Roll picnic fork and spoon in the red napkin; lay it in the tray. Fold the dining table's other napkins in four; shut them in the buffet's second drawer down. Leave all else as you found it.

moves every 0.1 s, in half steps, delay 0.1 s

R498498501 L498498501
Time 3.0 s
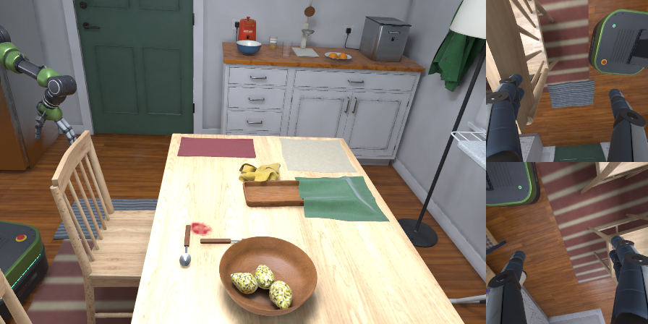C530 R311676465500600500599500485126t500425646i512574647m488574647e255590497 L329676577500600500401500515126t500575645i512426647m488426647e272591608

E508499
E528497
E557493
E590489
E621485
E645483
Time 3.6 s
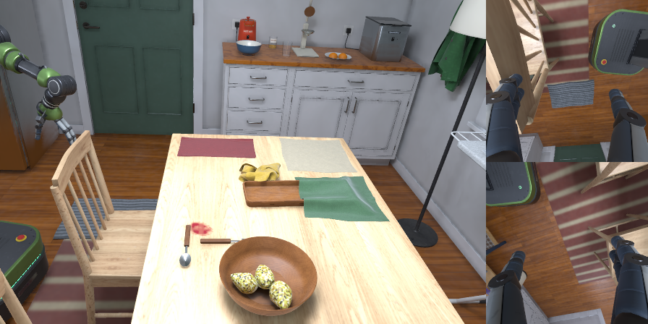C530 R311676465500600500599500485126t500425646i512574647m488574647e255590497 L329676577500600500401500515126t500575645i512426647m488426647e272591608

E660481
E665480
E661481
E646483
E623485
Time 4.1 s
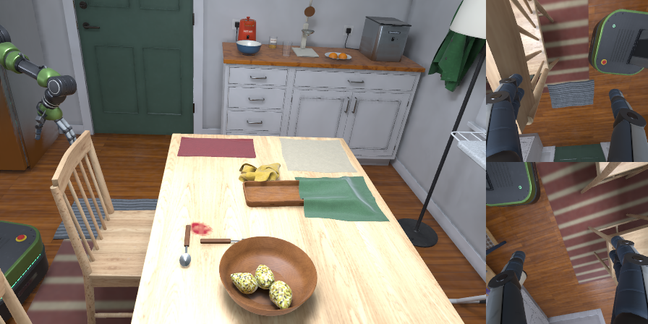C530 R311676465500600500599500485126t500425646i512574647m488574647e255590497 L329676577500600500401500515126t500575645i512426647m488426647e272591608

E592489
E557493
hold
hold
hold
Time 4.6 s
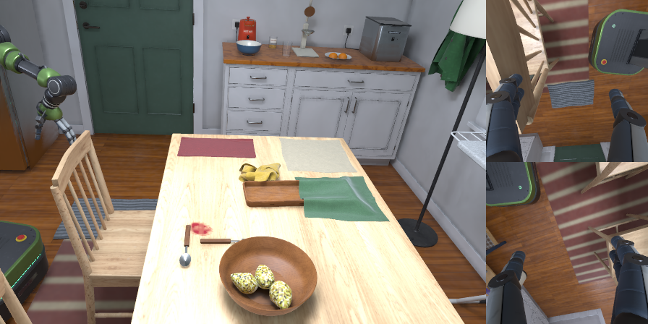C530 R311676465500600500599500485126t500425646i512574647m488574647e255590497 L329676577500600500401500515126t500575645i512426647m488426647e272591608

hold
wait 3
E491500
E474499
E450498
E423497
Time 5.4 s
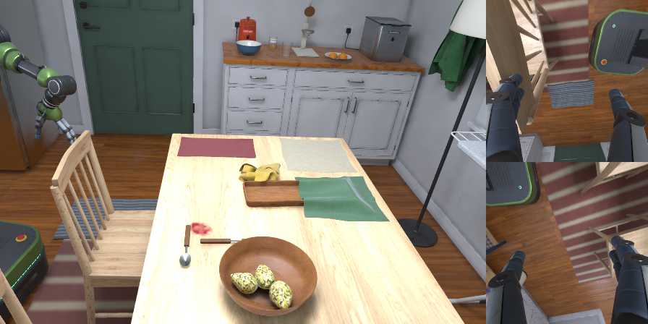C530 R311676465500600500599500485126t500425646i512574647m488574647e255590497 L329676577500600500401500515126t500575645i512426647m488426647e272591608

E397496
E373495
E352495
E336494
E323494
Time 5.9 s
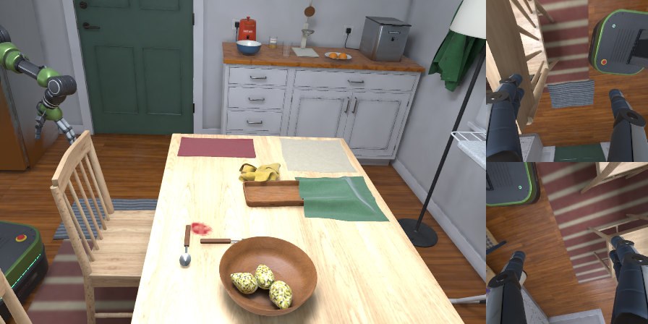C530 R311676465500600500599500485126t500425646i512574647m488574647e255590497 L329676577500600500401500515126t500575645i512426647m488426647e272591608

E316494
E313493
E315493
E322494
E334494
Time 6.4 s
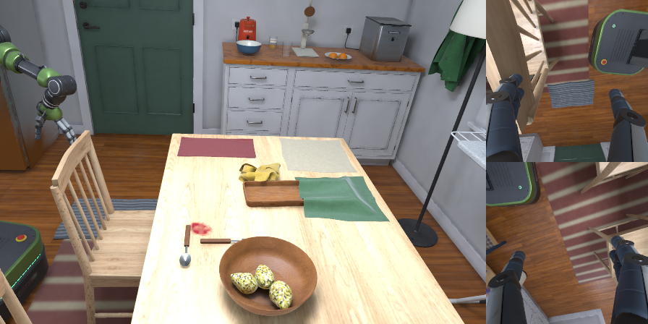C530 R311676465500600500599500485126t500425646i512574647m488574647e255590497 L329676577500600500401500515126t500575645i512426647m488426647e272591608

E350495
E371495
E394496
E420497
E449498
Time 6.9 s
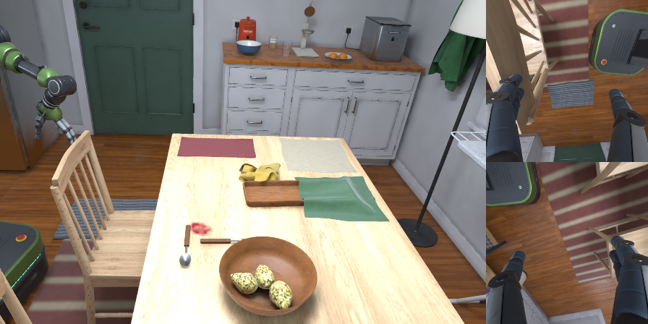C530 R311676465500600500599500485126t500425646i512574647m488574647e255590497 L329676577500600500401500515126t500575645i512426647m488426647e272591608

hold
hold
hold
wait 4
E508505
E530517
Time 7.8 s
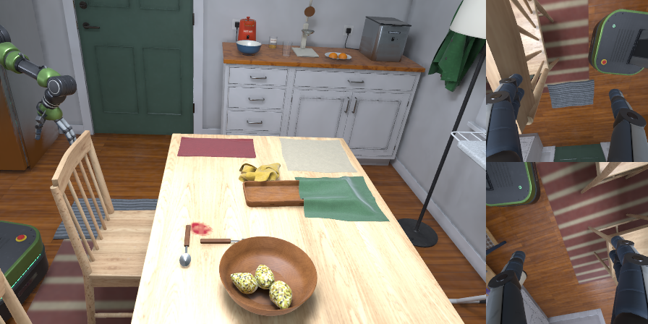C530 R311676465500600500599500485126t500425646i512574647m488574647e255590497 L329676577500600500401500515126t500575645i512426647m488426647e272591608

E561535
E596553
E626570
E647581
E656586
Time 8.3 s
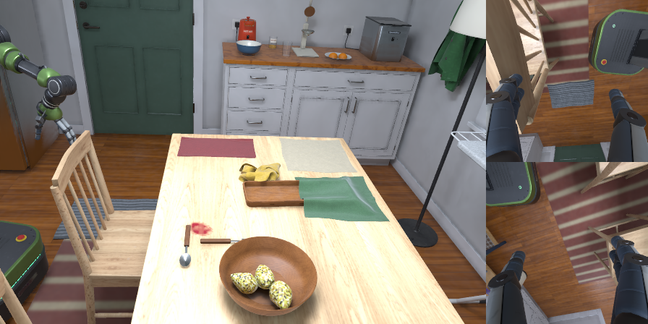C530 R311676465500600500599500485126t500425646i512574647m488574647e255590497 L329676577500600500401500515126t500575645i512426647m488426647e272591608

E653584
E637576
E611562
E576542
hold
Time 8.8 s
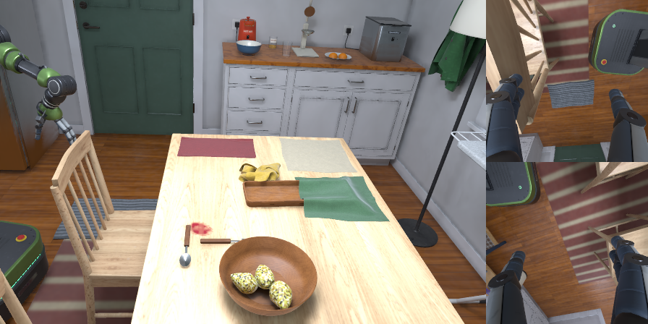C530 R311676465500600500599500485126t500425646i512574647m488574647e255590497 L329676577500600500401500515126t500575645i512426647m488426647e272591608

R498498502
hold
hold
hold
hold
hold
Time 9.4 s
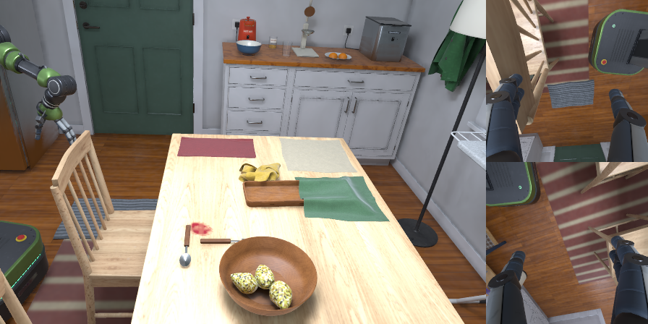C530 R311676465500600500599500485126t500425646i512574647m488574647e255590497 L329676577500600500401500515126t500575645i512426647m488426647e272591608

B500498500
B500493500
B501486500
B502478500
B502470500
B502462500
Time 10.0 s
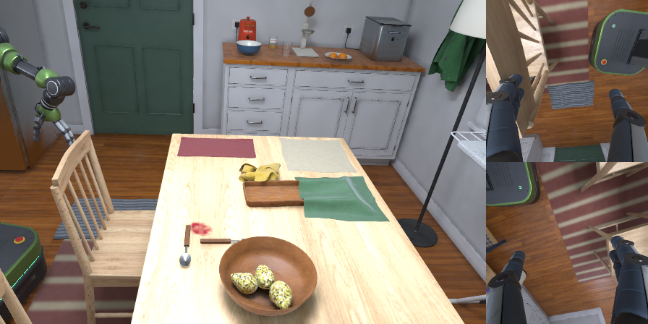C530 R311676461500600500599500485126t500425646i512574647m488574647e255590492 L328676573500600500401500515126t500575645i512426647m488426647e271591603

B503456500
B503450500
B503445500
B504441500
B504437500
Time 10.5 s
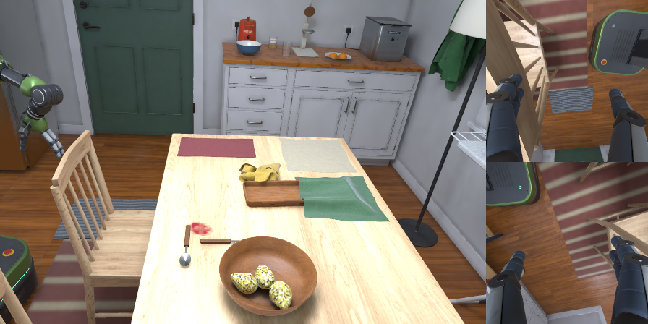C530 R309676437500600500599500485126t500425646i512574647m488574647e253590469 L326676550500600500401500515126t500575645i512426647m488426647e269591580

B504434500
B504432500
B505432500
B504431499
B504432499
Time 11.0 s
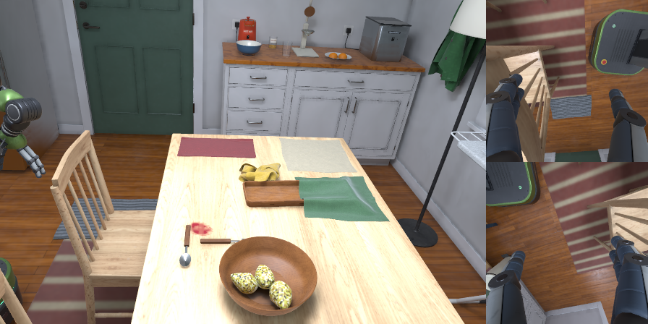C530 R306676403500600500599500485126t500425646i512574647m488574647e250590436 L323676516500600500401500515126t500575645i512426647m488426647e266591546

B504434500
B504437500
B504440500
B504444500
B503450500
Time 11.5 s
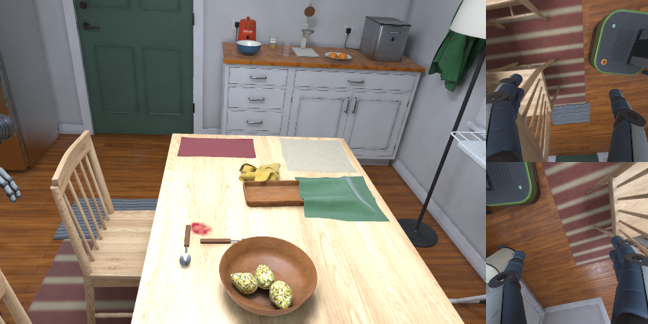C530 R303676370500600500599500485126t500425646i512574647m488574647e247590402 L320676482500600500401500515126t500575645i512426647m488426647e263591513

L499500504 B502456500
B502462500
B502469500
B502476500
B501484500
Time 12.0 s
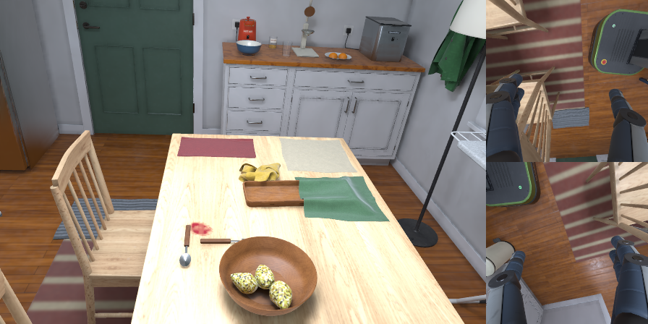C530 R301676348500600500599500485126t500425646i512574647m488574647e245590381 L318676460500600500401500515126t500575645i512426647m488426647e261591491

hold
hold
hold
hold
hold
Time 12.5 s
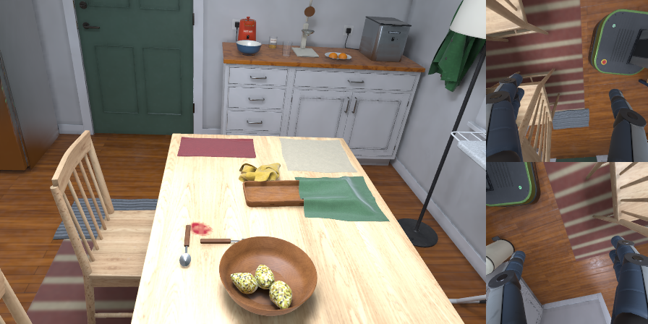C530 R300676344500600500599500485126t500425646i512574647m488574647e244590377 L318676457500600500401500515126t500575645i512426647m488426647e261591487

hold
hold
hold
hold
hold
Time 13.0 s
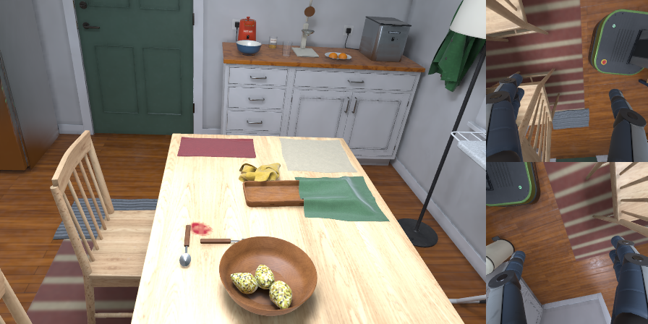C530 R300676344500600500599500485126t500425646i512574647m488574647e245590377 L318676456500600500401500515126t500575645i512426647m488426647e261591487

hold
E503489
E510465
E518441
E520432
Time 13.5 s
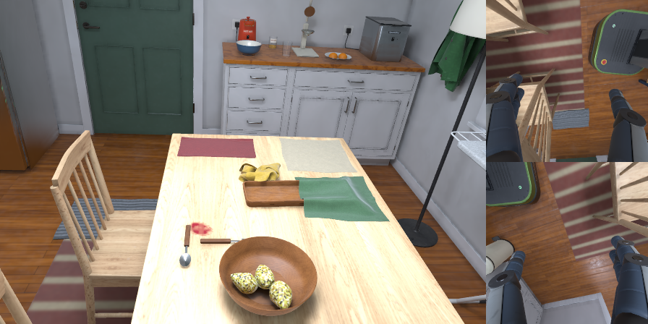C530 R300676344500600500599500485126t500425646i512574647m488574647e244590377 L318676457500600500401500515126t500575645i512426647m488426647e261591487

E516446
hold
hold
hold
hold
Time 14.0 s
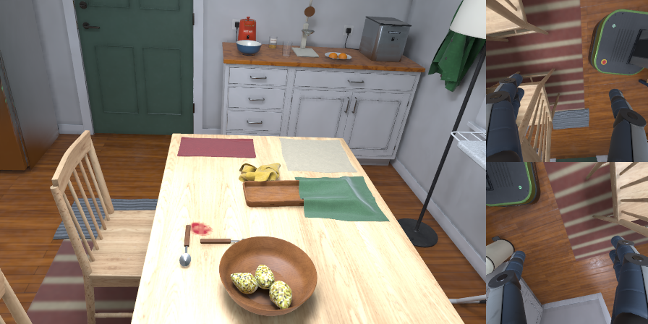C530 R300676344500600500599500485126t500425646i512574647m488574647e244590377 L318676457500600500401500515126t500575645i512426647m488426647e261591487

hold
hold
R507490508502494498500t500502500i500498500m500498500 L504494502498504498500t500497500i500503500m500503500
R515484513502488494500t500511500i500489500m500489500 L512488503498506496500t500489500i500511500m500511500
R525478516503484492500t500512500i500488500m500488500 L520482503496508494500t500488500i500512500m500512500
R531476518505482490500t500511499i500489499m500489499 L526480502495510492500t500489500i500511500m500511500
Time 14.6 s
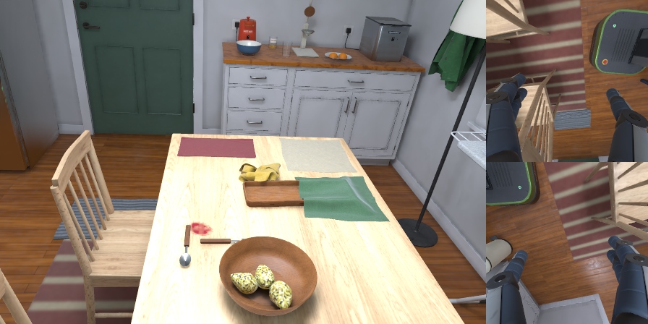C530 R302675345501600501599499489118t500432646i512567647m488567647e244590377 L319675457501600499401501517118t500568646i512433647m488433647e261591487

R537476520505480490500t500510499i500490499m500490499 L530480500495512492500t500489500i500511500m500511500
R539474520507476490500t500511500i500489500m500489500 L534478498495514492500t500489500i500511500m500511500
R541472521507474490500t500512500i500488500m500488500 L536476498495514492500t500489500i500511500m500511500
R546468523507472490500t500512500i500488500m500488500 L538474500495514492500t500489500i500511500m500511500
R548466525507472488500t500512500i500488500m500488500 L538472500495514492500t500489500i500511500m500511500
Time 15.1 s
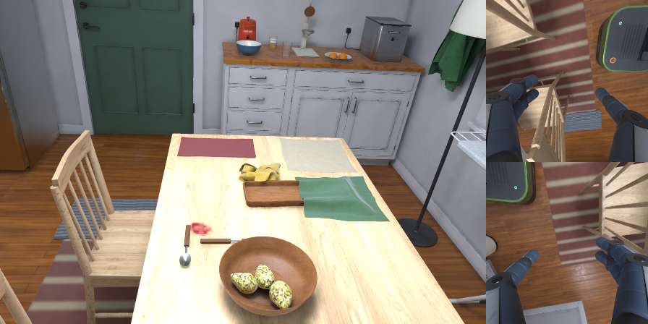C530 R310670349508599506600492504084t500449646i512550647m488550647e246590378 L326671456506600496404507526084t500551646i512450647m488450647e263590487

R548464529507470488500t500512500i500488500m500488500 L540470501495516492500t500489500i500511500m500511500
R548464531507468488500t500508500i500493500m500493500 L542468499495518490500t500489500i500512500m500512500
R548460533507466488500t500508499i500494499m500494499 L544466501495518490500t500497500i500502500m500502500
R548458535507466488500t500503500i500497500m500497500 L544466501495518490500t500487497i500510498m500510498
R550456537507464488500t500507499i500495500m500495500 L544464501497520490500t500497499i500502499m500502499
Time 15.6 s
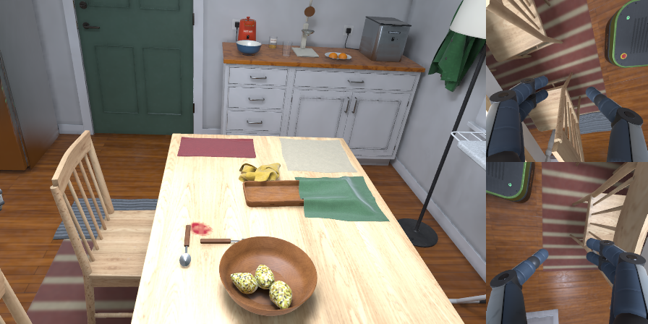C530 R320663355514598514595483525056t500464645i512536646m488536646e249589380 L335665456511599491408513536058t500538646i512463647m488463647e266588486

R551452541505462488500t500518496i500486498m500486498 L546462501497520490500t500486497i500511498m500511498
R549452543505460488500t500504500i500497500m500497500 L546458503497522490500t500502501i500500501m500500501
R547450545505458488500t500496501i500501500m500501500 L546458505497522492500
R547448547507458488500i500505501m500505501 L548454505497522492500
R545444549505456488500 L549454507499522492500
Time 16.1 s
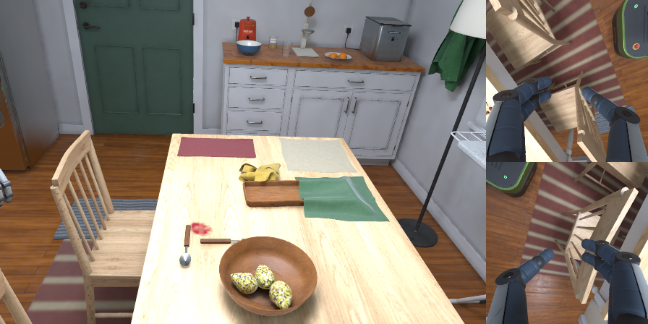C530 R331654363517596522583474549044t500469645i512531646m488531646e252587382 L345657456516598487415520549047t500533645i512468647m488468647e271585485

R543444549505456488500 L547452507499522490500
R539442552505454488500 L547450509499524490500
R540442554505454488500 L545450509499524490500
R538440556503452488500 L545448511501524492500
R536440556501452488500 L545446513501524492500
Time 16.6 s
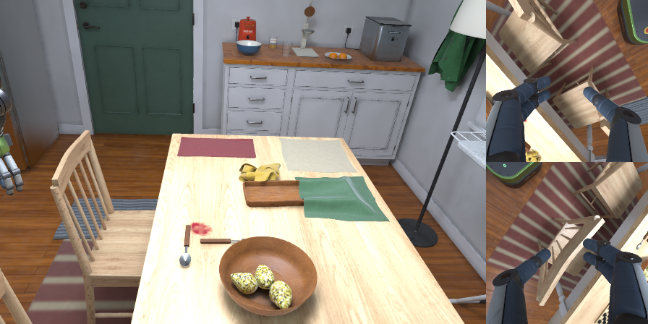C530 R340642374516593531561465571049t500466645i512532646m488532646e256586385 L355647457519597484426525562049t500534645i512467647m488467647e276582485

R532440556501450490500 L543446515504524494500
R528438554499450490500 L543444515504524494500
R526438554499450490500 L541444515504524494500
R521440553497452490500 L539446516504522494500
R515456539500466494500 L527460512
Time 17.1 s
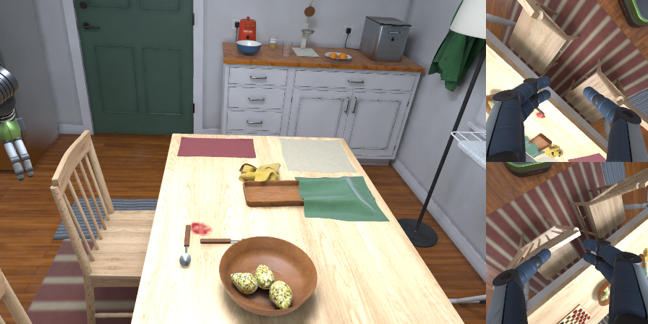C530 R347630385511592536530462587049t500466645i512532646m488532646e260584389 L365637460520596482439527574049t500534645i512467647m488467647e281578484

L512476507502508498500
hold
hold
hold
hold
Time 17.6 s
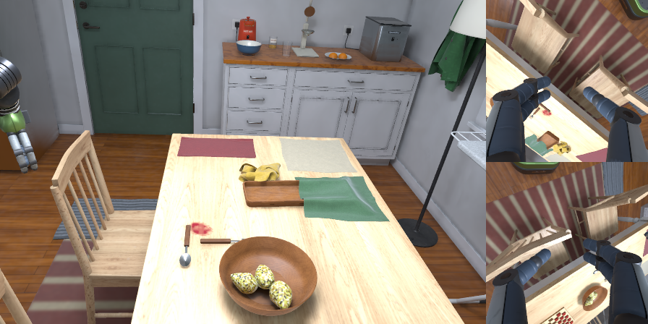C530 R348626389509592537519462590049t500466645i512532646m488532646e262583391 L368633461521596482443527578049t500534645i512467647m488467647e283576484

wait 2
R496498500 L496498502
R494498500
hold
L496498500
hold
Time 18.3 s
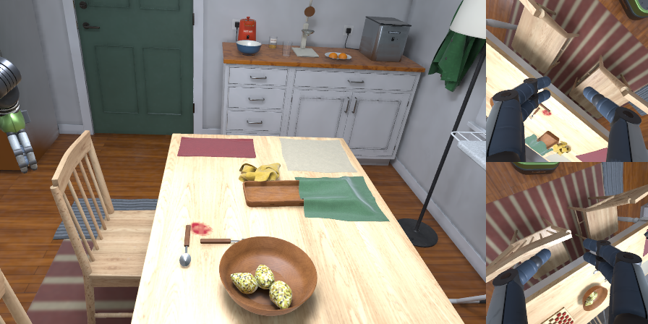C530 R348626389509592538519462590049t500466645i512532646m488532646e261583390 L367633461521596482443527578049t500534645i512467647m488467647e283576484

hold
R505478518498484496500 L508480507502508498500
R510458535498468494500 L521462515504514496500
R515442549495454490500 L531446520506520496500
R513440553493452490500 L534442524506522496500
R511440551493452490500 L534440524508522495500
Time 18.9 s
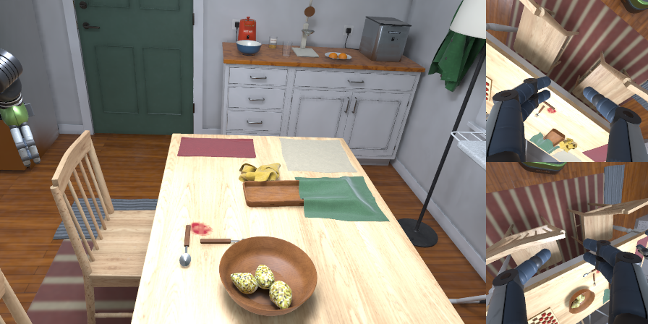C530 R350620394505593537502463593049t500466645i512532646m488532646e262582392 L371627463521596483450526582049t500534645i512467647m488467647e284575484

R509440550492452493500 L530440524508522497500
R509440546492452493500 L528440524508520497500
R507440546492452493500 L526440524508520497500
R505442542492454493500 L524442527510520497500
R503442542490456493500 L524442527510518499500
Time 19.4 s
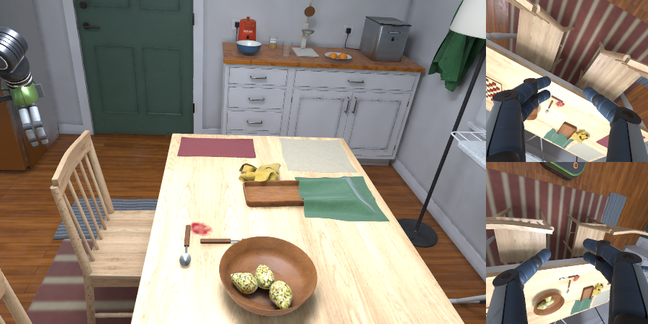C530 R352608403498595532469469590049t500466645i512532646m488532646e265580397 L377616468520597484463522590049t500534645i512467647m488467647e289571485

R503444540490458493500 L520442527510518499500
R503444540490458493500 L520444527510516499500
R502448536490460493500 L518444527510516499500
R500448534488462493500 L516446527510516501500
R500450532488464493500 L514446527510514501500
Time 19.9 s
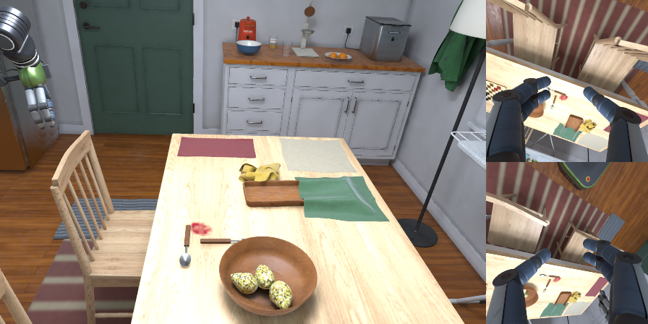C530 R353597411495597524442478578049t500466645i512532646m488532646e268577402 L382604474519598489475516595049t500534645i512467647m488467647e293566485

R498450530488464493500 L512450527510514501500
R498452528488466493500 L510450527510512501500
R498454526488468493500 L508452526510512501500
R498456526488470493500 L506454524508512501500
R498458524488470493500 L506456524508510501500
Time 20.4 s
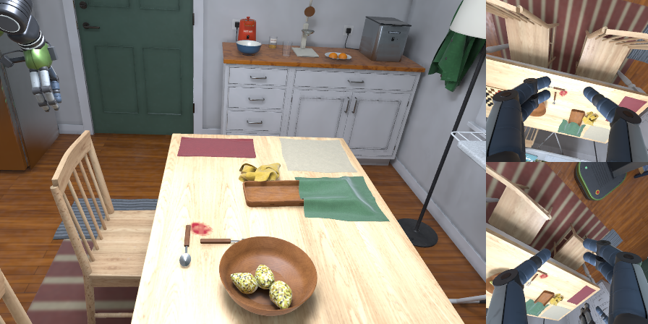C530 R353587417495599514424488563049t500466645i512532646m488532646e269575406 L385594479517598494484509598049t500534645i512467647m488467647e297562486

R497460522490472493500 L505456522508510501500
R497462518490474495500 L505460522508508501500
R497464518490476495500 L503462520508508501500
R497466516490478495500 L503464518508508501500
R497468514490480495500 L501466518506508502500
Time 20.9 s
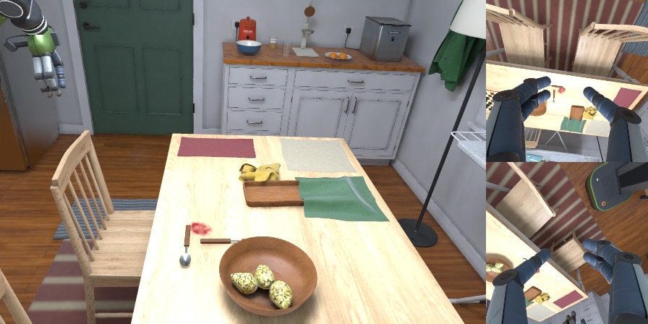C530 R353580421497600505413495548049t500466645i512532646m488532646e270574410 L386586484515599498490503599049t500534645i512467647m488467647e299559486

R497470512492484495500 L499470516506506504500
R497480510 L499480512
R496488504498494498500
hold
R498498498
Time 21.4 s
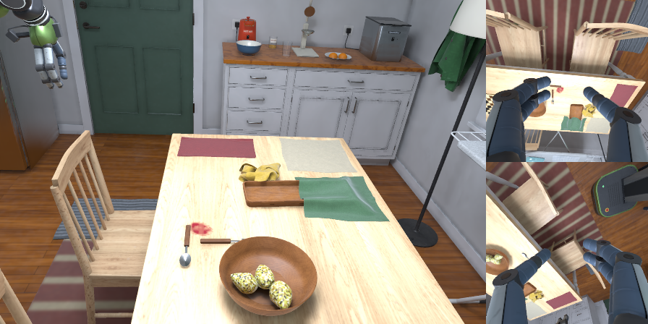C530 R353576423500600500408500540049t500466645i512532646m488532646e271573412 L387582487513599501493500600049t500534645i512467647m488467647e301557486

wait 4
R496498498 L496496498
hold
L496496496
hold
L496498498
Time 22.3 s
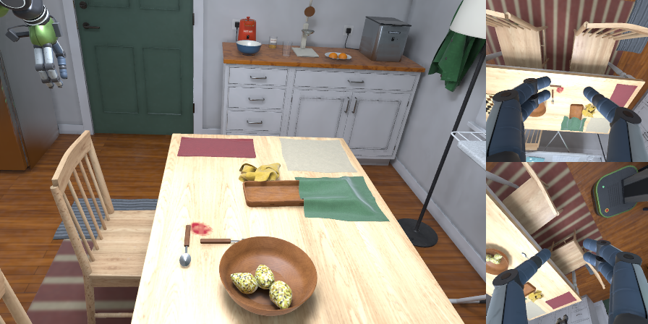C530 R353575423500600500408500540049t500466645i512532646m488532646e271573412 L387582487513599501493500600049t500534645i512467647m488467647e301556486

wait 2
R514498505
R535498510
R565500514498500500500
R589506512
R605510511
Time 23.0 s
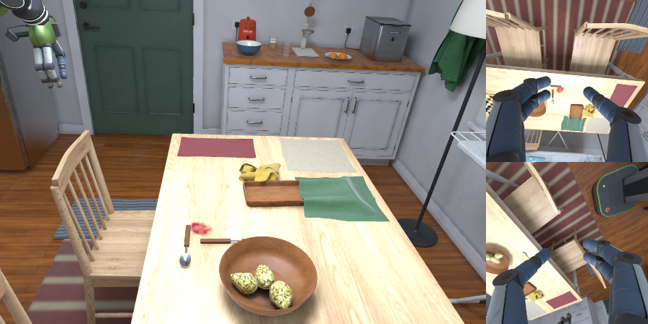C530 R358575424500600500408500540049t500466645i512532646m488532646e274570413 L387582487513599501493500600049t500534645i512467647m488467647e301557486

R607512507
R597510506
R578508503502500498500
R550504503
hold
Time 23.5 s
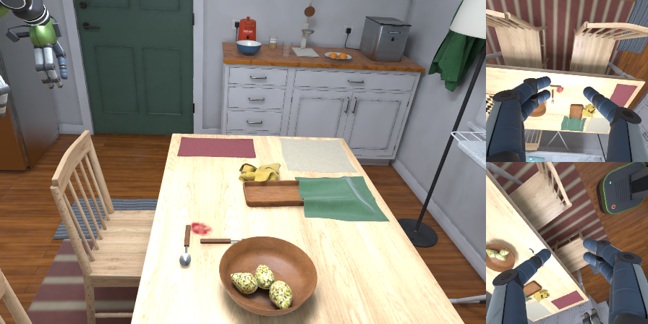C530 R379578426499600499408499540049t500466645i512532646m488532646e285555415 L387582487513599501493500600049t500534645i512467647m488467647e301557486

hold
hold
hold
hold
B502500500
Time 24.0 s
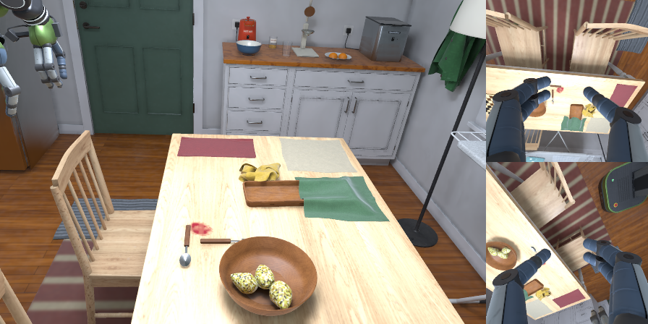C530 R382578427499600500408500540049t500466645i512532646m488532646e287552415 L387582487513599501493500600049t500534645i512467647m488467647e301557486

B506500500
B513499500
B520499500
B527499500
B533499500
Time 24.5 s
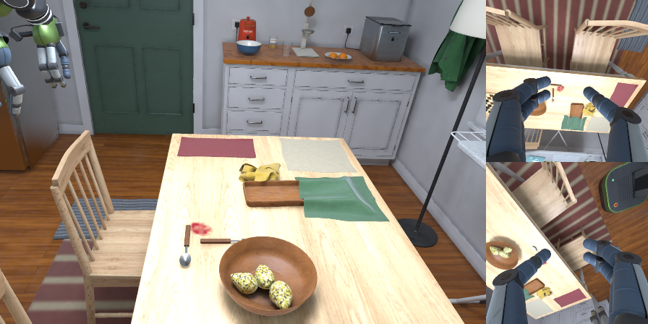C530 R386578426500600500408500540049t500466645i512532646m488532646e291551414 L391581486514599501493500600049t500534645i512467647m488467647e305556485

B538499500
B542499500
B545499500
B548498500
B550498500
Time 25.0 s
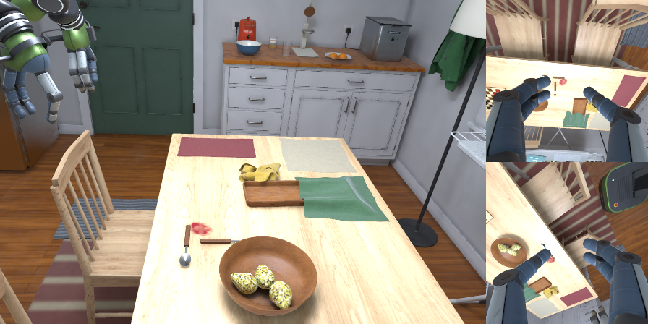C530 R406578422500600500408500540049t500466645i512532646m488532646e311552410 L411582482513599501493500600049t500534645i512467647m488467647e325556482

B550498500
B549499500
B548499500
B546499500
B542499500
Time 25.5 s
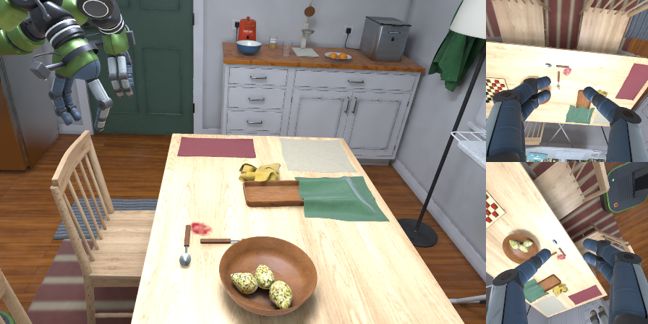C530 R431579417499600500408500540049t500466645i512532646m488532646e335552406 L436582477513599501493500600049t500534645i512467647m488467647e349557477

B537499500
B532499500
B526499500
B519499500
B512499500
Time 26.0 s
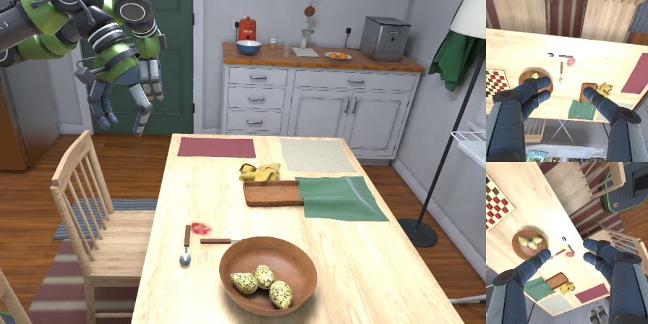C530 R450578414499600500408500540049t500466645i512532646m488532646e353552402 L454582474513599501493500600049t500534645i512467647m488467647e367557474

B506500500
hold
B501500500
B502500500
B504500500
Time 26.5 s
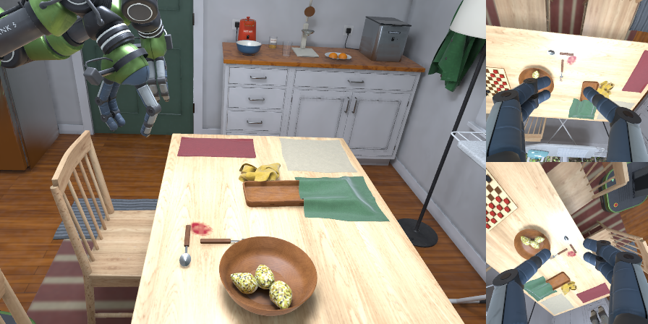C530 R452578414500600500408500540049t500466645i512532646m488532646e357552402 L457582474513599501493500600049t500534645i512467647m488467647e371557473

B505500500
B506499500
B507500500
B508500500
B508500500
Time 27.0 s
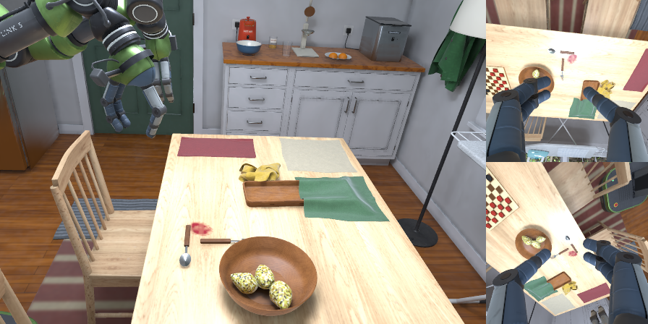C530 R455578413499600500408500540049t500466645i512532646m488532646e359552401 L460582473513599501493500600049t500534645i512467647m488467647e373556473

B509499500
B510500500
B510500500
B510500500
B511499500
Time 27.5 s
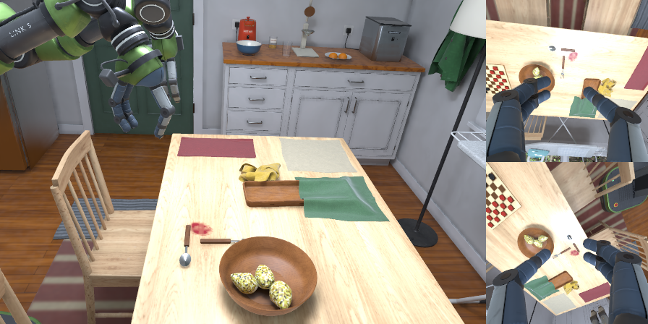C530 R459578413500600500408500540049t500466645i512532646m488532646e364552400 L464582472513599501493500600049t500534645i512467647m488467647e378557472

B512499500
B512500500
B511500500
B511500500
B511499500
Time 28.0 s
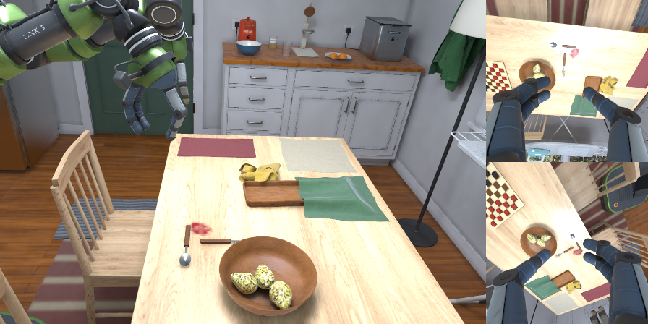C530 R465578411500600500408500540049t500466645i512532646m488532646e370552399 L470582471513599501493500600049t500534645i512467647m488467647e384557471

B511500500
B510500500
B510500500
B509499500
B509499500
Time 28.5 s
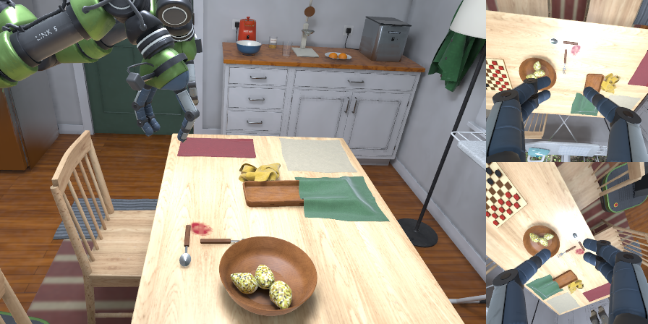C530 R471578410500600500408500540049t500466645i512532646m488532646e375552398 L475582470513599501493500600049t500534645i512467647m488467647e389557470

B508500500
B507500500
B506500500
B505500500
B504500500
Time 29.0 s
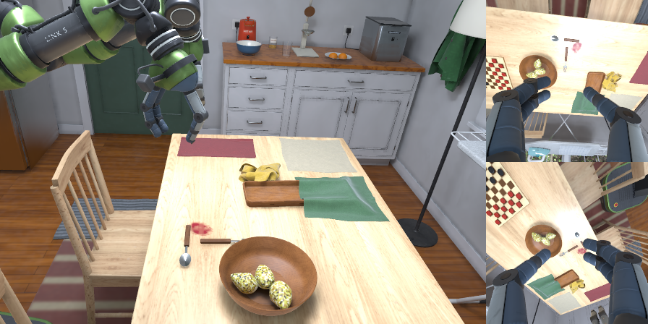C530 R475578410499600500408500540049t500466645i512532646m488532646e379552398 L479582470513599501493500600049t500534645i512467647m488467647e393557469

hold
B502500500
hold
hold
hold
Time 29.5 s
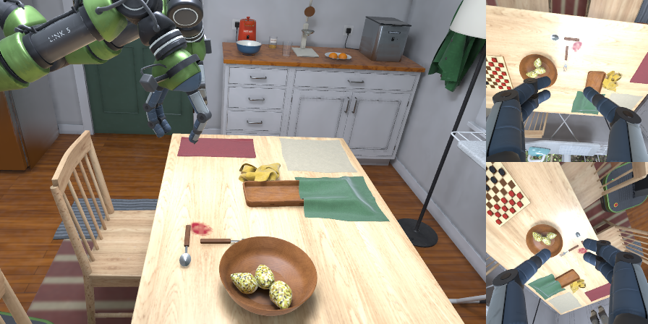C530 R476578410500600500408500540049t500466645i512532646m488532646e380552397 L480582469513599501493500600049t500534645i512467647m488467647e394557469

B501500500
B502500500
B504500500
B504500500
B504499500
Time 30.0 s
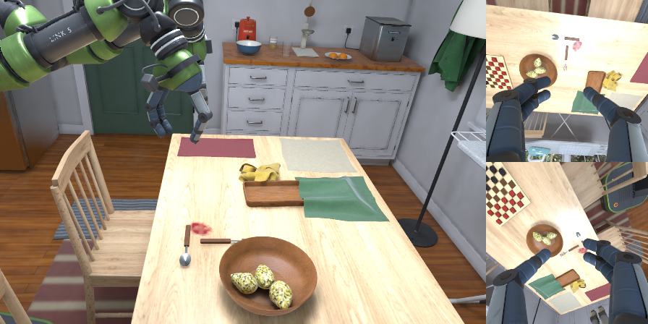C530 R476578409500600500408500540049t500466645i512532646m488532646e381552397 L481582469513599501493500600049t500534645i512467647m488467647e395557469

B504499500
B505500500
B505500500
B505500500
B506500500
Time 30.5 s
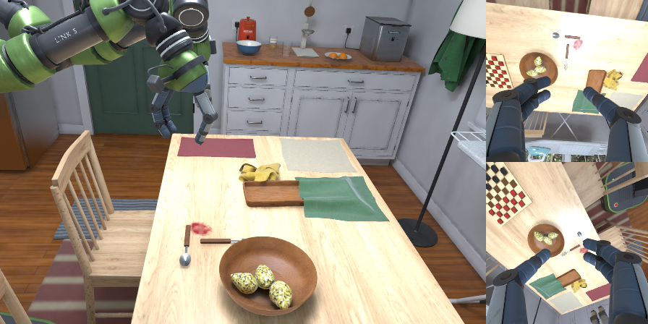C530 R479578409500600500408500540049t500466645i512532646m488532646e383552397 L483582469513599501493500600049t500534645i512467647m488467647e397557469

B506500500
B506500500
B505500500
B505500500
B499500500
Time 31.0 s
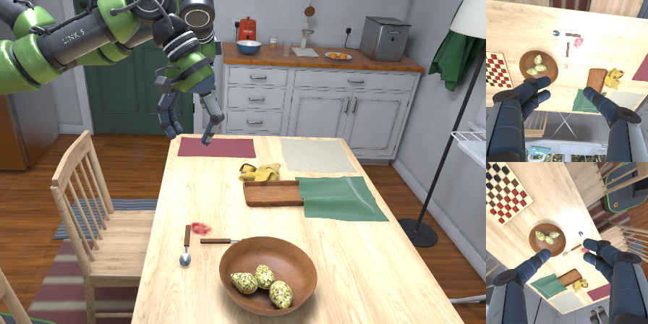C530 R482578408499600500408500540049t500466645i512532646m488532646e386552396 L486582468513599501493500600049t500534645i512467647m488467647e400557468

hold
hold
hold
hold
hold
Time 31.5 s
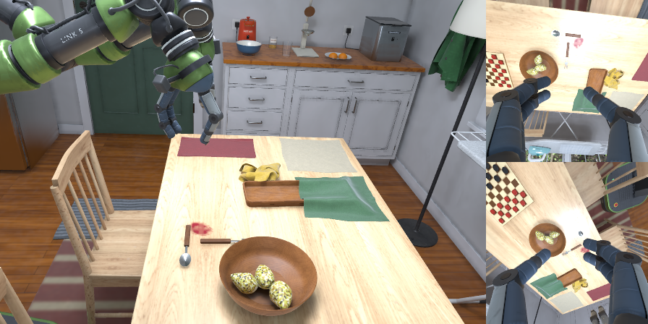C530 R481578409500600500408500540049t500466645i512532646m488532646e386552396 L485582469514599501493500600049t500534645i512467647m488467647e400557468

hold
hold
hold
hold
hold
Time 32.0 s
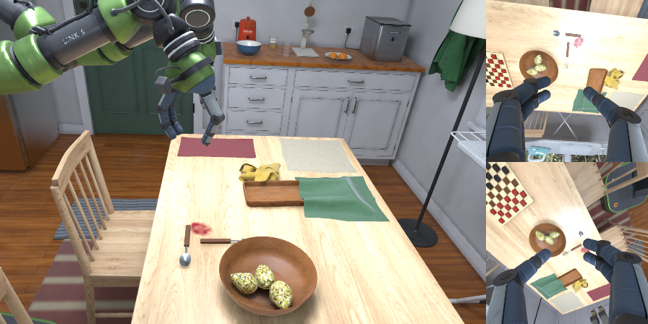C530 R482578408499600500408500540049t500466645i512532646m488532646e386552396 L486582468513599501493500600049t500534645i512467647m488467647e400557468

hold
hold
hold
hold
hold
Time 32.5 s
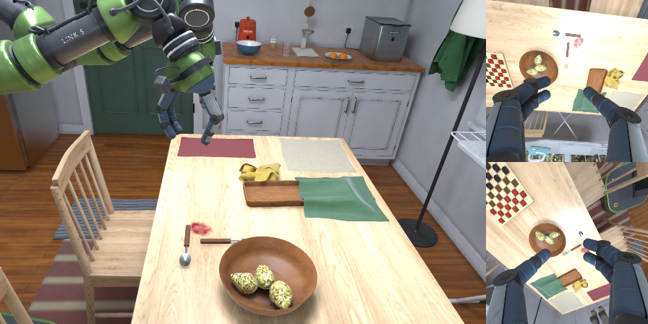C530 R481578409499600500408500540049t500466645i512532646m488532646e386552396 L486582468513599501493500600049t500534645i512467647m488467647e400557468

B498500500
B495500500
B494500500
B495500500
B502500500 E503494
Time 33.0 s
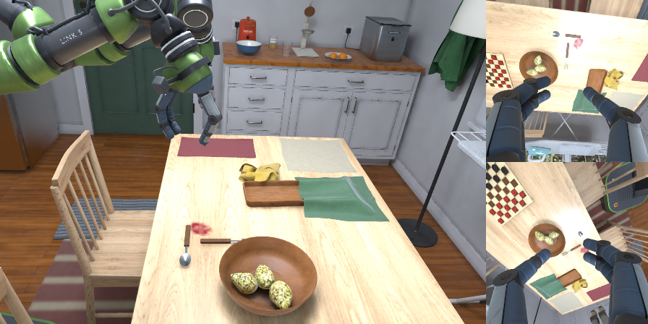C530 R480578409499600500408500540049t500466645i512532646m488532646e384552397 L485582469513599501493500600049t500534645i512467647m488467647e398557468

E513475
E524452
E530441
E524451
hold
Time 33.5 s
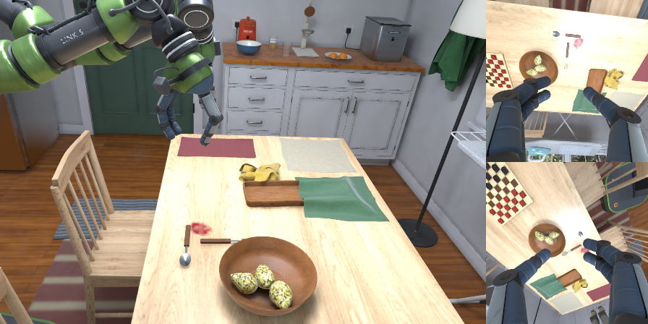C530 R481579408499600500408499540049t500466645i512532646m488532646e385551396 L486582469513599501493500600049t500534645i512467647m488467647e399556468

hold
hold
hold
hold
hold
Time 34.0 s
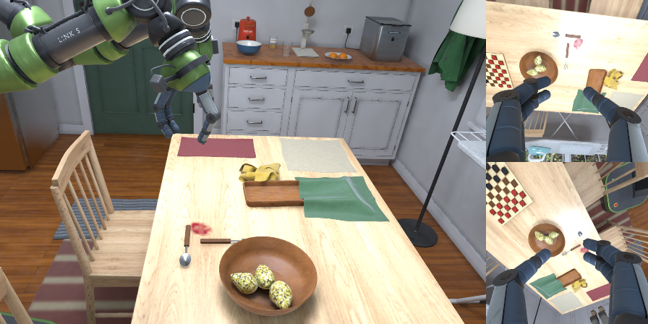C530 R480578409500600500408500540049t500466645i512532646m488532646e385552397 L484582469513599501493500600049t500534645i512467647m488467647e399557468

hold
R494500500 L494498500
R494504500e504502498 L494504500e504502500
R494514498e504510498 L494514500e504510500
R496522498e504518498 L496524498e504518498
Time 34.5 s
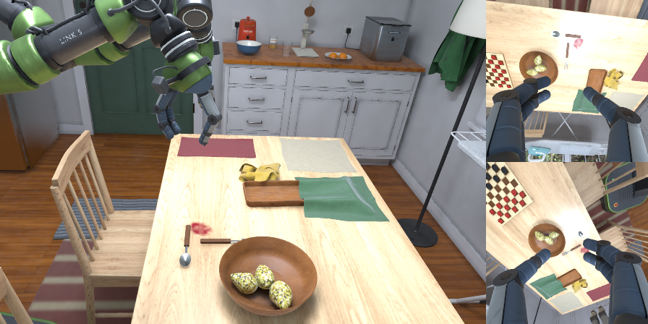C530 R480579409500600500408500540049t500466645i512532646m488532646e385552397 L485582469513599501493500600049t500534645i512467647m488467647e399557468

R498532498e504526498 L498532498e504526498
R498540498e504534500 L498540498e504534498
R498548498e504542500 L498546500e504542500
R496554500e504548498 L496554500e504548500
R496562500e502552498 L496560500e502552500
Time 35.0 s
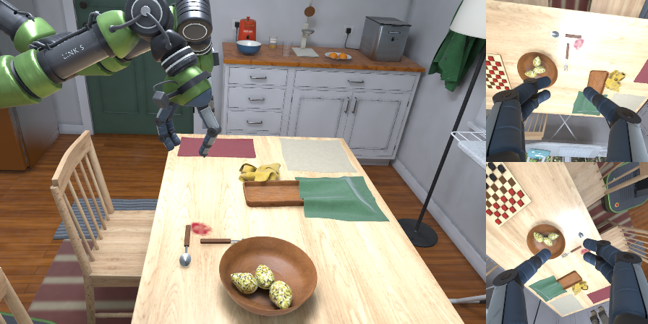C530 R480586409499600500408500540049t500466645i512532646m488532646e385559396 L485589469513599501493500600049t500534645i512467647m488467647e399564468

R496560500e502552498 L496560500e502552500
R496558498e502550498 L496558500e502550500
R498552498e504548498 L496554498e504548500
R496552498e504548498 L496552498e504548500
R496552500e504548500 L496552498e504548498
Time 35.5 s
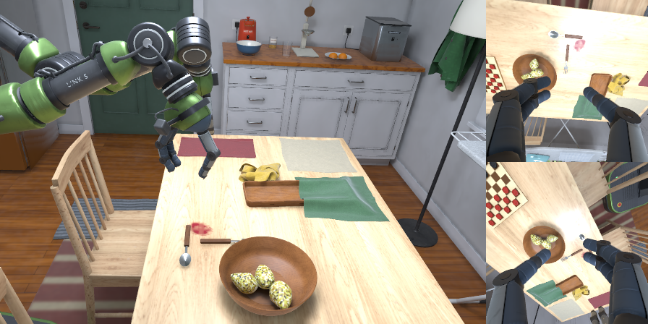C530 R480598409500600500408500540049t500466645i512532646m488532646e384570396 L485602469513599501493500600049t500534645i512467647m488467647e398575468

R496552500e504548500 L498552500e504548500
R496554500e504548500 L498552500e504548500
R498552498e504548498 L498552500e504548500
R498554498e504548498 L496552500e504550500
R498552498e504548498 L496552500e504550500
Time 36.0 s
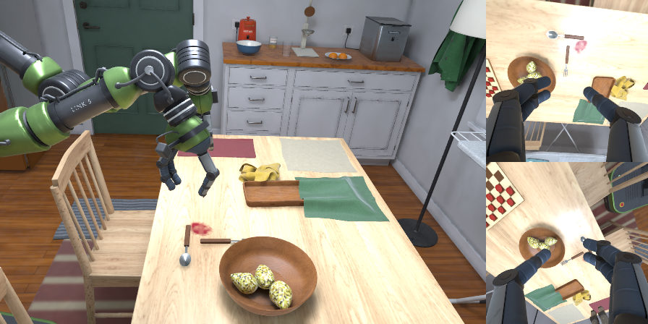C530 R480609409500600500408500540049t500466645i512532646m488532646e384582396 L485613469513599501493500600049t500534645i512467647m488467647e398586468

R496552498e504548500 L496550498e504548500
R496550500e504548500 L496550498e504546498
R496548500e504548500 L496548498e504546498
R496552500e504550500 L496554500e504550500
R496552498e504550498 L498554500e504550500
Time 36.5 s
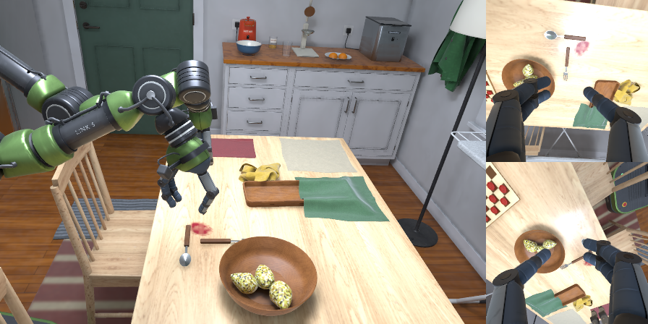C530 R480620409500600500408500540049t500466645i512532646m488532646e384593396 L485624469513599501493500600049t500534645i512467647m488467647e398597468

R496554498e504550498 L498554500e504550500
R498556498e504550498 L498554500e504550500
R498554500e504550500 L496552500e504550500
R498554500e504550500 L496552500e504550500
R496554500e504550500 L496554500e504550500
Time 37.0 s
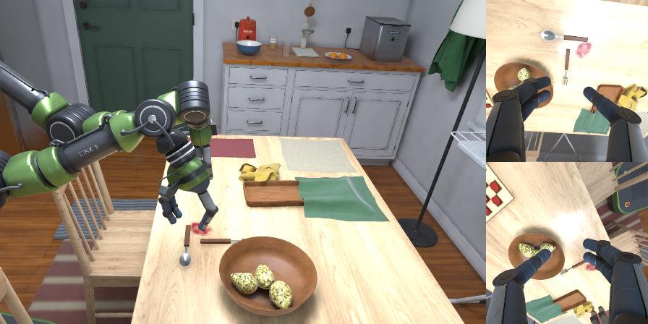C530 R480632409499600500408500540049t500466645i512532646m488532646e384604396 L485635469513599501493500600049t500534645i512467647m488467647e398609468

R496554498e502550498 L498554498e504550500
R496556498e502552498 L498556498e504550500
R498552498e504550498 L498552498e504550498
R498554500e504550500 L496552500e504552500
R498554500e504550500 L496552500e504552500
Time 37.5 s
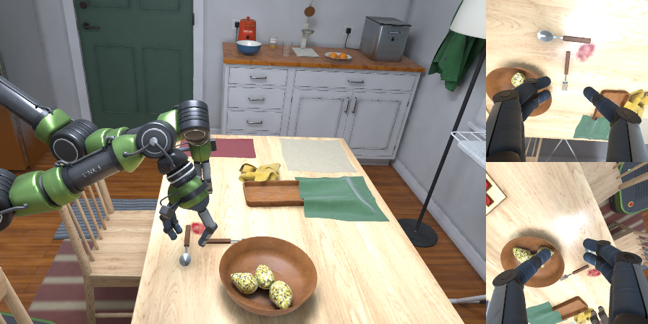C530 R480643409500600500408500540049t500466645i512532646m488532646e384615396 L485647469513599501493500600049t500534645i512467647m488467647e398620468

R496554500e502552500 L496554500e502552500
R496554498e502552498 L498554500e504550500
R496552498e502550498 L498552500e504550500
R496554498e502550498 L498554500e504550500
R498550500e504548500 L496552500e504550500
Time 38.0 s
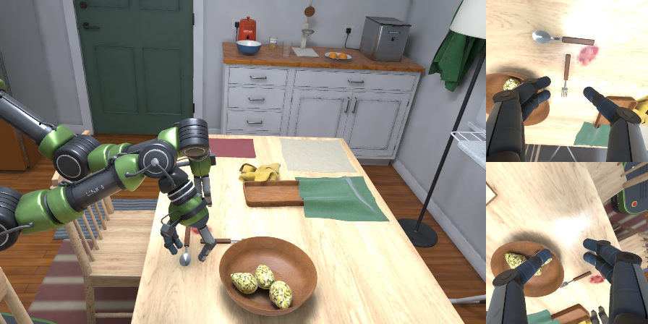C530 R480655409500600500408500540049t500466645i512532646m488532646e384627396 L485658469513599501493500600049t500534645i512467647m488467647e399632468

R498554500e504550500 L496554498e502550500
R498552500e504550500 L496552498e504550498
R496554500e502552500 L498554498e504550498
R496552498e502552498 L498552500e504550500
R498552498e504550498 L498552500e504550500
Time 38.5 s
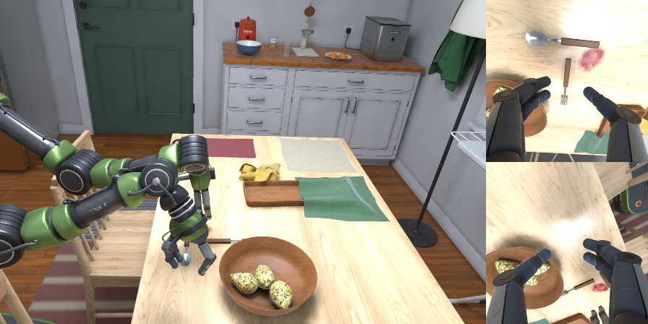C530 R480666409500600500408500540049t500466645i512532646m488532646e384638396 L485669469513599501493500600049t500534645i512467647m488467647e398643468

R498548498e504548500 L498546500e504550500
R498542500e506546500 L498542500e506548498
R498534500e504538500 L498532500e506538498
R498524500e504526500 L496524500e504526500
R496516498e502514500 L496516500e502514500
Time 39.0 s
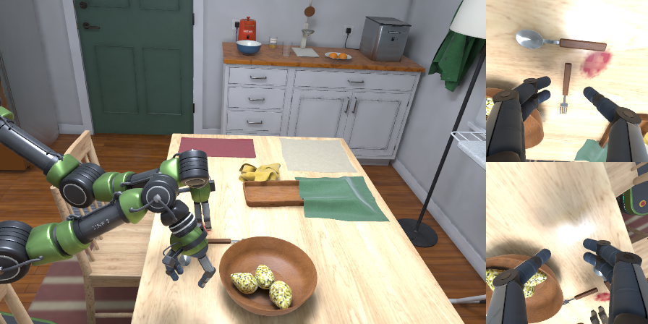C530 R480676409500600500408500540049t500466645i512532646m488532646e385649396 L485679469513599501493500600049t500534645i512467647m488467647e399654468

R496508498
hold
L498500498
hold
hold
hold
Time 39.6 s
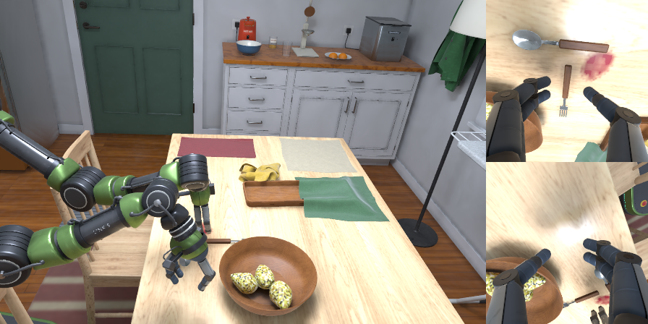C530 R480678408500600500408500540049t500466645i512532646m488532646e385651396 L485681468513599501493500600049t500534645i512467647m488467647e399656468

L504504500500500502500t500495500i500505500m500505500
L510510501500500506500
L516520499499500510500t500495500i500505500m500505500
L522526497499500514500t500493499i500505499m500505499
L526530498499502516500t500499500i500501500m500501500
L526530500499502516500
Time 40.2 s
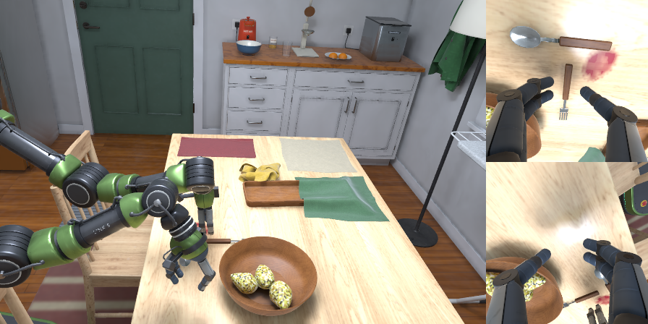C530 R480678409500600500408500540049t500466645i512532646m488532646e385651396 L487684468509600501493500600038t500528645i512473647m488473647e402651468

L518534499499502512500
L512534499500500508500
L506532498
L502526498
L498516500
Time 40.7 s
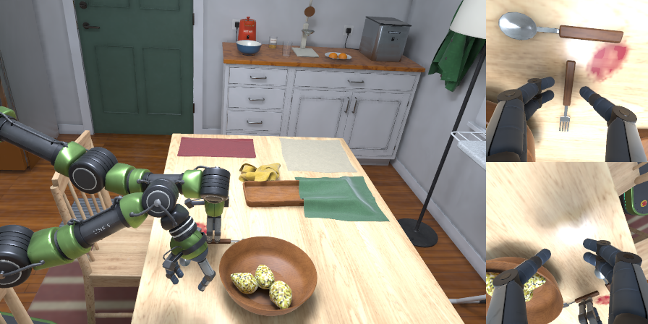C530 R480678409500600500408500540049t500466645i512532646m488532646e385651396 L492691468500600500494500600038t500528645i512473647m488473647e408639468

hold
hold
hold
hold
L496500500
L496502500
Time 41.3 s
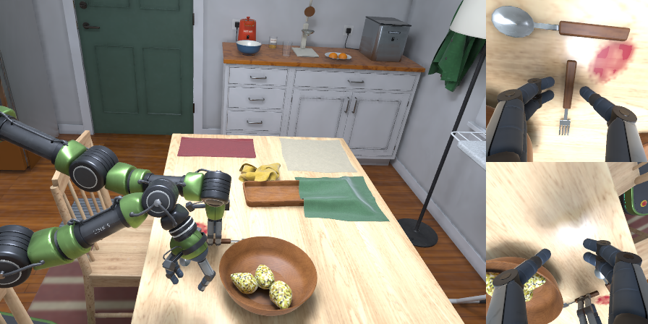C530 R480678409500600500408500540049t500466645i512532646m488532646e385651396 L492694468500600500494500600038t500528645i512473647m488473647e408638468

L496504500
L496504500
L494506500
L494506500
L494506500
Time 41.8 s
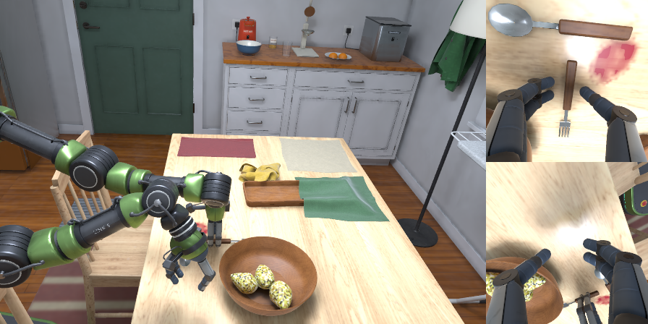C530 R480678409500600500408500540049t500466645i512532646m488532646e385651396 L492695468500600500494500600038t500528645i512473647m488473647e408638468

L496506500
L496506500
L496506500
L494504500
L494506500
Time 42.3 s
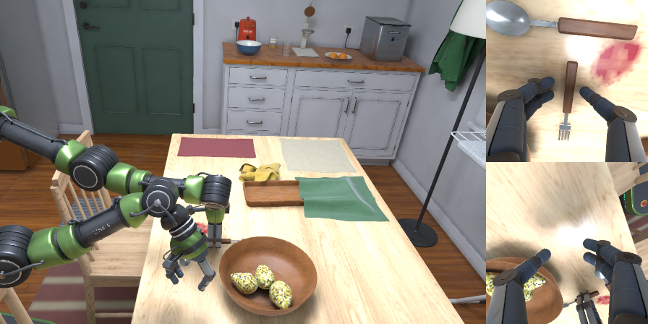C530 R480678409500600500408500540049t500466645i512532646m488532646e385651396 L492697468500600500494500600038t500528645i512473647m488473647e408637468

L494506500
L496506500
L496504500
L494506500
L494508500
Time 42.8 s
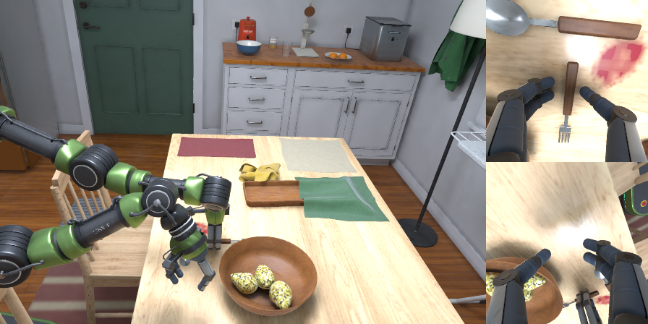C530 R480678408500600500408500540049t500466645i512532646m488532646e385651396 L492698468500600500494500600038t500528645i512473647m488473646e408637468

L496498500
hold
hold
hold
hold
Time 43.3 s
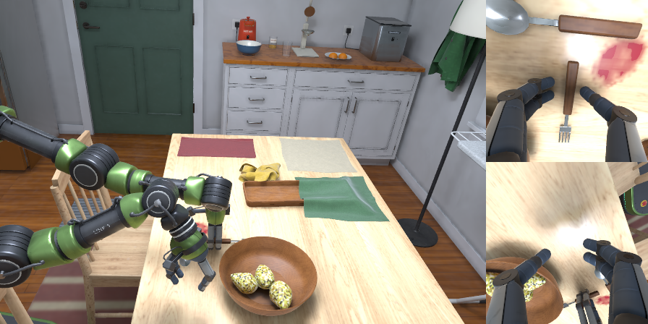C530 R480678408500600500408500540049t500466645i512532646m488532646e385651396 L492698468500600500494500600038t500529645i512473647m488473646e408637468

hold
L492498504t500495500i500505500m500505500
L492498506
Lt500495500i500505500m500505500
Lt500495500i500505500m500505500
Lt500495500i500505500m500505500
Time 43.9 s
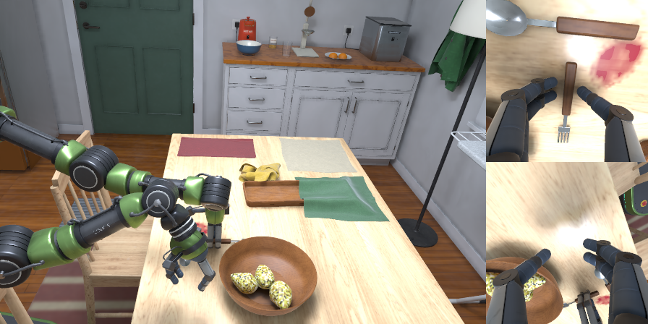C530 R480678408500600500408500540049t500466645i512532646m488532646e385651396 L492698469500600500494500600029t500524645i512478647m488478647e408638468

L496498502t500495500i500505500m500505500
Lt500495500i500505500m500505500
Lt500495500i500505500m500505500
Lt500495500i500505500m500505500
Lt500495500i500505500m500505500
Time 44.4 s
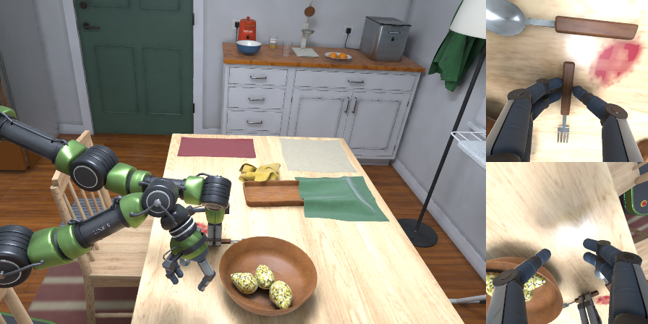C530 R480678409500600500408500540049t500466645i512532646m488532646e385651396 L492698469500600500494500600015t500517645i512485647m488485647e408638468

Lt500499500i500501500m500501500
Lt500493497i500505498m500505498
Lt500486493i500511495m500510495
Lt500481490i500515493m500515493
Lt500482492m500514494
Li500515494m500515494
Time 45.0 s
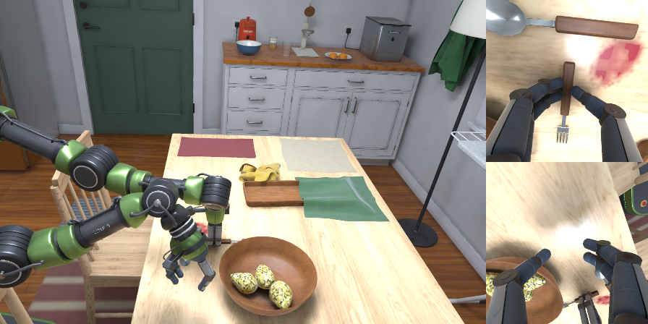C530 R480678408500600500408500540049t500466645i512532646m488532646e385651396 L492698469500600500494500600010t500514644i512486646m488486646e408638468

hold
hold
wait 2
L494496502
hold
hold
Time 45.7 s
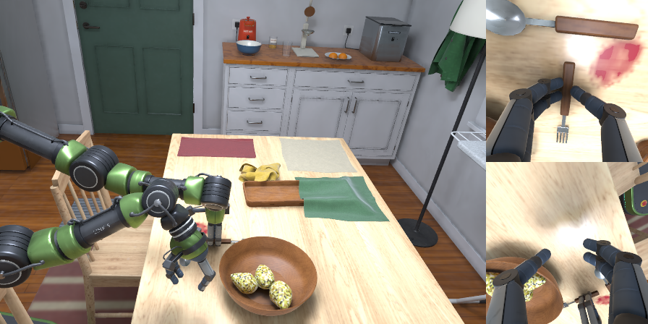C530 R480678408500600500408500540049t500466645i512532646m488532646e385651396 L492698469500600500494500600010t500514644i512486646m488486646e408638468

hold
L494488500
L492482500
L492474500
L492474500
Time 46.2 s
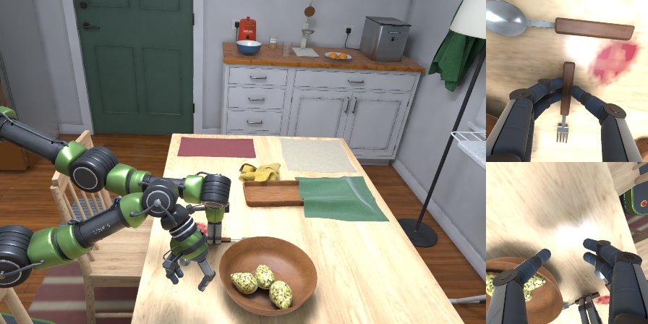C530 R480678409500600500408500540049t500466645i512532646m488532646e385651396 L492696469500600500494500600010t500514644i512486646m488486646e408639469

L494472500
L494474500
L494480500
hold
hold
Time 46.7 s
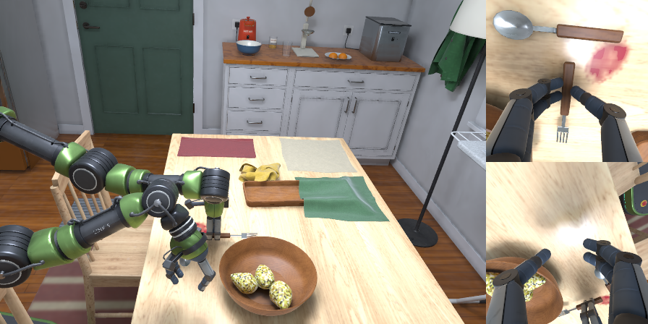C530 R480678408500600500408500540049t500466645i512532646m488532646e385651396 L491692469500600500494500600010t500514644i512486646m488486646e407640469

hold
R498498502500498500500t500504500i500496500m500496500 L494490508500506500500
R498498506500496500500 L489484515500512500500
R498498508500494500500t500505500i500495500m500495500 L483476525500518500500
R497498512500494498500i500497500m500497500 L478472531500522500500
R499498514500492498500t500512497i500491498m500491498 L478466539500526500500
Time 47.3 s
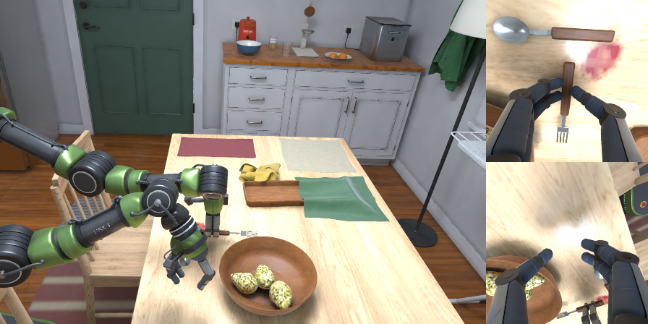C530 R480678409499600500408500538042t500470645i512529646m488529646e385651397 L490690471500600500499500600010t500514644i512486646m488486646e406644470

R497500520500490498500t500504500i500497500m500497500 L477464545500528500500
R494500536500486500500t500498501i500501501m500501501 L477464555500530500500
R491502554500484500500 L474466565500530500500
R486504575500480500500 L476470577500530498500
R483506591500478500500t500499500i500501500m500501500 L475472583500528500500t500484493
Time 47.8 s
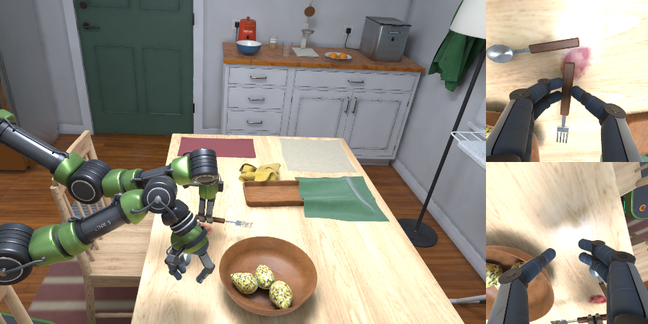C530 R480678415500600500405500531036t500473645i512526647m488526647e384651399 L486683481500600500519500598010t500514644i512486646m488486646e401654475

R478508601500476500500 L477476589500526500500
R478508605500476500500 L479476589500526500500
R478508605502476500500 L479478589502526500500
R478510605502478500500 L479478589502526500500
R478510601502478500500 L479480587502526500500
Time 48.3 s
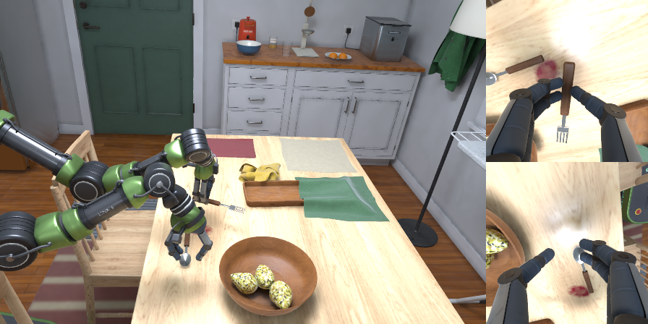C530 R477680435500600499401500515038t500472645i512527647m488527647e382649408 L482679499500600500537500593010t500514644i512486646m488486646e397661484

R480512597500478498500 L481482585500524498500
R481516591500480498500 L483486581500524498500
R483522583500484500500 L483490579500522500500
R484526573502488500500 L486492573500520500500
R486526565502490500500 L488494567500518500500
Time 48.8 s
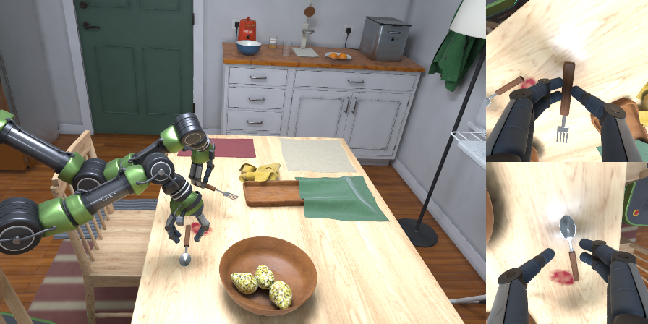C530 R473683455500600499400500501038t500472645i512527647m488527647e380646416 L479676516500600500553500585010t500514644i512486646m488486646e395664493

R489526555502492500500 L489496559500516500500
R491520546500492500500 L491498550500514500500
R492512528 L492498534500510500500
R493506514
hold
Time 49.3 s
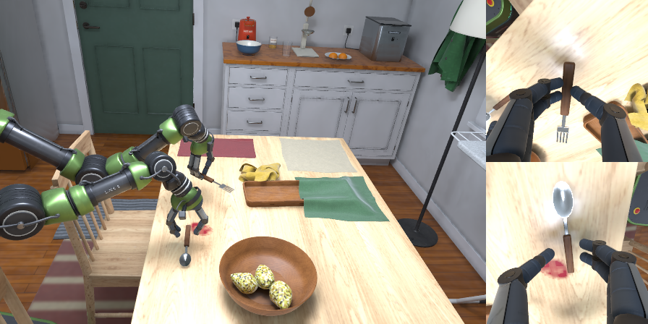C530 R471688466499600499400499495038t500472645i512527647m488527647e380641422 L477675528500600500562500578010t500514644i512486646m488486646e393664500

R498498500502500498500
R498496498
hold
hold
hold
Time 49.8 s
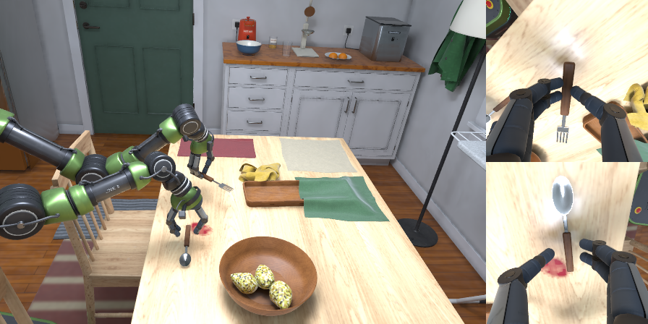C530 R471689467500600500400500494038t500472645i512527647m488527647e379641422 L477675529500600500563500578010t500514644i512486646m488486646e393664501

hold
hold
L500496496
R496498496 Lt500485494i500516493m500516493
hold
L498498498
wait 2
R498506500
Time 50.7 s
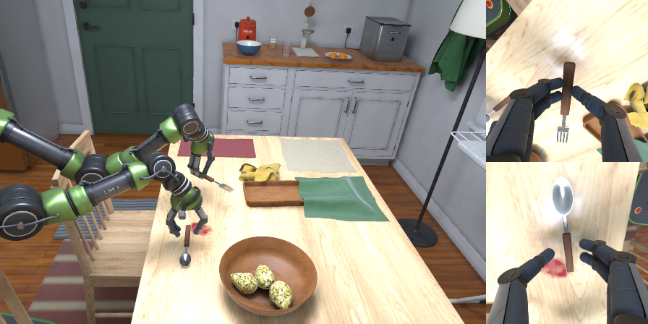C530 R471689467500600500400500494038t500472645i512527647m488527647e379642421 L477675529500600500563500578010t500514645i512487646m488487646e393664500

R498514502
R498524504
R498528506
R498530506
R496526504
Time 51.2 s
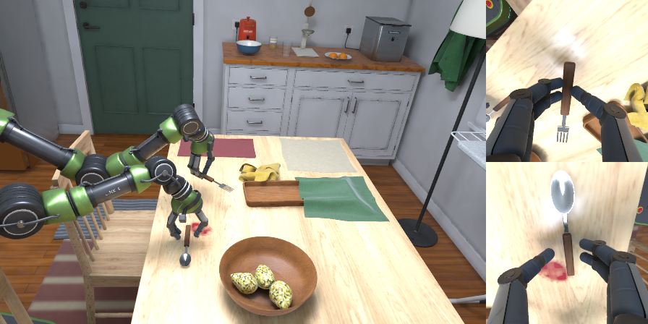C530 R472693468500600500400500494038t500472645i512527647m488527647e379641422 L477675529500600500563500578010t500514645i512487646m488487646e393664500

R496516502
hold
hold
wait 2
R496500496
R496502496
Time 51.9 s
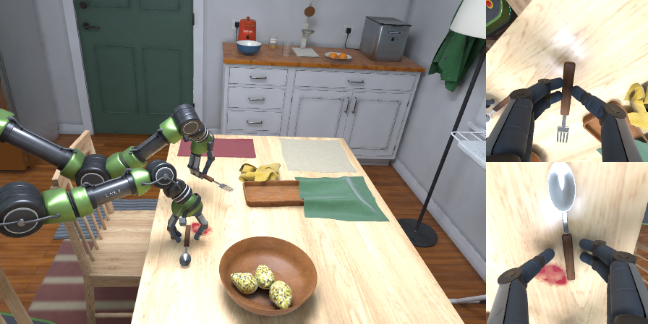C530 R472696469500600500400500494038t500472645i512527647m488527647e379640422 L477675529500600500563500578010t500514645i512487646m488487646e393664500

R496504498
R496504498
R496504498
R496506498
R496506498
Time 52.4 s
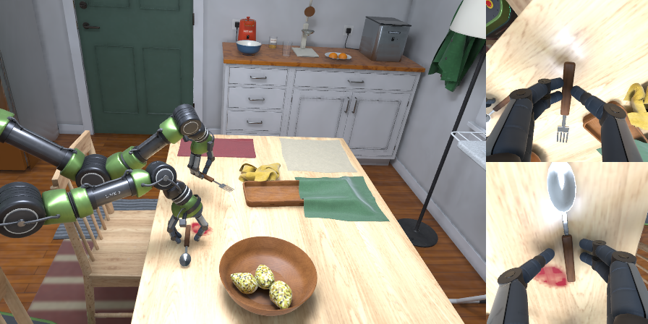C530 R471697469500600500400500494038t500472645i512527647m488527647e379640422 L477675529500600500563500578010t500514645i512487646m488487646e393664500

R496506498
R496504498
R496504498
hold
hold
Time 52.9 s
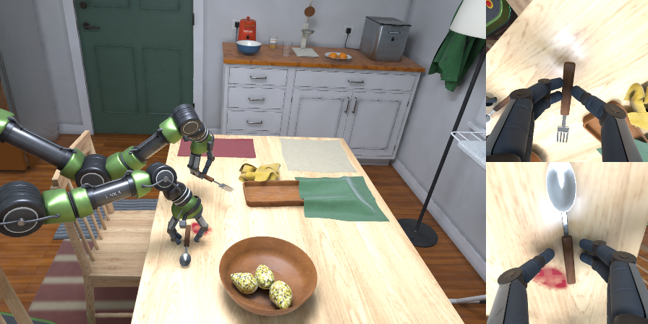C530 R471698469500600500400500494038t500472645i512527647m488527647e380640422 L477675529500600500563500578010t500514645i512487646m488487646e393664500

R496498498
hold
hold
hold
hold
hold
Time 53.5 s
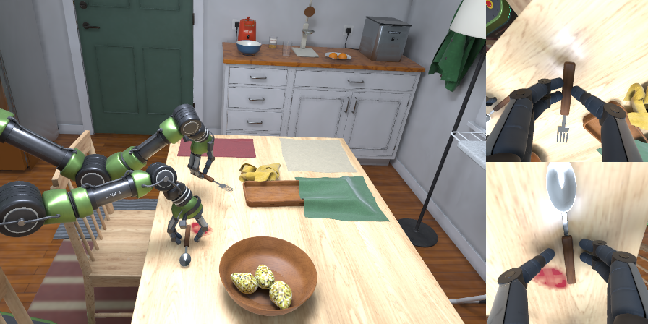C530 R471698469500600500400500494038t500472645i512527647m488527647e380640422 L477675529500600500563500578010t500514645i512487646m488487646e393664500

Rt500505500i500495500m500495500
hold
Rt500505500i500495500m500495500
Rt500505500i500495500m500495500
R496496496t500505500i500495500m500495500
Rt500505500i500495500m500495500
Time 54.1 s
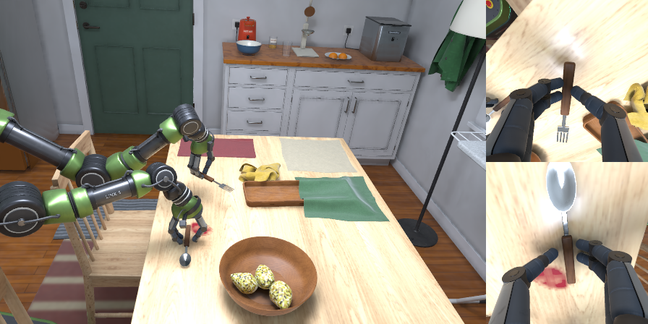C530 R472698469500600500400500494025t500479645i512521647m488521647e379640422 L477675529500600500563500578010t500514645i512487646m488487646e393664500

Rt500505500i500495500m500495500
Rt500505500i500495500m500495500
Rt500505500i500495500m500495500
R496498498t500502500i500495500m500495500
Rt500504499i500497499m500497499
Rt500511495i500492496m500492496
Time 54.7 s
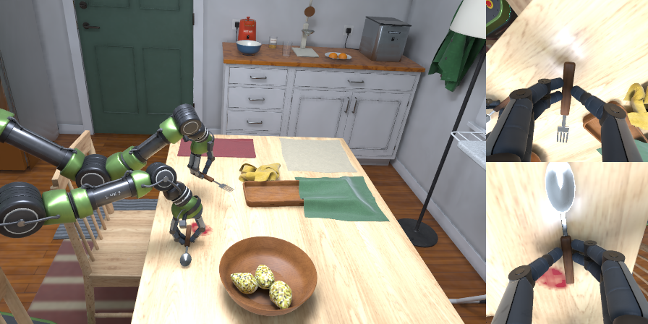C530 R471698469500600500400500494013t500484646i512514647m488514647e379640422 L477675529500600500563500578010t500514645i512487646m488487646e393664500

Rt500518491i500487494m500487494
Rt500519491i500486494m500486494
hold
Rm500485494
Ri500485494
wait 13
R496486496
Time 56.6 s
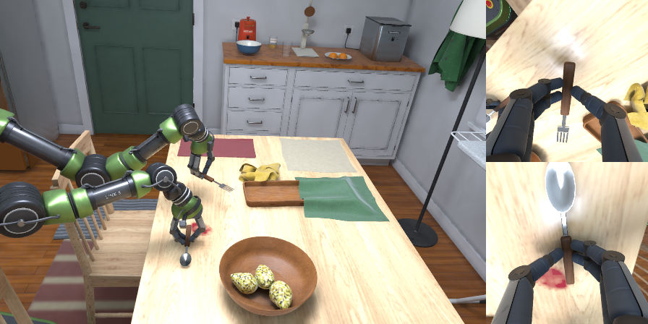C530 R471698469500600500400500494010t500487645i512514646m488514646e379640422 L477675529500600500563500578010t500514645i512487646m488487646e393664500

R496472496
R494456494
R494446492
R493440486
R493438482
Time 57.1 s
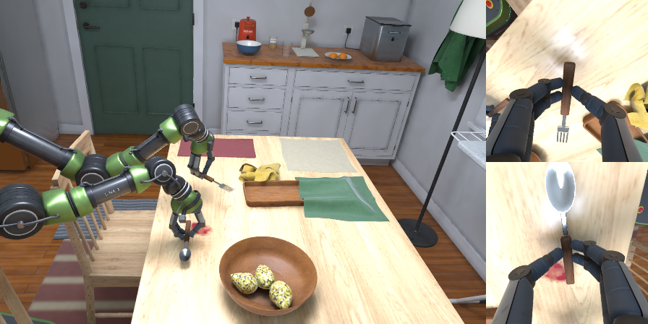C530 R471691468500600500400500494010t500487645i512514646m488514646e379641422 L477675529500600500563500578010t500514645i512487646m488487646e393664500

R491440477
R491442475
R491450477
R493458482
R495472488
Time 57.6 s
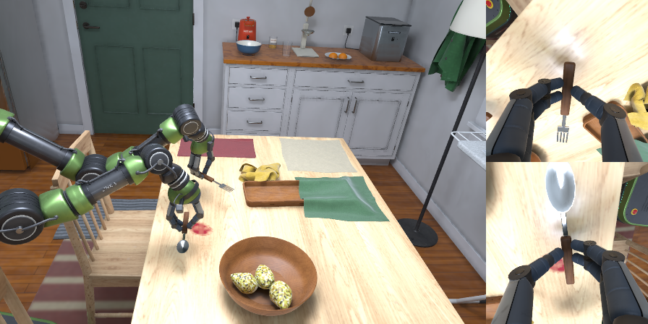C530 R470680464500600500400500494010t500487645i512514646m488514646e379643420 L477675529500600500563500578010t500514645i512487646m488487646e393664500

hold
hold
hold
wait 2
R498492498 L498492498
R498482498e504478500 L498482498e502482500
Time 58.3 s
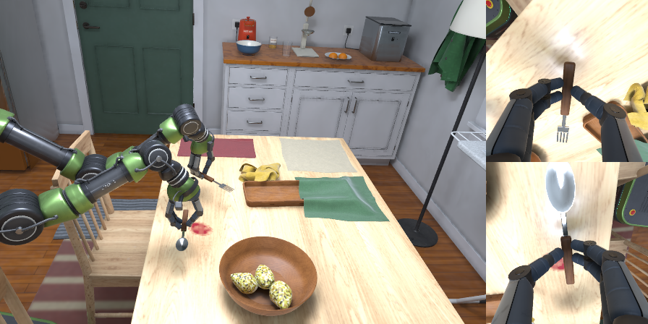C530 R470678463500600500400500494010t500487645i512514646m488514646e379643420 L477675529500600500563500578010t500514645i512487646m488487646e393664500

R498470498e502464500 L498468498e502468500
R496456498e502450500 L498454498e500454500
R496444498e502442500 L496444498e502446500
R496434498e504436502 L496434500e504440500
R496432498e504434502 L496432500e506438502
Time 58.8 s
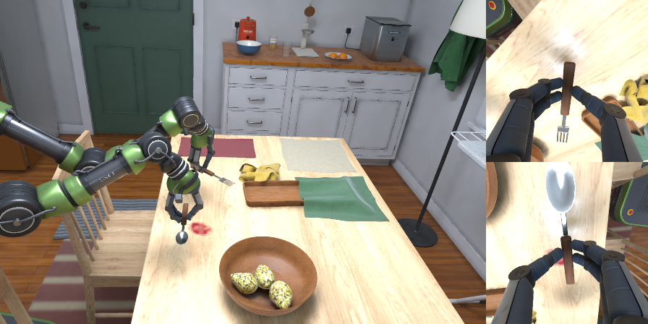C530 R470670463500600500400500494010t500487645i512514646m488514646e379638420 L477668529500600500563500578010t500514645i512487646m488487646e393658500

R496434498e504434502 L498432500e506438502
R496438498e504436500 L498436498e504440500
R498440498e504436500 L498438498e504440500
R498444498e504438500 L498444498e502442500
R498444498e504438500 L498444498e502442500
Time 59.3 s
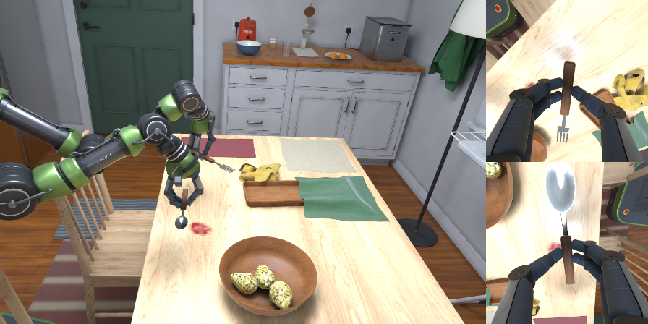C530 R470658463500600500400500494010t500487645i512514646m488514646e380626420 L477655529500600500563500578010t500514645i512487646m488487646e394646501

R496442498e502438500 L498442498e502442500
R496444498e502438500 L498442498e502442500
R496442498e502438500 L496442498e502442500
R496444498t500516493e502438500 L496442498e502442500
R496442498e504436500 L496442498e502442500
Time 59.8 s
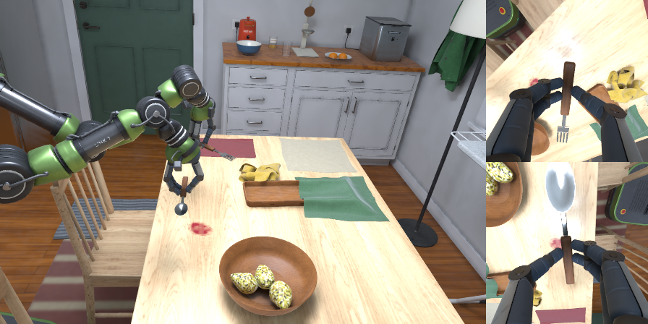C530 R470646463500600500400500494010t500487645i512514646m488514646e379614420 L477644529500600500563500578010t500514645i512487646m488487646e394635500

R496440498e504436500 L498440500e502440500
R496438498e504436500 L498438500e504440500
R496442498e504438500 L498442498e502442500
R498442498e504438500 L496442498e502442500
R498444498e504438500 L496444498e502442500
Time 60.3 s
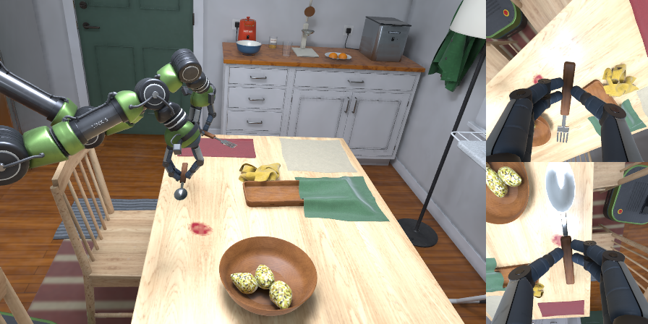C530 R470635463500600500400500494010t500486645i512514646m488514646e379603420 L477632529500600500563500578010t500514645i512487646m488487646e394623501

R498444498e504438500 L496444498e502442500
R496450498e502440500 L498448498e500444500
R496460498e502448500 L498458498e498452500
R496474498e502462500 L498472498e498466500
hold
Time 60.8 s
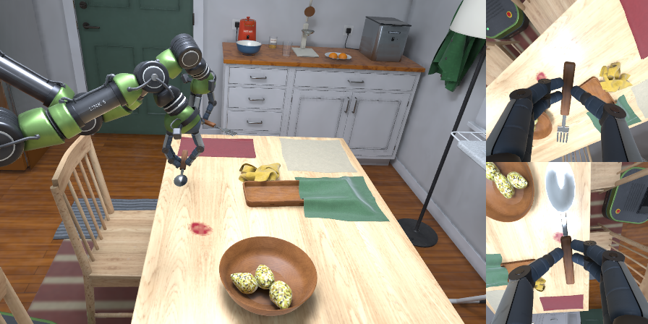C530 R470625463500600500400500494010t500486645i512514646m488514646e379592420 L477622529500600500563500578010t500514645i512487646m488487646e394612500

hold
hold
hold
hold
hold
E500502
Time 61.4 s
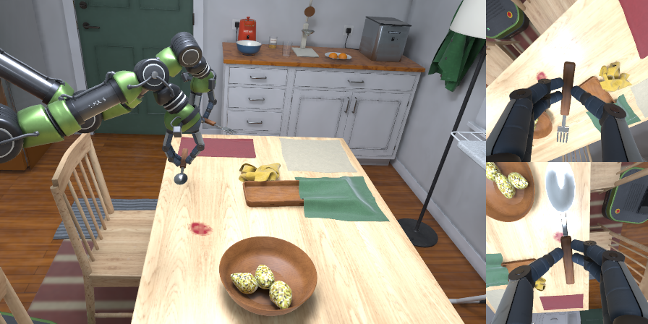C530 R470624463500600500400500494010t500486645i512514646m488514646e379590420 L477622529500600500563500578010t500514645i512487646m488487646e393611500

E499517
E497544
E494573
E493588
E493581
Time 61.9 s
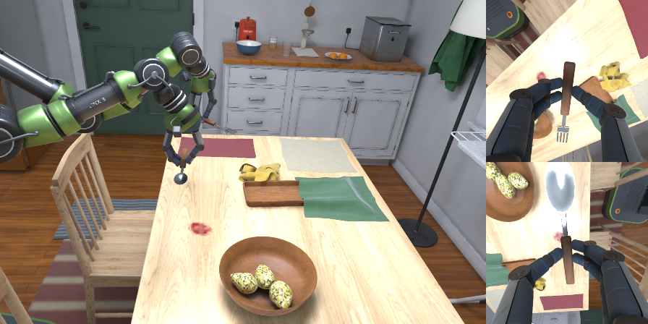C530 R470624463500600500400500494010t500486645i512514646m488514646e379590420 L477622529500600500563500578010t500514645i512487646m488487646e393611500

E495554
hold
hold
hold
hold
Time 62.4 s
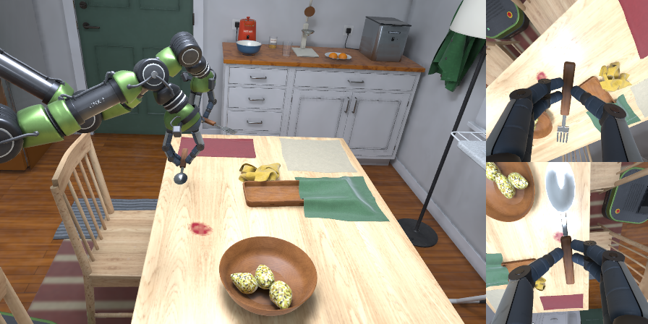C530 R470624463500600500400500494010t500486645i512514646m488514646e379590420 L477622529500600500563500578010t500514645i512487646m488487646e393611500

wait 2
B499501500
B492504500
B479510500
L492496502 B465517500
B454523500
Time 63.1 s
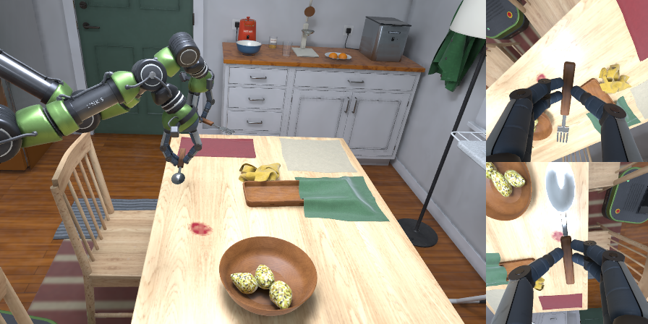C530 R467625465499600500400499494010t500486645i512514646m488514646e376590422 L474622531499600500563500578010t500514645i512487646m488487646e390611503

B446527501
B443528501
B446526500
B454523500
B464518500
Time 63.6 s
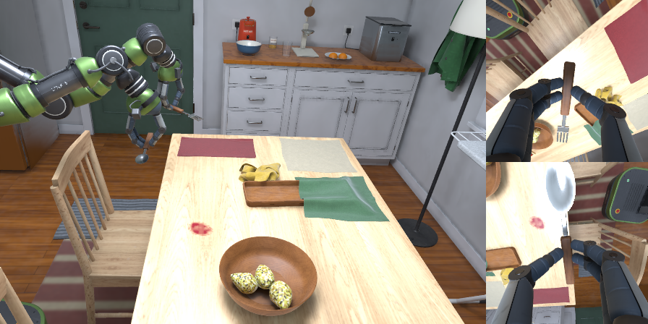C530 R440623485500600500400500494010t500486645i512514646m488514646e352590439 L446621550500600499563500578010t500514645i512487646m488487646e366611520

B477512500
R502500494 B490505500
B498503501
B500505500
B499510500
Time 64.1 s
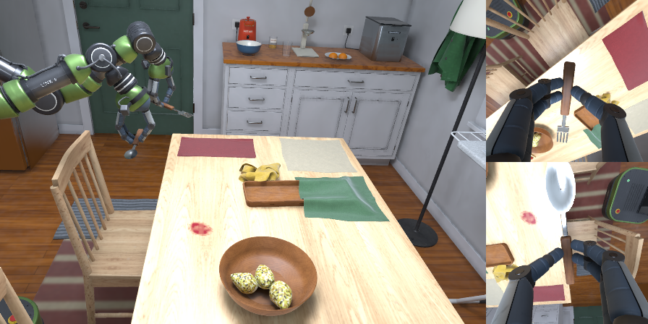C530 R434624489500600500400500494010t500486645i512514646m488514646e343589446 L440622555500600500563500578010t500514645i512487646m488487646e356610526

B497515500
B495520501
B494524500
B494528500
B494531500
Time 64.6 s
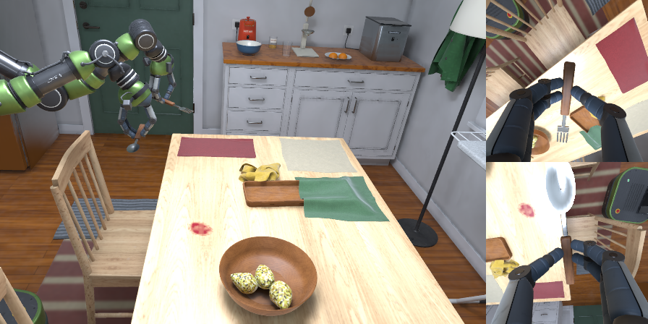C530 R432624499500600500400500494010t500486645i512514646m488514646e342590454 L439621565500600500563500578010t500514645i512487646m488487646e356611535

B493535500
B493538500
B492542500
B491545500
B489549501
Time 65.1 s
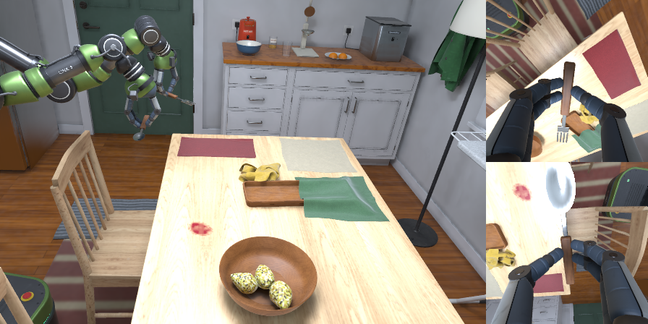C530 R432624518500600500400500494010t500486645i512514646m488514646e341590473 L439622584500600500563500578010t500514645i512487646m488487646e355611554

B489552501
B489554501
B489557500
B488559500
Ri500484493m500484493 B487561500
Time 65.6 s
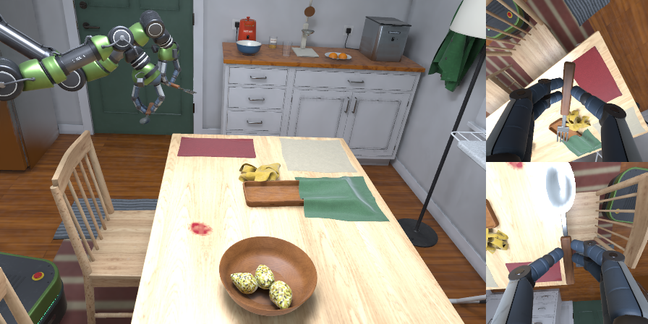C530 R430624547500600500400500494010t500486645i512514646m488514646e340590500 L437622613500600500562500578010t500514645i512487646m488487646e353611581

B487563501
B487565501
B487566500
B486567500
B486567500
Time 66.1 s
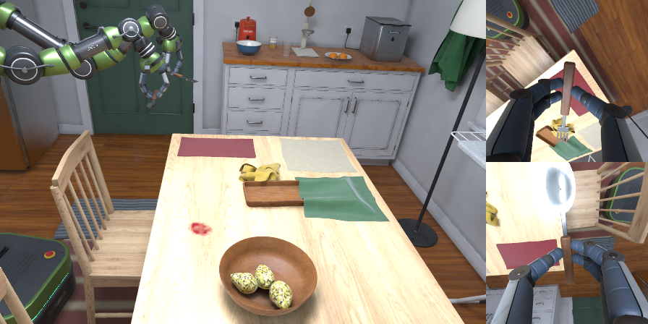C530 R428624581500600500400500494010t500486645i512514646m488514646e338590533 L435622647500600500562500578010t500514645i512487646m488487646e351611614

B486568501
B486568501
B486569501
B486568500
B487567500
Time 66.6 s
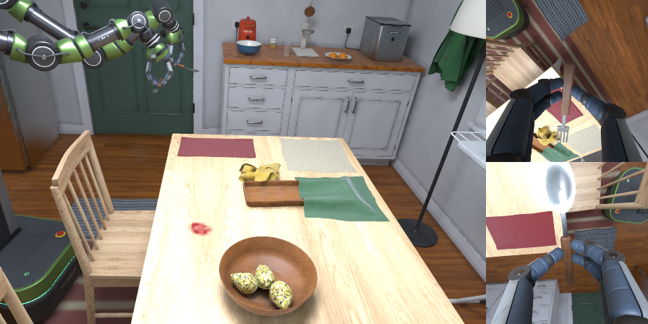C530 R426624617500600500400500493010t500486645i512514646m488514646e336590569 L432622683500600500562500578010t500514645i512487646m488487646e349611650

B487566500
B487565501
B487564501
B487562500
B488560500
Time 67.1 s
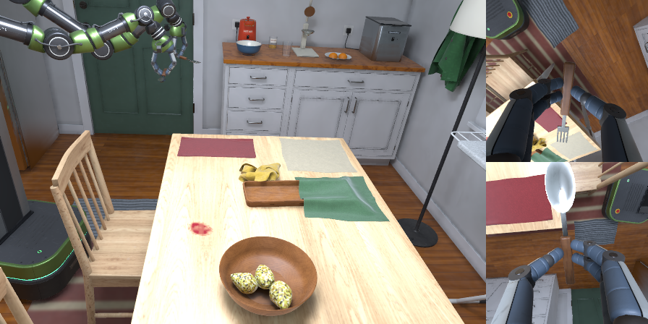C530 R424624651500600500400500493010t500486645i512514646m488514646e334590604 L431622717500600500562500578010t500514645i512487646m488487646e347611684

B488558500
B489555501
B489553500
B490550501
B490547500
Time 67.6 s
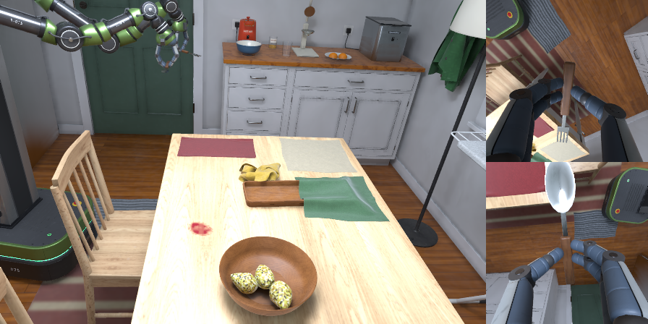C530 R423624680500600500400500493010t500486645i512514646m488514646e332590633 L429622746500600500562500578010t500514645i512487646m488487646e345611714

B491543500
Lt500485494m500516492 B492540500
B493537501
B493533500
B494529500
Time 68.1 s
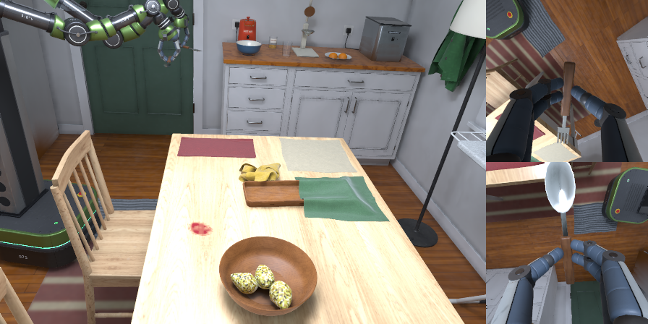C530 R421624702500600500400500493010t500486645i512514646m488514646e331590656 L427622768500600500562500579010t500515645i512487646m488488645e344611737

B495525500
B496521501
B496517500
B497512500
R496498496 B498508500
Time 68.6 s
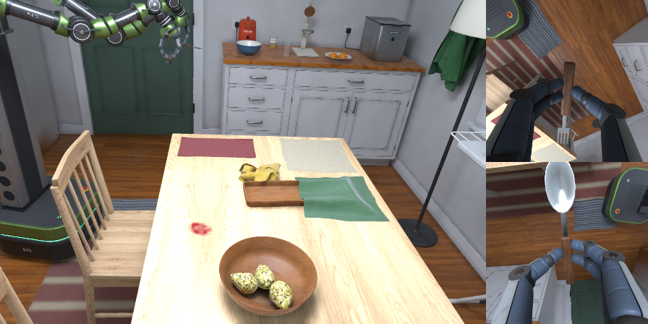C530 R420624714500600500400500493010t500486645i512514646m488514646e330590669 L426622780500600500562500579010t500515645i512487646m488488645e343611749

hold
Rt500515494
hold
hold
hold
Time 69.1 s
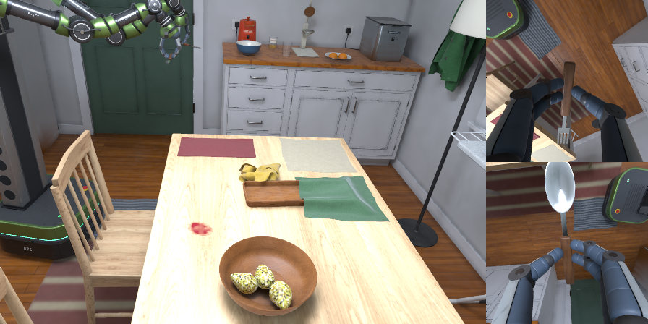C530 R420624714500600500400500493010t500486645i512513646m488513646e330590671 L426622781500600500562500579010t500515645i512487646m488488645e343611751

hold
B501501500
Lm500514494 B505504500
B511509500
B517514500
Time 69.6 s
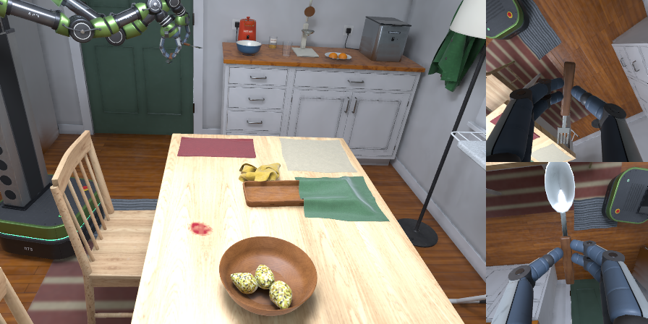C530 R421624715500600500400500493010t500486645i512513646m488513646e330590671 L427621781500600500562500579010t500515645i512487646m488488645e343611752

B524520500
B530525500
R500500500 B536530500
B541534500
B545538500
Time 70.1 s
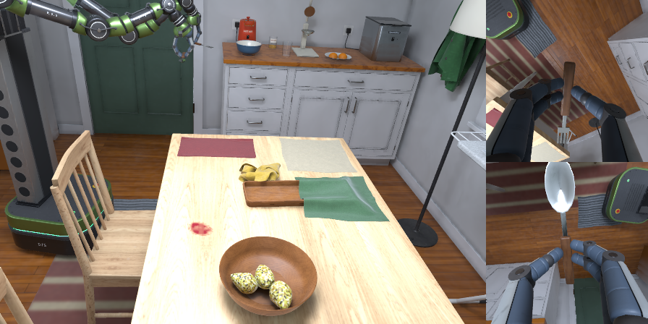C530 R437624725500600500400500493010t500486645i512513646m488513646e345589680 L443622792500600500562500579010t500515645i512487646m488488645e358610761

B548540501
B551543501
B554545500
B556546500
B556546500
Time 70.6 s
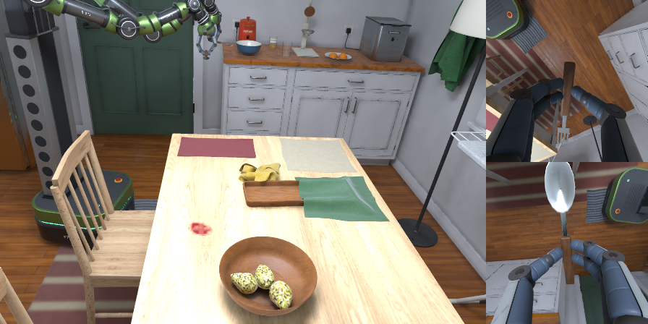C530 R466624743500600500400500493010t500486645i512513646m488513646e372590697 L472622810500600500562500579010t500515645i512487646m488488645e385610778

B556546501
B554545500
B552544500
B550542500
B547539501
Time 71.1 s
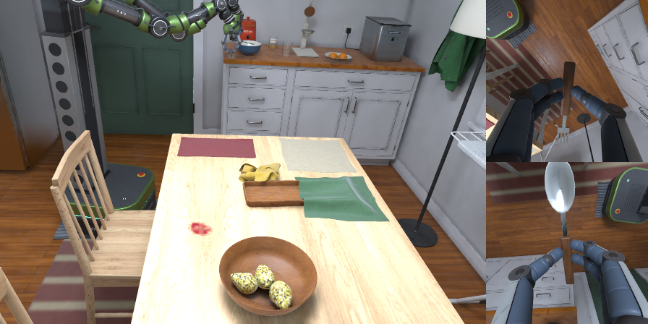C530 R497624763500600500400500493010t500486645i512513646m488513646e403590716 L502622829500600500562500579010t500515645i512487646m488488645e416611797

B543535501
B537531500
B532527500
B526522500
B521517500
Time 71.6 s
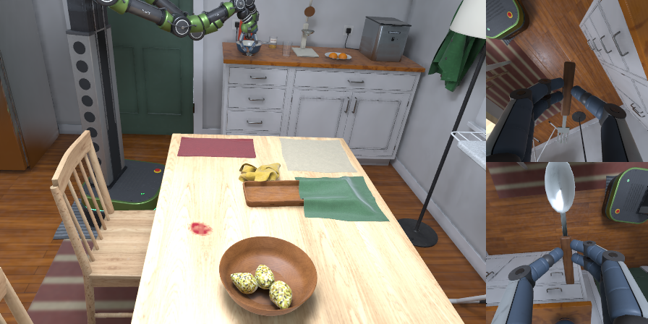C530 R519624777500600500400500493010t500486645i512513646m488513646e426590731 L524622843500600500562501579010t500515645i512487646m488488645e439611812

B514511500
B507506500
B503503498
B504504492
Lt500483493 B508507485
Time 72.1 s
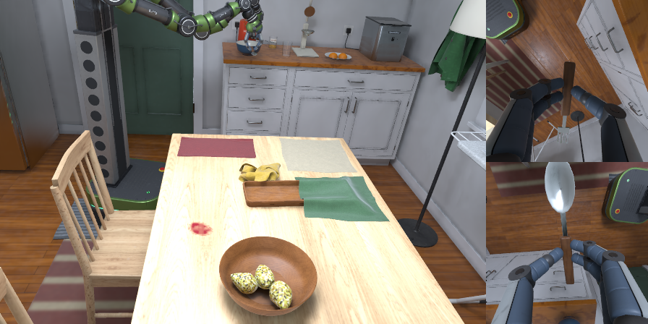C530 R524624779500600500400500493010t500486645i512513646m488513646e433590735 L530621846500600500562500579010t500515645i512487646m488488645e446611816

B512512477
B516516469
B520520461
Rt500517493i500485494m500485494 B524523454
B528526447
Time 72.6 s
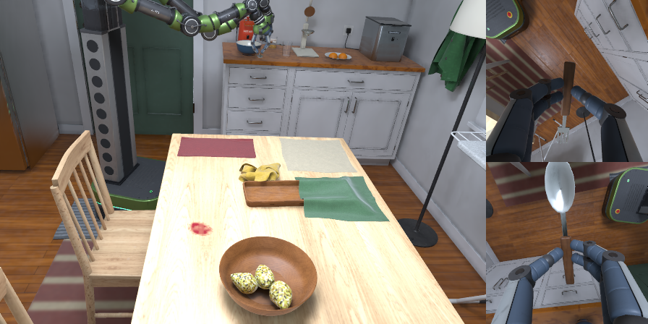C530 R535624767500600500400500503010t500486645i512513646m488513646e440589733 L548622833500600500570500572010t500515645i512487646m488488645e460610813

B531529441
B534532435
B537534430
B540536425
B543538421
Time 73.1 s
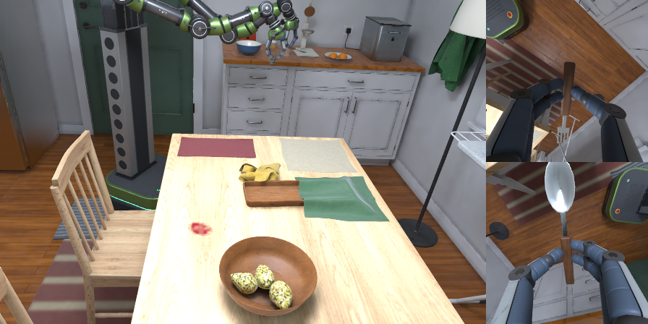C530 R554624737500600500403500526010t500486645i512513646m488513646e453590726 L581622798500600500584500554010t500515645i512487646m488488645e489610799

B544539418
B546540415
B547541413
B548542411
B548542411
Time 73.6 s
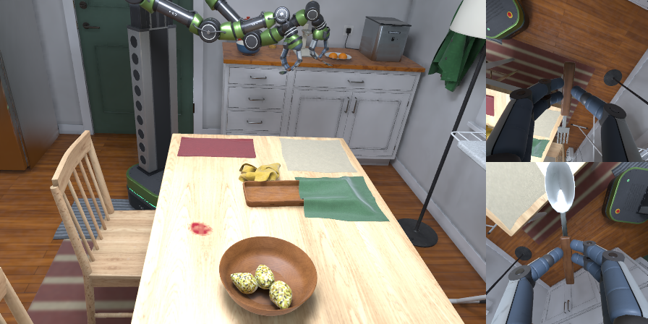C530 R568624692500600500415500553010t500486645i512513646m488513646e468590711 L612622742500600500596500527010t500515645i512487646m488488645e524610770

B548542411
B547542412
Li500514494m500513495 B546541413
B545540416
B544538419
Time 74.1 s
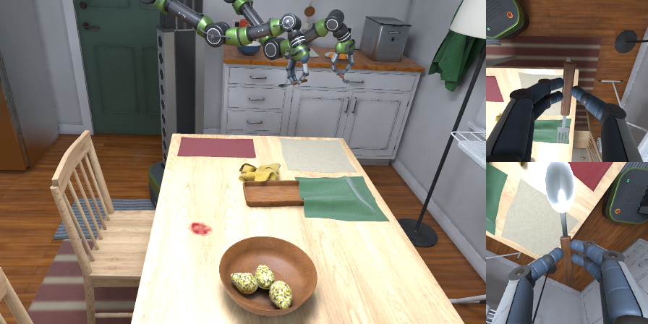C530 R568624642500600500436500577010t500486645i512513646m488513646e478590691 L625622676499600500600501496010t500515645i512487646m488487646e550611730

B541537423
B538535427
B536533432
B533530438
B530527444
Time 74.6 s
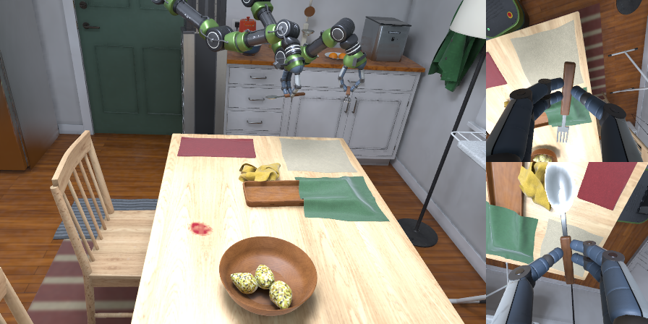C530 R556624602500600500458500591010t500486645i512513646m488513646e482590672 L620622620500600500595500470010t500515645i512487646m488487646e562611691

B526524450
B522521457
B518518464
B514514472
B510510480
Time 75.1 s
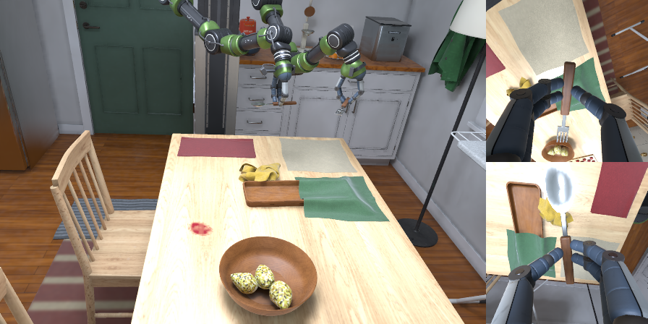C530 R543624579500600500473500596010t500486645i512513646m488513646e482590660 L609622587500600500589500455010t500515645i512487646m488487646e563611665

B506506488
hold
hold
hold
hold
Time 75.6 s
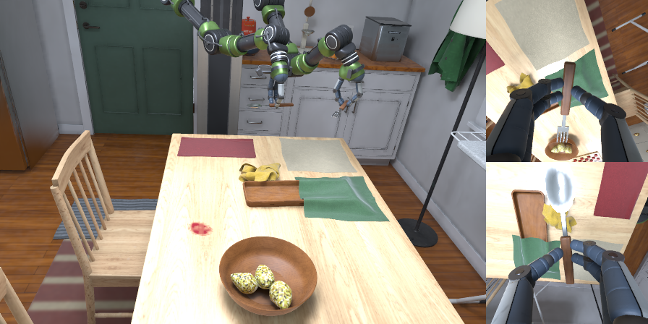C530 R540624576500600500476500597010t500486645i512513646m488513646e481590657 L606622581500600500588500453010t500515645i512487646m488487646e563611658

hold
hold
hold
hold
hold
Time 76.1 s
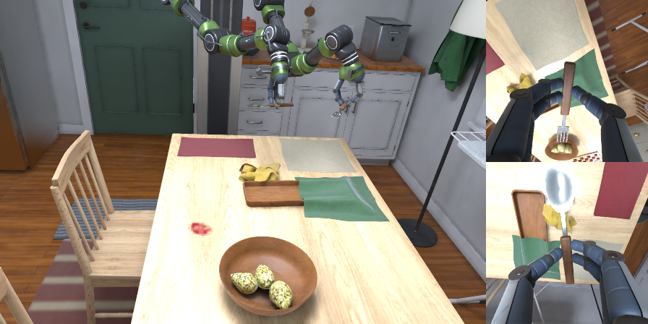C530 R540624576500600500476500597010t500486645i512513646m488513646e481590657 L607622581500600500588500453010t500515645i512487646m488487646e563611658

hold
hold
R486510516 L488506510500502500500
R476522528500502500500 L477514520500506500500
R460536543500504500500 L465524529500510500500
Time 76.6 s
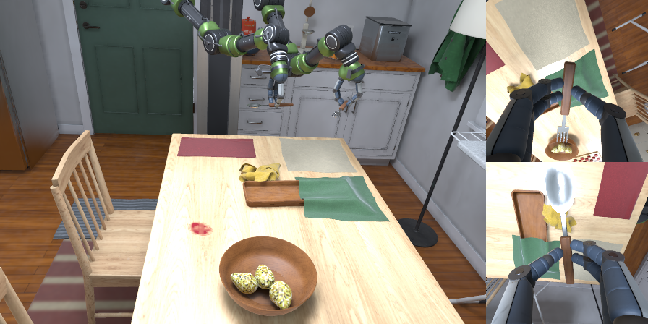C530 R540625577500600500476500597010t500486645i512513646m488513646e481590657 L606622582500600500588500452010t500515645i512487646m488487646e563611659

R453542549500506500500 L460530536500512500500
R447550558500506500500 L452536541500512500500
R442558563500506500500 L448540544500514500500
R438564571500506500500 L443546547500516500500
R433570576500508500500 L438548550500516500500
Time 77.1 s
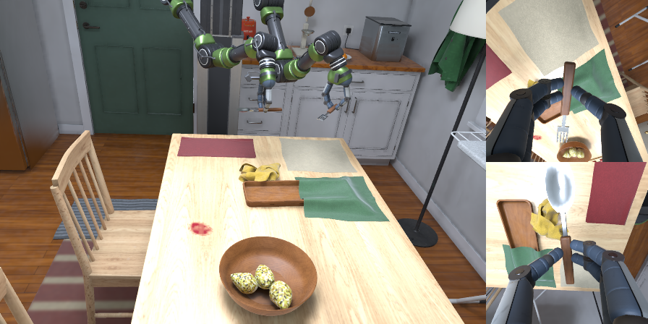C530 R530635587500600500480501598010t500486645i512513646m488513646e474608665 L597629589500600500584500445010t500515645i512487646m488487646e558620666

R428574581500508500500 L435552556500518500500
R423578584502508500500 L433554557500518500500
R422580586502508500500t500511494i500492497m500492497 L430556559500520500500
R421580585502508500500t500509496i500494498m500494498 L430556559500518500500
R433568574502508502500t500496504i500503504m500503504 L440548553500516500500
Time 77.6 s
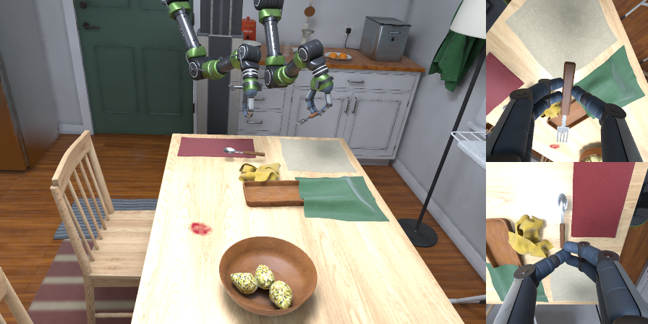C530 R516650603501600500485500599000t500497641i512504643m488504643e462627680 L584641600500600500576500435010t500515645i512487646m488487646e550632679

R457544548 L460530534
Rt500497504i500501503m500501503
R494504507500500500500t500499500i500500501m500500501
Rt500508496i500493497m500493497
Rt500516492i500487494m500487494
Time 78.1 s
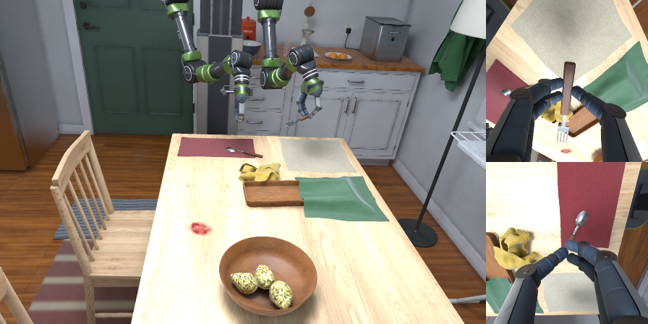C530 R509658611500600500488500599000t500494645i512506647m488506647e454635689 L578646605500600500572500431010t500515645i512487646m488487646e546637688

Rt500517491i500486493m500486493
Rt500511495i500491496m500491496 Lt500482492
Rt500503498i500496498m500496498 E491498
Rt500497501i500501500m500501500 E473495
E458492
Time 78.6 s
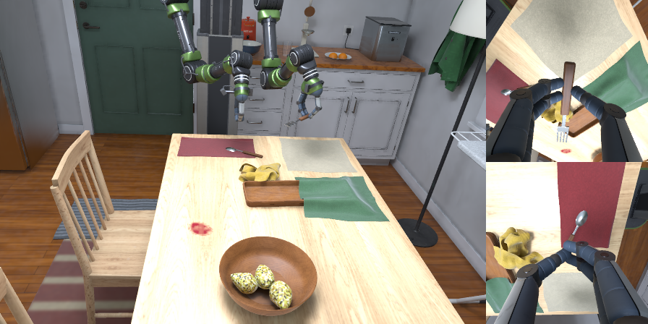C530 R509658611500600500488500599000t500497643i512503645m488503645e454635689 L578646605500600500572500431010t500515645i512487646m488487646e546637688

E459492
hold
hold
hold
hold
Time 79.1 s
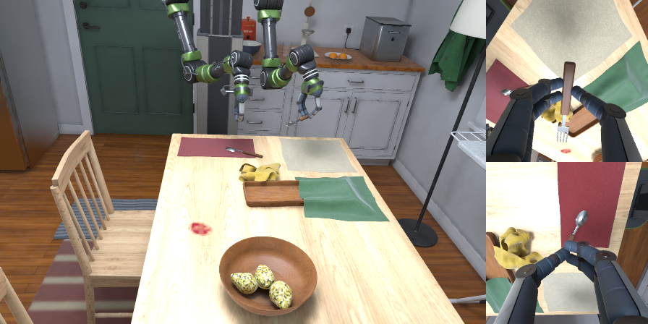C530 R509658611500600500488500599000t500496643i512505646m488505646e454635689 L578646605500600500572500431010t500515645i512487646m488487646e546637688

Ri500499500m500499500
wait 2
R490500502t500498501i500501500m500501500 L490504506500502500500
R480500501500502500500t500489502i500510501m500510501 L480512511500506500500
R472502503500504500500t500479502i500520501m500520501 L471520517500508500500
R466502503t500478501i500522500m500522500 L465524519500510500500
R462502503500504500500i500516500m500516500 L463526521500510500500
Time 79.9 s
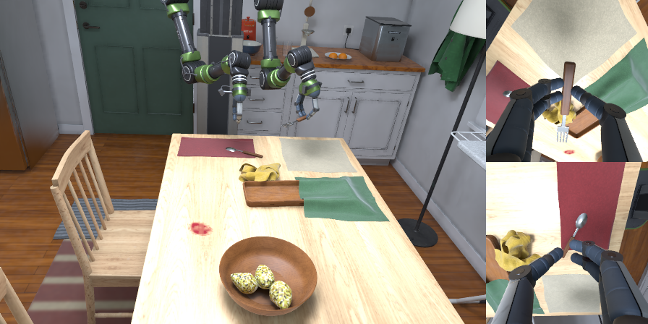C530 R506658611500600500489500599018t500482646i512516647m488516647e453635689 L575648606500600500570500428010t500515645i512487646m488487646e545638690

R460502503500504500500i500508500m500508500 L459528521500512500500
R456502502500506500500 L457532522500514500500
R452504502500506500500 L453534524500514500500
R450504502500506500500 L451538528500516500500
R448502502500506500500 L447540528500516500500
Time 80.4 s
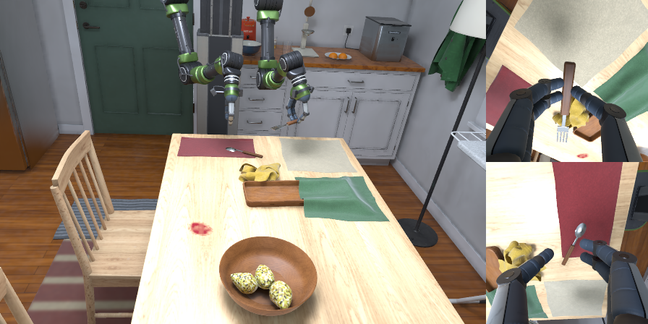C530 R498659611500600500492500600039t500471645i512528647m488528647e449637692 L567655611500600500563500423010t500515645i512487646m488487646e542641697

R444504502500508500500 L443542530500518500500
R442504502500508500500 L441544530500518500500
R440506502500508500500 L439546532500518500500
R438506504500508500500 L439548534498518500500
R436506502500508500500 L437548534500518502500
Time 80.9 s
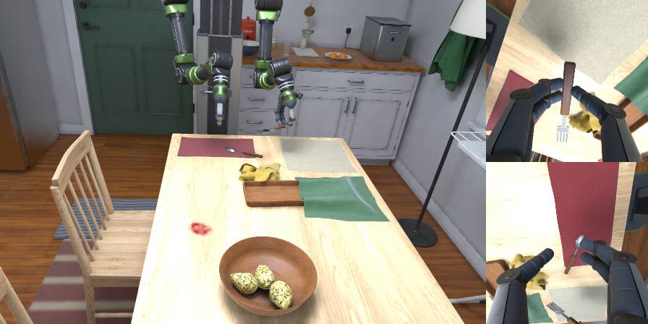C530 R486660611500600500497500600040t500471645i512528647m488528647e444640694 L556664616500600500553500415010t500515645i512487646m488487646e538644708

R436506502500508500500 L435548534500520502500
R434506502500508500500 L431546532500520502500
R434508500498508500500 L429546531500522500500
R434508500500510500500 L425542529500520500500
R436508498500512500500 L421538525500520500500
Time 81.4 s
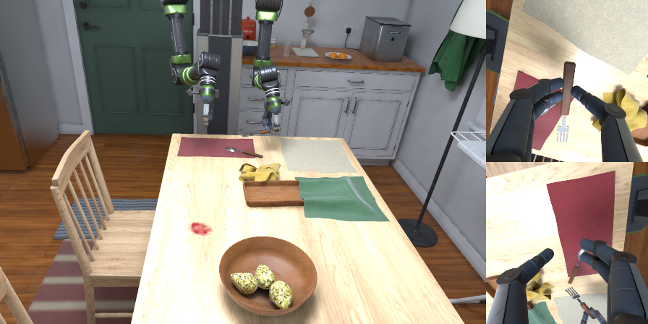C530 R473662611501600500503500600040t500471645i512528647m488528647e438642698 L542674623500600500541500409010t500515645i512487646m488487646e536645720

R440510498500512502500 L417532521498518500500
R440510496500512502500 L417528519500518502500
R442510496500512502500 L417524517500518502500
R444510496500514500500 L417524515500518502500
R446512496500514500500 L419524515500516500500
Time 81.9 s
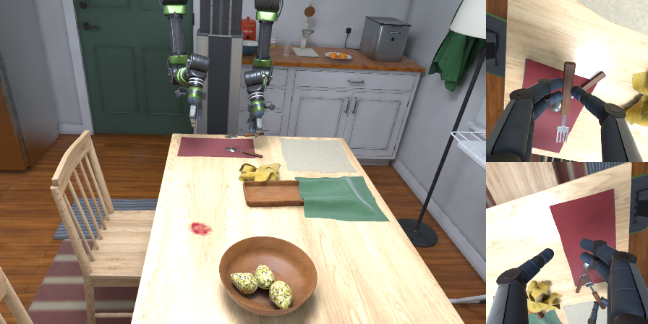C530 R461664610500600500512500599040t500471645i512528647m488528647e434643700 L526680627500600500528500404010t500515645i512487646m488487646e535646726

R448512496498512500500 L421522513500516500500
R450510496498512500500 L425520513500516500500
R452510496500510500500 L428518511500516502500
R454510496500510500500 L432518512500514502500
R456510496500510500500 L436516512500512502500
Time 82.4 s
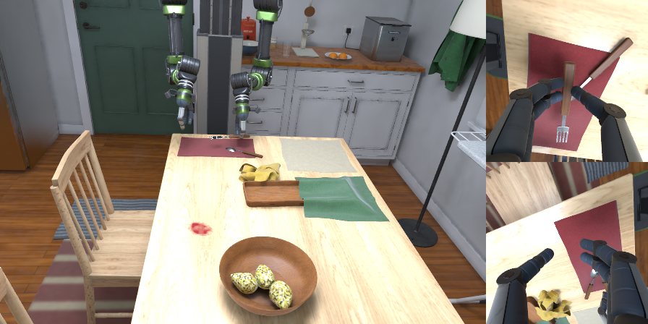C530 R451666609501600500520500598040t500471645i512528647m488528647e431643702 L510685629500600500517500401010t500515645i512487646m488487646e535646726

R458508496500510500500 L440516512500512500500
R462506497500510502500 L444514510498512500500
R466506497500508502500 L448514510498512500500
R468506499500508502500 L452512508500510502500
R472506499500506500500 L458510508500508502500
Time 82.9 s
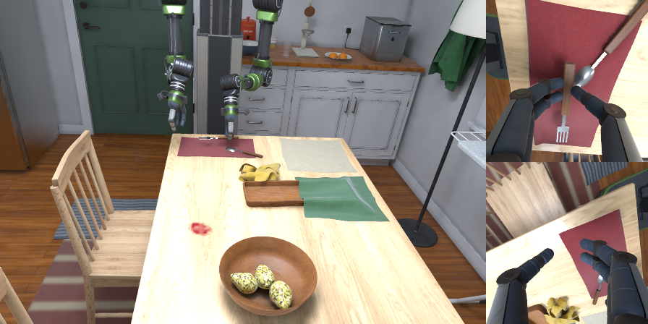C530 R442668608500600500527500596040t500471645i512528647m488528647e430644703 L498689631501600500509500400010t500515645i512487646m488487646e535646725

R476504499500506500500 L464508507500508502500
R484502499 L476506505
L488502504
hold
L500498502500500500500
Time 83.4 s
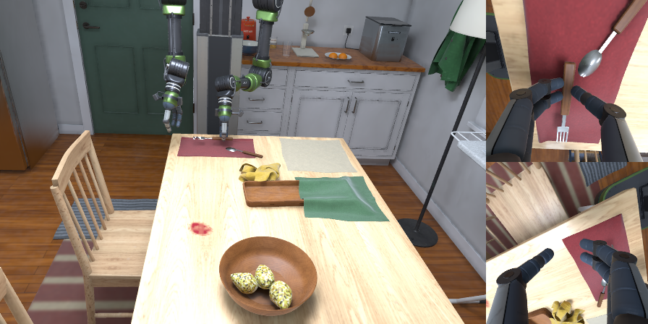C530 R439669607500600500530500595040t500471645i512528647m488528647e429644703 L492690632500600500504500400010t500515645i512487646m488487646e534646724

L500498502
hold
hold
L500500502
R504500500 L502500502
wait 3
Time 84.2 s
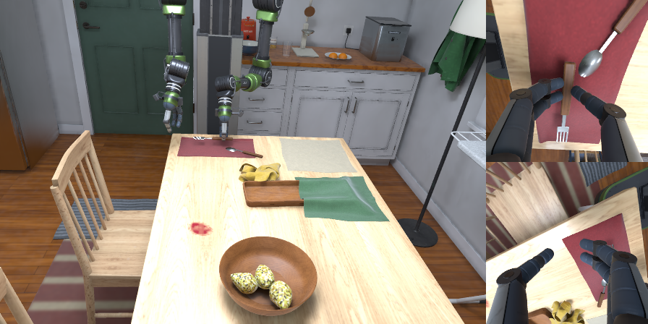C530 R439669607500600500530500595040t500471645i512528647m488528647e429644703 L492690632500600500504500400010t500515645i512487646m488487646e534646724

hold
L500508500
L502516500
L502524500
L502524500
L500518500
hold
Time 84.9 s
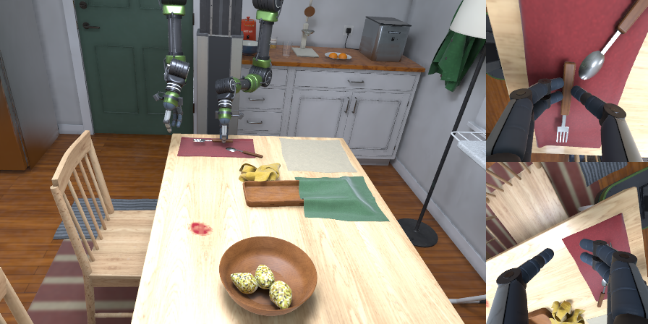C530 R439669607500600500530500595040t500471645i512528647m488528647e429644703 L492694631500600500504500400010t500515645i512487646m488487646e534646724

hold
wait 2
L500500502
L500502502
L500504502
L500504502
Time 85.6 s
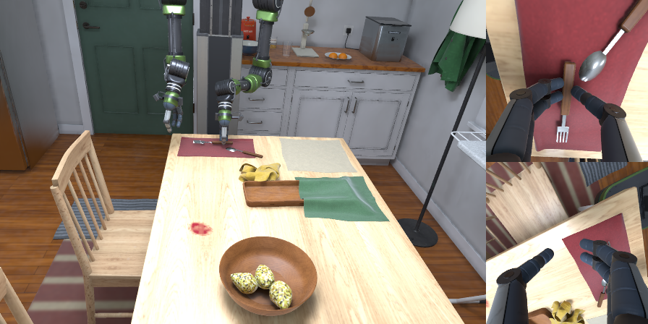C530 R439669607500600500530500595040t500471645i512528647m488528647e429644703 L492695631500600500504500400010t500515645i512487646m488487646e534646724

L500506502
L500506502
L500506502
L500506502
L502506502
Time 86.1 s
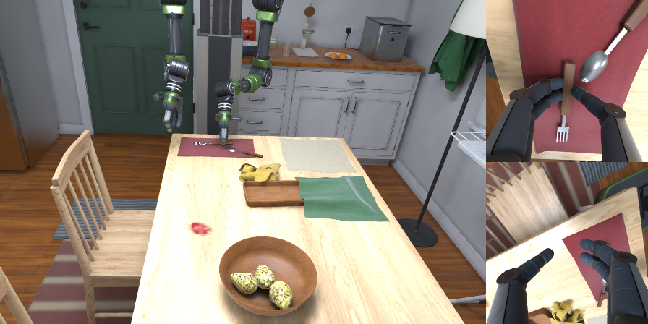C530 R439669607500600500530500595040t500471645i512528647m488528647e429644703 L492697631500600500504500400010t500515645i512487646m488487646e534646724

L502506502
L502506502
L500506502t500482491i500513495m500513495
hold
hold
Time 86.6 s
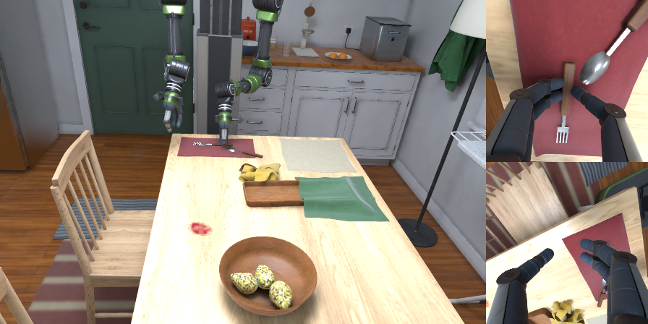C530 R439669607500600500530500595040t500471645i512528647m488528647e429644703 L492698631500600500504500400010t500514645i512487646m488487646e534646724

L500498502
hold
hold
hold
hold
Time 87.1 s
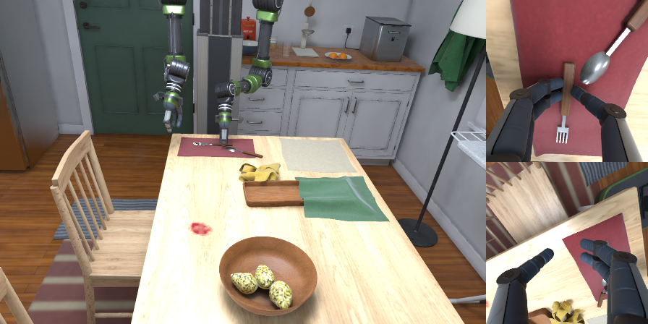C530 R439669607500600500530500595040t500471645i512528647m488528647e429644703 L492698631500600500504500400010t500514644i512487646m488487646e534646724

hold
Lt500485493i500513495m500513495
L500498500t500494497i500505497m500505497
Lt500505501i500495500m500495500
Lt500510501i500491500m500491500
L500496502t500510502i500490501m500490501
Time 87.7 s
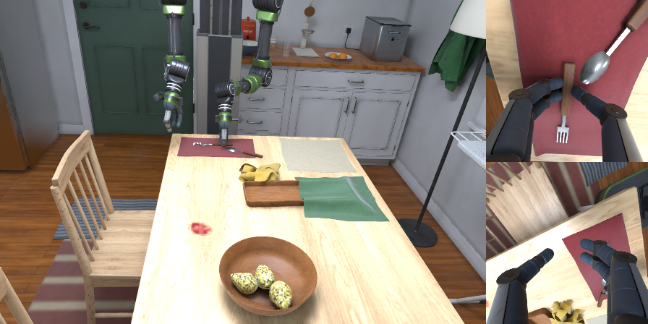C530 R439669607500600500530500595040t500471645i512528647m488528647e429644703 L492698631500600500504500400013t500515644i512485646m488485646e534646724

Lt500507501i500493501m500493501
L500498502i500497500m500497500
Lt500501500
Lt500499500
Lt500499500
hold
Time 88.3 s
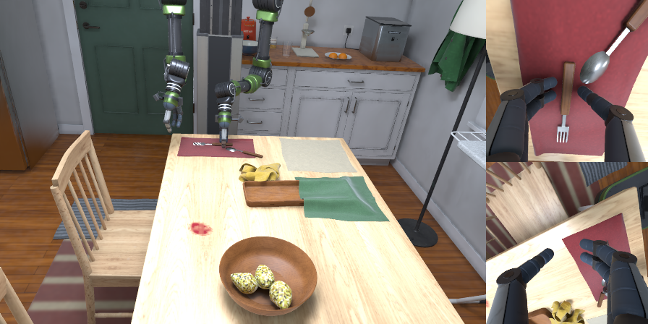C530 R439669607500600500530500595040t500471645i512528647m488528647e429644703 L492697631500600500504500400030t500524646i512477646m488477646e534646724

hold
L500484502t500505500i500495500m500495500
L502470500
L508452496500498500500i500496500
L516448491500494498500
L535454479500488498500
L551466470500480500500
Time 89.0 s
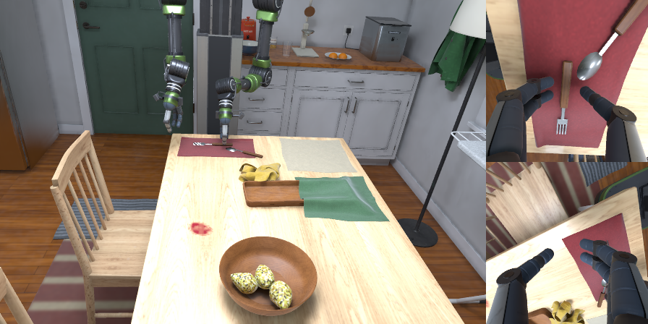C530 R439669607500600500530500595040t500471645i512528647m488528647e429644703 L493692631500600500505500400040t500529646i512472646m488472646e534646724

L565476462500476500500
L570480458500474500500
L568482458500476500500
L561484462500478500500
L553486470500482498500
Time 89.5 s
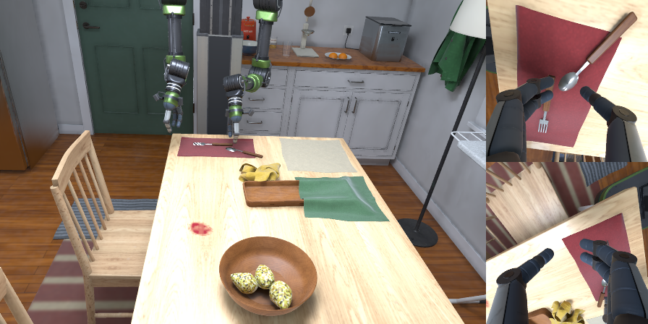C530 R439669607500600500530500595040t500471645i512528647m488528647e429644703 L505686623500600500521500402040t500529646i512472646m488472646e533645720

L543488476500484498500
L529492485
hold
hold
hold
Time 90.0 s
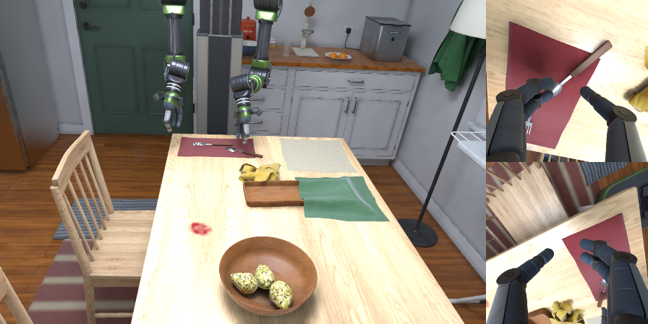C530 R439669607500600500530500595040t500471645i512528647m488528647e429644703 L513684618500600500530500405040t500529646i512472646m488472646e532645716

hold
R518500503t500504500i500497500m500497500 L514496503500498500500
R536504503t500504499i500496499m500496499 L532492503500494500500
R558506506500502500500t500503500i500497500m500497500 L550488506500490500500
R570508507t500505499i500496499m500496499 L562486508500488500500
R582508509t500511497i500491498m500491498 L572486511500486500500
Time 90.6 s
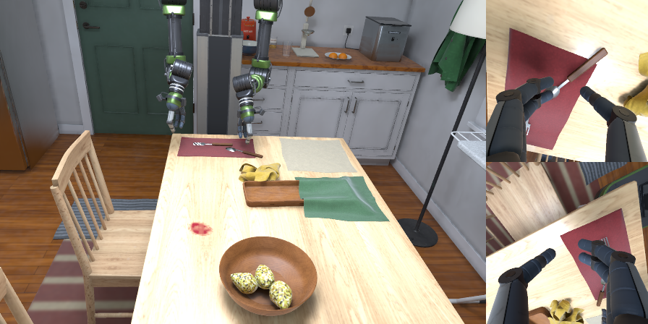C530 R443670607500600500530500595033t500474645i512525646m488525646e430644703 L517683618500600500533500406040t500529646i512472646m488472646e533645717

R592510509500502500500t500502500i500498500m500498500 L580484511500484500500
R600512510t500497501i500502501m500502501 L586482511500482500500
R608512510500504500500t500494502 L592478509498480500500
R614514508 L600478512500480498500
R620514510500504500500 L604478512500480498500
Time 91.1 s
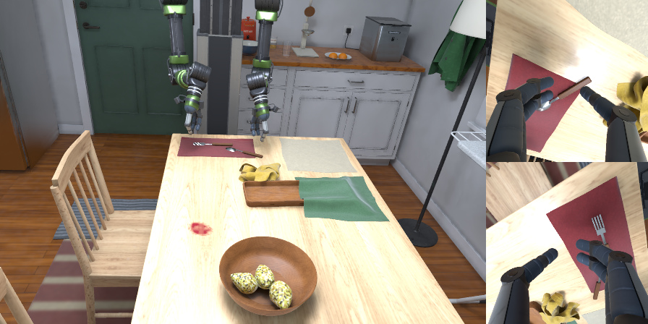C530 R462672609500600500532500595029t500477645i512522646m488522646e435643701 L533680620500600500543500410040t500529646i512472646m488472646e535645719

R624514510i500501500m500501500 L606478514500478498500
R624516510500504498500 L608478514500478500500
R624520510 L608478514500478500500
R620524510500504498500 L608478514500478500500
R616530510502504498500 L604482514500480498500
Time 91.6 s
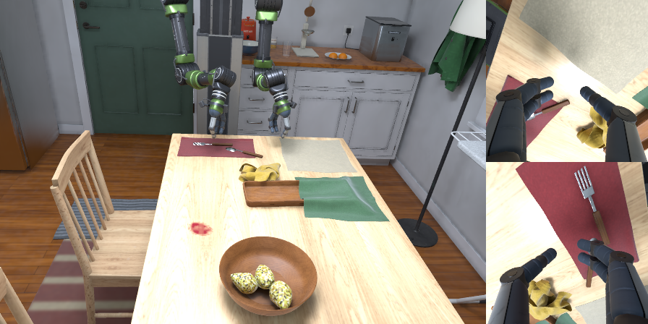C530 R487676610500600500534500594031t500475645i512524647m488524647e445640695 L555676622500600500557500417040t500529646i512472646m488472646e536645719

R608536508504506498500 L598484514500480498500
R600540508506506496500 L592486513500482498500
R592542507506504496500 L584488515500482498500
R584540507506504496500 L576490513500484498500
R574536507504504496500 L568490512500486498500
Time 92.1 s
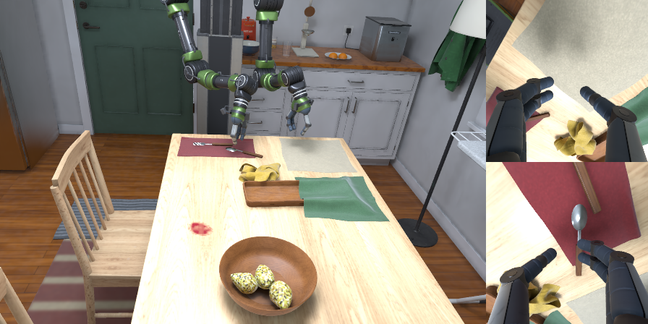C530 R509683612501600503537496593031t500475645i512524647m488524647e457634689 L576673625500600500567500426040t500529646i512472646m488472646e539645716

R562530504504504496500 L558490510500488500500
R552526504 L548492510500490500500
R534516503502502498500 L532494507
L516496505500496498500
hold
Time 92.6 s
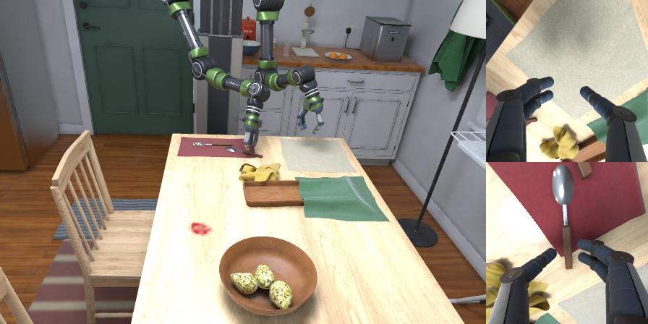C530 R523690612502600506539493592031t500475645i512524647m488524647e465628684 L588672626500600500573501432040t500529646i512472646m488472646e542645713

hold
hold
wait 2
R496500502 L496498502
hold
hold
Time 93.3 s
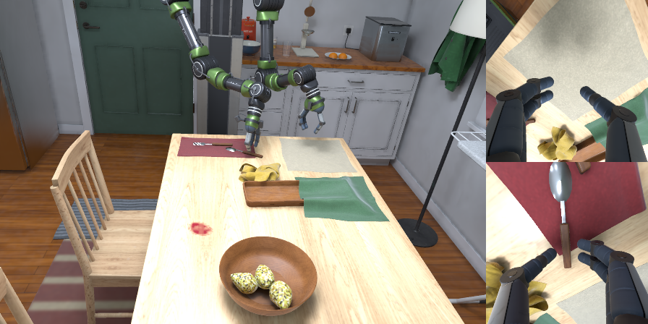C530 R523690612503600507540493592031t500475645i512524647m488524647e466627684 L588671626500600500574500433040t500529646i512472646m488472646e542644713

hold
hold
R498504502
R496508502
R496516502
R494520504
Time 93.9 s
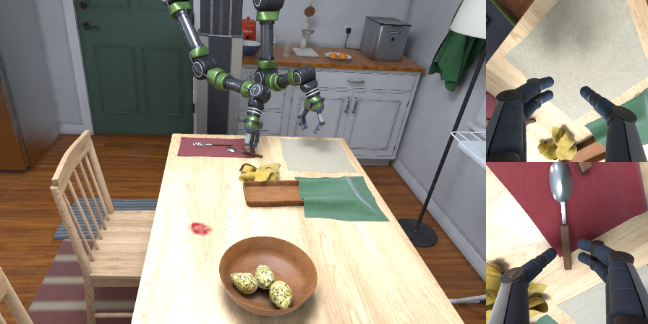C530 R523691612503600507540493592031t500475645i512524647m488524647e466628684 L588671626500600500574500433040t500529646i512472646m488472646e542645713

R494524504
R494524504
R494522502
R494518502
hold
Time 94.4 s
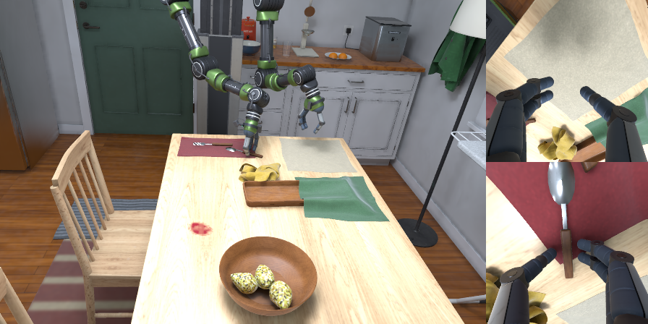C530 R522696613503600507540493592031t500475645i512524647m488524647e465628684 L588671626500600500574500433040t500529646i512472646m488472646e542645713

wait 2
Rt500499500
Rt500504500i500496500m500496500
Ri500495500m500495500
Rt500504500
Rt500504500i500495500m500495500
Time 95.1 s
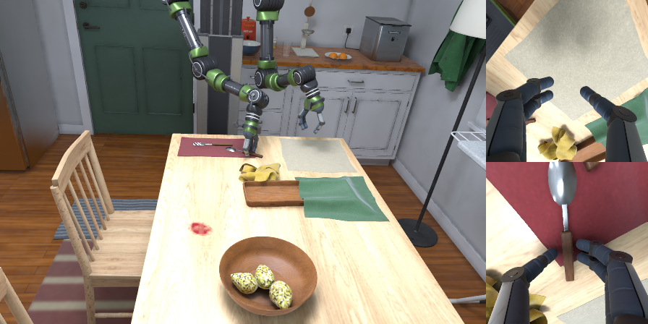C530 R522697613503600506540493592026t500478645i512521647m488521647e465628684 L588671626500600500574500433040t500529646i512472646m488472646e542645713

Rt500504500i500495500m500495500
Rt500504500i500495500m500495500
Rt500504500i500495500m500495500
Rt500504500i500495500m500495500
Rt500499500i500495500m500495500
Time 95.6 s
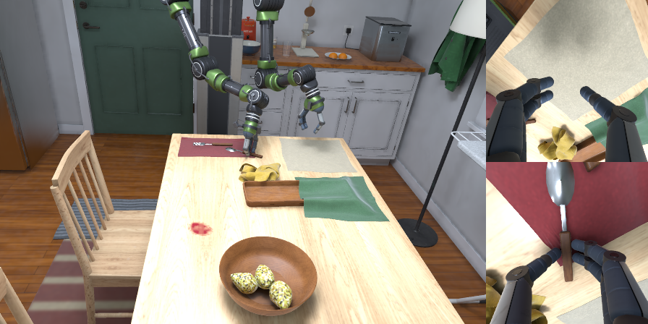C530 R522697613503600506540493592015t500483645i512515647m488515647e465628684 L588671626500600500574500433040t500529646i512472646m488472646e542645713

Rt500503499i500497499m500497499
Rt500509497i500494497m500494497
Rt500514495i500491496m500491496
Rt500515494i500490496m500490496
hold
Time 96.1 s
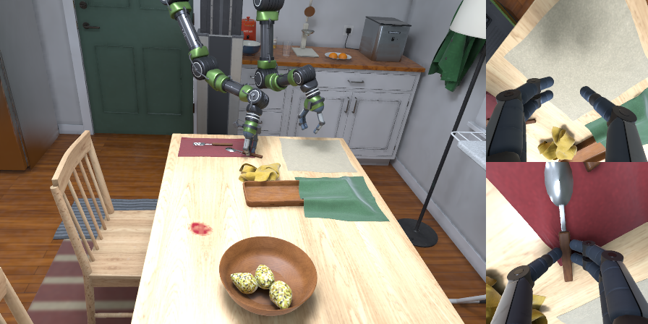C530 R522697613503600507540493592011t500484645i512513646m488512646e465628684 L588671626500600500574500433040t500529646i512472646m488472646e542645713

Rt500513495
hold
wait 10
R498490502
R498482502
R498474502
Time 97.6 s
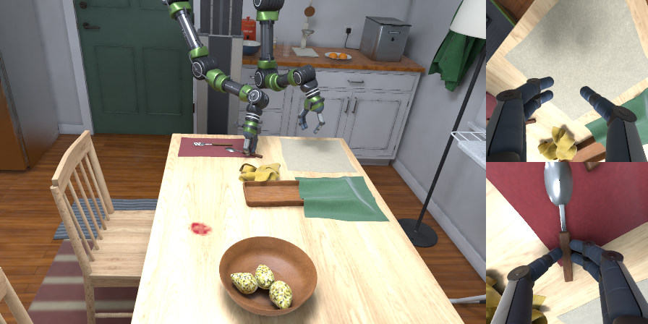C530 R522697613503600507540493592011t500485645i512513646m488513646e465628684 L588671626500600500574500433040t500529646i512472646m488472646e542645713

R498472502
R500470502
R498472502
R500478502
R498488502
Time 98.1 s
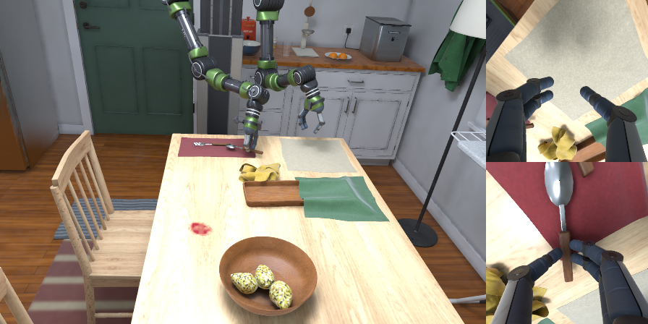C530 R522692613503600506540493592011t500485645i512513647m488513647e465628685 L588671626500600500574500433040t500529646i512472646m488472646e542645713

hold
hold
hold
R492498506500496500500
R484496509500494500500
R473498515500490500500
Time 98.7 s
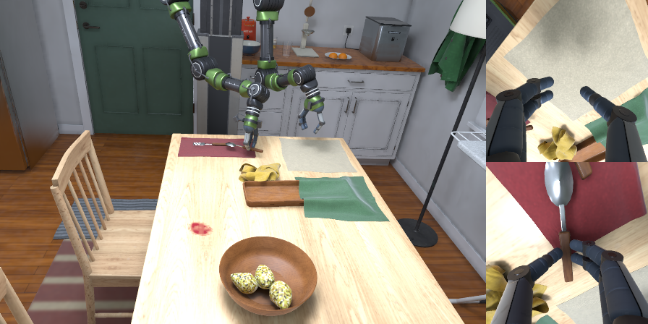C530 R521691613503600507539493592011t500485645i512513647m488513647e464629685 L588671626500600500574500433040t500529646i512472646m488472646e542645713

R467498519500488500500
R463498521500484500500
R459498523500482500500
R455498526500480500500
R451498528500480500500
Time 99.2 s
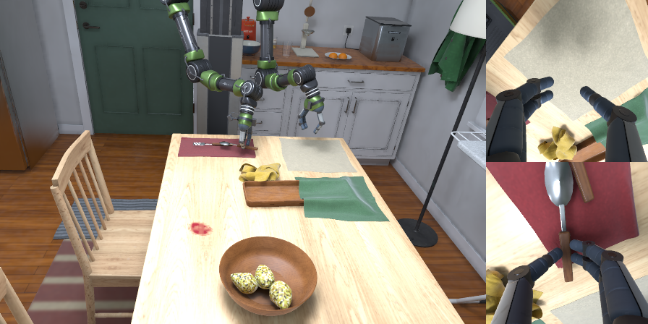C530 R515690617502600507529493595011t500485645i512513647m488513647e458633690 L588671626500600500574500433040t500529646i512472646m488472646e542645713

R447500530500480500500
R445500530500480500500
R445502530500480500500
R445502530500480500500
R445502530500480500500
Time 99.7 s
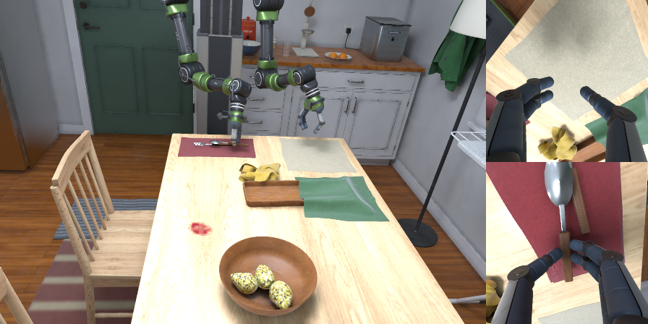C530 R504691622501600507515493599011t500485645i512513647m488513647e448639698 L588671626500600500574500433040t500529646i512472646m488472646e542645713

R447502528500482500500
R449504526500482500500
R453504526500484500500
R457504524500484500500
R461502521500486500500
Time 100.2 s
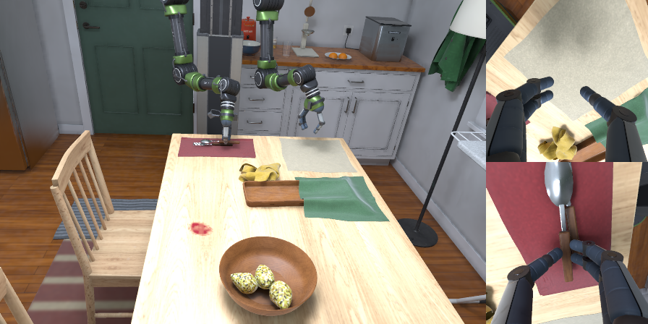C530 R494692628500600507503493600011t500485645i512513647m488513647e439643706 L588671626500600500574500433040t500529646i512472646m488472646e542644713

R465502519500490500500
R471500515500492500500
R482500511500494500500
hold
hold
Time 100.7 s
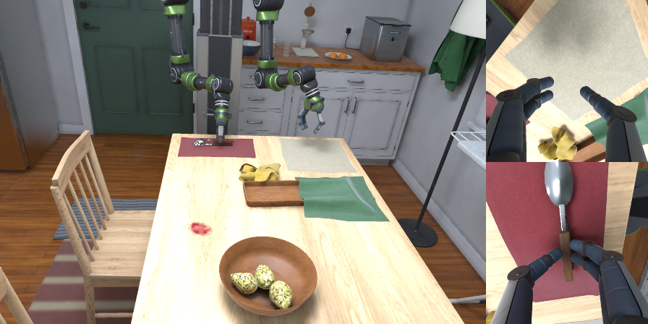C530 R488692631500600507496493600011t500485645i512513647m488513647e434645711 L588671626500600500574500433040t500529646i512472646m488472646e542644713

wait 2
R498500502
R498502504
R498504504
R498506504
hold
R498504502
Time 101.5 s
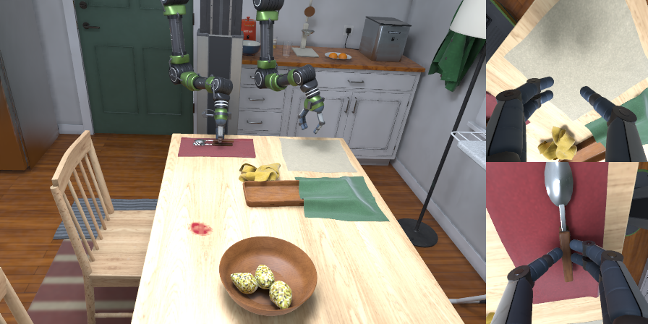C530 R488693631499600507495493600011t500485645i512513647m488513647e434645712 L588671626500600500574500433040t500529646i512472646m488472646e542644713

R498504502
R498506502
hold
R500504502
R500504502
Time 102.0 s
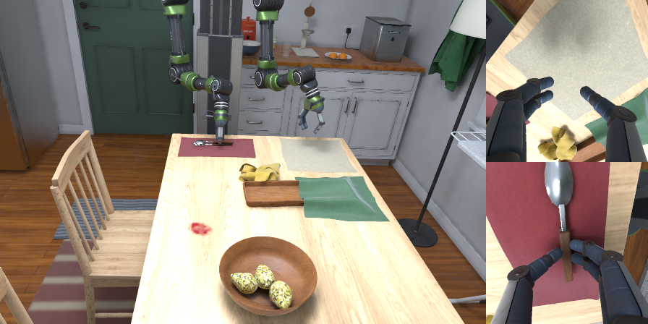C530 R488694631499600507495493600011t500485645i512513647m488513647e434645712 L588671626500600500574500433040t500529646i512472646m488472646e542645713

R500506502
hold
R498504502
R498504502
hold
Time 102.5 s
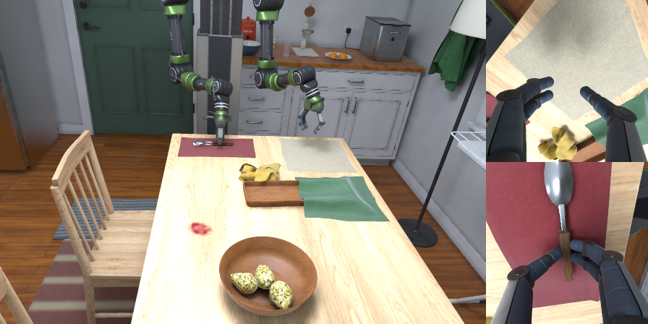C530 R488695631499600507495493600011t500485645i512513647m488513647e434645712 L588671626500600500574500433040t500529646i512472646m488472646e542644713

R498498502
hold
hold
hold
hold
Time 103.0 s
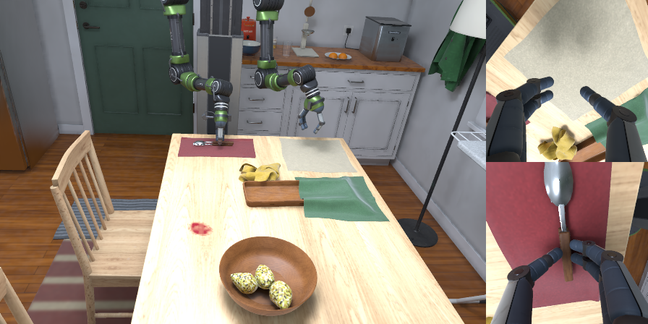C530 R488695631499600507495493600011t500485645i512513647m488513647e434645712 L588671626500600500574500433040t500529646i512472646m488472646e542645713

hold
Rt500510496i500492497m500492497
Rt500503499i500497499m500497499
Rt500499500i500501500m500501500
Rt500498500i500502500m500502500
Rt500497500i500503500m500503500
Rt500496500i500504500m500504500
Rt500494500i500507500m500507500
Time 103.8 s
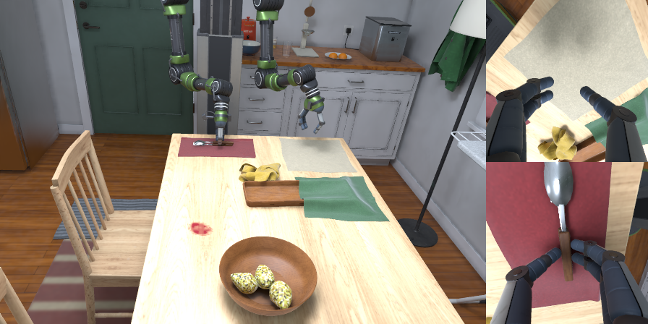C530 R488695631499600507495493600016t500482645i512515647m488515647e434645712 L588671626500600500574500433040t500529646i512472646m488472646e542645713

Rt500496500
hold
Rm500502500
hold
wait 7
R498490502 L484500505500504500500t500494500i500505500m500505500
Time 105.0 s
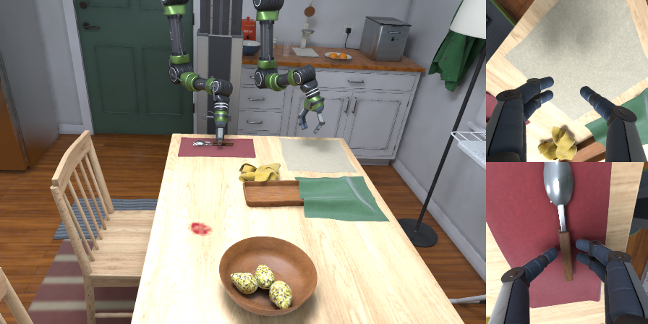C530 R488695631499600507495493600028t500477645i512522647m488522647e434645712 L588671626500600500574500433040t500529646i512472646m488472646e542644713

R498480502498500500500 L468504511500510500500
R498468502 L451506516500516500500
R498462502 L441508518500520500500t500497499m500501500
R494462506498500498500 L433508522500522500500t500492498i500505499m500505499
R490464508496500498500 L425510521500524500500t500500499i500501500m500502500
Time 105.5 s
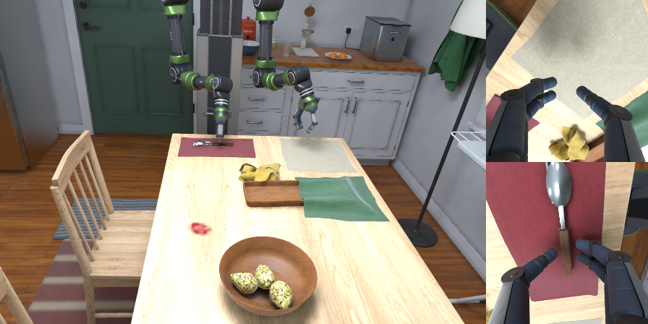C530 R488690631500600506495494600028t500477645i512522647m488522647e434645712 L581673629501600501568500426029t500523645i512477646m488476646e539645717

R484474511 L417514523500524500500t500502500
R480482513498502500500 L411516525500524500500t500504501
R473492517 L407520527502524502500
R469498519 L403520527502524502500
R463502521 L399522528502526502500
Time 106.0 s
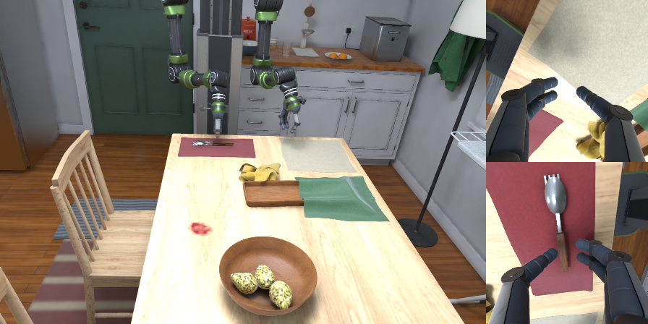C530 R484686633500600505496495600028t500477645i512522647m488522647e431645715 L563676633501600501554500416028t500523645i512478646m488478646e535646727

R461504523500502500500 L395522528502526502500
R461504525498502500500 L393522528500528502500
R459504525 L393524528502528502500
R461504525 L395524530502528502500
R461504523500502500500 L399522528502526502500
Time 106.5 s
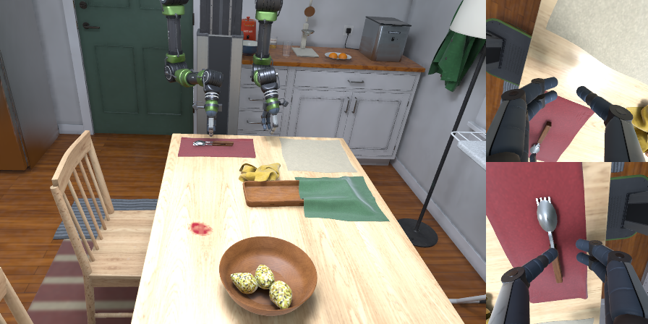C530 R477687638501600504497496600028t500477645i512522647m488522647e426646721 L542681639501600502537502407028t500523645i512478646m488478646e535645737

R463506523 L403520527500524502500
R465504523 L405520525500524502500
R467504521498502500500 L411520525502522502500
R469502521 L417518523502522502500
R471502519 L425516521502520502500
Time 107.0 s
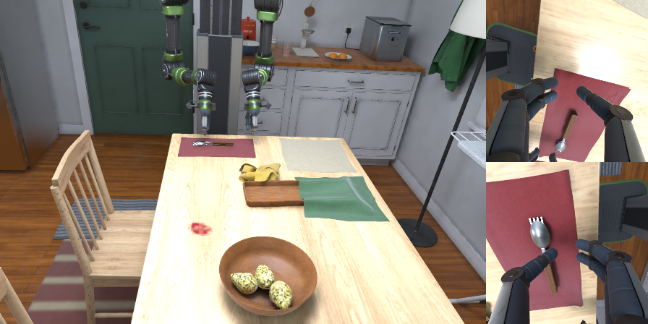C530 R469688642501600504498496600028t500477645i512522647m488522647e422646728 L522685644501600503521503402028t500523645i512478646m488478646e539644742

R473502517 L431514520502518502500
R477504515 L439512518500516502500
R482502511 L449510514500512502500
R488502510 L466506511500508502500
hold
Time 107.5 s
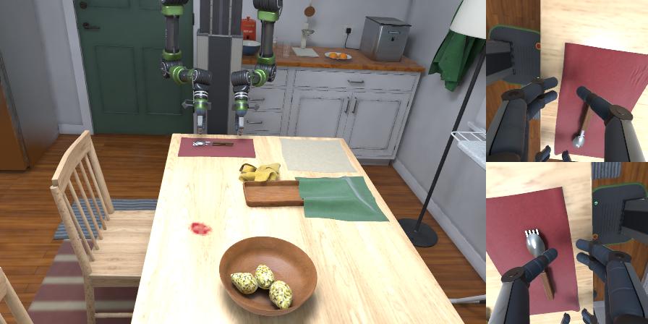C530 R465689645501600503498497600028t500477645i512522647m488522647e419645733 L509688647500600504509504400028t500523645i512478646m488478646e542644741

hold
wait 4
L502500502
hold
R502498500
hold
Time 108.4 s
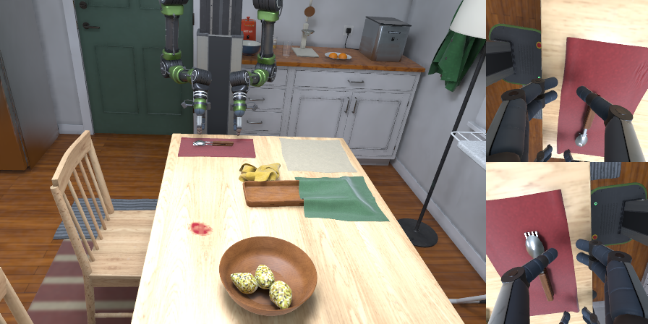C530 R464689645501600503498497600028t500477645i512522647m488522647e418645733 L508688647500600504508504400028t500523645i512478646m488478646e542644741

hold
R500500502
hold
R500504502 L500504500
R500514500 L500514500
R500526498 L498524500
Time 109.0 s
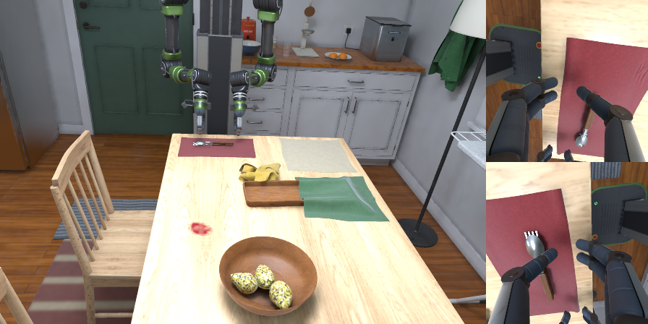C530 R464689645501600503498497600028t500477645i512522647m488522647e418645733 L508689647500600504508504400028t500523645i512478646m488478646e542644741

R500536496 L498534500
R500538494 L498538500
R500536494 L498538500
R500526496 L498528500
hold
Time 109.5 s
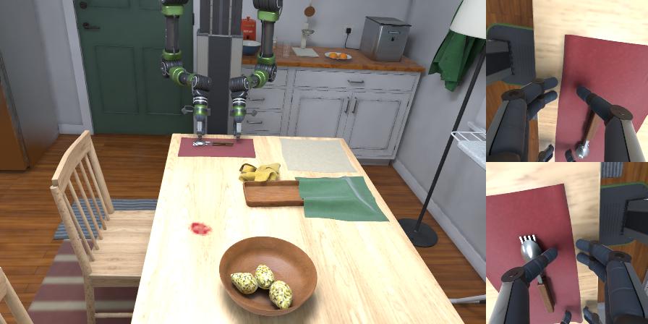C530 R464696644501600504498496600028t500477645i512522647m488522647e419645733 L508696647500600504508504400028t500523645i512478646m488478646e542644741

hold
R500502502 L500500502
hold
hold
hold
hold
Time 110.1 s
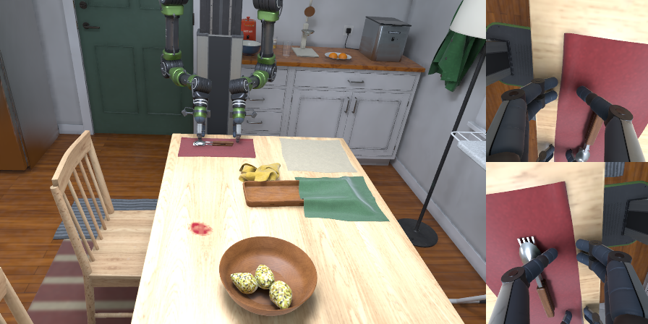C530 R464698644501600503498497600028t500477645i512522647m488522647e419645733 L508697647500600504508504400028t500523645i512478646m488478646e542644741

R500500502 L500502502
R500502502 L500504502
L500506502
R500504502t500499501 L500506502
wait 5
Rt500505500i500495500m500495500 L500504502t500496500i500504500m500504500
R500504500 L500504500
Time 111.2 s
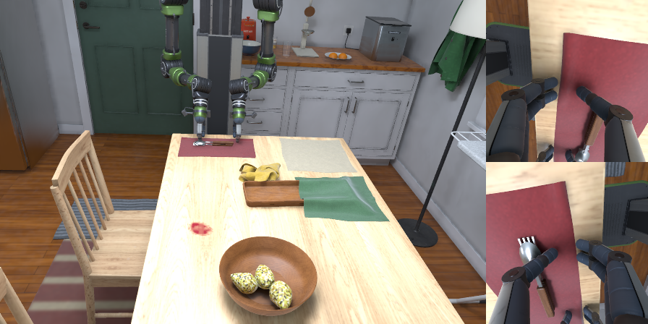C530 R464698644501600503499497600027t500477645i512522647m488522647e419645733 L508698647500600503508503400027t500523645i512478646m488478646e542644741

R500504498t500505500i500495500m500495500 L500504498i500504500m500504500
R498504496t500505500i500495500m500494500 L500504498t500496500i500504500m500504500
R498502496t500504500i500495500m500494500 L500502498i500504500m500504500
R498502496t500504500i500495500m500494500 L500502498t500497501i500504500m500504500
R500502496t500504501i500495500m500494500 L500502496t500497501i500504500m500504500
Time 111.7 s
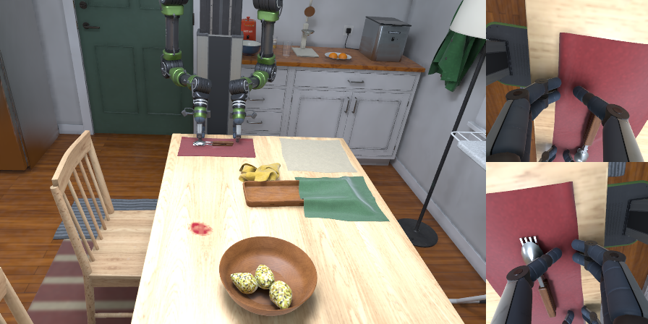C530 R464698643501600503498497600013t500484645i512515647m488514647e419645732 L508698646500600503508503400016t500517645i512483646m488484646e542644740

R500504496t500504501i500494500m500494500 L500504496t500497500i500504500m500504500
Rt500504501i500494500m500494500 Lt500496500i500505500m500504500
Rt500505500i500494500m500494500 Lt500496500i500505500m500504500
Rt500506500i500494500m500494500 Li500505500m500505500
Rt500506499i500494499m500493499 L502504502t500497501i500505500m500505500
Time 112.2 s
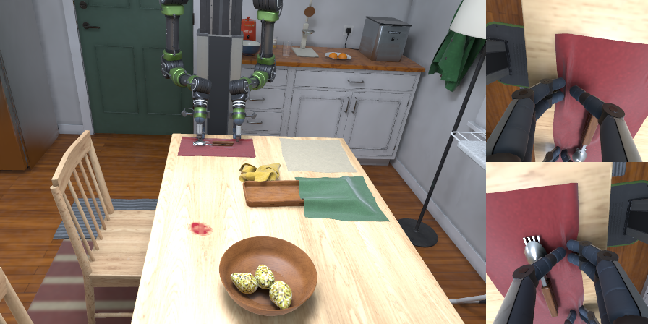C530 R465698642501600503499497600000t500490646i512508647m488507647e420645732 L508698645500600503508503400006t500512645i512489647m488489646e541645740

Rt500502499m500497499 Lt500496501i500505500m500505500
Rt500512494i500490495m500490495 Li500505500m500505500
R498504502t500521489i500483492m500483491 L502506502t500495500i500505500m500505500
Rt500527483i500479488m500478487 Lt500500499i500506500m500506500
Rt500524485m500479488 Lt500494498i500504498m500505498
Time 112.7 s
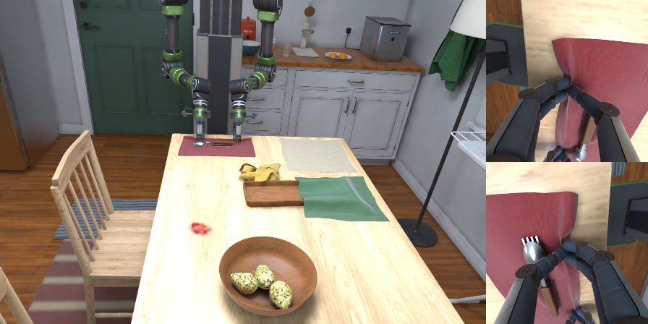C530 R465698642501600503499497600000t500494645i512503646m488503647e420645732 L508697645500600503508503400000t500509646i512495647m488494647e541645739

Rt500521487i500482490 Lt500484492i500512494m500512494
Lt500475486i500518489m500519489
R500504500500502502500 Lt500473484i500521488m500521488
hold
Li500520489
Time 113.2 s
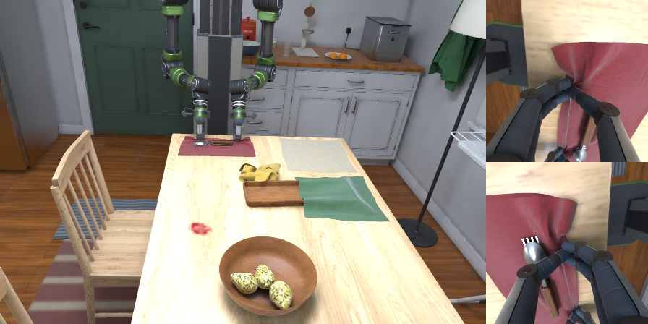C530 R465698642501600503499497600000t500498643i512501645m488501646e420645732 L508698645500600503508503400000t500507645i512497646m488496646e541645739

hold
R500502502 L502504502
R498498502 L502500502
R498492500 L502494500
R498486498 L502486498
R500478496500498500500 L500480496
R500474494m500482490 L500474492
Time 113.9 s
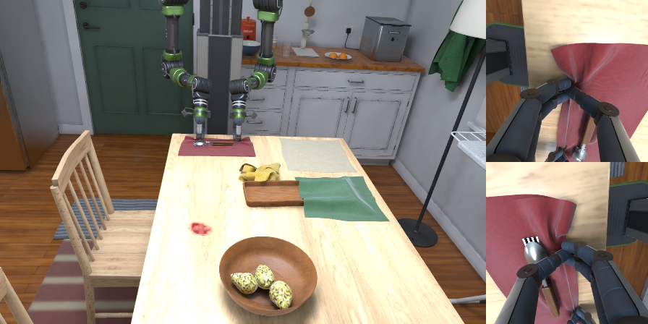C530 R464697642500600503499497600000t500498643i512501645m488500645e420645731 L508697645500600504508504400000t500507645i512497646m488496646e541645739

R500472492 L500472490
R500472488 L501472486
R501474486 L501474484
R501476484 L499476482
R501478486 L501478484
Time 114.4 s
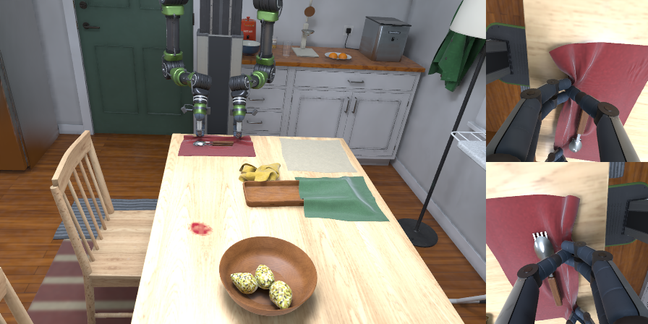C530 R465692639500600503498497600000t500498643i512500645m488500645e421645729 L508692642500600504508504400000t500507645i512497646m488496646e540645737

R501482486 L501482486
R500484490 L500484490
L500490494
hold
hold
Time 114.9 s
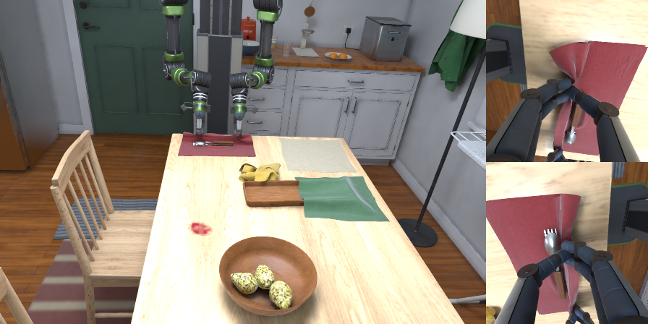C530 R465688637500600503499497600000t500498643i512500645m488500645e423646727 L508688639500600504508504400000t500507645i512497646m488496646e539645734

hold
R500500498506500500500 L500500498506500498500
R500500494512500500500 L500500494512500498500
R500500488518500501500 L500500488518500501500
R501500484522500503500 L501502486522500501500
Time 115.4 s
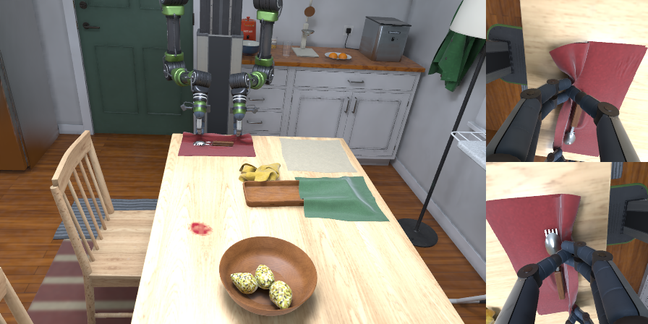C530 R465688636500600506499494600000t500498643i512500645m488500645e424646725 L508688639500600506508506401000t500507645i512497646m488496646e538646732

R501500482526500503500 L503502484526500501500
R501500482530500501500 L501502482528500501500
R501502482532500501500 L503502480532500501500
R499504480534500501500 L501504480534500501500
R499506478536500503500 L503506478536500501500
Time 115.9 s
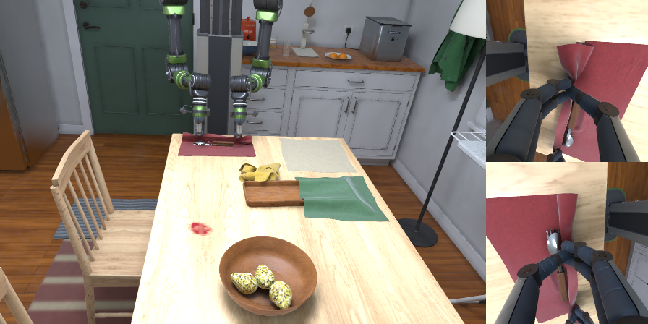C530 R465689633499597524499476597000t500499643i512500645m488500645e429645714 L508689636500597524508524403000t500507645i512498646m488496646e533645720

R499506476536500503500 L501506476536500501500
R501506476536500501500 L501508476536500503500
R501508476536500501500 L501510476536500503500
R501508476534500501500 L503510478534500501500
R501508478532500501500 L503510478532500501500
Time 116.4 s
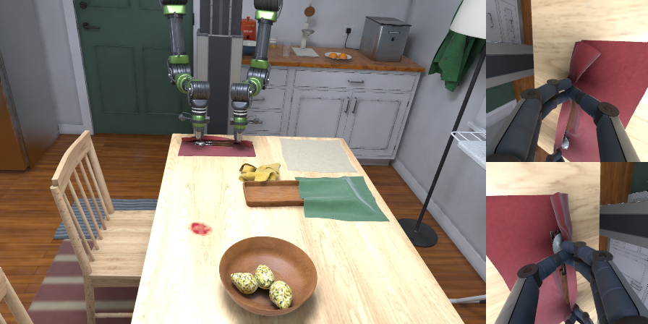C530 R465690629498588548499452588000t500499643i512500645m488500645e435642697 L509691631498588548508548413000t500507645i512498646m488496646e530643703

R499508480530500501500 L503510480530500501500
R499508484526500501500t500513493i500490494m500491494 L501508484526500501500
R501508486522500501500 L503508486522500501500
R500506490518500501500i500489494m500490494 L500506490518500501500
R500502494512500500500t500516491i500486493m500487493 L500504494512500500500
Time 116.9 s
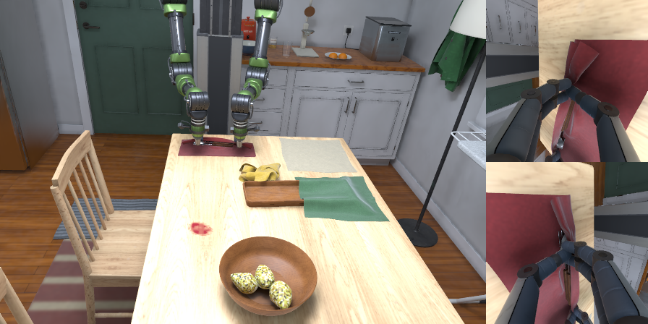C530 R465692625497575566500434575000t500498643i512501645m488501645e438636684 L509693627498575566507566425000t500507645i512498646m488496646e527638689

Rt500511494i500490495m500491495
Rt500505498i500495498m500496498
Rt500498500i500501500m500501500
Rt500497501i500501501m500502501
Ri500501500m500501500
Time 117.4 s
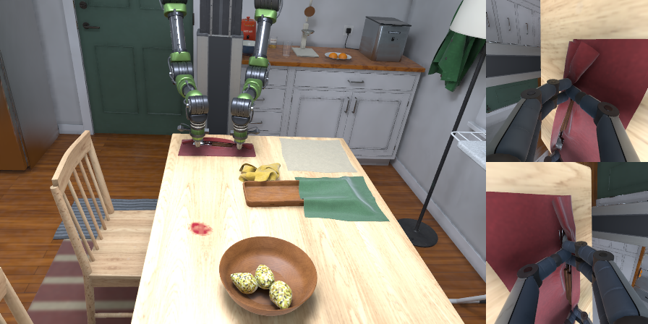C530 R465692624497572570500430572000t500497643i512502646m488502646e439634680 L509693626498572570507570429000t500507645i512498646m488496646e527636685

R500500500 L500500500
R500500496t500499500 L500500496
R498502492 L502500494
R498502488i500499500m500498500 L502502492
R498504488t500508496i500492497m500491497 L502504490
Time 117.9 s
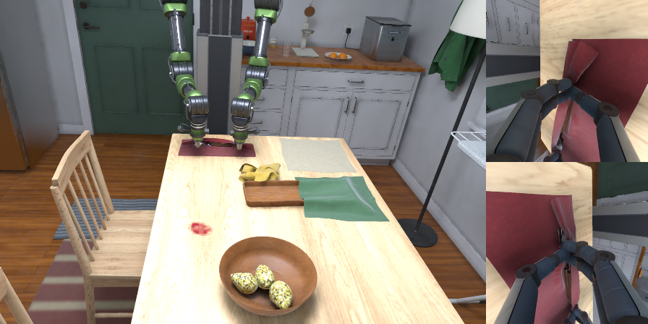C530 R465692623497572569500430572000t500496643i512503646m488503646e439634679 L509693626498572570507570429000t500507645i512498646m488496646e527635684

R501504486t500517490i500485492m500484492 L502506488
R501506486t500521487i500482490m500481489 L502506488
R499508486t500515491i500488493m500489493 L502506490
R498510490t500507497i500494497m500495497 L502506492
R498510492t500501500i500499500m500500499 L502506494
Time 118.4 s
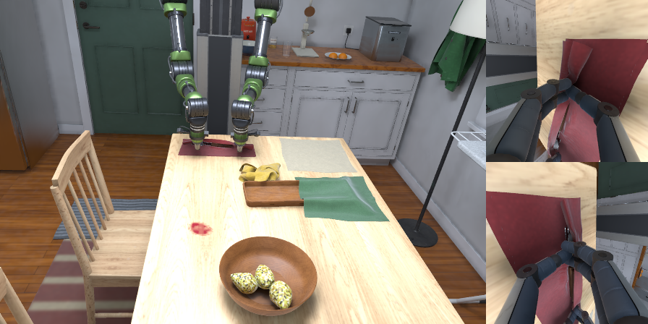C530 R465694620497572570500430572000t500499642i512500645m488500645e440632676 L510694623498572570507570429000t500507645i512498646m488496646e527634682

Rt500496502i500503501m500503501 L502506496
hold
R500500500
Rm500501500
Ri500499500m500498500
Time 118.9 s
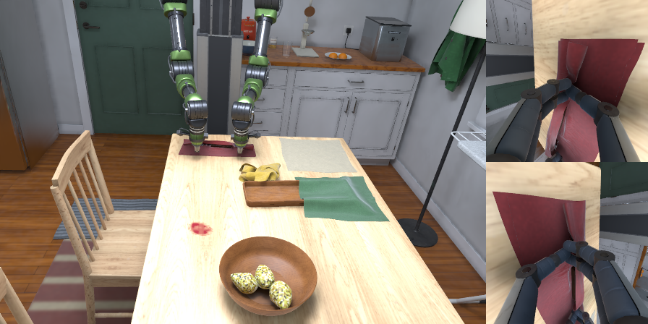C530 R464695619497572570500430572000t500496643i512503646m488503646e440631674 L510696622498572570507570429000t500507645i512498646m488496646e527633681

Rt500507497i500492497m500491497
Rt500516491i500485493m500484493
Rt500520487i500482490m500481489
Rt500519488
Rm500484490 Li500519489
R500496502t500510494i500492495m500492495 L500496502t500483490i500511493m500512493
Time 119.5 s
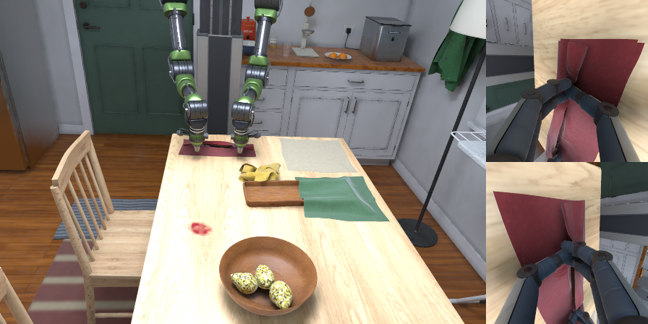C530 R464695618497572570500430572000t500499641i512500645m488499645e440631674 L510696622498572570507570428000t500507645i512498646m488496646e527633681

Rt500493501i500507500m500508500 L500494502t500499497i500496498m500497498
R500494502t500482504i500518502m500518502 L500492502t500511500i500486500m500487500
R500494502t500481504i500518502m500518502 Lt500514501i500484501m500485501
R500494502 L500494502t500513502i500486502m500487502
Rt500494501i500506501 Lt500505501i500494501m500494501
Lm500499500
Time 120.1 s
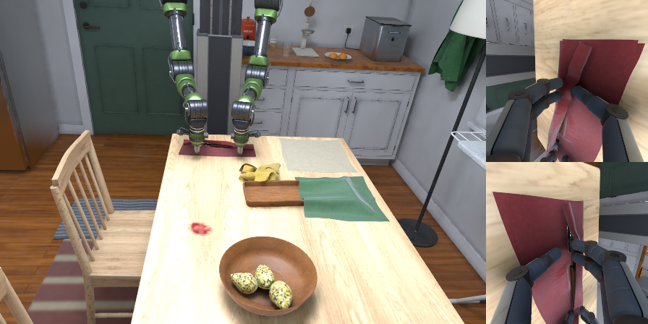C530 R464694618497572570500430572018t500482645i512517647m488517647e440631674 L510695622498572570507570429018t500518645i512483646m488483646e527633681

hold
hold
R500492496496500500500t500497500i500502499m500503499 L500494496496500500500t500503500i500497500m500497500
R500486490490500500500 L500488490490500500500
R501480482484500499500i500502500m500502500 L501482482484500499500
R501476480480500499500 L499478480480500499500
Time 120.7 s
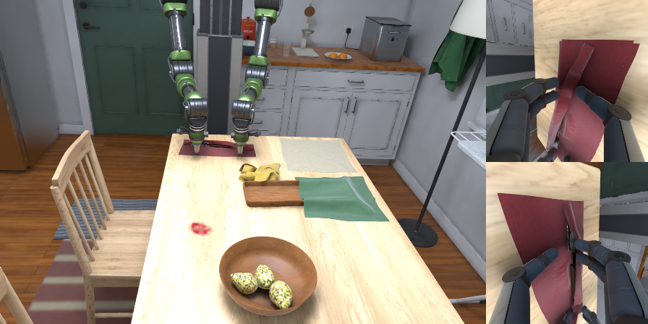C530 R465693617497574567500432574026t500478645i512520646m488521646e440631675 L510694621498574567507567427025t500522645i512479647m488480647e527634681

R501474480474500499500 L499476480474500499500
R501476484468502499500 L499476482470500499500
R500482490464502499500 L501480486462498499500
R500484494458502498500 L500484490458498496500
R500486498456502498500 L500486494456498496500
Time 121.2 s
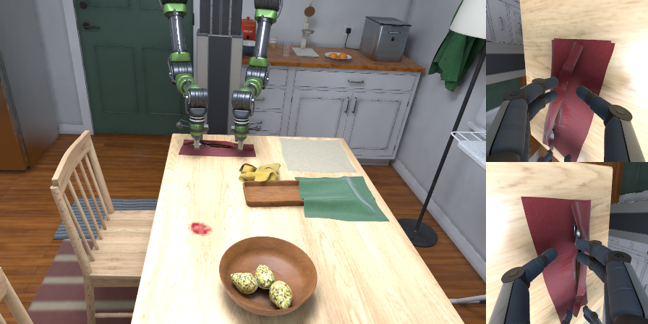C530 R465689613498586551500449586027t500477645i512521647m488521647e439635681 L510690616498586551508551414026t500522645i512479647m488479647e527636687

R500486498456502498500 L500486494456498496500
R500488498456502498500 L500486496456498498500
R500488498458502500500 L498486494458498498500
R500490500462502499500 L498488496462498499500
R500490500466502499500 L498488496466498497500
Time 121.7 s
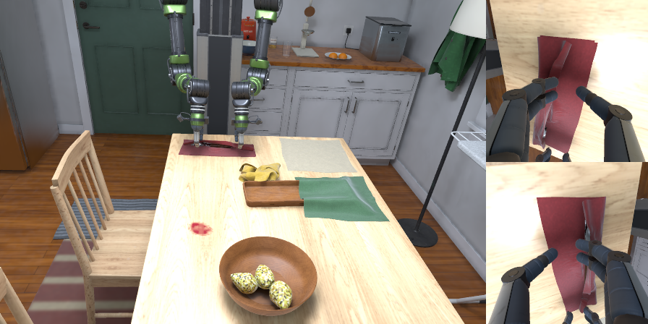C530 R465687611499597522501478597027t500477645i512521647m488521647e436641695 L510687614499597523510523403026t500522645i512479647m488479647e529642701

R500492500470502499500 L500492498470498497500
R500494500474502499500 L500492498474498497500
R500496500
L500498500492500500500
L500498500
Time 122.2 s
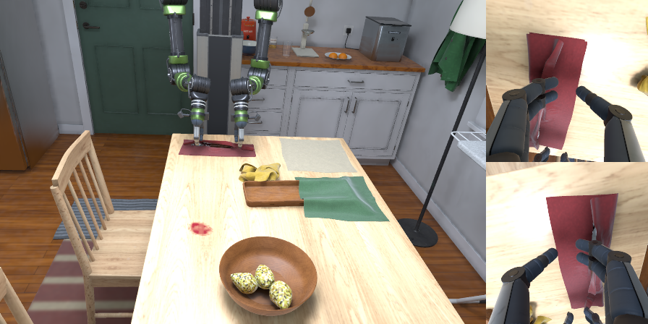C530 R465686611500600504502496600027t500477645i512521647m488521647e433644705 L510686613501600505512505401026t500522645i512479647m488479647e531644710

hold
hold
hold
R498506500498500500500 L500508500
R498516496498498500500 L500518496498502500500
R498530492498496500500 L500530492498504500500
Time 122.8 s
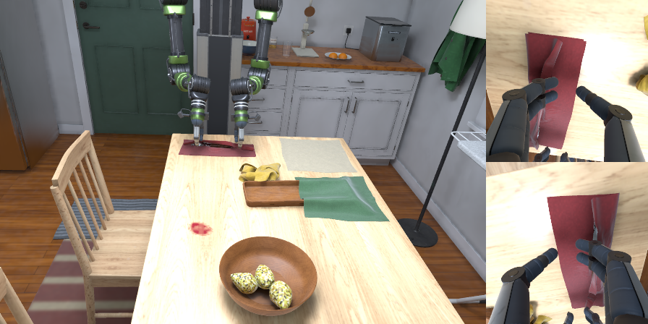C530 R465686611500600504502496600027t500477645i512521647m488521647e432644705 L510686613501600504511504401026t500522645i512479647m488479647e531644710

R498536488498496500500 L500536490
R498542488498496500500 L500540490498504500500
R498542488498496500500 L500542492498504500500
R498538492 L500538494
R500532496498498500500 L500532498
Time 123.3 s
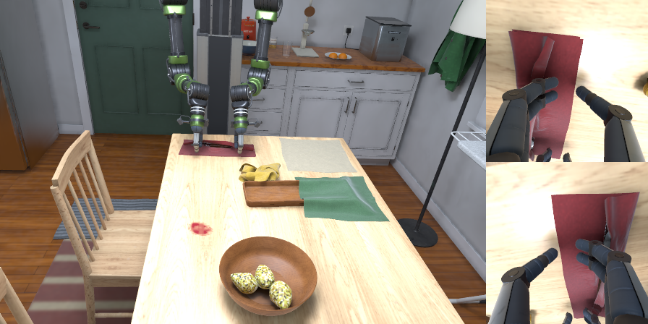C530 R464694608500600503500497600027t500477645i512521647m488521647e432644704 L510694611501600503509503400026t500522645i512479647m488479647e531644710

R500520500 L500520500
hold
hold
hold
hold
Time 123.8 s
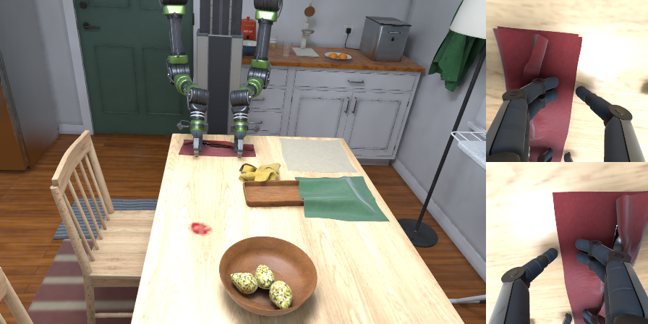C530 R464698608500600502499498600027t500477645i512521647m488521647e432644704 L510698610501600503508502400026t500522645i512479647m488479647e531644710

R500502502 L500504502
R500504502
R500506502 Lt500501501
R500508502
L500506502
R500506502i500501500
Lt500502501
L500506504
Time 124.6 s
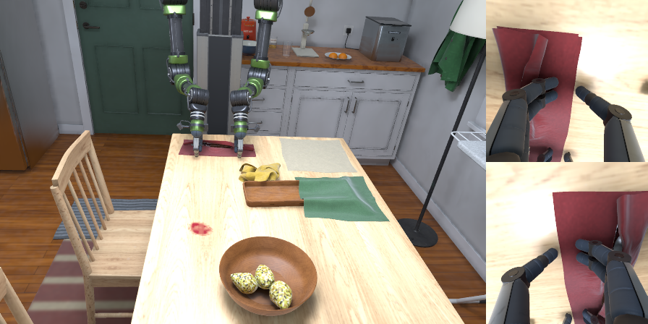C530 R464698607500600502499498600027t500478645i512522646m488521647e432644704 L510698610501600502508502400026t500522645i512479647m488479646e531644710

Rt500500501
hold
Lt500503501
hold
Rt500505500i500495500m500495500 Lt500496500i500505500m500505500
Lt500495500
Rt500505500i500495500m500495500 Li500505500m500505500
R500504504t500505500i500495500m500495500 Lt500495500i500505500m500505500
Rt500505500i500495500m500495500 Lt500495500i500505500m500505500
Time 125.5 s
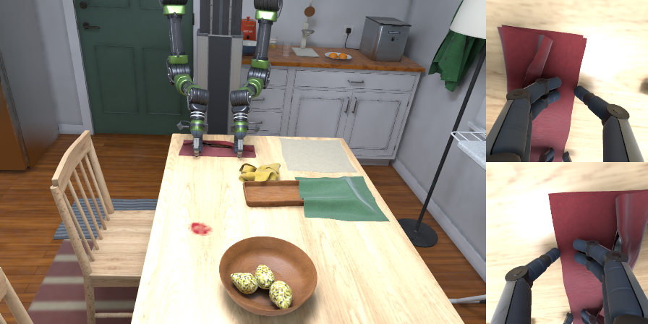C530 R465698607500600501499499600019t500482646i512517647m488517647e432644704 L510698610501600502508502400018t500519645i512483647m488483647e531644710

Rt500505500i500495500m500495500 Lt500495500i500505500m500505500
Rt500505500i500495500m500495500 Lt500495500i500505500m500505500
Rt500505500i500495500m500495500 Lt500495500i500505500m500505500
R498506504t500506500i500495500m500495500 Lt500495500i500505500m500505500
Rt500506500i500495500m500495500 Lt500495500i500505500m500505500
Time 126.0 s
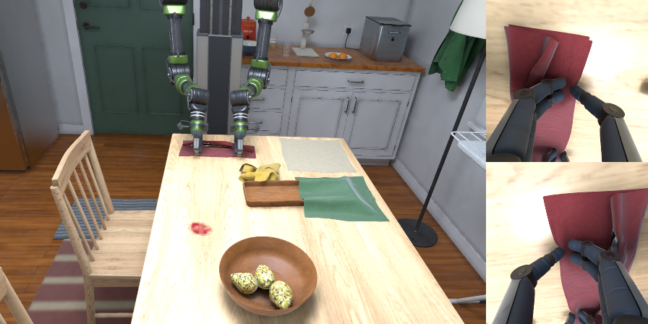C530 R465698607500600502499498600006t500488646i512510647m488511647e432644704 L510698610501600502508502400006t500513646i512490647m488490647e531644710

Rt500506500i500495500m500494500 Lt500495500i500505500m500505500
Rt500506500i500495500m500494500 L500506504t500494500i500506500m500506500
Rt500502499i500494499m500493499 Lt500494500i500506500m500506500
Ri500494500m500499499 L502506504502500500500t500494498i500504498m500506498
R500508502t500513494i500492496m500489495 L502506504t500483491i500513493m500515493
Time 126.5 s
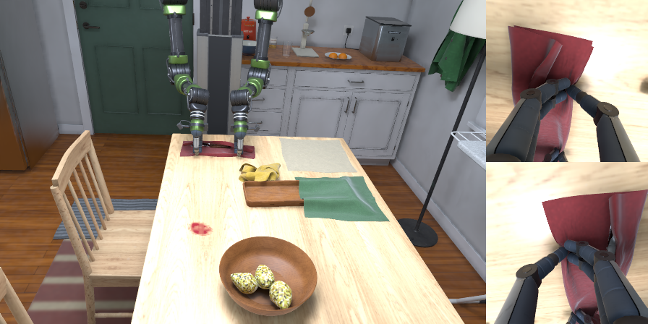C530 R464698607500600502499498600000t500492646i512504647m488507648e432644704 L510697610501600502508502400000t500508646i512496648m488493648e531644709

R500506502t500523488i500485492m500482491 Lt500473484i500521488m500523488
Rt500530481i500480487m500476487 Lt500471482i500523487m500525486
hold
hold
Rt500525484
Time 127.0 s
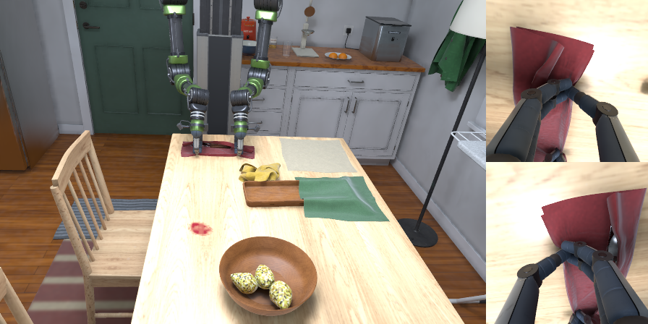C530 R464698607500600502499498600000t500498643i512500645m488506647e432644704 L510698610500600503508503400000t500505645i512499646m488494647e531644709

hold
hold
R498506504 L500506504
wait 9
R500500506498500500500 L502500504498500500500
R500494508494500500500 L502494508494500500500
R498484512490500500500 L502484512490500500500
R497476516488500502500 L499476516486500501500t500474483
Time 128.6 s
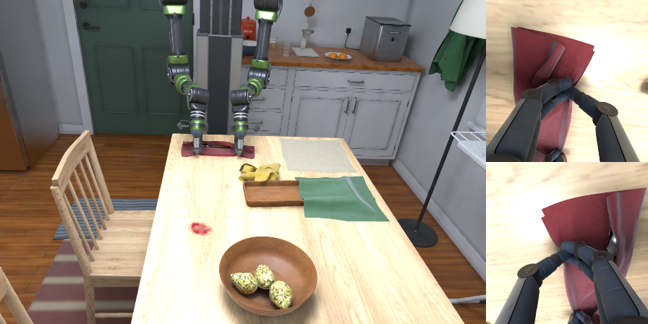C530 R465697608500600500499500600000t500498643i512500645m488506647e432644705 L510697610500600501508501400000t500505645i512499646m488495647e531644710

R497470520482500501500t500523485 L499470520480500501500
R499470524478500499500 L499470524476500499500
R499472528474500499500 L499474528474500499500
R499476528474500499500 L499476528474500499500
R499480526476500499500 L499480526478500499500
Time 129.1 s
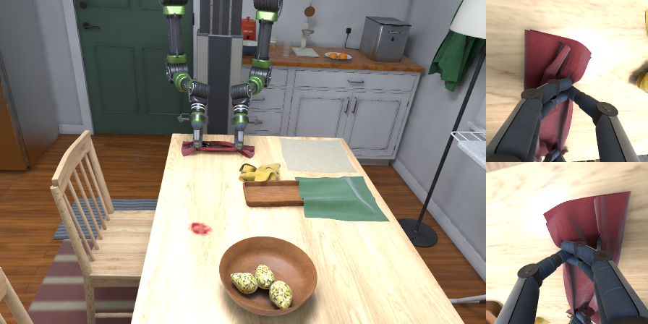C530 R464692612500599486499514599000t500498643i512500645m488506647e429645714 L510692614500599486508486401000t500505644i512499646m488495647e534646720

R497484522482500499500 L499482522482500499500
R499488514488500500500 L499488514488500500500
hold
hold
hold
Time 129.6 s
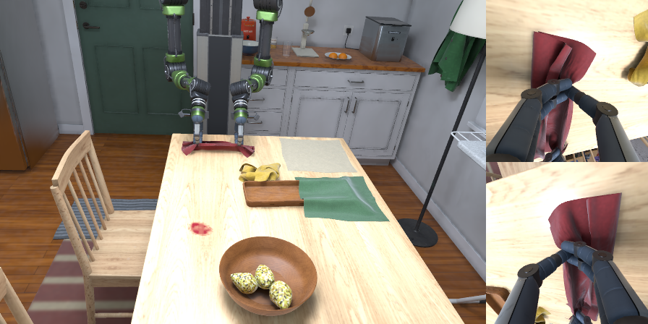C530 R464689614501597476499524597000t500498643i512500645m488506647e425646722 L510689617501597476508476403000t500505644i512499646m488495647e536646729

hold
hold
hold
R500498506496500500500 L500498506496500500500
R500498510494500500500 L500498510494500500500
R499496516490500500500 L499496514490500500500
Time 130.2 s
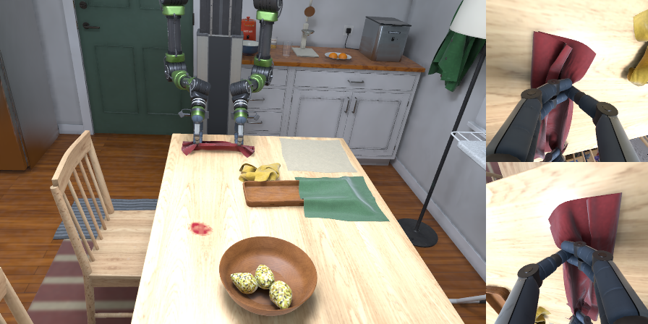C530 R464689615501597475499525597000t500498643i512500645m488506647e425646722 L510689617501597476508476403000t500505644i512499646m488495647e536646729

R499494518488500498500 L499494516488500500500
R497494522486500497500 L499494520486500499500
R497494522484500499500 L499494522484500499500
R497494524482500499500 L499494522482500499500
R499496526482500499500 L499494524480500499500
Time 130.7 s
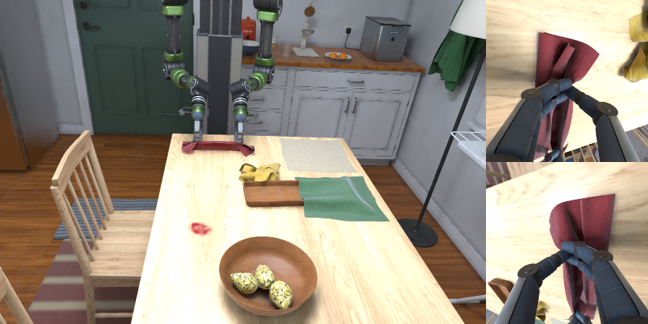C530 R464688618501594467499533594000t500498643i512500645m488506647e422645728 L510688620501594467508467406000t500505644i512499646m488495647e539645735

R499496528480500499500 L501496526480500497500
R499496528480500499500 L499496528478500499500
R499498530478500499500 L499498528478500499500
R499500530478500499500 L499500528478500499500
R499502530478500499500 L499502526478500499500
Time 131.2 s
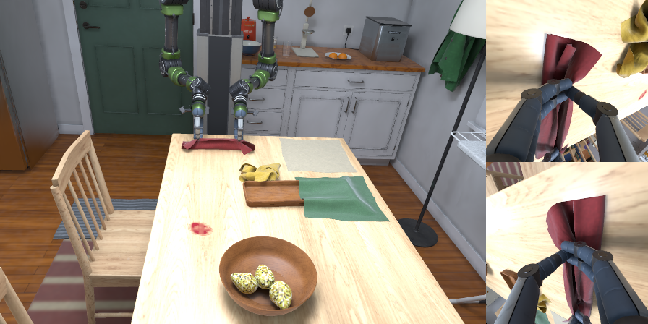C530 R464687623502589454499546589000t500498643i512500645m488506647e416644736 L510687625502589453508453412000t500505644i512499646m488495647e544644744

R497504530478500499500 L499506526478500499500
R497508528478500499500 L499508526478500499500
R497508526478500499500 L499508526478500499500
R499510528480500499500 L499510526480500499500
R499510528482500499500 L499510526482500499500
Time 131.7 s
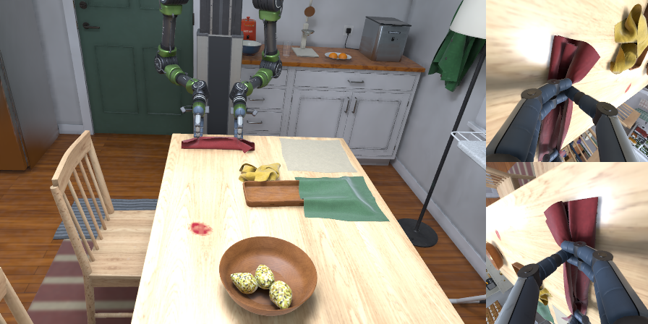C530 R463688628502580441500559580000t500498643i512500645m488506647e410642742 L509688630503580440508440420000t500504644i512498646m488495647e549642750

R499514526484500499500 L499512524484500499500
R499514524484500499500 L499512522484500499500
R499514522486500499500 L499514520486500499500
R499512520486500499500 L499512518488500498500
R499510518490500498500 L499510514490500500500
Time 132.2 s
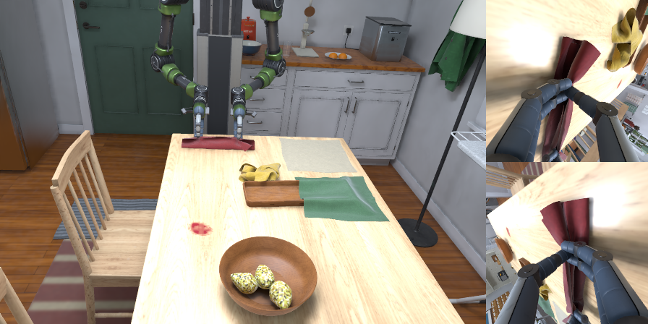C530 R463691633503573432500568573000t500499643i512500645m488505647e404641744 L509691634503573432507432427000t500504644i512498646m488495647e554640753

R499508514490500498500 L500508512490500500500
R500506510
L500502506
hold
hold
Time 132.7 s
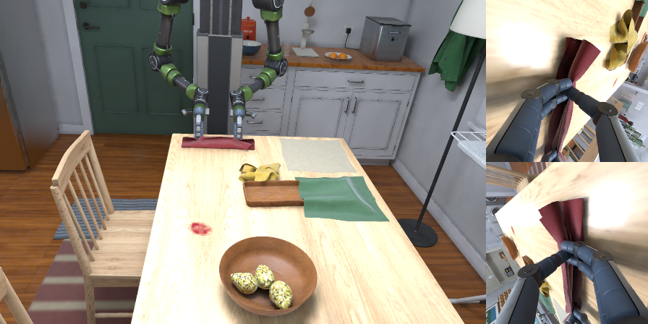C530 R463692635503569428500572570000t500499643i512500645m488505647e402640744 L509692636503570428507428431000t500504644i512498646m488495647e556639753

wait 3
R498500504 L500500504
R498502508498500500500 L500502506498500500500
R497504514496500502500 L500504510496500500500
R497506516 L502506512
R497508518496500500500 L501508514496500500500
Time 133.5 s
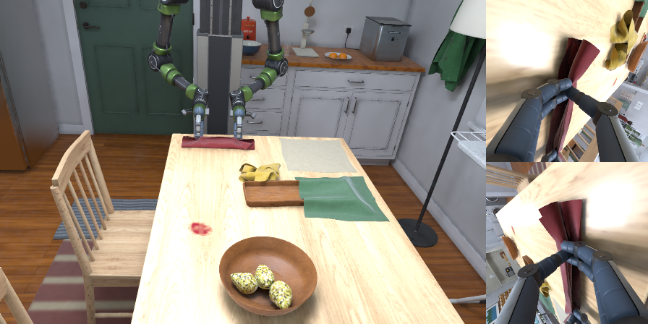C530 R463693636503569427500573569000t500499643i512500645m488505647e401640745 L509692637503569427507427432000t500504644i512498646m488495647e557639753

R497510518496500500500 L501510516496500500500
R499512516 L499512516
R499512514 L499512514
R498510512 L500510510
R498508510 L500508508
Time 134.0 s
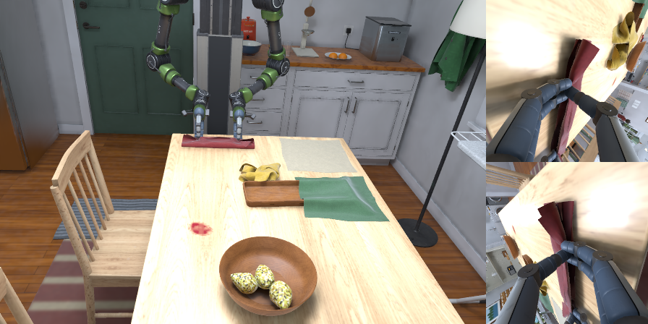C530 R463695639503567426500574567000t500499643i512500645m488505647e399639744 L509695640503567426507426433000t500504644i512498646m488495647e559639753

R498506508
hold
L502502502
hold
hold
hold
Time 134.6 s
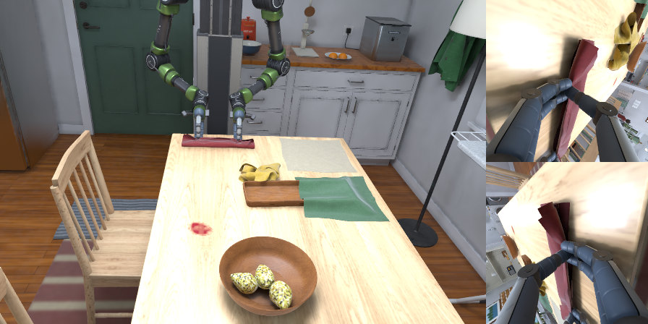C530 R463696641503567426500574567000t500499643i512500644m488505646e398639744 L509696641503567426507426433000t500504644i512498646m488495647e560639753

Ri500483490
hold
R500498500t500520487i500486491m500481489 L500498502t500478486i500519489m500521488
R500496502t500506495i500498497m500493495 L500496502t500491494i500506495m500509494
R500494504t500490501i500512501m500507499 L500494504t500508500i500490499m500494498
R500494506t500483502i500516502m500512500 L500492504t500514502i500484501m500489500
Rt500482503m500513501 L500494506t500516503m500488500
R500496504t500489502m500508501 Lt500509502m500491501
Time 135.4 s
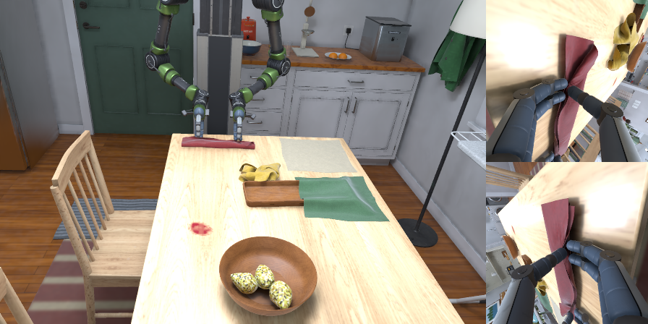C530 R462695641503567426500574567007t500488644i512511646m488512646e398639744 L509695641503567426507426433007t500513644i512489646m488488646e560638753

Rt500497501 L500498502m500497500
hold
Lt500499500
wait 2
R500498508 L500498510
R497494518502500500500 L501494518502500500500
R495490530506500500500 L503490530506500500500
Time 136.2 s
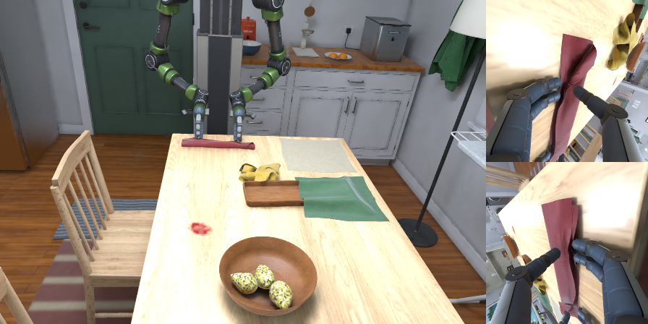C530 R462695641503567426500574567019t500482645i512517646m488517646e397639744 L509695641503567426507426433018t500518646i512483647m488483646e561638753

R493484536508500500500 L505486534510500500500
R489474532514502499500 L509474532514500501500
R487464524518502499500 L513464526518498503500
R485458515522502499500 L515458521522496503500
R486458511522502499500 L517458517522496505500
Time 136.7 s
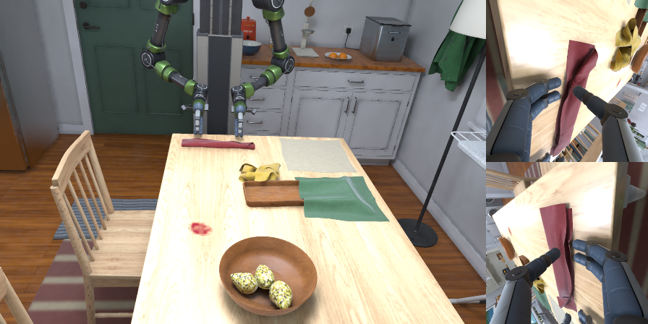C530 R461691647503572431501569572019t500482645i512517646m488517646e392637745 L510691648503572431507431428018t500518646i512483647m488483646e566636756

R486462509520504499500 L516462513520498503500
R490468508516504499500 L512468510516498503500
R492478504510502498500 L508478506
hold
hold
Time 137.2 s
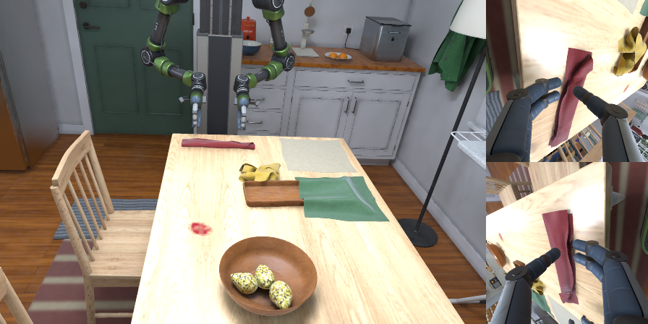C530 R458684650502581441503559581019t500482645i512517646m488517646e391635749 L513684650503581441510441420018t500518646i512483647m488483646e566634761

hold
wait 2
R502500496506500500500t500496500i500505500m500504500 L496498494506500500500t500504500i500496500m500496500
R504498488512500502500t500487500i500513500m500513500 L490498488512502500500t500513500i500488500m500488500
R507496480518500503500t500479500i500521500m500521500 L487494480518502501500t500520500i500480500m500480500
R507494474522498503500t500475500i500525500m500525500 L483494475522502501500t500523500i500477500m500477500
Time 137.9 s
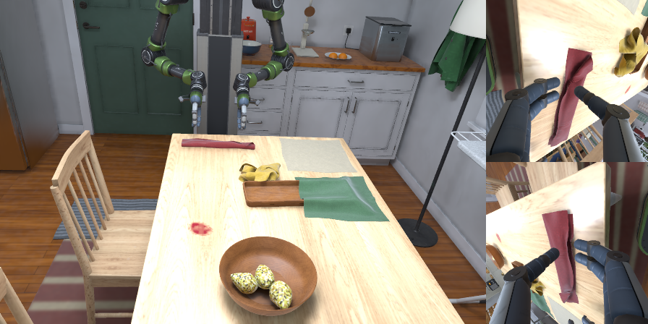C530 R458684649502582444503556583027t500477646i512521647m488521646e392635750 L513683650503583444511444418026t500522646i512479647m488479646e565634761

R507494470526498501500 L479494469526502501500
R507492466530496501500 L477494465530502501500
R509492464532496501500 L473492463532504501500
R509494462534496503500t500499500 L473494461534504499500
R511498462534496503500 L471496461536504499500i500499500
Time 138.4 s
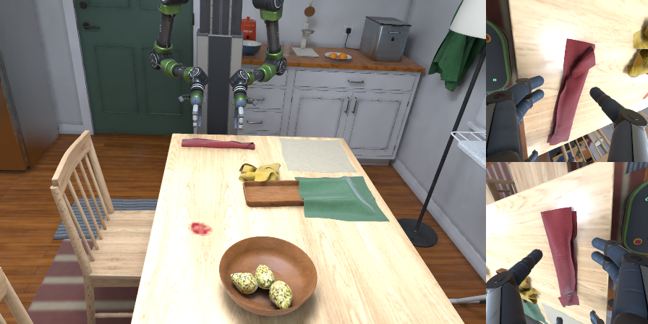C530 R460683643502591460501540591076t500453646i512546647m488545646e404640748 L509683644502591460510460409070t500545646i512457647m488457647e554640754

R511500462536496503500 L471500461536504499500
R511504464534496503500 L471504463534504501500
R509506464534496503500 L473508467532504501500
R509508470530496503500 L475508469530504501500
R507508472528496501500 L477508473528504501500
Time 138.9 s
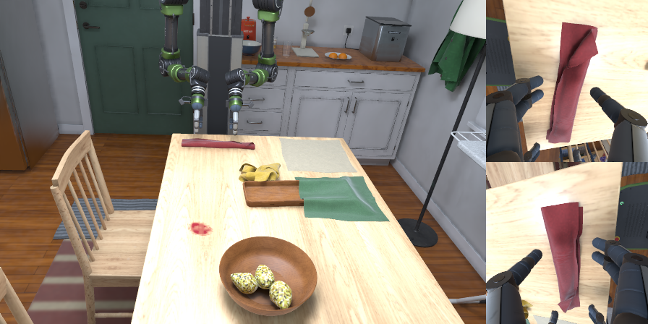C530 R462684636501599483498517599076t500453646i512546647m488546646e417644736 L503683637501599483507483402071t500545646i512456647m488456646e542645739

R507508478524496501500 L481508477524504501500
R505508482520498501500 L485508483520504501500
L490504490512502500500
R502502496
hold
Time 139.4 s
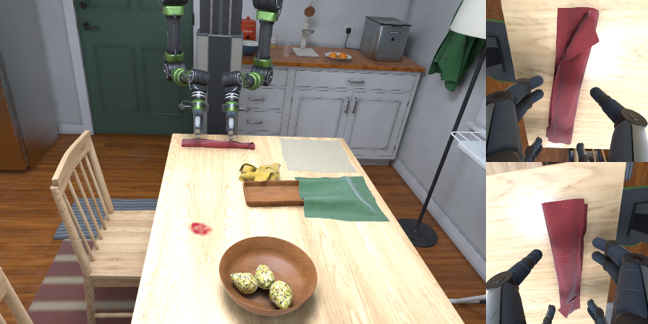C530 R463685631500600500496500600076t500453646i512546647m488546646e424646725 L499685632500600499504499400071t500545646i512456647m488456646e536646727

hold
R500502500t500504500i500496500m500495500 L498504500t500496500i500504500m500504500
R500508496t500505500i500495500 L498508498i500505500m500505500
R502512494i500495500m500495500 L496514494t500495500i500505500m500505500
R502516492t500505500i500495500m500495500 L496516494t500495500i500505500m500505500
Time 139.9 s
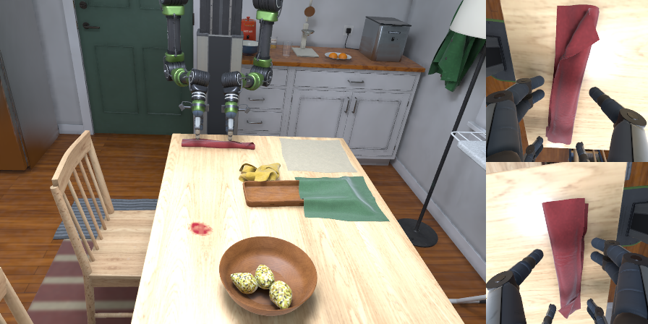C530 R463686631500600500496500600071t500455646i512543647m488543646e424646724 L499686632500600500504500400066t500542646i512459647m488459646e535646726

R502518492i500497500m500497500 L496520492t500495500i500505500m500505500
R502522492t500513498i500490499m500490499 L496522492i500503500m500503500
R502524494t500504500i500497500m500497500 L498524494t500487498i500510499m500510499
R502526496t500499500i500500501m500501500 L498526496t500495499i500504499m500503499
R500528498i500503501 L500526500t500501500i500499500m500499500
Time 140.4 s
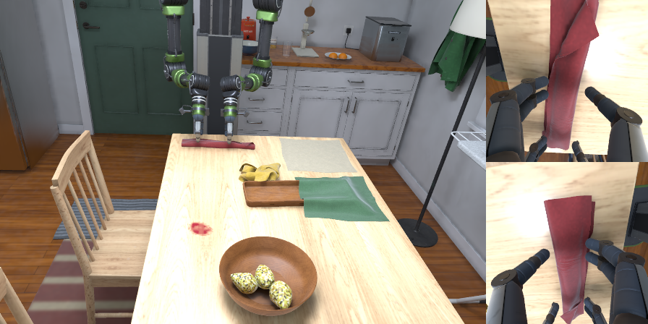C530 R464690629500600500496500600052t500466645i512535646m488535646e425646723 L498690630500600500504500400052t500535646i512466647m488466646e535646725

R500526500i500502500 L500526500i500497501m500497501
R500526500 L500526502
R500522502 L500522502i500499500
R500520502 L500520502
R500516502 L500516502
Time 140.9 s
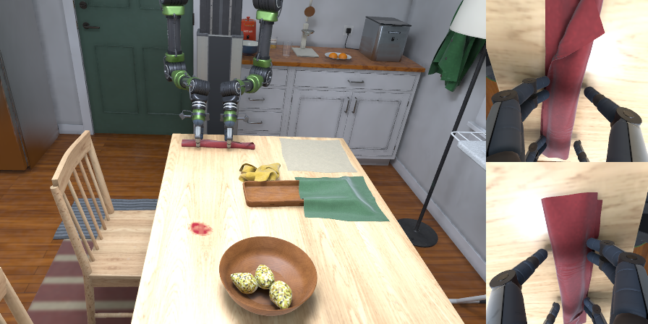C530 R464696629500600500496500600060t500461645i512538647m488538646e425646723 L498696630500600500505500400052t500535645i512466647m488466647e535646725

hold
hold
hold
hold
Rt500504500i500496500m500496500 Lt500496500i500504500m500504500
Rt500505500i500495500m500495500 Lt500495500i500505500m500505500
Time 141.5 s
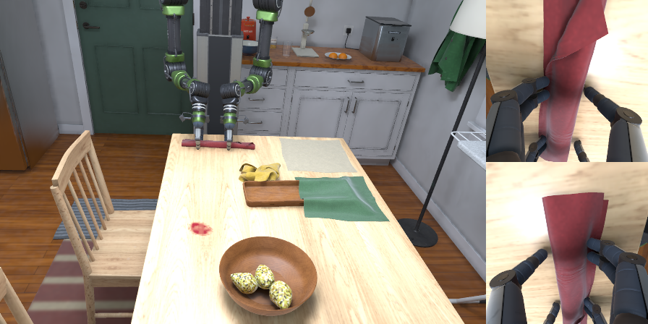C530 R464698629500600500496500600060t500461645i512538646m488538646e425646723 L498698630500600500504500400052t500535645i512465647m488466647e535646725

Rt500505500 L500500500500500500500t500495500i500505500m500505500
Rt500505500i500495500m500495500 Lt500495500i500505500m500505500
Rt500505500i500495500m500495500 Lt500495500i500505500m500505500
Rt500505500i500495500 Lt500495500i500505500m500505500
Rt500505500i500495500m500496500 L500500502t500495500i500505500m500505500
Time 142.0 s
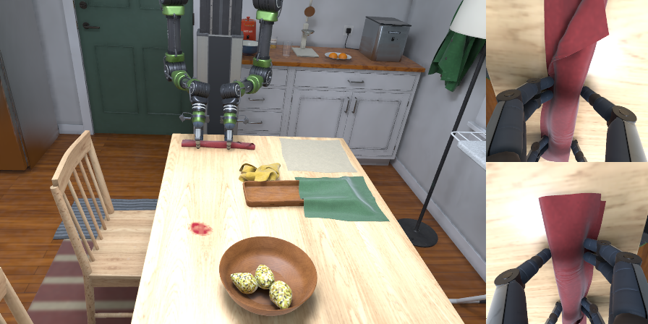C530 R464698629500600500496500600046t500469645i512532646m488532646e425646723 L498698630500600500504500400038t500528646i512473647m488472647e535646725

Rt500505500i500495500m500496500 Lt500495500i500505500m500505500
Rt500505500i500495500m500496500 Lt500495500i500505500m500505500
Rt500505500i500495500m500496500 Lt500495500i500505500m500505500
Rt500505500i500495500m500496500 Lt500495500i500505500m500505500
Rt500505500i500495500m500496500 Lt500494500i500506500m500505500
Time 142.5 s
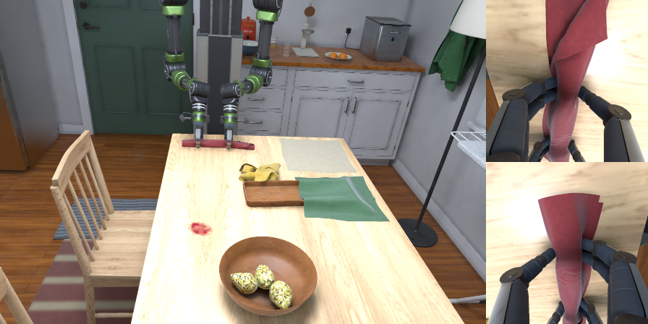C530 R464698629500600500496500600034t500476646i512527646m488527646e425646723 L498698630500600500504500400026t500521646i512479647m488478647e535646725

Rt500505500i500495500m500496500 Lt500494500i500506500m500505500
Rt500506500i500495500m500496500 Lt500494500i500506500m500505500
Ri500495500m500496501 Lt500493499i500507499m500506499
Rt500501499i500498500m500495500 Lt500498499i500507499m500506499
Ri500499500m500495500 Li500503499m500507499
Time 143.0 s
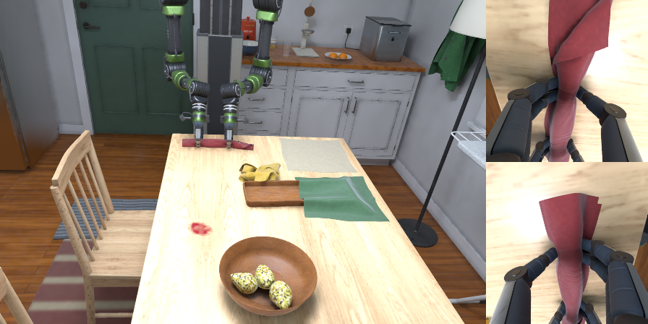C530 R464698629500600500496500600029t500478647i512525647m488524647e425646723 L498697630500600500504500400019t500518647i512483648m488481647e535646725

Rm500494499 Lt500493498i500505498m500504499
Rm500494499 Lt500488496i500507497m500506498
Rm500494500 Lt500485495i500510497m500508497
Rt500501500m500497500
Rt500505499i500496499m500496499
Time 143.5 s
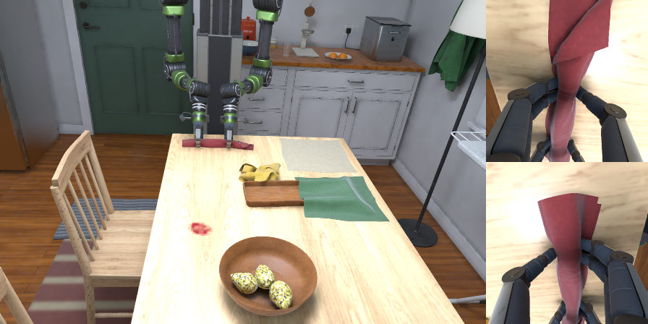C530 R464698629500600500496500600029t500477646i512525647m488522647e425646723 L498698630500600500504500400017t500517646i512483647m488482647e535646725

Rt500509497i500493498m500493497
Rt500512496i500491497m500491497 Li500511496
hold
hold
hold
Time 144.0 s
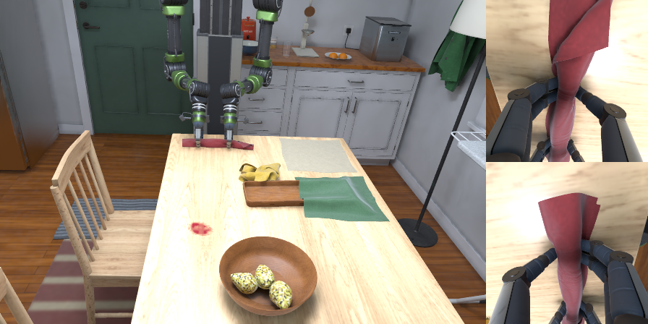C530 R464698629500600500496500600026t500478645i512523646m488521647e425646723 L498698630500600500504500400017t500517646i512483647m488482647e535646725

hold
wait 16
R500498502496500500500 L500498502496500500500
R500494502492500500500 L500494502492500500500
R500488502488498500500 L500488502488500500500
R500484502486498499500 L500484502486500499500
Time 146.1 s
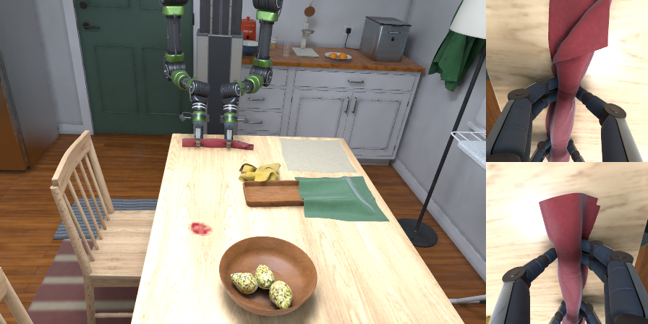C530 R464697629500600498496502600026t500479645i512522646m488521647e424646724 L498697630500600498504498400017t500517646i512483647m488482647e535646725

R500480502484500499500 L500480502484500499500
R500480502482500499500 L500480502482500499500
R500482502480500499500 L500482502478500499500
R500486504476500499500 L500486504474500499500
R500488504472500499500 L500488504472500499500
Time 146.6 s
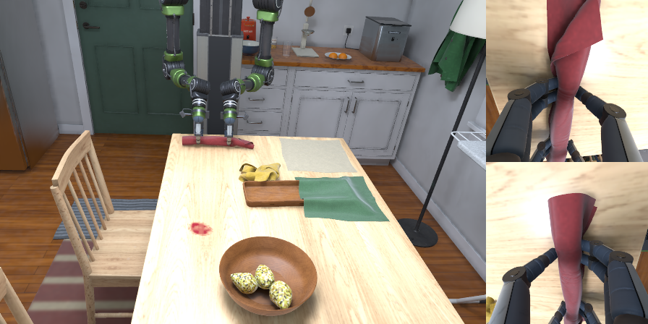C530 R464694628500599486495514599026t500479645i512522646m488521647e422645729 L498694629500599486504486401017t500517646i512483647m488482647e537646730

R500490506470500497500 L500490506470500499500
R500490506468500497500 L500490506468500499500
R500492506468500499500 L500492506466500497500
R500492506466500499500 L500492506466500497500
R500492506466500499500 L500492506466500499500
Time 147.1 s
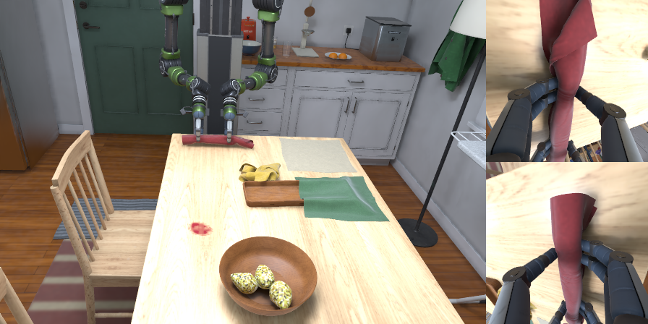C530 R464692629502594465496535594026t500479645i512522646m488521647e416644737 L498692630502594465504465406017t500516646i512483647m488482647e543645738

R500494508466500499500 L500494506466500499500
R500494508468500499500 L500494506466500499500
R500496508468500499500 L500496508468500499500
R500496508468500497500 L500496508468500499500
R500498508470500497500 L500496508470500499500
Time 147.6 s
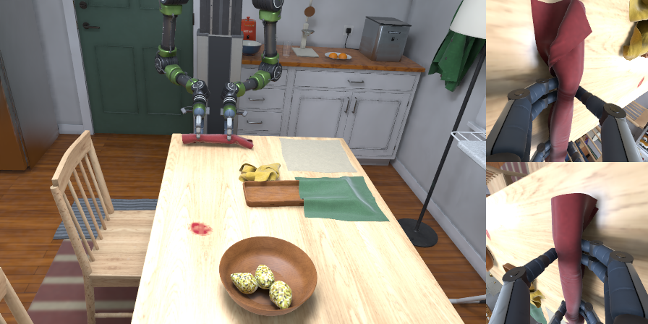C530 R464690629502583445496555583026t500479645i512522646m488521647e410642742 L498691630503583444504444417017t500516646i512483647m488482647e548643743

R500498508470500499500 L500498508470500499500
R500502508474500499500 L500500508472500499500
R500502508474500499500 L500502508474500499500
R500502508476500499500 L500502508476500499500
R500500508478500499500 L500502508478500499500
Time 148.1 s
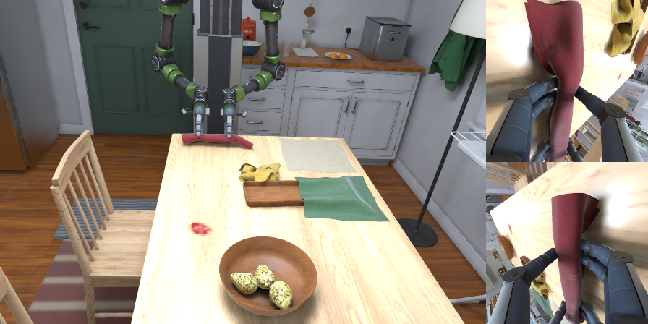C530 R464690630503571429497571571026t500479645i512522646m488521647e406641744 L498690631503570429503429430017t500516646i512483647m488482647e552642745

R500500508482500499500 L500500508482500499500
R500500506484500499500 L500502506484500499500
R500500504
hold
hold
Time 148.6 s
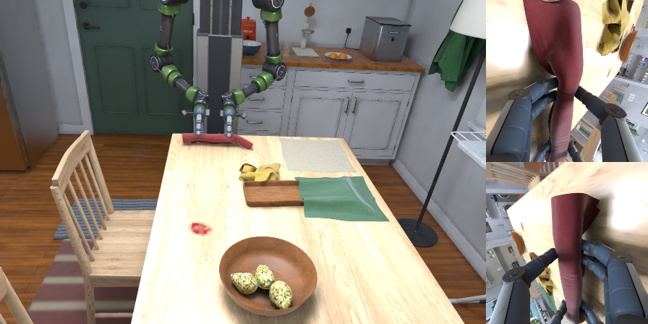C530 R464690631503562422497578562026t500479645i512522646m488521647e404641744 L498690632504562422503421438017t500516646i512483647m488482647e554642744

hold
L500498502
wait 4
R500500502 L500500502
R500502506 L500502506
R500502510 L500504510
R499502514 L499506514
R499502514 L499506514
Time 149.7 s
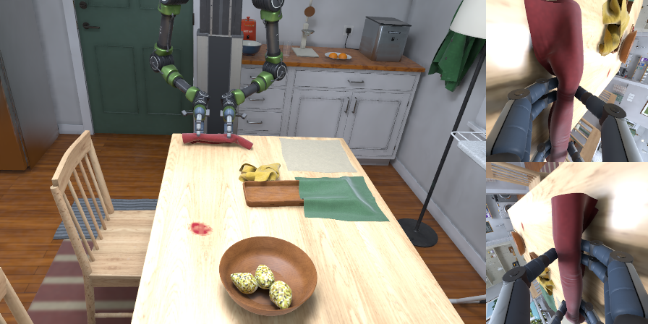C530 R464691632503562422497579562026t500479645i512522646m488521647e404641744 L498691633504562421503421438017t500516646i512483647m488482647e554642744

R499502514 L499506514
R499502514 L499504514
R499502516 L499504516
R499502516 L499502516
R499502516 L499502516
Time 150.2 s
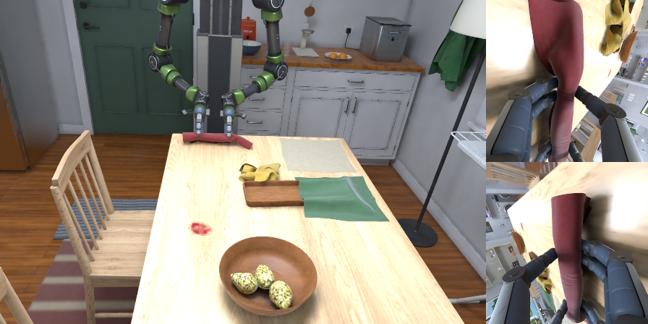C530 R463691635503562422497579562025t500479645i512522646m488521647e402640744 L498692636504562421503421438017t500516646i512483647m488482647e556642744

R499500516 L499502516
R499500516 L499502516
R499500516 L499500518
R499500516 L499500516
R499500516 L499500516
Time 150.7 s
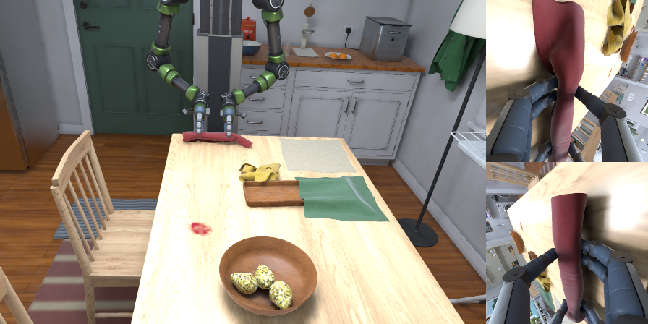C530 R463692638503562422497579562025t500479645i512522646m488521647e399640744 L498692639504562421503421438017t500516646i512483647m488482647e558641744

R499500516 L499502516
R497500516 L499500516
R499500516 L499500516
R499500514 L499500516
R500500512
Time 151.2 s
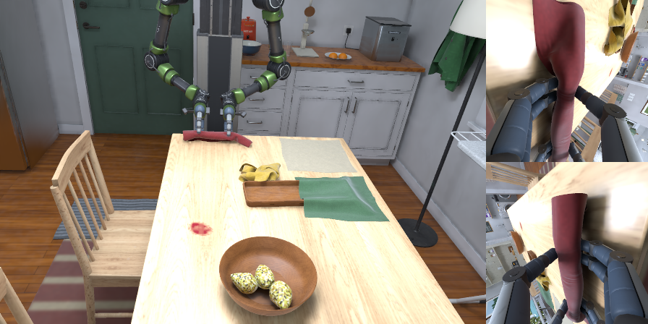C530 R463692641503562422497579562025t500479645i512522646m488521647e397639744 L497693642504562421503421438017t500516646i512483647m488482647e560641744

L500500508
hold
hold
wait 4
R500500500504500500500 L500500500504500500500
R500500502510500500500 L500500502510500500500
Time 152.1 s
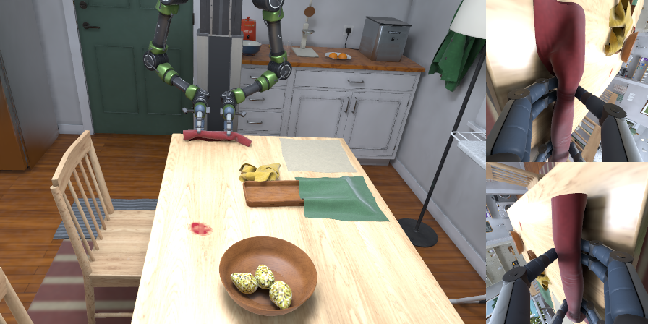C530 R463692642503562422497579562025t500479645i512522646m488521647e396639743 L497693643504562421503421438017t500516646i512483647m488482647e561641744

R500502502516500501500 L502502502516500501500
R500502502520500501500 L502502502520500501500
R500504502524500501500 L502502502524500501500
R500502502528500501500 L500502504526500501500
R498504504530500501500 L500502504530500501500
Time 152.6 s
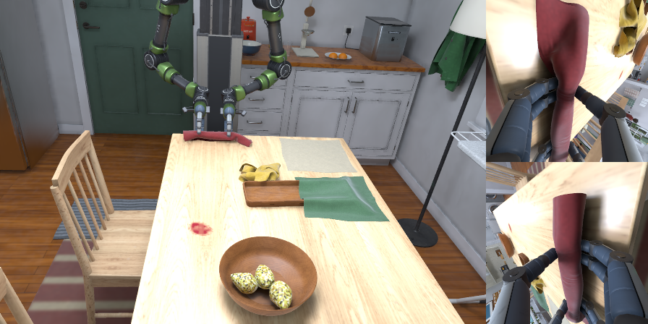C530 R463693643503571430496570571025t500479645i512522646m488521647e396638745 L497694644503571430503430429016t500516646i512483647m488482647e560640745

R500502504532500501500 L500504504532500501500
R500504504534500501500 L500504502534500501500
R500504502534500501500 L500504502534500501500
R500504502536500501500 L500504502536500503500
R500504502536500501500 L500502502536500503500
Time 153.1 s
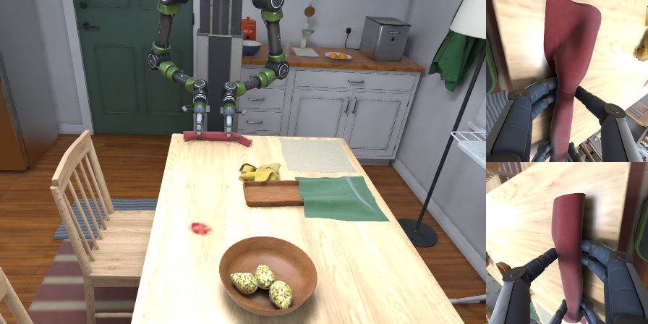C530 R463694643502585448496552585025t500479645i512522646m488521647e400639746 L497695644503585448504448415016t500516646i512483647m488482647e558641746

R500506504536500501500 L500502502534500503500
R500506502534500501500 L500504504534500501500
R500506504532498501500 L500504504532500501500
R500504502530498501500 L500504502530500501500
R500504502528500501500 L500504502528500501500
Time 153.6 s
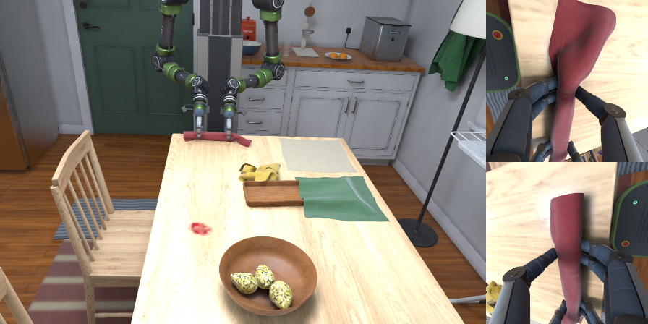C530 R463696644502595470495530595025t500479645i512522646m488521646e407641745 L497696645501595470504470405016t500516646i512483647m488482647e552642745

R500504502526500503500 L500502502526500501500
R500504502522500503500 L500502502522500501500
R500504502518500501500 L500502502518500501500
R502502502512500500500 L500502502512500500500
hold
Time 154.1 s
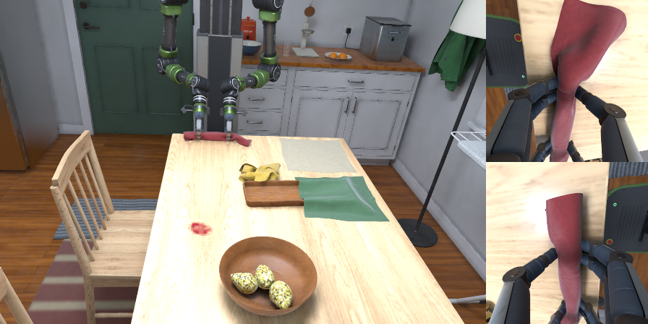C530 R463697645501599486495514599025t500479645i512522646m488521647e412643741 L497697646501599486504486401016t500516646i512483647m488482647e547644742

hold
R500500502
Rt500508498i500495499m500493498
Rt500505499i500497500m500495499
Rt500503499i500499500m500497499 Lt500490496i500508497m500506497
R500498502t500495500i500505501m500505500 L500498502t500501498i500498499m500498499
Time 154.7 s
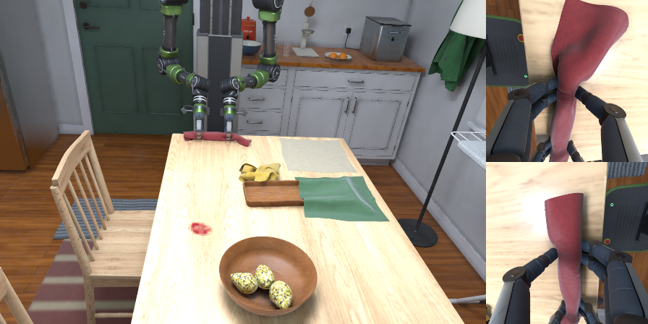C530 R463697645501599488495512599025t500479645i512522646m488521647e413643740 L497697646501599488504488401016t500516646i512483647m488482647e546644741

Rt500486500i500513500m500513500 Lt500513500i500488500m500488500
R500496500t500484500i500515500m500515500 Lt500518500i500484500m500485500
R500496500i500511500m500512500 L500496500t500517500i500486500m500487500
Rt500494500 Lt500509500m500493500
Lt500503500
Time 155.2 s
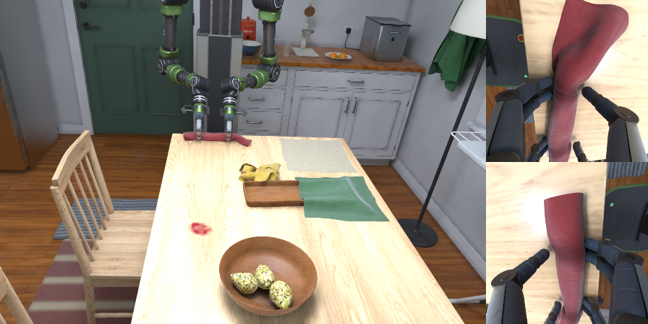C530 R463696645501599488495512599055t500464645i512536646m488535647e413643740 L497697646501599488504488401048t500533646i512468647m488468647e546644741

Li500499500
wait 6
R500490502502500500500 L500490502
R500482502 L500482502502500500500
R500470500504500500500 L500470502504500500500
R500464500504500500500 L502462500506500500500
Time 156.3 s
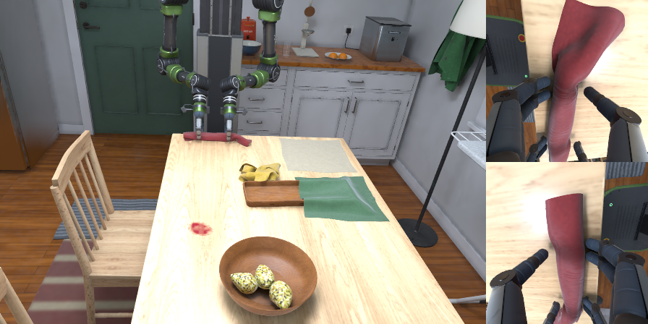C530 R463695645501599489495511599057t500462645i512537647m488537647e413643740 L497695646501599488505488401051t500535646i512467647m488467647e546644741

R500458496504502500500 L508456498506498500500
R498454494504506500500 L514454495504494500500
R498454490502508500500 L520456493502492502500
R496456488502510500500 L524458489500490502500
R499460486500512500500 L526460489500488502500
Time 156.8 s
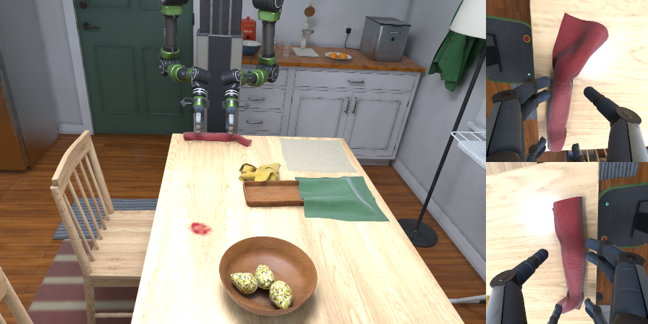C530 R463686644500600491498509600057t500462645i512537647m488537647e415644738 L500686645500600491508491401051t500535646i512467647m488467647e544644740

R497464486500512498500 L526462489500490500500
R498470488500510500500 L522468491500490500500
R498474490500508500500 L518474493
R500484494500504500500 L512484496500494500500
hold
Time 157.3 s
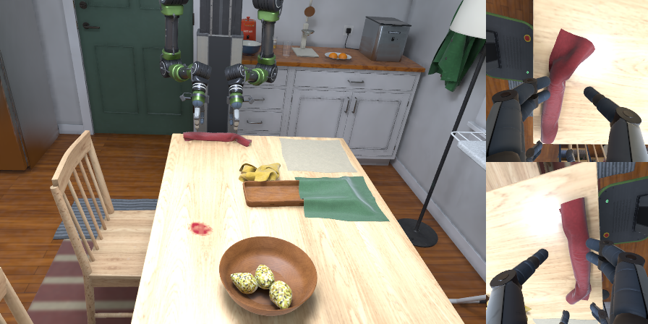C530 R462680641500600491505509600057t500462645i512537647m488537647e418645734 L504680643500600491514491401051t500535646i512467647m488467647e542645739

R500496502
R500498502
hold
hold
B500502500
B501509500
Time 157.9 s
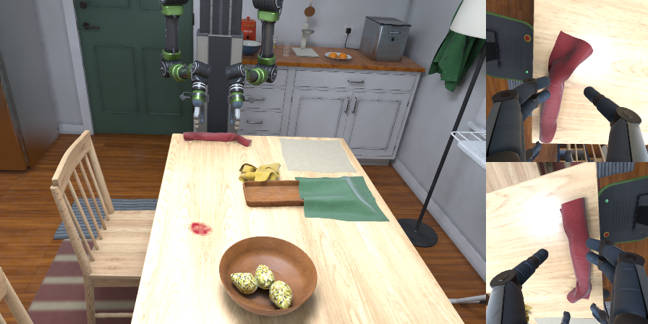C530 R462679641500600492505508600057t500462645i512537647m488537647e418645734 L505679642500600491515491402051t500535646i512467647m488467647e542645739

B503519500
B505530501
B506540501
B507549501
B508556501
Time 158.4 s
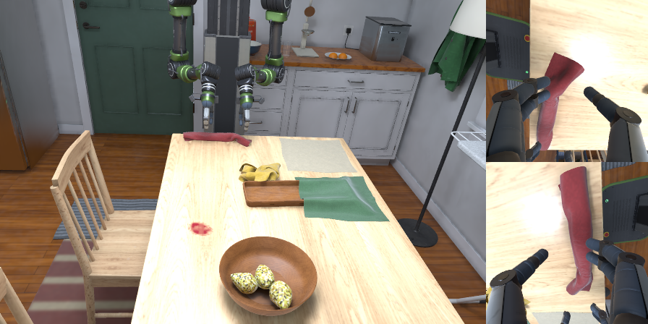C530 R476679639501600492505508600057t500462645i512537647m488537647e429645732 L518679641501600491516491402051t500535646i512467647m488467647e553645738

B509562502
L500498502 B510566502
B510570502
B511572502
B511572502
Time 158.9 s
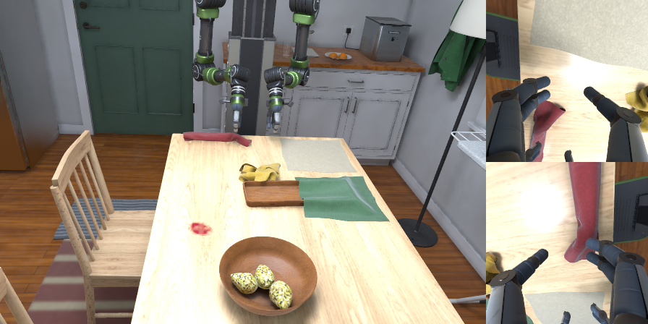C530 R510679635501600492505508600057t500462645i512537647m488537647e461645729 L552679638501600491516491402051t500535646i512467647m488467647e585645734

B511570501
B509567501
B509563501
B508557502
B508550501
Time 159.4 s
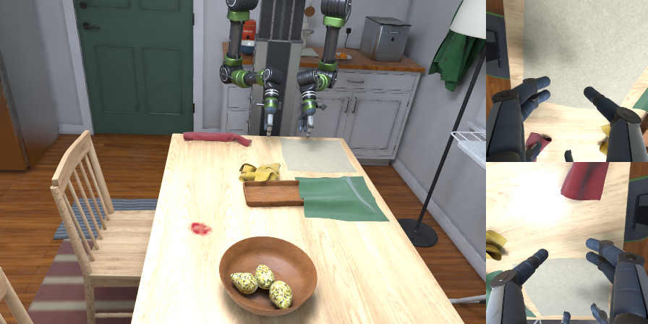C530 R546679632500600492504508600057t500462645i512537647m488537647e497645725 L588679634500600491517491402051t500535646i512467647m488467647e621645731

B506542501
B505532501
B503522501
B502511500
hold
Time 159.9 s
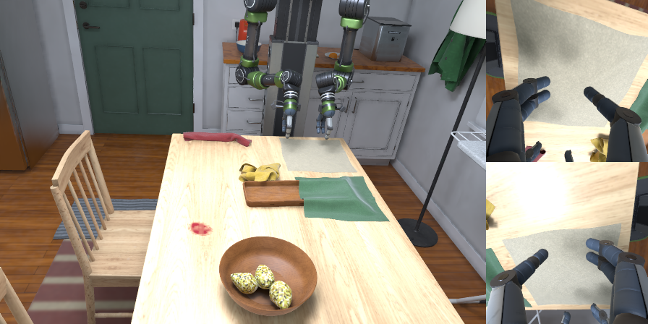C530 R564679630500600492504508600057t500462645i512537647m488537647e517645722 L606679633500600491517492402051t500535646i512467647m488467647e641645729

hold
hold
hold
hold
R505498482500506500500t500505500i500495500m500495500 L511498485500494500500t500495500i500505500m500505500
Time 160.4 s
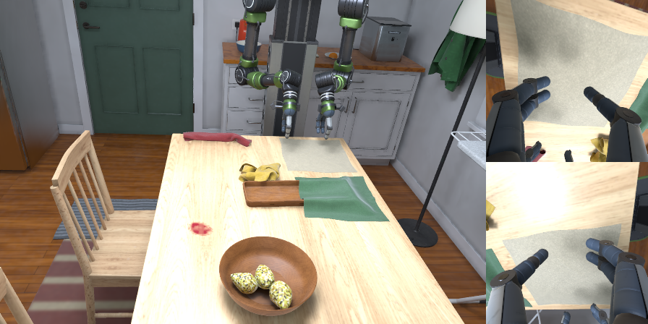C530 R563679630501600492504508600057t500462645i512537647m488537647e517645722 L606679633501600491517491402051t500535646i512467647m488467647e641645729

R506496462502512500500t500512500i500488500m500488500 L520498465502488500500t500489500i500510500
R509496436504520500500t500512500i500488500m500488500 L529498439504482502500t500495500i500505500m500505500
R512496421506526500500t500502500i500499500m500498500 L536498424506478502500t500494500i500506500m500505500
R515496407506532498500t500505499i500496499m500496499 L543498410506474502500m500505500
R517494397506534498500t500501500i500499500m500499500 L549498400506470500500i500502500m500501500
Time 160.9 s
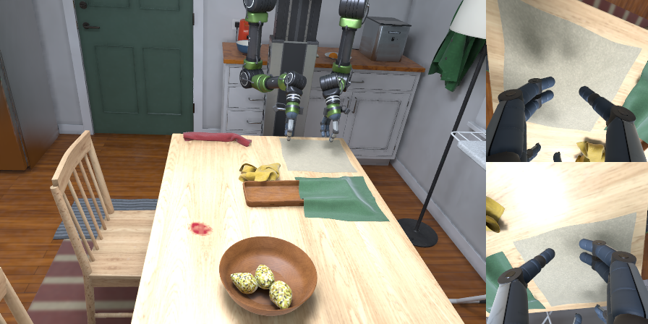C530 R565679620500600494515506599039t500472645i512528647m488528647e523646714 L611679623500600494527494404035t500526646i512474647m488473647e638646723

R518494387506538498500t500505499i500495499m500495499 L554496393506468500500t500494498i500504499m500503499
R518496381506540500500t500507498i500494499m500494499 L558498387506464500500t500499500i500501500m500502500
R518502377506542500500t500500501i500500501m500499500 L560502385506464500500
R518508377504542500500t500502500i500498500m500498500 L560510385504462500500
R518518381502538500500t500497502i500501501m500502501 L558518391502464500500
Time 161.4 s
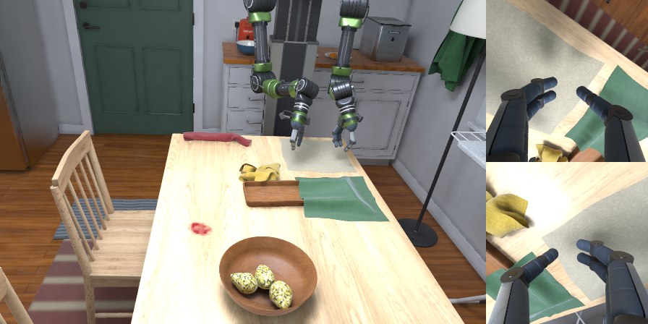C530 R569679596499600499541501591029t500477645i512523646m488523646e536643690 L622680600500600499549499413029t500523645i512477647m488476647e631644701

R518526387500536500500t500499500m500500501 L553526399500464500500
R515530397500532500500 L549530410500468500500
R515532407498530500500 L544530420498470500500
R512530421498526500500i500499500 L537526434498474500500
R509526436498520500500 L531522448498480500500
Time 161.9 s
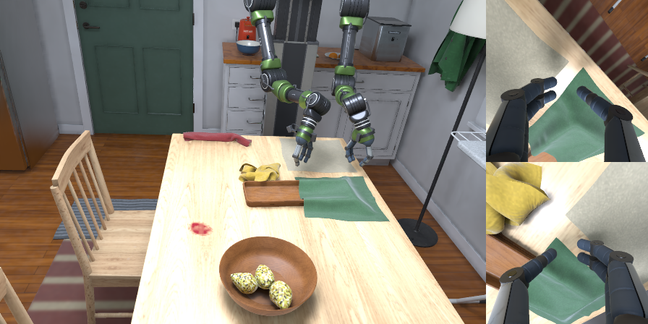C530 R572685573499600501562500578031t500476645i512524647m488523647e546632667 L632685580500600501568501427030t500524646i512477647m488477647e631638680

R504516460498514500500 L520514467498486500500
L509506484
R500500496
L498498502500500498500
hold
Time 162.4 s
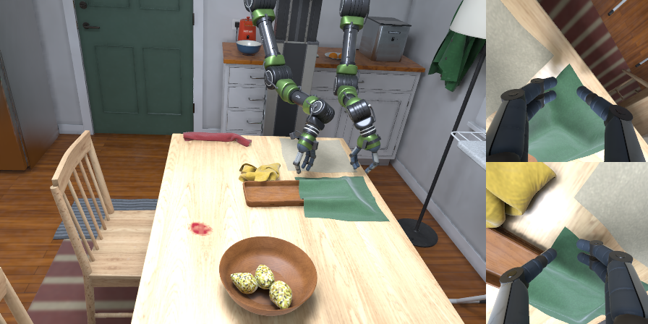C530 R573688567499600500568500573030t500476645i512523647m488523647e549625658 L636688575500600500574500432030t500524646i512477647m488477647e631635673

hold
hold
hold
hold
R498496504 L498496502
hold
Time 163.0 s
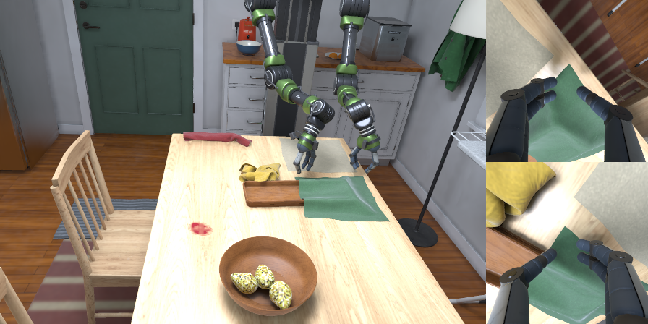C530 R573688566499600500568501573030t500476645i512523647m488523647e550625658 L636688575500600500574500432030t500524646i512477647m488477647e631635673

hold
hold
R498510500502500498500 L500510502500500502500
R496522500 L500520500502500502500
R496534498502498496500 L502534500502500504500
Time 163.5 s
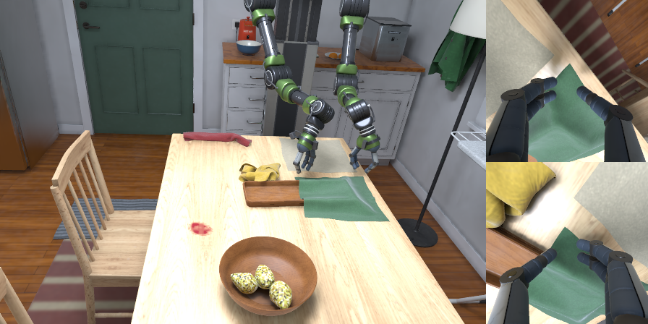C530 R573688567500600500568500573030t500476645i512523647m488523647e549626658 L635688575500600500573500432030t500524646i512477647m488477647e631635673

R496540500502498496500 L502540500502500504500
R498540500 L502542500
R498536502 L502536502
L502522502
R498510502 L500510502500500500500
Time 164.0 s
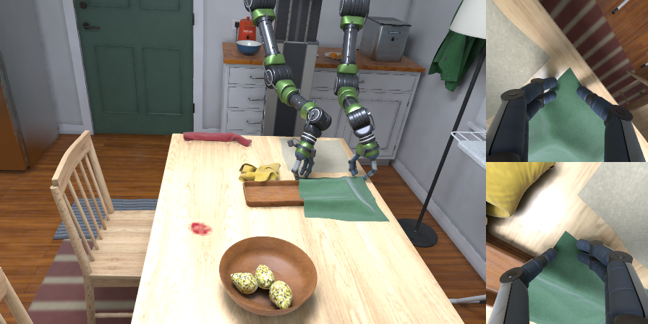C530 R573696566502600502567498574030t500476645i512523647m488523647e549624656 L636696574498600501573503432030t500524646i512477647m488477647e631634672

R500502502
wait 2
L500498502
R498500502 L500500502
R498502502 L500502502
R498504502 L500506502
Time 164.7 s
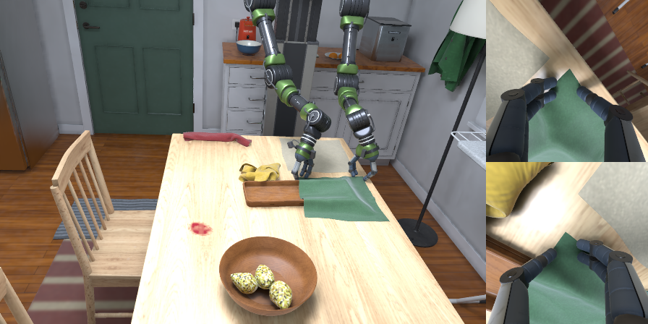C530 R573697566502600502567498574030t500476645i512523647m488523647e549624656 L636697574498600502573503432030t500524646i512477647m488477647e631634672

R500506502 L500508502
R500508502t500500501 Lt500501500
hold
L498504504t500502500
R500508504
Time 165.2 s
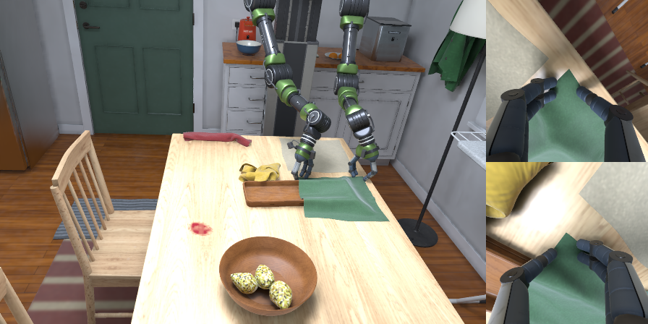C530 R573698566501600501567498574029t500476645i512523647m488523647e550623656 L636698574498600501573502432029t500523645i512477647m488477647e631634671

Lt500502501
L500504502
Lt500502501
Rt500498501m500500499
Rt500503501i500495500m500495500 Lt500498501i500505500m500504500
Rt500504500 Lt500496501m500505500
Rt500505500i500495500 Lt500496500i500505500m500505500
R500506504t500505500i500495500m500495500 Lt500495500i500505500m500505500
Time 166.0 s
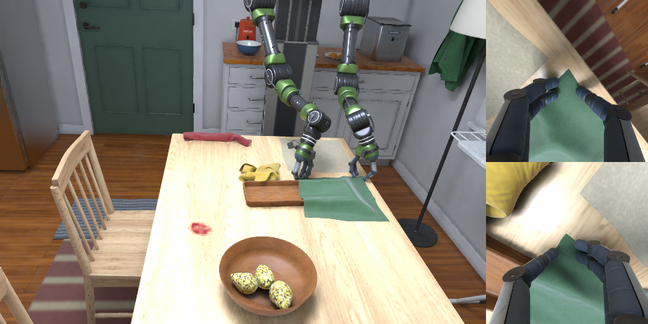C530 R573698566501600501568499574023t500479645i512519647m488519647e550624656 L636698574498600501573502432024t500521646i512481647m488480647e631634671

Rt500504500i500495500m500495500 Lt500495500i500505500m500505500
Rt500504500i500495500m500495500 Lt500495500i500505500m500505500
Rt500504500i500494500m500495500 L498506504t500495500i500506500m500505500
Rt500504501i500494500m500495500 Lt500496500i500506500m500505500
Rt500504501i500494500m500495500 Lt500496501i500506500m500505500
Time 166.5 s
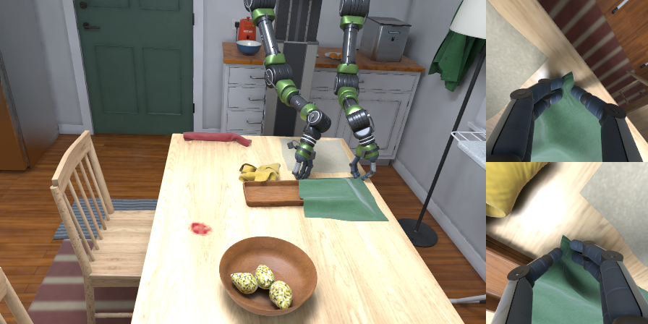C530 R573698566501600501567498574010t500485645i512512647m488513647e550624656 L636698574498600501573502432010t500514645i512487647m488487647e631634671

Rt500504501i500494500m500495500 Lt500496501i500506500m500505500
Rt500505500i500494500m500494500 Lt500496501i500506500m500505500
Rt500505500i500494500m500494500 Lt500495500i500506500m500506500
Rt500505500i500494499m500494499 Lt500495500i500506500m500506500
Rt500505500m500494499 Lt500499499i500507499m500506499
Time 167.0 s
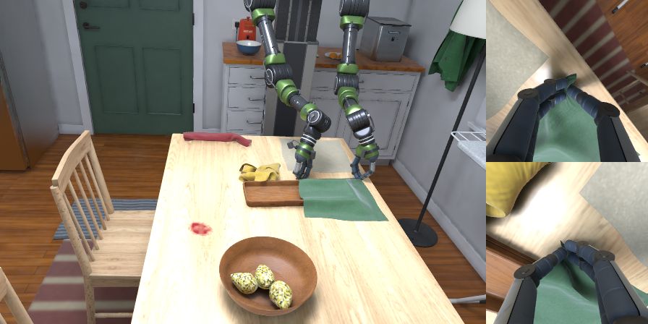C530 R573698566502600501567498574000t500492646i512505648m488508647e550623656 L636697574498600501573502432000t500509646i512493648m488493647e631634671

R498506504t500501500m500494499 Lt500497499i500504499m500503499
Rt500506497i500493497m500495498 Lt500486493i500512494m500511494
Rt500517491i500484492m500488494 Lt500475487i500519490m500519490
Rt500526484i500476487m500481489 Lt500469480i500525485m500524486
Rt500528482i500475486m500480488 Lt500475484m500520489
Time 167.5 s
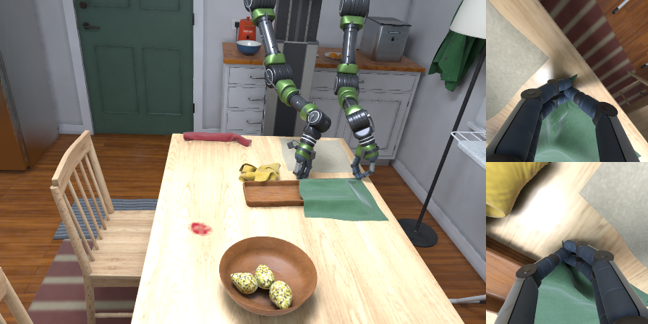C530 R573698566502600501567498574000t500495645i512504647m488502646e550624656 L636698574498600501573503432000t500503644i512499646m488499645e631634671

Rt500526483 Li500520488
Rt500524484
L500504504
R498506504
L500506504
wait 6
R498508502
hold
hold
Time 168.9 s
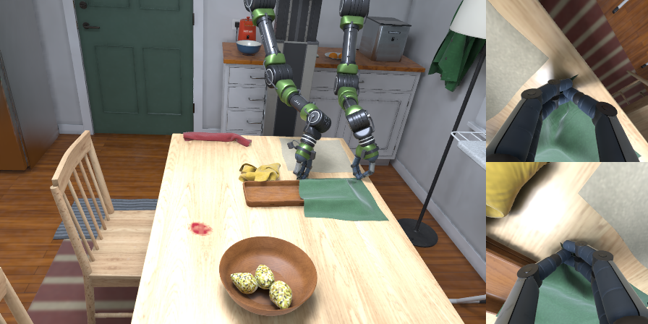C530 R573698566502600502567498574000t500498643i512503647m488500645e550623656 L636698574498600501573502432000t500503643i512499645m488499645e631634671

hold
R498496502 L500494502
R496484502 L500482500
R496468500 L500468498
R498452498498502500500 L500452496
R498442498 L500442494502500498500
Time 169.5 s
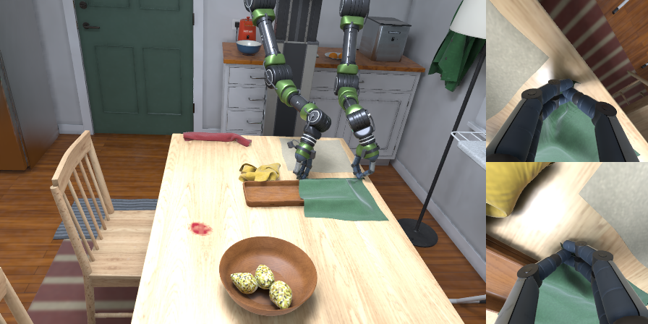C530 R573697566502600502567498574000t500498643i512503647m488500645e549624656 L636696574498600502573503432000t500502643i512500645m488500645e631634671

R498436498 L501436490
R498434494 L499436486
R498434492 L499434482
R501436490 L499434478
R500436492 L499436478
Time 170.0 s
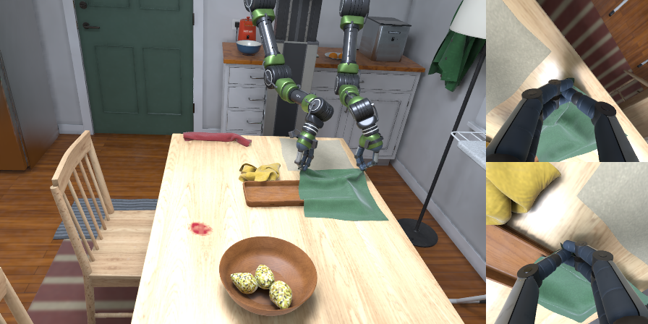C530 R573684565501600501568498573000t500498643i512503647m488500645e549624657 L636684571498600503573503432000t500501642i512500645m488500645e631632668

R500440492 L499440478
R498446494 L497446480
R498454494 L499454484
R498462494 L499462488
R498474498 L498474494
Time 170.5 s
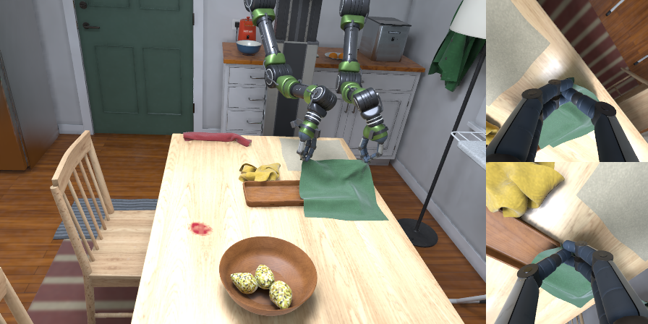C530 R573673563502600501568498573000t500498643i512503647m488500645e550623655 L636672567498600503573503432000t500501642i512500645m488500645e631629663

hold
R500494502
L500498502
hold
hold
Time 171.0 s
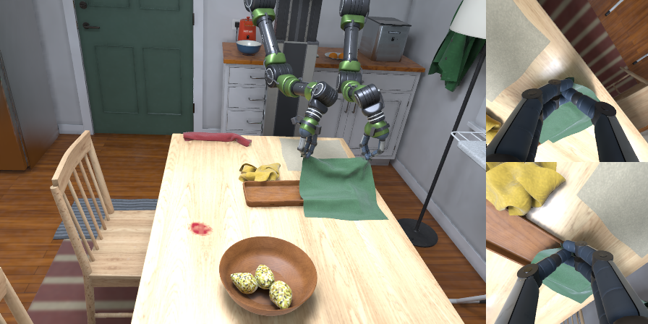C530 R573669562502600501568498573000t500498643i512503647m488500645e550622654 L636669566498600503573503432000t500501642i512500645m488500645e631628662

hold
hold
hold
hold
R498486496498500500500 L498484496496502500500
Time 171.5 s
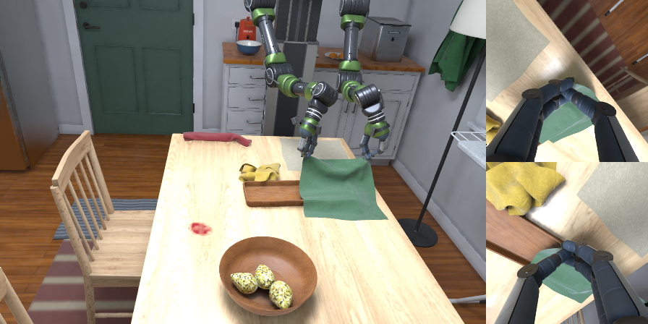C530 R573670562501600501568498573000t500498643i512503647m488500645e550622654 L636670566498600503573503432000t500501642i512500645m488500645e631628661

R498472492494498500500 L499470490494502500500
R499454484492496502500 L499454484490504499500
R499444482488494501500 L499444480488506499500
R499434478488494501500 L499436476484506497500
R499428474484494501500 L497428472482506497500
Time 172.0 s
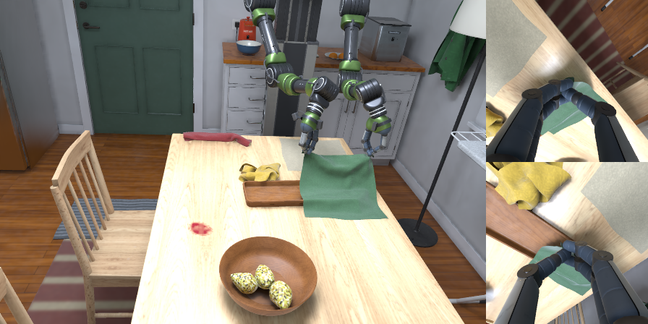C530 R573663559501600496566502575000t500498643i512503647m488500645e550621653 L636663562499600497572499430000t500501642i512500645m488500645e631627661

R497420474484492501500 L495420472482508497500
R493414474482492501500 L491414472482508497500
R485408477482492501500 L485406475480510497500
R479404479480494501500 L479404479478510497500
R471404486480494501500 L471404484478510497500
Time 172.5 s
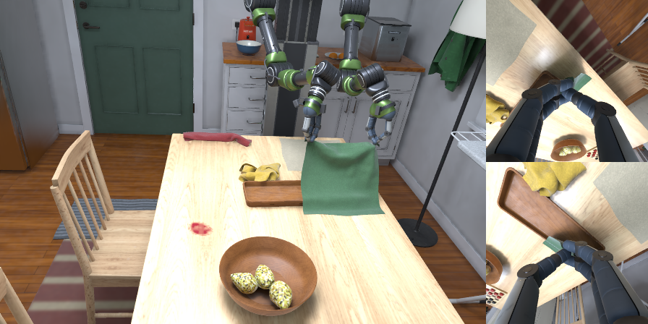C530 R572646553501599485562512577000t500498643i512503647m488500645e550620652 L635646556500599484568488427000t500501642i512500645m488500645e630625658

R466404490480496501500 L464404490480510497500
R462408496480496501500 L460406494480510495500t500479486
R460410498480498501500 L460410496482510495500
R460416500482498499500 L460416498482510495500
R462420500484498499500 L462420500484510497500t500485491i500512493m500512493
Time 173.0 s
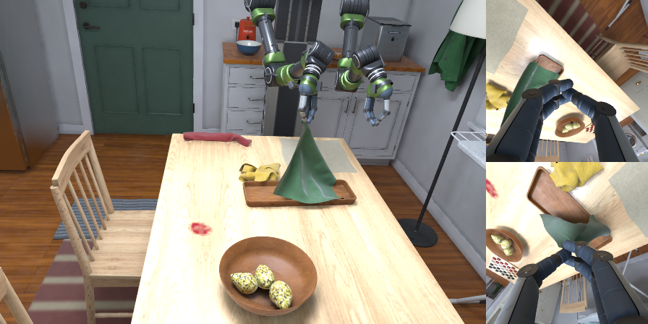C530 R565627551501596471560523577000t500498643i512503647m488500645e548620651 L627627553502596470562476425000t500501642i512500645m488500645e627623657

R466428500486498499500 L466428500484508497500
R468434500486498501500 L468434500486508497500t500486492i500511494m500511494
R472442503488500501500 L474444501488506497500t500490494i500508495m500508495
R476452503490500501500 L478452501490506497500t500495497i500504498m500504498
R486468503494500500500 L486468501t500500499i500501499m500501499
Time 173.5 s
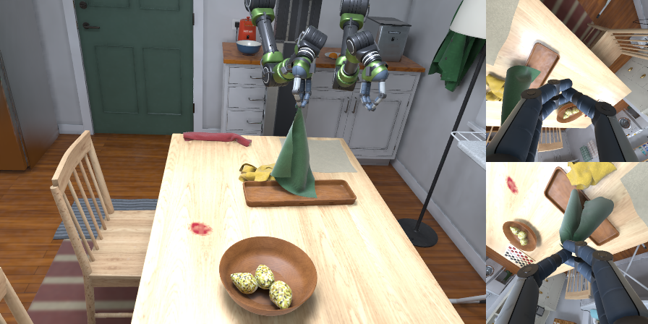C530 R558613550501592461559531575000t500499643i512503647m488500645e546620650 L621613553502592461557467425000t500501643i512499645m488499645e623621655

Lt500503501i500498501m500498501
R498494502 Lt500503501m500498501
hold
Li500499500
L500498504m500498500
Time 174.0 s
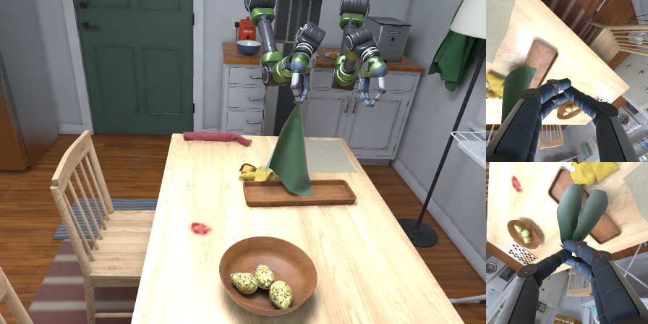C530 R557610550501592460559532574000t500499643i512503647m488500644e545620649 L620610553502591459556465425000t500504643i512497646m488498646e622621654

hold
Lt500502500
Li500499500
Li500498500 B500498500
Lm500498501 B500493500
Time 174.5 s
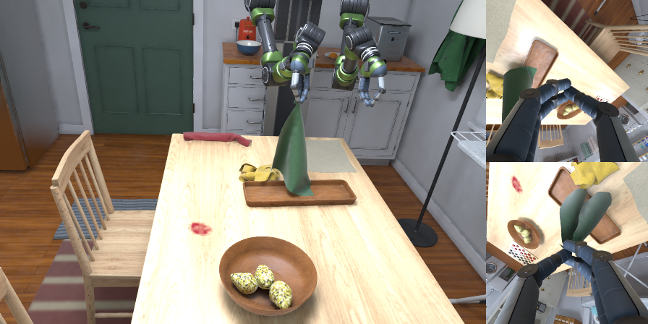C530 R556610550501592460559532574000t500499643i512503647m488500644e545620649 L619610553502591459556465425000t500504643i512497646m488497645e622621654

Li500498501 B499485500
B499475500
Lt500502501 B498466499
B498457499
L492498502 B497450499
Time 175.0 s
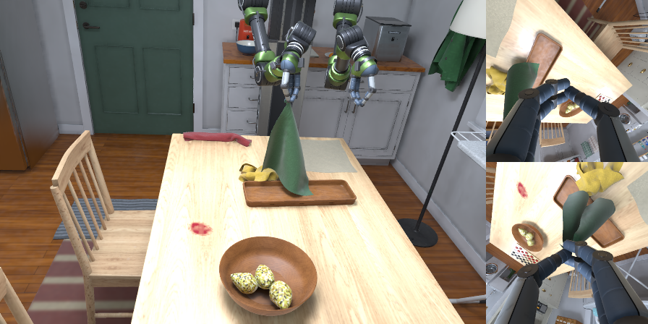C530 R546610550501592460559532574000t500499643i512503647m488500644e536620649 L609610553501591459556465424000t500505643i512496646m488496646e613621654

B497443500
Li500501500 B497438499
B497433499
Lm500501500 B497430499
Lt500499500 B497428499
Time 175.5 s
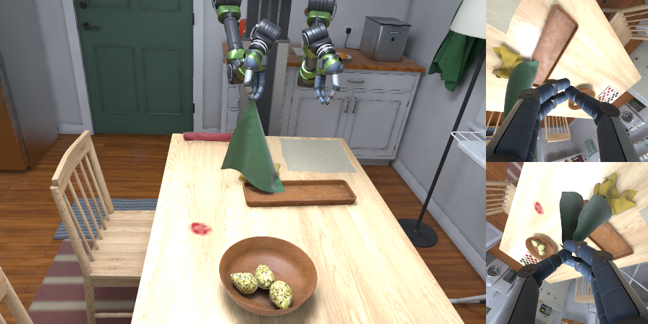C530 R514610550501592460559532574000t500499643i512503647m488500644e506620649 L577610552501591459555465424000t500506643i512496646m488495646e583621654

B497428499
B496428499
B496430499
Li500501499 B497432499
Lt500499500 B497437499
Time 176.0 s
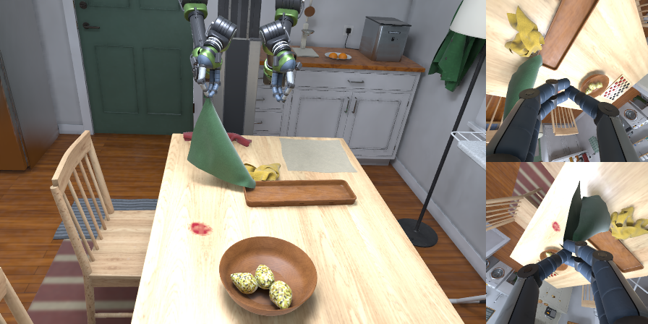C530 R476610550501592460560532574000t500499643i512503647m488500644e469620650 L539610552501591459555465424000t500505644i512496647m488496646e546621654

Lm500502499 B497442499
B498449499
Li500502500m500502500 B498456499
Lt500499500m500502500 B498464500
B498473500
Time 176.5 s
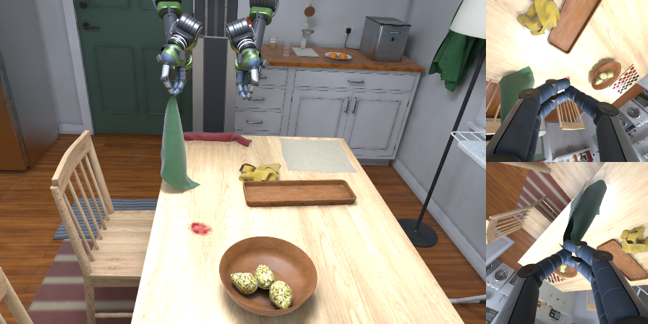C530 R448611550501592460560532574000t500499643i512503647m488500644e441620650 L511610552501591459555465424000t500505644i512496646m488496646e517621654

Li500502499 B500482500
Lm500502499 B500492500
hold
Li500502499
hold
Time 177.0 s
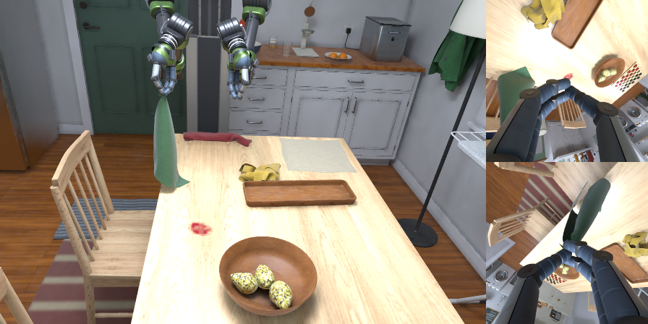C530 R442611550501592460560532574000t500499643i512503647m488500644e432620650 L505610552501591459555465424000t500505644i512497646m488497646e509621654

hold
Lm500502499
hold
hold
hold
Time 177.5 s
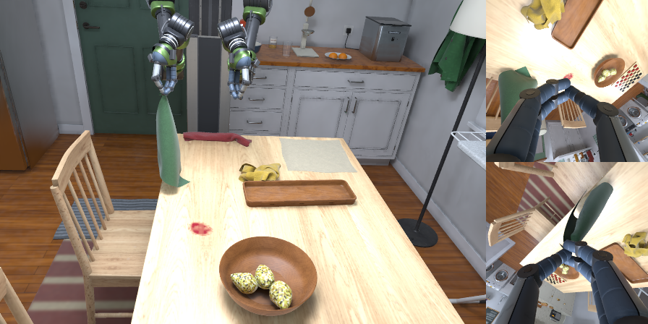C530 R442610550501592460560532574000t500499643i512503647m488500644e432620650 L505610552501591459555465424000t500505644i512497646m488497646e509621654

Lt500498500
hold
hold
hold
hold
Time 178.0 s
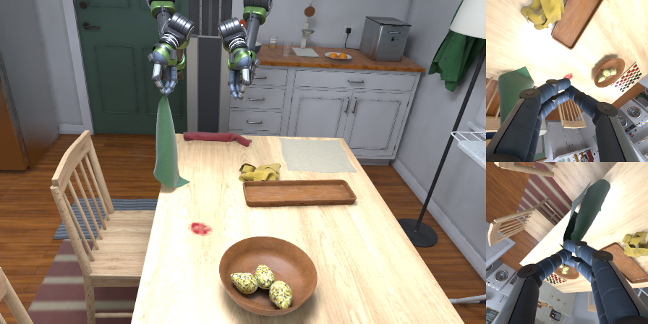C530 R443610550501592460560532574000t500499643i512503647m488500644e432620650 L506610552501591459555465424000t500505645i512497646m488496646e509621654

hold
hold
hold
hold
hold
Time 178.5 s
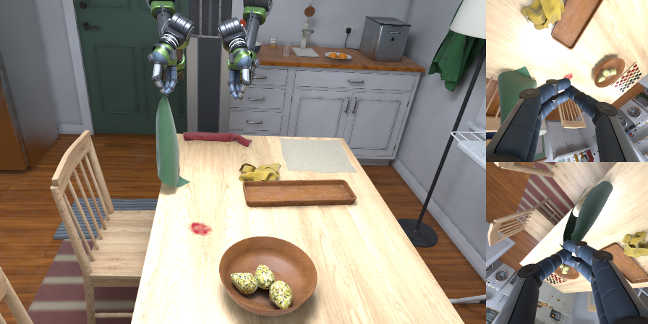C530 R443610550501592460560532574000t500499643i512503647m488500644e432620650 L506610552501591459555465424000t500505645i512497646m488496646e509621654

hold
hold
hold
hold
hold
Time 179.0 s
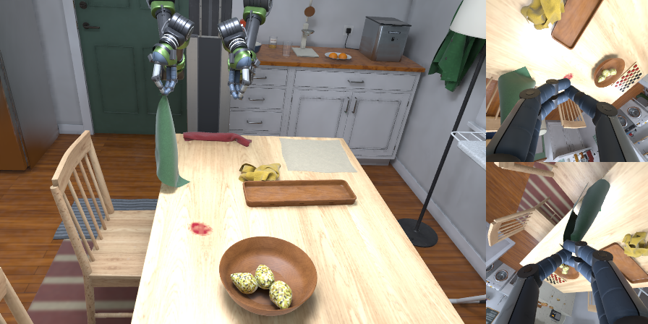C530 R443610550501592460560532574000t500499643i512503647m488500644e432620650 L506610552501591459555465424000t500505645i512497646m488496646e509621654

hold
hold
hold
hold
hold
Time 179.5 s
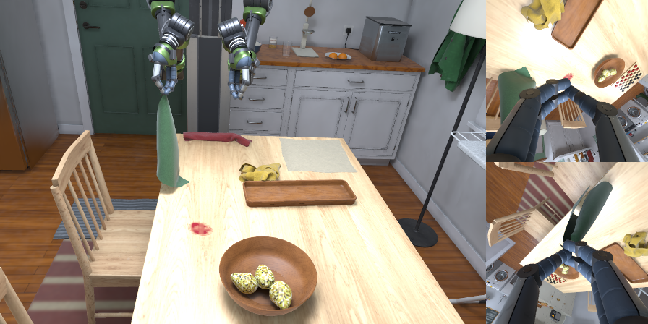C530 R443610550501592460560532574000t500499643i512503647m488500644e432620650 L506610552501591459555465424000t500505645i512497646m488496646e509621654

hold
hold
hold
hold
hold
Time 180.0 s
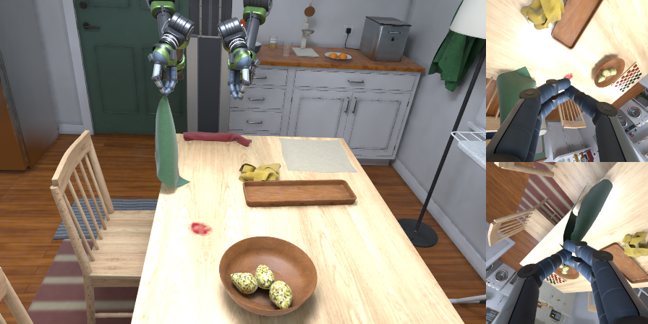C530 R443610550501592460560532574000t500499643i512503647m488500644e432620650 L506610552501591459555465424000t500505645i512497646m488496646e509621654

hold
hold
hold
hold
hold
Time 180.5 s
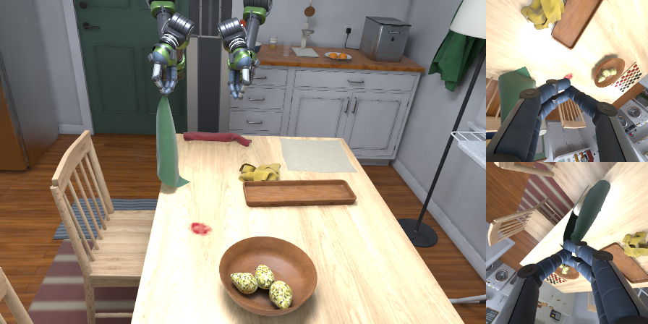C530 R443610550501592460560532574000t500499643i512503647m488500644e432620650 L506610552501591459555465424000t500505645i512497646m488496646e509621654

hold
hold
hold
hold
hold
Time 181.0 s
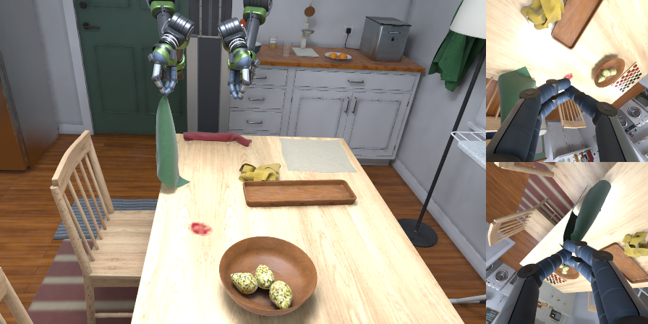C530 R443610550501592460560532574000t500499643i512503647m488500644e432620650 L506610552501591459555465424000t500505645i512497646m488496646e509621654

hold
hold
hold
hold
hold
hold
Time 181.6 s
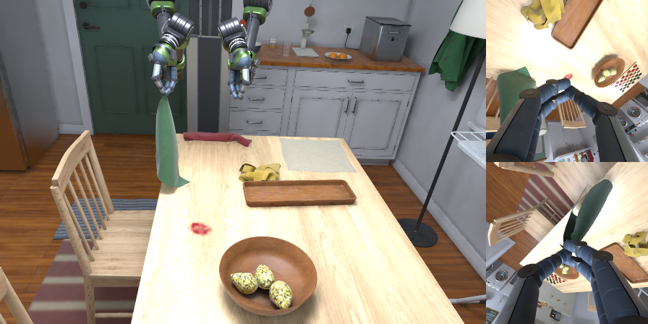C530 R443610550501592460560532574000t500499643i512503647m488500644e432620650 L506610552501591459555465424000t500505645i512497646m488496646e509621654

hold
hold
hold
hold
hold
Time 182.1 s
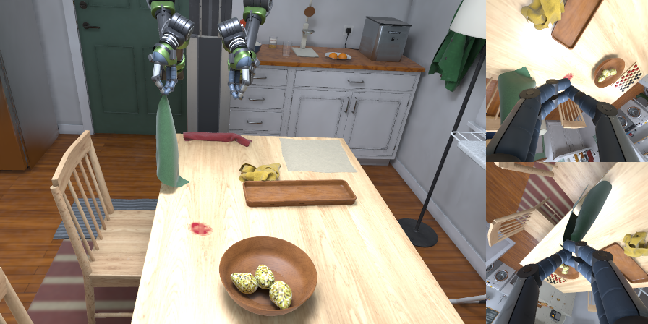C530 R443610550501592460560532574000t500499643i512503647m488500644e432620650 L506610552501591459555465424000t500505645i512497646m488496646e509621654

hold
hold
hold
hold
hold
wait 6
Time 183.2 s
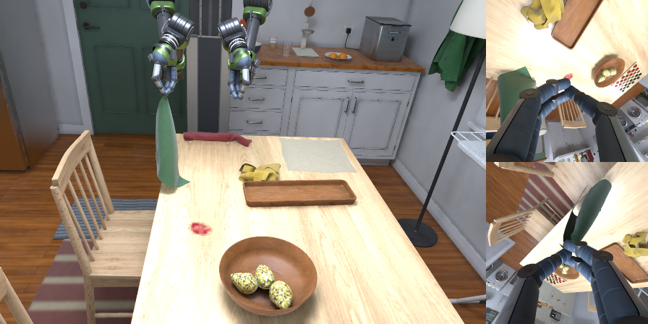C530 R443610550501592460560532574000t500499643i512503647m488500644e432620650 L506610552501591459555465424000t500505645i512497646m488496646e509621654

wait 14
R500496500500498500500 L512502510502498500500t500501500i500501500m500501500
R500492496500496502500 L525508519t500508500i500493500m500493500
R500490492500492504500 L541514528504496502500t500516500i500485500m500485500
R501486488500490504500 L551518534506494502500t500518501i500482500m500482500
R501484486498488504500 L558522538508492502500
R499482484498486506500 L564524543510492502500i500492500m500492500
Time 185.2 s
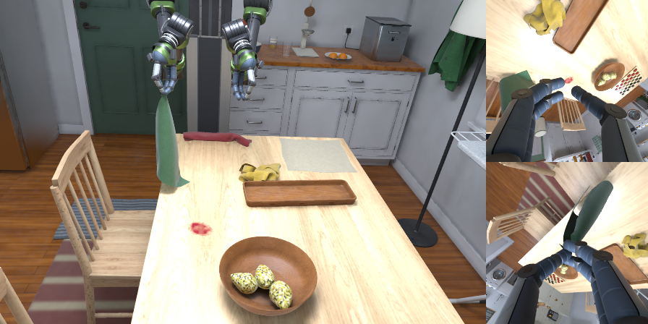C530 R443610549501592460557532576000t500499643i512503647m488500644e432619649 L511612556501592461557467424016t500518645i512485646m488485646e512623656

R499482484498486506500 L570526547510492502500
R499482482500484506500 L576528551510490502500
R499480480500484506500 L580530553510490502500
R499480480500484508500 L582530555510490504500
R499478480498484508500 L586532556512490505500
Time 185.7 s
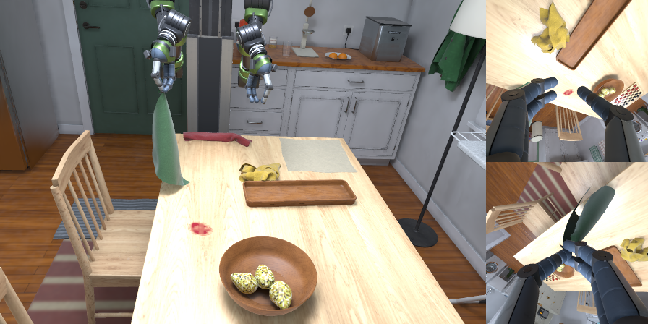C530 R442606545501592460547535581000t500499643i512503647m488500644e432616646 L525618565502594467562473426030t500524645i512477647m488477647e518627661

R499480480498482508500 L586530556512490503500
R499480480500482506500 L584532556512490503500
R499480480500484506500t500522486 L580530555512490503500
R499480482500484506500 L576528551510490502500
R499482482498486506500 L572526549510490502500
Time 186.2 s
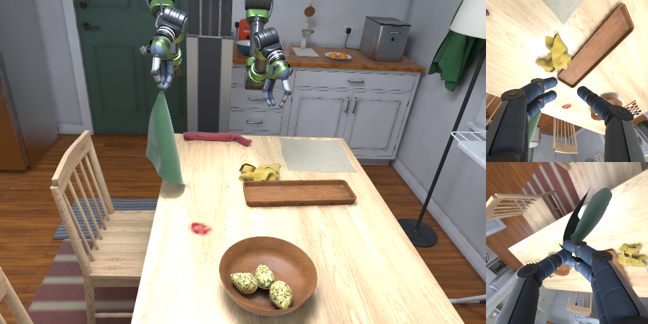C530 R442602540501591460535537586000t500499642i512502647m488500644e431613643 L542625576501597475568481429030t500524645i512477647m488477647e526632667

R499482484498486506500 L564524545508492502500
R499484486498488506500 L558522540508492502500
R498488490500490504500 L551520534508494502500
R498490492500492504500 L543516530
R498492494500494502500 L527508519504496500500
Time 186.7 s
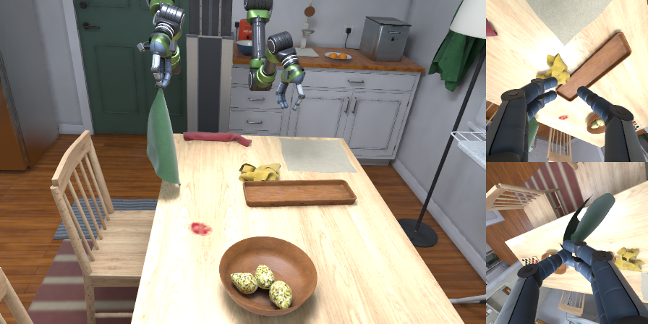C530 R443599537501591459525539588000t500499642i512502647m488500644e430610640 L556630585500598481572486432030t500524645i512477647m488477647e531634672

hold
hold
hold
hold
hold
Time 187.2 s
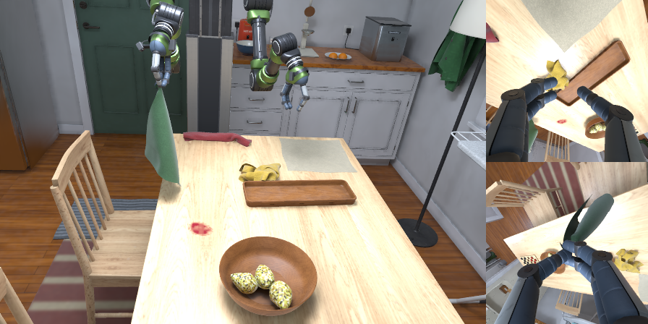C530 R443598535501591459523539589000t500499642i512502647m488500644e430609639 L560631587501598483573488433030t500524645i512477647m488477647e532635673

hold
hold
hold
R500500504 L500500504
R505508512502498500500 L502506508502500500500
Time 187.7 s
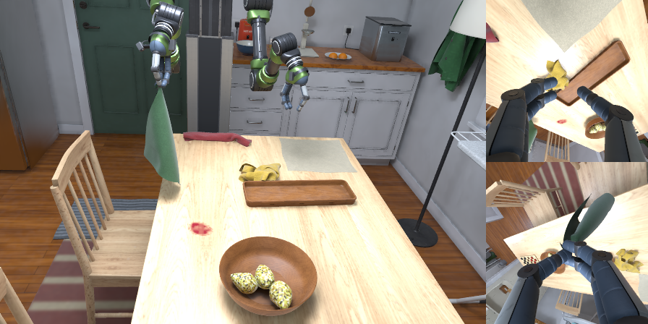C530 R443599535501591459523539589000t500499642i512502647m488500644e430609639 L560631587501598483573488433030t500524645i512477647m488477647e532635673

R511520520 L505512512
R519530529504496502500 L509518518504500500500
R523536533504494502500 L511522520504500500500
R526542539506492504500 L513526525506500500500
R528546541506492504500 L513530525506500500500
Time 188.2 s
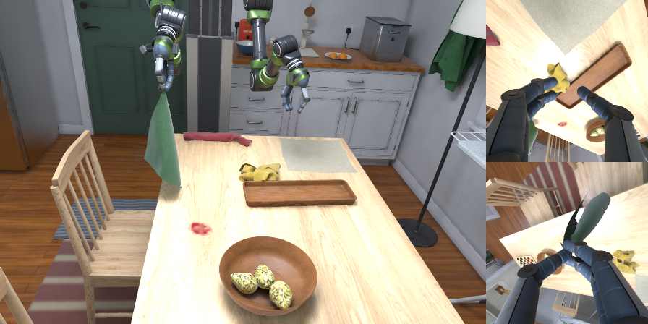C530 R445603539501592461521538590000t500499642i512502647m488500644e431612642 L561634589500599484573489433030t500524645i512477647m488477647e532636675

R530550545508492504500 L515534529506500500500
R532554547508492502500 L517538529506500500500
R534558553508492502500 L517534529506500500500
R536564556508492502500 L513528525504498500500
R538566560508494502500 L511524520504498500500
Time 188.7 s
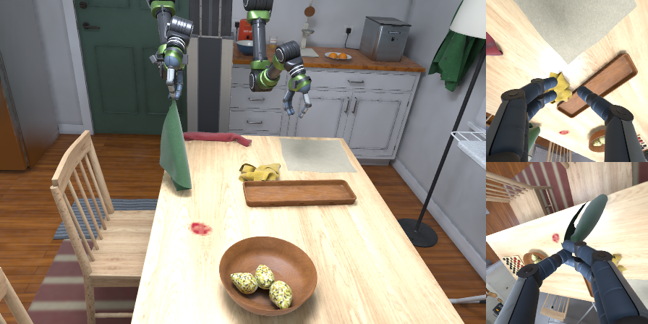C530 R452614548501594465515534593000t500499642i512502647m488500644e433619649 L564641594500599489573492432030t500524645i512477647m488477647e533638680

R539570562510494502500 L509522518502496500500
R539572564510494502500 L511522518504496500500
R541574564510492502500 L511524520
R541576566510492502500 L511524520502496500500
R543576568510492502500 L511526520502494500500
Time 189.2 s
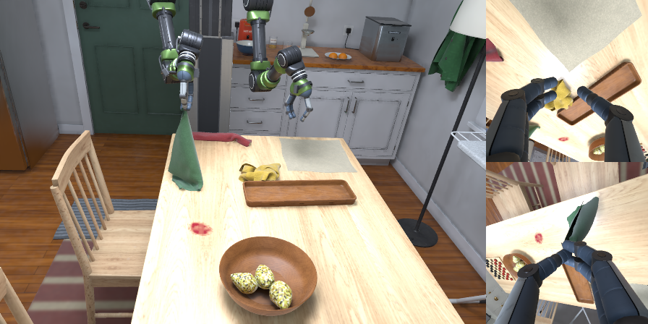C530 R460628560501596471510528595000t500499642i512502647m488500644e434627660 L567647598500600491575494434030t500524645i512477647m488477647e533639684

R543578570510492502500 L511526520502494500500
R543580570510492500500 L511526520504494500500
R543580570508492500500 L511524520
R543580568508494500500 L511522520504496500500
R545576568508494502500 L511522520502496500500
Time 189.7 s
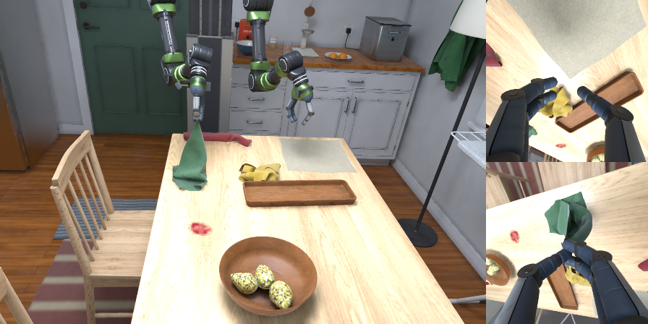C530 R469644574501598478504522597000t500499642i512502647m488500644e434634671 L569652602500600493577496437030t500524645i512477647m488477647e532641688

R543574568510494502500 L511522520502494500500
R543570568510492502500 L511522520502494500500
R543568568510494500500 L511522520504494500500
R541564566508494500500 L511522522504494500500
R541562564508496500500 L511520520504494500500
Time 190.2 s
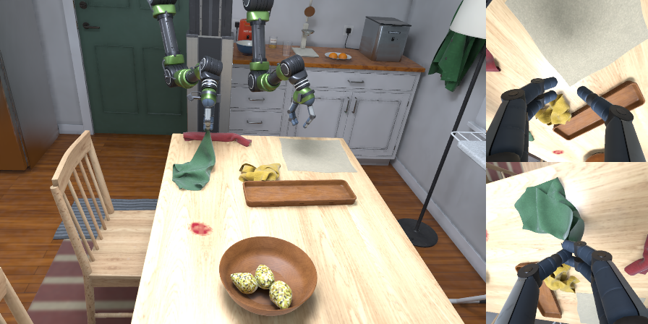C530 R478660588500599484499516599000t500499642i512502647m488500644e433638681 L572657606500600495579497439030t500524645i512477647m488477647e532642691

R539558562506494500500 L509518520504494498500
R538554558506496500500 L509516518504494498500
R534550553506496500500 L507514518
R532548551506496500500 L507512516502494500500
R528544547506496500500 L505512514
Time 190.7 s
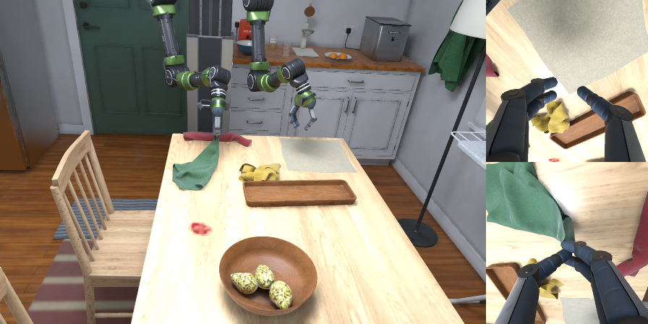C530 R487672600500599489496511599000t500499642i512501646m488500644e432641688 L575661610500600498582499443030t500524645i512477647m488477647e532643694

R526540543506496500500 L505510514502496500500
R522534539 L505510512502496500500
R521530533504498500500 L505506512
R513518523 L502504508502498500500
hold
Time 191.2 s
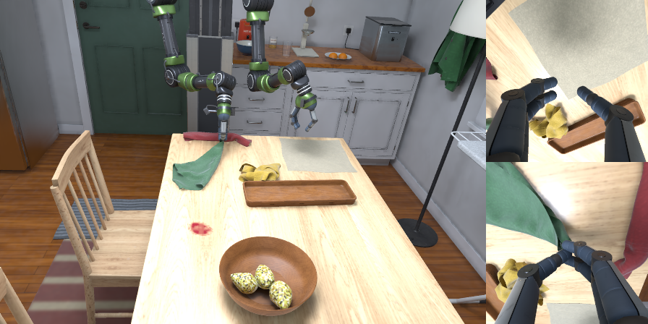C530 R492680608500600492494508600000t500499643i512501646m488500644e432641692 L576664612500600499584500445030t500524645i512477647m488477647e531643695

hold
R498500502
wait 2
R494488494500502500500
R489476484498506500500
R483462471498510498500
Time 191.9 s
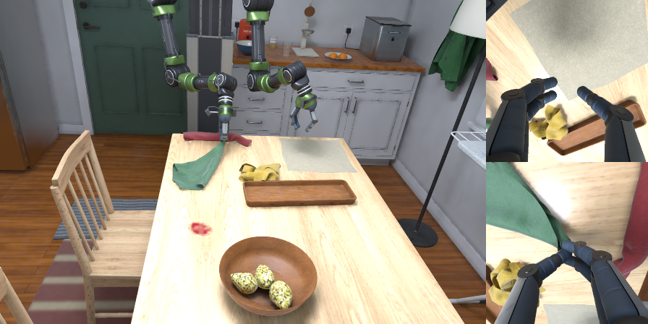C530 R493681610500600493494507600000t500499643i512501646m488500644e432641692 L576664613500600500584500445030t500524645i512477647m488477647e531643695

R479456465496514498500
R478450461496514498500
R476444457496516498500
R474438453496518498500
R472434449496520498500
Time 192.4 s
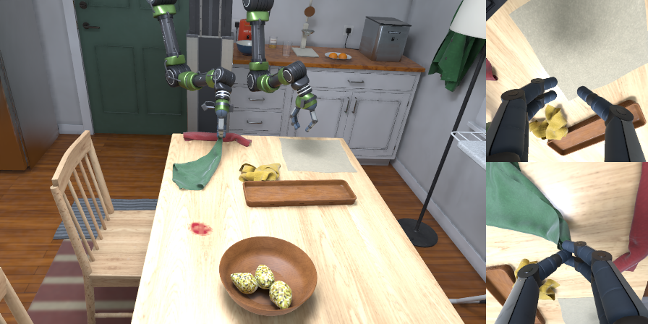C530 R490673602501600491502509600000t500499643i512502647m488499644e434640688 L576664612500600500584500445030t500524645i512477647m488477647e531643695

R470430447494522498500
R468426445494522498500
R466422445494524498500
R464418446492528498500
R464414448490534494500
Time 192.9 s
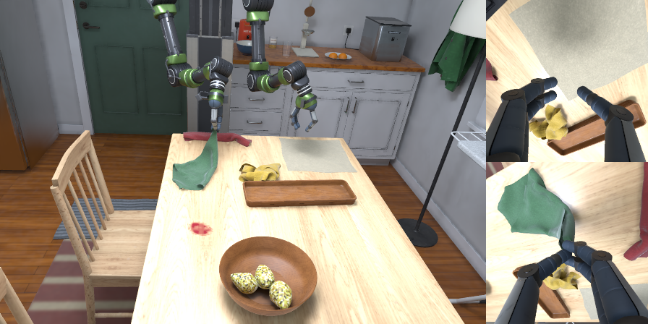C530 R484659591501599487517512598000t500499643i512502647m488499644e437637680 L576664612500600500584500445030t500524645i512477647m488477647e531643695

R464412450488538492500
R464412452486542489500
R462412454484544491500
R462410456484544489500
R464410460484544489500
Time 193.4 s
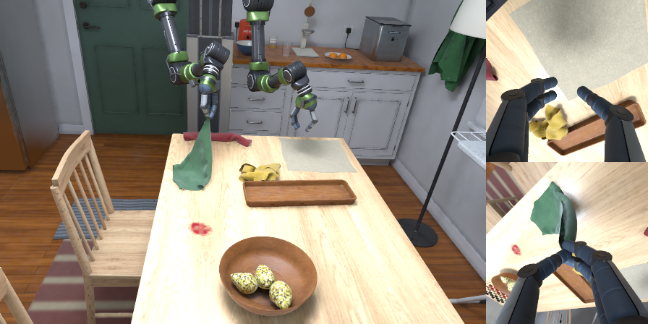C530 R477641580502598479543518588000t500499643i512502647m488499644e441631670 L576664613500600500584500445030t500524645i512477647m488477647e531643696

R467414465486544489500
R471418469486544489500
R477426475489544488500
R483434481489542486500
R487442485491540486500
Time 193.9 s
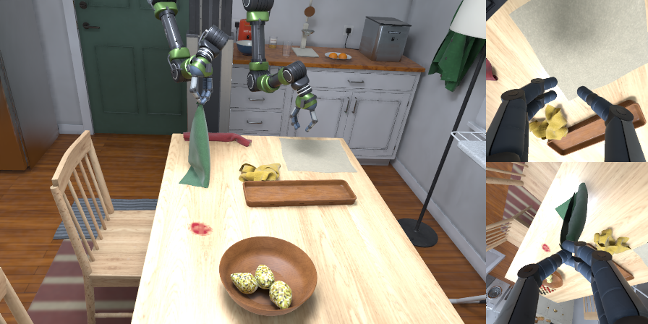C530 R471624572502595469569521569000t500499643i512502647m488499644e444625662 L576664612500600500584500445030t500524645i512477647m488477647e531643696

R488448490491538486500
R488450492491536486500
R490454494493534486500
R492456494493532486500
R494460496493530488500
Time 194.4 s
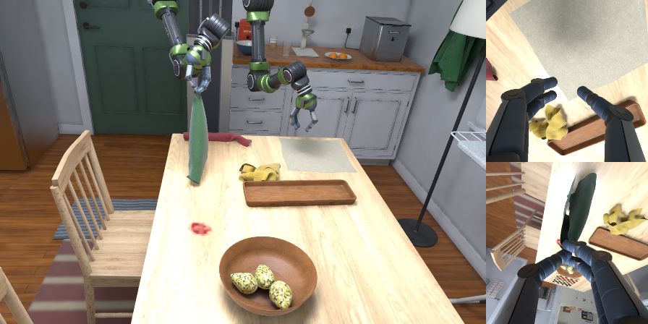C530 R469614569502592462587517546000t500499643i512502647m488499644e447619656 L576664613500600500584500445030t500524645i512477647m488477647e531643696

R494464496495528488500
R494468498494524490500
R494470498494522490500
R494474498494518492500
R494480500496514494500
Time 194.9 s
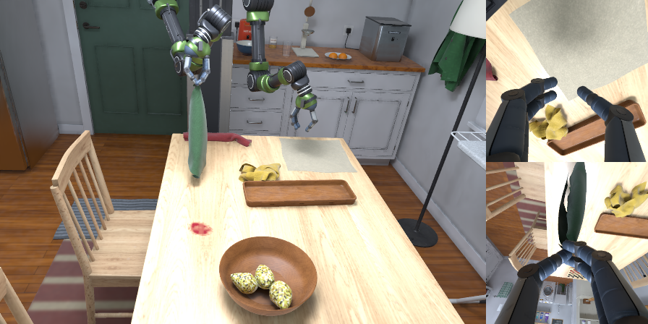C530 R468606568502591458595511528000t500499643i512502647m488499644e449614652 L576664612500600500584500445030t500524645i512477647m488477647e531643696

hold
hold
R498498502500500500500
hold
hold
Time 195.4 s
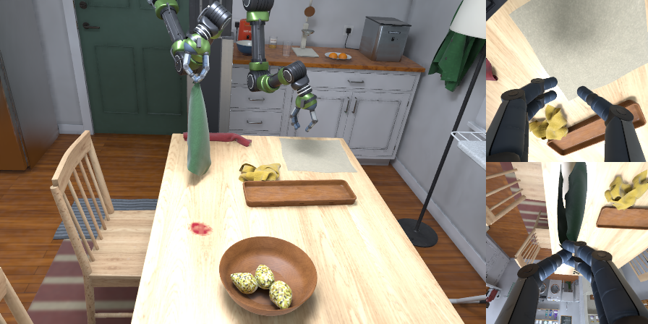C530 R468604568502590456597509522000t500499643i512502647m488499644e450613651 L576664613500600500584500445030t500524645i512477647m488477647e531643696

hold
hold
hold
hold
hold
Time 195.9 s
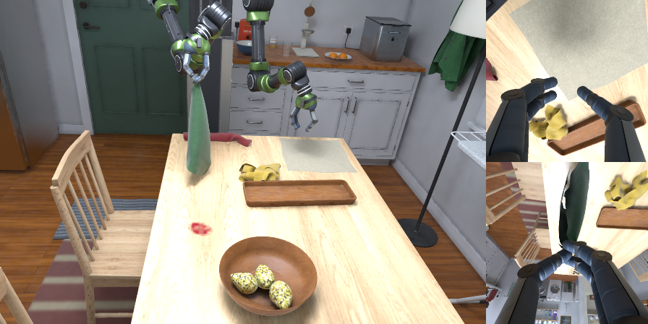C530 R468604567502590456597509522000t500499643i512502647m488499644e450613651 L576664613500600500584500445030t500524645i512477647m488477647e531643696

hold
hold
hold
hold
hold
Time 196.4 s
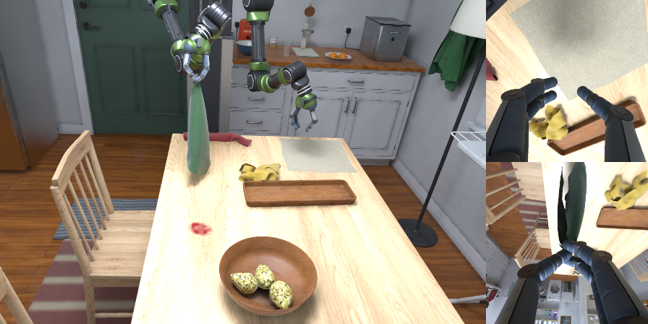C530 R468604567502590456597509522000t500499643i512502647m488499644e450613651 L576664613500600500584500445030t500524645i512477647m488477647e531643696

hold
hold
hold
hold
hold
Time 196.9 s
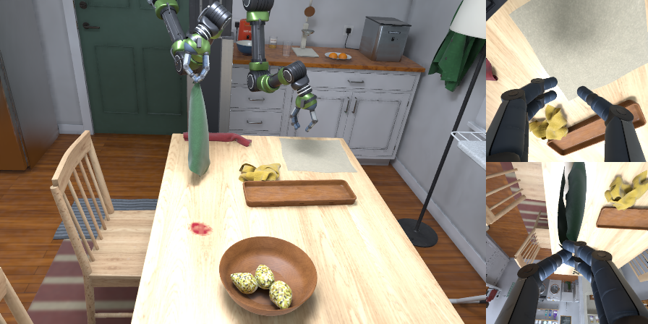C530 R468604567502590456597509522000t500499643i512502647m488499644e450613651 L576664613500600500584500445030t500524645i512477647m488477647e531643696

hold
hold
hold
hold
hold
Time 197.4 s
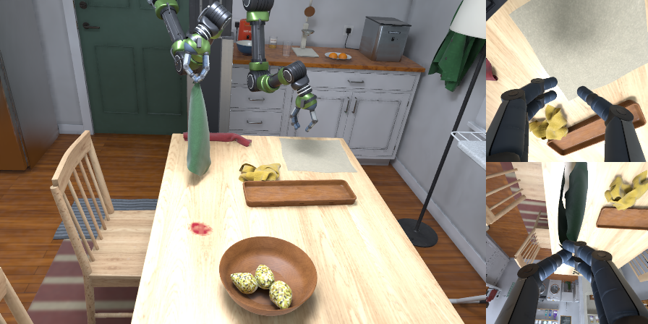C530 R468604567502590456597509522000t500499643i512502647m488499644e450613651 L576664613500600500584500445030t500524645i512477647m488477647e531643696

hold
hold
hold
hold
hold
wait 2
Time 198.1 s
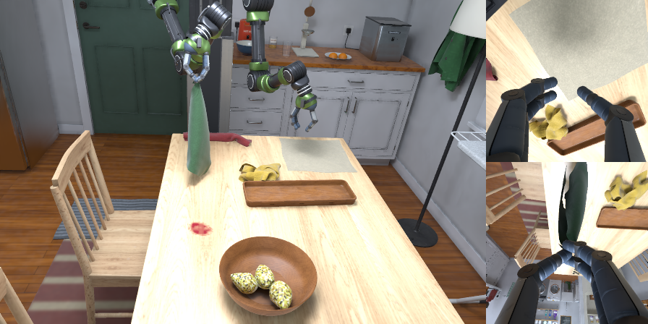C530 R468604567502590456597509522000t500499643i512502647m488499644e450613651 L576664613500600500584500445030t500524645i512477647m488477647e531643696

hold
hold
L484498503494498502500t500503500i500496500m500496500
L468498503488498503500t500507500i500493500m500493500
L450500504482498505500
L440500505480498507500
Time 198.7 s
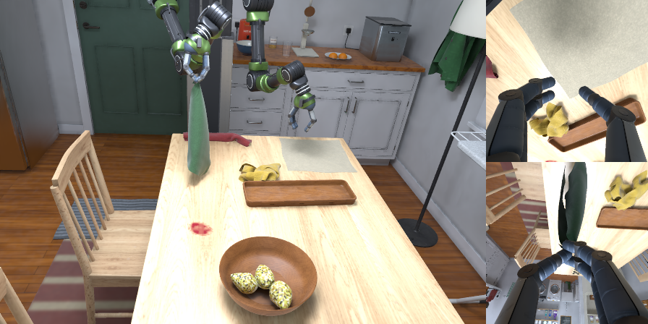C530 R468604567502590456597509522000t500499643i512502647m488499644e450613651 L574664612499600496584499446038t500529646i512473647m488473647e531643697

L432500507478496509500i500498500
L424500507474496511500
L416502506472496511500
L410502506467496513500
L404502506467494513500
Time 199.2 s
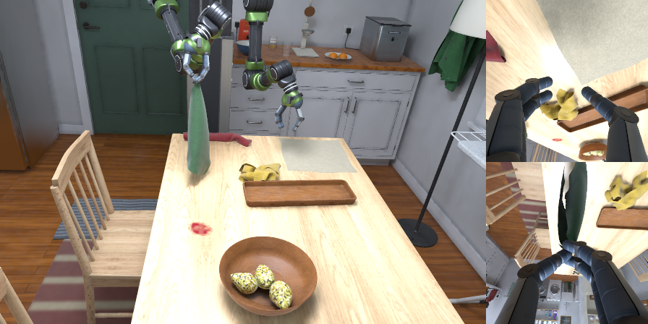C530 R468604567502590456597509522000t500499643i512502647m488499644e450613651 L559665613493598479586495449044t500531646i512470647m488470647e525645708

L400502508465494515500
L394502508463494514500
L390504505461496514500
L388506503461496514500
L386508503463496516500
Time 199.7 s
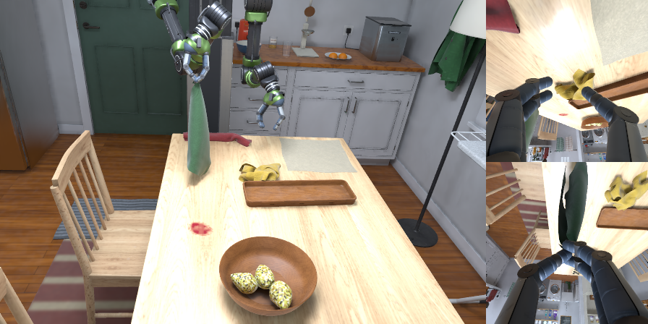C530 R468604568502590456597509522000t500499643i512502647m488499644e450613651 L538665613486588455588491454044t500531646i512470647m488470647e522645726

L386508499467498519500
L386510497471500519500
L386512493475502519500
L388514493475502519500
L390514493477502519500
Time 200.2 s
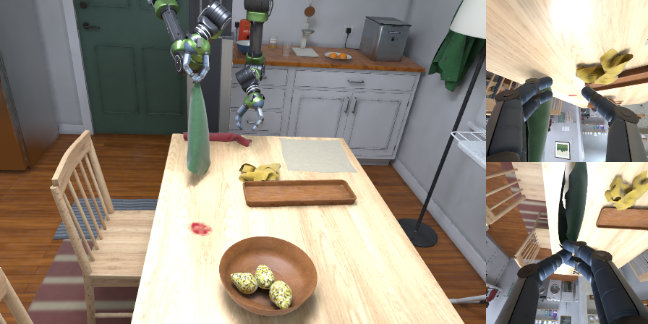C530 R468604567502590456597509522000t500499643i512502647m488499644e450613651 L515667612477574437590492457044t500531646i512470647m488470647e526643738

L394512494477502519500
L398512494479502517500
L402512492479502515500
L408510492481502515500
L416510494481502515500
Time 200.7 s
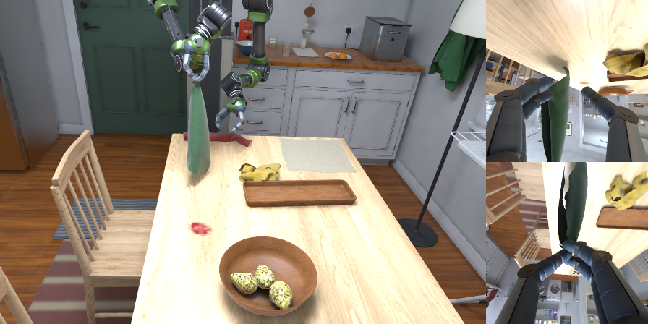C530 R468604567502590456597509522000t500499643i512502647m488499644e450613651 L493670610468561427590496457044t500531646i512470647m488470647e532643737

L424508495483502513500
L430508497486502511500
L438508495488502509500
L446506498490500510500
L464504498
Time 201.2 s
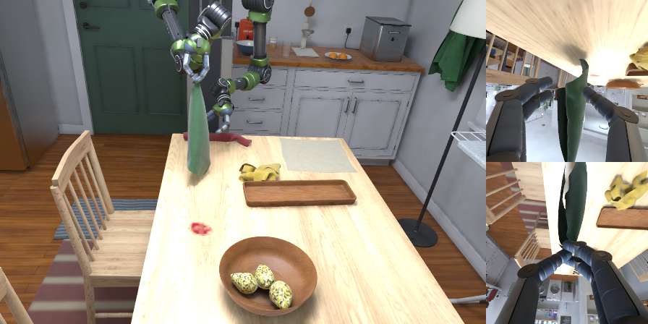C530 R468604567502590456597509522000t500499643i512502647m488499644e450613651 L479671608463549422590499456044t500531646i512470647m488470647e533644731

L480502501496500504500
L494500502
hold
hold
hold
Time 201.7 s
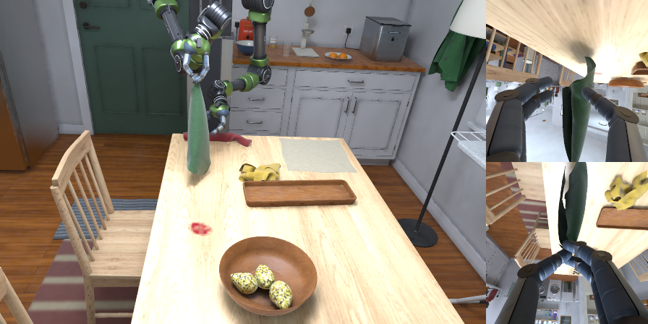C530 R468604568502590456597509522000t500499643i512502647m488499644e450613651 L475672608461547420590500456044t500531646i512470647m488470647e533644729

hold
hold
L500500502
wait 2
L494498494498496500500t500495500i500505500m500505500
L487496485498492500500
L477492477496488500500t500495500i500505500m500505500
L471490471496484502500t500495500i500505500m500505500
L467492465494482502500t500495500i500505500m500505500
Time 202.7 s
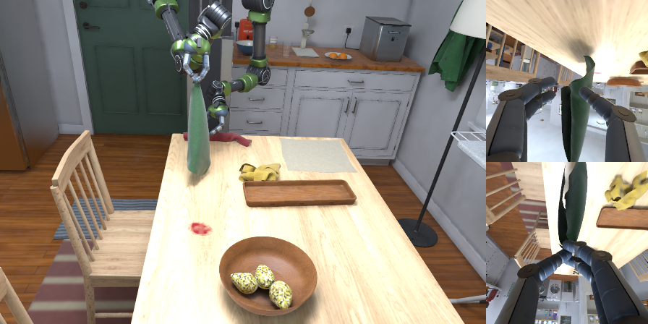C530 R468604568502590456597509522000t500499643i512502647m488499644e450613651 L474672606464546419591500459035t500527645i512474647m488475647e531645727

L464490460494478502500t500497499i500502499m500502499
L462490456492476502500t500488496i500509497m500509497
L460488454492476502500t500496499i500503499m500503499
L460490452492476502500t500490497i500508498m500508498
L462490450492476502500t500504502i500497502m500496502
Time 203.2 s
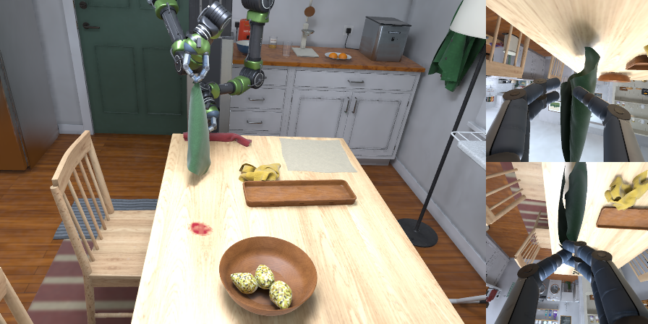C530 R468604567502590456597509522000t500499643i512502647m488499644e450613651 L467670597476541412596499474017t500516643i512482645m488483645e522646715

L466492451494480502500t500505502i500497502m500497502
L472494449
L480498451
L488500453500498500500
L492502462
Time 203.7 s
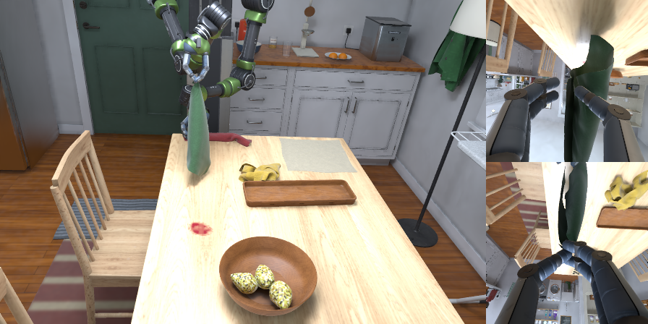C530 R467604567502590456597509522000t500499643i512502647m488499644e450613651 L461669587487538408599500485023t500521645i512480647m488480647e510644703

L495502468
L497502480
hold
hold
L500498502
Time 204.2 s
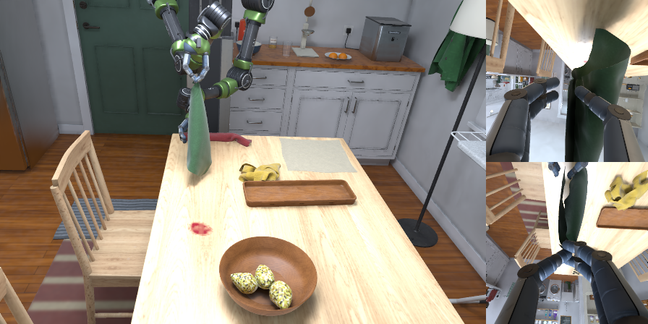C530 R467604567502590456597509522000t500499643i512502647m488499644e450613651 L460669580487538408599500486023t500521645i512480647m488480647e507643698

hold
hold
hold
hold
hold
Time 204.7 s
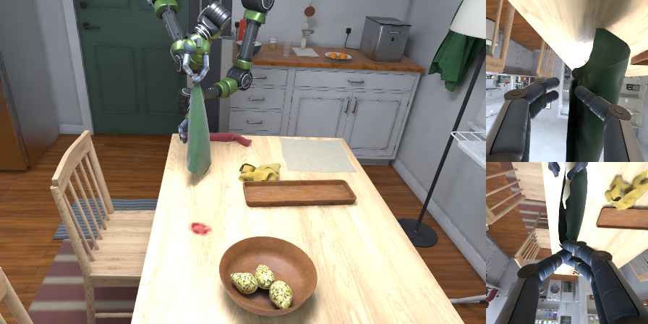C530 R467604567502590456597509522000t500499643i512502647m488499644e450613651 L460669580487538408599500486023t500521645i512480647m488480647e507643698

hold
hold
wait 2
L502498498t500496500i500505500m500505500
L502496496
L504496494t500496500i500505500m500505500
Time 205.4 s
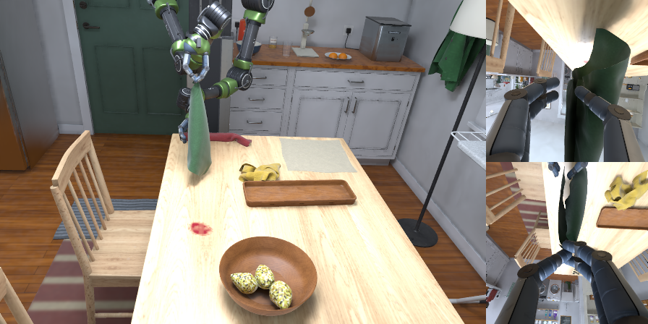C530 R467604567502590456597509522000t500499643i512502647m488499644e450613651 L460669580487538408599500486022t500520645i512481647m488481647e507643698

L504496494t500496500i500505500m500505500
L504496496t500496500i500505500m500505500
L504498498t500496500i500505500m500505500
Lt500496500i500506500m500506500
Lt500496500i500506500m500506500
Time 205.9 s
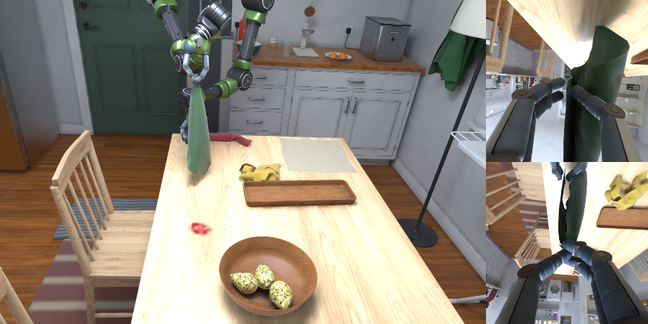C530 R467604567502590456597509522000t500499643i512502647m488499644e450613651 L461669579487538408599500486008t500514645i512489647m488489647e507642698

Lt500496500i500506500m500506500
Lt500495500i500506499m500506499
L500498502t500495500i500506499m500506499
Lt500495500i500505500m500505500
Lt500494500
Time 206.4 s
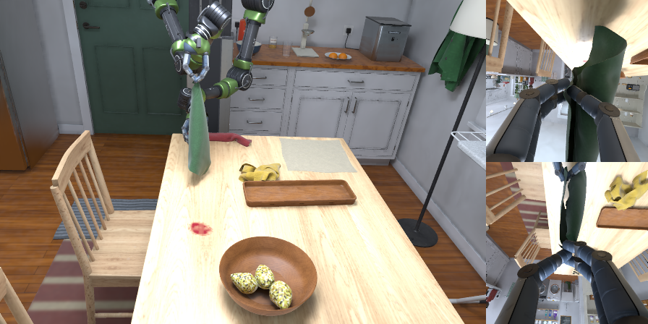C530 R467604567502590456597509522000t500499643i512502647m488499644e450613651 L461669579487538408599500486000t500508646i512496647m488496647e507642698

Lt500493497i500506497m500506497
Lt500481490i500515492m500515492
Lt500471482i500524487m500524487
Lt500470480i500525485m500525485
hold
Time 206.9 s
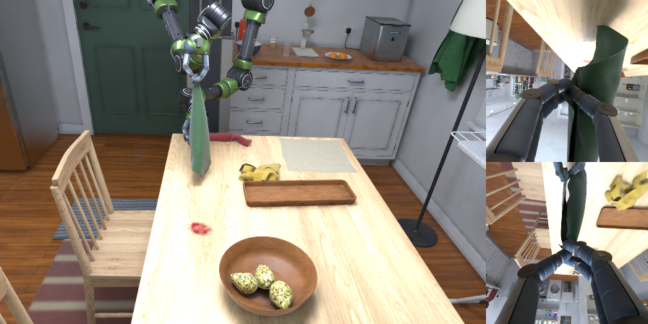C530 R467604567502590456597509522000t500499643i512502647m488499644e450613651 L461669579487538408599500486000t500506646i512497647m488498647e507643698

Li500524486m500524486
hold
hold
hold
hold
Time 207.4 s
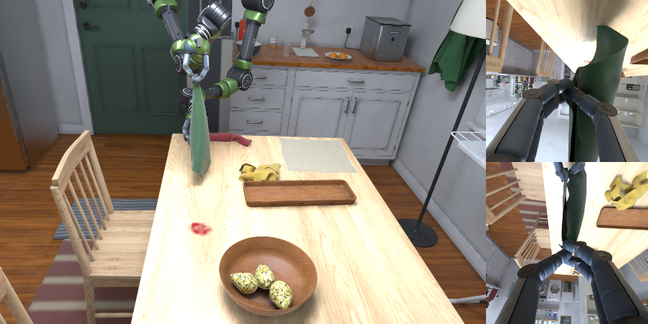C530 R467604567502590456597509522000t500499643i512502647m488499644e450613651 L461669579487538408599500486000t500506645i512498647m488498647e507642698

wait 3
R498500506500496502500 L510494504502502496500
R494502508502492504500 L520490507504504492500
R492504512502488504500 L532486509507508486500
R490506512502486506500 L536482510509508484500
R487506513502484506500 L542480510511510482500
R487506515502484508500 L546480512511510480500
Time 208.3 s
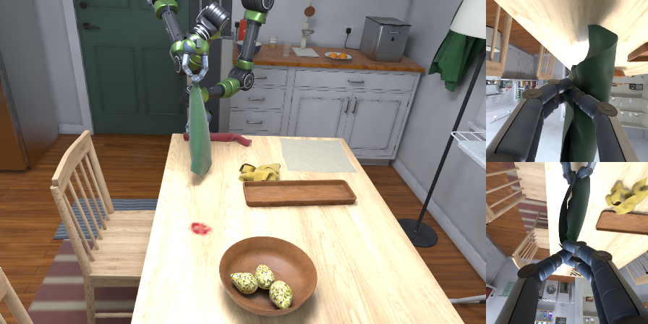C530 R466605569502590457595511528000t500499642i512502647m488499644e449615652 L465667580486542410598494482000t500506645i512498647m488498647e510643700

R485506515504482508500 L550478512513512479500
R485508517504480510500 L553476514513512477500
R483508519504478510500 L557474514515514475500
R481510521504476510500 L559472517515514473500
R479512525503476512500 L559468519515514473500
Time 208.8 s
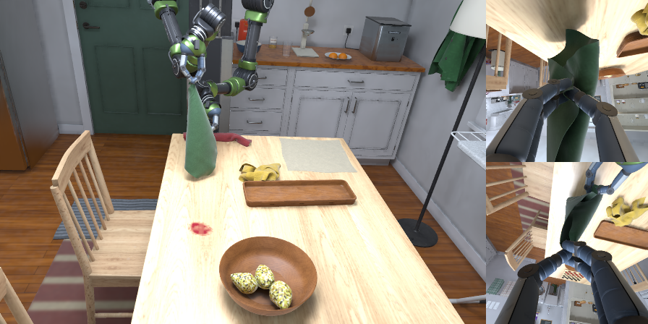C530 R464607571502591459590516540000t500499642i512501647m488500644e447618655 L475663582486552416595482473000t500505645i512499647m488498647e515645705

R479512527503474512500 L559466521517514471500
R477514531503474512500 L557462522517516471500
R477514535503472512500 L553458524519518471500
R474514539503472512500 L549456528519520471500
R474514543503470512500 L545452532521520471500
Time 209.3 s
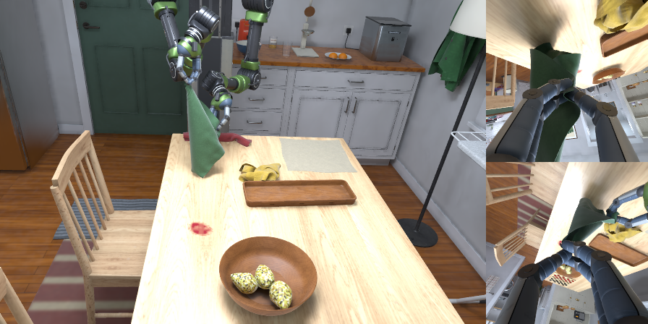C530 R459610577502593462580522556000t500499642i512501646m488499644e443624660 L487657586489564424586468460000t500505645i512499647m488498647e519645709

R472514545501470512500 L541450534521520469500
R470516549501468512500 L537448536523520469500
R470518551501468512500 L534446537523522471500
R470518553503470512500 L532446539523522471500
R474516551503470512500 L530448539521522471500
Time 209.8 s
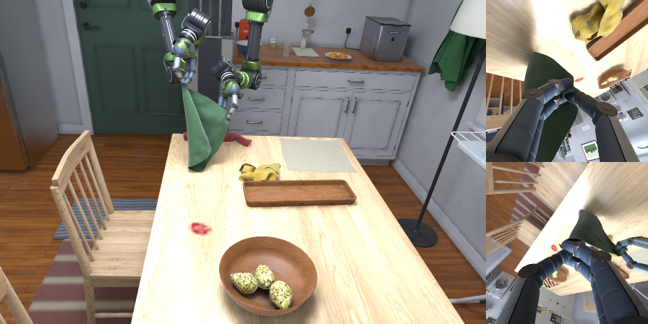C530 R454613586501593464563527572000t500500642i512500646m488500644e437631668 L496647593494577437571459443000t500505645i512499646m488498647e520645710

R476516551503470512500m500483490 L526450539521520471500t500472482
R478516551502470510500 L524452541521522475500
R478516553502472510500 L520452543519524477500
R480516555502472510500 L516452545519526481500
R482516557504472510500 L512454545517528485500
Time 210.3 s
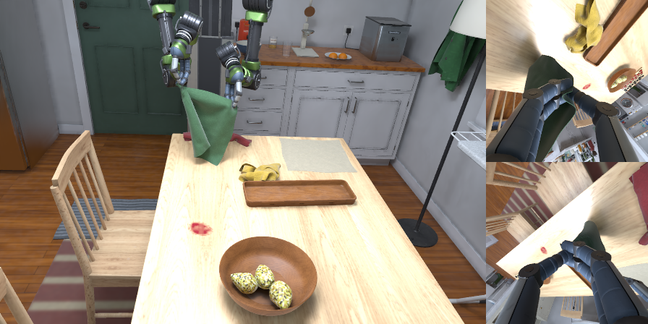C530 R449617596501594466544530584000t500501642i512500646m488499644e431637677 L501637601500586449553457427000t500505645i512500646m488499647e519645708

R486516557504474508500 L510458544517526487500
R488516554502476508500 L508462544516526489500
R490514550502478508500 L504466542514524489500
R490514546502478508500 L502468540514522491500
R490512544502480506500 L502470538512520491500
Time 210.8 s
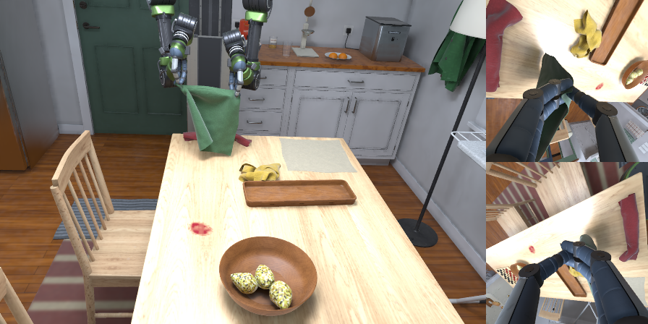C530 R446620607501595467526531591000t500501641i512500646m488499644e426641687 L504629610500591460534462414000t500505645i512500646m488499647e519645706

R490510540502482506500 L503472534512520493500
R492508536502484506500 L501476530510518492500
R495508530502486504500 L501478526510516494500
R497506522502490504500 L501486518
hold
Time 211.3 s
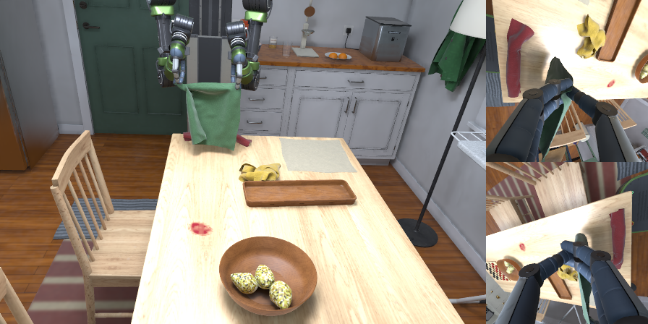C530 R444622614501595469513531594000t500501641i512500646m488499644e422644694 L504624617501594467519468407000t500505645i512499647m488499647e518644702

hold
hold
L500498502
hold
hold
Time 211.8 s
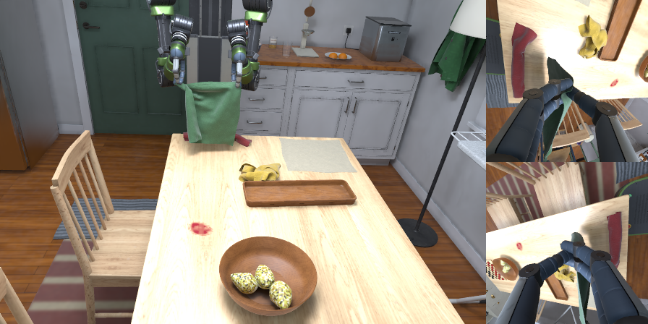C530 R444623616501595470510530595000t500501641i512500646m488499644e421644695 L504623618501595469517469407000t500505645i512499647m488499647e517644701

hold
hold
hold
hold
hold
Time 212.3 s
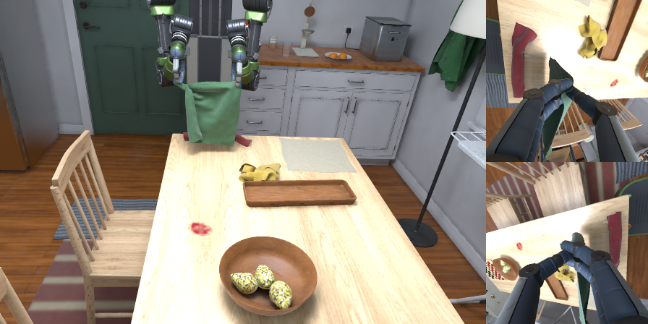C530 R444623616501595470511530595000t500501641i512500646m488499644e421644695 L504623618501595469517469407000t500505645i512499647m488499647e517644701

hold
hold
hold
hold
hold
hold
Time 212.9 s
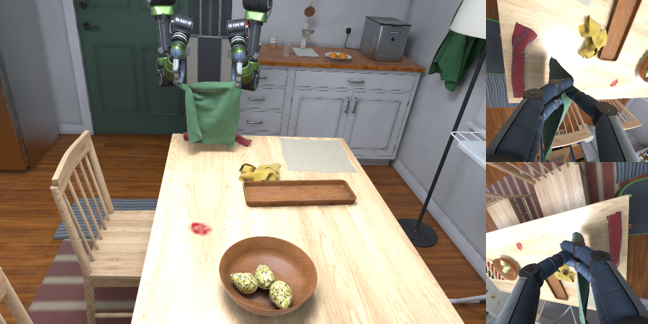C530 R444623616501595470511530595000t500501641i512500646m488499644e421644695 L504623618501595469517469407000t500505645i512499647m488499647e517644701

hold
hold
R500500490498506498500 L500500490
R499500476498512496500 L501500476
R500500458500518494500 L502500460500498500500
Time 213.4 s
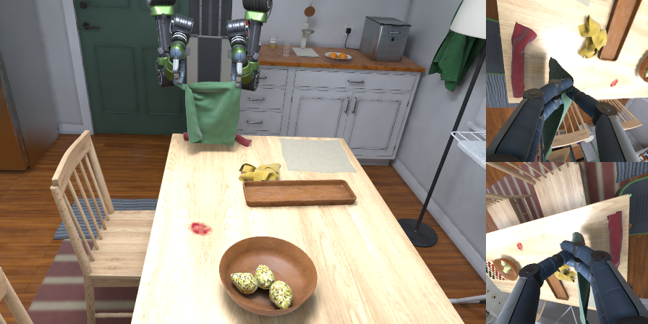C530 R444623615501595469512531594000t500501641i512500646m488499644e421644695 L504623617501595469517469407000t500505645i512499647m488499647e517644701

R500500448500522492500 L502500448
R501500440500526490500 L503500440500496500500
R503500434498530490500 L503500434500496500500
R501500428498534490500 L503500428500496502500
R501500422500536490500 L501500422500496502500
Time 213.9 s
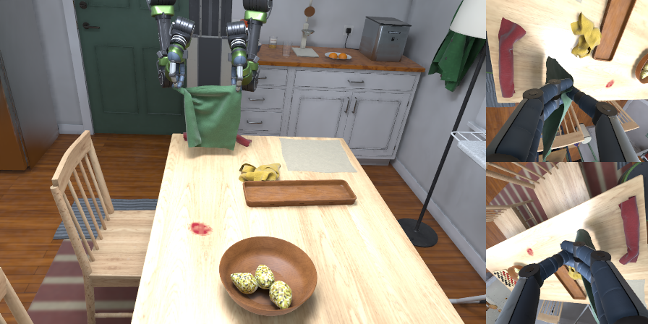C530 R444623603502595469530529591000t500501641i512500646m488499644e424642687 L504623605501595469519470407000t500505645i512499647m488499647e516642693

R501500418501538488500 L504500416500496502500
R502500414501540486500 L502500414500496500500
R502500410499540486500 L504500410498496500500
R502498410499542486500 L502500410498494502500
R502498410499542488500 L504500410
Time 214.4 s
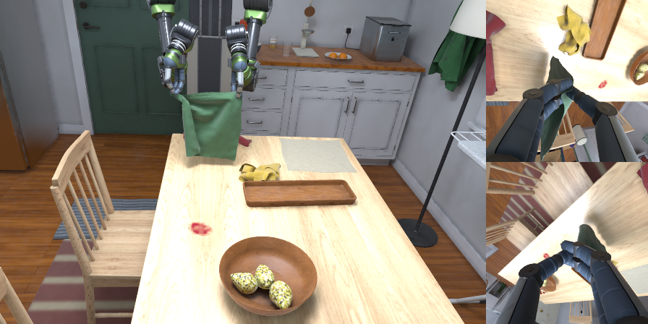C530 R445624585502595469556524579000t500501642i512500646m488499644e429636674 L505624587502595470522470407000t500505645i512499647m488499647e514638681

R502498410499542488500 L502500412500494502500
R502500412499540488500 L504500414
R502500416499538488500 L504500416498496502500
R501500422501536488500 L503500420498496502500
R501500426501534488500 L501500426498496502500
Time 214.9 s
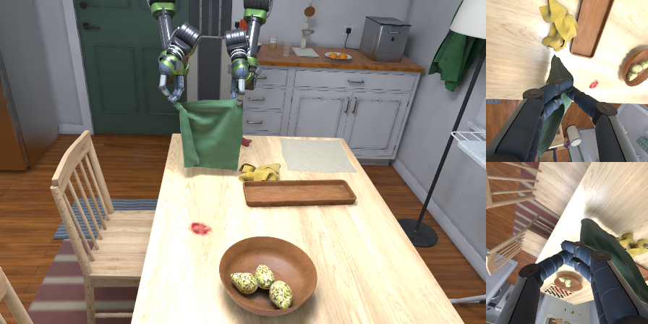C530 R445624567501595469578519560000t500501642i512500646m488499644e433628660 L506624569501595470526470408000t500505645i512499647m488499647e513632669

R501498434500530490500 L501500434
R501498440498528490500 L501500440500496500500
R502498448498524492500 L502500448
R502498458498520494500 L502498458
R501498472 L501498474498498500500
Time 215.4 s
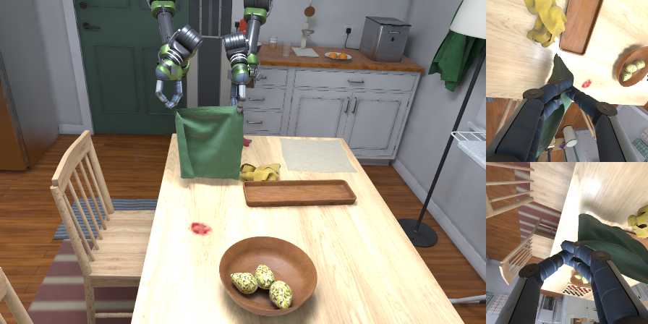C530 R446624553501595469590513543000t500501642i512500646m488499644e435618649 L506625555502595470528471409000t500505645i512499647m488499647e513626660

R501498488500506498500 L501498488
hold
hold
hold
hold
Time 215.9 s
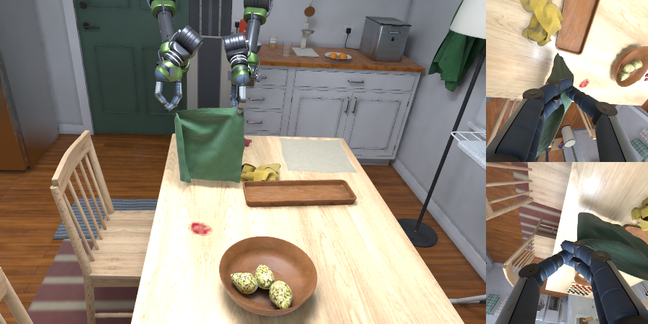C530 R446624551501595469591511539000t500501642i512500646m488499644e436615646 L506625553502595469529470409000t500505645i512499647m488499647e512624657

hold
hold
hold
hold
hold
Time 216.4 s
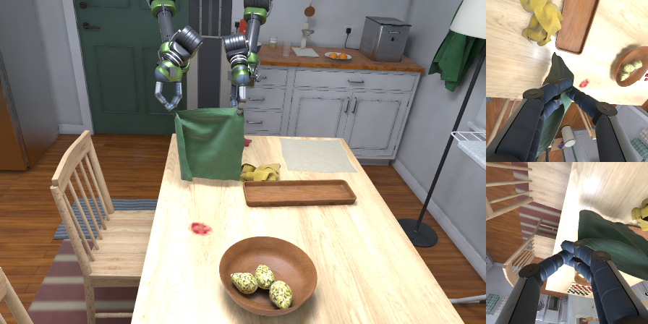C530 R446624551501595469591511539000t500501642i512500646m488499644e436615646 L506625553502595469529470409000t500505645i512499647m488499647e512624657

hold
hold
hold
hold
hold
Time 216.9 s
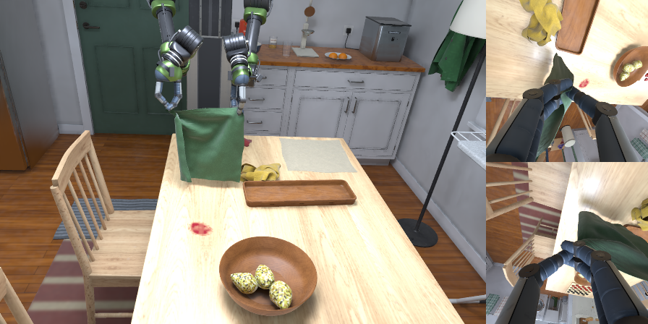C530 R446624551501595469591511539000t500501642i512500646m488499644e436615646 L506625553502595469529470409000t500505645i512499647m488499647e512624657

hold
hold
hold
hold
hold
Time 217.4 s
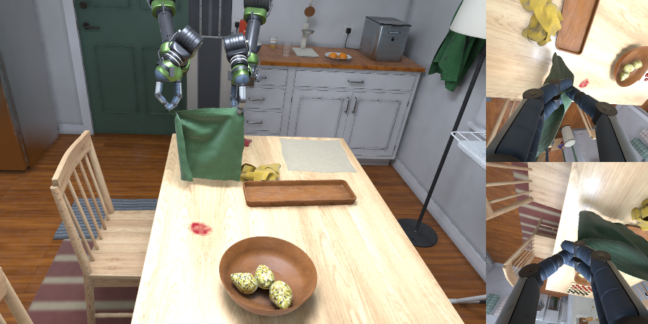C530 R446624551501595469591511539000t500501642i512500646m488499644e436615646 L506625553502595469529470409000t500505645i512499647m488499647e512624657

hold
hold
hold
hold
hold
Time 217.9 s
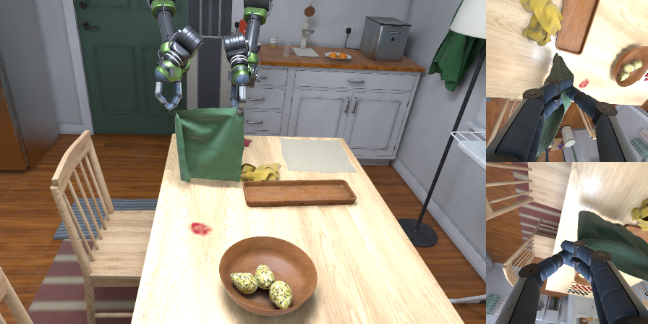C530 R446624551501595469591511539000t500501642i512500646m488499644e436615646 L506625553502595469529470409000t500505645i512499647m488499647e512624657

hold
hold
hold
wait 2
R498510502 L500510502
R498524502 L500522502500500502500
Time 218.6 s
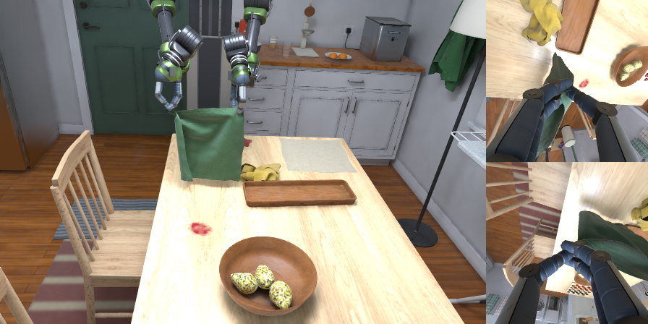C530 R446624551501595469591511539000t500501642i512500646m488499644e436615646 L506625553502595469529470409000t500505645i512499647m488499647e512624657

R498538502 L500536502
R498544504 L502542504
R497548512 L501546512
R497548522 L501548522
R499550534500498500500 L499548534
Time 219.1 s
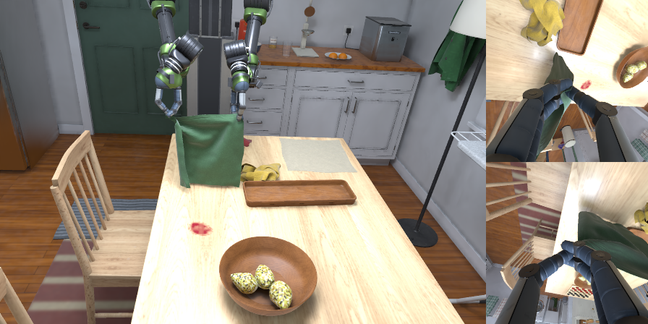C530 R445631551501595469591511539000t500501642i512500646m488499644e435618649 L506632553501595470529471409000t500505645i512499647m488499647e513627660

R498550544502496500500 L498550544498502500500
R498552550504496502500 L498552550
R498554554504496502500 L498554554
R498556556504496502500 L498556556500502500500
R497560560504494502500 L497560560
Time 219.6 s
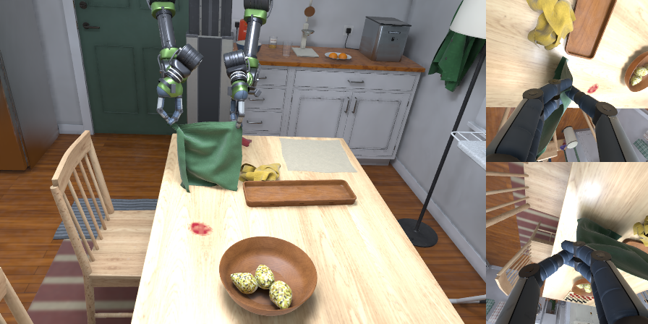C530 R445642559501596470591512541000t500501642i512500646m488499644e433625657 L506642561501595469528470409000t500505645i512499647m488499647e514634671

R497562562 L497562562500502498500
R497564564504494502500 L497564564500502498500
R497566564 L497564566500504498500
R499566564504494500500 L497566566
R499566566504494500500 L497568566
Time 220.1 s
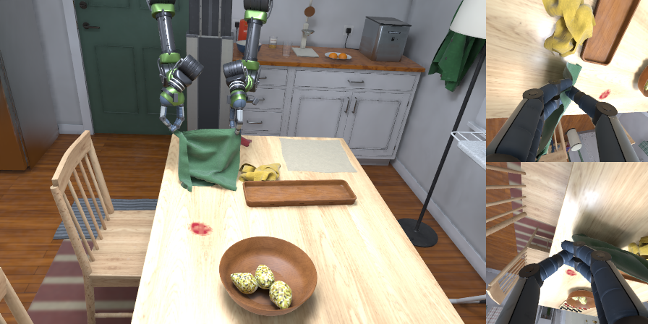C530 R445655571501596473589512544000t500501642i512500646m488499644e430634669 L506655573501595469526470408000t500505645i512499647m488499647e516640685

R499568566504494500500 L497568566502502500500
R497568566504494502500 L497568568
R497568566504496502500 L497566568500504500500
R497566566506494502500 L497566568500504498500
R497564566506494502500 L497564566
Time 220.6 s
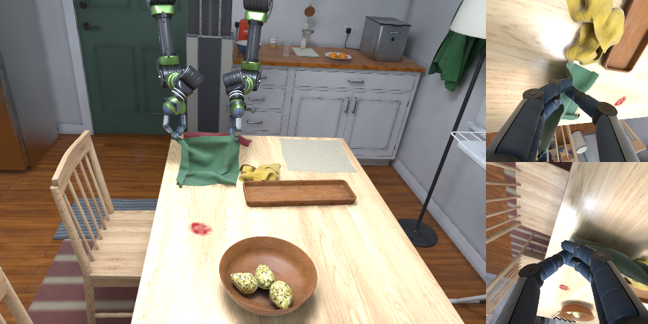C530 R444669584501597475587511548000t500501642i512500646m488499644e425640683 L505669587501595469525470408000t500505645i512499647m488499647e519644701

R495562566508494502500 L499562564500504498500
R495560564506494500500 L499562564
R497558560506494500500 L499558562
R497554560506494500500 L497556560500502500500
R498550558506494502500 L497548560500502500500
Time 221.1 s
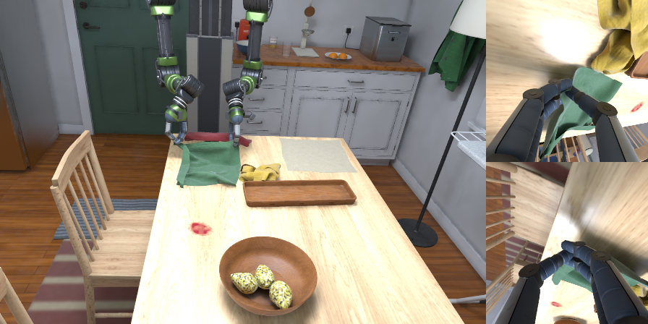C530 R444682597501598480585510552000t500501642i512500646m488499644e421644695 L505682599501595469522470407000t500505645i512499647m488499647e523646716

R498544558506496502500 L497544560
R498538556506498500500 L498536558500502500500
R498530556 L498530556
R498526554504500500500 L498524552
R498522550504500500500 L500520550
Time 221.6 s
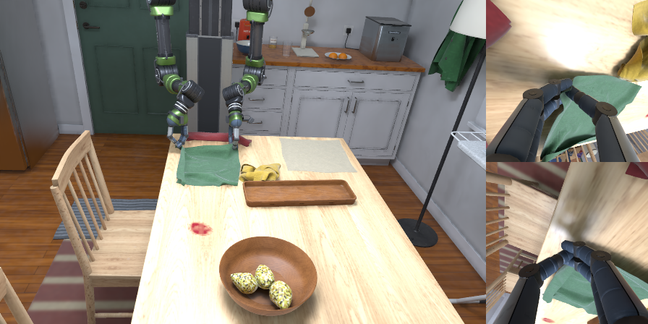C530 R443691609501599484583508555000t500501642i512500646m488499644e417645703 L504691611501595469521470407000t500505645i512499647m488499647e526645727

R498520544 L498518544
R498518538 L498516538
R499510526502500500500 L499510526
L499504514
hold
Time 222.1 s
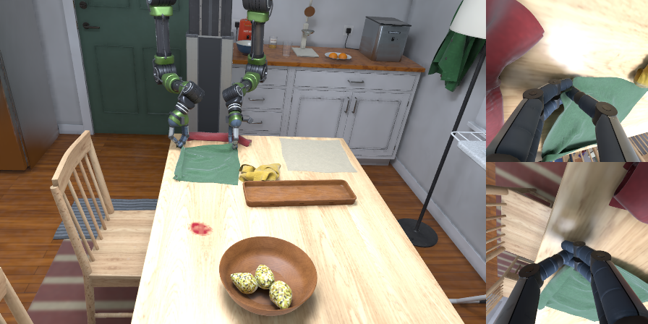C530 R443696617501599485583508555000t500501642i512500646m488499644e414646710 L504695620500595469521470407000t500505645i512499647m488499647e529644734

R500500502
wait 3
Rt500519488m500484491 Li500522487m500522487
Rt500509493i500489492m500493495 Lt500482489i500512492m500512492
Rt500490501i500508498m500510500 Lt500503497i500493498m500493498
Rt500479504i500518500m500516502 Lt500517500i500482500m500482500
Rt500475505i500519501m500518502 Lt500521501i500482500m500483500
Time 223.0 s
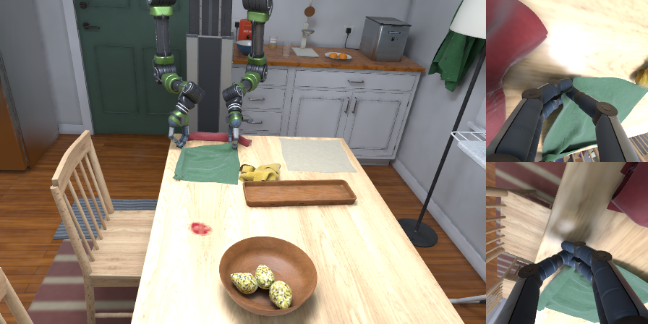C530 R443696618501599486583507555000t500501640i512501645m488501644e414646710 L504695620500595469521470407000t500505644i512498646m488498646e530644735

Rt500478504i500520502m500518503 Lt500518502i500481501m500481501
Rt500490501i500511501 Lt500507501i500490501m500490501
Ri500505501
Lt500499500
hold
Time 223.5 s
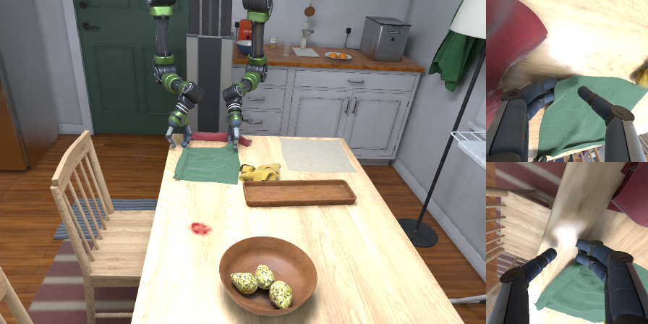C530 R443696618501599486583507555030t500475645i512523647m488522646e414646710 L504695620500595469521470407031t500525645i512477647m488477647e530644735

hold
Rm500501500
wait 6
R500500500
hold
hold
hold
R496488506500496500500t500496500i500504500m500505500 L502490508t500504500i500496500m500496500
R494474510502494500500t500487500i500513500m500513500 L503478516502502498500t500513500i500487500m500487500
R489462514504490502500t500488500 L507466526504502498500t500512500
R489456518506488502500m500509500 L507460530506502498500
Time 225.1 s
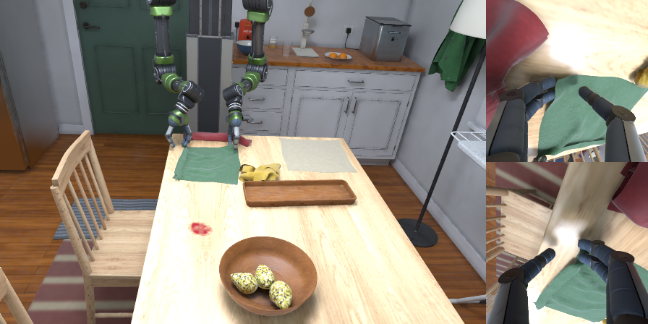C530 R443695618501599486582507556039t500471645i512527647m488527647e413646710 L504694621501595469520470407039t500529645i512473647m488473647e530643736

R495460522506482502500 L505464532506504498500
R505466526504476502500 L501470532508504498500
R517476531502468504500 L499478530508506498500
R527482535502462504500 L497482528510506498500
R534488537502458504500 L497486530510508498500
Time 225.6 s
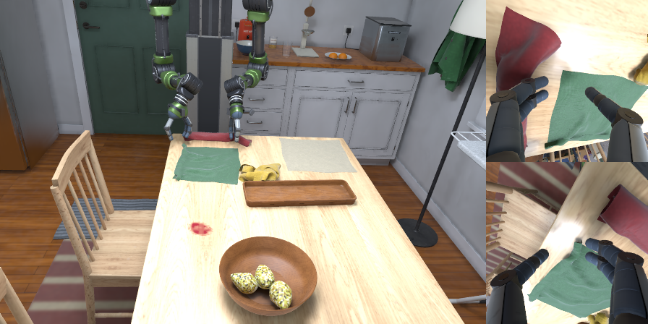C530 R443687622501599490574507567056t500463645i512536647m488536646e412646713 L505687627501597474518474405056t500537645i512464647m488464647e531642739

R538490542502456504500 L495488532510508498500
R540490542500456504500 L493490534510508500500
R540490544500456504500 L492490536510508500500
R540490542502456502500 L493488534510508500500
R540490542502454502500 L495488534510506498500
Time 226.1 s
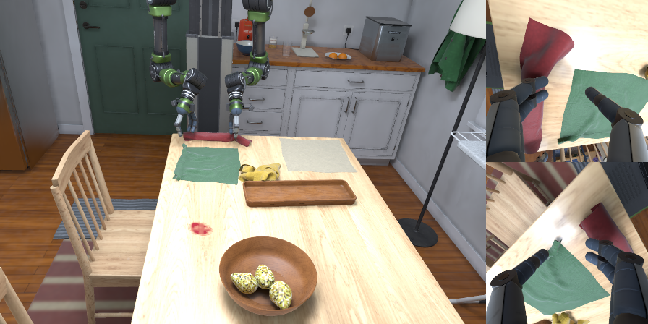C530 R450685630500600490550508586056t500463645i512536647m488536646e407645718 L504685633500598481512481403056t500537645i512464647m488464647e533642742

R538490542502456502500 L495488532510506498500
R536490540502458504500 L495490532510506498500
R534492537502460504500 L493490530510506498500
R533492535502462502500 L495492528508506498500
R531492531502466502500 L495492526508506500500
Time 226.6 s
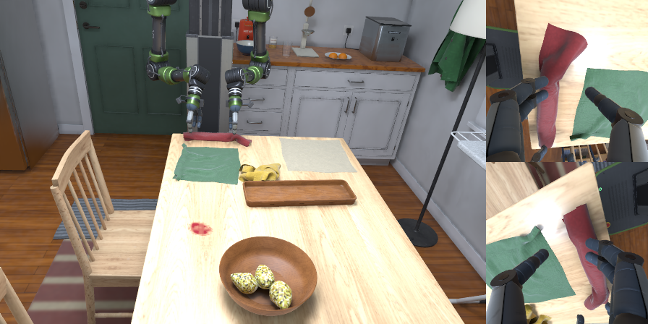C530 R458683638500600492521508597056t500463645i512536647m488536646e403645721 L503683640501599488508488401056t500537645i512464647m488464647e534641743

R527492529500470502500 L495492524506506500500
R523494525500474502500 L495492520506504500500
R519494521500478502500 L497494518506504500500
R513496515500484500500
hold
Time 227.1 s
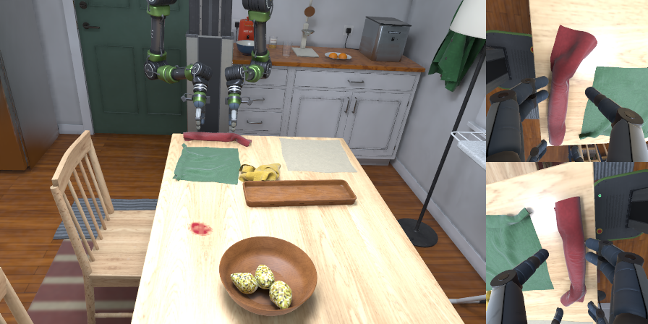C530 R464682644500600492500508600056t500463645i512536647m488536646e401644722 L502682644500600492504492400056t500537645i512464647m488464647e535641745

hold
hold
hold
R500506500502500500500t500499500i500501500m500501500 L500506502t500503500i500497500m500497500
R500514502504500500500 L502514500502500498500
R500522502506500500500 L504524502t500503500
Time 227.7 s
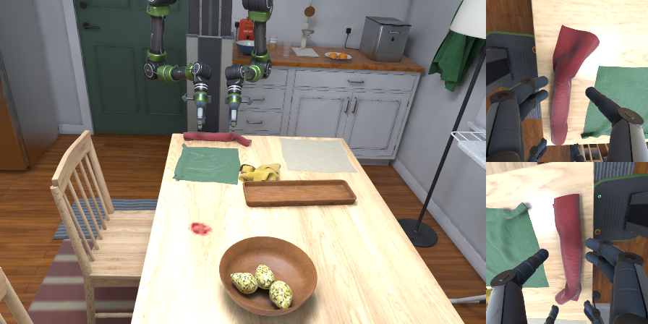C530 R465682645500600493496507600056t500463645i512536647m488536646e400644723 L502682645500600493503493400058t500538645i512463647m488463647e535640745

R500528502506500500500m500501500 L506528500504500500500
R500532502506502500500 L508534500506500500500
R498538502506502500500 L510536500506500500500
R498540502506502500500 L508540500506500500500
R498540502506500500500 L504540502504500500500
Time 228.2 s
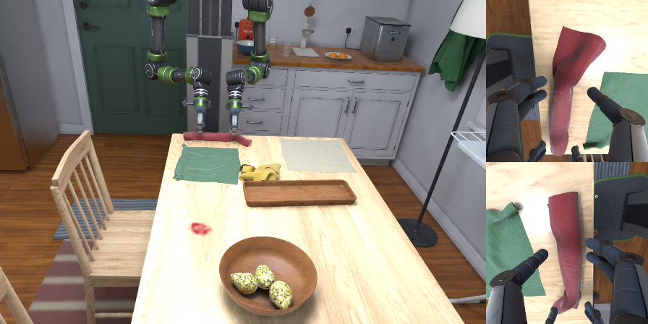C530 R464688645500600497497503600057t500462645i512537647m488537646e401644722 L504688645501600497503497400061t500540645i512461647m488461647e534641745

R500538502 L502540502504500500500
R500536502 L500536502
R500530500502500500500 L500530500502500500500
R500524500 L500524500
R500516500
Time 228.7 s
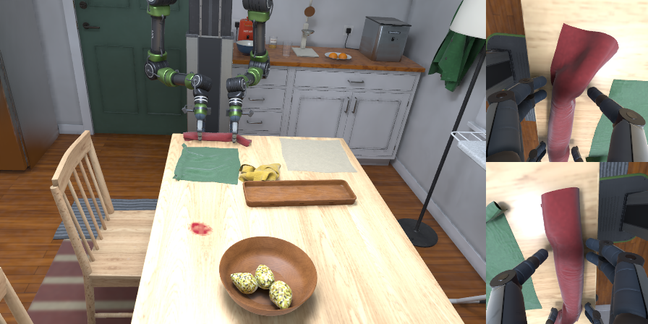C530 R464696645500600500497500600057t500462645i512537647m488537646e401644722 L504696645500600500503500400061t500540645i512461647m488461647e533641744

R500508502 L500508500
hold
L500500502
hold
hold
Rt500505500i500495500m500495500 Lt500495500i500505500m500505500
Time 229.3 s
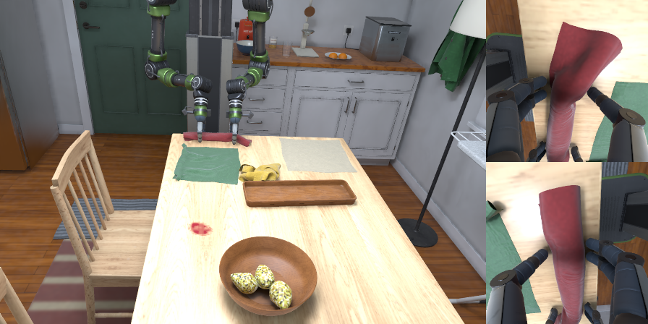C530 R464698645500600500497500600057t500462645i512537647m488537646e402644722 L504698645500600500503500400061t500540645i512461647m488461647e533641744

hold
Rt500505500i500495500m500495500 Lt500495500i500505500m500505500
Rt500505500i500495500m500495500 Lt500495500i500505500m500505500
Rt500505500i500494500m500495500 Lt500495500i500505500m500505500
Rt500505500i500494500m500495500 Lt500495500i500505500m500505500
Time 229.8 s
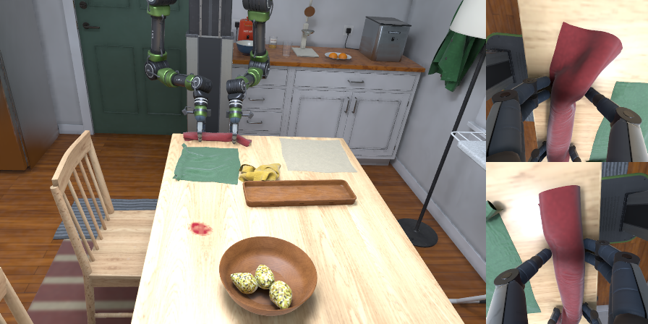C530 R464697645500600500497500600045t500469645i512531647m488531647e402644722 L504697645500600500503500400049t500534645i512467647m488467647e533641744

Rt500505500i500494500m500495500 Lt500495500i500505500m500505500
Rt500505500i500494500m500495500 Lt500495500i500505500m500505500
Rt500505500i500494500m500495500 Lt500495500i500505500m500505500
Rt500505500i500494500m500495500 Lt500495500i500505500m500505500
Rt500505500i500494500m500495500 Lt500495500i500505500m500505500
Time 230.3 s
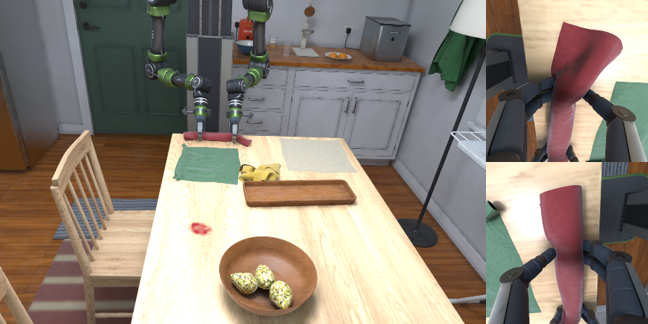C530 R464697645500600500497500600030t500476645i512522647m488524646e402644722 L504697645500600500503500400035t500526645i512474647m488474647e533641744

Rt500505500i500494499m500495500 Lt500495500i500505500m500505500
Rt500505500i500494499m500495500 Lt500495500i500505500m500505500
Rt500505500i500494499m500495500 Lt500495500i500505500m500505500
Rt500505500i500494500m500495500 Lt500495500i500505500m500505500
Rt500506500m500495500 Lt500495500i500505500m500506500
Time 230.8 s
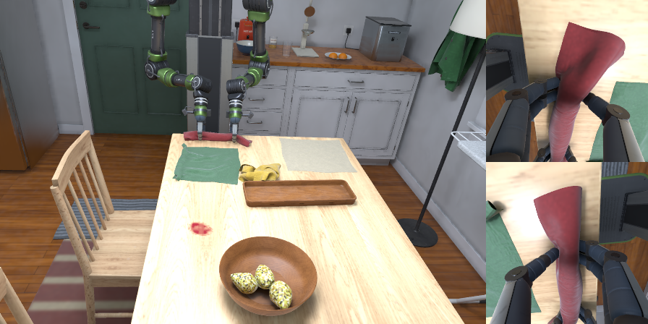C530 R464697645500600500497500600020t500480646i512517647m488517647e402644722 L504697645500600500503500400020t500519645i512482647m488481647e533641744

Rt500507500i500494500m500495500 Lt500495500i500505500m500506500
Rt500506500i500494500m500495500 Lt500495500i500505500m500506500
Rt500507499i500493499m500494500 Lt500495500i500505500m500506500
Rt500503499i500492499m500494500 Lt500495500i500505500m500506500
Ri500492499m500493499 Lt500495500i500506500m500507499
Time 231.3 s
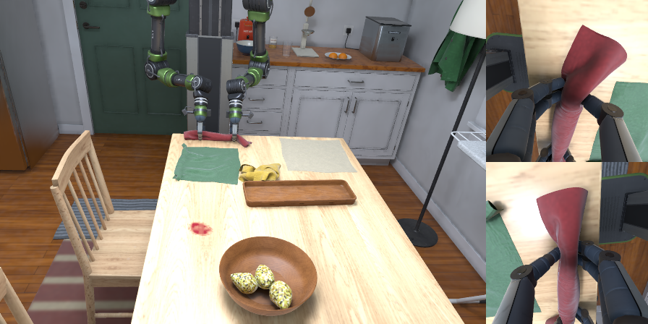C530 R464697645500600500497500600009t500486647i512512648m488512648e402644722 L504697645500600500503500400006t500512646i512489647m488488647e533641744

Ri500497499m500492499 Lt500494500i500506500m500507499
Rm500492499 Lt500494500i500506500m500507499
Rm500492499 Lt500495499i500507499m500507499
Rt500506498i500495498m500495498 Lt500498499i500508499m500508499
Rt500510496i500491497m500492496 Lt500493497i500506498m500506498
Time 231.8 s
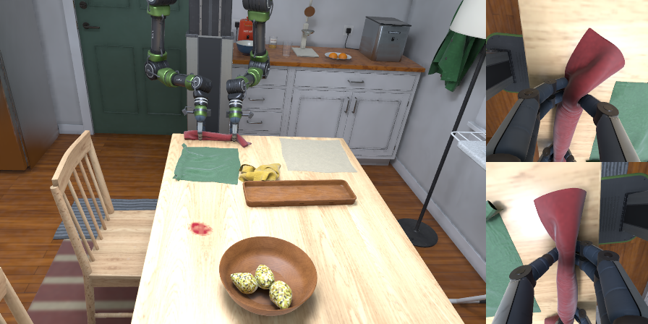C530 R464697645500600500497500600008t500484647i512510648m488509649e402644722 L504697645500600500503500400000t500510647i512493648m488492648e533641744

Rt500514494i500489495m500489494 Lt500488495i500508496m500509496
Rt500514494i500488495 Lt500483493i500511494m500511494
Rm500489495
Rt500510496i500491496m500491496 Lt500484493
Rt500507498i500493497m500493497
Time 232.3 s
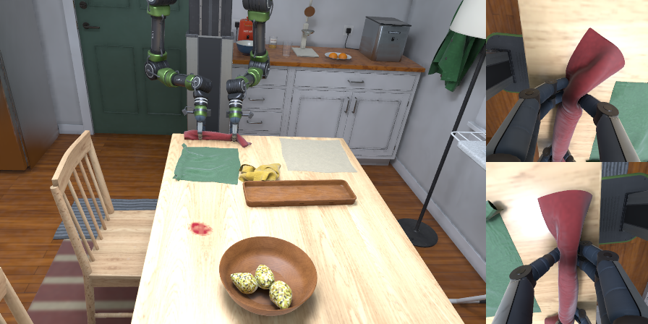C530 R464697645500600500497500600006t500486646i512509648m488508648e402644722 L504697645500600500503500400000t500509647i512494648m488493648e533641744

hold
hold
hold
hold
hold
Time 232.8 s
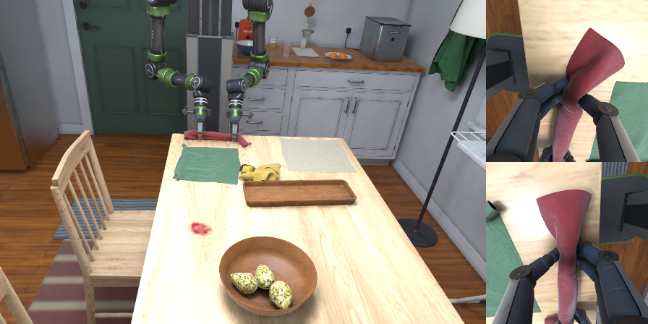C530 R464697645500600500497500600006t500486646i512509647m488508648e402644722 L504697645500600500503500400000t500509647i512494648m488493648e533641744

hold
hold
hold
hold
hold
hold
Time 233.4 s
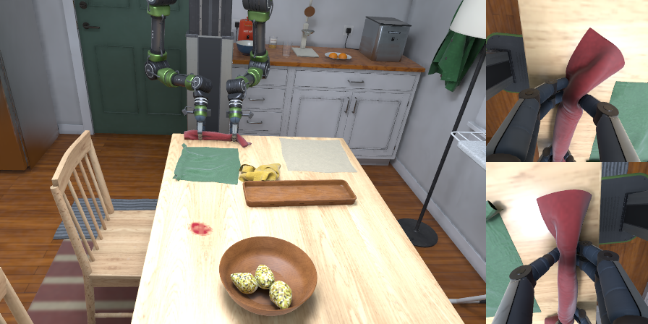C530 R464697645500600500497500600006t500486646i512509647m488508648e402644722 L504697645500600500503500400000t500509647i512494648m488493648e533641744

hold
hold
hold
hold
hold
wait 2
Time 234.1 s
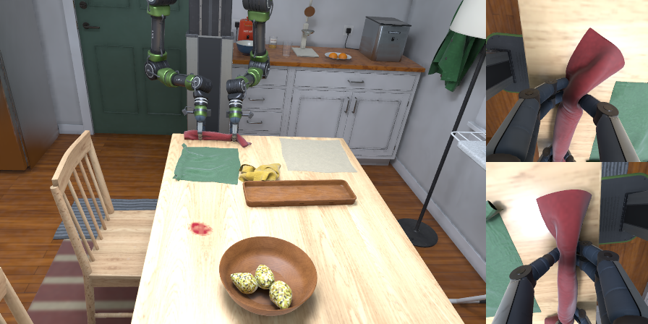C530 R464697645500600500497500600006t500486646i512509647m488508648e402644722 L504697645500600500503500400000t500509647i512494648m488493648e533641744

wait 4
R500494500 L500494500
R500488500498500500500 L500488502498500500500
R500480500496500500500 L500480502496500500500
R500474502494500500500i500493498 L500474502494500500500
R500468500494500500500 L498468500494500500500
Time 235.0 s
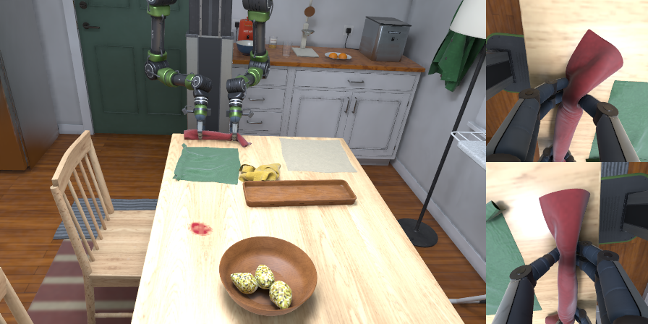C530 R465696645500600499497501600006t500486646i512509647m488508648e401644722 L504696645500600499503499400000t500509647i512494648m488493648e533641744

R500466500492500500500 L498466500492500500500
R500464496488500499500 L498464498488500499500
R500464494484500499500 L500464496482500499500
R500464490480500499500 L500464492480500499500m500512495
R498466490478500499500 L500466490478500499500
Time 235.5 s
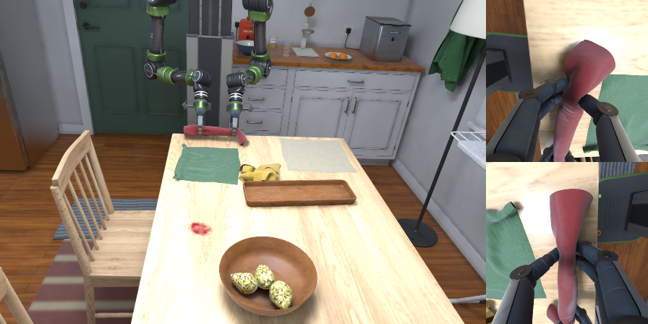C530 R465689644500600492497508600006t500486646i512509648m488508648e400644723 L504689645501600492503492400000t500509647i512494648m488493648e535640747

R498468490478500499500 L500468490478500499500
R500472490480500499500 L500472490480500499500
R500476490484500499500 L498476492482500499500
R500480492488500499500 L498480494486500499500
R498488496492500500500 L500488496
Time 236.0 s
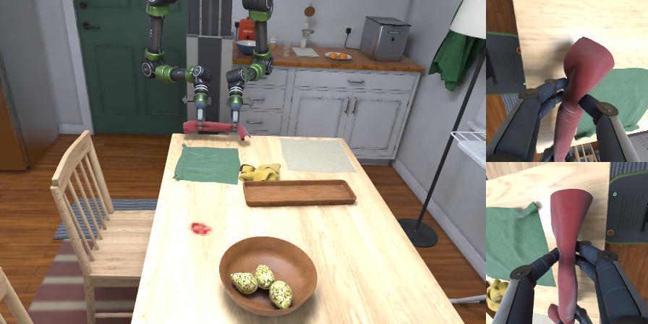C530 R465683642501598478497522598006t500486646i512509648m488508648e397644724 L504683642501597478503478403000t500509647i512494648m488493648e538638750

R500492498
hold
R500498500
hold
hold
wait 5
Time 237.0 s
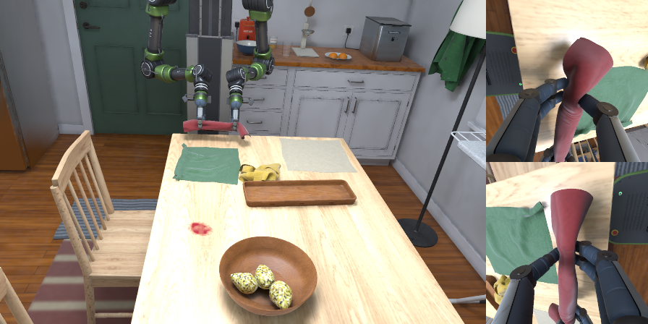C530 R465682641501597475497525597006t500486646i512509648m488508648e396643724 L504682641501597474503474403000t500509647i512494648m488493648e539638751

hold
hold
hold
hold
hold
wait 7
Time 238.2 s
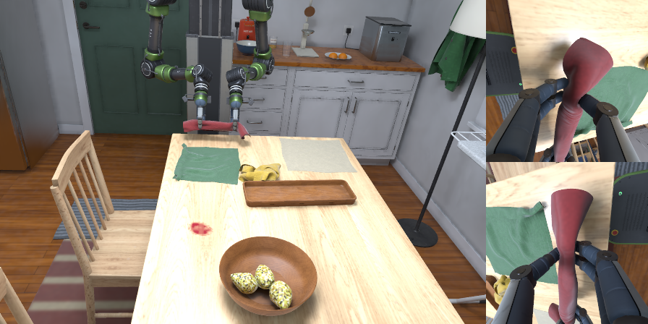C530 R465682641501597475497525597006t500486646i512509648m488508648e396643724 L504682641501597474503474403000t500509647i512494648m488493648e539638751

hold
hold
hold
hold
hold
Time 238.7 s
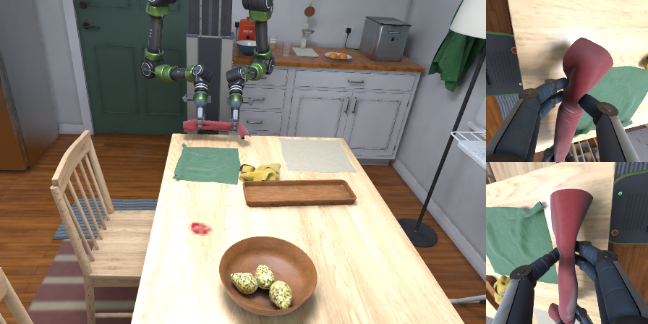C530 R465682641501597475497525597005t500486646i512509648m488508648e396643724 L504682641501597474503474403000t500509647i512494648m488493648e539638751

hold
hold
hold
hold
hold
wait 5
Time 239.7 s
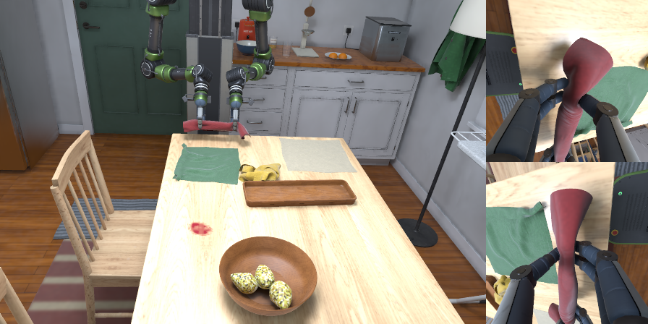C530 R465682641501597475497525597005t500486646i512509648m488508648e396643724 L504682641501597474503474403000t500509647i512494648m488493648e539638751

hold
hold
hold
hold
hold
hold
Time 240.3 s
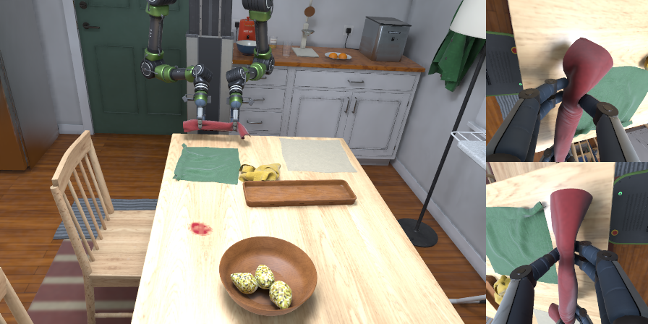C530 R465682641501597475497525597005t500486646i512509648m488508648e396643724 L504682641501597474503474403000t500509647i512494648m488493648e539638751

hold
hold
hold
hold
hold
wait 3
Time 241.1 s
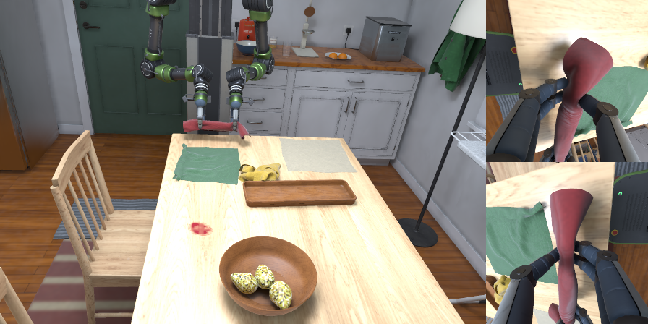C530 R465682641501597475497525597005t500486646i512509648m488508648e396643724 L504682641501597474503474403000t500509647i512494648m488493648e539638751

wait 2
B500501500
B500502500
B500503500
B500504500
B501505500
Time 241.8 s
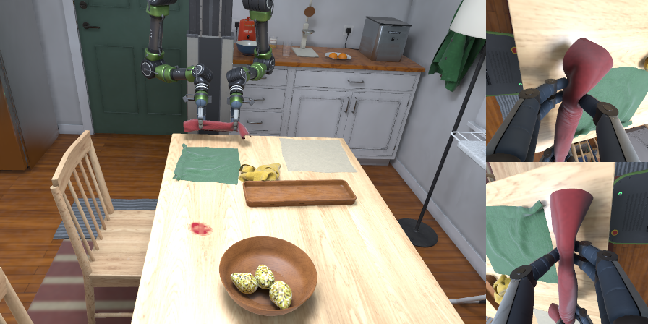C530 R465682641501597475497525597005t500486646i512509648m488508648e397643724 L505682641501597474503474403000t500509647i512494648m488493648e540638751

B501506500
B501507500
B500507500
L500498502 B501508500
B501508500
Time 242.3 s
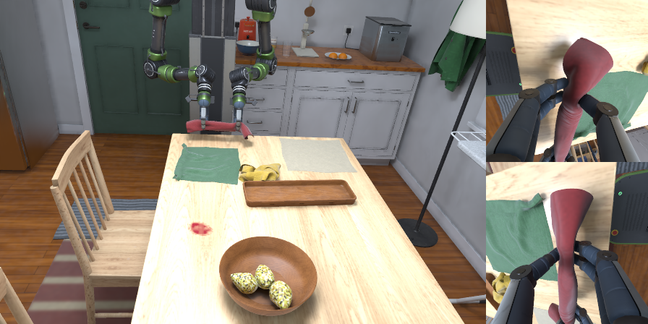C530 R469682641501597475497525597005t500486646i512509648m488508648e400643724 L508682641501597474503474403000t500509647i512494648m488493648e543638751

B501509499
B500509499
B501510500
B501510500
B501511500
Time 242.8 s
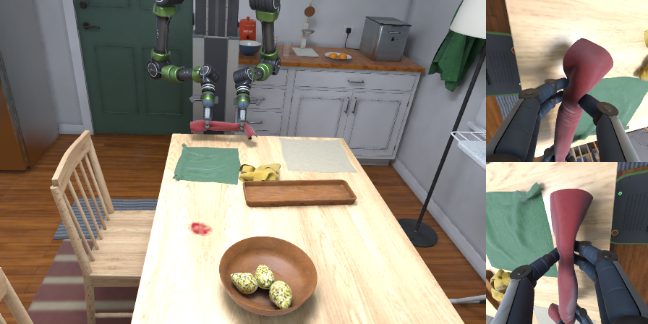C530 R473682640501597475497525597005t500486646i512509648m488508648e405643724 L513681641501597474503474403000t500509647i512494648m488493648e547638750

B501511500
B501512500
B501511499
B501512499
B501511500
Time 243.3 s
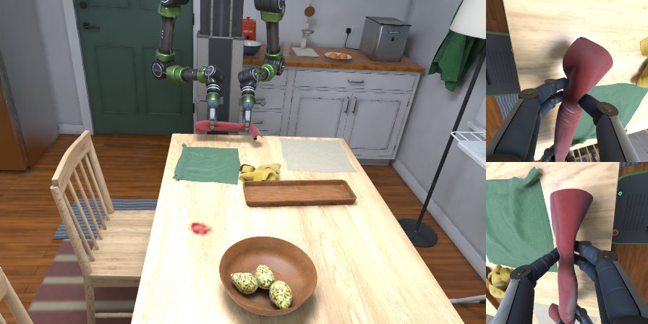C530 R479682640501597475497525597005t500486646i512509648m488508648e410643724 L518682641501597474503474403000t500509647i512494648m488493648e553638750

B501512500
B501511500
B501511500
B501511500
B501511500
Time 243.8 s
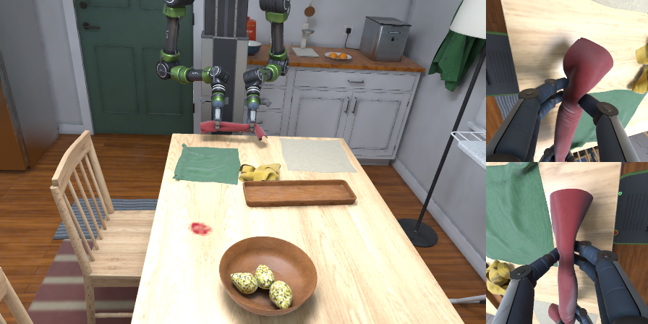C530 R485682640501597475497525597005t500486646i512509648m488508648e416643724 L524682640501597474503474403000t500509647i512494648m488493648e559638750

B501510500
B500509500
B500509499
B501509499
B501508500
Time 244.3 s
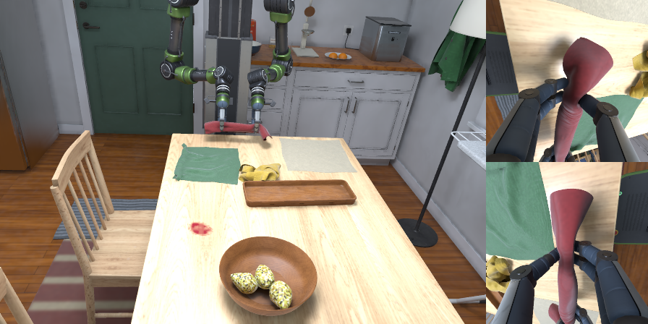C530 R490682640501597475497525597005t500486646i512509648m488508648e421643724 L529682640501597474503474403000t500509647i512494648m488493648e564638750

B501507500
B500506500
B500506500
B500505500
B501504500
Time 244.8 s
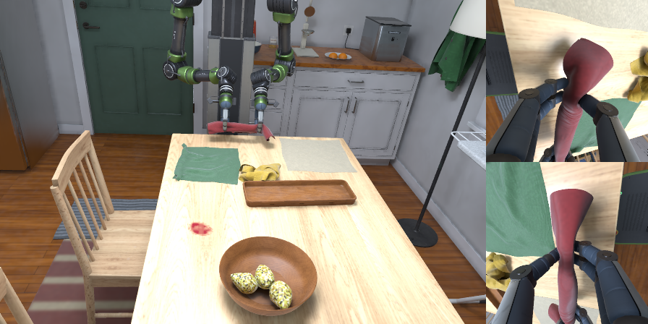C530 R493682640501597475497525597005t500486646i512509648m488508648e425643723 L533682640501597474503474403000t500509647i512494648m488493648e568638749

B501503500
hold
hold
B500501500
hold
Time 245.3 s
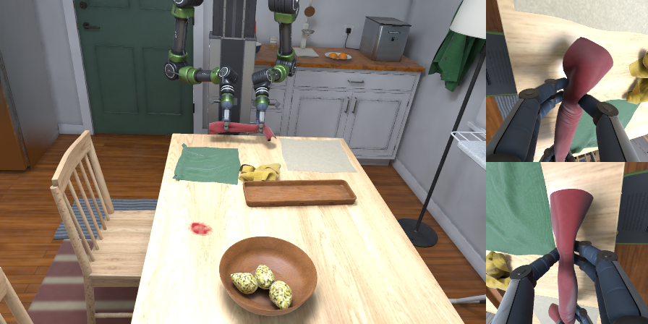C530 R494682639501597475497525597005t500486646i512509648m488508648e426643723 L534682640501597474503474403000t500509647i512494648m488493648e569638749

B500502500
B500502500
B500504500
B500504500
B501506500
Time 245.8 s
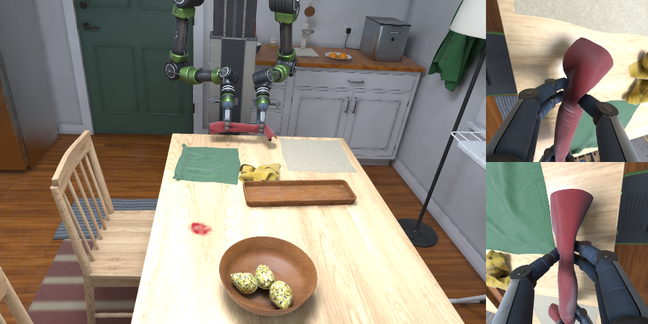C530 R495682639501597475497525597005t500486646i512509648m488508648e427643723 L535682640501597474503474403000t500509647i512494648m488493648e570638749

B501506500
B501507500
B500508499
B500509499
B501509500
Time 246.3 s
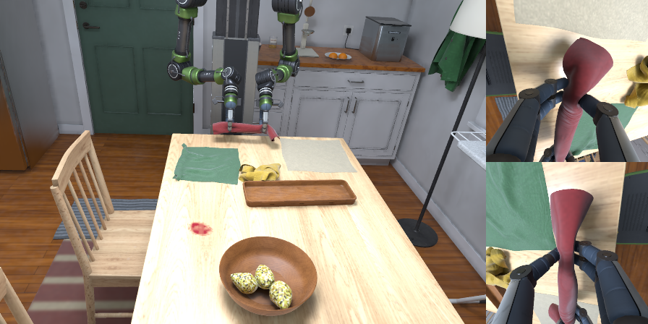C530 R499682639501597475497525597005t500486646i512509648m488508648e430643723 L538682640501597474503474403000t500509647i512494648m488493648e573638749

B501510500
B501510500
B501511500
B501511500
B501512500
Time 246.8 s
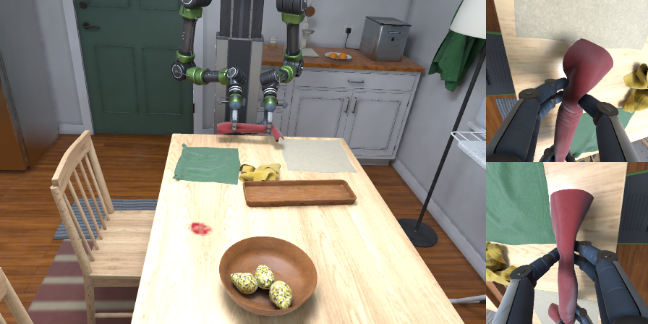C530 R504682639501597475497525597005t500486646i512509648m488508648e435643723 L544682639501597474503474403000t500509647i512494648m488493648e578638749

B501511499
B501511500
B501511500
B501512500
B501511499
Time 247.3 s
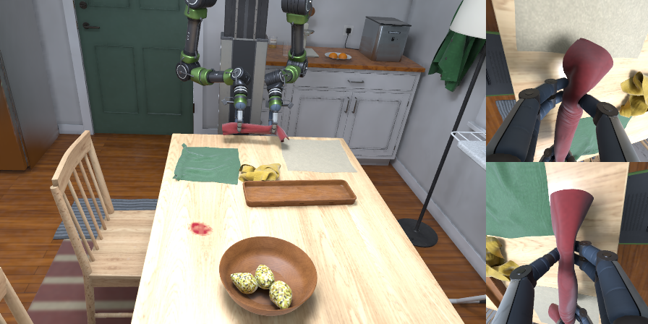C530 R510682639501597475497525597005t500486646i512509648m488508648e441643723 L549682639501597474503474403000t500509647i512494648m488493648e584638748

B501511500
B501510500
B501510500
B500509499
B500509500
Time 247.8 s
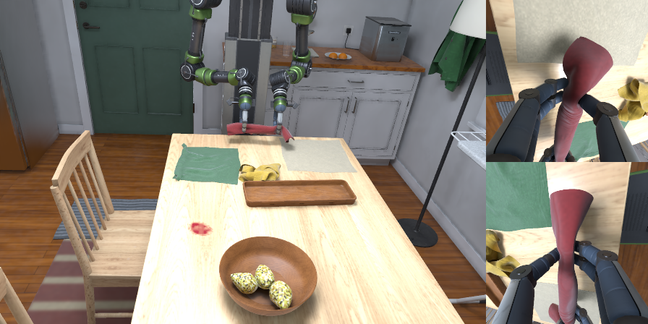C530 R515682638501597475498525597005t500486646i512509648m488508648e447643722 L555682639501597474502474403000t500509647i512494648m488493648e590638748

B501508500
B501507500
B501506500
B500506500
B500505500
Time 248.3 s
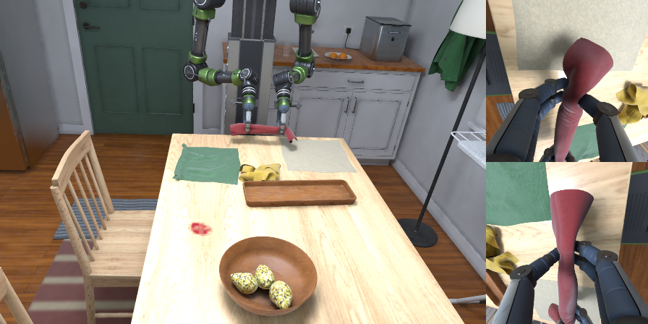C530 R519682638501597475498525597005t500486646i512509648m488508648e451643722 L558682638501597474502474403000t500509647i512494648m488493648e594638748

B500504500
hold
B500502500
hold
hold
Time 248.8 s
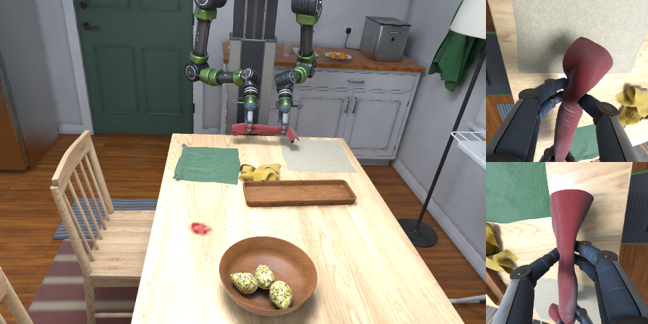C530 R520682638501597475498525597005t500486646i512509648m488508648e453643722 L560682639501597474502474403000t500509647i512494648m488493648e595638748

B501501500
B501502500
B500503500
B500504500
B500506500
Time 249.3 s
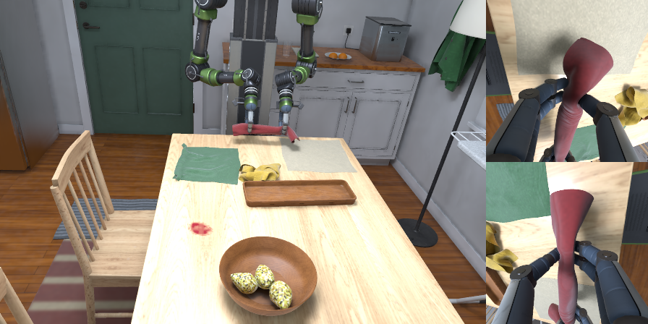C530 R521682638501597475498525597005t500486646i512509648m488508648e453643722 L561682638501597474502474403000t500509647i512494648m488493648e596638748

B501507499
B501507499
B501508500
B501509500
B501509500
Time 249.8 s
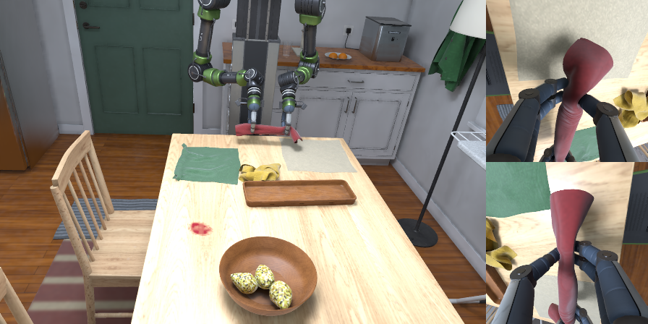C530 R525682638501597475498525597005t500486646i512509648m488508648e457643722 L564682638501597474502474403000t500509647i512494648m488493648e600638747

B501510500
B500510500
B500511500
B501511500
B501512500
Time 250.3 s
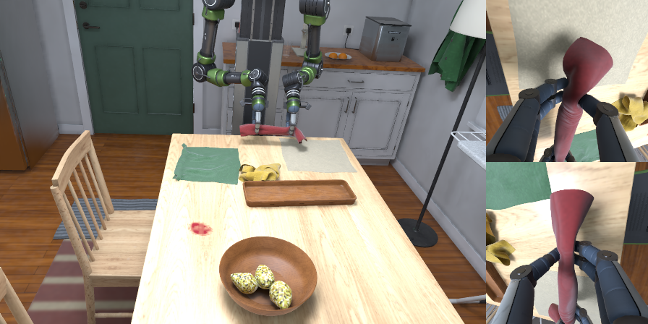C530 R530682638501597475498525597005t500486646i512509648m488508648e462643722 L570682638501597474502474403000t500509647i512494648m488493648e605638747

B501511499
B501511499
B501511500
B501512500
B501511500
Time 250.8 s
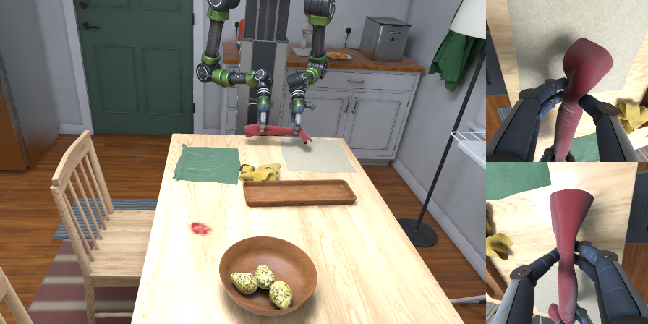C530 R536682637501597475498525597005t500486646i512509648m488508648e468643722 L575682638501597474502474403000t500509647i512494648m488493648e611638747

B501511500
B501510500
B501510499
B501509499
B501508500
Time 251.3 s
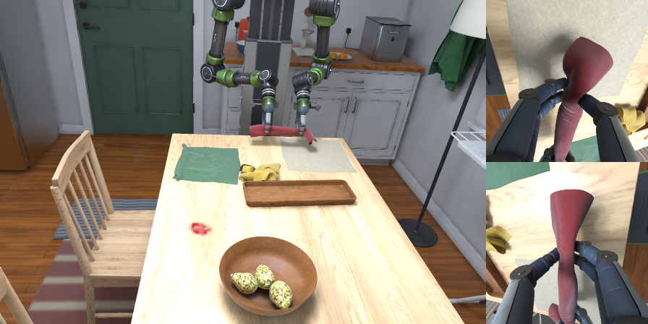C530 R541682637501597475498525597005t500486646i512509648m488508648e473643721 L581682637501597474502474403000t500509647i512494648m488493648e616638746

B501507500
B500507500
B500506500
B500505500
B501504500
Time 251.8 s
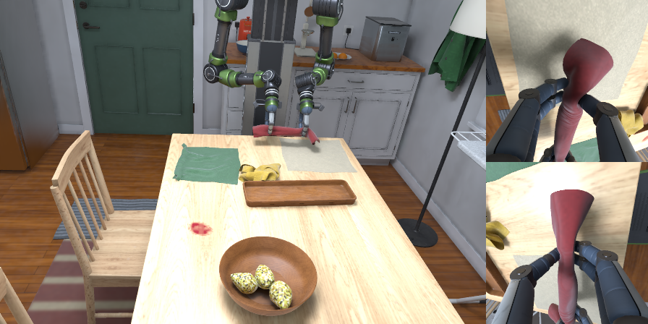C530 R545682637501597475498525597005t500486646i512509648m488508648e477643721 L584682637501597474502474403000t500509647i512494648m488493648e620638746

B500503500
B500502500
hold
B501505500
B501513500
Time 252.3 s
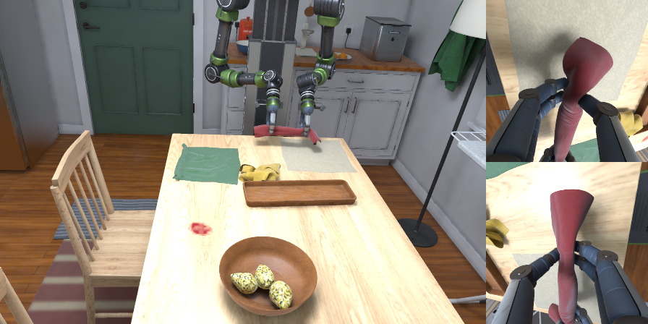C530 R546682637501597475498525597005t500486646i512509648m488508648e478643721 L585682637501597474502474403000t500509647i512494648m488493648e621638746

B502518500
B501514499
hold
hold
hold
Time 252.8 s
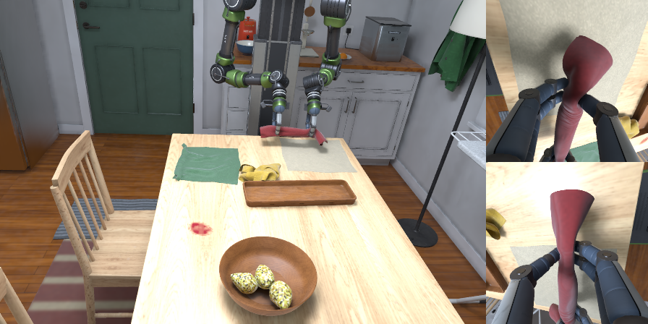C530 R553682636500597475498525597005t500486646i512509648m488508648e484643721 L592682637500597474502474403000t500509647i512494648m488493648e627638746

hold
hold
hold
hold
hold
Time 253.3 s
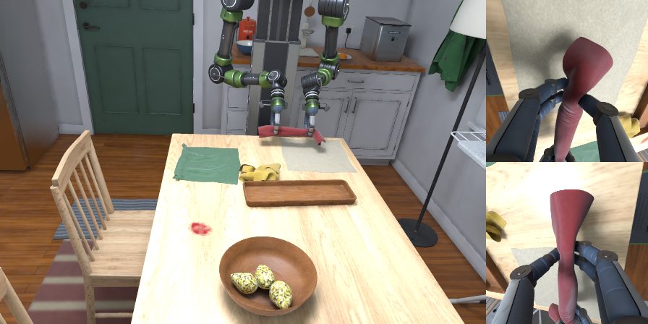C530 R551682636501597475498525597005t500486646i512509648m488508648e484643721 L590682637501597474502474403000t500509647i512494648m488493648e627638746

hold
hold
hold
hold
hold
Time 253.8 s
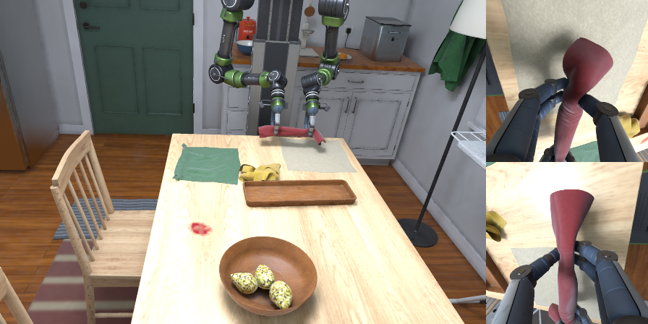C530 R551682637501597475498525597005t500486646i512509648m488508648e484643721 L590682637501597474502474403000t500509647i512494648m488493648e627638746

hold
hold
hold
hold
hold
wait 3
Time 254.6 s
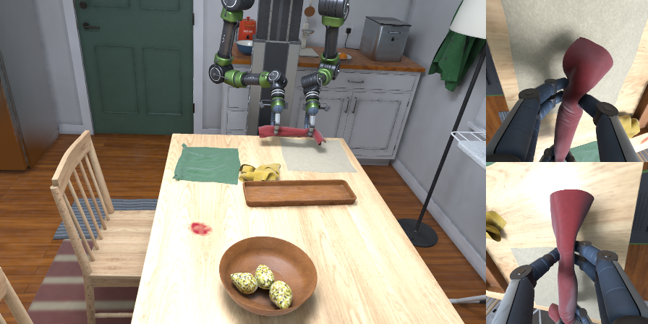C530 R551682637501597475498525597005t500486646i512509648m488508648e484643721 L591682637501597474502474403000t500509647i512494648m488493648e627638746

hold
hold
hold
hold
hold
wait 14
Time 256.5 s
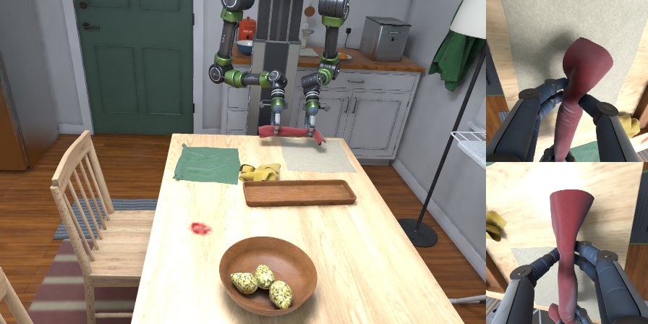C530 R551682637501597475498525597005t500486646i512509648m488508648e484643721 L591682637501597474502474403000t500509647i512494648m488493648e627638746

hold
hold
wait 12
R498494490 L498494490
R499490478498500500500 L499490478498498500500
R499486464 L499486466498496502500
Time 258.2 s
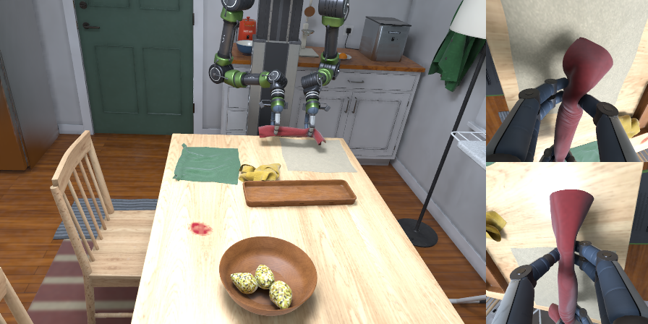C530 R551681636501597475498525597005t500486646i512509648m488508648e484643721 L590681636501597474502474403000t500509647i512494648m488493648e627638745

R499486458496500500500 L499486460498496502500
R497482452 L499484456496496502500
R497480450496498500500 L497482452496496500500
R496478444496498500500 L497478448496494500500
R498478440494498500500 L498476442496494502500
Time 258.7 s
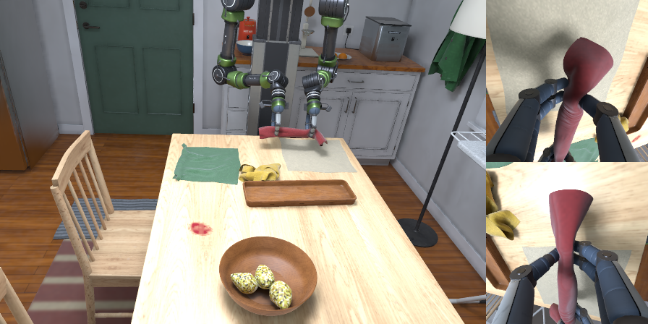C530 R551678628501596473498527596005t500486646i512509648m488508648e489644719 L590679628501596472505472404000t500509647i512494648m488493648e622641739

R496478434494500500500 L498476438496494502500
R498478430494500500500 L498478434496494502500
R496480426494500500500 L496480430494494502500
R496482424 L496482426494494502500
R496482420494500500500 L496484422494494502500
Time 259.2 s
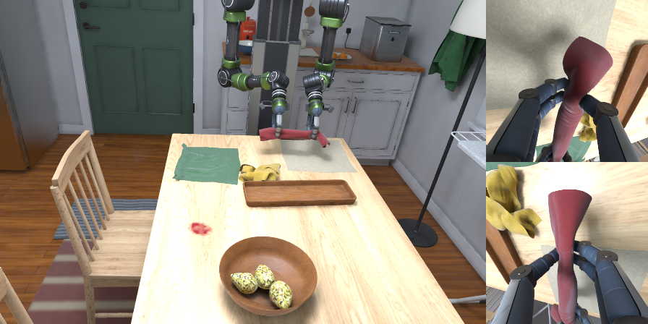C530 R550674614501595470497530595005t500486646i512508648m488508648e496646713 L590674615501595470509470405000t500509647i512494648m488493648e616644728

R496486416 L494486418496494502500
R494488412496500500500 L494488416496492502500
R495490410496498500500 L494490414496492502500
R495490410 L496490414496492502500
R495490410494498500500 L496490412496494502500
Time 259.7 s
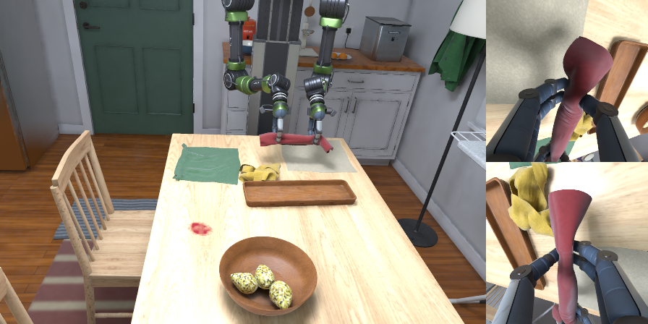C530 R549672596501595468497532595005t500486646i512508648m488508648e504645702 L589672598501595467514468406000t500509647i512494648m488493648e611646713

R495490408 L496490412496494502500
R495490408494500502500 L494490412494494504500
R495490408 L494490412494494504500
R495492410496500500500t500508497i500493497m500492497 L494492412494492502500
R496492412496500500500m500493497 L496492414496492502500
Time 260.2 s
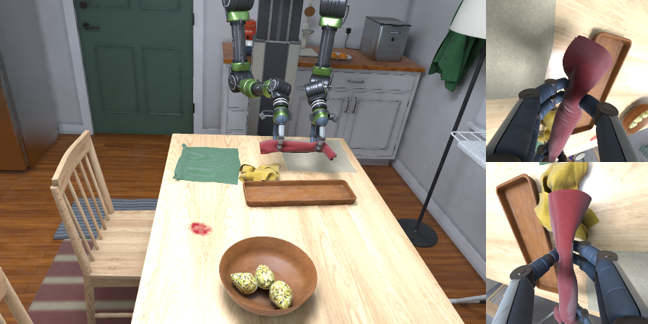C530 R548670577501594465496535594005t500486646i512508648m488508648e510643689 L588670579501594465519465408000t500509647i512494648m488493648e606644696

R496494412496500500500 L496492414496492502500
R496494414496498500500t500509497m500492497 L496494418496492504500
R496494416496498500500t500508497m500493497 L498494420498492504500
R496496420 L498496424498492504500
R498496424498498500500t500509497m500492497 L498496428498492504500
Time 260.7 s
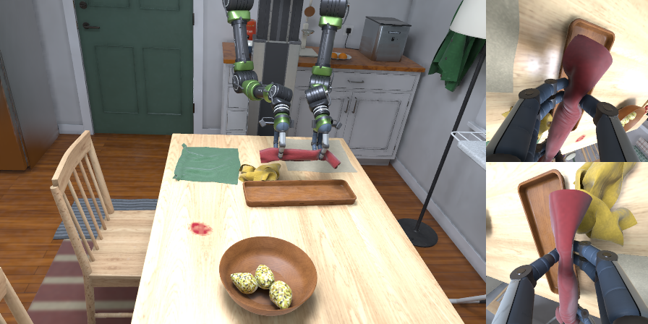C530 R548670558501593463495537593005t500486646i512508648m488508648e514638674 L587670561501593463525464410000t500509647i512494648m488493648e603640681

R498498428t500507497i500494497m500493497 L498498432498490504500
R500498432500498502500t500508497i500493497m500492497 L500498436498490502500
R500498436500498502500t500507497i500494497m500493497 L500498438500490502500
R500498440t500507498 L500498444500492502500
R500498446498498500500 L499498448500492504500
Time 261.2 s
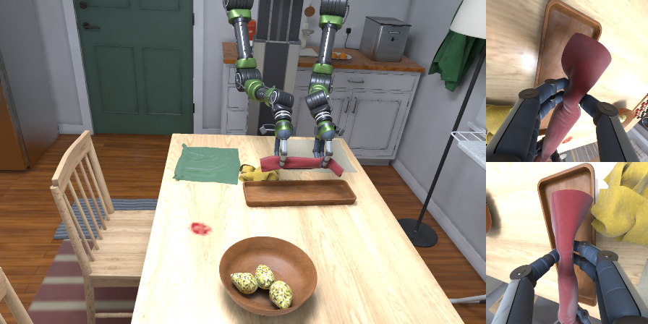C530 R548670543501593463494537593005t500487646i512509647m488508648e517631661 L587670547502593463531464412000t500509647i512494648m488493648e600634667

R499498450498498500500 L499500452
R499498458 L499498458498494504500
R499498462 L499498464
R499498476 L499496478498496502500
hold
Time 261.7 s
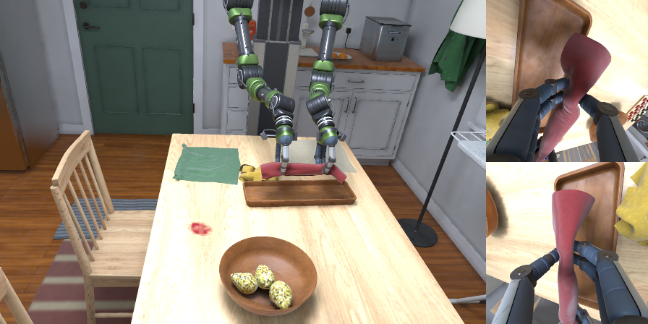C530 R548670532501593462492538592005t500486646i512509647m488508648e519625652 L587670537501593463536465414000t500509647i512494648m488493648e598628658

hold
L500498502
R500498502500498500500 L500498502500500500500
R500498502
hold
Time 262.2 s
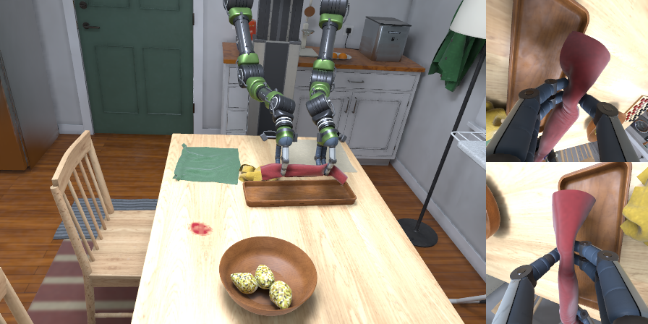C530 R548670531501593462492538592005t500486646i512509647m488508648e519624651 L587670535501593462537464414000t500509647i512494648m488493648e598627656

hold
hold
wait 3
R500496504
hold
hold
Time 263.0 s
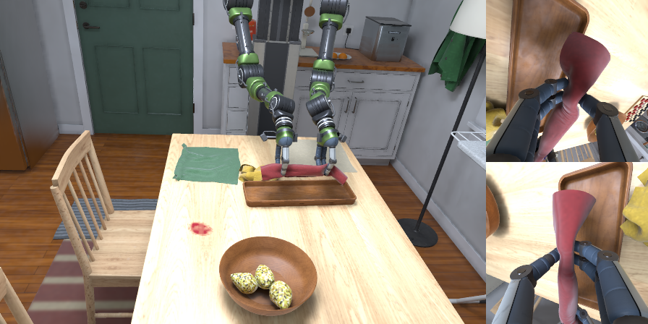C530 R548670531502593462492538592005t500486646i512509647m488508648e519624651 L587670535501593462537465414000t500509647i512494648m488493648e598627656

hold
hold
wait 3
R500502502 L500500504
R500512502e502510494 L500512504e500510496
R500530502e502526494 L500530504e500528496
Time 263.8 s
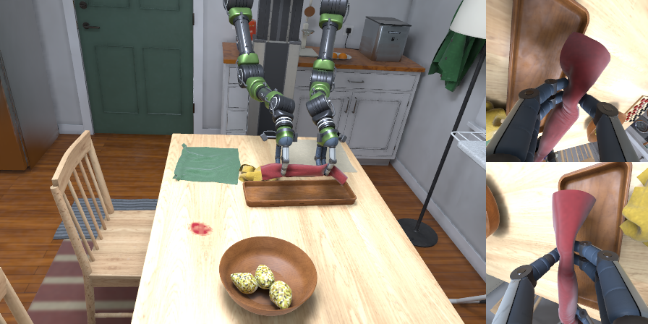C530 R548670531501593462492538592005t500486646i512509647m488508648e519624651 L587670535501593462537465414000t500509647i512494648m488493648e598627656

R500548502e502542494 L500548502e500542494
R500558502e502548494 L500558502e500550494
R498558502e502550494 L500558500e500550494
R498550502e500550496 L500550502e500550494
R498532504e500542496 L500532502e500542494
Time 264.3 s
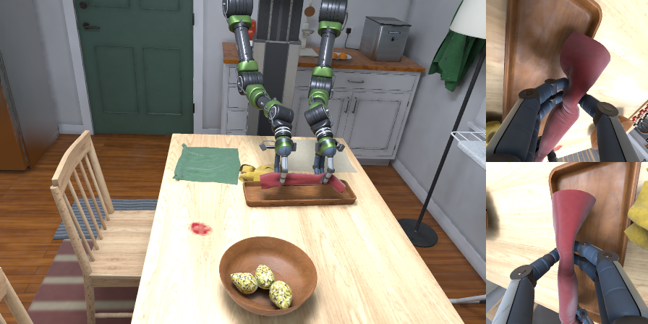C530 R548680531501593462492538592005t500486646i512509647m488508648e519632651 L587680535501593462537465414000t500509647i512494648m488493648e598635656

hold
hold
R500498502
hold
hold
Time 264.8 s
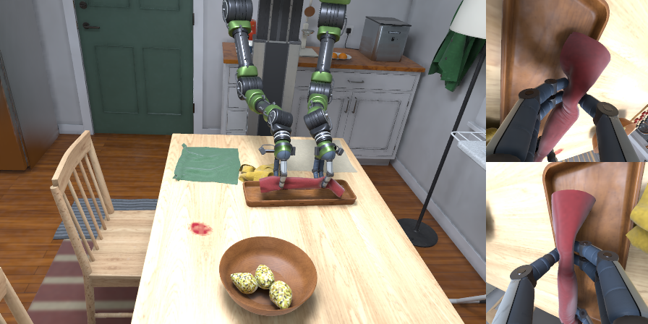C530 R548683531502593462492538592005t500486646i512509647m488508647e519637651 L587683535501593462537465414000t500509647i512494648m488493648e598641656

hold
hold
hold
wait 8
Ri500493497
hold
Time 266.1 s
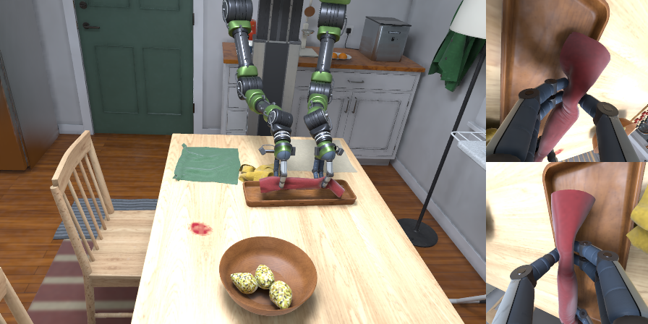C530 R548683531502593462492538592005t500486646i512509647m488508647e519637651 L587684535501593462537465414000t500509647i512494648m488493648e598640656

Rt500508497m500493497
hold
Rm500492497
Ri500492497
hold
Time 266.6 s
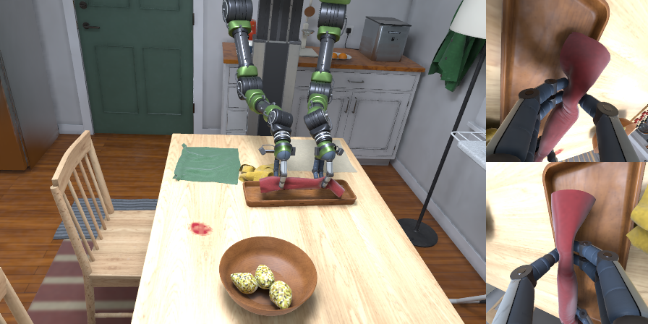C530 R548684531502593462492538592005t500487646i512509647m488508647e519637651 L587684535501593462537465414000t500509647i512494648m488493648e598640656

hold
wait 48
R500502502502500500500 L500502504502500500500
R500506502 L500506504
R500512500504502500500 L500512504504500500500
R500514500506502500500 L500514504506500500500
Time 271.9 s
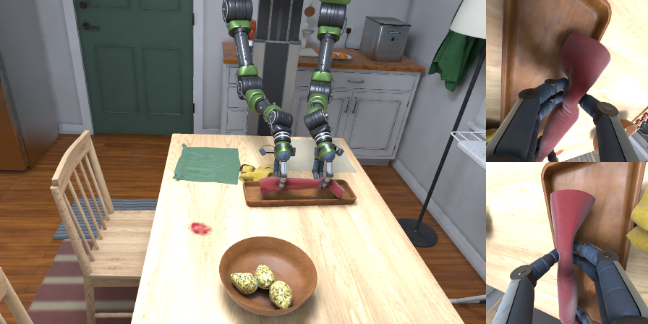C530 R548684531501593463492537593005t500487646i512509647m488508648e519637650 L587684535501593463537465414000t500509647i512494648m488493648e598640656

R500518500506500500500 L500518506506500500500
R500520500508500500500 L502520506508500500500
R498522504508500500500 L500522508508500500500
R498522506510500500500 L500524508510500500500
R498522510514500500500 L500524512514500500500
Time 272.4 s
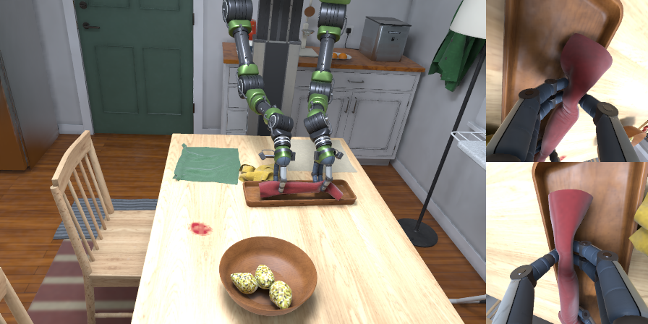C530 R548689530501595468492532594005t500487646i512508647m488508648e519635648 L587689536501595468537470412000t500509647i512494648m488493648e598639654

R500520512516500500500 L500522514516500500500
R500518516518500501500 L500516516518500501500
R499514518518500501500 L500514516518502501500
R499510518518498501500 L500508516518504501500
R500506516516498500500 L500508514516504500500
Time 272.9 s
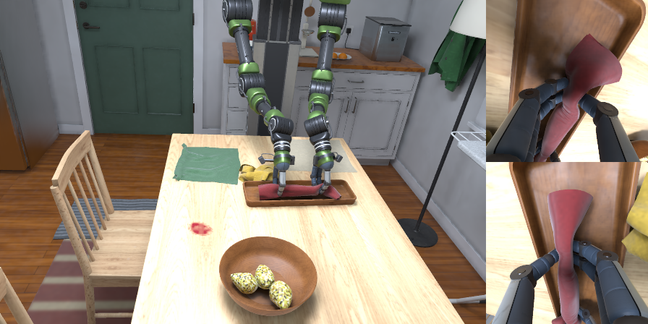C530 R548693533501598479492521597005t500487646i512508647m488508648e520632645 L587693539501598479536480409000t500509647i512494648m488493648e598637652

R500506514514498500500 L500504512514504500500
R500502512512498500500 L500502510512504498500
L502502508
Rt500509496
L500498504
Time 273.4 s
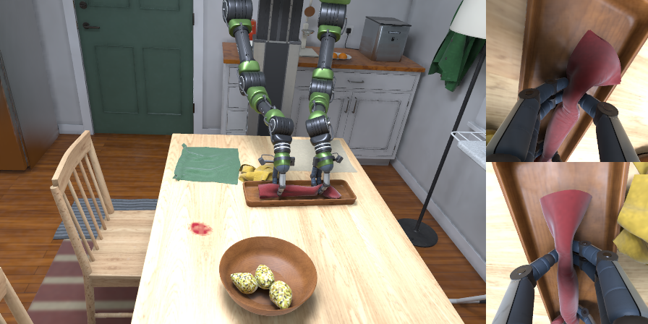C530 R548695535501599488490512599005t500487646i512508647m488508648e520629642 L587695541501599488534488407000t500508647i512494648m488493648e598635649

Ri500492497
Rm500491496
Rt500509497
hold
hold
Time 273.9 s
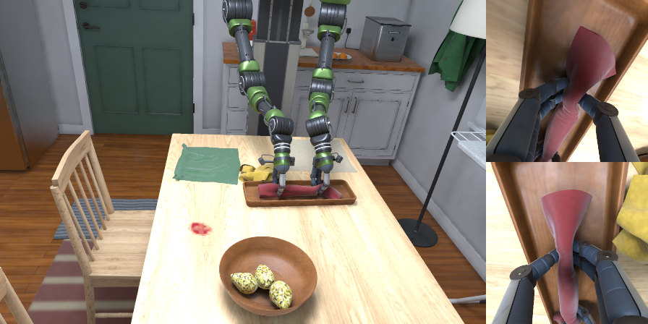C530 R548695535501599488490512599004t500487646i512508647m488508648e520629642 L587695541501599488534489407000t500508647i512494648m488493648e597635649

Rt500510496i500491496
Rm500490496
Rt500511496
R500500504 L500500504
R500502504 L500502504
R498504504i500490496 L500504504
R498504504 L500504504
R498504504t500512495m500489495 L500504504
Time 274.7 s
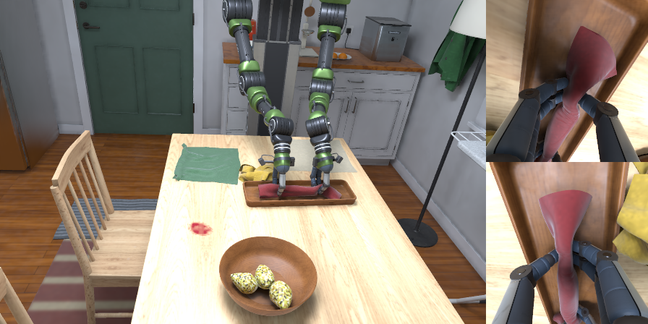C530 R548695535501599488490512599004t500487646i512508647m488508648e520629642 L587695541501599488534489407000t500508647i512494648m488493648e597635649

R500504504 L500504504
R500504506 L500506504
R500504506 L500506504
R500506506 L500506504
R500498502 L500498502
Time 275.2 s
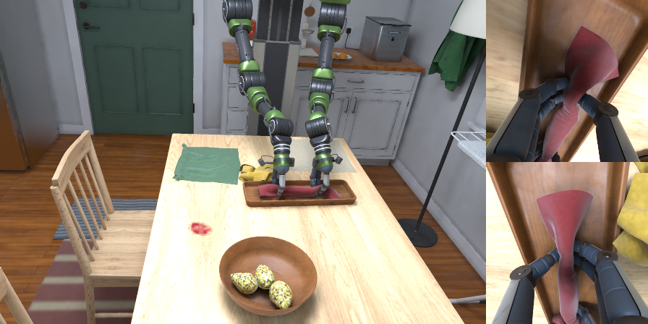C530 R548696536501599488490512599004t500487645i512508647m488508648e520629642 L587696541501599488534488407000t500509647i512494648m488493648e597635649

Ri500489495
hold
hold
hold
hold
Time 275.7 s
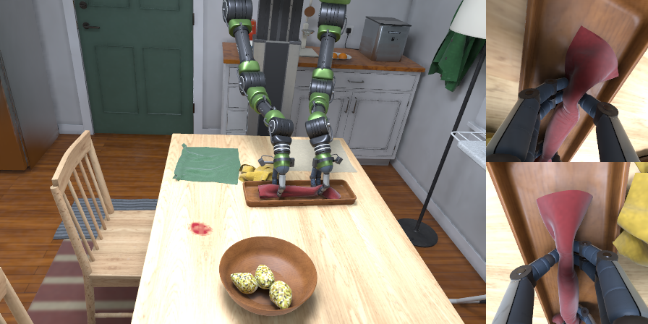C530 R548696536501599488490512599004t500487645i512508647m488508648e520629642 L587696541501599488534489407000t500508647i512494648m488493648e597635649

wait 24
Li500511495m500511495
Rt500505497i500497497m500497497 Lt500494496i500503497m500503497
R498498502t500492500i500511499m500511499 L500498502t500510499i500488499m500489499
Rt500483500i500520499m500520499 Lt500520499i500479499m500479499
R500496502t500481501i500522500m500522500 Lt500523500i500477500m500478500
Rt500488500i500514500m500514500 Lt500515500i500485500m500485500
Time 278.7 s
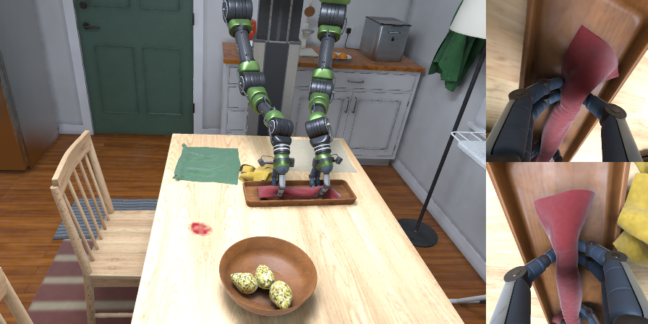C530 R547696536501599488490512599027t500477645i512520646m488520647e520629642 L587696541501599488534489407022t500521646i512482646m488481647e597635649

Rt500495500 Lt500506500i500490500m500494500
Li500493500
hold
L500498502
R498496502 Li500497501
L500496502
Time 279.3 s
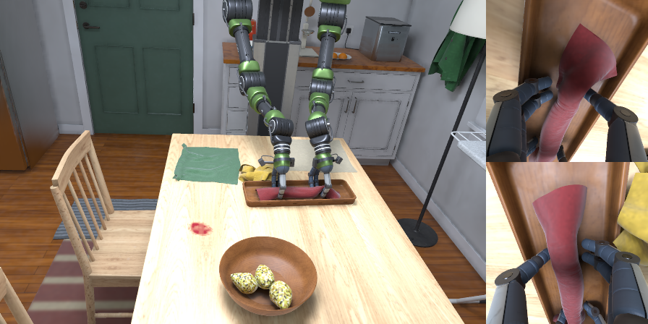C530 R548696536501599488490512599044t500469645i512530646m488530647e520629642 L587696541501599488534489407043t500530646i512469646m488471647e597635649

R498496500 Li500498501
R500496500 L500496500i500499501
Li500500501
R500496500 L502496498i500501500
R500496500 Li500502500
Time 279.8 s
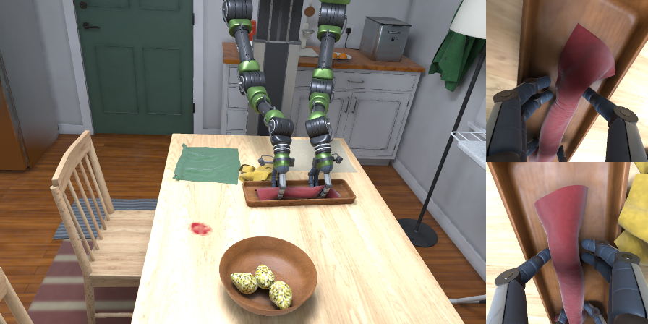C530 R548695535501599488490512599044t500469645i512530646m488530647e520629642 L587695541501599488534489407044t500530646i512467647m488471647e597635649

R500494500 L500494500i500503500
R500492500 L500494500
R500492502 L500492502
R500490502 L500492502
R500490504 L500490502
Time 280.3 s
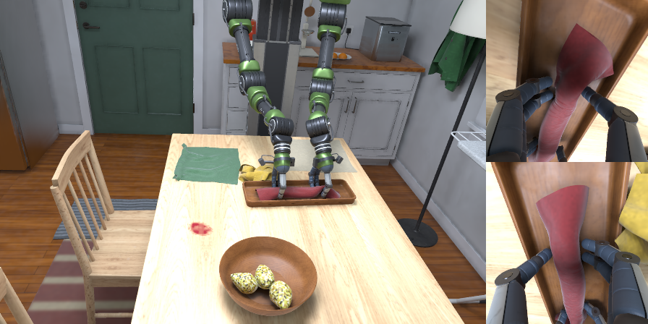C530 R548695535501599488490512599044t500469645i512530646m488530647e521628641 L587695540501599488534489407042t500530646i512470647m488471647e597634649

R500490504 L500490502
hold
hold
hold
hold
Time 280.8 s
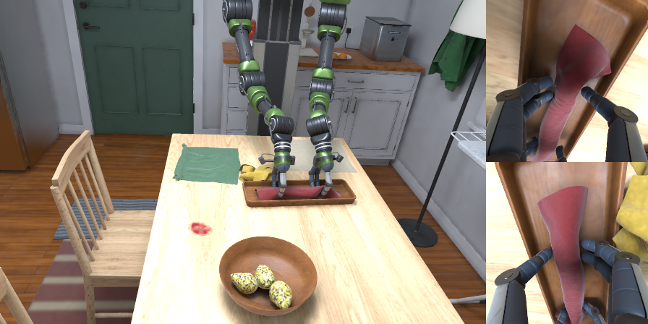C530 R548694535501599488490512599044t500469645i512530646m488530647e520629642 L587694540501599488534489407042t500530646i512471647m488471647e597634649

R498488502 L500488502
R498478502 L500478502
R498466502 L500466502
R498460504500500502500 L500458504
R496452504 L504452504
R492450506498502500500 L510450506498498502500
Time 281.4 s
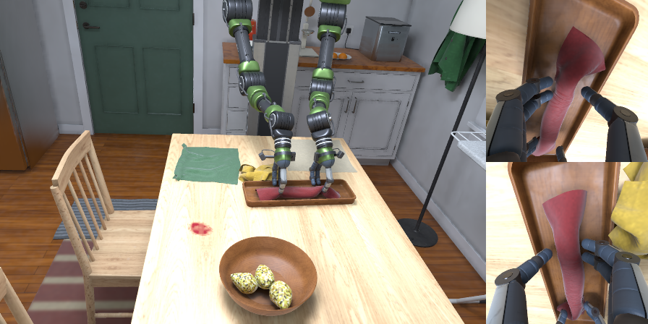C530 R547688535500599488490512599044t500469645i512530646m488530647e520629642 L587688540501599488534489407042t500530646i512471647m488471647e598635649

R480452507498510498500 L522452509498496502500
R468458509496518498500 L536458513496494502500
R460462511496526496500 L546462515496492502500
R456466511496528496500 L550468517496490502500
R456468511496528496500 L550470515496490502500
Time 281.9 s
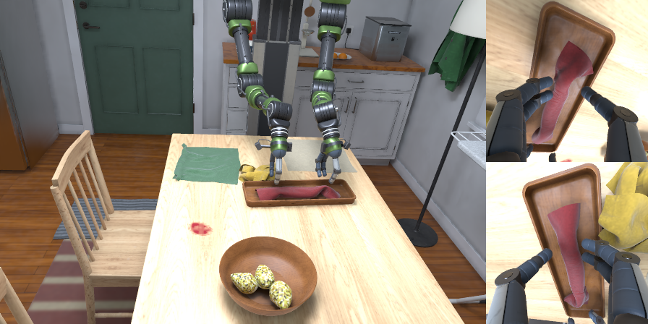C530 R542680536500599486500514599044t500469645i512530646m488530647e519632645 L593680542500599486537487408042t500530646i512471647m488471647e600637651

R458470511496526498500 L550472517496490500500
R460474511496522498500 L546474515496492500500
R464476509496520498500 L542476515496492500500
R468480507496518498500 L536480513498492500500
R474484507498516498500 L528482509498494500500
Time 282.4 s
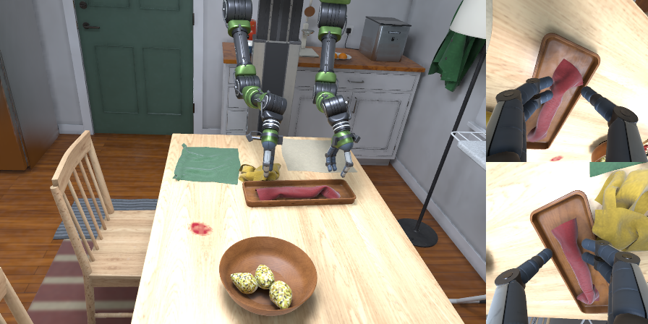C530 R534674538500599483517517597044t500469645i512530646m488530647e516635647 L602675545500599483543485411042t500530646i512471647m488471647e604640654

R482490505 L518488507
hold
hold
hold
R502506498502496500500t500502500i500498500m500498500 L498506498502506500500t500499500i500502500m500501500
R504516496506490500500t500503500m500497500 L494516494504512500500t500495499i500504499m500503499
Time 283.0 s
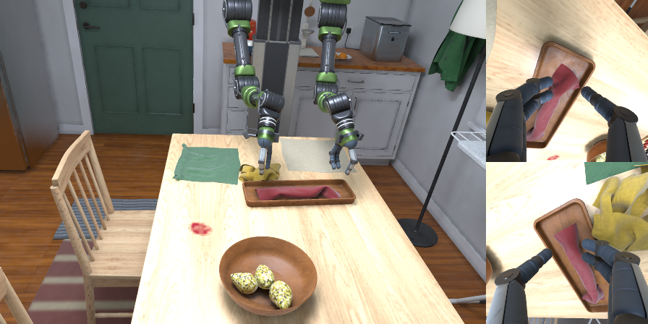C530 R531673538500598483523517596044t500469645i512530646m488530647e515636648 L605673546501598483545484412042t500530646i512471647m488471647e605641655

R504528490510484500500t500502500m500498500 L492528488508518498500t500499500i500501500m500501500
R506536486514480502500t500504500i500498500m500497500 L488536484508522498500t500495499i500504499m500504499
R507542482516476502500t500500501i500499500m500499500 L487542482510528498500t500501500i500500499m500500501
R509546480518472503500t500499500m500501500 L485546482512530498500i500500499
R507548482518472503500m500501500 L487548482512530496500i500499500m500499500
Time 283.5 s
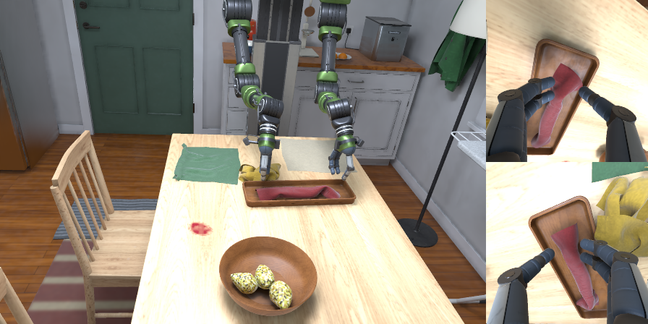C530 R532679536500599490512510599038t500472646i512528646m488527647e515632644 L603679543500599488534488407035t500527645i512474646m488474646e605638652

R506550484516476500500 L488550484510528496500
R504548490510484500500 L492550490506520498500
R502546496 L494548496
R502540502 L498540500
R500534504 L498532502500500500500
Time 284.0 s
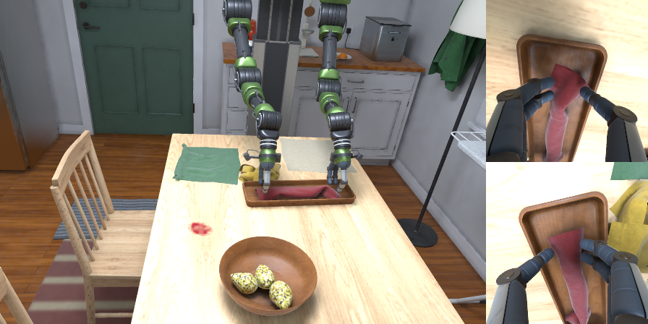C530 R534689533500600500497500600040t500471645i512528646m488528647e515623635 L601689540500600495517495402038t500528645i512473646m488473646e605634647

L500520502
R500510504
L500502502
hold
hold
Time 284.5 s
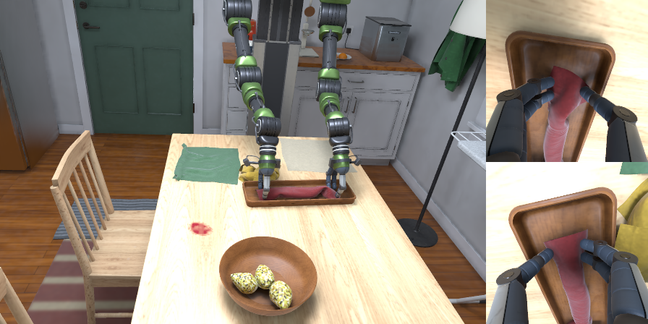C530 R534694533500600500497500600040t500471645i512528646m488528647e516621634 L601694540500600495517495402038t500528645i512473646m488473646e605634647

hold
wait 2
L500500502
R500502502 L500502502
R500504502 L500504502
R500506502 L500506502
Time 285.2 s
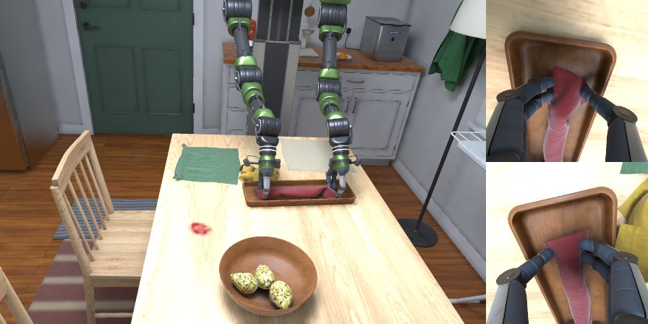C530 R534694533500600500497500600040t500471645i512528646m488528647e516621634 L601694540500600495517495402038t500528645i512473646m488473646e605634647

R498506504 L500506502
R498504504 L500506502
R498504504 L500504502
R500504504 L500504504
R500504504 L500504504
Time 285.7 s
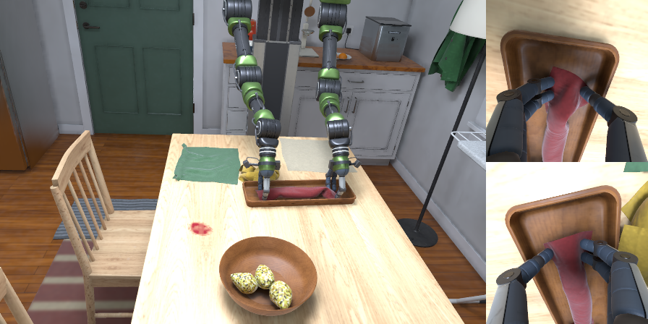C530 R534696533500600500497500600040t500471645i512528646m488528647e516620634 L601696540500600495517495402038t500528645i512473646m488473646e605633646

hold
R500496504 L500498502
Lm500499501
L500498502t500500501i500499501
hold
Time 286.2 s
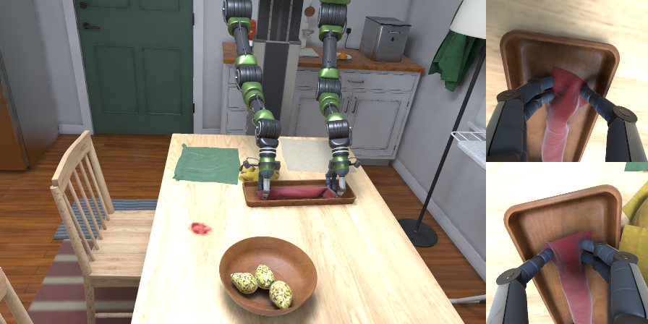C530 R534696533500600500497500600040t500471645i512528646m488528647e516620633 L601696540500600495517495402038t500529645i512473646m488473646e605633646

R498498504
Lt500499500
Rt500502500i500498500m500498500 Lt500496499i500503500m500502500
Rt500511500i500490500m500489500 Lt500488500i500511500m500511500
Rt500512500i500489500m500488500 Lt500487500i500512500m500512500
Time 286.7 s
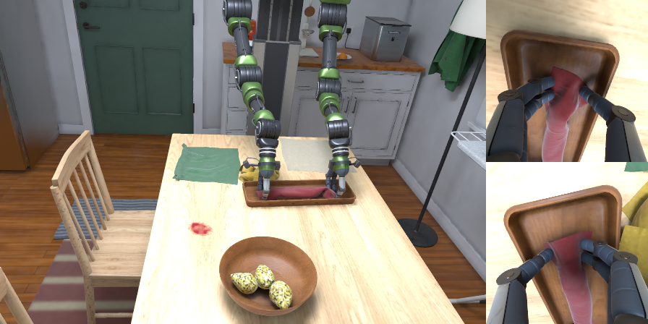C530 R534696533500600500497500600038t500472645i512527646m488527647e516620633 L601696540500600495517495402035t500526646i512474647m488474647e605633646

Rt500512500i500489500m500489500 Lt500494500i500505500m500505500
Rt500504499i500497500m500497499 Lt500494498i500505499m500505499
Rt500508497i500494498m500493498 Lt500491496i500508497m500508497
Rt500511495i500492497m500490496 Lt500489496i500510497m500510497
Rm500490497
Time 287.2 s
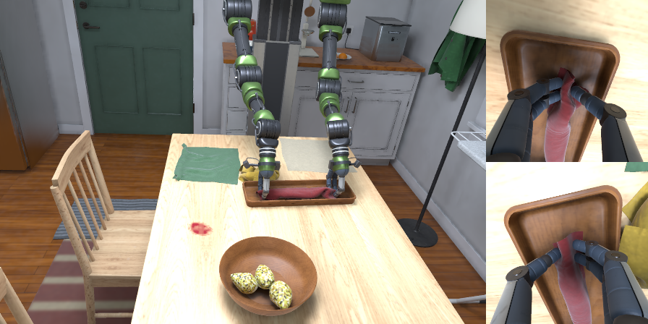C530 R534696533500600500497500600014t500485644i512515646m488516646e516620633 L601696540500600495517495402008t500512643i512487645m488487645e605633647

Rt500507498i500495499
Lt500496499i500504499m500504499
hold
Rt500505498i500497499
Rm500494499 Lm500503499
Lt500498500i500503500m500502500
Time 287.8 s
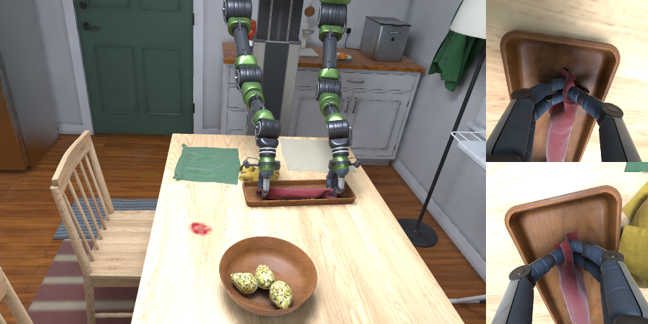C530 R534696533500600500497500600005t500489643i512511645m488512645e516620633 L601696540500600495517495402001t500509643i512490645m488490645e605633646

Lt500499500i500502500m500501500
Li500501500
Rt500504499m500495498 Lt500500501m500501500
Lt500501501m500500501
Ri500498500 Lt500501501i500500501m500499501
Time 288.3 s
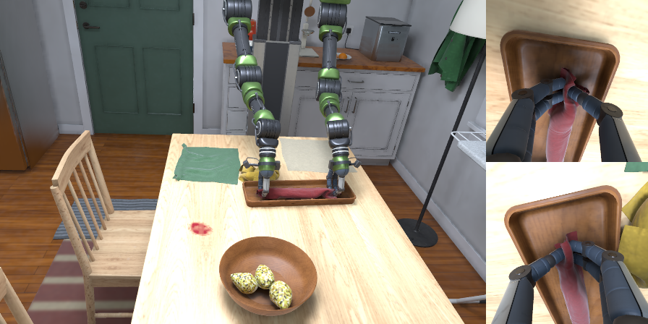C530 R534696533500600500497500600005t500489643i512511645m488512646e516620633 L601696540500600495517495402002t500509644i512490646m488490645e605633646

Rt500503499m500496499
Ri500499500
Rt500502500m500497499
Rt500501500i500499500m500497499
Ri500501500m500498499
Rt500500501m500498500 Lt500501501
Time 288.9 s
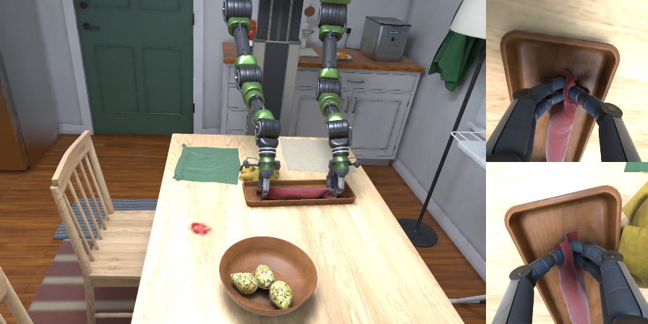C530 R534696533500600500497500600006t500489644i512511645m488512646e516620633 L601696540500600495517495402004t500510645i512489647m488489646e605633646

R500498504t500499501m500499500 Li500499500
R500496504t500496501i500504501m500503500 L500496502t500505501i500495500m500495501
R500494504t500491501i500509501m500508500 L500494504t500511500i500490500m500490500
R500492504t500489500i500510501m500510500 L500492504t500513500i500489500m500489500
R500490504 L500492502
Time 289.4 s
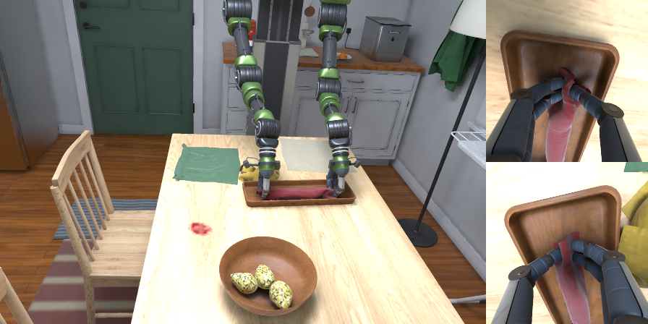C530 R534696533500600500497500600014t500484645i512515646m488516646e516620634 L601696540500600495517495402012t500515646i512485647m488485647e605633647

R500490504t500495500 L500490502m500495500
R500488504i500502500 L500488502i500498500
R500486502 L500486502
R498482504 L500482502
R498478504 L500480502
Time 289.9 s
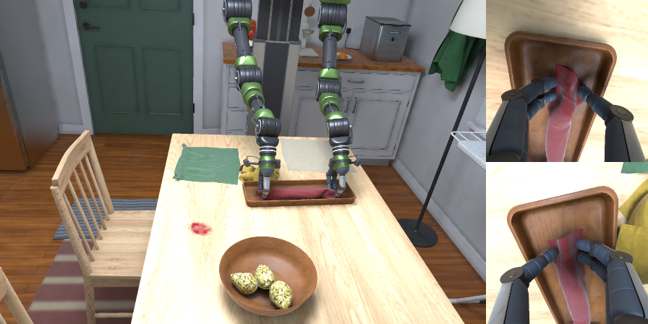C530 R534694533500600500497500600030t500476645i512523646m488523646e516621634 L601694540500600495517495402030t500524645i512477647m488477646e605634647

R498474504 L500474502
R500468504 L500468502
R500464504 L500464504
R500458504 L500458504
R500454502 L500454502
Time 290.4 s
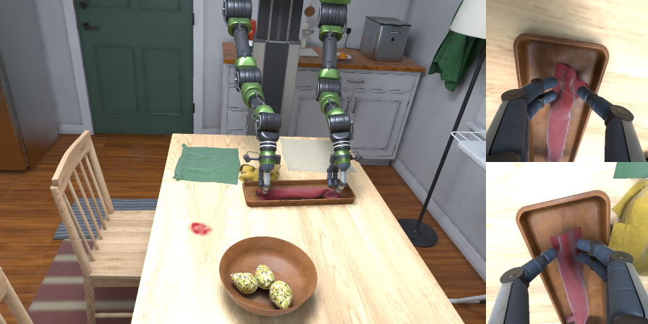C530 R534689533500600500497500600030t500476645i512523646m488523646e515623635 L601689540500600495517495402030t500524645i512477647m488477646e605634647

R500452502 L500452502
R500458502 L500458502
R500472504 L500472502
hold
R500494502
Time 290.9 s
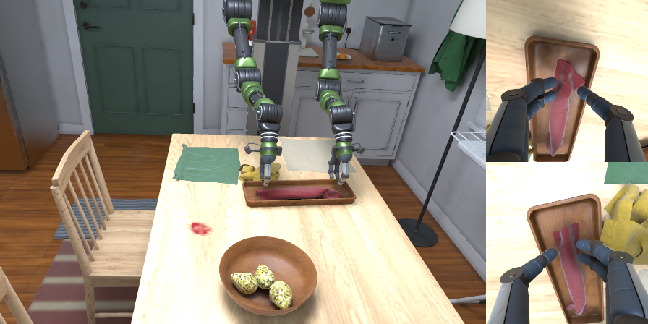C530 R534681533500600500497500600030t500476645i512523646m488523646e515624636 L601681540500600495517495402030t500524645i512477647m488477646e605634647

hold
hold
hold
R498490504e500486494 L498490502e500488496
R498474504e500470494 L498474502e500472496
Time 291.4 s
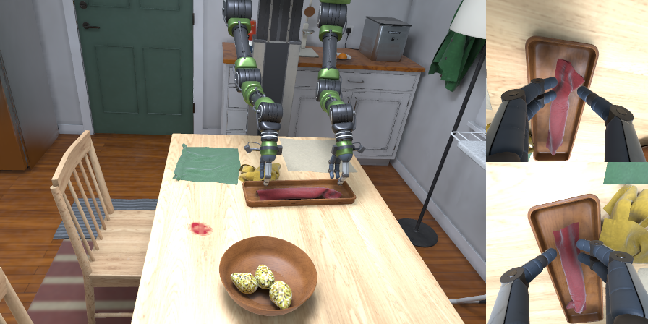C530 R534681533500600500497500600030t500476645i512523646m488523646e515623636 L601681540500600495517495402030t500524645i512477647m488477646e605633647

R498456504e500452494 L498456502e500454496
R500446504e500440494 L500444504e500442496
R500448504e500440494 L500448504e500444496
R500462504e500454494 L500462504e500456496
hold
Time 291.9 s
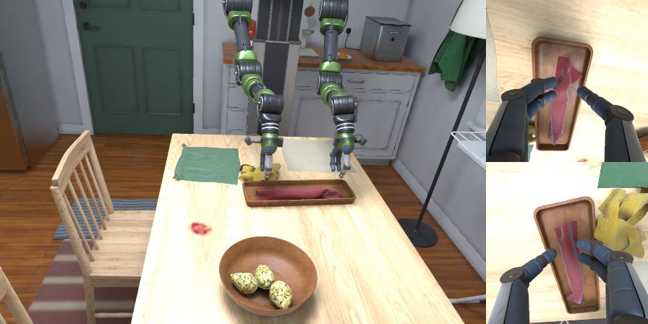C530 R534672533500600500497500600030t500476645i512523646m488523646e515616636 L601672540500600495517495402030t500524645i512477647m488477646e605626647

hold
hold
R500496502
hold
hold
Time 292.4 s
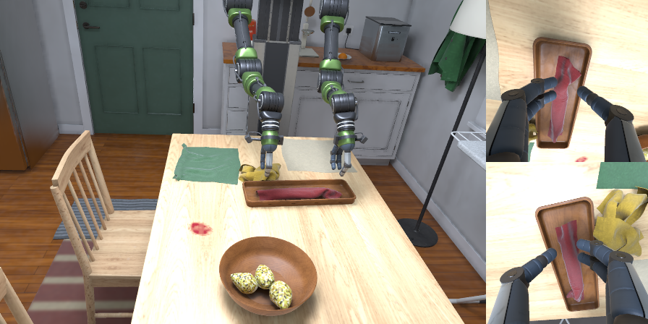C530 R534671533500600500497500600030t500476645i512523646m488523646e515613636 L601671540500600495517495402030t500524645i512477647m488477646e605623647

hold
B496506500
B488517500
R502496504 B479531500
B472541500
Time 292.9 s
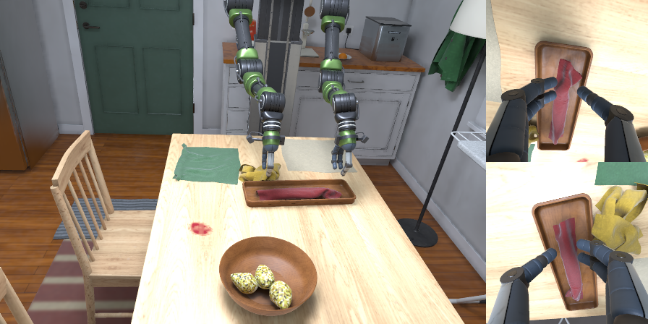C530 R536672535501600500497500600030t500476645i512523646m488523646e518614638 L604671542501600495517495402030t500524645i512477647m488477646e608623649

B467548500
B464552500
B465552500
B468547500
B473540500
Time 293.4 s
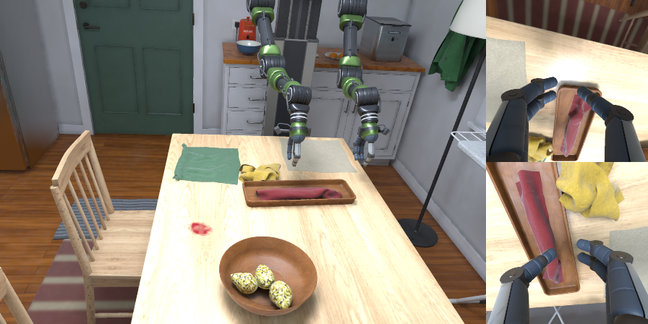C530 R563670554500600500497500600030t500476645i512523646m488523646e541614655 L630670561500600494517495402030t500524645i512477647m488477646e631623666

B479530500
B488518500
hold
hold
L494500498
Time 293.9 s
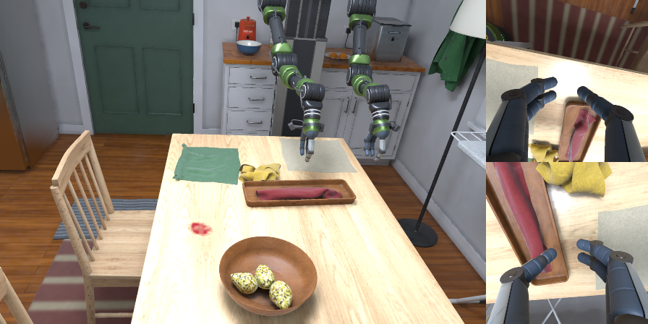C530 R573670562500600500497500600030t500476645i512523646m488523646e555613664 L641670569499600495517495402030t500524645i512477647m488477646e644623675

hold
hold
hold
hold
hold
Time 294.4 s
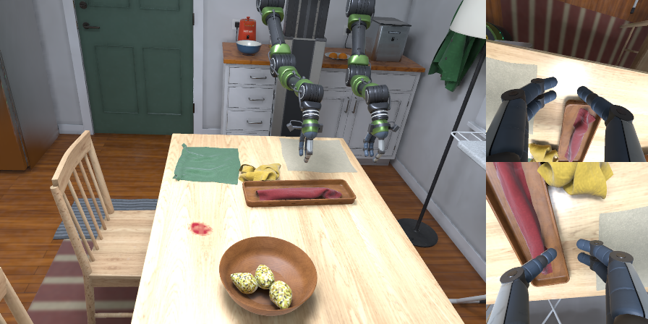C530 R573670561500600500497500600030t500476645i512523646m488523646e554614664 L640670568500600495517495402030t500524645i512477647m488477646e644623675

hold
hold
hold
hold
hold
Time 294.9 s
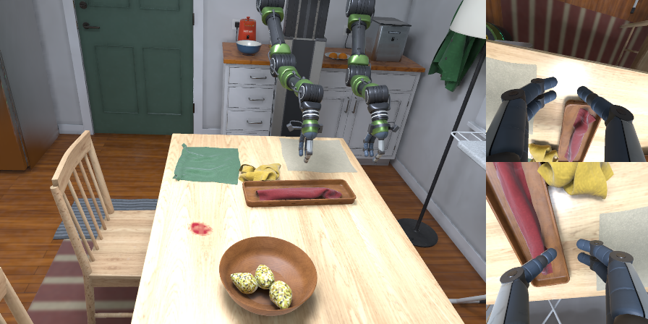C530 R573671561500600500497500600030t500476645i512523646m488523646e554613664 L640671568500600495517495402030t500524645i512477647m488477646e644623675

R498506514500502500500t500501500i500499500 L498506512t500499500i500501500m500501500
R495514526500504500500t500504499i500497499m500497499 L493514522502500500500t500495499i500504499m500503499
R493524540500506500500t500501500i500499500m500499500 L489526534504500500500t500498500i500502500m500501500
R491530550500508500500t500505498i500496499m500496499 L485530542t500494498i500505499m500504499
R488536558502510500500t500501500i500499500m500500501 L483536550504498500500t500501501i500499501m500500501
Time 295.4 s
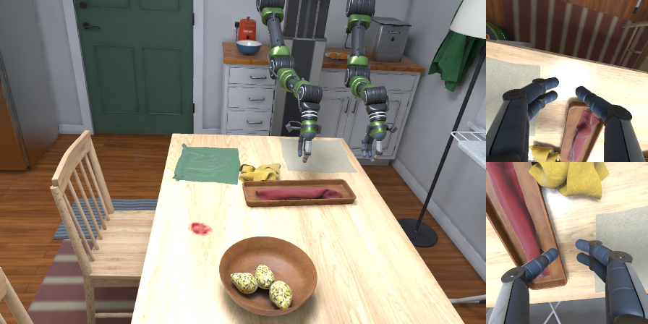C530 R572673565500600500499500600027t500478645i512521646m488522646e554617667 L639673571500600496517496402025t500522645i512480646m488478646e644625677

R488542562502512500500t500504499i500497499m500497500 L480540553506498500500
R488544566502512500500t500498502i500502501m500501501 L482544556506498500500t500503501
R488546566502512500500 L482544556506498500500i500499500
R488542562502510500500t500497501i500502501 L482544554506500500500
R488540558502510500500 L483540550506500500500
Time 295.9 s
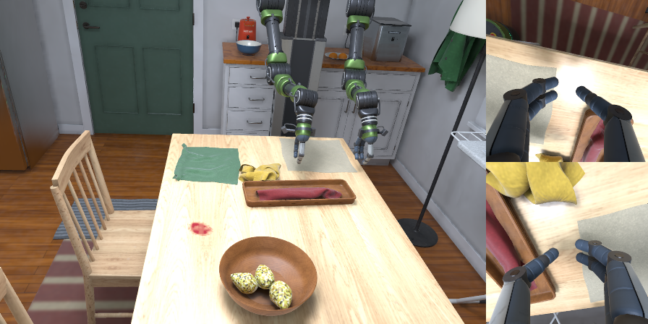C530 R570682577500600501507499600026t500478646i512521647m488521647e552628678 L635682582500600500518500402027t500523646i512479647m488478647e643631685

R491534550502508500500 L485534544
R493528542500508500500 L489526536504498500500
R495516526 L493516524
R498508516500502500500
hold
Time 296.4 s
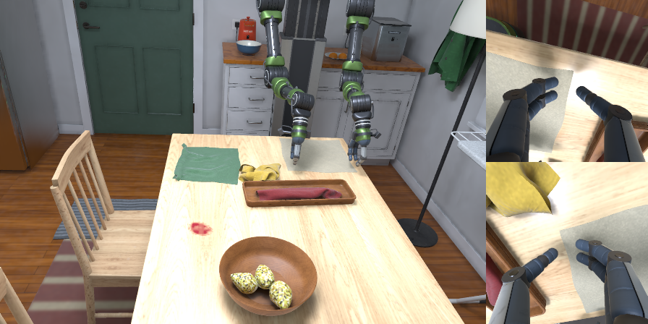C530 R568688586500600501513499599027t500477645i512521647m488521647e551634687 L633688589500600502519502402027t500523646i512479647m488478647e642635691

hold
L500500502
hold
R500502502 L500504502
R500512502 L500512504
R500524502 L500524504
R500534502 L500534506
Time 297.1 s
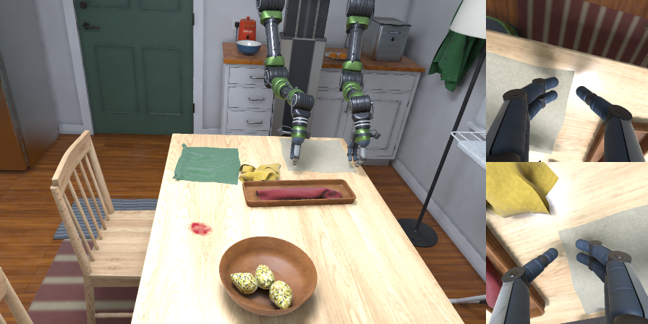C530 R568689586500600502513498599027t500477645i512521647m488521647e550635687 L633689589500600503519503402027t500523646i512479647m488478647e642636691

R500538504 L500538504
R500536504 L500536504
R500526504 L500526502
R500514502 L500516504
hold
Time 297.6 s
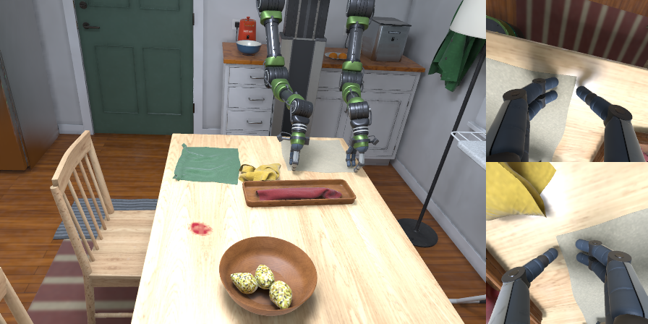C530 R568696586500600502513498599027t500477645i512521647m488521647e551635687 L633696590500600503519503402027t500523646i512479647m488478647e642636691

hold
L500498502
hold
R498500502
R498502502 L500500502
R500504502 L500504502
R500506502 L500506502
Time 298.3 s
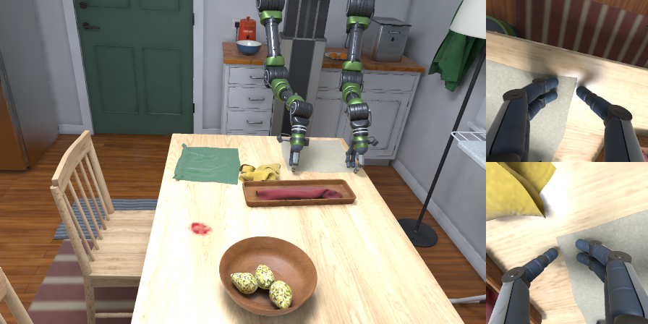C530 R568697586500600502513498599027t500477645i512521647m488521647e550634687 L633697590500600503519503402027t500523646i512479647m488478647e642636692

R500506502 L500506502
R500506502 L500508502
R500508504
L500506504
hold
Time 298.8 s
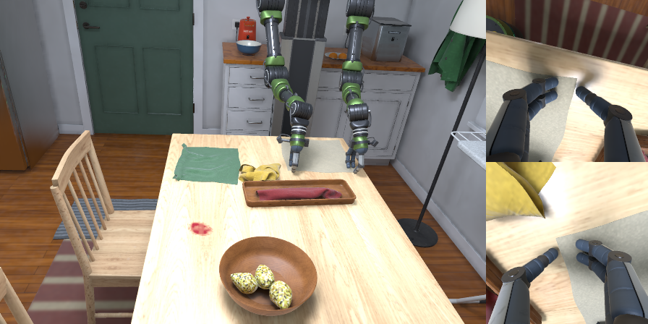C530 R568698586500600501513499599027t500478645i512521647m488521647e551634687 L633698590500600502519502402026t500522645i512479647m488478647e642636691

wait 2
Rt500504500i500495500m500495500 Lt500496501i500505500m500506500
R500506502
Rt500504500m500495500 Lt500495500i500505500m500506500
R500506504t500504500i500495500m500495500 Lt500494500i500506500m500506500
Rt500504500i500496500m500495500 Lt500494500i500505500m500506500
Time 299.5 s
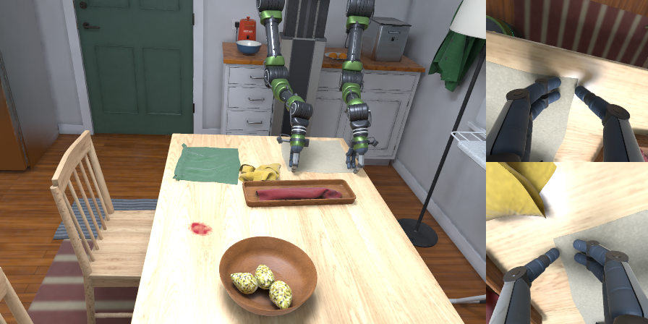C530 R568698586500600501513499599020t500480645i512517646m488517646e551634687 L633698589500600502519502402020t500520646i512483647m488484647e642636691

Rt500504500i500496500m500495500 L498506506t500494500i500506500m500506500
Rt500504500i500496500m500495500 Lt500494500i500506500m500506500
Rt500504500i500496500m500495500 Lt500494500i500506500m500506500
Rt500504500i500496500m500495500 Lt500494500i500506500m500506500
Rt500504500i500496500m500495500 Lt500494500i500506500m500506500
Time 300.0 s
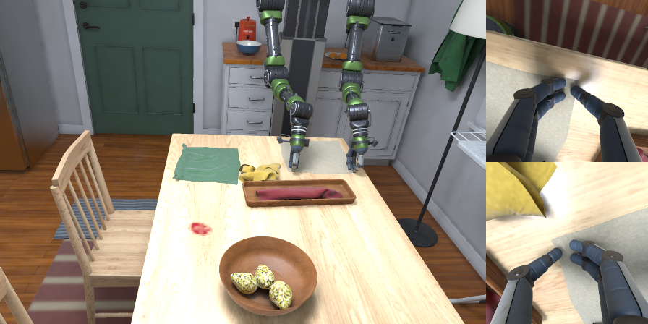C530 R568698586500600501513499599010t500484645i512511646m488511646e551634687 L633698589500600502519502402005t500513646i512491647m488492647e642636691

Rt500504500i500496500m500495500 Lt500494499i500506499m500507499
Rt500504500i500496500m500495500 Lt500494499i500506499
Rt500505500i500496500m500495500 L502506504t500494500
Ri500496500m500495500
R498508504t500505500i500496500 Lt500494499
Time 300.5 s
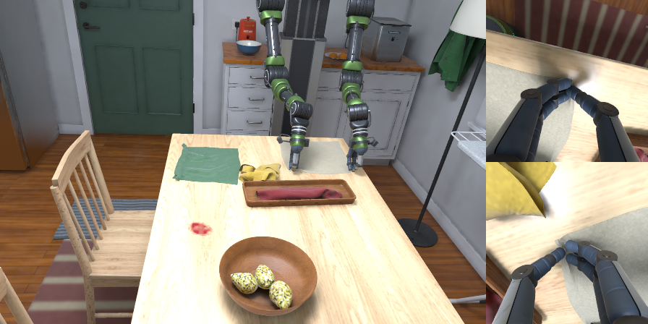C530 R568698586500600501513499599000t500489645i512506646m488504647e551634687 L633698590500600502519502402000t500507646i512497647m488497647e642636691

Rt500505500i500496500 Lt500488493i500510495m500511495
R498508506t500505500i500496500 Lt500478486i500519490m500519490
Rt500506500 Lt500471480i500525486m500525485
R498508506t500507499 Lt500473482i500523487
Rt500513493i500490495m500490495
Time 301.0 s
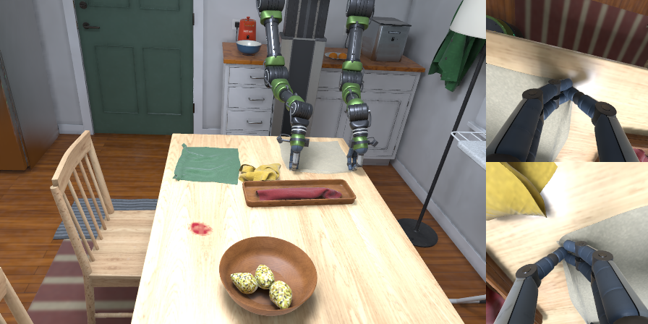C530 R568698586500600500513500599000t500492647i512504648m488503647e551634687 L633698590499600502519502402000t500503644i512501646m488499646e642636691

R500508508t500523486i500481490m500481490 L500506502
Rt500530479i500474485m500475485
Rt500529481
Ri500476486
R498506502m500478487
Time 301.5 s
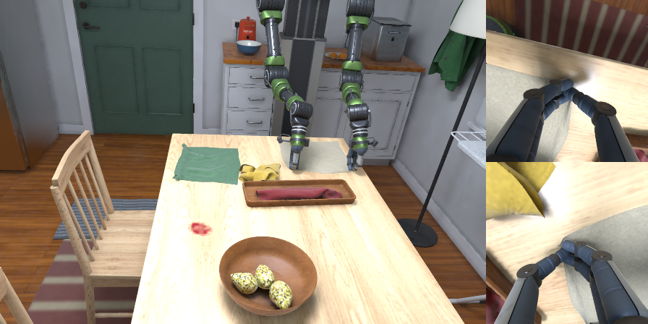C530 R568698586500600501513499599000t500495645i512502647m488500646e551634687 L633698590499600502519502402000t500503644i512501646m488499646e642636691

hold
hold
hold
R498508504
hold
R498506504
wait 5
R498498506498500500500 L500498508498500500500
R498490510496500500500 L500490512494502500500
R498478514494500502500 L500478516492502500500t500475483m500522487
R497466518492500502500 L499466518490500498500
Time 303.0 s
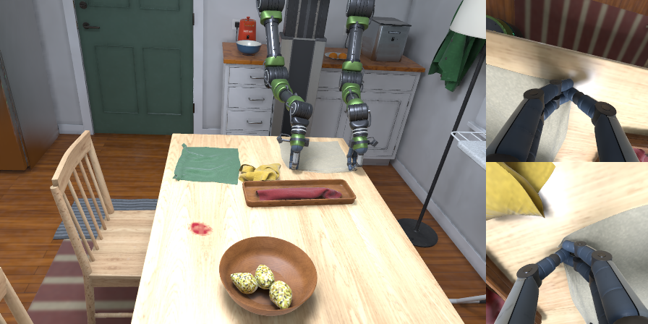C530 R568698586501600500513500599000t500495645i512502647m488498646e550635688 L633698590499600501519502402000t500501643i512502646m488501646e642636692

R499458524490500502500 L499458522488500498500t500477485i500519488
R499458528488500500500 L497456526486500498500
R501456534486500500500 L497458532484500500500
R501456538482500499500 L497456538482500499500
R501456542480500499500 L499456544482500499500t500478485
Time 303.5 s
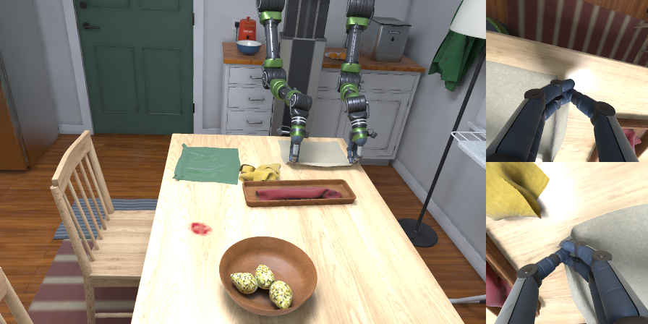C530 R568690591500600493513507599000t500496645i512502647m488498645e549639696 L632690594501600493518493402000t500500643i512503645m488502645e643641701

R499456548480500499500 L499456548482500499500
R499458552482500499500 L499458552480500499500
R500460556482500499500 L496460554480500499500
R500466558480500499500 L496466558480500499500
R500470560480500499500 L496470560480500499500
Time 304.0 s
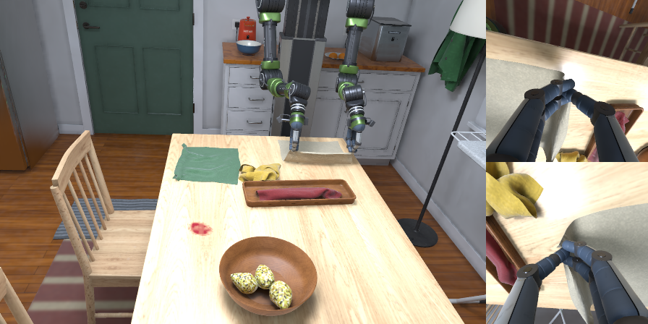C530 R568681600500598480513520597000t500496645i512502647m488498645e546645710 L632682603501598479518479404000t500500643i512503645m488502645e645646716

R498476560480500499500 L498478562482500499500
R498482560482500499500 L498482560482500499500
R498486558484500500500 L498486558484500500500
R498488554484500500500 L498488554484500500500
R499490550486500500500 L499490550484500500500
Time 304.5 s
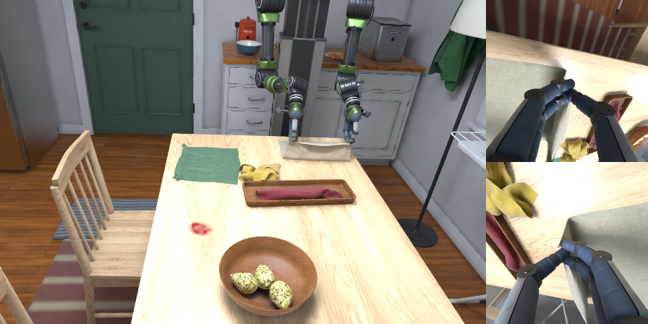C530 R568677611501594466513533593000t500496645i512502647m488498645e542649726 L631677615501594466518467407000t500500643i512503645m488502645e647649732

R499490546486500500500 L499490546486500500500
R499492540488500500500 L499492540488500500500
R499492534490500500500 L499492532490500500500
L499496522
L500498512
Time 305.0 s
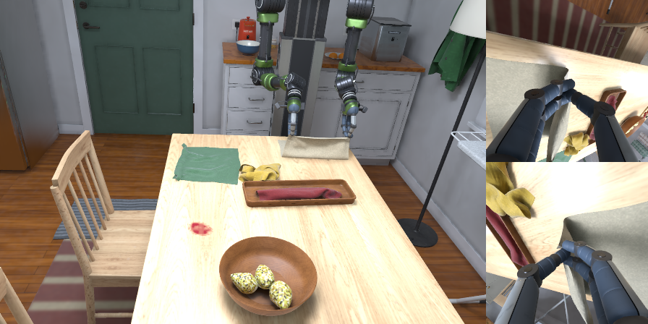C530 R568675620501591458513542590000t500497644i512502647m488498645e538649738 L631675624501590457518458411000t500500643i512503645m488502645e651649744

R500500504
hold
hold
L500498502
hold
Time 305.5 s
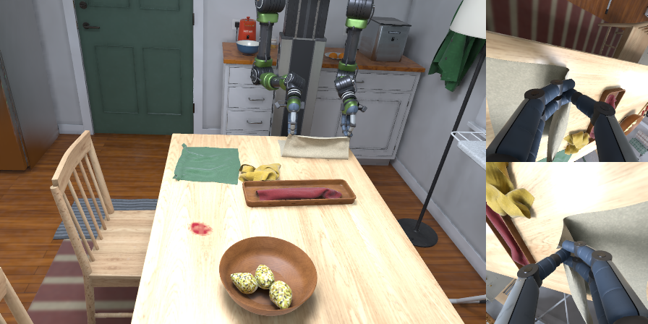C530 R568674621501590457513543589000t500497644i512502647m488498645e538649739 L631675625501590456518457412000t500500643i512503645m488502645e651649746

R500498504 L500498504
R498502512496500500500 L498502512496500500500
R495508524492500500500 L497508524492500500500
R493512538488500500500m500481488 L495514538488500500500
R493516548486500500500 L495516550486500500500
R492518556482500499500 L494520558484500500500
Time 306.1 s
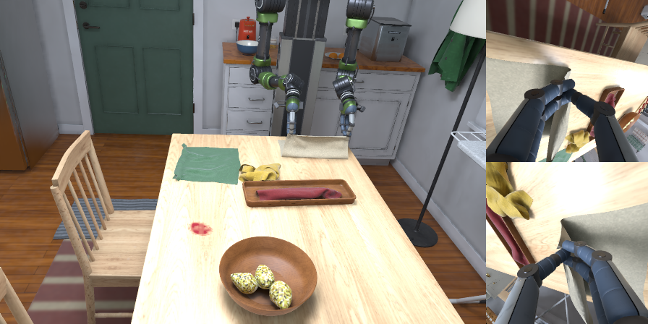C530 R567676625501588453513546588000t500497644i512502647m488498645e536649744 L631676628501588453518453414000t500500643i512503645m488502645e653649750

R490522562480500499500 L494522562482500499500
R490528566480500499500 L494528566480500499500
R490534566480500499500 L492534568478500499500
R492540564480500499500 L492540566480502499500
R492546562482500499500 L492546562482502499500
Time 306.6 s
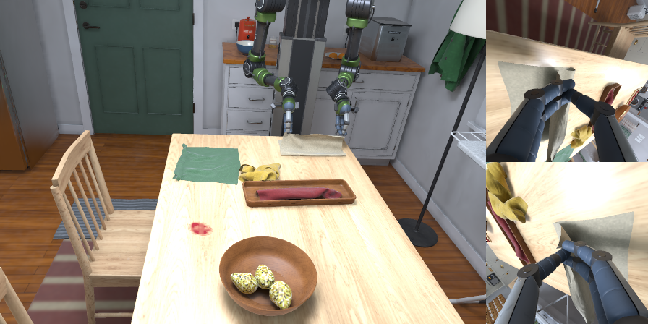C530 R565681637501581442513558581000t500497644i512502647m488498645e528646759 L629681641502581441518442421000t500500643i512503645m488503645e660645764

R494550558484500500500 L492548556484502500500
R493550552486500500500 L495550552486500500500
R495546546486500500500 L495546546486500500500t500505503i500493502m500493502
R495542540488500498500 L495542542488500500500
R497536534490500498500 L495536536490500500500
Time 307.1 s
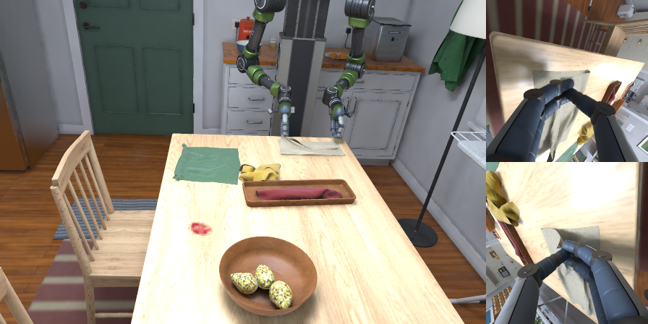C530 R564691648501574433513566574000t500498644i512501647m488497645e518642767 L628691652502574433517434427000t500501644i512500646m488500646e670641771

R497532528492500500500t500522485i500480488 L497530530492500502500
R497520518 L497520518t500503501i500498500m500498500
R498510510 L500510510t500504501i500498500
Rt500495503i500506501m500508502 L500504502498500500500i500497500
hold
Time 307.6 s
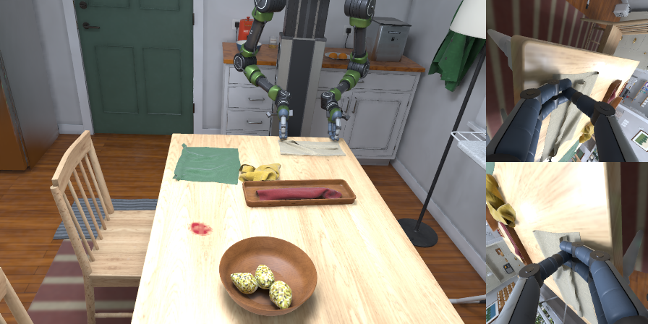C530 R563695652501571430513570571000t500500643i512498645m488496645e514640768 L628696656502571430518431430000t500501643i512498646m488498646e675640771

Ri500505501 Lt500504501i500498501
Rt500501500i500498499m500501500 Li500498501
Rt500501499i500496498m500499499 Lt500504501
Rt500498500i500499499m500501500
R500500498t500495501i500501500m500503501 Lt500504501i500497501
Rm500504501 L498500498
Lt500504501m500497501
Rt500496501 Lt500504501i500496501
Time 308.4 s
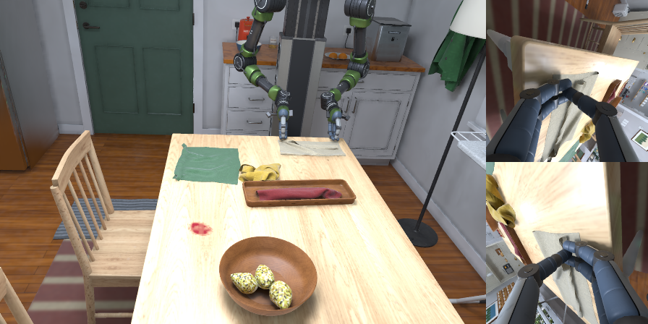C530 R563696652501571430513569571000t500499643i512503646m488501645e514640768 L628696656502571429517430431000t500502642i512498645m488498646e675640771

hold
Lt500505501m500496501
Rt500496501i500502500m500505502 Li500495502
R500494502t500493501i500504500m500507502 L500494504502500500500t500507501i500493502m500494501
R500482504504498500500t500485503i500512502m500515503 L500480506506500498500t500515503i500485503m500486503
R500470502510498500500t500477503i500520502m500523503 L502468502512502498500t500522503i500478503m500479503
R500462496516496500500t500477503i500520502m500523503 L500460494516502498500t500519502i500481501m500481501
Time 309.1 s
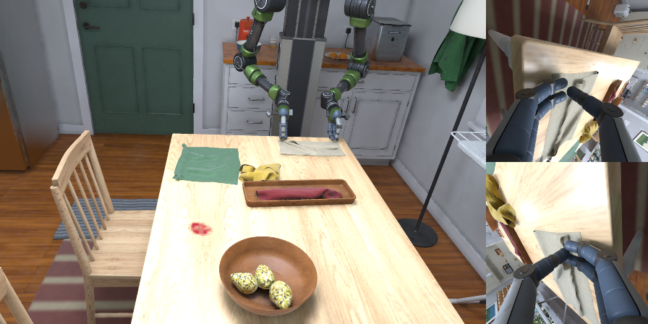C530 R563694652502572431513569571000t500491643i512508646m488508646e514640768 L627694656502572431517431429005t500512644i512489647m488490647e675640771

R501460482522496503500t500487500i500513500 L501460482522502499500t500511501i500489500m500488500
R501458468528496503500t500495500i500506500m500506500 L499460468530502499500t500504500m500495499
R503458452536496503500i500501499m500501499 L499460454536504497500i500500499m500499499
R504460442540496503500t500501501m500499499 L500460444542504497500t500499500m500501499
R506468434544494503500i500499500 L498466434544506499500m500501500
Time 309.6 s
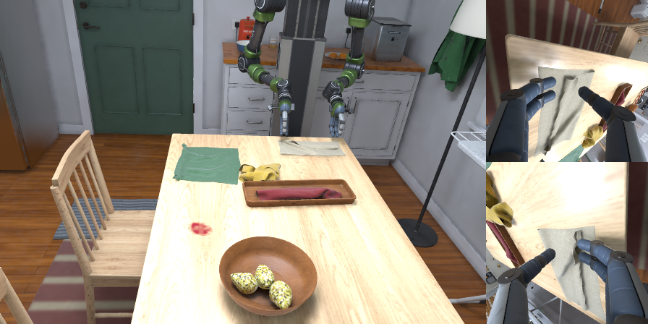C530 R563687647502584445511555583033t500474645i512524647m488525647e520642768 L628687651502584445515446417033t500526645i512476647m488476647e669642771

R506478426546492503500t500502500m500499500 L498478426546506499500t500498501i500501500m500501500
R506490420548492503500i500499500m500499500 L498490420548508501500m500501500
R506500416548492503500t500501500 L498500418548508499500i500501500
R506506418546492503500m500499500 L498506420546508501500m500501500
R506508422544492503500 L498508424544508499500t500499500i500501500
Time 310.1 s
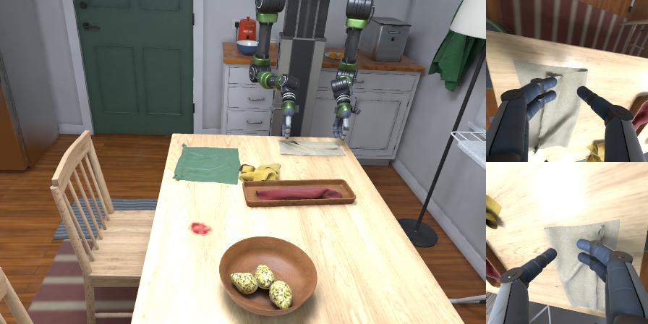C530 R564684632501597475506525597031t500476645i512523647m488524647e535649746 L628684636501597475512475404030t500524646i512477647m488477647e653648751

R504508432538494503500t500501501i500499500m500499500 L500508432538506501500m500501500
R504508444532496501500t500501500 L500508444532504501500
R501514460522498501500 L499516462522502501500
R503524478512498500500 L499524478
R500526490 L500526492
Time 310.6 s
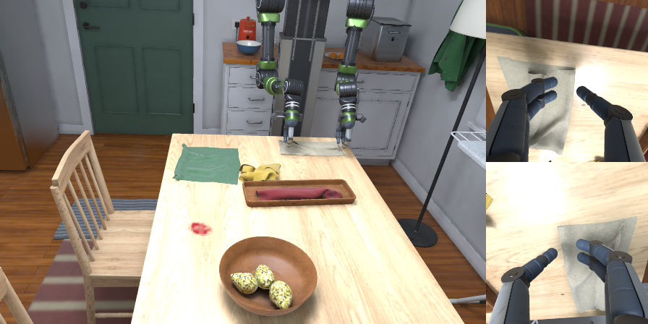C530 R565687620501600499502501600029t500477645i512522647m488523647e543648721 L627687624500600499508499400029t500523646i512477647m488478647e646648726

hold
R500506500500500500500 L500508500500500500500
R500500502 L500502502
R500500502
hold
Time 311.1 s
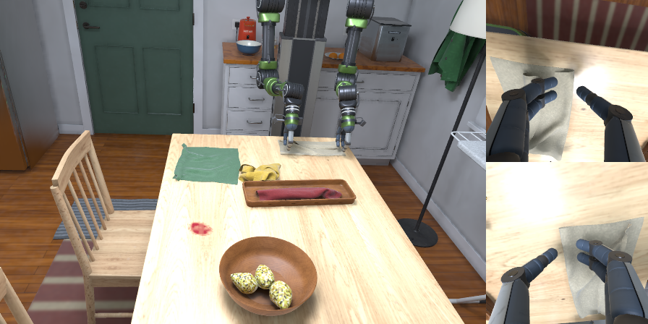C530 R565690619500600500502500600028t500477645i512522647m488523647e543647719 L627690624500600500508500400028t500523646i512478647m488478647e646648724

hold
hold
hold
R500498504 L500498502
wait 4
R500506504t500494500i500506500m500505500 L500506506t500505500i500495500m500495500
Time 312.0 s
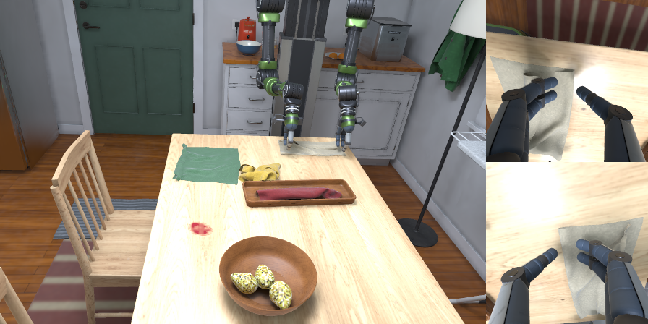C530 R565690619500600500502500600028t500477645i512522647m488523647e543648720 L627690624500600500508500400028t500523646i512478647m488478647e646648724

R500514506 L500514508
R500526510 L500526510
R500530510i500502500 L500530508t500502500
R500532508 L500530506
R500526504 L500526504
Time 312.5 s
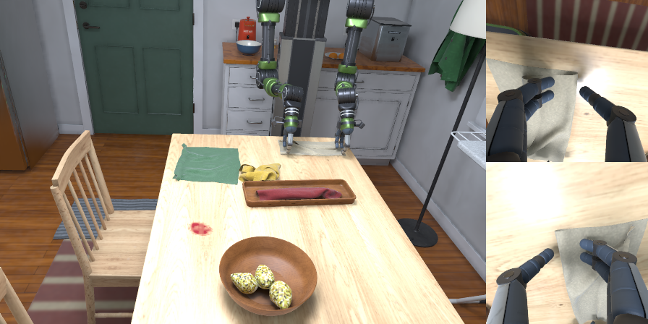C530 R565694620500600500502500600039t500471645i512528647m488527647e543648721 L627694625500600500508500400038t500528646i512473647m488473647e646648726

R500518504 L500518502
hold
hold
R500500502
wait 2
L500500502
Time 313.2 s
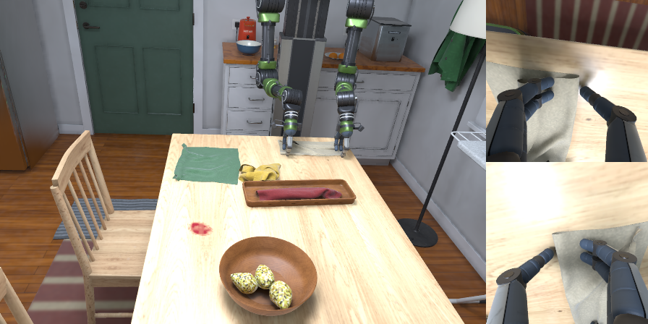C530 R565697621500600500502500600040t500471645i512528647m488527647e543648722 L627697625500600500508500400038t500528646i512473647m488473647e646648726

R500502502 L500502502
R500504502 L500506502
R500508502 L500506502
R500508502 L500508502
R500508502
R500508500
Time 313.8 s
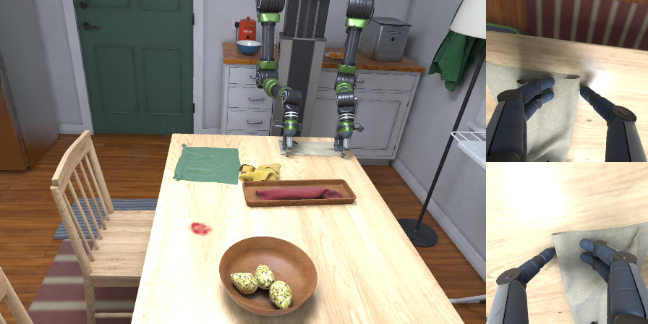C530 R565698621500600500502500600039t500471645i512527647m488527647e543648722 L627698625500600500508500400038t500528646i512473646m488473646e646648726

R500508500 Li500499500m500499500
hold
hold
Rt500504500i500496500m500496500 Lt500496500i500503501m500503501
R500506502t500505500m500495500 Lt500495500i500504501m500504501
Ri500495500 Lt500495500m500504500
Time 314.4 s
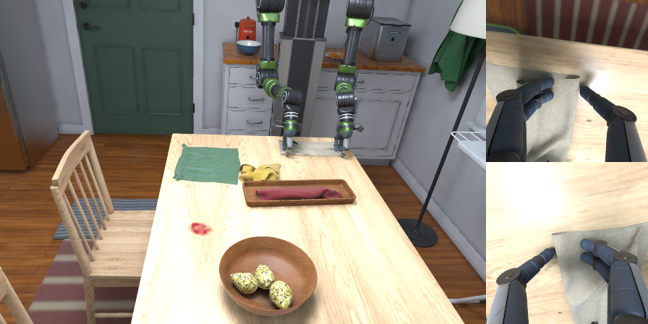C530 R565698621500600500502500600039t500471645i512528646m488528646e543648721 L627698625500600500508500400038t500528646i512473646m488473646e646648726

R500504502t500505500i500496500m500495500 Lt500495500i500505500m500505500
Rt500505500i500496500m500496500 L502504500t500495500i500505500m500505500
Ri500496500m500496500 Lt500495500i500505500m500505500
Rt500505500i500496500m500496500 Lt500495500i500505500m500505500
R500504502t500505500m500496500 Lt500495500i500505500m500505500
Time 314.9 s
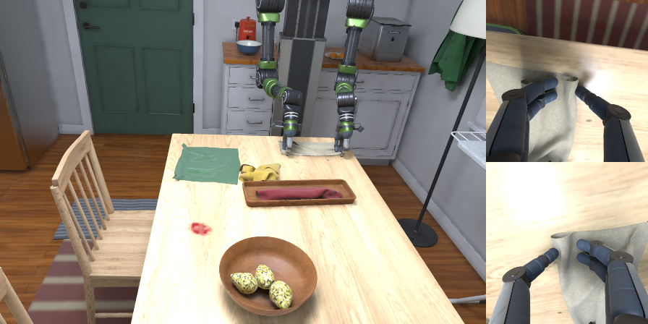C530 R565698621500600500502500600026t500479645i512522646m488522646e543648721 L627698625500600501508501400024t500520646i512479646m488479646e646648726

Ri500496500m500496500 Lt500495500i500505500m500505500
Rt500505500i500497501m500496501 Lt500495500i500504500m500504500
R500506502t500505500i500497501m500496501 Lt500495500i500504500m500504500
Rt500505500i500496500m500496500 L500506504t500495500i500504500m500504500
R498506502t500505500i500496500m500495500 Lt500495500i500504500m500504500
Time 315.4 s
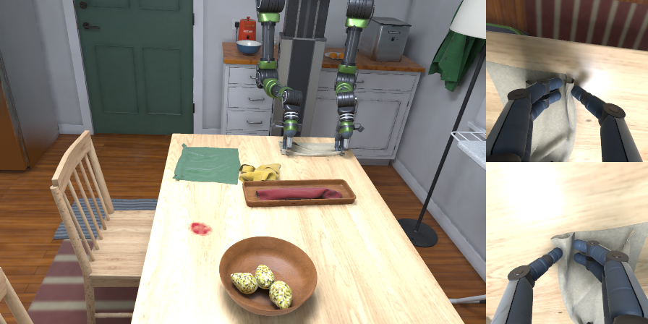C530 R565698621501600500502500600014t500486645i512517646m488516647e543648721 L627698625500600500508500400012t500514646i512485646m488485646e646648726

Rt500505500i500496500m500495500 Lt500495500i500504500m500504500
Rt500505500i500496500 Lt500495500i500504501m500504501
Rt500505500i500496500m500496500 Lt500494499i500504500m500504500
Rt500505500m500496500 L500506504t500494500i500505500m500505500
Rt500505500i500496501m500496500 Lt500494500i500506500m500506500
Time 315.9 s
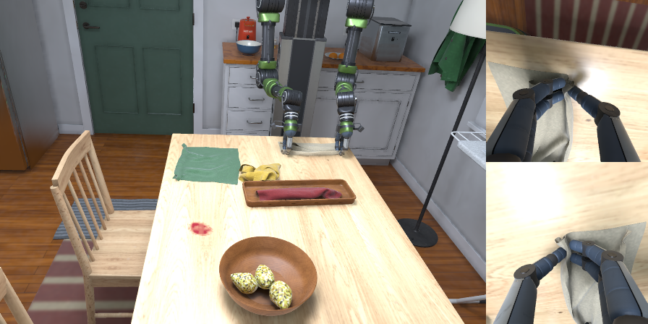C530 R565698620501600500502500600002t500492646i512512646m488511646e543648721 L627698625500600500508500400002t500509646i512490647m488490647e646648726

Rt500505500m500495501 Lt500494500
Rt500505499i500496500m500495500 L502506502t500498499i500506499m500502499
Rt500505499i500494500m500494500 Li500507499m500501499
Rt500503499m500498499 L502506502t500487493i500510495m500511495
R500506502i500496499 Lt500476487i500518491m500519491
Rt500514493i500490495m500489495 Lt500469480i500524486m500525487
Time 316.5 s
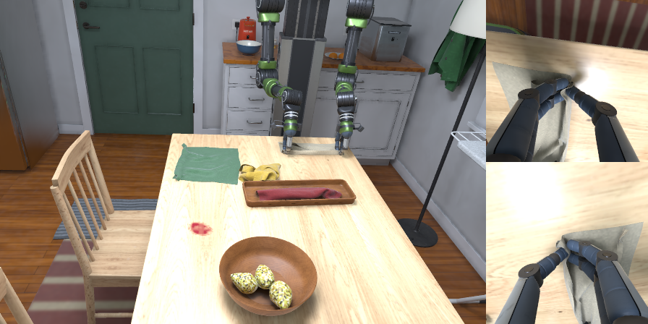C530 R565698621501600500502500600000t500494647i512508648m488507648e543648721 L627698625500600500508500400000t500506646i512494647m488492647e646648726

Rt500524486i500482491m500481491
Rt500531479i500476487m500474486 Li500524487
hold
L500506502
Rm500475487
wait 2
R498506502
L502504502
hold
L502506502
hold
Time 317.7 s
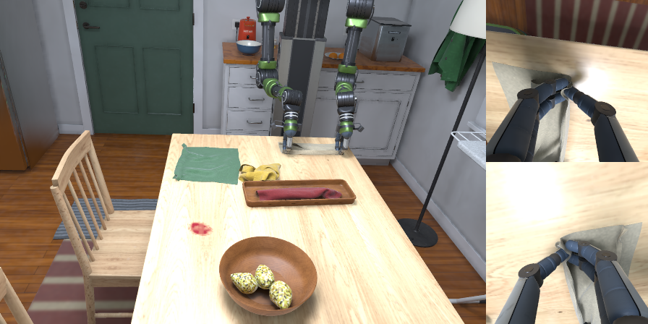C530 R565698620501600500502500600000t500496646i512507647m488507647e543648721 L627698625500600500508500400000t500504645i512493647m488493647e646648726

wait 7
L500504502
hold
hold
R500494506 L500492502
R500478508 L500476504
R502460510500500502500 L498458508
R502442514 L498442512
R501432522498502502500 L495432520496500500500
R501426528496502500500 L497428524494500500500
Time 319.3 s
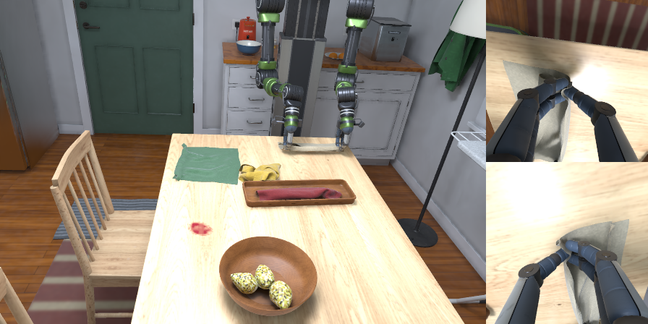C530 R565692622500600500502500600000t500496646i512507647m488507647e543648722 L627691626500600500508500400000t500504645i512493647m488493647e646648727

R501422534494502500500 L497424530492498500500
R501418538492502500500 L497420534494498500500
R501418540492502500500 L497416534492498500500
R501416540492502500500 L497416534494498500500
R501418538 L497418532494498500500
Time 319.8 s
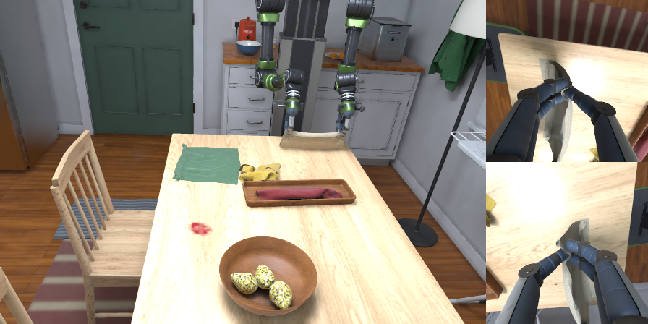C530 R565675629500600495504505600000t500496646i512507647m488507647e542649727 L626675632500600495509495401000t500504645i512493647m488493647e647649730

R501422536496500500500 L497422530494500500500
R499428530496500500500 L499426526494500500500
R499434526496500500500 L499434522
R499442524496500500500 L499442518496500500500
R499452520 L500452514
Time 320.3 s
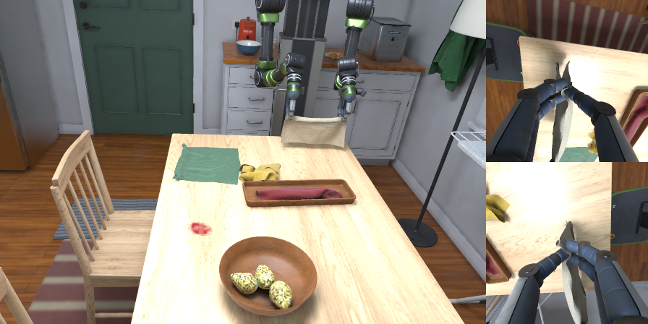C530 R565660635500600491504509600000t500496646i512507647m488507647e542649729 L626660637500600491510491401000t500504645i512493647m488493647e647649732

R500468514498500500500 L500468510498500500500
hold
hold
hold
hold
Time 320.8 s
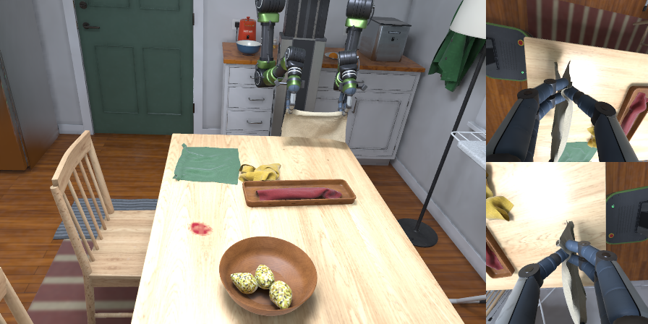C530 R565655637500599490504510599000t500496646i512507647m488507647e542649728 L626655638500599490510490401000t500504645i512493647m488493647e646649730

hold
hold
hold
hold
hold
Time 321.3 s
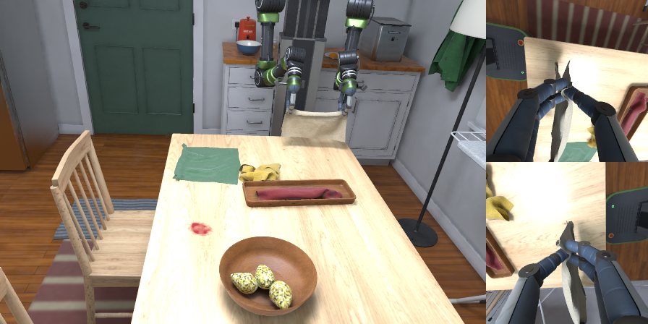C530 R565655637500599490504510599000t500496646i512507647m488507647e542649728 L626655638500599490510490401000t500504645i512493647m488493647e646649730

hold
R500508496 L500508498
R500518490502500500500 L500518492502500500500
R500528484 L500530484
R501534478504500500500 L501536478504500500500
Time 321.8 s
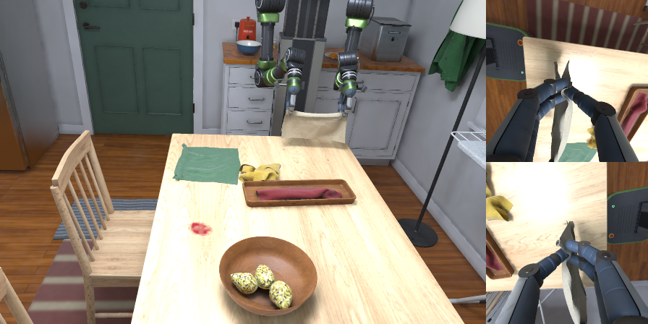C530 R565657636500600490504510599000t500496646i512507647m488507647e542649728 L626657637500600490510490401000t500504645i512493647m488493647e646649730

R501540474504500500500 L501540474504500500500
R501544470504500500500 L501542470504500500500
R501546466504500500500 L501546466504500500500
R501548460504500500500 L501548460504500500500
R501550456504500500500 L501550456506500500500
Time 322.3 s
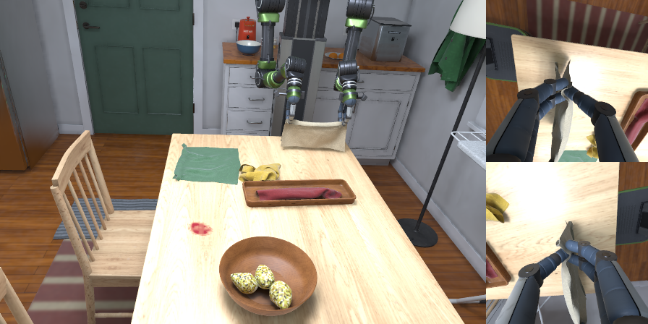C530 R565666630500600494504506600000t500496646i512507647m488507647e542649725 L626665631500600493510493401000t500504645i512493647m488493647e646648728

R501552452504500500500 L501552452
R501552450504500500500 L501552448504500500500
R499554448504500500500 L503554448504500500500
R500554446506500500500 L504554446504500500500
R502554446 L501554448504500500500
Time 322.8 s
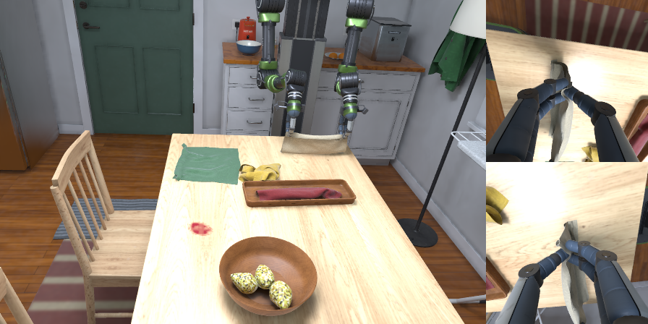C530 R566677619500600497504503600000t500496646i512507647m488507647e544647719 L626677621500600497510497401000t500504645i512493647m488493647e645647721

R502552446504500500500 L501552448504500500500
R501552448504500500500 L501550448506500500500
R499548450506500500500 L503548448506500500500
R499546450506500500500 L503546450506500500500
R499542452506500500500 L503542454
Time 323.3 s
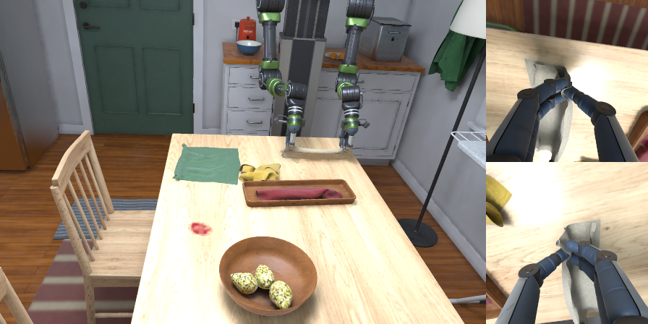C530 R566688608499600502504498600000t500496646i512507647m488507647e546645709 L627687610500600502510502400000t500504645i512493647m488493647e643645711

R499540456 L503540456504500500500
R499534460504500500500 L503534458504500500500
R501528462504500500500 L503528460504500500500
R501522466 L501522466504500500500
R501516470502500500500 L501516470
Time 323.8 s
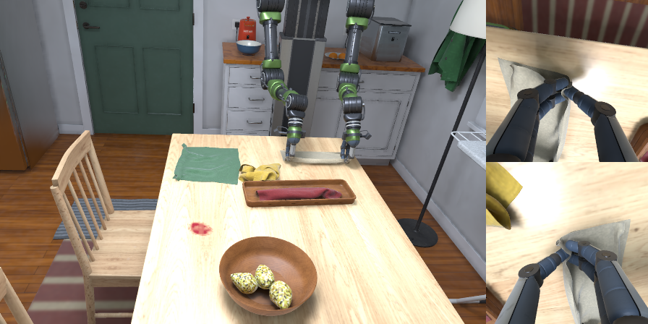C530 R566696599499600506504494600000t500496646i512507647m488507647e548641699 L628695601500600506510506401000t500504645i512493647m488493647e642641701

R501508480
L500502490
hold
hold
hold
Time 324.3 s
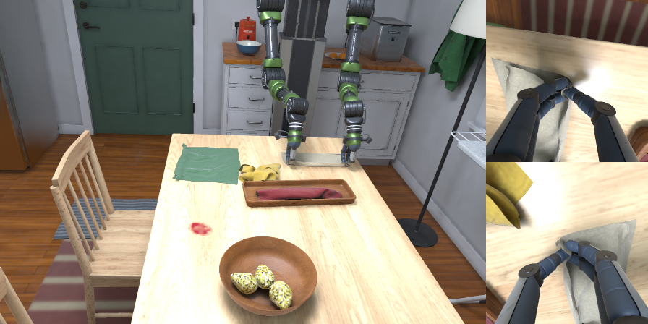C530 R566697596499600507504493600000t500496646i512507647m488507647e548639694 L628697597500600506510506401000t500504645i512493647m488493647e641638697

hold
Rt500525484i500481490m500479489 Lt500475484i500520489m500520490
R500498500t500507493i500495495m500494495 L500498500t500493493i500505495m500505495
Rt500486499i500512499m500512499 Lt500514499i500488499m500488499
R500496498t500482500i500517500m500516500 L500496498t500521500i500484500m500483500
Rt500476502i500521502m500521501 Lt500524502i500480501m500480502
R500496498t500486501i500512501m500512501 L500496498t500514501i500488501m500488501
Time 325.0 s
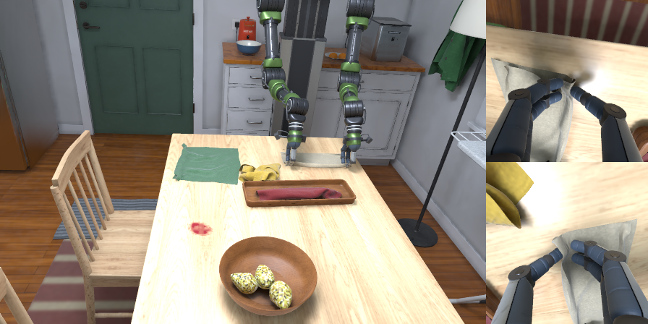C530 R566697595499600507504493600017t500483645i512517646m488517646e548639694 L628697597500600506510506401018t500518645i512483646m488482646e641638696

R500494498t500494500i500505500m500505500 L500494500t500505500i500495500m500495500
R500490498 L500490500
R500486500 L500486500t500499500
R500480500 L500480500
R500474502 L500474500
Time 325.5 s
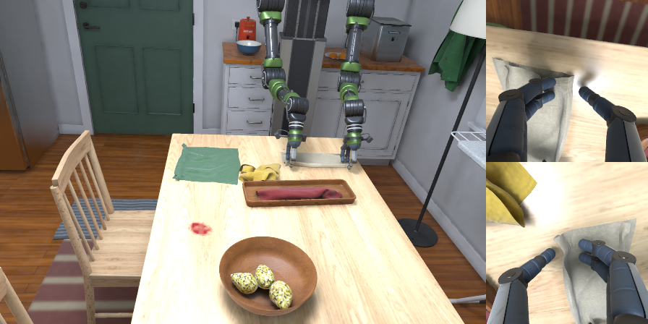C530 R566696595499600507504493600035t500473645i512525646m488525646e548638693 L628695596500600507510506401035t500527645i512475646m488474646e641638696

R500470502 L500468502
R500476502502500500500 L500476502
hold
L500494502502500500500
hold
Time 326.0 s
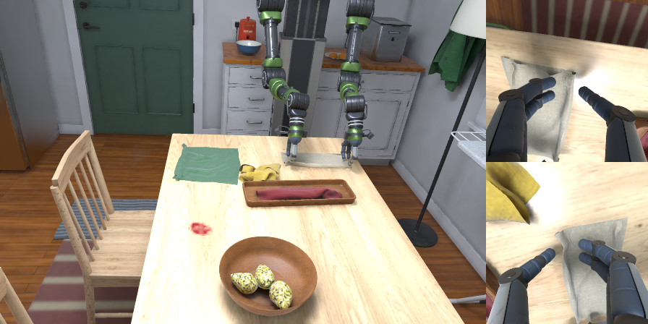C530 R566691595499600507504493600035t500473645i512525646m488525646e549638693 L628691596500600506510506401034t500526645i512475646m488474646e641638696

R500498502
hold
R498494504498502500500t500491500i500509500m500509500 L498496502498498500500t500509500i500490500m500491500
R496488506 L496490504498496500500t500518500i500482500m500483500
R494480506496504500500t500493500 L494484504496494500500t500525500i500475500m500476500
R492474508 L494478506496494500500t500527500i500473500m500473500
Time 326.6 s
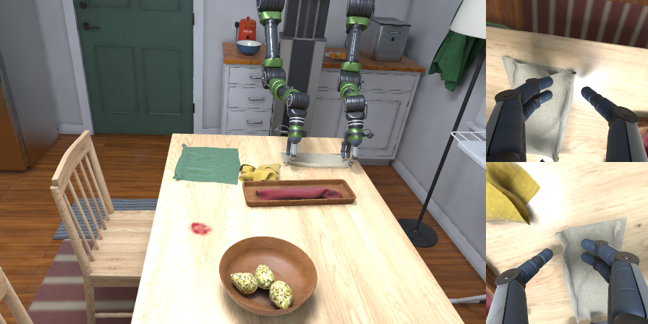C530 R566691595499600507505493600046t500468645i512531646m488531646e548638693 L627691596500600507510507401049t500534645i512467646m488467646e641638695

R490470508496504500500 L494476506496492500500t500527500i500476500m500473500
R490468510496504500500 L492472508496490500500t500525500i500478501m500478501
R488466512494506500500 L490472508496490500500i500486500
R488464512494506500500 L490470508494490500500i500490499m500491499
R484462514494506500500 L486472510494488500500
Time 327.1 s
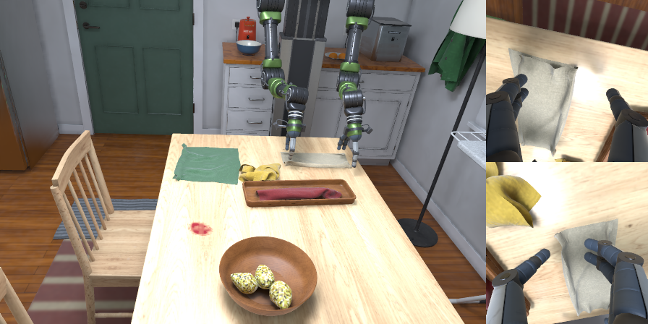C530 R564685596500600504507496600052t500465645i512534646m488534646e548639696 L626686597500600504516504401126t500573646i512431648m488430647e640639697

R482464517494506500500 L482474511494486500500
R479468519 L478480511494482500500
R479474519498504500500 L480484509496476498500m500499500
R479478519500504500500 L480490509498470500500
R479482519500504500500 L478492507500466500500
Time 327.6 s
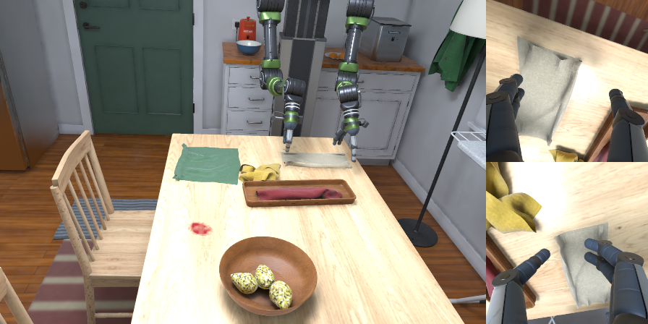C530 R560678599500600500511500599052t500465645i512534646m488534646e546641699 L622681599500600500527500404126t500576646i512427647m488426646e639639699

R479484521500504500500 L478496509500466500500
R477486523500504502500 L476498509500464500500
R475488525500504502500 L474500511500464500500
R473488527500504500500 L472500511500462500500
R473488527500504500500 L470500513500462500500
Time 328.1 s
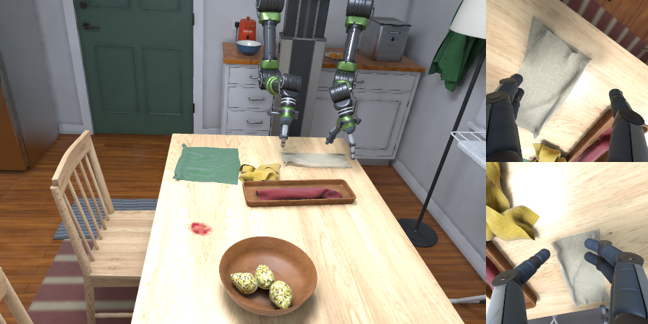C530 R556676603500600500514500599052t500465645i512534646m488534646e545643703 L618681600500600500550500413126t500576646i512427647m488426646e636638697

R473486527500506500500 L470500513500462500500
R475488527 L470502513500462500500
R473488527500504500500 L472502513500462500500
R473488527500504500500 L472502511500462500500
R473488527500504500500 L472502511502462500500
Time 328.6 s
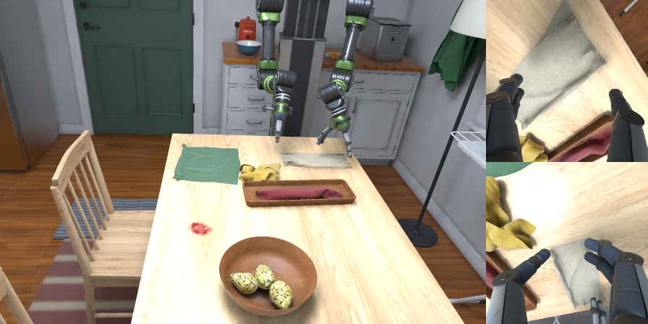C530 R550673608500600500517500599052t500465645i512534646m488534646e543644707 L611681602500600499571500430126t500576646i512427646m488426646e631636695

R475488527500504500500 L470502511502462500500
R475488527500504500500 L472502511500462500500
R475488527500504500500 L474502511500464500500
R477488525500504500500 L476502511500464500500
R479490521500504500500 L478502509500466500500
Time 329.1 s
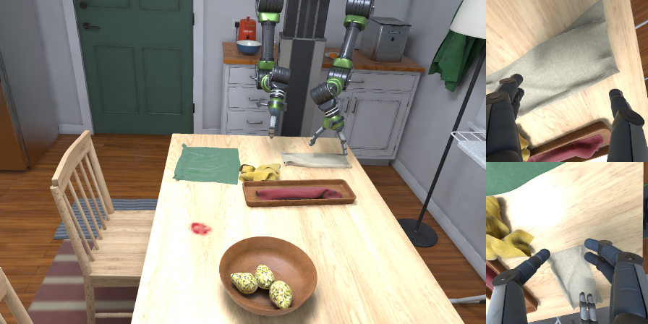C530 R545671613500600500520500598052t500465645i512534646m488534646e541646712 L605682604500600500587500451126t500576646i512427646m488426646e627633692

R481492519500504500500 L480504509500466500500
R484492518500504502500 L480506509500468500500
R483492520 L478510509500472500500
R486492518 L478518511500476500500
R486494516 L480526509500480500500
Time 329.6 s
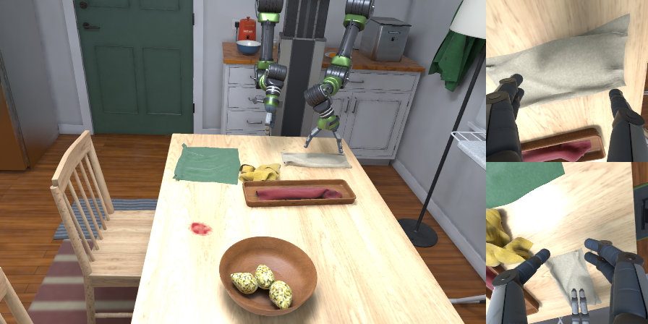C530 R541670617500600500523500597052t500465645i512534646m488534646e540647715 L601684606500600500596500473126t500576646i512427646m488426646e623630688

R490496512 L486532510500484500500
R494498510 L490536506500486500500
R496498508 L494534504
R498498506 L496532504
L500528504
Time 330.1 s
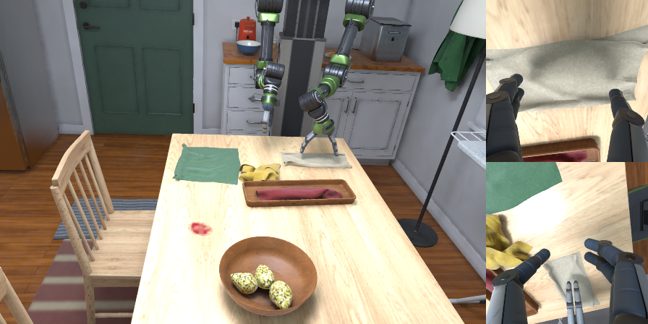C530 R538669619499600500523500597052t500465645i512534646m488534646e540647716 L597690607500600500599500485126t500576646i512427646m488426646e621627686

L500526504
R500498502 L502520502
hold
hold
hold
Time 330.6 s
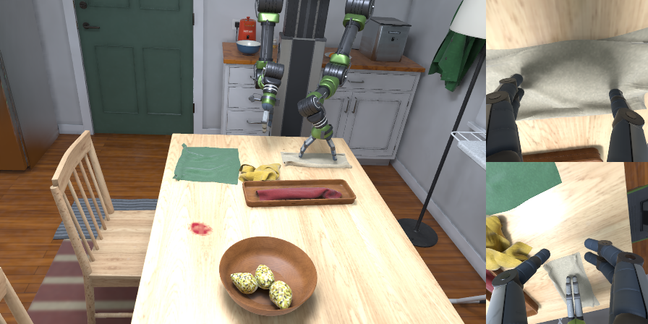C530 R538669620499600500523500597052t500465645i512534646m488534646e540647717 L597695607500600500599500485126t500576646i512427646m488426646e620627686

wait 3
R502498502
hold
hold
L500504502
R502498502 L500512502500500502500
L500516502
L502514502
L502510502
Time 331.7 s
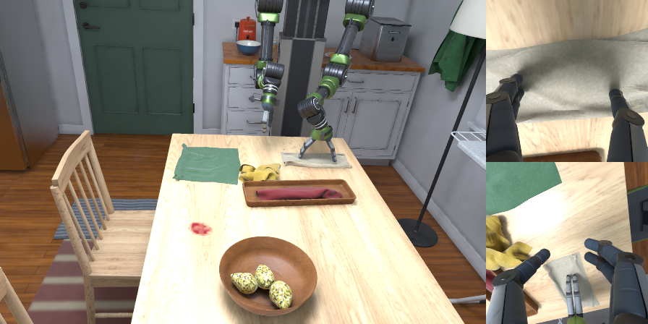C530 R538669620499600500523500597052t500465645i512534646m488534646e540647717 L597697607500600500599500485126t500576646i512427646m488426646e620627686

L502508502
L502506502
L502506502t500499500
hold
hold
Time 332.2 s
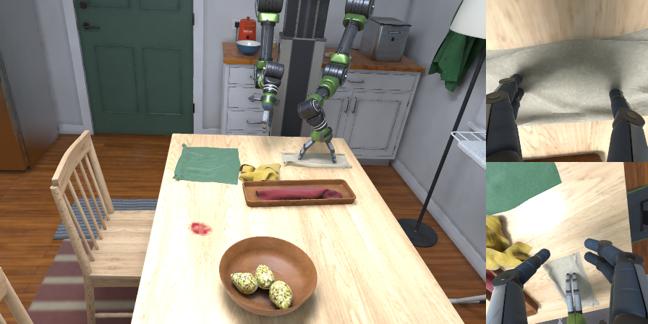C530 R538669620499600500523500597052t500465645i512534646m488534646e540647717 L597698607500600500599500485126t500576645i512426646m488425646e620626685

hold
L502504504502508502500m500501501
L502504504502518504500i500500501
L502502506502526504500t500498501
L502502506500530502500m500502500
L502504506500532502500
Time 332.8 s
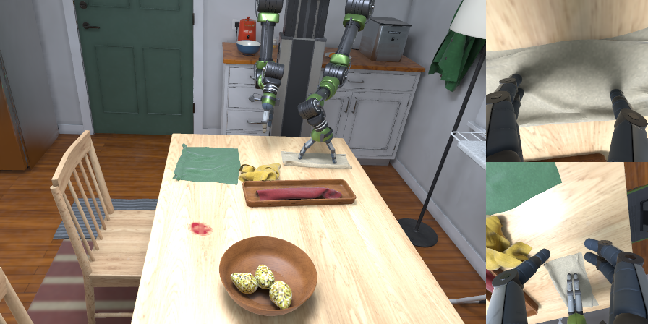C530 R538669620499600500523500597052t500465645i512534646m488534646e540647716 L597698608499600500598501478126t500577645i512425647m488426647e621627686

L502504506500532502500
L502504506500532502500t500497502
L502504506500532502500i500501500m500499500
L502504506500532502500t500496501i500501499
L502506506502532502500t500496501
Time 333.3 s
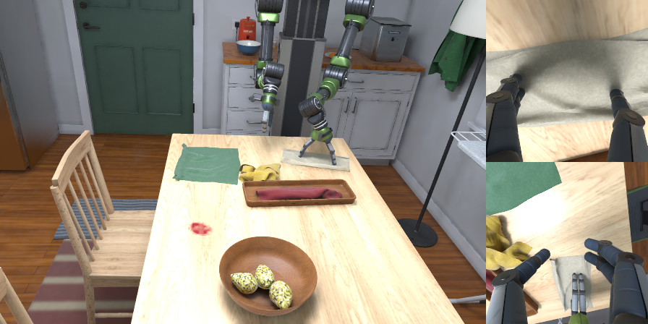C530 R538669620499600500523500597052t500465645i512534646m488534646e540647716 L597698608499600500591501458126t500577645i512426647m488427647e623631691

L500504506502532502500
L500504506502530502500t500496502
L500504506500522502500i500499500
hold
hold
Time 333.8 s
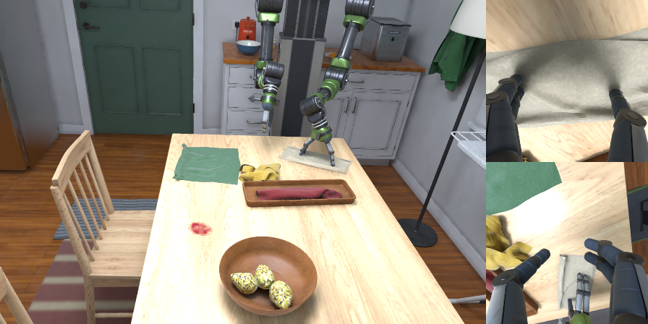C530 R538669620499600500523500597052t500465645i512534646m488534646e540647716 L597698609500600501580501441126t500575645i512426646m488426647e625634695

hold
L500504504502504504500
L500504504504514504500
L500504506504526504500
L500506506504534504500t500496501
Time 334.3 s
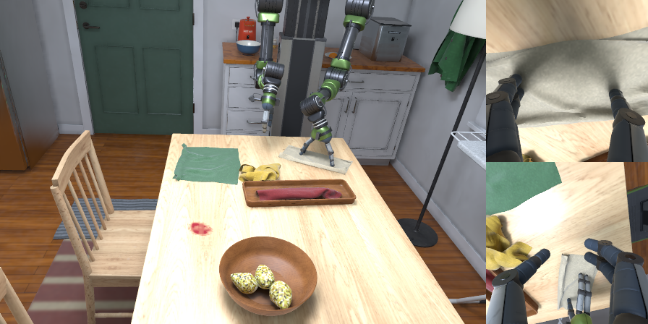C530 R538669620499600500523500597052t500465645i512534646m488534646e540647716 L597698609499600500577501436126t500575646i512426646m488426647e625635696

L500506508502536504500
L502504508502534502500
L500504508502534502500
L500504506502532502500
L502504506502532504500
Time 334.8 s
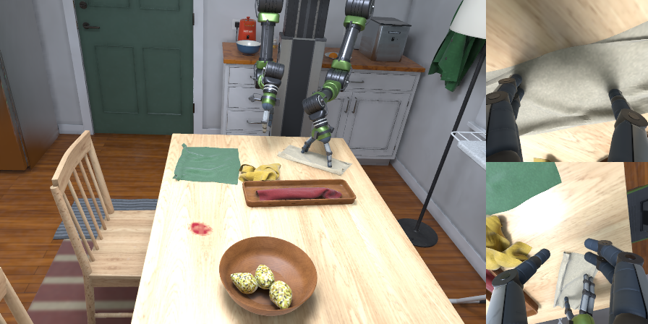C530 R538669620499600500523500597052t500465645i512534646m488534646e540647716 L597698610499600501560501420126t500575645i512426646m488426647e628637699

L502506506502532504500
L502506506502534502500
L500506506502534502500
L500504506504534502500t500497502
L502504506504532502500
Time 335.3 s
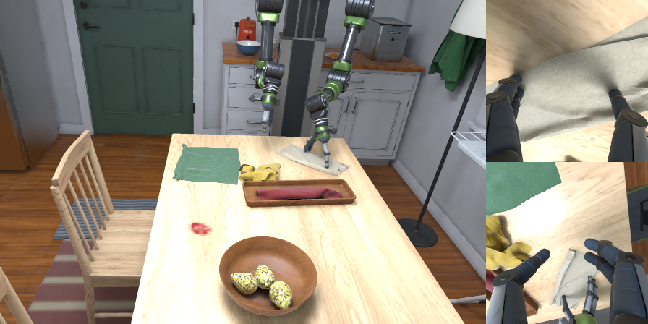C530 R538669620499600500523500597052t500465645i512534646m488534646e540647716 L597698610499600500541501409126t500575645i512426646m488426647e630640703

L502506508504532502500t500497502
L502506508502532502500
L500506508502532502500
L500506508502534502500
L500504508504534502500
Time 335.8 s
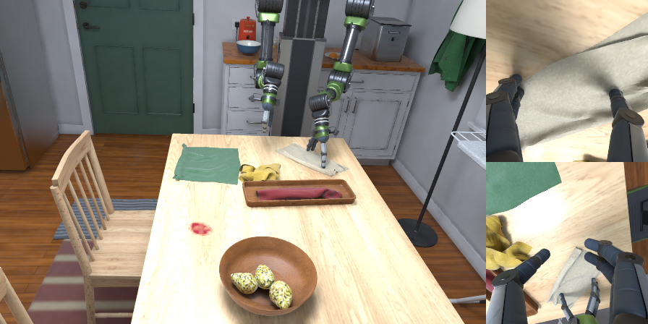C530 R538669620499600500523500597052t500465645i512534646m488534646e540647716 L597698611499600500520501402126t500576646i512426646m488426647e632641705

L502504508504534502500
L502506506504532500500t500496501
L502506506504532500500
L500506508502532500500
L500506508502532502500
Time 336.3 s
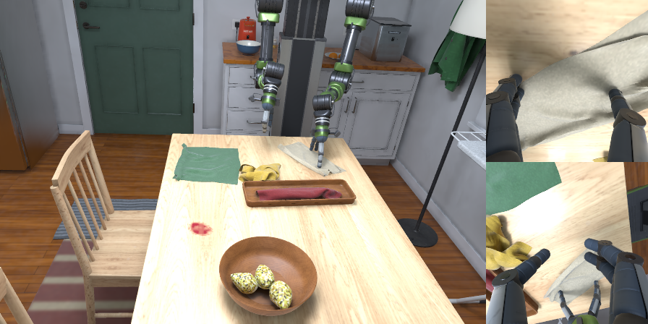C530 R538669620499600500523500597052t500465645i512534646m488534646e540647716 L597698612499600501498501400126t500575645i512426646m488426647e634642707

L500506508502532502500
L502504506504524500500
hold
hold
hold
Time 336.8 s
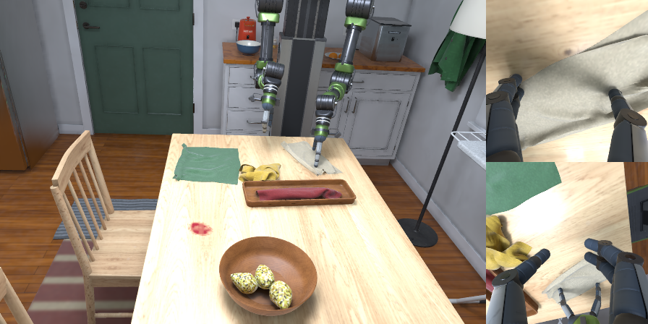C530 R538669620499600500523500597052t500465645i512534646m488534646e540647716 L597698612499600501482501402126t500575645i512426646m488426646e636643708

Lt500498501
hold
L500500504502500500500
L500494504
L500484504502498500500
L502472504502498498500
L502470502t500501500
L502478502500498498500
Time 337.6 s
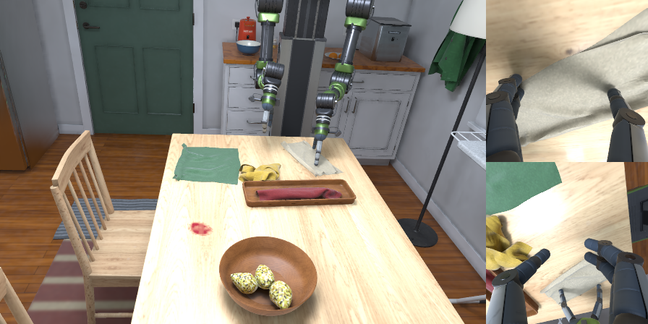C530 R538669620499600500523500597052t500465645i512534646m488534646e540647716 L597696613499600502482501402126t500573646i512426646m488426647e636643709

Lt500502499
hold
hold
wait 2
L510486502500496500500t500491500i500510500m500509500
L520476503498492500500t500488500i500513500m500512500
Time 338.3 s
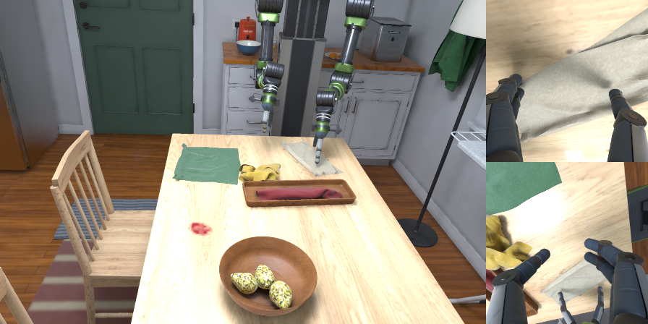C530 R538669620499600500523500597052t500465645i512534646m488534646e540647716 L597694613500600502483502401126t500575645i512426646m488426647e635643708

L532472503498486500500t500488500i500512500m500511500
L540474503500484500500t500489500i500512500m500511500
L544480503500482500500t500489500i500512500m500511500
L546482503500484500500t500489500i500512500m500511500
L544484503500484500500t500489500i500512500m500511500
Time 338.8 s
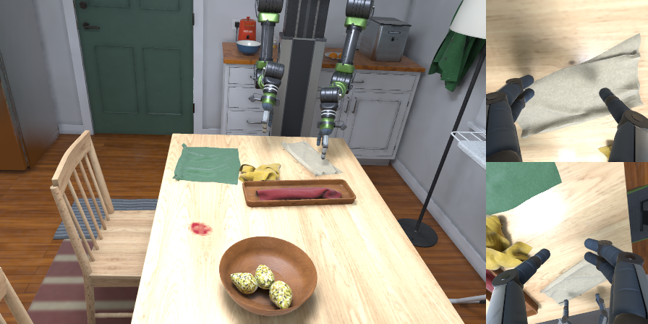C530 R538669620499600500523500597052t500465645i512534646m488534646e540647716 L603689613500600501491501400096t500558646i512445647m488443647e637643709

L540486503500486500500t500489500i500512500m500511500
L532488501500488500500t500489500i500512500m500511500
L528490503500490498500t500489500i500511500m500511500
Lt500495500i500505500m500505500
Lt500495500i500504500m500505500
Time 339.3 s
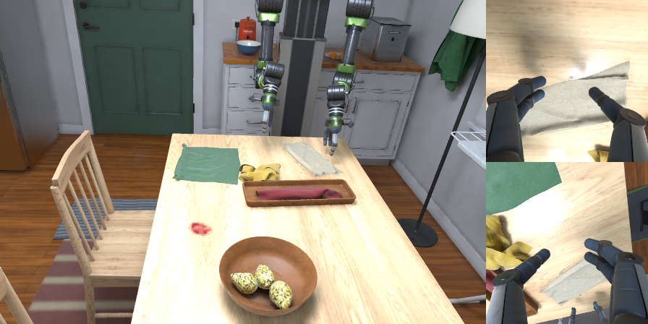C530 R538669620499600500523500597052t500465645i512534646m488534646e540647716 L611687613499600501501501400063t500541646i512462647m488460647e639644711

L504498502
Lt500488498i500509499m500509499
Lt500496499i500503499m500503499
Lt500501500i500499500m500501500
R502498502 Lt500504501
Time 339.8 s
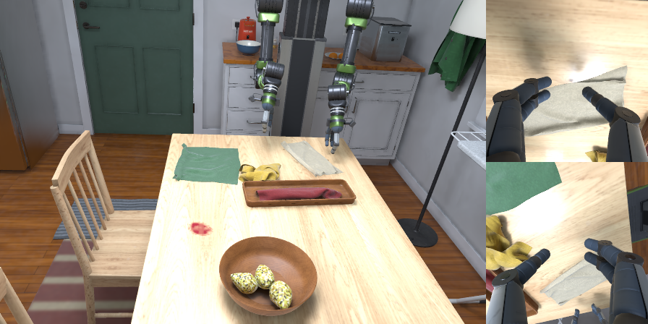C530 R538669620499600500523500597052t500465645i512534646m488534646e540647716 L612686613500600501503501400045t500531645i512470646m488468646e639644711

R506498502 L504498502 B500498500
R510498502 L510498502 B500496500
R514498502 L514498502 B500493500
R518500503 L520500503 B500491500
R524500503 L524500503 B500489500
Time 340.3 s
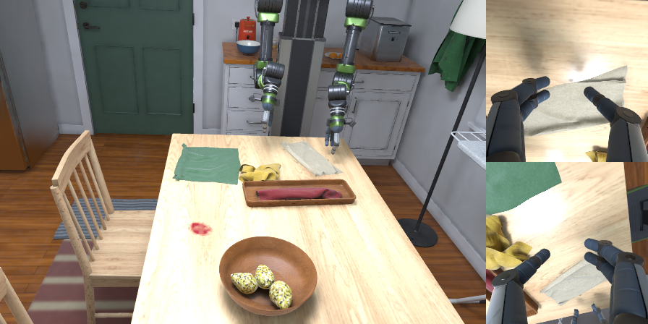C530 R538669620499600500523500597052t500465645i512534646m488534646e539647716 L612686613500600501503501400051t500535646i512466646m488466647e638644711

R530500503 L530500503 B500488500
R534498503 L532498503 B500486500
R538498503 L536498501 B500485500
R540498503 L538498501 B500484500
R540500503 L540498503 B500484500
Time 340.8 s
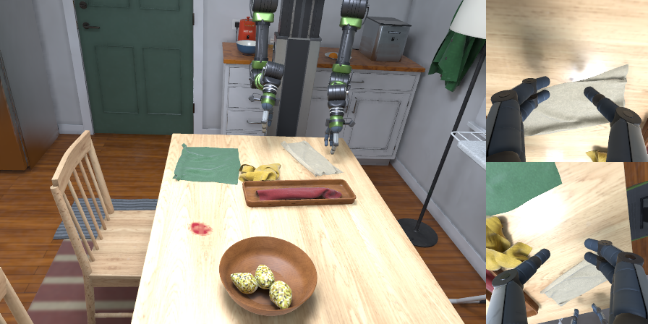C530 R538669620499600500523500597052t500465645i512534646m488534646e533647716 L611686613500600501503501400052t500535646i512466646m488466647e634645712

R540498503 L542498503 B500483501
R540498505 L542498503 B500483501
R540498505 L540498503 B500483500
R538500505 L538498503 B500485500
R538500503 L536498503 B500486500
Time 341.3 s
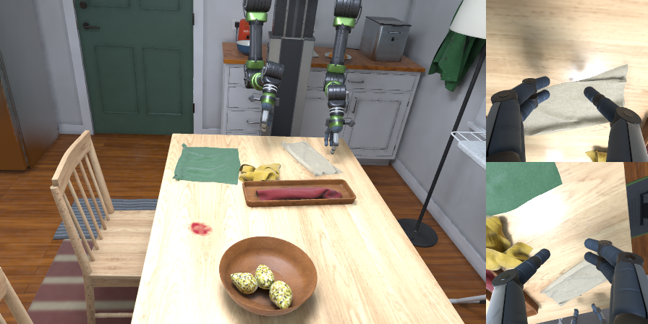C530 R537669620499600500523500597052t500465645i512534646m488534646e527647715 L611686613500600501503501400052t500535646i512466646m488466647e628646714

R536500503 L534500503 B500487500
R532498503 L532500503 B501488500
R526498503500502498500 L526500503 B501490500
R520498503 L520498503 B500492500
R516498500 L516498502 B499495500
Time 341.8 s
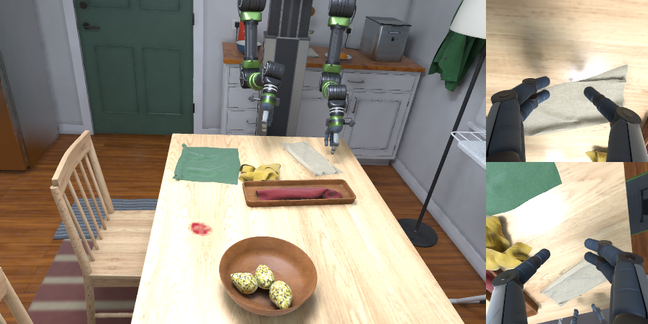C530 R538669620499600500523500597052t500465645i512534646m488534646e522647714 L611686613500600501503501400052t500535646i512466646m488466647e623646714

R510498502500500500500 B500497500
L508498502
hold
hold
R500498502
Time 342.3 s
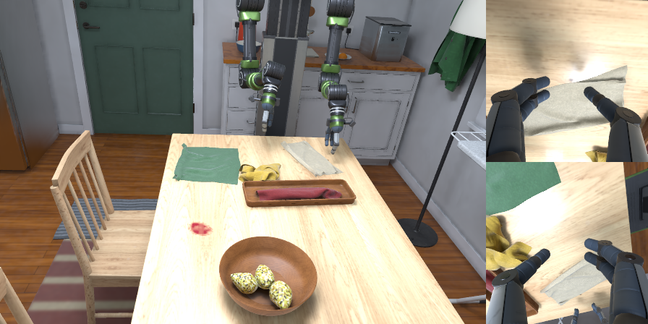C530 R538669620500600500523500597052t500465645i512534646m488534646e521646714 L612686613500600501503501400052t500535646i512466646m488466647e622646714

hold
hold
hold
hold
R510504496500498500500t500505500i500495500m500495500 L498498504500498500500t500498500i500501500m500501500
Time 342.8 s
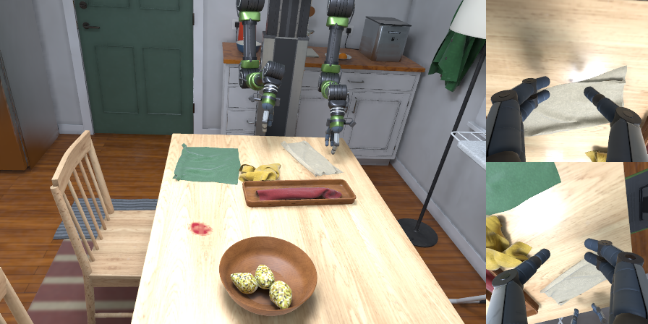C530 R538669620500600500523500597052t500465645i512534646m488534646e521646714 L612686613500600501503501400052t500535646i512466646m488466647e622646714

R520508491500494500500 L496498506500494500500t500492498i500506499m500506499
R532512485500490500500 L494498508500492500500t500496500i500503500m500504500
R541514481500488500500t500506499i500496500m500495500 L494498510498490500500t500492498i500506499m500506499
R549518479500486500500t500501500i500499500m500499500 L494498510498488500500t500483495i500513497m500514497
R555520476498484500500t500499500 L494498512498486500500t500497500i500502500m500503500
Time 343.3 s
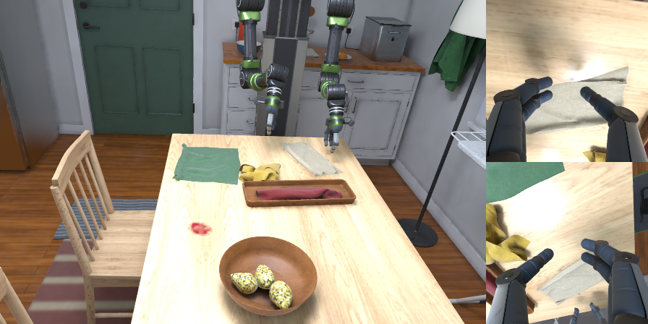C530 R543671617499600501518500598040t500472645i512529646m488528646e522646712 L611686614500600501507501400039t500527644i512471646m488472646e622646715

R559524472498482500500 L492498512500484500500t500506502i500497501m500497501
R561526472500480498500 L490498514500482500500i500494502
R565526470500480498500 L488498514500482500500
R565526468500480498500 L490498514500482500500
R567526468498480500500 L490498512498482500500
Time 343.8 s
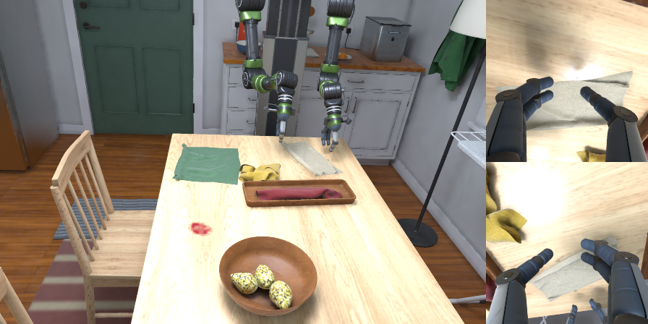C530 R556676611500600501505499600042t500470645i512529646m488529646e526644707 L609686616500600501519501402041t500530645i512472646m488472646e621647717

R565526470498480500500 L490500512498482500500
R563526474498480500500 L490500512500484500500
R561528482500480498500 L490502512500484500500
R554530492500482498500 L488504508500486500500
R546532501500482498500 L484506506500486500500
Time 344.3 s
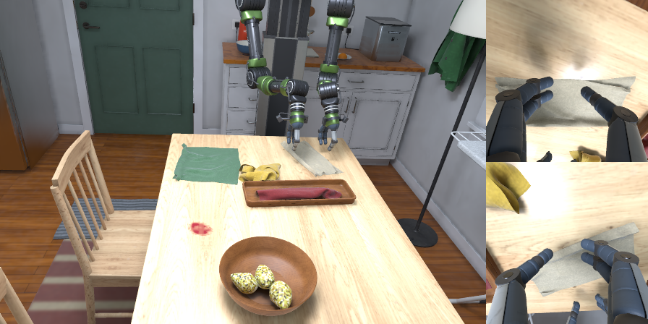C530 R569682605500600500491499600042t500470645i512529646m488529646e531641700 L607686618500600500530500405041t500530645i512471646m488471647e620647718

R536530507498486500500 L486508502500488500500
R528526511498488500500 L486508500500490500500
R520518511
L494502500500496500500
hold
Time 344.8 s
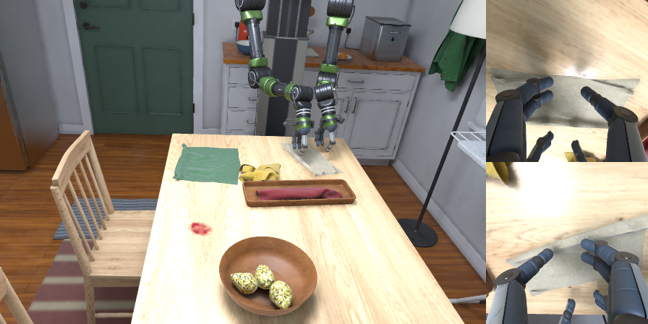C530 R576688606500600500482500598042t500470645i512529646m488529646e533640700 L605688618500600500537500407041t500530645i512471646m488471647e619647717

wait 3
R498498500
R496498500
hold
L500498502
R500498502500498500500
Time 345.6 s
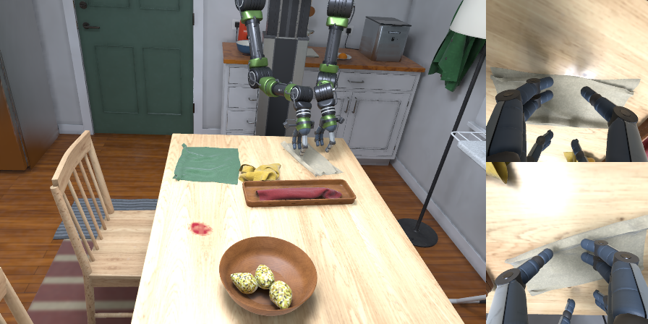C530 R575688606500600500482500598042t500470645i512529646m488529646e533640700 L605688618500600500538500407041t500530645i512471646m488471647e619647717

R500498502
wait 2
L502498502
R504498502 L504498502 B500498500
R510498502 L510498502 B500495500
R516498502 L514500502 B500493500
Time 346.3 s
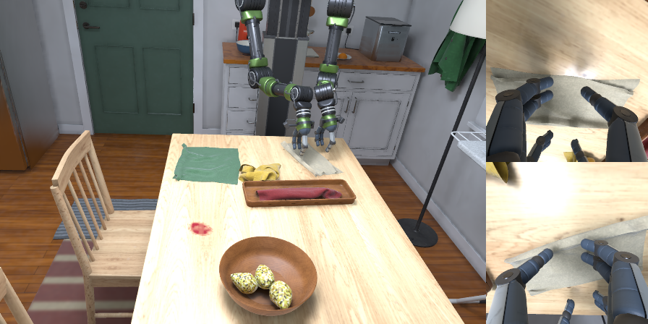C530 R575688606500600500481500598042t500470645i512529646m488529646e533640700 L605688618500600500538500407041t500530645i512471646m488471647e619647717

R518500503 L518500503 B501491500
R524500505 L524500505 B501489500
R530500505 L530498505 B501487500
R534498505 L534498505 B500486500
R536496503 L536498505 B500485499
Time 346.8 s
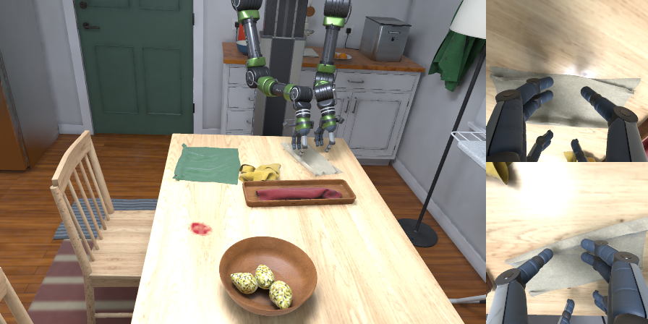C530 R575688606500600500481500598042t500470645i512529646m488529646e530640699 L604688618499600500538500407041t500530645i512471646m488471647e615647718

R538498505 L538498505 B500484499
R540498505 L540498505 B501483500
R540500505 L540498503 B501483500
R540498503 L540498503 B501484500
R540498503 L538498503 B500485499
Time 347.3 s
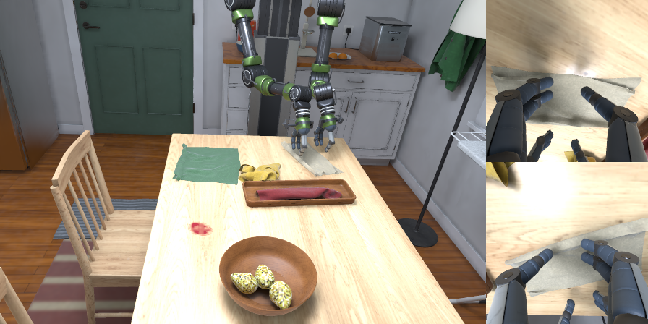C530 R574688606500600500481500598042t500470645i512529646m488529646e525638697 L604688618499600500538500407041t500530645i512471646m488471647e609647719

R538498505 L538498505 B501485500
R534498505 L536498505 B501486500
R530498505 L530498505 B501488500
R524500503 L524500503 B500491499
R520498505 L520500505 B500493500
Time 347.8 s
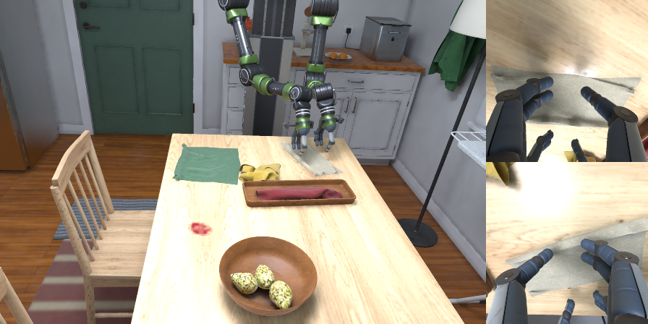C530 R575688606500600500481500598042t500470645i512529646m488529646e522636694 L604688618500600500538500407041t500530645i512471646m488471647e603647719

R516498504 L516498504 B500495500
L510498502
hold
hold
hold
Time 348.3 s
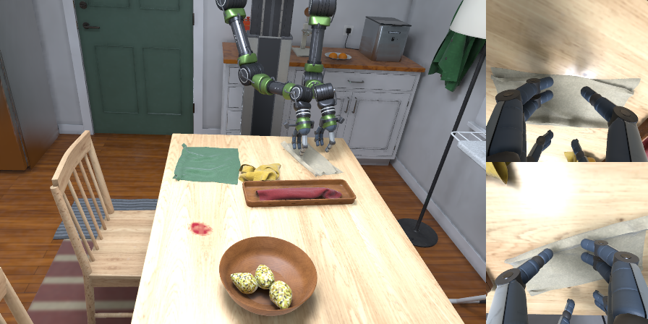C530 R575688606500600500481500598042t500470645i512529646m488529646e521635694 L605688618500600500538500407041t500530645i512471646m488471647e601648719

hold
hold
R500504502500496500500 L498502502
R500508502500490500500 L498508502
R502516504500484500500 L498516502
R504520504500480500500 L496520502
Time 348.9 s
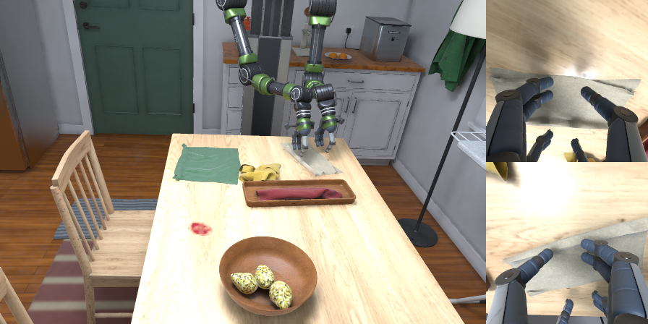C530 R576689606500600500479500598042t500470645i512529646m488529646e521635694 L605689618500600500538500407041t500530645i512471646m488471647e601648719

R504524504500478500500 L496524502
R504524504500478498500 L496524502
R502524504500480498500 L498524502
R502524504500486498500 L498522502
R500520504 L498520502
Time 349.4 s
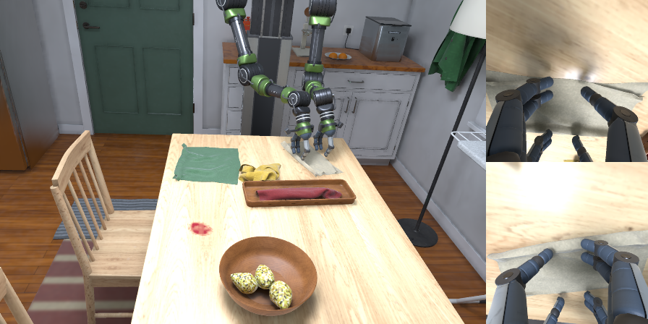C530 R577694607500600500464500593042t500470645i512529646m488529646e521635694 L604694618500600500538500407041t500530645i512471646m488471647e601648720

R500516502 L498518502
R500510502
hold
hold
hold
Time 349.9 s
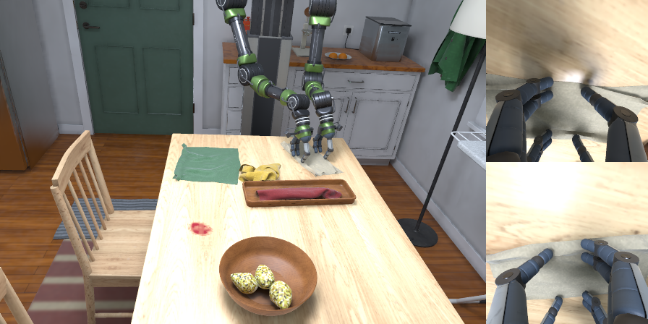C530 R577697607500600500463500593042t500470645i512529646m488529646e520635694 L604697618500600500538500407041t500530645i512471646m488471647e601648720

R498498502
R498502502 L500502502
R498506502 L500504502
R498508502 L500508502
R498508502 L498508502
R498508502 L498508502
R498510502 L498510502
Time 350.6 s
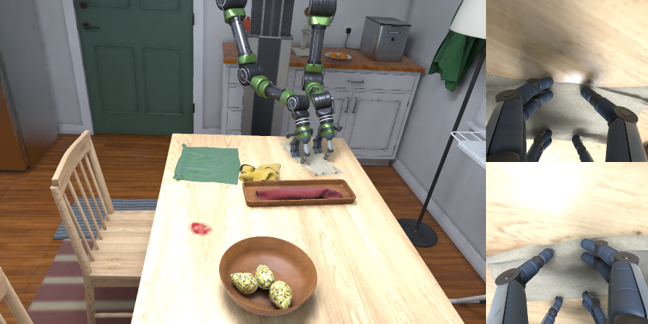C530 R577698607500600500463500593042t500470645i512529646m488529646e520635694 L604698618500600500538500407041t500529645i512471646m488471647e601648721

hold
Ri500501501
Rt500500501m500501501
hold
Lt500502501m500499501
hold
Rt500505500i500495500m500495500 Lt500496500i500505500m500504500
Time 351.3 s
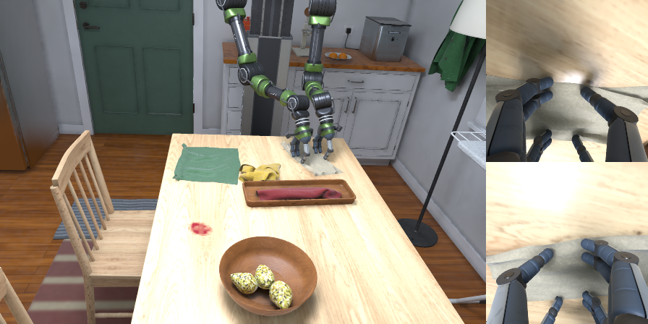C530 R577698607500600500463500593042t500470646i512529646m488529646e521635693 L604698618500600499538499407041t500529645i512471646m488471646e601648720

R498508502 L498506502
Rt500505500 Lt500496500m500505500
R498506504t500505500i500495500m500495500 Lt500496500i500505500m500504500
Rt500505500m500495500 Lt500496500m500504500
Rt500505500i500496500 Li500505500m500504500
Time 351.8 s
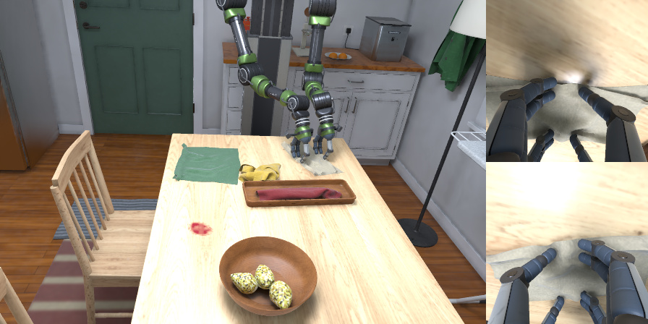C530 R577698606501600500463500593031t500476646i512524646m488524646e521635693 L604698617500600499538499407032t500526645i512477646m488476646e601648720

R498506504t500505500i500496500m500496500 Lt500496500i500505500m500504500
Rt500505500i500496500m500496500 Lm500504500
Rt500505500i500496500m500496500 Lt500496500i500505500m500504500
Rt500505500i500496500m500496500 Lt500497501i500505500m500504501
Rt500505500i500496500m500496500 Lt500497501
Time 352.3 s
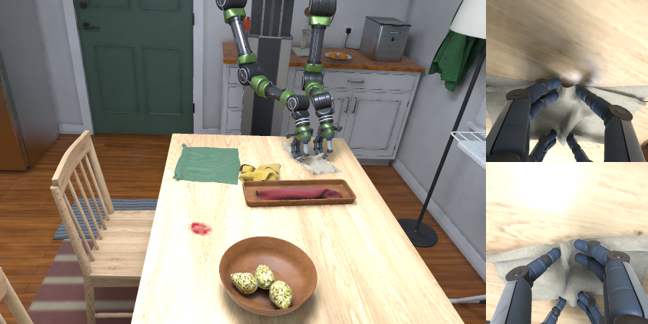C530 R577698606501600500463500593018t500483645i512518646m488518646e520635693 L604698617500600499538499407022t500521645i512484646m488481646e601648720

R498508504t500504500i500496500m500496500 Lt500497500i500505500m500504500
Rt500504500i500496500m500496500 Lt500496500i500505500m500505500
Rt500504500m500496500 Lt500496500i500505500m500505500
Rt500504501i500497501m500496501 Li500505500m500505500
R498506502t500504501i500497501m500496501 Lt500496500i500505500m500505500
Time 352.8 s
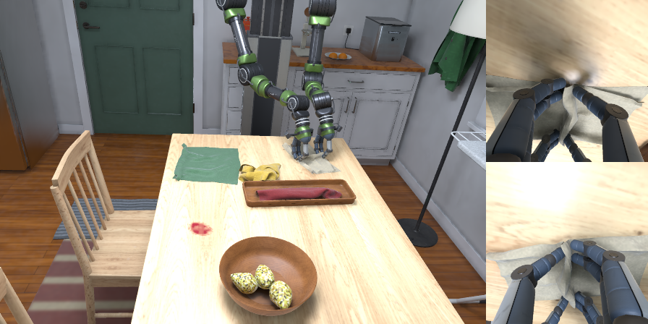C530 R577698607501600500463500593006t500490645i512513646m488513646e521635693 L604698617500600499538499407011t500517645i512491647m488487646e601648720

Rt500504500i500496500m500496500 Li500505500m500505500
Rt500505500i500495500m500495500 Lt500497501i500505500m500504500
Rt500505500i500495500m500495500 L500508504t500497501i500505500m500504500
Rt500501500i500495500m500495500 Lt500497501i500505500m500504500
Rt500500499i500494500m500494500 Lt500501500m500505500
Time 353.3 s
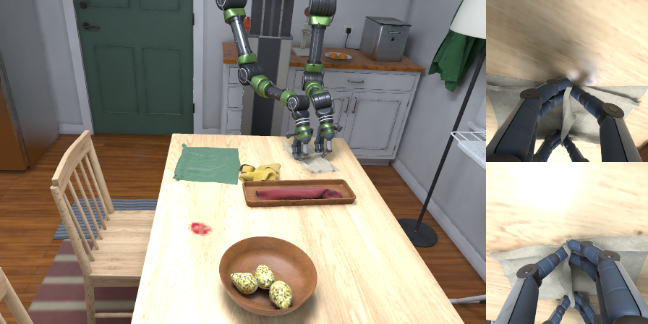C530 R577698606501600500463500593000t500494646i512510647m488509647e521635693 L604698617500600499538499407000t500512645i512497647m488493646e601648720

R498508504t500500499i500493499m500498499 L500506506m500505500
Rt500507497i500495498m500495498 Lm500505500
R498506502t500519491i500488494m500487494 Lt500494498i500505497m500503498
Rt500528484i500481489m500479489 L500508502t500483493i500513493m500510494
Rt500530481i500477487m500477487 Lt500474486i500520488m500517489
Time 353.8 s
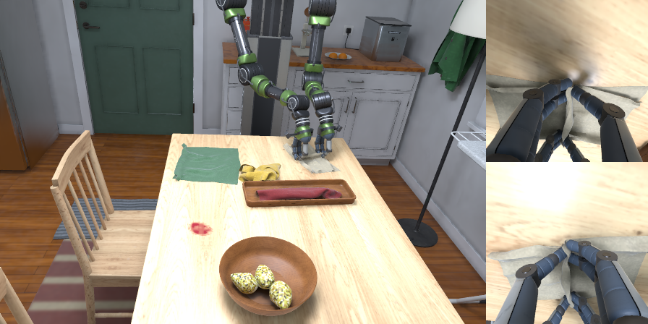C530 R577698607500600500463500593000t500493646i512508647m488507647e521635693 L604698618500600499538499407000t500513645i512499647m488498646e601648720

R498506504 Lt500473484i500522486m500519488
Lt500474485i500522487
R498508504t500528482 Lm500518489
hold
L500506504
Ri500478488
hold
L500508504
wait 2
R496506502 L500506504
hold
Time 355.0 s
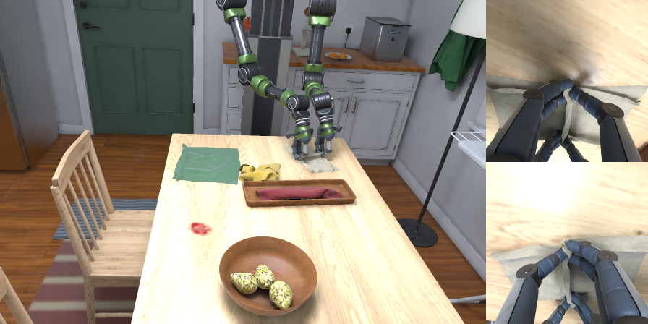C530 R577698607501600500463500593000t500494645i512507647m488507647e521635693 L604698618500600499538499407000t500510644i512500646m488498645e601648720

hold
R498508504 L500508504
hold
L500506504
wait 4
R496496504 L500496504
R496484504500500502500 L498484504
R496470504 L498468504
R496456504 L498454504502502498500
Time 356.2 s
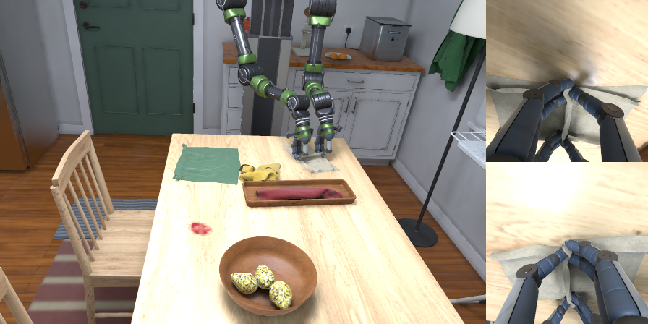C530 R577697607500600500463500593000t500494645i512507647m488507647e520635694 L604698618500600500538500407000t500510644i512500646m488498645e601648720

R494446508 L496444506500502498500
R492440512498502500500 L492440506500504498500
R486436516496506500500 L488436508496506498500
R482432518494508498500 L484432510494508498500
R479430519492510498500 L482430512492510498500
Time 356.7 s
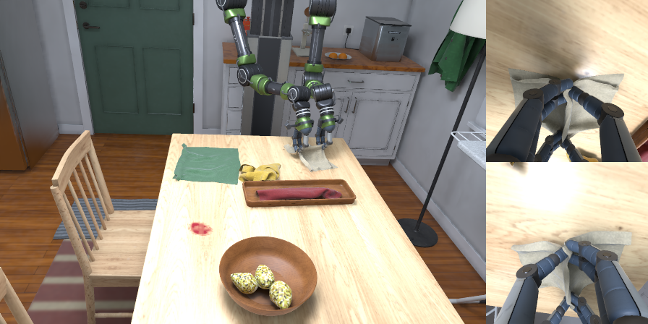C530 R576687608500600499463501593000t500494645i512507647m488507647e519636696 L603687618501600500536499407000t500510644i512500646m488498645e601648720

R477428521492510498500 L480428513492510498500
R475428523492510498500 L478428513492510498500
R475428525492512498500 L476428515492510498500
R471434529492512498500 L474432517492512498500
R469438533492514498500 L471438519492514498500
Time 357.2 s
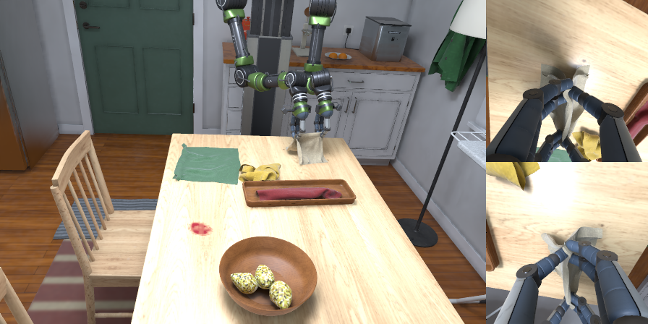C530 R572673612501600493470507595000t500494645i512507647m488507647e516640701 L599673620502600494529493405000t500510644i512500646m488498645e601648722

R467446535492514498500 L471446521492516498500
R467450535490516498500 L471450521490516498500
R469456535492514498500 L473456519492514498500
R471462533492514498500 L475462519492512498500
R475468529494512500500 L478468517494510498500
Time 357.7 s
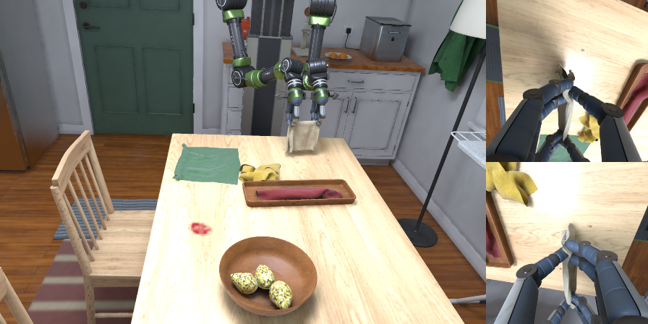C530 R565661618502599487480514597000t500494645i512507647m488507647e513643706 L594661624503599487519487403000t500510644i512500646m488498645e600648724

R479474523494510500500 L480474515494510500500
R486482516 L488482510496506500500
hold
hold
hold
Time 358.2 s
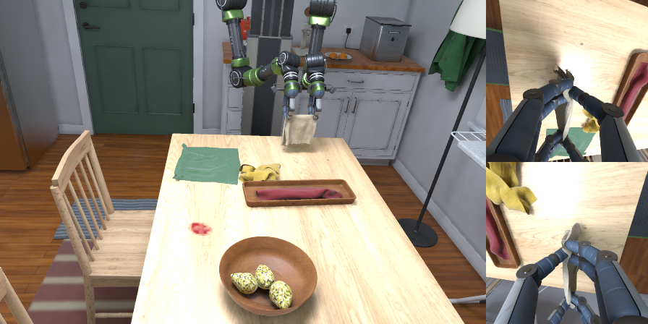C530 R562657622502598483486517598000t500494645i512507647m488507647e511644710 L590657626503599484513483402000t500510644i512500646m488498645e600649726

hold
hold
hold
hold
hold
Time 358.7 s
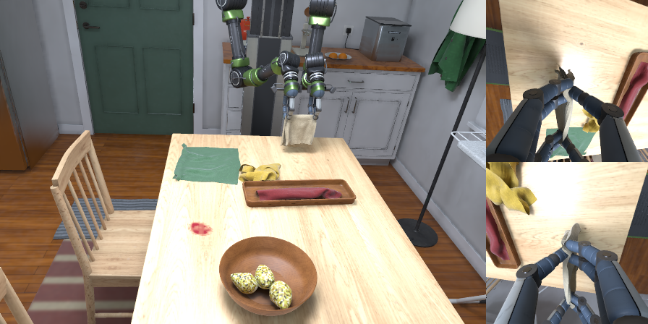C530 R562657622502599483486517598000t500494645i512507647m488507647e511644710 L590657626503599484513483402000t500510644i512500646m488498645e600649726

hold
hold
hold
hold
hold
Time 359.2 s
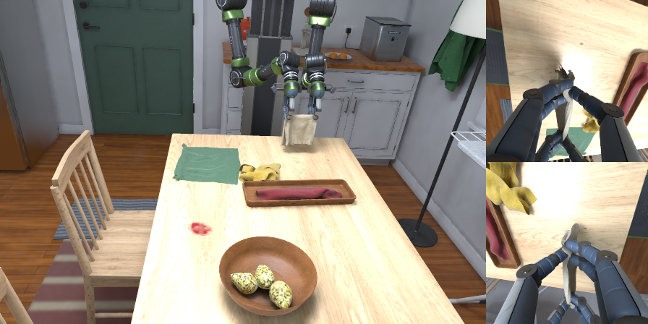C530 R562657622502599483486517598000t500494645i512507647m488507647e511644710 L590657626503599484513483402000t500510644i512500646m488498645e600649726

hold
hold
hold
hold
hold
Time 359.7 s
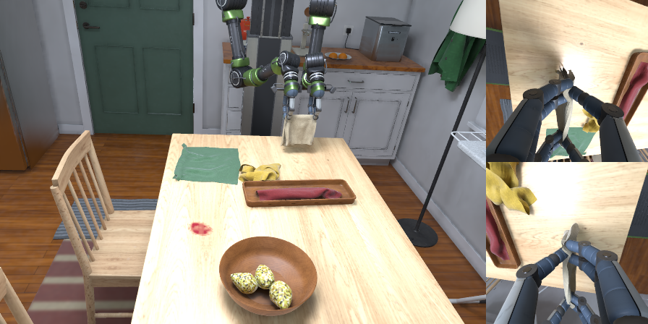C530 R562657622502599483486517598000t500494645i512507647m488507647e511644710 L590657626503599484513483402000t500510644i512500646m488498645e600649726

hold
hold
hold
hold
hold
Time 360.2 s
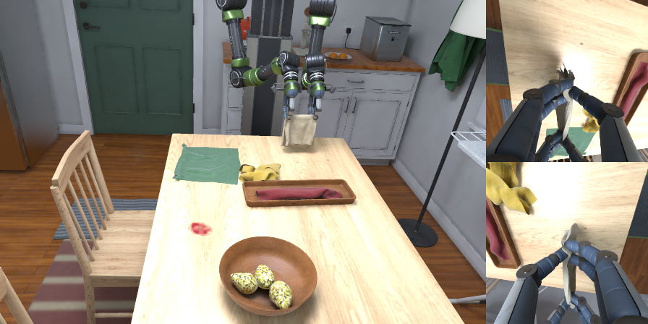C530 R562657622502599483486517598000t500494645i512507647m488507647e511644710 L590657626503599484513483402000t500510644i512500646m488498645e600649726

hold
hold
hold
hold
hold
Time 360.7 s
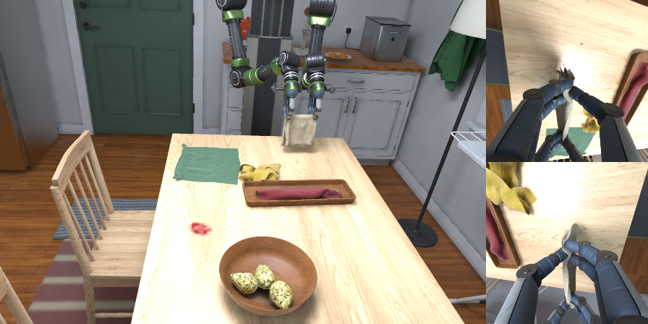C530 R562657622502599483486517598000t500494645i512507647m488507647e511644710 L590657626503599484513483402000t500510644i512500646m488498645e600649726

hold
hold
hold
hold
hold
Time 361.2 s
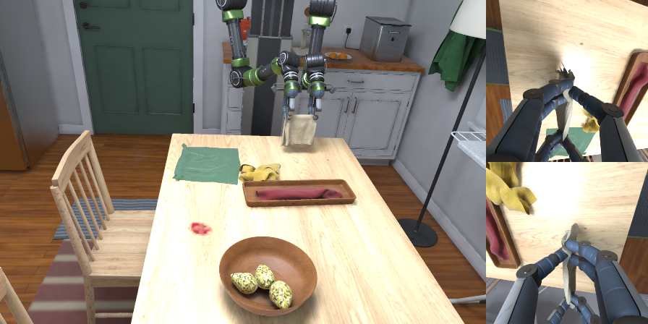C530 R562657622502599483486517598000t500494645i512507647m488507647e511644710 L590657626503599484513483402000t500510644i512500646m488498645e600649726

hold
hold
R498504508498502500500 L498504508498502500500
R498512516498504500500 L496512512498504500500
R495518524496506500500 L496518518498506500500
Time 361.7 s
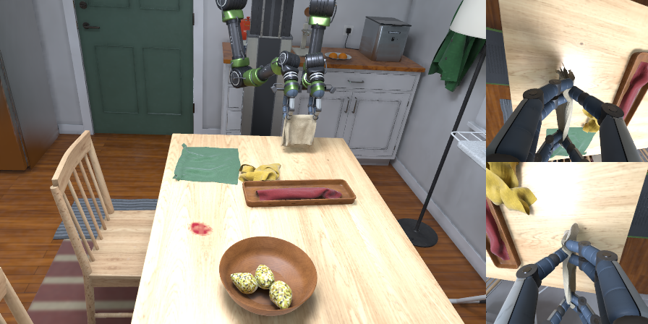C530 R561657623502598483487518598000t500494645i512507647m488507647e511644710 L590657627502599483513483402000t500510644i512500646m488498645e600649726

R493522530496506500500 L495522522496506500500
R493526532496508500500 L495526526496506500500
R495530536496508500500 L495530530496508500500
R495534538496508500500 L495534532494508500500
R495536540494506500500 L497538536494506500500
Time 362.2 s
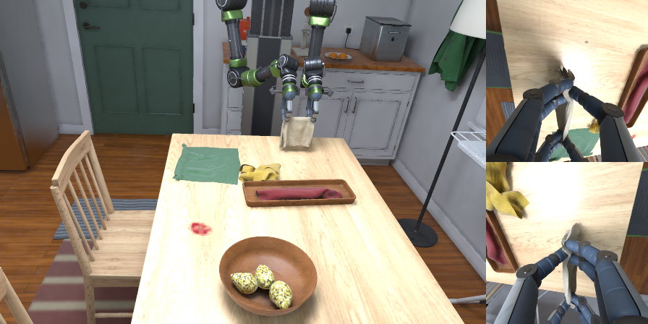C530 R561662628501598480492520598000t500494645i512507647m488507647e508646716 L589662631502598481508481402000t500510644i512500646m488498645e602649734

R495540544492504500500 L497540540492504500500
R495542546492504500500 L497540542492504500500
R495544548492502500500 L497542544490504498500
R495544548492502498500 L497544546490504498500
R495546550490502498500 L497546548490502500500
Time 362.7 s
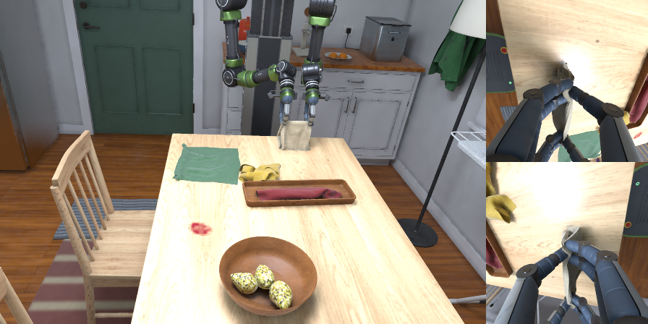C530 R560671637500597475494525597000t500494645i512507647m488507647e501648725 L589671639502597475505475403000t500510644i512500646m488498645e605649748

R497548552490502500500 L497548548490502500500
R497548552490502500500 L497548550490502500500
R497548552490502500500 L497548550490502500500
R495548552490502500500 L499546550490502500500
R497546552490502500500 L499544552490502500500
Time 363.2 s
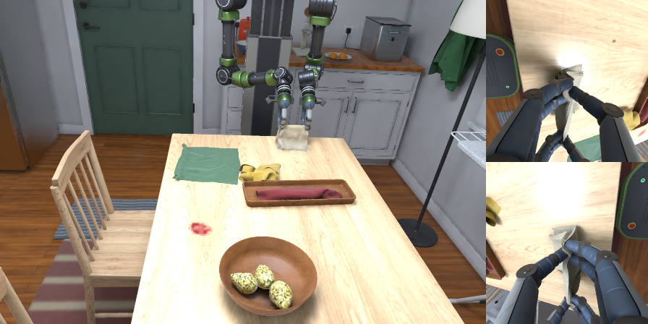C530 R559680647501595468496532595000t500494645i512507647m488507647e493649733 L588680648501595469503469405000t500510644i512500646m488498645e610645763

R497546552490500500500 L499544552488502500500
R497544550488500500500 L499542550488500500500
R497540548488500500500 L497540548488500500500
R497538546488500498500 L499538546490500500500
R497536542490500500500 L499536544490500500500
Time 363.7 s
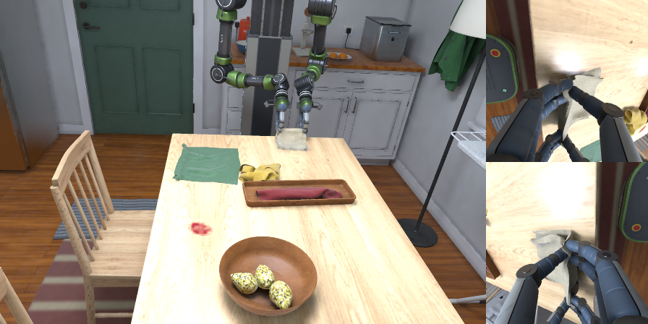C530 R559689657501592461497539592000t500494645i512507647m488507647e484649739 L588689658502592461503461408000t500510643i512500646m488498645e616640775

R497532540490500500500 L499534542490500500500
R497528538492500500500 L499528538490500500500
R497524536494500500500 L499524536492500500500
R497520532494500500500 L499520532494500500500
R497516528494500500500 L499516528494500500500
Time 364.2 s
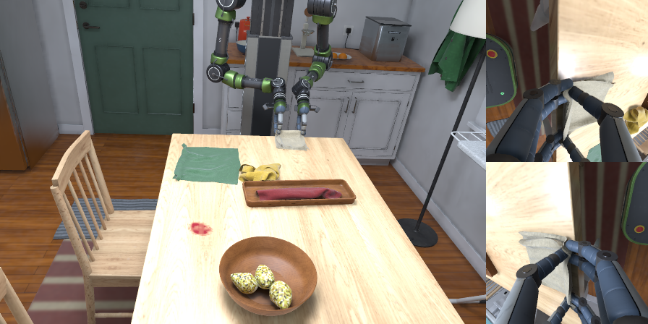C530 R558695665501589455497545589000t500494645i512507647m488507647e479648740 L588695666501589455502455411000t500510643i512500646m488498645e625635781

R497510520 L499510520
hold
hold
hold
hold
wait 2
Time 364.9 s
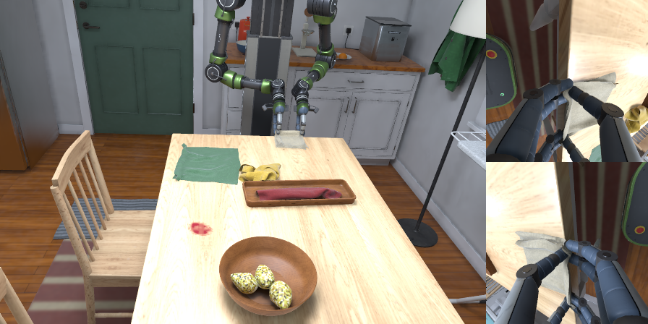C530 R558697668501588453497547588000t500494645i512507646m488507647e477648740 L588697669502588453502453412000t500510643i512500646m488498645e629633782

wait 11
R498502506496500500500 L500502506496500500500
R498504510492500500500 L500504512492500500500
R496506516490500500500 L500506516490500500500
R496506516488500500500 L500506516488500500500
hold
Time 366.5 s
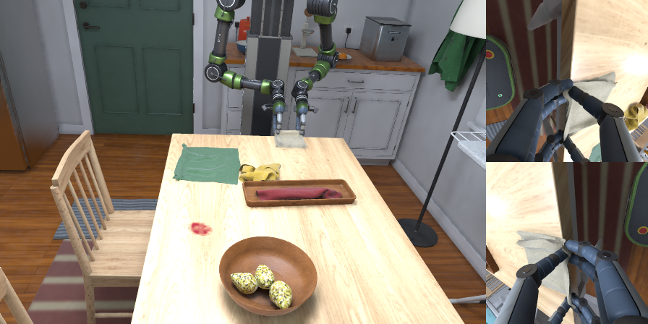C530 R558698669501586449497551586000t500494645i512507646m488507647e476648739 L587698670501587450502450413000t500510643i512500646m488498645e632633782

hold
L500500502
R498500502
hold
hold
R498500502t500524485i500482490m500481490 Lt500479488i500517489m500514491
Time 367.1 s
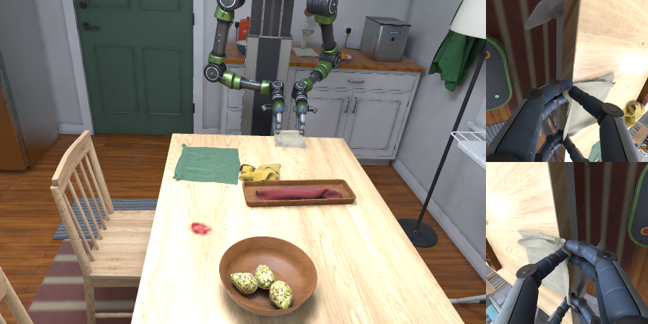C530 R558698670501585447497553585000t500494645i512507646m488507647e475648739 L587698671501585447502447415000t500510643i512500646m488498645e635632781

Rt500505494i500498496m500497496 L500498502t500495496i500499497m500498498
R498500504t500483500i500516500m500516500 L500498504t500514501i500478500m500479501
R498500504498500500500t500475501i500523501m500523501 L500498504498500500500t500522503i500472501m500476502
R498500504t500473502i500524501m500525501 L500498504t500524503i500473501m500474502
R498498504t500485501i500513500m500514500 L500500504t500512501m500485501
R498498504498500500500t500495500i500504500m500505500 L500500504498500500500t500504500i500494500m500493500
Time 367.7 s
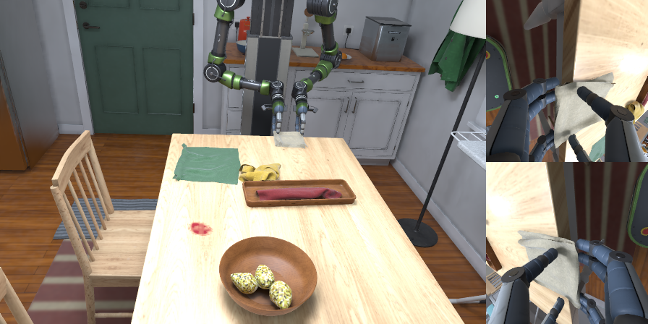C530 R558698671501584446497554584035t500473645i512526647m488526647e475648739 L588698672502585447502447415034t500528645i512476646m488476646e636631781

L500500504m500499500
Rm500499500
hold
hold
hold
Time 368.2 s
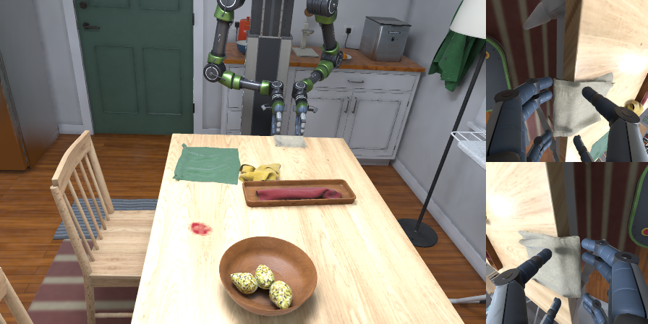C530 R558698671501584446497554584045t500468645i512530647m488530647e474647739 L588698672502584446502446416045t500532645i512470646m488470646e637631780

hold
R500500500
L498500498
hold
hold
hold
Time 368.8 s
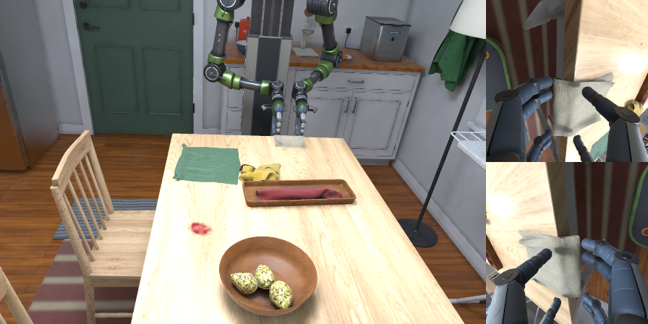C530 R558698671501584446497554584045t500468645i512530647m488530647e474647739 L588698672501584446502446416045t500532645i512470646m488470646e637631780

hold
R498488504 L500486504
R498474506502500500500 L502474508502500500500
R496458510506500500500 L502456510506500500500
R494448512508500500500 L502446512508500500500
R490438510510500500500 L504436508510500498500
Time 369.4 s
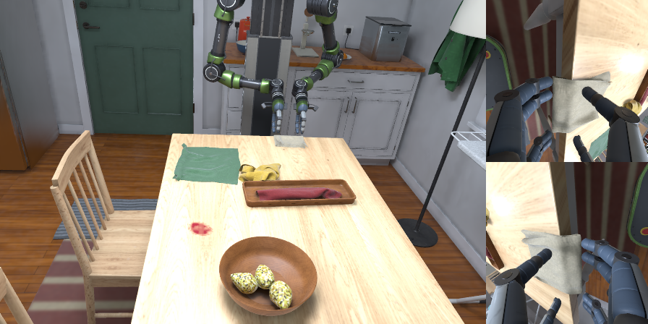C530 R557695672501584447497554584045t500468645i512530647m488530647e474647739 L588695673501585447502447415044t500532645i512470646m488470646e638630781

R484432504512500500500 L508432504512500498500
R476430493514500500500 L510430494514500500500
R470432485516500500500 L512432486516500500500
R470436481516500500500 L512436482516500500500
R470442481514500500500 L511442480514500500500
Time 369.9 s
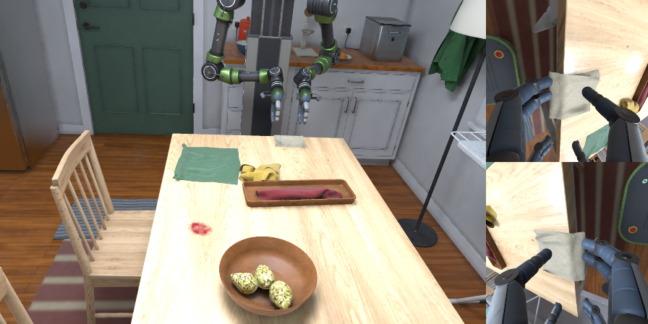C530 R554682672501589454496546589045t500468645i512530647m488530647e471647741 L590682673502589455503455411044t500532645i512470646m488470646e633629787

R474450481512500500500 L510450482512500500500
R480460485510500500500 L508460486510500500500
R488474490 L506474490
R494486496 L502486496
hold
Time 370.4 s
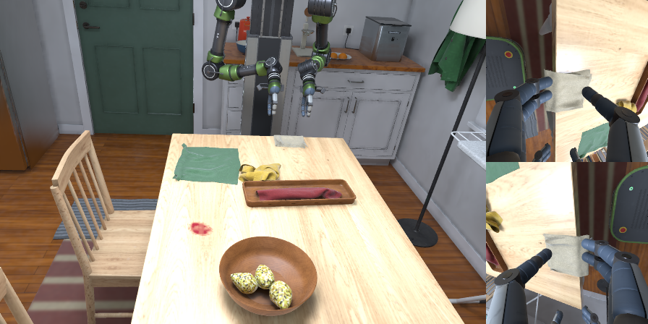C530 R549672669501593462496538593045t500468645i512530647m488530647e473647743 L591672670501593463503463407044t500532645i512470646m488470646e623632787

R498498500
hold
hold
B500497500
B500489500
B500477500
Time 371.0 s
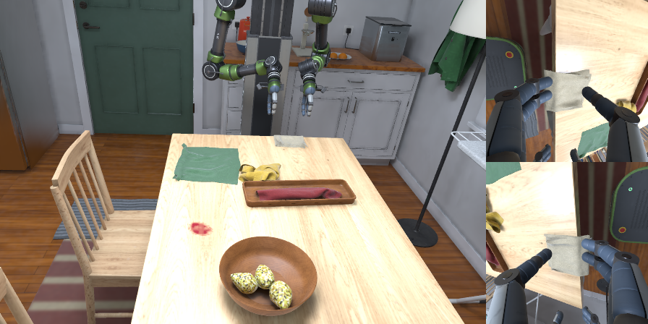C530 R549672669501593463496537593045t500468645i512530647m488530647e473647743 L592671670501593463503463407044t500532645i512470646m488470646e622632787

B500464500
B500453501
B499444501
B499437501
B499433500
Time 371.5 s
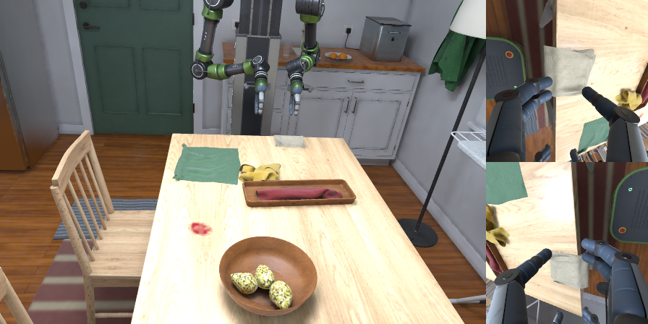C530 R530672668501593463496537593045t500468645i512530647m488530647e454647743 L573671670501593463503463407044t500532645i512470646m488470646e603633786

B500431501
B500432501
B500435501
B500440500
B500447500
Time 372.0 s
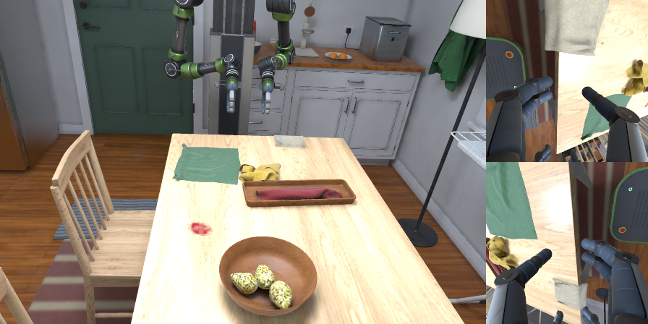C530 R495672668501593463496537593045t500468645i512530647m488530647e419647742 L538671669502593463503463407044t500532645i512470646m488470646e568632786

B500456501
B499468501
B499480500
hold
hold
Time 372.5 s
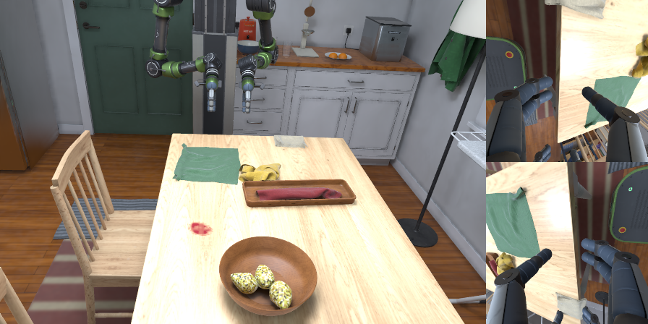C530 R474672667502593463496537593045t500468645i512530647m488530647e399647741 L517671669502593463503463407044t500532645i512470646m488470646e548632786

hold
hold
hold
hold
hold
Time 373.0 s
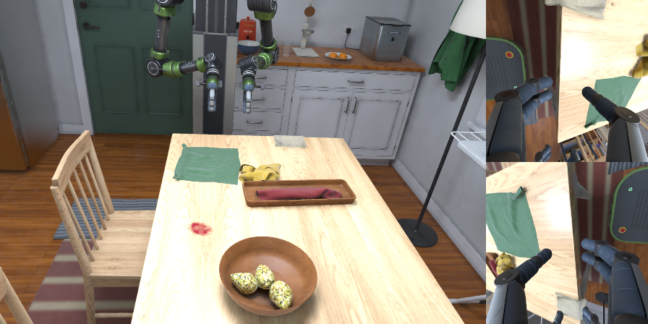C530 R476672667501593463496537593045t500468645i512530647m488530647e399647742 L518672669502593463503463407044t500532645i512470646m488470646e548632786

hold
hold
R500500492502500500500t500495500i500506500m500505500 L500500494502500500500
R497500482t500487500i500514500m500514500 L500498488
R495502472504502500500t500479500i500522500m500522500 L499498480504498500500
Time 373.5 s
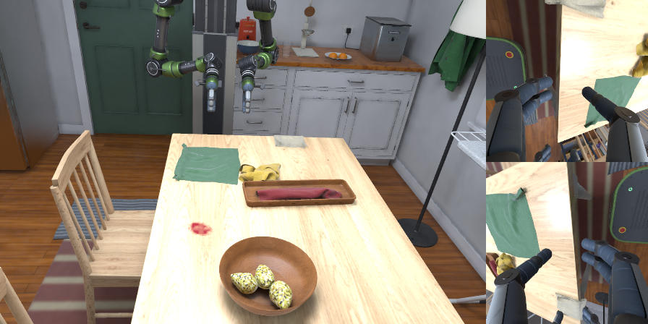C530 R475672667501593463496537593046t500467645i512531647m488531647e399647742 L518671669502593463503463407044t500532645i512470646m488470646e547633786

R495502468506502500500t500475500i500526500m500526500 L499498476504498500500
R493502464508502500500t500474500i500527500m500526500 L501498472506498500500
R495502460t500480500i500519500m500519500 L501498470506498502500
R493502458508500498500t500488501i500513500m500513500 L501498468508498502500
R493504454508502500500t500492499i500508499m500509499 L499498466508498500500
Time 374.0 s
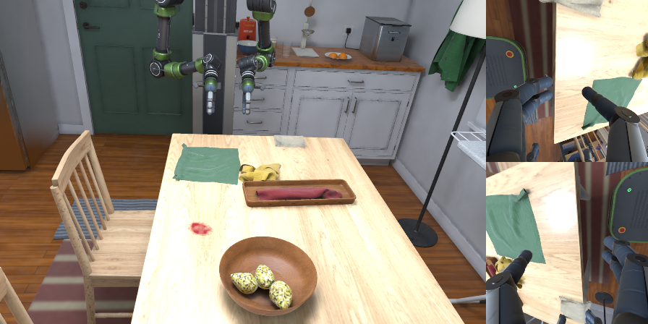C530 R474672660501594467497533594116t500433646i512566647m488565647e404648741 L518671664502594466504466406044t500532645i512470646m488470646e542637780

R492504450508502500500 L499496464508498500500
R492504448508502500500t500497499 L499496462508498500500
R492502444510502498500 L501496458508498502500
R492502442510502498500 L499496458508498502500
R492502440510502498500 L499496456508498502500
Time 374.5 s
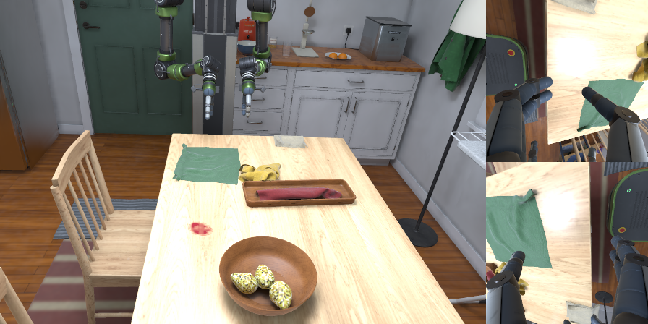C530 R473673650500596473498527596126t500425645i512574647m488574646e411649738 L518671656501596472506472404044t500532645i512470646m488470646e537642770

R490504438510502500500 L499496454510498500500
R490504438512502500500 L499496454510496500500
R490504436512502500500 L500496452510496500500
R490506434512502500500 L500496452510496502500
R490508434510502500500 L500496452510498502500
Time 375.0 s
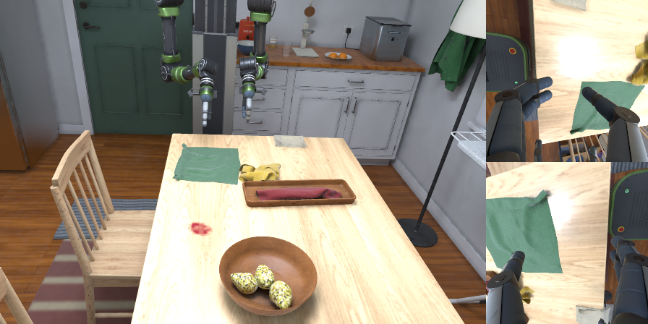C530 R471674638501598481499519598126t500425645i512574646m488574646e420649730 L518670647501598478508478403044t500532645i512470646m488470646e532647756

R490510434510502500500 L500498448510498500500
R490510436508502500500 L498498446508500500500
R488512436506500500500 L496498444508502500500
R490514438506500500500 L496498444508502500500
R490514438506500500500 L494500444508502500500
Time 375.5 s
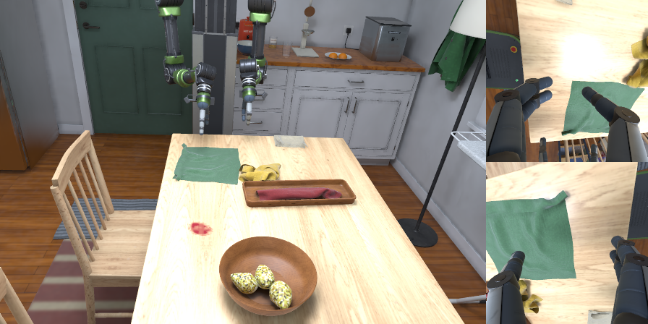C530 R469677624500599488501512599126t500425645i512574646m488574646e426648719 L518670636500599485509485402044t500532645i512470646m488470646e529649741

R490514440506500500500 L494500446508502500500
R490514440506500500500 L494500446508502500500
R492516444 L496500448508502500500
R492514446504500500500 L496500450
R492514448504500500500 L496500452506500500500
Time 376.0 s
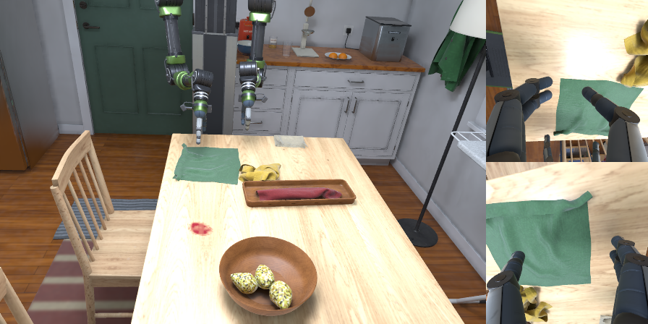C530 R467680611500600493500507600126t500425645i512574646m488574646e430645708 L517671624500600491508491401044t500532645i512470646m488470646e527649726

R492512450504500500500 L495498456506500500500
R492512452504500500500 L495498458506502500500
R493512456504500500500 L497500460506502500500
R493510460504500500500 L497500462
R495510466504500500500 L497500462504500500500
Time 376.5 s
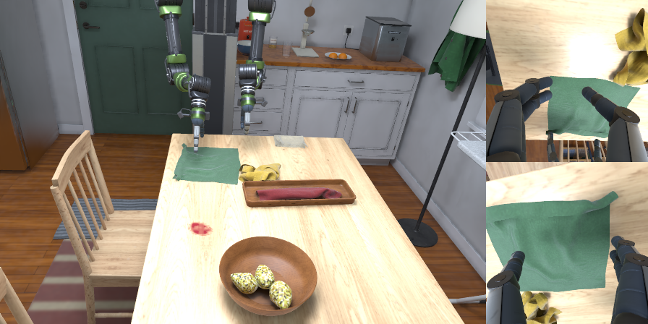C530 R465683600500600497500503600126t500425645i512574646m488574646e432642699 L516671615500600496507496400044t500532645i512470646m488470646e525647715

R495510470504500498500 L495498466504500500500
R495510474 L497498468506502500500
R495510480504500500500 L497498474
R496506486 L499500482
hold
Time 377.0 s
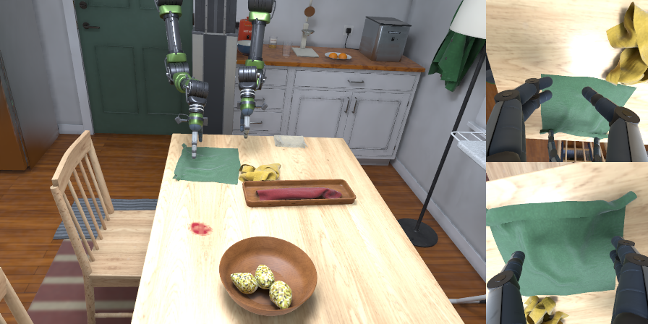C530 R465686594500600500500500600126t500425645i512574646m488574646e433639692 L515671607500600500506500400044t500532645i512470646m488470646e524644706

hold
hold
hold
L498498502
R500498502
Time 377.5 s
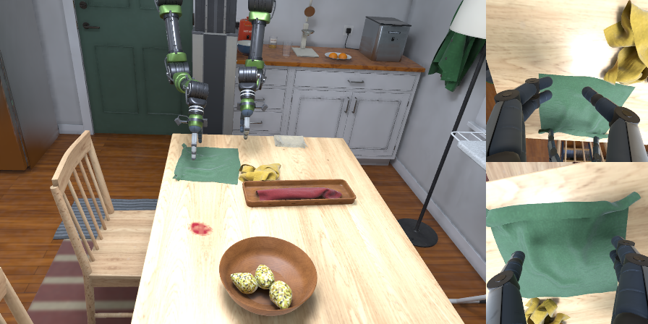C530 R464686593500600500500500600126t500425645i512574646m488574646e434638691 L515671606499600500506500400044t500532645i512470646m488470646e524644705

hold
L498498504
hold
hold
L500498502
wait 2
R498504496
R498510490
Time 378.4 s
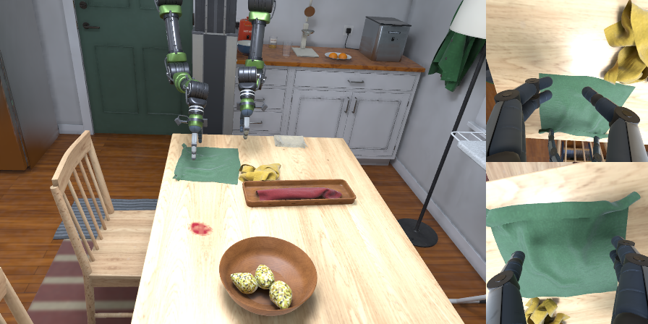C530 R464686593500600500500500600126t500425645i512574646m488574646e434638691 L515671606499600500506500400044t500532645i512470646m488470646e524644705

R497516482
R495522476498502498500
R495526472
R493528470
R495530472
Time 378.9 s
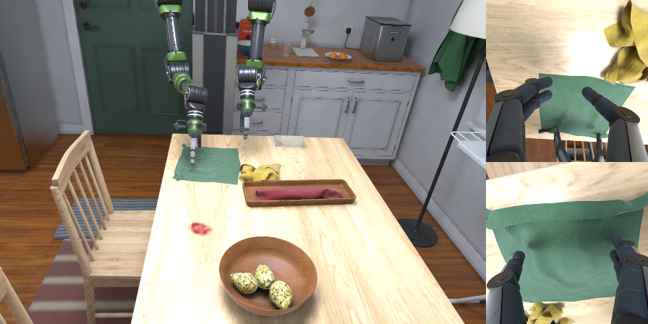C530 R464690588500600500501500600126t500425645i512574646m488574646e434637688 L515671606499600500506500400044t500532645i512470646m488470646e524644705

R493530476
R494530486
R496524492
R498516498
hold
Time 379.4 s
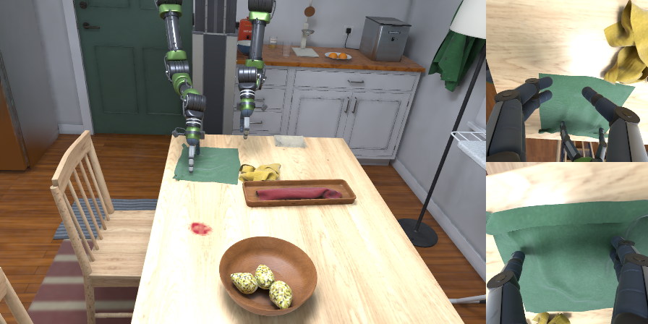C530 R463696584500600500501500600126t500425645i512574646m488574646e434634684 L515671606499600500506500400044t500532645i512470646m488470646e524644705

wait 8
R498500504
hold
R500502502
R500502502
hold
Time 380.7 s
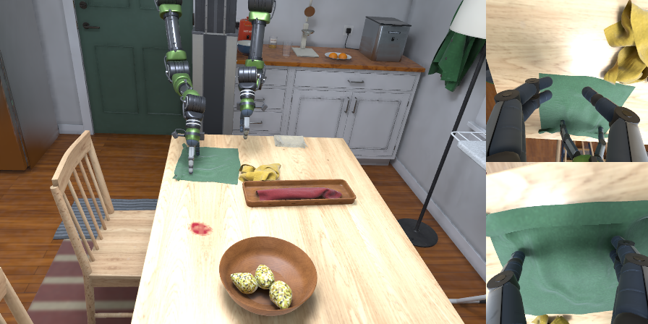C530 R463697584501600500501500600126t500425645i512574646m488574646e434634684 L515671606499600500506500400044t500532645i512470646m488470646e524644705

hold
R500500502
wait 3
R494496502
R490496502500498502500
R484496501
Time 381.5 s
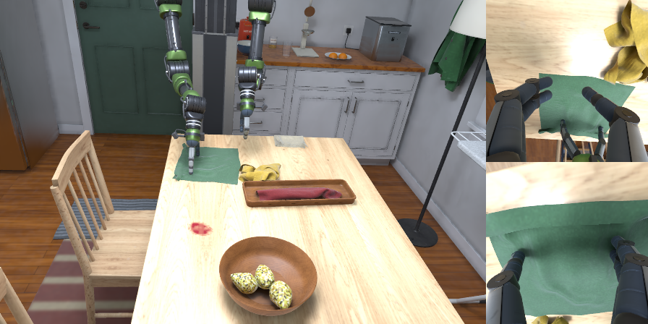C530 R463698584500600500501500600126t500425645i512574646m488574646e434634684 L515671606499600500506500400044t500532645i512470646m488470646e524644705

R480496501
R478496501
R478498499
R478498499
R478498501
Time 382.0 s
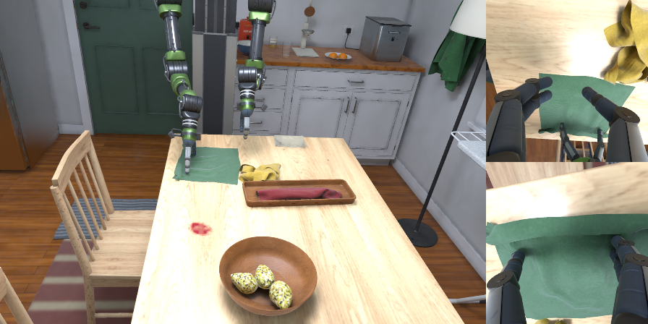C530 R459697584500600500500500600126t500425645i512574646m488574646e433635684 L515671606499600500506500400044t500532645i512470646m488470646e524644705

R478498501
R478498501
R478498501
R478498501
R480498501
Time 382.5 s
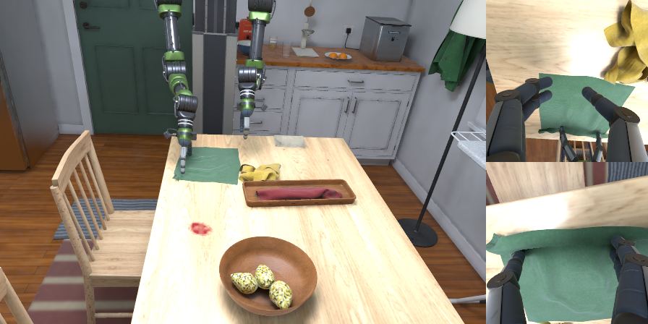C530 R454697584500600500500500600126t500425645i512574646m488574646e431635685 L515671606499600500506500400044t500532645i512470646m488470646e524644705

R480498501
R478498501
R478498501
R484500501
hold
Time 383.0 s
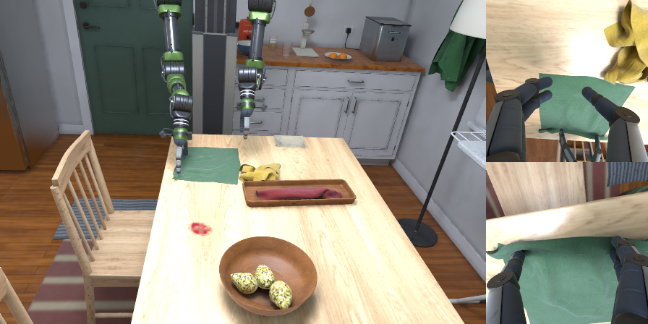C530 R450697584500600500500500600126t500425645i512574646m488574646e429636686 L515671606499600500506500400044t500532645i512470646m488470646e524644705

hold
R500498502
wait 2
R494494502506502498500
R488492502512502498500
R484488501514502498500
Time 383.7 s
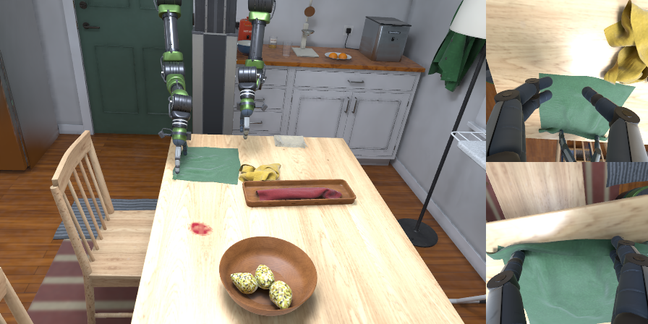C530 R449697584500600501501499600126t500425645i512574646m488574646e429636686 L515671606499600500506500400044t500532645i512470646m488470646e524644705

R482488501516500501500
R482488501516500501500
R482488501514500500500
R480492503512500500500
R480492501
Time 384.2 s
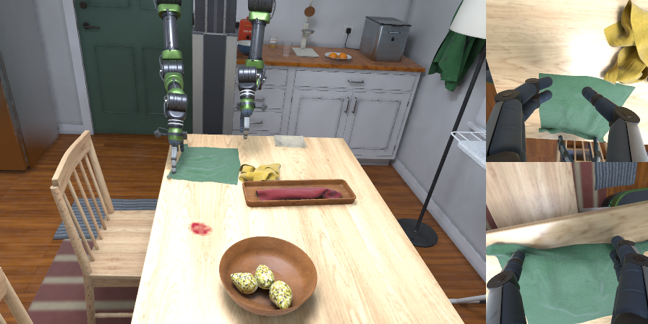C530 R445695584500599512501488599126t500425645i512574646m488574646e428633680 L515671606499600500506500400044t500532645i512470646m488470646e524644705

R480496503
R482498503
hold
hold
hold
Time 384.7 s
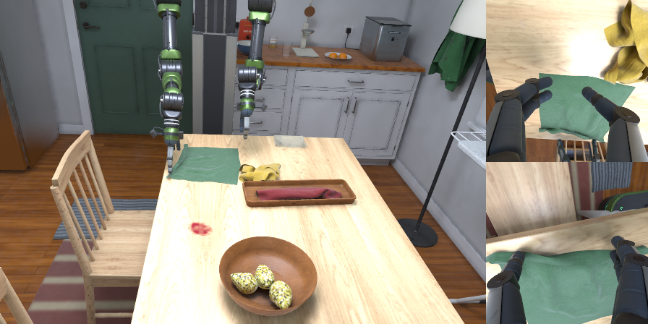C530 R442695584500599514501486599126t500425645i512574646m488574646e427632679 L515671606499600500506500400044t500532645i512470646m488470646e524644705

hold
R500492502 L508498504500496500500
R502486504498500500500 L518496509500492498500
R504478504496500500500 L530494513500490498500
R506474504494500500500 L536494515500488500500
R508472504494500500500 L541494517500486500500
R512472502494498500500 L545494519500484500500
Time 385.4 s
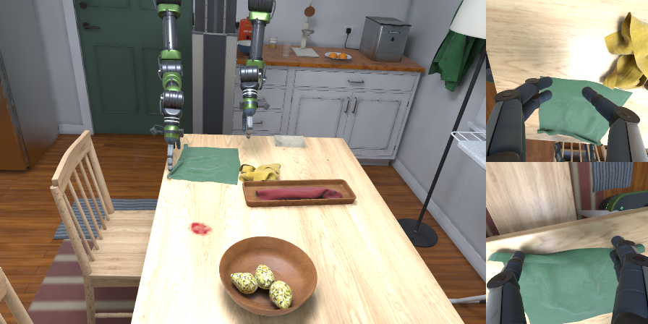C530 R442692585500599512501488599126t500425645i512574646m488574646e427633681 L519670608500600500511500401044t500532645i512470646m488470646e525644706

R524474505494496500500 L547494519500482498500
R536478507494494500500 L547494520500484498500
R550484508494494500500 L545496519500486500500
R558492510494492500500 L541496519500488500500
R564496510494492500500 L541496519500488500500
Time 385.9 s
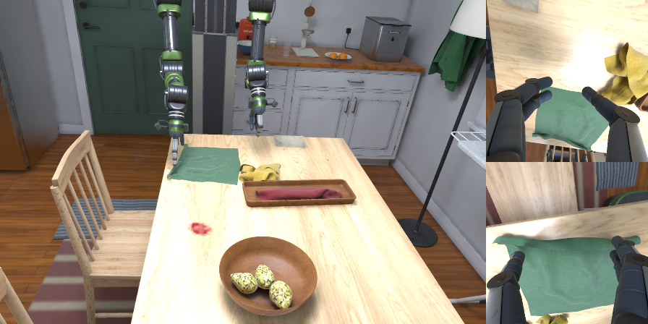C530 R448688585500600508499492600126t500425645i512574646m488574646e429634683 L528670611500600500522500402044t500532645i512470646m488470646e527645709

R566498510494490500500 L539494519500488500500
R568498510494490500500 L539494517500488498500
R568498510494490498500 L539496517500490500500
R568498510494490498500 L537496517500490500500
R566498510494490498500 L535496517500490500500
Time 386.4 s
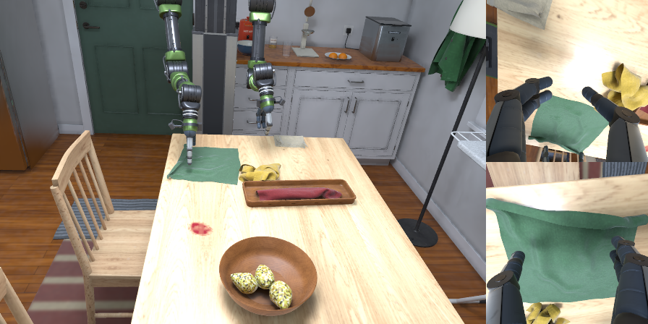C530 R461687587500600504492496600126t500425645i512574646m488574646e433635684 L536669615500600500530500405044t500532645i512470646m488470646e529646712

R564500510494490500500 L531496517500490498500
R560506510496492500500 L530496515500490498500
R550516510496494500500 L526496513500492500500
R540528507 L522496511
R528534505 L514498508
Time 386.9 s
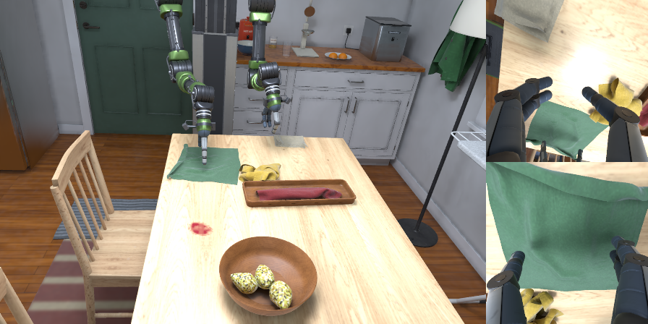C530 R474688588500600501486499599126t500425645i512574646m488574646e438634685 L543669617500600500536500407044t500532645i512470646m488470646e530647713

R518536505 L508498506
R508534502
R504530502 L500498504
R500520502 L500498504
hold
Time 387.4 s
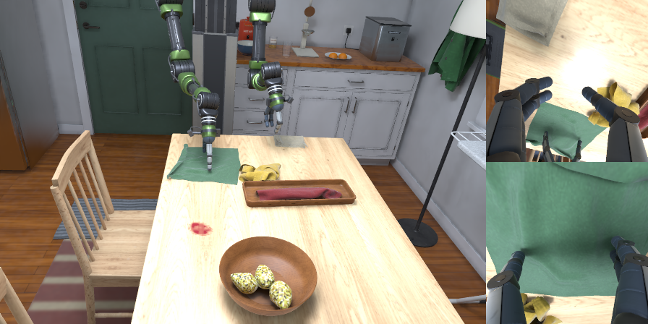C530 R478696589500600500485500599126t500425645i512574646m488574646e439633685 L545668618500600500537500407044t500532645i512470646m488470646e530647714

hold
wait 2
R498500502
R498504502
R498506502
R500508502
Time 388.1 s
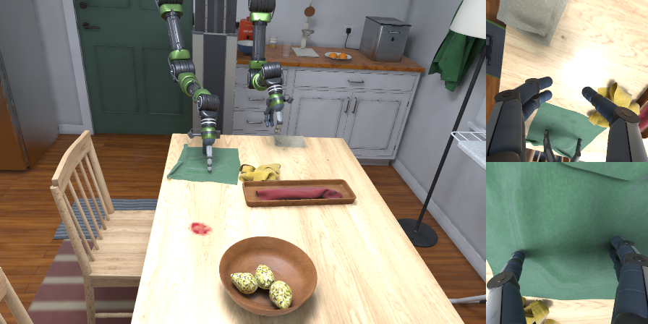C530 R478697589500600500485500599126t500425645i512574646m488574646e439633685 L546668619500600500537500407044t500532645i512470646m488470646e530647714

R500508502
R500508502
R498506502
hold
R498506504m500499501
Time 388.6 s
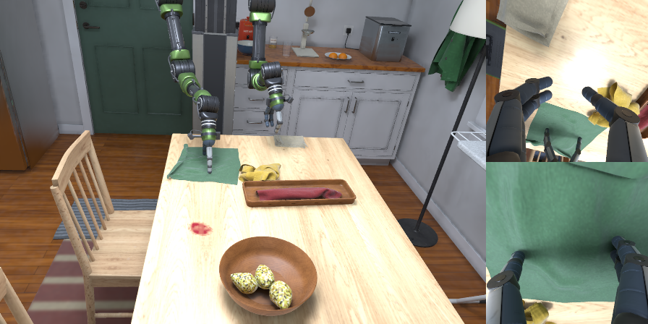C530 R478698588500600500485500599126t500425645i512574646m488575646e440633684 L546668619500600500537500407044t500532645i512470646m488470646e530647714

R498506504500500500500i500499501
Rm500498501
hold
R498506506500502500500t500500501m500497501
R498506510500508500500
R499506518500516500500m500497501
R499508522500524500500t500502500i500498500
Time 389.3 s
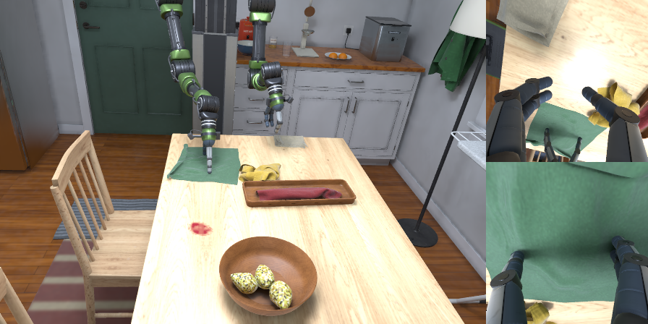C530 R478698589500600500487500599126t500423645i512575647m488574646e440633684 L546668619500600500537500407044t500532645i512470646m488470646e530647714

R501508524500526500500t500503501
R499508526500528500500m500498501
R499506526500528500500t500503501
R499506526500528500500
R501508524500528500500t500503501i500500501
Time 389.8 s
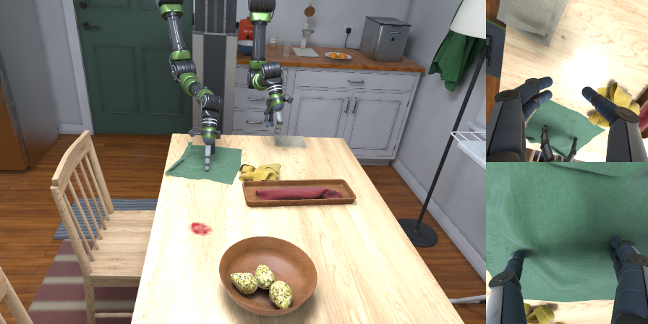C530 R478698593501600500505500600126t500424645i512573647m488574647e440634687 L546668619500600500537500407044t500532645i512470646m488470646e530647714

R501508524500528502500
R501508524500528502500t500503501i500501500
R499508526500528502500
R499508526500528500500
R499508526500528500500
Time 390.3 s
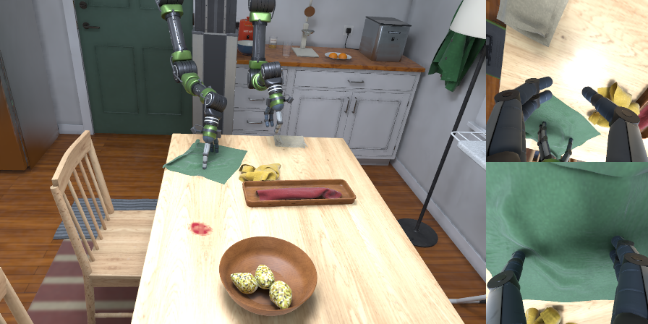C530 R479698597500600500523500597126t500425645i512574647m488574647e441635689 L546668619500600500537500407044t500532645i512470646m488470646e530647714

R501508524500526500500
R499506518500520502500
Rt500502501
hold
Ri500499500
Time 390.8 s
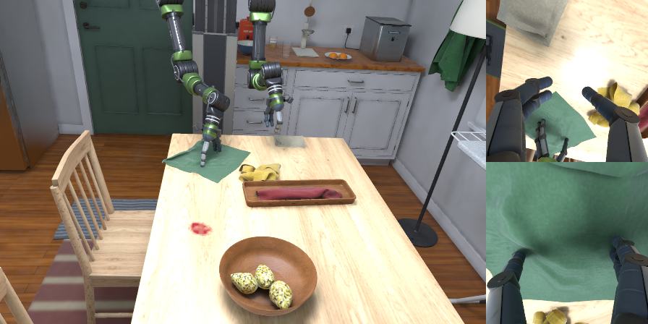C530 R479698599500600500536500593126t500425645i512574647m488574647e442636690 L546668619500600500537500407044t500532645i512470646m488470646e530647714

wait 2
R498508508500506500500t500501501
R500508514500514500500
R501508518500522500500
R501508522500526500500
R501508522500528502500
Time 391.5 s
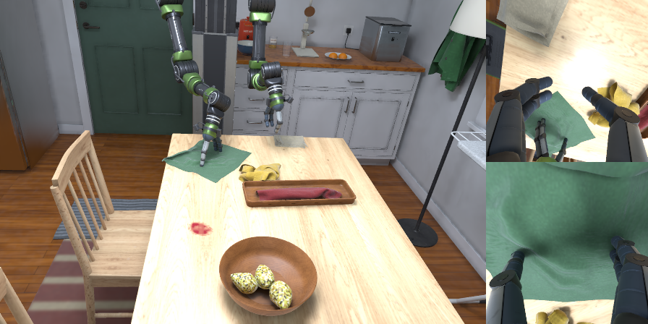C530 R480698600501600500542500591126t500424645i512573647m488574647e443636691 L546668619500600500537500407044t500532645i512470646m488470646e530647714

R501508524500530502500t500503501i500501500
R501508522500530502500
R501508522500530500500t500503501
R501506522500530500500
R501506524502530502500
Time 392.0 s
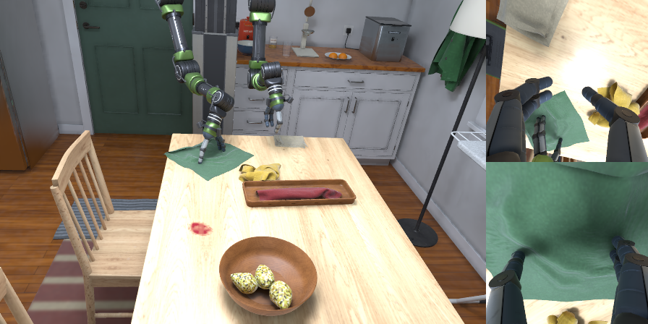C530 R480698604501600500559500581126t500425646i512575646m488574647e444635691 L546668619500600500537500407044t500532645i512470646m488470646e530647714

R501508524502530502500
R501508522502528502500i500499501
R501506522500528500500
R501506522500528500500
R501506522500530500500
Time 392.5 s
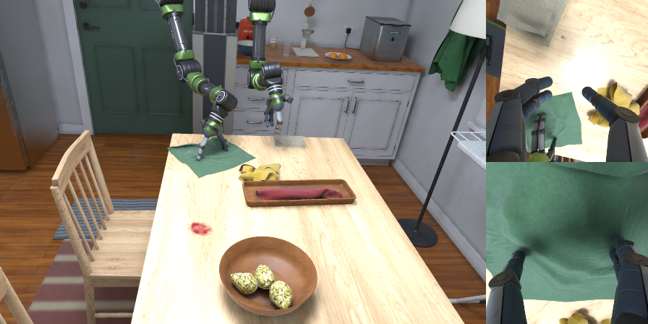C530 R481698607501600500573500568126t500425646i512574647m488574647e446635691 L546668619500600500537500407044t500532645i512470646m488470646e530647714

R501506522502530502500
R501506522502530502500i500499500m500499500
R501506522502530502500
R501506522500530500500
R501506522500530500500
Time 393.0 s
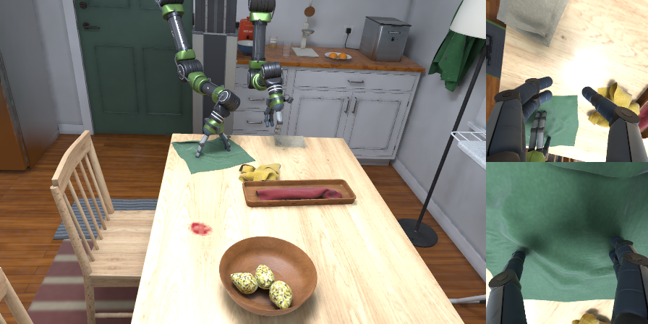C530 R482698611500600500585500552126t500425646i512574647m488573647e447634691 L546668619500600500537500407044t500532645i512470646m488470646e530647714

R501506522500528500500i500500499
R501508522502528500500
R501506522502528500500t500502500m500501500
R501506522502530500500i500501500
R501506522502530500500
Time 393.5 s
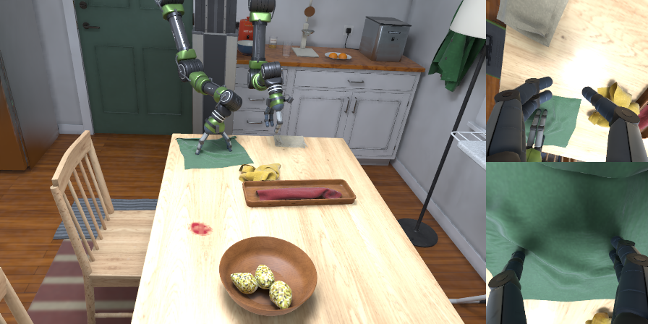C530 R482698614501600500594500535126t500425645i512573646m488573647e448634690 L546668619500600500537500407044t500532645i512470646m488470646e530647714

R501506522502530500500t500502501i500501500
R501506522502530500500
R501506522502528500500m500498501
R501506520500524500500
R500506514
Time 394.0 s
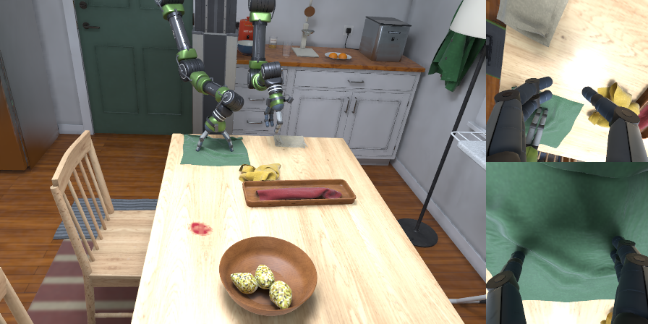C530 R483698618500600500599500515126t500425645i512574646m488575646e449633690 L546668619500600500537500407044t500532645i512470646m488470646e530647714

Ri500500501m500498501
hold
R498506504502502500500t500502502m500498501
hold
Ri500499500m500498501
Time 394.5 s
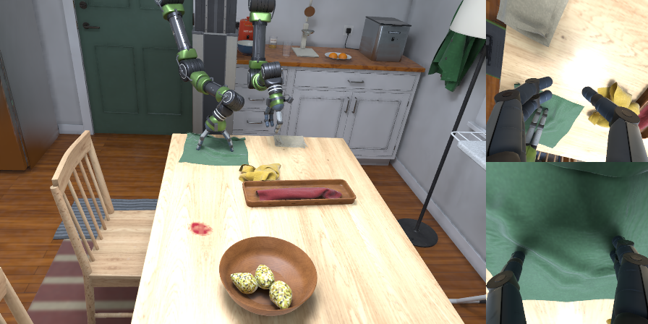C530 R484698619501600499600499509126t500425645i512575647m488574647e449633690 L546668619500600500537500407044t500532645i512470646m488470646e530647714

Rt500503501i500499500
R496506504i500499500
R496500504
R496492504i500499500
R498484504i500499500
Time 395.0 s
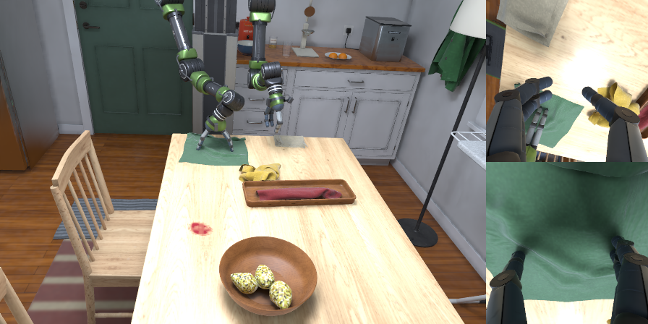C530 R483698619500600500600500508126t500425646i512574647m488574647e449633690 L546668619500600500537500407044t500532645i512470646m488470646e530647714

R498478504t500502500m500499500
Rt500499499m500501499
Rt500498499i500501500
R498496502
hold
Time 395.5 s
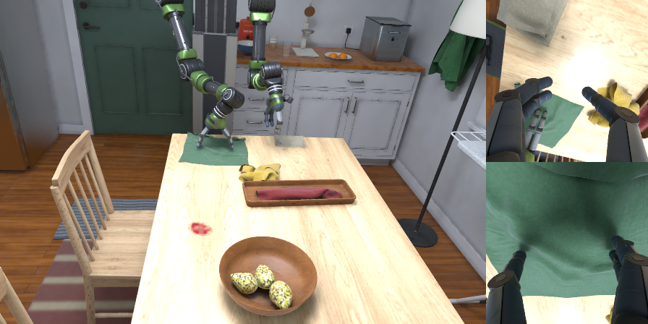C530 R483695620500600500600500508126t500426646i512574647m488574647e449633690 L546668619500600500537500407044t500532645i512470646m488470646e530647714

Rt500499500
hold
R496494502500498500500t500508500i500491500m500491500 L498500502
R492486502500492500500t500512500i500488500m500488500 L496500502500502500500
R488476504500486500500t500511500i500489500m500488500 L492502502
R486468504500480500500t500510499i500490499m500489499 L490504504500504500500
R482466505500478502500t500511500i500490500m500488500 L486506504500504500500
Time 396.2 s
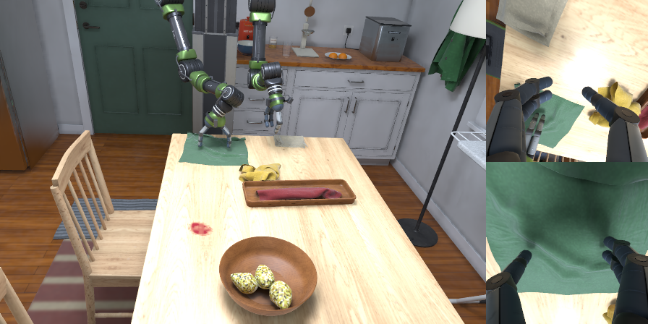C530 R482693620500600500599500513108t500437646i512562647m488561647e448634691 L545669619500600500536500407044t500532645i512470646m488470646e530647714

R476466505500474502500t500511500i500490500m500488500 L482508505500506500500
R472470505500470500500t500511500i500489500m500487500 L478510505500506498500
R472476505500464500500t500511500i500489500m500488500 L476512505500508498500
R474484507500460500500t500511500i500489500m500488500 L476512505500510500500
R474490507498458500500t500511500i500489500m500488500 L474512505500512500500
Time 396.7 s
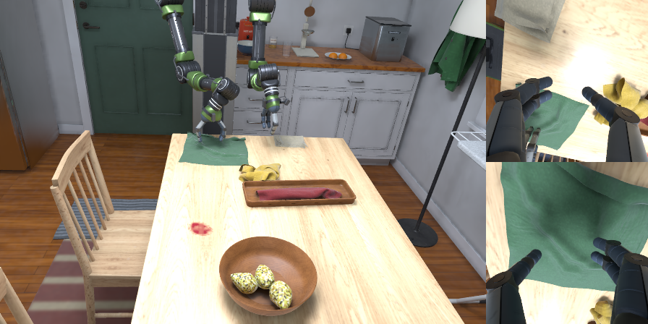C530 R478687620500600501594500533074t500453646i512546647m488543646e444637695 L542671619501600500532500405044t500532645i512470646m488470646e529647716

R472494507498456500500t500511500i500488500m500489500 L470514505500512500500
R468498507500454500500t500511500i500489500m500495500 L466518505500512500500
R466498507500450500500t500505500i500495500m500496500 L464520507500512500500
R466498507500450500500m500499500 L464520507500512500500
R464498509498450500500t500506498i500495499m500493499 L462520507500514500500
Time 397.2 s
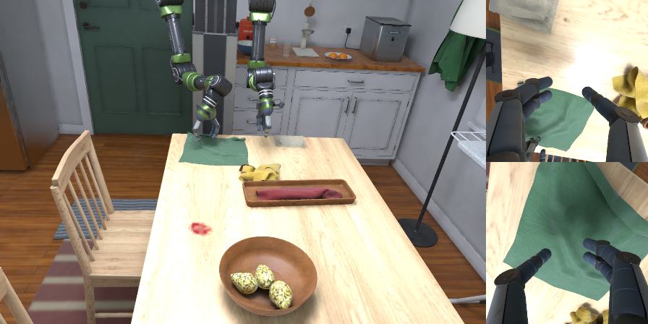C530 R472686621500600501579500561048t500467646i512532647m488532647e438642702 L535675620501600501524500403044t500532645i512470646m488470646e528648718

R464498509498450500500t500501500i500499500m500499500 L462518507500514500500
R464498509498448500500t500506499i500495499m500496499 L462520507500514502500
R464498507500450500500t500499500i500501500m500502500 L464520507498512502500
R466498507500450500500t500499500i500501500 L466520507498512500500
R468498507500452500500i500501500 L466518507500512500500
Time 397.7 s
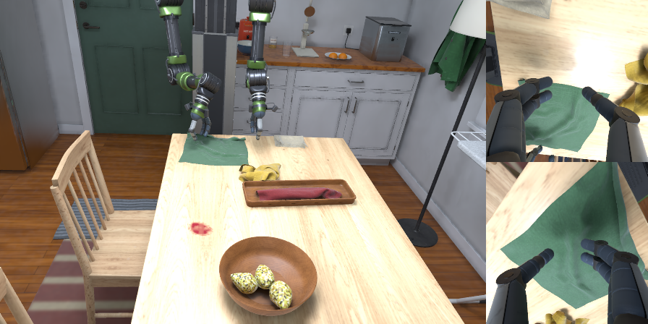C530 R465686623500600500552500585041t500471645i512529646m488529646e431646710 L528679621500600500515500401044t500532645i512470646m488470646e528648721

R470498507500454500500 L468516507500512500500
R474498507500456500500 L470516505500512500500
R476500507500460500500 L472516505500510500500
R478500505498464500500 L474516505500510500500
R478502505498468500500 L476518505500508500500
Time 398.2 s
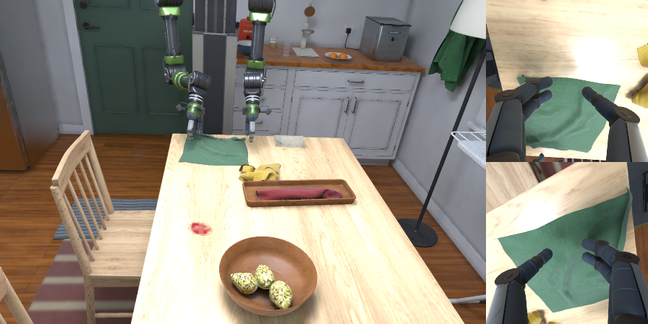C530 R459686624500600500523500597044t500469645i512530646m488530646e426647716 L522683622501600500507500400044t500532645i512470646m488470646e527648723

R480506505498472500500 L474520505500508500500
R482508505500476500500 L476522505
R486508506500478500500 L478524505500506500500
R490506504500482500500 L482520503
hold
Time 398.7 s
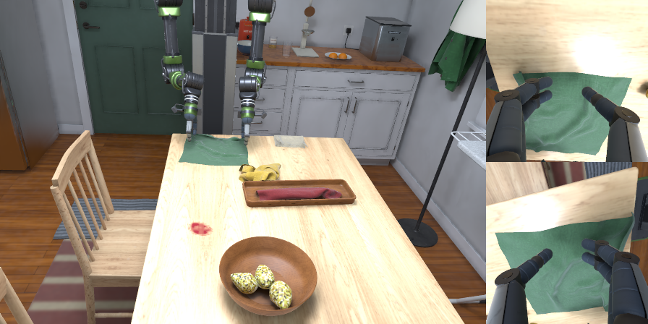C530 R455687624499600500504500600044t500469645i512530646m488530646e423648720 L517687623501600501502501400044t500532645i512470646m488470646e526648724

hold
hold
L500498502
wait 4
L502498502
hold
hold
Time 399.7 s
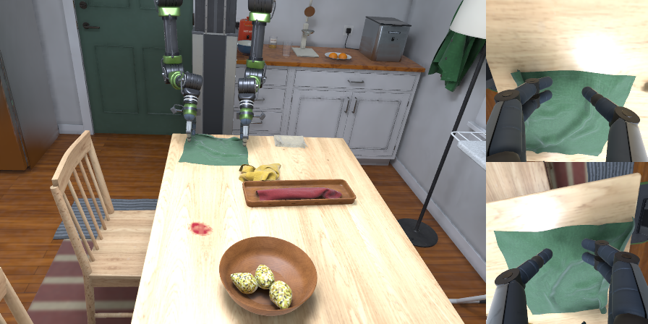C530 R455688625499600500501500600044t500469645i512530646m488530646e422648721 L516688623501600501501501400044t500532645i512470646m488470646e526649724

hold
R496504502 L500504504
R494510504 L500510506498498502500
R492518506 L500516508
R492522508500498498500 L500520510498496502500
R490524508 L500522512500496500500
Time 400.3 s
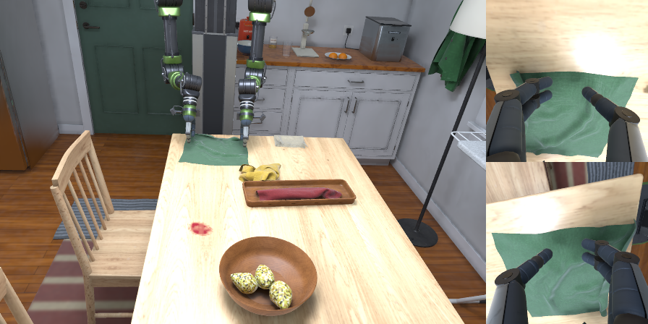C530 R454690625499600500501500600044t500469645i512530646m488530646e422648721 L516690623500600500502500400044t500532645i512470646m488470646e527649725

R488524506 L500524514500496500500
R490524506 L500524512
R492526504 L500524510
R496524504 L500522506
R498520502 L500520504500498500500
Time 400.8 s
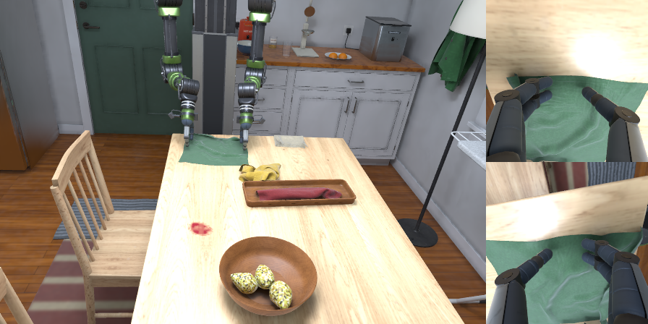C530 R452695626500600500500500600044t500469645i512530646m488530646e421649723 L516695625500600500504500400044t500532645i512470646m488470646e527649728

hold
hold
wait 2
R500500502 L500500502
R500504502 L500504502
R500506502 L500506502
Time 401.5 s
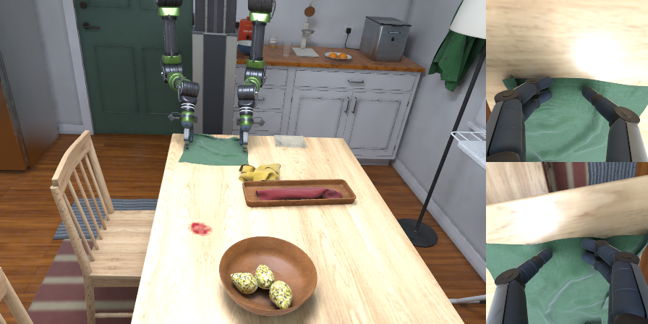C530 R452697626500600500500500600044t500469645i512530646m488530646e421649724 L516697625500600500505500400044t500532645i512470646m488470646e527649728

R500508502 L500508502
R500508502 L500508502
R500510502 L500510502t500499500
hold
hold
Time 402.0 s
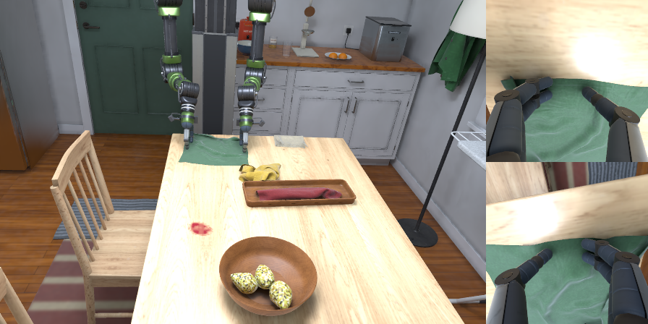C530 R452698626500600500500500600044t500469645i512530646m488530646e421649724 L516698625500600500505500400044t500532645i512470646m488470646e527649728

Ri500500501m500500501
Lm500500501
Rt500499501i500500501 Lt500499501i500499501
hold
Rt500503501i500496501m500496501 Lt500496501i500503501m500504501
R500508502t500505500i500495500m500495500 L500508502t500495500i500505500m500505500
Rt500505500 Lt500494500
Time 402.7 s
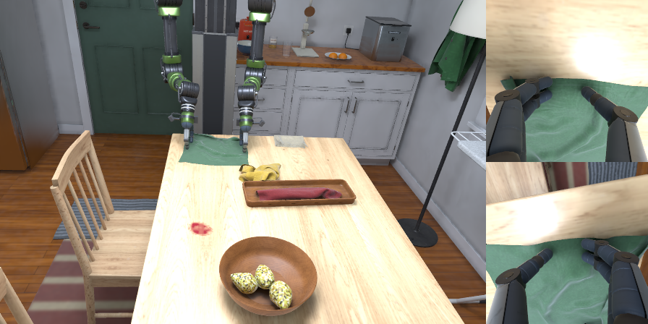C530 R452698626500600500500500600042t500470646i512529647m488529647e421649724 L516698625500600500505500400042t500530646i512470647m488471647e527649728

R500508502t500506500i500495500m500495500 L500508502t500494500i500506500m500506500
R500506502t500505500i500495500m500495500 L500506504t500494500i500505500m500505500
Rt500505500m500495500 Lt500494500i500505500m500505500
R498506504t500505500i500495500m500495500 Lt500494500i500505500m500505500
Rt500505500i500496500m500495500 Lt500494500i500505500m500505500
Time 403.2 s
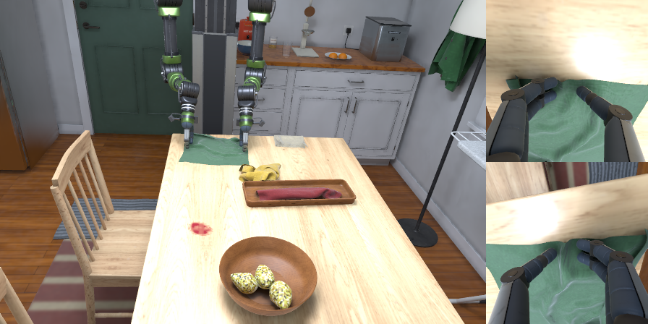C530 R452698626500600499500501600029t500477645i512523646m488522646e421649724 L516698625500600499505499400028t500523646i512478647m488477647e527649728

Rt500505500i500496500m500495500 L500508504t500495500i500505500m500505500
Rt500505500i500496500m500495500 Lt500495500i500505500m500505500
Rt500504500i500496500m500495500 L500506504t500495500i500505500m500505500
R500506504t500504500i500496500m500495500 Lt500495500i500505500m500505500
R500508504t500504500i500496500m500495500 Lt500495500i500505500m500505500
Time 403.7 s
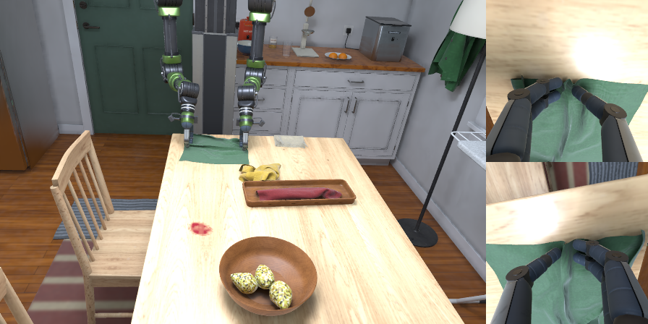C530 R452698626500600499500501600016t500483645i512517646m488515646e421649724 L516698625500600499505499400014t500515645i512485647m488484647e527649728

Rt500504500i500496500m500496500 L500508502t500495500i500505500m500505500
Rt500504500i500496500m500496500 Lt500495500i500505500m500505500
Rt500503501i500496501m500496501 Lt500495500i500505500m500505500
R498506502t500503501i500496501m500496501 Lt500495500i500505500m500505500
Rt500503500i500496500m500495500 L500506504t500497500i500505500m500506500
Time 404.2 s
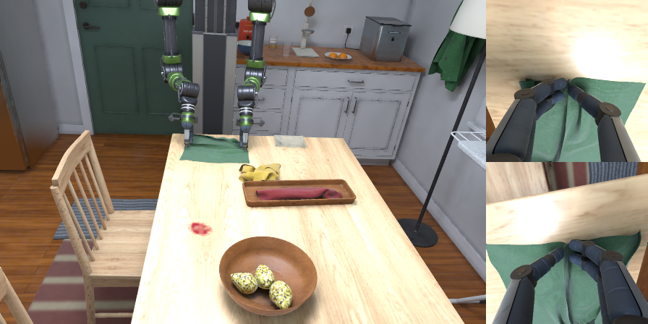C530 R452698626501600499500501600005t500489645i512511646m488510647e421649724 L516698625500600499505499400002t500509646i512492647m488488647e527649728

Rt500505500i500495500m500494500 Lt500501500i500506500m500501500
Rt500505500i500495500m500494500 Li500506499
Ri500495500m500494500 Lt500498499i500502499m500503499
Rt500499500i500494500m500499500 Lt500487494i500509495m500511495
R500508502i500493499m500499499 Lt500477488i500517491m500519492
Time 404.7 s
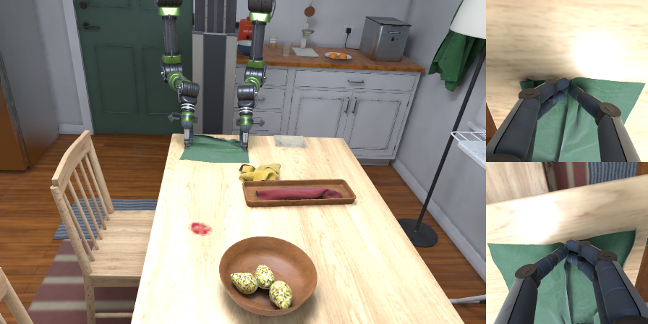C530 R452698626501600500500500600000t500492646i512507647m488506648e421649724 L516698626500600500505500400001t500510646i512494647m488490647e527649728

R500506502t500502499i500498499m500497499 Lt500471482i500523487m500523488
Rt500513494i500491495m500489495 L502506502
Rt500523488i500484491m500481491 Lt500474484
Rt500529482i500478487m500476486 L500506502
hold
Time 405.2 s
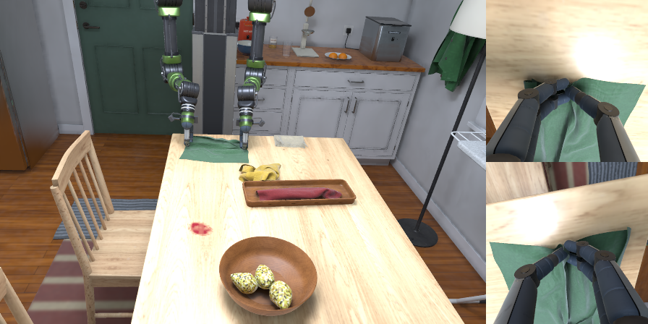C530 R452698626500600500500500600000t500493645i512504646m488504647e421649724 L516698625500600500505500400000t500506644i512495646m488499644e527649728

R500506502 L500508502
hold
R498506502 L500506502
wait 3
R500508502 L502508502
hold
R500506502 L502506502
hold
hold
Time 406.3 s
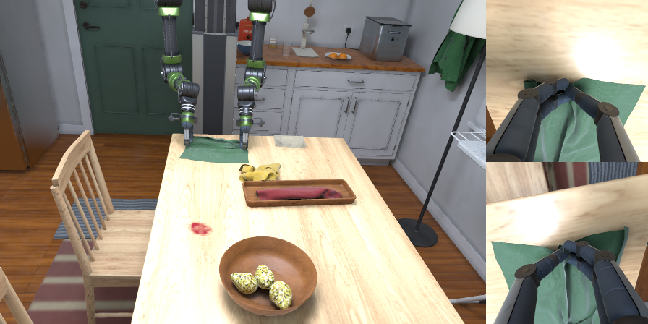C530 R452698626501600500500500600000t500494644i512504646m488504646e421649724 L516698625500600500505500400000t500506644i512495646m488498644e527649728

L500508502
hold
L500506502
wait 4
R500498502 L500498504
R500488504 L500488504
R500476504 L500476504
R502462504 L500464506m500514492
R502454506 L498454508
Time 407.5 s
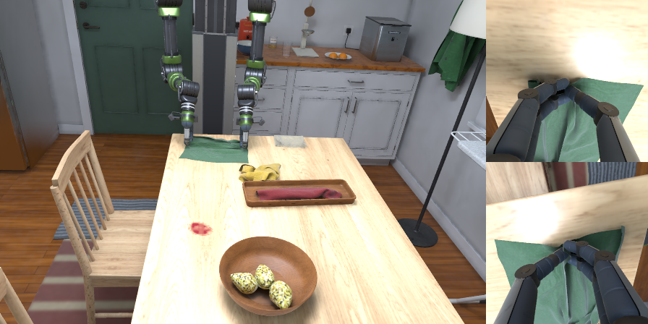C530 R452696626500600500500500600000t500494644i512504646m488504647e421649724 L516696626500600500505500400000t500505644i512495646m488499643e527649729

R502448506 L498450510498500500500
R500446508498500502500 L496446512
R500444508 L496444514496500500500
R500444510496500500500 L496444514496498500500
R498446510496502500500 L498446514496498500500
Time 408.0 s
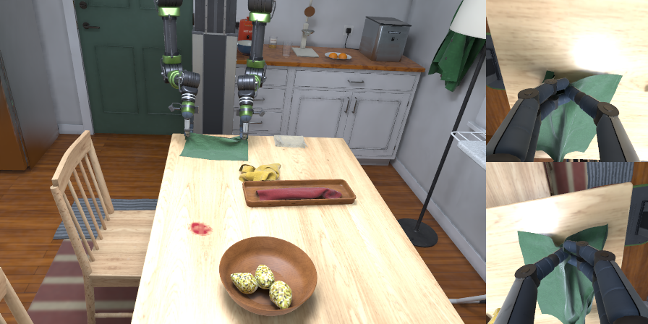C530 R453685627500600499500501600000t500494644i512504646m488504647e421649724 L515686627500600498505498400000t500505644i512495646m488499643e527649729

R498450512496502500500 L498450514496498500500
R498454510496502500500 L498454514496498500500
R500460508 L496460512
R500468508498500500500 L498466510498500500500
R500478506 L498478506498500500500
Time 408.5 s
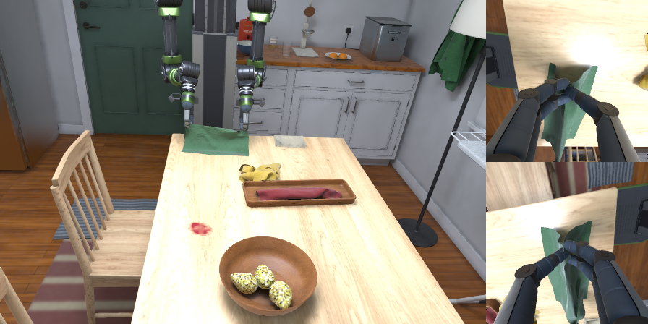C530 R452676629500600496501504600000t500494644i512504646m488504647e421649724 L515676630500600496506496400000t500505644i512495646m488499643e527649731

hold
hold
hold
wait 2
R500488506498500500500 L500488506498500500500
R500476510496500500500 L500476512
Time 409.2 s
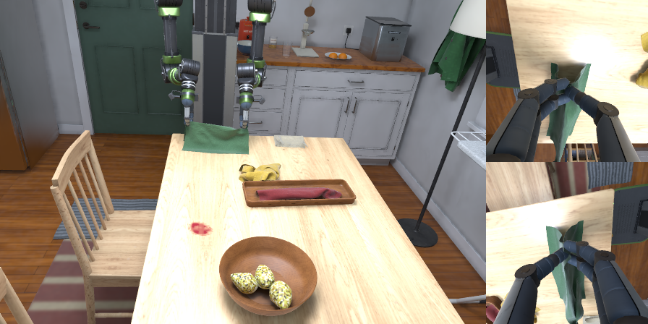C530 R452674629500600496501504600000t500494644i512504646m488504647e421649724 L515674630500600495506495400000t500505644i512495646m488499643e527649731

R499462516494502500500 L499460518496498500500
R499452518494502500500 L499452520494498500500
R499444522492502500500 L499444522492498500500
R499438522492502500500 L499440524492498500500
R499438524492502500500 L499440526492498500500
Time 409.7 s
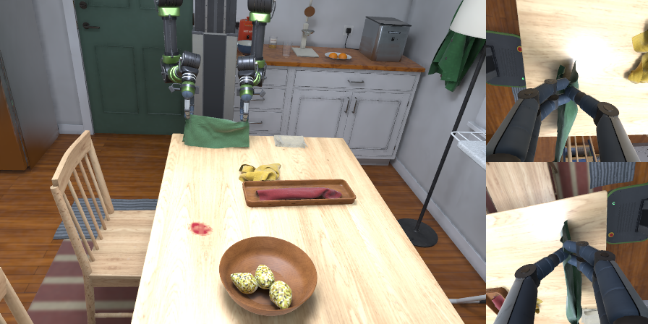C530 R452666632500600492502508600000t500494644i512504646m488504647e421649725 L514666633500600491507491401000t500505644i512495646m488499643e527649732

R499442522494500500500 L499442526494498500500
R499450520494500500500 L499448522494500500500
R499458516 L499458518496500500500
L500472512
R500486506 L500486506
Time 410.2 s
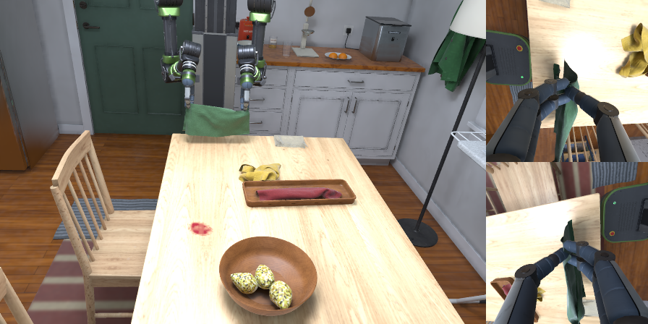C530 R452655636500599487502513599000t500494644i512504646m488504647e421649726 L514655638500599487508487401000t500505644i512495646m488499643e527649733

hold
hold
hold
hold
hold
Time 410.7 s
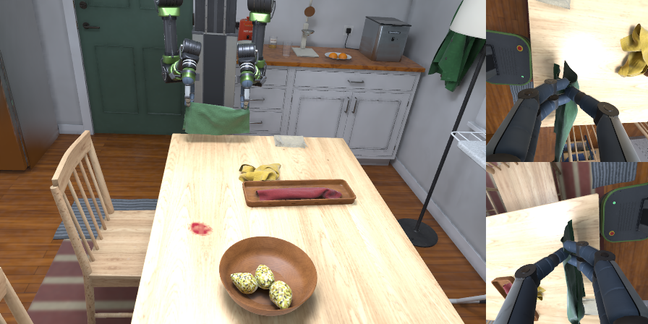C530 R452654636500599487502513599000t500494644i512504646m488504647e421649725 L514654638500599487508487401000t500505644i512495646m488499643e527649733

hold
hold
hold
hold
hold
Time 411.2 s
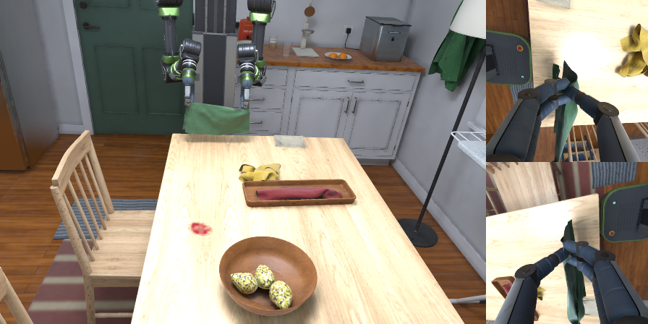C530 R452654636500599487502513599000t500494644i512504646m488504647e421649725 L514654638500599487508487401000t500505644i512495646m488499643e527649733

hold
hold
hold
hold
hold
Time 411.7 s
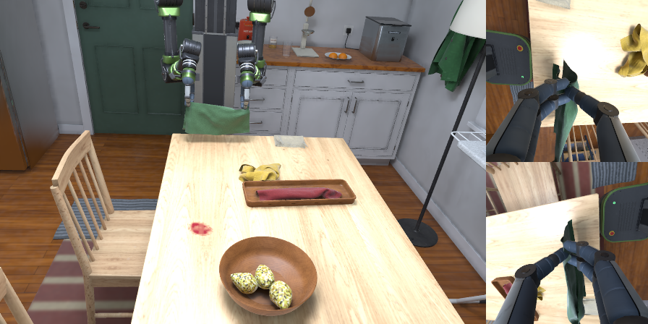C530 R452654636500599487502513599000t500494644i512504646m488504647e421649725 L514654638500599487508487401000t500505644i512495646m488499643e527649733

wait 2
R498508498 L500508498
R498518492502502500500 L500518492502498500500
R498530486504502500500 L500530486504498500500
R501536482506502500500 L501536482506498500500
R501542478506502500500 L501542476506500500500
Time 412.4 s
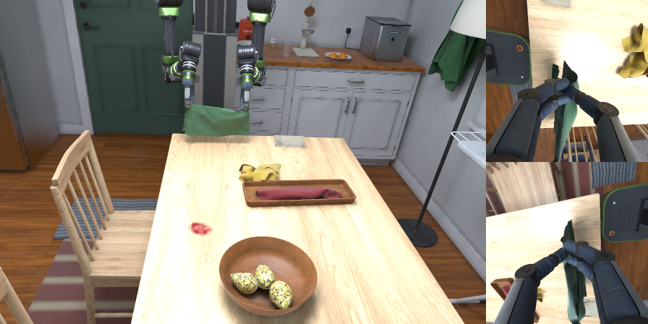C530 R452657635500599488503512599000t500494644i512504646m488504647e421649725 L514656637500599488508488401000t500505644i512495646m488499643e527649733

R501546472506500500500 L501546472506500500500
R499550468506500500500 L501548468506500500500
R499550462506500500500 L501550462506500500500
R499552456506500500500 L501550456506500500500
R502552452506500500500 L502552452506500500500
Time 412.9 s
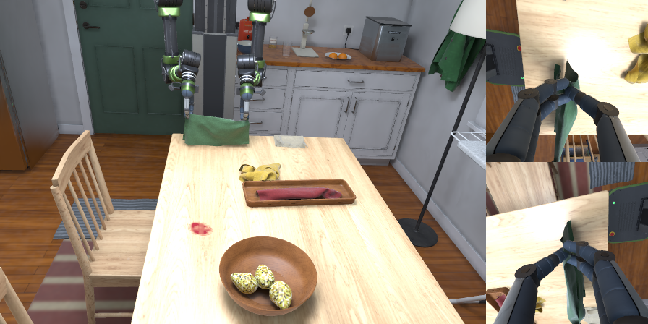C530 R452666629500600493503507600000t500494644i512504646m488504647e422649722 L515666631500600493509493401000t500505644i512495646m488499643e527649729

R500554450506500500500 L504554448506500500500
R500554448506500498500 L504554448506500500500
R500554448506500498500 L502554446506500500500
R502554446506500500500 L502554448506500500500
R500554448506500500500 L502554448506500500500
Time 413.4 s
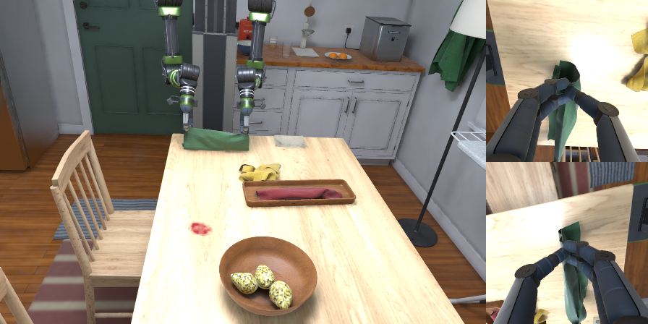C530 R452677618500600498503502600000t500494644i512504646m488504647e424647714 L515677620500600498509498400000t500505644i512495646m488499643e526648721

R500552448506500500500 L502552448506500500500
R500550450506500500500 L504550450506500500500
R500548452506500500500 L504546450506500500500
R499544454504500500500 L503544454
R499540456504500500500 L501540456504500500500
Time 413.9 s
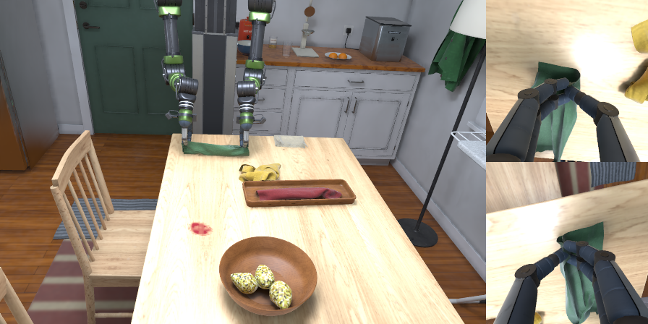C530 R452688607500600503503497600000t500494644i512504646m488504647e427645705 L516688609500600503508503400000t500505644i512495646m488499643e525646710

R499534460504500500500 L501536460504500500500
R499530462504500500500 L501528462504500500500
R499524466 L503524466
R499518470502500500500 L503518470502498500500
R499510480
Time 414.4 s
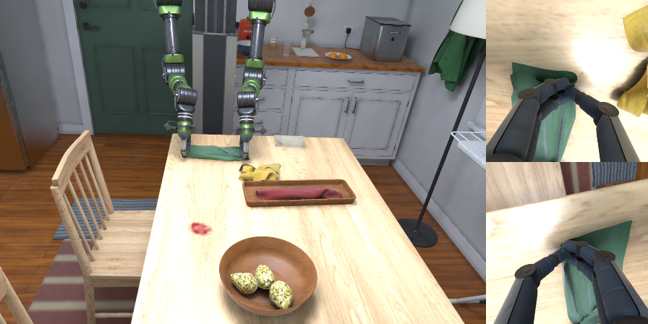C530 R452696599500600507503493600000t500494644i512504646m488504647e429641696 L516696600500600506508506401000t500505644i512495646m488499643e524642701

L500504490
L500500498500500500500
hold
L500500502
hold
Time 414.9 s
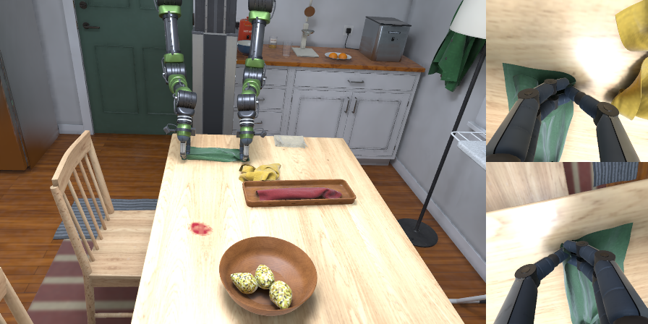C530 R452697596500600507503493600000t500494644i512504646m488504646e429640693 L516697598499600507509507401000t500505644i512494646m488499643e524641698

Rt500522487i500483491m500481490 Lt500479487i500519490m500510494
Rt500505495i500499497m500497496 Lt500496495i500503496m500496499
R500500500t500484501i500516501m500515500 L500500500t500516501i500484500m500479503
Rt500479502i500519501m500521500 Lt500522502i500478501m500479503
R500498500t500474503i500525502m500525501 L500498500t500525503i500477501m500473503
Rt500486501i500515501m500515501 Lt500514501i500487500m500486501
Rt500494500i500507500m500507500 Lt500505500i500495500
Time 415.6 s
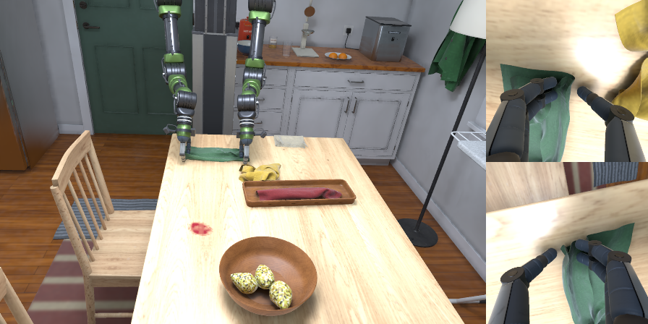C530 R452697596499600507503493600035t500473646i512524647m488525646e429640693 L516697597499600507509507401036t500527645i512474647m488475646e524641698

Rm500501500 Lm500499500
Rt500501500 Li500501500
R500498500 L500498500i500501500
R500496500 L500496500
hold
R500494500 L500496500
R500494498 L500494500
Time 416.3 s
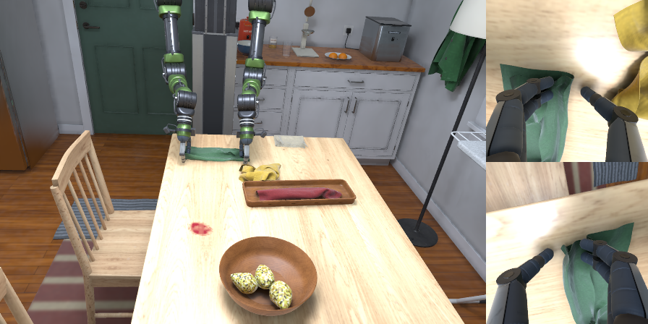C530 R452697596499600507503493600040t500471645i512528647m488528647e429640693 L516697597499600507509507401041t500530645i512472646m488472646e524641697

R500492498 L500492500
R500492500 L500490500
R500486502 L500486500
R500480502 L500480500
R500472502 L500472502
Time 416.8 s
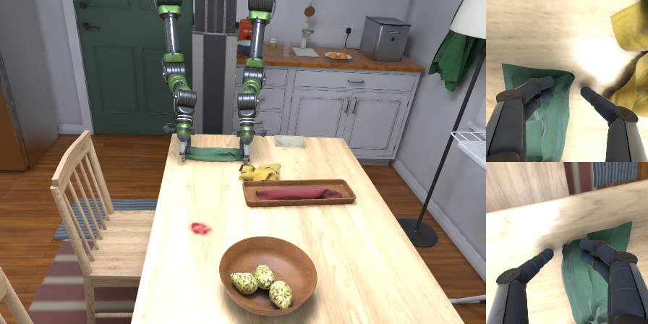C530 R452696595499600507503493600040t500471645i512528647m488528647e429639692 L516695597499600507509507401041t500530645i512472646m488472646e524641697

R500462502 L500462502
R500462502 L498464502
L498474502
hold
hold
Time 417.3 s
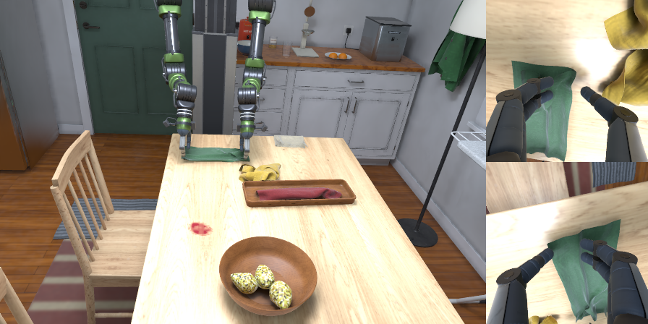C530 R452690595499600507503493600040t500471645i512528647m488528647e429639692 L516690597499600507509507401041t500530645i512472646m488472646e524641697

hold
R496494504 L500498500496500500500
R494492508 L500500498492500500500
R492488512498502500500 L498502496488500500500
R491486516496502500500 L498504496486500500500
R489484518 L498504496484500499500
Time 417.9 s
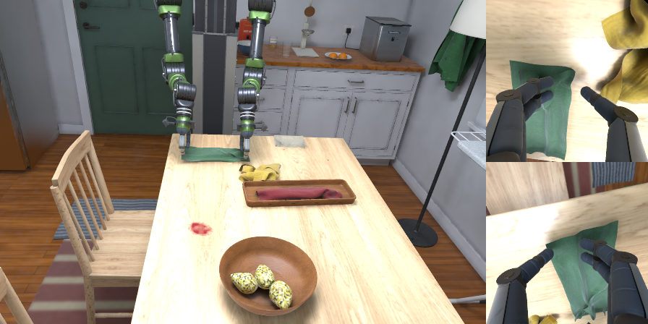C530 R452689596500600507503493600040t500471645i512528647m488528647e429640693 L516690596499600504509504400041t500530645i512472646m488472646e524641698

R489484518494500500500 L498504496482500499500
R487482518 L498504494480500497500
R487482520494500500500 L496506494480500497500
R487480522494502500500 L496508494478500499500
R485480522494502500500 L496508494478498499500
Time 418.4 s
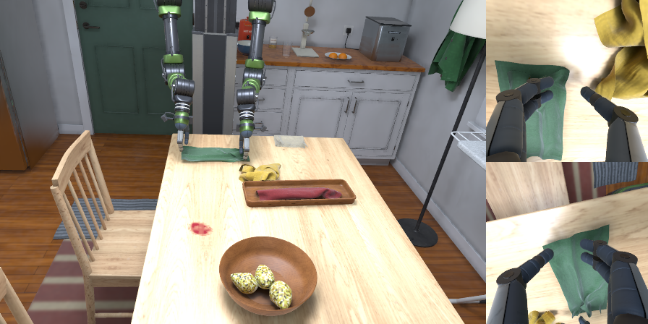C530 R450685599500600503504497600040t500471645i512528647m488528647e427642697 L516691595500600491509491401041t500530645i512472646m488472646e524643703

R483480523 L498510498482500499500
R483478523 L498510498486500500500
R481478525498500500500 L500514504
R481478527 L500514506
R481480527 L500514514
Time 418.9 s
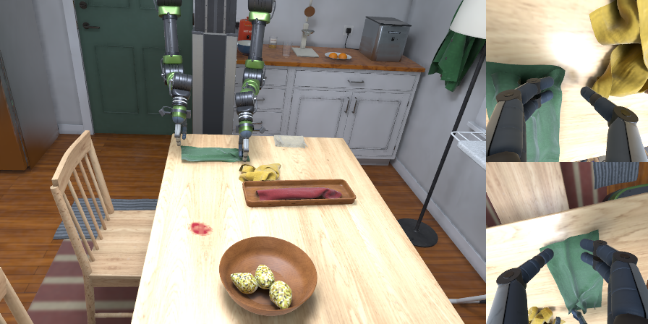C530 R446681603500600501505499600040t500471645i512528647m488528647e426644702 L515693593501598480509480403041t500530645i512472646m488472646e524645708

R483482527 L499510522
R483482523 L501506532
R485484520 L501502538
R485486520 L501502542
R487486520 L501500544
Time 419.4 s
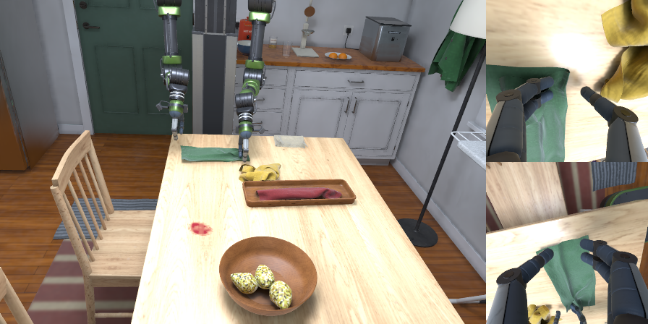C530 R443678608500600500505500600040t500471645i512528647m488528647e424646707 L515695598501598479509479403040t500530645i512472646m488472646e525646712

R487484520 L501500544
R487484518 L501498544
R487486518 L501498544
R490488516 L501498544
R490490516 L501500544
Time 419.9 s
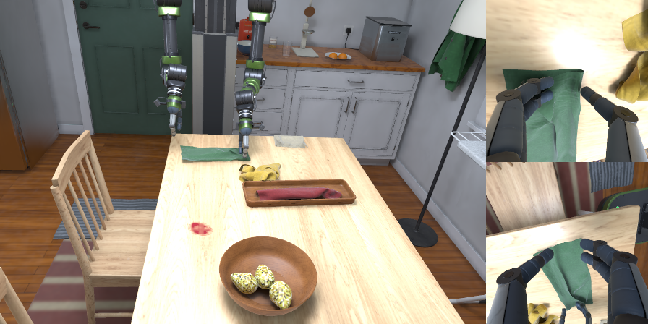C530 R440675612500600500505500600040t500471645i512528647m488528647e423646709 L516695606501598479509479403040t500530645i512472646m488472646e526648721

R492490514 L501500542
R492490514 L501500542
R492488514 L501498540
R492488514 L501498540
R490490514 L501498538
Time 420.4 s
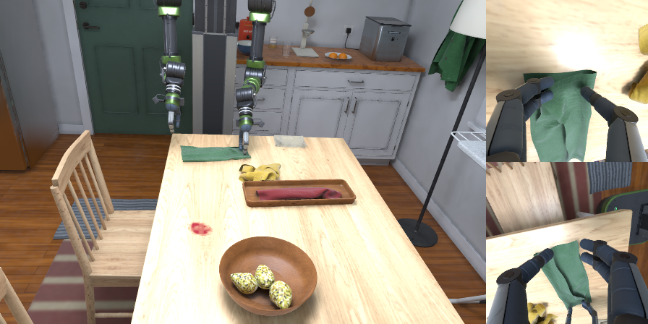C530 R438673614500600500505500600040t500471645i512528647m488528647e422647711 L516695615501598479509479403040t500530645i512472646m488472646e527649729

R490490516 L499494536
R489488518 L499490532
R489488518 L497482524
R487486518 L495478518
R487486518 L494474512
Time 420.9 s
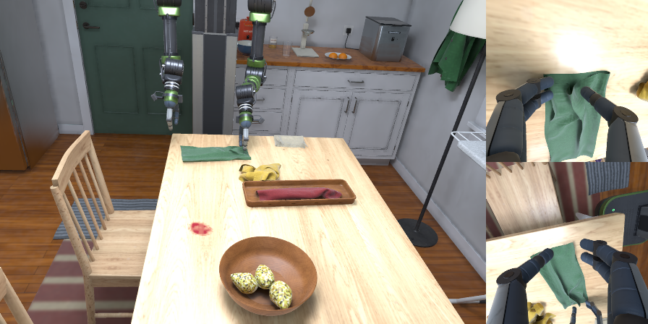C530 R436671617500600500505500600040t500471645i512528647m488528647e421647713 L516694621501598479509479403040t500530645i512472646m488472646e528649735

R488488516 L494474508
R490488516 L494476506
R492490514 L496476506
R492490514 L496478506
R494490512 L496482506
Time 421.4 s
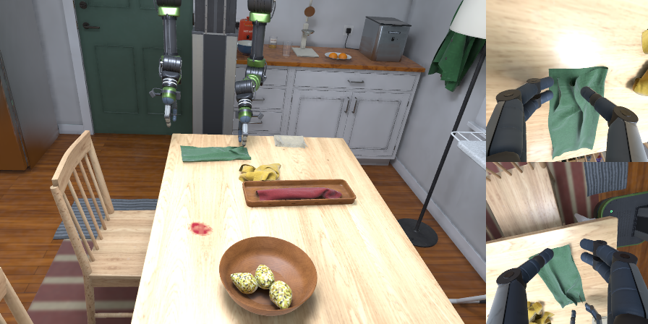C530 R434669620500600500505500600040t500471645i512528647m488528647e421648716 L514689623501598479509479403040t500530645i512472646m488472646e528649736

L498488504
hold
L500496502
hold
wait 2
L500500496504498500500t500498500i500502500m500502500
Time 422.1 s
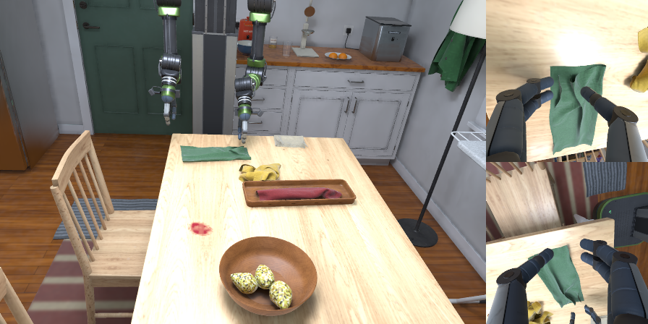C530 R433668621500600500505500600040t500471645i512528647m488528647e420648716 L514687624501598479509479403040t500530645i512472646m488472646e528649736

L498502490510498500500t500488497i500509498m500509498
L499504482514498500500t500497500i500502500m500502500
L497506478518498501500t500488497i500510498m500510498
L497506472520498501500t500504502i500498501m500498501
L495506472522498501500
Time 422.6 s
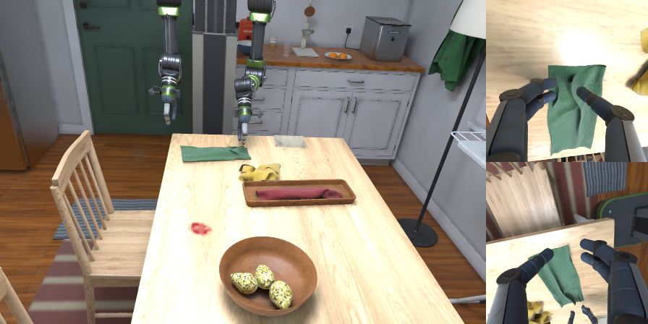C530 R433668621500600500505500600040t500471645i512528647m488528647e420648716 L514688621501599486510486402028t500522644i512477646m488477646e527649730

L497510474522498501500
L497516478518498501500
L498524486
L500528492
L500528496
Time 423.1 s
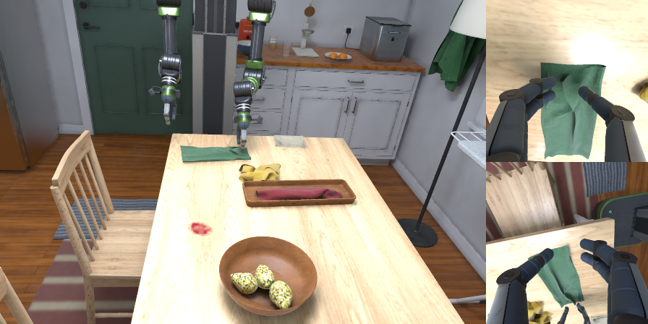C530 R433668621500600500505500600040t500471645i512528647m488528647e420648716 L513691616500600500512500401034t500526646i512475646m488475646e525648718

L500526500
L500522502
L500518502
L500512502
hold
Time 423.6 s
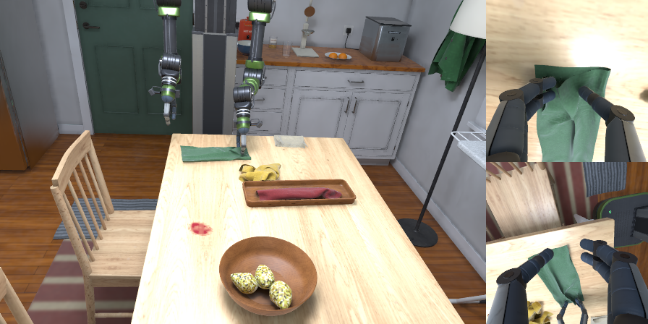C530 R433668621500600500505500600040t500471645i512528647m488528647e420648716 L513696616500600500512500401034t500526646i512475646m488475646e525648718

hold
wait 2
L500500502
L500502502
L500504502
hold
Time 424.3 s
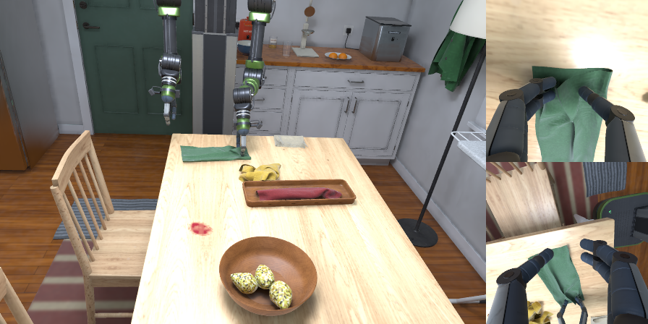C530 R433668621500600500505500600040t500471645i512528647m488528647e420648716 L513697616500600500512500401034t500526646i512475646m488475646e525648718

L500504502
hold
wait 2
Lt500509499i500490500m500491500
Lt500512499i500488500m500488500
Lt500512499i500487500m500487500
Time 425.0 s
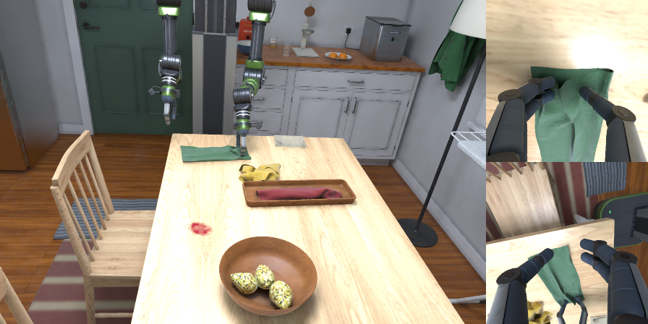C530 R433668621500600500505500600040t500471645i512528647m488528647e420648716 L513698616500600500512500401041t500530645i512472646m488472646e525648718

L500502502t500505500i500490500m500490500
Lt500499500
hold
Lt500493499i500505500m500505500
Lt500484496i500515498m500515498
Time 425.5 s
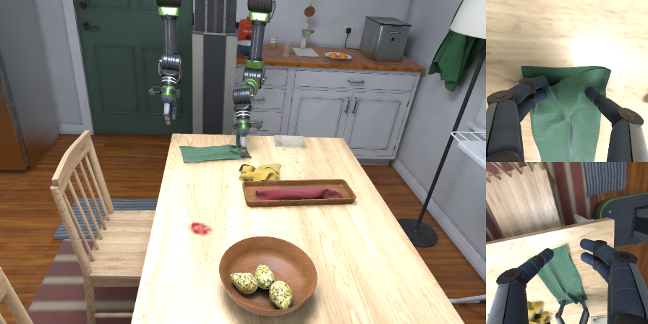C530 R433668621500600500505500600040t500471645i512528647m488528647e420648716 L513698615500600500512500401057t500536645i512462646m488462646e525648718

Lt500476493i500523496m500522496
Lt500482496i500518497m500518497
L500502502t500493499i500509499m500509499
Lt500501503i500503501m500503501
L500502502t500503503i500500502m500500502
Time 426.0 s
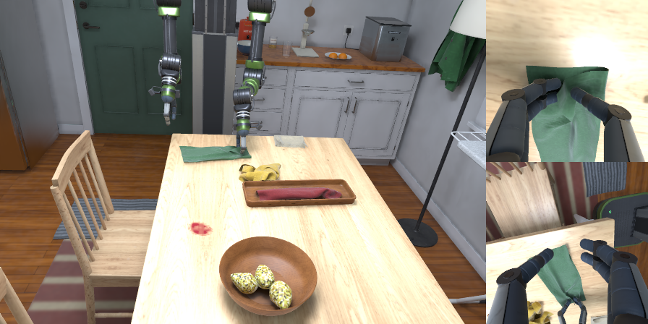C530 R433668621500600500505500600040t500471645i512528647m488528647e420648716 L513698616500600500512500401014t500514640i512483643m488483643e525648718

Lt500504503i500499502m500499502
L500504500t500503502
hold
L500504502t500502501i500498501m500498501
L502502502t500503501
hold
Li500498501m500498501
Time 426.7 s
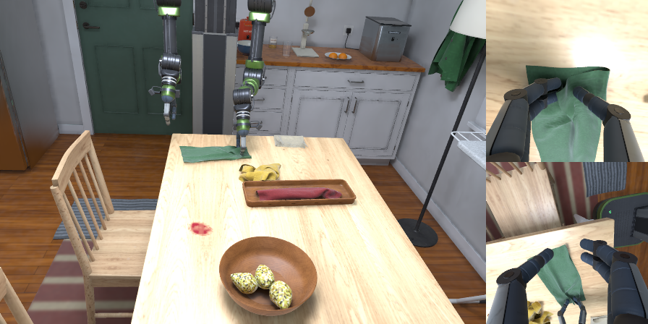C530 R433668621500600500505500600040t500471645i512528647m488528647e420648716 L513698615500600500512500401018t500518644i512483645m488483645e525648718

Lt500503501
Li500498501m500498501
hold
Lt500502501
Li500498501m500498501
hold
hold
L500500502
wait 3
L500498502
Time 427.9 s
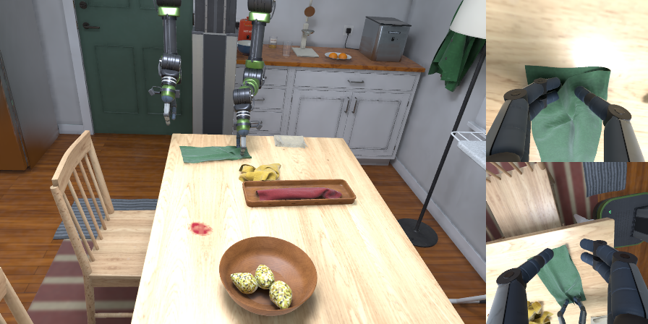C530 R433668621500600500505500600040t500471645i512528647m488528647e420648716 L513698615500600500512500401022t500521645i512481646m488481646e525648718

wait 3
L500500502
L500502502t500506501i500494501m500494501
L500504504t500514501i500485501m500486501
Lt500518501i500481501m500481501
Lt500516500i500482500m500482500
Lt500513499i500485499m500485499
Lt500509499i500488499m500488499
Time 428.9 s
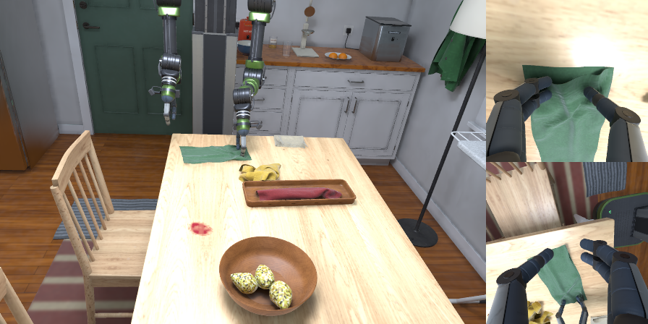C530 R433668621500600500505500600040t500471645i512528647m488528647e420648716 L513698615500600500512500401052t500537646i512467647m488467647e525648718

Lm500490500
R500498502 Li500494500
Lt500501500i500499501m500498501
Lt500493500i500506501m500505501
Lt500486499i500513500m500511500
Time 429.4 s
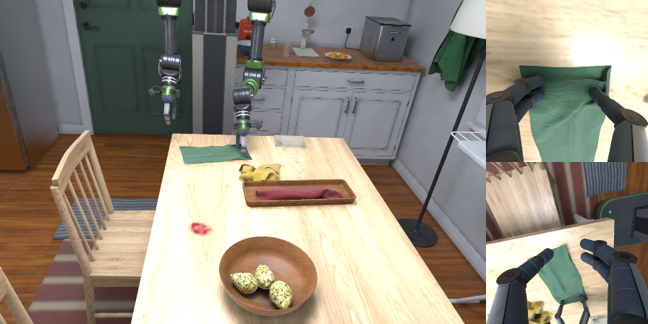C530 R433668621500600500505500600040t500471645i512528647m488528647e420648716 L513698616500600500512500401067t500542645i512456646m488459646e525648718

Lt500480497i500517499m500516499
L502502500t500486498
Li500510499m500510499
Lt500498501i500506500m500506500
L500500502t500500501
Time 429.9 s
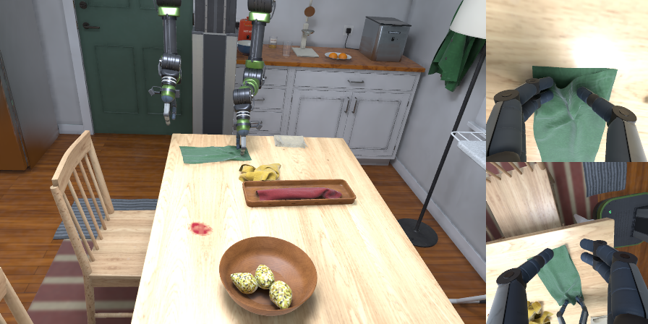C530 R433668621500600500505500600040t500471645i512528647m488528647e420648716 L513698616500600500512500401033t500523643i512473645m488473645e525648718

Li500501501m500502501
Lt500501501
Lt500501501m500500501
Lt500501501
Lt500501501
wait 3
Lt500503500i500498500m500498500
Lt500507501i500494501m500494501
L500500502t500509501i500492501m500492501
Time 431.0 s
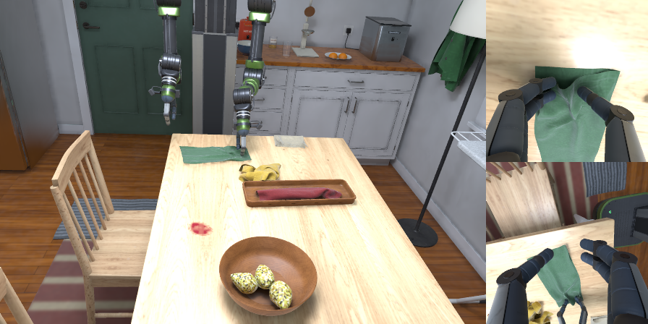C530 R433668621500600500505500600040t500471645i512528647m488528647e420648716 L513698616500600500512500401032t500525645i512475646m488476646e525648718

Lt500508500m500491501
Li500494501m500492501
Li500495500m500493500
Lt500500499i500495500
Lt500499500
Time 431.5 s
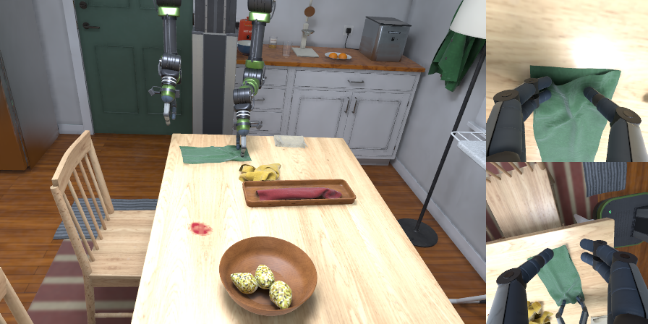C530 R433668621500600500505500600040t500471645i512528647m488528647e420648716 L513698615500600500512500401049t500534645i512468647m488468647e525648718

hold
Lt500497500i500502500m500502500
Lt500493499i500507500m500506500
Lt500489498i500510499m500510499
Lt500492498
Lt500506501i500497500m500497500
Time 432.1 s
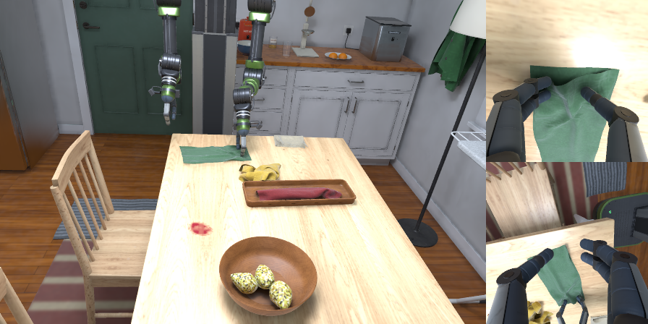C530 R433668621500600500505500600040t500471645i512528647m488528647e420648716 L513698616500600500512500401040t500528644i512470646m488470646e525648718

Li500493501m500493501
Li500492501m500492501
Li500493501m500494501
L500500502m500495501
L500498502
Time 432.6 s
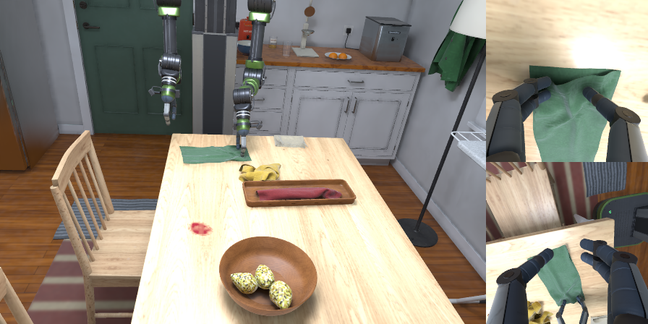C530 R433668621500600500505500600040t500471645i512528647m488528647e420648716 L513698615500600500512500401048t500533645i512467646m488467646e525648718

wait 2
L500500502m500499500
Lt500506500i500494500m500493500
Li500493500m500492500
hold
Li500496500m500495500
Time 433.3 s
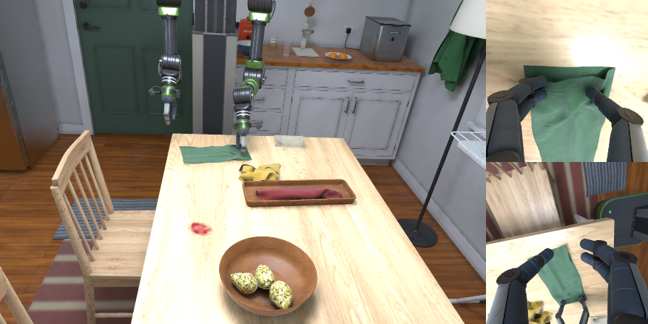C530 R433668621500600500505500600040t500471645i512528647m488528647e420648716 L513698615500600500512500401061t500538645i512460647m488460647e525648718

hold
Lt500501500i500499500m500498500
Lt500498500m500499500
Lt500494500i500504500m500504500
Lt500490499i500508500m500508500
Lt500490498i500509499m500509499
Lt500494499
Lt500497500i500505500m500505500
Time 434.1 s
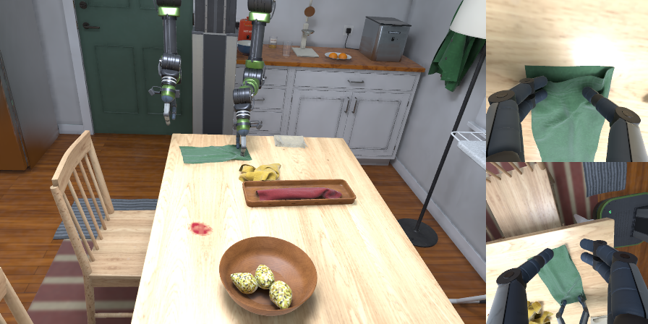C530 R433668621500600500505500600040t500471645i512528647m488528647e420648716 L513698616500600500512500401049t500530645i512464646m488464646e525648718

hold
Lt500500501
hold
Lm500501500
hold
L500494502
L500484502
L500478502
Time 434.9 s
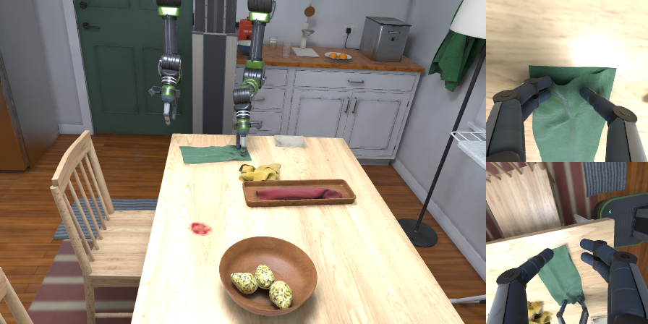C530 R433668621500600500505500600040t500471645i512528647m488528647e420648716 L513698616500600500512500401042t500528645i512469646m488468646e525648718

L500472502t500508500i500496500m500496500
L500472500t500512500i500493500m500493500
L500472500i500493500
L500478500
hold
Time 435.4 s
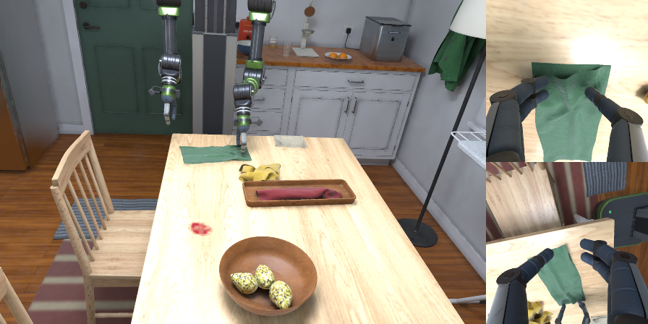C530 R433668621500600500505500600040t500471645i512528647m488528647e420648716 L513693616500600500512500401057t500538645i512464646m488464646e525647718

hold
hold
R506500500500504500500t500498500i500502500m500502500 L502492504t500498500i500502500m500502500
R512504498500508500500t500490500i500510500m500510500 L506486504t500495500i500505500m500505500
R518506497500514500500t500482500i500519500m500518500 L508480504500498500500
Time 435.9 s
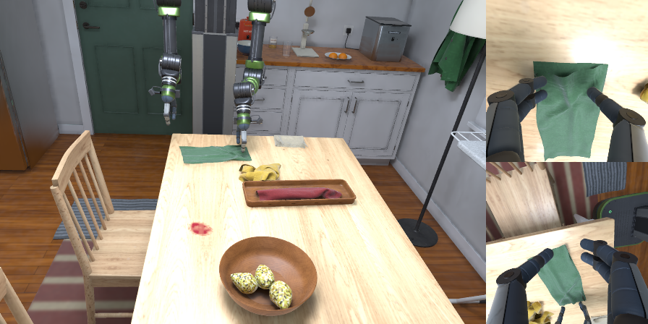C530 R433668621500600500506500600042t500470645i512529647m488529647e420648716 L513691616500600500512500401059t500539645i512462646m488463646e525647718

R522508497500516500500t500476500i500525500m500524500 L508476502t500495500i500505500m500505500
R524508495500518500500t500473500i500527500m500527500 L508474502t500495500i500505500m500505500
R524508495500520500500t500473500i500525500m500525500 L510470502500498500500t500495500i500505500
R528508493498522500500t500480500i500520500m500521500 L512468504i500503500
R528510495498524500500t500488499i500512499 L512466504500498500500t500488497i500509498m500509498
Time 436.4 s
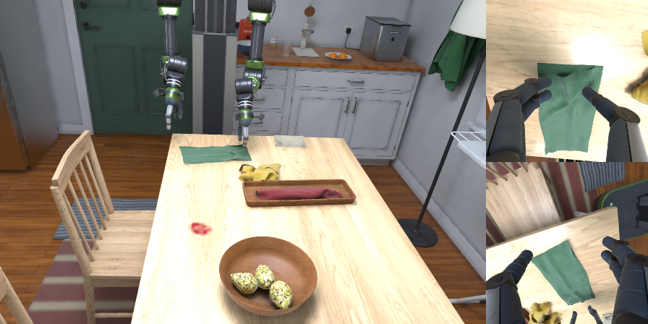C530 R438670620500600500517500598115t500433646i512565647m488565647e422647715 L515686616500600500513500401045t500531645i512470646m488470646e525647717

R532512493500524500500i500506499m500506499 L514466504500498500500t500496500i500503500m500503500
R534512493500526500500 L516468505500496500500t500502501i500499501m500499501
R536512491500526500500 L520472505
R538514491500528500500 L522474503500494500500
R540514491500530500500 L522478503500494500500t500501500i500499500m500499500
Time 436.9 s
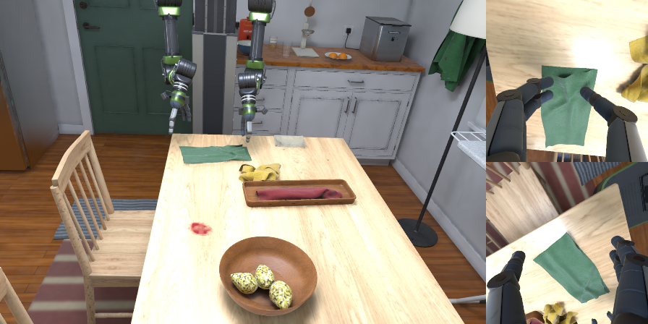C530 R445672618500600500535500594126t500425645i512574646m488574646e424647712 L518680616500600500515500401041t500530645i512471647m488471647e525647717

R542514491500530500500 L522480503500492500500
R544514491500532500500 L524484503500492500500
R546514489500532500500 L528484505500492500500
R546514489500534500500 L530486505500492500500
R546514489498534500500 L530486505500492500500
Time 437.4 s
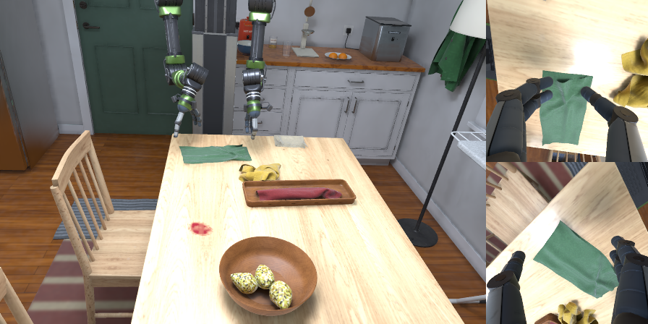C530 R454675616500600500555500584126t500425645i512574646m488574646e429645707 L523676617500600500520500402042t500530645i512471647m488471647e526647716

R546514489498534500500 L532486503500492500500
R546516489500534500500 L532486503500492500500
R548516490500534500500 L532486503500492500500
R548516490500534500500 L532486505500492500500
R548514490500534500500 L532484505500492500500
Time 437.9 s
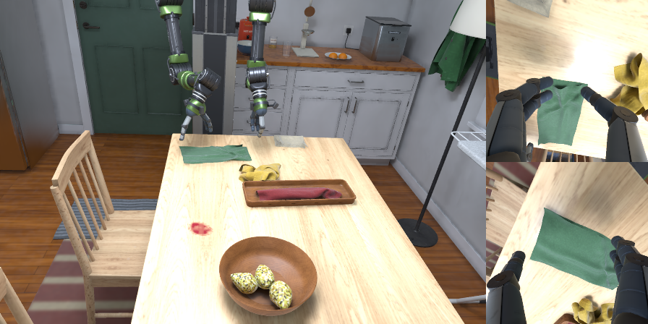C530 R463679613500600500573500568126t500425645i512574646m488574646e435642700 L530674617500600500526500403042t500530645i512471647m488471647e527647716

R546514489500534500500 L530484505500492500500
R546514489500534500500 L530486503500492500500
R546514489500534500500 L530486503500492498500
R544514491500534500500 L528488503500492498500
R542514491500532498500 L526488505500492500500
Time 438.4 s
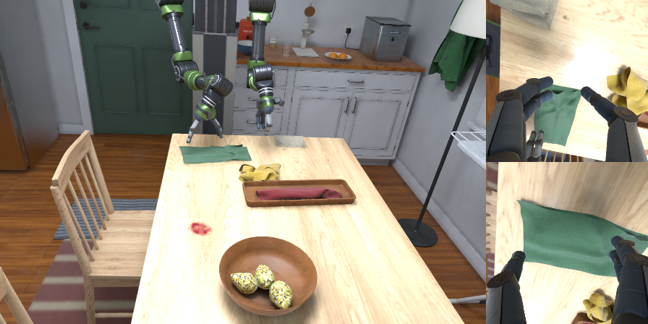C530 R473682611499600500588500548126t500425645i512574646m488574646e442637693 L536671617500600500531500405042t500530645i512471647m488471647e528647715

R540514491500530498500 L524490505500492500500
R536514493500528498500 L522490505500492500500
R534516493498524500500 L522490505
R530520495500520500500 L522490503500494500500
R526524497500516500500 L520492503500494500500
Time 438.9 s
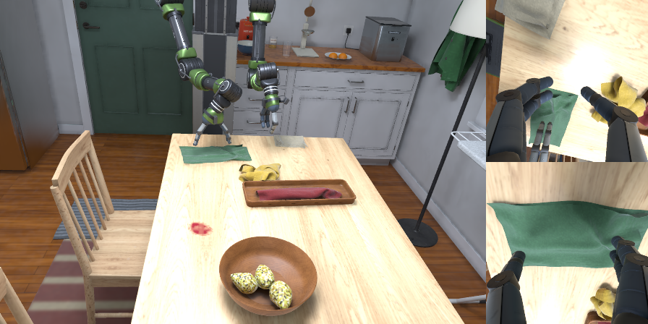C530 R481686609500600500596500530126t500425645i512574646m488574646e449631686 L541669618500600500536500407042t500530645i512471647m488471647e529647714

R522528499500512500500 L518494503500494500500
R518530501500508500500 L516496505
R514530500498506500500 L512498504500496498500
R508530500 L508498504
R504528500
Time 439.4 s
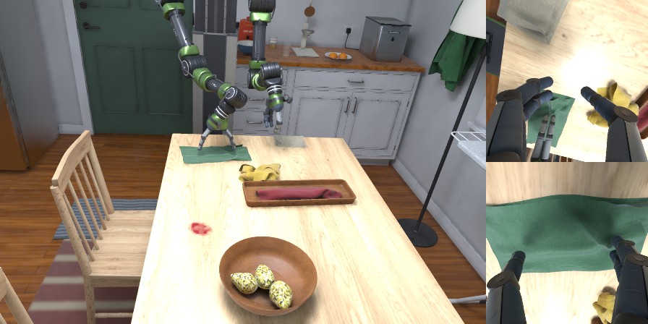C530 R486692608499600500597501522126t500425645i512574646m488574646e453627682 L545669618500600500539500408042t500530645i512471647m488471647e530647714

R502524500500500498500
R500522502 L500498502
hold
hold
hold
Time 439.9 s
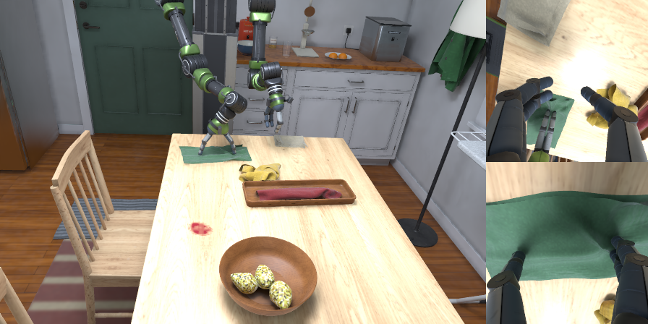C530 R486697608500600500598500522126t500425645i512574646m488574646e454625681 L546669618500600500540500408042t500530645i512471647m488471647e530647714

R498500502
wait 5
L496498502
hold
hold
hold
hold
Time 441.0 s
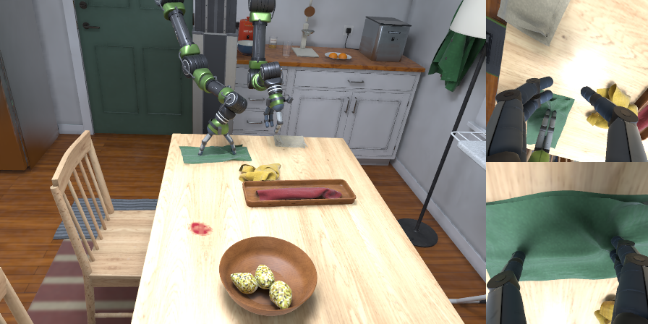C530 R486697608500600500598500522126t500425645i512574646m488574646e454625681 L545669618500600500540500408042t500530645i512471647m488471647e530647714

R498502502
R498504502
R498506502
R498508502
R498508502
R498508502
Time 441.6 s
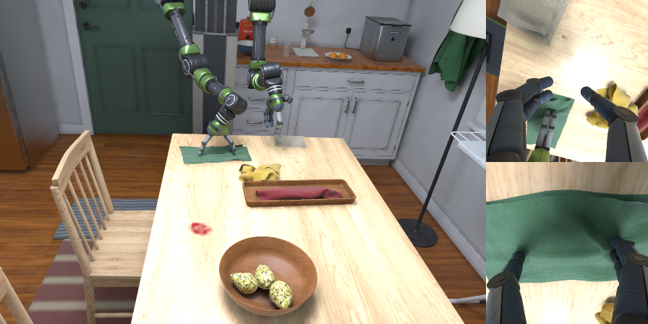C530 R486698608500600500598500522126t500425645i512574646m488574646e454625681 L545669618500600500540500408042t500530645i512471647m488471647e530647714

hold
hold
hold
Ri500500501
R496506506500492500500t500500501m500499501
R494504508500484500500
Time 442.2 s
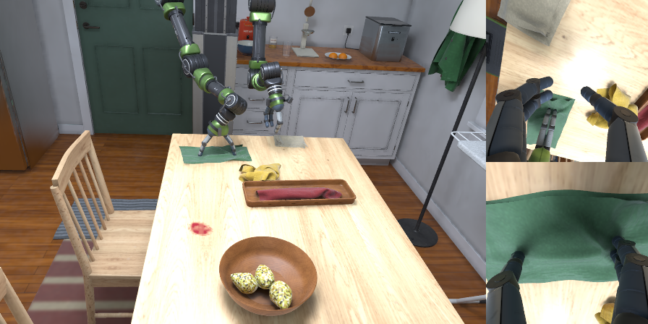C530 R487698608500600500598500522126t500424645i512575646m488575646e454625681 L545669619500600500540500408042t500530645i512471647m488471647e530647714

R494504508500476500500t500501501
R494506508500472500500i500498501
R496506508500470500500
R496506508500470500500
R496506508500470500500t500502501i500497501
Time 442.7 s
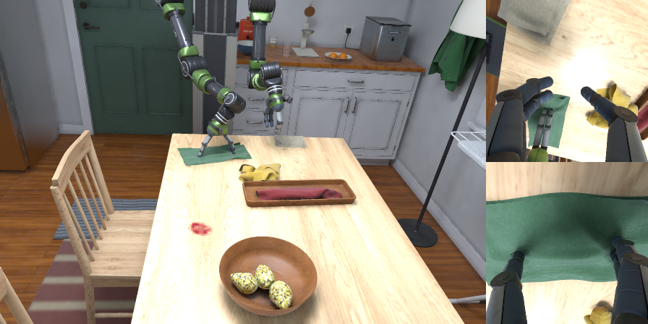C530 R486698609500600500593500537126t500424645i512575647m488575647e452628684 L545668619500600500540500408042t500530645i512471647m488471647e530647714

R496506508500472502500i500497500
R496506510500472502500t500503500
R496506510500470500500m500498500
R494506510500470500500m500498501
R494506508500470500500
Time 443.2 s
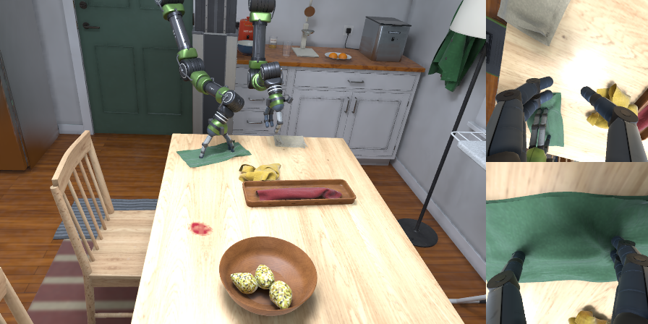C530 R486698610500600500584500555126t500425645i512574646m488575646e450632688 L545669618500600500540500408042t500530645i512471647m488471647e530647714

R494506508500470502500m500498501
R496506508500470502500t500501501
R496506508500472502500m500497501
R496506508500472502500i500499501
R496506508500472500500m500497501
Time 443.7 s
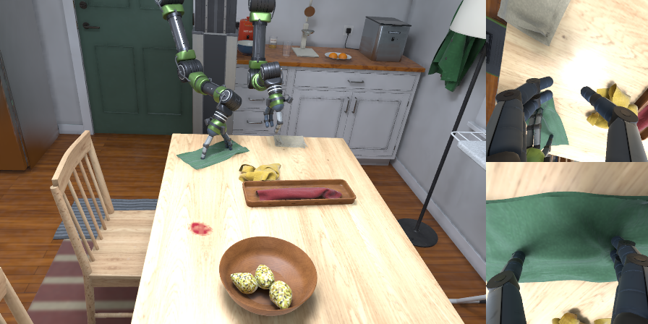C530 R485698610500600500571500570126t500425645i512574646m488575646e447635692 L545668619500600500540500408042t500530645i512471647m488471647e530647714

R494506508500470500500t500501501
R494508508500470500500i500498501
R494506508500470502500
R496506508500470502500
R496508510500470502500
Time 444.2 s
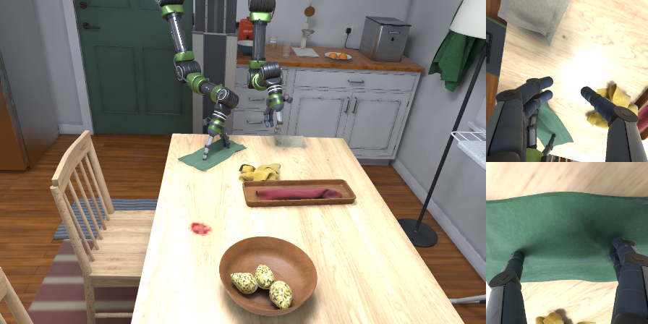C530 R485698611500600500556500583126t500424645i512574646m488574647e444638695 L545668619500600500540500408042t500530645i512471647m488471647e530647714

R496508508500470500500t500502501i500498501
R494506508500472500500
R494506508500472500500t500503501
R496506508500472500500
R496506508500470500500
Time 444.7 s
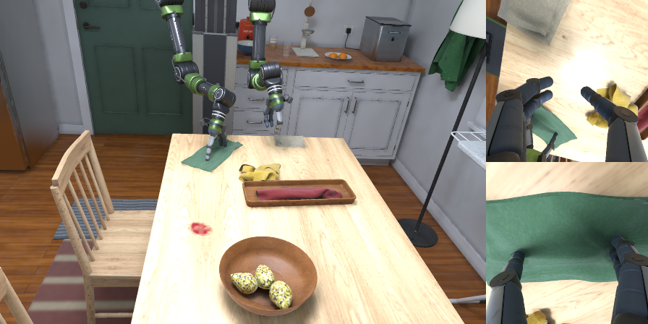C530 R484698612500600500539500592126t500425646i512574647m488574647e442640699 L545668619500600500540500408042t500530645i512471647m488471647e530647714

R496508510500470500500 L500498502
R494506510500470500500m500499501
R494506508500470500500
R494506508500470502500
R496508508500472502500
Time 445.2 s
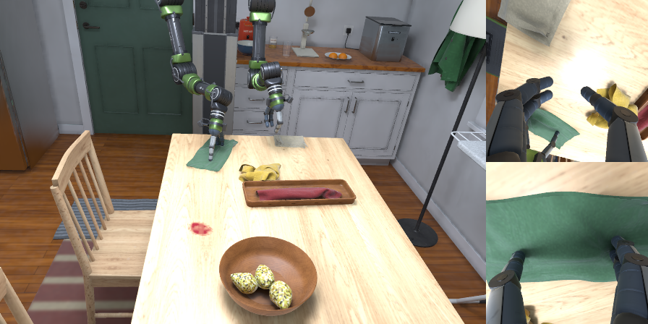C530 R484698613500600500520500598126t500425646i512574647m488574647e439641701 L546668619500600500540500408042t500530645i512471647m488471647e530647714

R496508508500472500500
R496506508500472500500
R496506508500470500500
R496506508500472500500t500502500
R496506506500478500500m500498500
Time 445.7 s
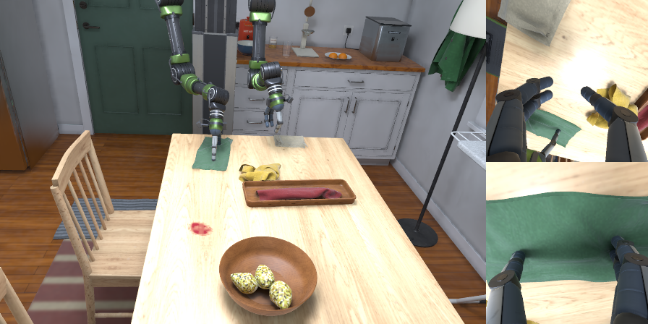C530 R484698614500600500501500600126t500425646i512574647m488574647e437643703 L546668619500600500540500408042t500530645i512471647m488471647e530647714

R496506506
R496506504
Rt500501501
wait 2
R496498504
R496490504t500500501
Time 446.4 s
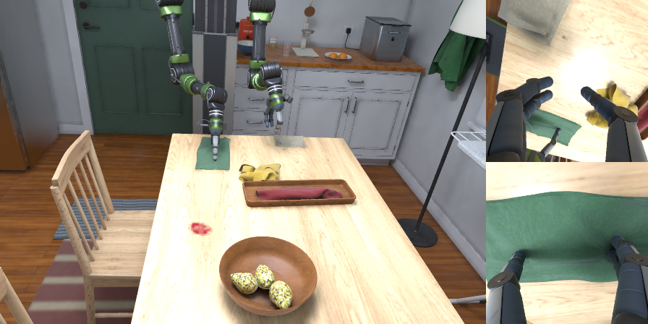C530 R484698614500600500494500600126t500426646i512574647m488573646e436643704 L546668619500600500540500408042t500530645i512471647m488471647e530647714

R498484502i500499500
R498478502m500501500
Rt500500499i500501499
R498488502
hold
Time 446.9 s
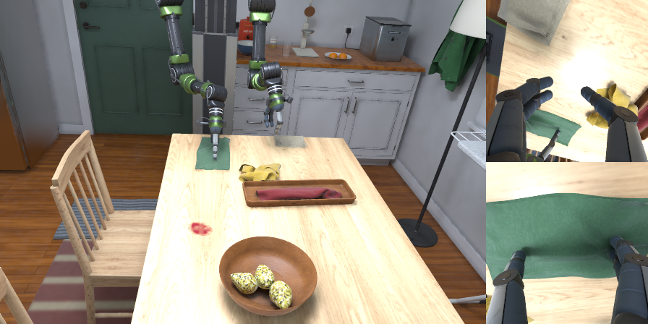C530 R483696614500600500494500600126t500426646i512573647m488574647e435643705 L546668618500600500540500408042t500530645i512471647m488471647e530647714

Ri500501500
hold
hold
R498494502t500509500i500491500m500491500 L492500502t500499500i500501500m500501500
R494488502t500513500i500488500m500488500 L486502500500502500500
R490484500498502500500t500512500i500489500m500489500 L478506499500504500500
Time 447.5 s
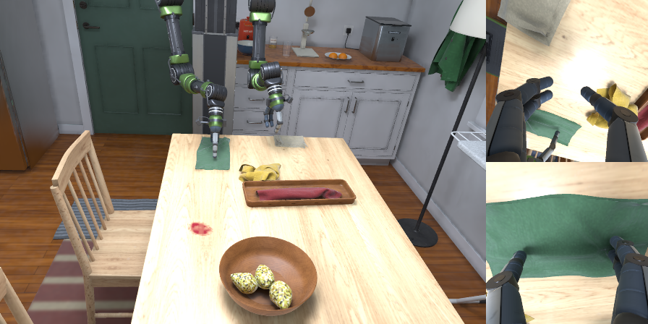C530 R483695614500600500494500600122t500430646i512569647m488569647e435643705 L545669618500600500540500408041t500530645i512471647m488471647e530647714

R488482500t500511500i500489500m500489500 L474506497500506502500
R486480500t500512500i500489500m500489500 L470508497498508502500
R484480499500502500500t500512500i500489500m500489500 L468508497498508500500
R482480499t500511500i500489500m500489500 L466510497498508500500
R480484499500502500500t500511500i500489500m500489500 L464512497500508500500
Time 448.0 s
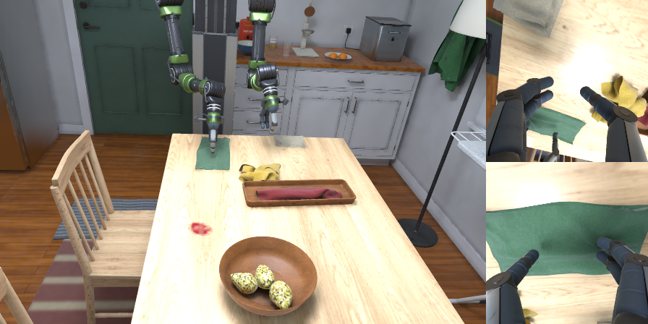C530 R481691614500600500495500600086t500449646i512552647m488552647e435644705 L540670618500600500536500407040t500529645i512472647m488472647e529647714

R482488497t500511500i500489500m500489500 L460514497500508500500
R484492497500502500500t500512500i500488500m500489500 L458514497500510500500
R486494500t500512500i500488500m500488500 L456514497500510500500
R486494500t500510500i500488500m500488500 L456514497500510500500
R486494502t500505500i500495500m500495500 L454516497500510500500
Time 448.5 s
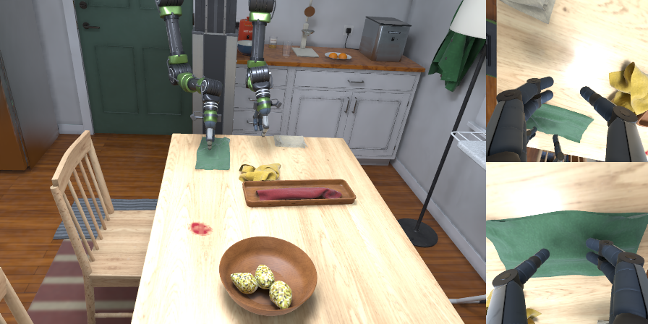C530 R478689613500600500496500600052t500466646i512535647m488535647e434644705 L532673616500600500529500404040t500529645i512472647m488472647e528647715

R486494500t500503500i500495500m500495500 L452518496500512500500
R484496499t500507499i500495499m500495499 L452518496500512500500
R484496499t500501500i500497500m500497500 L450518496500512500500
R482498499500502500500i500499500m500499500 L450518496500512502500
R484498499t500498500 L450518496498512502500
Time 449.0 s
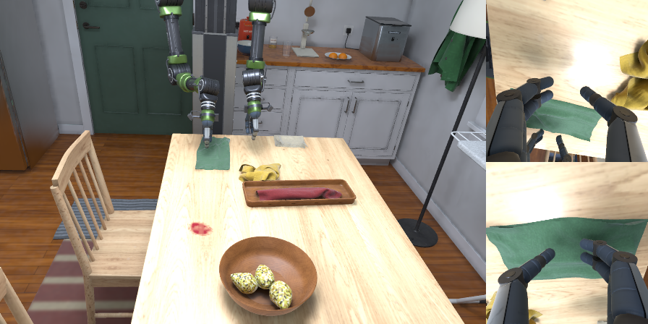C530 R475689613500600500496500600038t500472645i512528647m488528647e432644706 L522677615500600500522500402040t500529645i512472647m488472647e526647715

R484498499 L452516496498512502500
R486498500 L452518496500510500500
R486498500 L452516496500510500500
R486498500 L454516497500510500500
R486498502 L456516497500512500500
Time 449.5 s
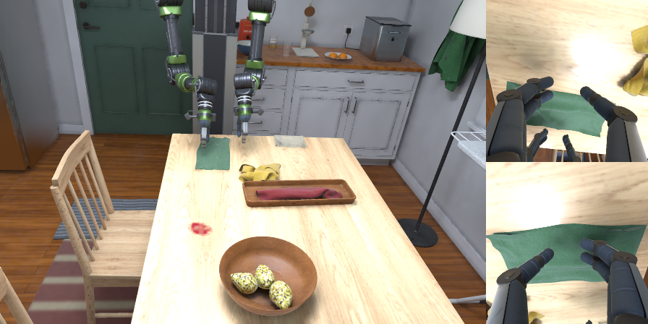C530 R472688612500600500497500600040t500471645i512528647m488528647e431644706 L512681614500600500514500401040t500529645i512472647m488472647e524647714

R488498502 L458516497500512500500
R488498502 L460516497500510500500
R488498500 L462516497500508500500
R488500500 L464516497498506500500
R488500500 L468516497498506500500
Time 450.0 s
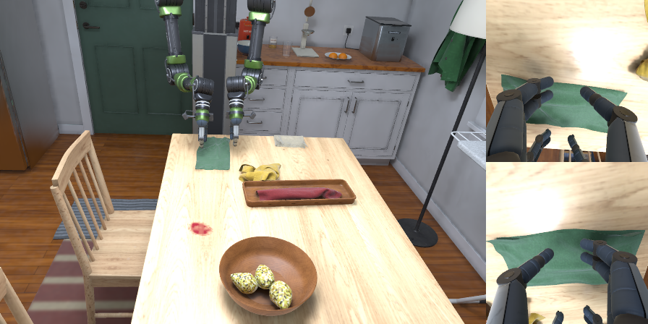C530 R469688612500600500497500600040t500471645i512528647m488528647e430645707 L504685613500600500507500400040t500529645i512472647m488472647e523646713

R490502500 L472516499
L474516499500504502500
R496502502 L478514499500504502500
R498502502500502500500 L482512499
L488508502500502500500
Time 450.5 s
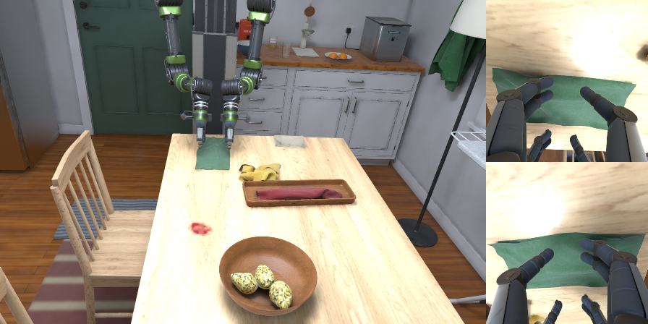C530 R468689612500600500497500600040t500471645i512528647m488528647e430645707 L498688612500600500504500400040t500529645i512472647m488472647e521646713

R498500502
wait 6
L502500502
hold
hold
hold
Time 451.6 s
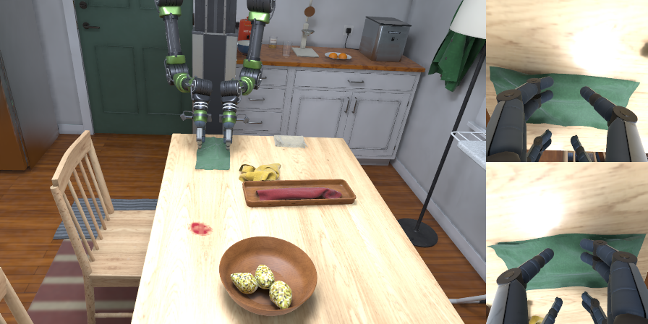C530 R467689612500600500498500600040t500471645i512528647m488528647e430645707 L498689613500600500503500400040t500529645i512472647m488472647e521646713

R500504502 L500504502
R502510502 L498510502
R504518502 L498518502
R504524502500498500500 L498524502
R504526502 L498528502
R502528502 L498528502
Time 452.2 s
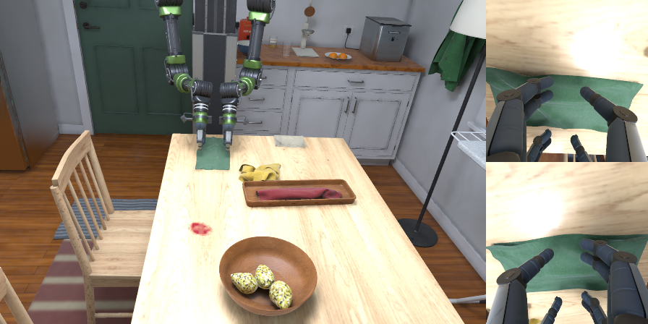C530 R468692612500600500497500600040t500471645i512528647m488528647e430645707 L497692613500600500503500400040t500529645i512472647m488472647e521646713

R502526502 L498524502
R500522502 L500520502
L500512500
L500506500
hold
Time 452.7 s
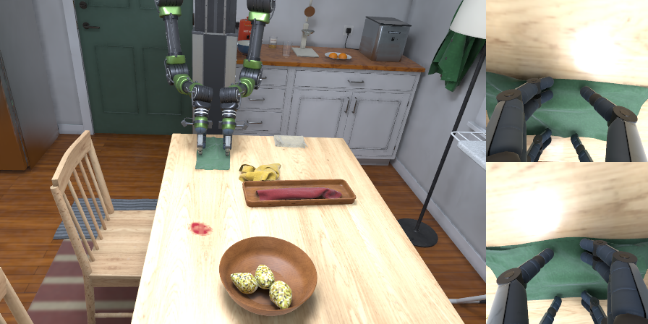C530 R468697612500600500497500600040t500471645i512528647m488528647e430645707 L497697613500600500503500400040t500529645i512472647m488472647e521646713

hold
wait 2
R500502502 L500502502
R500506502 L500504502
R500508502 L500508502
R500508502 L500508502
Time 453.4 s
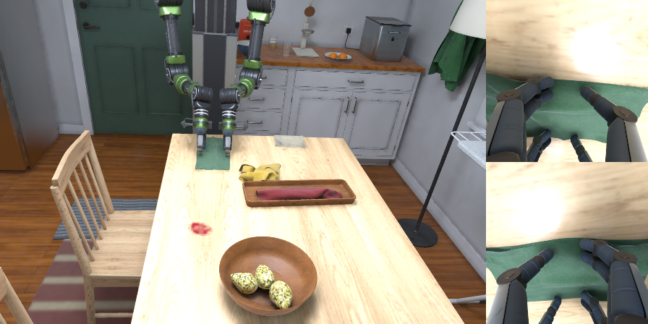C530 R468698612500600500497500600040t500471645i512528647m488528647e430645708 L497698612500600500503500400040t500529645i512472647m488472647e521646713

R500510502 L500510502
hold
hold
hold
R500508500t500505500i500495500m500495500 Lt500495500i500505500m500505500
R500506502 L500508502
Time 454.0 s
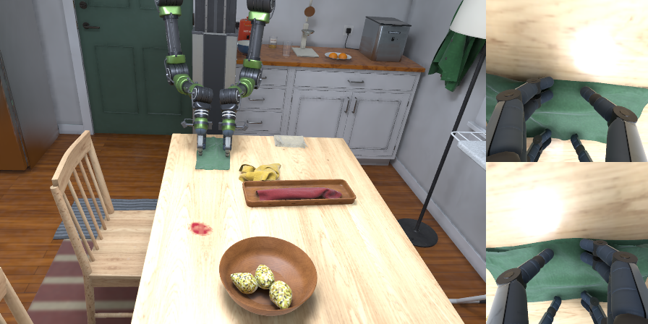C530 R468698612500600500497500600040t500471645i512528646m488528646e430645707 L497698612500600500503500400040t500529645i512472647m488472646e521646713

L500506502i500505500
Rt500504500i500496500m500495500 Lt500495500i500505500m500505500
Rt500504500i500496500m500495500 Li500505500
Rt500504500i500496500 Lt500496500i500505500m500504500
Rt500504500i500496500m500496500 Lt500496500i500505500m500504500
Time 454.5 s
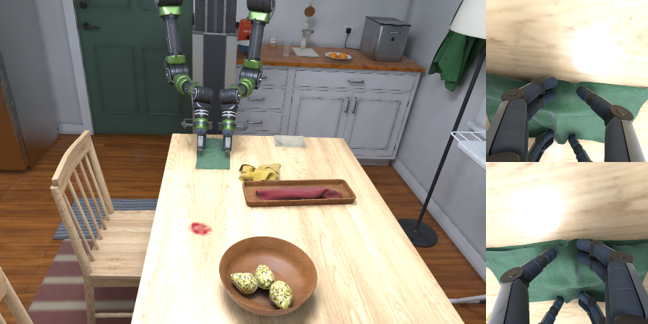C530 R468698612500600500497500600028t500476645i512522646m488522646e430645707 L497698612500600500503500400028t500523645i512478647m488477646e521646713

R498504502t500504500i500496500m500496500 Lt500496500i500505500m500504500
Rt500504500m500496500 Lt500496500i500505500m500504500
R498506502t500504500i500496500m500496500 Lt500496500i500505500m500504500
Rt500504501m500496501 L500508504t500496500i500505500m500504500
Rt500504501i500497501m500496501 Lt500496500i500505500m500504500
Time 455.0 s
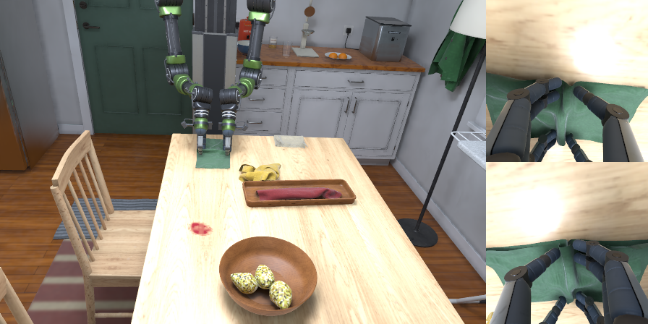C530 R468698612500600500497500600018t500482645i512517646m488517646e430645707 L497698612500600499503499400017t500518645i512484646m488482646e521646713

Rt500504500i500497500m500496500 L500506504t500496500i500505500m500504500
Rt500505500i500496501m500494500 Li500505500
Rt500505500i500495500m500494500 Lt500496500i500505500m500504500
Rt500501500 L502508502i500505500m500504501
Rt500500499i500494499m500499499 Lt500496501i500505500m500504501
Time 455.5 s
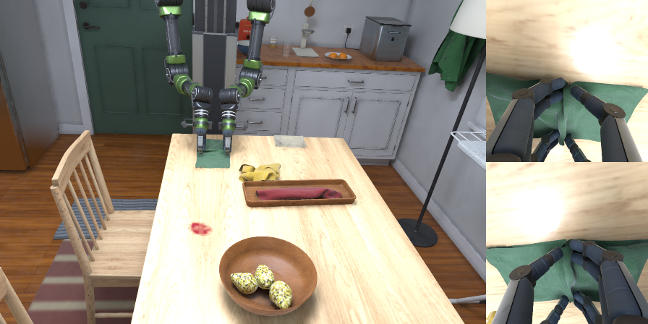C530 R468698612500600500497500600009t500486646i512513647m488512647e430645707 L497698612500600499503499400008t500514645i512489647m488487646e521646713

L502506502t500496500i500505500m500504500
R500506502i500495500 Lt500496500i500506500m500505500
Ri500495500 Lt500495500i500506500m500505500
R500506502t500509496i500493497m500492497 Lt500499500i500504500m500505500
Rt500520490i500485492m500484493 Li500501499m500506500
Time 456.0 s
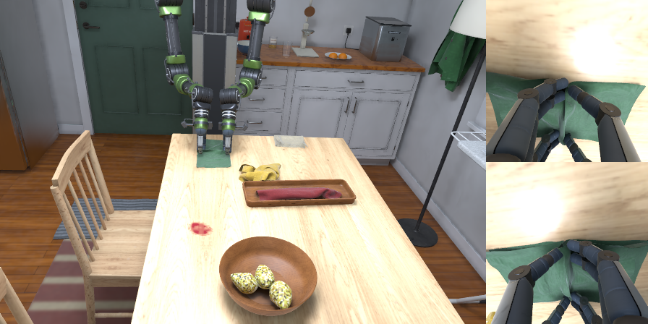C530 R468698612500600500497500600007t500486645i512508647m488511646e430645707 L497697612500600499503499400000t500510646i512494648m488492647e521646713

Rt500527485i500480488m500478489 Lt500500499m500507499
Rt500523487 Lt500492497i500507497m500506497
R498506502t500521488i500482490m500482491 L502506502t500481491i500516493m500513493
Lt500472484i500523488m500520488
Lt500470482i500525487m500522487
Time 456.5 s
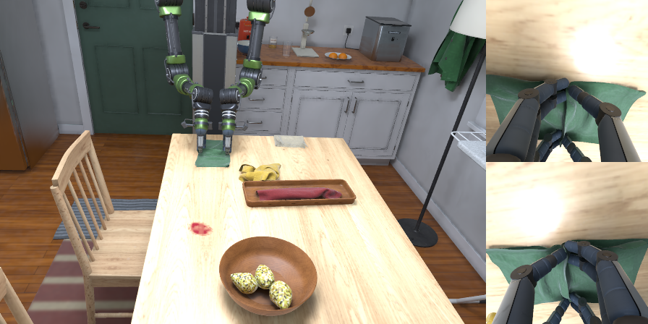C530 R468698612500600500497500600000t500492642i512505645m488506644e430645707 L497698612499600499503499400000t500510646i512495647m488495647e521646713

Lt500471482
R498506502 L500506504i500523487
hold
hold
hold
L500508504
hold
hold
L500506504
hold
hold
hold
L500508504
hold
hold
L500506504
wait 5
R500496502 L500498504
R500484504 L500486504502502498500
R500470502 L500472506
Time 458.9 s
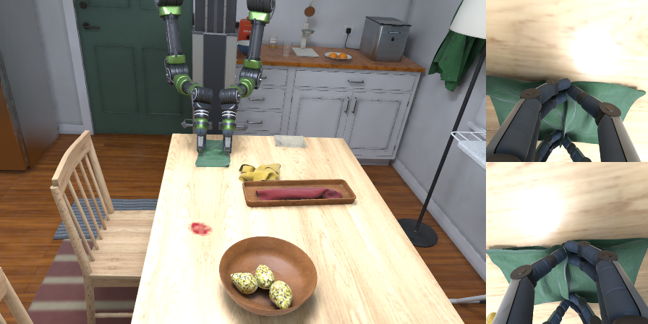C530 R468698612500600500497500600000t500492642i512505645m488506644e430645707 L497698612500600499503499400000t500509645i512497647m488495646e521646713

R500456504 L500458506
R502446504498500500500 L502448508
R504440508 L504442508
R506436508496500500500 L506438510496500500500t500474484i500515490
R508432510494500500500 L508434512494498500500
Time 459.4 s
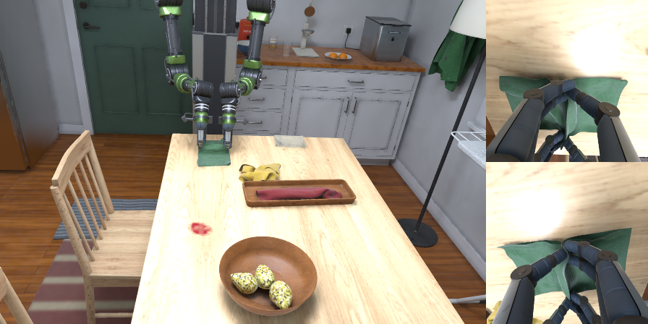C530 R468690613500600500497500600000t500492642i512505645m488506644e430645707 L497690613501600500502500400000t500507644i512503644m488495646e521646713

R510430512492500500500 L510430514492498500500
R510428514492498500500 L510426514492498500500i500515491
R511426516492498500500 L511426516492498500500
R513426516492498500500 L513428518492498500500
R517430519490498500500 L515430520492498500500
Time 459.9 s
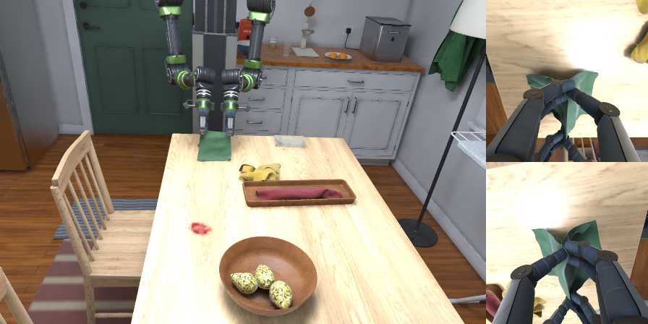C530 R470676615500600494496506600000t500492642i512505645m488506644e430645708 L499676616500600495503495400000t500507644i512503644m488495646e522647715

R519434519490498500500 L519432521490498500500
R521438521490496500500 L521438523490496500500
R523444521490496500500 L523444525490496500500
R521450521490496500500 L521450525492496498500
R521456519492496500500 L519456523492496498500
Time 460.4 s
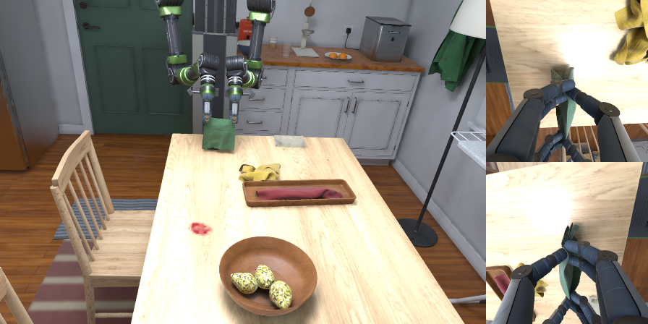C530 R474663618501599488494512599000t500492642i512505645m488506644e432645709 L503662619501599488505488401000t500507644i512503644m488495646e523647718

R517462519494498500500 L517460519
R516466514494498500500 L515468516494498500500
R510478510 L510478512
hold
hold
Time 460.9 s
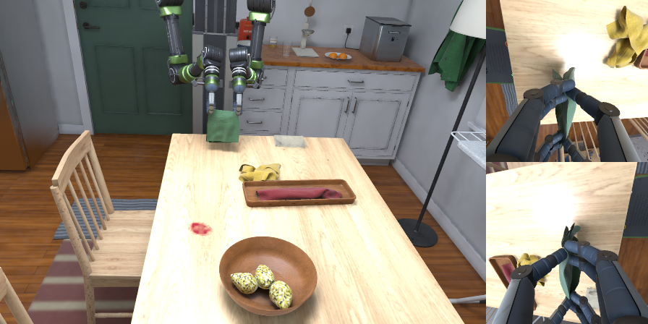C530 R478655621501598483492517598000t500492642i512505645m488506644e433645710 L507655623501599484507484402000t500507644i512503644m488495646e524648721

hold
hold
hold
hold
hold
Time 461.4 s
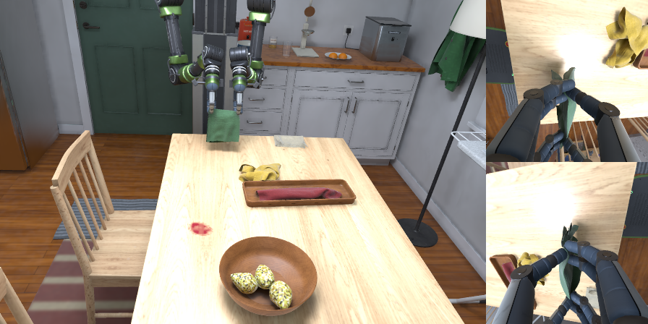C530 R478655621501598482492518598000t500492642i512505645m488506644e433645710 L507655623502599483507483402000t500507644i512503644m488495646e524648721

hold
hold
hold
hold
hold
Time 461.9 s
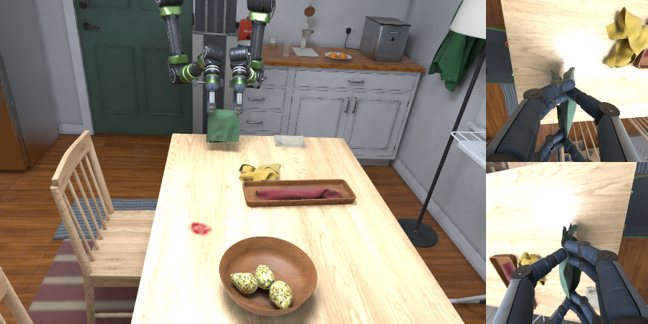C530 R478655621501598482492518598000t500492642i512505645m488506644e433645710 L507655623502599483507483402000t500507644i512503644m488495646e524648721

hold
hold
hold
hold
hold
hold
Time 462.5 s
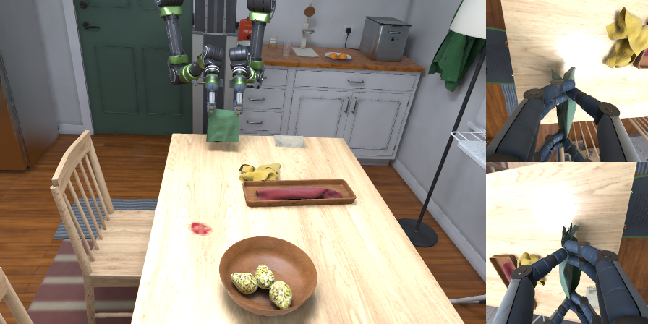C530 R478655621501598482492518598000t500492642i512505645m488506644e433645710 L507655623502599483507483402000t500507644i512503644m488495646e524648721

hold
hold
B500505500
B500514500
B501526500
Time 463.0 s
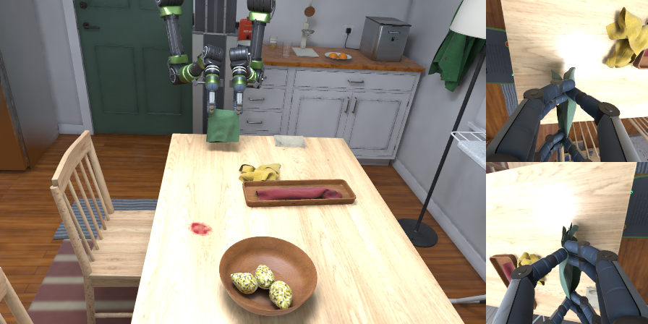C530 R478655621501598482492518598000t500492642i512505645m488506644e434645710 L507655623502599483507483402000t500507644i512503644m488495646e524648721

B501537500
R510498502 B501547500
B501555499
B502561499
B502565500
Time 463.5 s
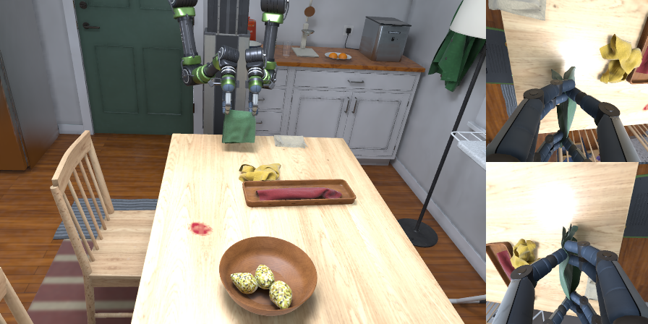C530 R498655621501598483492518598000t500492642i512505645m488506644e453645710 L527655623502599483507483402000t500507644i512503644m488495646e544648721

B502568500
B502569500
B502568499
B502565500
B502560500
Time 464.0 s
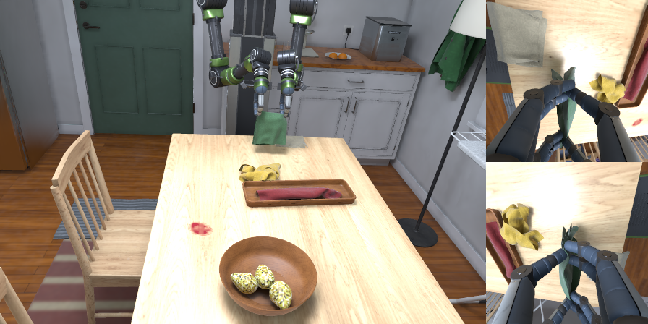C530 R533655621501598483492518598000t500492642i512505645m488506644e488645710 L561655623501599483507483402000t500507644i512503644m488495646e578648721

B501553500
B501544499
B501534499
B501524500
R494500502500500498500 B500512500
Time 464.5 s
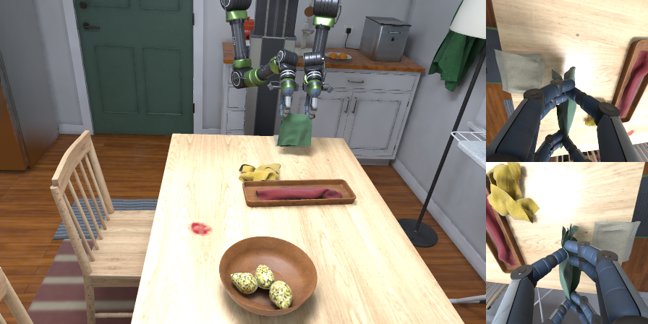C530 R559655621501598482493518598000t500492642i512505645m488506644e513645710 L587655623501599483507483402000t500507644i512503644m488495646e604648721

hold
hold
hold
hold
hold
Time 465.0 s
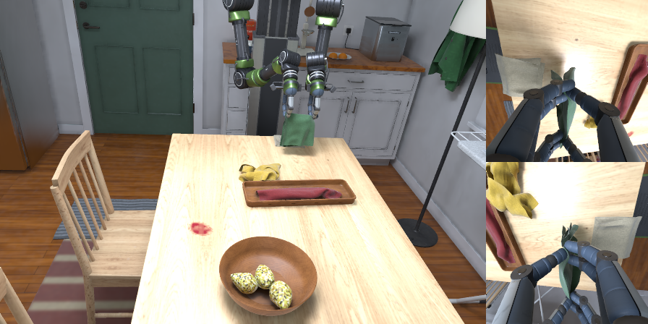C530 R560655621502598483493517598000t500492642i512505645m488506644e516645710 L589654623502599483507483402000t500507644i512503644m488495646e607648721

hold
hold
R498498502
L498498502
hold
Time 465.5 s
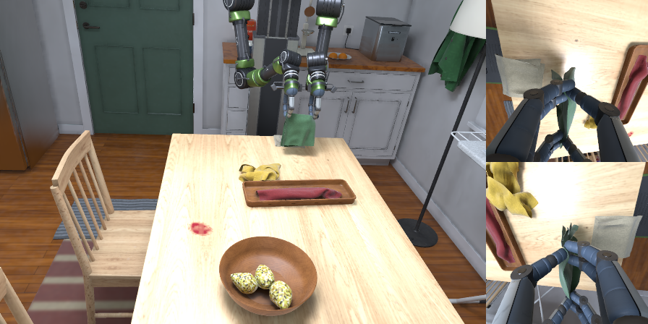C530 R561655621501598483493517598000t500492642i512505645m488506644e516645710 L589655623501599483507483402000t500507644i512503644m488495646e607648721

hold
hold
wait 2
R498502494 L498502494
R498504486502500500500 L498504486
R499508476 L499508476502500500500
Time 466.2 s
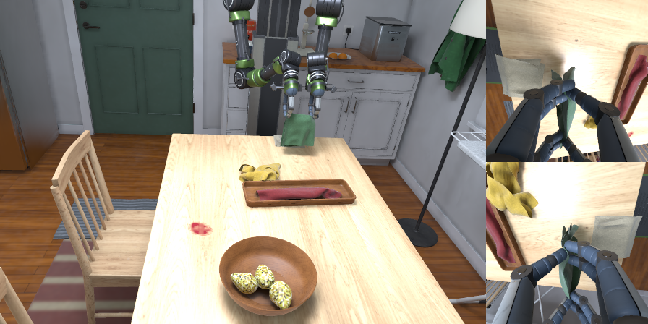C530 R561655621501598483493517598000t500492642i512505645m488506644e516645710 L589655623502599483507483402000t500507644i512503644m488495646e607648721

R499510470504502500500 L499512468
R499514464 L499514462504502500500
R499520464504502500500 L499520462
R499528470502502500500 L499528470
R498536482500502500500 L498538482498502502500
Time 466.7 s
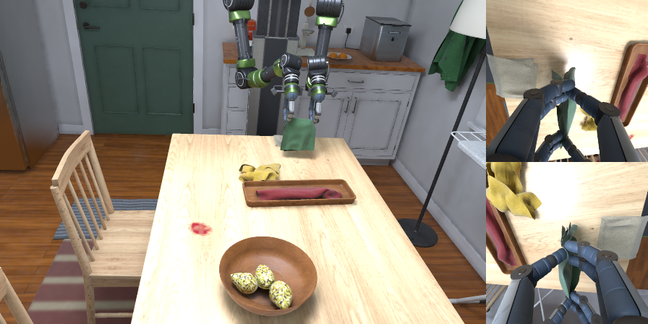C530 R561657615501599485494515599000t500492642i512505645m488506644e518644706 L589657616501599485506485401000t500507644i512503644m488495646e606647715

R498542506496502500500 L498542504
R497542526494502500500 L497542524496502500500
R497534546494502500500 L497532542494502500500
R497524554494502500500 L497524554494502500500
R496518558494502500500 L498518558494502500500
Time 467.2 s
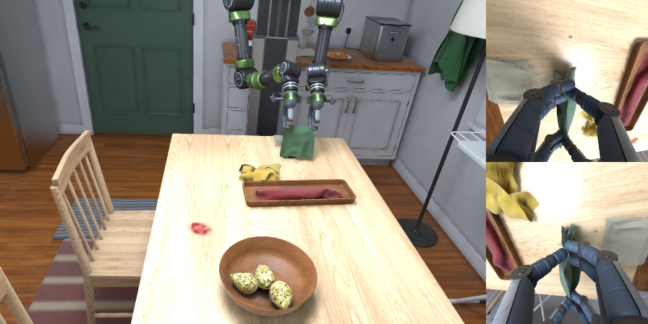C530 R560665615501599484495516599000t500492642i512505645m488506644e516645710 L589665617501599484505484401000t500507644i512503644m488495646e607648720

R498516556 L498516556494502500500
R499516554496500500500 L499516554
R499514552496500500500 L499514550496500500500
R499512548496500500500 L499512548496500500500
R499510544496500500500 L499510544496500500500
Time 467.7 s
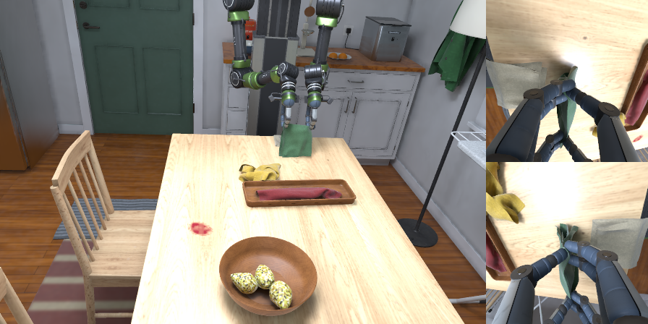C530 R560669626501598480496520598000t500492642i512505645m488506644e510648720 L589669628501598480504480402000t500507644i512503644m488495646e610649733

R499508538496500500500 L499508538496500500500
R497506530 L499506532
R497504520 L497504520498500500500
hold
hold
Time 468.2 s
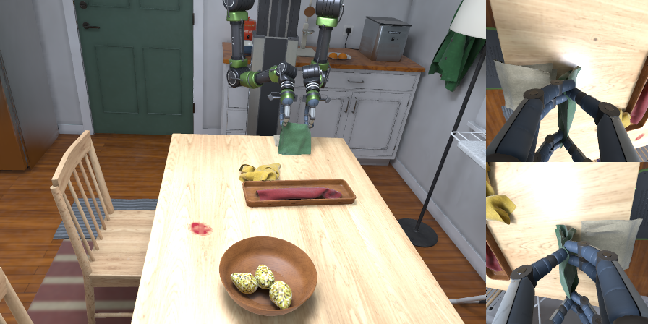C530 R560671634501597478496522597000t500492642i512505645m488506644e507649726 L588671635501598478504478403000t500507644i512503644m488495646e613649742

hold
L500498502
hold
R500500504 L500498504
R500504510498500500500 L500504510498500500500
R500510516496500500500 L500510516496500500500
R499516524494500500500 L499516524494500500500
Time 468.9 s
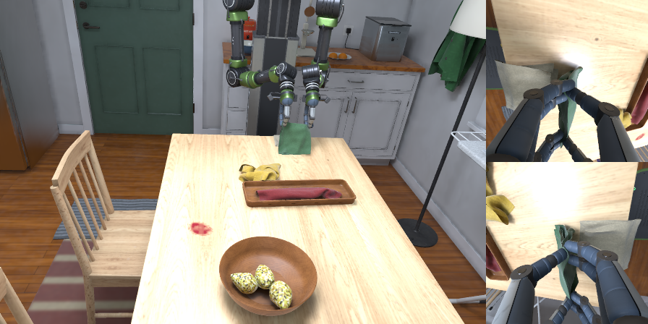C530 R560672634501597478496522597000t500492642i512505645m488506644e506649726 L588671636501597477504477403000t500507644i512503644m488495646e613649742

R499520530492500500500 L499520530492500500500
R497524536492500498500 L497524534492500500500
R497526538490500498500 L497526538492500500500
R497530544490500500500 L497528542490502500500
R499530546490502500500 L499530544490502500500
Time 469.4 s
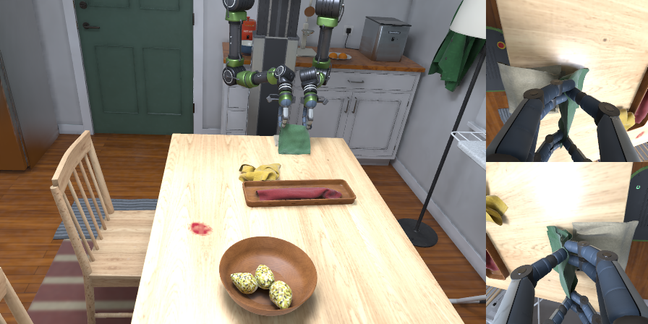C530 R560676640501596472496528596000t500493642i512505645m488506644e501649732 L588676642501596473504473404000t500507644i512503644m488495646e617648751

R499532548490502500500 L499534548490502500500
R497534550490500500500 L499536550488500500500
R497536552488500500500 L497536552488500500500
R497536554486500500500 L497536554486500500500
R499536554486500500500 L499534554486500500500
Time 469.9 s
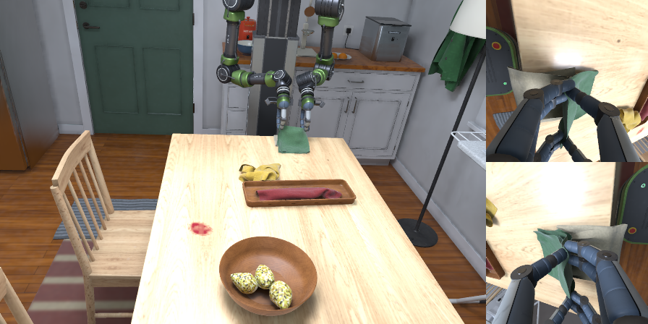C530 R559683650501594465497535594000t500493642i512505645m488506644e493649739 L588683651501594465503465406000t500507644i512503644m488495646e624644763

R499536554486500500500 L499536554486500500500
R499536552486500498500 L499534552486500500500
R499532550486500498500 L499534550486500500500
R497530548488500500500 L499530548486502500500
R497526546488500500500 L499528546488500500500
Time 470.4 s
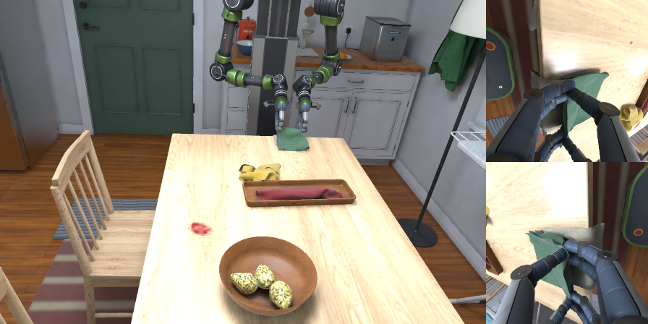C530 R559690660502590455497545589000t500493642i512505645m488506644e483647743 L588690661502590456503456410000t500507644i512503644m488495646e636639771

R499524542488500500500 L499522542488500500500
R499520538490500500500 L499518538490500500500
R499516534490500500500 L499516534490500500500
R499512528492500500500 L499512528492500500500
R499508520 L499508520494500500500
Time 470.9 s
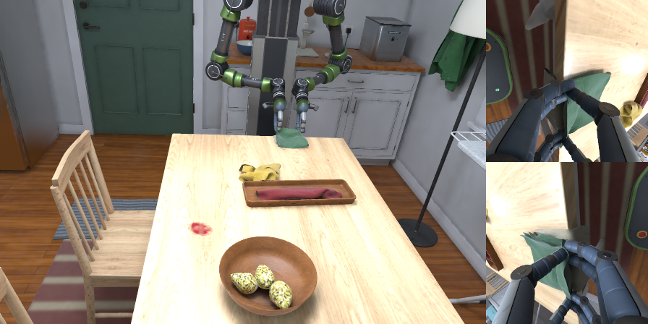C530 R559694668502586449497551586000t500493642i512505645m488506644e477646741 L587694669502586449503449414000t500507644i512503644m488495646e647635770

hold
hold
hold
hold
hold
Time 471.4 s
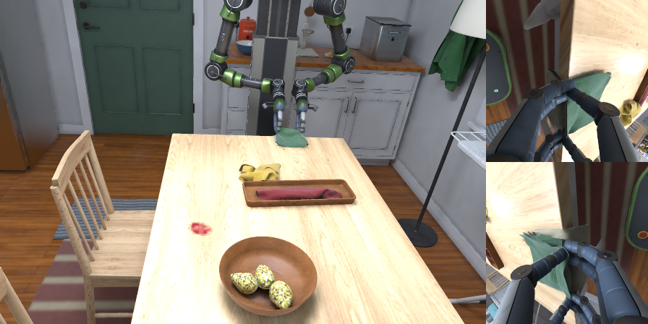C530 R559695670502585447497553585000t500493642i512505645m488506644e476646741 L587695671502585447503447415000t500507644i512503644m488495646e651634768

hold
R498500500 L498500500
hold
L498500500
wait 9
R500498494504500500500 L500500494504500500500
R500498488508500500500 L500498488508500500500
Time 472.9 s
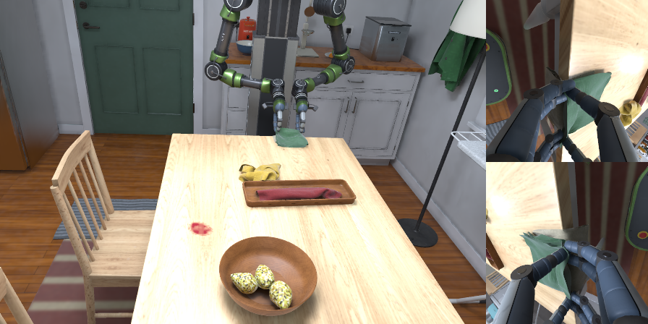C530 R559695670502585447497553585000t500493642i512505645m488506644e476646741 L587695671502585447503447415000t500507644i512503644m488495646e651634767

R501496480514500500500 L501496480514500500500
R499496476516500500500 L501496476518500500500
R501494470520500501500 L501496472522500501500
R501494468522500501500 L499496468524500501500
R501496468526500501500 L499496468526500501500
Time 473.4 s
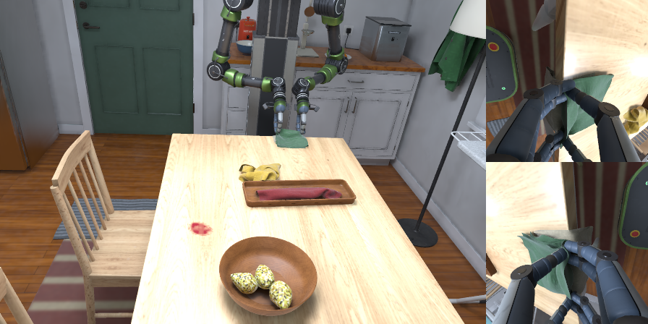C530 R559695666501590457497543590000t500493642i512505645m488506644e479646742 L587695667501590457503457410000t500506644i512503644m488495646e643636771

R499500472528500501500 L499498470526500501500
R501500476528500501500 L501500476526500501500
R501502478526500501500 L501502478526500501500
R500502482524500501500 L500502482526500501500
R498504484522500501500 L500504484524500501500
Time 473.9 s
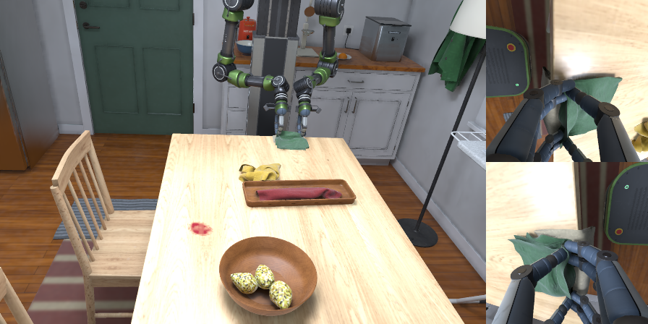C530 R559695661501597475497525597000t500493642i512505645m488506644e487648742 L587695662501597474504474403000t500506644i512503644m488495646e630641768

R498506488518500500500 L500506488520500501500
R498510490514500500500 L500510490514500500500
R500508494
L500506498504500500500
hold
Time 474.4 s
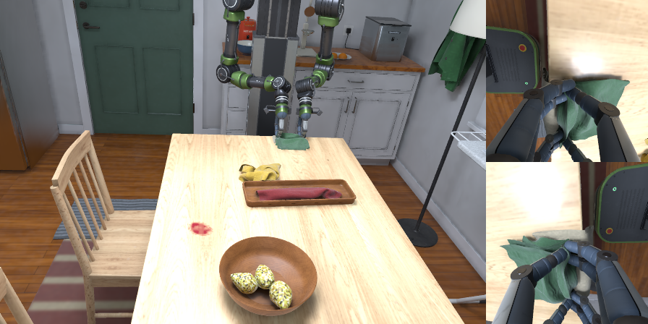C530 R559696658501599485497515599000t500493642i512505645m488506644e492649740 L587696659500599486504486401000t500506644i512503644m488495646e624644763

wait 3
R500502500 L500502500
hold
R498504500
L500502500
R498502500
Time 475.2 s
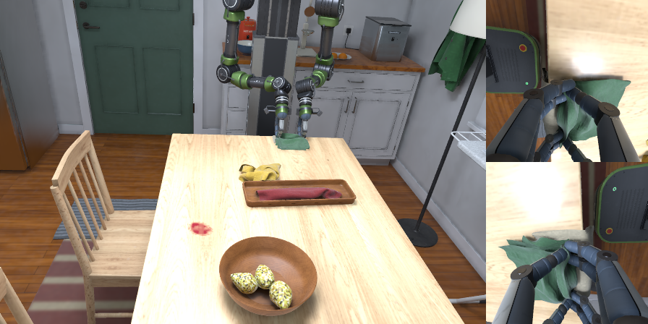C530 R559697658500599485497515599000t500493642i512505645m488506644e493649739 L587697659500599486504486401000t500506644i512503644m488495646e624644762

L500504500
hold
hold
L500502502
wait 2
R500502496 L500502496
R500502490 L500502490
R500502482 L500502482
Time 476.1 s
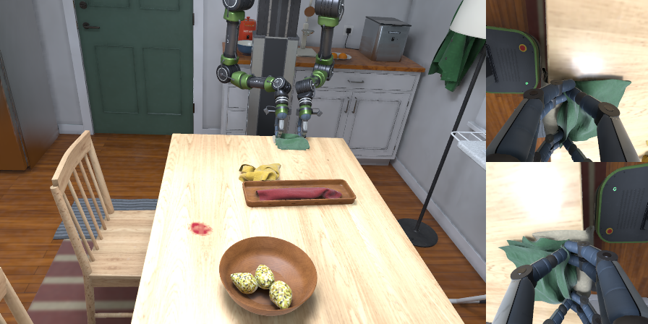C530 R559697658500599485497515599000t500493642i512505645m488506644e493649739 L587697659500599486504486401000t500506644i512503644m488495646e624645762

R499500478 L501502478
R499500474 L501502476
R499500476 L501502476
R501502476 L501500476
R501500476 L501502476
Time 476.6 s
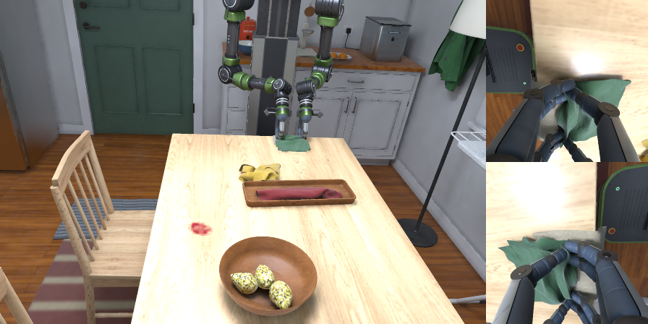C530 R559697653500599486497514599000t500493642i512505645m488506644e495649738 L587697655500599486504486401000t500506644i512503644m488495646e621646759

R501500476 L501502476
R501500476 L503502474
R499500480 L503500480
hold
hold
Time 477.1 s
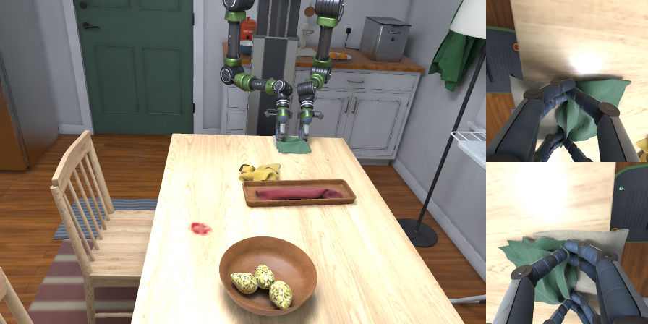C530 R559697649500599486497514599000t500493642i512505645m488506644e498649736 L588697650500599486504486401000t500506644i512503644m488495646e619647755

hold
L500502500
hold
R500502500
R500502492 L500502492
R500502484 L500502484
R499502478 L501502478
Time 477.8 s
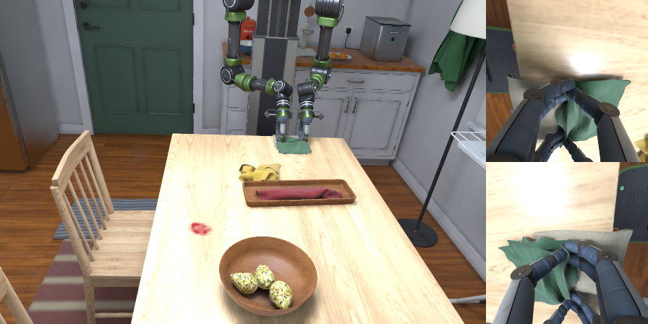C530 R559697648500599485497515599000t500493642i512505645m488506644e498649735 L588697649500599486504486401000t500506644i512503644m488495646e618647755

R499502476 L501502476
R499500474 L501502474
R501500474 L501500474
R501500474 L503500476
R501500476 L503500476
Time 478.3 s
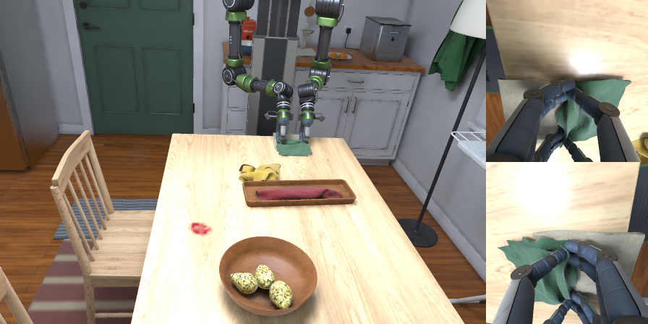C530 R559697643500599486497514599000t500493642i512505645m488506644e501649732 L588697644500599486504486401000t500506644i512503644m488495646e616648750

R499500476 L501502476
R499500476 L501502474
R499500476 L501500474
R501500476 L501500476
R500500482500500500500 L500500484
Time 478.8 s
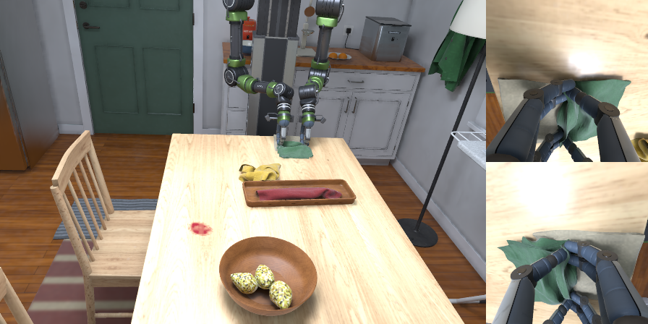C530 R560697638500599486497514599000t500493642i512505645m488506644e503649729 L588697638500599486504486401000t500506644i512503644m488495646e614649746

hold
hold
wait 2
R498492500 L502492500
R498484498 L502484498
R498474498 L502476496
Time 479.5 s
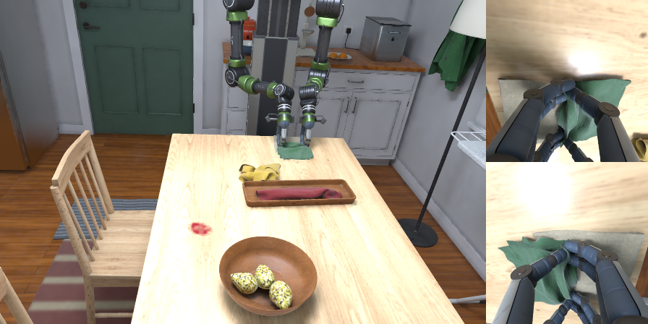C530 R560697636500599486497514599000t500493642i512505645m488506644e504649728 L588697637500599486504486401000t500506644i512503644m488495646e614649744

R500468496 L500470496
R500462494500498500500 L500464494
R500458488 L500460490500498500500
R498456484 L500458484
R499454480 L501454480
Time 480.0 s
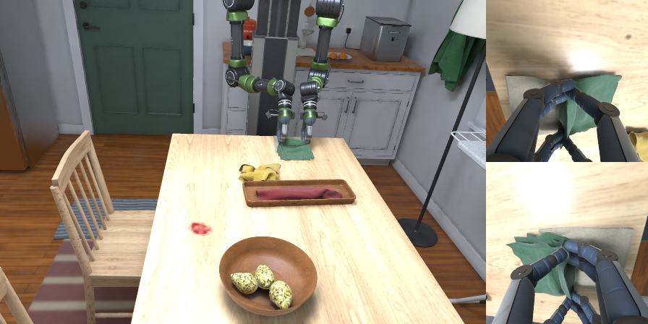C530 R560691634501599486496514599000t500493642i512505645m488506644e505649727 L588691636501599486504486401000t500506644i512503644m488495646e613649742

R501454476 L501452476
R501452474500498500500 L501452474
R501450470 L501450472500498500500
R501448470 L501450472
R499450470 L501448470
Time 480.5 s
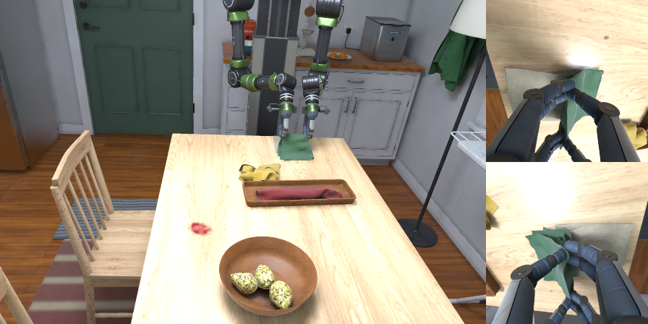C530 R560681629501599486495514599000t500493642i512505645m488506644e508648722 L588682630501599486505486401000t500506644i512503644m488495646e611649736

R499448470 L501450472
R499450470500498500500 L499450470
R501450470 L499450472500498500500
R501452470 L499452472
R501454472 L501454472
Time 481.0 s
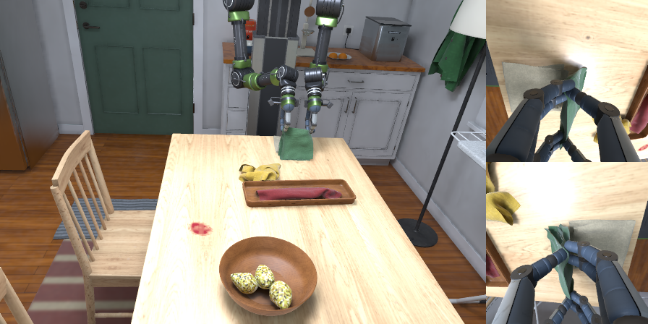C530 R560671623501599486494514599000t500493642i512505645m488506644e512647715 L588672624501599486505486401000t500506644i512503644m488495646e609649727

R501458474 L501458474
R499460476 L501460474
R499464478 L501464478
R499466480 L501466480
R500472482 L500470482
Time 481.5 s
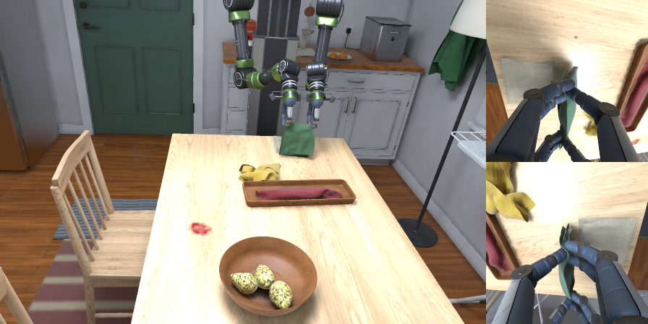C530 R560663617501599486494514599000t500493642i512505645m488506644e516645709 L589663618501599486506486401000t500506644i512503644m488495646e607648719

R500476486 L500476486
R500484492 L500484490
hold
hold
hold
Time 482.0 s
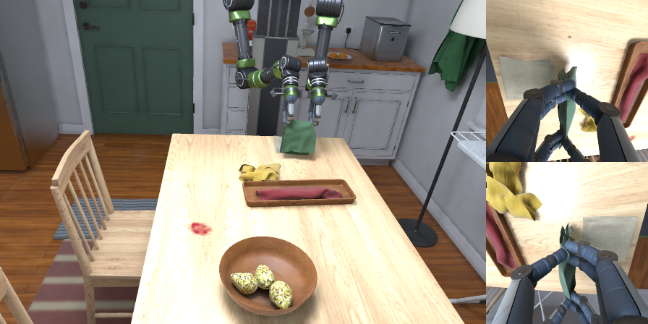C530 R560659614501599486494514599000t500493642i512505645m488506644e518644705 L589659615501599486506486401000t500506644i512503644m488495646e606647714

hold
hold
hold
hold
hold
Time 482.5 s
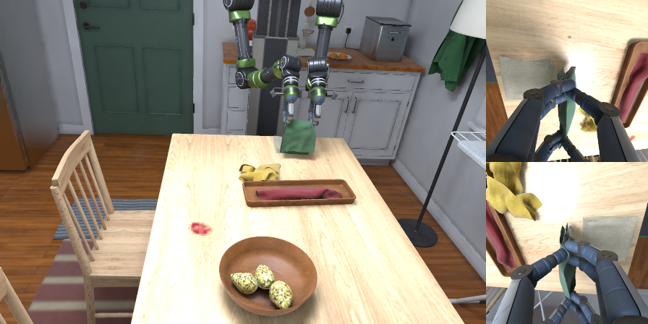C530 R560659614501599486494514599000t500493642i512505645m488506644e518644705 L589659615501599486506486401000t500506644i512503644m488495646e606647714

R498504510 L498504508498502500500
R496510516498502500500 L496510514
R493516522496502500500 L493516522496502500500
R491518526494502500500 L493518524494502500500
R491524530494502500500 L493522528494502500500
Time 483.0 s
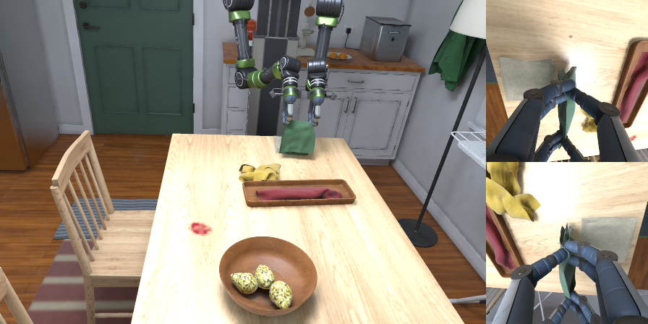C530 R560660616501599485495515599000t500493642i512505645m488506644e517644707 L588660617501599486505486401000t500506644i512503644m488495646e606647717

R491526532494502500500 L493528530494502500500
R495530536494502500500 L495530534492502500500
R497532538492502500500 L497534536490502500500
R497536540490500500500 L497536540490500500500
R497538542488500498500 L499538542490500500500
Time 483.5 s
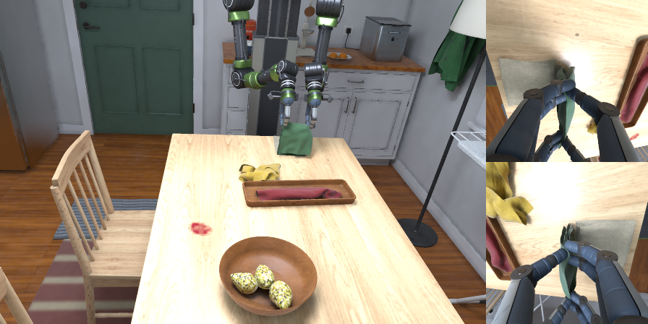C530 R558666622500598481496519598000t500493642i512505645m488506644e512647716 L587666622500598480504480402000t500506644i512503644m488495646e608649727

R497540544488500498500 L499540544490500500500
R499542546488502500500 L499542546488500500500
R499544546490502500500 L499542546488502500500
R499544548490500500500 L499544548488502500500
R499544548488500500500 L499544548488502500500
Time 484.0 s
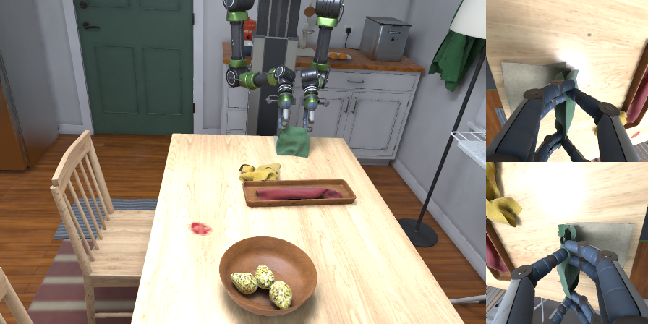C530 R558674630501596473497527596000t500493642i512505645m488506644e505649727 L587674631501596473504473404000t500506644i512503644m488495646e613649741

R497544550488500500500 L499544550488500500500
R499542550488500500500 L499542548488500500500
R497542550488500500500 L499542548488500500500
R499540548486500500500 L499540548488500500500
R499538546486500500500 L499538548488500500500
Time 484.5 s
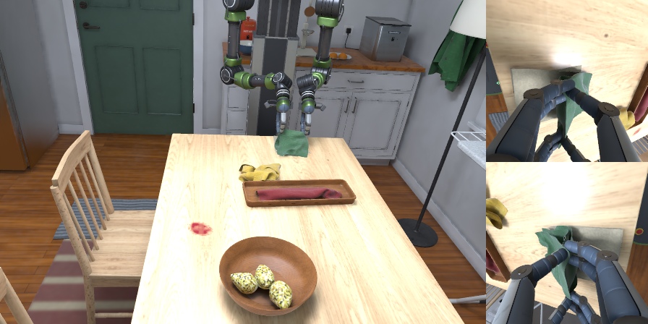C530 R558683640501594465497535594000t500493642i512505645m488506644e497649736 L587683640501594465503465406000t500506644i512503644m488495646e619647755

R499536544488500498500 L499536546488500500500
R497534544488500498500 L499534544488500500500
R497532542488500498500 L499532542488500500500
R499528540488500500500 L499528540488500500500
R499524536490500500500 L499524538488500500500
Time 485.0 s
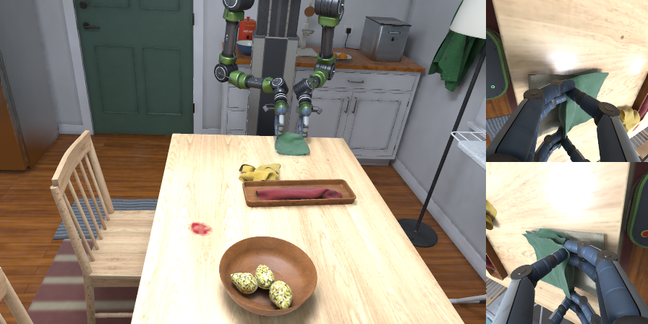C530 R558691648502590457497543590000t500493642i512505645m488506644e489648742 L586691649501590457503457410000t500506644i512503644m488495646e627643764

R499520534492500500500 L499520534490500500500
R499516532492500500500 L499516530492500500500
R499512528492500500500 L499514528494500500500
hold
R498504510
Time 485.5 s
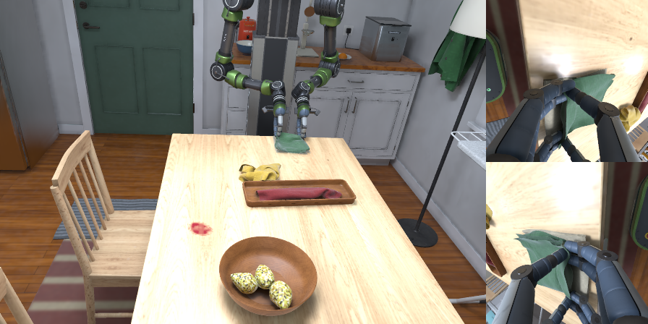C530 R558695655502587451497549587000t500493642i512505645m488506644e483647743 L586695655501587451503451413000t500506644i512503644m488495646e633641768

L500500504498500500500
hold
hold
hold
hold
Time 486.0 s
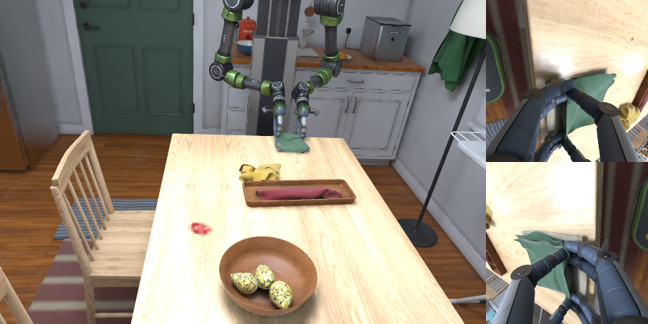C530 R557695656502586450497550586000t500493642i512505645m488506644e483647744 L586695657501587450503450414000t500506644i512503644m488495646e635640769

L500500500
Rt500516491i500486492m500487493 Lt500479487i500511493m500518490
R500498502t500501499i500501499m500501499 L500498502t500496496i500494499m500502497
R500498504t500483503i500519501m500518502 L500498504t500517501i500481502m500482500
R500496506t500476504i500524502m500524502 L500496506t500525502i500475502m500477501
R498496508498500500500t500476504i500523502m500523502 L500494506498500500500t500526503i500475503m500475501
R498494508t500488502i500512501m500512501 L500494506t500514501i500481502m500486501
R498494508 L500494508t500504500m500494500
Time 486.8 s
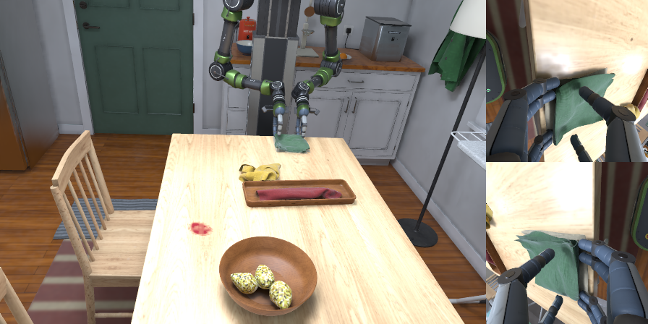C530 R557695657502586449497551586041t500470645i512528647m488528646e482647744 L586695657501586450503450414038t500530646i512477646m488472646e635640769

R498494506498500500500 L500494508i500495500m500499500
R498494506 L500494506498500500500
L500496506
R500496504
L500498504
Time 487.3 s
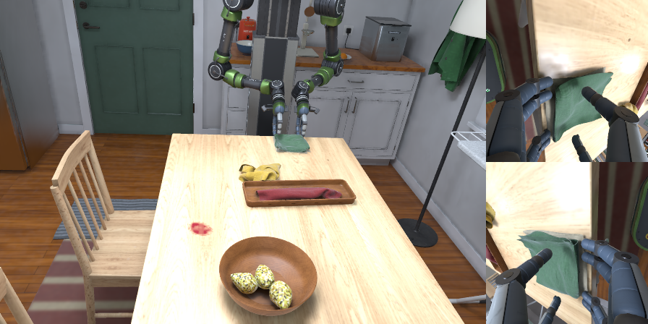C530 R557694658502586449497551586045t500468646i512530647m488530647e481647744 L586694659501586449503449414044t500531645i512470647m488470646e637639769

hold
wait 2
R498488502 L502488502
R496476504502500500500 L502476504502500500500
R494460506504500500500 L504460506504500500500
R492450506506500500500 L504450504506500500500
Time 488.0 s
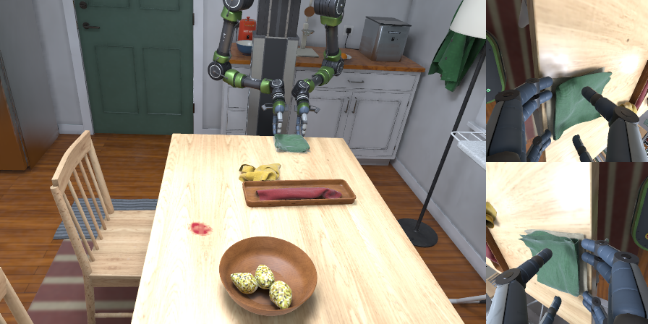C530 R557692658502586449497551586045t500468646i512530647m488530647e481646744 L587692659502586449503449414044t500531645i512470647m488470646e638639770

R488442500508500500500 L506442500508500500500
R482438492512500500500 L508438492512500500500
R476438483514500500500 L512438484514500500500
R473440477516500500500 L513440476516500500500
R473446473516500500500 L513444474516500500500
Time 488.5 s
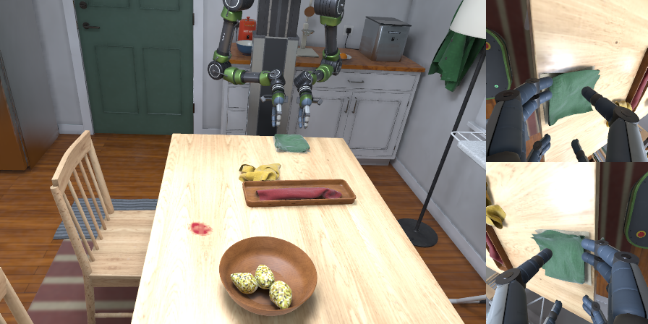C530 R554681658502589455497545589045t500468646i512530647m488530647e481646745 L588681659501589455503455411044t500531645i512470647m488470646e635639771

R473450473516500500500 L511450476516500500500
R477458477514500500500 L511456478514500498500
R480464481510500500500 L508464482512500498500
R486476490
L502488496504500500500
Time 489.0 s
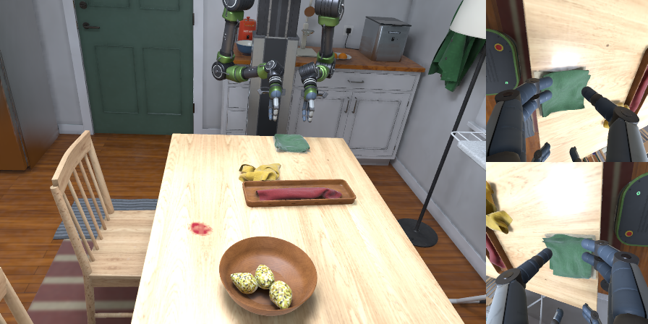C530 R549671653502593464497536593045t500468646i512530647m488530647e486647746 L591671654501593464503464407044t500531645i512470647m488470646e626643767

hold
R500498502500500500500
hold
hold
B500496500
B501486500
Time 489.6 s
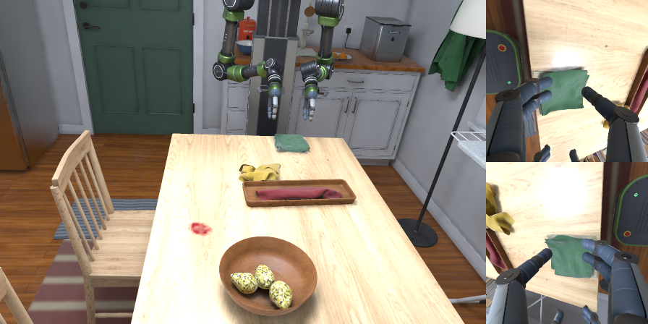C530 R548670652501594465497535594045t500468646i512530647m488530647e487647746 L591670653501594466503466406044t500531645i512470647m488470646e624643765

B502470500
B502455500
L488498500 B502444500
B503440500
B503441501
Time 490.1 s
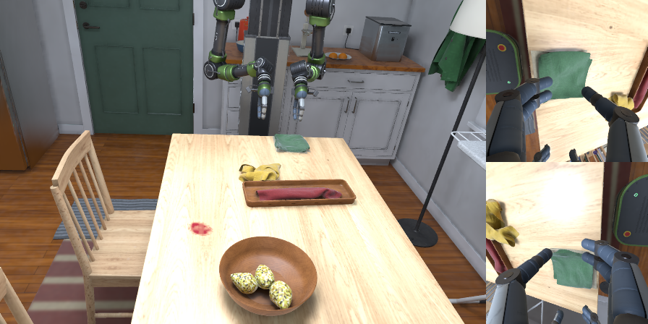C530 R532670651501594466497535594045t500468646i512530647m488530647e471647745 L575670652501594466503466406044t500531645i512470647m488470646e608644764

B503448501
B502459500
B501474500
B500489500
hold
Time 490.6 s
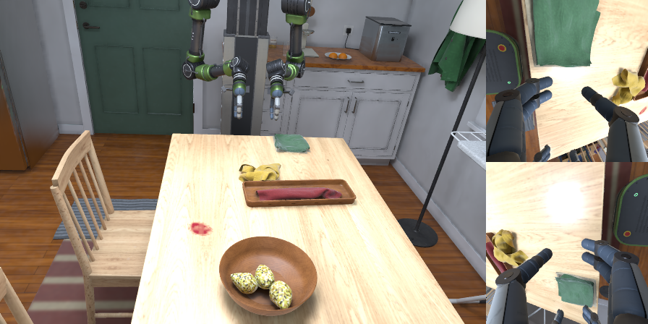C530 R507670649502594465497535594045t500468646i512530647m488530647e447647742 L550670650502594466503466406044t500531645i512470647m488470646e584643762

hold
hold
hold
hold
hold
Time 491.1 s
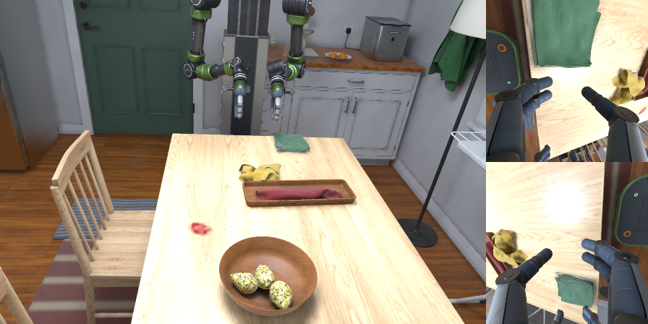C530 R508670649501594465497535594045t500468646i512530647m488530647e447647742 L551670650501594466504466406044t500531645i512470647m488470646e584643762

hold
hold
R502500498t500502500i500499500m500499500 L502500500t500499500i500501500m500501500
R500500486502500500500t500506500i500495500m500495500 L500500488502500500500t500491500i500505500m500509500
R499500470504502500500 L499500476504498500500t500490500m500510500
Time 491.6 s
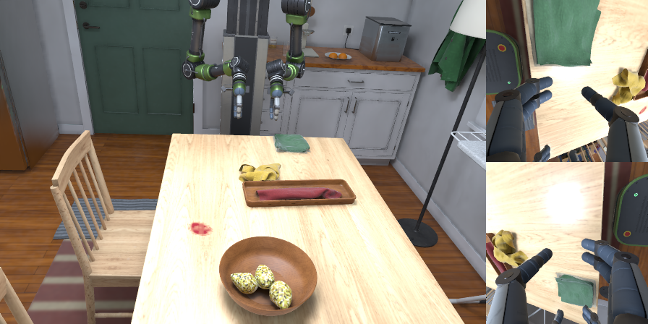C530 R508670649501594465497535594044t500469646i512530647m488530647e446647742 L550670650501594466503466406044t500531645i512470647m488470646e583643762

R499500454508502500500t500506500i500495500m500495500 L497500460508496502500t500495500i500505500m500505500
R502502442510502500500t500506500i500495500m500495500 L497502452510496502500t500496500i500505500m500504500
R502500430512502500500i500495500m500495500 L498502442512496502500t500498500i500505500
R502502422512504500500t500505498i500497499m500497499 L500500436512496502500t500494498i500503499m500504499
R502500414514504500500t500511496i500492498m500491498 L498500430514494502500t500499500i500502500m500501500
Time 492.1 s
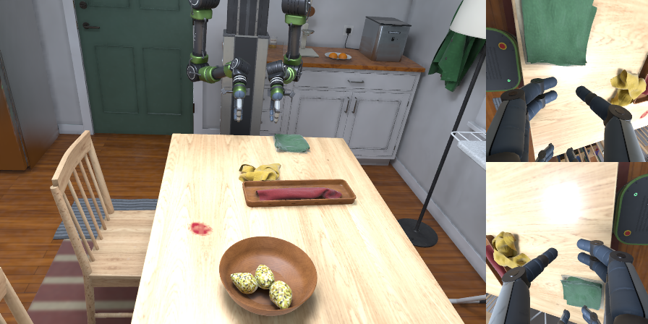C530 R508670640501596471498529596028t500478646i512523647m488523647e454649736 L550670643501596471506471405026t500522645i512478647m488479647e578647753

R503502410514504500500t500500499i500499500m500498500 L498502424514494502500
R503502404516504500500t500497502i500500501 L496502420516494502500t500502501
R503504402514504498500t500495502 L496504416514496502500i500501500
R503504400512502498500 L496504416512498500500
R503506400510500500500t500499500m500501500 L496506418510500500500
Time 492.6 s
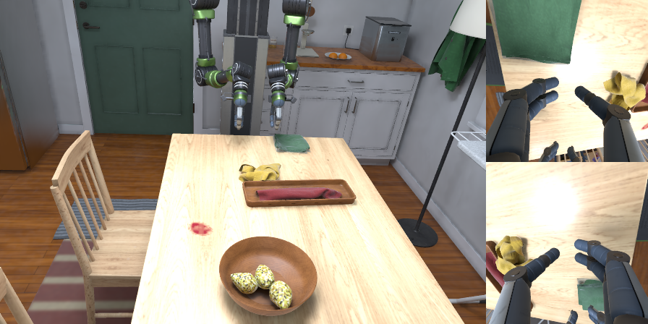C530 R508671621500598481501519598023t500480645i512520647m488519646e466648719 L550671627500598481510481402024t500521645i512479647m488480646e570649733

R501506402508500500500 L496506420510502500500
R501506406508500500500 L496508422508504500500
R501506410508500500500 L496508426508504500500
R502506416506500500500 L496508430506504500500
R502506422506500500500 L498506436506504500500
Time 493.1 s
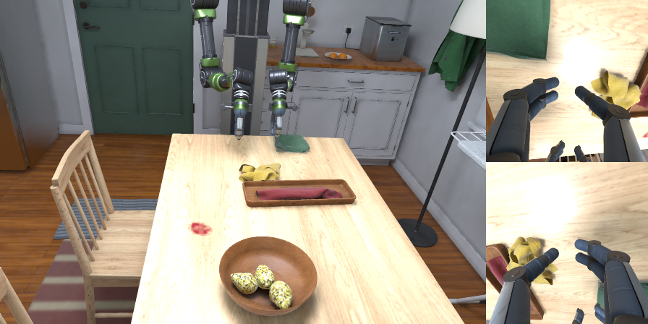C530 R509673601500599488501512599024t500479645i512520647m488520646e474644701 L549673610500599488508489401024t500521645i512480647m488480646e566647714

R502506432 L498504442
R500504440504500500500 L497504452504504498500
R499502452 L497502460504502498500
R501500468502500500500 L499502474
hold
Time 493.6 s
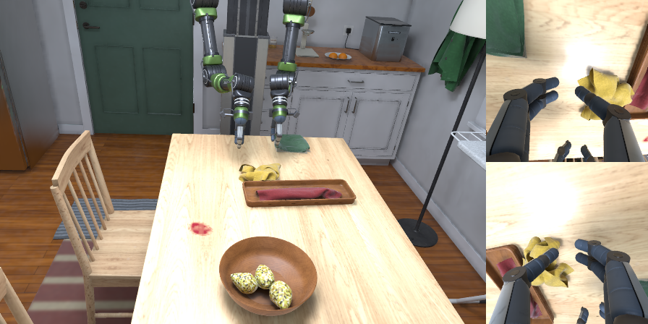C530 R509675587500600493501507600024t500479645i512520647m488520646e477637687 L548675598500600493506493400024t500521645i512480647m488480646e564644702

hold
hold
hold
hold
B501501500
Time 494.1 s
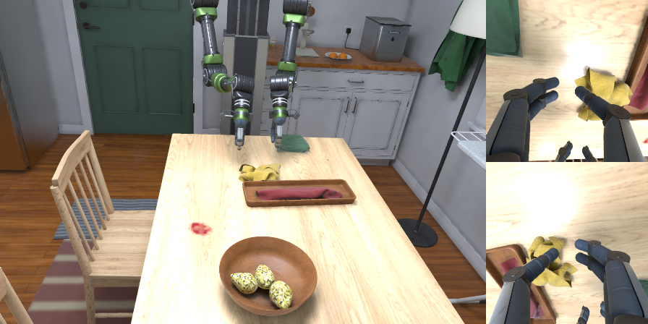C530 R509675585500600493501507600024t500479645i512520647m488520646e478636685 L548675597500600493506493400024t500521645i512480647m488480646e563643700

B506508499
L500498502 B515520498
B523530497
B525533497
B519526498
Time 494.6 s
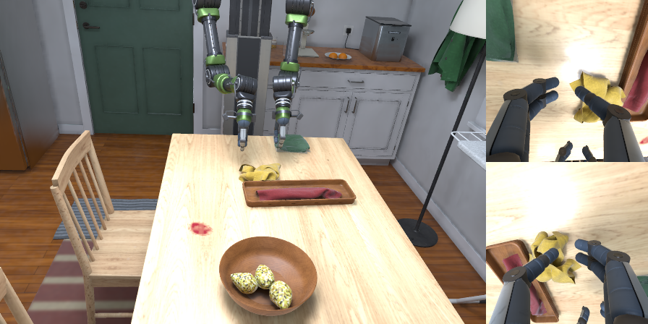C530 R514674581500600492501508600024t500479645i512520647m488520646e484636681 L553674592501600493505493400024t500521645i512480647m488480646e570643695

B510514499
hold
hold
hold
R502502498
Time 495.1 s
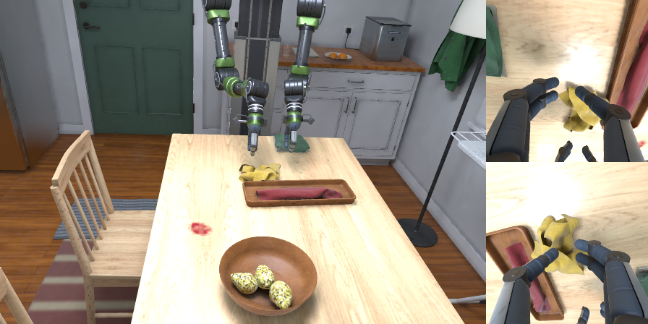C530 R522674575500600493502507600024t500479645i512520647m488520646e491637676 L561674587500600493505493400024t500521645i512480647m488480646e577643690

hold
hold
hold
hold
hold
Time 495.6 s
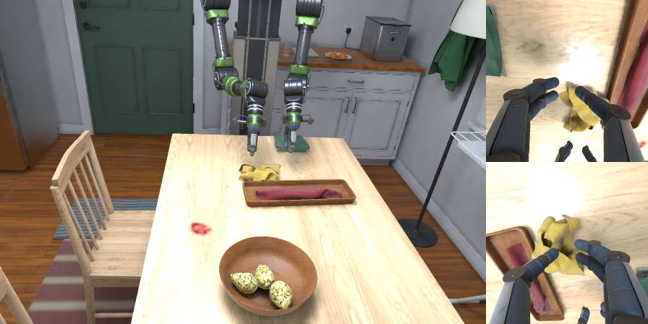C530 R522675575500600493502507600024t500479645i512520647m488520646e491636676 L561675586500600493505493400024t500521645i512480647m488480646e577643690

hold
hold
hold
R502500504500504500500t500499500i500501500m500502500 L504496512496494502500
R504498506500508500500 L508490524492490504500
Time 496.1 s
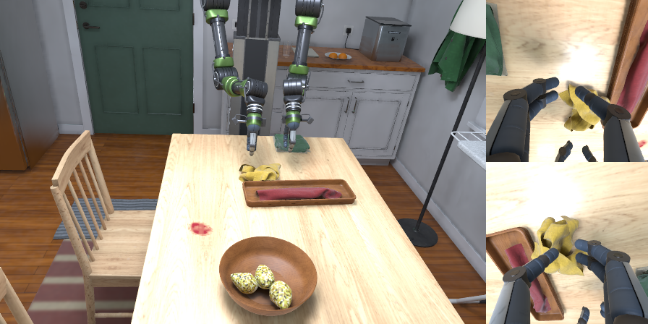C530 R522675575500600493502507600024t500479645i512520647m488520646e491636676 L561675587500600493505493400024t500521645i512480647m488480646e577643690

R508500508500510500500t500499500 L513486536488484506500
R512498510500512498500i500501500 L515482542488480508500
R512500510502514498500 L519482546486478508500
R514500510502516498500 L519480550484476508500
R514502510502518500500 L521478556482474510500
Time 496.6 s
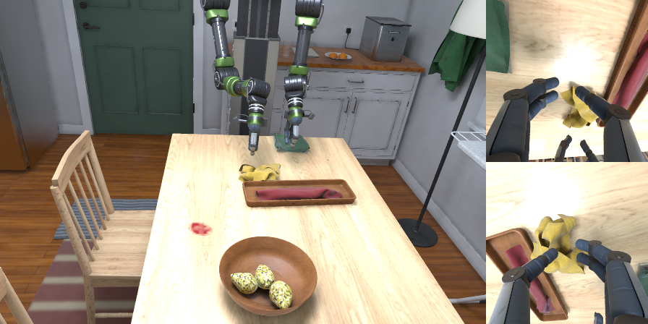C530 R523675576500600493509507599027t500478646i512521647m488522646e492636676 L563672593497599486516487402024t500521645i512480647m488480646e579646698

R514502512502520500500 L521476560480470510500
R516502514502522500500 L525476567480468512500
R518502514502522498500 L525476569478466512500
R520502512502522498500 L527474573478466512500
R520504512502524498500 L525474572476464514500
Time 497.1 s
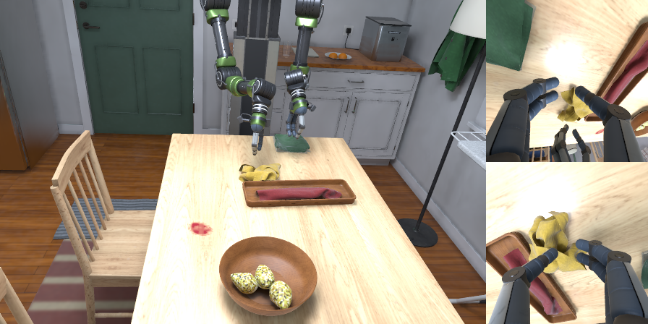C530 R526676578500600495523505597027t500478646i512522647m488522646e494635676 L568668604495596471537475410024t500521645i512480647m488480646e582649715

R520504512502526498500 L521476572476466518500
R520506512502528498500 L517480570476468524500
R520506512502530500500 L511484568477472528500
R522508512502530500500 L505488564477474532500
R522506512502530500500 L503490562477476536500
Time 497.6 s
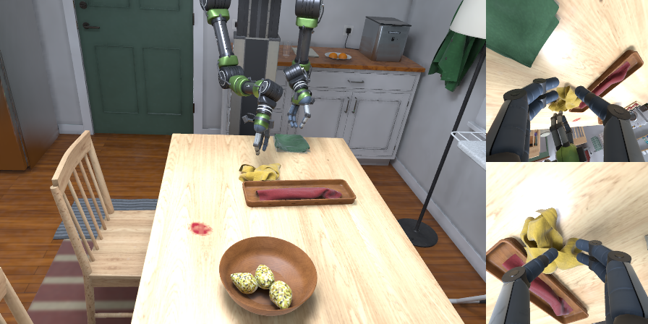C530 R531677581500600496540503592027t500478646i512522647m488522646e498634675 L572663618491588454560468427024t500521645i512480647m488480646e587648736

R522508510502530500500 L501492562475476536500
R520508510502530498500 L499492560475478536500
R520508510502530500500 L499492560477478536500
R520508510502530500500 L497490558477480534500
R518508510502528500500 L499492556479480534500
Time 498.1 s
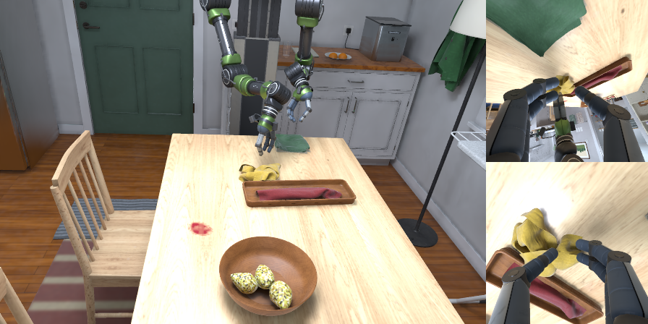C530 R535679583500600498559502581027t500478646i512522647m488522646e502631672 L572661630479575438578475443024t500521645i512480647m488480646e594643756

R516508508502528498500 L499492552479480532500
R514506506502526498500 L497494548479480530500
R510506506502524500500 L497494542481482528500
R510506504502522500500 L497494538481484526500
R512512506500520500500 L495494532486486524500
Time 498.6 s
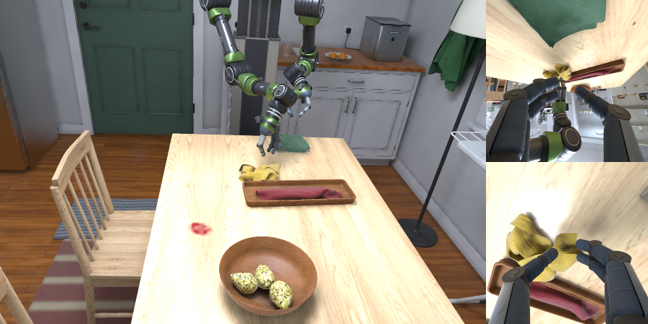C530 R539681584500600499573500568027t500478646i512522647m488522646e506628669 L572660640474560425590486458024t500521645i512480647m488480646e603634769

R514518506500516500500 L493496530488488522500
R512522504500514500500 L492498524490490520500
R508522500500512500500 L492500518490492518500
R504516500 L494500510494494514500
hold
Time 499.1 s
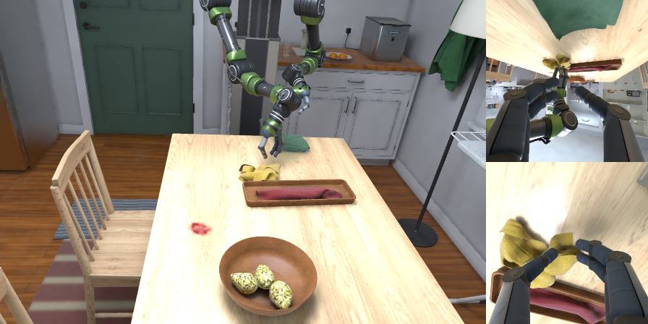C530 R541684585500600500581500559027t500478646i512522647m488522646e508625667 L571659645472549417594497467024t500521645i512480647m488480646e612630773

L496498502
hold
hold
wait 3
L496500504
hold
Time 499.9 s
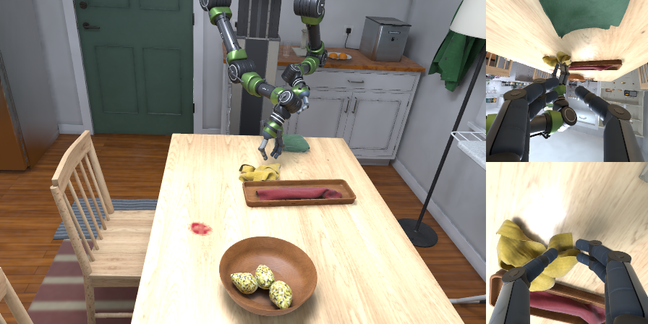C530 R542686585500600500582500557027t500478646i512522647m488522646e509624667 L571659646472547416595500468024t500521645i512480647m488480646e613629773

hold
hold
R498504500 L498498502
R498510500
R498516500
R498520502500500498500
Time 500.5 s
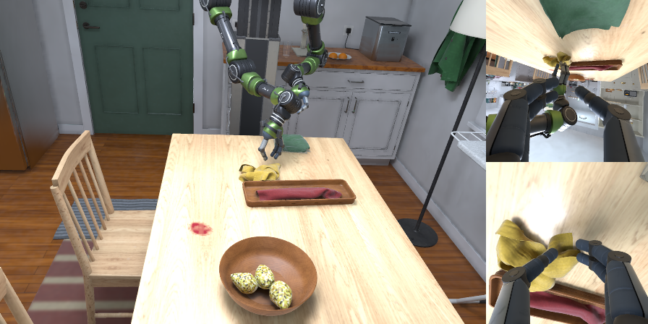C530 R542686584500600500582500557027t500478646i512522647m488522646e509624667 L570659646472547416595500468024t500521645i512480647m488480646e614629772

R498522502
R496526502
R496528502
R496528502
R496526502
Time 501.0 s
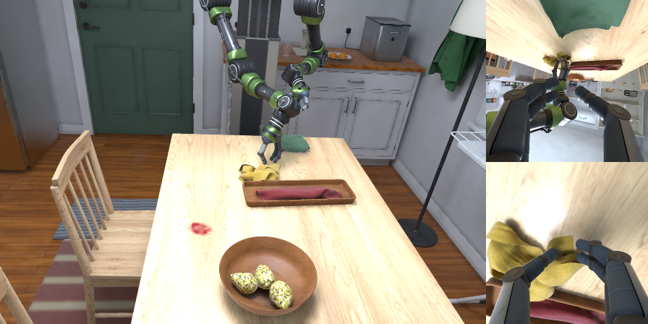C530 R541691584500600500582500557027t500478646i512522647m488522646e509623666 L570659646472547416595500468024t500521645i512480647m488480646e614629772

R498524502
R498520502
R498516502
R500510502
hold
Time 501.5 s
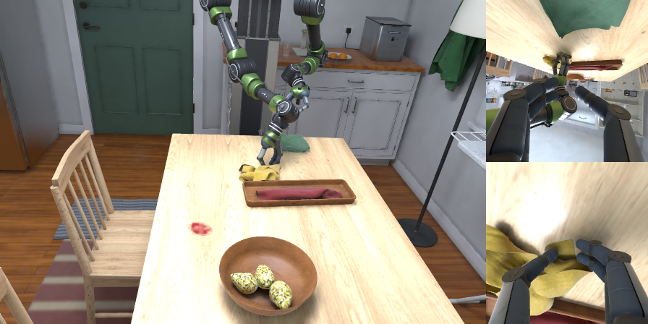C530 R541696584500600500582500557027t500478645i512522647m488522646e509623665 L570659646472547416595500468024t500521645i512480647m488480646e614629772

hold
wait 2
R498500502
R498504502
R498506502
R498508500
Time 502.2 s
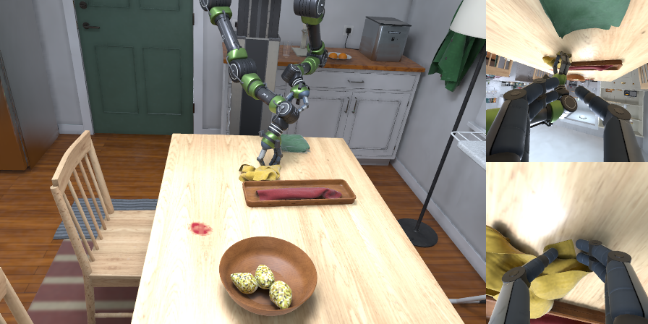C530 R541697584500600500582500557027t500478645i512522647m488522646e509622665 L570659646472547416595500468024t500521645i512480647m488480646e614629772

R498508500
R498508502
hold
Rt500499501
hold
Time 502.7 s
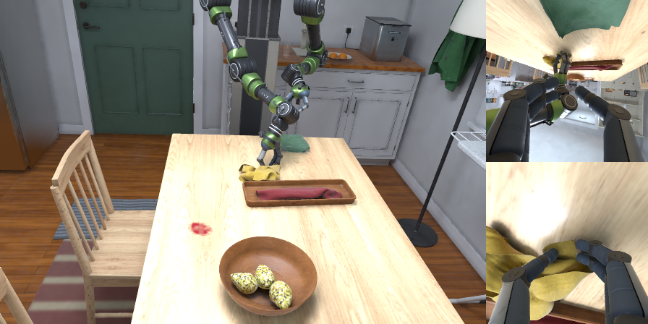C530 R541698584500600500582500557026t500478645i512522647m488522646e510622665 L570659646472547416595500468024t500521645i512480647m488480646e614629772

Rt500498501
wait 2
Rt500504500i500495500m500495500
hold
R498506502i500495500
Rt500504500i500495500m500495500
R496504504t500504501i500495500m500495500
Ri500495500m500495500
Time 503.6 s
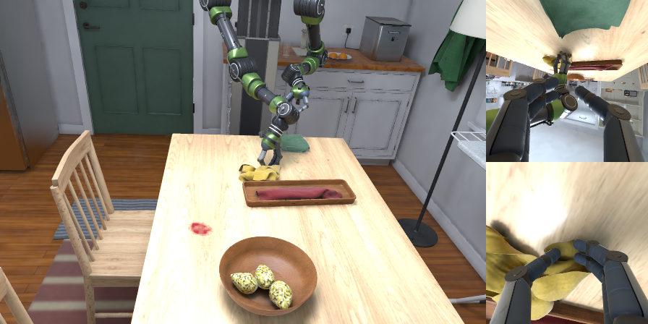C530 R542698584500600500582500557018t500482645i512517647m488517647e510622664 L570659646472547416595500468024t500521645i512480647m488480646e614629772

Rt500504501i500495500m500495500
R498506504t500505500i500495500m500495500
Rt500505500i500495500m500495500
Rt500505500i500495500m500495500
Rt500504500i500495500m500495500
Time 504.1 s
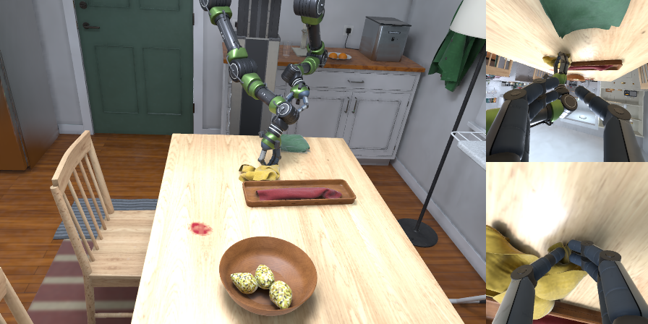C530 R541698584500600500582500557004t500489645i512510647m488510647e510622665 L570659646472547416595500468024t500521645i512480647m488480646e614629772

Rt500504500i500495500m500495500
Rt500504501i500494500m500494500
Ri500494500m500494500
Rt500506497i500494497m500494497
Rt500518490i500484492m500484492
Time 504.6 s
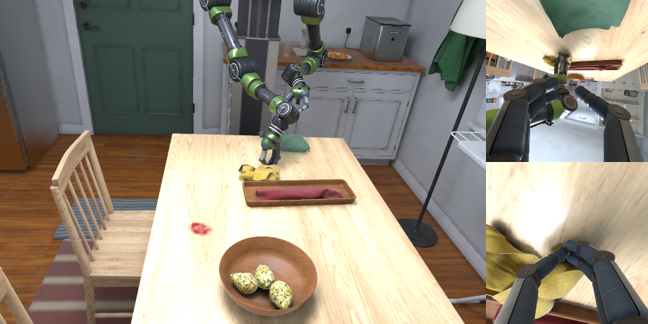C530 R541698584500600500582500557000t500493646i512506648m488505648e510622664 L570659646472547416595500468024t500521645i512480647m488480646e614629772

R498506504t500528483i500477487m500476487
Rt500530481i500475486m500474486
hold
R496504504t500528482m500475486
R496506504
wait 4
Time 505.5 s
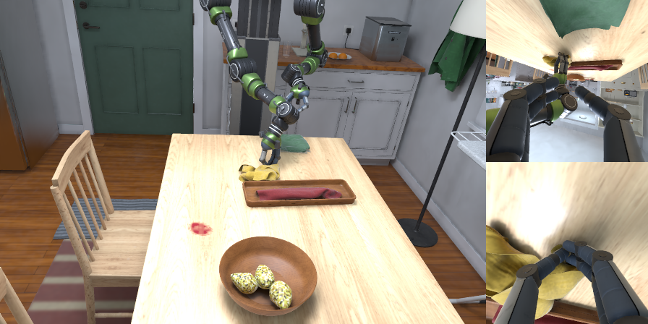C530 R542698584500600500582500557000t500495645i512502647m488504647e510622665 L571659646472547416595500468024t500521645i512480647m488480646e614629772

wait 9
R492496508
R486488510500498500500
R482476514498498500500
R480466516
R480462518496498500500
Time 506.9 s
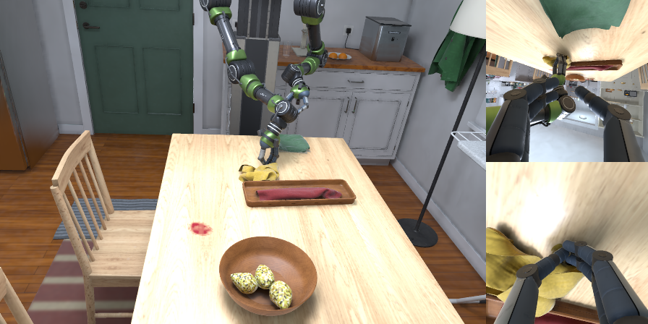C530 R540696585500600499581500558000t500495645i512502647m488504647e508624667 L570659646472547416595500468024t500521645i512480647m488480646e614629772

R478460518
R476456518498498502500
R472452517498498502500
R470450519496496502500
R468448519492494500500
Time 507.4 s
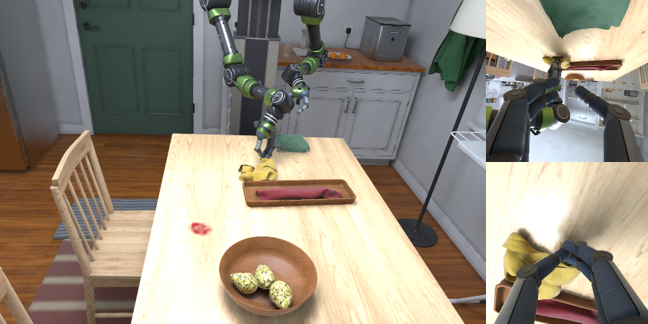C530 R535687588500600497581502559000t500495645i512502647m488504647e504631673 L571659646472547416595500468024t500521645i512480647m488480646e614629772

R466446521492494500500
R464444521490494500500
R462440521490494500500
R462438521490494502500
R460436521492494502500
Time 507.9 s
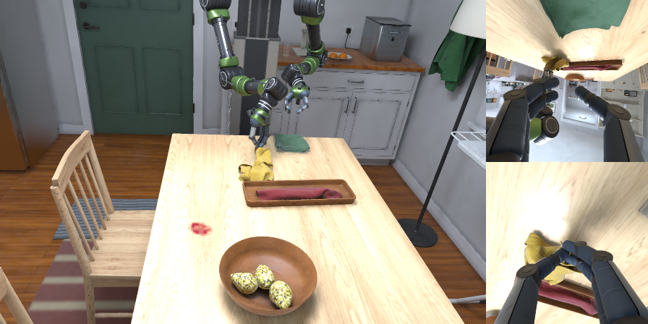C530 R528676592500600491578506562000t500495645i512502647m488504647e498637680 L570659646472547416595500468024t500521645i512480647m488480646e614629772

R460436521492494502500
R458434523490492500500
R460436523490492500500
R470452517
hold
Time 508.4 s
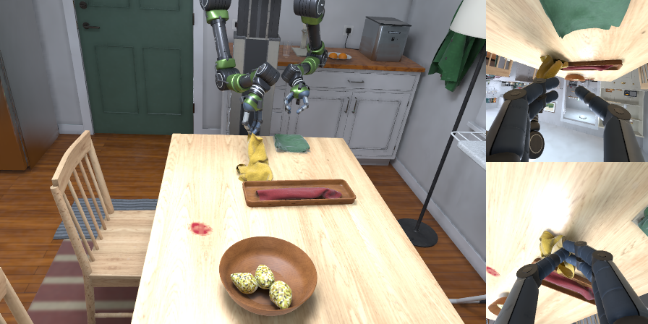C530 R520663596500599484575510566000t500495645i512502647m488504647e493640686 L570659646472547416595500468024t500521645i512480647m488480646e614629772

hold
hold
hold
hold
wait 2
R488476508496498500500
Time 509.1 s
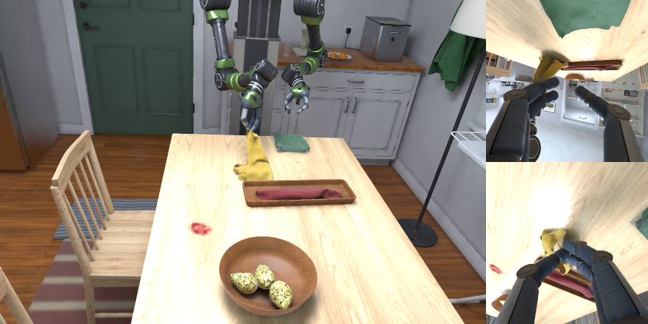C530 R519661597500599484574511566000t500495645i512502647m488504647e493641687 L570659646472547416595500468024t500521645i512480647m488480646e614629772

R478452514492496500500
R470430517490494502500
R470422517490494502500
R474420515490494502500
R478420512488496502500
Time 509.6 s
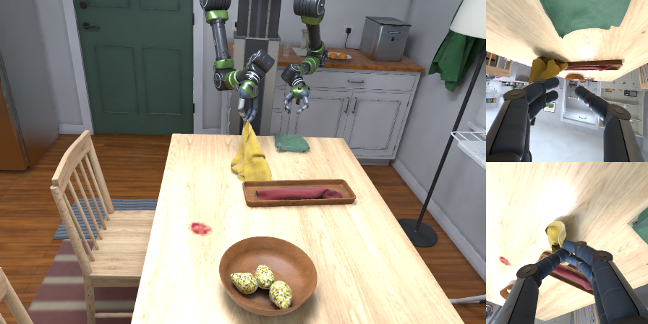C530 R515650599500598478572515568000t500495645i512502647m488504647e491642688 L570659646472547416595500468024t500521645i512480647m488480646e614629772

R482420510488496502500
R484420508488496502500
R486422510490496500500
R486424510490496500500
R488424510490496502500
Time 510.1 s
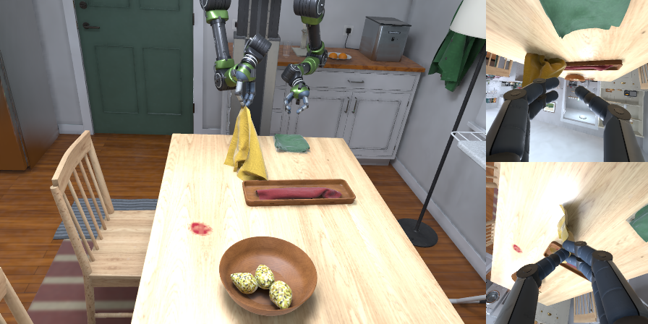C530 R512635600500596471570521568000t500495645i512502647m488504647e492641686 L570659646472547416595500468024t500521645i512480647m488480646e614629772

R488426508490496502500
R488430508490496502500
R488434508490496500500
R488438506490496500500
R490440506492496502500
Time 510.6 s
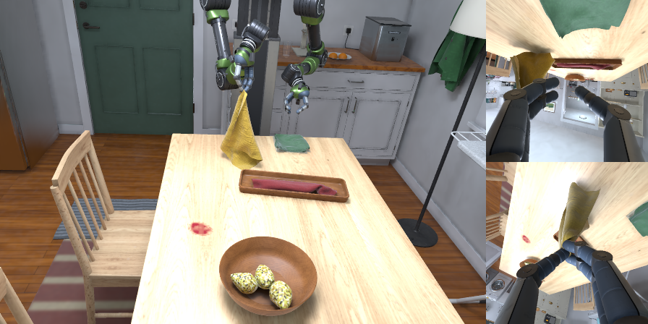C530 R510620601501593464568526569000t500495645i512502647m488504647e494639682 L570659646472547416595500468024t500521645i512480647m488480646e614629772

R490444506492496502500
R492446508492498502500
R492452508492498500500
R492456506494498500500
R492460506494498500500
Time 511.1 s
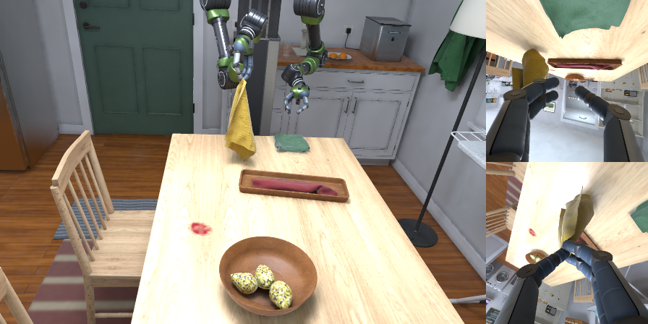C530 R508609602501591459566530569000t500495645i512502647m488504647e496636678 L570659646472547416595500468024t500521645i512480647m488480646e614629772

R492466506
R494476504496498500500
hold
R498494502
hold
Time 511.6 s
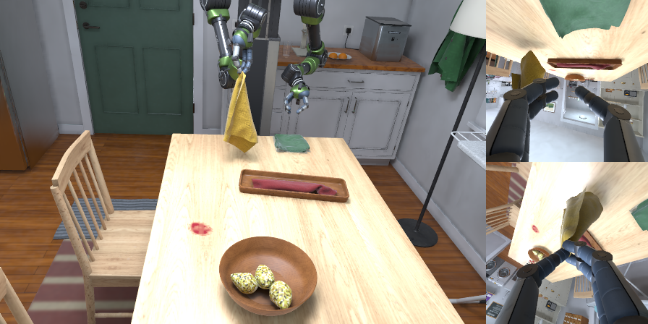C530 R507604602501590457565532569000t500495645i512502647m488504647e498634676 L570659646472547416595500468024t500521645i512480647m488480646e614629772

hold
hold
hold
hold
hold
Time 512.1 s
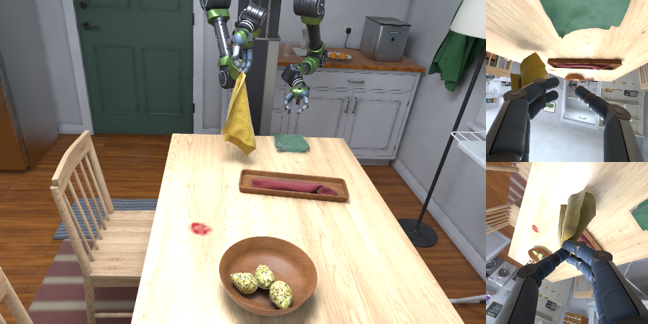C530 R507604602501590457565532569000t500495645i512502647m488504647e498634676 L570659646472547416595500468024t500521645i512480647m488480646e614629772

hold
hold
hold
hold
hold
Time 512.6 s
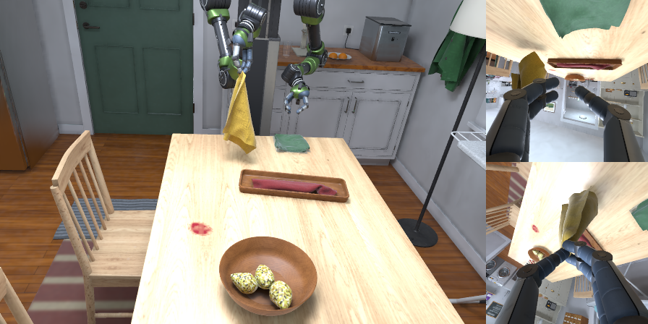C530 R507604602501590457565532569000t500495645i512502647m488504647e498634676 L570659646472547416595500468024t500521645i512480647m488480646e614629772

hold
hold
hold
hold
hold
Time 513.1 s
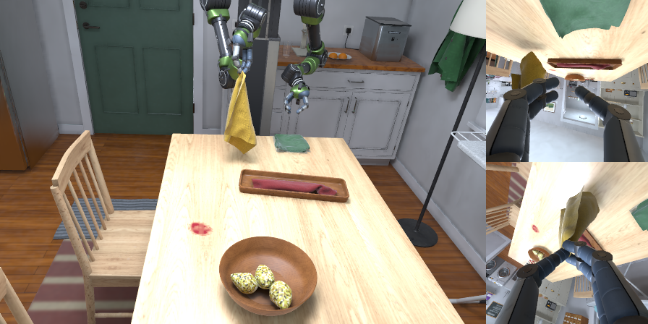C530 R507604602501590457565532569000t500495645i512502647m488504647e498634676 L570659646472547416595500468024t500521645i512480647m488480646e614629772

hold
hold
hold
hold
hold
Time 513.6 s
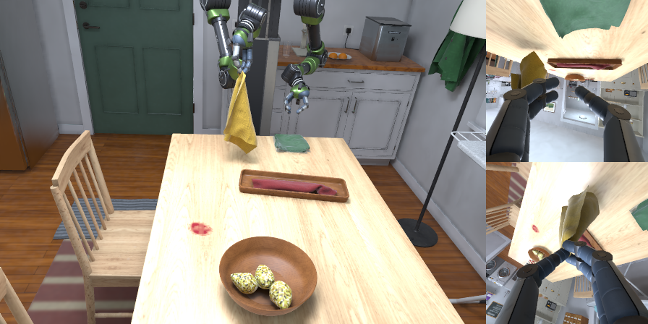C530 R507604602501590457565532569000t500495645i512502647m488504647e498634676 L570659646472547416595500468024t500521645i512480647m488480646e614629772

hold
hold
hold
hold
hold
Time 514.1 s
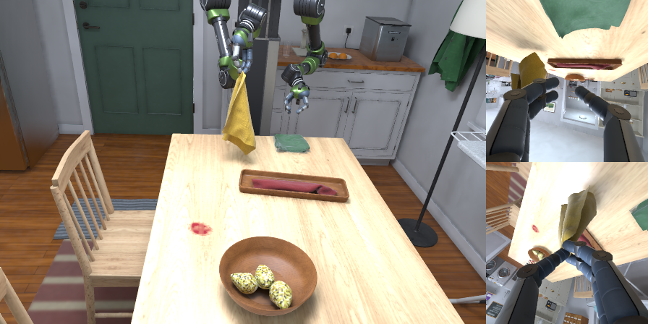C530 R507604602501590457565532569000t500495645i512502647m488504647e498634676 L570659646472547416595500468024t500521645i512480647m488480646e614629772

hold
hold
hold
hold
hold
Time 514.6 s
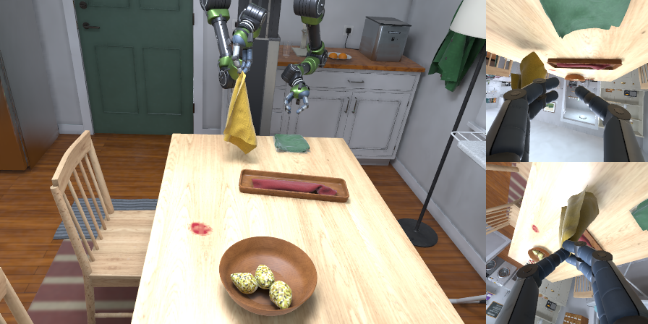C530 R507604602501590457565532569000t500495645i512502647m488504647e498634676 L570659646472547416595500468024t500521645i512480647m488480646e614629772

hold
hold
hold
hold
hold
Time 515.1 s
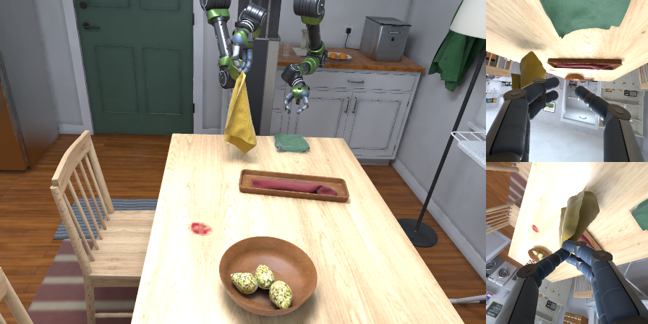C530 R507604602501590457565532569000t500495645i512502647m488504647e498634676 L570659646472547416595500468024t500521645i512480647m488480646e614629772

hold
hold
hold
hold
hold
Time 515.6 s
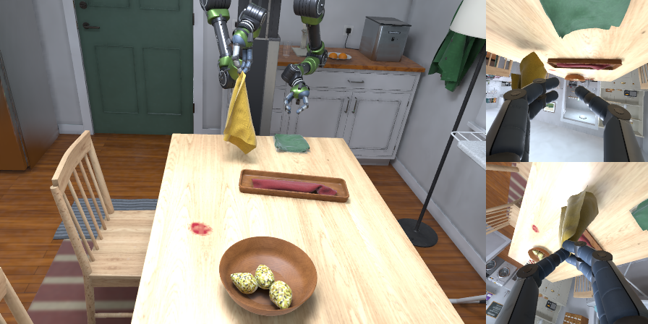C530 R507604602501590457565532569000t500495645i512502647m488504647e498634676 L570659646472547416595500468024t500521645i512480647m488480646e614629772

hold
hold
hold
hold
hold
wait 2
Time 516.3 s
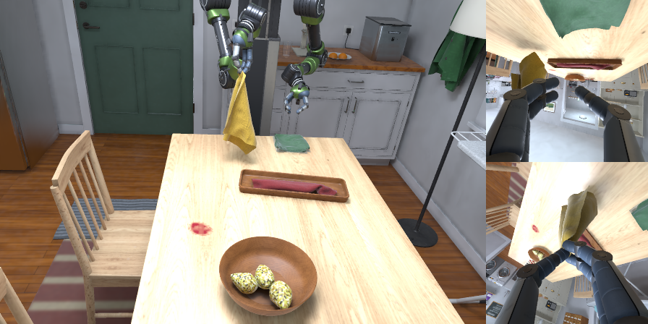C530 R507604602501590457565532569000t500495645i512502647m488504647e498634676 L570659646472547416595500468024t500521645i512480647m488480646e614629772

hold
hold
hold
hold
hold
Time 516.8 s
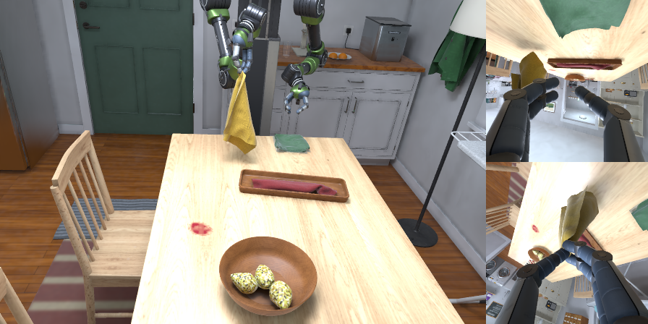C530 R507604602501590457565532569000t500495645i512502647m488504647e498634676 L570659646472547416595500468024t500521645i512480647m488480646e614629772

hold
hold
hold
hold
hold
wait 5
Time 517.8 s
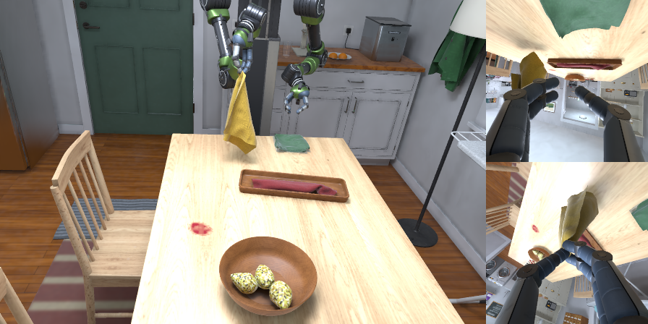C530 R507604602501590457565532569000t500495645i512502647m488504647e498634676 L570659646472547416595500468024t500521645i512480647m488480646e614629772

hold
hold
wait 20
L498500502
R498500504
Re496496508 Le502492498
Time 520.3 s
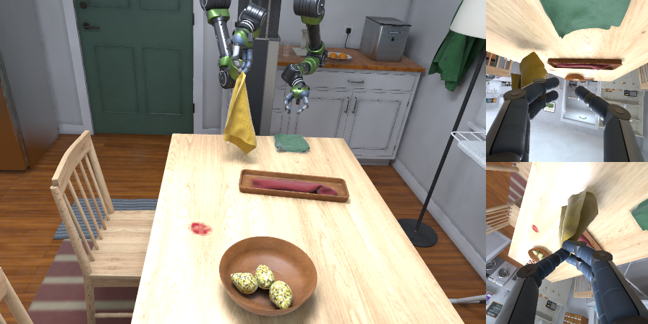C530 R507604602501590457565532569000t500495645i512502647m488504647e498634676 L570659646472547416595500468024t500521645i512480647m488480646e614629772

Re494492514 Le500484498
Re490488520 Le500476498
Re488484524 Le498472498
Re485482528 Le498468496
Re483478530 L498500502e498462496
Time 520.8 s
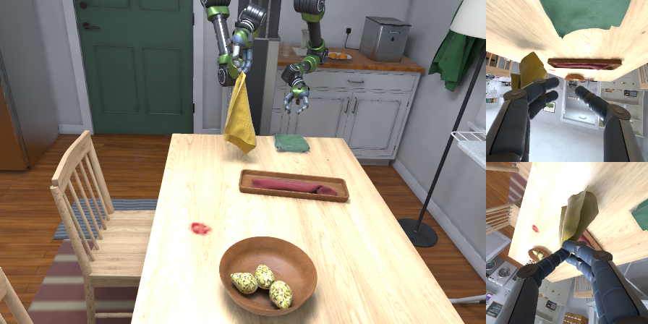C530 R507604602501590457565532569000t500495645i512502647m488504647e496633678 L570659646472547416595500468024t500521645i512480647m488480646e614626772

Re481476534 Le498460494
Re479472536 Le496456494
R498500502e479470538 Le496454494
Re479466540 Le496454492
Re479464540 Le494452492
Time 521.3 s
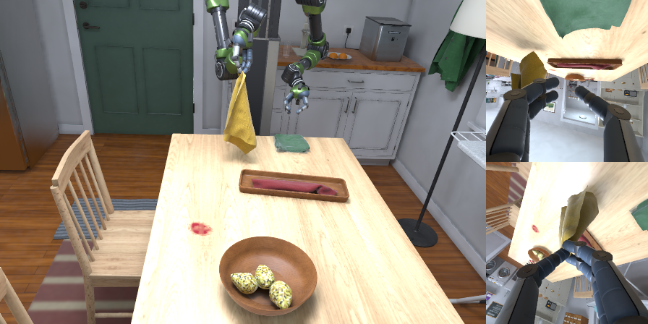C530 R507604602501590457565532569000t500495645i512502647m488504647e493628685 L570659646472547416595500468024t500521645i512480647m488480646e613618771

Re479462540 Le494452490
Re479460540 Le494452490
Re479460538 Le492454488
Re481458536 Le492454488
Re481458536 Le492456488
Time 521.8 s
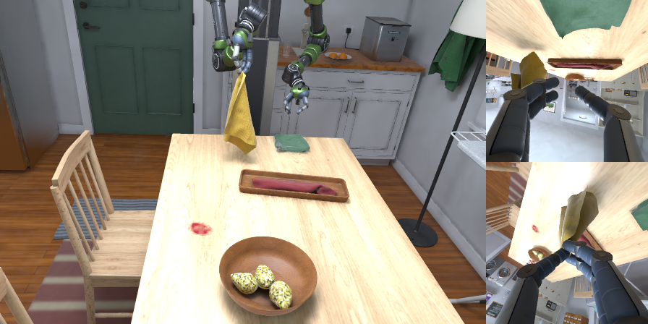C530 R507604602501590457565532569000t500495645i512502647m488504647e489620692 L570659646472547416595500468024t500521645i512480647m488480646e612608769

Re483456534 Le492456486
Re483456532 Le492456486
Re483456530 Le492458486
R500498502e485460526 Le492462488
Re490466522 L500498502e492468488
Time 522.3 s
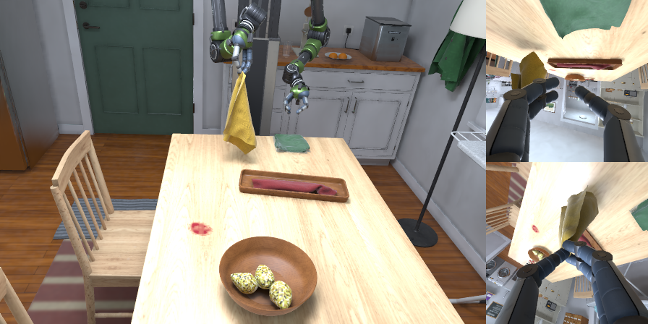C530 R507604602501590457565532569000t500495645i512502647m488504647e485611699 L570659646472547416595500468024t500521645i512480647m488480646e610599766

Re492472516 Le494474490
hold
Re496484510 L498496502e498486494
R498496504 Le498490496
L498496502
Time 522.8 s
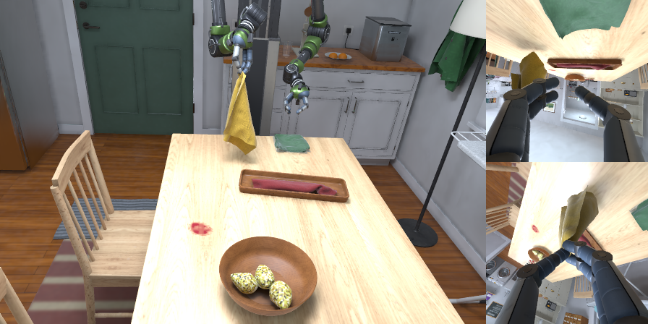C530 R507604602501590457565532569000t500495645i512502647m488504647e483606702 L570659646472547416595500468024t500521645i512480647m488480646e609594764

hold
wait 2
R498498502500502500500 L490498500t500503500i500497500m500497500
R498498500498504498500 L482498498
R498498500498506496500 L472496493498502500500
R498498500498506496500 L466496493
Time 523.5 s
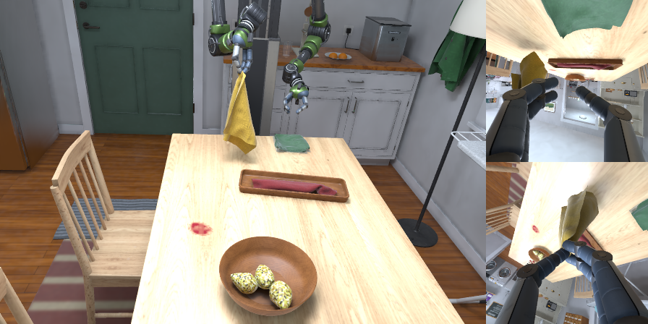C530 R507604603501590457566532568000t500495645i512502647m488504647e483605703 L569659646472547416595500468028t500523645i512478647m488478647e610594763

R498498500498508496500 L460496491498502500500
R498498502496510496500 L456496491498502500500
R498498502496510494500 L452496489498502500500
R498498502496510494500 L448496489498504500500
R498498500496510494500 L444496489496504502500
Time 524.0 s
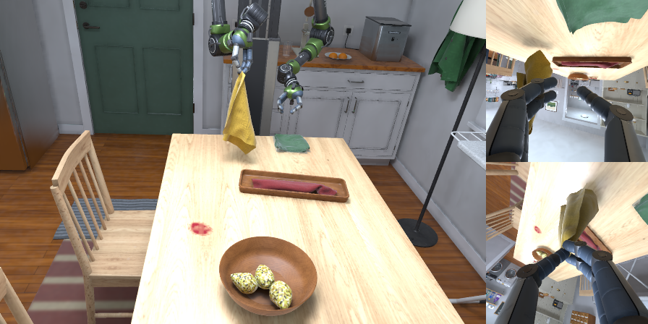C530 R507604602501589455571531564000t500495645i512502647m488503647e483605703 L561659644471546416594500467030t500524645i512477647m488477647e612596755

R498498500496512494500 L442496489
R498498500496512494500 L438496487496504502500
R498498500496514492500 L436494487
R498498500496514492500 L434494485498504500500
R498498500494514492500 L434494485498504500500
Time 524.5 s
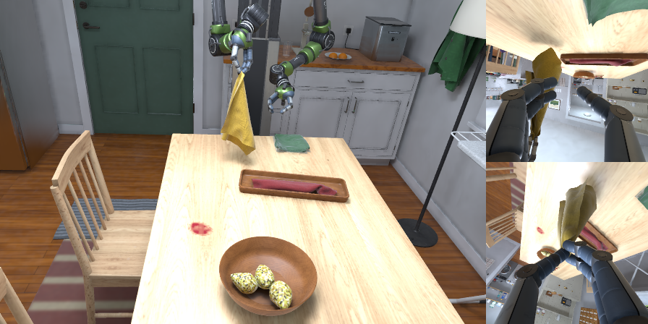C530 R507604602501588452577529557000t500495645i512502647m488503647e483605702 L550658641468543416593500465030t500524645i512477647m488477647e611600746

R498498502494514492500 L432496485496504500500
R498498502494514492500 L432496485496504502500
R498498502496514494500 L432496483
R498498500496512494500 L434496481498504502500
R498498500496512494500 L436498477
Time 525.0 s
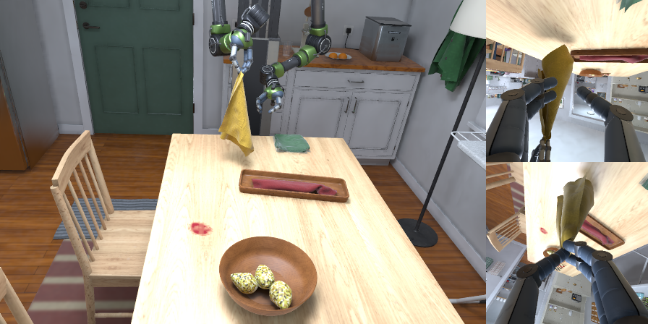C530 R506604601501586449584527548000t500495645i512502647m488503647e484604702 L536657637466541416593500462030t500524645i512477647m488477647e605603737

R498498500496510494500 L438498477498504500500
R498498500496510494500 L440500475498502500500
R498500500496508494500 L442498475496502500500
R500500502496508494500 L446500475498502502500
R500500502496508496500 L448500477498504502500
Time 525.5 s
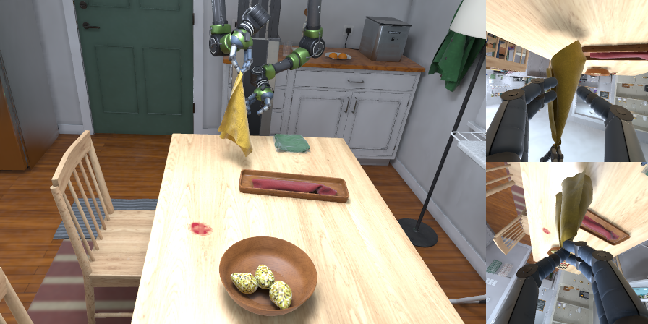C530 R506603601501585447588524541000t500495645i512502647m488503647e484604702 L523657632464540416592500461030t500524645i512477647m488477647e595606730

R500498502496508496500 L452500479
R500498502498506496500 L456498479498502500500
R500498500498506496500 L460498481498502500500
R498498500498504496500 L462498483
R498498502498504496500 L468500485
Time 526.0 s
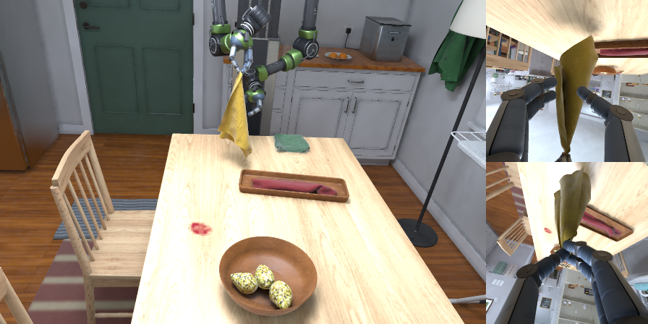C530 R506604600501584445591522536000t500495645i512502647m488503647e484604702 L514657627462538416591500459030t500524645i512477647m488477647e587607725

R498498502498504496500 L472500487
L482498494
L490498498
hold
hold
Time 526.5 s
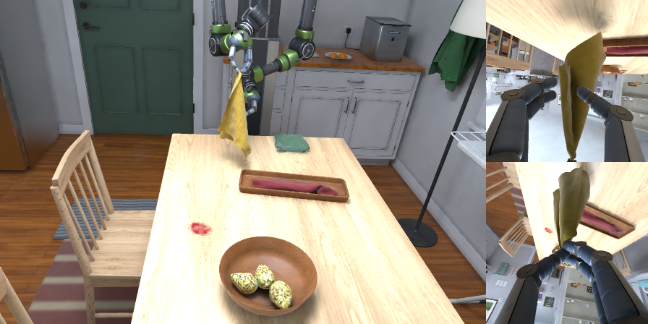C530 R506604600502583444592521534000t500495645i512502647m488503647e484604702 L509657624462538416591500459030t500524645i512477647m488477647e583607722

hold
hold
hold
L502498502
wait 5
L498504494
L494508486
L488512476
L487514470
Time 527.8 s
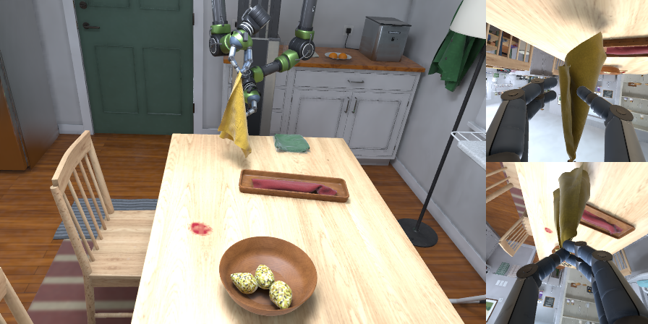C530 R506603600502583444592521534000t500495645i512502647m488503647e484604702 L509658623462538416591500459030t500524645i512477647m488477647e582607721

L487514470
L489512474
L492508484
hold
hold
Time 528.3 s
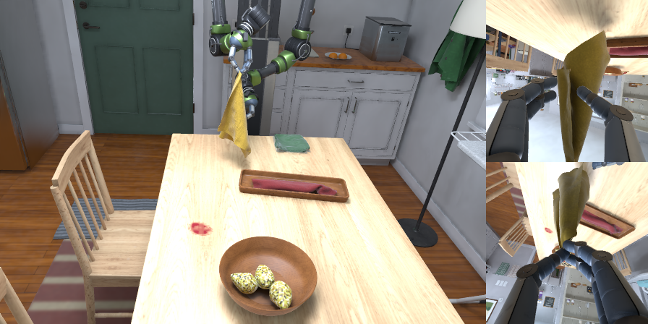C530 R506604600502583444592521534000t500495645i512502647m488503647e484604702 L506661618462538416591500459030t500524645i512477647m488477647e577606718

L500498502
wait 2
L498500494
L496504486
L492506478
L493510472
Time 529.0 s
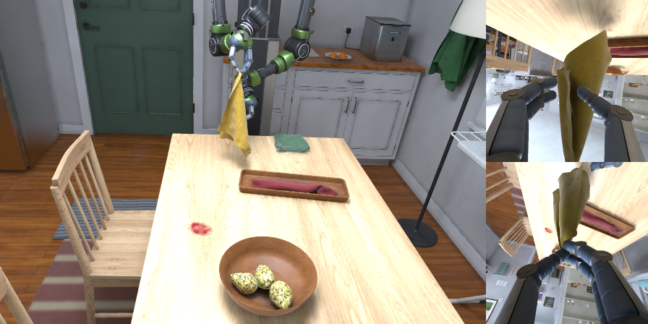C530 R506604600502583444592521534000t500495645i512502647m488503647e484604702 L506661616462538416591500459030t500524645i512477647m488477647e576606717

L489510466
L489512464
L489512464
L491510466
L491508470
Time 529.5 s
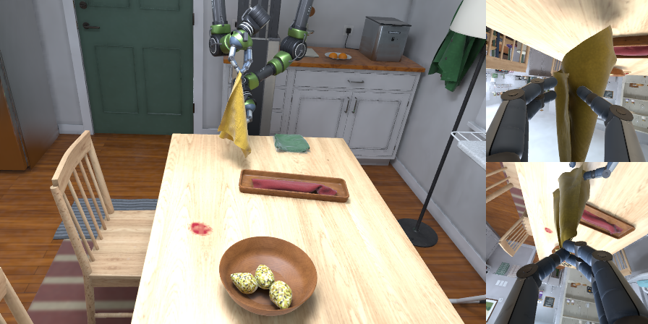C530 R506604600502583444592521534000t500495645i512502647m488503647e484604702 L504663609462538416591500459030t500524645i512477647m488477647e570605712

L494506476
L496504486
hold
L500500500
hold
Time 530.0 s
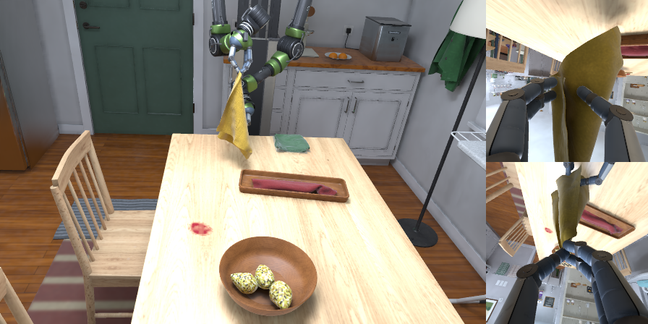C530 R506604600502583444592521534000t500495645i512502647m488503647e484604702 L502665604462538416591500459030t500524645i512477647m488477647e566604708

hold
hold
hold
hold
hold
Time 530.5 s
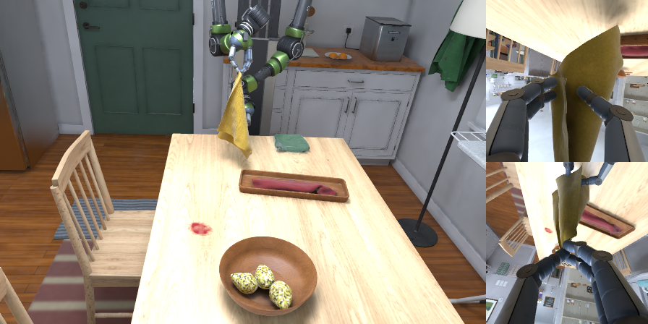C530 R506604600502583444592521534000t500495645i512502647m488503647e484604702 L502665604462538416591500459030t500524645i512477647m488477647e566604708

hold
hold
hold
hold
Lt500495500i500505500m500505500
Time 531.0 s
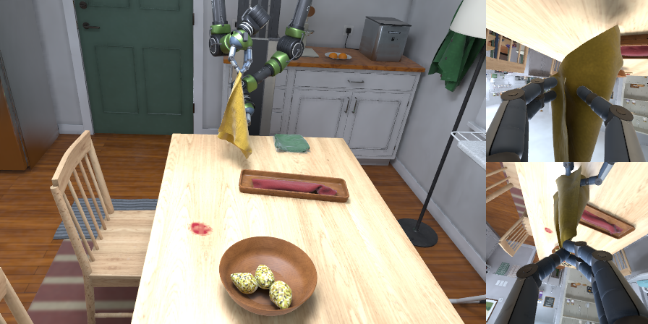C530 R506604600502583444592521534000t500495645i512502647m488503647e484604702 L502665604462538416591500459030t500524645i512477647m488477647e566604708

hold
Lt500495500i500505500m500505500
Lt500495500i500505500m500505500
Lt500495500i500505500m500505500
Lt500495500i500505500m500505500
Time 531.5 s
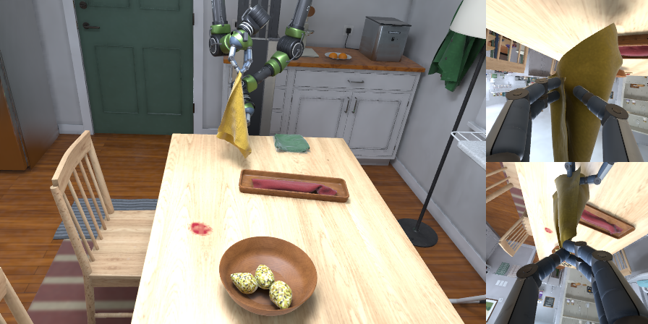C530 R506604600502583444592521534000t500495645i512502647m488503647e484604702 L502665604462538416591500459017t500517646i512483647m488483647e566604708

Lt500495500i500505500m500505500
Lt500495500i500505500m500505500
Lt500495500i500505500m500505500
Lt500495500i500505500m500505500
Lt500495500i500505500m500505500
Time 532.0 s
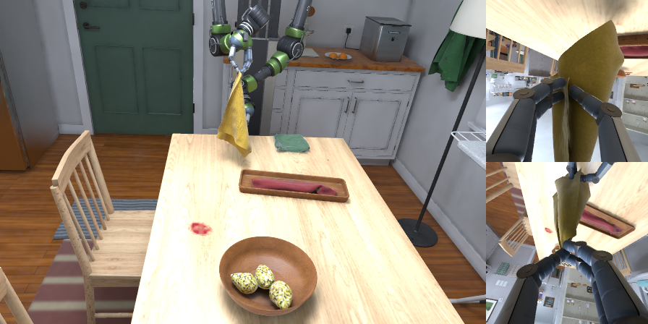C530 R506604600502583444592521534000t500495645i512502647m488503647e484604702 L502665604462538416591500459002t500510646i512490647m488490647e566604708

Lt500495500i500505500m500505500
Lt500495500i500506500m500506500
Lt500494500i500506500m500506500
Lt500497499i500503499m500503499
Lt500484492i500513494m500513494
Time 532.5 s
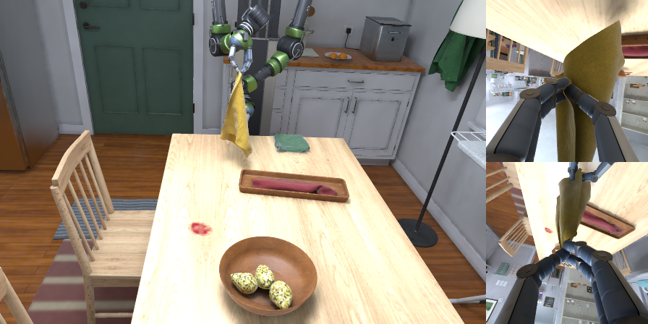C530 R506604600502583444592521534000t500495645i512502647m488503647e484604702 L502665604462538416591500459000t500506647i512495648m488494648e566604708

Lt500473484i500522488m500522488
Lt500468479i500526485m500527485
Lt500470480
hold
Lm500525486
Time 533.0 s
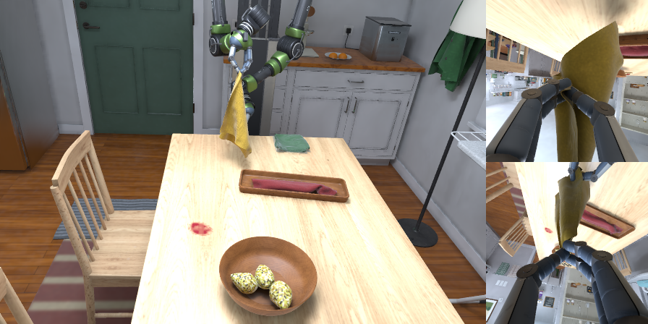C530 R506604600502583444592521534000t500495645i512502647m488503647e484604702 L502665604462538416591500459000t500503645i512498647m488495647e566604708

hold
hold
hold
hold
hold
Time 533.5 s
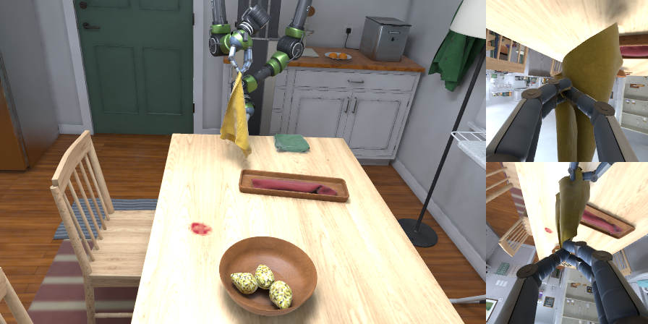C530 R506604600502583444592521534000t500495645i512502647m488503647e484604702 L502665604462538416591500459000t500503645i512498647m488495647e566604708

hold
hold
hold
hold
hold
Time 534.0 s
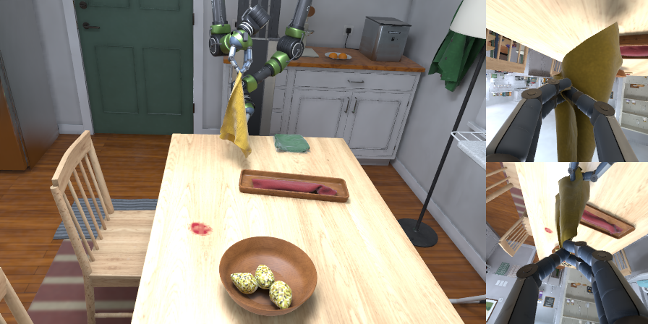C530 R506604600502583444592521534000t500495645i512502647m488503647e484604702 L502665604462538416591500459000t500503645i512498647m488495647e566604708

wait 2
R498498504498502500500 L508494504498502496500
R494496504 L516490504496502492500
R488494506496502500500 L526484507496502488500
R484494506496502498500 L530482509496502484500
R482494506496502498500 L534480511496502482500
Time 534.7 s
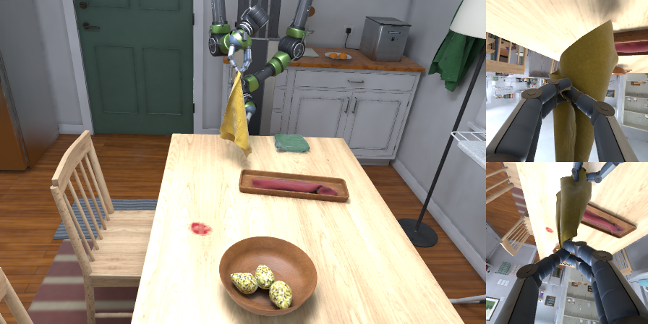C530 R505603600501582443592521533000t500495645i512502647m488503647e484604702 L505664605463539416591495458000t500503645i512498647m488495647e568605709

R482492506496504498500 L536478511496504480500
R480492506496504498500 L542476511494504478500
R478492506494504498500 L544474511494504476500
R476492508494504496500 L546472511495504474500
R474492507494504496500 L548470511495504474500i500522487
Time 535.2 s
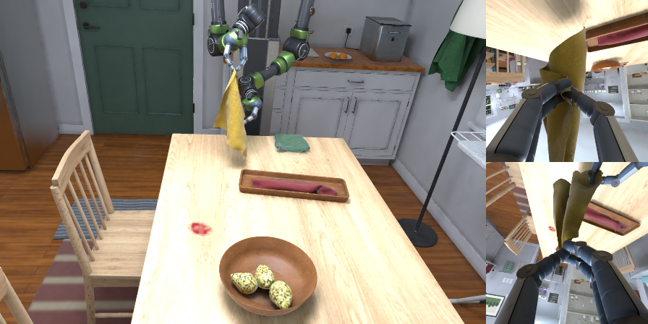C530 R500602601501581441593520530000t500495645i512502647m488503647e482605704 L513659607467542415588480456000t500502645i512498646m488495647e574606714

R472494509494504496500 L548464511495504472500
R470496509494504498500 L548462513497504470500
R470498511494506498500 L542458511497506466500
R470498511492506498500 L540454511499506464500
R470500511492506496500 L538452511501508462500
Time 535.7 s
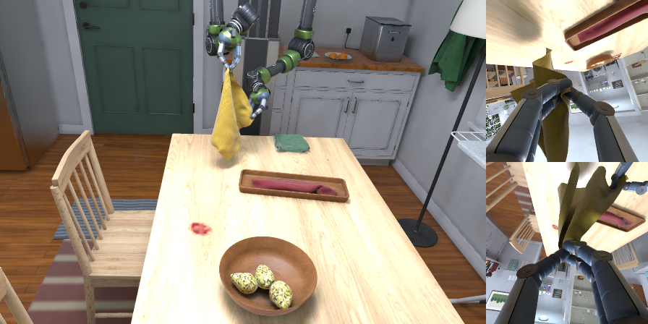C530 R495601602501578438595519526000t500496645i512502647m488503647e479606708 L522652609473546416580461453000t500502645i512498646m488495648e582607721

R468502511492504496500 L536448509501506462500
R468506513494504496500 L534448509501508462500
R470508513492504496500 L532446509501506462500
R472512513492504496500 L532446509501508462500
R476514516492504496500 L530446509503508462500
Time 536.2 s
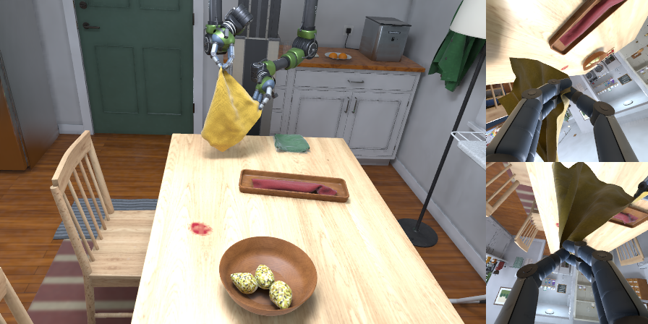C530 R488602604502575434596518522000t500496645i512502647m488503647e476607714 L529642610482553417564442449000t500502645i512499646m488495648e587607726

R478518516494504496500 L528448509503508464500
R480522516494506496500 L524448506505510466500
R480528516494506496500 L522448506507510468500
R484530516492504496500 L518448506507512468500
R486532516492504496500 L516450506507510470500
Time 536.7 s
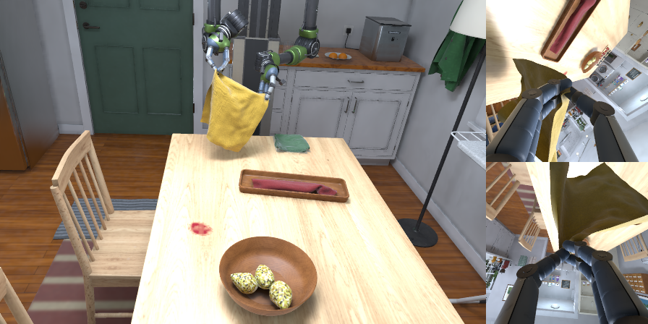C530 R484607607502572431597516518000t500496645i512502647m488503647e473607721 L535632611491560420545431443000t500502645i512499646m488495648e590606729

R488532516 L516454504507510472500
R490532514494504498500 L514456504507510474500
R492530514496504498500 L514460504507508474500
R492526512494502496500 L512462504506508476500
R492524512496502496500 L512466504504508478500
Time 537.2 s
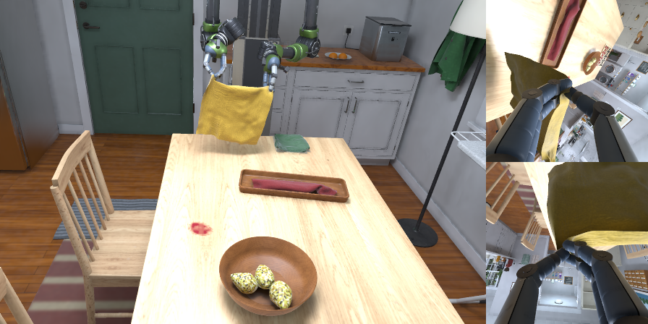C530 R481613609501569427598514516000t500496645i512502647m488503647e470606728 L538623612498565424527427437000t500502645i512499646m488495648e591606731

R492522512496502498500 L510468504504508482500
R494518510496502498500 L508474504502506484500
R496512508 L506480504
hold
hold
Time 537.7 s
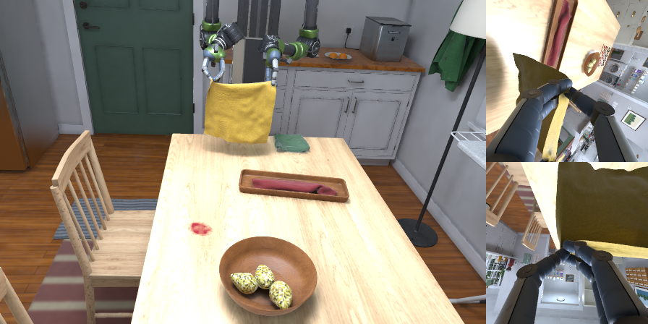C530 R480617611502567426598513514000t500496645i512502647m488503647e469606733 L540617612502566425516426435000t500502645i512499646m488495648e591606731

hold
hold
hold
L500500502502500500500
hold
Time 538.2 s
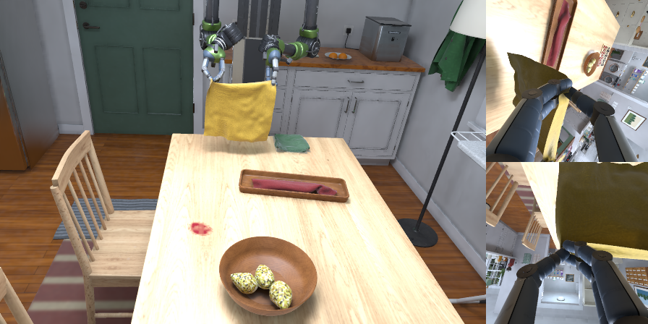C530 R480617611502567426598513514000t500496645i512502647m488503647e469606733 L540617612502566425515426435000t500502645i512499646m488495648e591606731

hold
hold
hold
hold
hold
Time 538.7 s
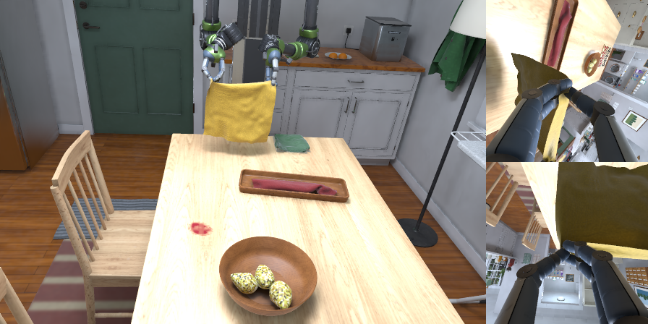C530 R480617611502567426598513514000t500496645i512502647m488503647e469606733 L540617612502567426515427434000t500502645i512499646m488495648e591606731

hold
hold
hold
hold
hold
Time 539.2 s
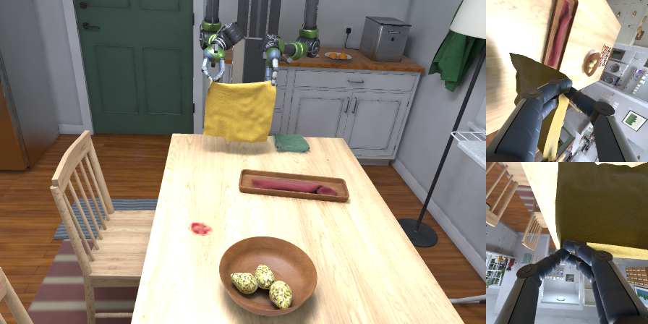C530 R480617611502567426598513514000t500496645i512502647m488503647e469606733 L540617612502567426515427434000t500502645i512499646m488495648e591606731

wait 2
R500500504 L500498504
R500502510 L500500510
R500504516 L500504516
R502506522502500500500 L502506522
R501508526 L501508526
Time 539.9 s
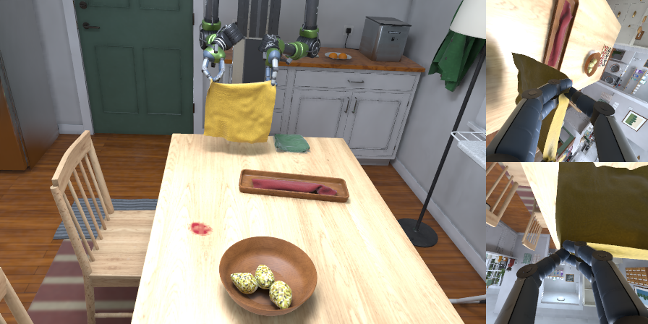C530 R480618612502567426598513514000t500496645i512502647m488503647e468606734 L540618614502567426515427434000t500502645i512499646m488495648e591606731

R501510528 L501508528
R499510530502500500500 L499510530
R499512532504500500500 L499510532
R499512534 L499510534
R501514536 L499510536
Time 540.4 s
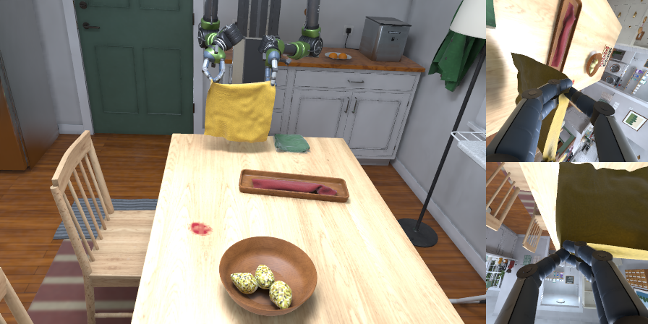C530 R480620618502568427598513515000t500496645i512502647m488503647e466605739 L540620619502567426515427434000t500502645i512499646m488495648e595605734

R499514538502500500500 L501512538
R499514540504500500500 L501514540
R499516542 L501514542
R499516542504502500500 L499516544
R499518544504502500500 L499514544
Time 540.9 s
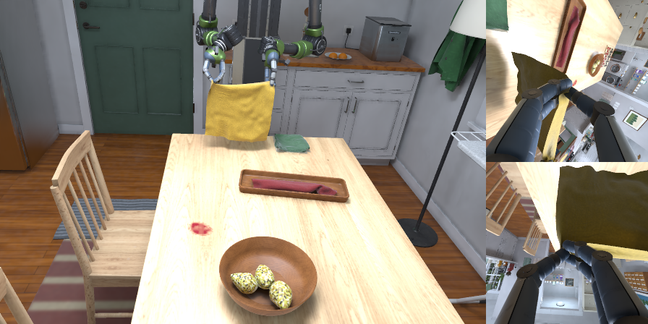C530 R480623625502570429598513515000t500496645i512502647m488503647e463603745 L540623627502567426516426434000t500502645i512499646m488495648e600604737

R499518546504500500500 L499516546
R501520548504500500500 L501516546
R499520548504500500500 L501518548
R501520548504500500500 L501518550
R499520550504500500500 L499518550
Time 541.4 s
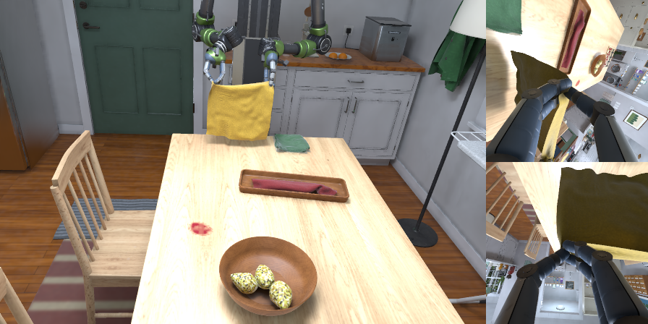C530 R480628635501572431598512515000t500496645i512502647m488503647e457600751 L540626636502567426515426434000t500502645i512499646m488495648e606603738

R501522548506500500500 L499520550
R499528536508500500500 L499528536
R500536520510500500500 L500534520
R500538494510500500500 L502538494
R501538472510500500500 L503538474
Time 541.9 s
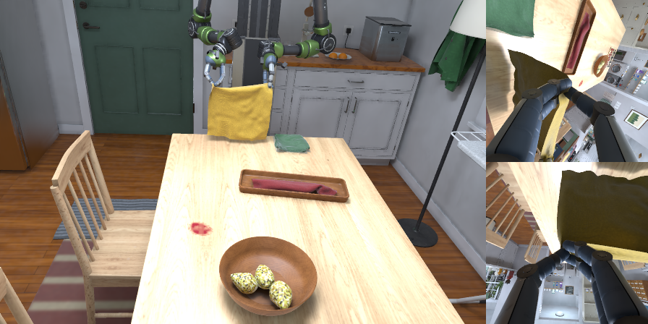C530 R480633642501575434598512516000t500496645i512502647m488503647e452597756 L540631644502567426515426434000t500502645i512499646m488495648e611601737

R501536458510500500500 L503536458
R501534454510500500500 L503534456
R501522466 L501524468
L500512484
R500502496502500500500
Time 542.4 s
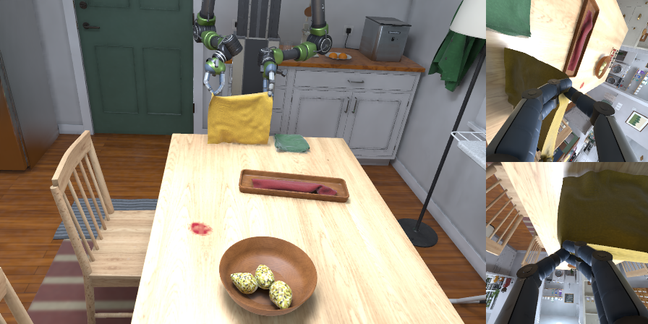C530 R480640635501579439598511516000t500496645i512502647m488503647e459601750 L540638636502567426515427434000t500502645i512499646m488495648e607603738

hold
hold
hold
hold
hold
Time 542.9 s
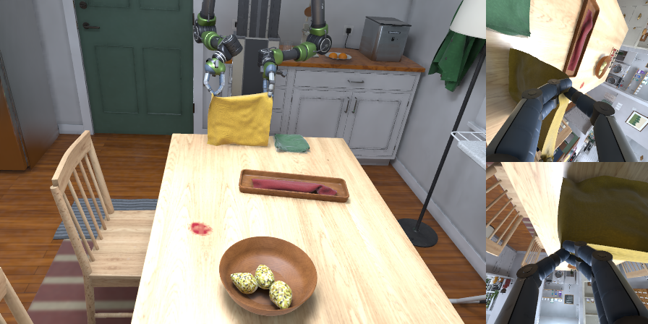C530 R480640634501580440598511516000t500496645i512502647m488503647e460601749 L540638636502567426515427434000t500502645i512499646m488495648e606603738

hold
R500510486502500500500 L500510486
R501520472506500500500 L501522470
R501530458508500500500 L501532458
R503532452510500500500 L501534454
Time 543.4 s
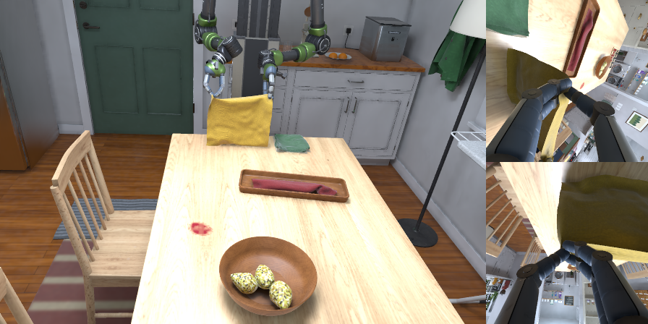C530 R480642632501581441598511517000t500496645i512502647m488503647e461602747 L540640633502567426515426434000t500502645i512499646m488495648e605603738

R501532452510500500500 L503534454
R501532452510500500500 L501532454
R501530454510500500500 L503532456
R501530456510500500500 L501532456
R501528458510500500500 L501532458
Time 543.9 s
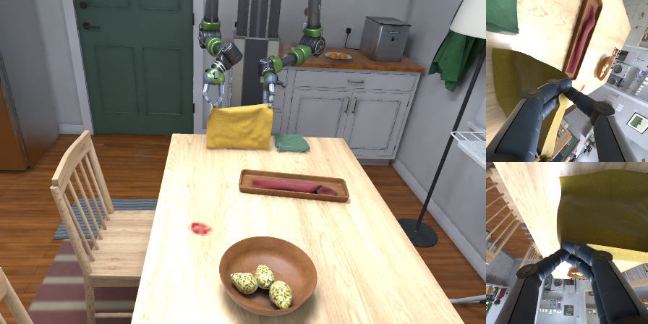C530 R480649622501585447598509517000t500496645i512502647m488503647e467605737 L540647624502567426515427434000t500502645i512499646m488495648e598605736

R501530458510502500500 L501530458
R503528458510502500500 L503530460
R501528458510500500500 L501528460
R501526460508500500500 L503528462
R501526462508500500500 L501526462
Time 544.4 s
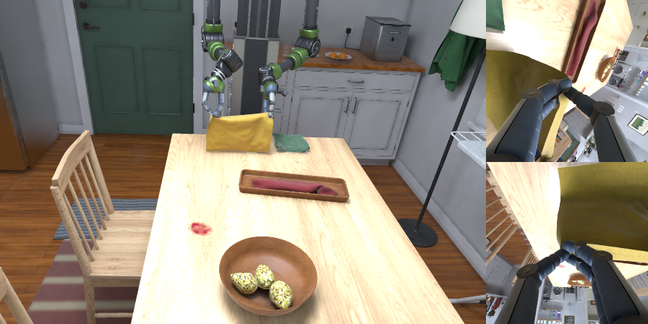C530 R480655613501588453598508518000t500496645i512502646m488503647e472607726 L540654615502567426515427434000t500502645i512499646m488495648e591606731

R503524464508500500500 L503526464
R501524466508500500500 L501526466
R501522466508500500500 L503524468
R501520466508500500500 L501524468
R501520468508500500500 L501522470
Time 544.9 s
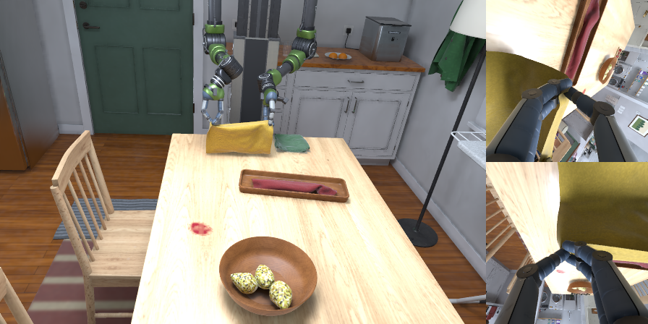C530 R480661605501591458598507518000t500496645i512502646m488503647e474607716 L541660607502567426515427434000t500502645i512499646m488495648e586607726

R501518470508500500500 L501520472
R501518474506500500500 L501518474
R500516476506500500500 L500518476
R500516478 L502516478
R500514478506500500500 L500516478
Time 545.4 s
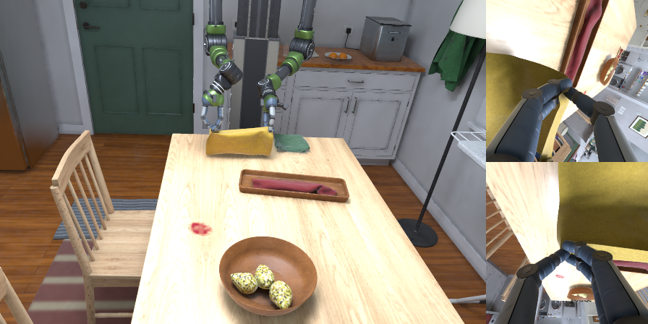C530 R481665599501593463598506519000t500496645i512502646m488503647e477606708 L541664601502567426515427434000t500502645i512499646m488495648e582607721

R500512480 L500512480
R502510482504500500500 L500512484
R502508488 L502508488
hold
R500500500
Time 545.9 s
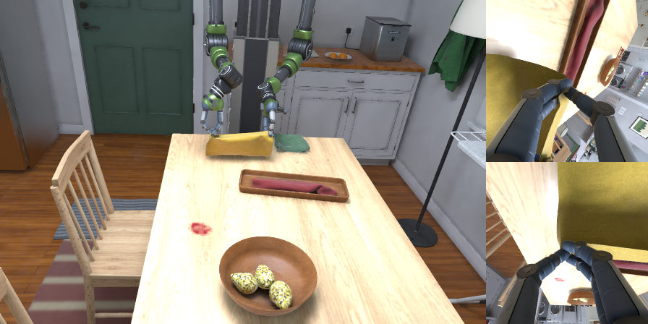C530 R481668595501594466598506519000t500496645i512502646m488503647e478605702 L541667597502567426515427434000t500502645i512499646m488495648e580607716

hold
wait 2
L500498502
R500500504502500500500 L500500504
R500502506502502500500 L500502510
R500504510 L500506516
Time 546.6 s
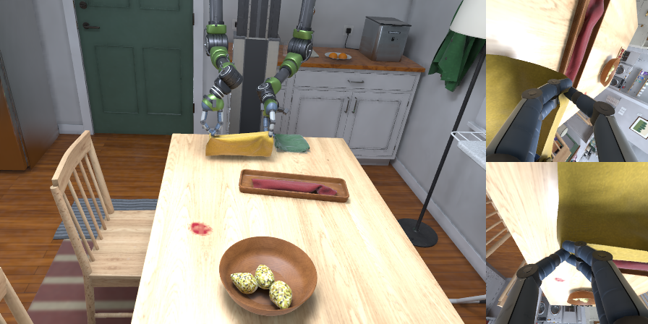C530 R481668595501594466598506519000t500496644i512502646m488503647e478605701 L541667597502567426515427434000t500502645i512499646m488495648e580606716

R500506512502504500500 L500510520
R500508516504504500500 L500512522
R500510516504504498500 L502514524502500500500
R500512518506504498500 L499514526
R500514520506504498500 L499514528
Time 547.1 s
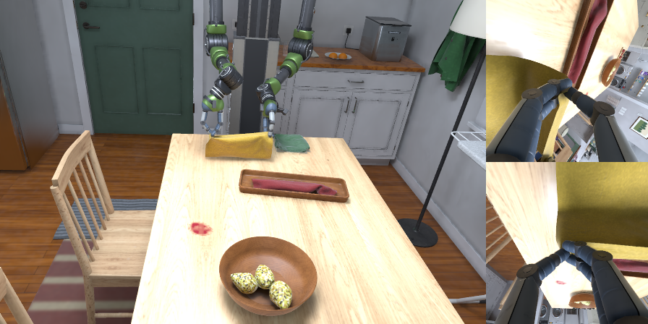C530 R481669597500595468598505517000t500496644i512502646m488503647e478605702 L541669600502567426515427434000t500502645i512499646m488495648e581607718

R500516522506504498500 L499516530502500500500
R500516524 L499518532
R499518526504502500500 L499520534502500500500
R497518526504502500500 L499520536502500500500
R497520526504502500500 L499522536502500500500
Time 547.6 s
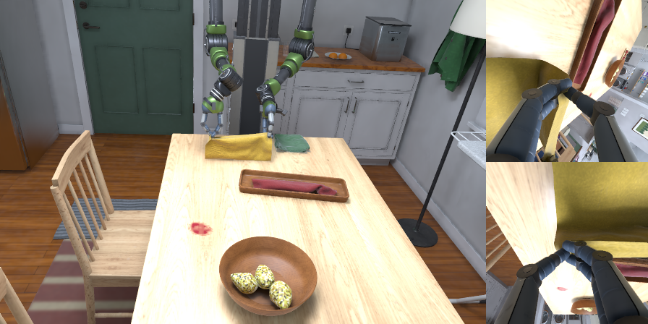C530 R481673602501596471599504515000t500496644i512502646m488503647e477605703 L541673606502568427515428433000t500502645i512499646m488495648e582607720

R499522528504502500500 L499522536504500500500
R499524528506500500500 L499524536
R499524530 L499526538504500500500
R499526530506500500500 L499526538
R499526532 L499526538504500500500
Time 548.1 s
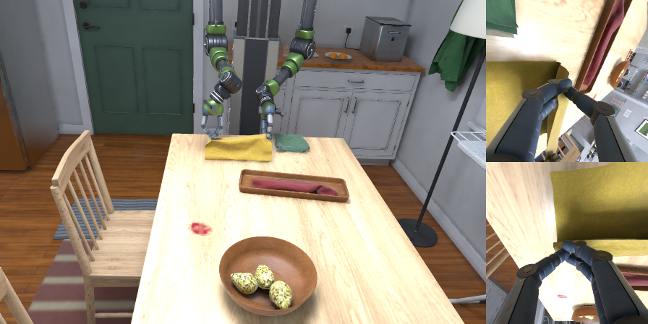C530 R480677607501597474599503514000t500496644i512502646m488503647e477606706 L540678613502570428516429431000t500502645i512499646m488495648e584607723

R499526530504500500500 L499526536
R499528530504500500500 L499528534504500500500
R499528530506500500500 L499528534
R499530530506500500500 L499528534504500500500
R499528530506500500500 L499526532504500500500
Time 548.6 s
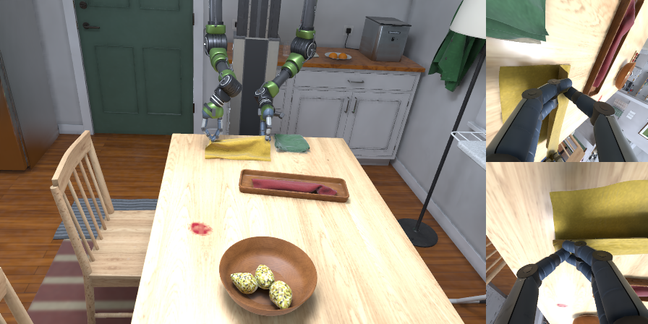C530 R480683613500597477599503514000t500496644i512502646m488503647e476606709 L540683620502571430516431430000t500502645i512499646m488495648e585607724

R499528530506500500500 L499526532504500500500
R499526528 L499524528
R499526526504500500500 L499524528504502500500
R500526524 L501524526
R500524522 L502522524
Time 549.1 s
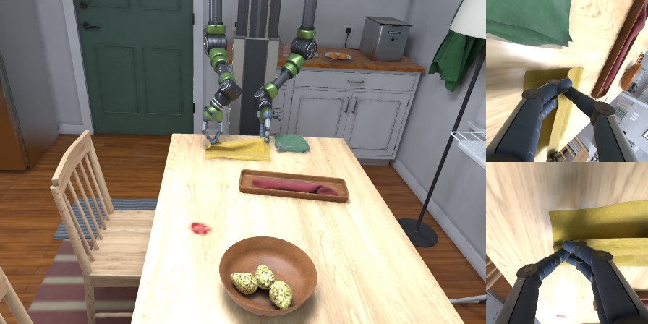C530 R480689619500598481599502514000t500496644i512502646m488503647e476606710 L540689626502573432516432428000t500502645i512499646m488495648e585607724

R500522520502500500500 L500522522502500500500
R500520518 L500520518
R500518516 L500516516
R500516516 L500516516
R500510512 L500510512502500500500
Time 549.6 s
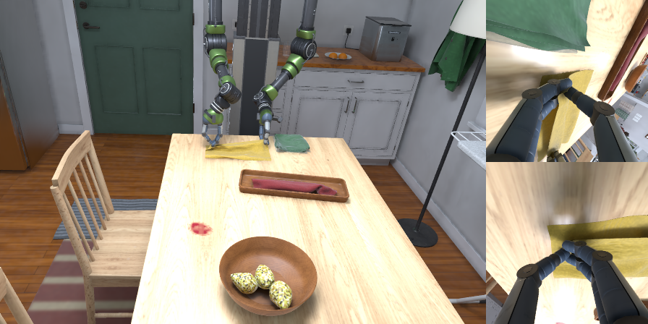C530 R480694622500598482599502514000t500496644i512502646m488503647e476606712 L540694630502574433516433427000t500502645i512499646m488495648e585607723

R500506508 L500506508
hold
hold
hold
R498500504502500500500 L502500504
R498500506504500500500
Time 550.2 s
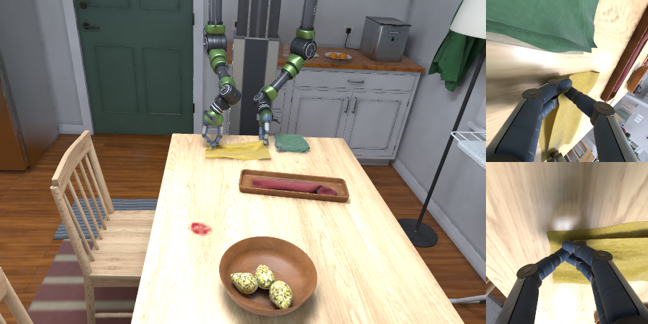C530 R480696624500598482599502514000t500496644i512502646m488503647e476606712 L540695632502575433516434427000t500502645i512499646m488495648e585607723

R496500510 L502500508
R496500512504500500500
R494500512504500500500 L502500508
R496500510504500500500
L502500506
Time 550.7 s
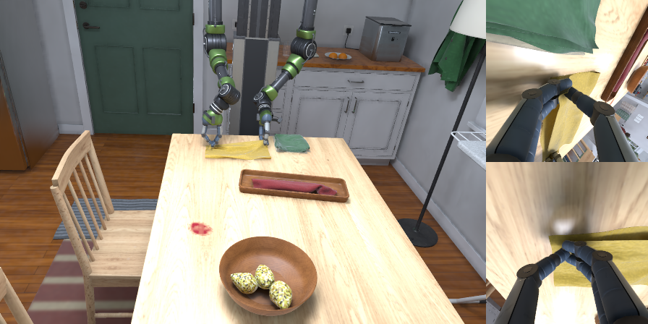C530 R479696625501599485599502515000t500496644i512502646m488503647e475606713 L540695633502575433516434427000t500502645i512499646m488495648e585607724

R498500504
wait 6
Rt500524485i500481489m500478487 Lt500476484i500519489m500522487
Rt500508494i500497496m500494494 L500498504t500493494i500503496m500507494
Rt500486500i500514500m500514499 L500496506t500515500i500486500m500487499
R500498502t500477501i500520500m500517499 L500494506t500521501i500480501m500479500
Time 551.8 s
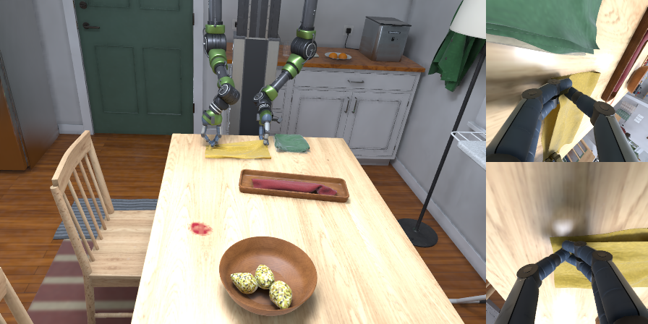C530 R479696626501599486599501515000t500496644i512502646m488504647e475606713 L540695633502575433516434427000t500502644i512499646m488495647e585607724

Rt500474502i500521501m500522500 L500494506t500525502i500479501m500480500
Rt500485502i500517501m500515501 L500494506t500517501i500483501m500486500
Rt500495501i500509501m500508501 Lt500508500i500491500m500495500
Ri500503500m500502500 L500496504t500502500i500496500
Rt500501500 L500496504
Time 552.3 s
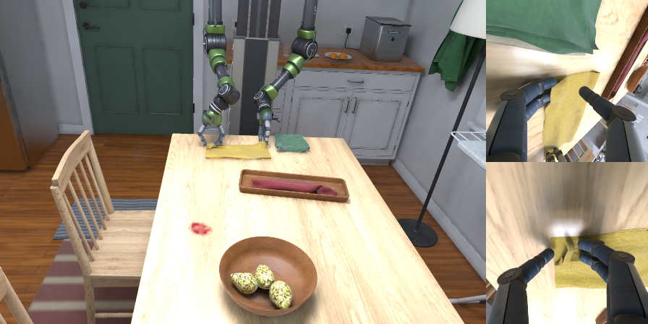C530 R479696626500599486599502515037t500471646i512526646m488526647e475606713 L540694634502575433516434427036t500528645i512476646m488474646e586607725

R502496500 L500496506t500499500
L500494506
L500494506
R500498502 L500494506
hold
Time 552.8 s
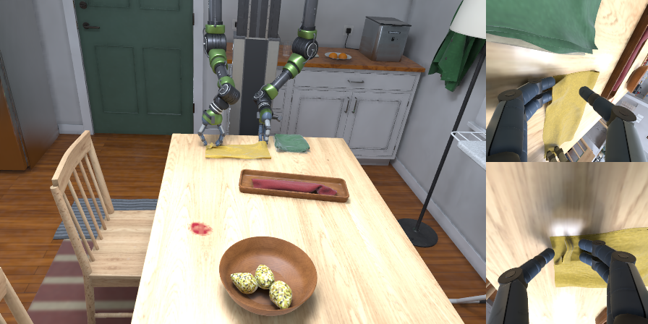C530 R479696626500599486599502515037t500472646i512526646m488526646e475606713 L540694635502575433516434426036t500527645i512474646m488474647e587607725

hold
hold
R500488502502500500500 L500490512
R500478502504500500500 L502482522
R502470500506500500500 L505470528502500500500
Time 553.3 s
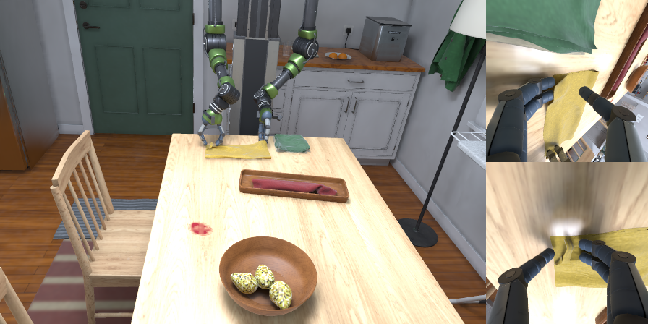C530 R479695626500599486599502515037t500472646i512526646m488526646e475606713 L540693636502575433516434427036t500527645i512474646m488474647e588607726

R504468502508500500500 L509466528504500500500
R504476500 L510472520
R504486502
hold
L500498502
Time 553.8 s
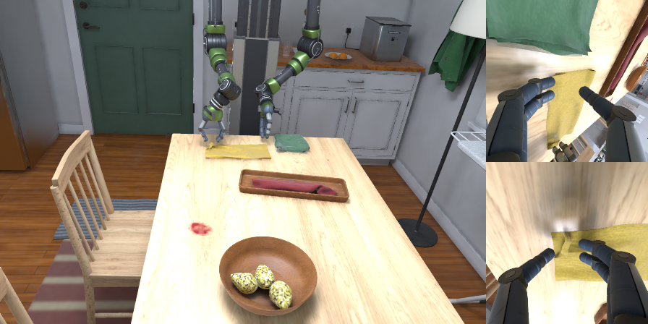C530 R479690626500600490599501515037t500472646i512526646m488526646e475606713 L541688640502576435515435425036t500527645i512474646m488474647e594606730

hold
hold
R504494500502502500500t500509499i500492500m500492500 L514480500510500500500t500502500i500498500m500498500
R510490500504502500500t500513499i500489500m500489500 L528462497518500500500
R516488498506502500500t500512500i500489500m500488500 L542446493526498501500
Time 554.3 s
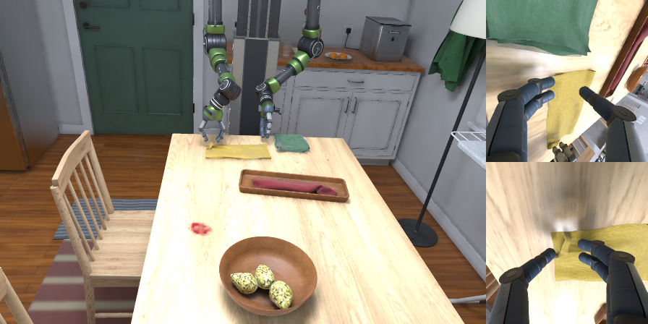C530 R480690626500600491599501514029t500476645i512522646m488523646e475606713 L542687640502577437515437424038t500528645i512473646m488473647e595606730

R520490498508502500500t500502500i500499500m500499500 L546440489530500501500
R520494500t500507497i500494498m500494498 L548442481530500501500
R518498498506504500500t500503500i500497500m500497500 L549448471530502501500
R514502500 L549454463530504499500
R512504500504502500500t500501502i500497501m500497501 L549460459528504499500
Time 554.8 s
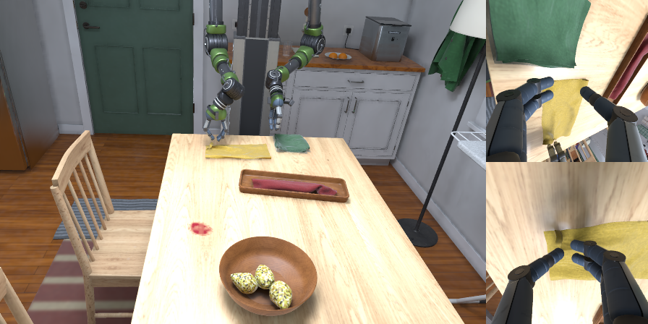C530 R483689625500600495599500513009t500487644i512513646m488514646e477606709 L552676637501589455516455412040t500529645i512472646m488472647e599604740

R510506502504502500500t500508497i500493498m500493498 L545464461526504499500
R510506500t500501500i500498500m500498500 L541468465522504498500
R510504500502502500500 L535472471520502498500
R508504500502500500500 L529476475516502498500
R506502502502500500500 L518486484
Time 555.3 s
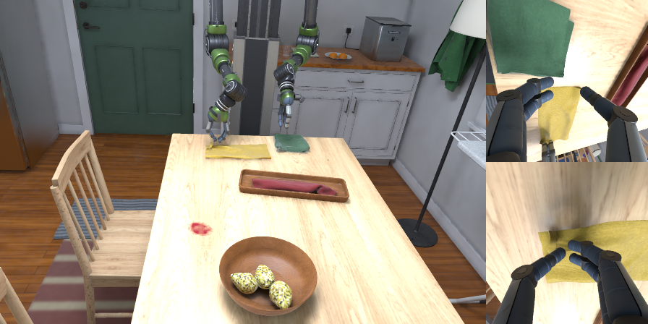C530 R486690625500600497599500511004t500489645i512510646m488510646e478606706 L560670629501596471513471405040t500529645i512472646m488472647e592605741

L510492494506502500500
hold
L500498502
hold
hold
R498504500
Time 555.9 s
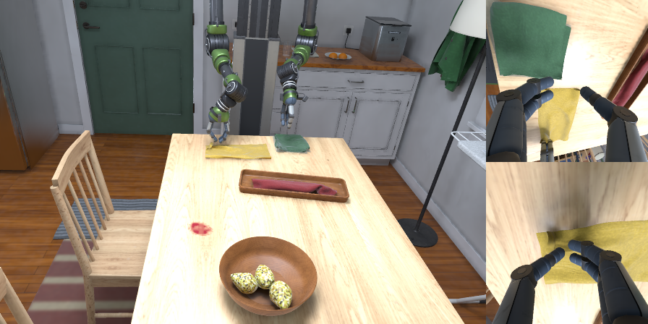C530 R486690625500600498599500511005t500488645i512510646m488511646e478605705 L562668628501597474513475404040t500529645i512472646m488472647e590605739

R498508500
R500514502
R500518502
R500522502
R500522502
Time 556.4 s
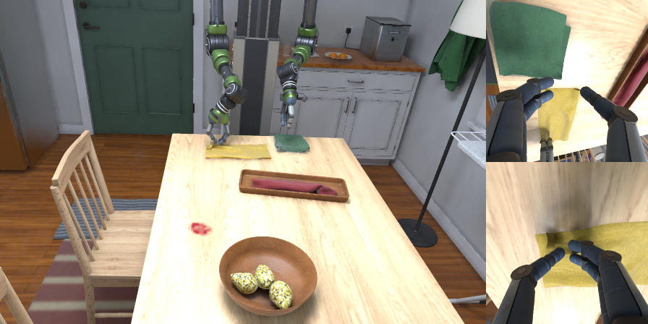C530 R486693625500600499599500511005t500488645i512510646m488511646e478605705 L562668628501597474513475404040t500529645i512472646m488472647e590605739

R500520500
R500516502
hold
R500504502
hold
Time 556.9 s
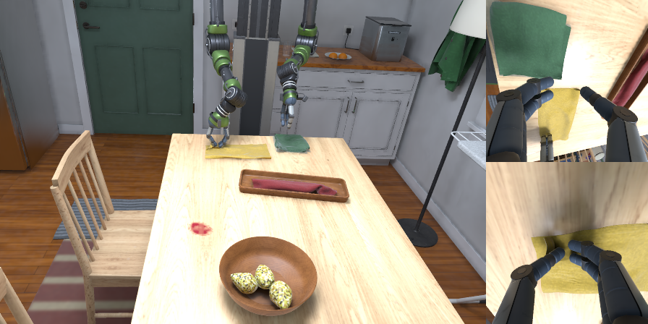C530 R486697625500600498599500511005t500488645i512510646m488511646e479605703 L562668628501597474513475404040t500529645i512472646m488472647e590605739

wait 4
Rm500501500
R500500502m500501501
hold
Rm500501501
hold
hold
R500502502t500491500i500509500m500509499
Rt500483500i500517500m500520499
R496502502t500477500i500524500m500526499
R494500500m500518500
R492500502i500511500m500508500
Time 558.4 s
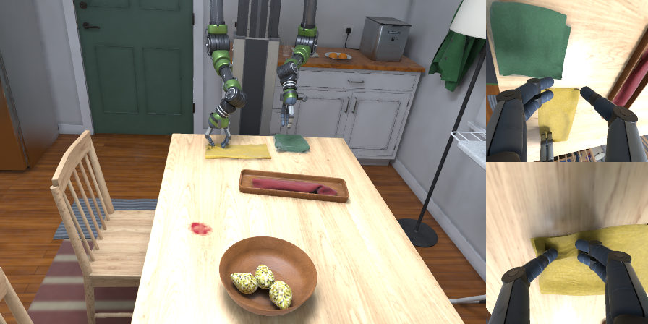C530 R486697625500600498599500511036t500473646i512525646m488527647e479605703 L562668628501597474513475404040t500529645i512472646m488472647e590605739

R492500502
R492500502
R490500502
R490498502
R490498502
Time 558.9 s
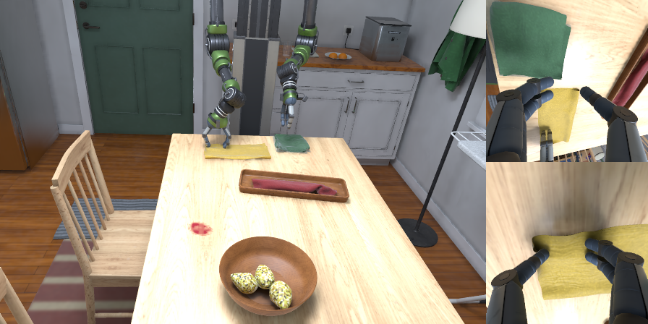C530 R485697625500600498599500511054t500464645i512535646m488536646e479605703 L562668628501597474513475404040t500529645i512472646m488472647e590605739

R492498502
R492500502
R492500500
R492498500
R492498500
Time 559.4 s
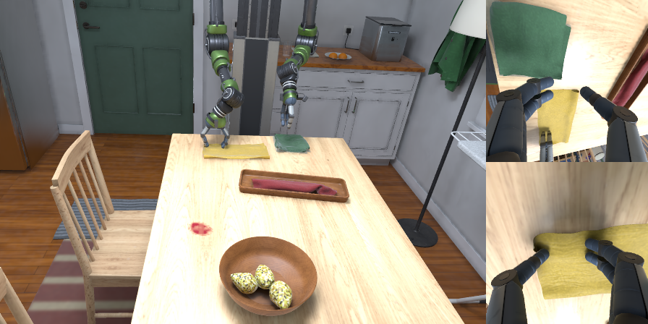C530 R483697625500600498599500511054t500464645i512535646m488536646e478605703 L562668628501597474513475404040t500529645i512472646m488472647e590605739

R492498502
R492500502
R492498502
R492498502
R492498502
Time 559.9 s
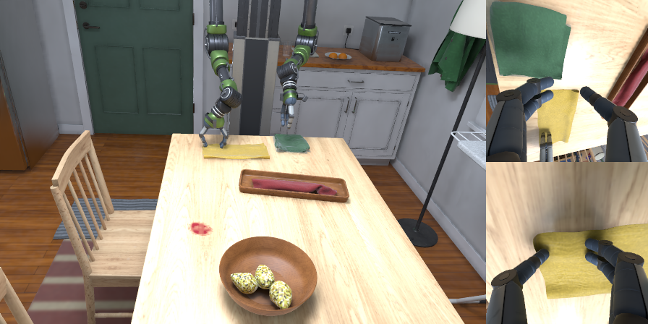C530 R481697625500600498599500511055t500464645i512535646m488536646e478605704 L562668628501597474513475404040t500529645i512472646m488472647e590605739

hold
hold
hold
hold
R498492502
R498486502
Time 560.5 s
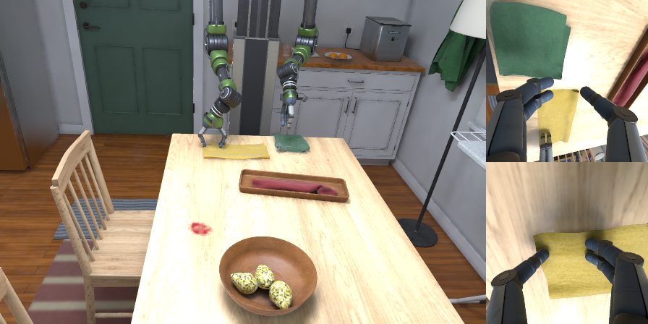C530 R480697625500600498599500511055t500464645i512535646m488536646e478605704 L562668628501597474513475404040t500529645i512472646m488472647e590605739

R500478502
R500476502
hold
R500490502
hold
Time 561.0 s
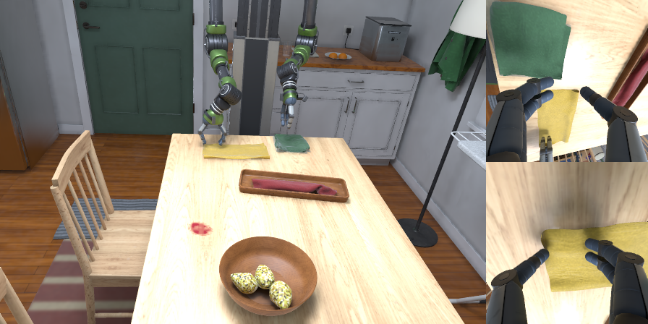C530 R480694625500600498599500511055t500464645i512535646m488536646e477606706 L562668628501597474513475404040t500529645i512472646m488472647e590605739

hold
hold
R504488500t500491500i500509500m500508500
R510480498t500483500i500517500m500517500
R518476494t500476500i500524500m500524500
R526478493t500474500i500525500m500525500
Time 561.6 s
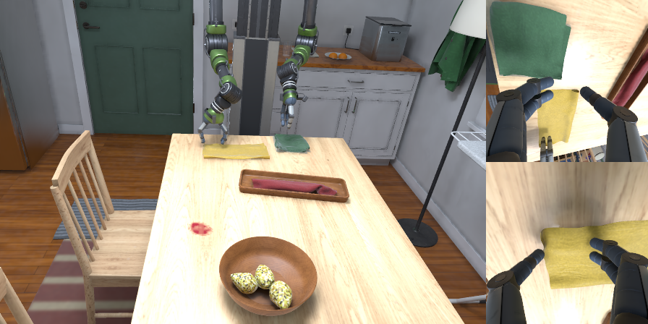C530 R481692625500600498599500511076t500452646i512546647m488546647e477606706 L562668628501597474513475404040t500529645i512472646m488472647e590605739

R534480489t500476500i500519501m500519501
R538484487502500500500i500512500m500512500
R540486487i500509499m500509499
R540486485
R540486487
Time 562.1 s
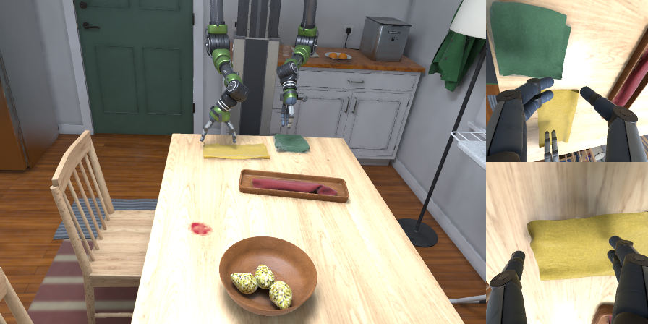C530 R488688622500600499599500511126t500425646i512572647m488572647e479605703 L562668628501597474513475404040t500529645i512472646m488472647e590605739

R542488485i500501500
R542494487502500500500
R542498487
R540502487
R538506489
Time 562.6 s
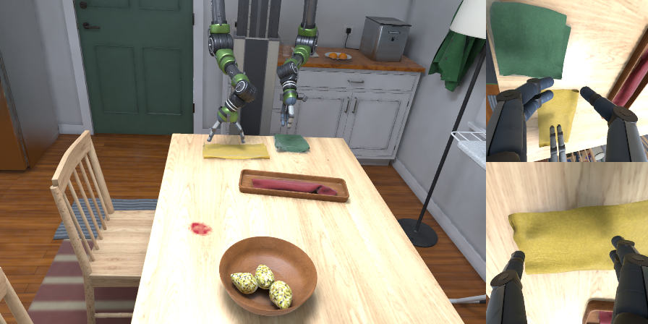C530 R496687619499600500599501511126t500424646i512574647m488574646e483603697 L562668628501597474513475404040t500529645i512472646m488472647e590605739

R536506491
R534506493
R532504493
R528506493
R524504492
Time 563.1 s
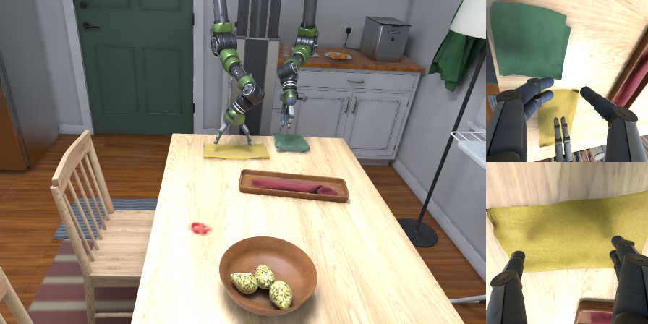C530 R504688617499600500599501511126t500424646i512574647m488574646e487601692 L562668628501597474513475404040t500529645i512472646m488472647e590605739

R520504494
hold
R506500500
hold
hold
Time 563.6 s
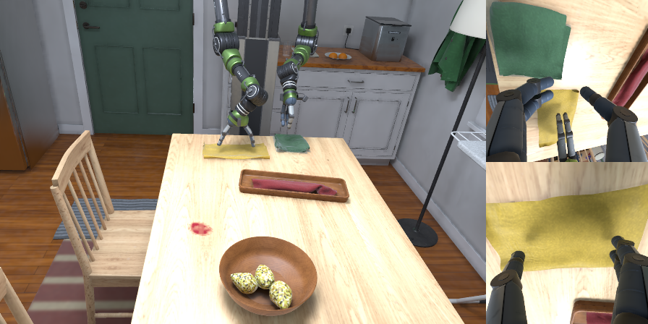C530 R507689616500600500599500511126t500424646i512574647m488574646e489600689 L562668628501597474513475404040t500529645i512472646m488472647e590605739

R500504504500502498500
R500512504
R500520506
R500524508500502500500
R500526508
R500528506
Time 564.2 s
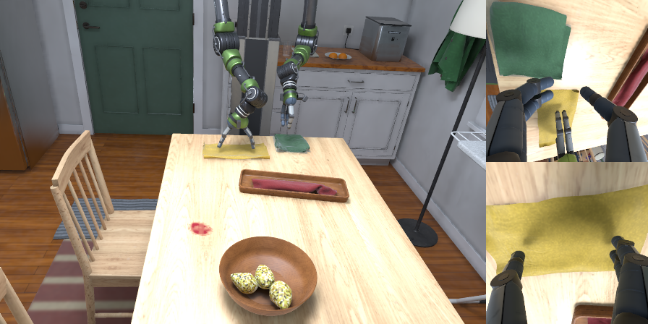C530 R507692617500600500599500510126t500424646i512574647m488574646e489600688 L562668628501597474513475404040t500529645i512472646m488472647e590605739

R500524504498502500500
R500520502
R500512502
hold
hold
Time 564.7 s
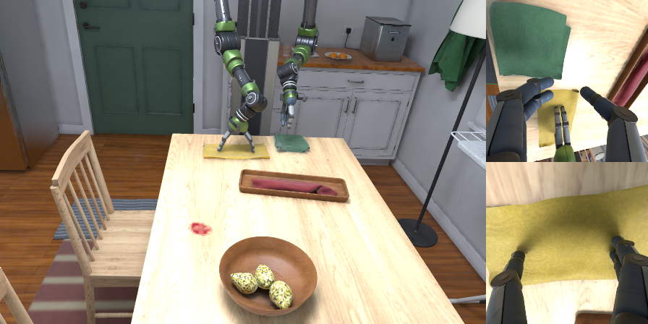C530 R507697617500600500600500509126t500424646i512574647m488574646e491599686 L562668628501597474513475404040t500529645i512472646m488472647e590605739

hold
R498500502
R498502502
R498504502
R500506502
R500506502
R500506502
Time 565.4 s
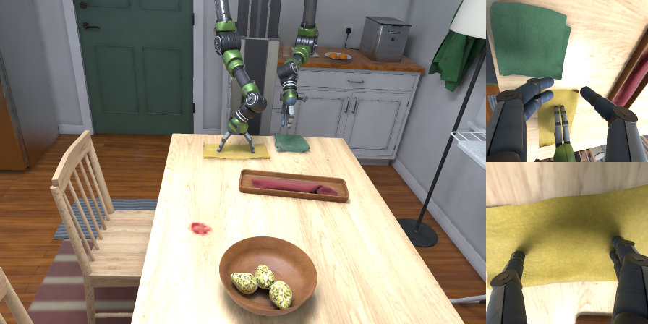C530 R507698617500600500600500509126t500424646i512574647m488574646e491598685 L562668628501597474513475404040t500529645i512472646m488472647e590605739

R500506502t500501500
hold
hold
hold
R500504502500498500500t500502500
R500504502500490500500
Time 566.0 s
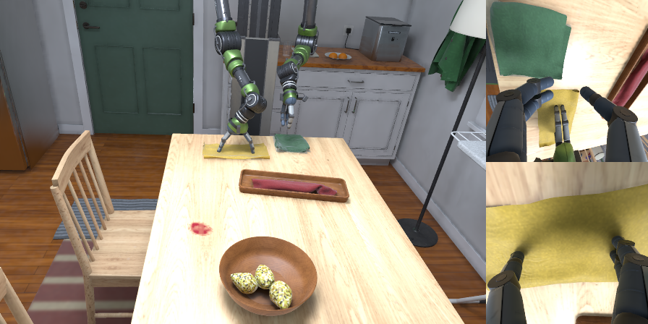C530 R507698617500600500600500509126t500424645i512574646m488574646e491598685 L562668628501597474513474404040t500529645i512472646m488472647e590605739

R500504504500480500500t500503501m500500501
R500504506500472500500
R498502506500466502500
R498504508500466502500
R498504506500466500500i500498501m500498501
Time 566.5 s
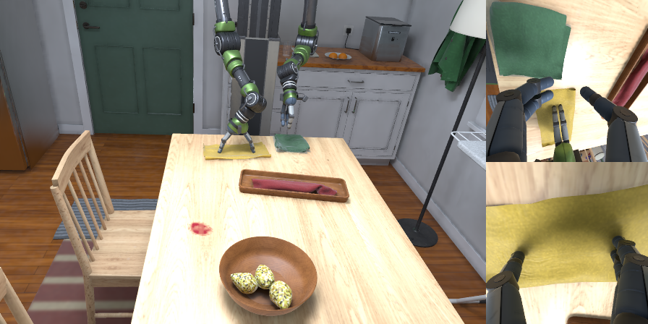C530 R507698617500600500598500522126t500425645i512575646m488576647e490599688 L562668628501597474513475404040t500529645i512472646m488472647e590605739

R498504506500466500500
R498504506500464500500t500501501m500497500
R498506506500464500500m500497500
R500506506500464500500i500498501m500497500
R500504506500466500500
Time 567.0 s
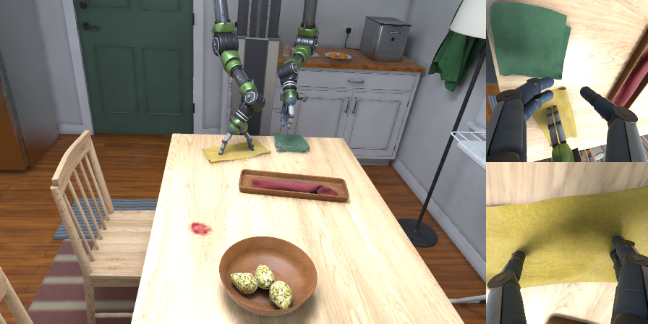C530 R507698617500600500590500544126t500425645i512575646m488574646e488601693 L562668628501597474513475404040t500529645i512472646m488472647e590605739

R500504506500466500500
R502506506500466500500i500497501
R504506506500466500500
R508504506500464500500m500500501
R512504508500464500500
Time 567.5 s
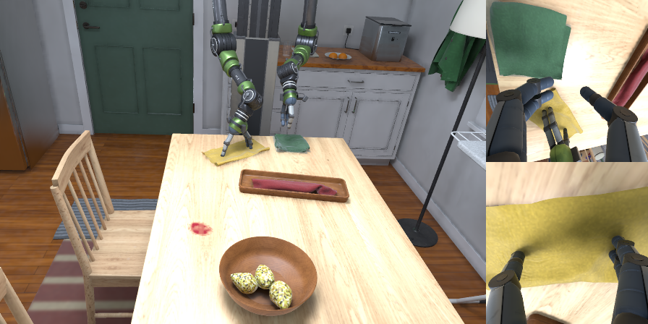C530 R508698617500600500577500563126t500424645i512574647m488573646e486603697 L562668628501597474513475404040t500529645i512472646m488472647e590605739

R516506508500464500500t500503501
R520506508500466500500
R522506508500466500500
R524506508500466500500t500502501
R526504507500466500500i500499500
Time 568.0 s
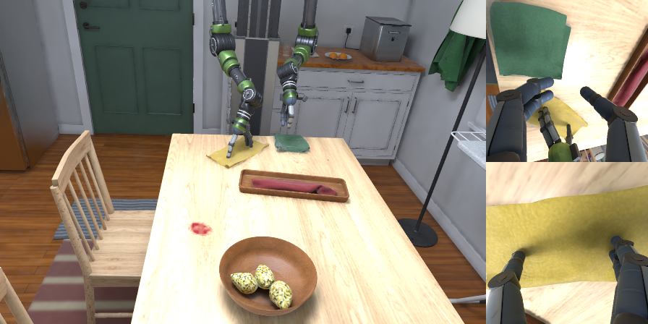C530 R511698618500600500560500580126t500425646i512573647m488573647e484604700 L562668628501597474513475404040t500529645i512472646m488472647e590605739

R528504507500466500500m500500499
R528504507500466500500m500501499
R528506507500466500500i500501500
R528504507500466500500
R526504509500466500500
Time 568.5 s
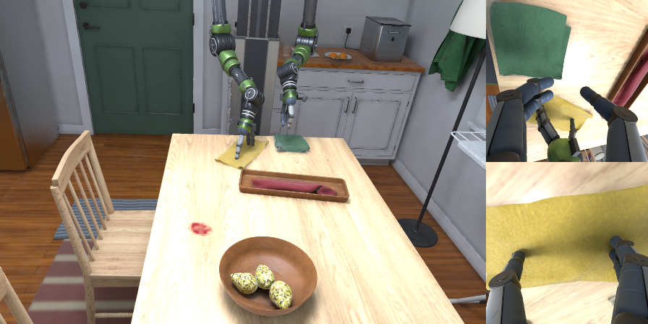C530 R517698618500600500540500592126t500425646i512573647m488573646e484604701 L562668628501597474513475404040t500529645i512472646m488472647e590605739

R524504508500466500500
R522506506500466500500
R520506506500466500500m500501500
R516504506500466500500
R512504508500466498500
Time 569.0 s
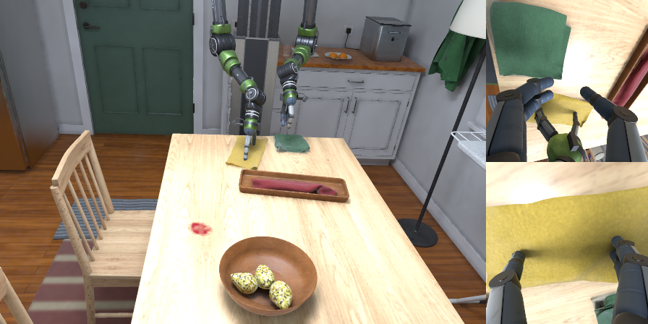C530 R522698619500600500518500598126t500425646i512574647m488574646e484604702 L562668628501597474513475404040t500529645i512472646m488472647e590605739

R506506506500466498500
R502506506
R500506504500486500500
Rm500499501
hold
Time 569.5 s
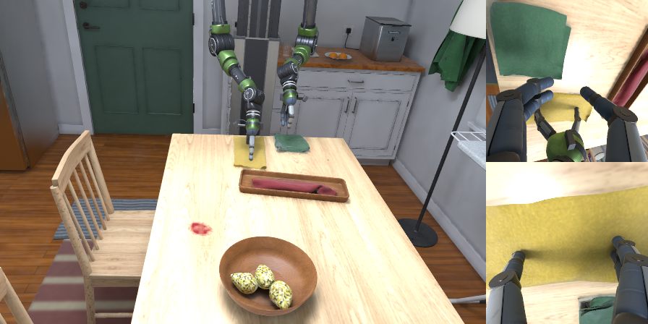C530 R523698619500600500499500600126t500425646i512575646m488575646e483605704 L562668628501597474513475404040t500529645i512472646m488472647e590605739

Rm500498501
Rt500501501
R498502506t500501500i500498501
R498500506 L498500500
R498496504i500497501m500498501 L496502498
R498490504 L494502498502500500500
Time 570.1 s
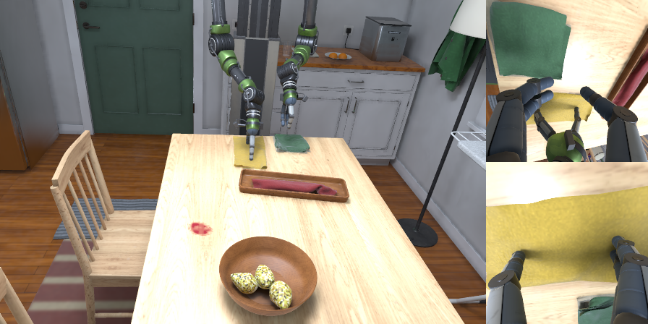C530 R523698619500600500498500600126t500426646i512574647m488574647e483605704 L562668628501597474513475404040t500529645i512472646m488472647e590605739

R498486502m500498500 L494502498
R498482502t500499500i500501500m500500499 L494502498504502500500
R498484502 L494502498
hold
R500494502m500501500
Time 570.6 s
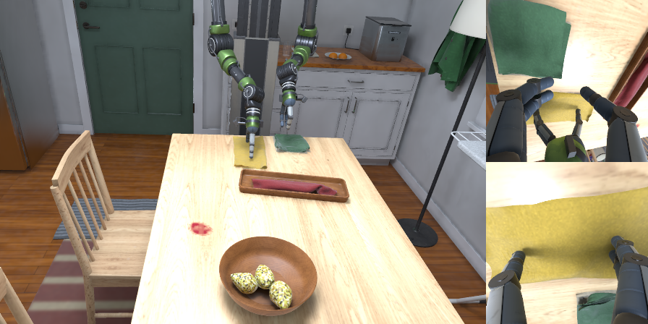C530 R523695620500600500498500600126t500425646i512574647m488573646e482605705 L561669627500597476512476404040t500529645i512472646m488472647e589606737

hold
L500500502
hold
Rt500504500i500496500m500495500 L500500502
R498492502t500512500i500488500m500488500 L498502500502500498500
R496486502m500488500 L494504498
R494480502500502500500t500510499i500490499m500489499 L490506496504502500500
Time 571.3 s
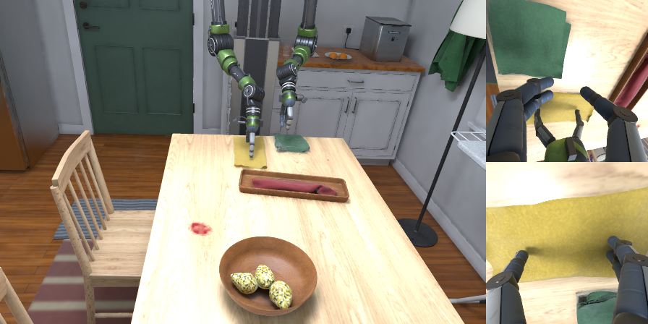C530 R523695620500600500498500600116t500433646i512566648m488565647e482605706 L561670627501597477512477403040t500529645i512472646m488472647e589606736

R492480500t500510499i500490499m500489499 L486508494506502500500
R490482500t500511500i500489500m500488500 L484510494506502500500
R490486500t500512500i500489500m500487500 L480512494508502500500
R488488502t500512500i500488500m500487500 L478512494
R488490502t500512500i500489500m500488500 L476512494506502500500
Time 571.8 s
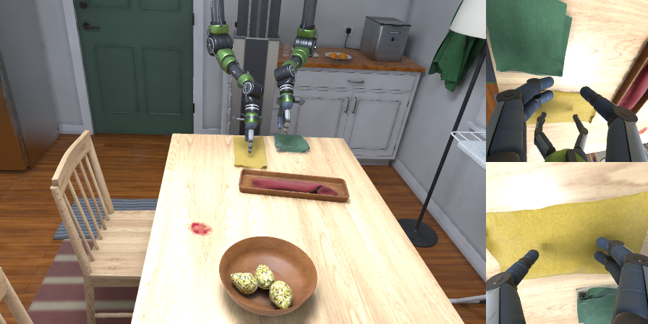C530 R521691619500600500499500600083t500449646i512550647m488548646e481606707 L558672625501598481510481402040t500529645i512472646m488472647e588606733

R486492502t500512500i500488500m500488500 L476514494506502500500
R486492500t500512500i500488500m500488500 L476514492508502500500
R486492500t500512500i500488500m500489500 L476516494508502500500
R486494500t500505500i500494500m500495500 L474516491508502500500
R484494500t500505500i500495500m500496500 L474516493508502500500
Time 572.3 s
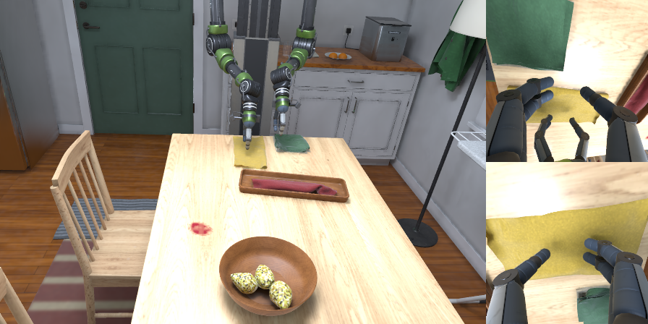C530 R519690619500600500499500600048t500467646i512533647m488531646e480606709 L553675623500599486509486401040t500529645i512472646m488472647e586607727

R484494500t500503499 L474514493
R484494500t500511497i500492498m500492498 L476514494506500500500
R484496502t500503499i500497499m500498499 L476516494506502500500
R486496502t500509498i500492498m500493498 L476516492508502500500
R486498502t500496502i500502501m500503501 L478518494
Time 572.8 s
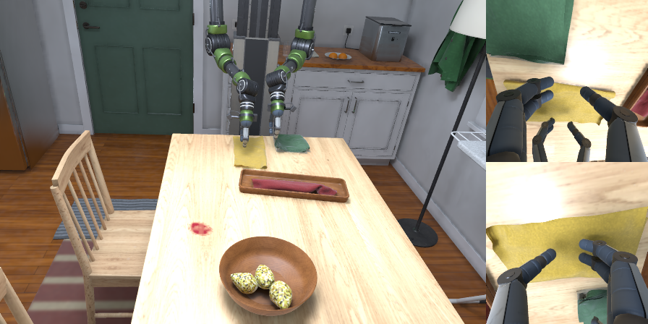C530 R516689619500600500499500600034t500475644i512526646m488525645e479606710 L548678622500600491508491401040t500529645i512472646m488472647e583607721

R486498500 L478518494506502500500
R486500500 L480520496506502500500
R486500500 L482518496
R488502500t500499500 L484518498504502500500
R488502500 L484520498504502500500
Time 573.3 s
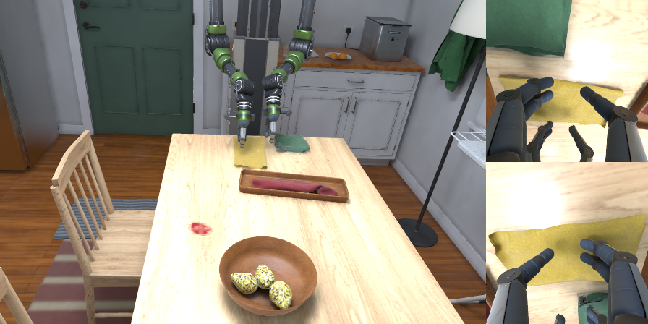C530 R513689619500600500499500600040t500471646i512528647m488528646e478606711 L544682620500600495507495400040t500529645i512472646m488472647e580607716

R488502502 L484518498504502500500
R488502502 L484518496504502500500
R490504502 L486516498
R490504502 L488514498502502500500
R492504502 L488514498502502500500
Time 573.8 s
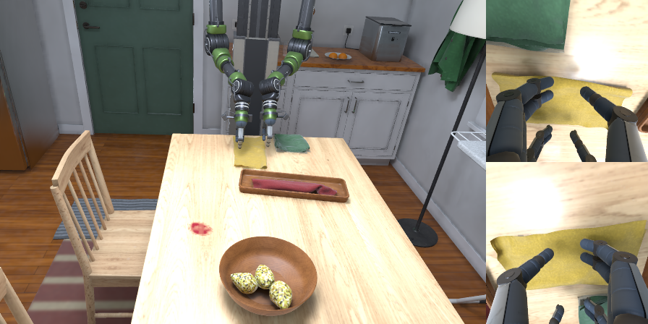C530 R510690618500600500499500600040t500471646i512528647m488528646e477606711 L541686619500600498505498400040t500529645i512472646m488472647e578606712

R492502502 L490512498
R494502502 L490512500502502500500
R494502502 L492510500502500500500
R494502500 L492508500
L494506500502500500500
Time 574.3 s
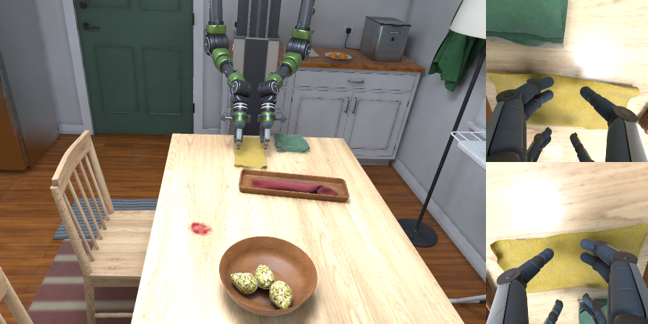C530 R509690618500600500499500600040t500471646i512528647m488528646e477606711 L539689619501600499504499400040t500529645i512472646m488472647e577606709

hold
R500498502
hold
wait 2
R500504502 L500504502
R500510502 L500510502
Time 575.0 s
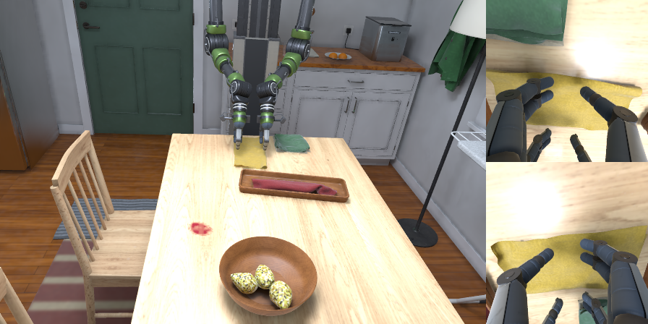C530 R508691618500600500499500600040t500471646i512528647m488528646e477606711 L538690619501600500504500400040t500529645i512472646m488472647e576605708

R502518502 L500516502
R502522502 L498520500
R502524500 L498524502
R502524500 L498524500
R502522500 L500524502
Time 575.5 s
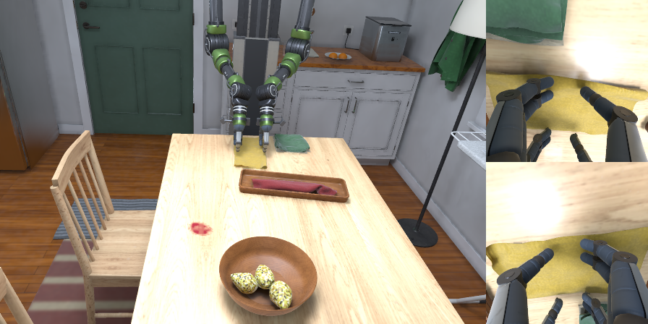C530 R509694618500600500499500600040t500471646i512528647m488528646e478606710 L538693619501600500504500400040t500529645i512472646m488472647e575605707

R502518502 L500518502
R500512502 L500512502
hold
hold
hold
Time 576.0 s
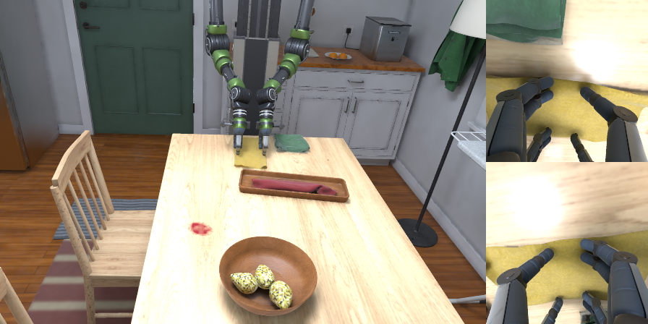C530 R509698618500600500499500600040t500471646i512528647m488528646e478606708 L538697619501600500504500400040t500529645i512472646m488472647e574605705

hold
R500502502 L500502502
R500504502 L500504502
L500506502
R500506502 L500506502
Ri500499500 L500508500
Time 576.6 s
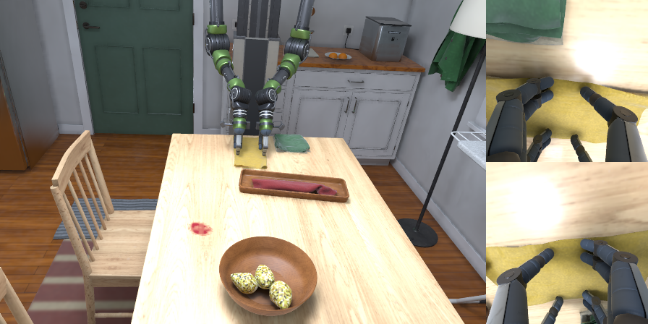C530 R509698618500600500499500600040t500471645i512528647m488528646e478606708 L538698619501600500504500400040t500529645i512472646m488472647e574605705

hold
L500508502
hold
Rt500499500
Lt500501501
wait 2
R500504502t500504500i500495500m500496500 Lt500496500i500505500m500504500
L502506502t500495500
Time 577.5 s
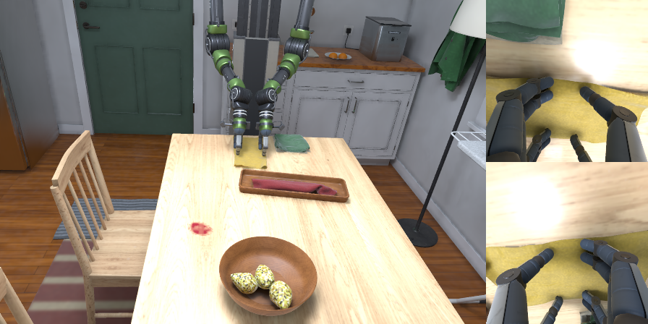C530 R509698618500600500499500600040t500471645i512528646m488528646e479606708 L538698619500600500504500400039t500528645i512472646m488472646e574605704

Rm500496500
Rt500504500i500496500m500496500 L502504504t500495500i500505500m500504500
Rt500504500i500496500m500496500 Lt500496500i500505500m500504500
R500506504m500496500 Lt500496500
Rt500504501i500496501m500496501 Lt500496500i500505500m500504500
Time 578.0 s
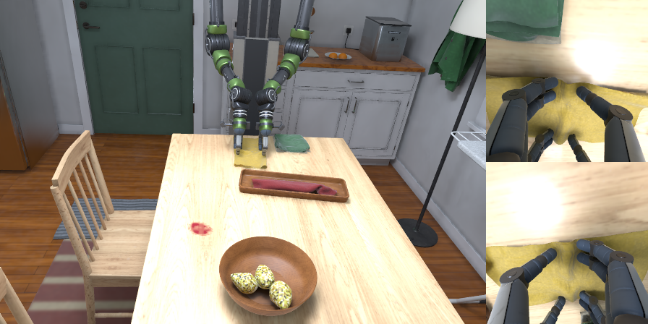C530 R509698618500600500499500600029t500476645i512522646m488522646e478606708 L538698618500600500504500400027t500522645i512479646m488477646e574605705

Ri500496501m500496501 L502506504t500496500i500505500
Rt500504500i500496500m500496500 Lt500496500i500505500m500504500
R498506504t500505500i500495500m500495500 Lt500496500i500505500
Rt500505500i500495500m500494500 Lt500496501i500505500m500503501
Rt500505500 Lt500496501i500505500m500503501
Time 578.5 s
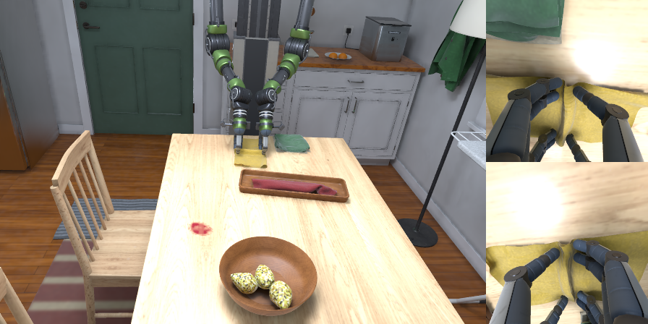C530 R509698618500600500499500600018t500481645i512517646m488516647e478606708 L538698618500600499504499400017t500517645i512485646m488482646e574605704

Rt500505500i500495500m500495500 Lt500496500i500505500m500504500
Rt500505500i500495500m500494500 L502506506t500495500i500505500m500505500
Rt500505500i500495500 Lt500495500i500505500m500505500
Rt500499500i500495500m500494500 Lt500495500i500506500
Ri500494500m500498499 Lt500499500i500506500m500505500
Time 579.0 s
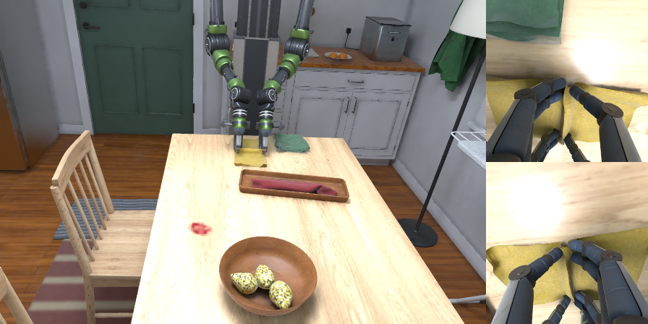C530 R509698618500600500499500600010t500485646i512512647m488512648e478606708 L538698618500600499504499400006t500512646i512491647m488486647e574605705

Ri500494500m500499499 Lt500501500i500506500m500505500
Ri500494499 L502506504i500507499m500505500
R498504502i500494500 Lm500505500
Ri500494500 Lm500505500
R500506502i500494500 Lm500505500
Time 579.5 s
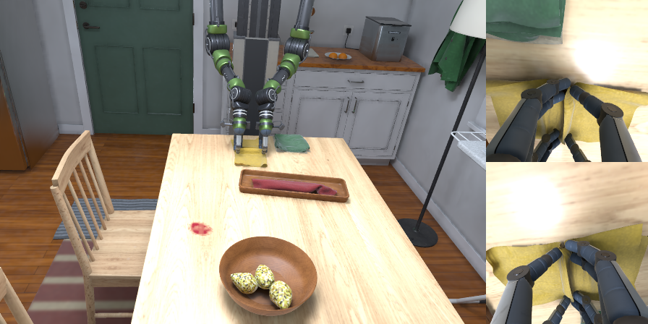C530 R509698618500600500499500600008t500483646i512505647m488511647e478606708 L538698619500600500504500400002t500513646i512497647m488491647e574605705

R500506502t500507498i500496498m500494498 Lt500494498i500505498m500504499
Rt500517492i500489493m500486494 L502504502t500483492i500514493m500512494
Rt500526486i500482489m500479490 Lt500474486i500521488m500519490
Rt500526485i500480488m500480489 Lt500472483i500524486m500521488
R498504504m500481490 L502504504t500476486i500520488m500519490
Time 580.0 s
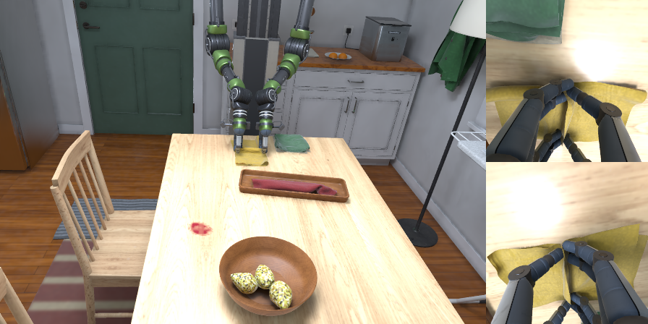C530 R509698618500600500499500600000t500488644i512502646m488506645e479606708 L538698618500600500504500400000t500508643i512503645m488495645e574605705

Rt500525486
R498506504 L502506504
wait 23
R498500504 L502500504
R500492504 L502492506
R500482504 L502482506
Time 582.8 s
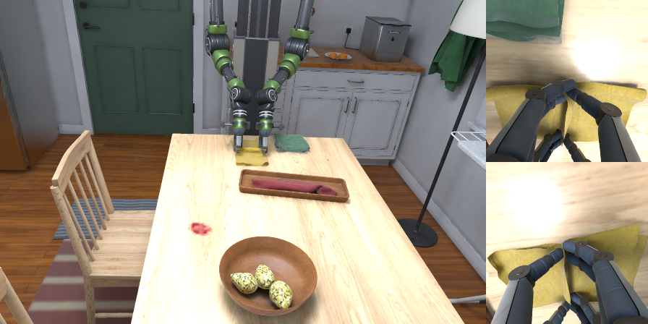C530 R509698618500600500499500600000t500488644i512502646m488506645e478606708 L538698618500600500504500400000t500507643i512505644m488495645e574605704

R500472502 L502474504
R500464502 L500466504
R500462502 L500462504
R500458502 L500460504
R500454500 L500456502
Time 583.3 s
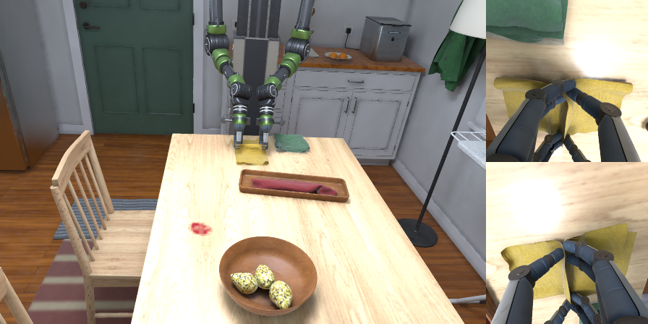C530 R509692618500600500499500600000t500488644i512502646m488506645e477606710 L538692619500600500504500400000t500507643i512504644m488495645e575605707

R502452502 L502454502
R502450502 L502450502
R502448502498500502500 L502448502498500500500
R502446502 L502446502
R504444502496500500500 L502446502496500500500
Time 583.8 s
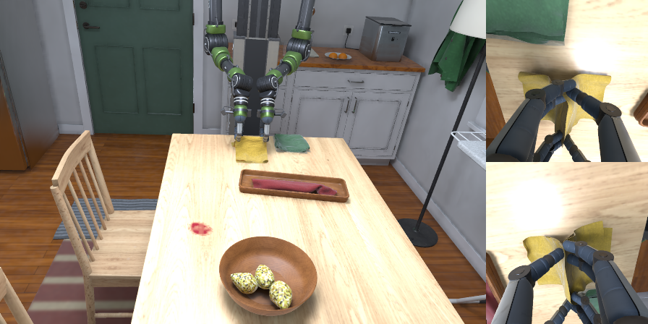C530 R509682618500600499499500600000t500488644i512502646m488506645e476606713 L538682619500600499504499400000t500507643i512504644m488495645e577606710

R504444502 L502444502
R504444502 L504444502
R504446502498500500500 L504444502498500500500
R506446500496500500500 L506446502496500500500
R508448502 L508448502
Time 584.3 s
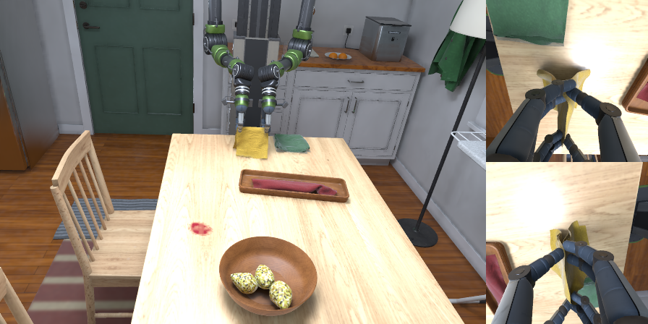C530 R510671618500600498499502600000t500488644i512502646m488506645e475607716 L539671619501600498504498400000t500507643i512504644m488495645e579606713

R510450502496500500500 L510450502496500500500
R512452502 L512454502
R512456502498500500500 L512456502496500500500
R512460502498500500500 L512460502
R512462502 L512462502
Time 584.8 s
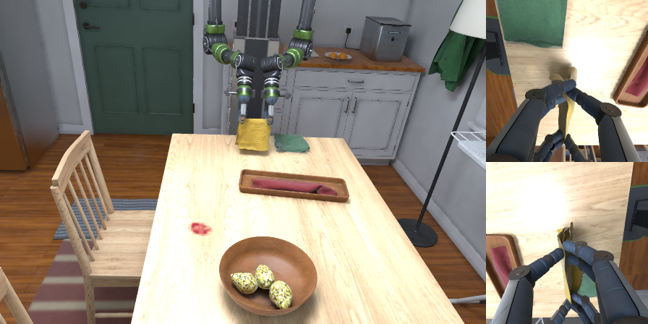C530 R512661618500600495499505600000t500488644i512502646m488506645e475607717 L540661619500600495504495400000t500507643i512504644m488495645e580606716

R510466502498500500500 L510466502498500500500
R510470502 L510470502
R508476502498500500500 L508476502
R506482502 L504482502
hold
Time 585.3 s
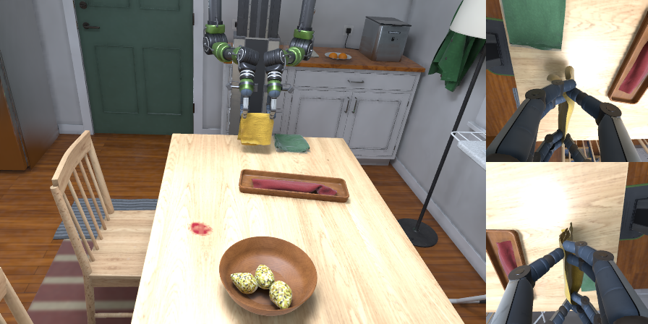C530 R514655618500600494499506600000t500488644i512502646m488506645e475607716 L543655619500600494504494400000t500507643i512504644m488495645e581607717

L500496502
hold
hold
hold
hold
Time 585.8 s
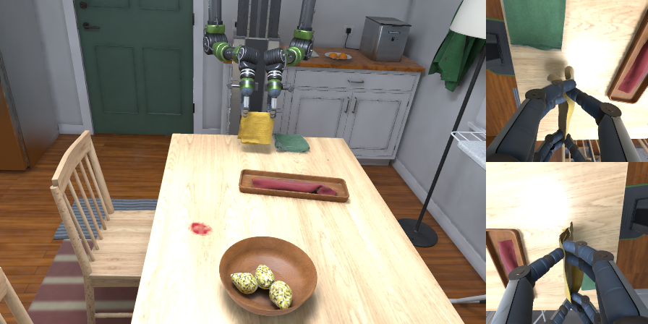C530 R514655618500600494499506600000t500488644i512502646m488506645e475607716 L543655619500600494504494400000t500507643i512504644m488495645e581607717

hold
hold
hold
hold
hold
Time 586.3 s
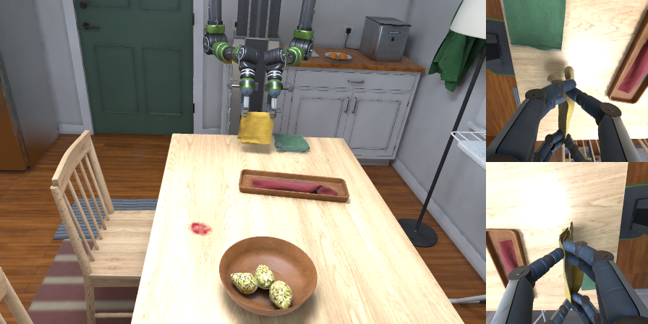C530 R514655618500600494499506600000t500488644i512502646m488506645e475607716 L543655619500600494504494400000t500507643i512504644m488495645e581607717

hold
hold
hold
hold
hold
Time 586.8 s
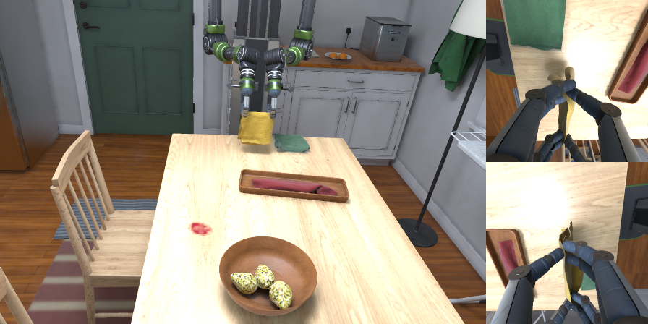C530 R514655618500600494499506600000t500488644i512502646m488506645e475607716 L543655619500600494504494400000t500507643i512504644m488495645e581607717

hold
hold
hold
hold
hold
hold
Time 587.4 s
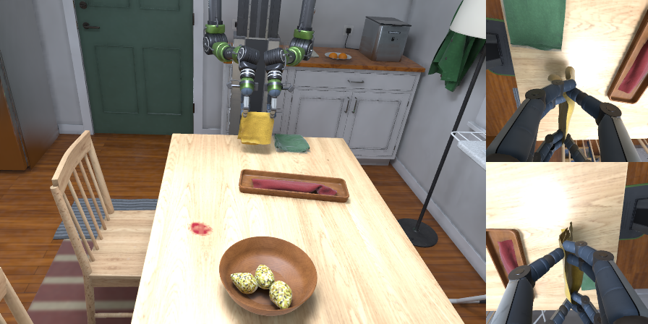C530 R514655618500600494499506600000t500488644i512502646m488506645e475607716 L543655619500600494504494400000t500507643i512504644m488495645e581607717

hold
B500502500
B499512500
B497527501
B496542501
L514498504498500502500 B495552502
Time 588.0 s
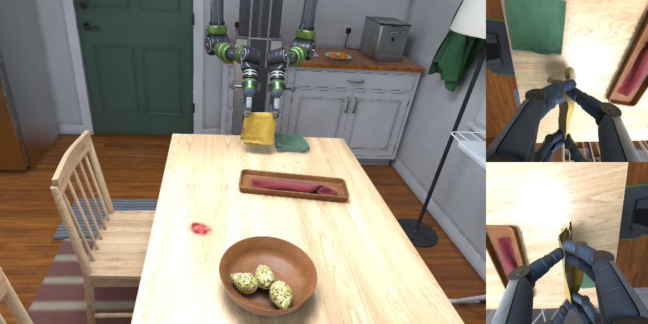C530 R519655619501600494499506600000t500488644i512502646m488506645e480607717 L548655620501600494504494400000t500507643i512504644m488495645e586607718

B494557502
B494556502
B495549501
B497537501
L488500500 B498522501
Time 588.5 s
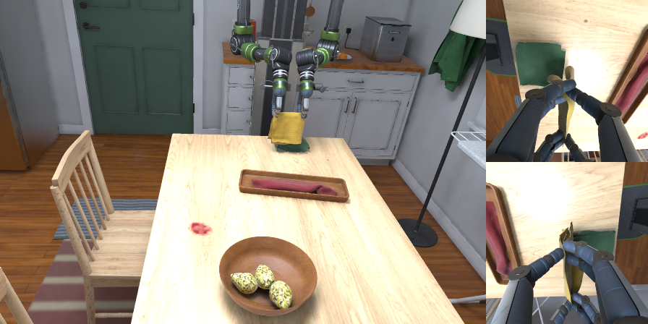C530 R550654623499600494498506600000t500488644i512502646m488506645e507607720 L579654624500600493505493400000t500507643i512504644m488495645e613607722

hold
hold
hold
hold
hold
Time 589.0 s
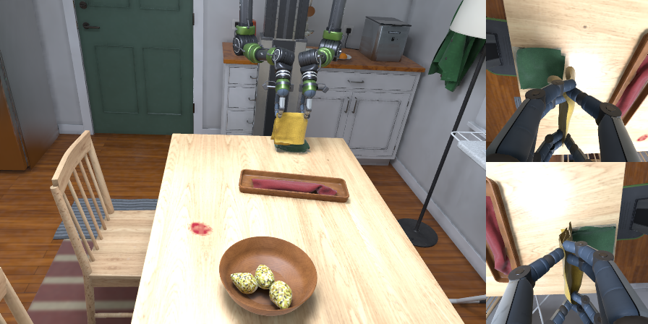C530 R551655623500600494498506600000t500488644i512502646m488506645e512607720 L580655624501600493505493400000t500507643i512504644m488495645e618607722

L508498502
hold
hold
hold
hold
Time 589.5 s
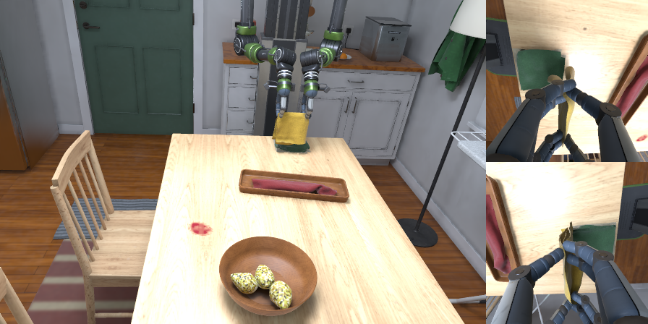C530 R553655623500600494498506600000t500488644i512502646m488506645e513607720 L581655624500600493505493400000t500507643i512504644m488495645e618607722

hold
hold
hold
hold
hold
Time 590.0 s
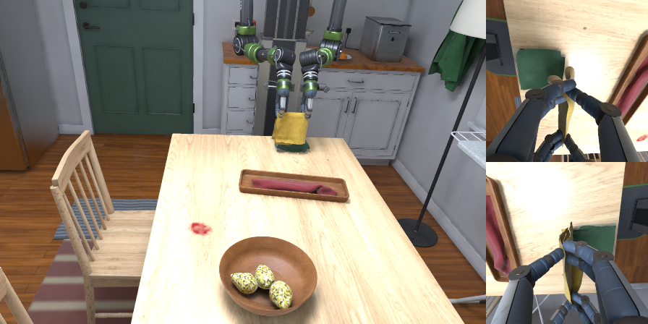C530 R552655623500600494498506600000t500488644i512502646m488506645e513607720 L581654624500600493505493400000t500507643i512504644m488495645e618607722

R502500504496500500500 L502500504496500500500
R504500506492500500500 L504500506492500500500
R506500508486500500500 L506500508486500500500
R506500510482500499500 L506500510484500500500
R508500512480500499500 L508502512480500499500
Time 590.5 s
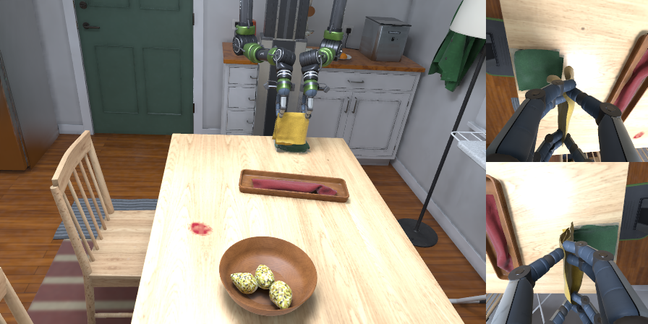C530 R553655623500599489498511599000t500488644i512502646m488506645e512607722 L581655624501599488505488401000t500507643i512505644m488495645e619607724

R510502512478500499500 L510502512478500499500
R510502514476502499500 L510502512476502499500
R512502514474500497500 L510502512474502499500
R512502514474500497500 L510502512474502499500
R512502514474500497500 L510504514474500499500
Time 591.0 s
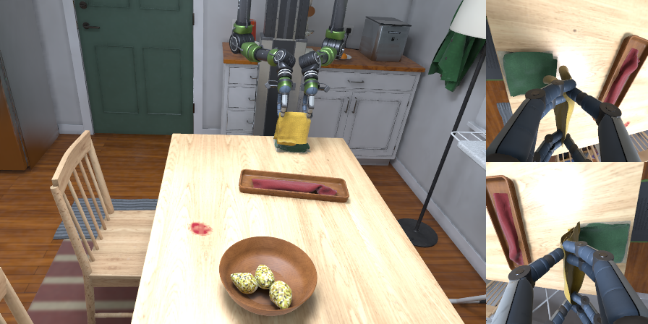C530 R555655625501596473499527596000t500488644i512502646m488506645e508607729 L583655626501596473504473404000t500507643i512505644m488495645e624607732

R510504512474502499500 L510502512474500499500
R510504512476502499500 L510504512476500499500
R510504512476500499500 L510504510478500499500
R510502512480500499500 L508502510480500499500
R508502510482500499500 L506502510482502499500
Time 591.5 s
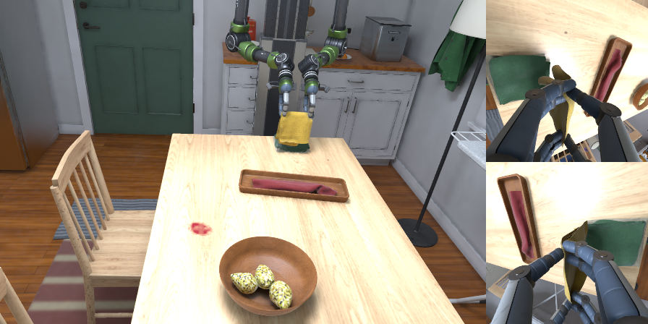C530 R557656627501590457500543590000t500488644i512502646m488506645e503606734 L585656627501590457504457410000t500507643i512505644m488495645e629606740

R506500508486500500500 L504500508486502500500
R504500506490500500500
L502500504494500500500
hold
hold
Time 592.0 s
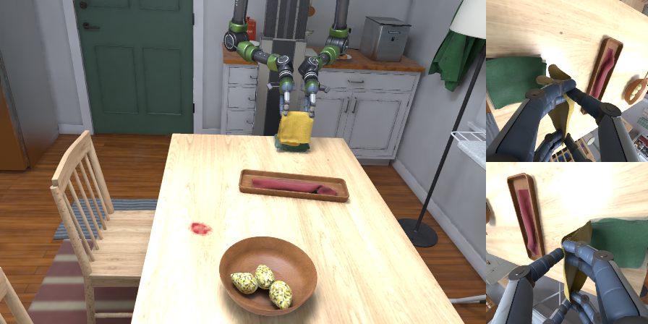C530 R558656628501587450500550587000t500488644i512502646m488506645e501606735 L586656628501587450503450413000t500507643i512505644m488495645e631605743

hold
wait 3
L502498502
hold
hold
hold
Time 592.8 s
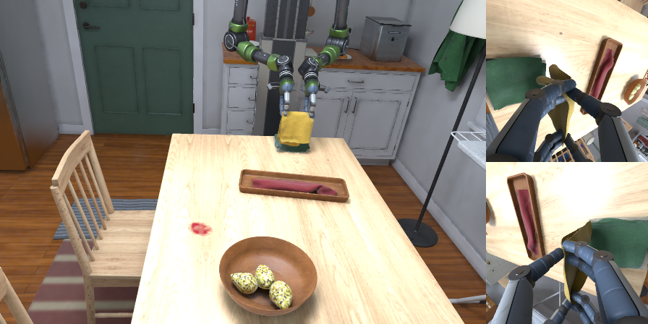C530 R558656628501587450500550587000t500488644i512502646m488506645e501606735 L586656628501586450503450414000t500507643i512505644m488495645e632605743

L500500502502504498500
R500500502502500500500 L500500500502510496500
R498500500504500500500 L500500500504516492500
L502498500504520490500
R498498500504500500500 L502500500506524488500
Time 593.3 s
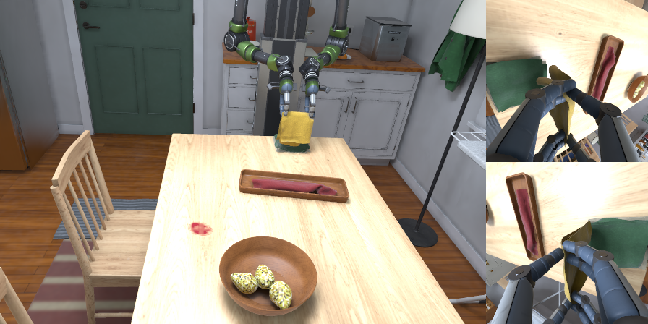C530 R558656628501587451500549587000t500488644i512502646m488506645e501606735 L586656628501587451497451413000t500507643i512505644m488495645e631605744

R500500500506500500500 L502500500506528486500
R500500500506500500500 L500500500506530484500
R498500498506500500500 L500498500506532484500
R498498500506500500500 L500498500506532484500
R498498500506500500500 L500498498506530486500
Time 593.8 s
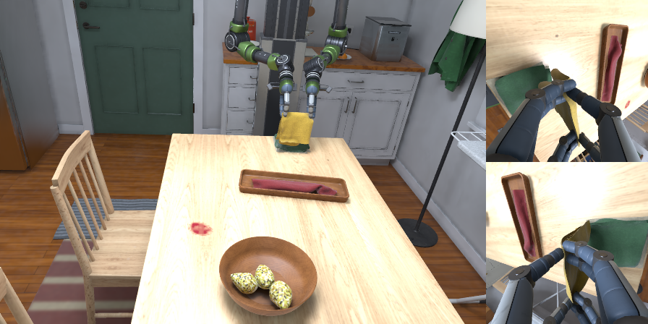C530 R558656627501589455499545589000t500488644i512502646m488506645e502606734 L587657628501589455475457413000t500507643i512505644m488495645e630605745

R500498500506500500500 L498500500504526486500
R500500500506500500500
L496500504500510494500
R500500500504500500500
hold
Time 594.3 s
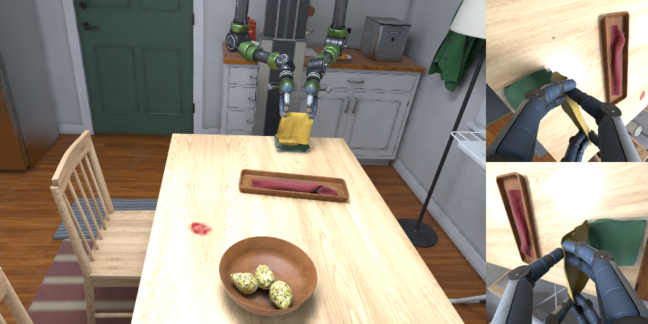C530 R558657627501591458499542591000t500488644i512502646m488506645e503606733 L586657628501590457460461417000t500507643i512505644m488495645e629605744

hold
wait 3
R502498500 L502500498500498500500
R504500496 L504500496500496502500
R508500494 L508500492500494502500
R508502492 L510500490500492502500
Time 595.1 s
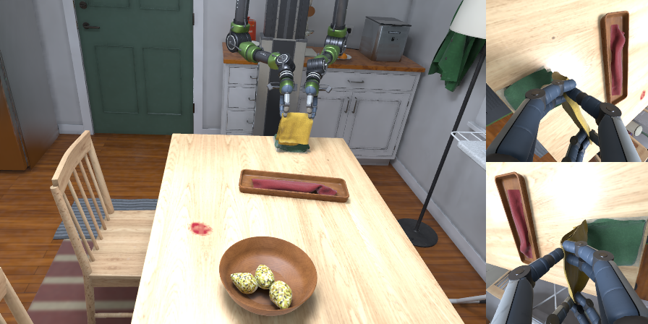C530 R558657627501591459499541591000t500488644i512502646m488506645e504606733 L586657628501590457460461417000t500507643i512505644m488495645e629605744

R510502490 L510500490500492504500
R510502488 L510502488502492504500
R512502488 L512502488502490504500
R514502488 L514502486500490504500
R514502488 L514502486500490504500
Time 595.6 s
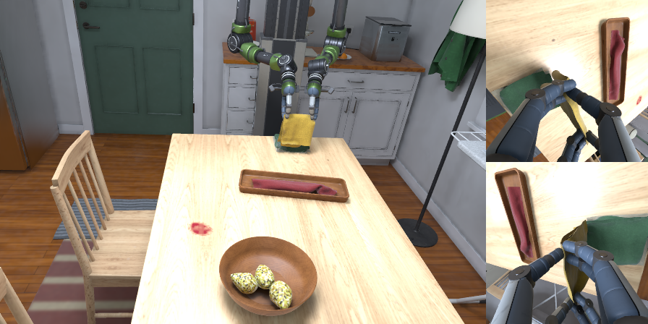C530 R560657624501591459499541591000t500488644i512502646m488506645e506606730 L589657625501591458466461414000t500507643i512505644m488495645e628605743

R516502486 L514502484500490506500
R516502484 L516502484500488506500
R516502484 L516502482500486506500
R516502482 L516502482500486506500
R516502482 L518504483502486506500
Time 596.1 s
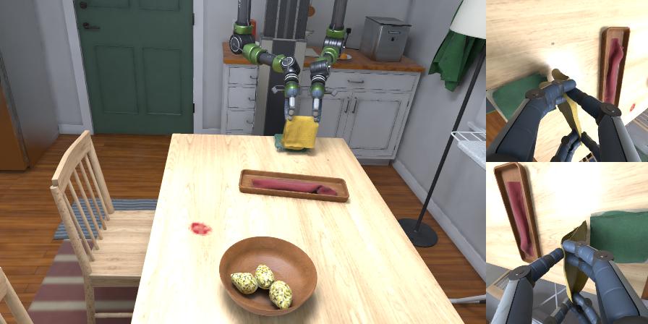C530 R563658621501591459499541591000t500488644i512502646m488506645e509607727 L592658622501591458474460412000t500507643i512505644m488495645e626606741

R516506484 L518506483502488506500
R516510484 L516510484502488504500
R512516490 L510516488
R506524496 L506522494500494502500
R500526502 L500526502
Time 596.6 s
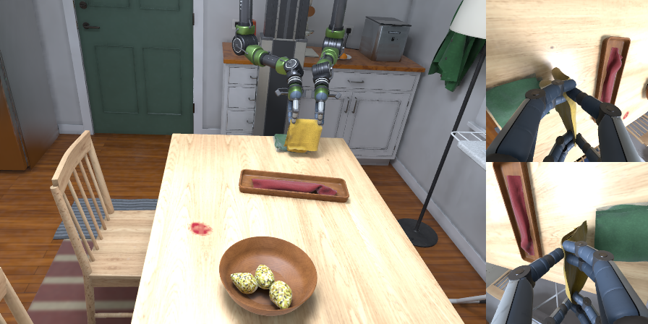C530 R567660617501591459499541591000t500488644i512502646m488506645e512607723 L595660618501591460484460410000t500507643i512505644m488495645e625606738

R496524508 L496524508
R490516514 L490516516498498500500
R485508522 L485508522
R481500525498500498500 L481500525498498502500
R479498527 L481498525498498502500
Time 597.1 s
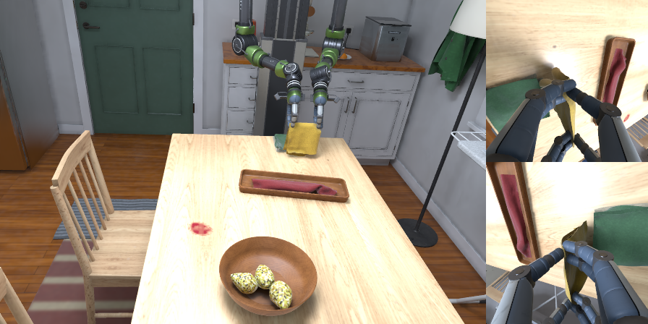C530 R566664619501591459499541591000t500488644i512502646m488506645e511607724 L594664619502591459486460410000t500507643i512505644m488495645e625606738

R479498525 L481498525
R481498523498502500500 L481498525498498502500
R483500526 L481498525
R485498526 L483500526498496502500
R487500528498500500500 L487500526
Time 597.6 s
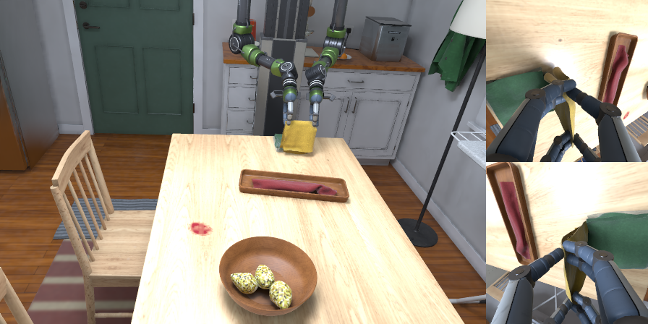C530 R562664623501591458500542591000t500488644i512502646m488506645e507607729 L590664624501591458487459410000t500507643i512505644m488495645e627606741

R487502528 L489502528
R489502526 L491502528498498500500
R491502526 L491502526
R493502524 L491502524498498500500
R493504524498500500500 L491502522500498502500
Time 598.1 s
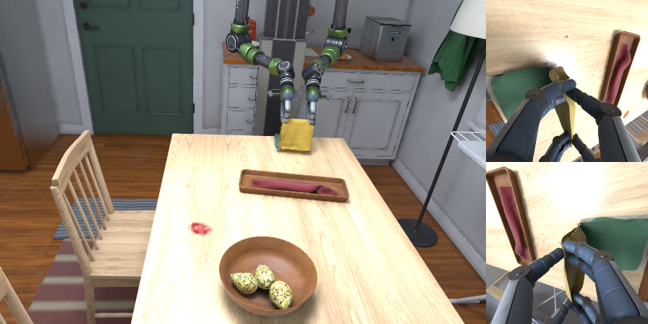C530 R560664628501590457500543590000t500488644i512502646m488506645e504606733 L588665629501590457489457410000t500507643i512505644m488495645e630605743

R493504522 L493504522500498502500
R493502520 L493504520500498502500
R493502518 L495502520
R493502518 L495502518
R496502516 L496502516498498500500
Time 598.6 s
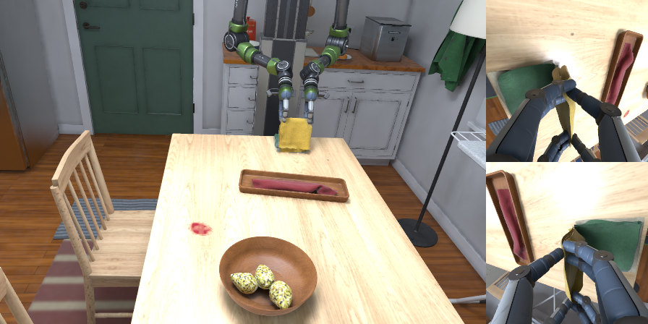C530 R558665632501590457500543590000t500488644i512502646m488506645e501606735 L587665633501590457491457410000t500507643i512505644m488495645e632604745

R498500514 L496502514
R498500510
hold
hold
L500498502
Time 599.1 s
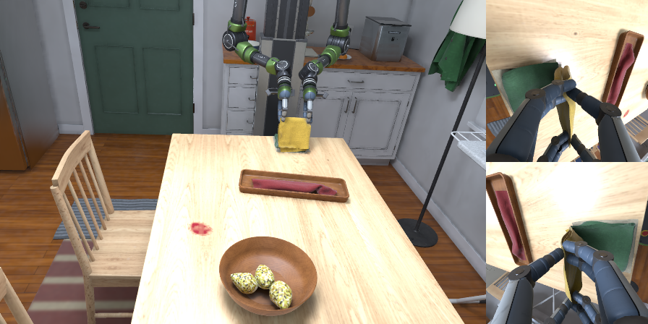C530 R558666635501590457500543590000t500488644i512502646m488506645e499605736 L586666635502590456492456410000t500507643i512505644m488495645e633604746

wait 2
R500502506498500500500 L500502506
R500506508 L500504510
R500508514 L500508514
R500510514 L500510514498498502500
R500510516498500500500 L500512516
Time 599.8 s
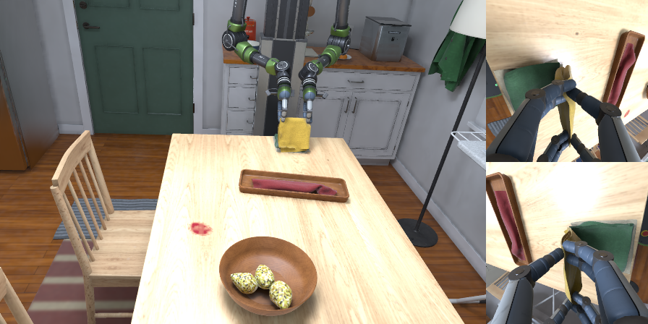C530 R558667636501590456500544590000t500488644i512502646m488506645e499605737 L586667637502590456491456410000t500507643i512505644m488495645e634604746

R499512518 L499512518
R499514520 L499514520498498500500
R499514522498500500500 L499514520
R499516522498500500500 L499516522498498500500
R499518524 L499518522498498502500
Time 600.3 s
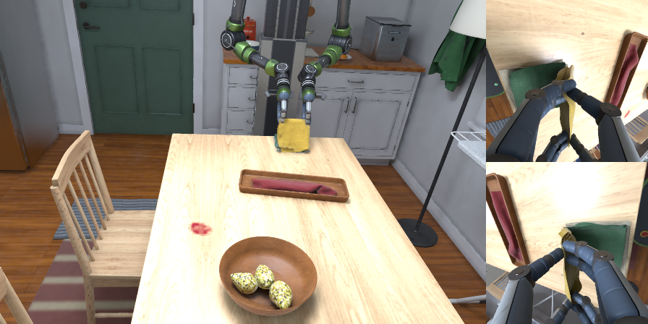C530 R557669639501589455500545589000t500488644i512502646m488506645e497605738 L586670640502589455493455411000t500507643i512505644m488495645e636604747

R499520524498500500500 L499520524498498502500
R499520524496500500500 L499520526498498502500
R499520524 L499520526496498500500
R499522524 L499522524
R499524524498500500500 L499524524496498502500
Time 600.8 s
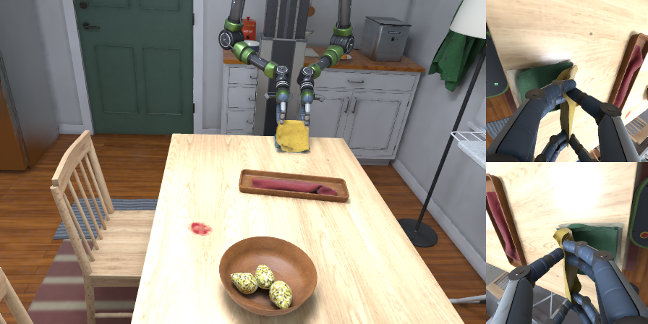C530 R557674644501588453500547588000t500488644i512502646m488506645e494604738 L586674645501588453495453412000t500507643i512505644m488495645e638603748

R501526524498500500500 L499526522
R501526522 L499526522498498502500
R499528522498500500500 L499528522498498502500
R499526520496500500500 L501528522
R499528522 L501528522498496502500
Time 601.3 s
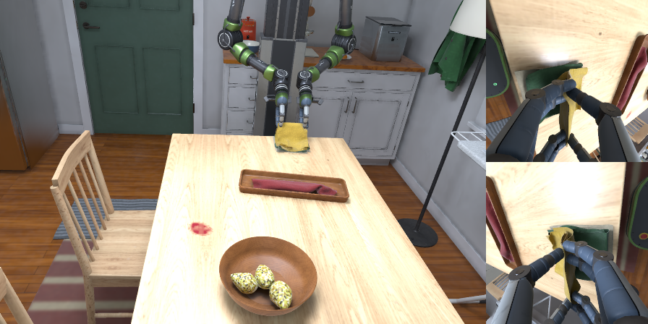C530 R557679648501588452500548588000t500488644i512502646m488506645e493604737 L586679649501587452497452413000t500507643i512505644m488495645e640603747

R501526520 L499526520
R499526520498500500500 L499526520496498500500
R499524520 L499524518496498500500
R499524520496500500500 L501524518
R501522518 L499522518498498502500
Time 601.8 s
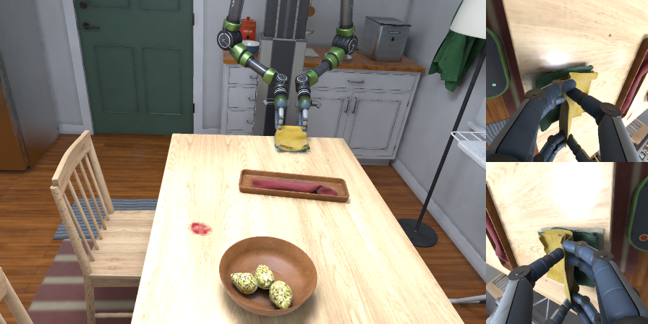C530 R557684652501587450500550587000t500488644i512502646m488506645e492604736 L586685653502586450498450414000t500507643i512505644m488495645e642603746

R502522516496500500500 L501522518498496502500
R502520516 L500520516
R500518516498500500500 L500518516496498502500
R500518514498500500500 L500516514496498502500
R500516512 L500516512
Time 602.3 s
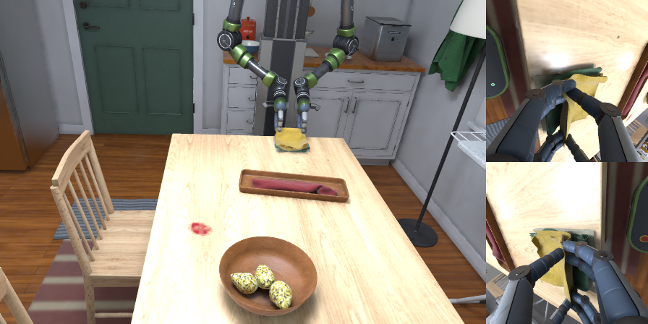C530 R558689656501586448500552586000t500488644i512502646m488506645e492604734 L586689656501586448500448414000t500507643i512505644m488495645e642603744

R500514512498500500500 L500514510
R500512510 L500512510
R500508508 L500508508500498500500
R500504504
hold
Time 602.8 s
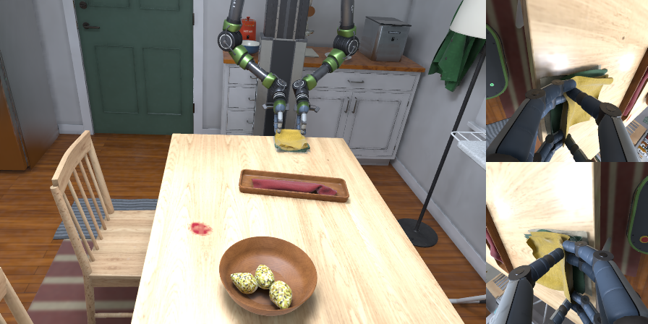C530 R558691657501585448500552585000t500488644i512502646m488506645e493605733 L586691658502585447502447415000t500507643i512505644m488495645e643603742

hold
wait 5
R500500504496500500500 L502500504496500500500
R502502508492500500500 L502502510492500500500
R502504514488500500500 L500504514488500500500
R502506516486500500500 L500506516486500500500
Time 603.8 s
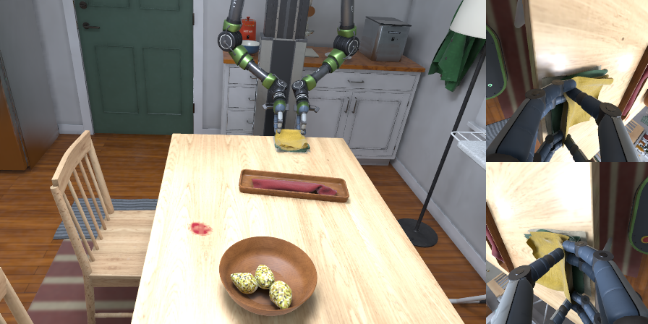C530 R558692658501584446500554584000t500488644i512502646m488506645e493605732 L586692659502584445502445416000t500507643i512505644m488495645e643603742

R500506516486500500500 L498506516486500500500
R500504514488500500500 L500504514488502500500
R500502510492500500500 L500502510
hold
hold
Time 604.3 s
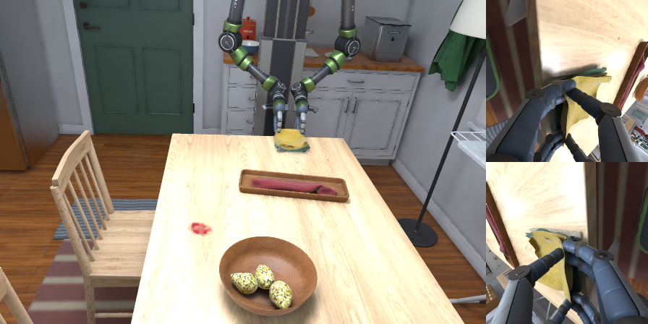C530 R558693661501579439500561579000t500488644i512502646m488506645e493605730 L586693661502579439501439421000t500507643i512505644m488495645e643603739

L500500502
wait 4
L498502500
hold
hold
hold
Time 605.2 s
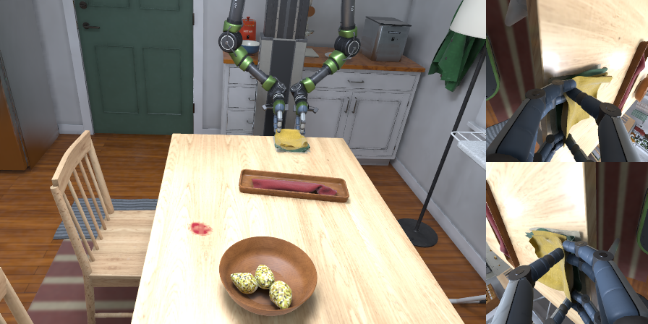C530 R558693661501579439500561579000t500488644i512502646m488506645e494605730 L586693661502579439501439421000t500507643i512505644m488495645e643603738

hold
Rt500521488i500484490m500486492 L500498502t500481489i500512492m500515492
R500498504t500507496i500501497m500500498 L500496504t500497497i500494499m500500498
Rt500489501i500520501m500517501 Lt500516501i500474502m500483501
R500496506t500482503i500523502m500523502 L500494506t500523503i500470502m500477502
R500494504t500479503i500525502m500522502 Lt500524503m500476502
R500494504t500489502i500514501m500512501 L500494506t500512502i500485501m500487501
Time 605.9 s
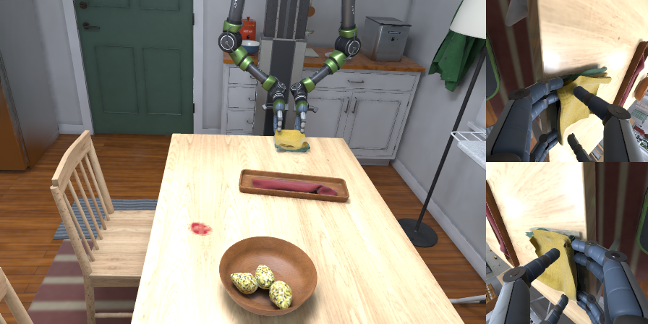C530 R558692661501579439500561579027t500477645i512520646m488522646e493605730 L586692662502579439501439421026t500523645i512481646m488479646e644603738

R498494504t500496500m500504500 Lt500504500m500495500
R498496504i500501500 L500494504
R500496506 L500494504
R500496506 L500494504
R500496506 L500496504
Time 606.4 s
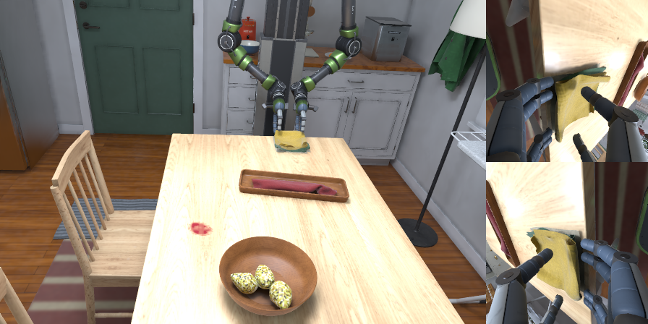C530 R558691662501579439500561579042t500470645i512529647m488529646e492605730 L586691662502579439501439421042t500530645i512471647m488471647e645603738

R500494504 L500496504
R500494504 L500496504
L500496504
L498496504
hold
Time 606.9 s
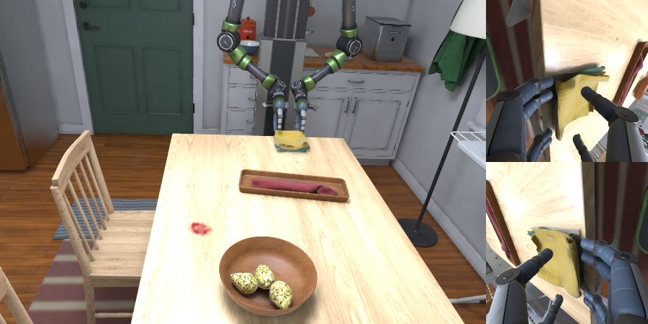C530 R558690663502579439500561579042t500470645i512529647m488529646e491605730 L586691663502579439501439421042t500530645i512471647m488471647e646603738

hold
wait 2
L500500498 B499500500
L500500494 B497500500
R500498502 L500500490 B495500500
L500498486 B493501500
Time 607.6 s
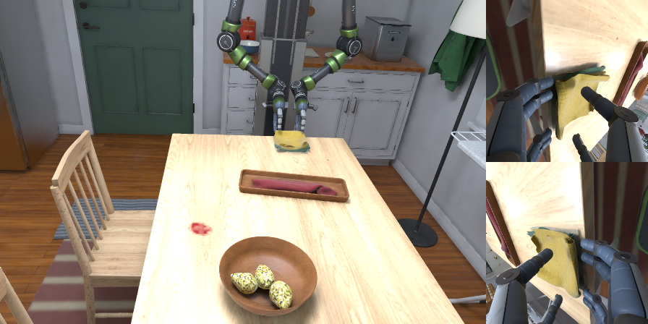C530 R558690663501579439500561579042t500470645i512529647m488529646e491605730 L586691663502579439501439421042t500530645i512471647m488471647e646603739

R500498504 L501498482 B491501500
L501498476 B489500500
L501498472 B487500500
L499498468 B486500500
L499500466 B485501500
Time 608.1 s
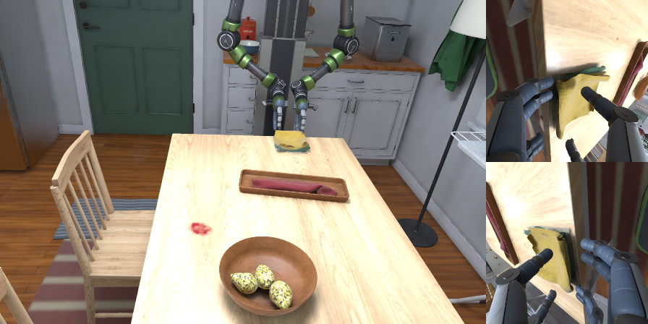C530 R558690669501579439500561579042t500470645i512529647m488529646e491605735 L586690664502579439501439421042t500530645i512471647m488471647e643603745

L499500462 B484501500
L499500460 B484501500
L499498458 B483500500
L501498458 B483500500
L499498458 B483501500
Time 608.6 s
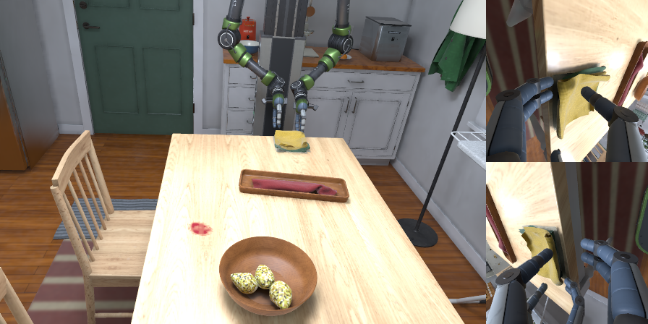C530 R558690677501579439500561579042t500470645i512529647m488529646e491605743 L586691664502579439501439421042t500530645i512471647m488471647e638604754

L499498460 B484501500
L501500462 B484501500
L501500462 B485500500
L499500466 B486500500
L499500470 B488500500
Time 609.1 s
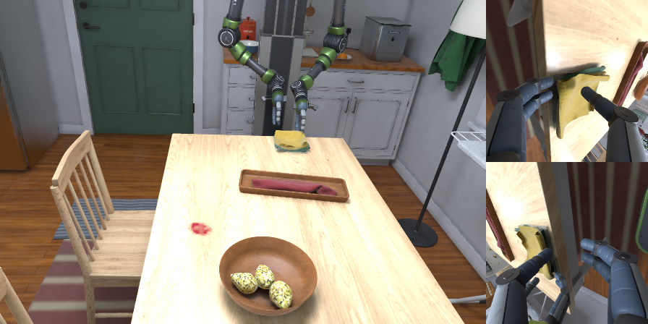C530 R558690685501579439500561579042t500470645i512529647m488529646e492605751 L586690664501579439501439421042t500530645i512471647m488471647e633605761

L499500472 B489501500
L499498476 B491501500
L503498480 B493500500
L500500488 B496500500
L500500492 B498500500
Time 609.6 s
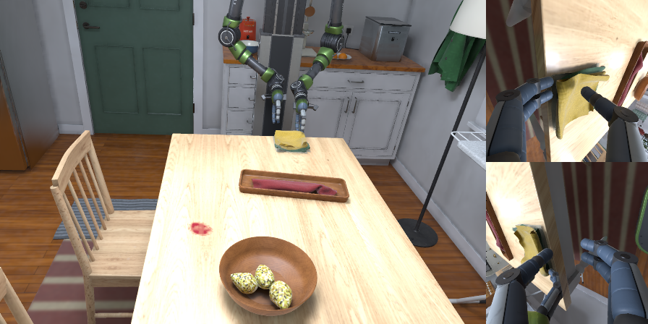C530 R558690690501579439500561579042t500470645i512529647m488529646e492605757 L586690663502579439501439421042t500530645i512471647m488471647e630606764

hold
hold
hold
hold
hold
hold
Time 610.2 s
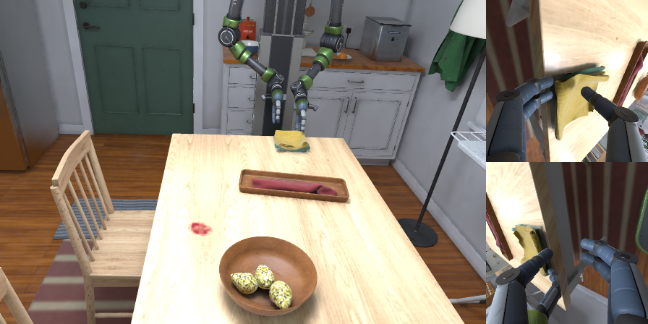C530 R558690690501579439500561579042t500470645i512529647m488529646e492605757 L586691663502579439501439421042t500530645i512471647m488471647e629606764

R500498502
Re492508502 Le506510506
Re488516504 L500498500e508516510
Re484524506 Le512526514
Re480528505 L500496502e514530516
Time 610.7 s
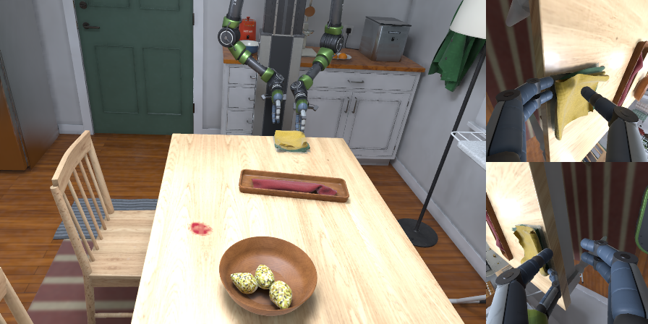C530 R558690690501579439500561579042t500470645i512529647m488529646e491606757 L586691663502579439501439421042t500530645i512471647m488471647e630607765

Re478532505 Le515534518
R500498500e476536507 Le517538520
Re476540507 Le515542520
Re476544507 Le517546520
Re474546507 Le515548520
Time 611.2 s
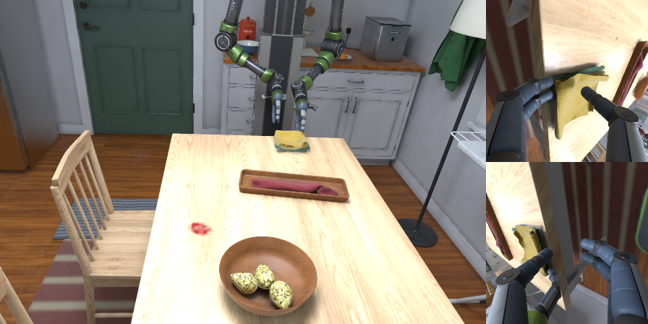C530 R558690690502579439500561579042t500470645i512529647m488529646e486612759 L586690663502579439501439421042t500530645i512471647m488471647e633614768

R500498502e476548507 Le515550518
Re478548505 Le515550518
Re478548505 Le514550516
Re480548505 Le512550514
Re482548505 Le512550514
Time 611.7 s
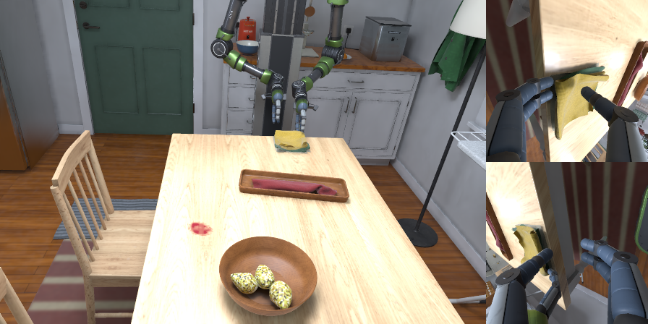C530 R558690690501579439500561579042t500470645i512529647m488529646e482622760 L586690663502579439501439421042t500530645i512471647m488471647e636624772

Re482548505 Le510550512
Re484548506 L500500500e510550512
R500500500e486544504 Le508546510
Re490538504 Le506540508
Re492532502 Le506532506
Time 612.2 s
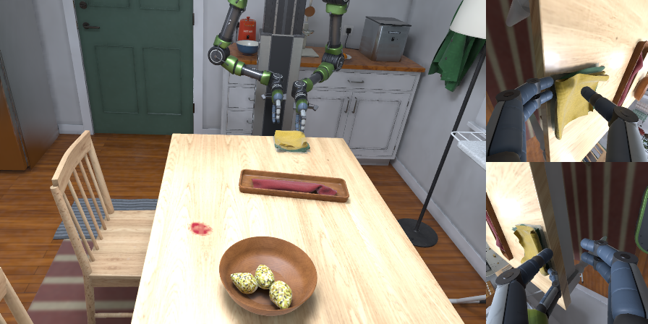C530 R558690690502579439500561579042t500470645i512529647m488529646e478632761 L586690663502579439501439421042t500530645i512471647m488471647e638634775

Re494524502 Le504526504
R500502502 L500500500
Re498512500 Le502512502
hold
hold
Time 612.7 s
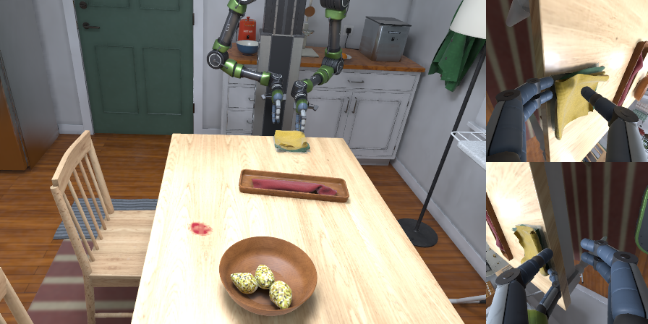C530 R558690690501579439500561579042t500470645i512529647m488529646e477636761 L586690663502579439501439421042t500530645i512471647m488471647e639639776

hold
R500500500
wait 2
R502500502496500500500 L500492502502496502500
R502502502494500500500 L500482502506494504500
R504504504490500500500 L500472502510490506500
R502504504488500500500 L500468502512488508500
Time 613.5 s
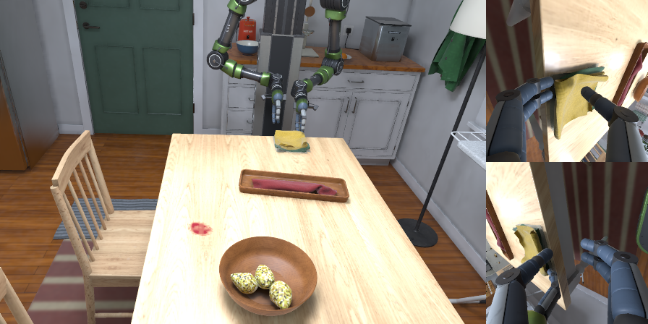C530 R558690690502578438500562578042t500470645i512529647m488529646e477637761 L586690663502580439503439420042t500530645i512471647m488471647e639640776

R504506504486500500500 L498462500512486510500
R504506504486500500500 L498462500514486510500
R504504504490500500500 L498472500510488508500
hold
L500494502
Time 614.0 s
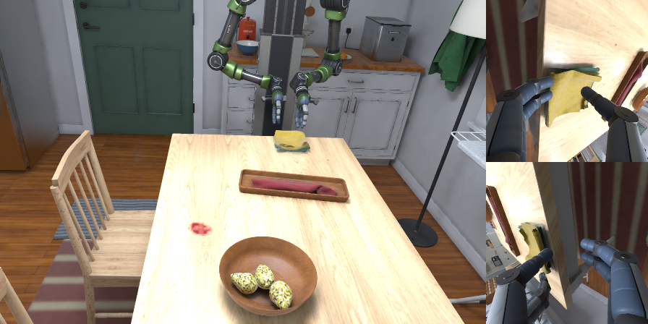C530 R559691691502572431501569572042t500470645i512529647m488529646e478637758 L586683663501585447514447416042t500530645i512471647m488471647e637640774

hold
hold
hold
R504504502494500502500t500492500i500509500m500509500 L498490494506492504500t500509500i500491500m500492500
R508508502486500502500t500483500i500517500m500517500 L494482490512482508500t500515500i500485500m500485500
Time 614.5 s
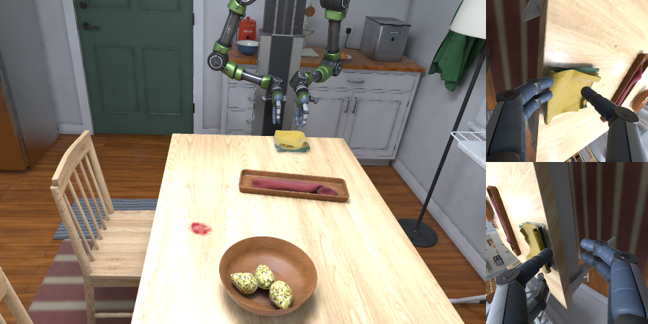C530 R559691691502572430501570572043t500469645i512529647m488529646e478637758 L585682663502585447516448416042t500530645i512471647m488470647e637640774

R512510502482500501500t500482500i500518500m500518500 L490478484516472512500i500486500
R512508502480500499500t500488500 L488482484518468515500
R512508502480498499500 L489486482520466515500
R512508502480498499500 L487490480520464515500
R514510502480500499500 L487490478520462515500
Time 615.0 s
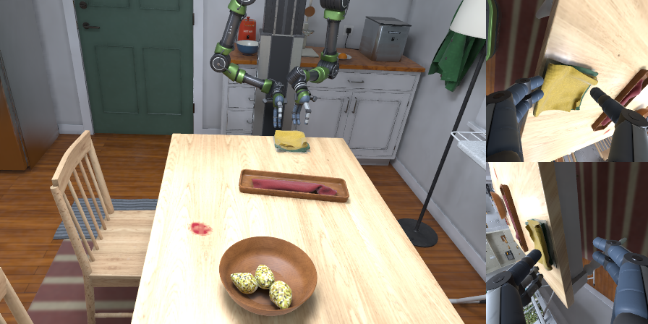C530 R561693691502563422500578563079t500451646i512548647m488548647e481639756 L584679660503591458536460416071t500545645i512456647m488456647e631643766

R516510502480500499500 L485492476520460515500
R514510504480500501500 L487492474520460515500
R516510502478500501500 L485494472520460515500
R514510502478500501500 L485496472520460515500
R516510502478498499500 L485498474522460515500
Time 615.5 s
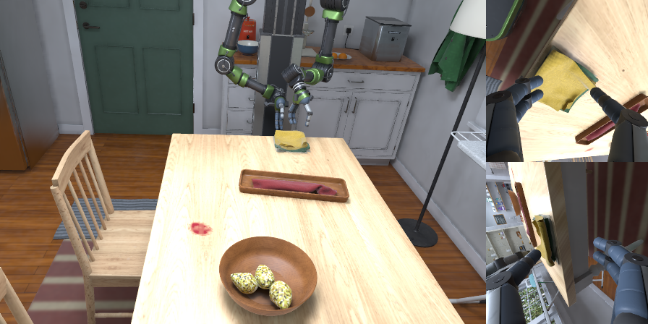C530 R564695691502550414499586550080t500451646i512548647m488548647e487641753 L581678655503596472562476425072t500545645i512456647m488456647e620644753

R514510502480498499500 L487500476520460513500
R516510500480500499500 L485502476520460511500
R516510500482500501500 L485506476516460508500
R518508501482500501500 L485510476516460506500
R516508498484500500500 L485512480514462504500
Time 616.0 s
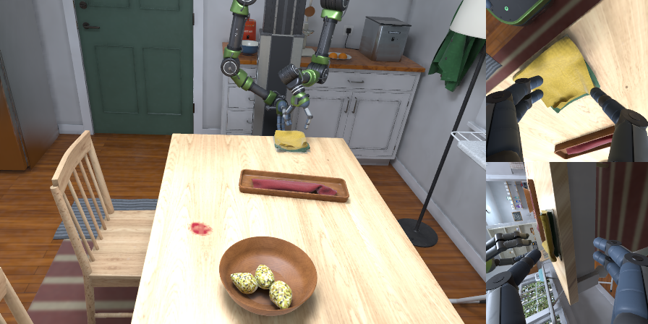C530 R567697691502537407499593537080t500451646i512548647m488548647e495642752 L577679650501599485582491444072t500545645i512456647m488456647e611642739

R514508498484500500500 L485514482514464502500
R512508498486500500500 L484516484512466502500
R512506498486500500500 L486516484510468502500
R512504498488500500500 L488514484510470502500
R510504498488500500500 L490512486510474502500
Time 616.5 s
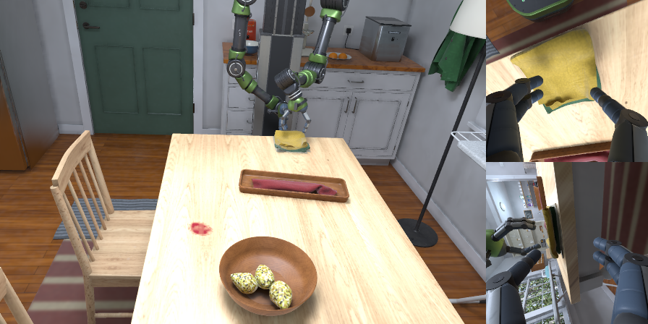C530 R570698690502527404499596527080t500451646i512548647m488548647e503643752 L574682646501600495594497466072t500545645i512456647m488456647e604638728

R508504500490500500500 L492510488508478502500
R506506500492500500500 L492510492506482502500
R504502500494500500500 L494506496504486502500
hold
hold
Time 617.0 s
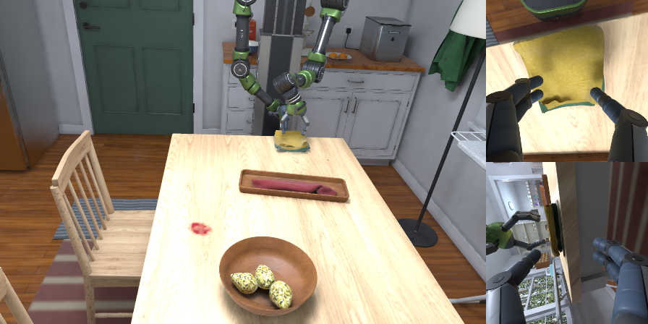C530 R571699690502521402500598521080t500451646i512548647m488548647e509644752 L573684644500600500598500479072t500545645i512456647m488456647e600635721

hold
L502504500
R502500502 L500510500
L500518500
L500522502
L500526502
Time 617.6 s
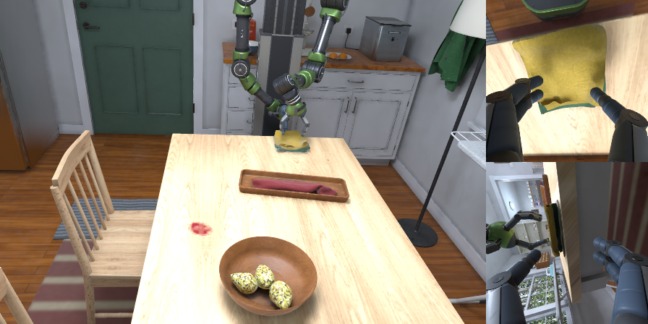C530 R571699690502521402499598521080t500451646i512548647m488548647e509644752 L573686643500600500598500480072t500545645i512456647m488456647e600635720

L502528502
L502530502
L502528502
L500524502
L500518502
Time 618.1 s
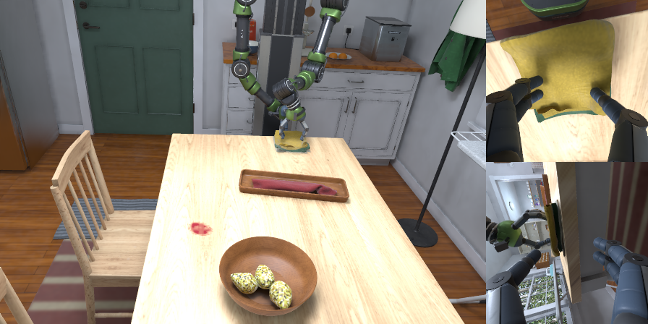C530 R571699690502521402500598521080t500451646i512548647m488548647e509644752 L573692643500600500598500480072t500545645i512456647m488456647e600635721

L500510502
hold
L500502502
L500500502
hold
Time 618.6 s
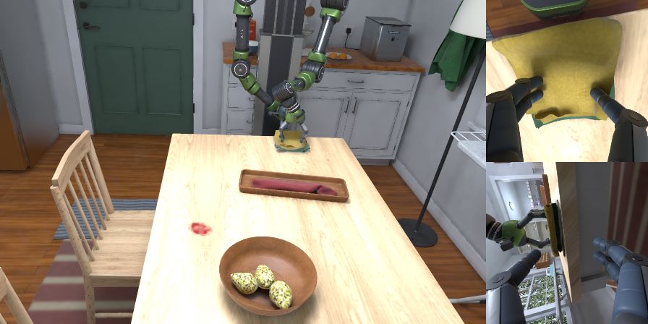C530 R571699690502521402500598521080t500451646i512548647m488548647e509644752 L573694643500600500598500480072t500545645i512456647m488456647e600635721

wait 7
L500502502
hold
L500504502
hold
hold
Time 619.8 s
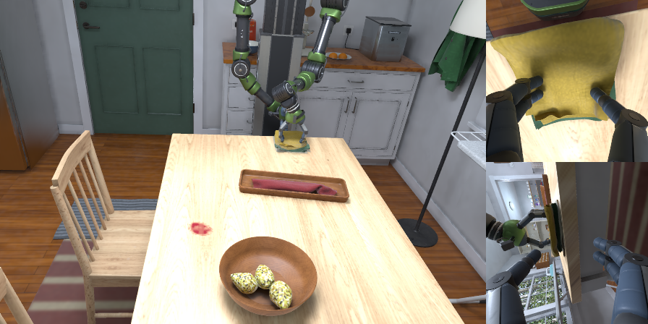C530 R571699690502521402500598521080t500451646i512548647m488548647e509644752 L573695643500600500598500480072t500545645i512456647m488456647e600635721

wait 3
L502500502
L502500508
L502502514
L501502520
L501502520
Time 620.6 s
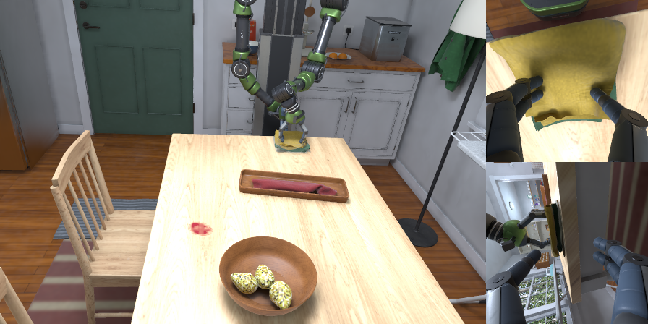C530 R571699690502521402500598521080t500451646i512548647m488548647e509644752 L573695644500600500598500480072t500545645i512456647m488456647e601635721

L501504522
L499504522
L499506522
L499506520
L499504520
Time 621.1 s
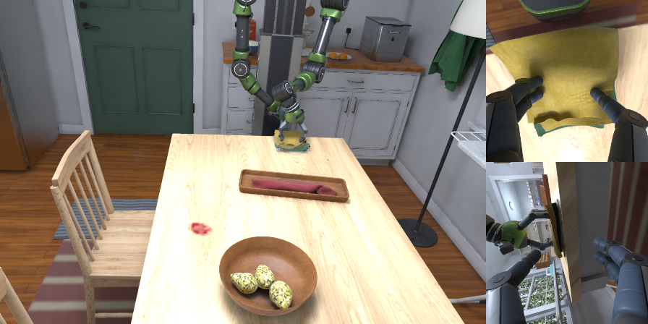C530 R571699690502521402500598521080t500451646i512548647m488548647e509644752 L573696648500600500598500480072t500545645i512456647m488456647e602637725

L499502522
L501502522
L501504522
L501504522
L499504524
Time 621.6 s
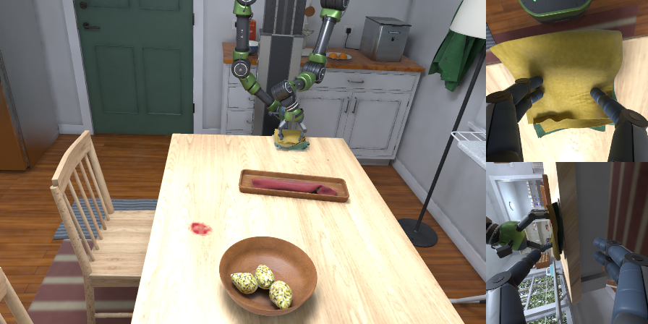C530 R571699690502521402500598521080t500451646i512548647m488548647e509644752 L573696652500600500598500480072t500545645i512456647m488456646e603638727

L499502524
L499502522t500501501
L502502516
L502504510i500499500
hold
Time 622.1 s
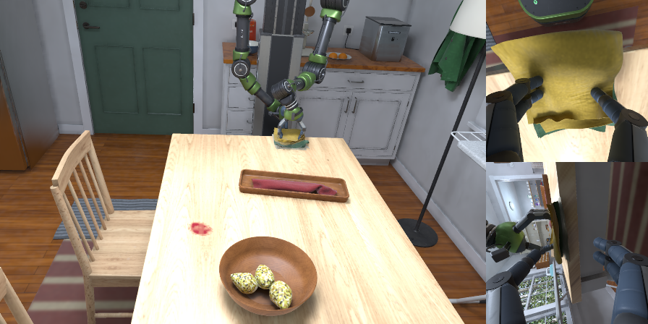C530 R571699690502521402500598521080t500451646i512548647m488548647e509644752 L572696656500600500598500480072t500546646i512456647m488456646e604639730

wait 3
Lt500499500
Lm500499501
L502504508t500499499
L502504514i500499500
L501504518
L501504520
L501504520
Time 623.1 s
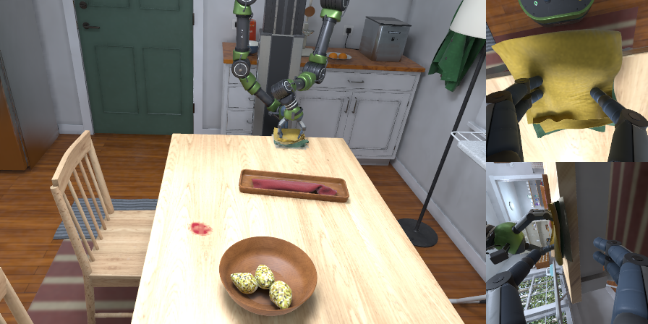C530 R571699690502521402500598521080t500451646i512548647m488548647e509644752 L572696657499600500598500480072t500545645i512456647m488456647e605639732

L499504520
L499504520
L499504520t500501500
hold
L502504510m500500499
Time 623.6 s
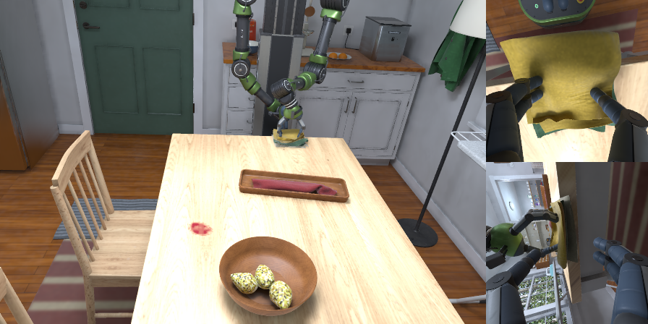C530 R571699690502521402500598521080t500451646i512548647m488548647e509644752 L572696660499600500598501480072t500545645i512456647m488456647e606640734

hold
Li500501500
Lt500500501
Lm500500501
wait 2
R500502496
R500504490
R501506482
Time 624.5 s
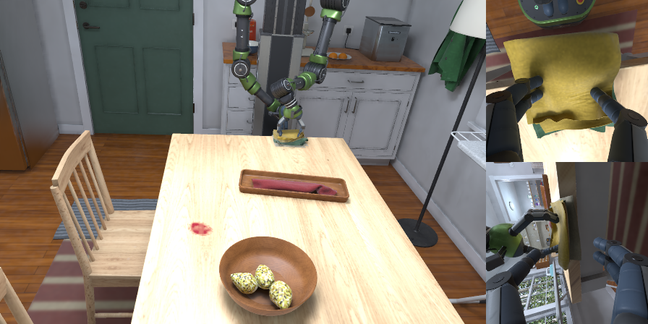C530 R571699689502521402500598521080t500451646i512548647m488548647e509644752 L572696661500600500598500480072t500545646i512456647m488456646e606640735

R503506478
R503508472
R503508470
R501506466
R501506464
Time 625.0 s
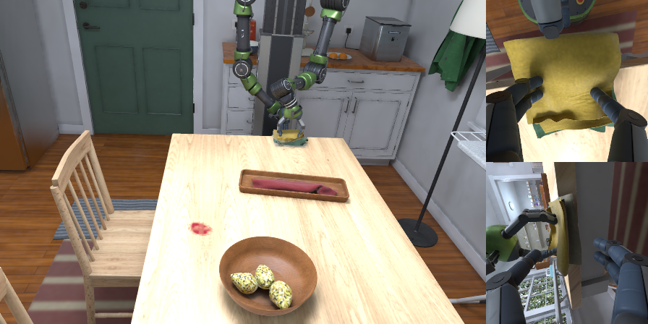C530 R572701684502521402500598521080t500451646i512548647m488548647e512644752 L572696661500600500598500480072t500545646i512456647m488456646e606640735

R501502464 Lt500500499
R503500462
R501498464
R501498464 Lt500501500
R501498468
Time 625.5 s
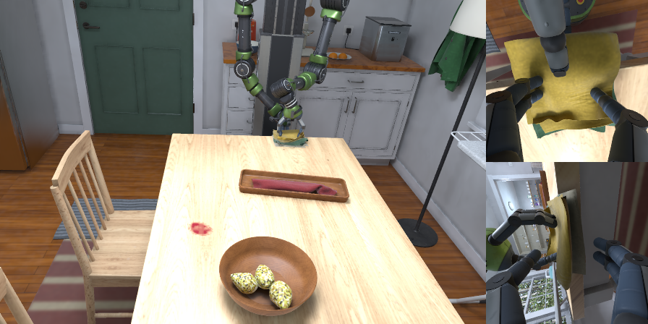C530 R572701677502521402500598521080t500451646i512548647m488548647e514644751 L572697661500600500598500480072t500545645i512456647m488456646e606640735

R503500472
R503498476
R503500480 Lm500501501
hold
R500500494 Lt500500501
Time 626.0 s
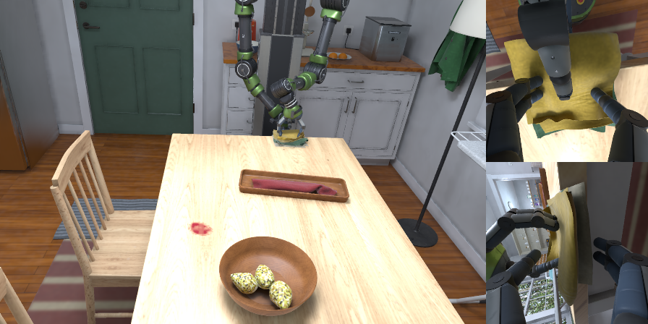C530 R572701671502521402500598521080t500451646i512548647m488548647e516644750 L572697661499600500598500480072t500546645i512456647m488456647e606640735

hold
hold
R500498502
hold
R500500502496500500500
R500500502488500500500
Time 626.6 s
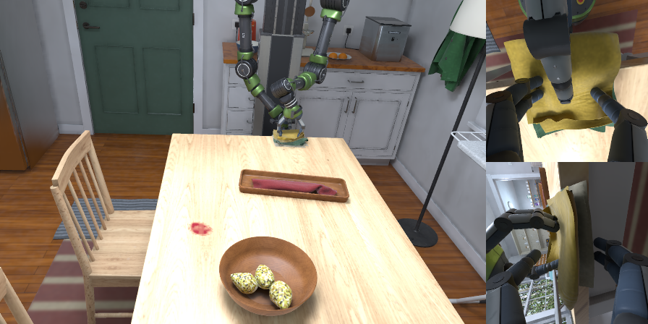C530 R572701670502521402500598521080t500451646i512548647m488548647e517644749 L572696661499600500598500480072t500545646i512456647m488456647e606640735

R500502500480500499500 Lm500499500
R500502500476500499500 Lm500499500
R502500502480500499500
Lt500500499
hold
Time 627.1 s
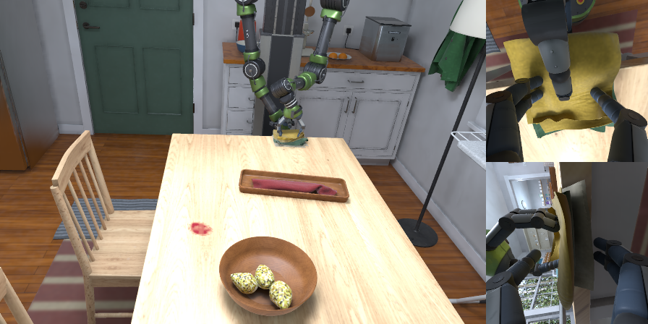C530 R572701670503508400500600508080t500451646i512548647m488548647e527642745 L572696661500600500598500480072t500545646i512456647m488456647e606640735

hold
Lm500501500
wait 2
Lt500500501
hold
Rt500504500i500496500m500496500
Rt500505500m500495500
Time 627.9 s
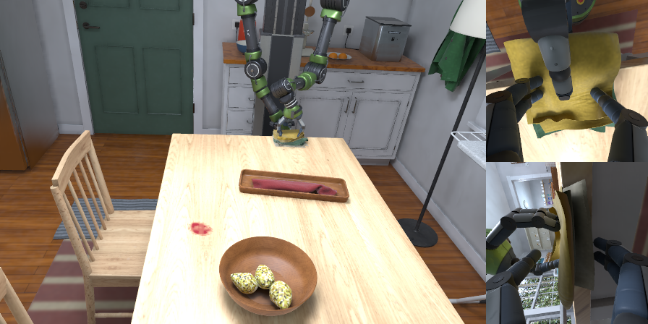C530 R572701670502507400500600507080t500451646i512548647m488548647e529642744 L572697661499600500598500480072t500545646i512456647m488456646e606640735

Ri500495500m500495500
Rt500505500i500495500m500495500
R500498500t500505500i500495500m500495500
R500498500502500500500t500505500i500495500m500495500
Rt500505500i500495500m500495500
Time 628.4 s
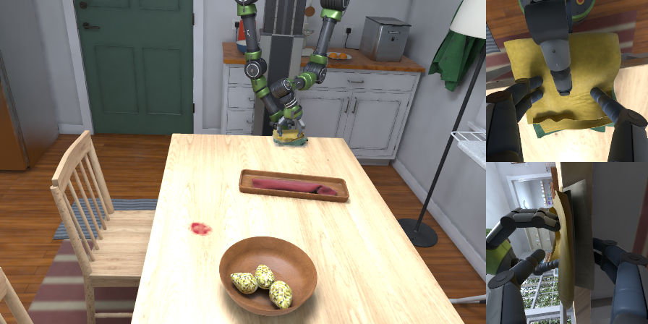C530 R572701670502507400500600507065t500459646i512541647m488541647e529642744 L572696661500600500598500480072t500545646i512456647m488456646e606640735

R500498502t500505500i500495500m500495500
R500498502502500500500t500505500i500495500m500495500
Rt500505500i500495500m500495500
R500496502t500505500i500495500m500495500
Rt500505500i500495500m500495500
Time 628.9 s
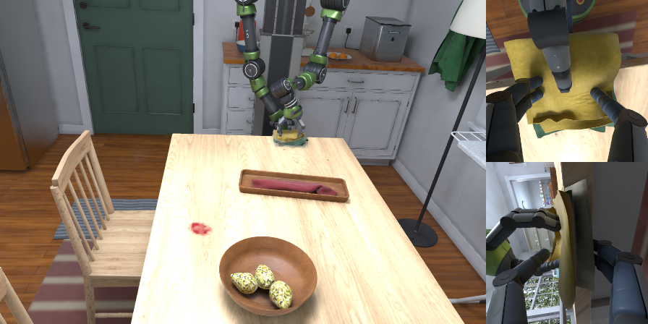C530 R572701670502509400500600509051t500466646i512534647m488534647e527642745 L572696661500600500598500480072t500545646i512456647m488456646e606640735

R500498502502500500500t500505500i500495500m500495500
Rt500505500i500494500m500495500 Lt500500499
R500498502t500506500i500494500m500495500
Rt500506500i500494500m500495500 Lm500500501
R500496502502500500500t500506500i500494500m500495500
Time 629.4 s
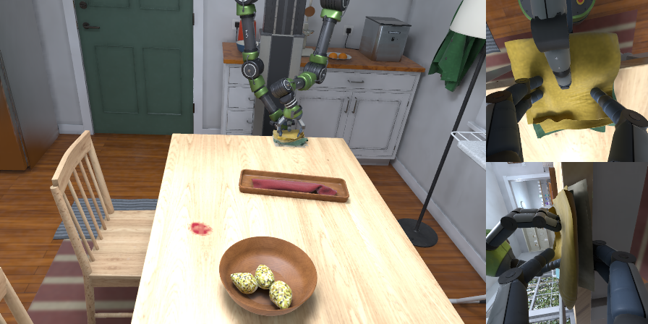C530 R572701670502510401500599510036t500473646i512526647m488527647e525642746 L572697661500600500598500480072t500545645i512456647m488456646e606640735

Rt500506500i500494500m500495500
Rt500506500i500494500m500495500 Lt500500501
Rt500506500i500494500m500495500
R500498500502500500500t500506500i500494500m500495500
Rt500506500i500494500m500495500
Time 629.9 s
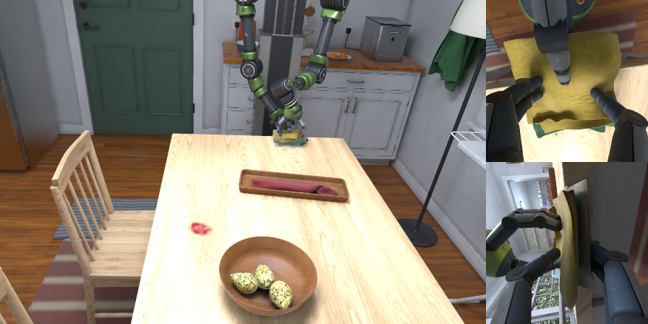C530 R572701670502511401500599511019t500482646i512518647m488520647e523643747 L572696661499600500598501480072t500545645i512456647m488456647e606640735

Rt500506500i500494500m500495500
R500498502t500506500i500494500m500495500
Rt500506500i500494500m500495500 Lm500500499
R500498502502500500500t500506500i500493499m500495500 Lt500501500
Rt500507499i500492499m500495500 Li500499500
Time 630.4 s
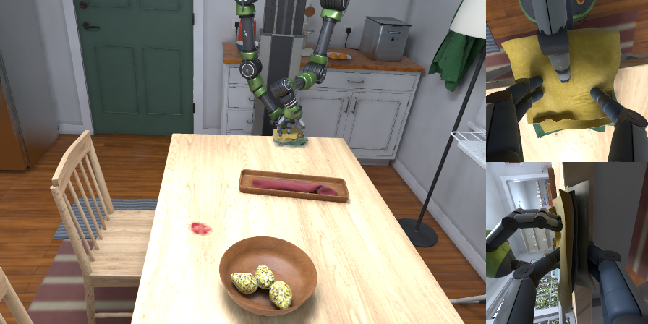C530 R572700670502512401500599512006t500490646i512512648m488513647e522643747 L572696661499600500598500480072t500545646i512456647m488456646e606640735

R500498502t500503499i500494499m500494500
Ri500496498m500493499 Lm500500501
R502496500502500500500m500493499
Rm500492499
hold
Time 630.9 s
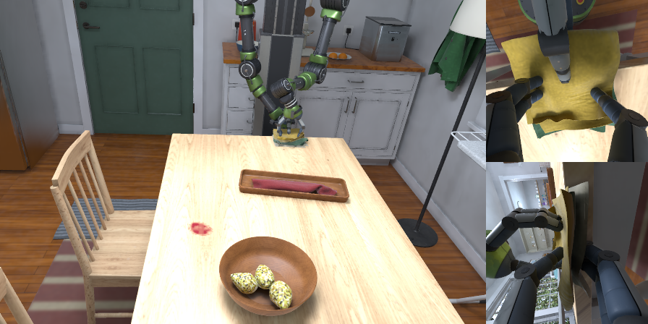C530 R572700670502513401500599513004t500489647i512511648m488509648e521643748 L572696661500600500598500480072t500545646i512456646m488456646e606640735

R500498500m500492499
Rt500507497i500494498m500494497
Rt500516493i500487495m500487494
Rt500526486i500479490m500480489
Rt500532480i500474487m500474486
hold
Rm500474486 L502502502500502498500
L502494502500504498500
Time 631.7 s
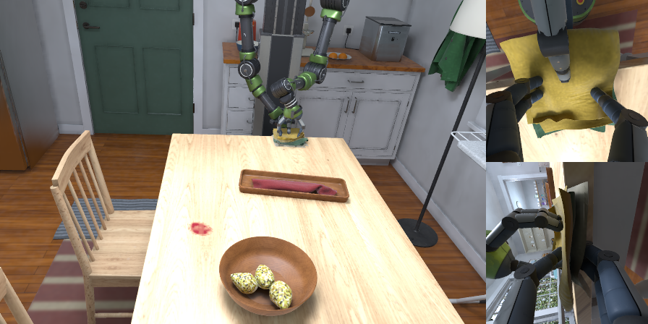C530 R572700670502514401500599514002t500490646i512510648m488508648e520643748 L572696661500600500598500480072t500545646i512456646m488456647e606640735

L502486502498508498500
L502478500496510500500
Ri500475487 L502474500496510500500
L502470500496512500500t500499500
R500498500 L502468500496512498500
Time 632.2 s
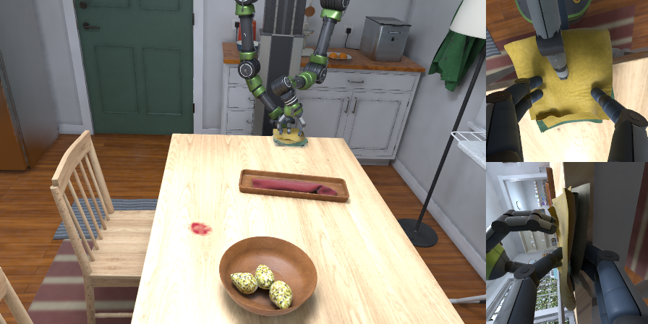C530 R572700670502514401500599514002t500490646i512510648m488508648e520643748 L573693661500600498597500475073t500546646i512456647m488456647e607641736

L502464498494514498500
R500496500 L502462498494514498500
R500496500 L506460500494516500500
R500494500 L512462500494518498500
R500494500502500500500 L518462503492520498500
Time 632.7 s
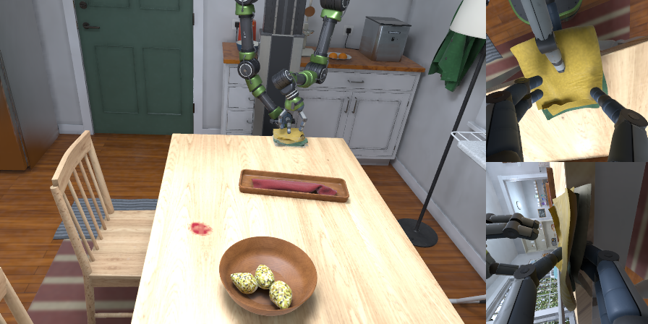C530 R572700670502514401500599514002t500490647i512510648m488508648e520643748 L573686661501600495594497465072t500545646i512456647m488456647e608641738

R500494500 L526464503488522496500
R498494502504500500500 L532466503486522496500
R500492502 L538470505484524496500
R500490502504500500500 L542472503484524496500
R498490502504500500500 L544472503484524496500
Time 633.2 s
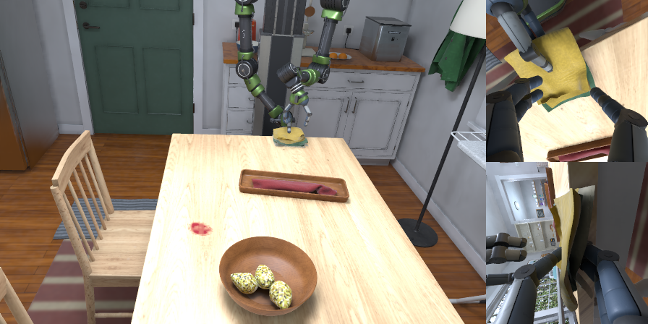C530 R572699670502516401500599516002t500490647i512510648m488508648e517643749 L579679661502599486587492451072t500545646i512456647m488456647e613643744

R498490502504500500500 L546472503484524496500
R498488502504500500500 L548472503484524494500
R498486500504500500500 L548472505484524494500
R498484500506500500500 L548472507484526494500
R498480500508500500500 L548474507482526493500
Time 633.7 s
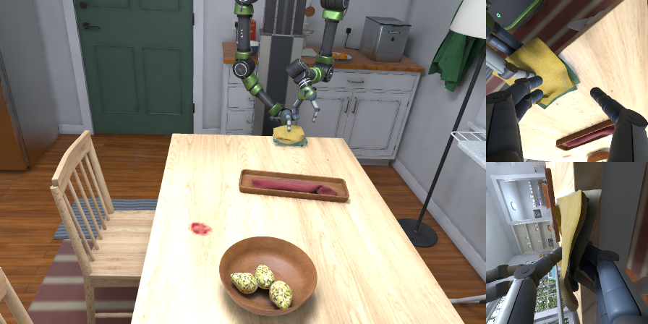C530 R572696670502519402500598519002t500490646i512510648m488508648e513644751 L589673661502597475577483438072t500545646i512456647m488456647e620644754

R498472500512500500500 L546476509480526491500
R496464500518500501500 L546480511478526489500
R496456500522500501500 L544484513478528487500
R494450500524500501500 L544486513476528485500
R494448500524500501500 L544486513476528485500
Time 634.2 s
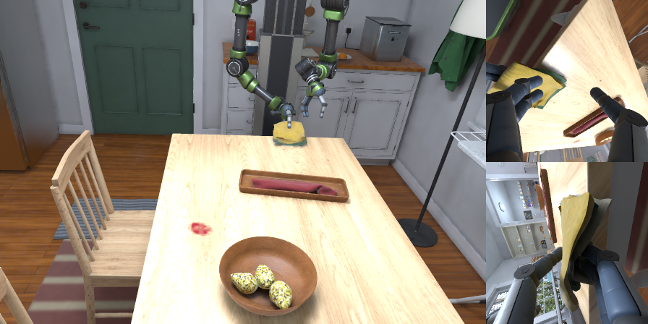C530 R571691669502531405499595530002t500490646i512510648m488508648e504643754 L598669662502592462562469428072t500545646i512456647m488456647e629643767

R494446500524500501500 L544486513476528485500
R494448500524500501500 L542488515478526485500
R494448500524500501500 L540490515478526485500
R494448500524500501500 L536490515478524485500
R492448502524500501500 L530492513478524487500
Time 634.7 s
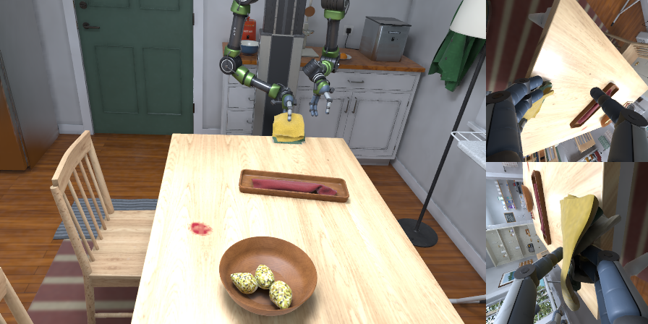C530 R570680669501547412499588547002t500490646i512510648m488509648e495642759 L607666664503585447544452424072t500545646i512456647m488456647e635639782

R494448502524500499500 L524492513480520487500
R492448504524500499500 L518494511482516489500
R492448504522500499500m500473485 L516494510484512490500
R492450506522500499500 L512496510484510490500
R492452506522500499500 L510498510486510490500
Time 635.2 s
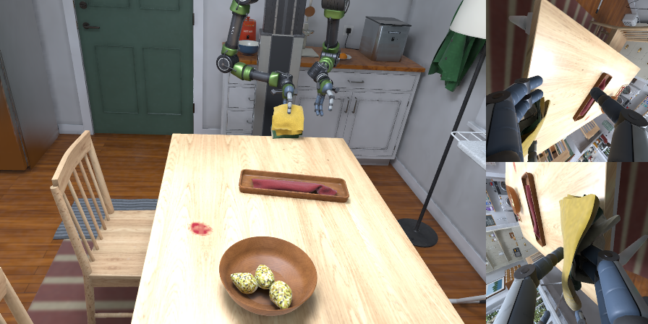C530 R568670669502561421500579561002t500491646i512510648m488509648e491641761 L611665666502577437530439426072t500545646i512456647m488456647e637634794

R494454506522502499500 L508498508486510490500
R494456506520502501500 L508498508488510492500
R494460504520502501500 L506498508488510492500
R494462504518502501500 L506498508488508492500
R494464504518502499500 L506500508488508492500
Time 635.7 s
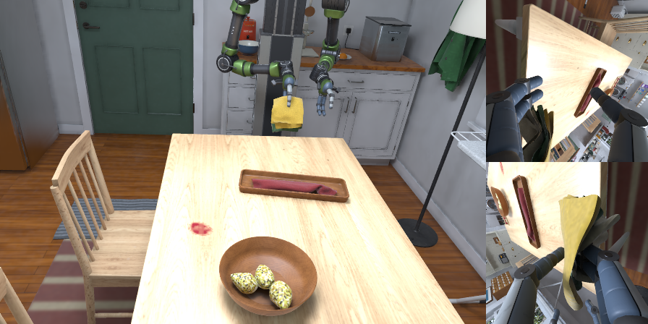C530 R567662671501573431500569573002t500491646i512510648m488509648e491641762 L613664668502571430520431431072t500545646i512455647m488456647e638631799

R494466504516502498500 L506498506490508494500
R494468504514500498500 L504498506490508494500
R496470504514500500500 L504498506492506494500
R496474504512500500500 L502500506492506494500
R496480504510500500500 L502500504
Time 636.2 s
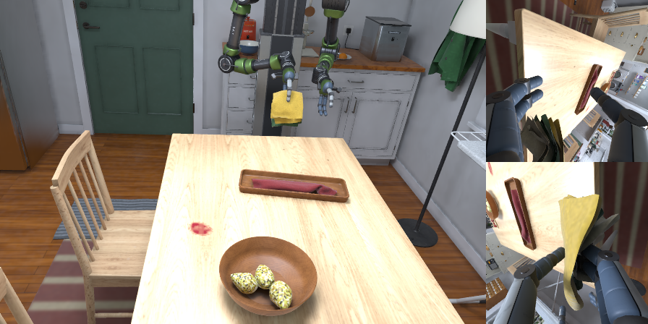C530 R566655672501580440501560580002t500491646i512511648m488510648e493641762 L614664669502566425513425435072t500545646i512455647m488456647e637629803

hold
R498494502
hold
hold
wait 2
B500500496
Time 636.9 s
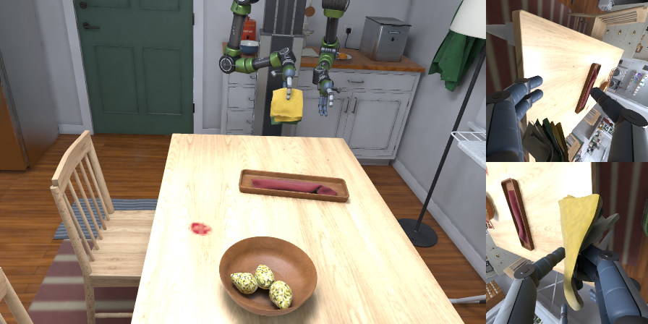C530 R566654672501582442501558582002t500491646i512511648m488510648e495642762 L614664669502565424511424436072t500545646i512455647m488456647e637628804

B501501486
B501502476
B501502477
B501501488
B501500497
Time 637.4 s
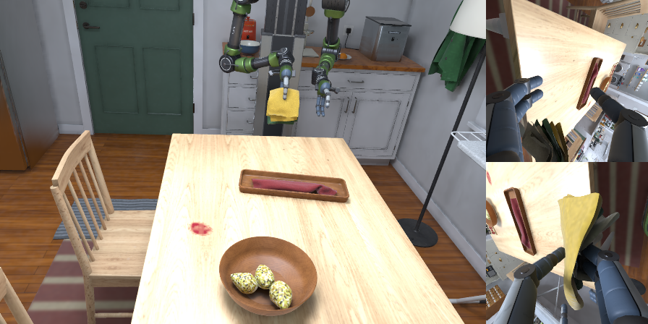C530 R561654672498582442505558582002t500491646i512511648m488510648e495642765 L609664666498565424508424435072t500545646i512455647m488456647e639628800

B500500499
B500500497
B500500496
B500500495
B500501494
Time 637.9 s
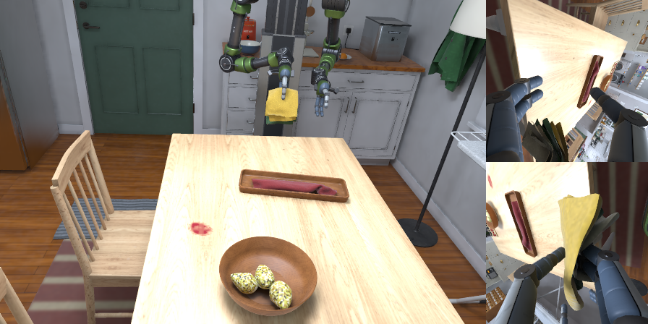C530 R560654672498582442506558582002t500491646i512511648m488510648e495642766 L608664666497565424507424435072t500545646i512455647m488456647e639628799

B500501493
B501501492
B501501491
B501501490
B500501489
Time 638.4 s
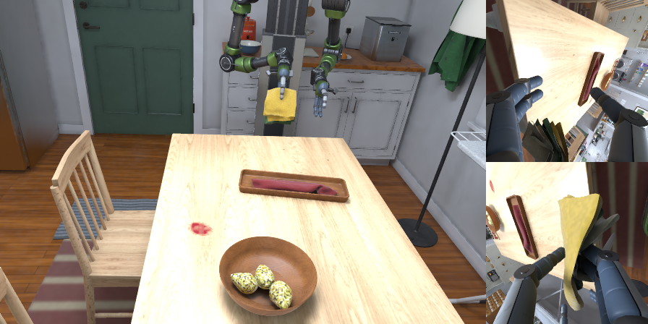C530 R558654672496582443508558581002t500491646i512511648m488510648e495642767 L606664665495565424506424435072t500545646i512455647m488456647e640628797

B500500488
B501501487
B501501486
B501501485
B500501485
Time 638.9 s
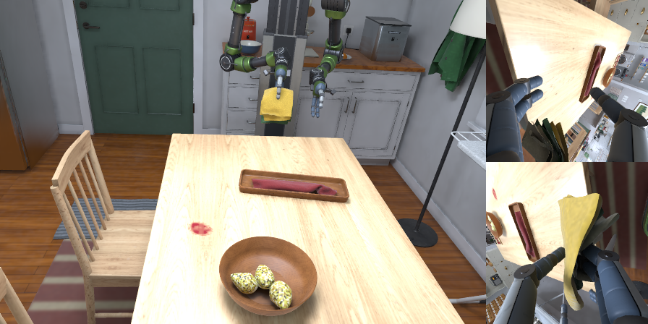C530 R554653672494582443512558581002t500491646i512511648m488510648e495642770 L602664663492565424503424435072t500545646i512455647m488456647e642628793

B501501485
B501501484
B501501483
B501502482
B501502482
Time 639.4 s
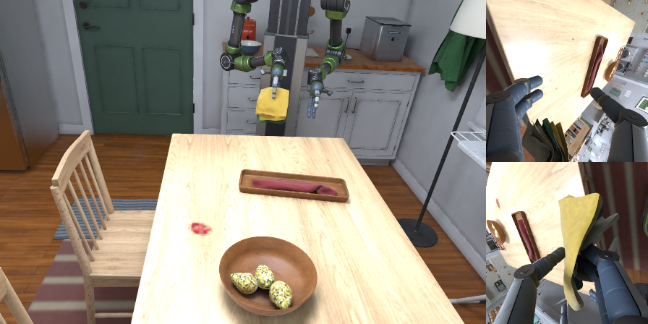C530 R549654672490582443517558580002t500491646i512511648m488510648e496642774 L596664660487565425499424435072t500545646i512455647m488456647e643628789

B501501482
B501501482
B501501481
B501502480
B501501481
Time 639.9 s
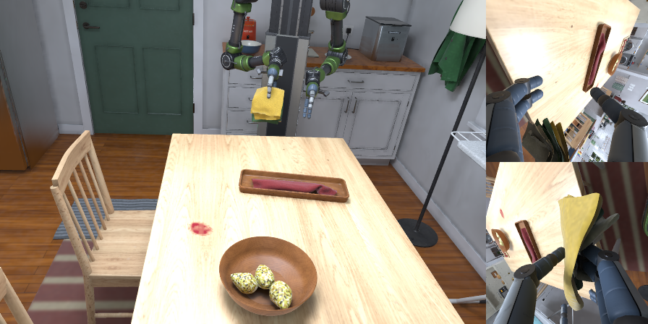C530 R543654673487582444522558579002t500491646i512511648m488510648e497642778 L589664658483565426495424435072t500545646i512455647m488456647e645628783

B501502481
B501501481
B501502480
B501501481
B501502481
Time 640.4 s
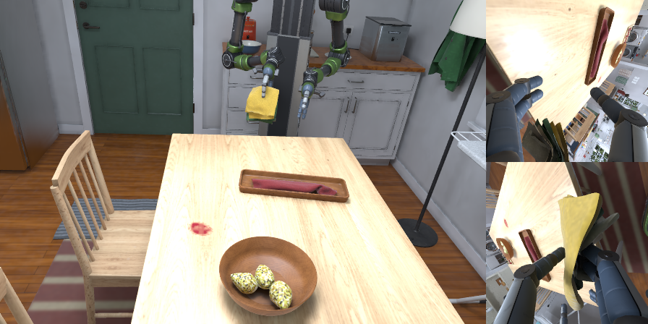C530 R537654674483582445527558577002t500491646i512511648m488510648e498642782 L582664656477565427490424435072t500545646i512455647m488456647e646628777

B501501482
B501501482
B501501482
B501502482
B501502483
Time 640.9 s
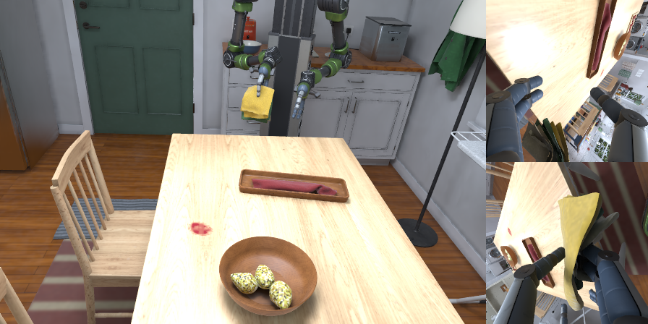C530 R531654676479582446532558575002t500491646i512511648m488510648e499642786 L575664655473565429486424436072t500545646i512455647m488456647e647628771

B501501484
B501501485
B501501485
B500501486
B500501486
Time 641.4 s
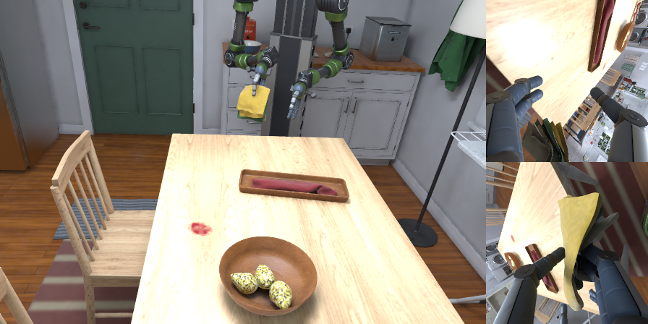C530 R526654677476582448536558573002t500491646i512511648m488510648e501642789 L569664654469565431483424437072t500545646i512455647m488456647e647628766

B501501487
B501501488
B501501490
B500501491
B500500491
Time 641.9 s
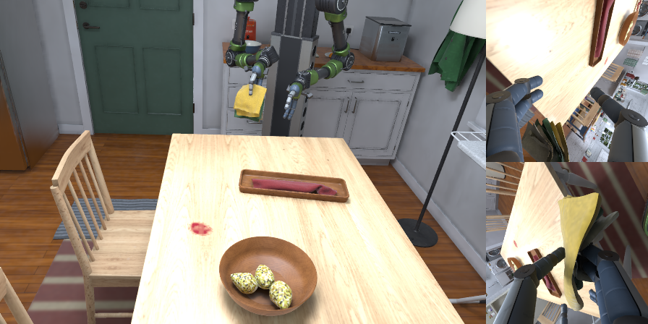C530 R522654679474582449540558572002t500491646i512511648m488510648e502642792 L564664654466565432480424438072t500545646i512455647m488456647e648628762

B500500492
B501500493
B501501494
B500501495
B500501496
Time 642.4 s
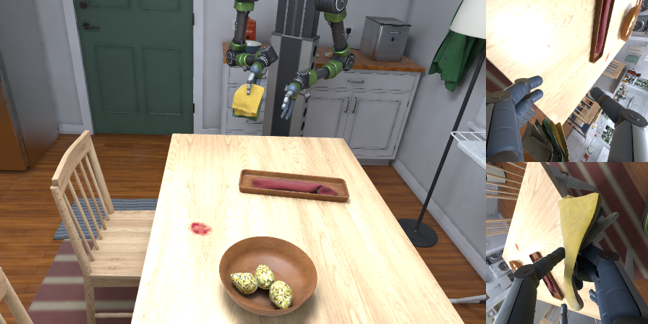C530 R520654680472582449542558570002t500491646i512511648m488510648e503642793 L561664654464565433478424439072t500545646i512455647m488456647e647628760

hold
B500500499
B500500496
B501501487
B501501478
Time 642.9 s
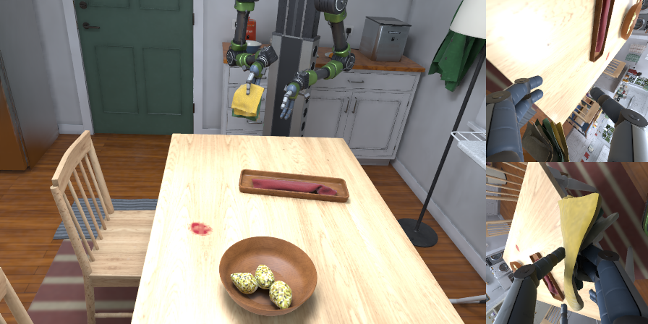C530 R519654681472582450542558570002t500491646i512511648m488510648e503642794 L560664654463565433478424439072t500545646i512455647m488456647e648628759

B501501478
hold
hold
B500500500
B500501497
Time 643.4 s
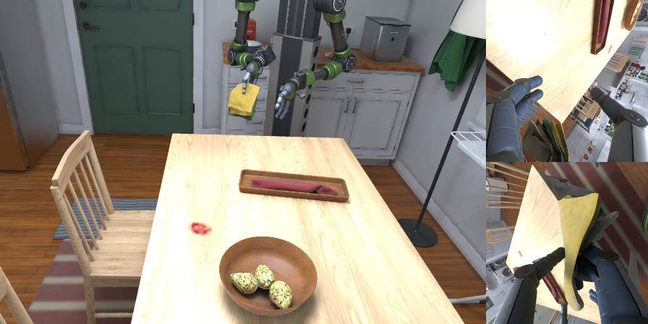C530 R515654683470582451546558568002t500491646i512511648m488510648e505642797 L554664654460565435474424440072t500545646i512455647m488456647e647628754

B500501496
B500501495
B501500494
B501500492
B501500492
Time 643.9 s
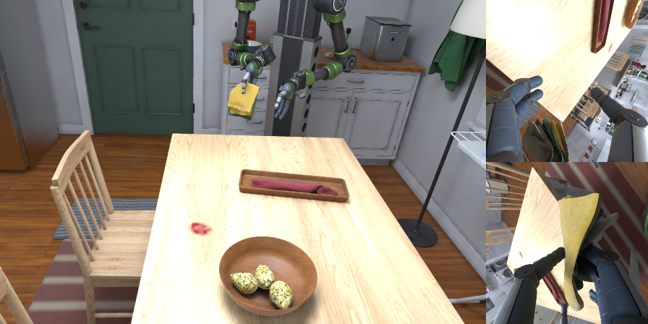C530 R514654683469582452547558567002t500491646i512511648m488510648e505642797 L553664654459565436474424440072t500545646i512455647m488456647e647628753

B500501491
B500501490
B500501489
B501501488
B501501487
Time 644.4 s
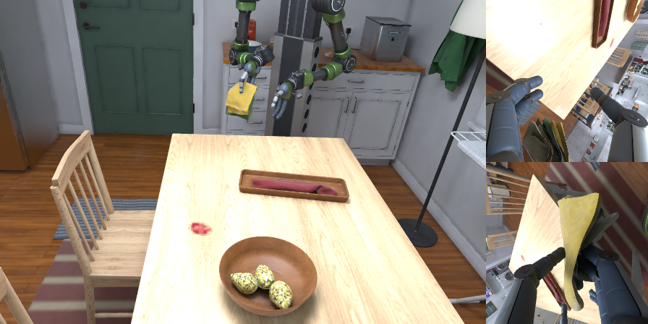C530 R511654685467582453549558566002t500491646i512511648m488510648e506642799 L549664654457565437472424441072t500545646i512455647m488456647e647628750

B501501486
B501501486
B501501485
B501501484
B500501483
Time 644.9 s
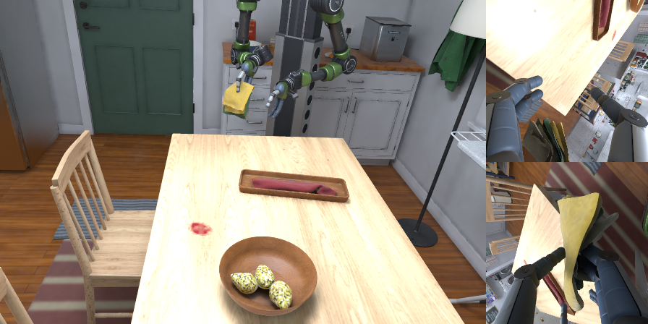C530 R508654687465582454552558563002t500491646i512511648m488510648e508642802 L544664655454565439469424443072t500545646i512455647m488456647e646628746

B501501483
B501501483
B501502482
B501502482
B501502481
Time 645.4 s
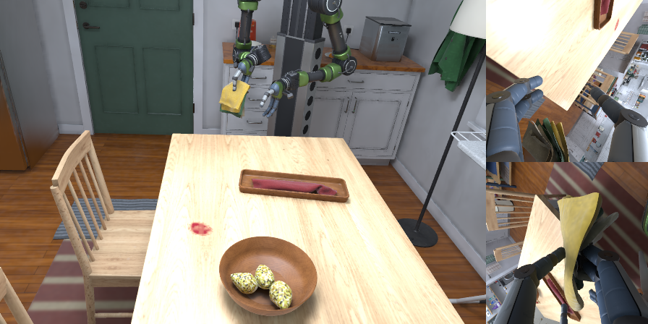C530 R503654690462582457556558560002t500491646i512511648m488510648e511642805 L537664656450565442465424445072t500545646i512455647m488456647e645628740

B501501481
B501501481
B501501481
B501502481
B501502481
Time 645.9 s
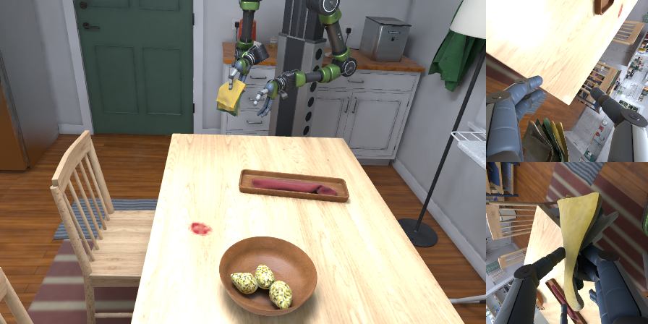C530 R498654694459582459560558556002t500491646i512511648m488510648e514642808 L530664657446565446462424447072t500545646i512455647m488456647e643628735

B501501481
B501501481
B501501481
B501502481
B501501482
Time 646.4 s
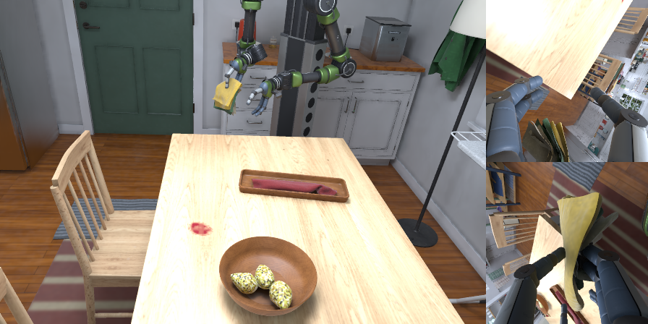C530 R494654699457582462563558552002t500491646i512511648m488510648e517642811 L523664660443565450458424450072t500545646i512455647m488456647e641628729

B501501482
B501501483
B501502483
B501502484
B501501484
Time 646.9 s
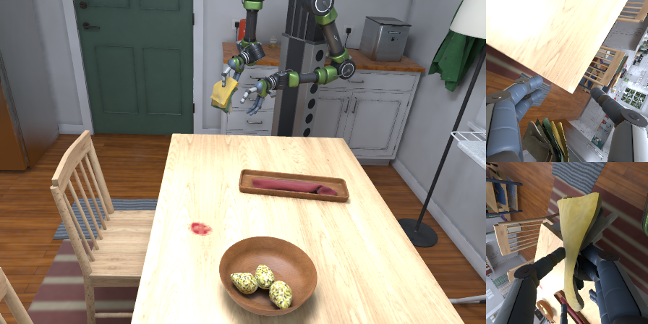C530 R490654703454582465567558548002t500491646i512511648m488510648e520642813 L517664662440565453455424453072t500545646i512455647m488456647e639628724

B500501485
B500501486
B501501487
B501501487
B501501488
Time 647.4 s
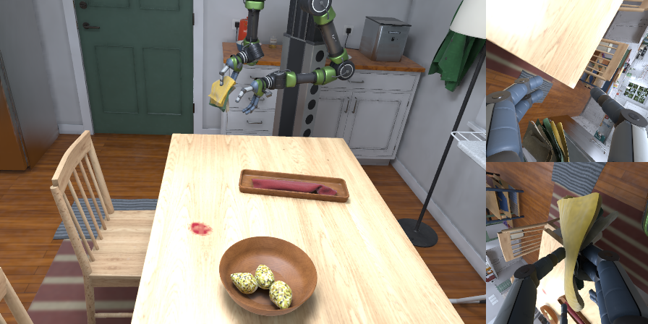C530 R487654707453582467569558544002t500491645i512511648m488510648e523642815 L512664664437565457453424455072t500545646i512455647m488456647e637628720

B500501489
B501500490
B500500491
B501501492
B500501493
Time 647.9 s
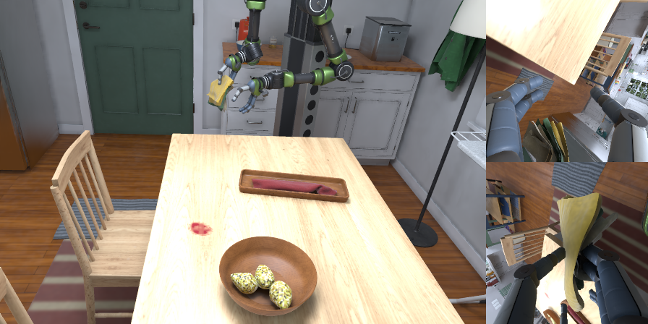C530 R485654709451582469571558541002t500491645i512511648m488510648e525642817 L508664666436565459451424457072t500545646i512455647m488456647e635628717

B500501494
B500500496
B500500497
B500500497
hold
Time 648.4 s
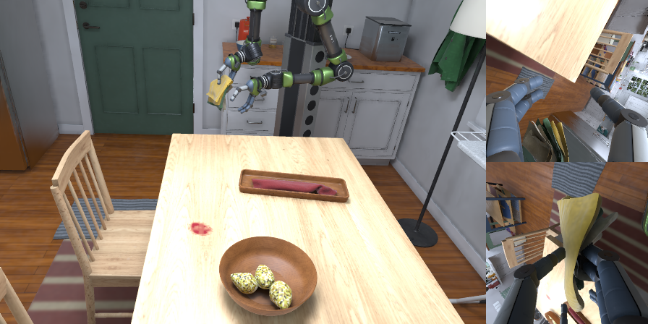C530 R484654711451582470571558540002t500491645i512511648m488510648e526642817 L506664667435565460450424458072t500545646i512455647m488456647e634628715

B501500495
B501501484
B502502469
B502503463
B502503471
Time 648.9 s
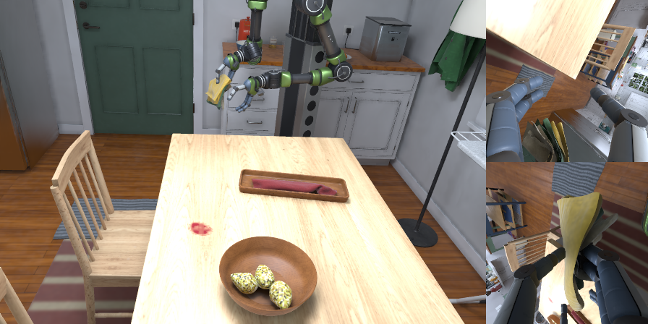C530 R482654714449582473573558537002t500491645i512511648m488510648e529642819 L502664670433565463448424460072t500545646i512455647m488456647e632628712

hold
B500500497
hold
B500500498
B500500496
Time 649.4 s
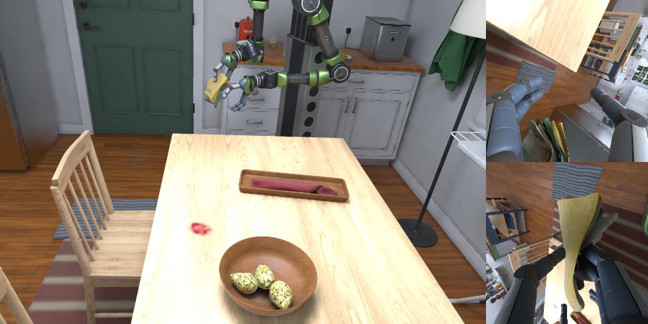C530 R479654718448582475575558533002t500491645i512511648m488510648e532642820 L497664673431565467446424463072t500545646i512455647m488456647e629628708

B500500494
B500500493
B501501493
B501501492
B501501491
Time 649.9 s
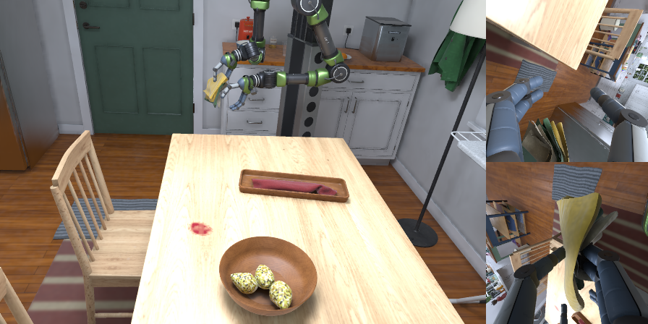C530 R478654720448582476576558531002t500491645i512511648m488510648e533642821 L495664674431565468446424464072t500545646i512455647m488456647e628628707

B500501490
B500501489
B500501488
B501501487
B501501486
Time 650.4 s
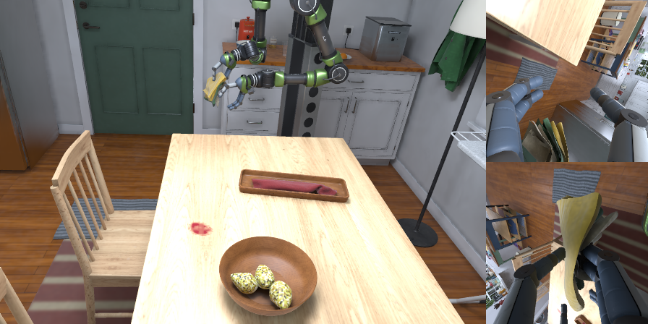C530 R477654723447582478577558528002t500491645i512511648m488510648e535642821 L492664676430565471444424466072t500545646i512455647m488456647e626628704

B501501485
B501501485
B501501484
B501501484
B501501483
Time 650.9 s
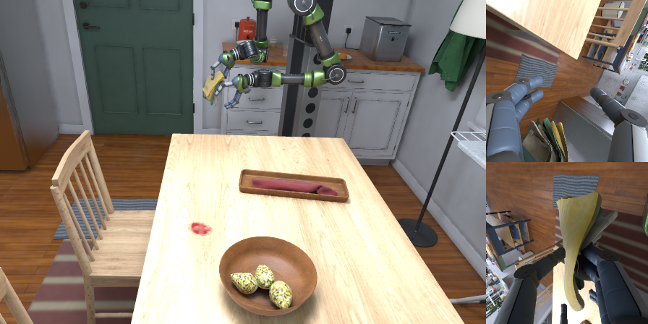C530 R475654727446582481578558524002t500492645i512511648m488510648e538642823 L487664680428565475443424469072t500545646i512455647m488456647e623628701

B501502483
B501502482
B501501481
B501501481
B501501481
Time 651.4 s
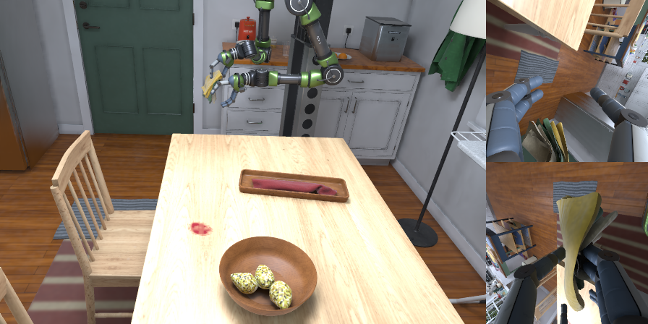C530 R473654732445582484579558519002t500492645i512511648m488510648e542642824 L482664685427565479441424473072t500545646i512455647m488456647e619628697

B501502481
B501501481
B501502481
B501501481
B501502481
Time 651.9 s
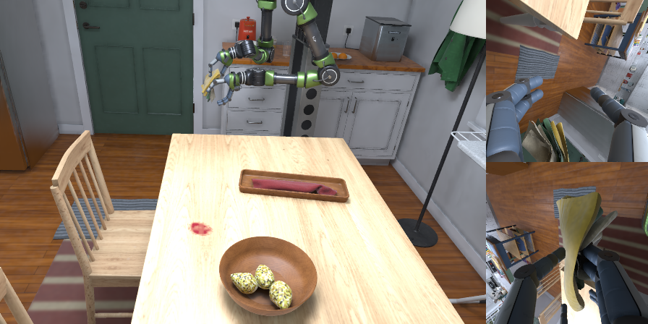C530 R471654738444582488581558514002t500492645i512511648m488510648e546642825 L477664690426565484439424477072t500545646i512455647m488456647e614628693

B501501481
B501502481
B501501481
B501501482
B501501482
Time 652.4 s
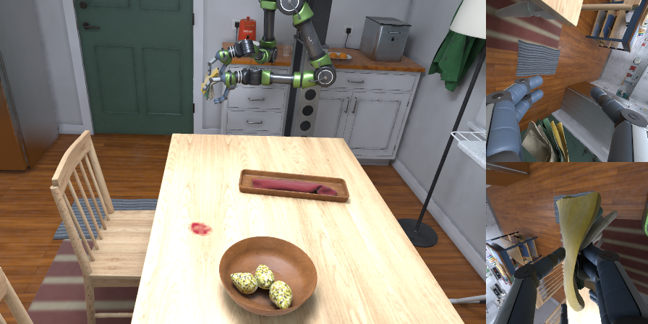C530 R470654744443582492581558508002t500492645i512511648m488510648e550642825 L473664696425565489438424481072t500545646i512455647m488456647e609628689

B501502483
B501502483
B501501484
B500501484
B500501485
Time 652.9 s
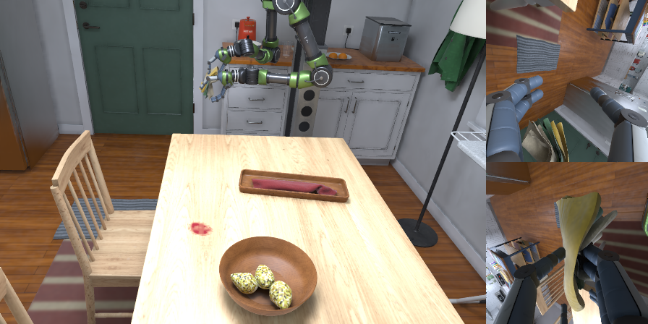C530 R469654750443582496582558504002t500492645i512511648m488510649e554642826 L469664701424565494437424485072t500545646i512455647m488456647e605628686

B501501486
B501501487
B501501488
B500501488
B501501489
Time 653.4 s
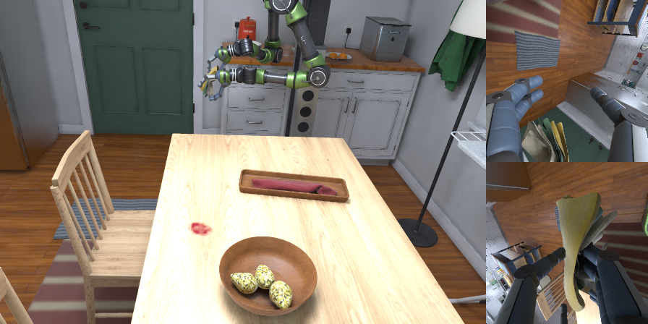C530 R468654754442582498582558499002t500492645i512511648m488510649e558642826 L466664706424565498436424488072t500545646i512455647m488456647e601628684

B500501490
B501500491
B500500492
B501500493
B500501495
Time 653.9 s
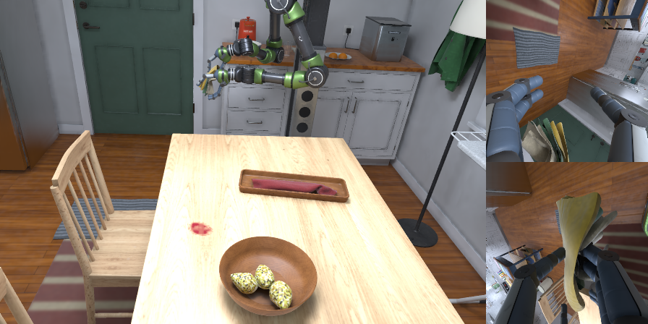C530 R468654757442582501582558497002t500492645i512511648m488510649e560642826 L464664709424565500435424490072t500545646i512455647m488456647e598628683

B500501496
B500500497
B500500497
hold
B500501494
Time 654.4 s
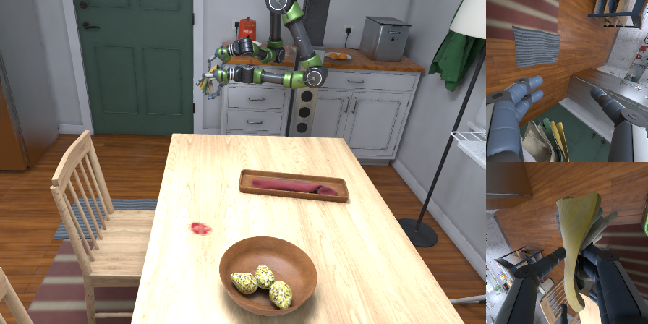C530 R468654759442582501582558495002t500492645i512511648m488510649e561642826 L463664710424565501435424491072t500545646i512455647m488456647e597628682

B501501483
B502502469
B502502465
B502502476
hold
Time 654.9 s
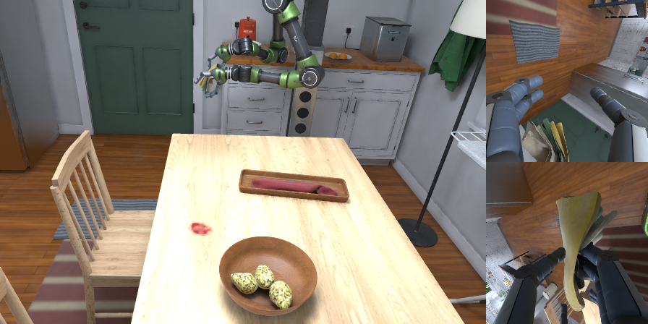C530 R468654765443582505581558490002t500492645i512511648m488510649e565642826 L460664717424565507435424496072t500545646i512455647m488456647e591628679

B500500499
B500500499
B500500497
B500501496
B500501494
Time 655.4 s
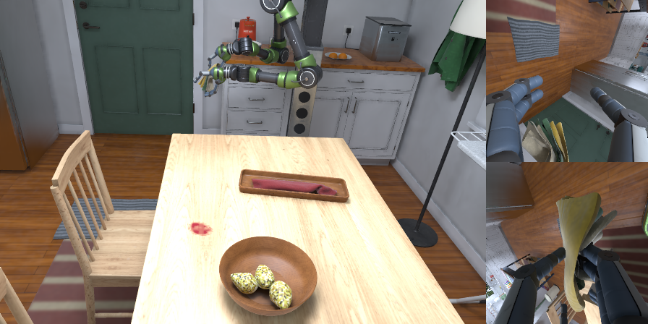C530 R468653767443582507581558488002t500492645i512511648m488510649e566642825 L459664719424565508435424497072t500545646i512455647m488456647e589628679

B500501493
B500500492
B500500492
B501500491
B501501490
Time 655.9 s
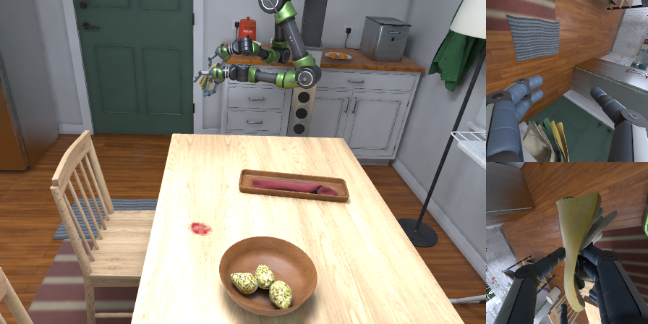C530 R468654769443582508581558486002t500492645i512511648m488510649e568642825 L458664722425565510435424499072t500545646i512455647m488456647e588628678

B501501488
B501501487
B501501487
B500501486
B500501485
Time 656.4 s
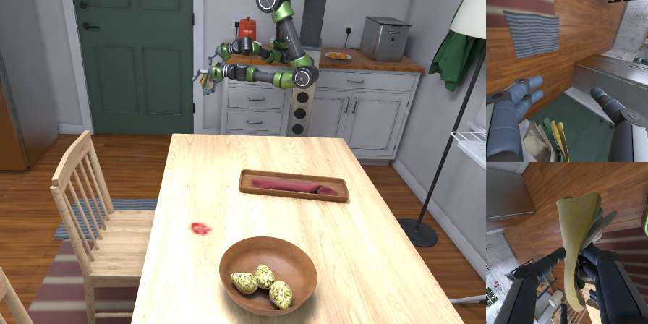C530 R468654773443582510580558483002t500492645i512511648m488510649e571642825 L456664726425565513435424502072t500545646i512455647m488456647e584628677

B501501484
B501502484
B501502484
B501501483
B501501482
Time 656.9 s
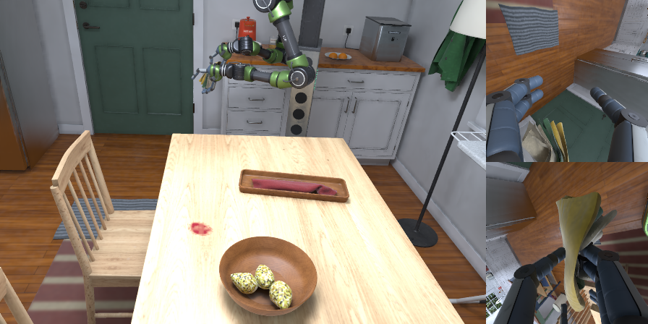C530 R469654778444582513579558478002t500492645i512511648m488510649e574642824 L454664732426565518435424505072t500545646i512455647m488456647e579628675

B501501482
B501501482
B501501482
Ri500474486 B501502481
B501502481
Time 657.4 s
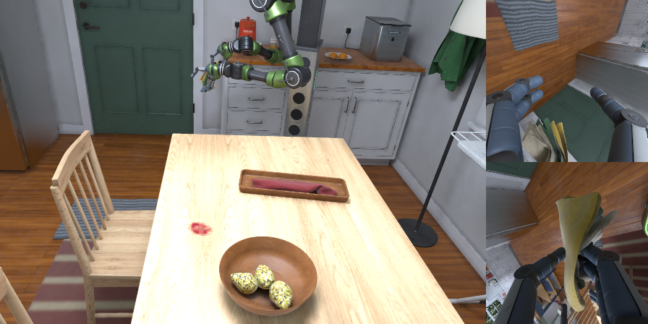C530 R470654784445582517577558473002t500492645i512511648m488510649e578642823 L453664739427565522435424509072t500545646i512455647m488456647e574628674

B501502480
B501501481
B501501481
B501501481
B501502481
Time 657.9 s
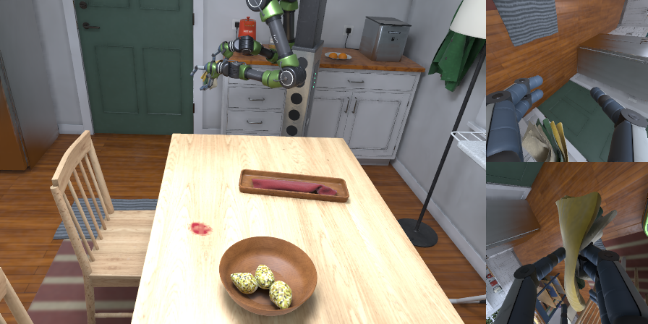C530 R472654790446582521575558468002t500492645i512511648m488510649e582642821 L451664746429565527436424514072t500545646i512455647m488456647e568628674

B501502481
B501501482
B501501482
B501501482
B501502482
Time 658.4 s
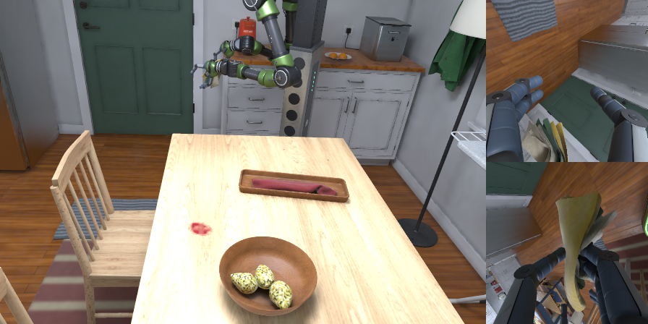C530 R474654795448582524573558463002t500492645i512511648m488510649e586642820 L450664753431565532437424518072t500545646i512455647m488456647e562628673

B501501483
B501501484
B501501485
Rt500529482 B501501486
B501501486
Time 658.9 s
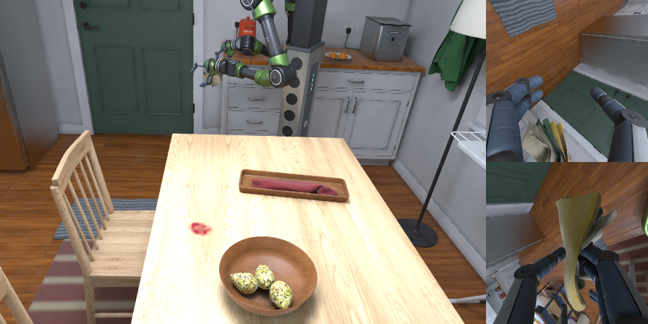C530 R476654800449582527571558459002t500492645i512511648m488510649e589642818 L450664759433565536438424522072t500545646i512455647m488456647e556628673

B500501487
B500501488
B500501489
B501501489
B501501490
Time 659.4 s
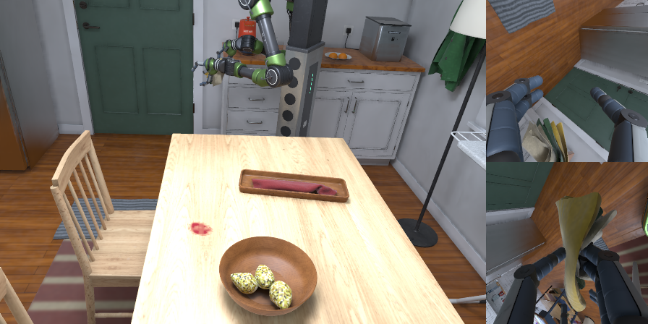C530 R478654804451582530569558456002t500492645i512511648m488510649e592642816 L450664764435565539439424524072t500545646i512455647m488456647e552628673

B501501491
B500500493
B500500494
B500500495
B500501495
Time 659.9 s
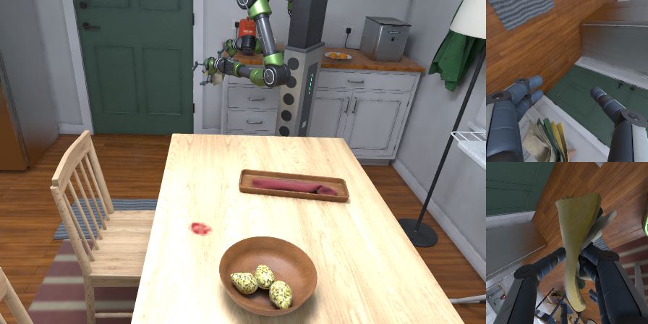C530 R479654806452582531567558454002t500492645i512511648m488510649e594642816 L450664767436565541440424526072t500545646i512455647m488456647e550628674

hold
B500500498
hold
B501500492
B501502482
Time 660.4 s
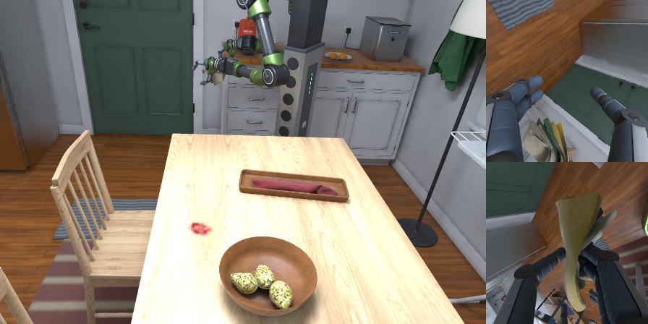C530 R480654807452582532567558453002t500492645i512511648m488510649e594642815 L450664769436565542441424527072t500545646i512455647m488456647e549628674

B502502475
B501502481
hold
hold
B500500499
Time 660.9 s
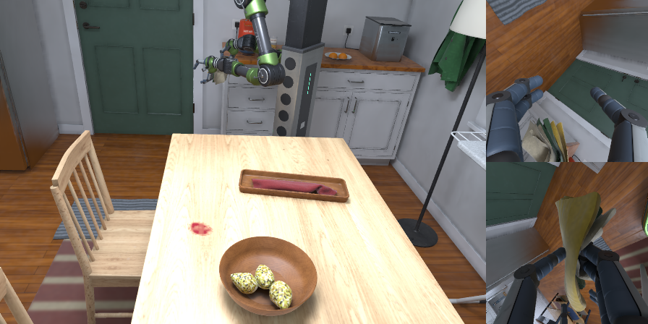C530 R482654812454582534564558449002t500492645i512511648m488510649e597642813 L450664775439565545442424530072t500545646i512455647m488456647e544628674

B500500497
B500500495
B500500495
B501500493
B501501492
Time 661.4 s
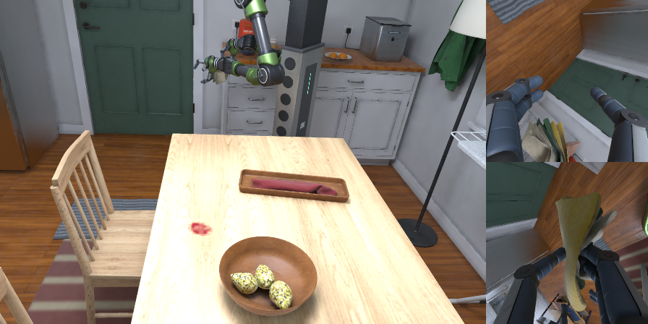C530 R483654812454582535564558449002t500492645i512511648m488510649e598642813 L451664776439565546442424531072t500545646i512455647m488456647e543628674

B501501491
B500501491
B500500490
B500501489
B501501487
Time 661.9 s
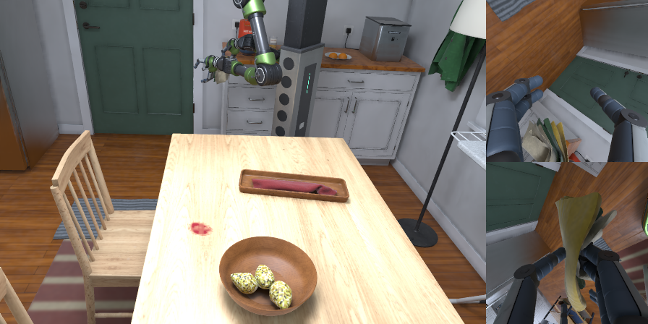C530 R485654815455582536562558447002t500492645i512511648m488510649e599642811 L451664779441565548443424533072t500545646i512455647m488456647e540628675

B501501487
B501501486
B501501485
B501501484
B501501484
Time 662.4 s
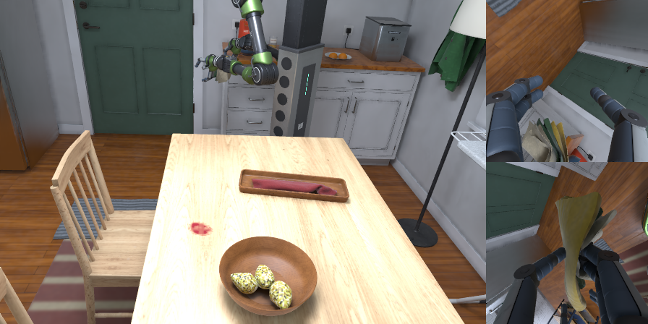C530 R487654818457582538559558444002t500492645i512511648m488510649e601642809 L452664784443565550445424535072t500545646i512455647m488456647e536628676

B500502484
B501502483
B501501482
B501501482
B501501482
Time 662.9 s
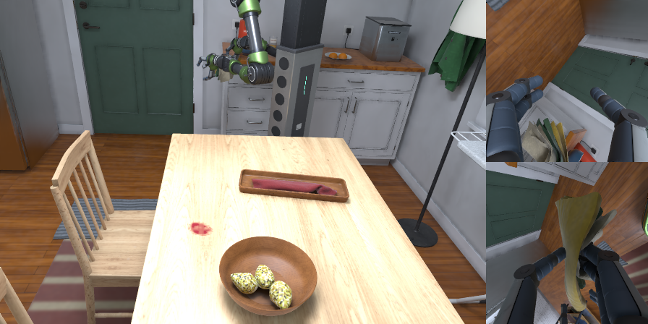C530 R491653822459582541556558440002t500492645i512511648m488510649e604642807 L454664791446565554447424538072t500545646i512455647m488456647e531628677

B501502481
B501501481
B501501481
B501501481
B501502481
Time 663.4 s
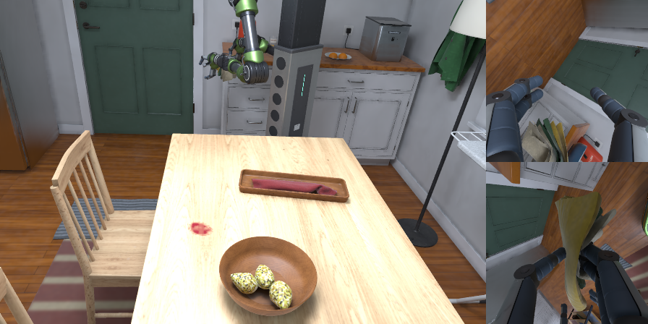C530 R495654827462582543552558437002t500492645i512511648m488511649e607642804 L456664798450565557450424542072t500545646i512455647m488456647e525628680

B501502481
B501502481
B501501481
B501501481
B501501481
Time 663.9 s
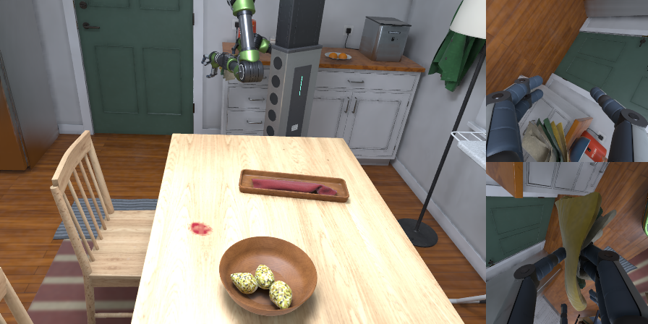C530 R499654831465582546547558433001t500492645i512511648m488511649e610642800 L458664804454565560453424545072t500545646i512455647m488456647e520628682

B501502482
B501501483
B501501483
B501501483
B501502484
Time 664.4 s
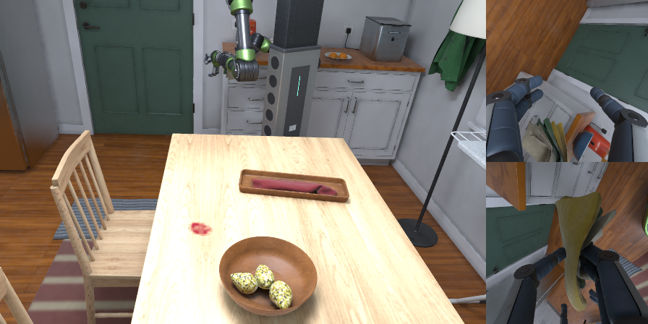C530 R504654835468582548543558430001t500492645i512511648m488511649e612642797 L461664811458565563456424548072t500545646i512455647m488456647e515628685

B501501485
B500501485
B500501486
B501501487
B501501488
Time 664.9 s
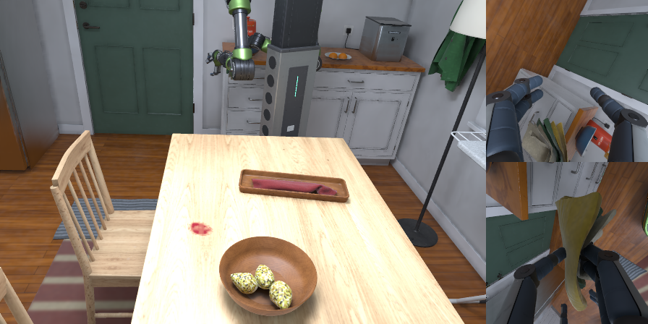C530 R508654837471582550539558428001t500492645i512511648m488511649e614642794 L464664816461565566459424550072t500545646i512455647m488456647e510628687

B501501488
B500501489
B501501490
B500501492
B500500493
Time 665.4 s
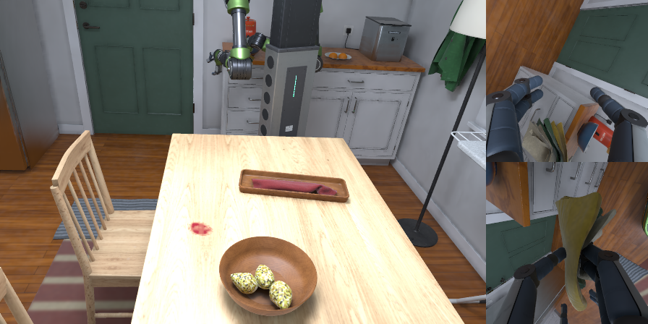C530 R511654839473582551536558427001t500492645i512511648m488511649e615642791 L466664820464565567461424552072t500545646i512455647m488456647e507628689

B500500494
B501500494
B501501495
hold
B500500498
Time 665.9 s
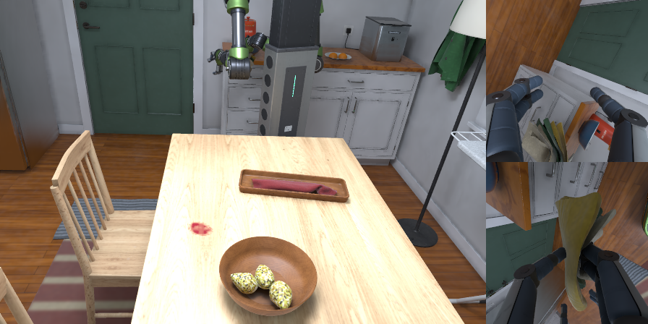C530 R513654840474582551534558426001t500492645i512511648m488511649e616642790 L468664822465565568462424553072t500545646i512455647m488456647e506628690

hold
B500500493
B501502481
B502503464
B503504450
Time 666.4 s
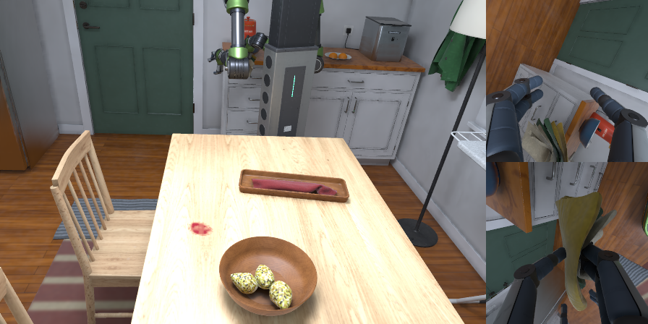C530 R515653841475582552532558425001t500492645i512511648m488511649e616642789 L469664824467565569463424554072t500545646i512455647m488456647e504628692

B503504438
B504505430
B504505425
B504506426
B504505431
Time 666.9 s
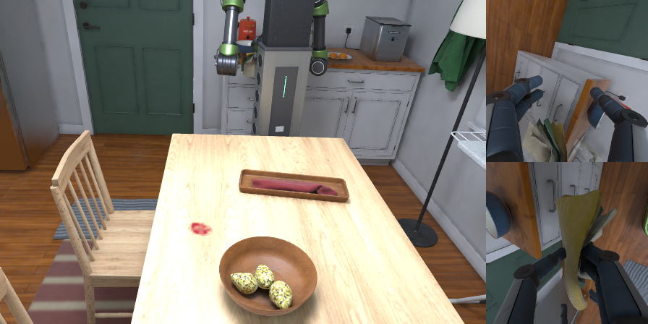C530 R533654849487582556515558420001t500492645i512511648m488511649e621642776 L485664842483565574476424561072t500545646i512455647m488456647e490628705

B504504440
B503503453
B501503468
B500501484
hold
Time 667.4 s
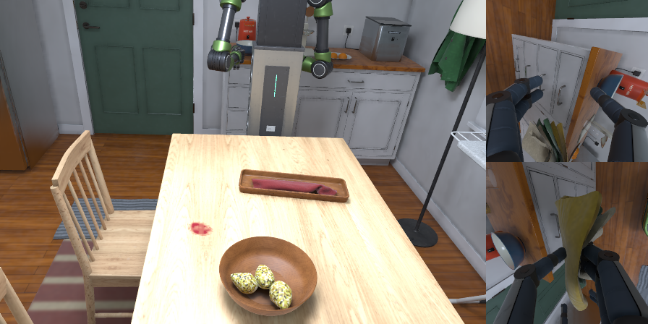C530 R550654853498582557500557418001t500492645i512511648m488511649e622642763 L502664855497565576488424564072t500545646i512455647m488456647e480628720

hold
hold
hold
hold
hold
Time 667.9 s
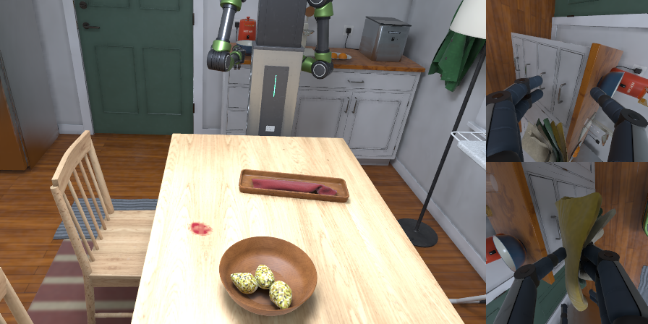C530 R551654852499582558499558418001t500492645i512511648m488511649e622642763 L503664855498565576489424564072t500545646i512455647m488456647e480628720

hold
hold
hold
hold
R500504500 L500504500
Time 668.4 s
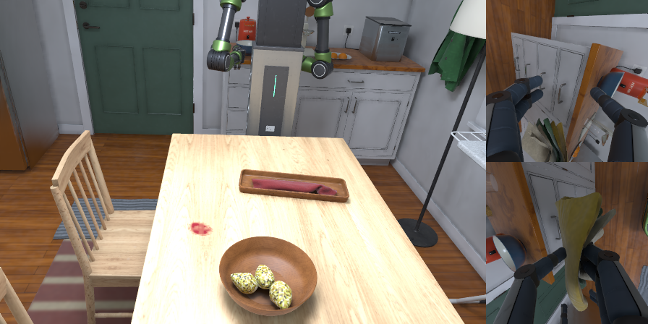C530 R551654852499582558499558418001t500492645i512511648m488511649e622642763 L503664855498565576489424564072t500545646i512455647m488456647e480628720

R500516500e500516500 L500516500e500516500
R500532498e500534500 L500532500e500534500
R502550498e500550500 L502550498e500550500
R502562498e502556498 L502562498e500556500
R502566500e502556498 L500566498e500558500
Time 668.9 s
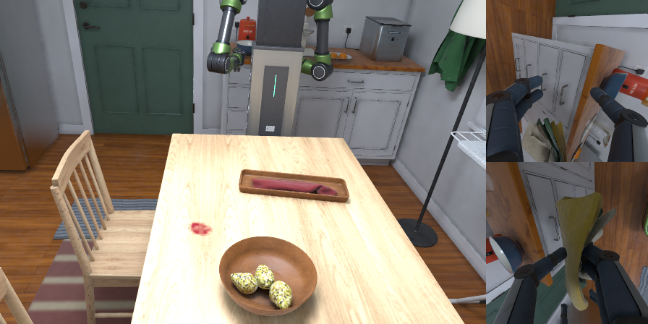C530 R551658852499582558499558418001t500492645i512511648m488511649e622646763 L503669855498565576489424564072t500545646i512455647m488456647e480632720

R500564500e502556498 L500564500e500558502
R500560500e500556500 L500558500e500556500
R500554498e500556500 L500556500e500556500
R500554498e500556500 L500556500e500556500
R500554498e500556500 L500554498e500556500
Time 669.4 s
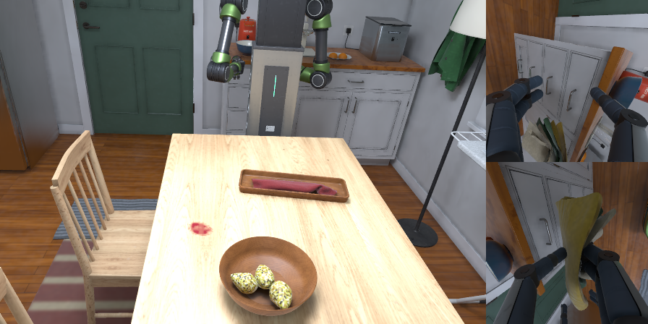C530 R551671852499582558499558418001t500492645i512511648m488511649e623657762 L503682855498565576489424564072t500545646i512455647m488456647e480644720

R500556500e500556500 L500554498e500556500
R502554500e500556500 L502552498e500556500
R502548500e498556500 L502548500e500556500
R500536500e496552502 L500538500e500550498
hold
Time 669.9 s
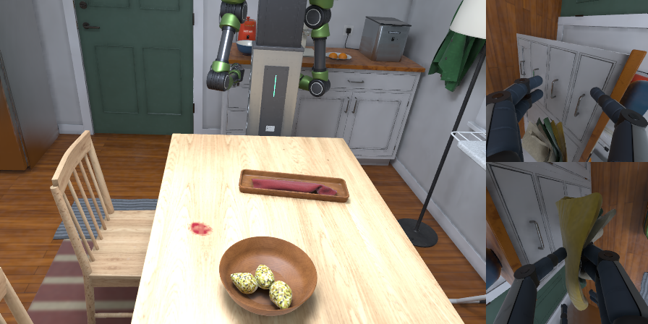C530 R551682852499582558499558418001t500492645i512511648m488511649e623669762 L503693855498565576488424564072t500545646i512455647m488456647e480655720

hold
R500500498
hold
hold
hold
hold
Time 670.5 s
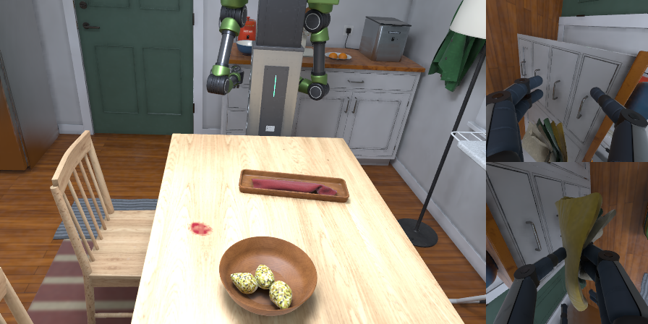C530 R551685852499582558499558418001t500492645i512511648m488511649e622673763 L503695855498565576489424564072t500545646i512455647m488456647e480659720

hold
hold
hold
hold
R512496502500502502500 L508508502t500492500i500508500m500508500
R524492505498504504500 L516516506502500502500t500488500i500512500m500512500
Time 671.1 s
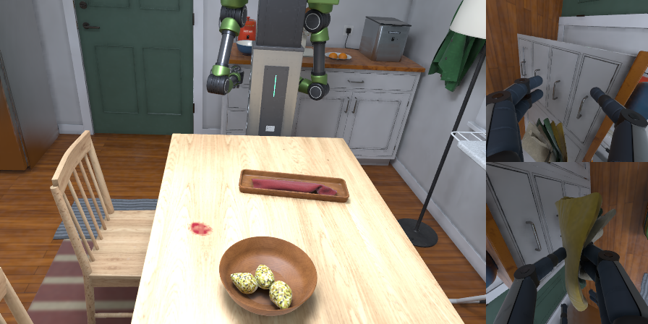C530 R551685852499582558499558418001t500492645i512511648m488511649e622673763 L503695855498565576489424564072t500545646i512456647m488456647e480659720

R538490509496506504500 L524524511504500502500t500488500i500512500m500512500
R546488511496508506500 L528528515506500502500t500488500i500512500m500512500
R552486513496508506500 L532534517506500502500t500496499i500503499m500503499
R558482514496508508500 L534538517506500502500t500486497i500511498m500511498
R564480516494510508500 L537542519508500502500t500498500i500502500m500502500
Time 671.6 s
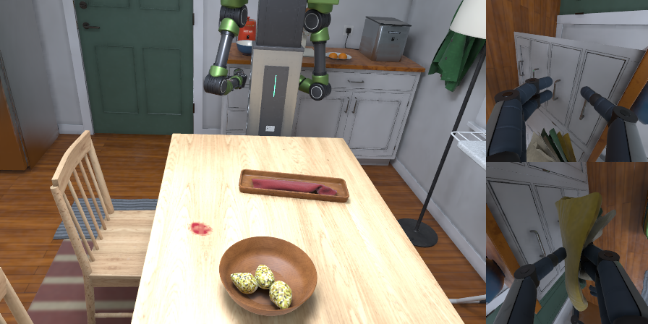C530 R559683854498583555493555417001t500492645i512511648m488511649e624672759 L507701858497563578490422562042t500529645i512470646m488470647e477662725

R570480516494512508500 L539546521508500502500t500488497i500509498m500510498
R574478518494512508500 L545550525508498502500t500504501i500500501m500500501
R576478518494512510500 L549552527508498504500
R572480518494514510500 L553552529508500504500t500506502m500497501
R568482518494514510500 L557552532508500504500
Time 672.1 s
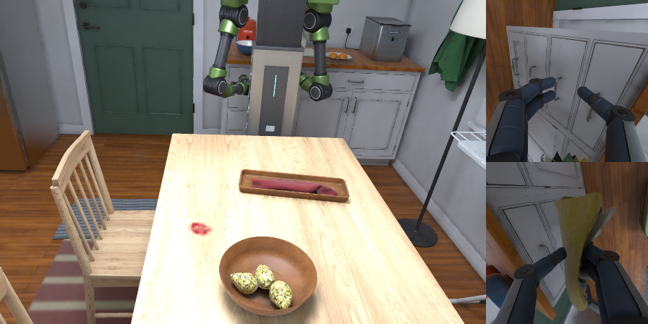C530 R573679858497586552484550415001t500492645i512511648m488511649e623671753 L516710863495558581491419557034t500526645i512475646m488475647e475667737

R558486516496512508500 L559552534508502502500
R550488513496512506500 L561550536508502502500
R542490511498512504500 L561548538508502504500
R538490511498512504500 L561544538506502504500
R534492509498510504500 L559542536506502504500
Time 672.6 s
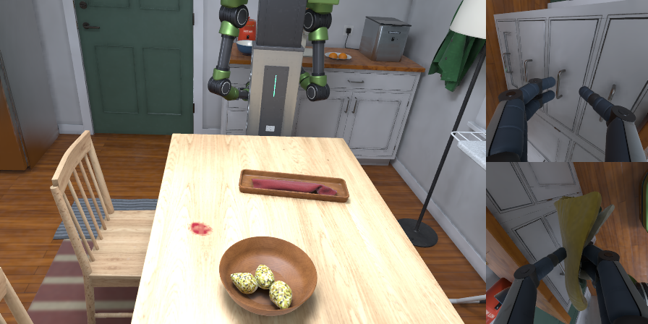C530 R584676861497587549474547415001t500492645i512511648m488511649e619671749 L528721870494553585493415552036t500527646i512474646m488474647e481672751

R534494509498510506500 L555540536506502502500
R530494507498508506500 L553538533506502502500
R528494507498508504500 L549536531504502502500
R524494507498508504500 L545532527504502502500
R522494507498508504500 L541528523504502502500
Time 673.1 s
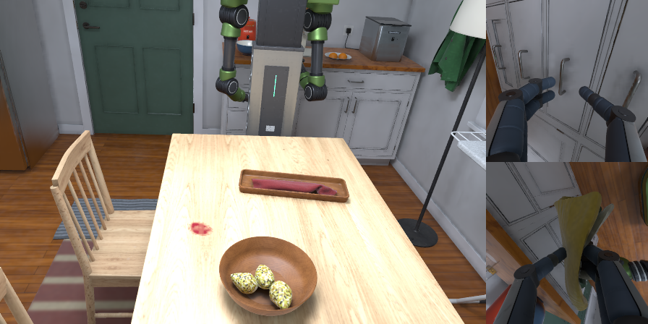C530 R591675863497588548467544416001t500492645i512511648m488511649e615672749 L539729877494549587496413549036t500527646i512474646m488474647e491675764

R520496507 L535524521
R516496504500506502500 L529520519502500502500
R510496502 L520514513
hold
R502498498
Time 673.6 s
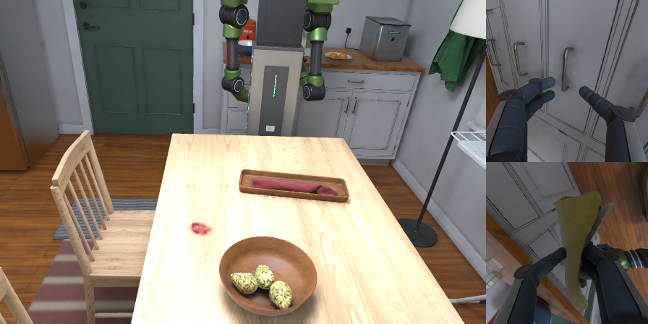C530 R594674864497588547463543418001t500492645i512511648m488511649e613672751 L546734882494547588497412547036t500527646i512474646m488474647e499675773

L500498498
hold
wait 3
L500502504t500496500i500503500m500504500
L500506512t500493498i500505499m500505499
L499510520t500497500i500503500m500503500
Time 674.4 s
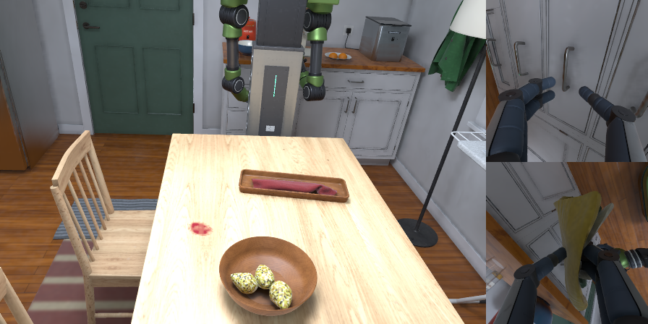C530 R595674864497588547463543418001t500492645i512511648m488511649e613672750 L546734882494547588497412547034t500526646i512475646m488475647e499675773

L497514524t500492498i500506499m500506499
L497518528t500485495i500512497m500512497
L497520532t500502501i500499501m500499501
L497522536i500496501m500496501
L497522538
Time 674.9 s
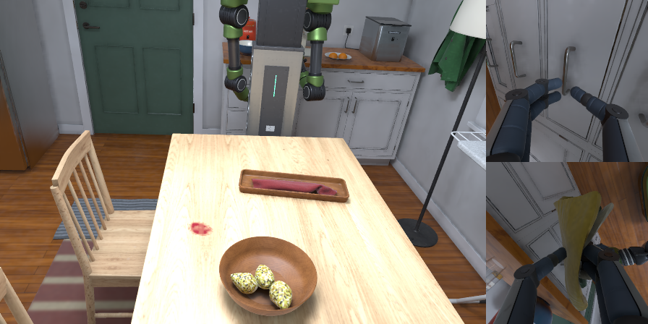C530 R595674864497588547463543418001t500492645i512511648m488511649e613672750 L546737887494547588497412547012t500514642i512485645m488485645e503674778

L499522538t500504501
L499520538
L499520538
L497520536
L497518534
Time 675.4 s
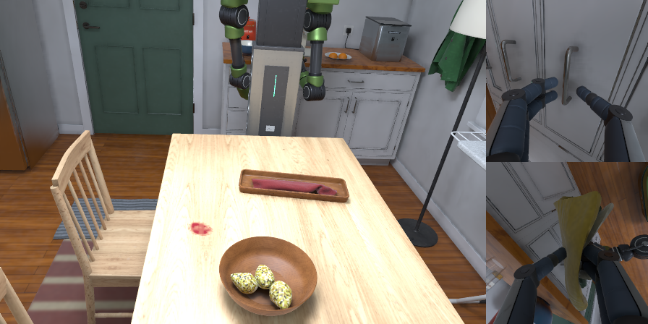C530 R595674864497588547463543418001t500492645i512511648m488511649e613672750 L545742895494547588497412547028t500523646i512478646m488478646e510672788

L497516530
L497514526
L497510522
hold
hold
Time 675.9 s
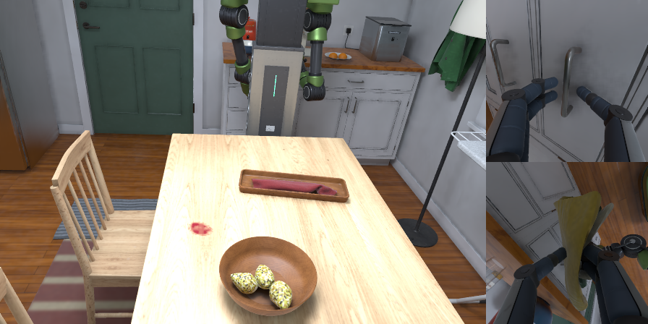C530 R595674864497588547463543418001t500492645i512511648m488511649e613672750 L545745901494547588497412547028t500523646i512478646m488478646e517667799

L498500500
hold
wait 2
Lt500495500i500504500m500505500
hold
Lt500495500i500504500
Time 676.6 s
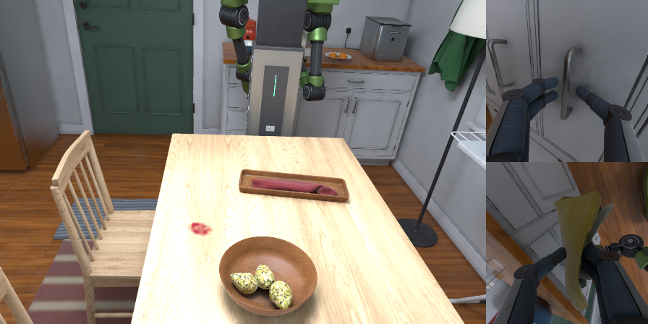C530 R595674864497588547463543418001t500492645i512511648m488511649e613672750 L545746902494547588497412547024t500521646i512480646m488480646e518666801

Lt500495500i500505500m500505500
Lt500495500m500505500
Lt500495500i500505500m500505500
Lt500495500i500505500m500505500
Lt500495500i500505500m500505500
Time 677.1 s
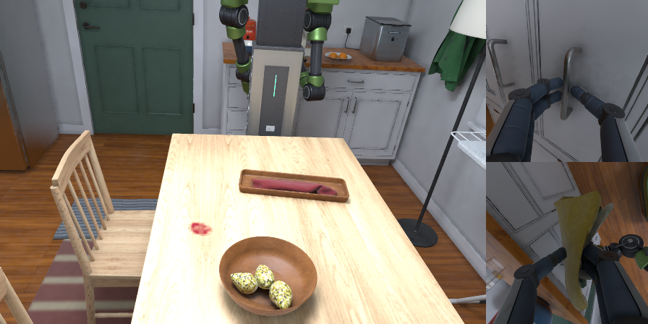C530 R595674864497588547463543418001t500492645i512511648m488511649e613672750 L545746902494547588497412547010t500514646i512486646m488487647e518666801

Lt500495500i500505500m500505500
Lt500495500i500505500m500505500
Lt500495500i500505500m500501500
Lt500499499i500501499m500502499
Lt500489494i500508496m500510495
Lt500480488i500516492m500518491
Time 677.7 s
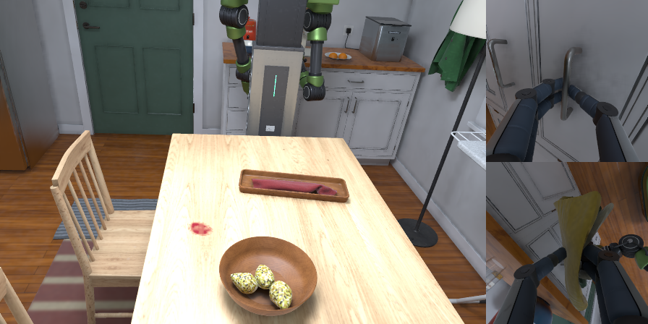C530 R595674864497588547463543418001t500492645i512511648m488511649e613672750 L545746902494547588497412547000t500507646i512491647m488491647e518666801

L500498498t500474483i500522488m500523488
Lt500477485i500520489
hold
Lt500480487i500518490
hold
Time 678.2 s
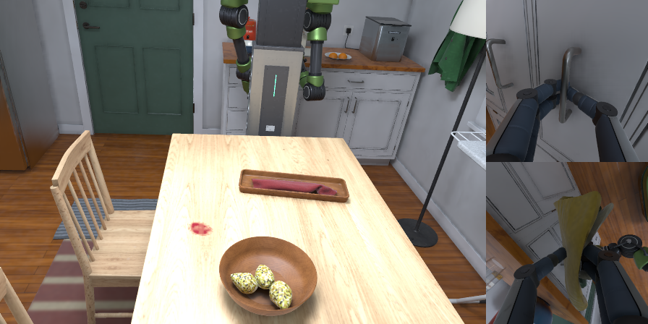C530 R595674865497588547463543418001t500492645i512511648m488511649e613672750 L545746903494547588497412547000t500502642i512495645m488496645e519666803

hold
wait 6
Lt500481488
Lt500479487
L500498488
L500498484
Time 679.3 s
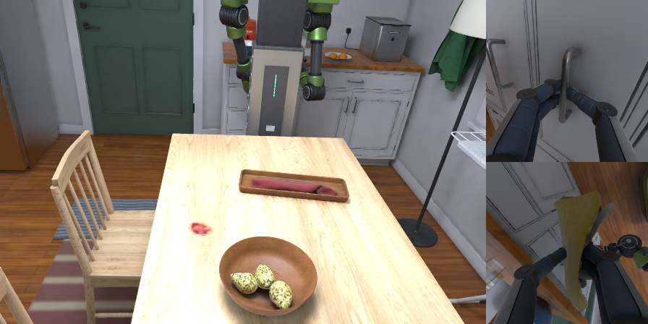C530 R595674864497588547463543418001t500492645i512511648m488511649e613672750 L545746903494547588497412547000t500502642i512495645m488496645e519666803

L503498478
L503498472
L503498466
L503498458
L503498452
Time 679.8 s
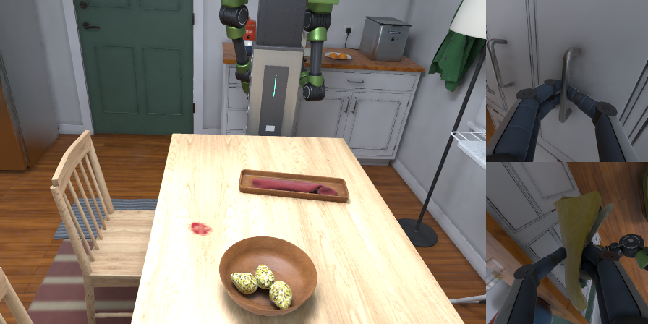C530 R595675865497588547463543418001t500492645i512511648m488511649e613672750 L545746902494547588497412547000t500502643i512495645m488496645e518667801

L503496448
L503496450
L503498452
L503498452
L503498458
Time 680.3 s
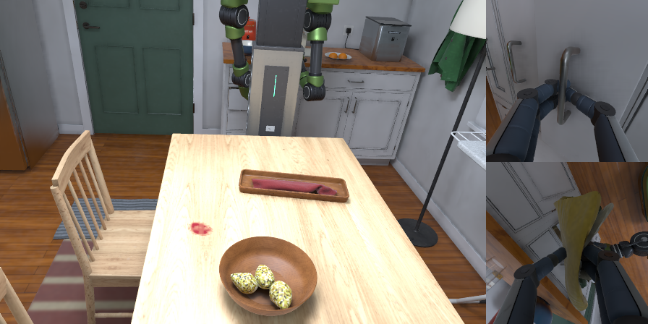C530 R595674864497588547463543418001t500492645i512511648m488511649e613672750 L545746892494547588497412547000t500499641i512496644m488497645e513671791

hold
L500496484
hold
hold
hold
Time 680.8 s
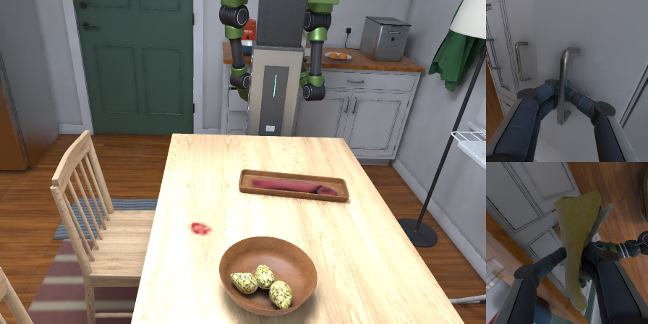C530 R595674864497588547463543418001t500492645i512511648m488511649e613672750 L546746888494547588497412547000t500499641i512496644m488497645e510672786

hold
hold
hold
hold
hold
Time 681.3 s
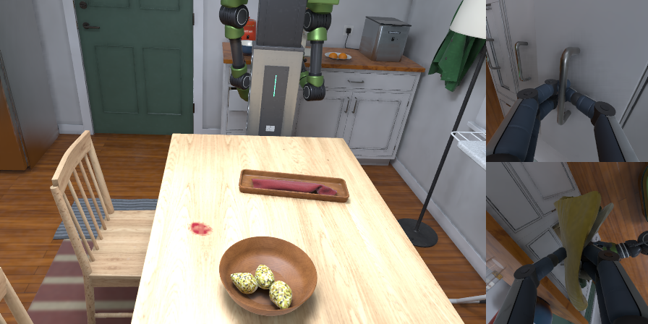C530 R595674864497588547463543418001t500492645i512511648m488511649e613672750 L546746888494547588497412547000t500499641i512496644m488497645e510672786

hold
hold
hold
hold
hold
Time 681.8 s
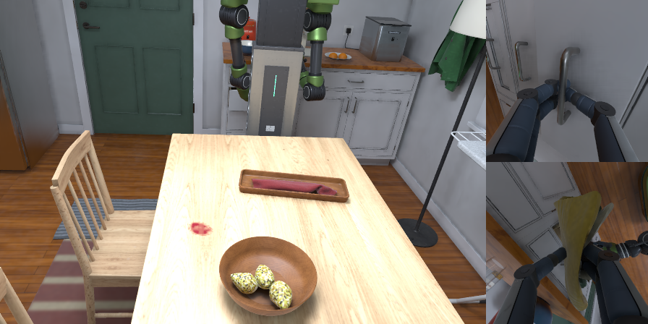C530 R595674864497588547463543418001t500492645i512511648m488511649e613672750 L546746888494547588497412547000t500499641i512496644m488497645e510672786

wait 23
L500498494
L500496484502502498500
L501496472
L503496460
L503496452
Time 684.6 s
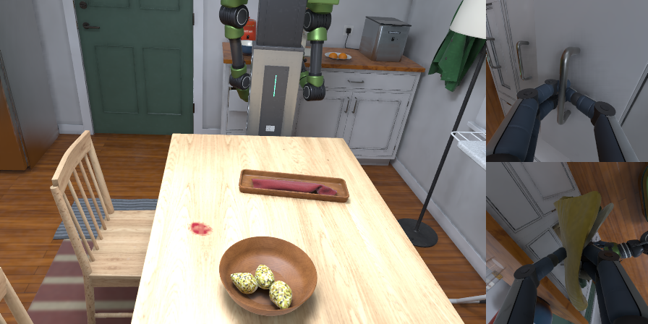C530 R595674864497588547463543418001t500492645i512511648m488511649e613672750 L546746886495547588497412547000t500499641i512496644m488497645e509673785

L504496444
L504496438
L504496434
L504496430
L504496428
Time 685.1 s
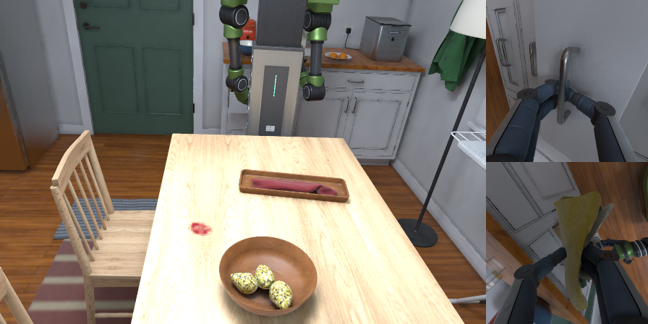C530 R595674864497588547463543418001t500492645i512511648m488511649e613672750 L546746875495547588497412547000t500499641i512496644m488497645e505674778

L504496428
L504496428
L502496430
L504498430
L502498432
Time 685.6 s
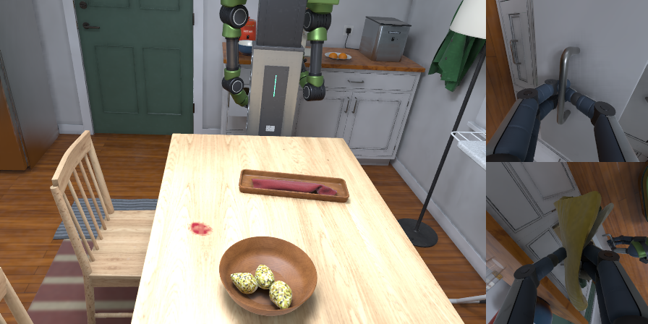C530 R595674864497588547463543418001t500492645i512511648m488511649e613672750 L547746861495547588497412547000t500499641i512496644m488497645e499675772

L504498432
L502496434
L502498436
L502498440
L502498444
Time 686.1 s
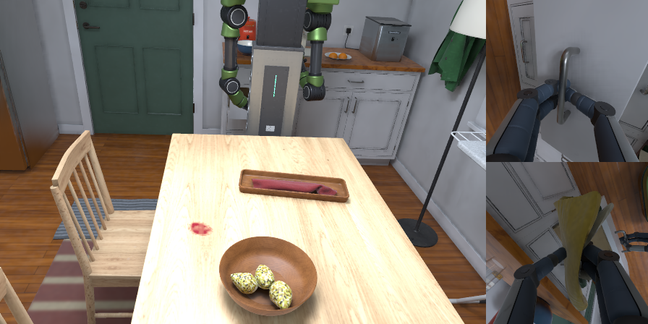C530 R595674864497588547463543418001t500492645i512511648m488511649e613672750 L548746849495547588497411546000t500499641i512496644m488497645e494675769

L501498448
L501498452
L501498456
L501498460
L501498462
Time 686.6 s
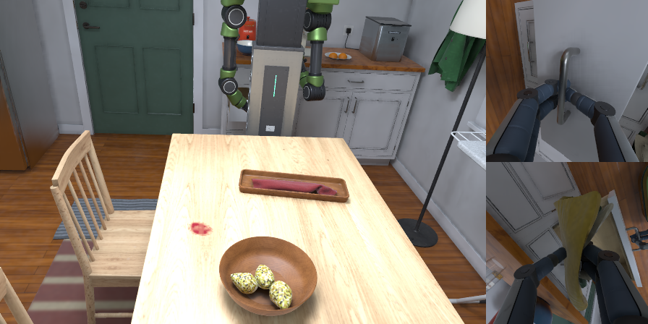C530 R595674864497588547463543418001t500492645i512511648m488511649e613672750 L549746839495547588497411546000t500499641i512496644m488497645e492675769

L501498466
L501498470
L501498476
L501498480
hold
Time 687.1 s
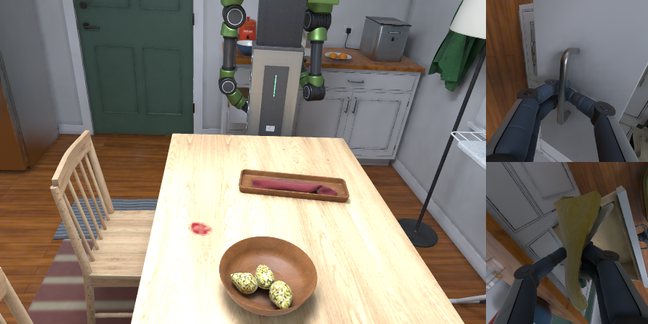C530 R595674864497588547463543418001t500492645i512511648m488511649e613672750 L549746833495547588497412546000t500499641i512496644m488497645e491675769

hold
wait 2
R492500500498502502500
R484500500498506504500
R474502501498508504500
R470502501496512504500
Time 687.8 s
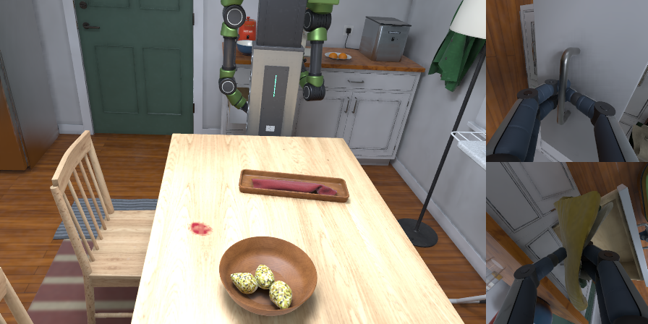C530 R594675864497588547462542418001t500492645i512511648m488511649e613672751 L549746832495547588497412547000t500499641i512496644m488497645e491675769

R466502503496512506500
R464502503496512506500
R462504505496512506500
R460504505494514506500
R458504505494516508500
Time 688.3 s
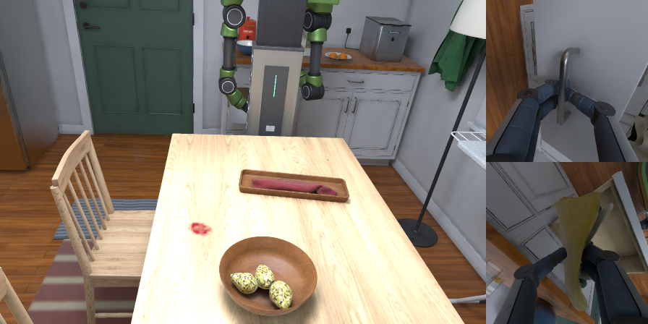C530 R587676865498590544454538420001t500493645i512511648m488511649e613673758 L549746832495547588497412547000t500499641i512496644m488497645e491675769

R454504505494516508500
R452504505494518508500
R452506505494518508500
R450508505494518508500
R448508507494518510500
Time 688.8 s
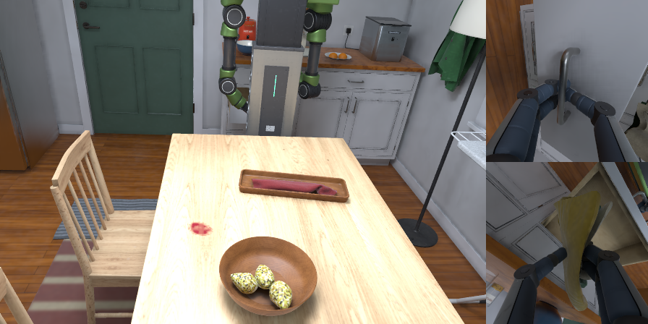C530 R578677867498591541443532425001t500493645i512511648m488511649e609675768 L549746832495547588497412547000t500499641i512496644m488497645e491675769

R448510507492520512500
R450510507490520516500
R452512505487520520500
R456512505487520524500
R456512505487522528500 Li500517491
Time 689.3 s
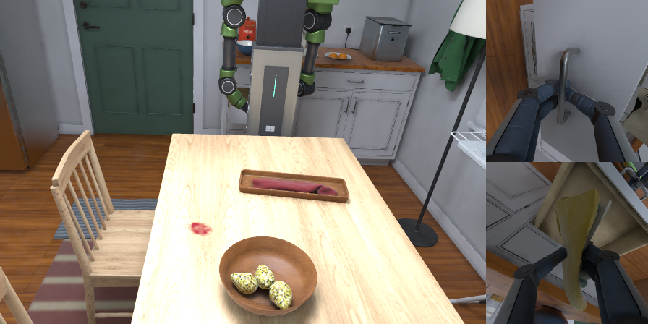C530 R568679868495593535431522432001t500493645i512511648m488511649e603675777 L549746832495547588497412547000t500499641i512496644m488497645e491675769

R458514505485522528500
R456516507485522528500
R456518507485522528500
R456518507485522530500t500528483
R456518507485522530500
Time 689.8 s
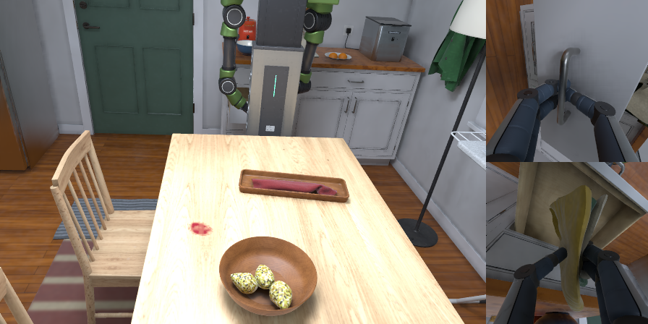C530 R558683870482594528419502442001t500493645i512511648m488511649e598674784 L549746832495547588497412547000t500499641i512497644m488497645e491675769

R458518507485522530500
R458520507485522528500
R460522507485522530500
R460526505485522528500
R460528507483520526500
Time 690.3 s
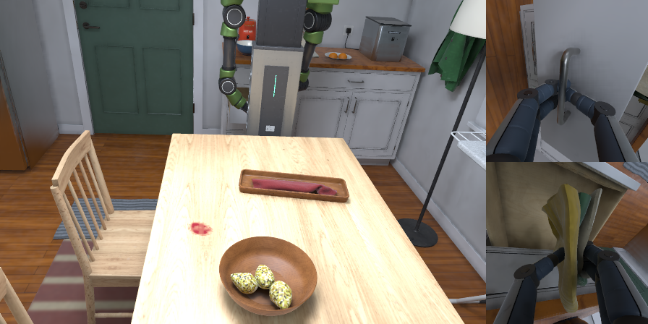C530 R549687871467592522412479456001t500493645i512511648m488511649e595673788 L549746832495547588497412547000t500499641i512497644m488497645e491675769

R458532509481518519500
R458538509480516515500
R460542509480514513500
R462542509480514513500
R466544509480514513500
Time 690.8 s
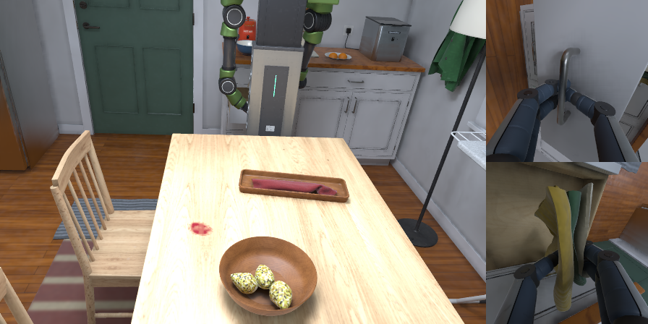C530 R540694873457589515412462472001t500493644i512511648m488511649e592672793 L549746832495547588497412547000t500499641i512497644m488497645e491675769

R468544509482514512500
R472544509482512512500
R474544507484510510500
R476544507486508510500
R478544503488506506500
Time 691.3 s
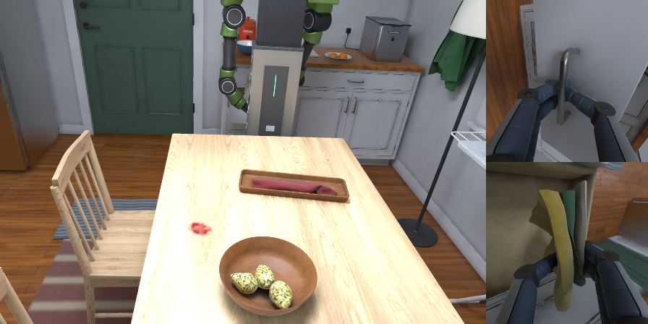C530 R533704875451587507414452485001t500493644i512511648m488511649e590670798 L549746832495547588497412547000t500499641i512497644m488497645e491675769

R482542504490502504500
R484540504492502502500
R486538502492500502500
R488536502492500502500
R490534500492500502500
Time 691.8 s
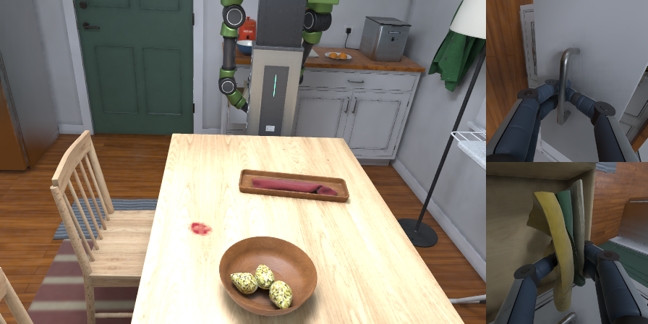C530 R529713876448586502415449491001t500493644i512511648m488511649e588669801 L549746832495547588497412547000t500499641i512497644m488497645e491675769

R492532502
R492530500494500502500
R494528500
R494524500496502502500m500470484
hold
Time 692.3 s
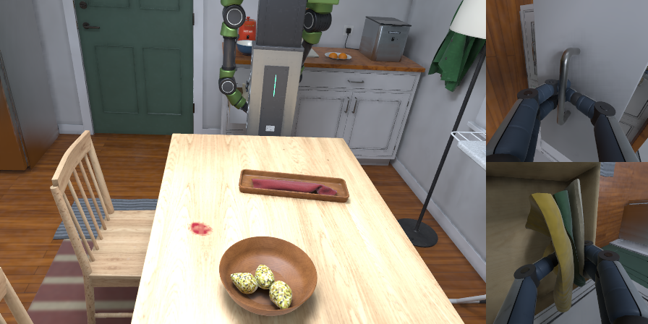C530 R527720876447585498415447494001t500493644i512511648m488511649e587668803 L549746832495547588497412547000t500499641i512497644m488497645e491675769

R498506500
R500500500500500500500
hold
R500498498
hold
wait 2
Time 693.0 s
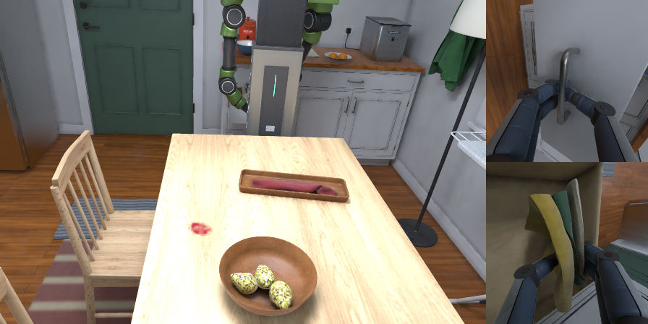C530 R527722877447585497415447495001t500493644i512511648m488511649e587667804 L549746832495547588497412547000t500499641i512497644m488497645e491675769

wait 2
R496498496500500502500
R490498496500500506500
R484498496500500510500
R482498498500500510500
R480498497498500512500
R478498497498500512500
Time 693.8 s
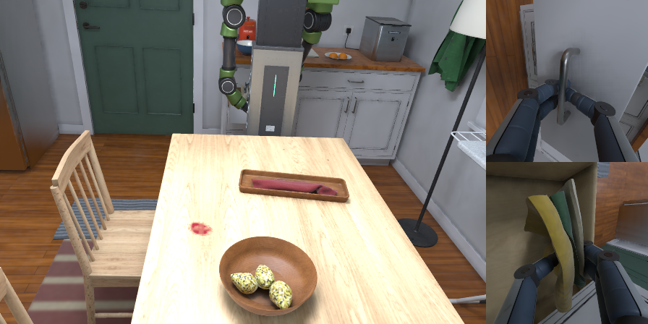C530 R524722876443582497418443495001t500493644i512511648m488511649e587667804 L549746832495547588497412547000t500499641i512497644m488497645e491675769

R476500497500500514500
R476500497500500516500
R480506497500500516500
R486512498500500516500
R498522498500500512500
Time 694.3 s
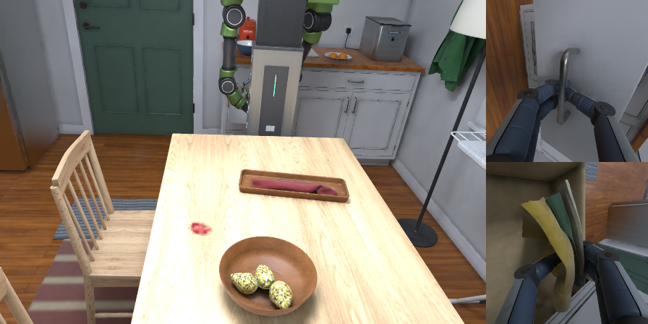C530 R519722876435576496424435495001t500493644i512511648m488512649e587667804 L549746832495547588497412547000t500499641i512497644m488497645e491675769

R508528498500500508500
R514530498500502506500
R518530498500502506500
R522530501
R524530501500500504500
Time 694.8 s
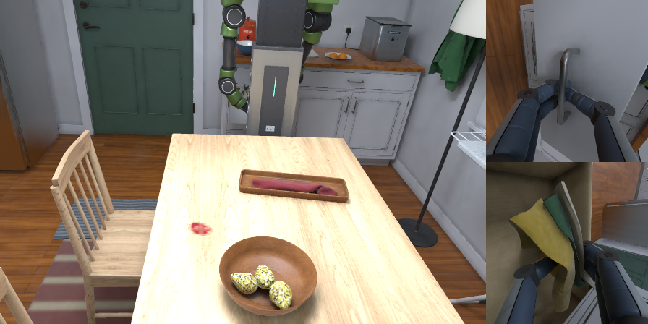C530 R521728876431572496428431496001t500493644i512511648m488512649e589668803 L549746832495547588497412547000t500499641i512497644m488497645e491675769

R526530501
R528530501500500504500
R528530499
R530528501500500504500
R530530499
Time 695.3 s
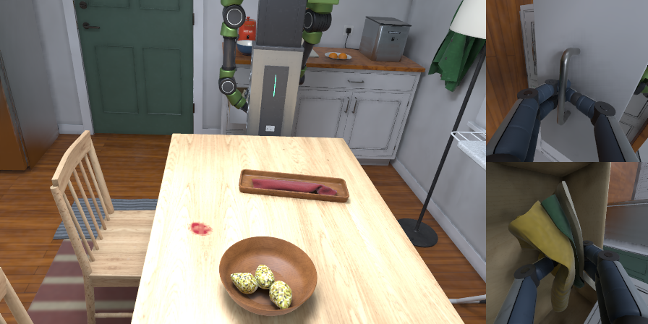C530 R526734877429571496430429496001t500493644i512511648m488512649e591669802 L549746832495547588497412547000t500499641i512497644m488497645e491675769

R530530501500500504500
R530528501
R532526501
R532524501
R534526501
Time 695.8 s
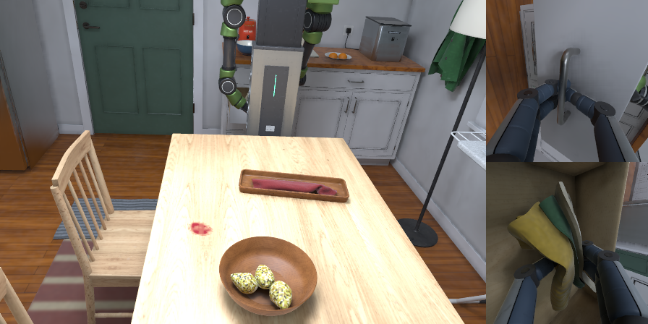C530 R532740877428569495431428496001t500493644i512511648m488512649e593669801 L549746832495547588497412547000t500499641i512497644m488497645e491675769

R532524501
R532524501500500502500
R532522501
R530522499
R530520499
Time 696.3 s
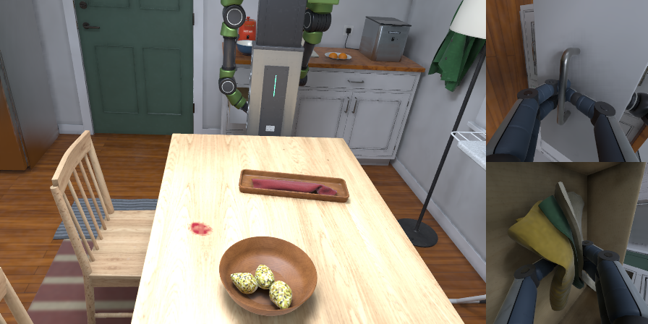C530 R539746877427568495432427496001t500493644i512511648m488512649e595670801 L549746832495547588497412547000t500499641i512497644m488497645e491675769

R530518499
R530516501500502502500
R530512501
R528512501
R528510501
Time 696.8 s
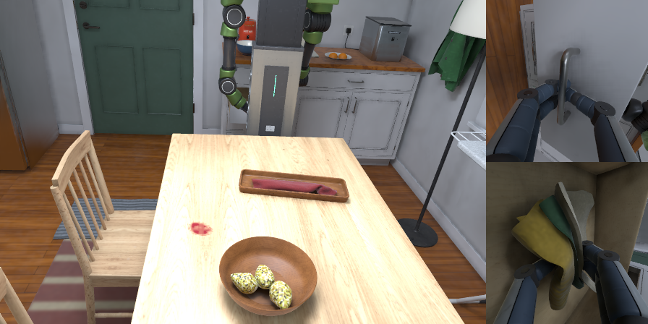C530 R545749878427568495432426496001t500493644i512511648m488512649e597670801 L549746832495547588497412547000t500499641i512497644m488497645e491675769

R526510501
R524508501500500502500
R522508499
R522508499
R518508498
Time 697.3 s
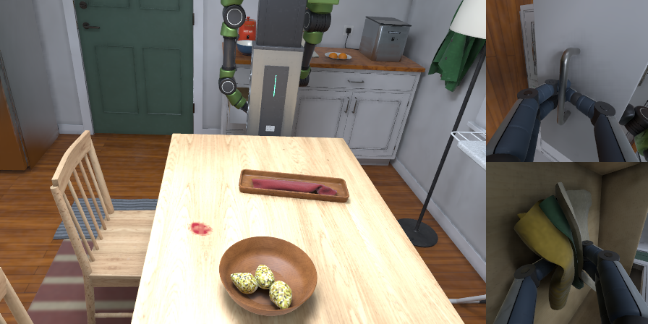C530 R550752878426567495433426496001t500493644i512511648m488512649e599670802 L549746832495547588497412547000t500499641i512497644m488497645e491675769

R516506500
R510504500
hold
hold
hold
R500498498
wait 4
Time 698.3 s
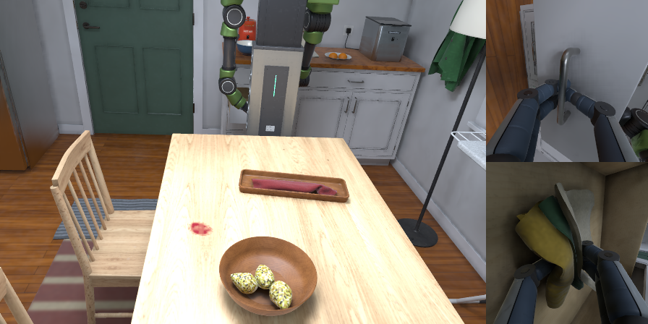C530 R553753878426567495433426496001t500493644i512511648m488512649e600670802 L549746832495547588497412547000t500499641i512497644m488497645e491675769

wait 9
R502498498t500524485i500476487m500473485
Rt500508494i500490493m500488492
R504496500500500498500t500487501i500509498m500508497
R504494500t500478502i500516499m500516498
R504494500t500476502i500519500m500519499
R504494498502500498500t500485501i500512500m500513500
R504494498t500495500i500504500m500505500
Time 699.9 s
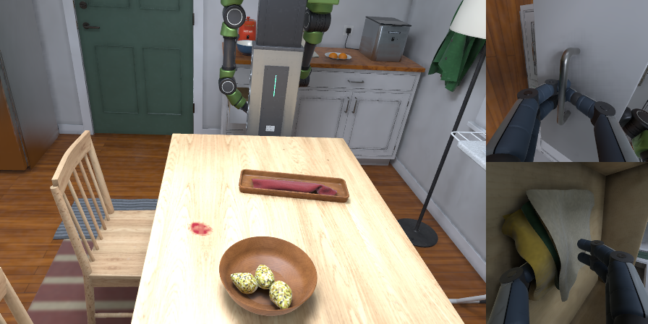C530 R553752878426568495433426496037t500472645i512526647m488526646e600670801 L549746832495547588497412547000t500499641i512497644m488497645e491675769

R504494498
R502492500500500498500t500501500
R504492500
hold
R504494498500500498500
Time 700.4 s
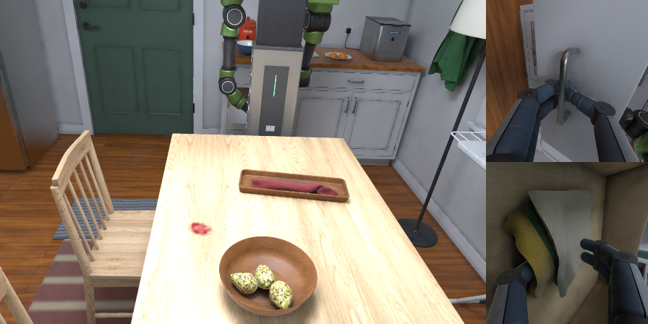C530 R554751878427569496432427496041t500470645i512528647m488529647e600670801 L549746832495547588497412547000t500499641i512497644m488497645e491675769

R504494498
hold
R502494500
hold
hold
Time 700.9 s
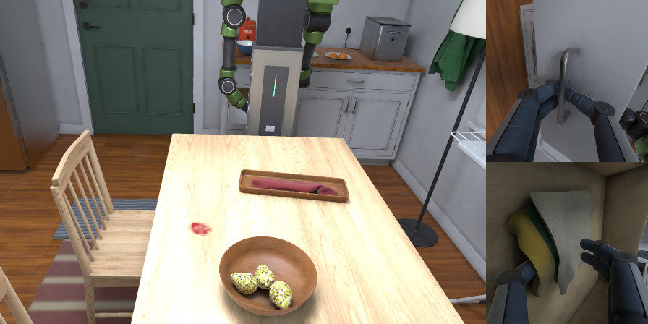C530 R555750878428569496431428496041t500470645i512528647m488529647e600671800 L549746832495547588497412547000t500499641i512497644m488497645e491675769

R500498498
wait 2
R504498498500500496500
R510498498500500492500
R514496500500500488500
R516496500500500486500
R520494501502500484500
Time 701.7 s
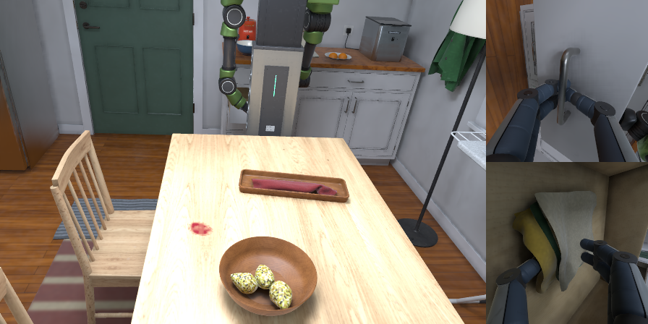C530 R557750878431572496428431496041t500470645i512528647m488529647e600671800 L549746832495547588497412547000t500499641i512497644m488497645e491675769

R522494501502500482500
R524492499503500480500
R524490499501500478500
R522482499501500478500
R518476500501500480500
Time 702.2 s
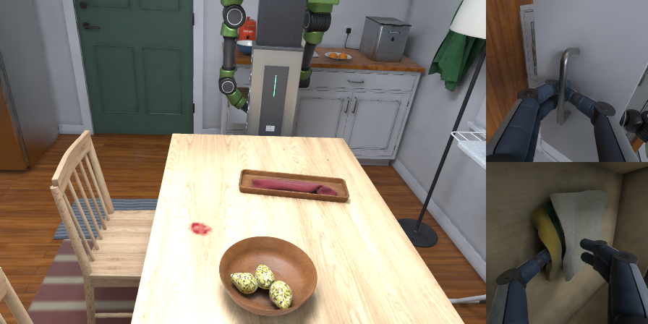C530 R562749879441581497419441495041t500471645i512528647m488529647e600671799 L549746832495547588497412547000t500499641i512497644m488497645e491675769

R514470500503500480500
R510466498502500482500
R506464498500500486500
R502464498500500490500
R498464498500502494500
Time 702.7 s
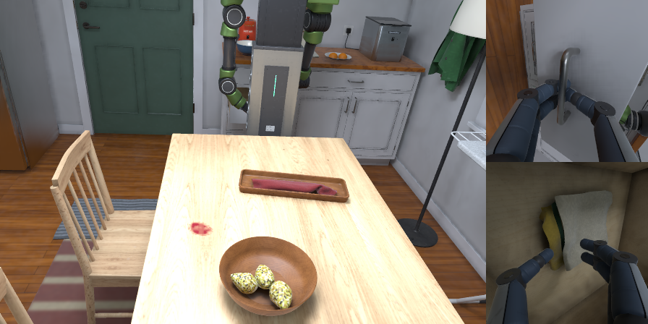C530 R564743879452588497413452495041t500471645i512528647m488529647e599671797 L549746832495547588497412547000t500499641i512497644m488497645e491675769

R498464496500502494500
R498464496500502494500
R498464496500502494500
R498466496
R498468498500502496500
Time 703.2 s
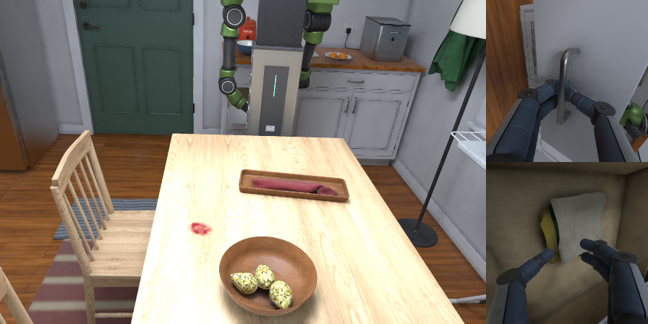C530 R564736878456590498411456496041t500471645i512528647m488529647e599671796 L549746832495547588497412547000t500499641i512497644m488497645e491675769

R498470498500502496500
R498472498500502496500
R498474498500502496500
R500476498
R500480498
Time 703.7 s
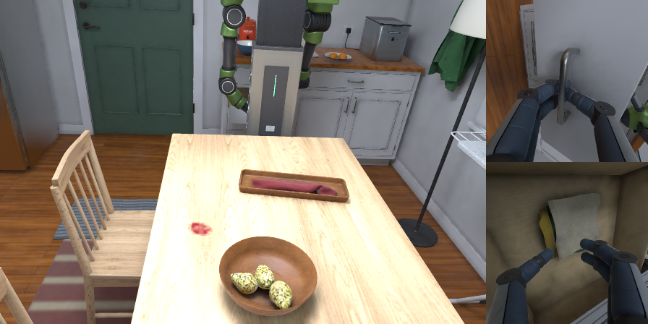C530 R564731878458591499409458497041t500471645i512528647m488529647e598671796 L549746832495547588497412547000t500499641i512497644m488497645e491675769

R500482498500500498500
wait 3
R500498498
hold
hold
R502486496504498498500
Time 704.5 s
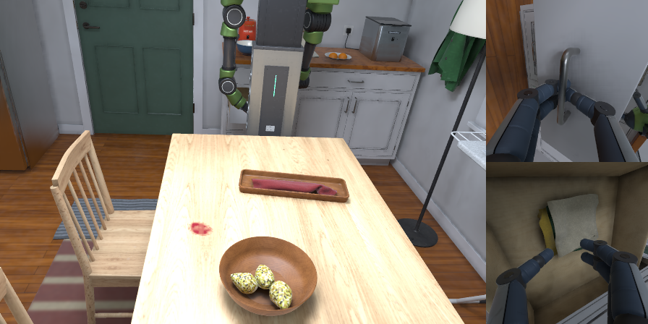C530 R564728878459591499409459497041t500471645i512528647m488529647e598671796 L549746832495547588497412547000t500499641i512497644m488497645e491675769

R504472494506496498500
R506458492510492498500
R506452492512490498500
R508444490514488498500
R508442492514488498500
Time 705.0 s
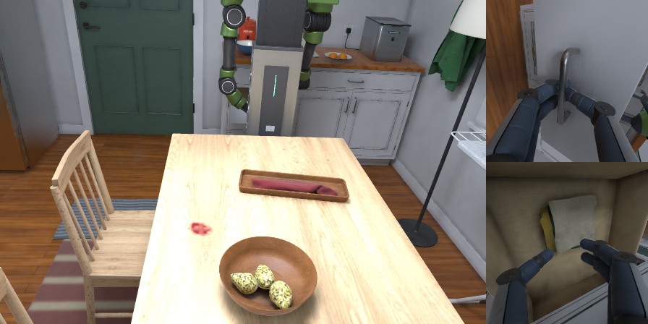C530 R565723877460592502409460492041t500471645i512528647m488529647e599672794 L549746832495547588497412547000t500499641i512497644m488497645e491675769

R506456492510492498500
hold
hold
hold
R500498498
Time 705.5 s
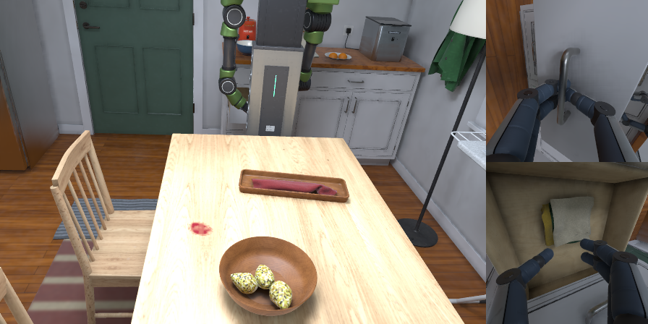C530 R566715876461592505409462485041t500471645i512528647m488529647e600673791 L549746832495547588497412547000t500499641i512497644m488497645e491675769

hold
R504486496504496500500t500491500i500509500m500508500
R510464492510492500500t500483500i500517500m500517500
R518444488516486496500t500476500i500524500m500524500
R526438483520484493500t500474500i500527500m500527500
R535442479520480487500t500476501i500526500m500528500
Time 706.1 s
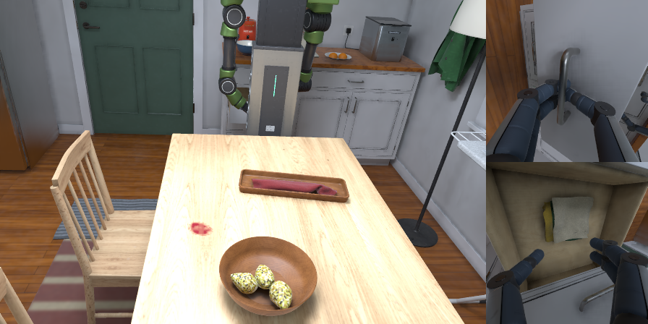C530 R568710876461592509409464479078t500451646i512547647m488547647e600673789 L549746832495547588497412547000t500499641i512497644m488497645e491675769

R541452477519478479500t500480500i500523499m500523499
R547460475519476473500
R553468475519476469500t500492499
R559472474519476469500i500502500m500501500
R561474472519476469500
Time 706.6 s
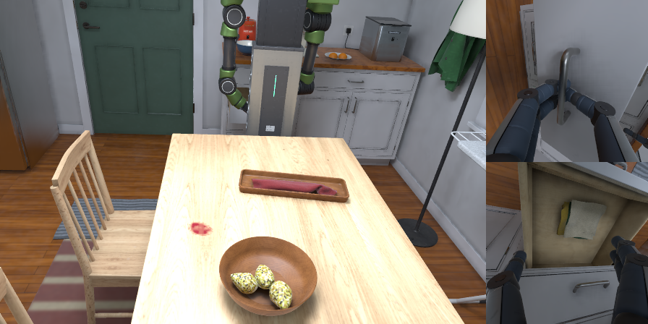C530 R577701871474595516410483460126t500426646i512574646m488574646e603674780 L549746832495547588497412547000t500499641i512497644m488497645e491675769

R561474470519476469500
R561476470521476467500
R563478470521476469500
R563482470519476471500
R567484468517476474500
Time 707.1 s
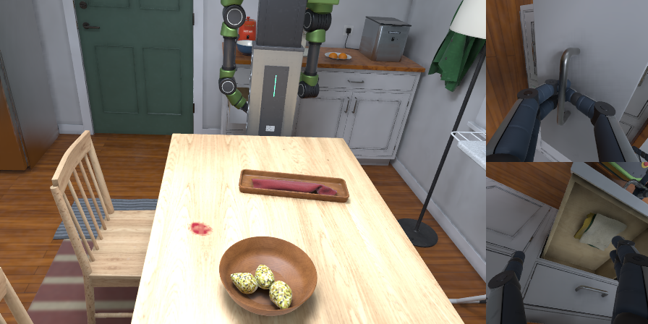C530 R590696866492596527417509445126t500425645i512574646m488574646e608675767 L549746832495547588497412547000t500499641i512497644m488497645e491675769

R571488468512478482500
R575492466508478488500
R573496466506480492500
R569498468506480492500
R565498470508482492500
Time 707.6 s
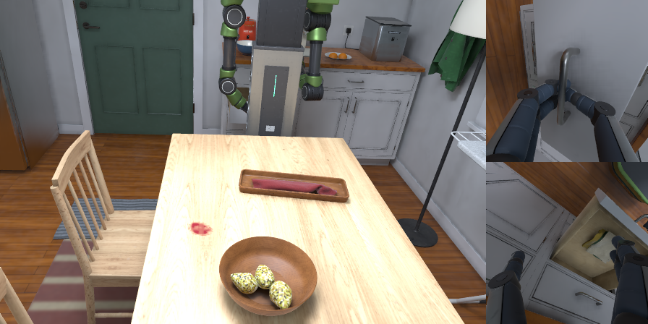C530 R605694860498594533429521433126t500425645i512574646m488574646e611672751 L549746832495547588497412547000t500499641i512497644m488497645e491675769

R561498472506484494500
R555498473506486494500
R549498477504488494500
R543500479504488494500
R534500485504490496500
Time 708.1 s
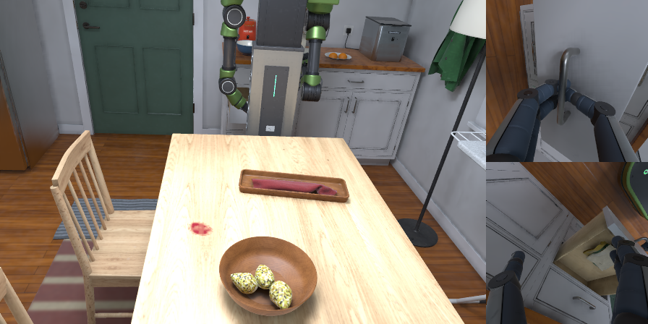C530 R617694855498593536437527427126t500425645i512574646m488574646e606669739 L549746832495547588497412547000t500499641i512497644m488497645e491675769

hold
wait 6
R498500498
hold
hold
hold
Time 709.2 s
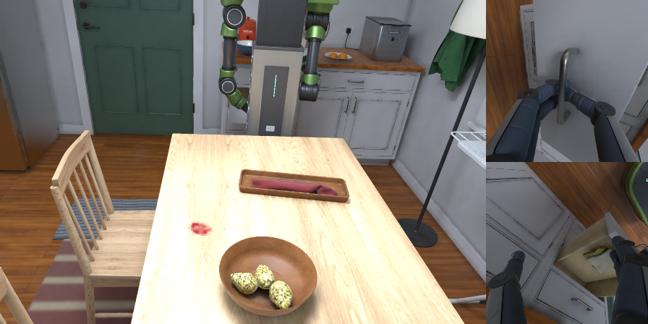C530 R620694853498593538440529425126t500425645i512574646m488574646e602667736 L549746832495547588497412547000t500499641i512497644m488497645e491675769

hold
L500496502
L500496508
L498496516
L497496524
L497498532
L497498538500498502500
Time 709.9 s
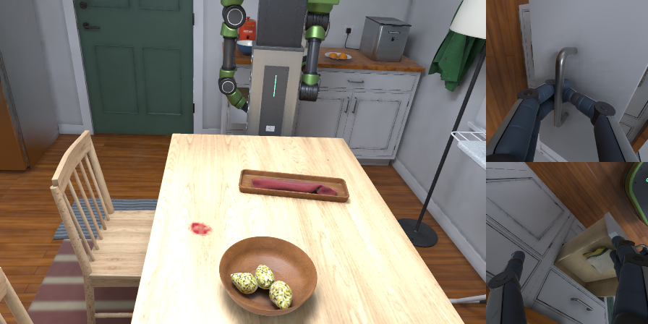C530 R620694853498593538440529425126t500425645i512574646m488574646e602667735 L549745834495547588497412547000t500498641i512497644m488497644e491675769

R500500500 L497498546
L497498552
L494498556
L494498560t500485490i500515492m500516492
L494498562t500490494i500510495m500511495
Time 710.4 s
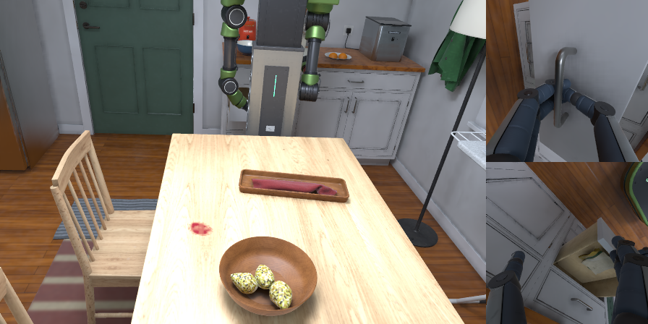C530 R620694853498593538440529425126t500425645i512574646m488574646e602667735 L548745843494547588498412547000t500498641i512497644m488497644e493675769

L496498566t500496498i500505498m500506498
L496498568t500502501i500500501m500501500
L496500568t500506502i500497501m500497501
L496500568t500506502i500497501
L494500568t500500499i500502499m500502499
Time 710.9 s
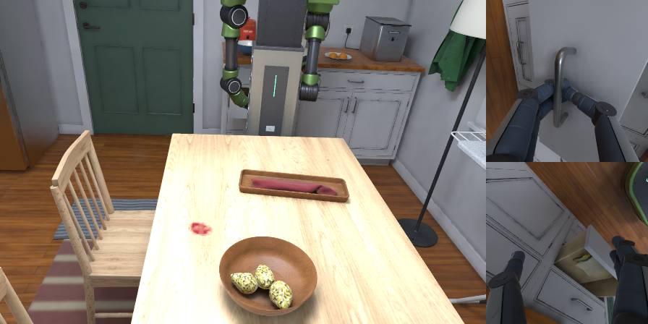C530 R620694853498593538440529425126t500425645i512574646m488574646e602667735 L547745857494547588497412547000t500501642i512495646m488495645e496675770

L494500568t500490494i500511495m500511495
L494498568t500481488i500518490m500519490
L494498566t500481488i500518490m500519490
L496498566
L496498564
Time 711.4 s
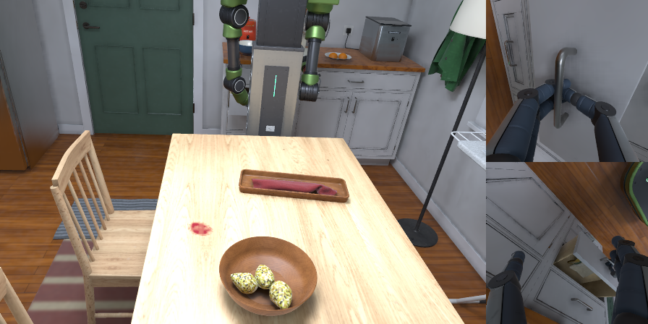C530 R620694853498593538440529425126t500425645i512574646m488574646e602667736 L546745870494547588498412547000t500497640i512497644m488497644e502675774

L496498562t500484490m500518491
L496498558
L497498554
L497498550t500489493i500512494m500513493
L497498548t500495497i500507497m500508496
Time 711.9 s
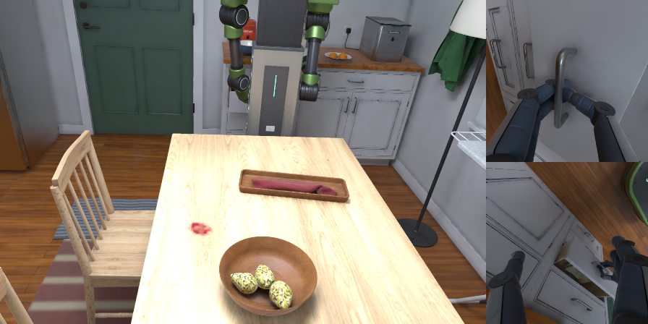C530 R620694853498593538440529425126t500425645i512574646m488574646e602667736 L546745883494547588498412547000t500497640i512497644m488497644e507673782

L497498544t500501500i500502499m500503499
L497498540t500506503i500498501m500498501
L497498536t500507503i500497502m500497502
L497498534
L499500530i500498501
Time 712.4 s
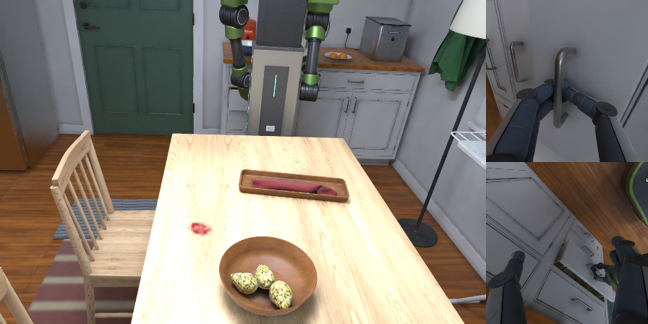C530 R620694853498593538440529425126t500425645i512574646m488574646e602667736 L545745891494546588498411546000t500501641i512495645m488496645e511672789

L499500526
L499500522t500495497i500507496m500506497
L499498520t500485491i500515492m500515492
Lt500480487i500519489m500519489
hold
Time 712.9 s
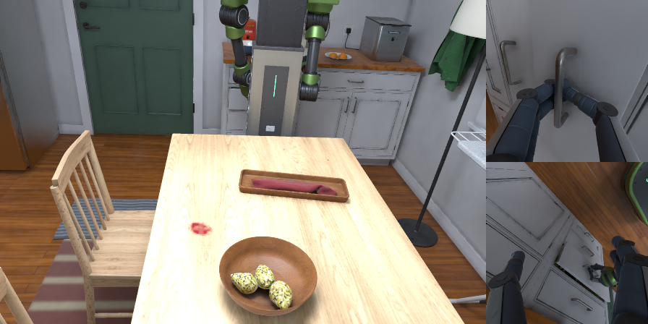C530 R620694853498593538440529425126t500425645i512574646m488574646e602667735 L545745897494547588497412547000t500500640i512496645m488496645e514670794

L500498502t500484490
Li500516491
Lt500484491m500518491
hold
L500498500500500498500t500487492i500514493m500516492
L500498504t500492495i500510496m500511495
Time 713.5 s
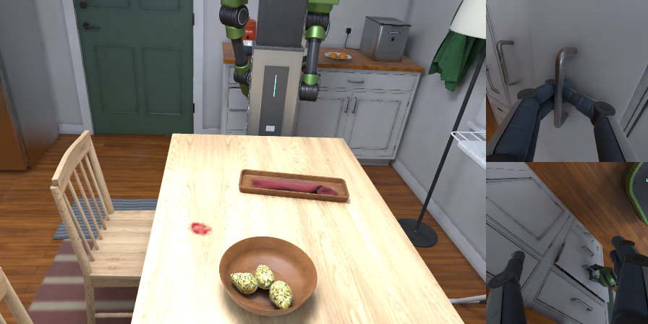C530 R620694853498593538440529425126t500425645i512574646m488574646e602667736 L545745898494547588498412547000t500497640i512497644m488497644e515669795

L500498508t500498498i500505498m500506497
L500498512498500498500t500504501i500501500m500501500
L500500512t500508503i500496501m500497501
L500500512
L500500512498500500500i500497501m500498501
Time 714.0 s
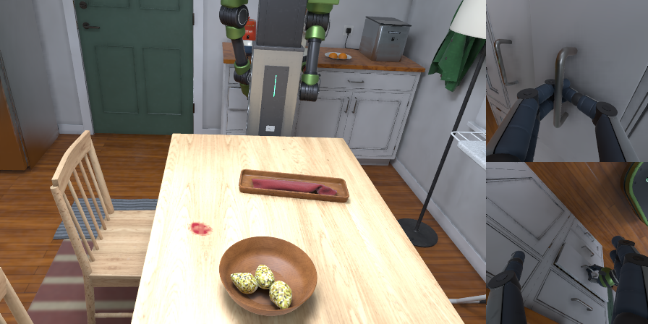C530 R620694853498593538440529425126t500425645i512574646m488574646e602667736 L545745899495547588497412547000t500500641i512495645m488496645e515669797

L500498512
L500498512496500500500t500500501i500503499m500502500
L498498510t500490494i500512494m500510495
L498498510t500481488i500519490m500518490
L498500508498500500500t500481488i500518490m500519490
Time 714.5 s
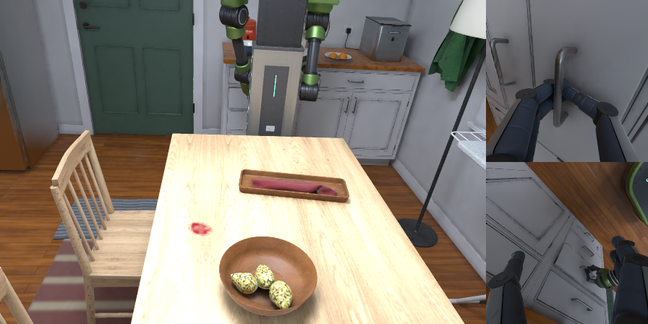C530 R620695853498593538440529425126t500425645i512574646m488574646e602667736 L545745902495549587496413549000t500501641i512495645m488496645e516668799

L500498508498500500500m500518490
L500498488i500517491
L500496484500500500500
Lt500483490i500517491m500518490
hold
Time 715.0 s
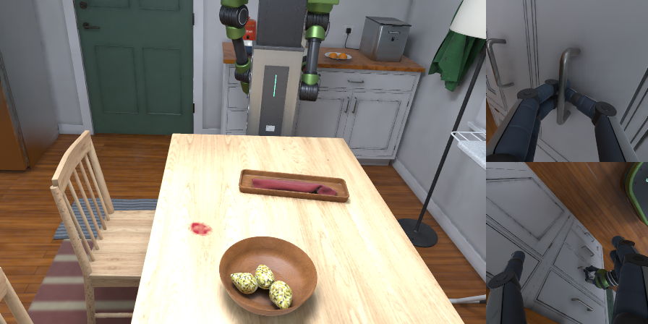C530 R620695853498593538440529425126t500425645i512574646m488574646e602667735 L544746904495550586496413550000t500498640i512496645m488497645e516667800

hold
Lt500483489
L498496498
hold
hold
Li500518490
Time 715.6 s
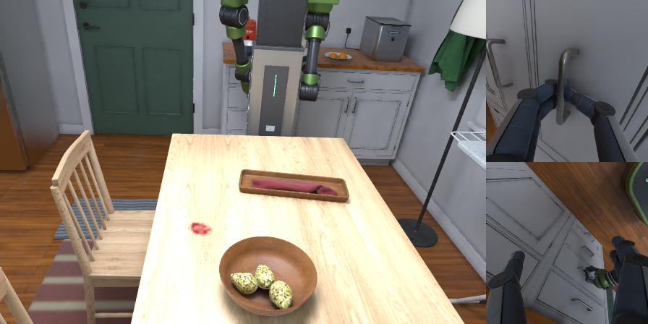C530 R620694853498593538440529425126t500425645i512574646m488574646e602667735 L544745905495550587497413550000t500497640i512496645m488496645e517667801

L498498498
hold
hold
hold
Li500517491
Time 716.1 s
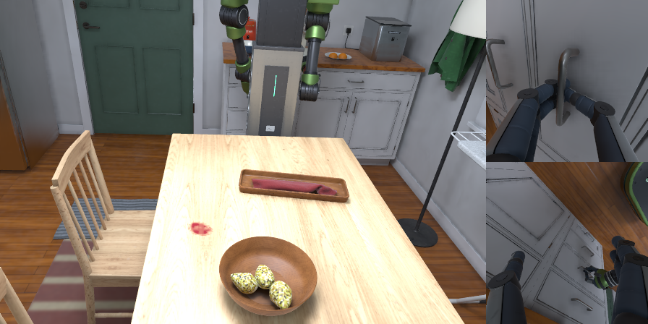C530 R620694853498593538440529425126t500425645i512574646m488574646e602667735 L544745905495550587497413550000t500497640i512496645m488497645e517667802

L500498498t500485489m500518490
Lm500517490
Li500516491
Lt500486489
Lt500489491i500513492m500514492
L500498492t500501499i500503499m500503499
L502496484t500512504i500492503m500492503
L505496480t500521504i500484503m500484503
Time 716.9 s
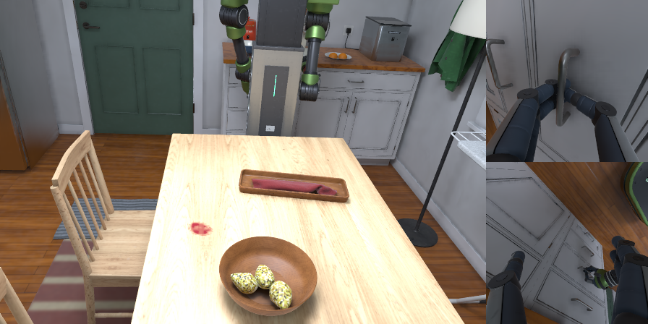C530 R620695853498593538440529425126t500425645i512574646m488574646e602667735 L544746905495550587497413550000t500498639i512496644m488497645e517666802

Lt500525504i500480502m500479502
hold
Lt500509501i500492500m500492500
Li500498500
Lt500500501
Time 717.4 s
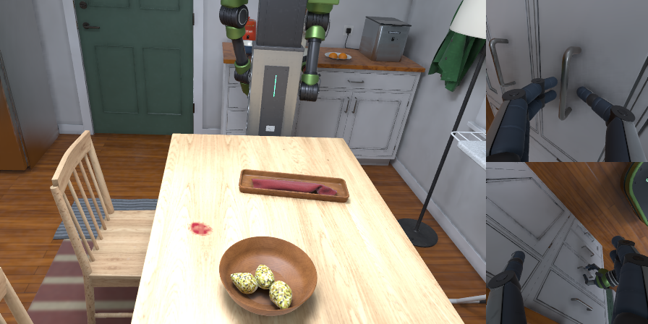C530 R620694853498593538440529425126t500425645i512574646m488574646e602667735 L545745903495550587497413550031t500524644i512476647m488476648e516668799

Lm500501499
L498498496t500499501
Lt500499501i500501499
L498498494
L500498494i500501499m500501500
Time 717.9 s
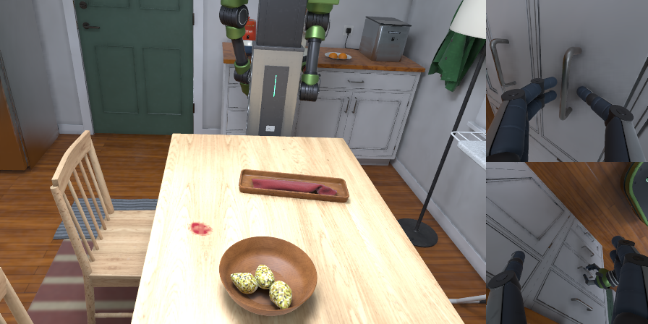C530 R620695853498593538440529425126t500425645i512574646m488574646e602667735 L545745902495550587497413550029t500524645i512477647m488477647e516668798

L500498492i500501500
L500496492
L500496492
L500496492
hold
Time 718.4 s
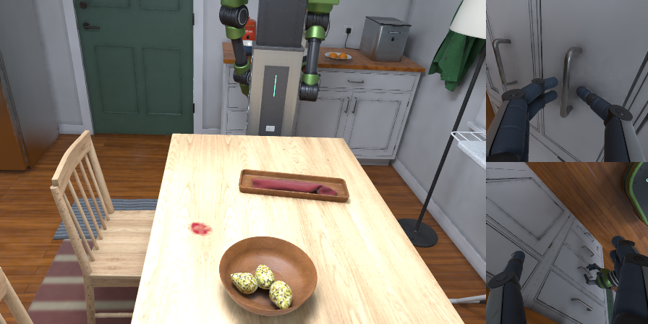C530 R620694853498593538440529425126t500425645i512574646m488574646e602667735 L545745901495550587497413550028t500523646i512478647m488478647e515669796

L500498494
L500498496
hold
hold
L500494492
L500490484
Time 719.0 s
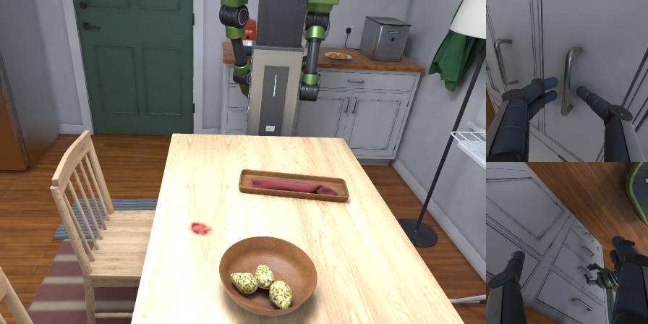C530 R620694853498593538440529425126t500425645i512574646m488574646e602667736 L545745900495550587497413550028t500523646i512478647m488478647e514669795

L501486478
L501484474
L501482472
L499482468
L499480466
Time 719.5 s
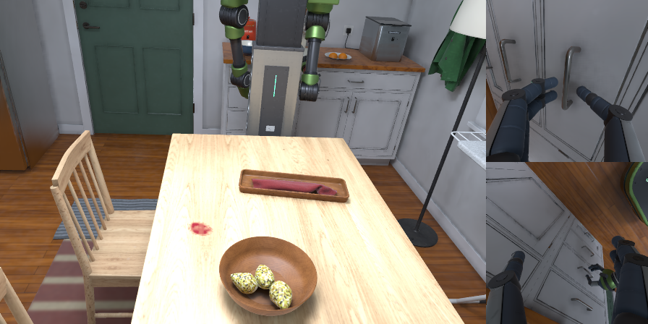C530 R620694853498593538440529425126t500425645i512574646m488574646e602667735 L545743897495550586497413550028t500523646i512478647m488478647e510672789

L501480466
L501484474
hold
L500496494
hold
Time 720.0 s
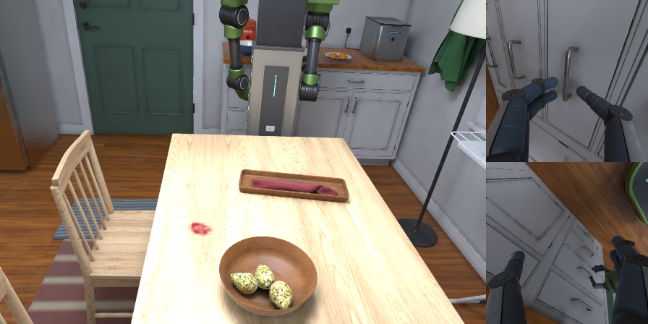C530 R620694853498593538440529425126t500425645i512574646m488574646e602667736 L545739891495550586497413550028t500523646i512478647m488478647e506674781

hold
L496492486t500508500i500492500m500492500
L493484474498500500500t500516500i500483500m500483500
L485478462t500524500i500476500m500476500
L479474459496500498500t500527500i500473500m500473500
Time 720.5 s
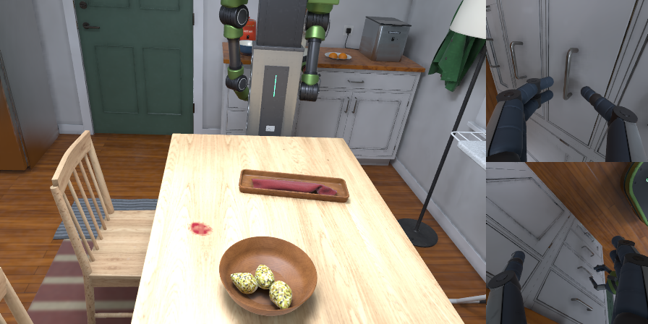C530 R620695853498593538440529425126t500425645i512574646m488574646e602667736 L545738888495550586497414550048t500534646i512468647m488468647e504674779

L475474459t500527500i500472500m500472500
L473472459496500498500t500527500i500475500m500475500
L471472459496500498500t500520499i500479499m500479499
L469472459496498498500t500512499
L467472457496498498500
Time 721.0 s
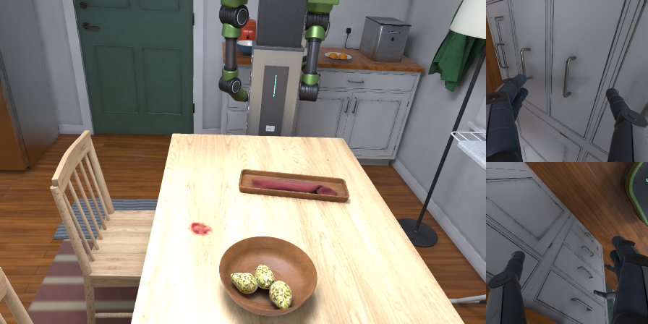C530 R620694853498593538440529425126t500425645i512574646m488574646e602667736 L540733880495553585495415553126t500573646i512429647m488429647e495675769

L467472457496498498500
L467472455496500498500
L467470455496500498500
L467470455496500498500
L465470457494498498500
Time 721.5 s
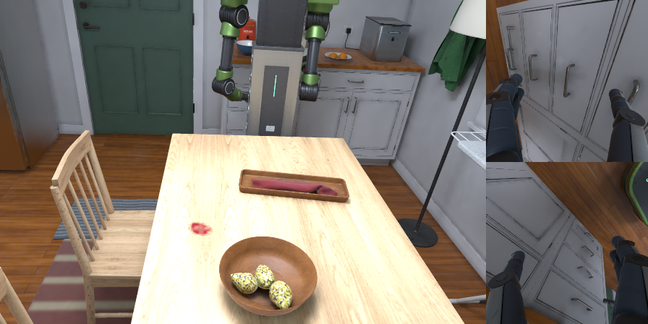C530 R620694853498593538440529425126t500425645i512574646m488574646e602667736 L533727871496556583494417556126t500575646i512426646m488426646e486674758

L463470461
L461472463494498498500
L459472467494498498500
L457472469494498498500
L457472471494498498500
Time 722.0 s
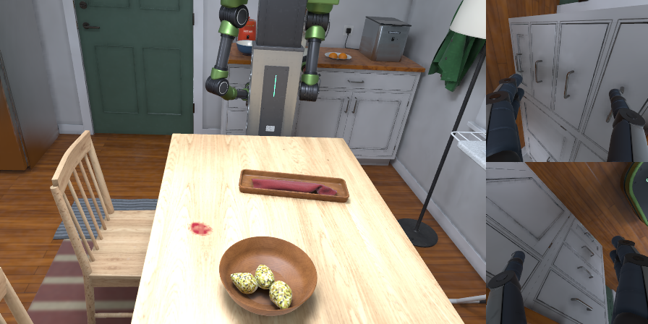C530 R620694853498593538440529425126t500425645i512574646m488574646e602667736 L525722864496560580492420559126t500575646i512426646m488426646e478671749

L459472471494498498500
L461474471494498496500
L461474473496498496500
L463476475496496498500
L465476477496498498500
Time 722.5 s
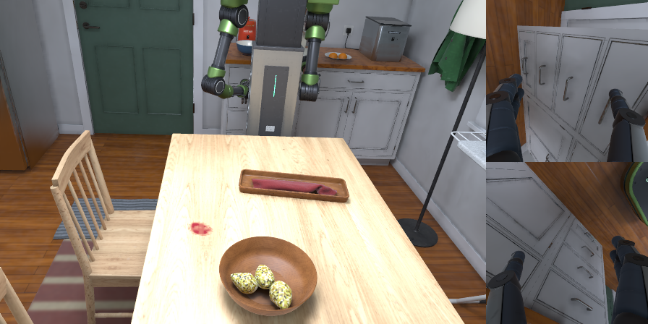C530 R620694853498593538440529425126t500425645i512574646m488574646e602667736 L517716858496563578489422562126t500575646i512426646m488426646e473667739

L467478477496498498500
L467480477496498498500
L469480479496498498500
L473482481496498498500
L474482483496498498500
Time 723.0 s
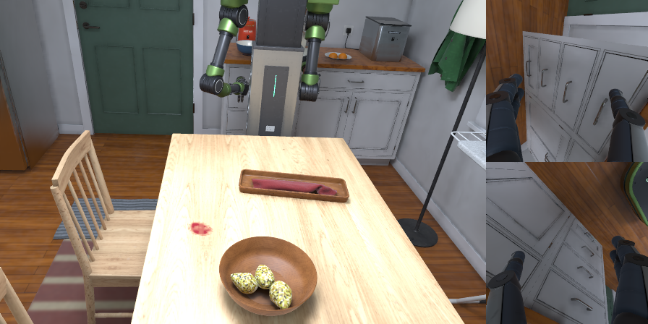C530 R620694853498593538440529425126t500425645i512574646m488574646e602667736 L510712853496565576487425564126t500575646i512426646m488426646e471663731

L476484483
L478486485
L482488488498500498500
L486492490
hold
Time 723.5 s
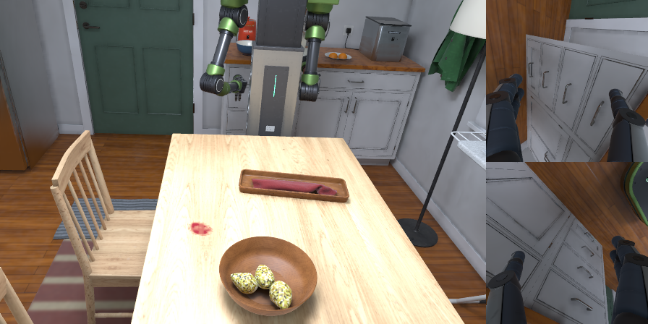C530 R620694853498593538440529425126t500425645i512574646m488574646e602667736 L505709850496567574486426566126t500575646i512426646m488426646e472660725

hold
hold
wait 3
L500502502
hold
hold
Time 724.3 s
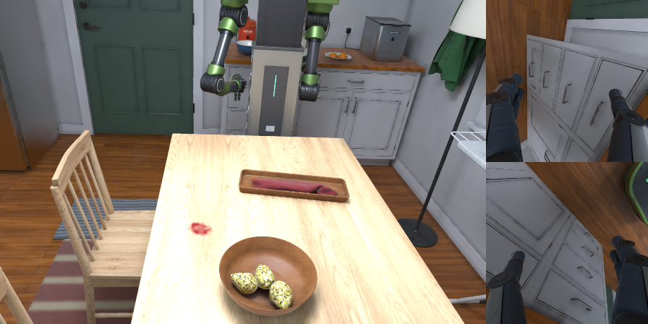C530 R620694853498593538440529425126t500425645i512574646m488574646e602667736 L505709850496567574486426566126t500575646i512426646m488426646e472659723

hold
hold
hold
hold
hold
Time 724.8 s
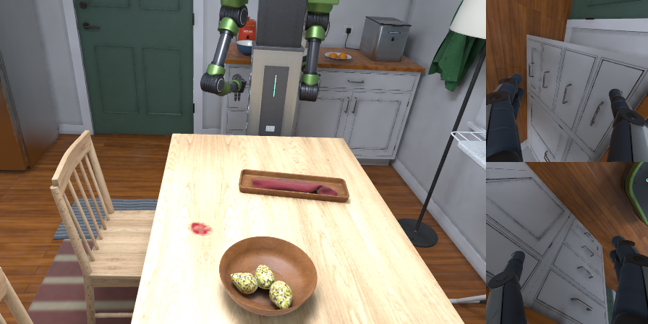C530 R620694853498593538440529425126t500425645i512574646m488574646e602667736 L505709850496567574486426566126t500575646i512426646m488426646e473659723

hold
hold
hold
hold
hold
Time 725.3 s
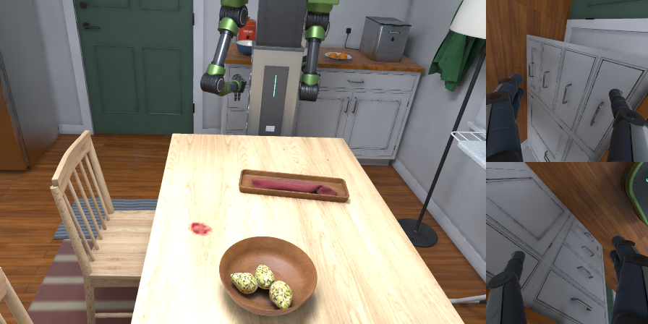C530 R620694853498593538440529425126t500425645i512574646m488574646e602667736 L505709850496567574486426566126t500575646i512426646m488426646e473659723

done
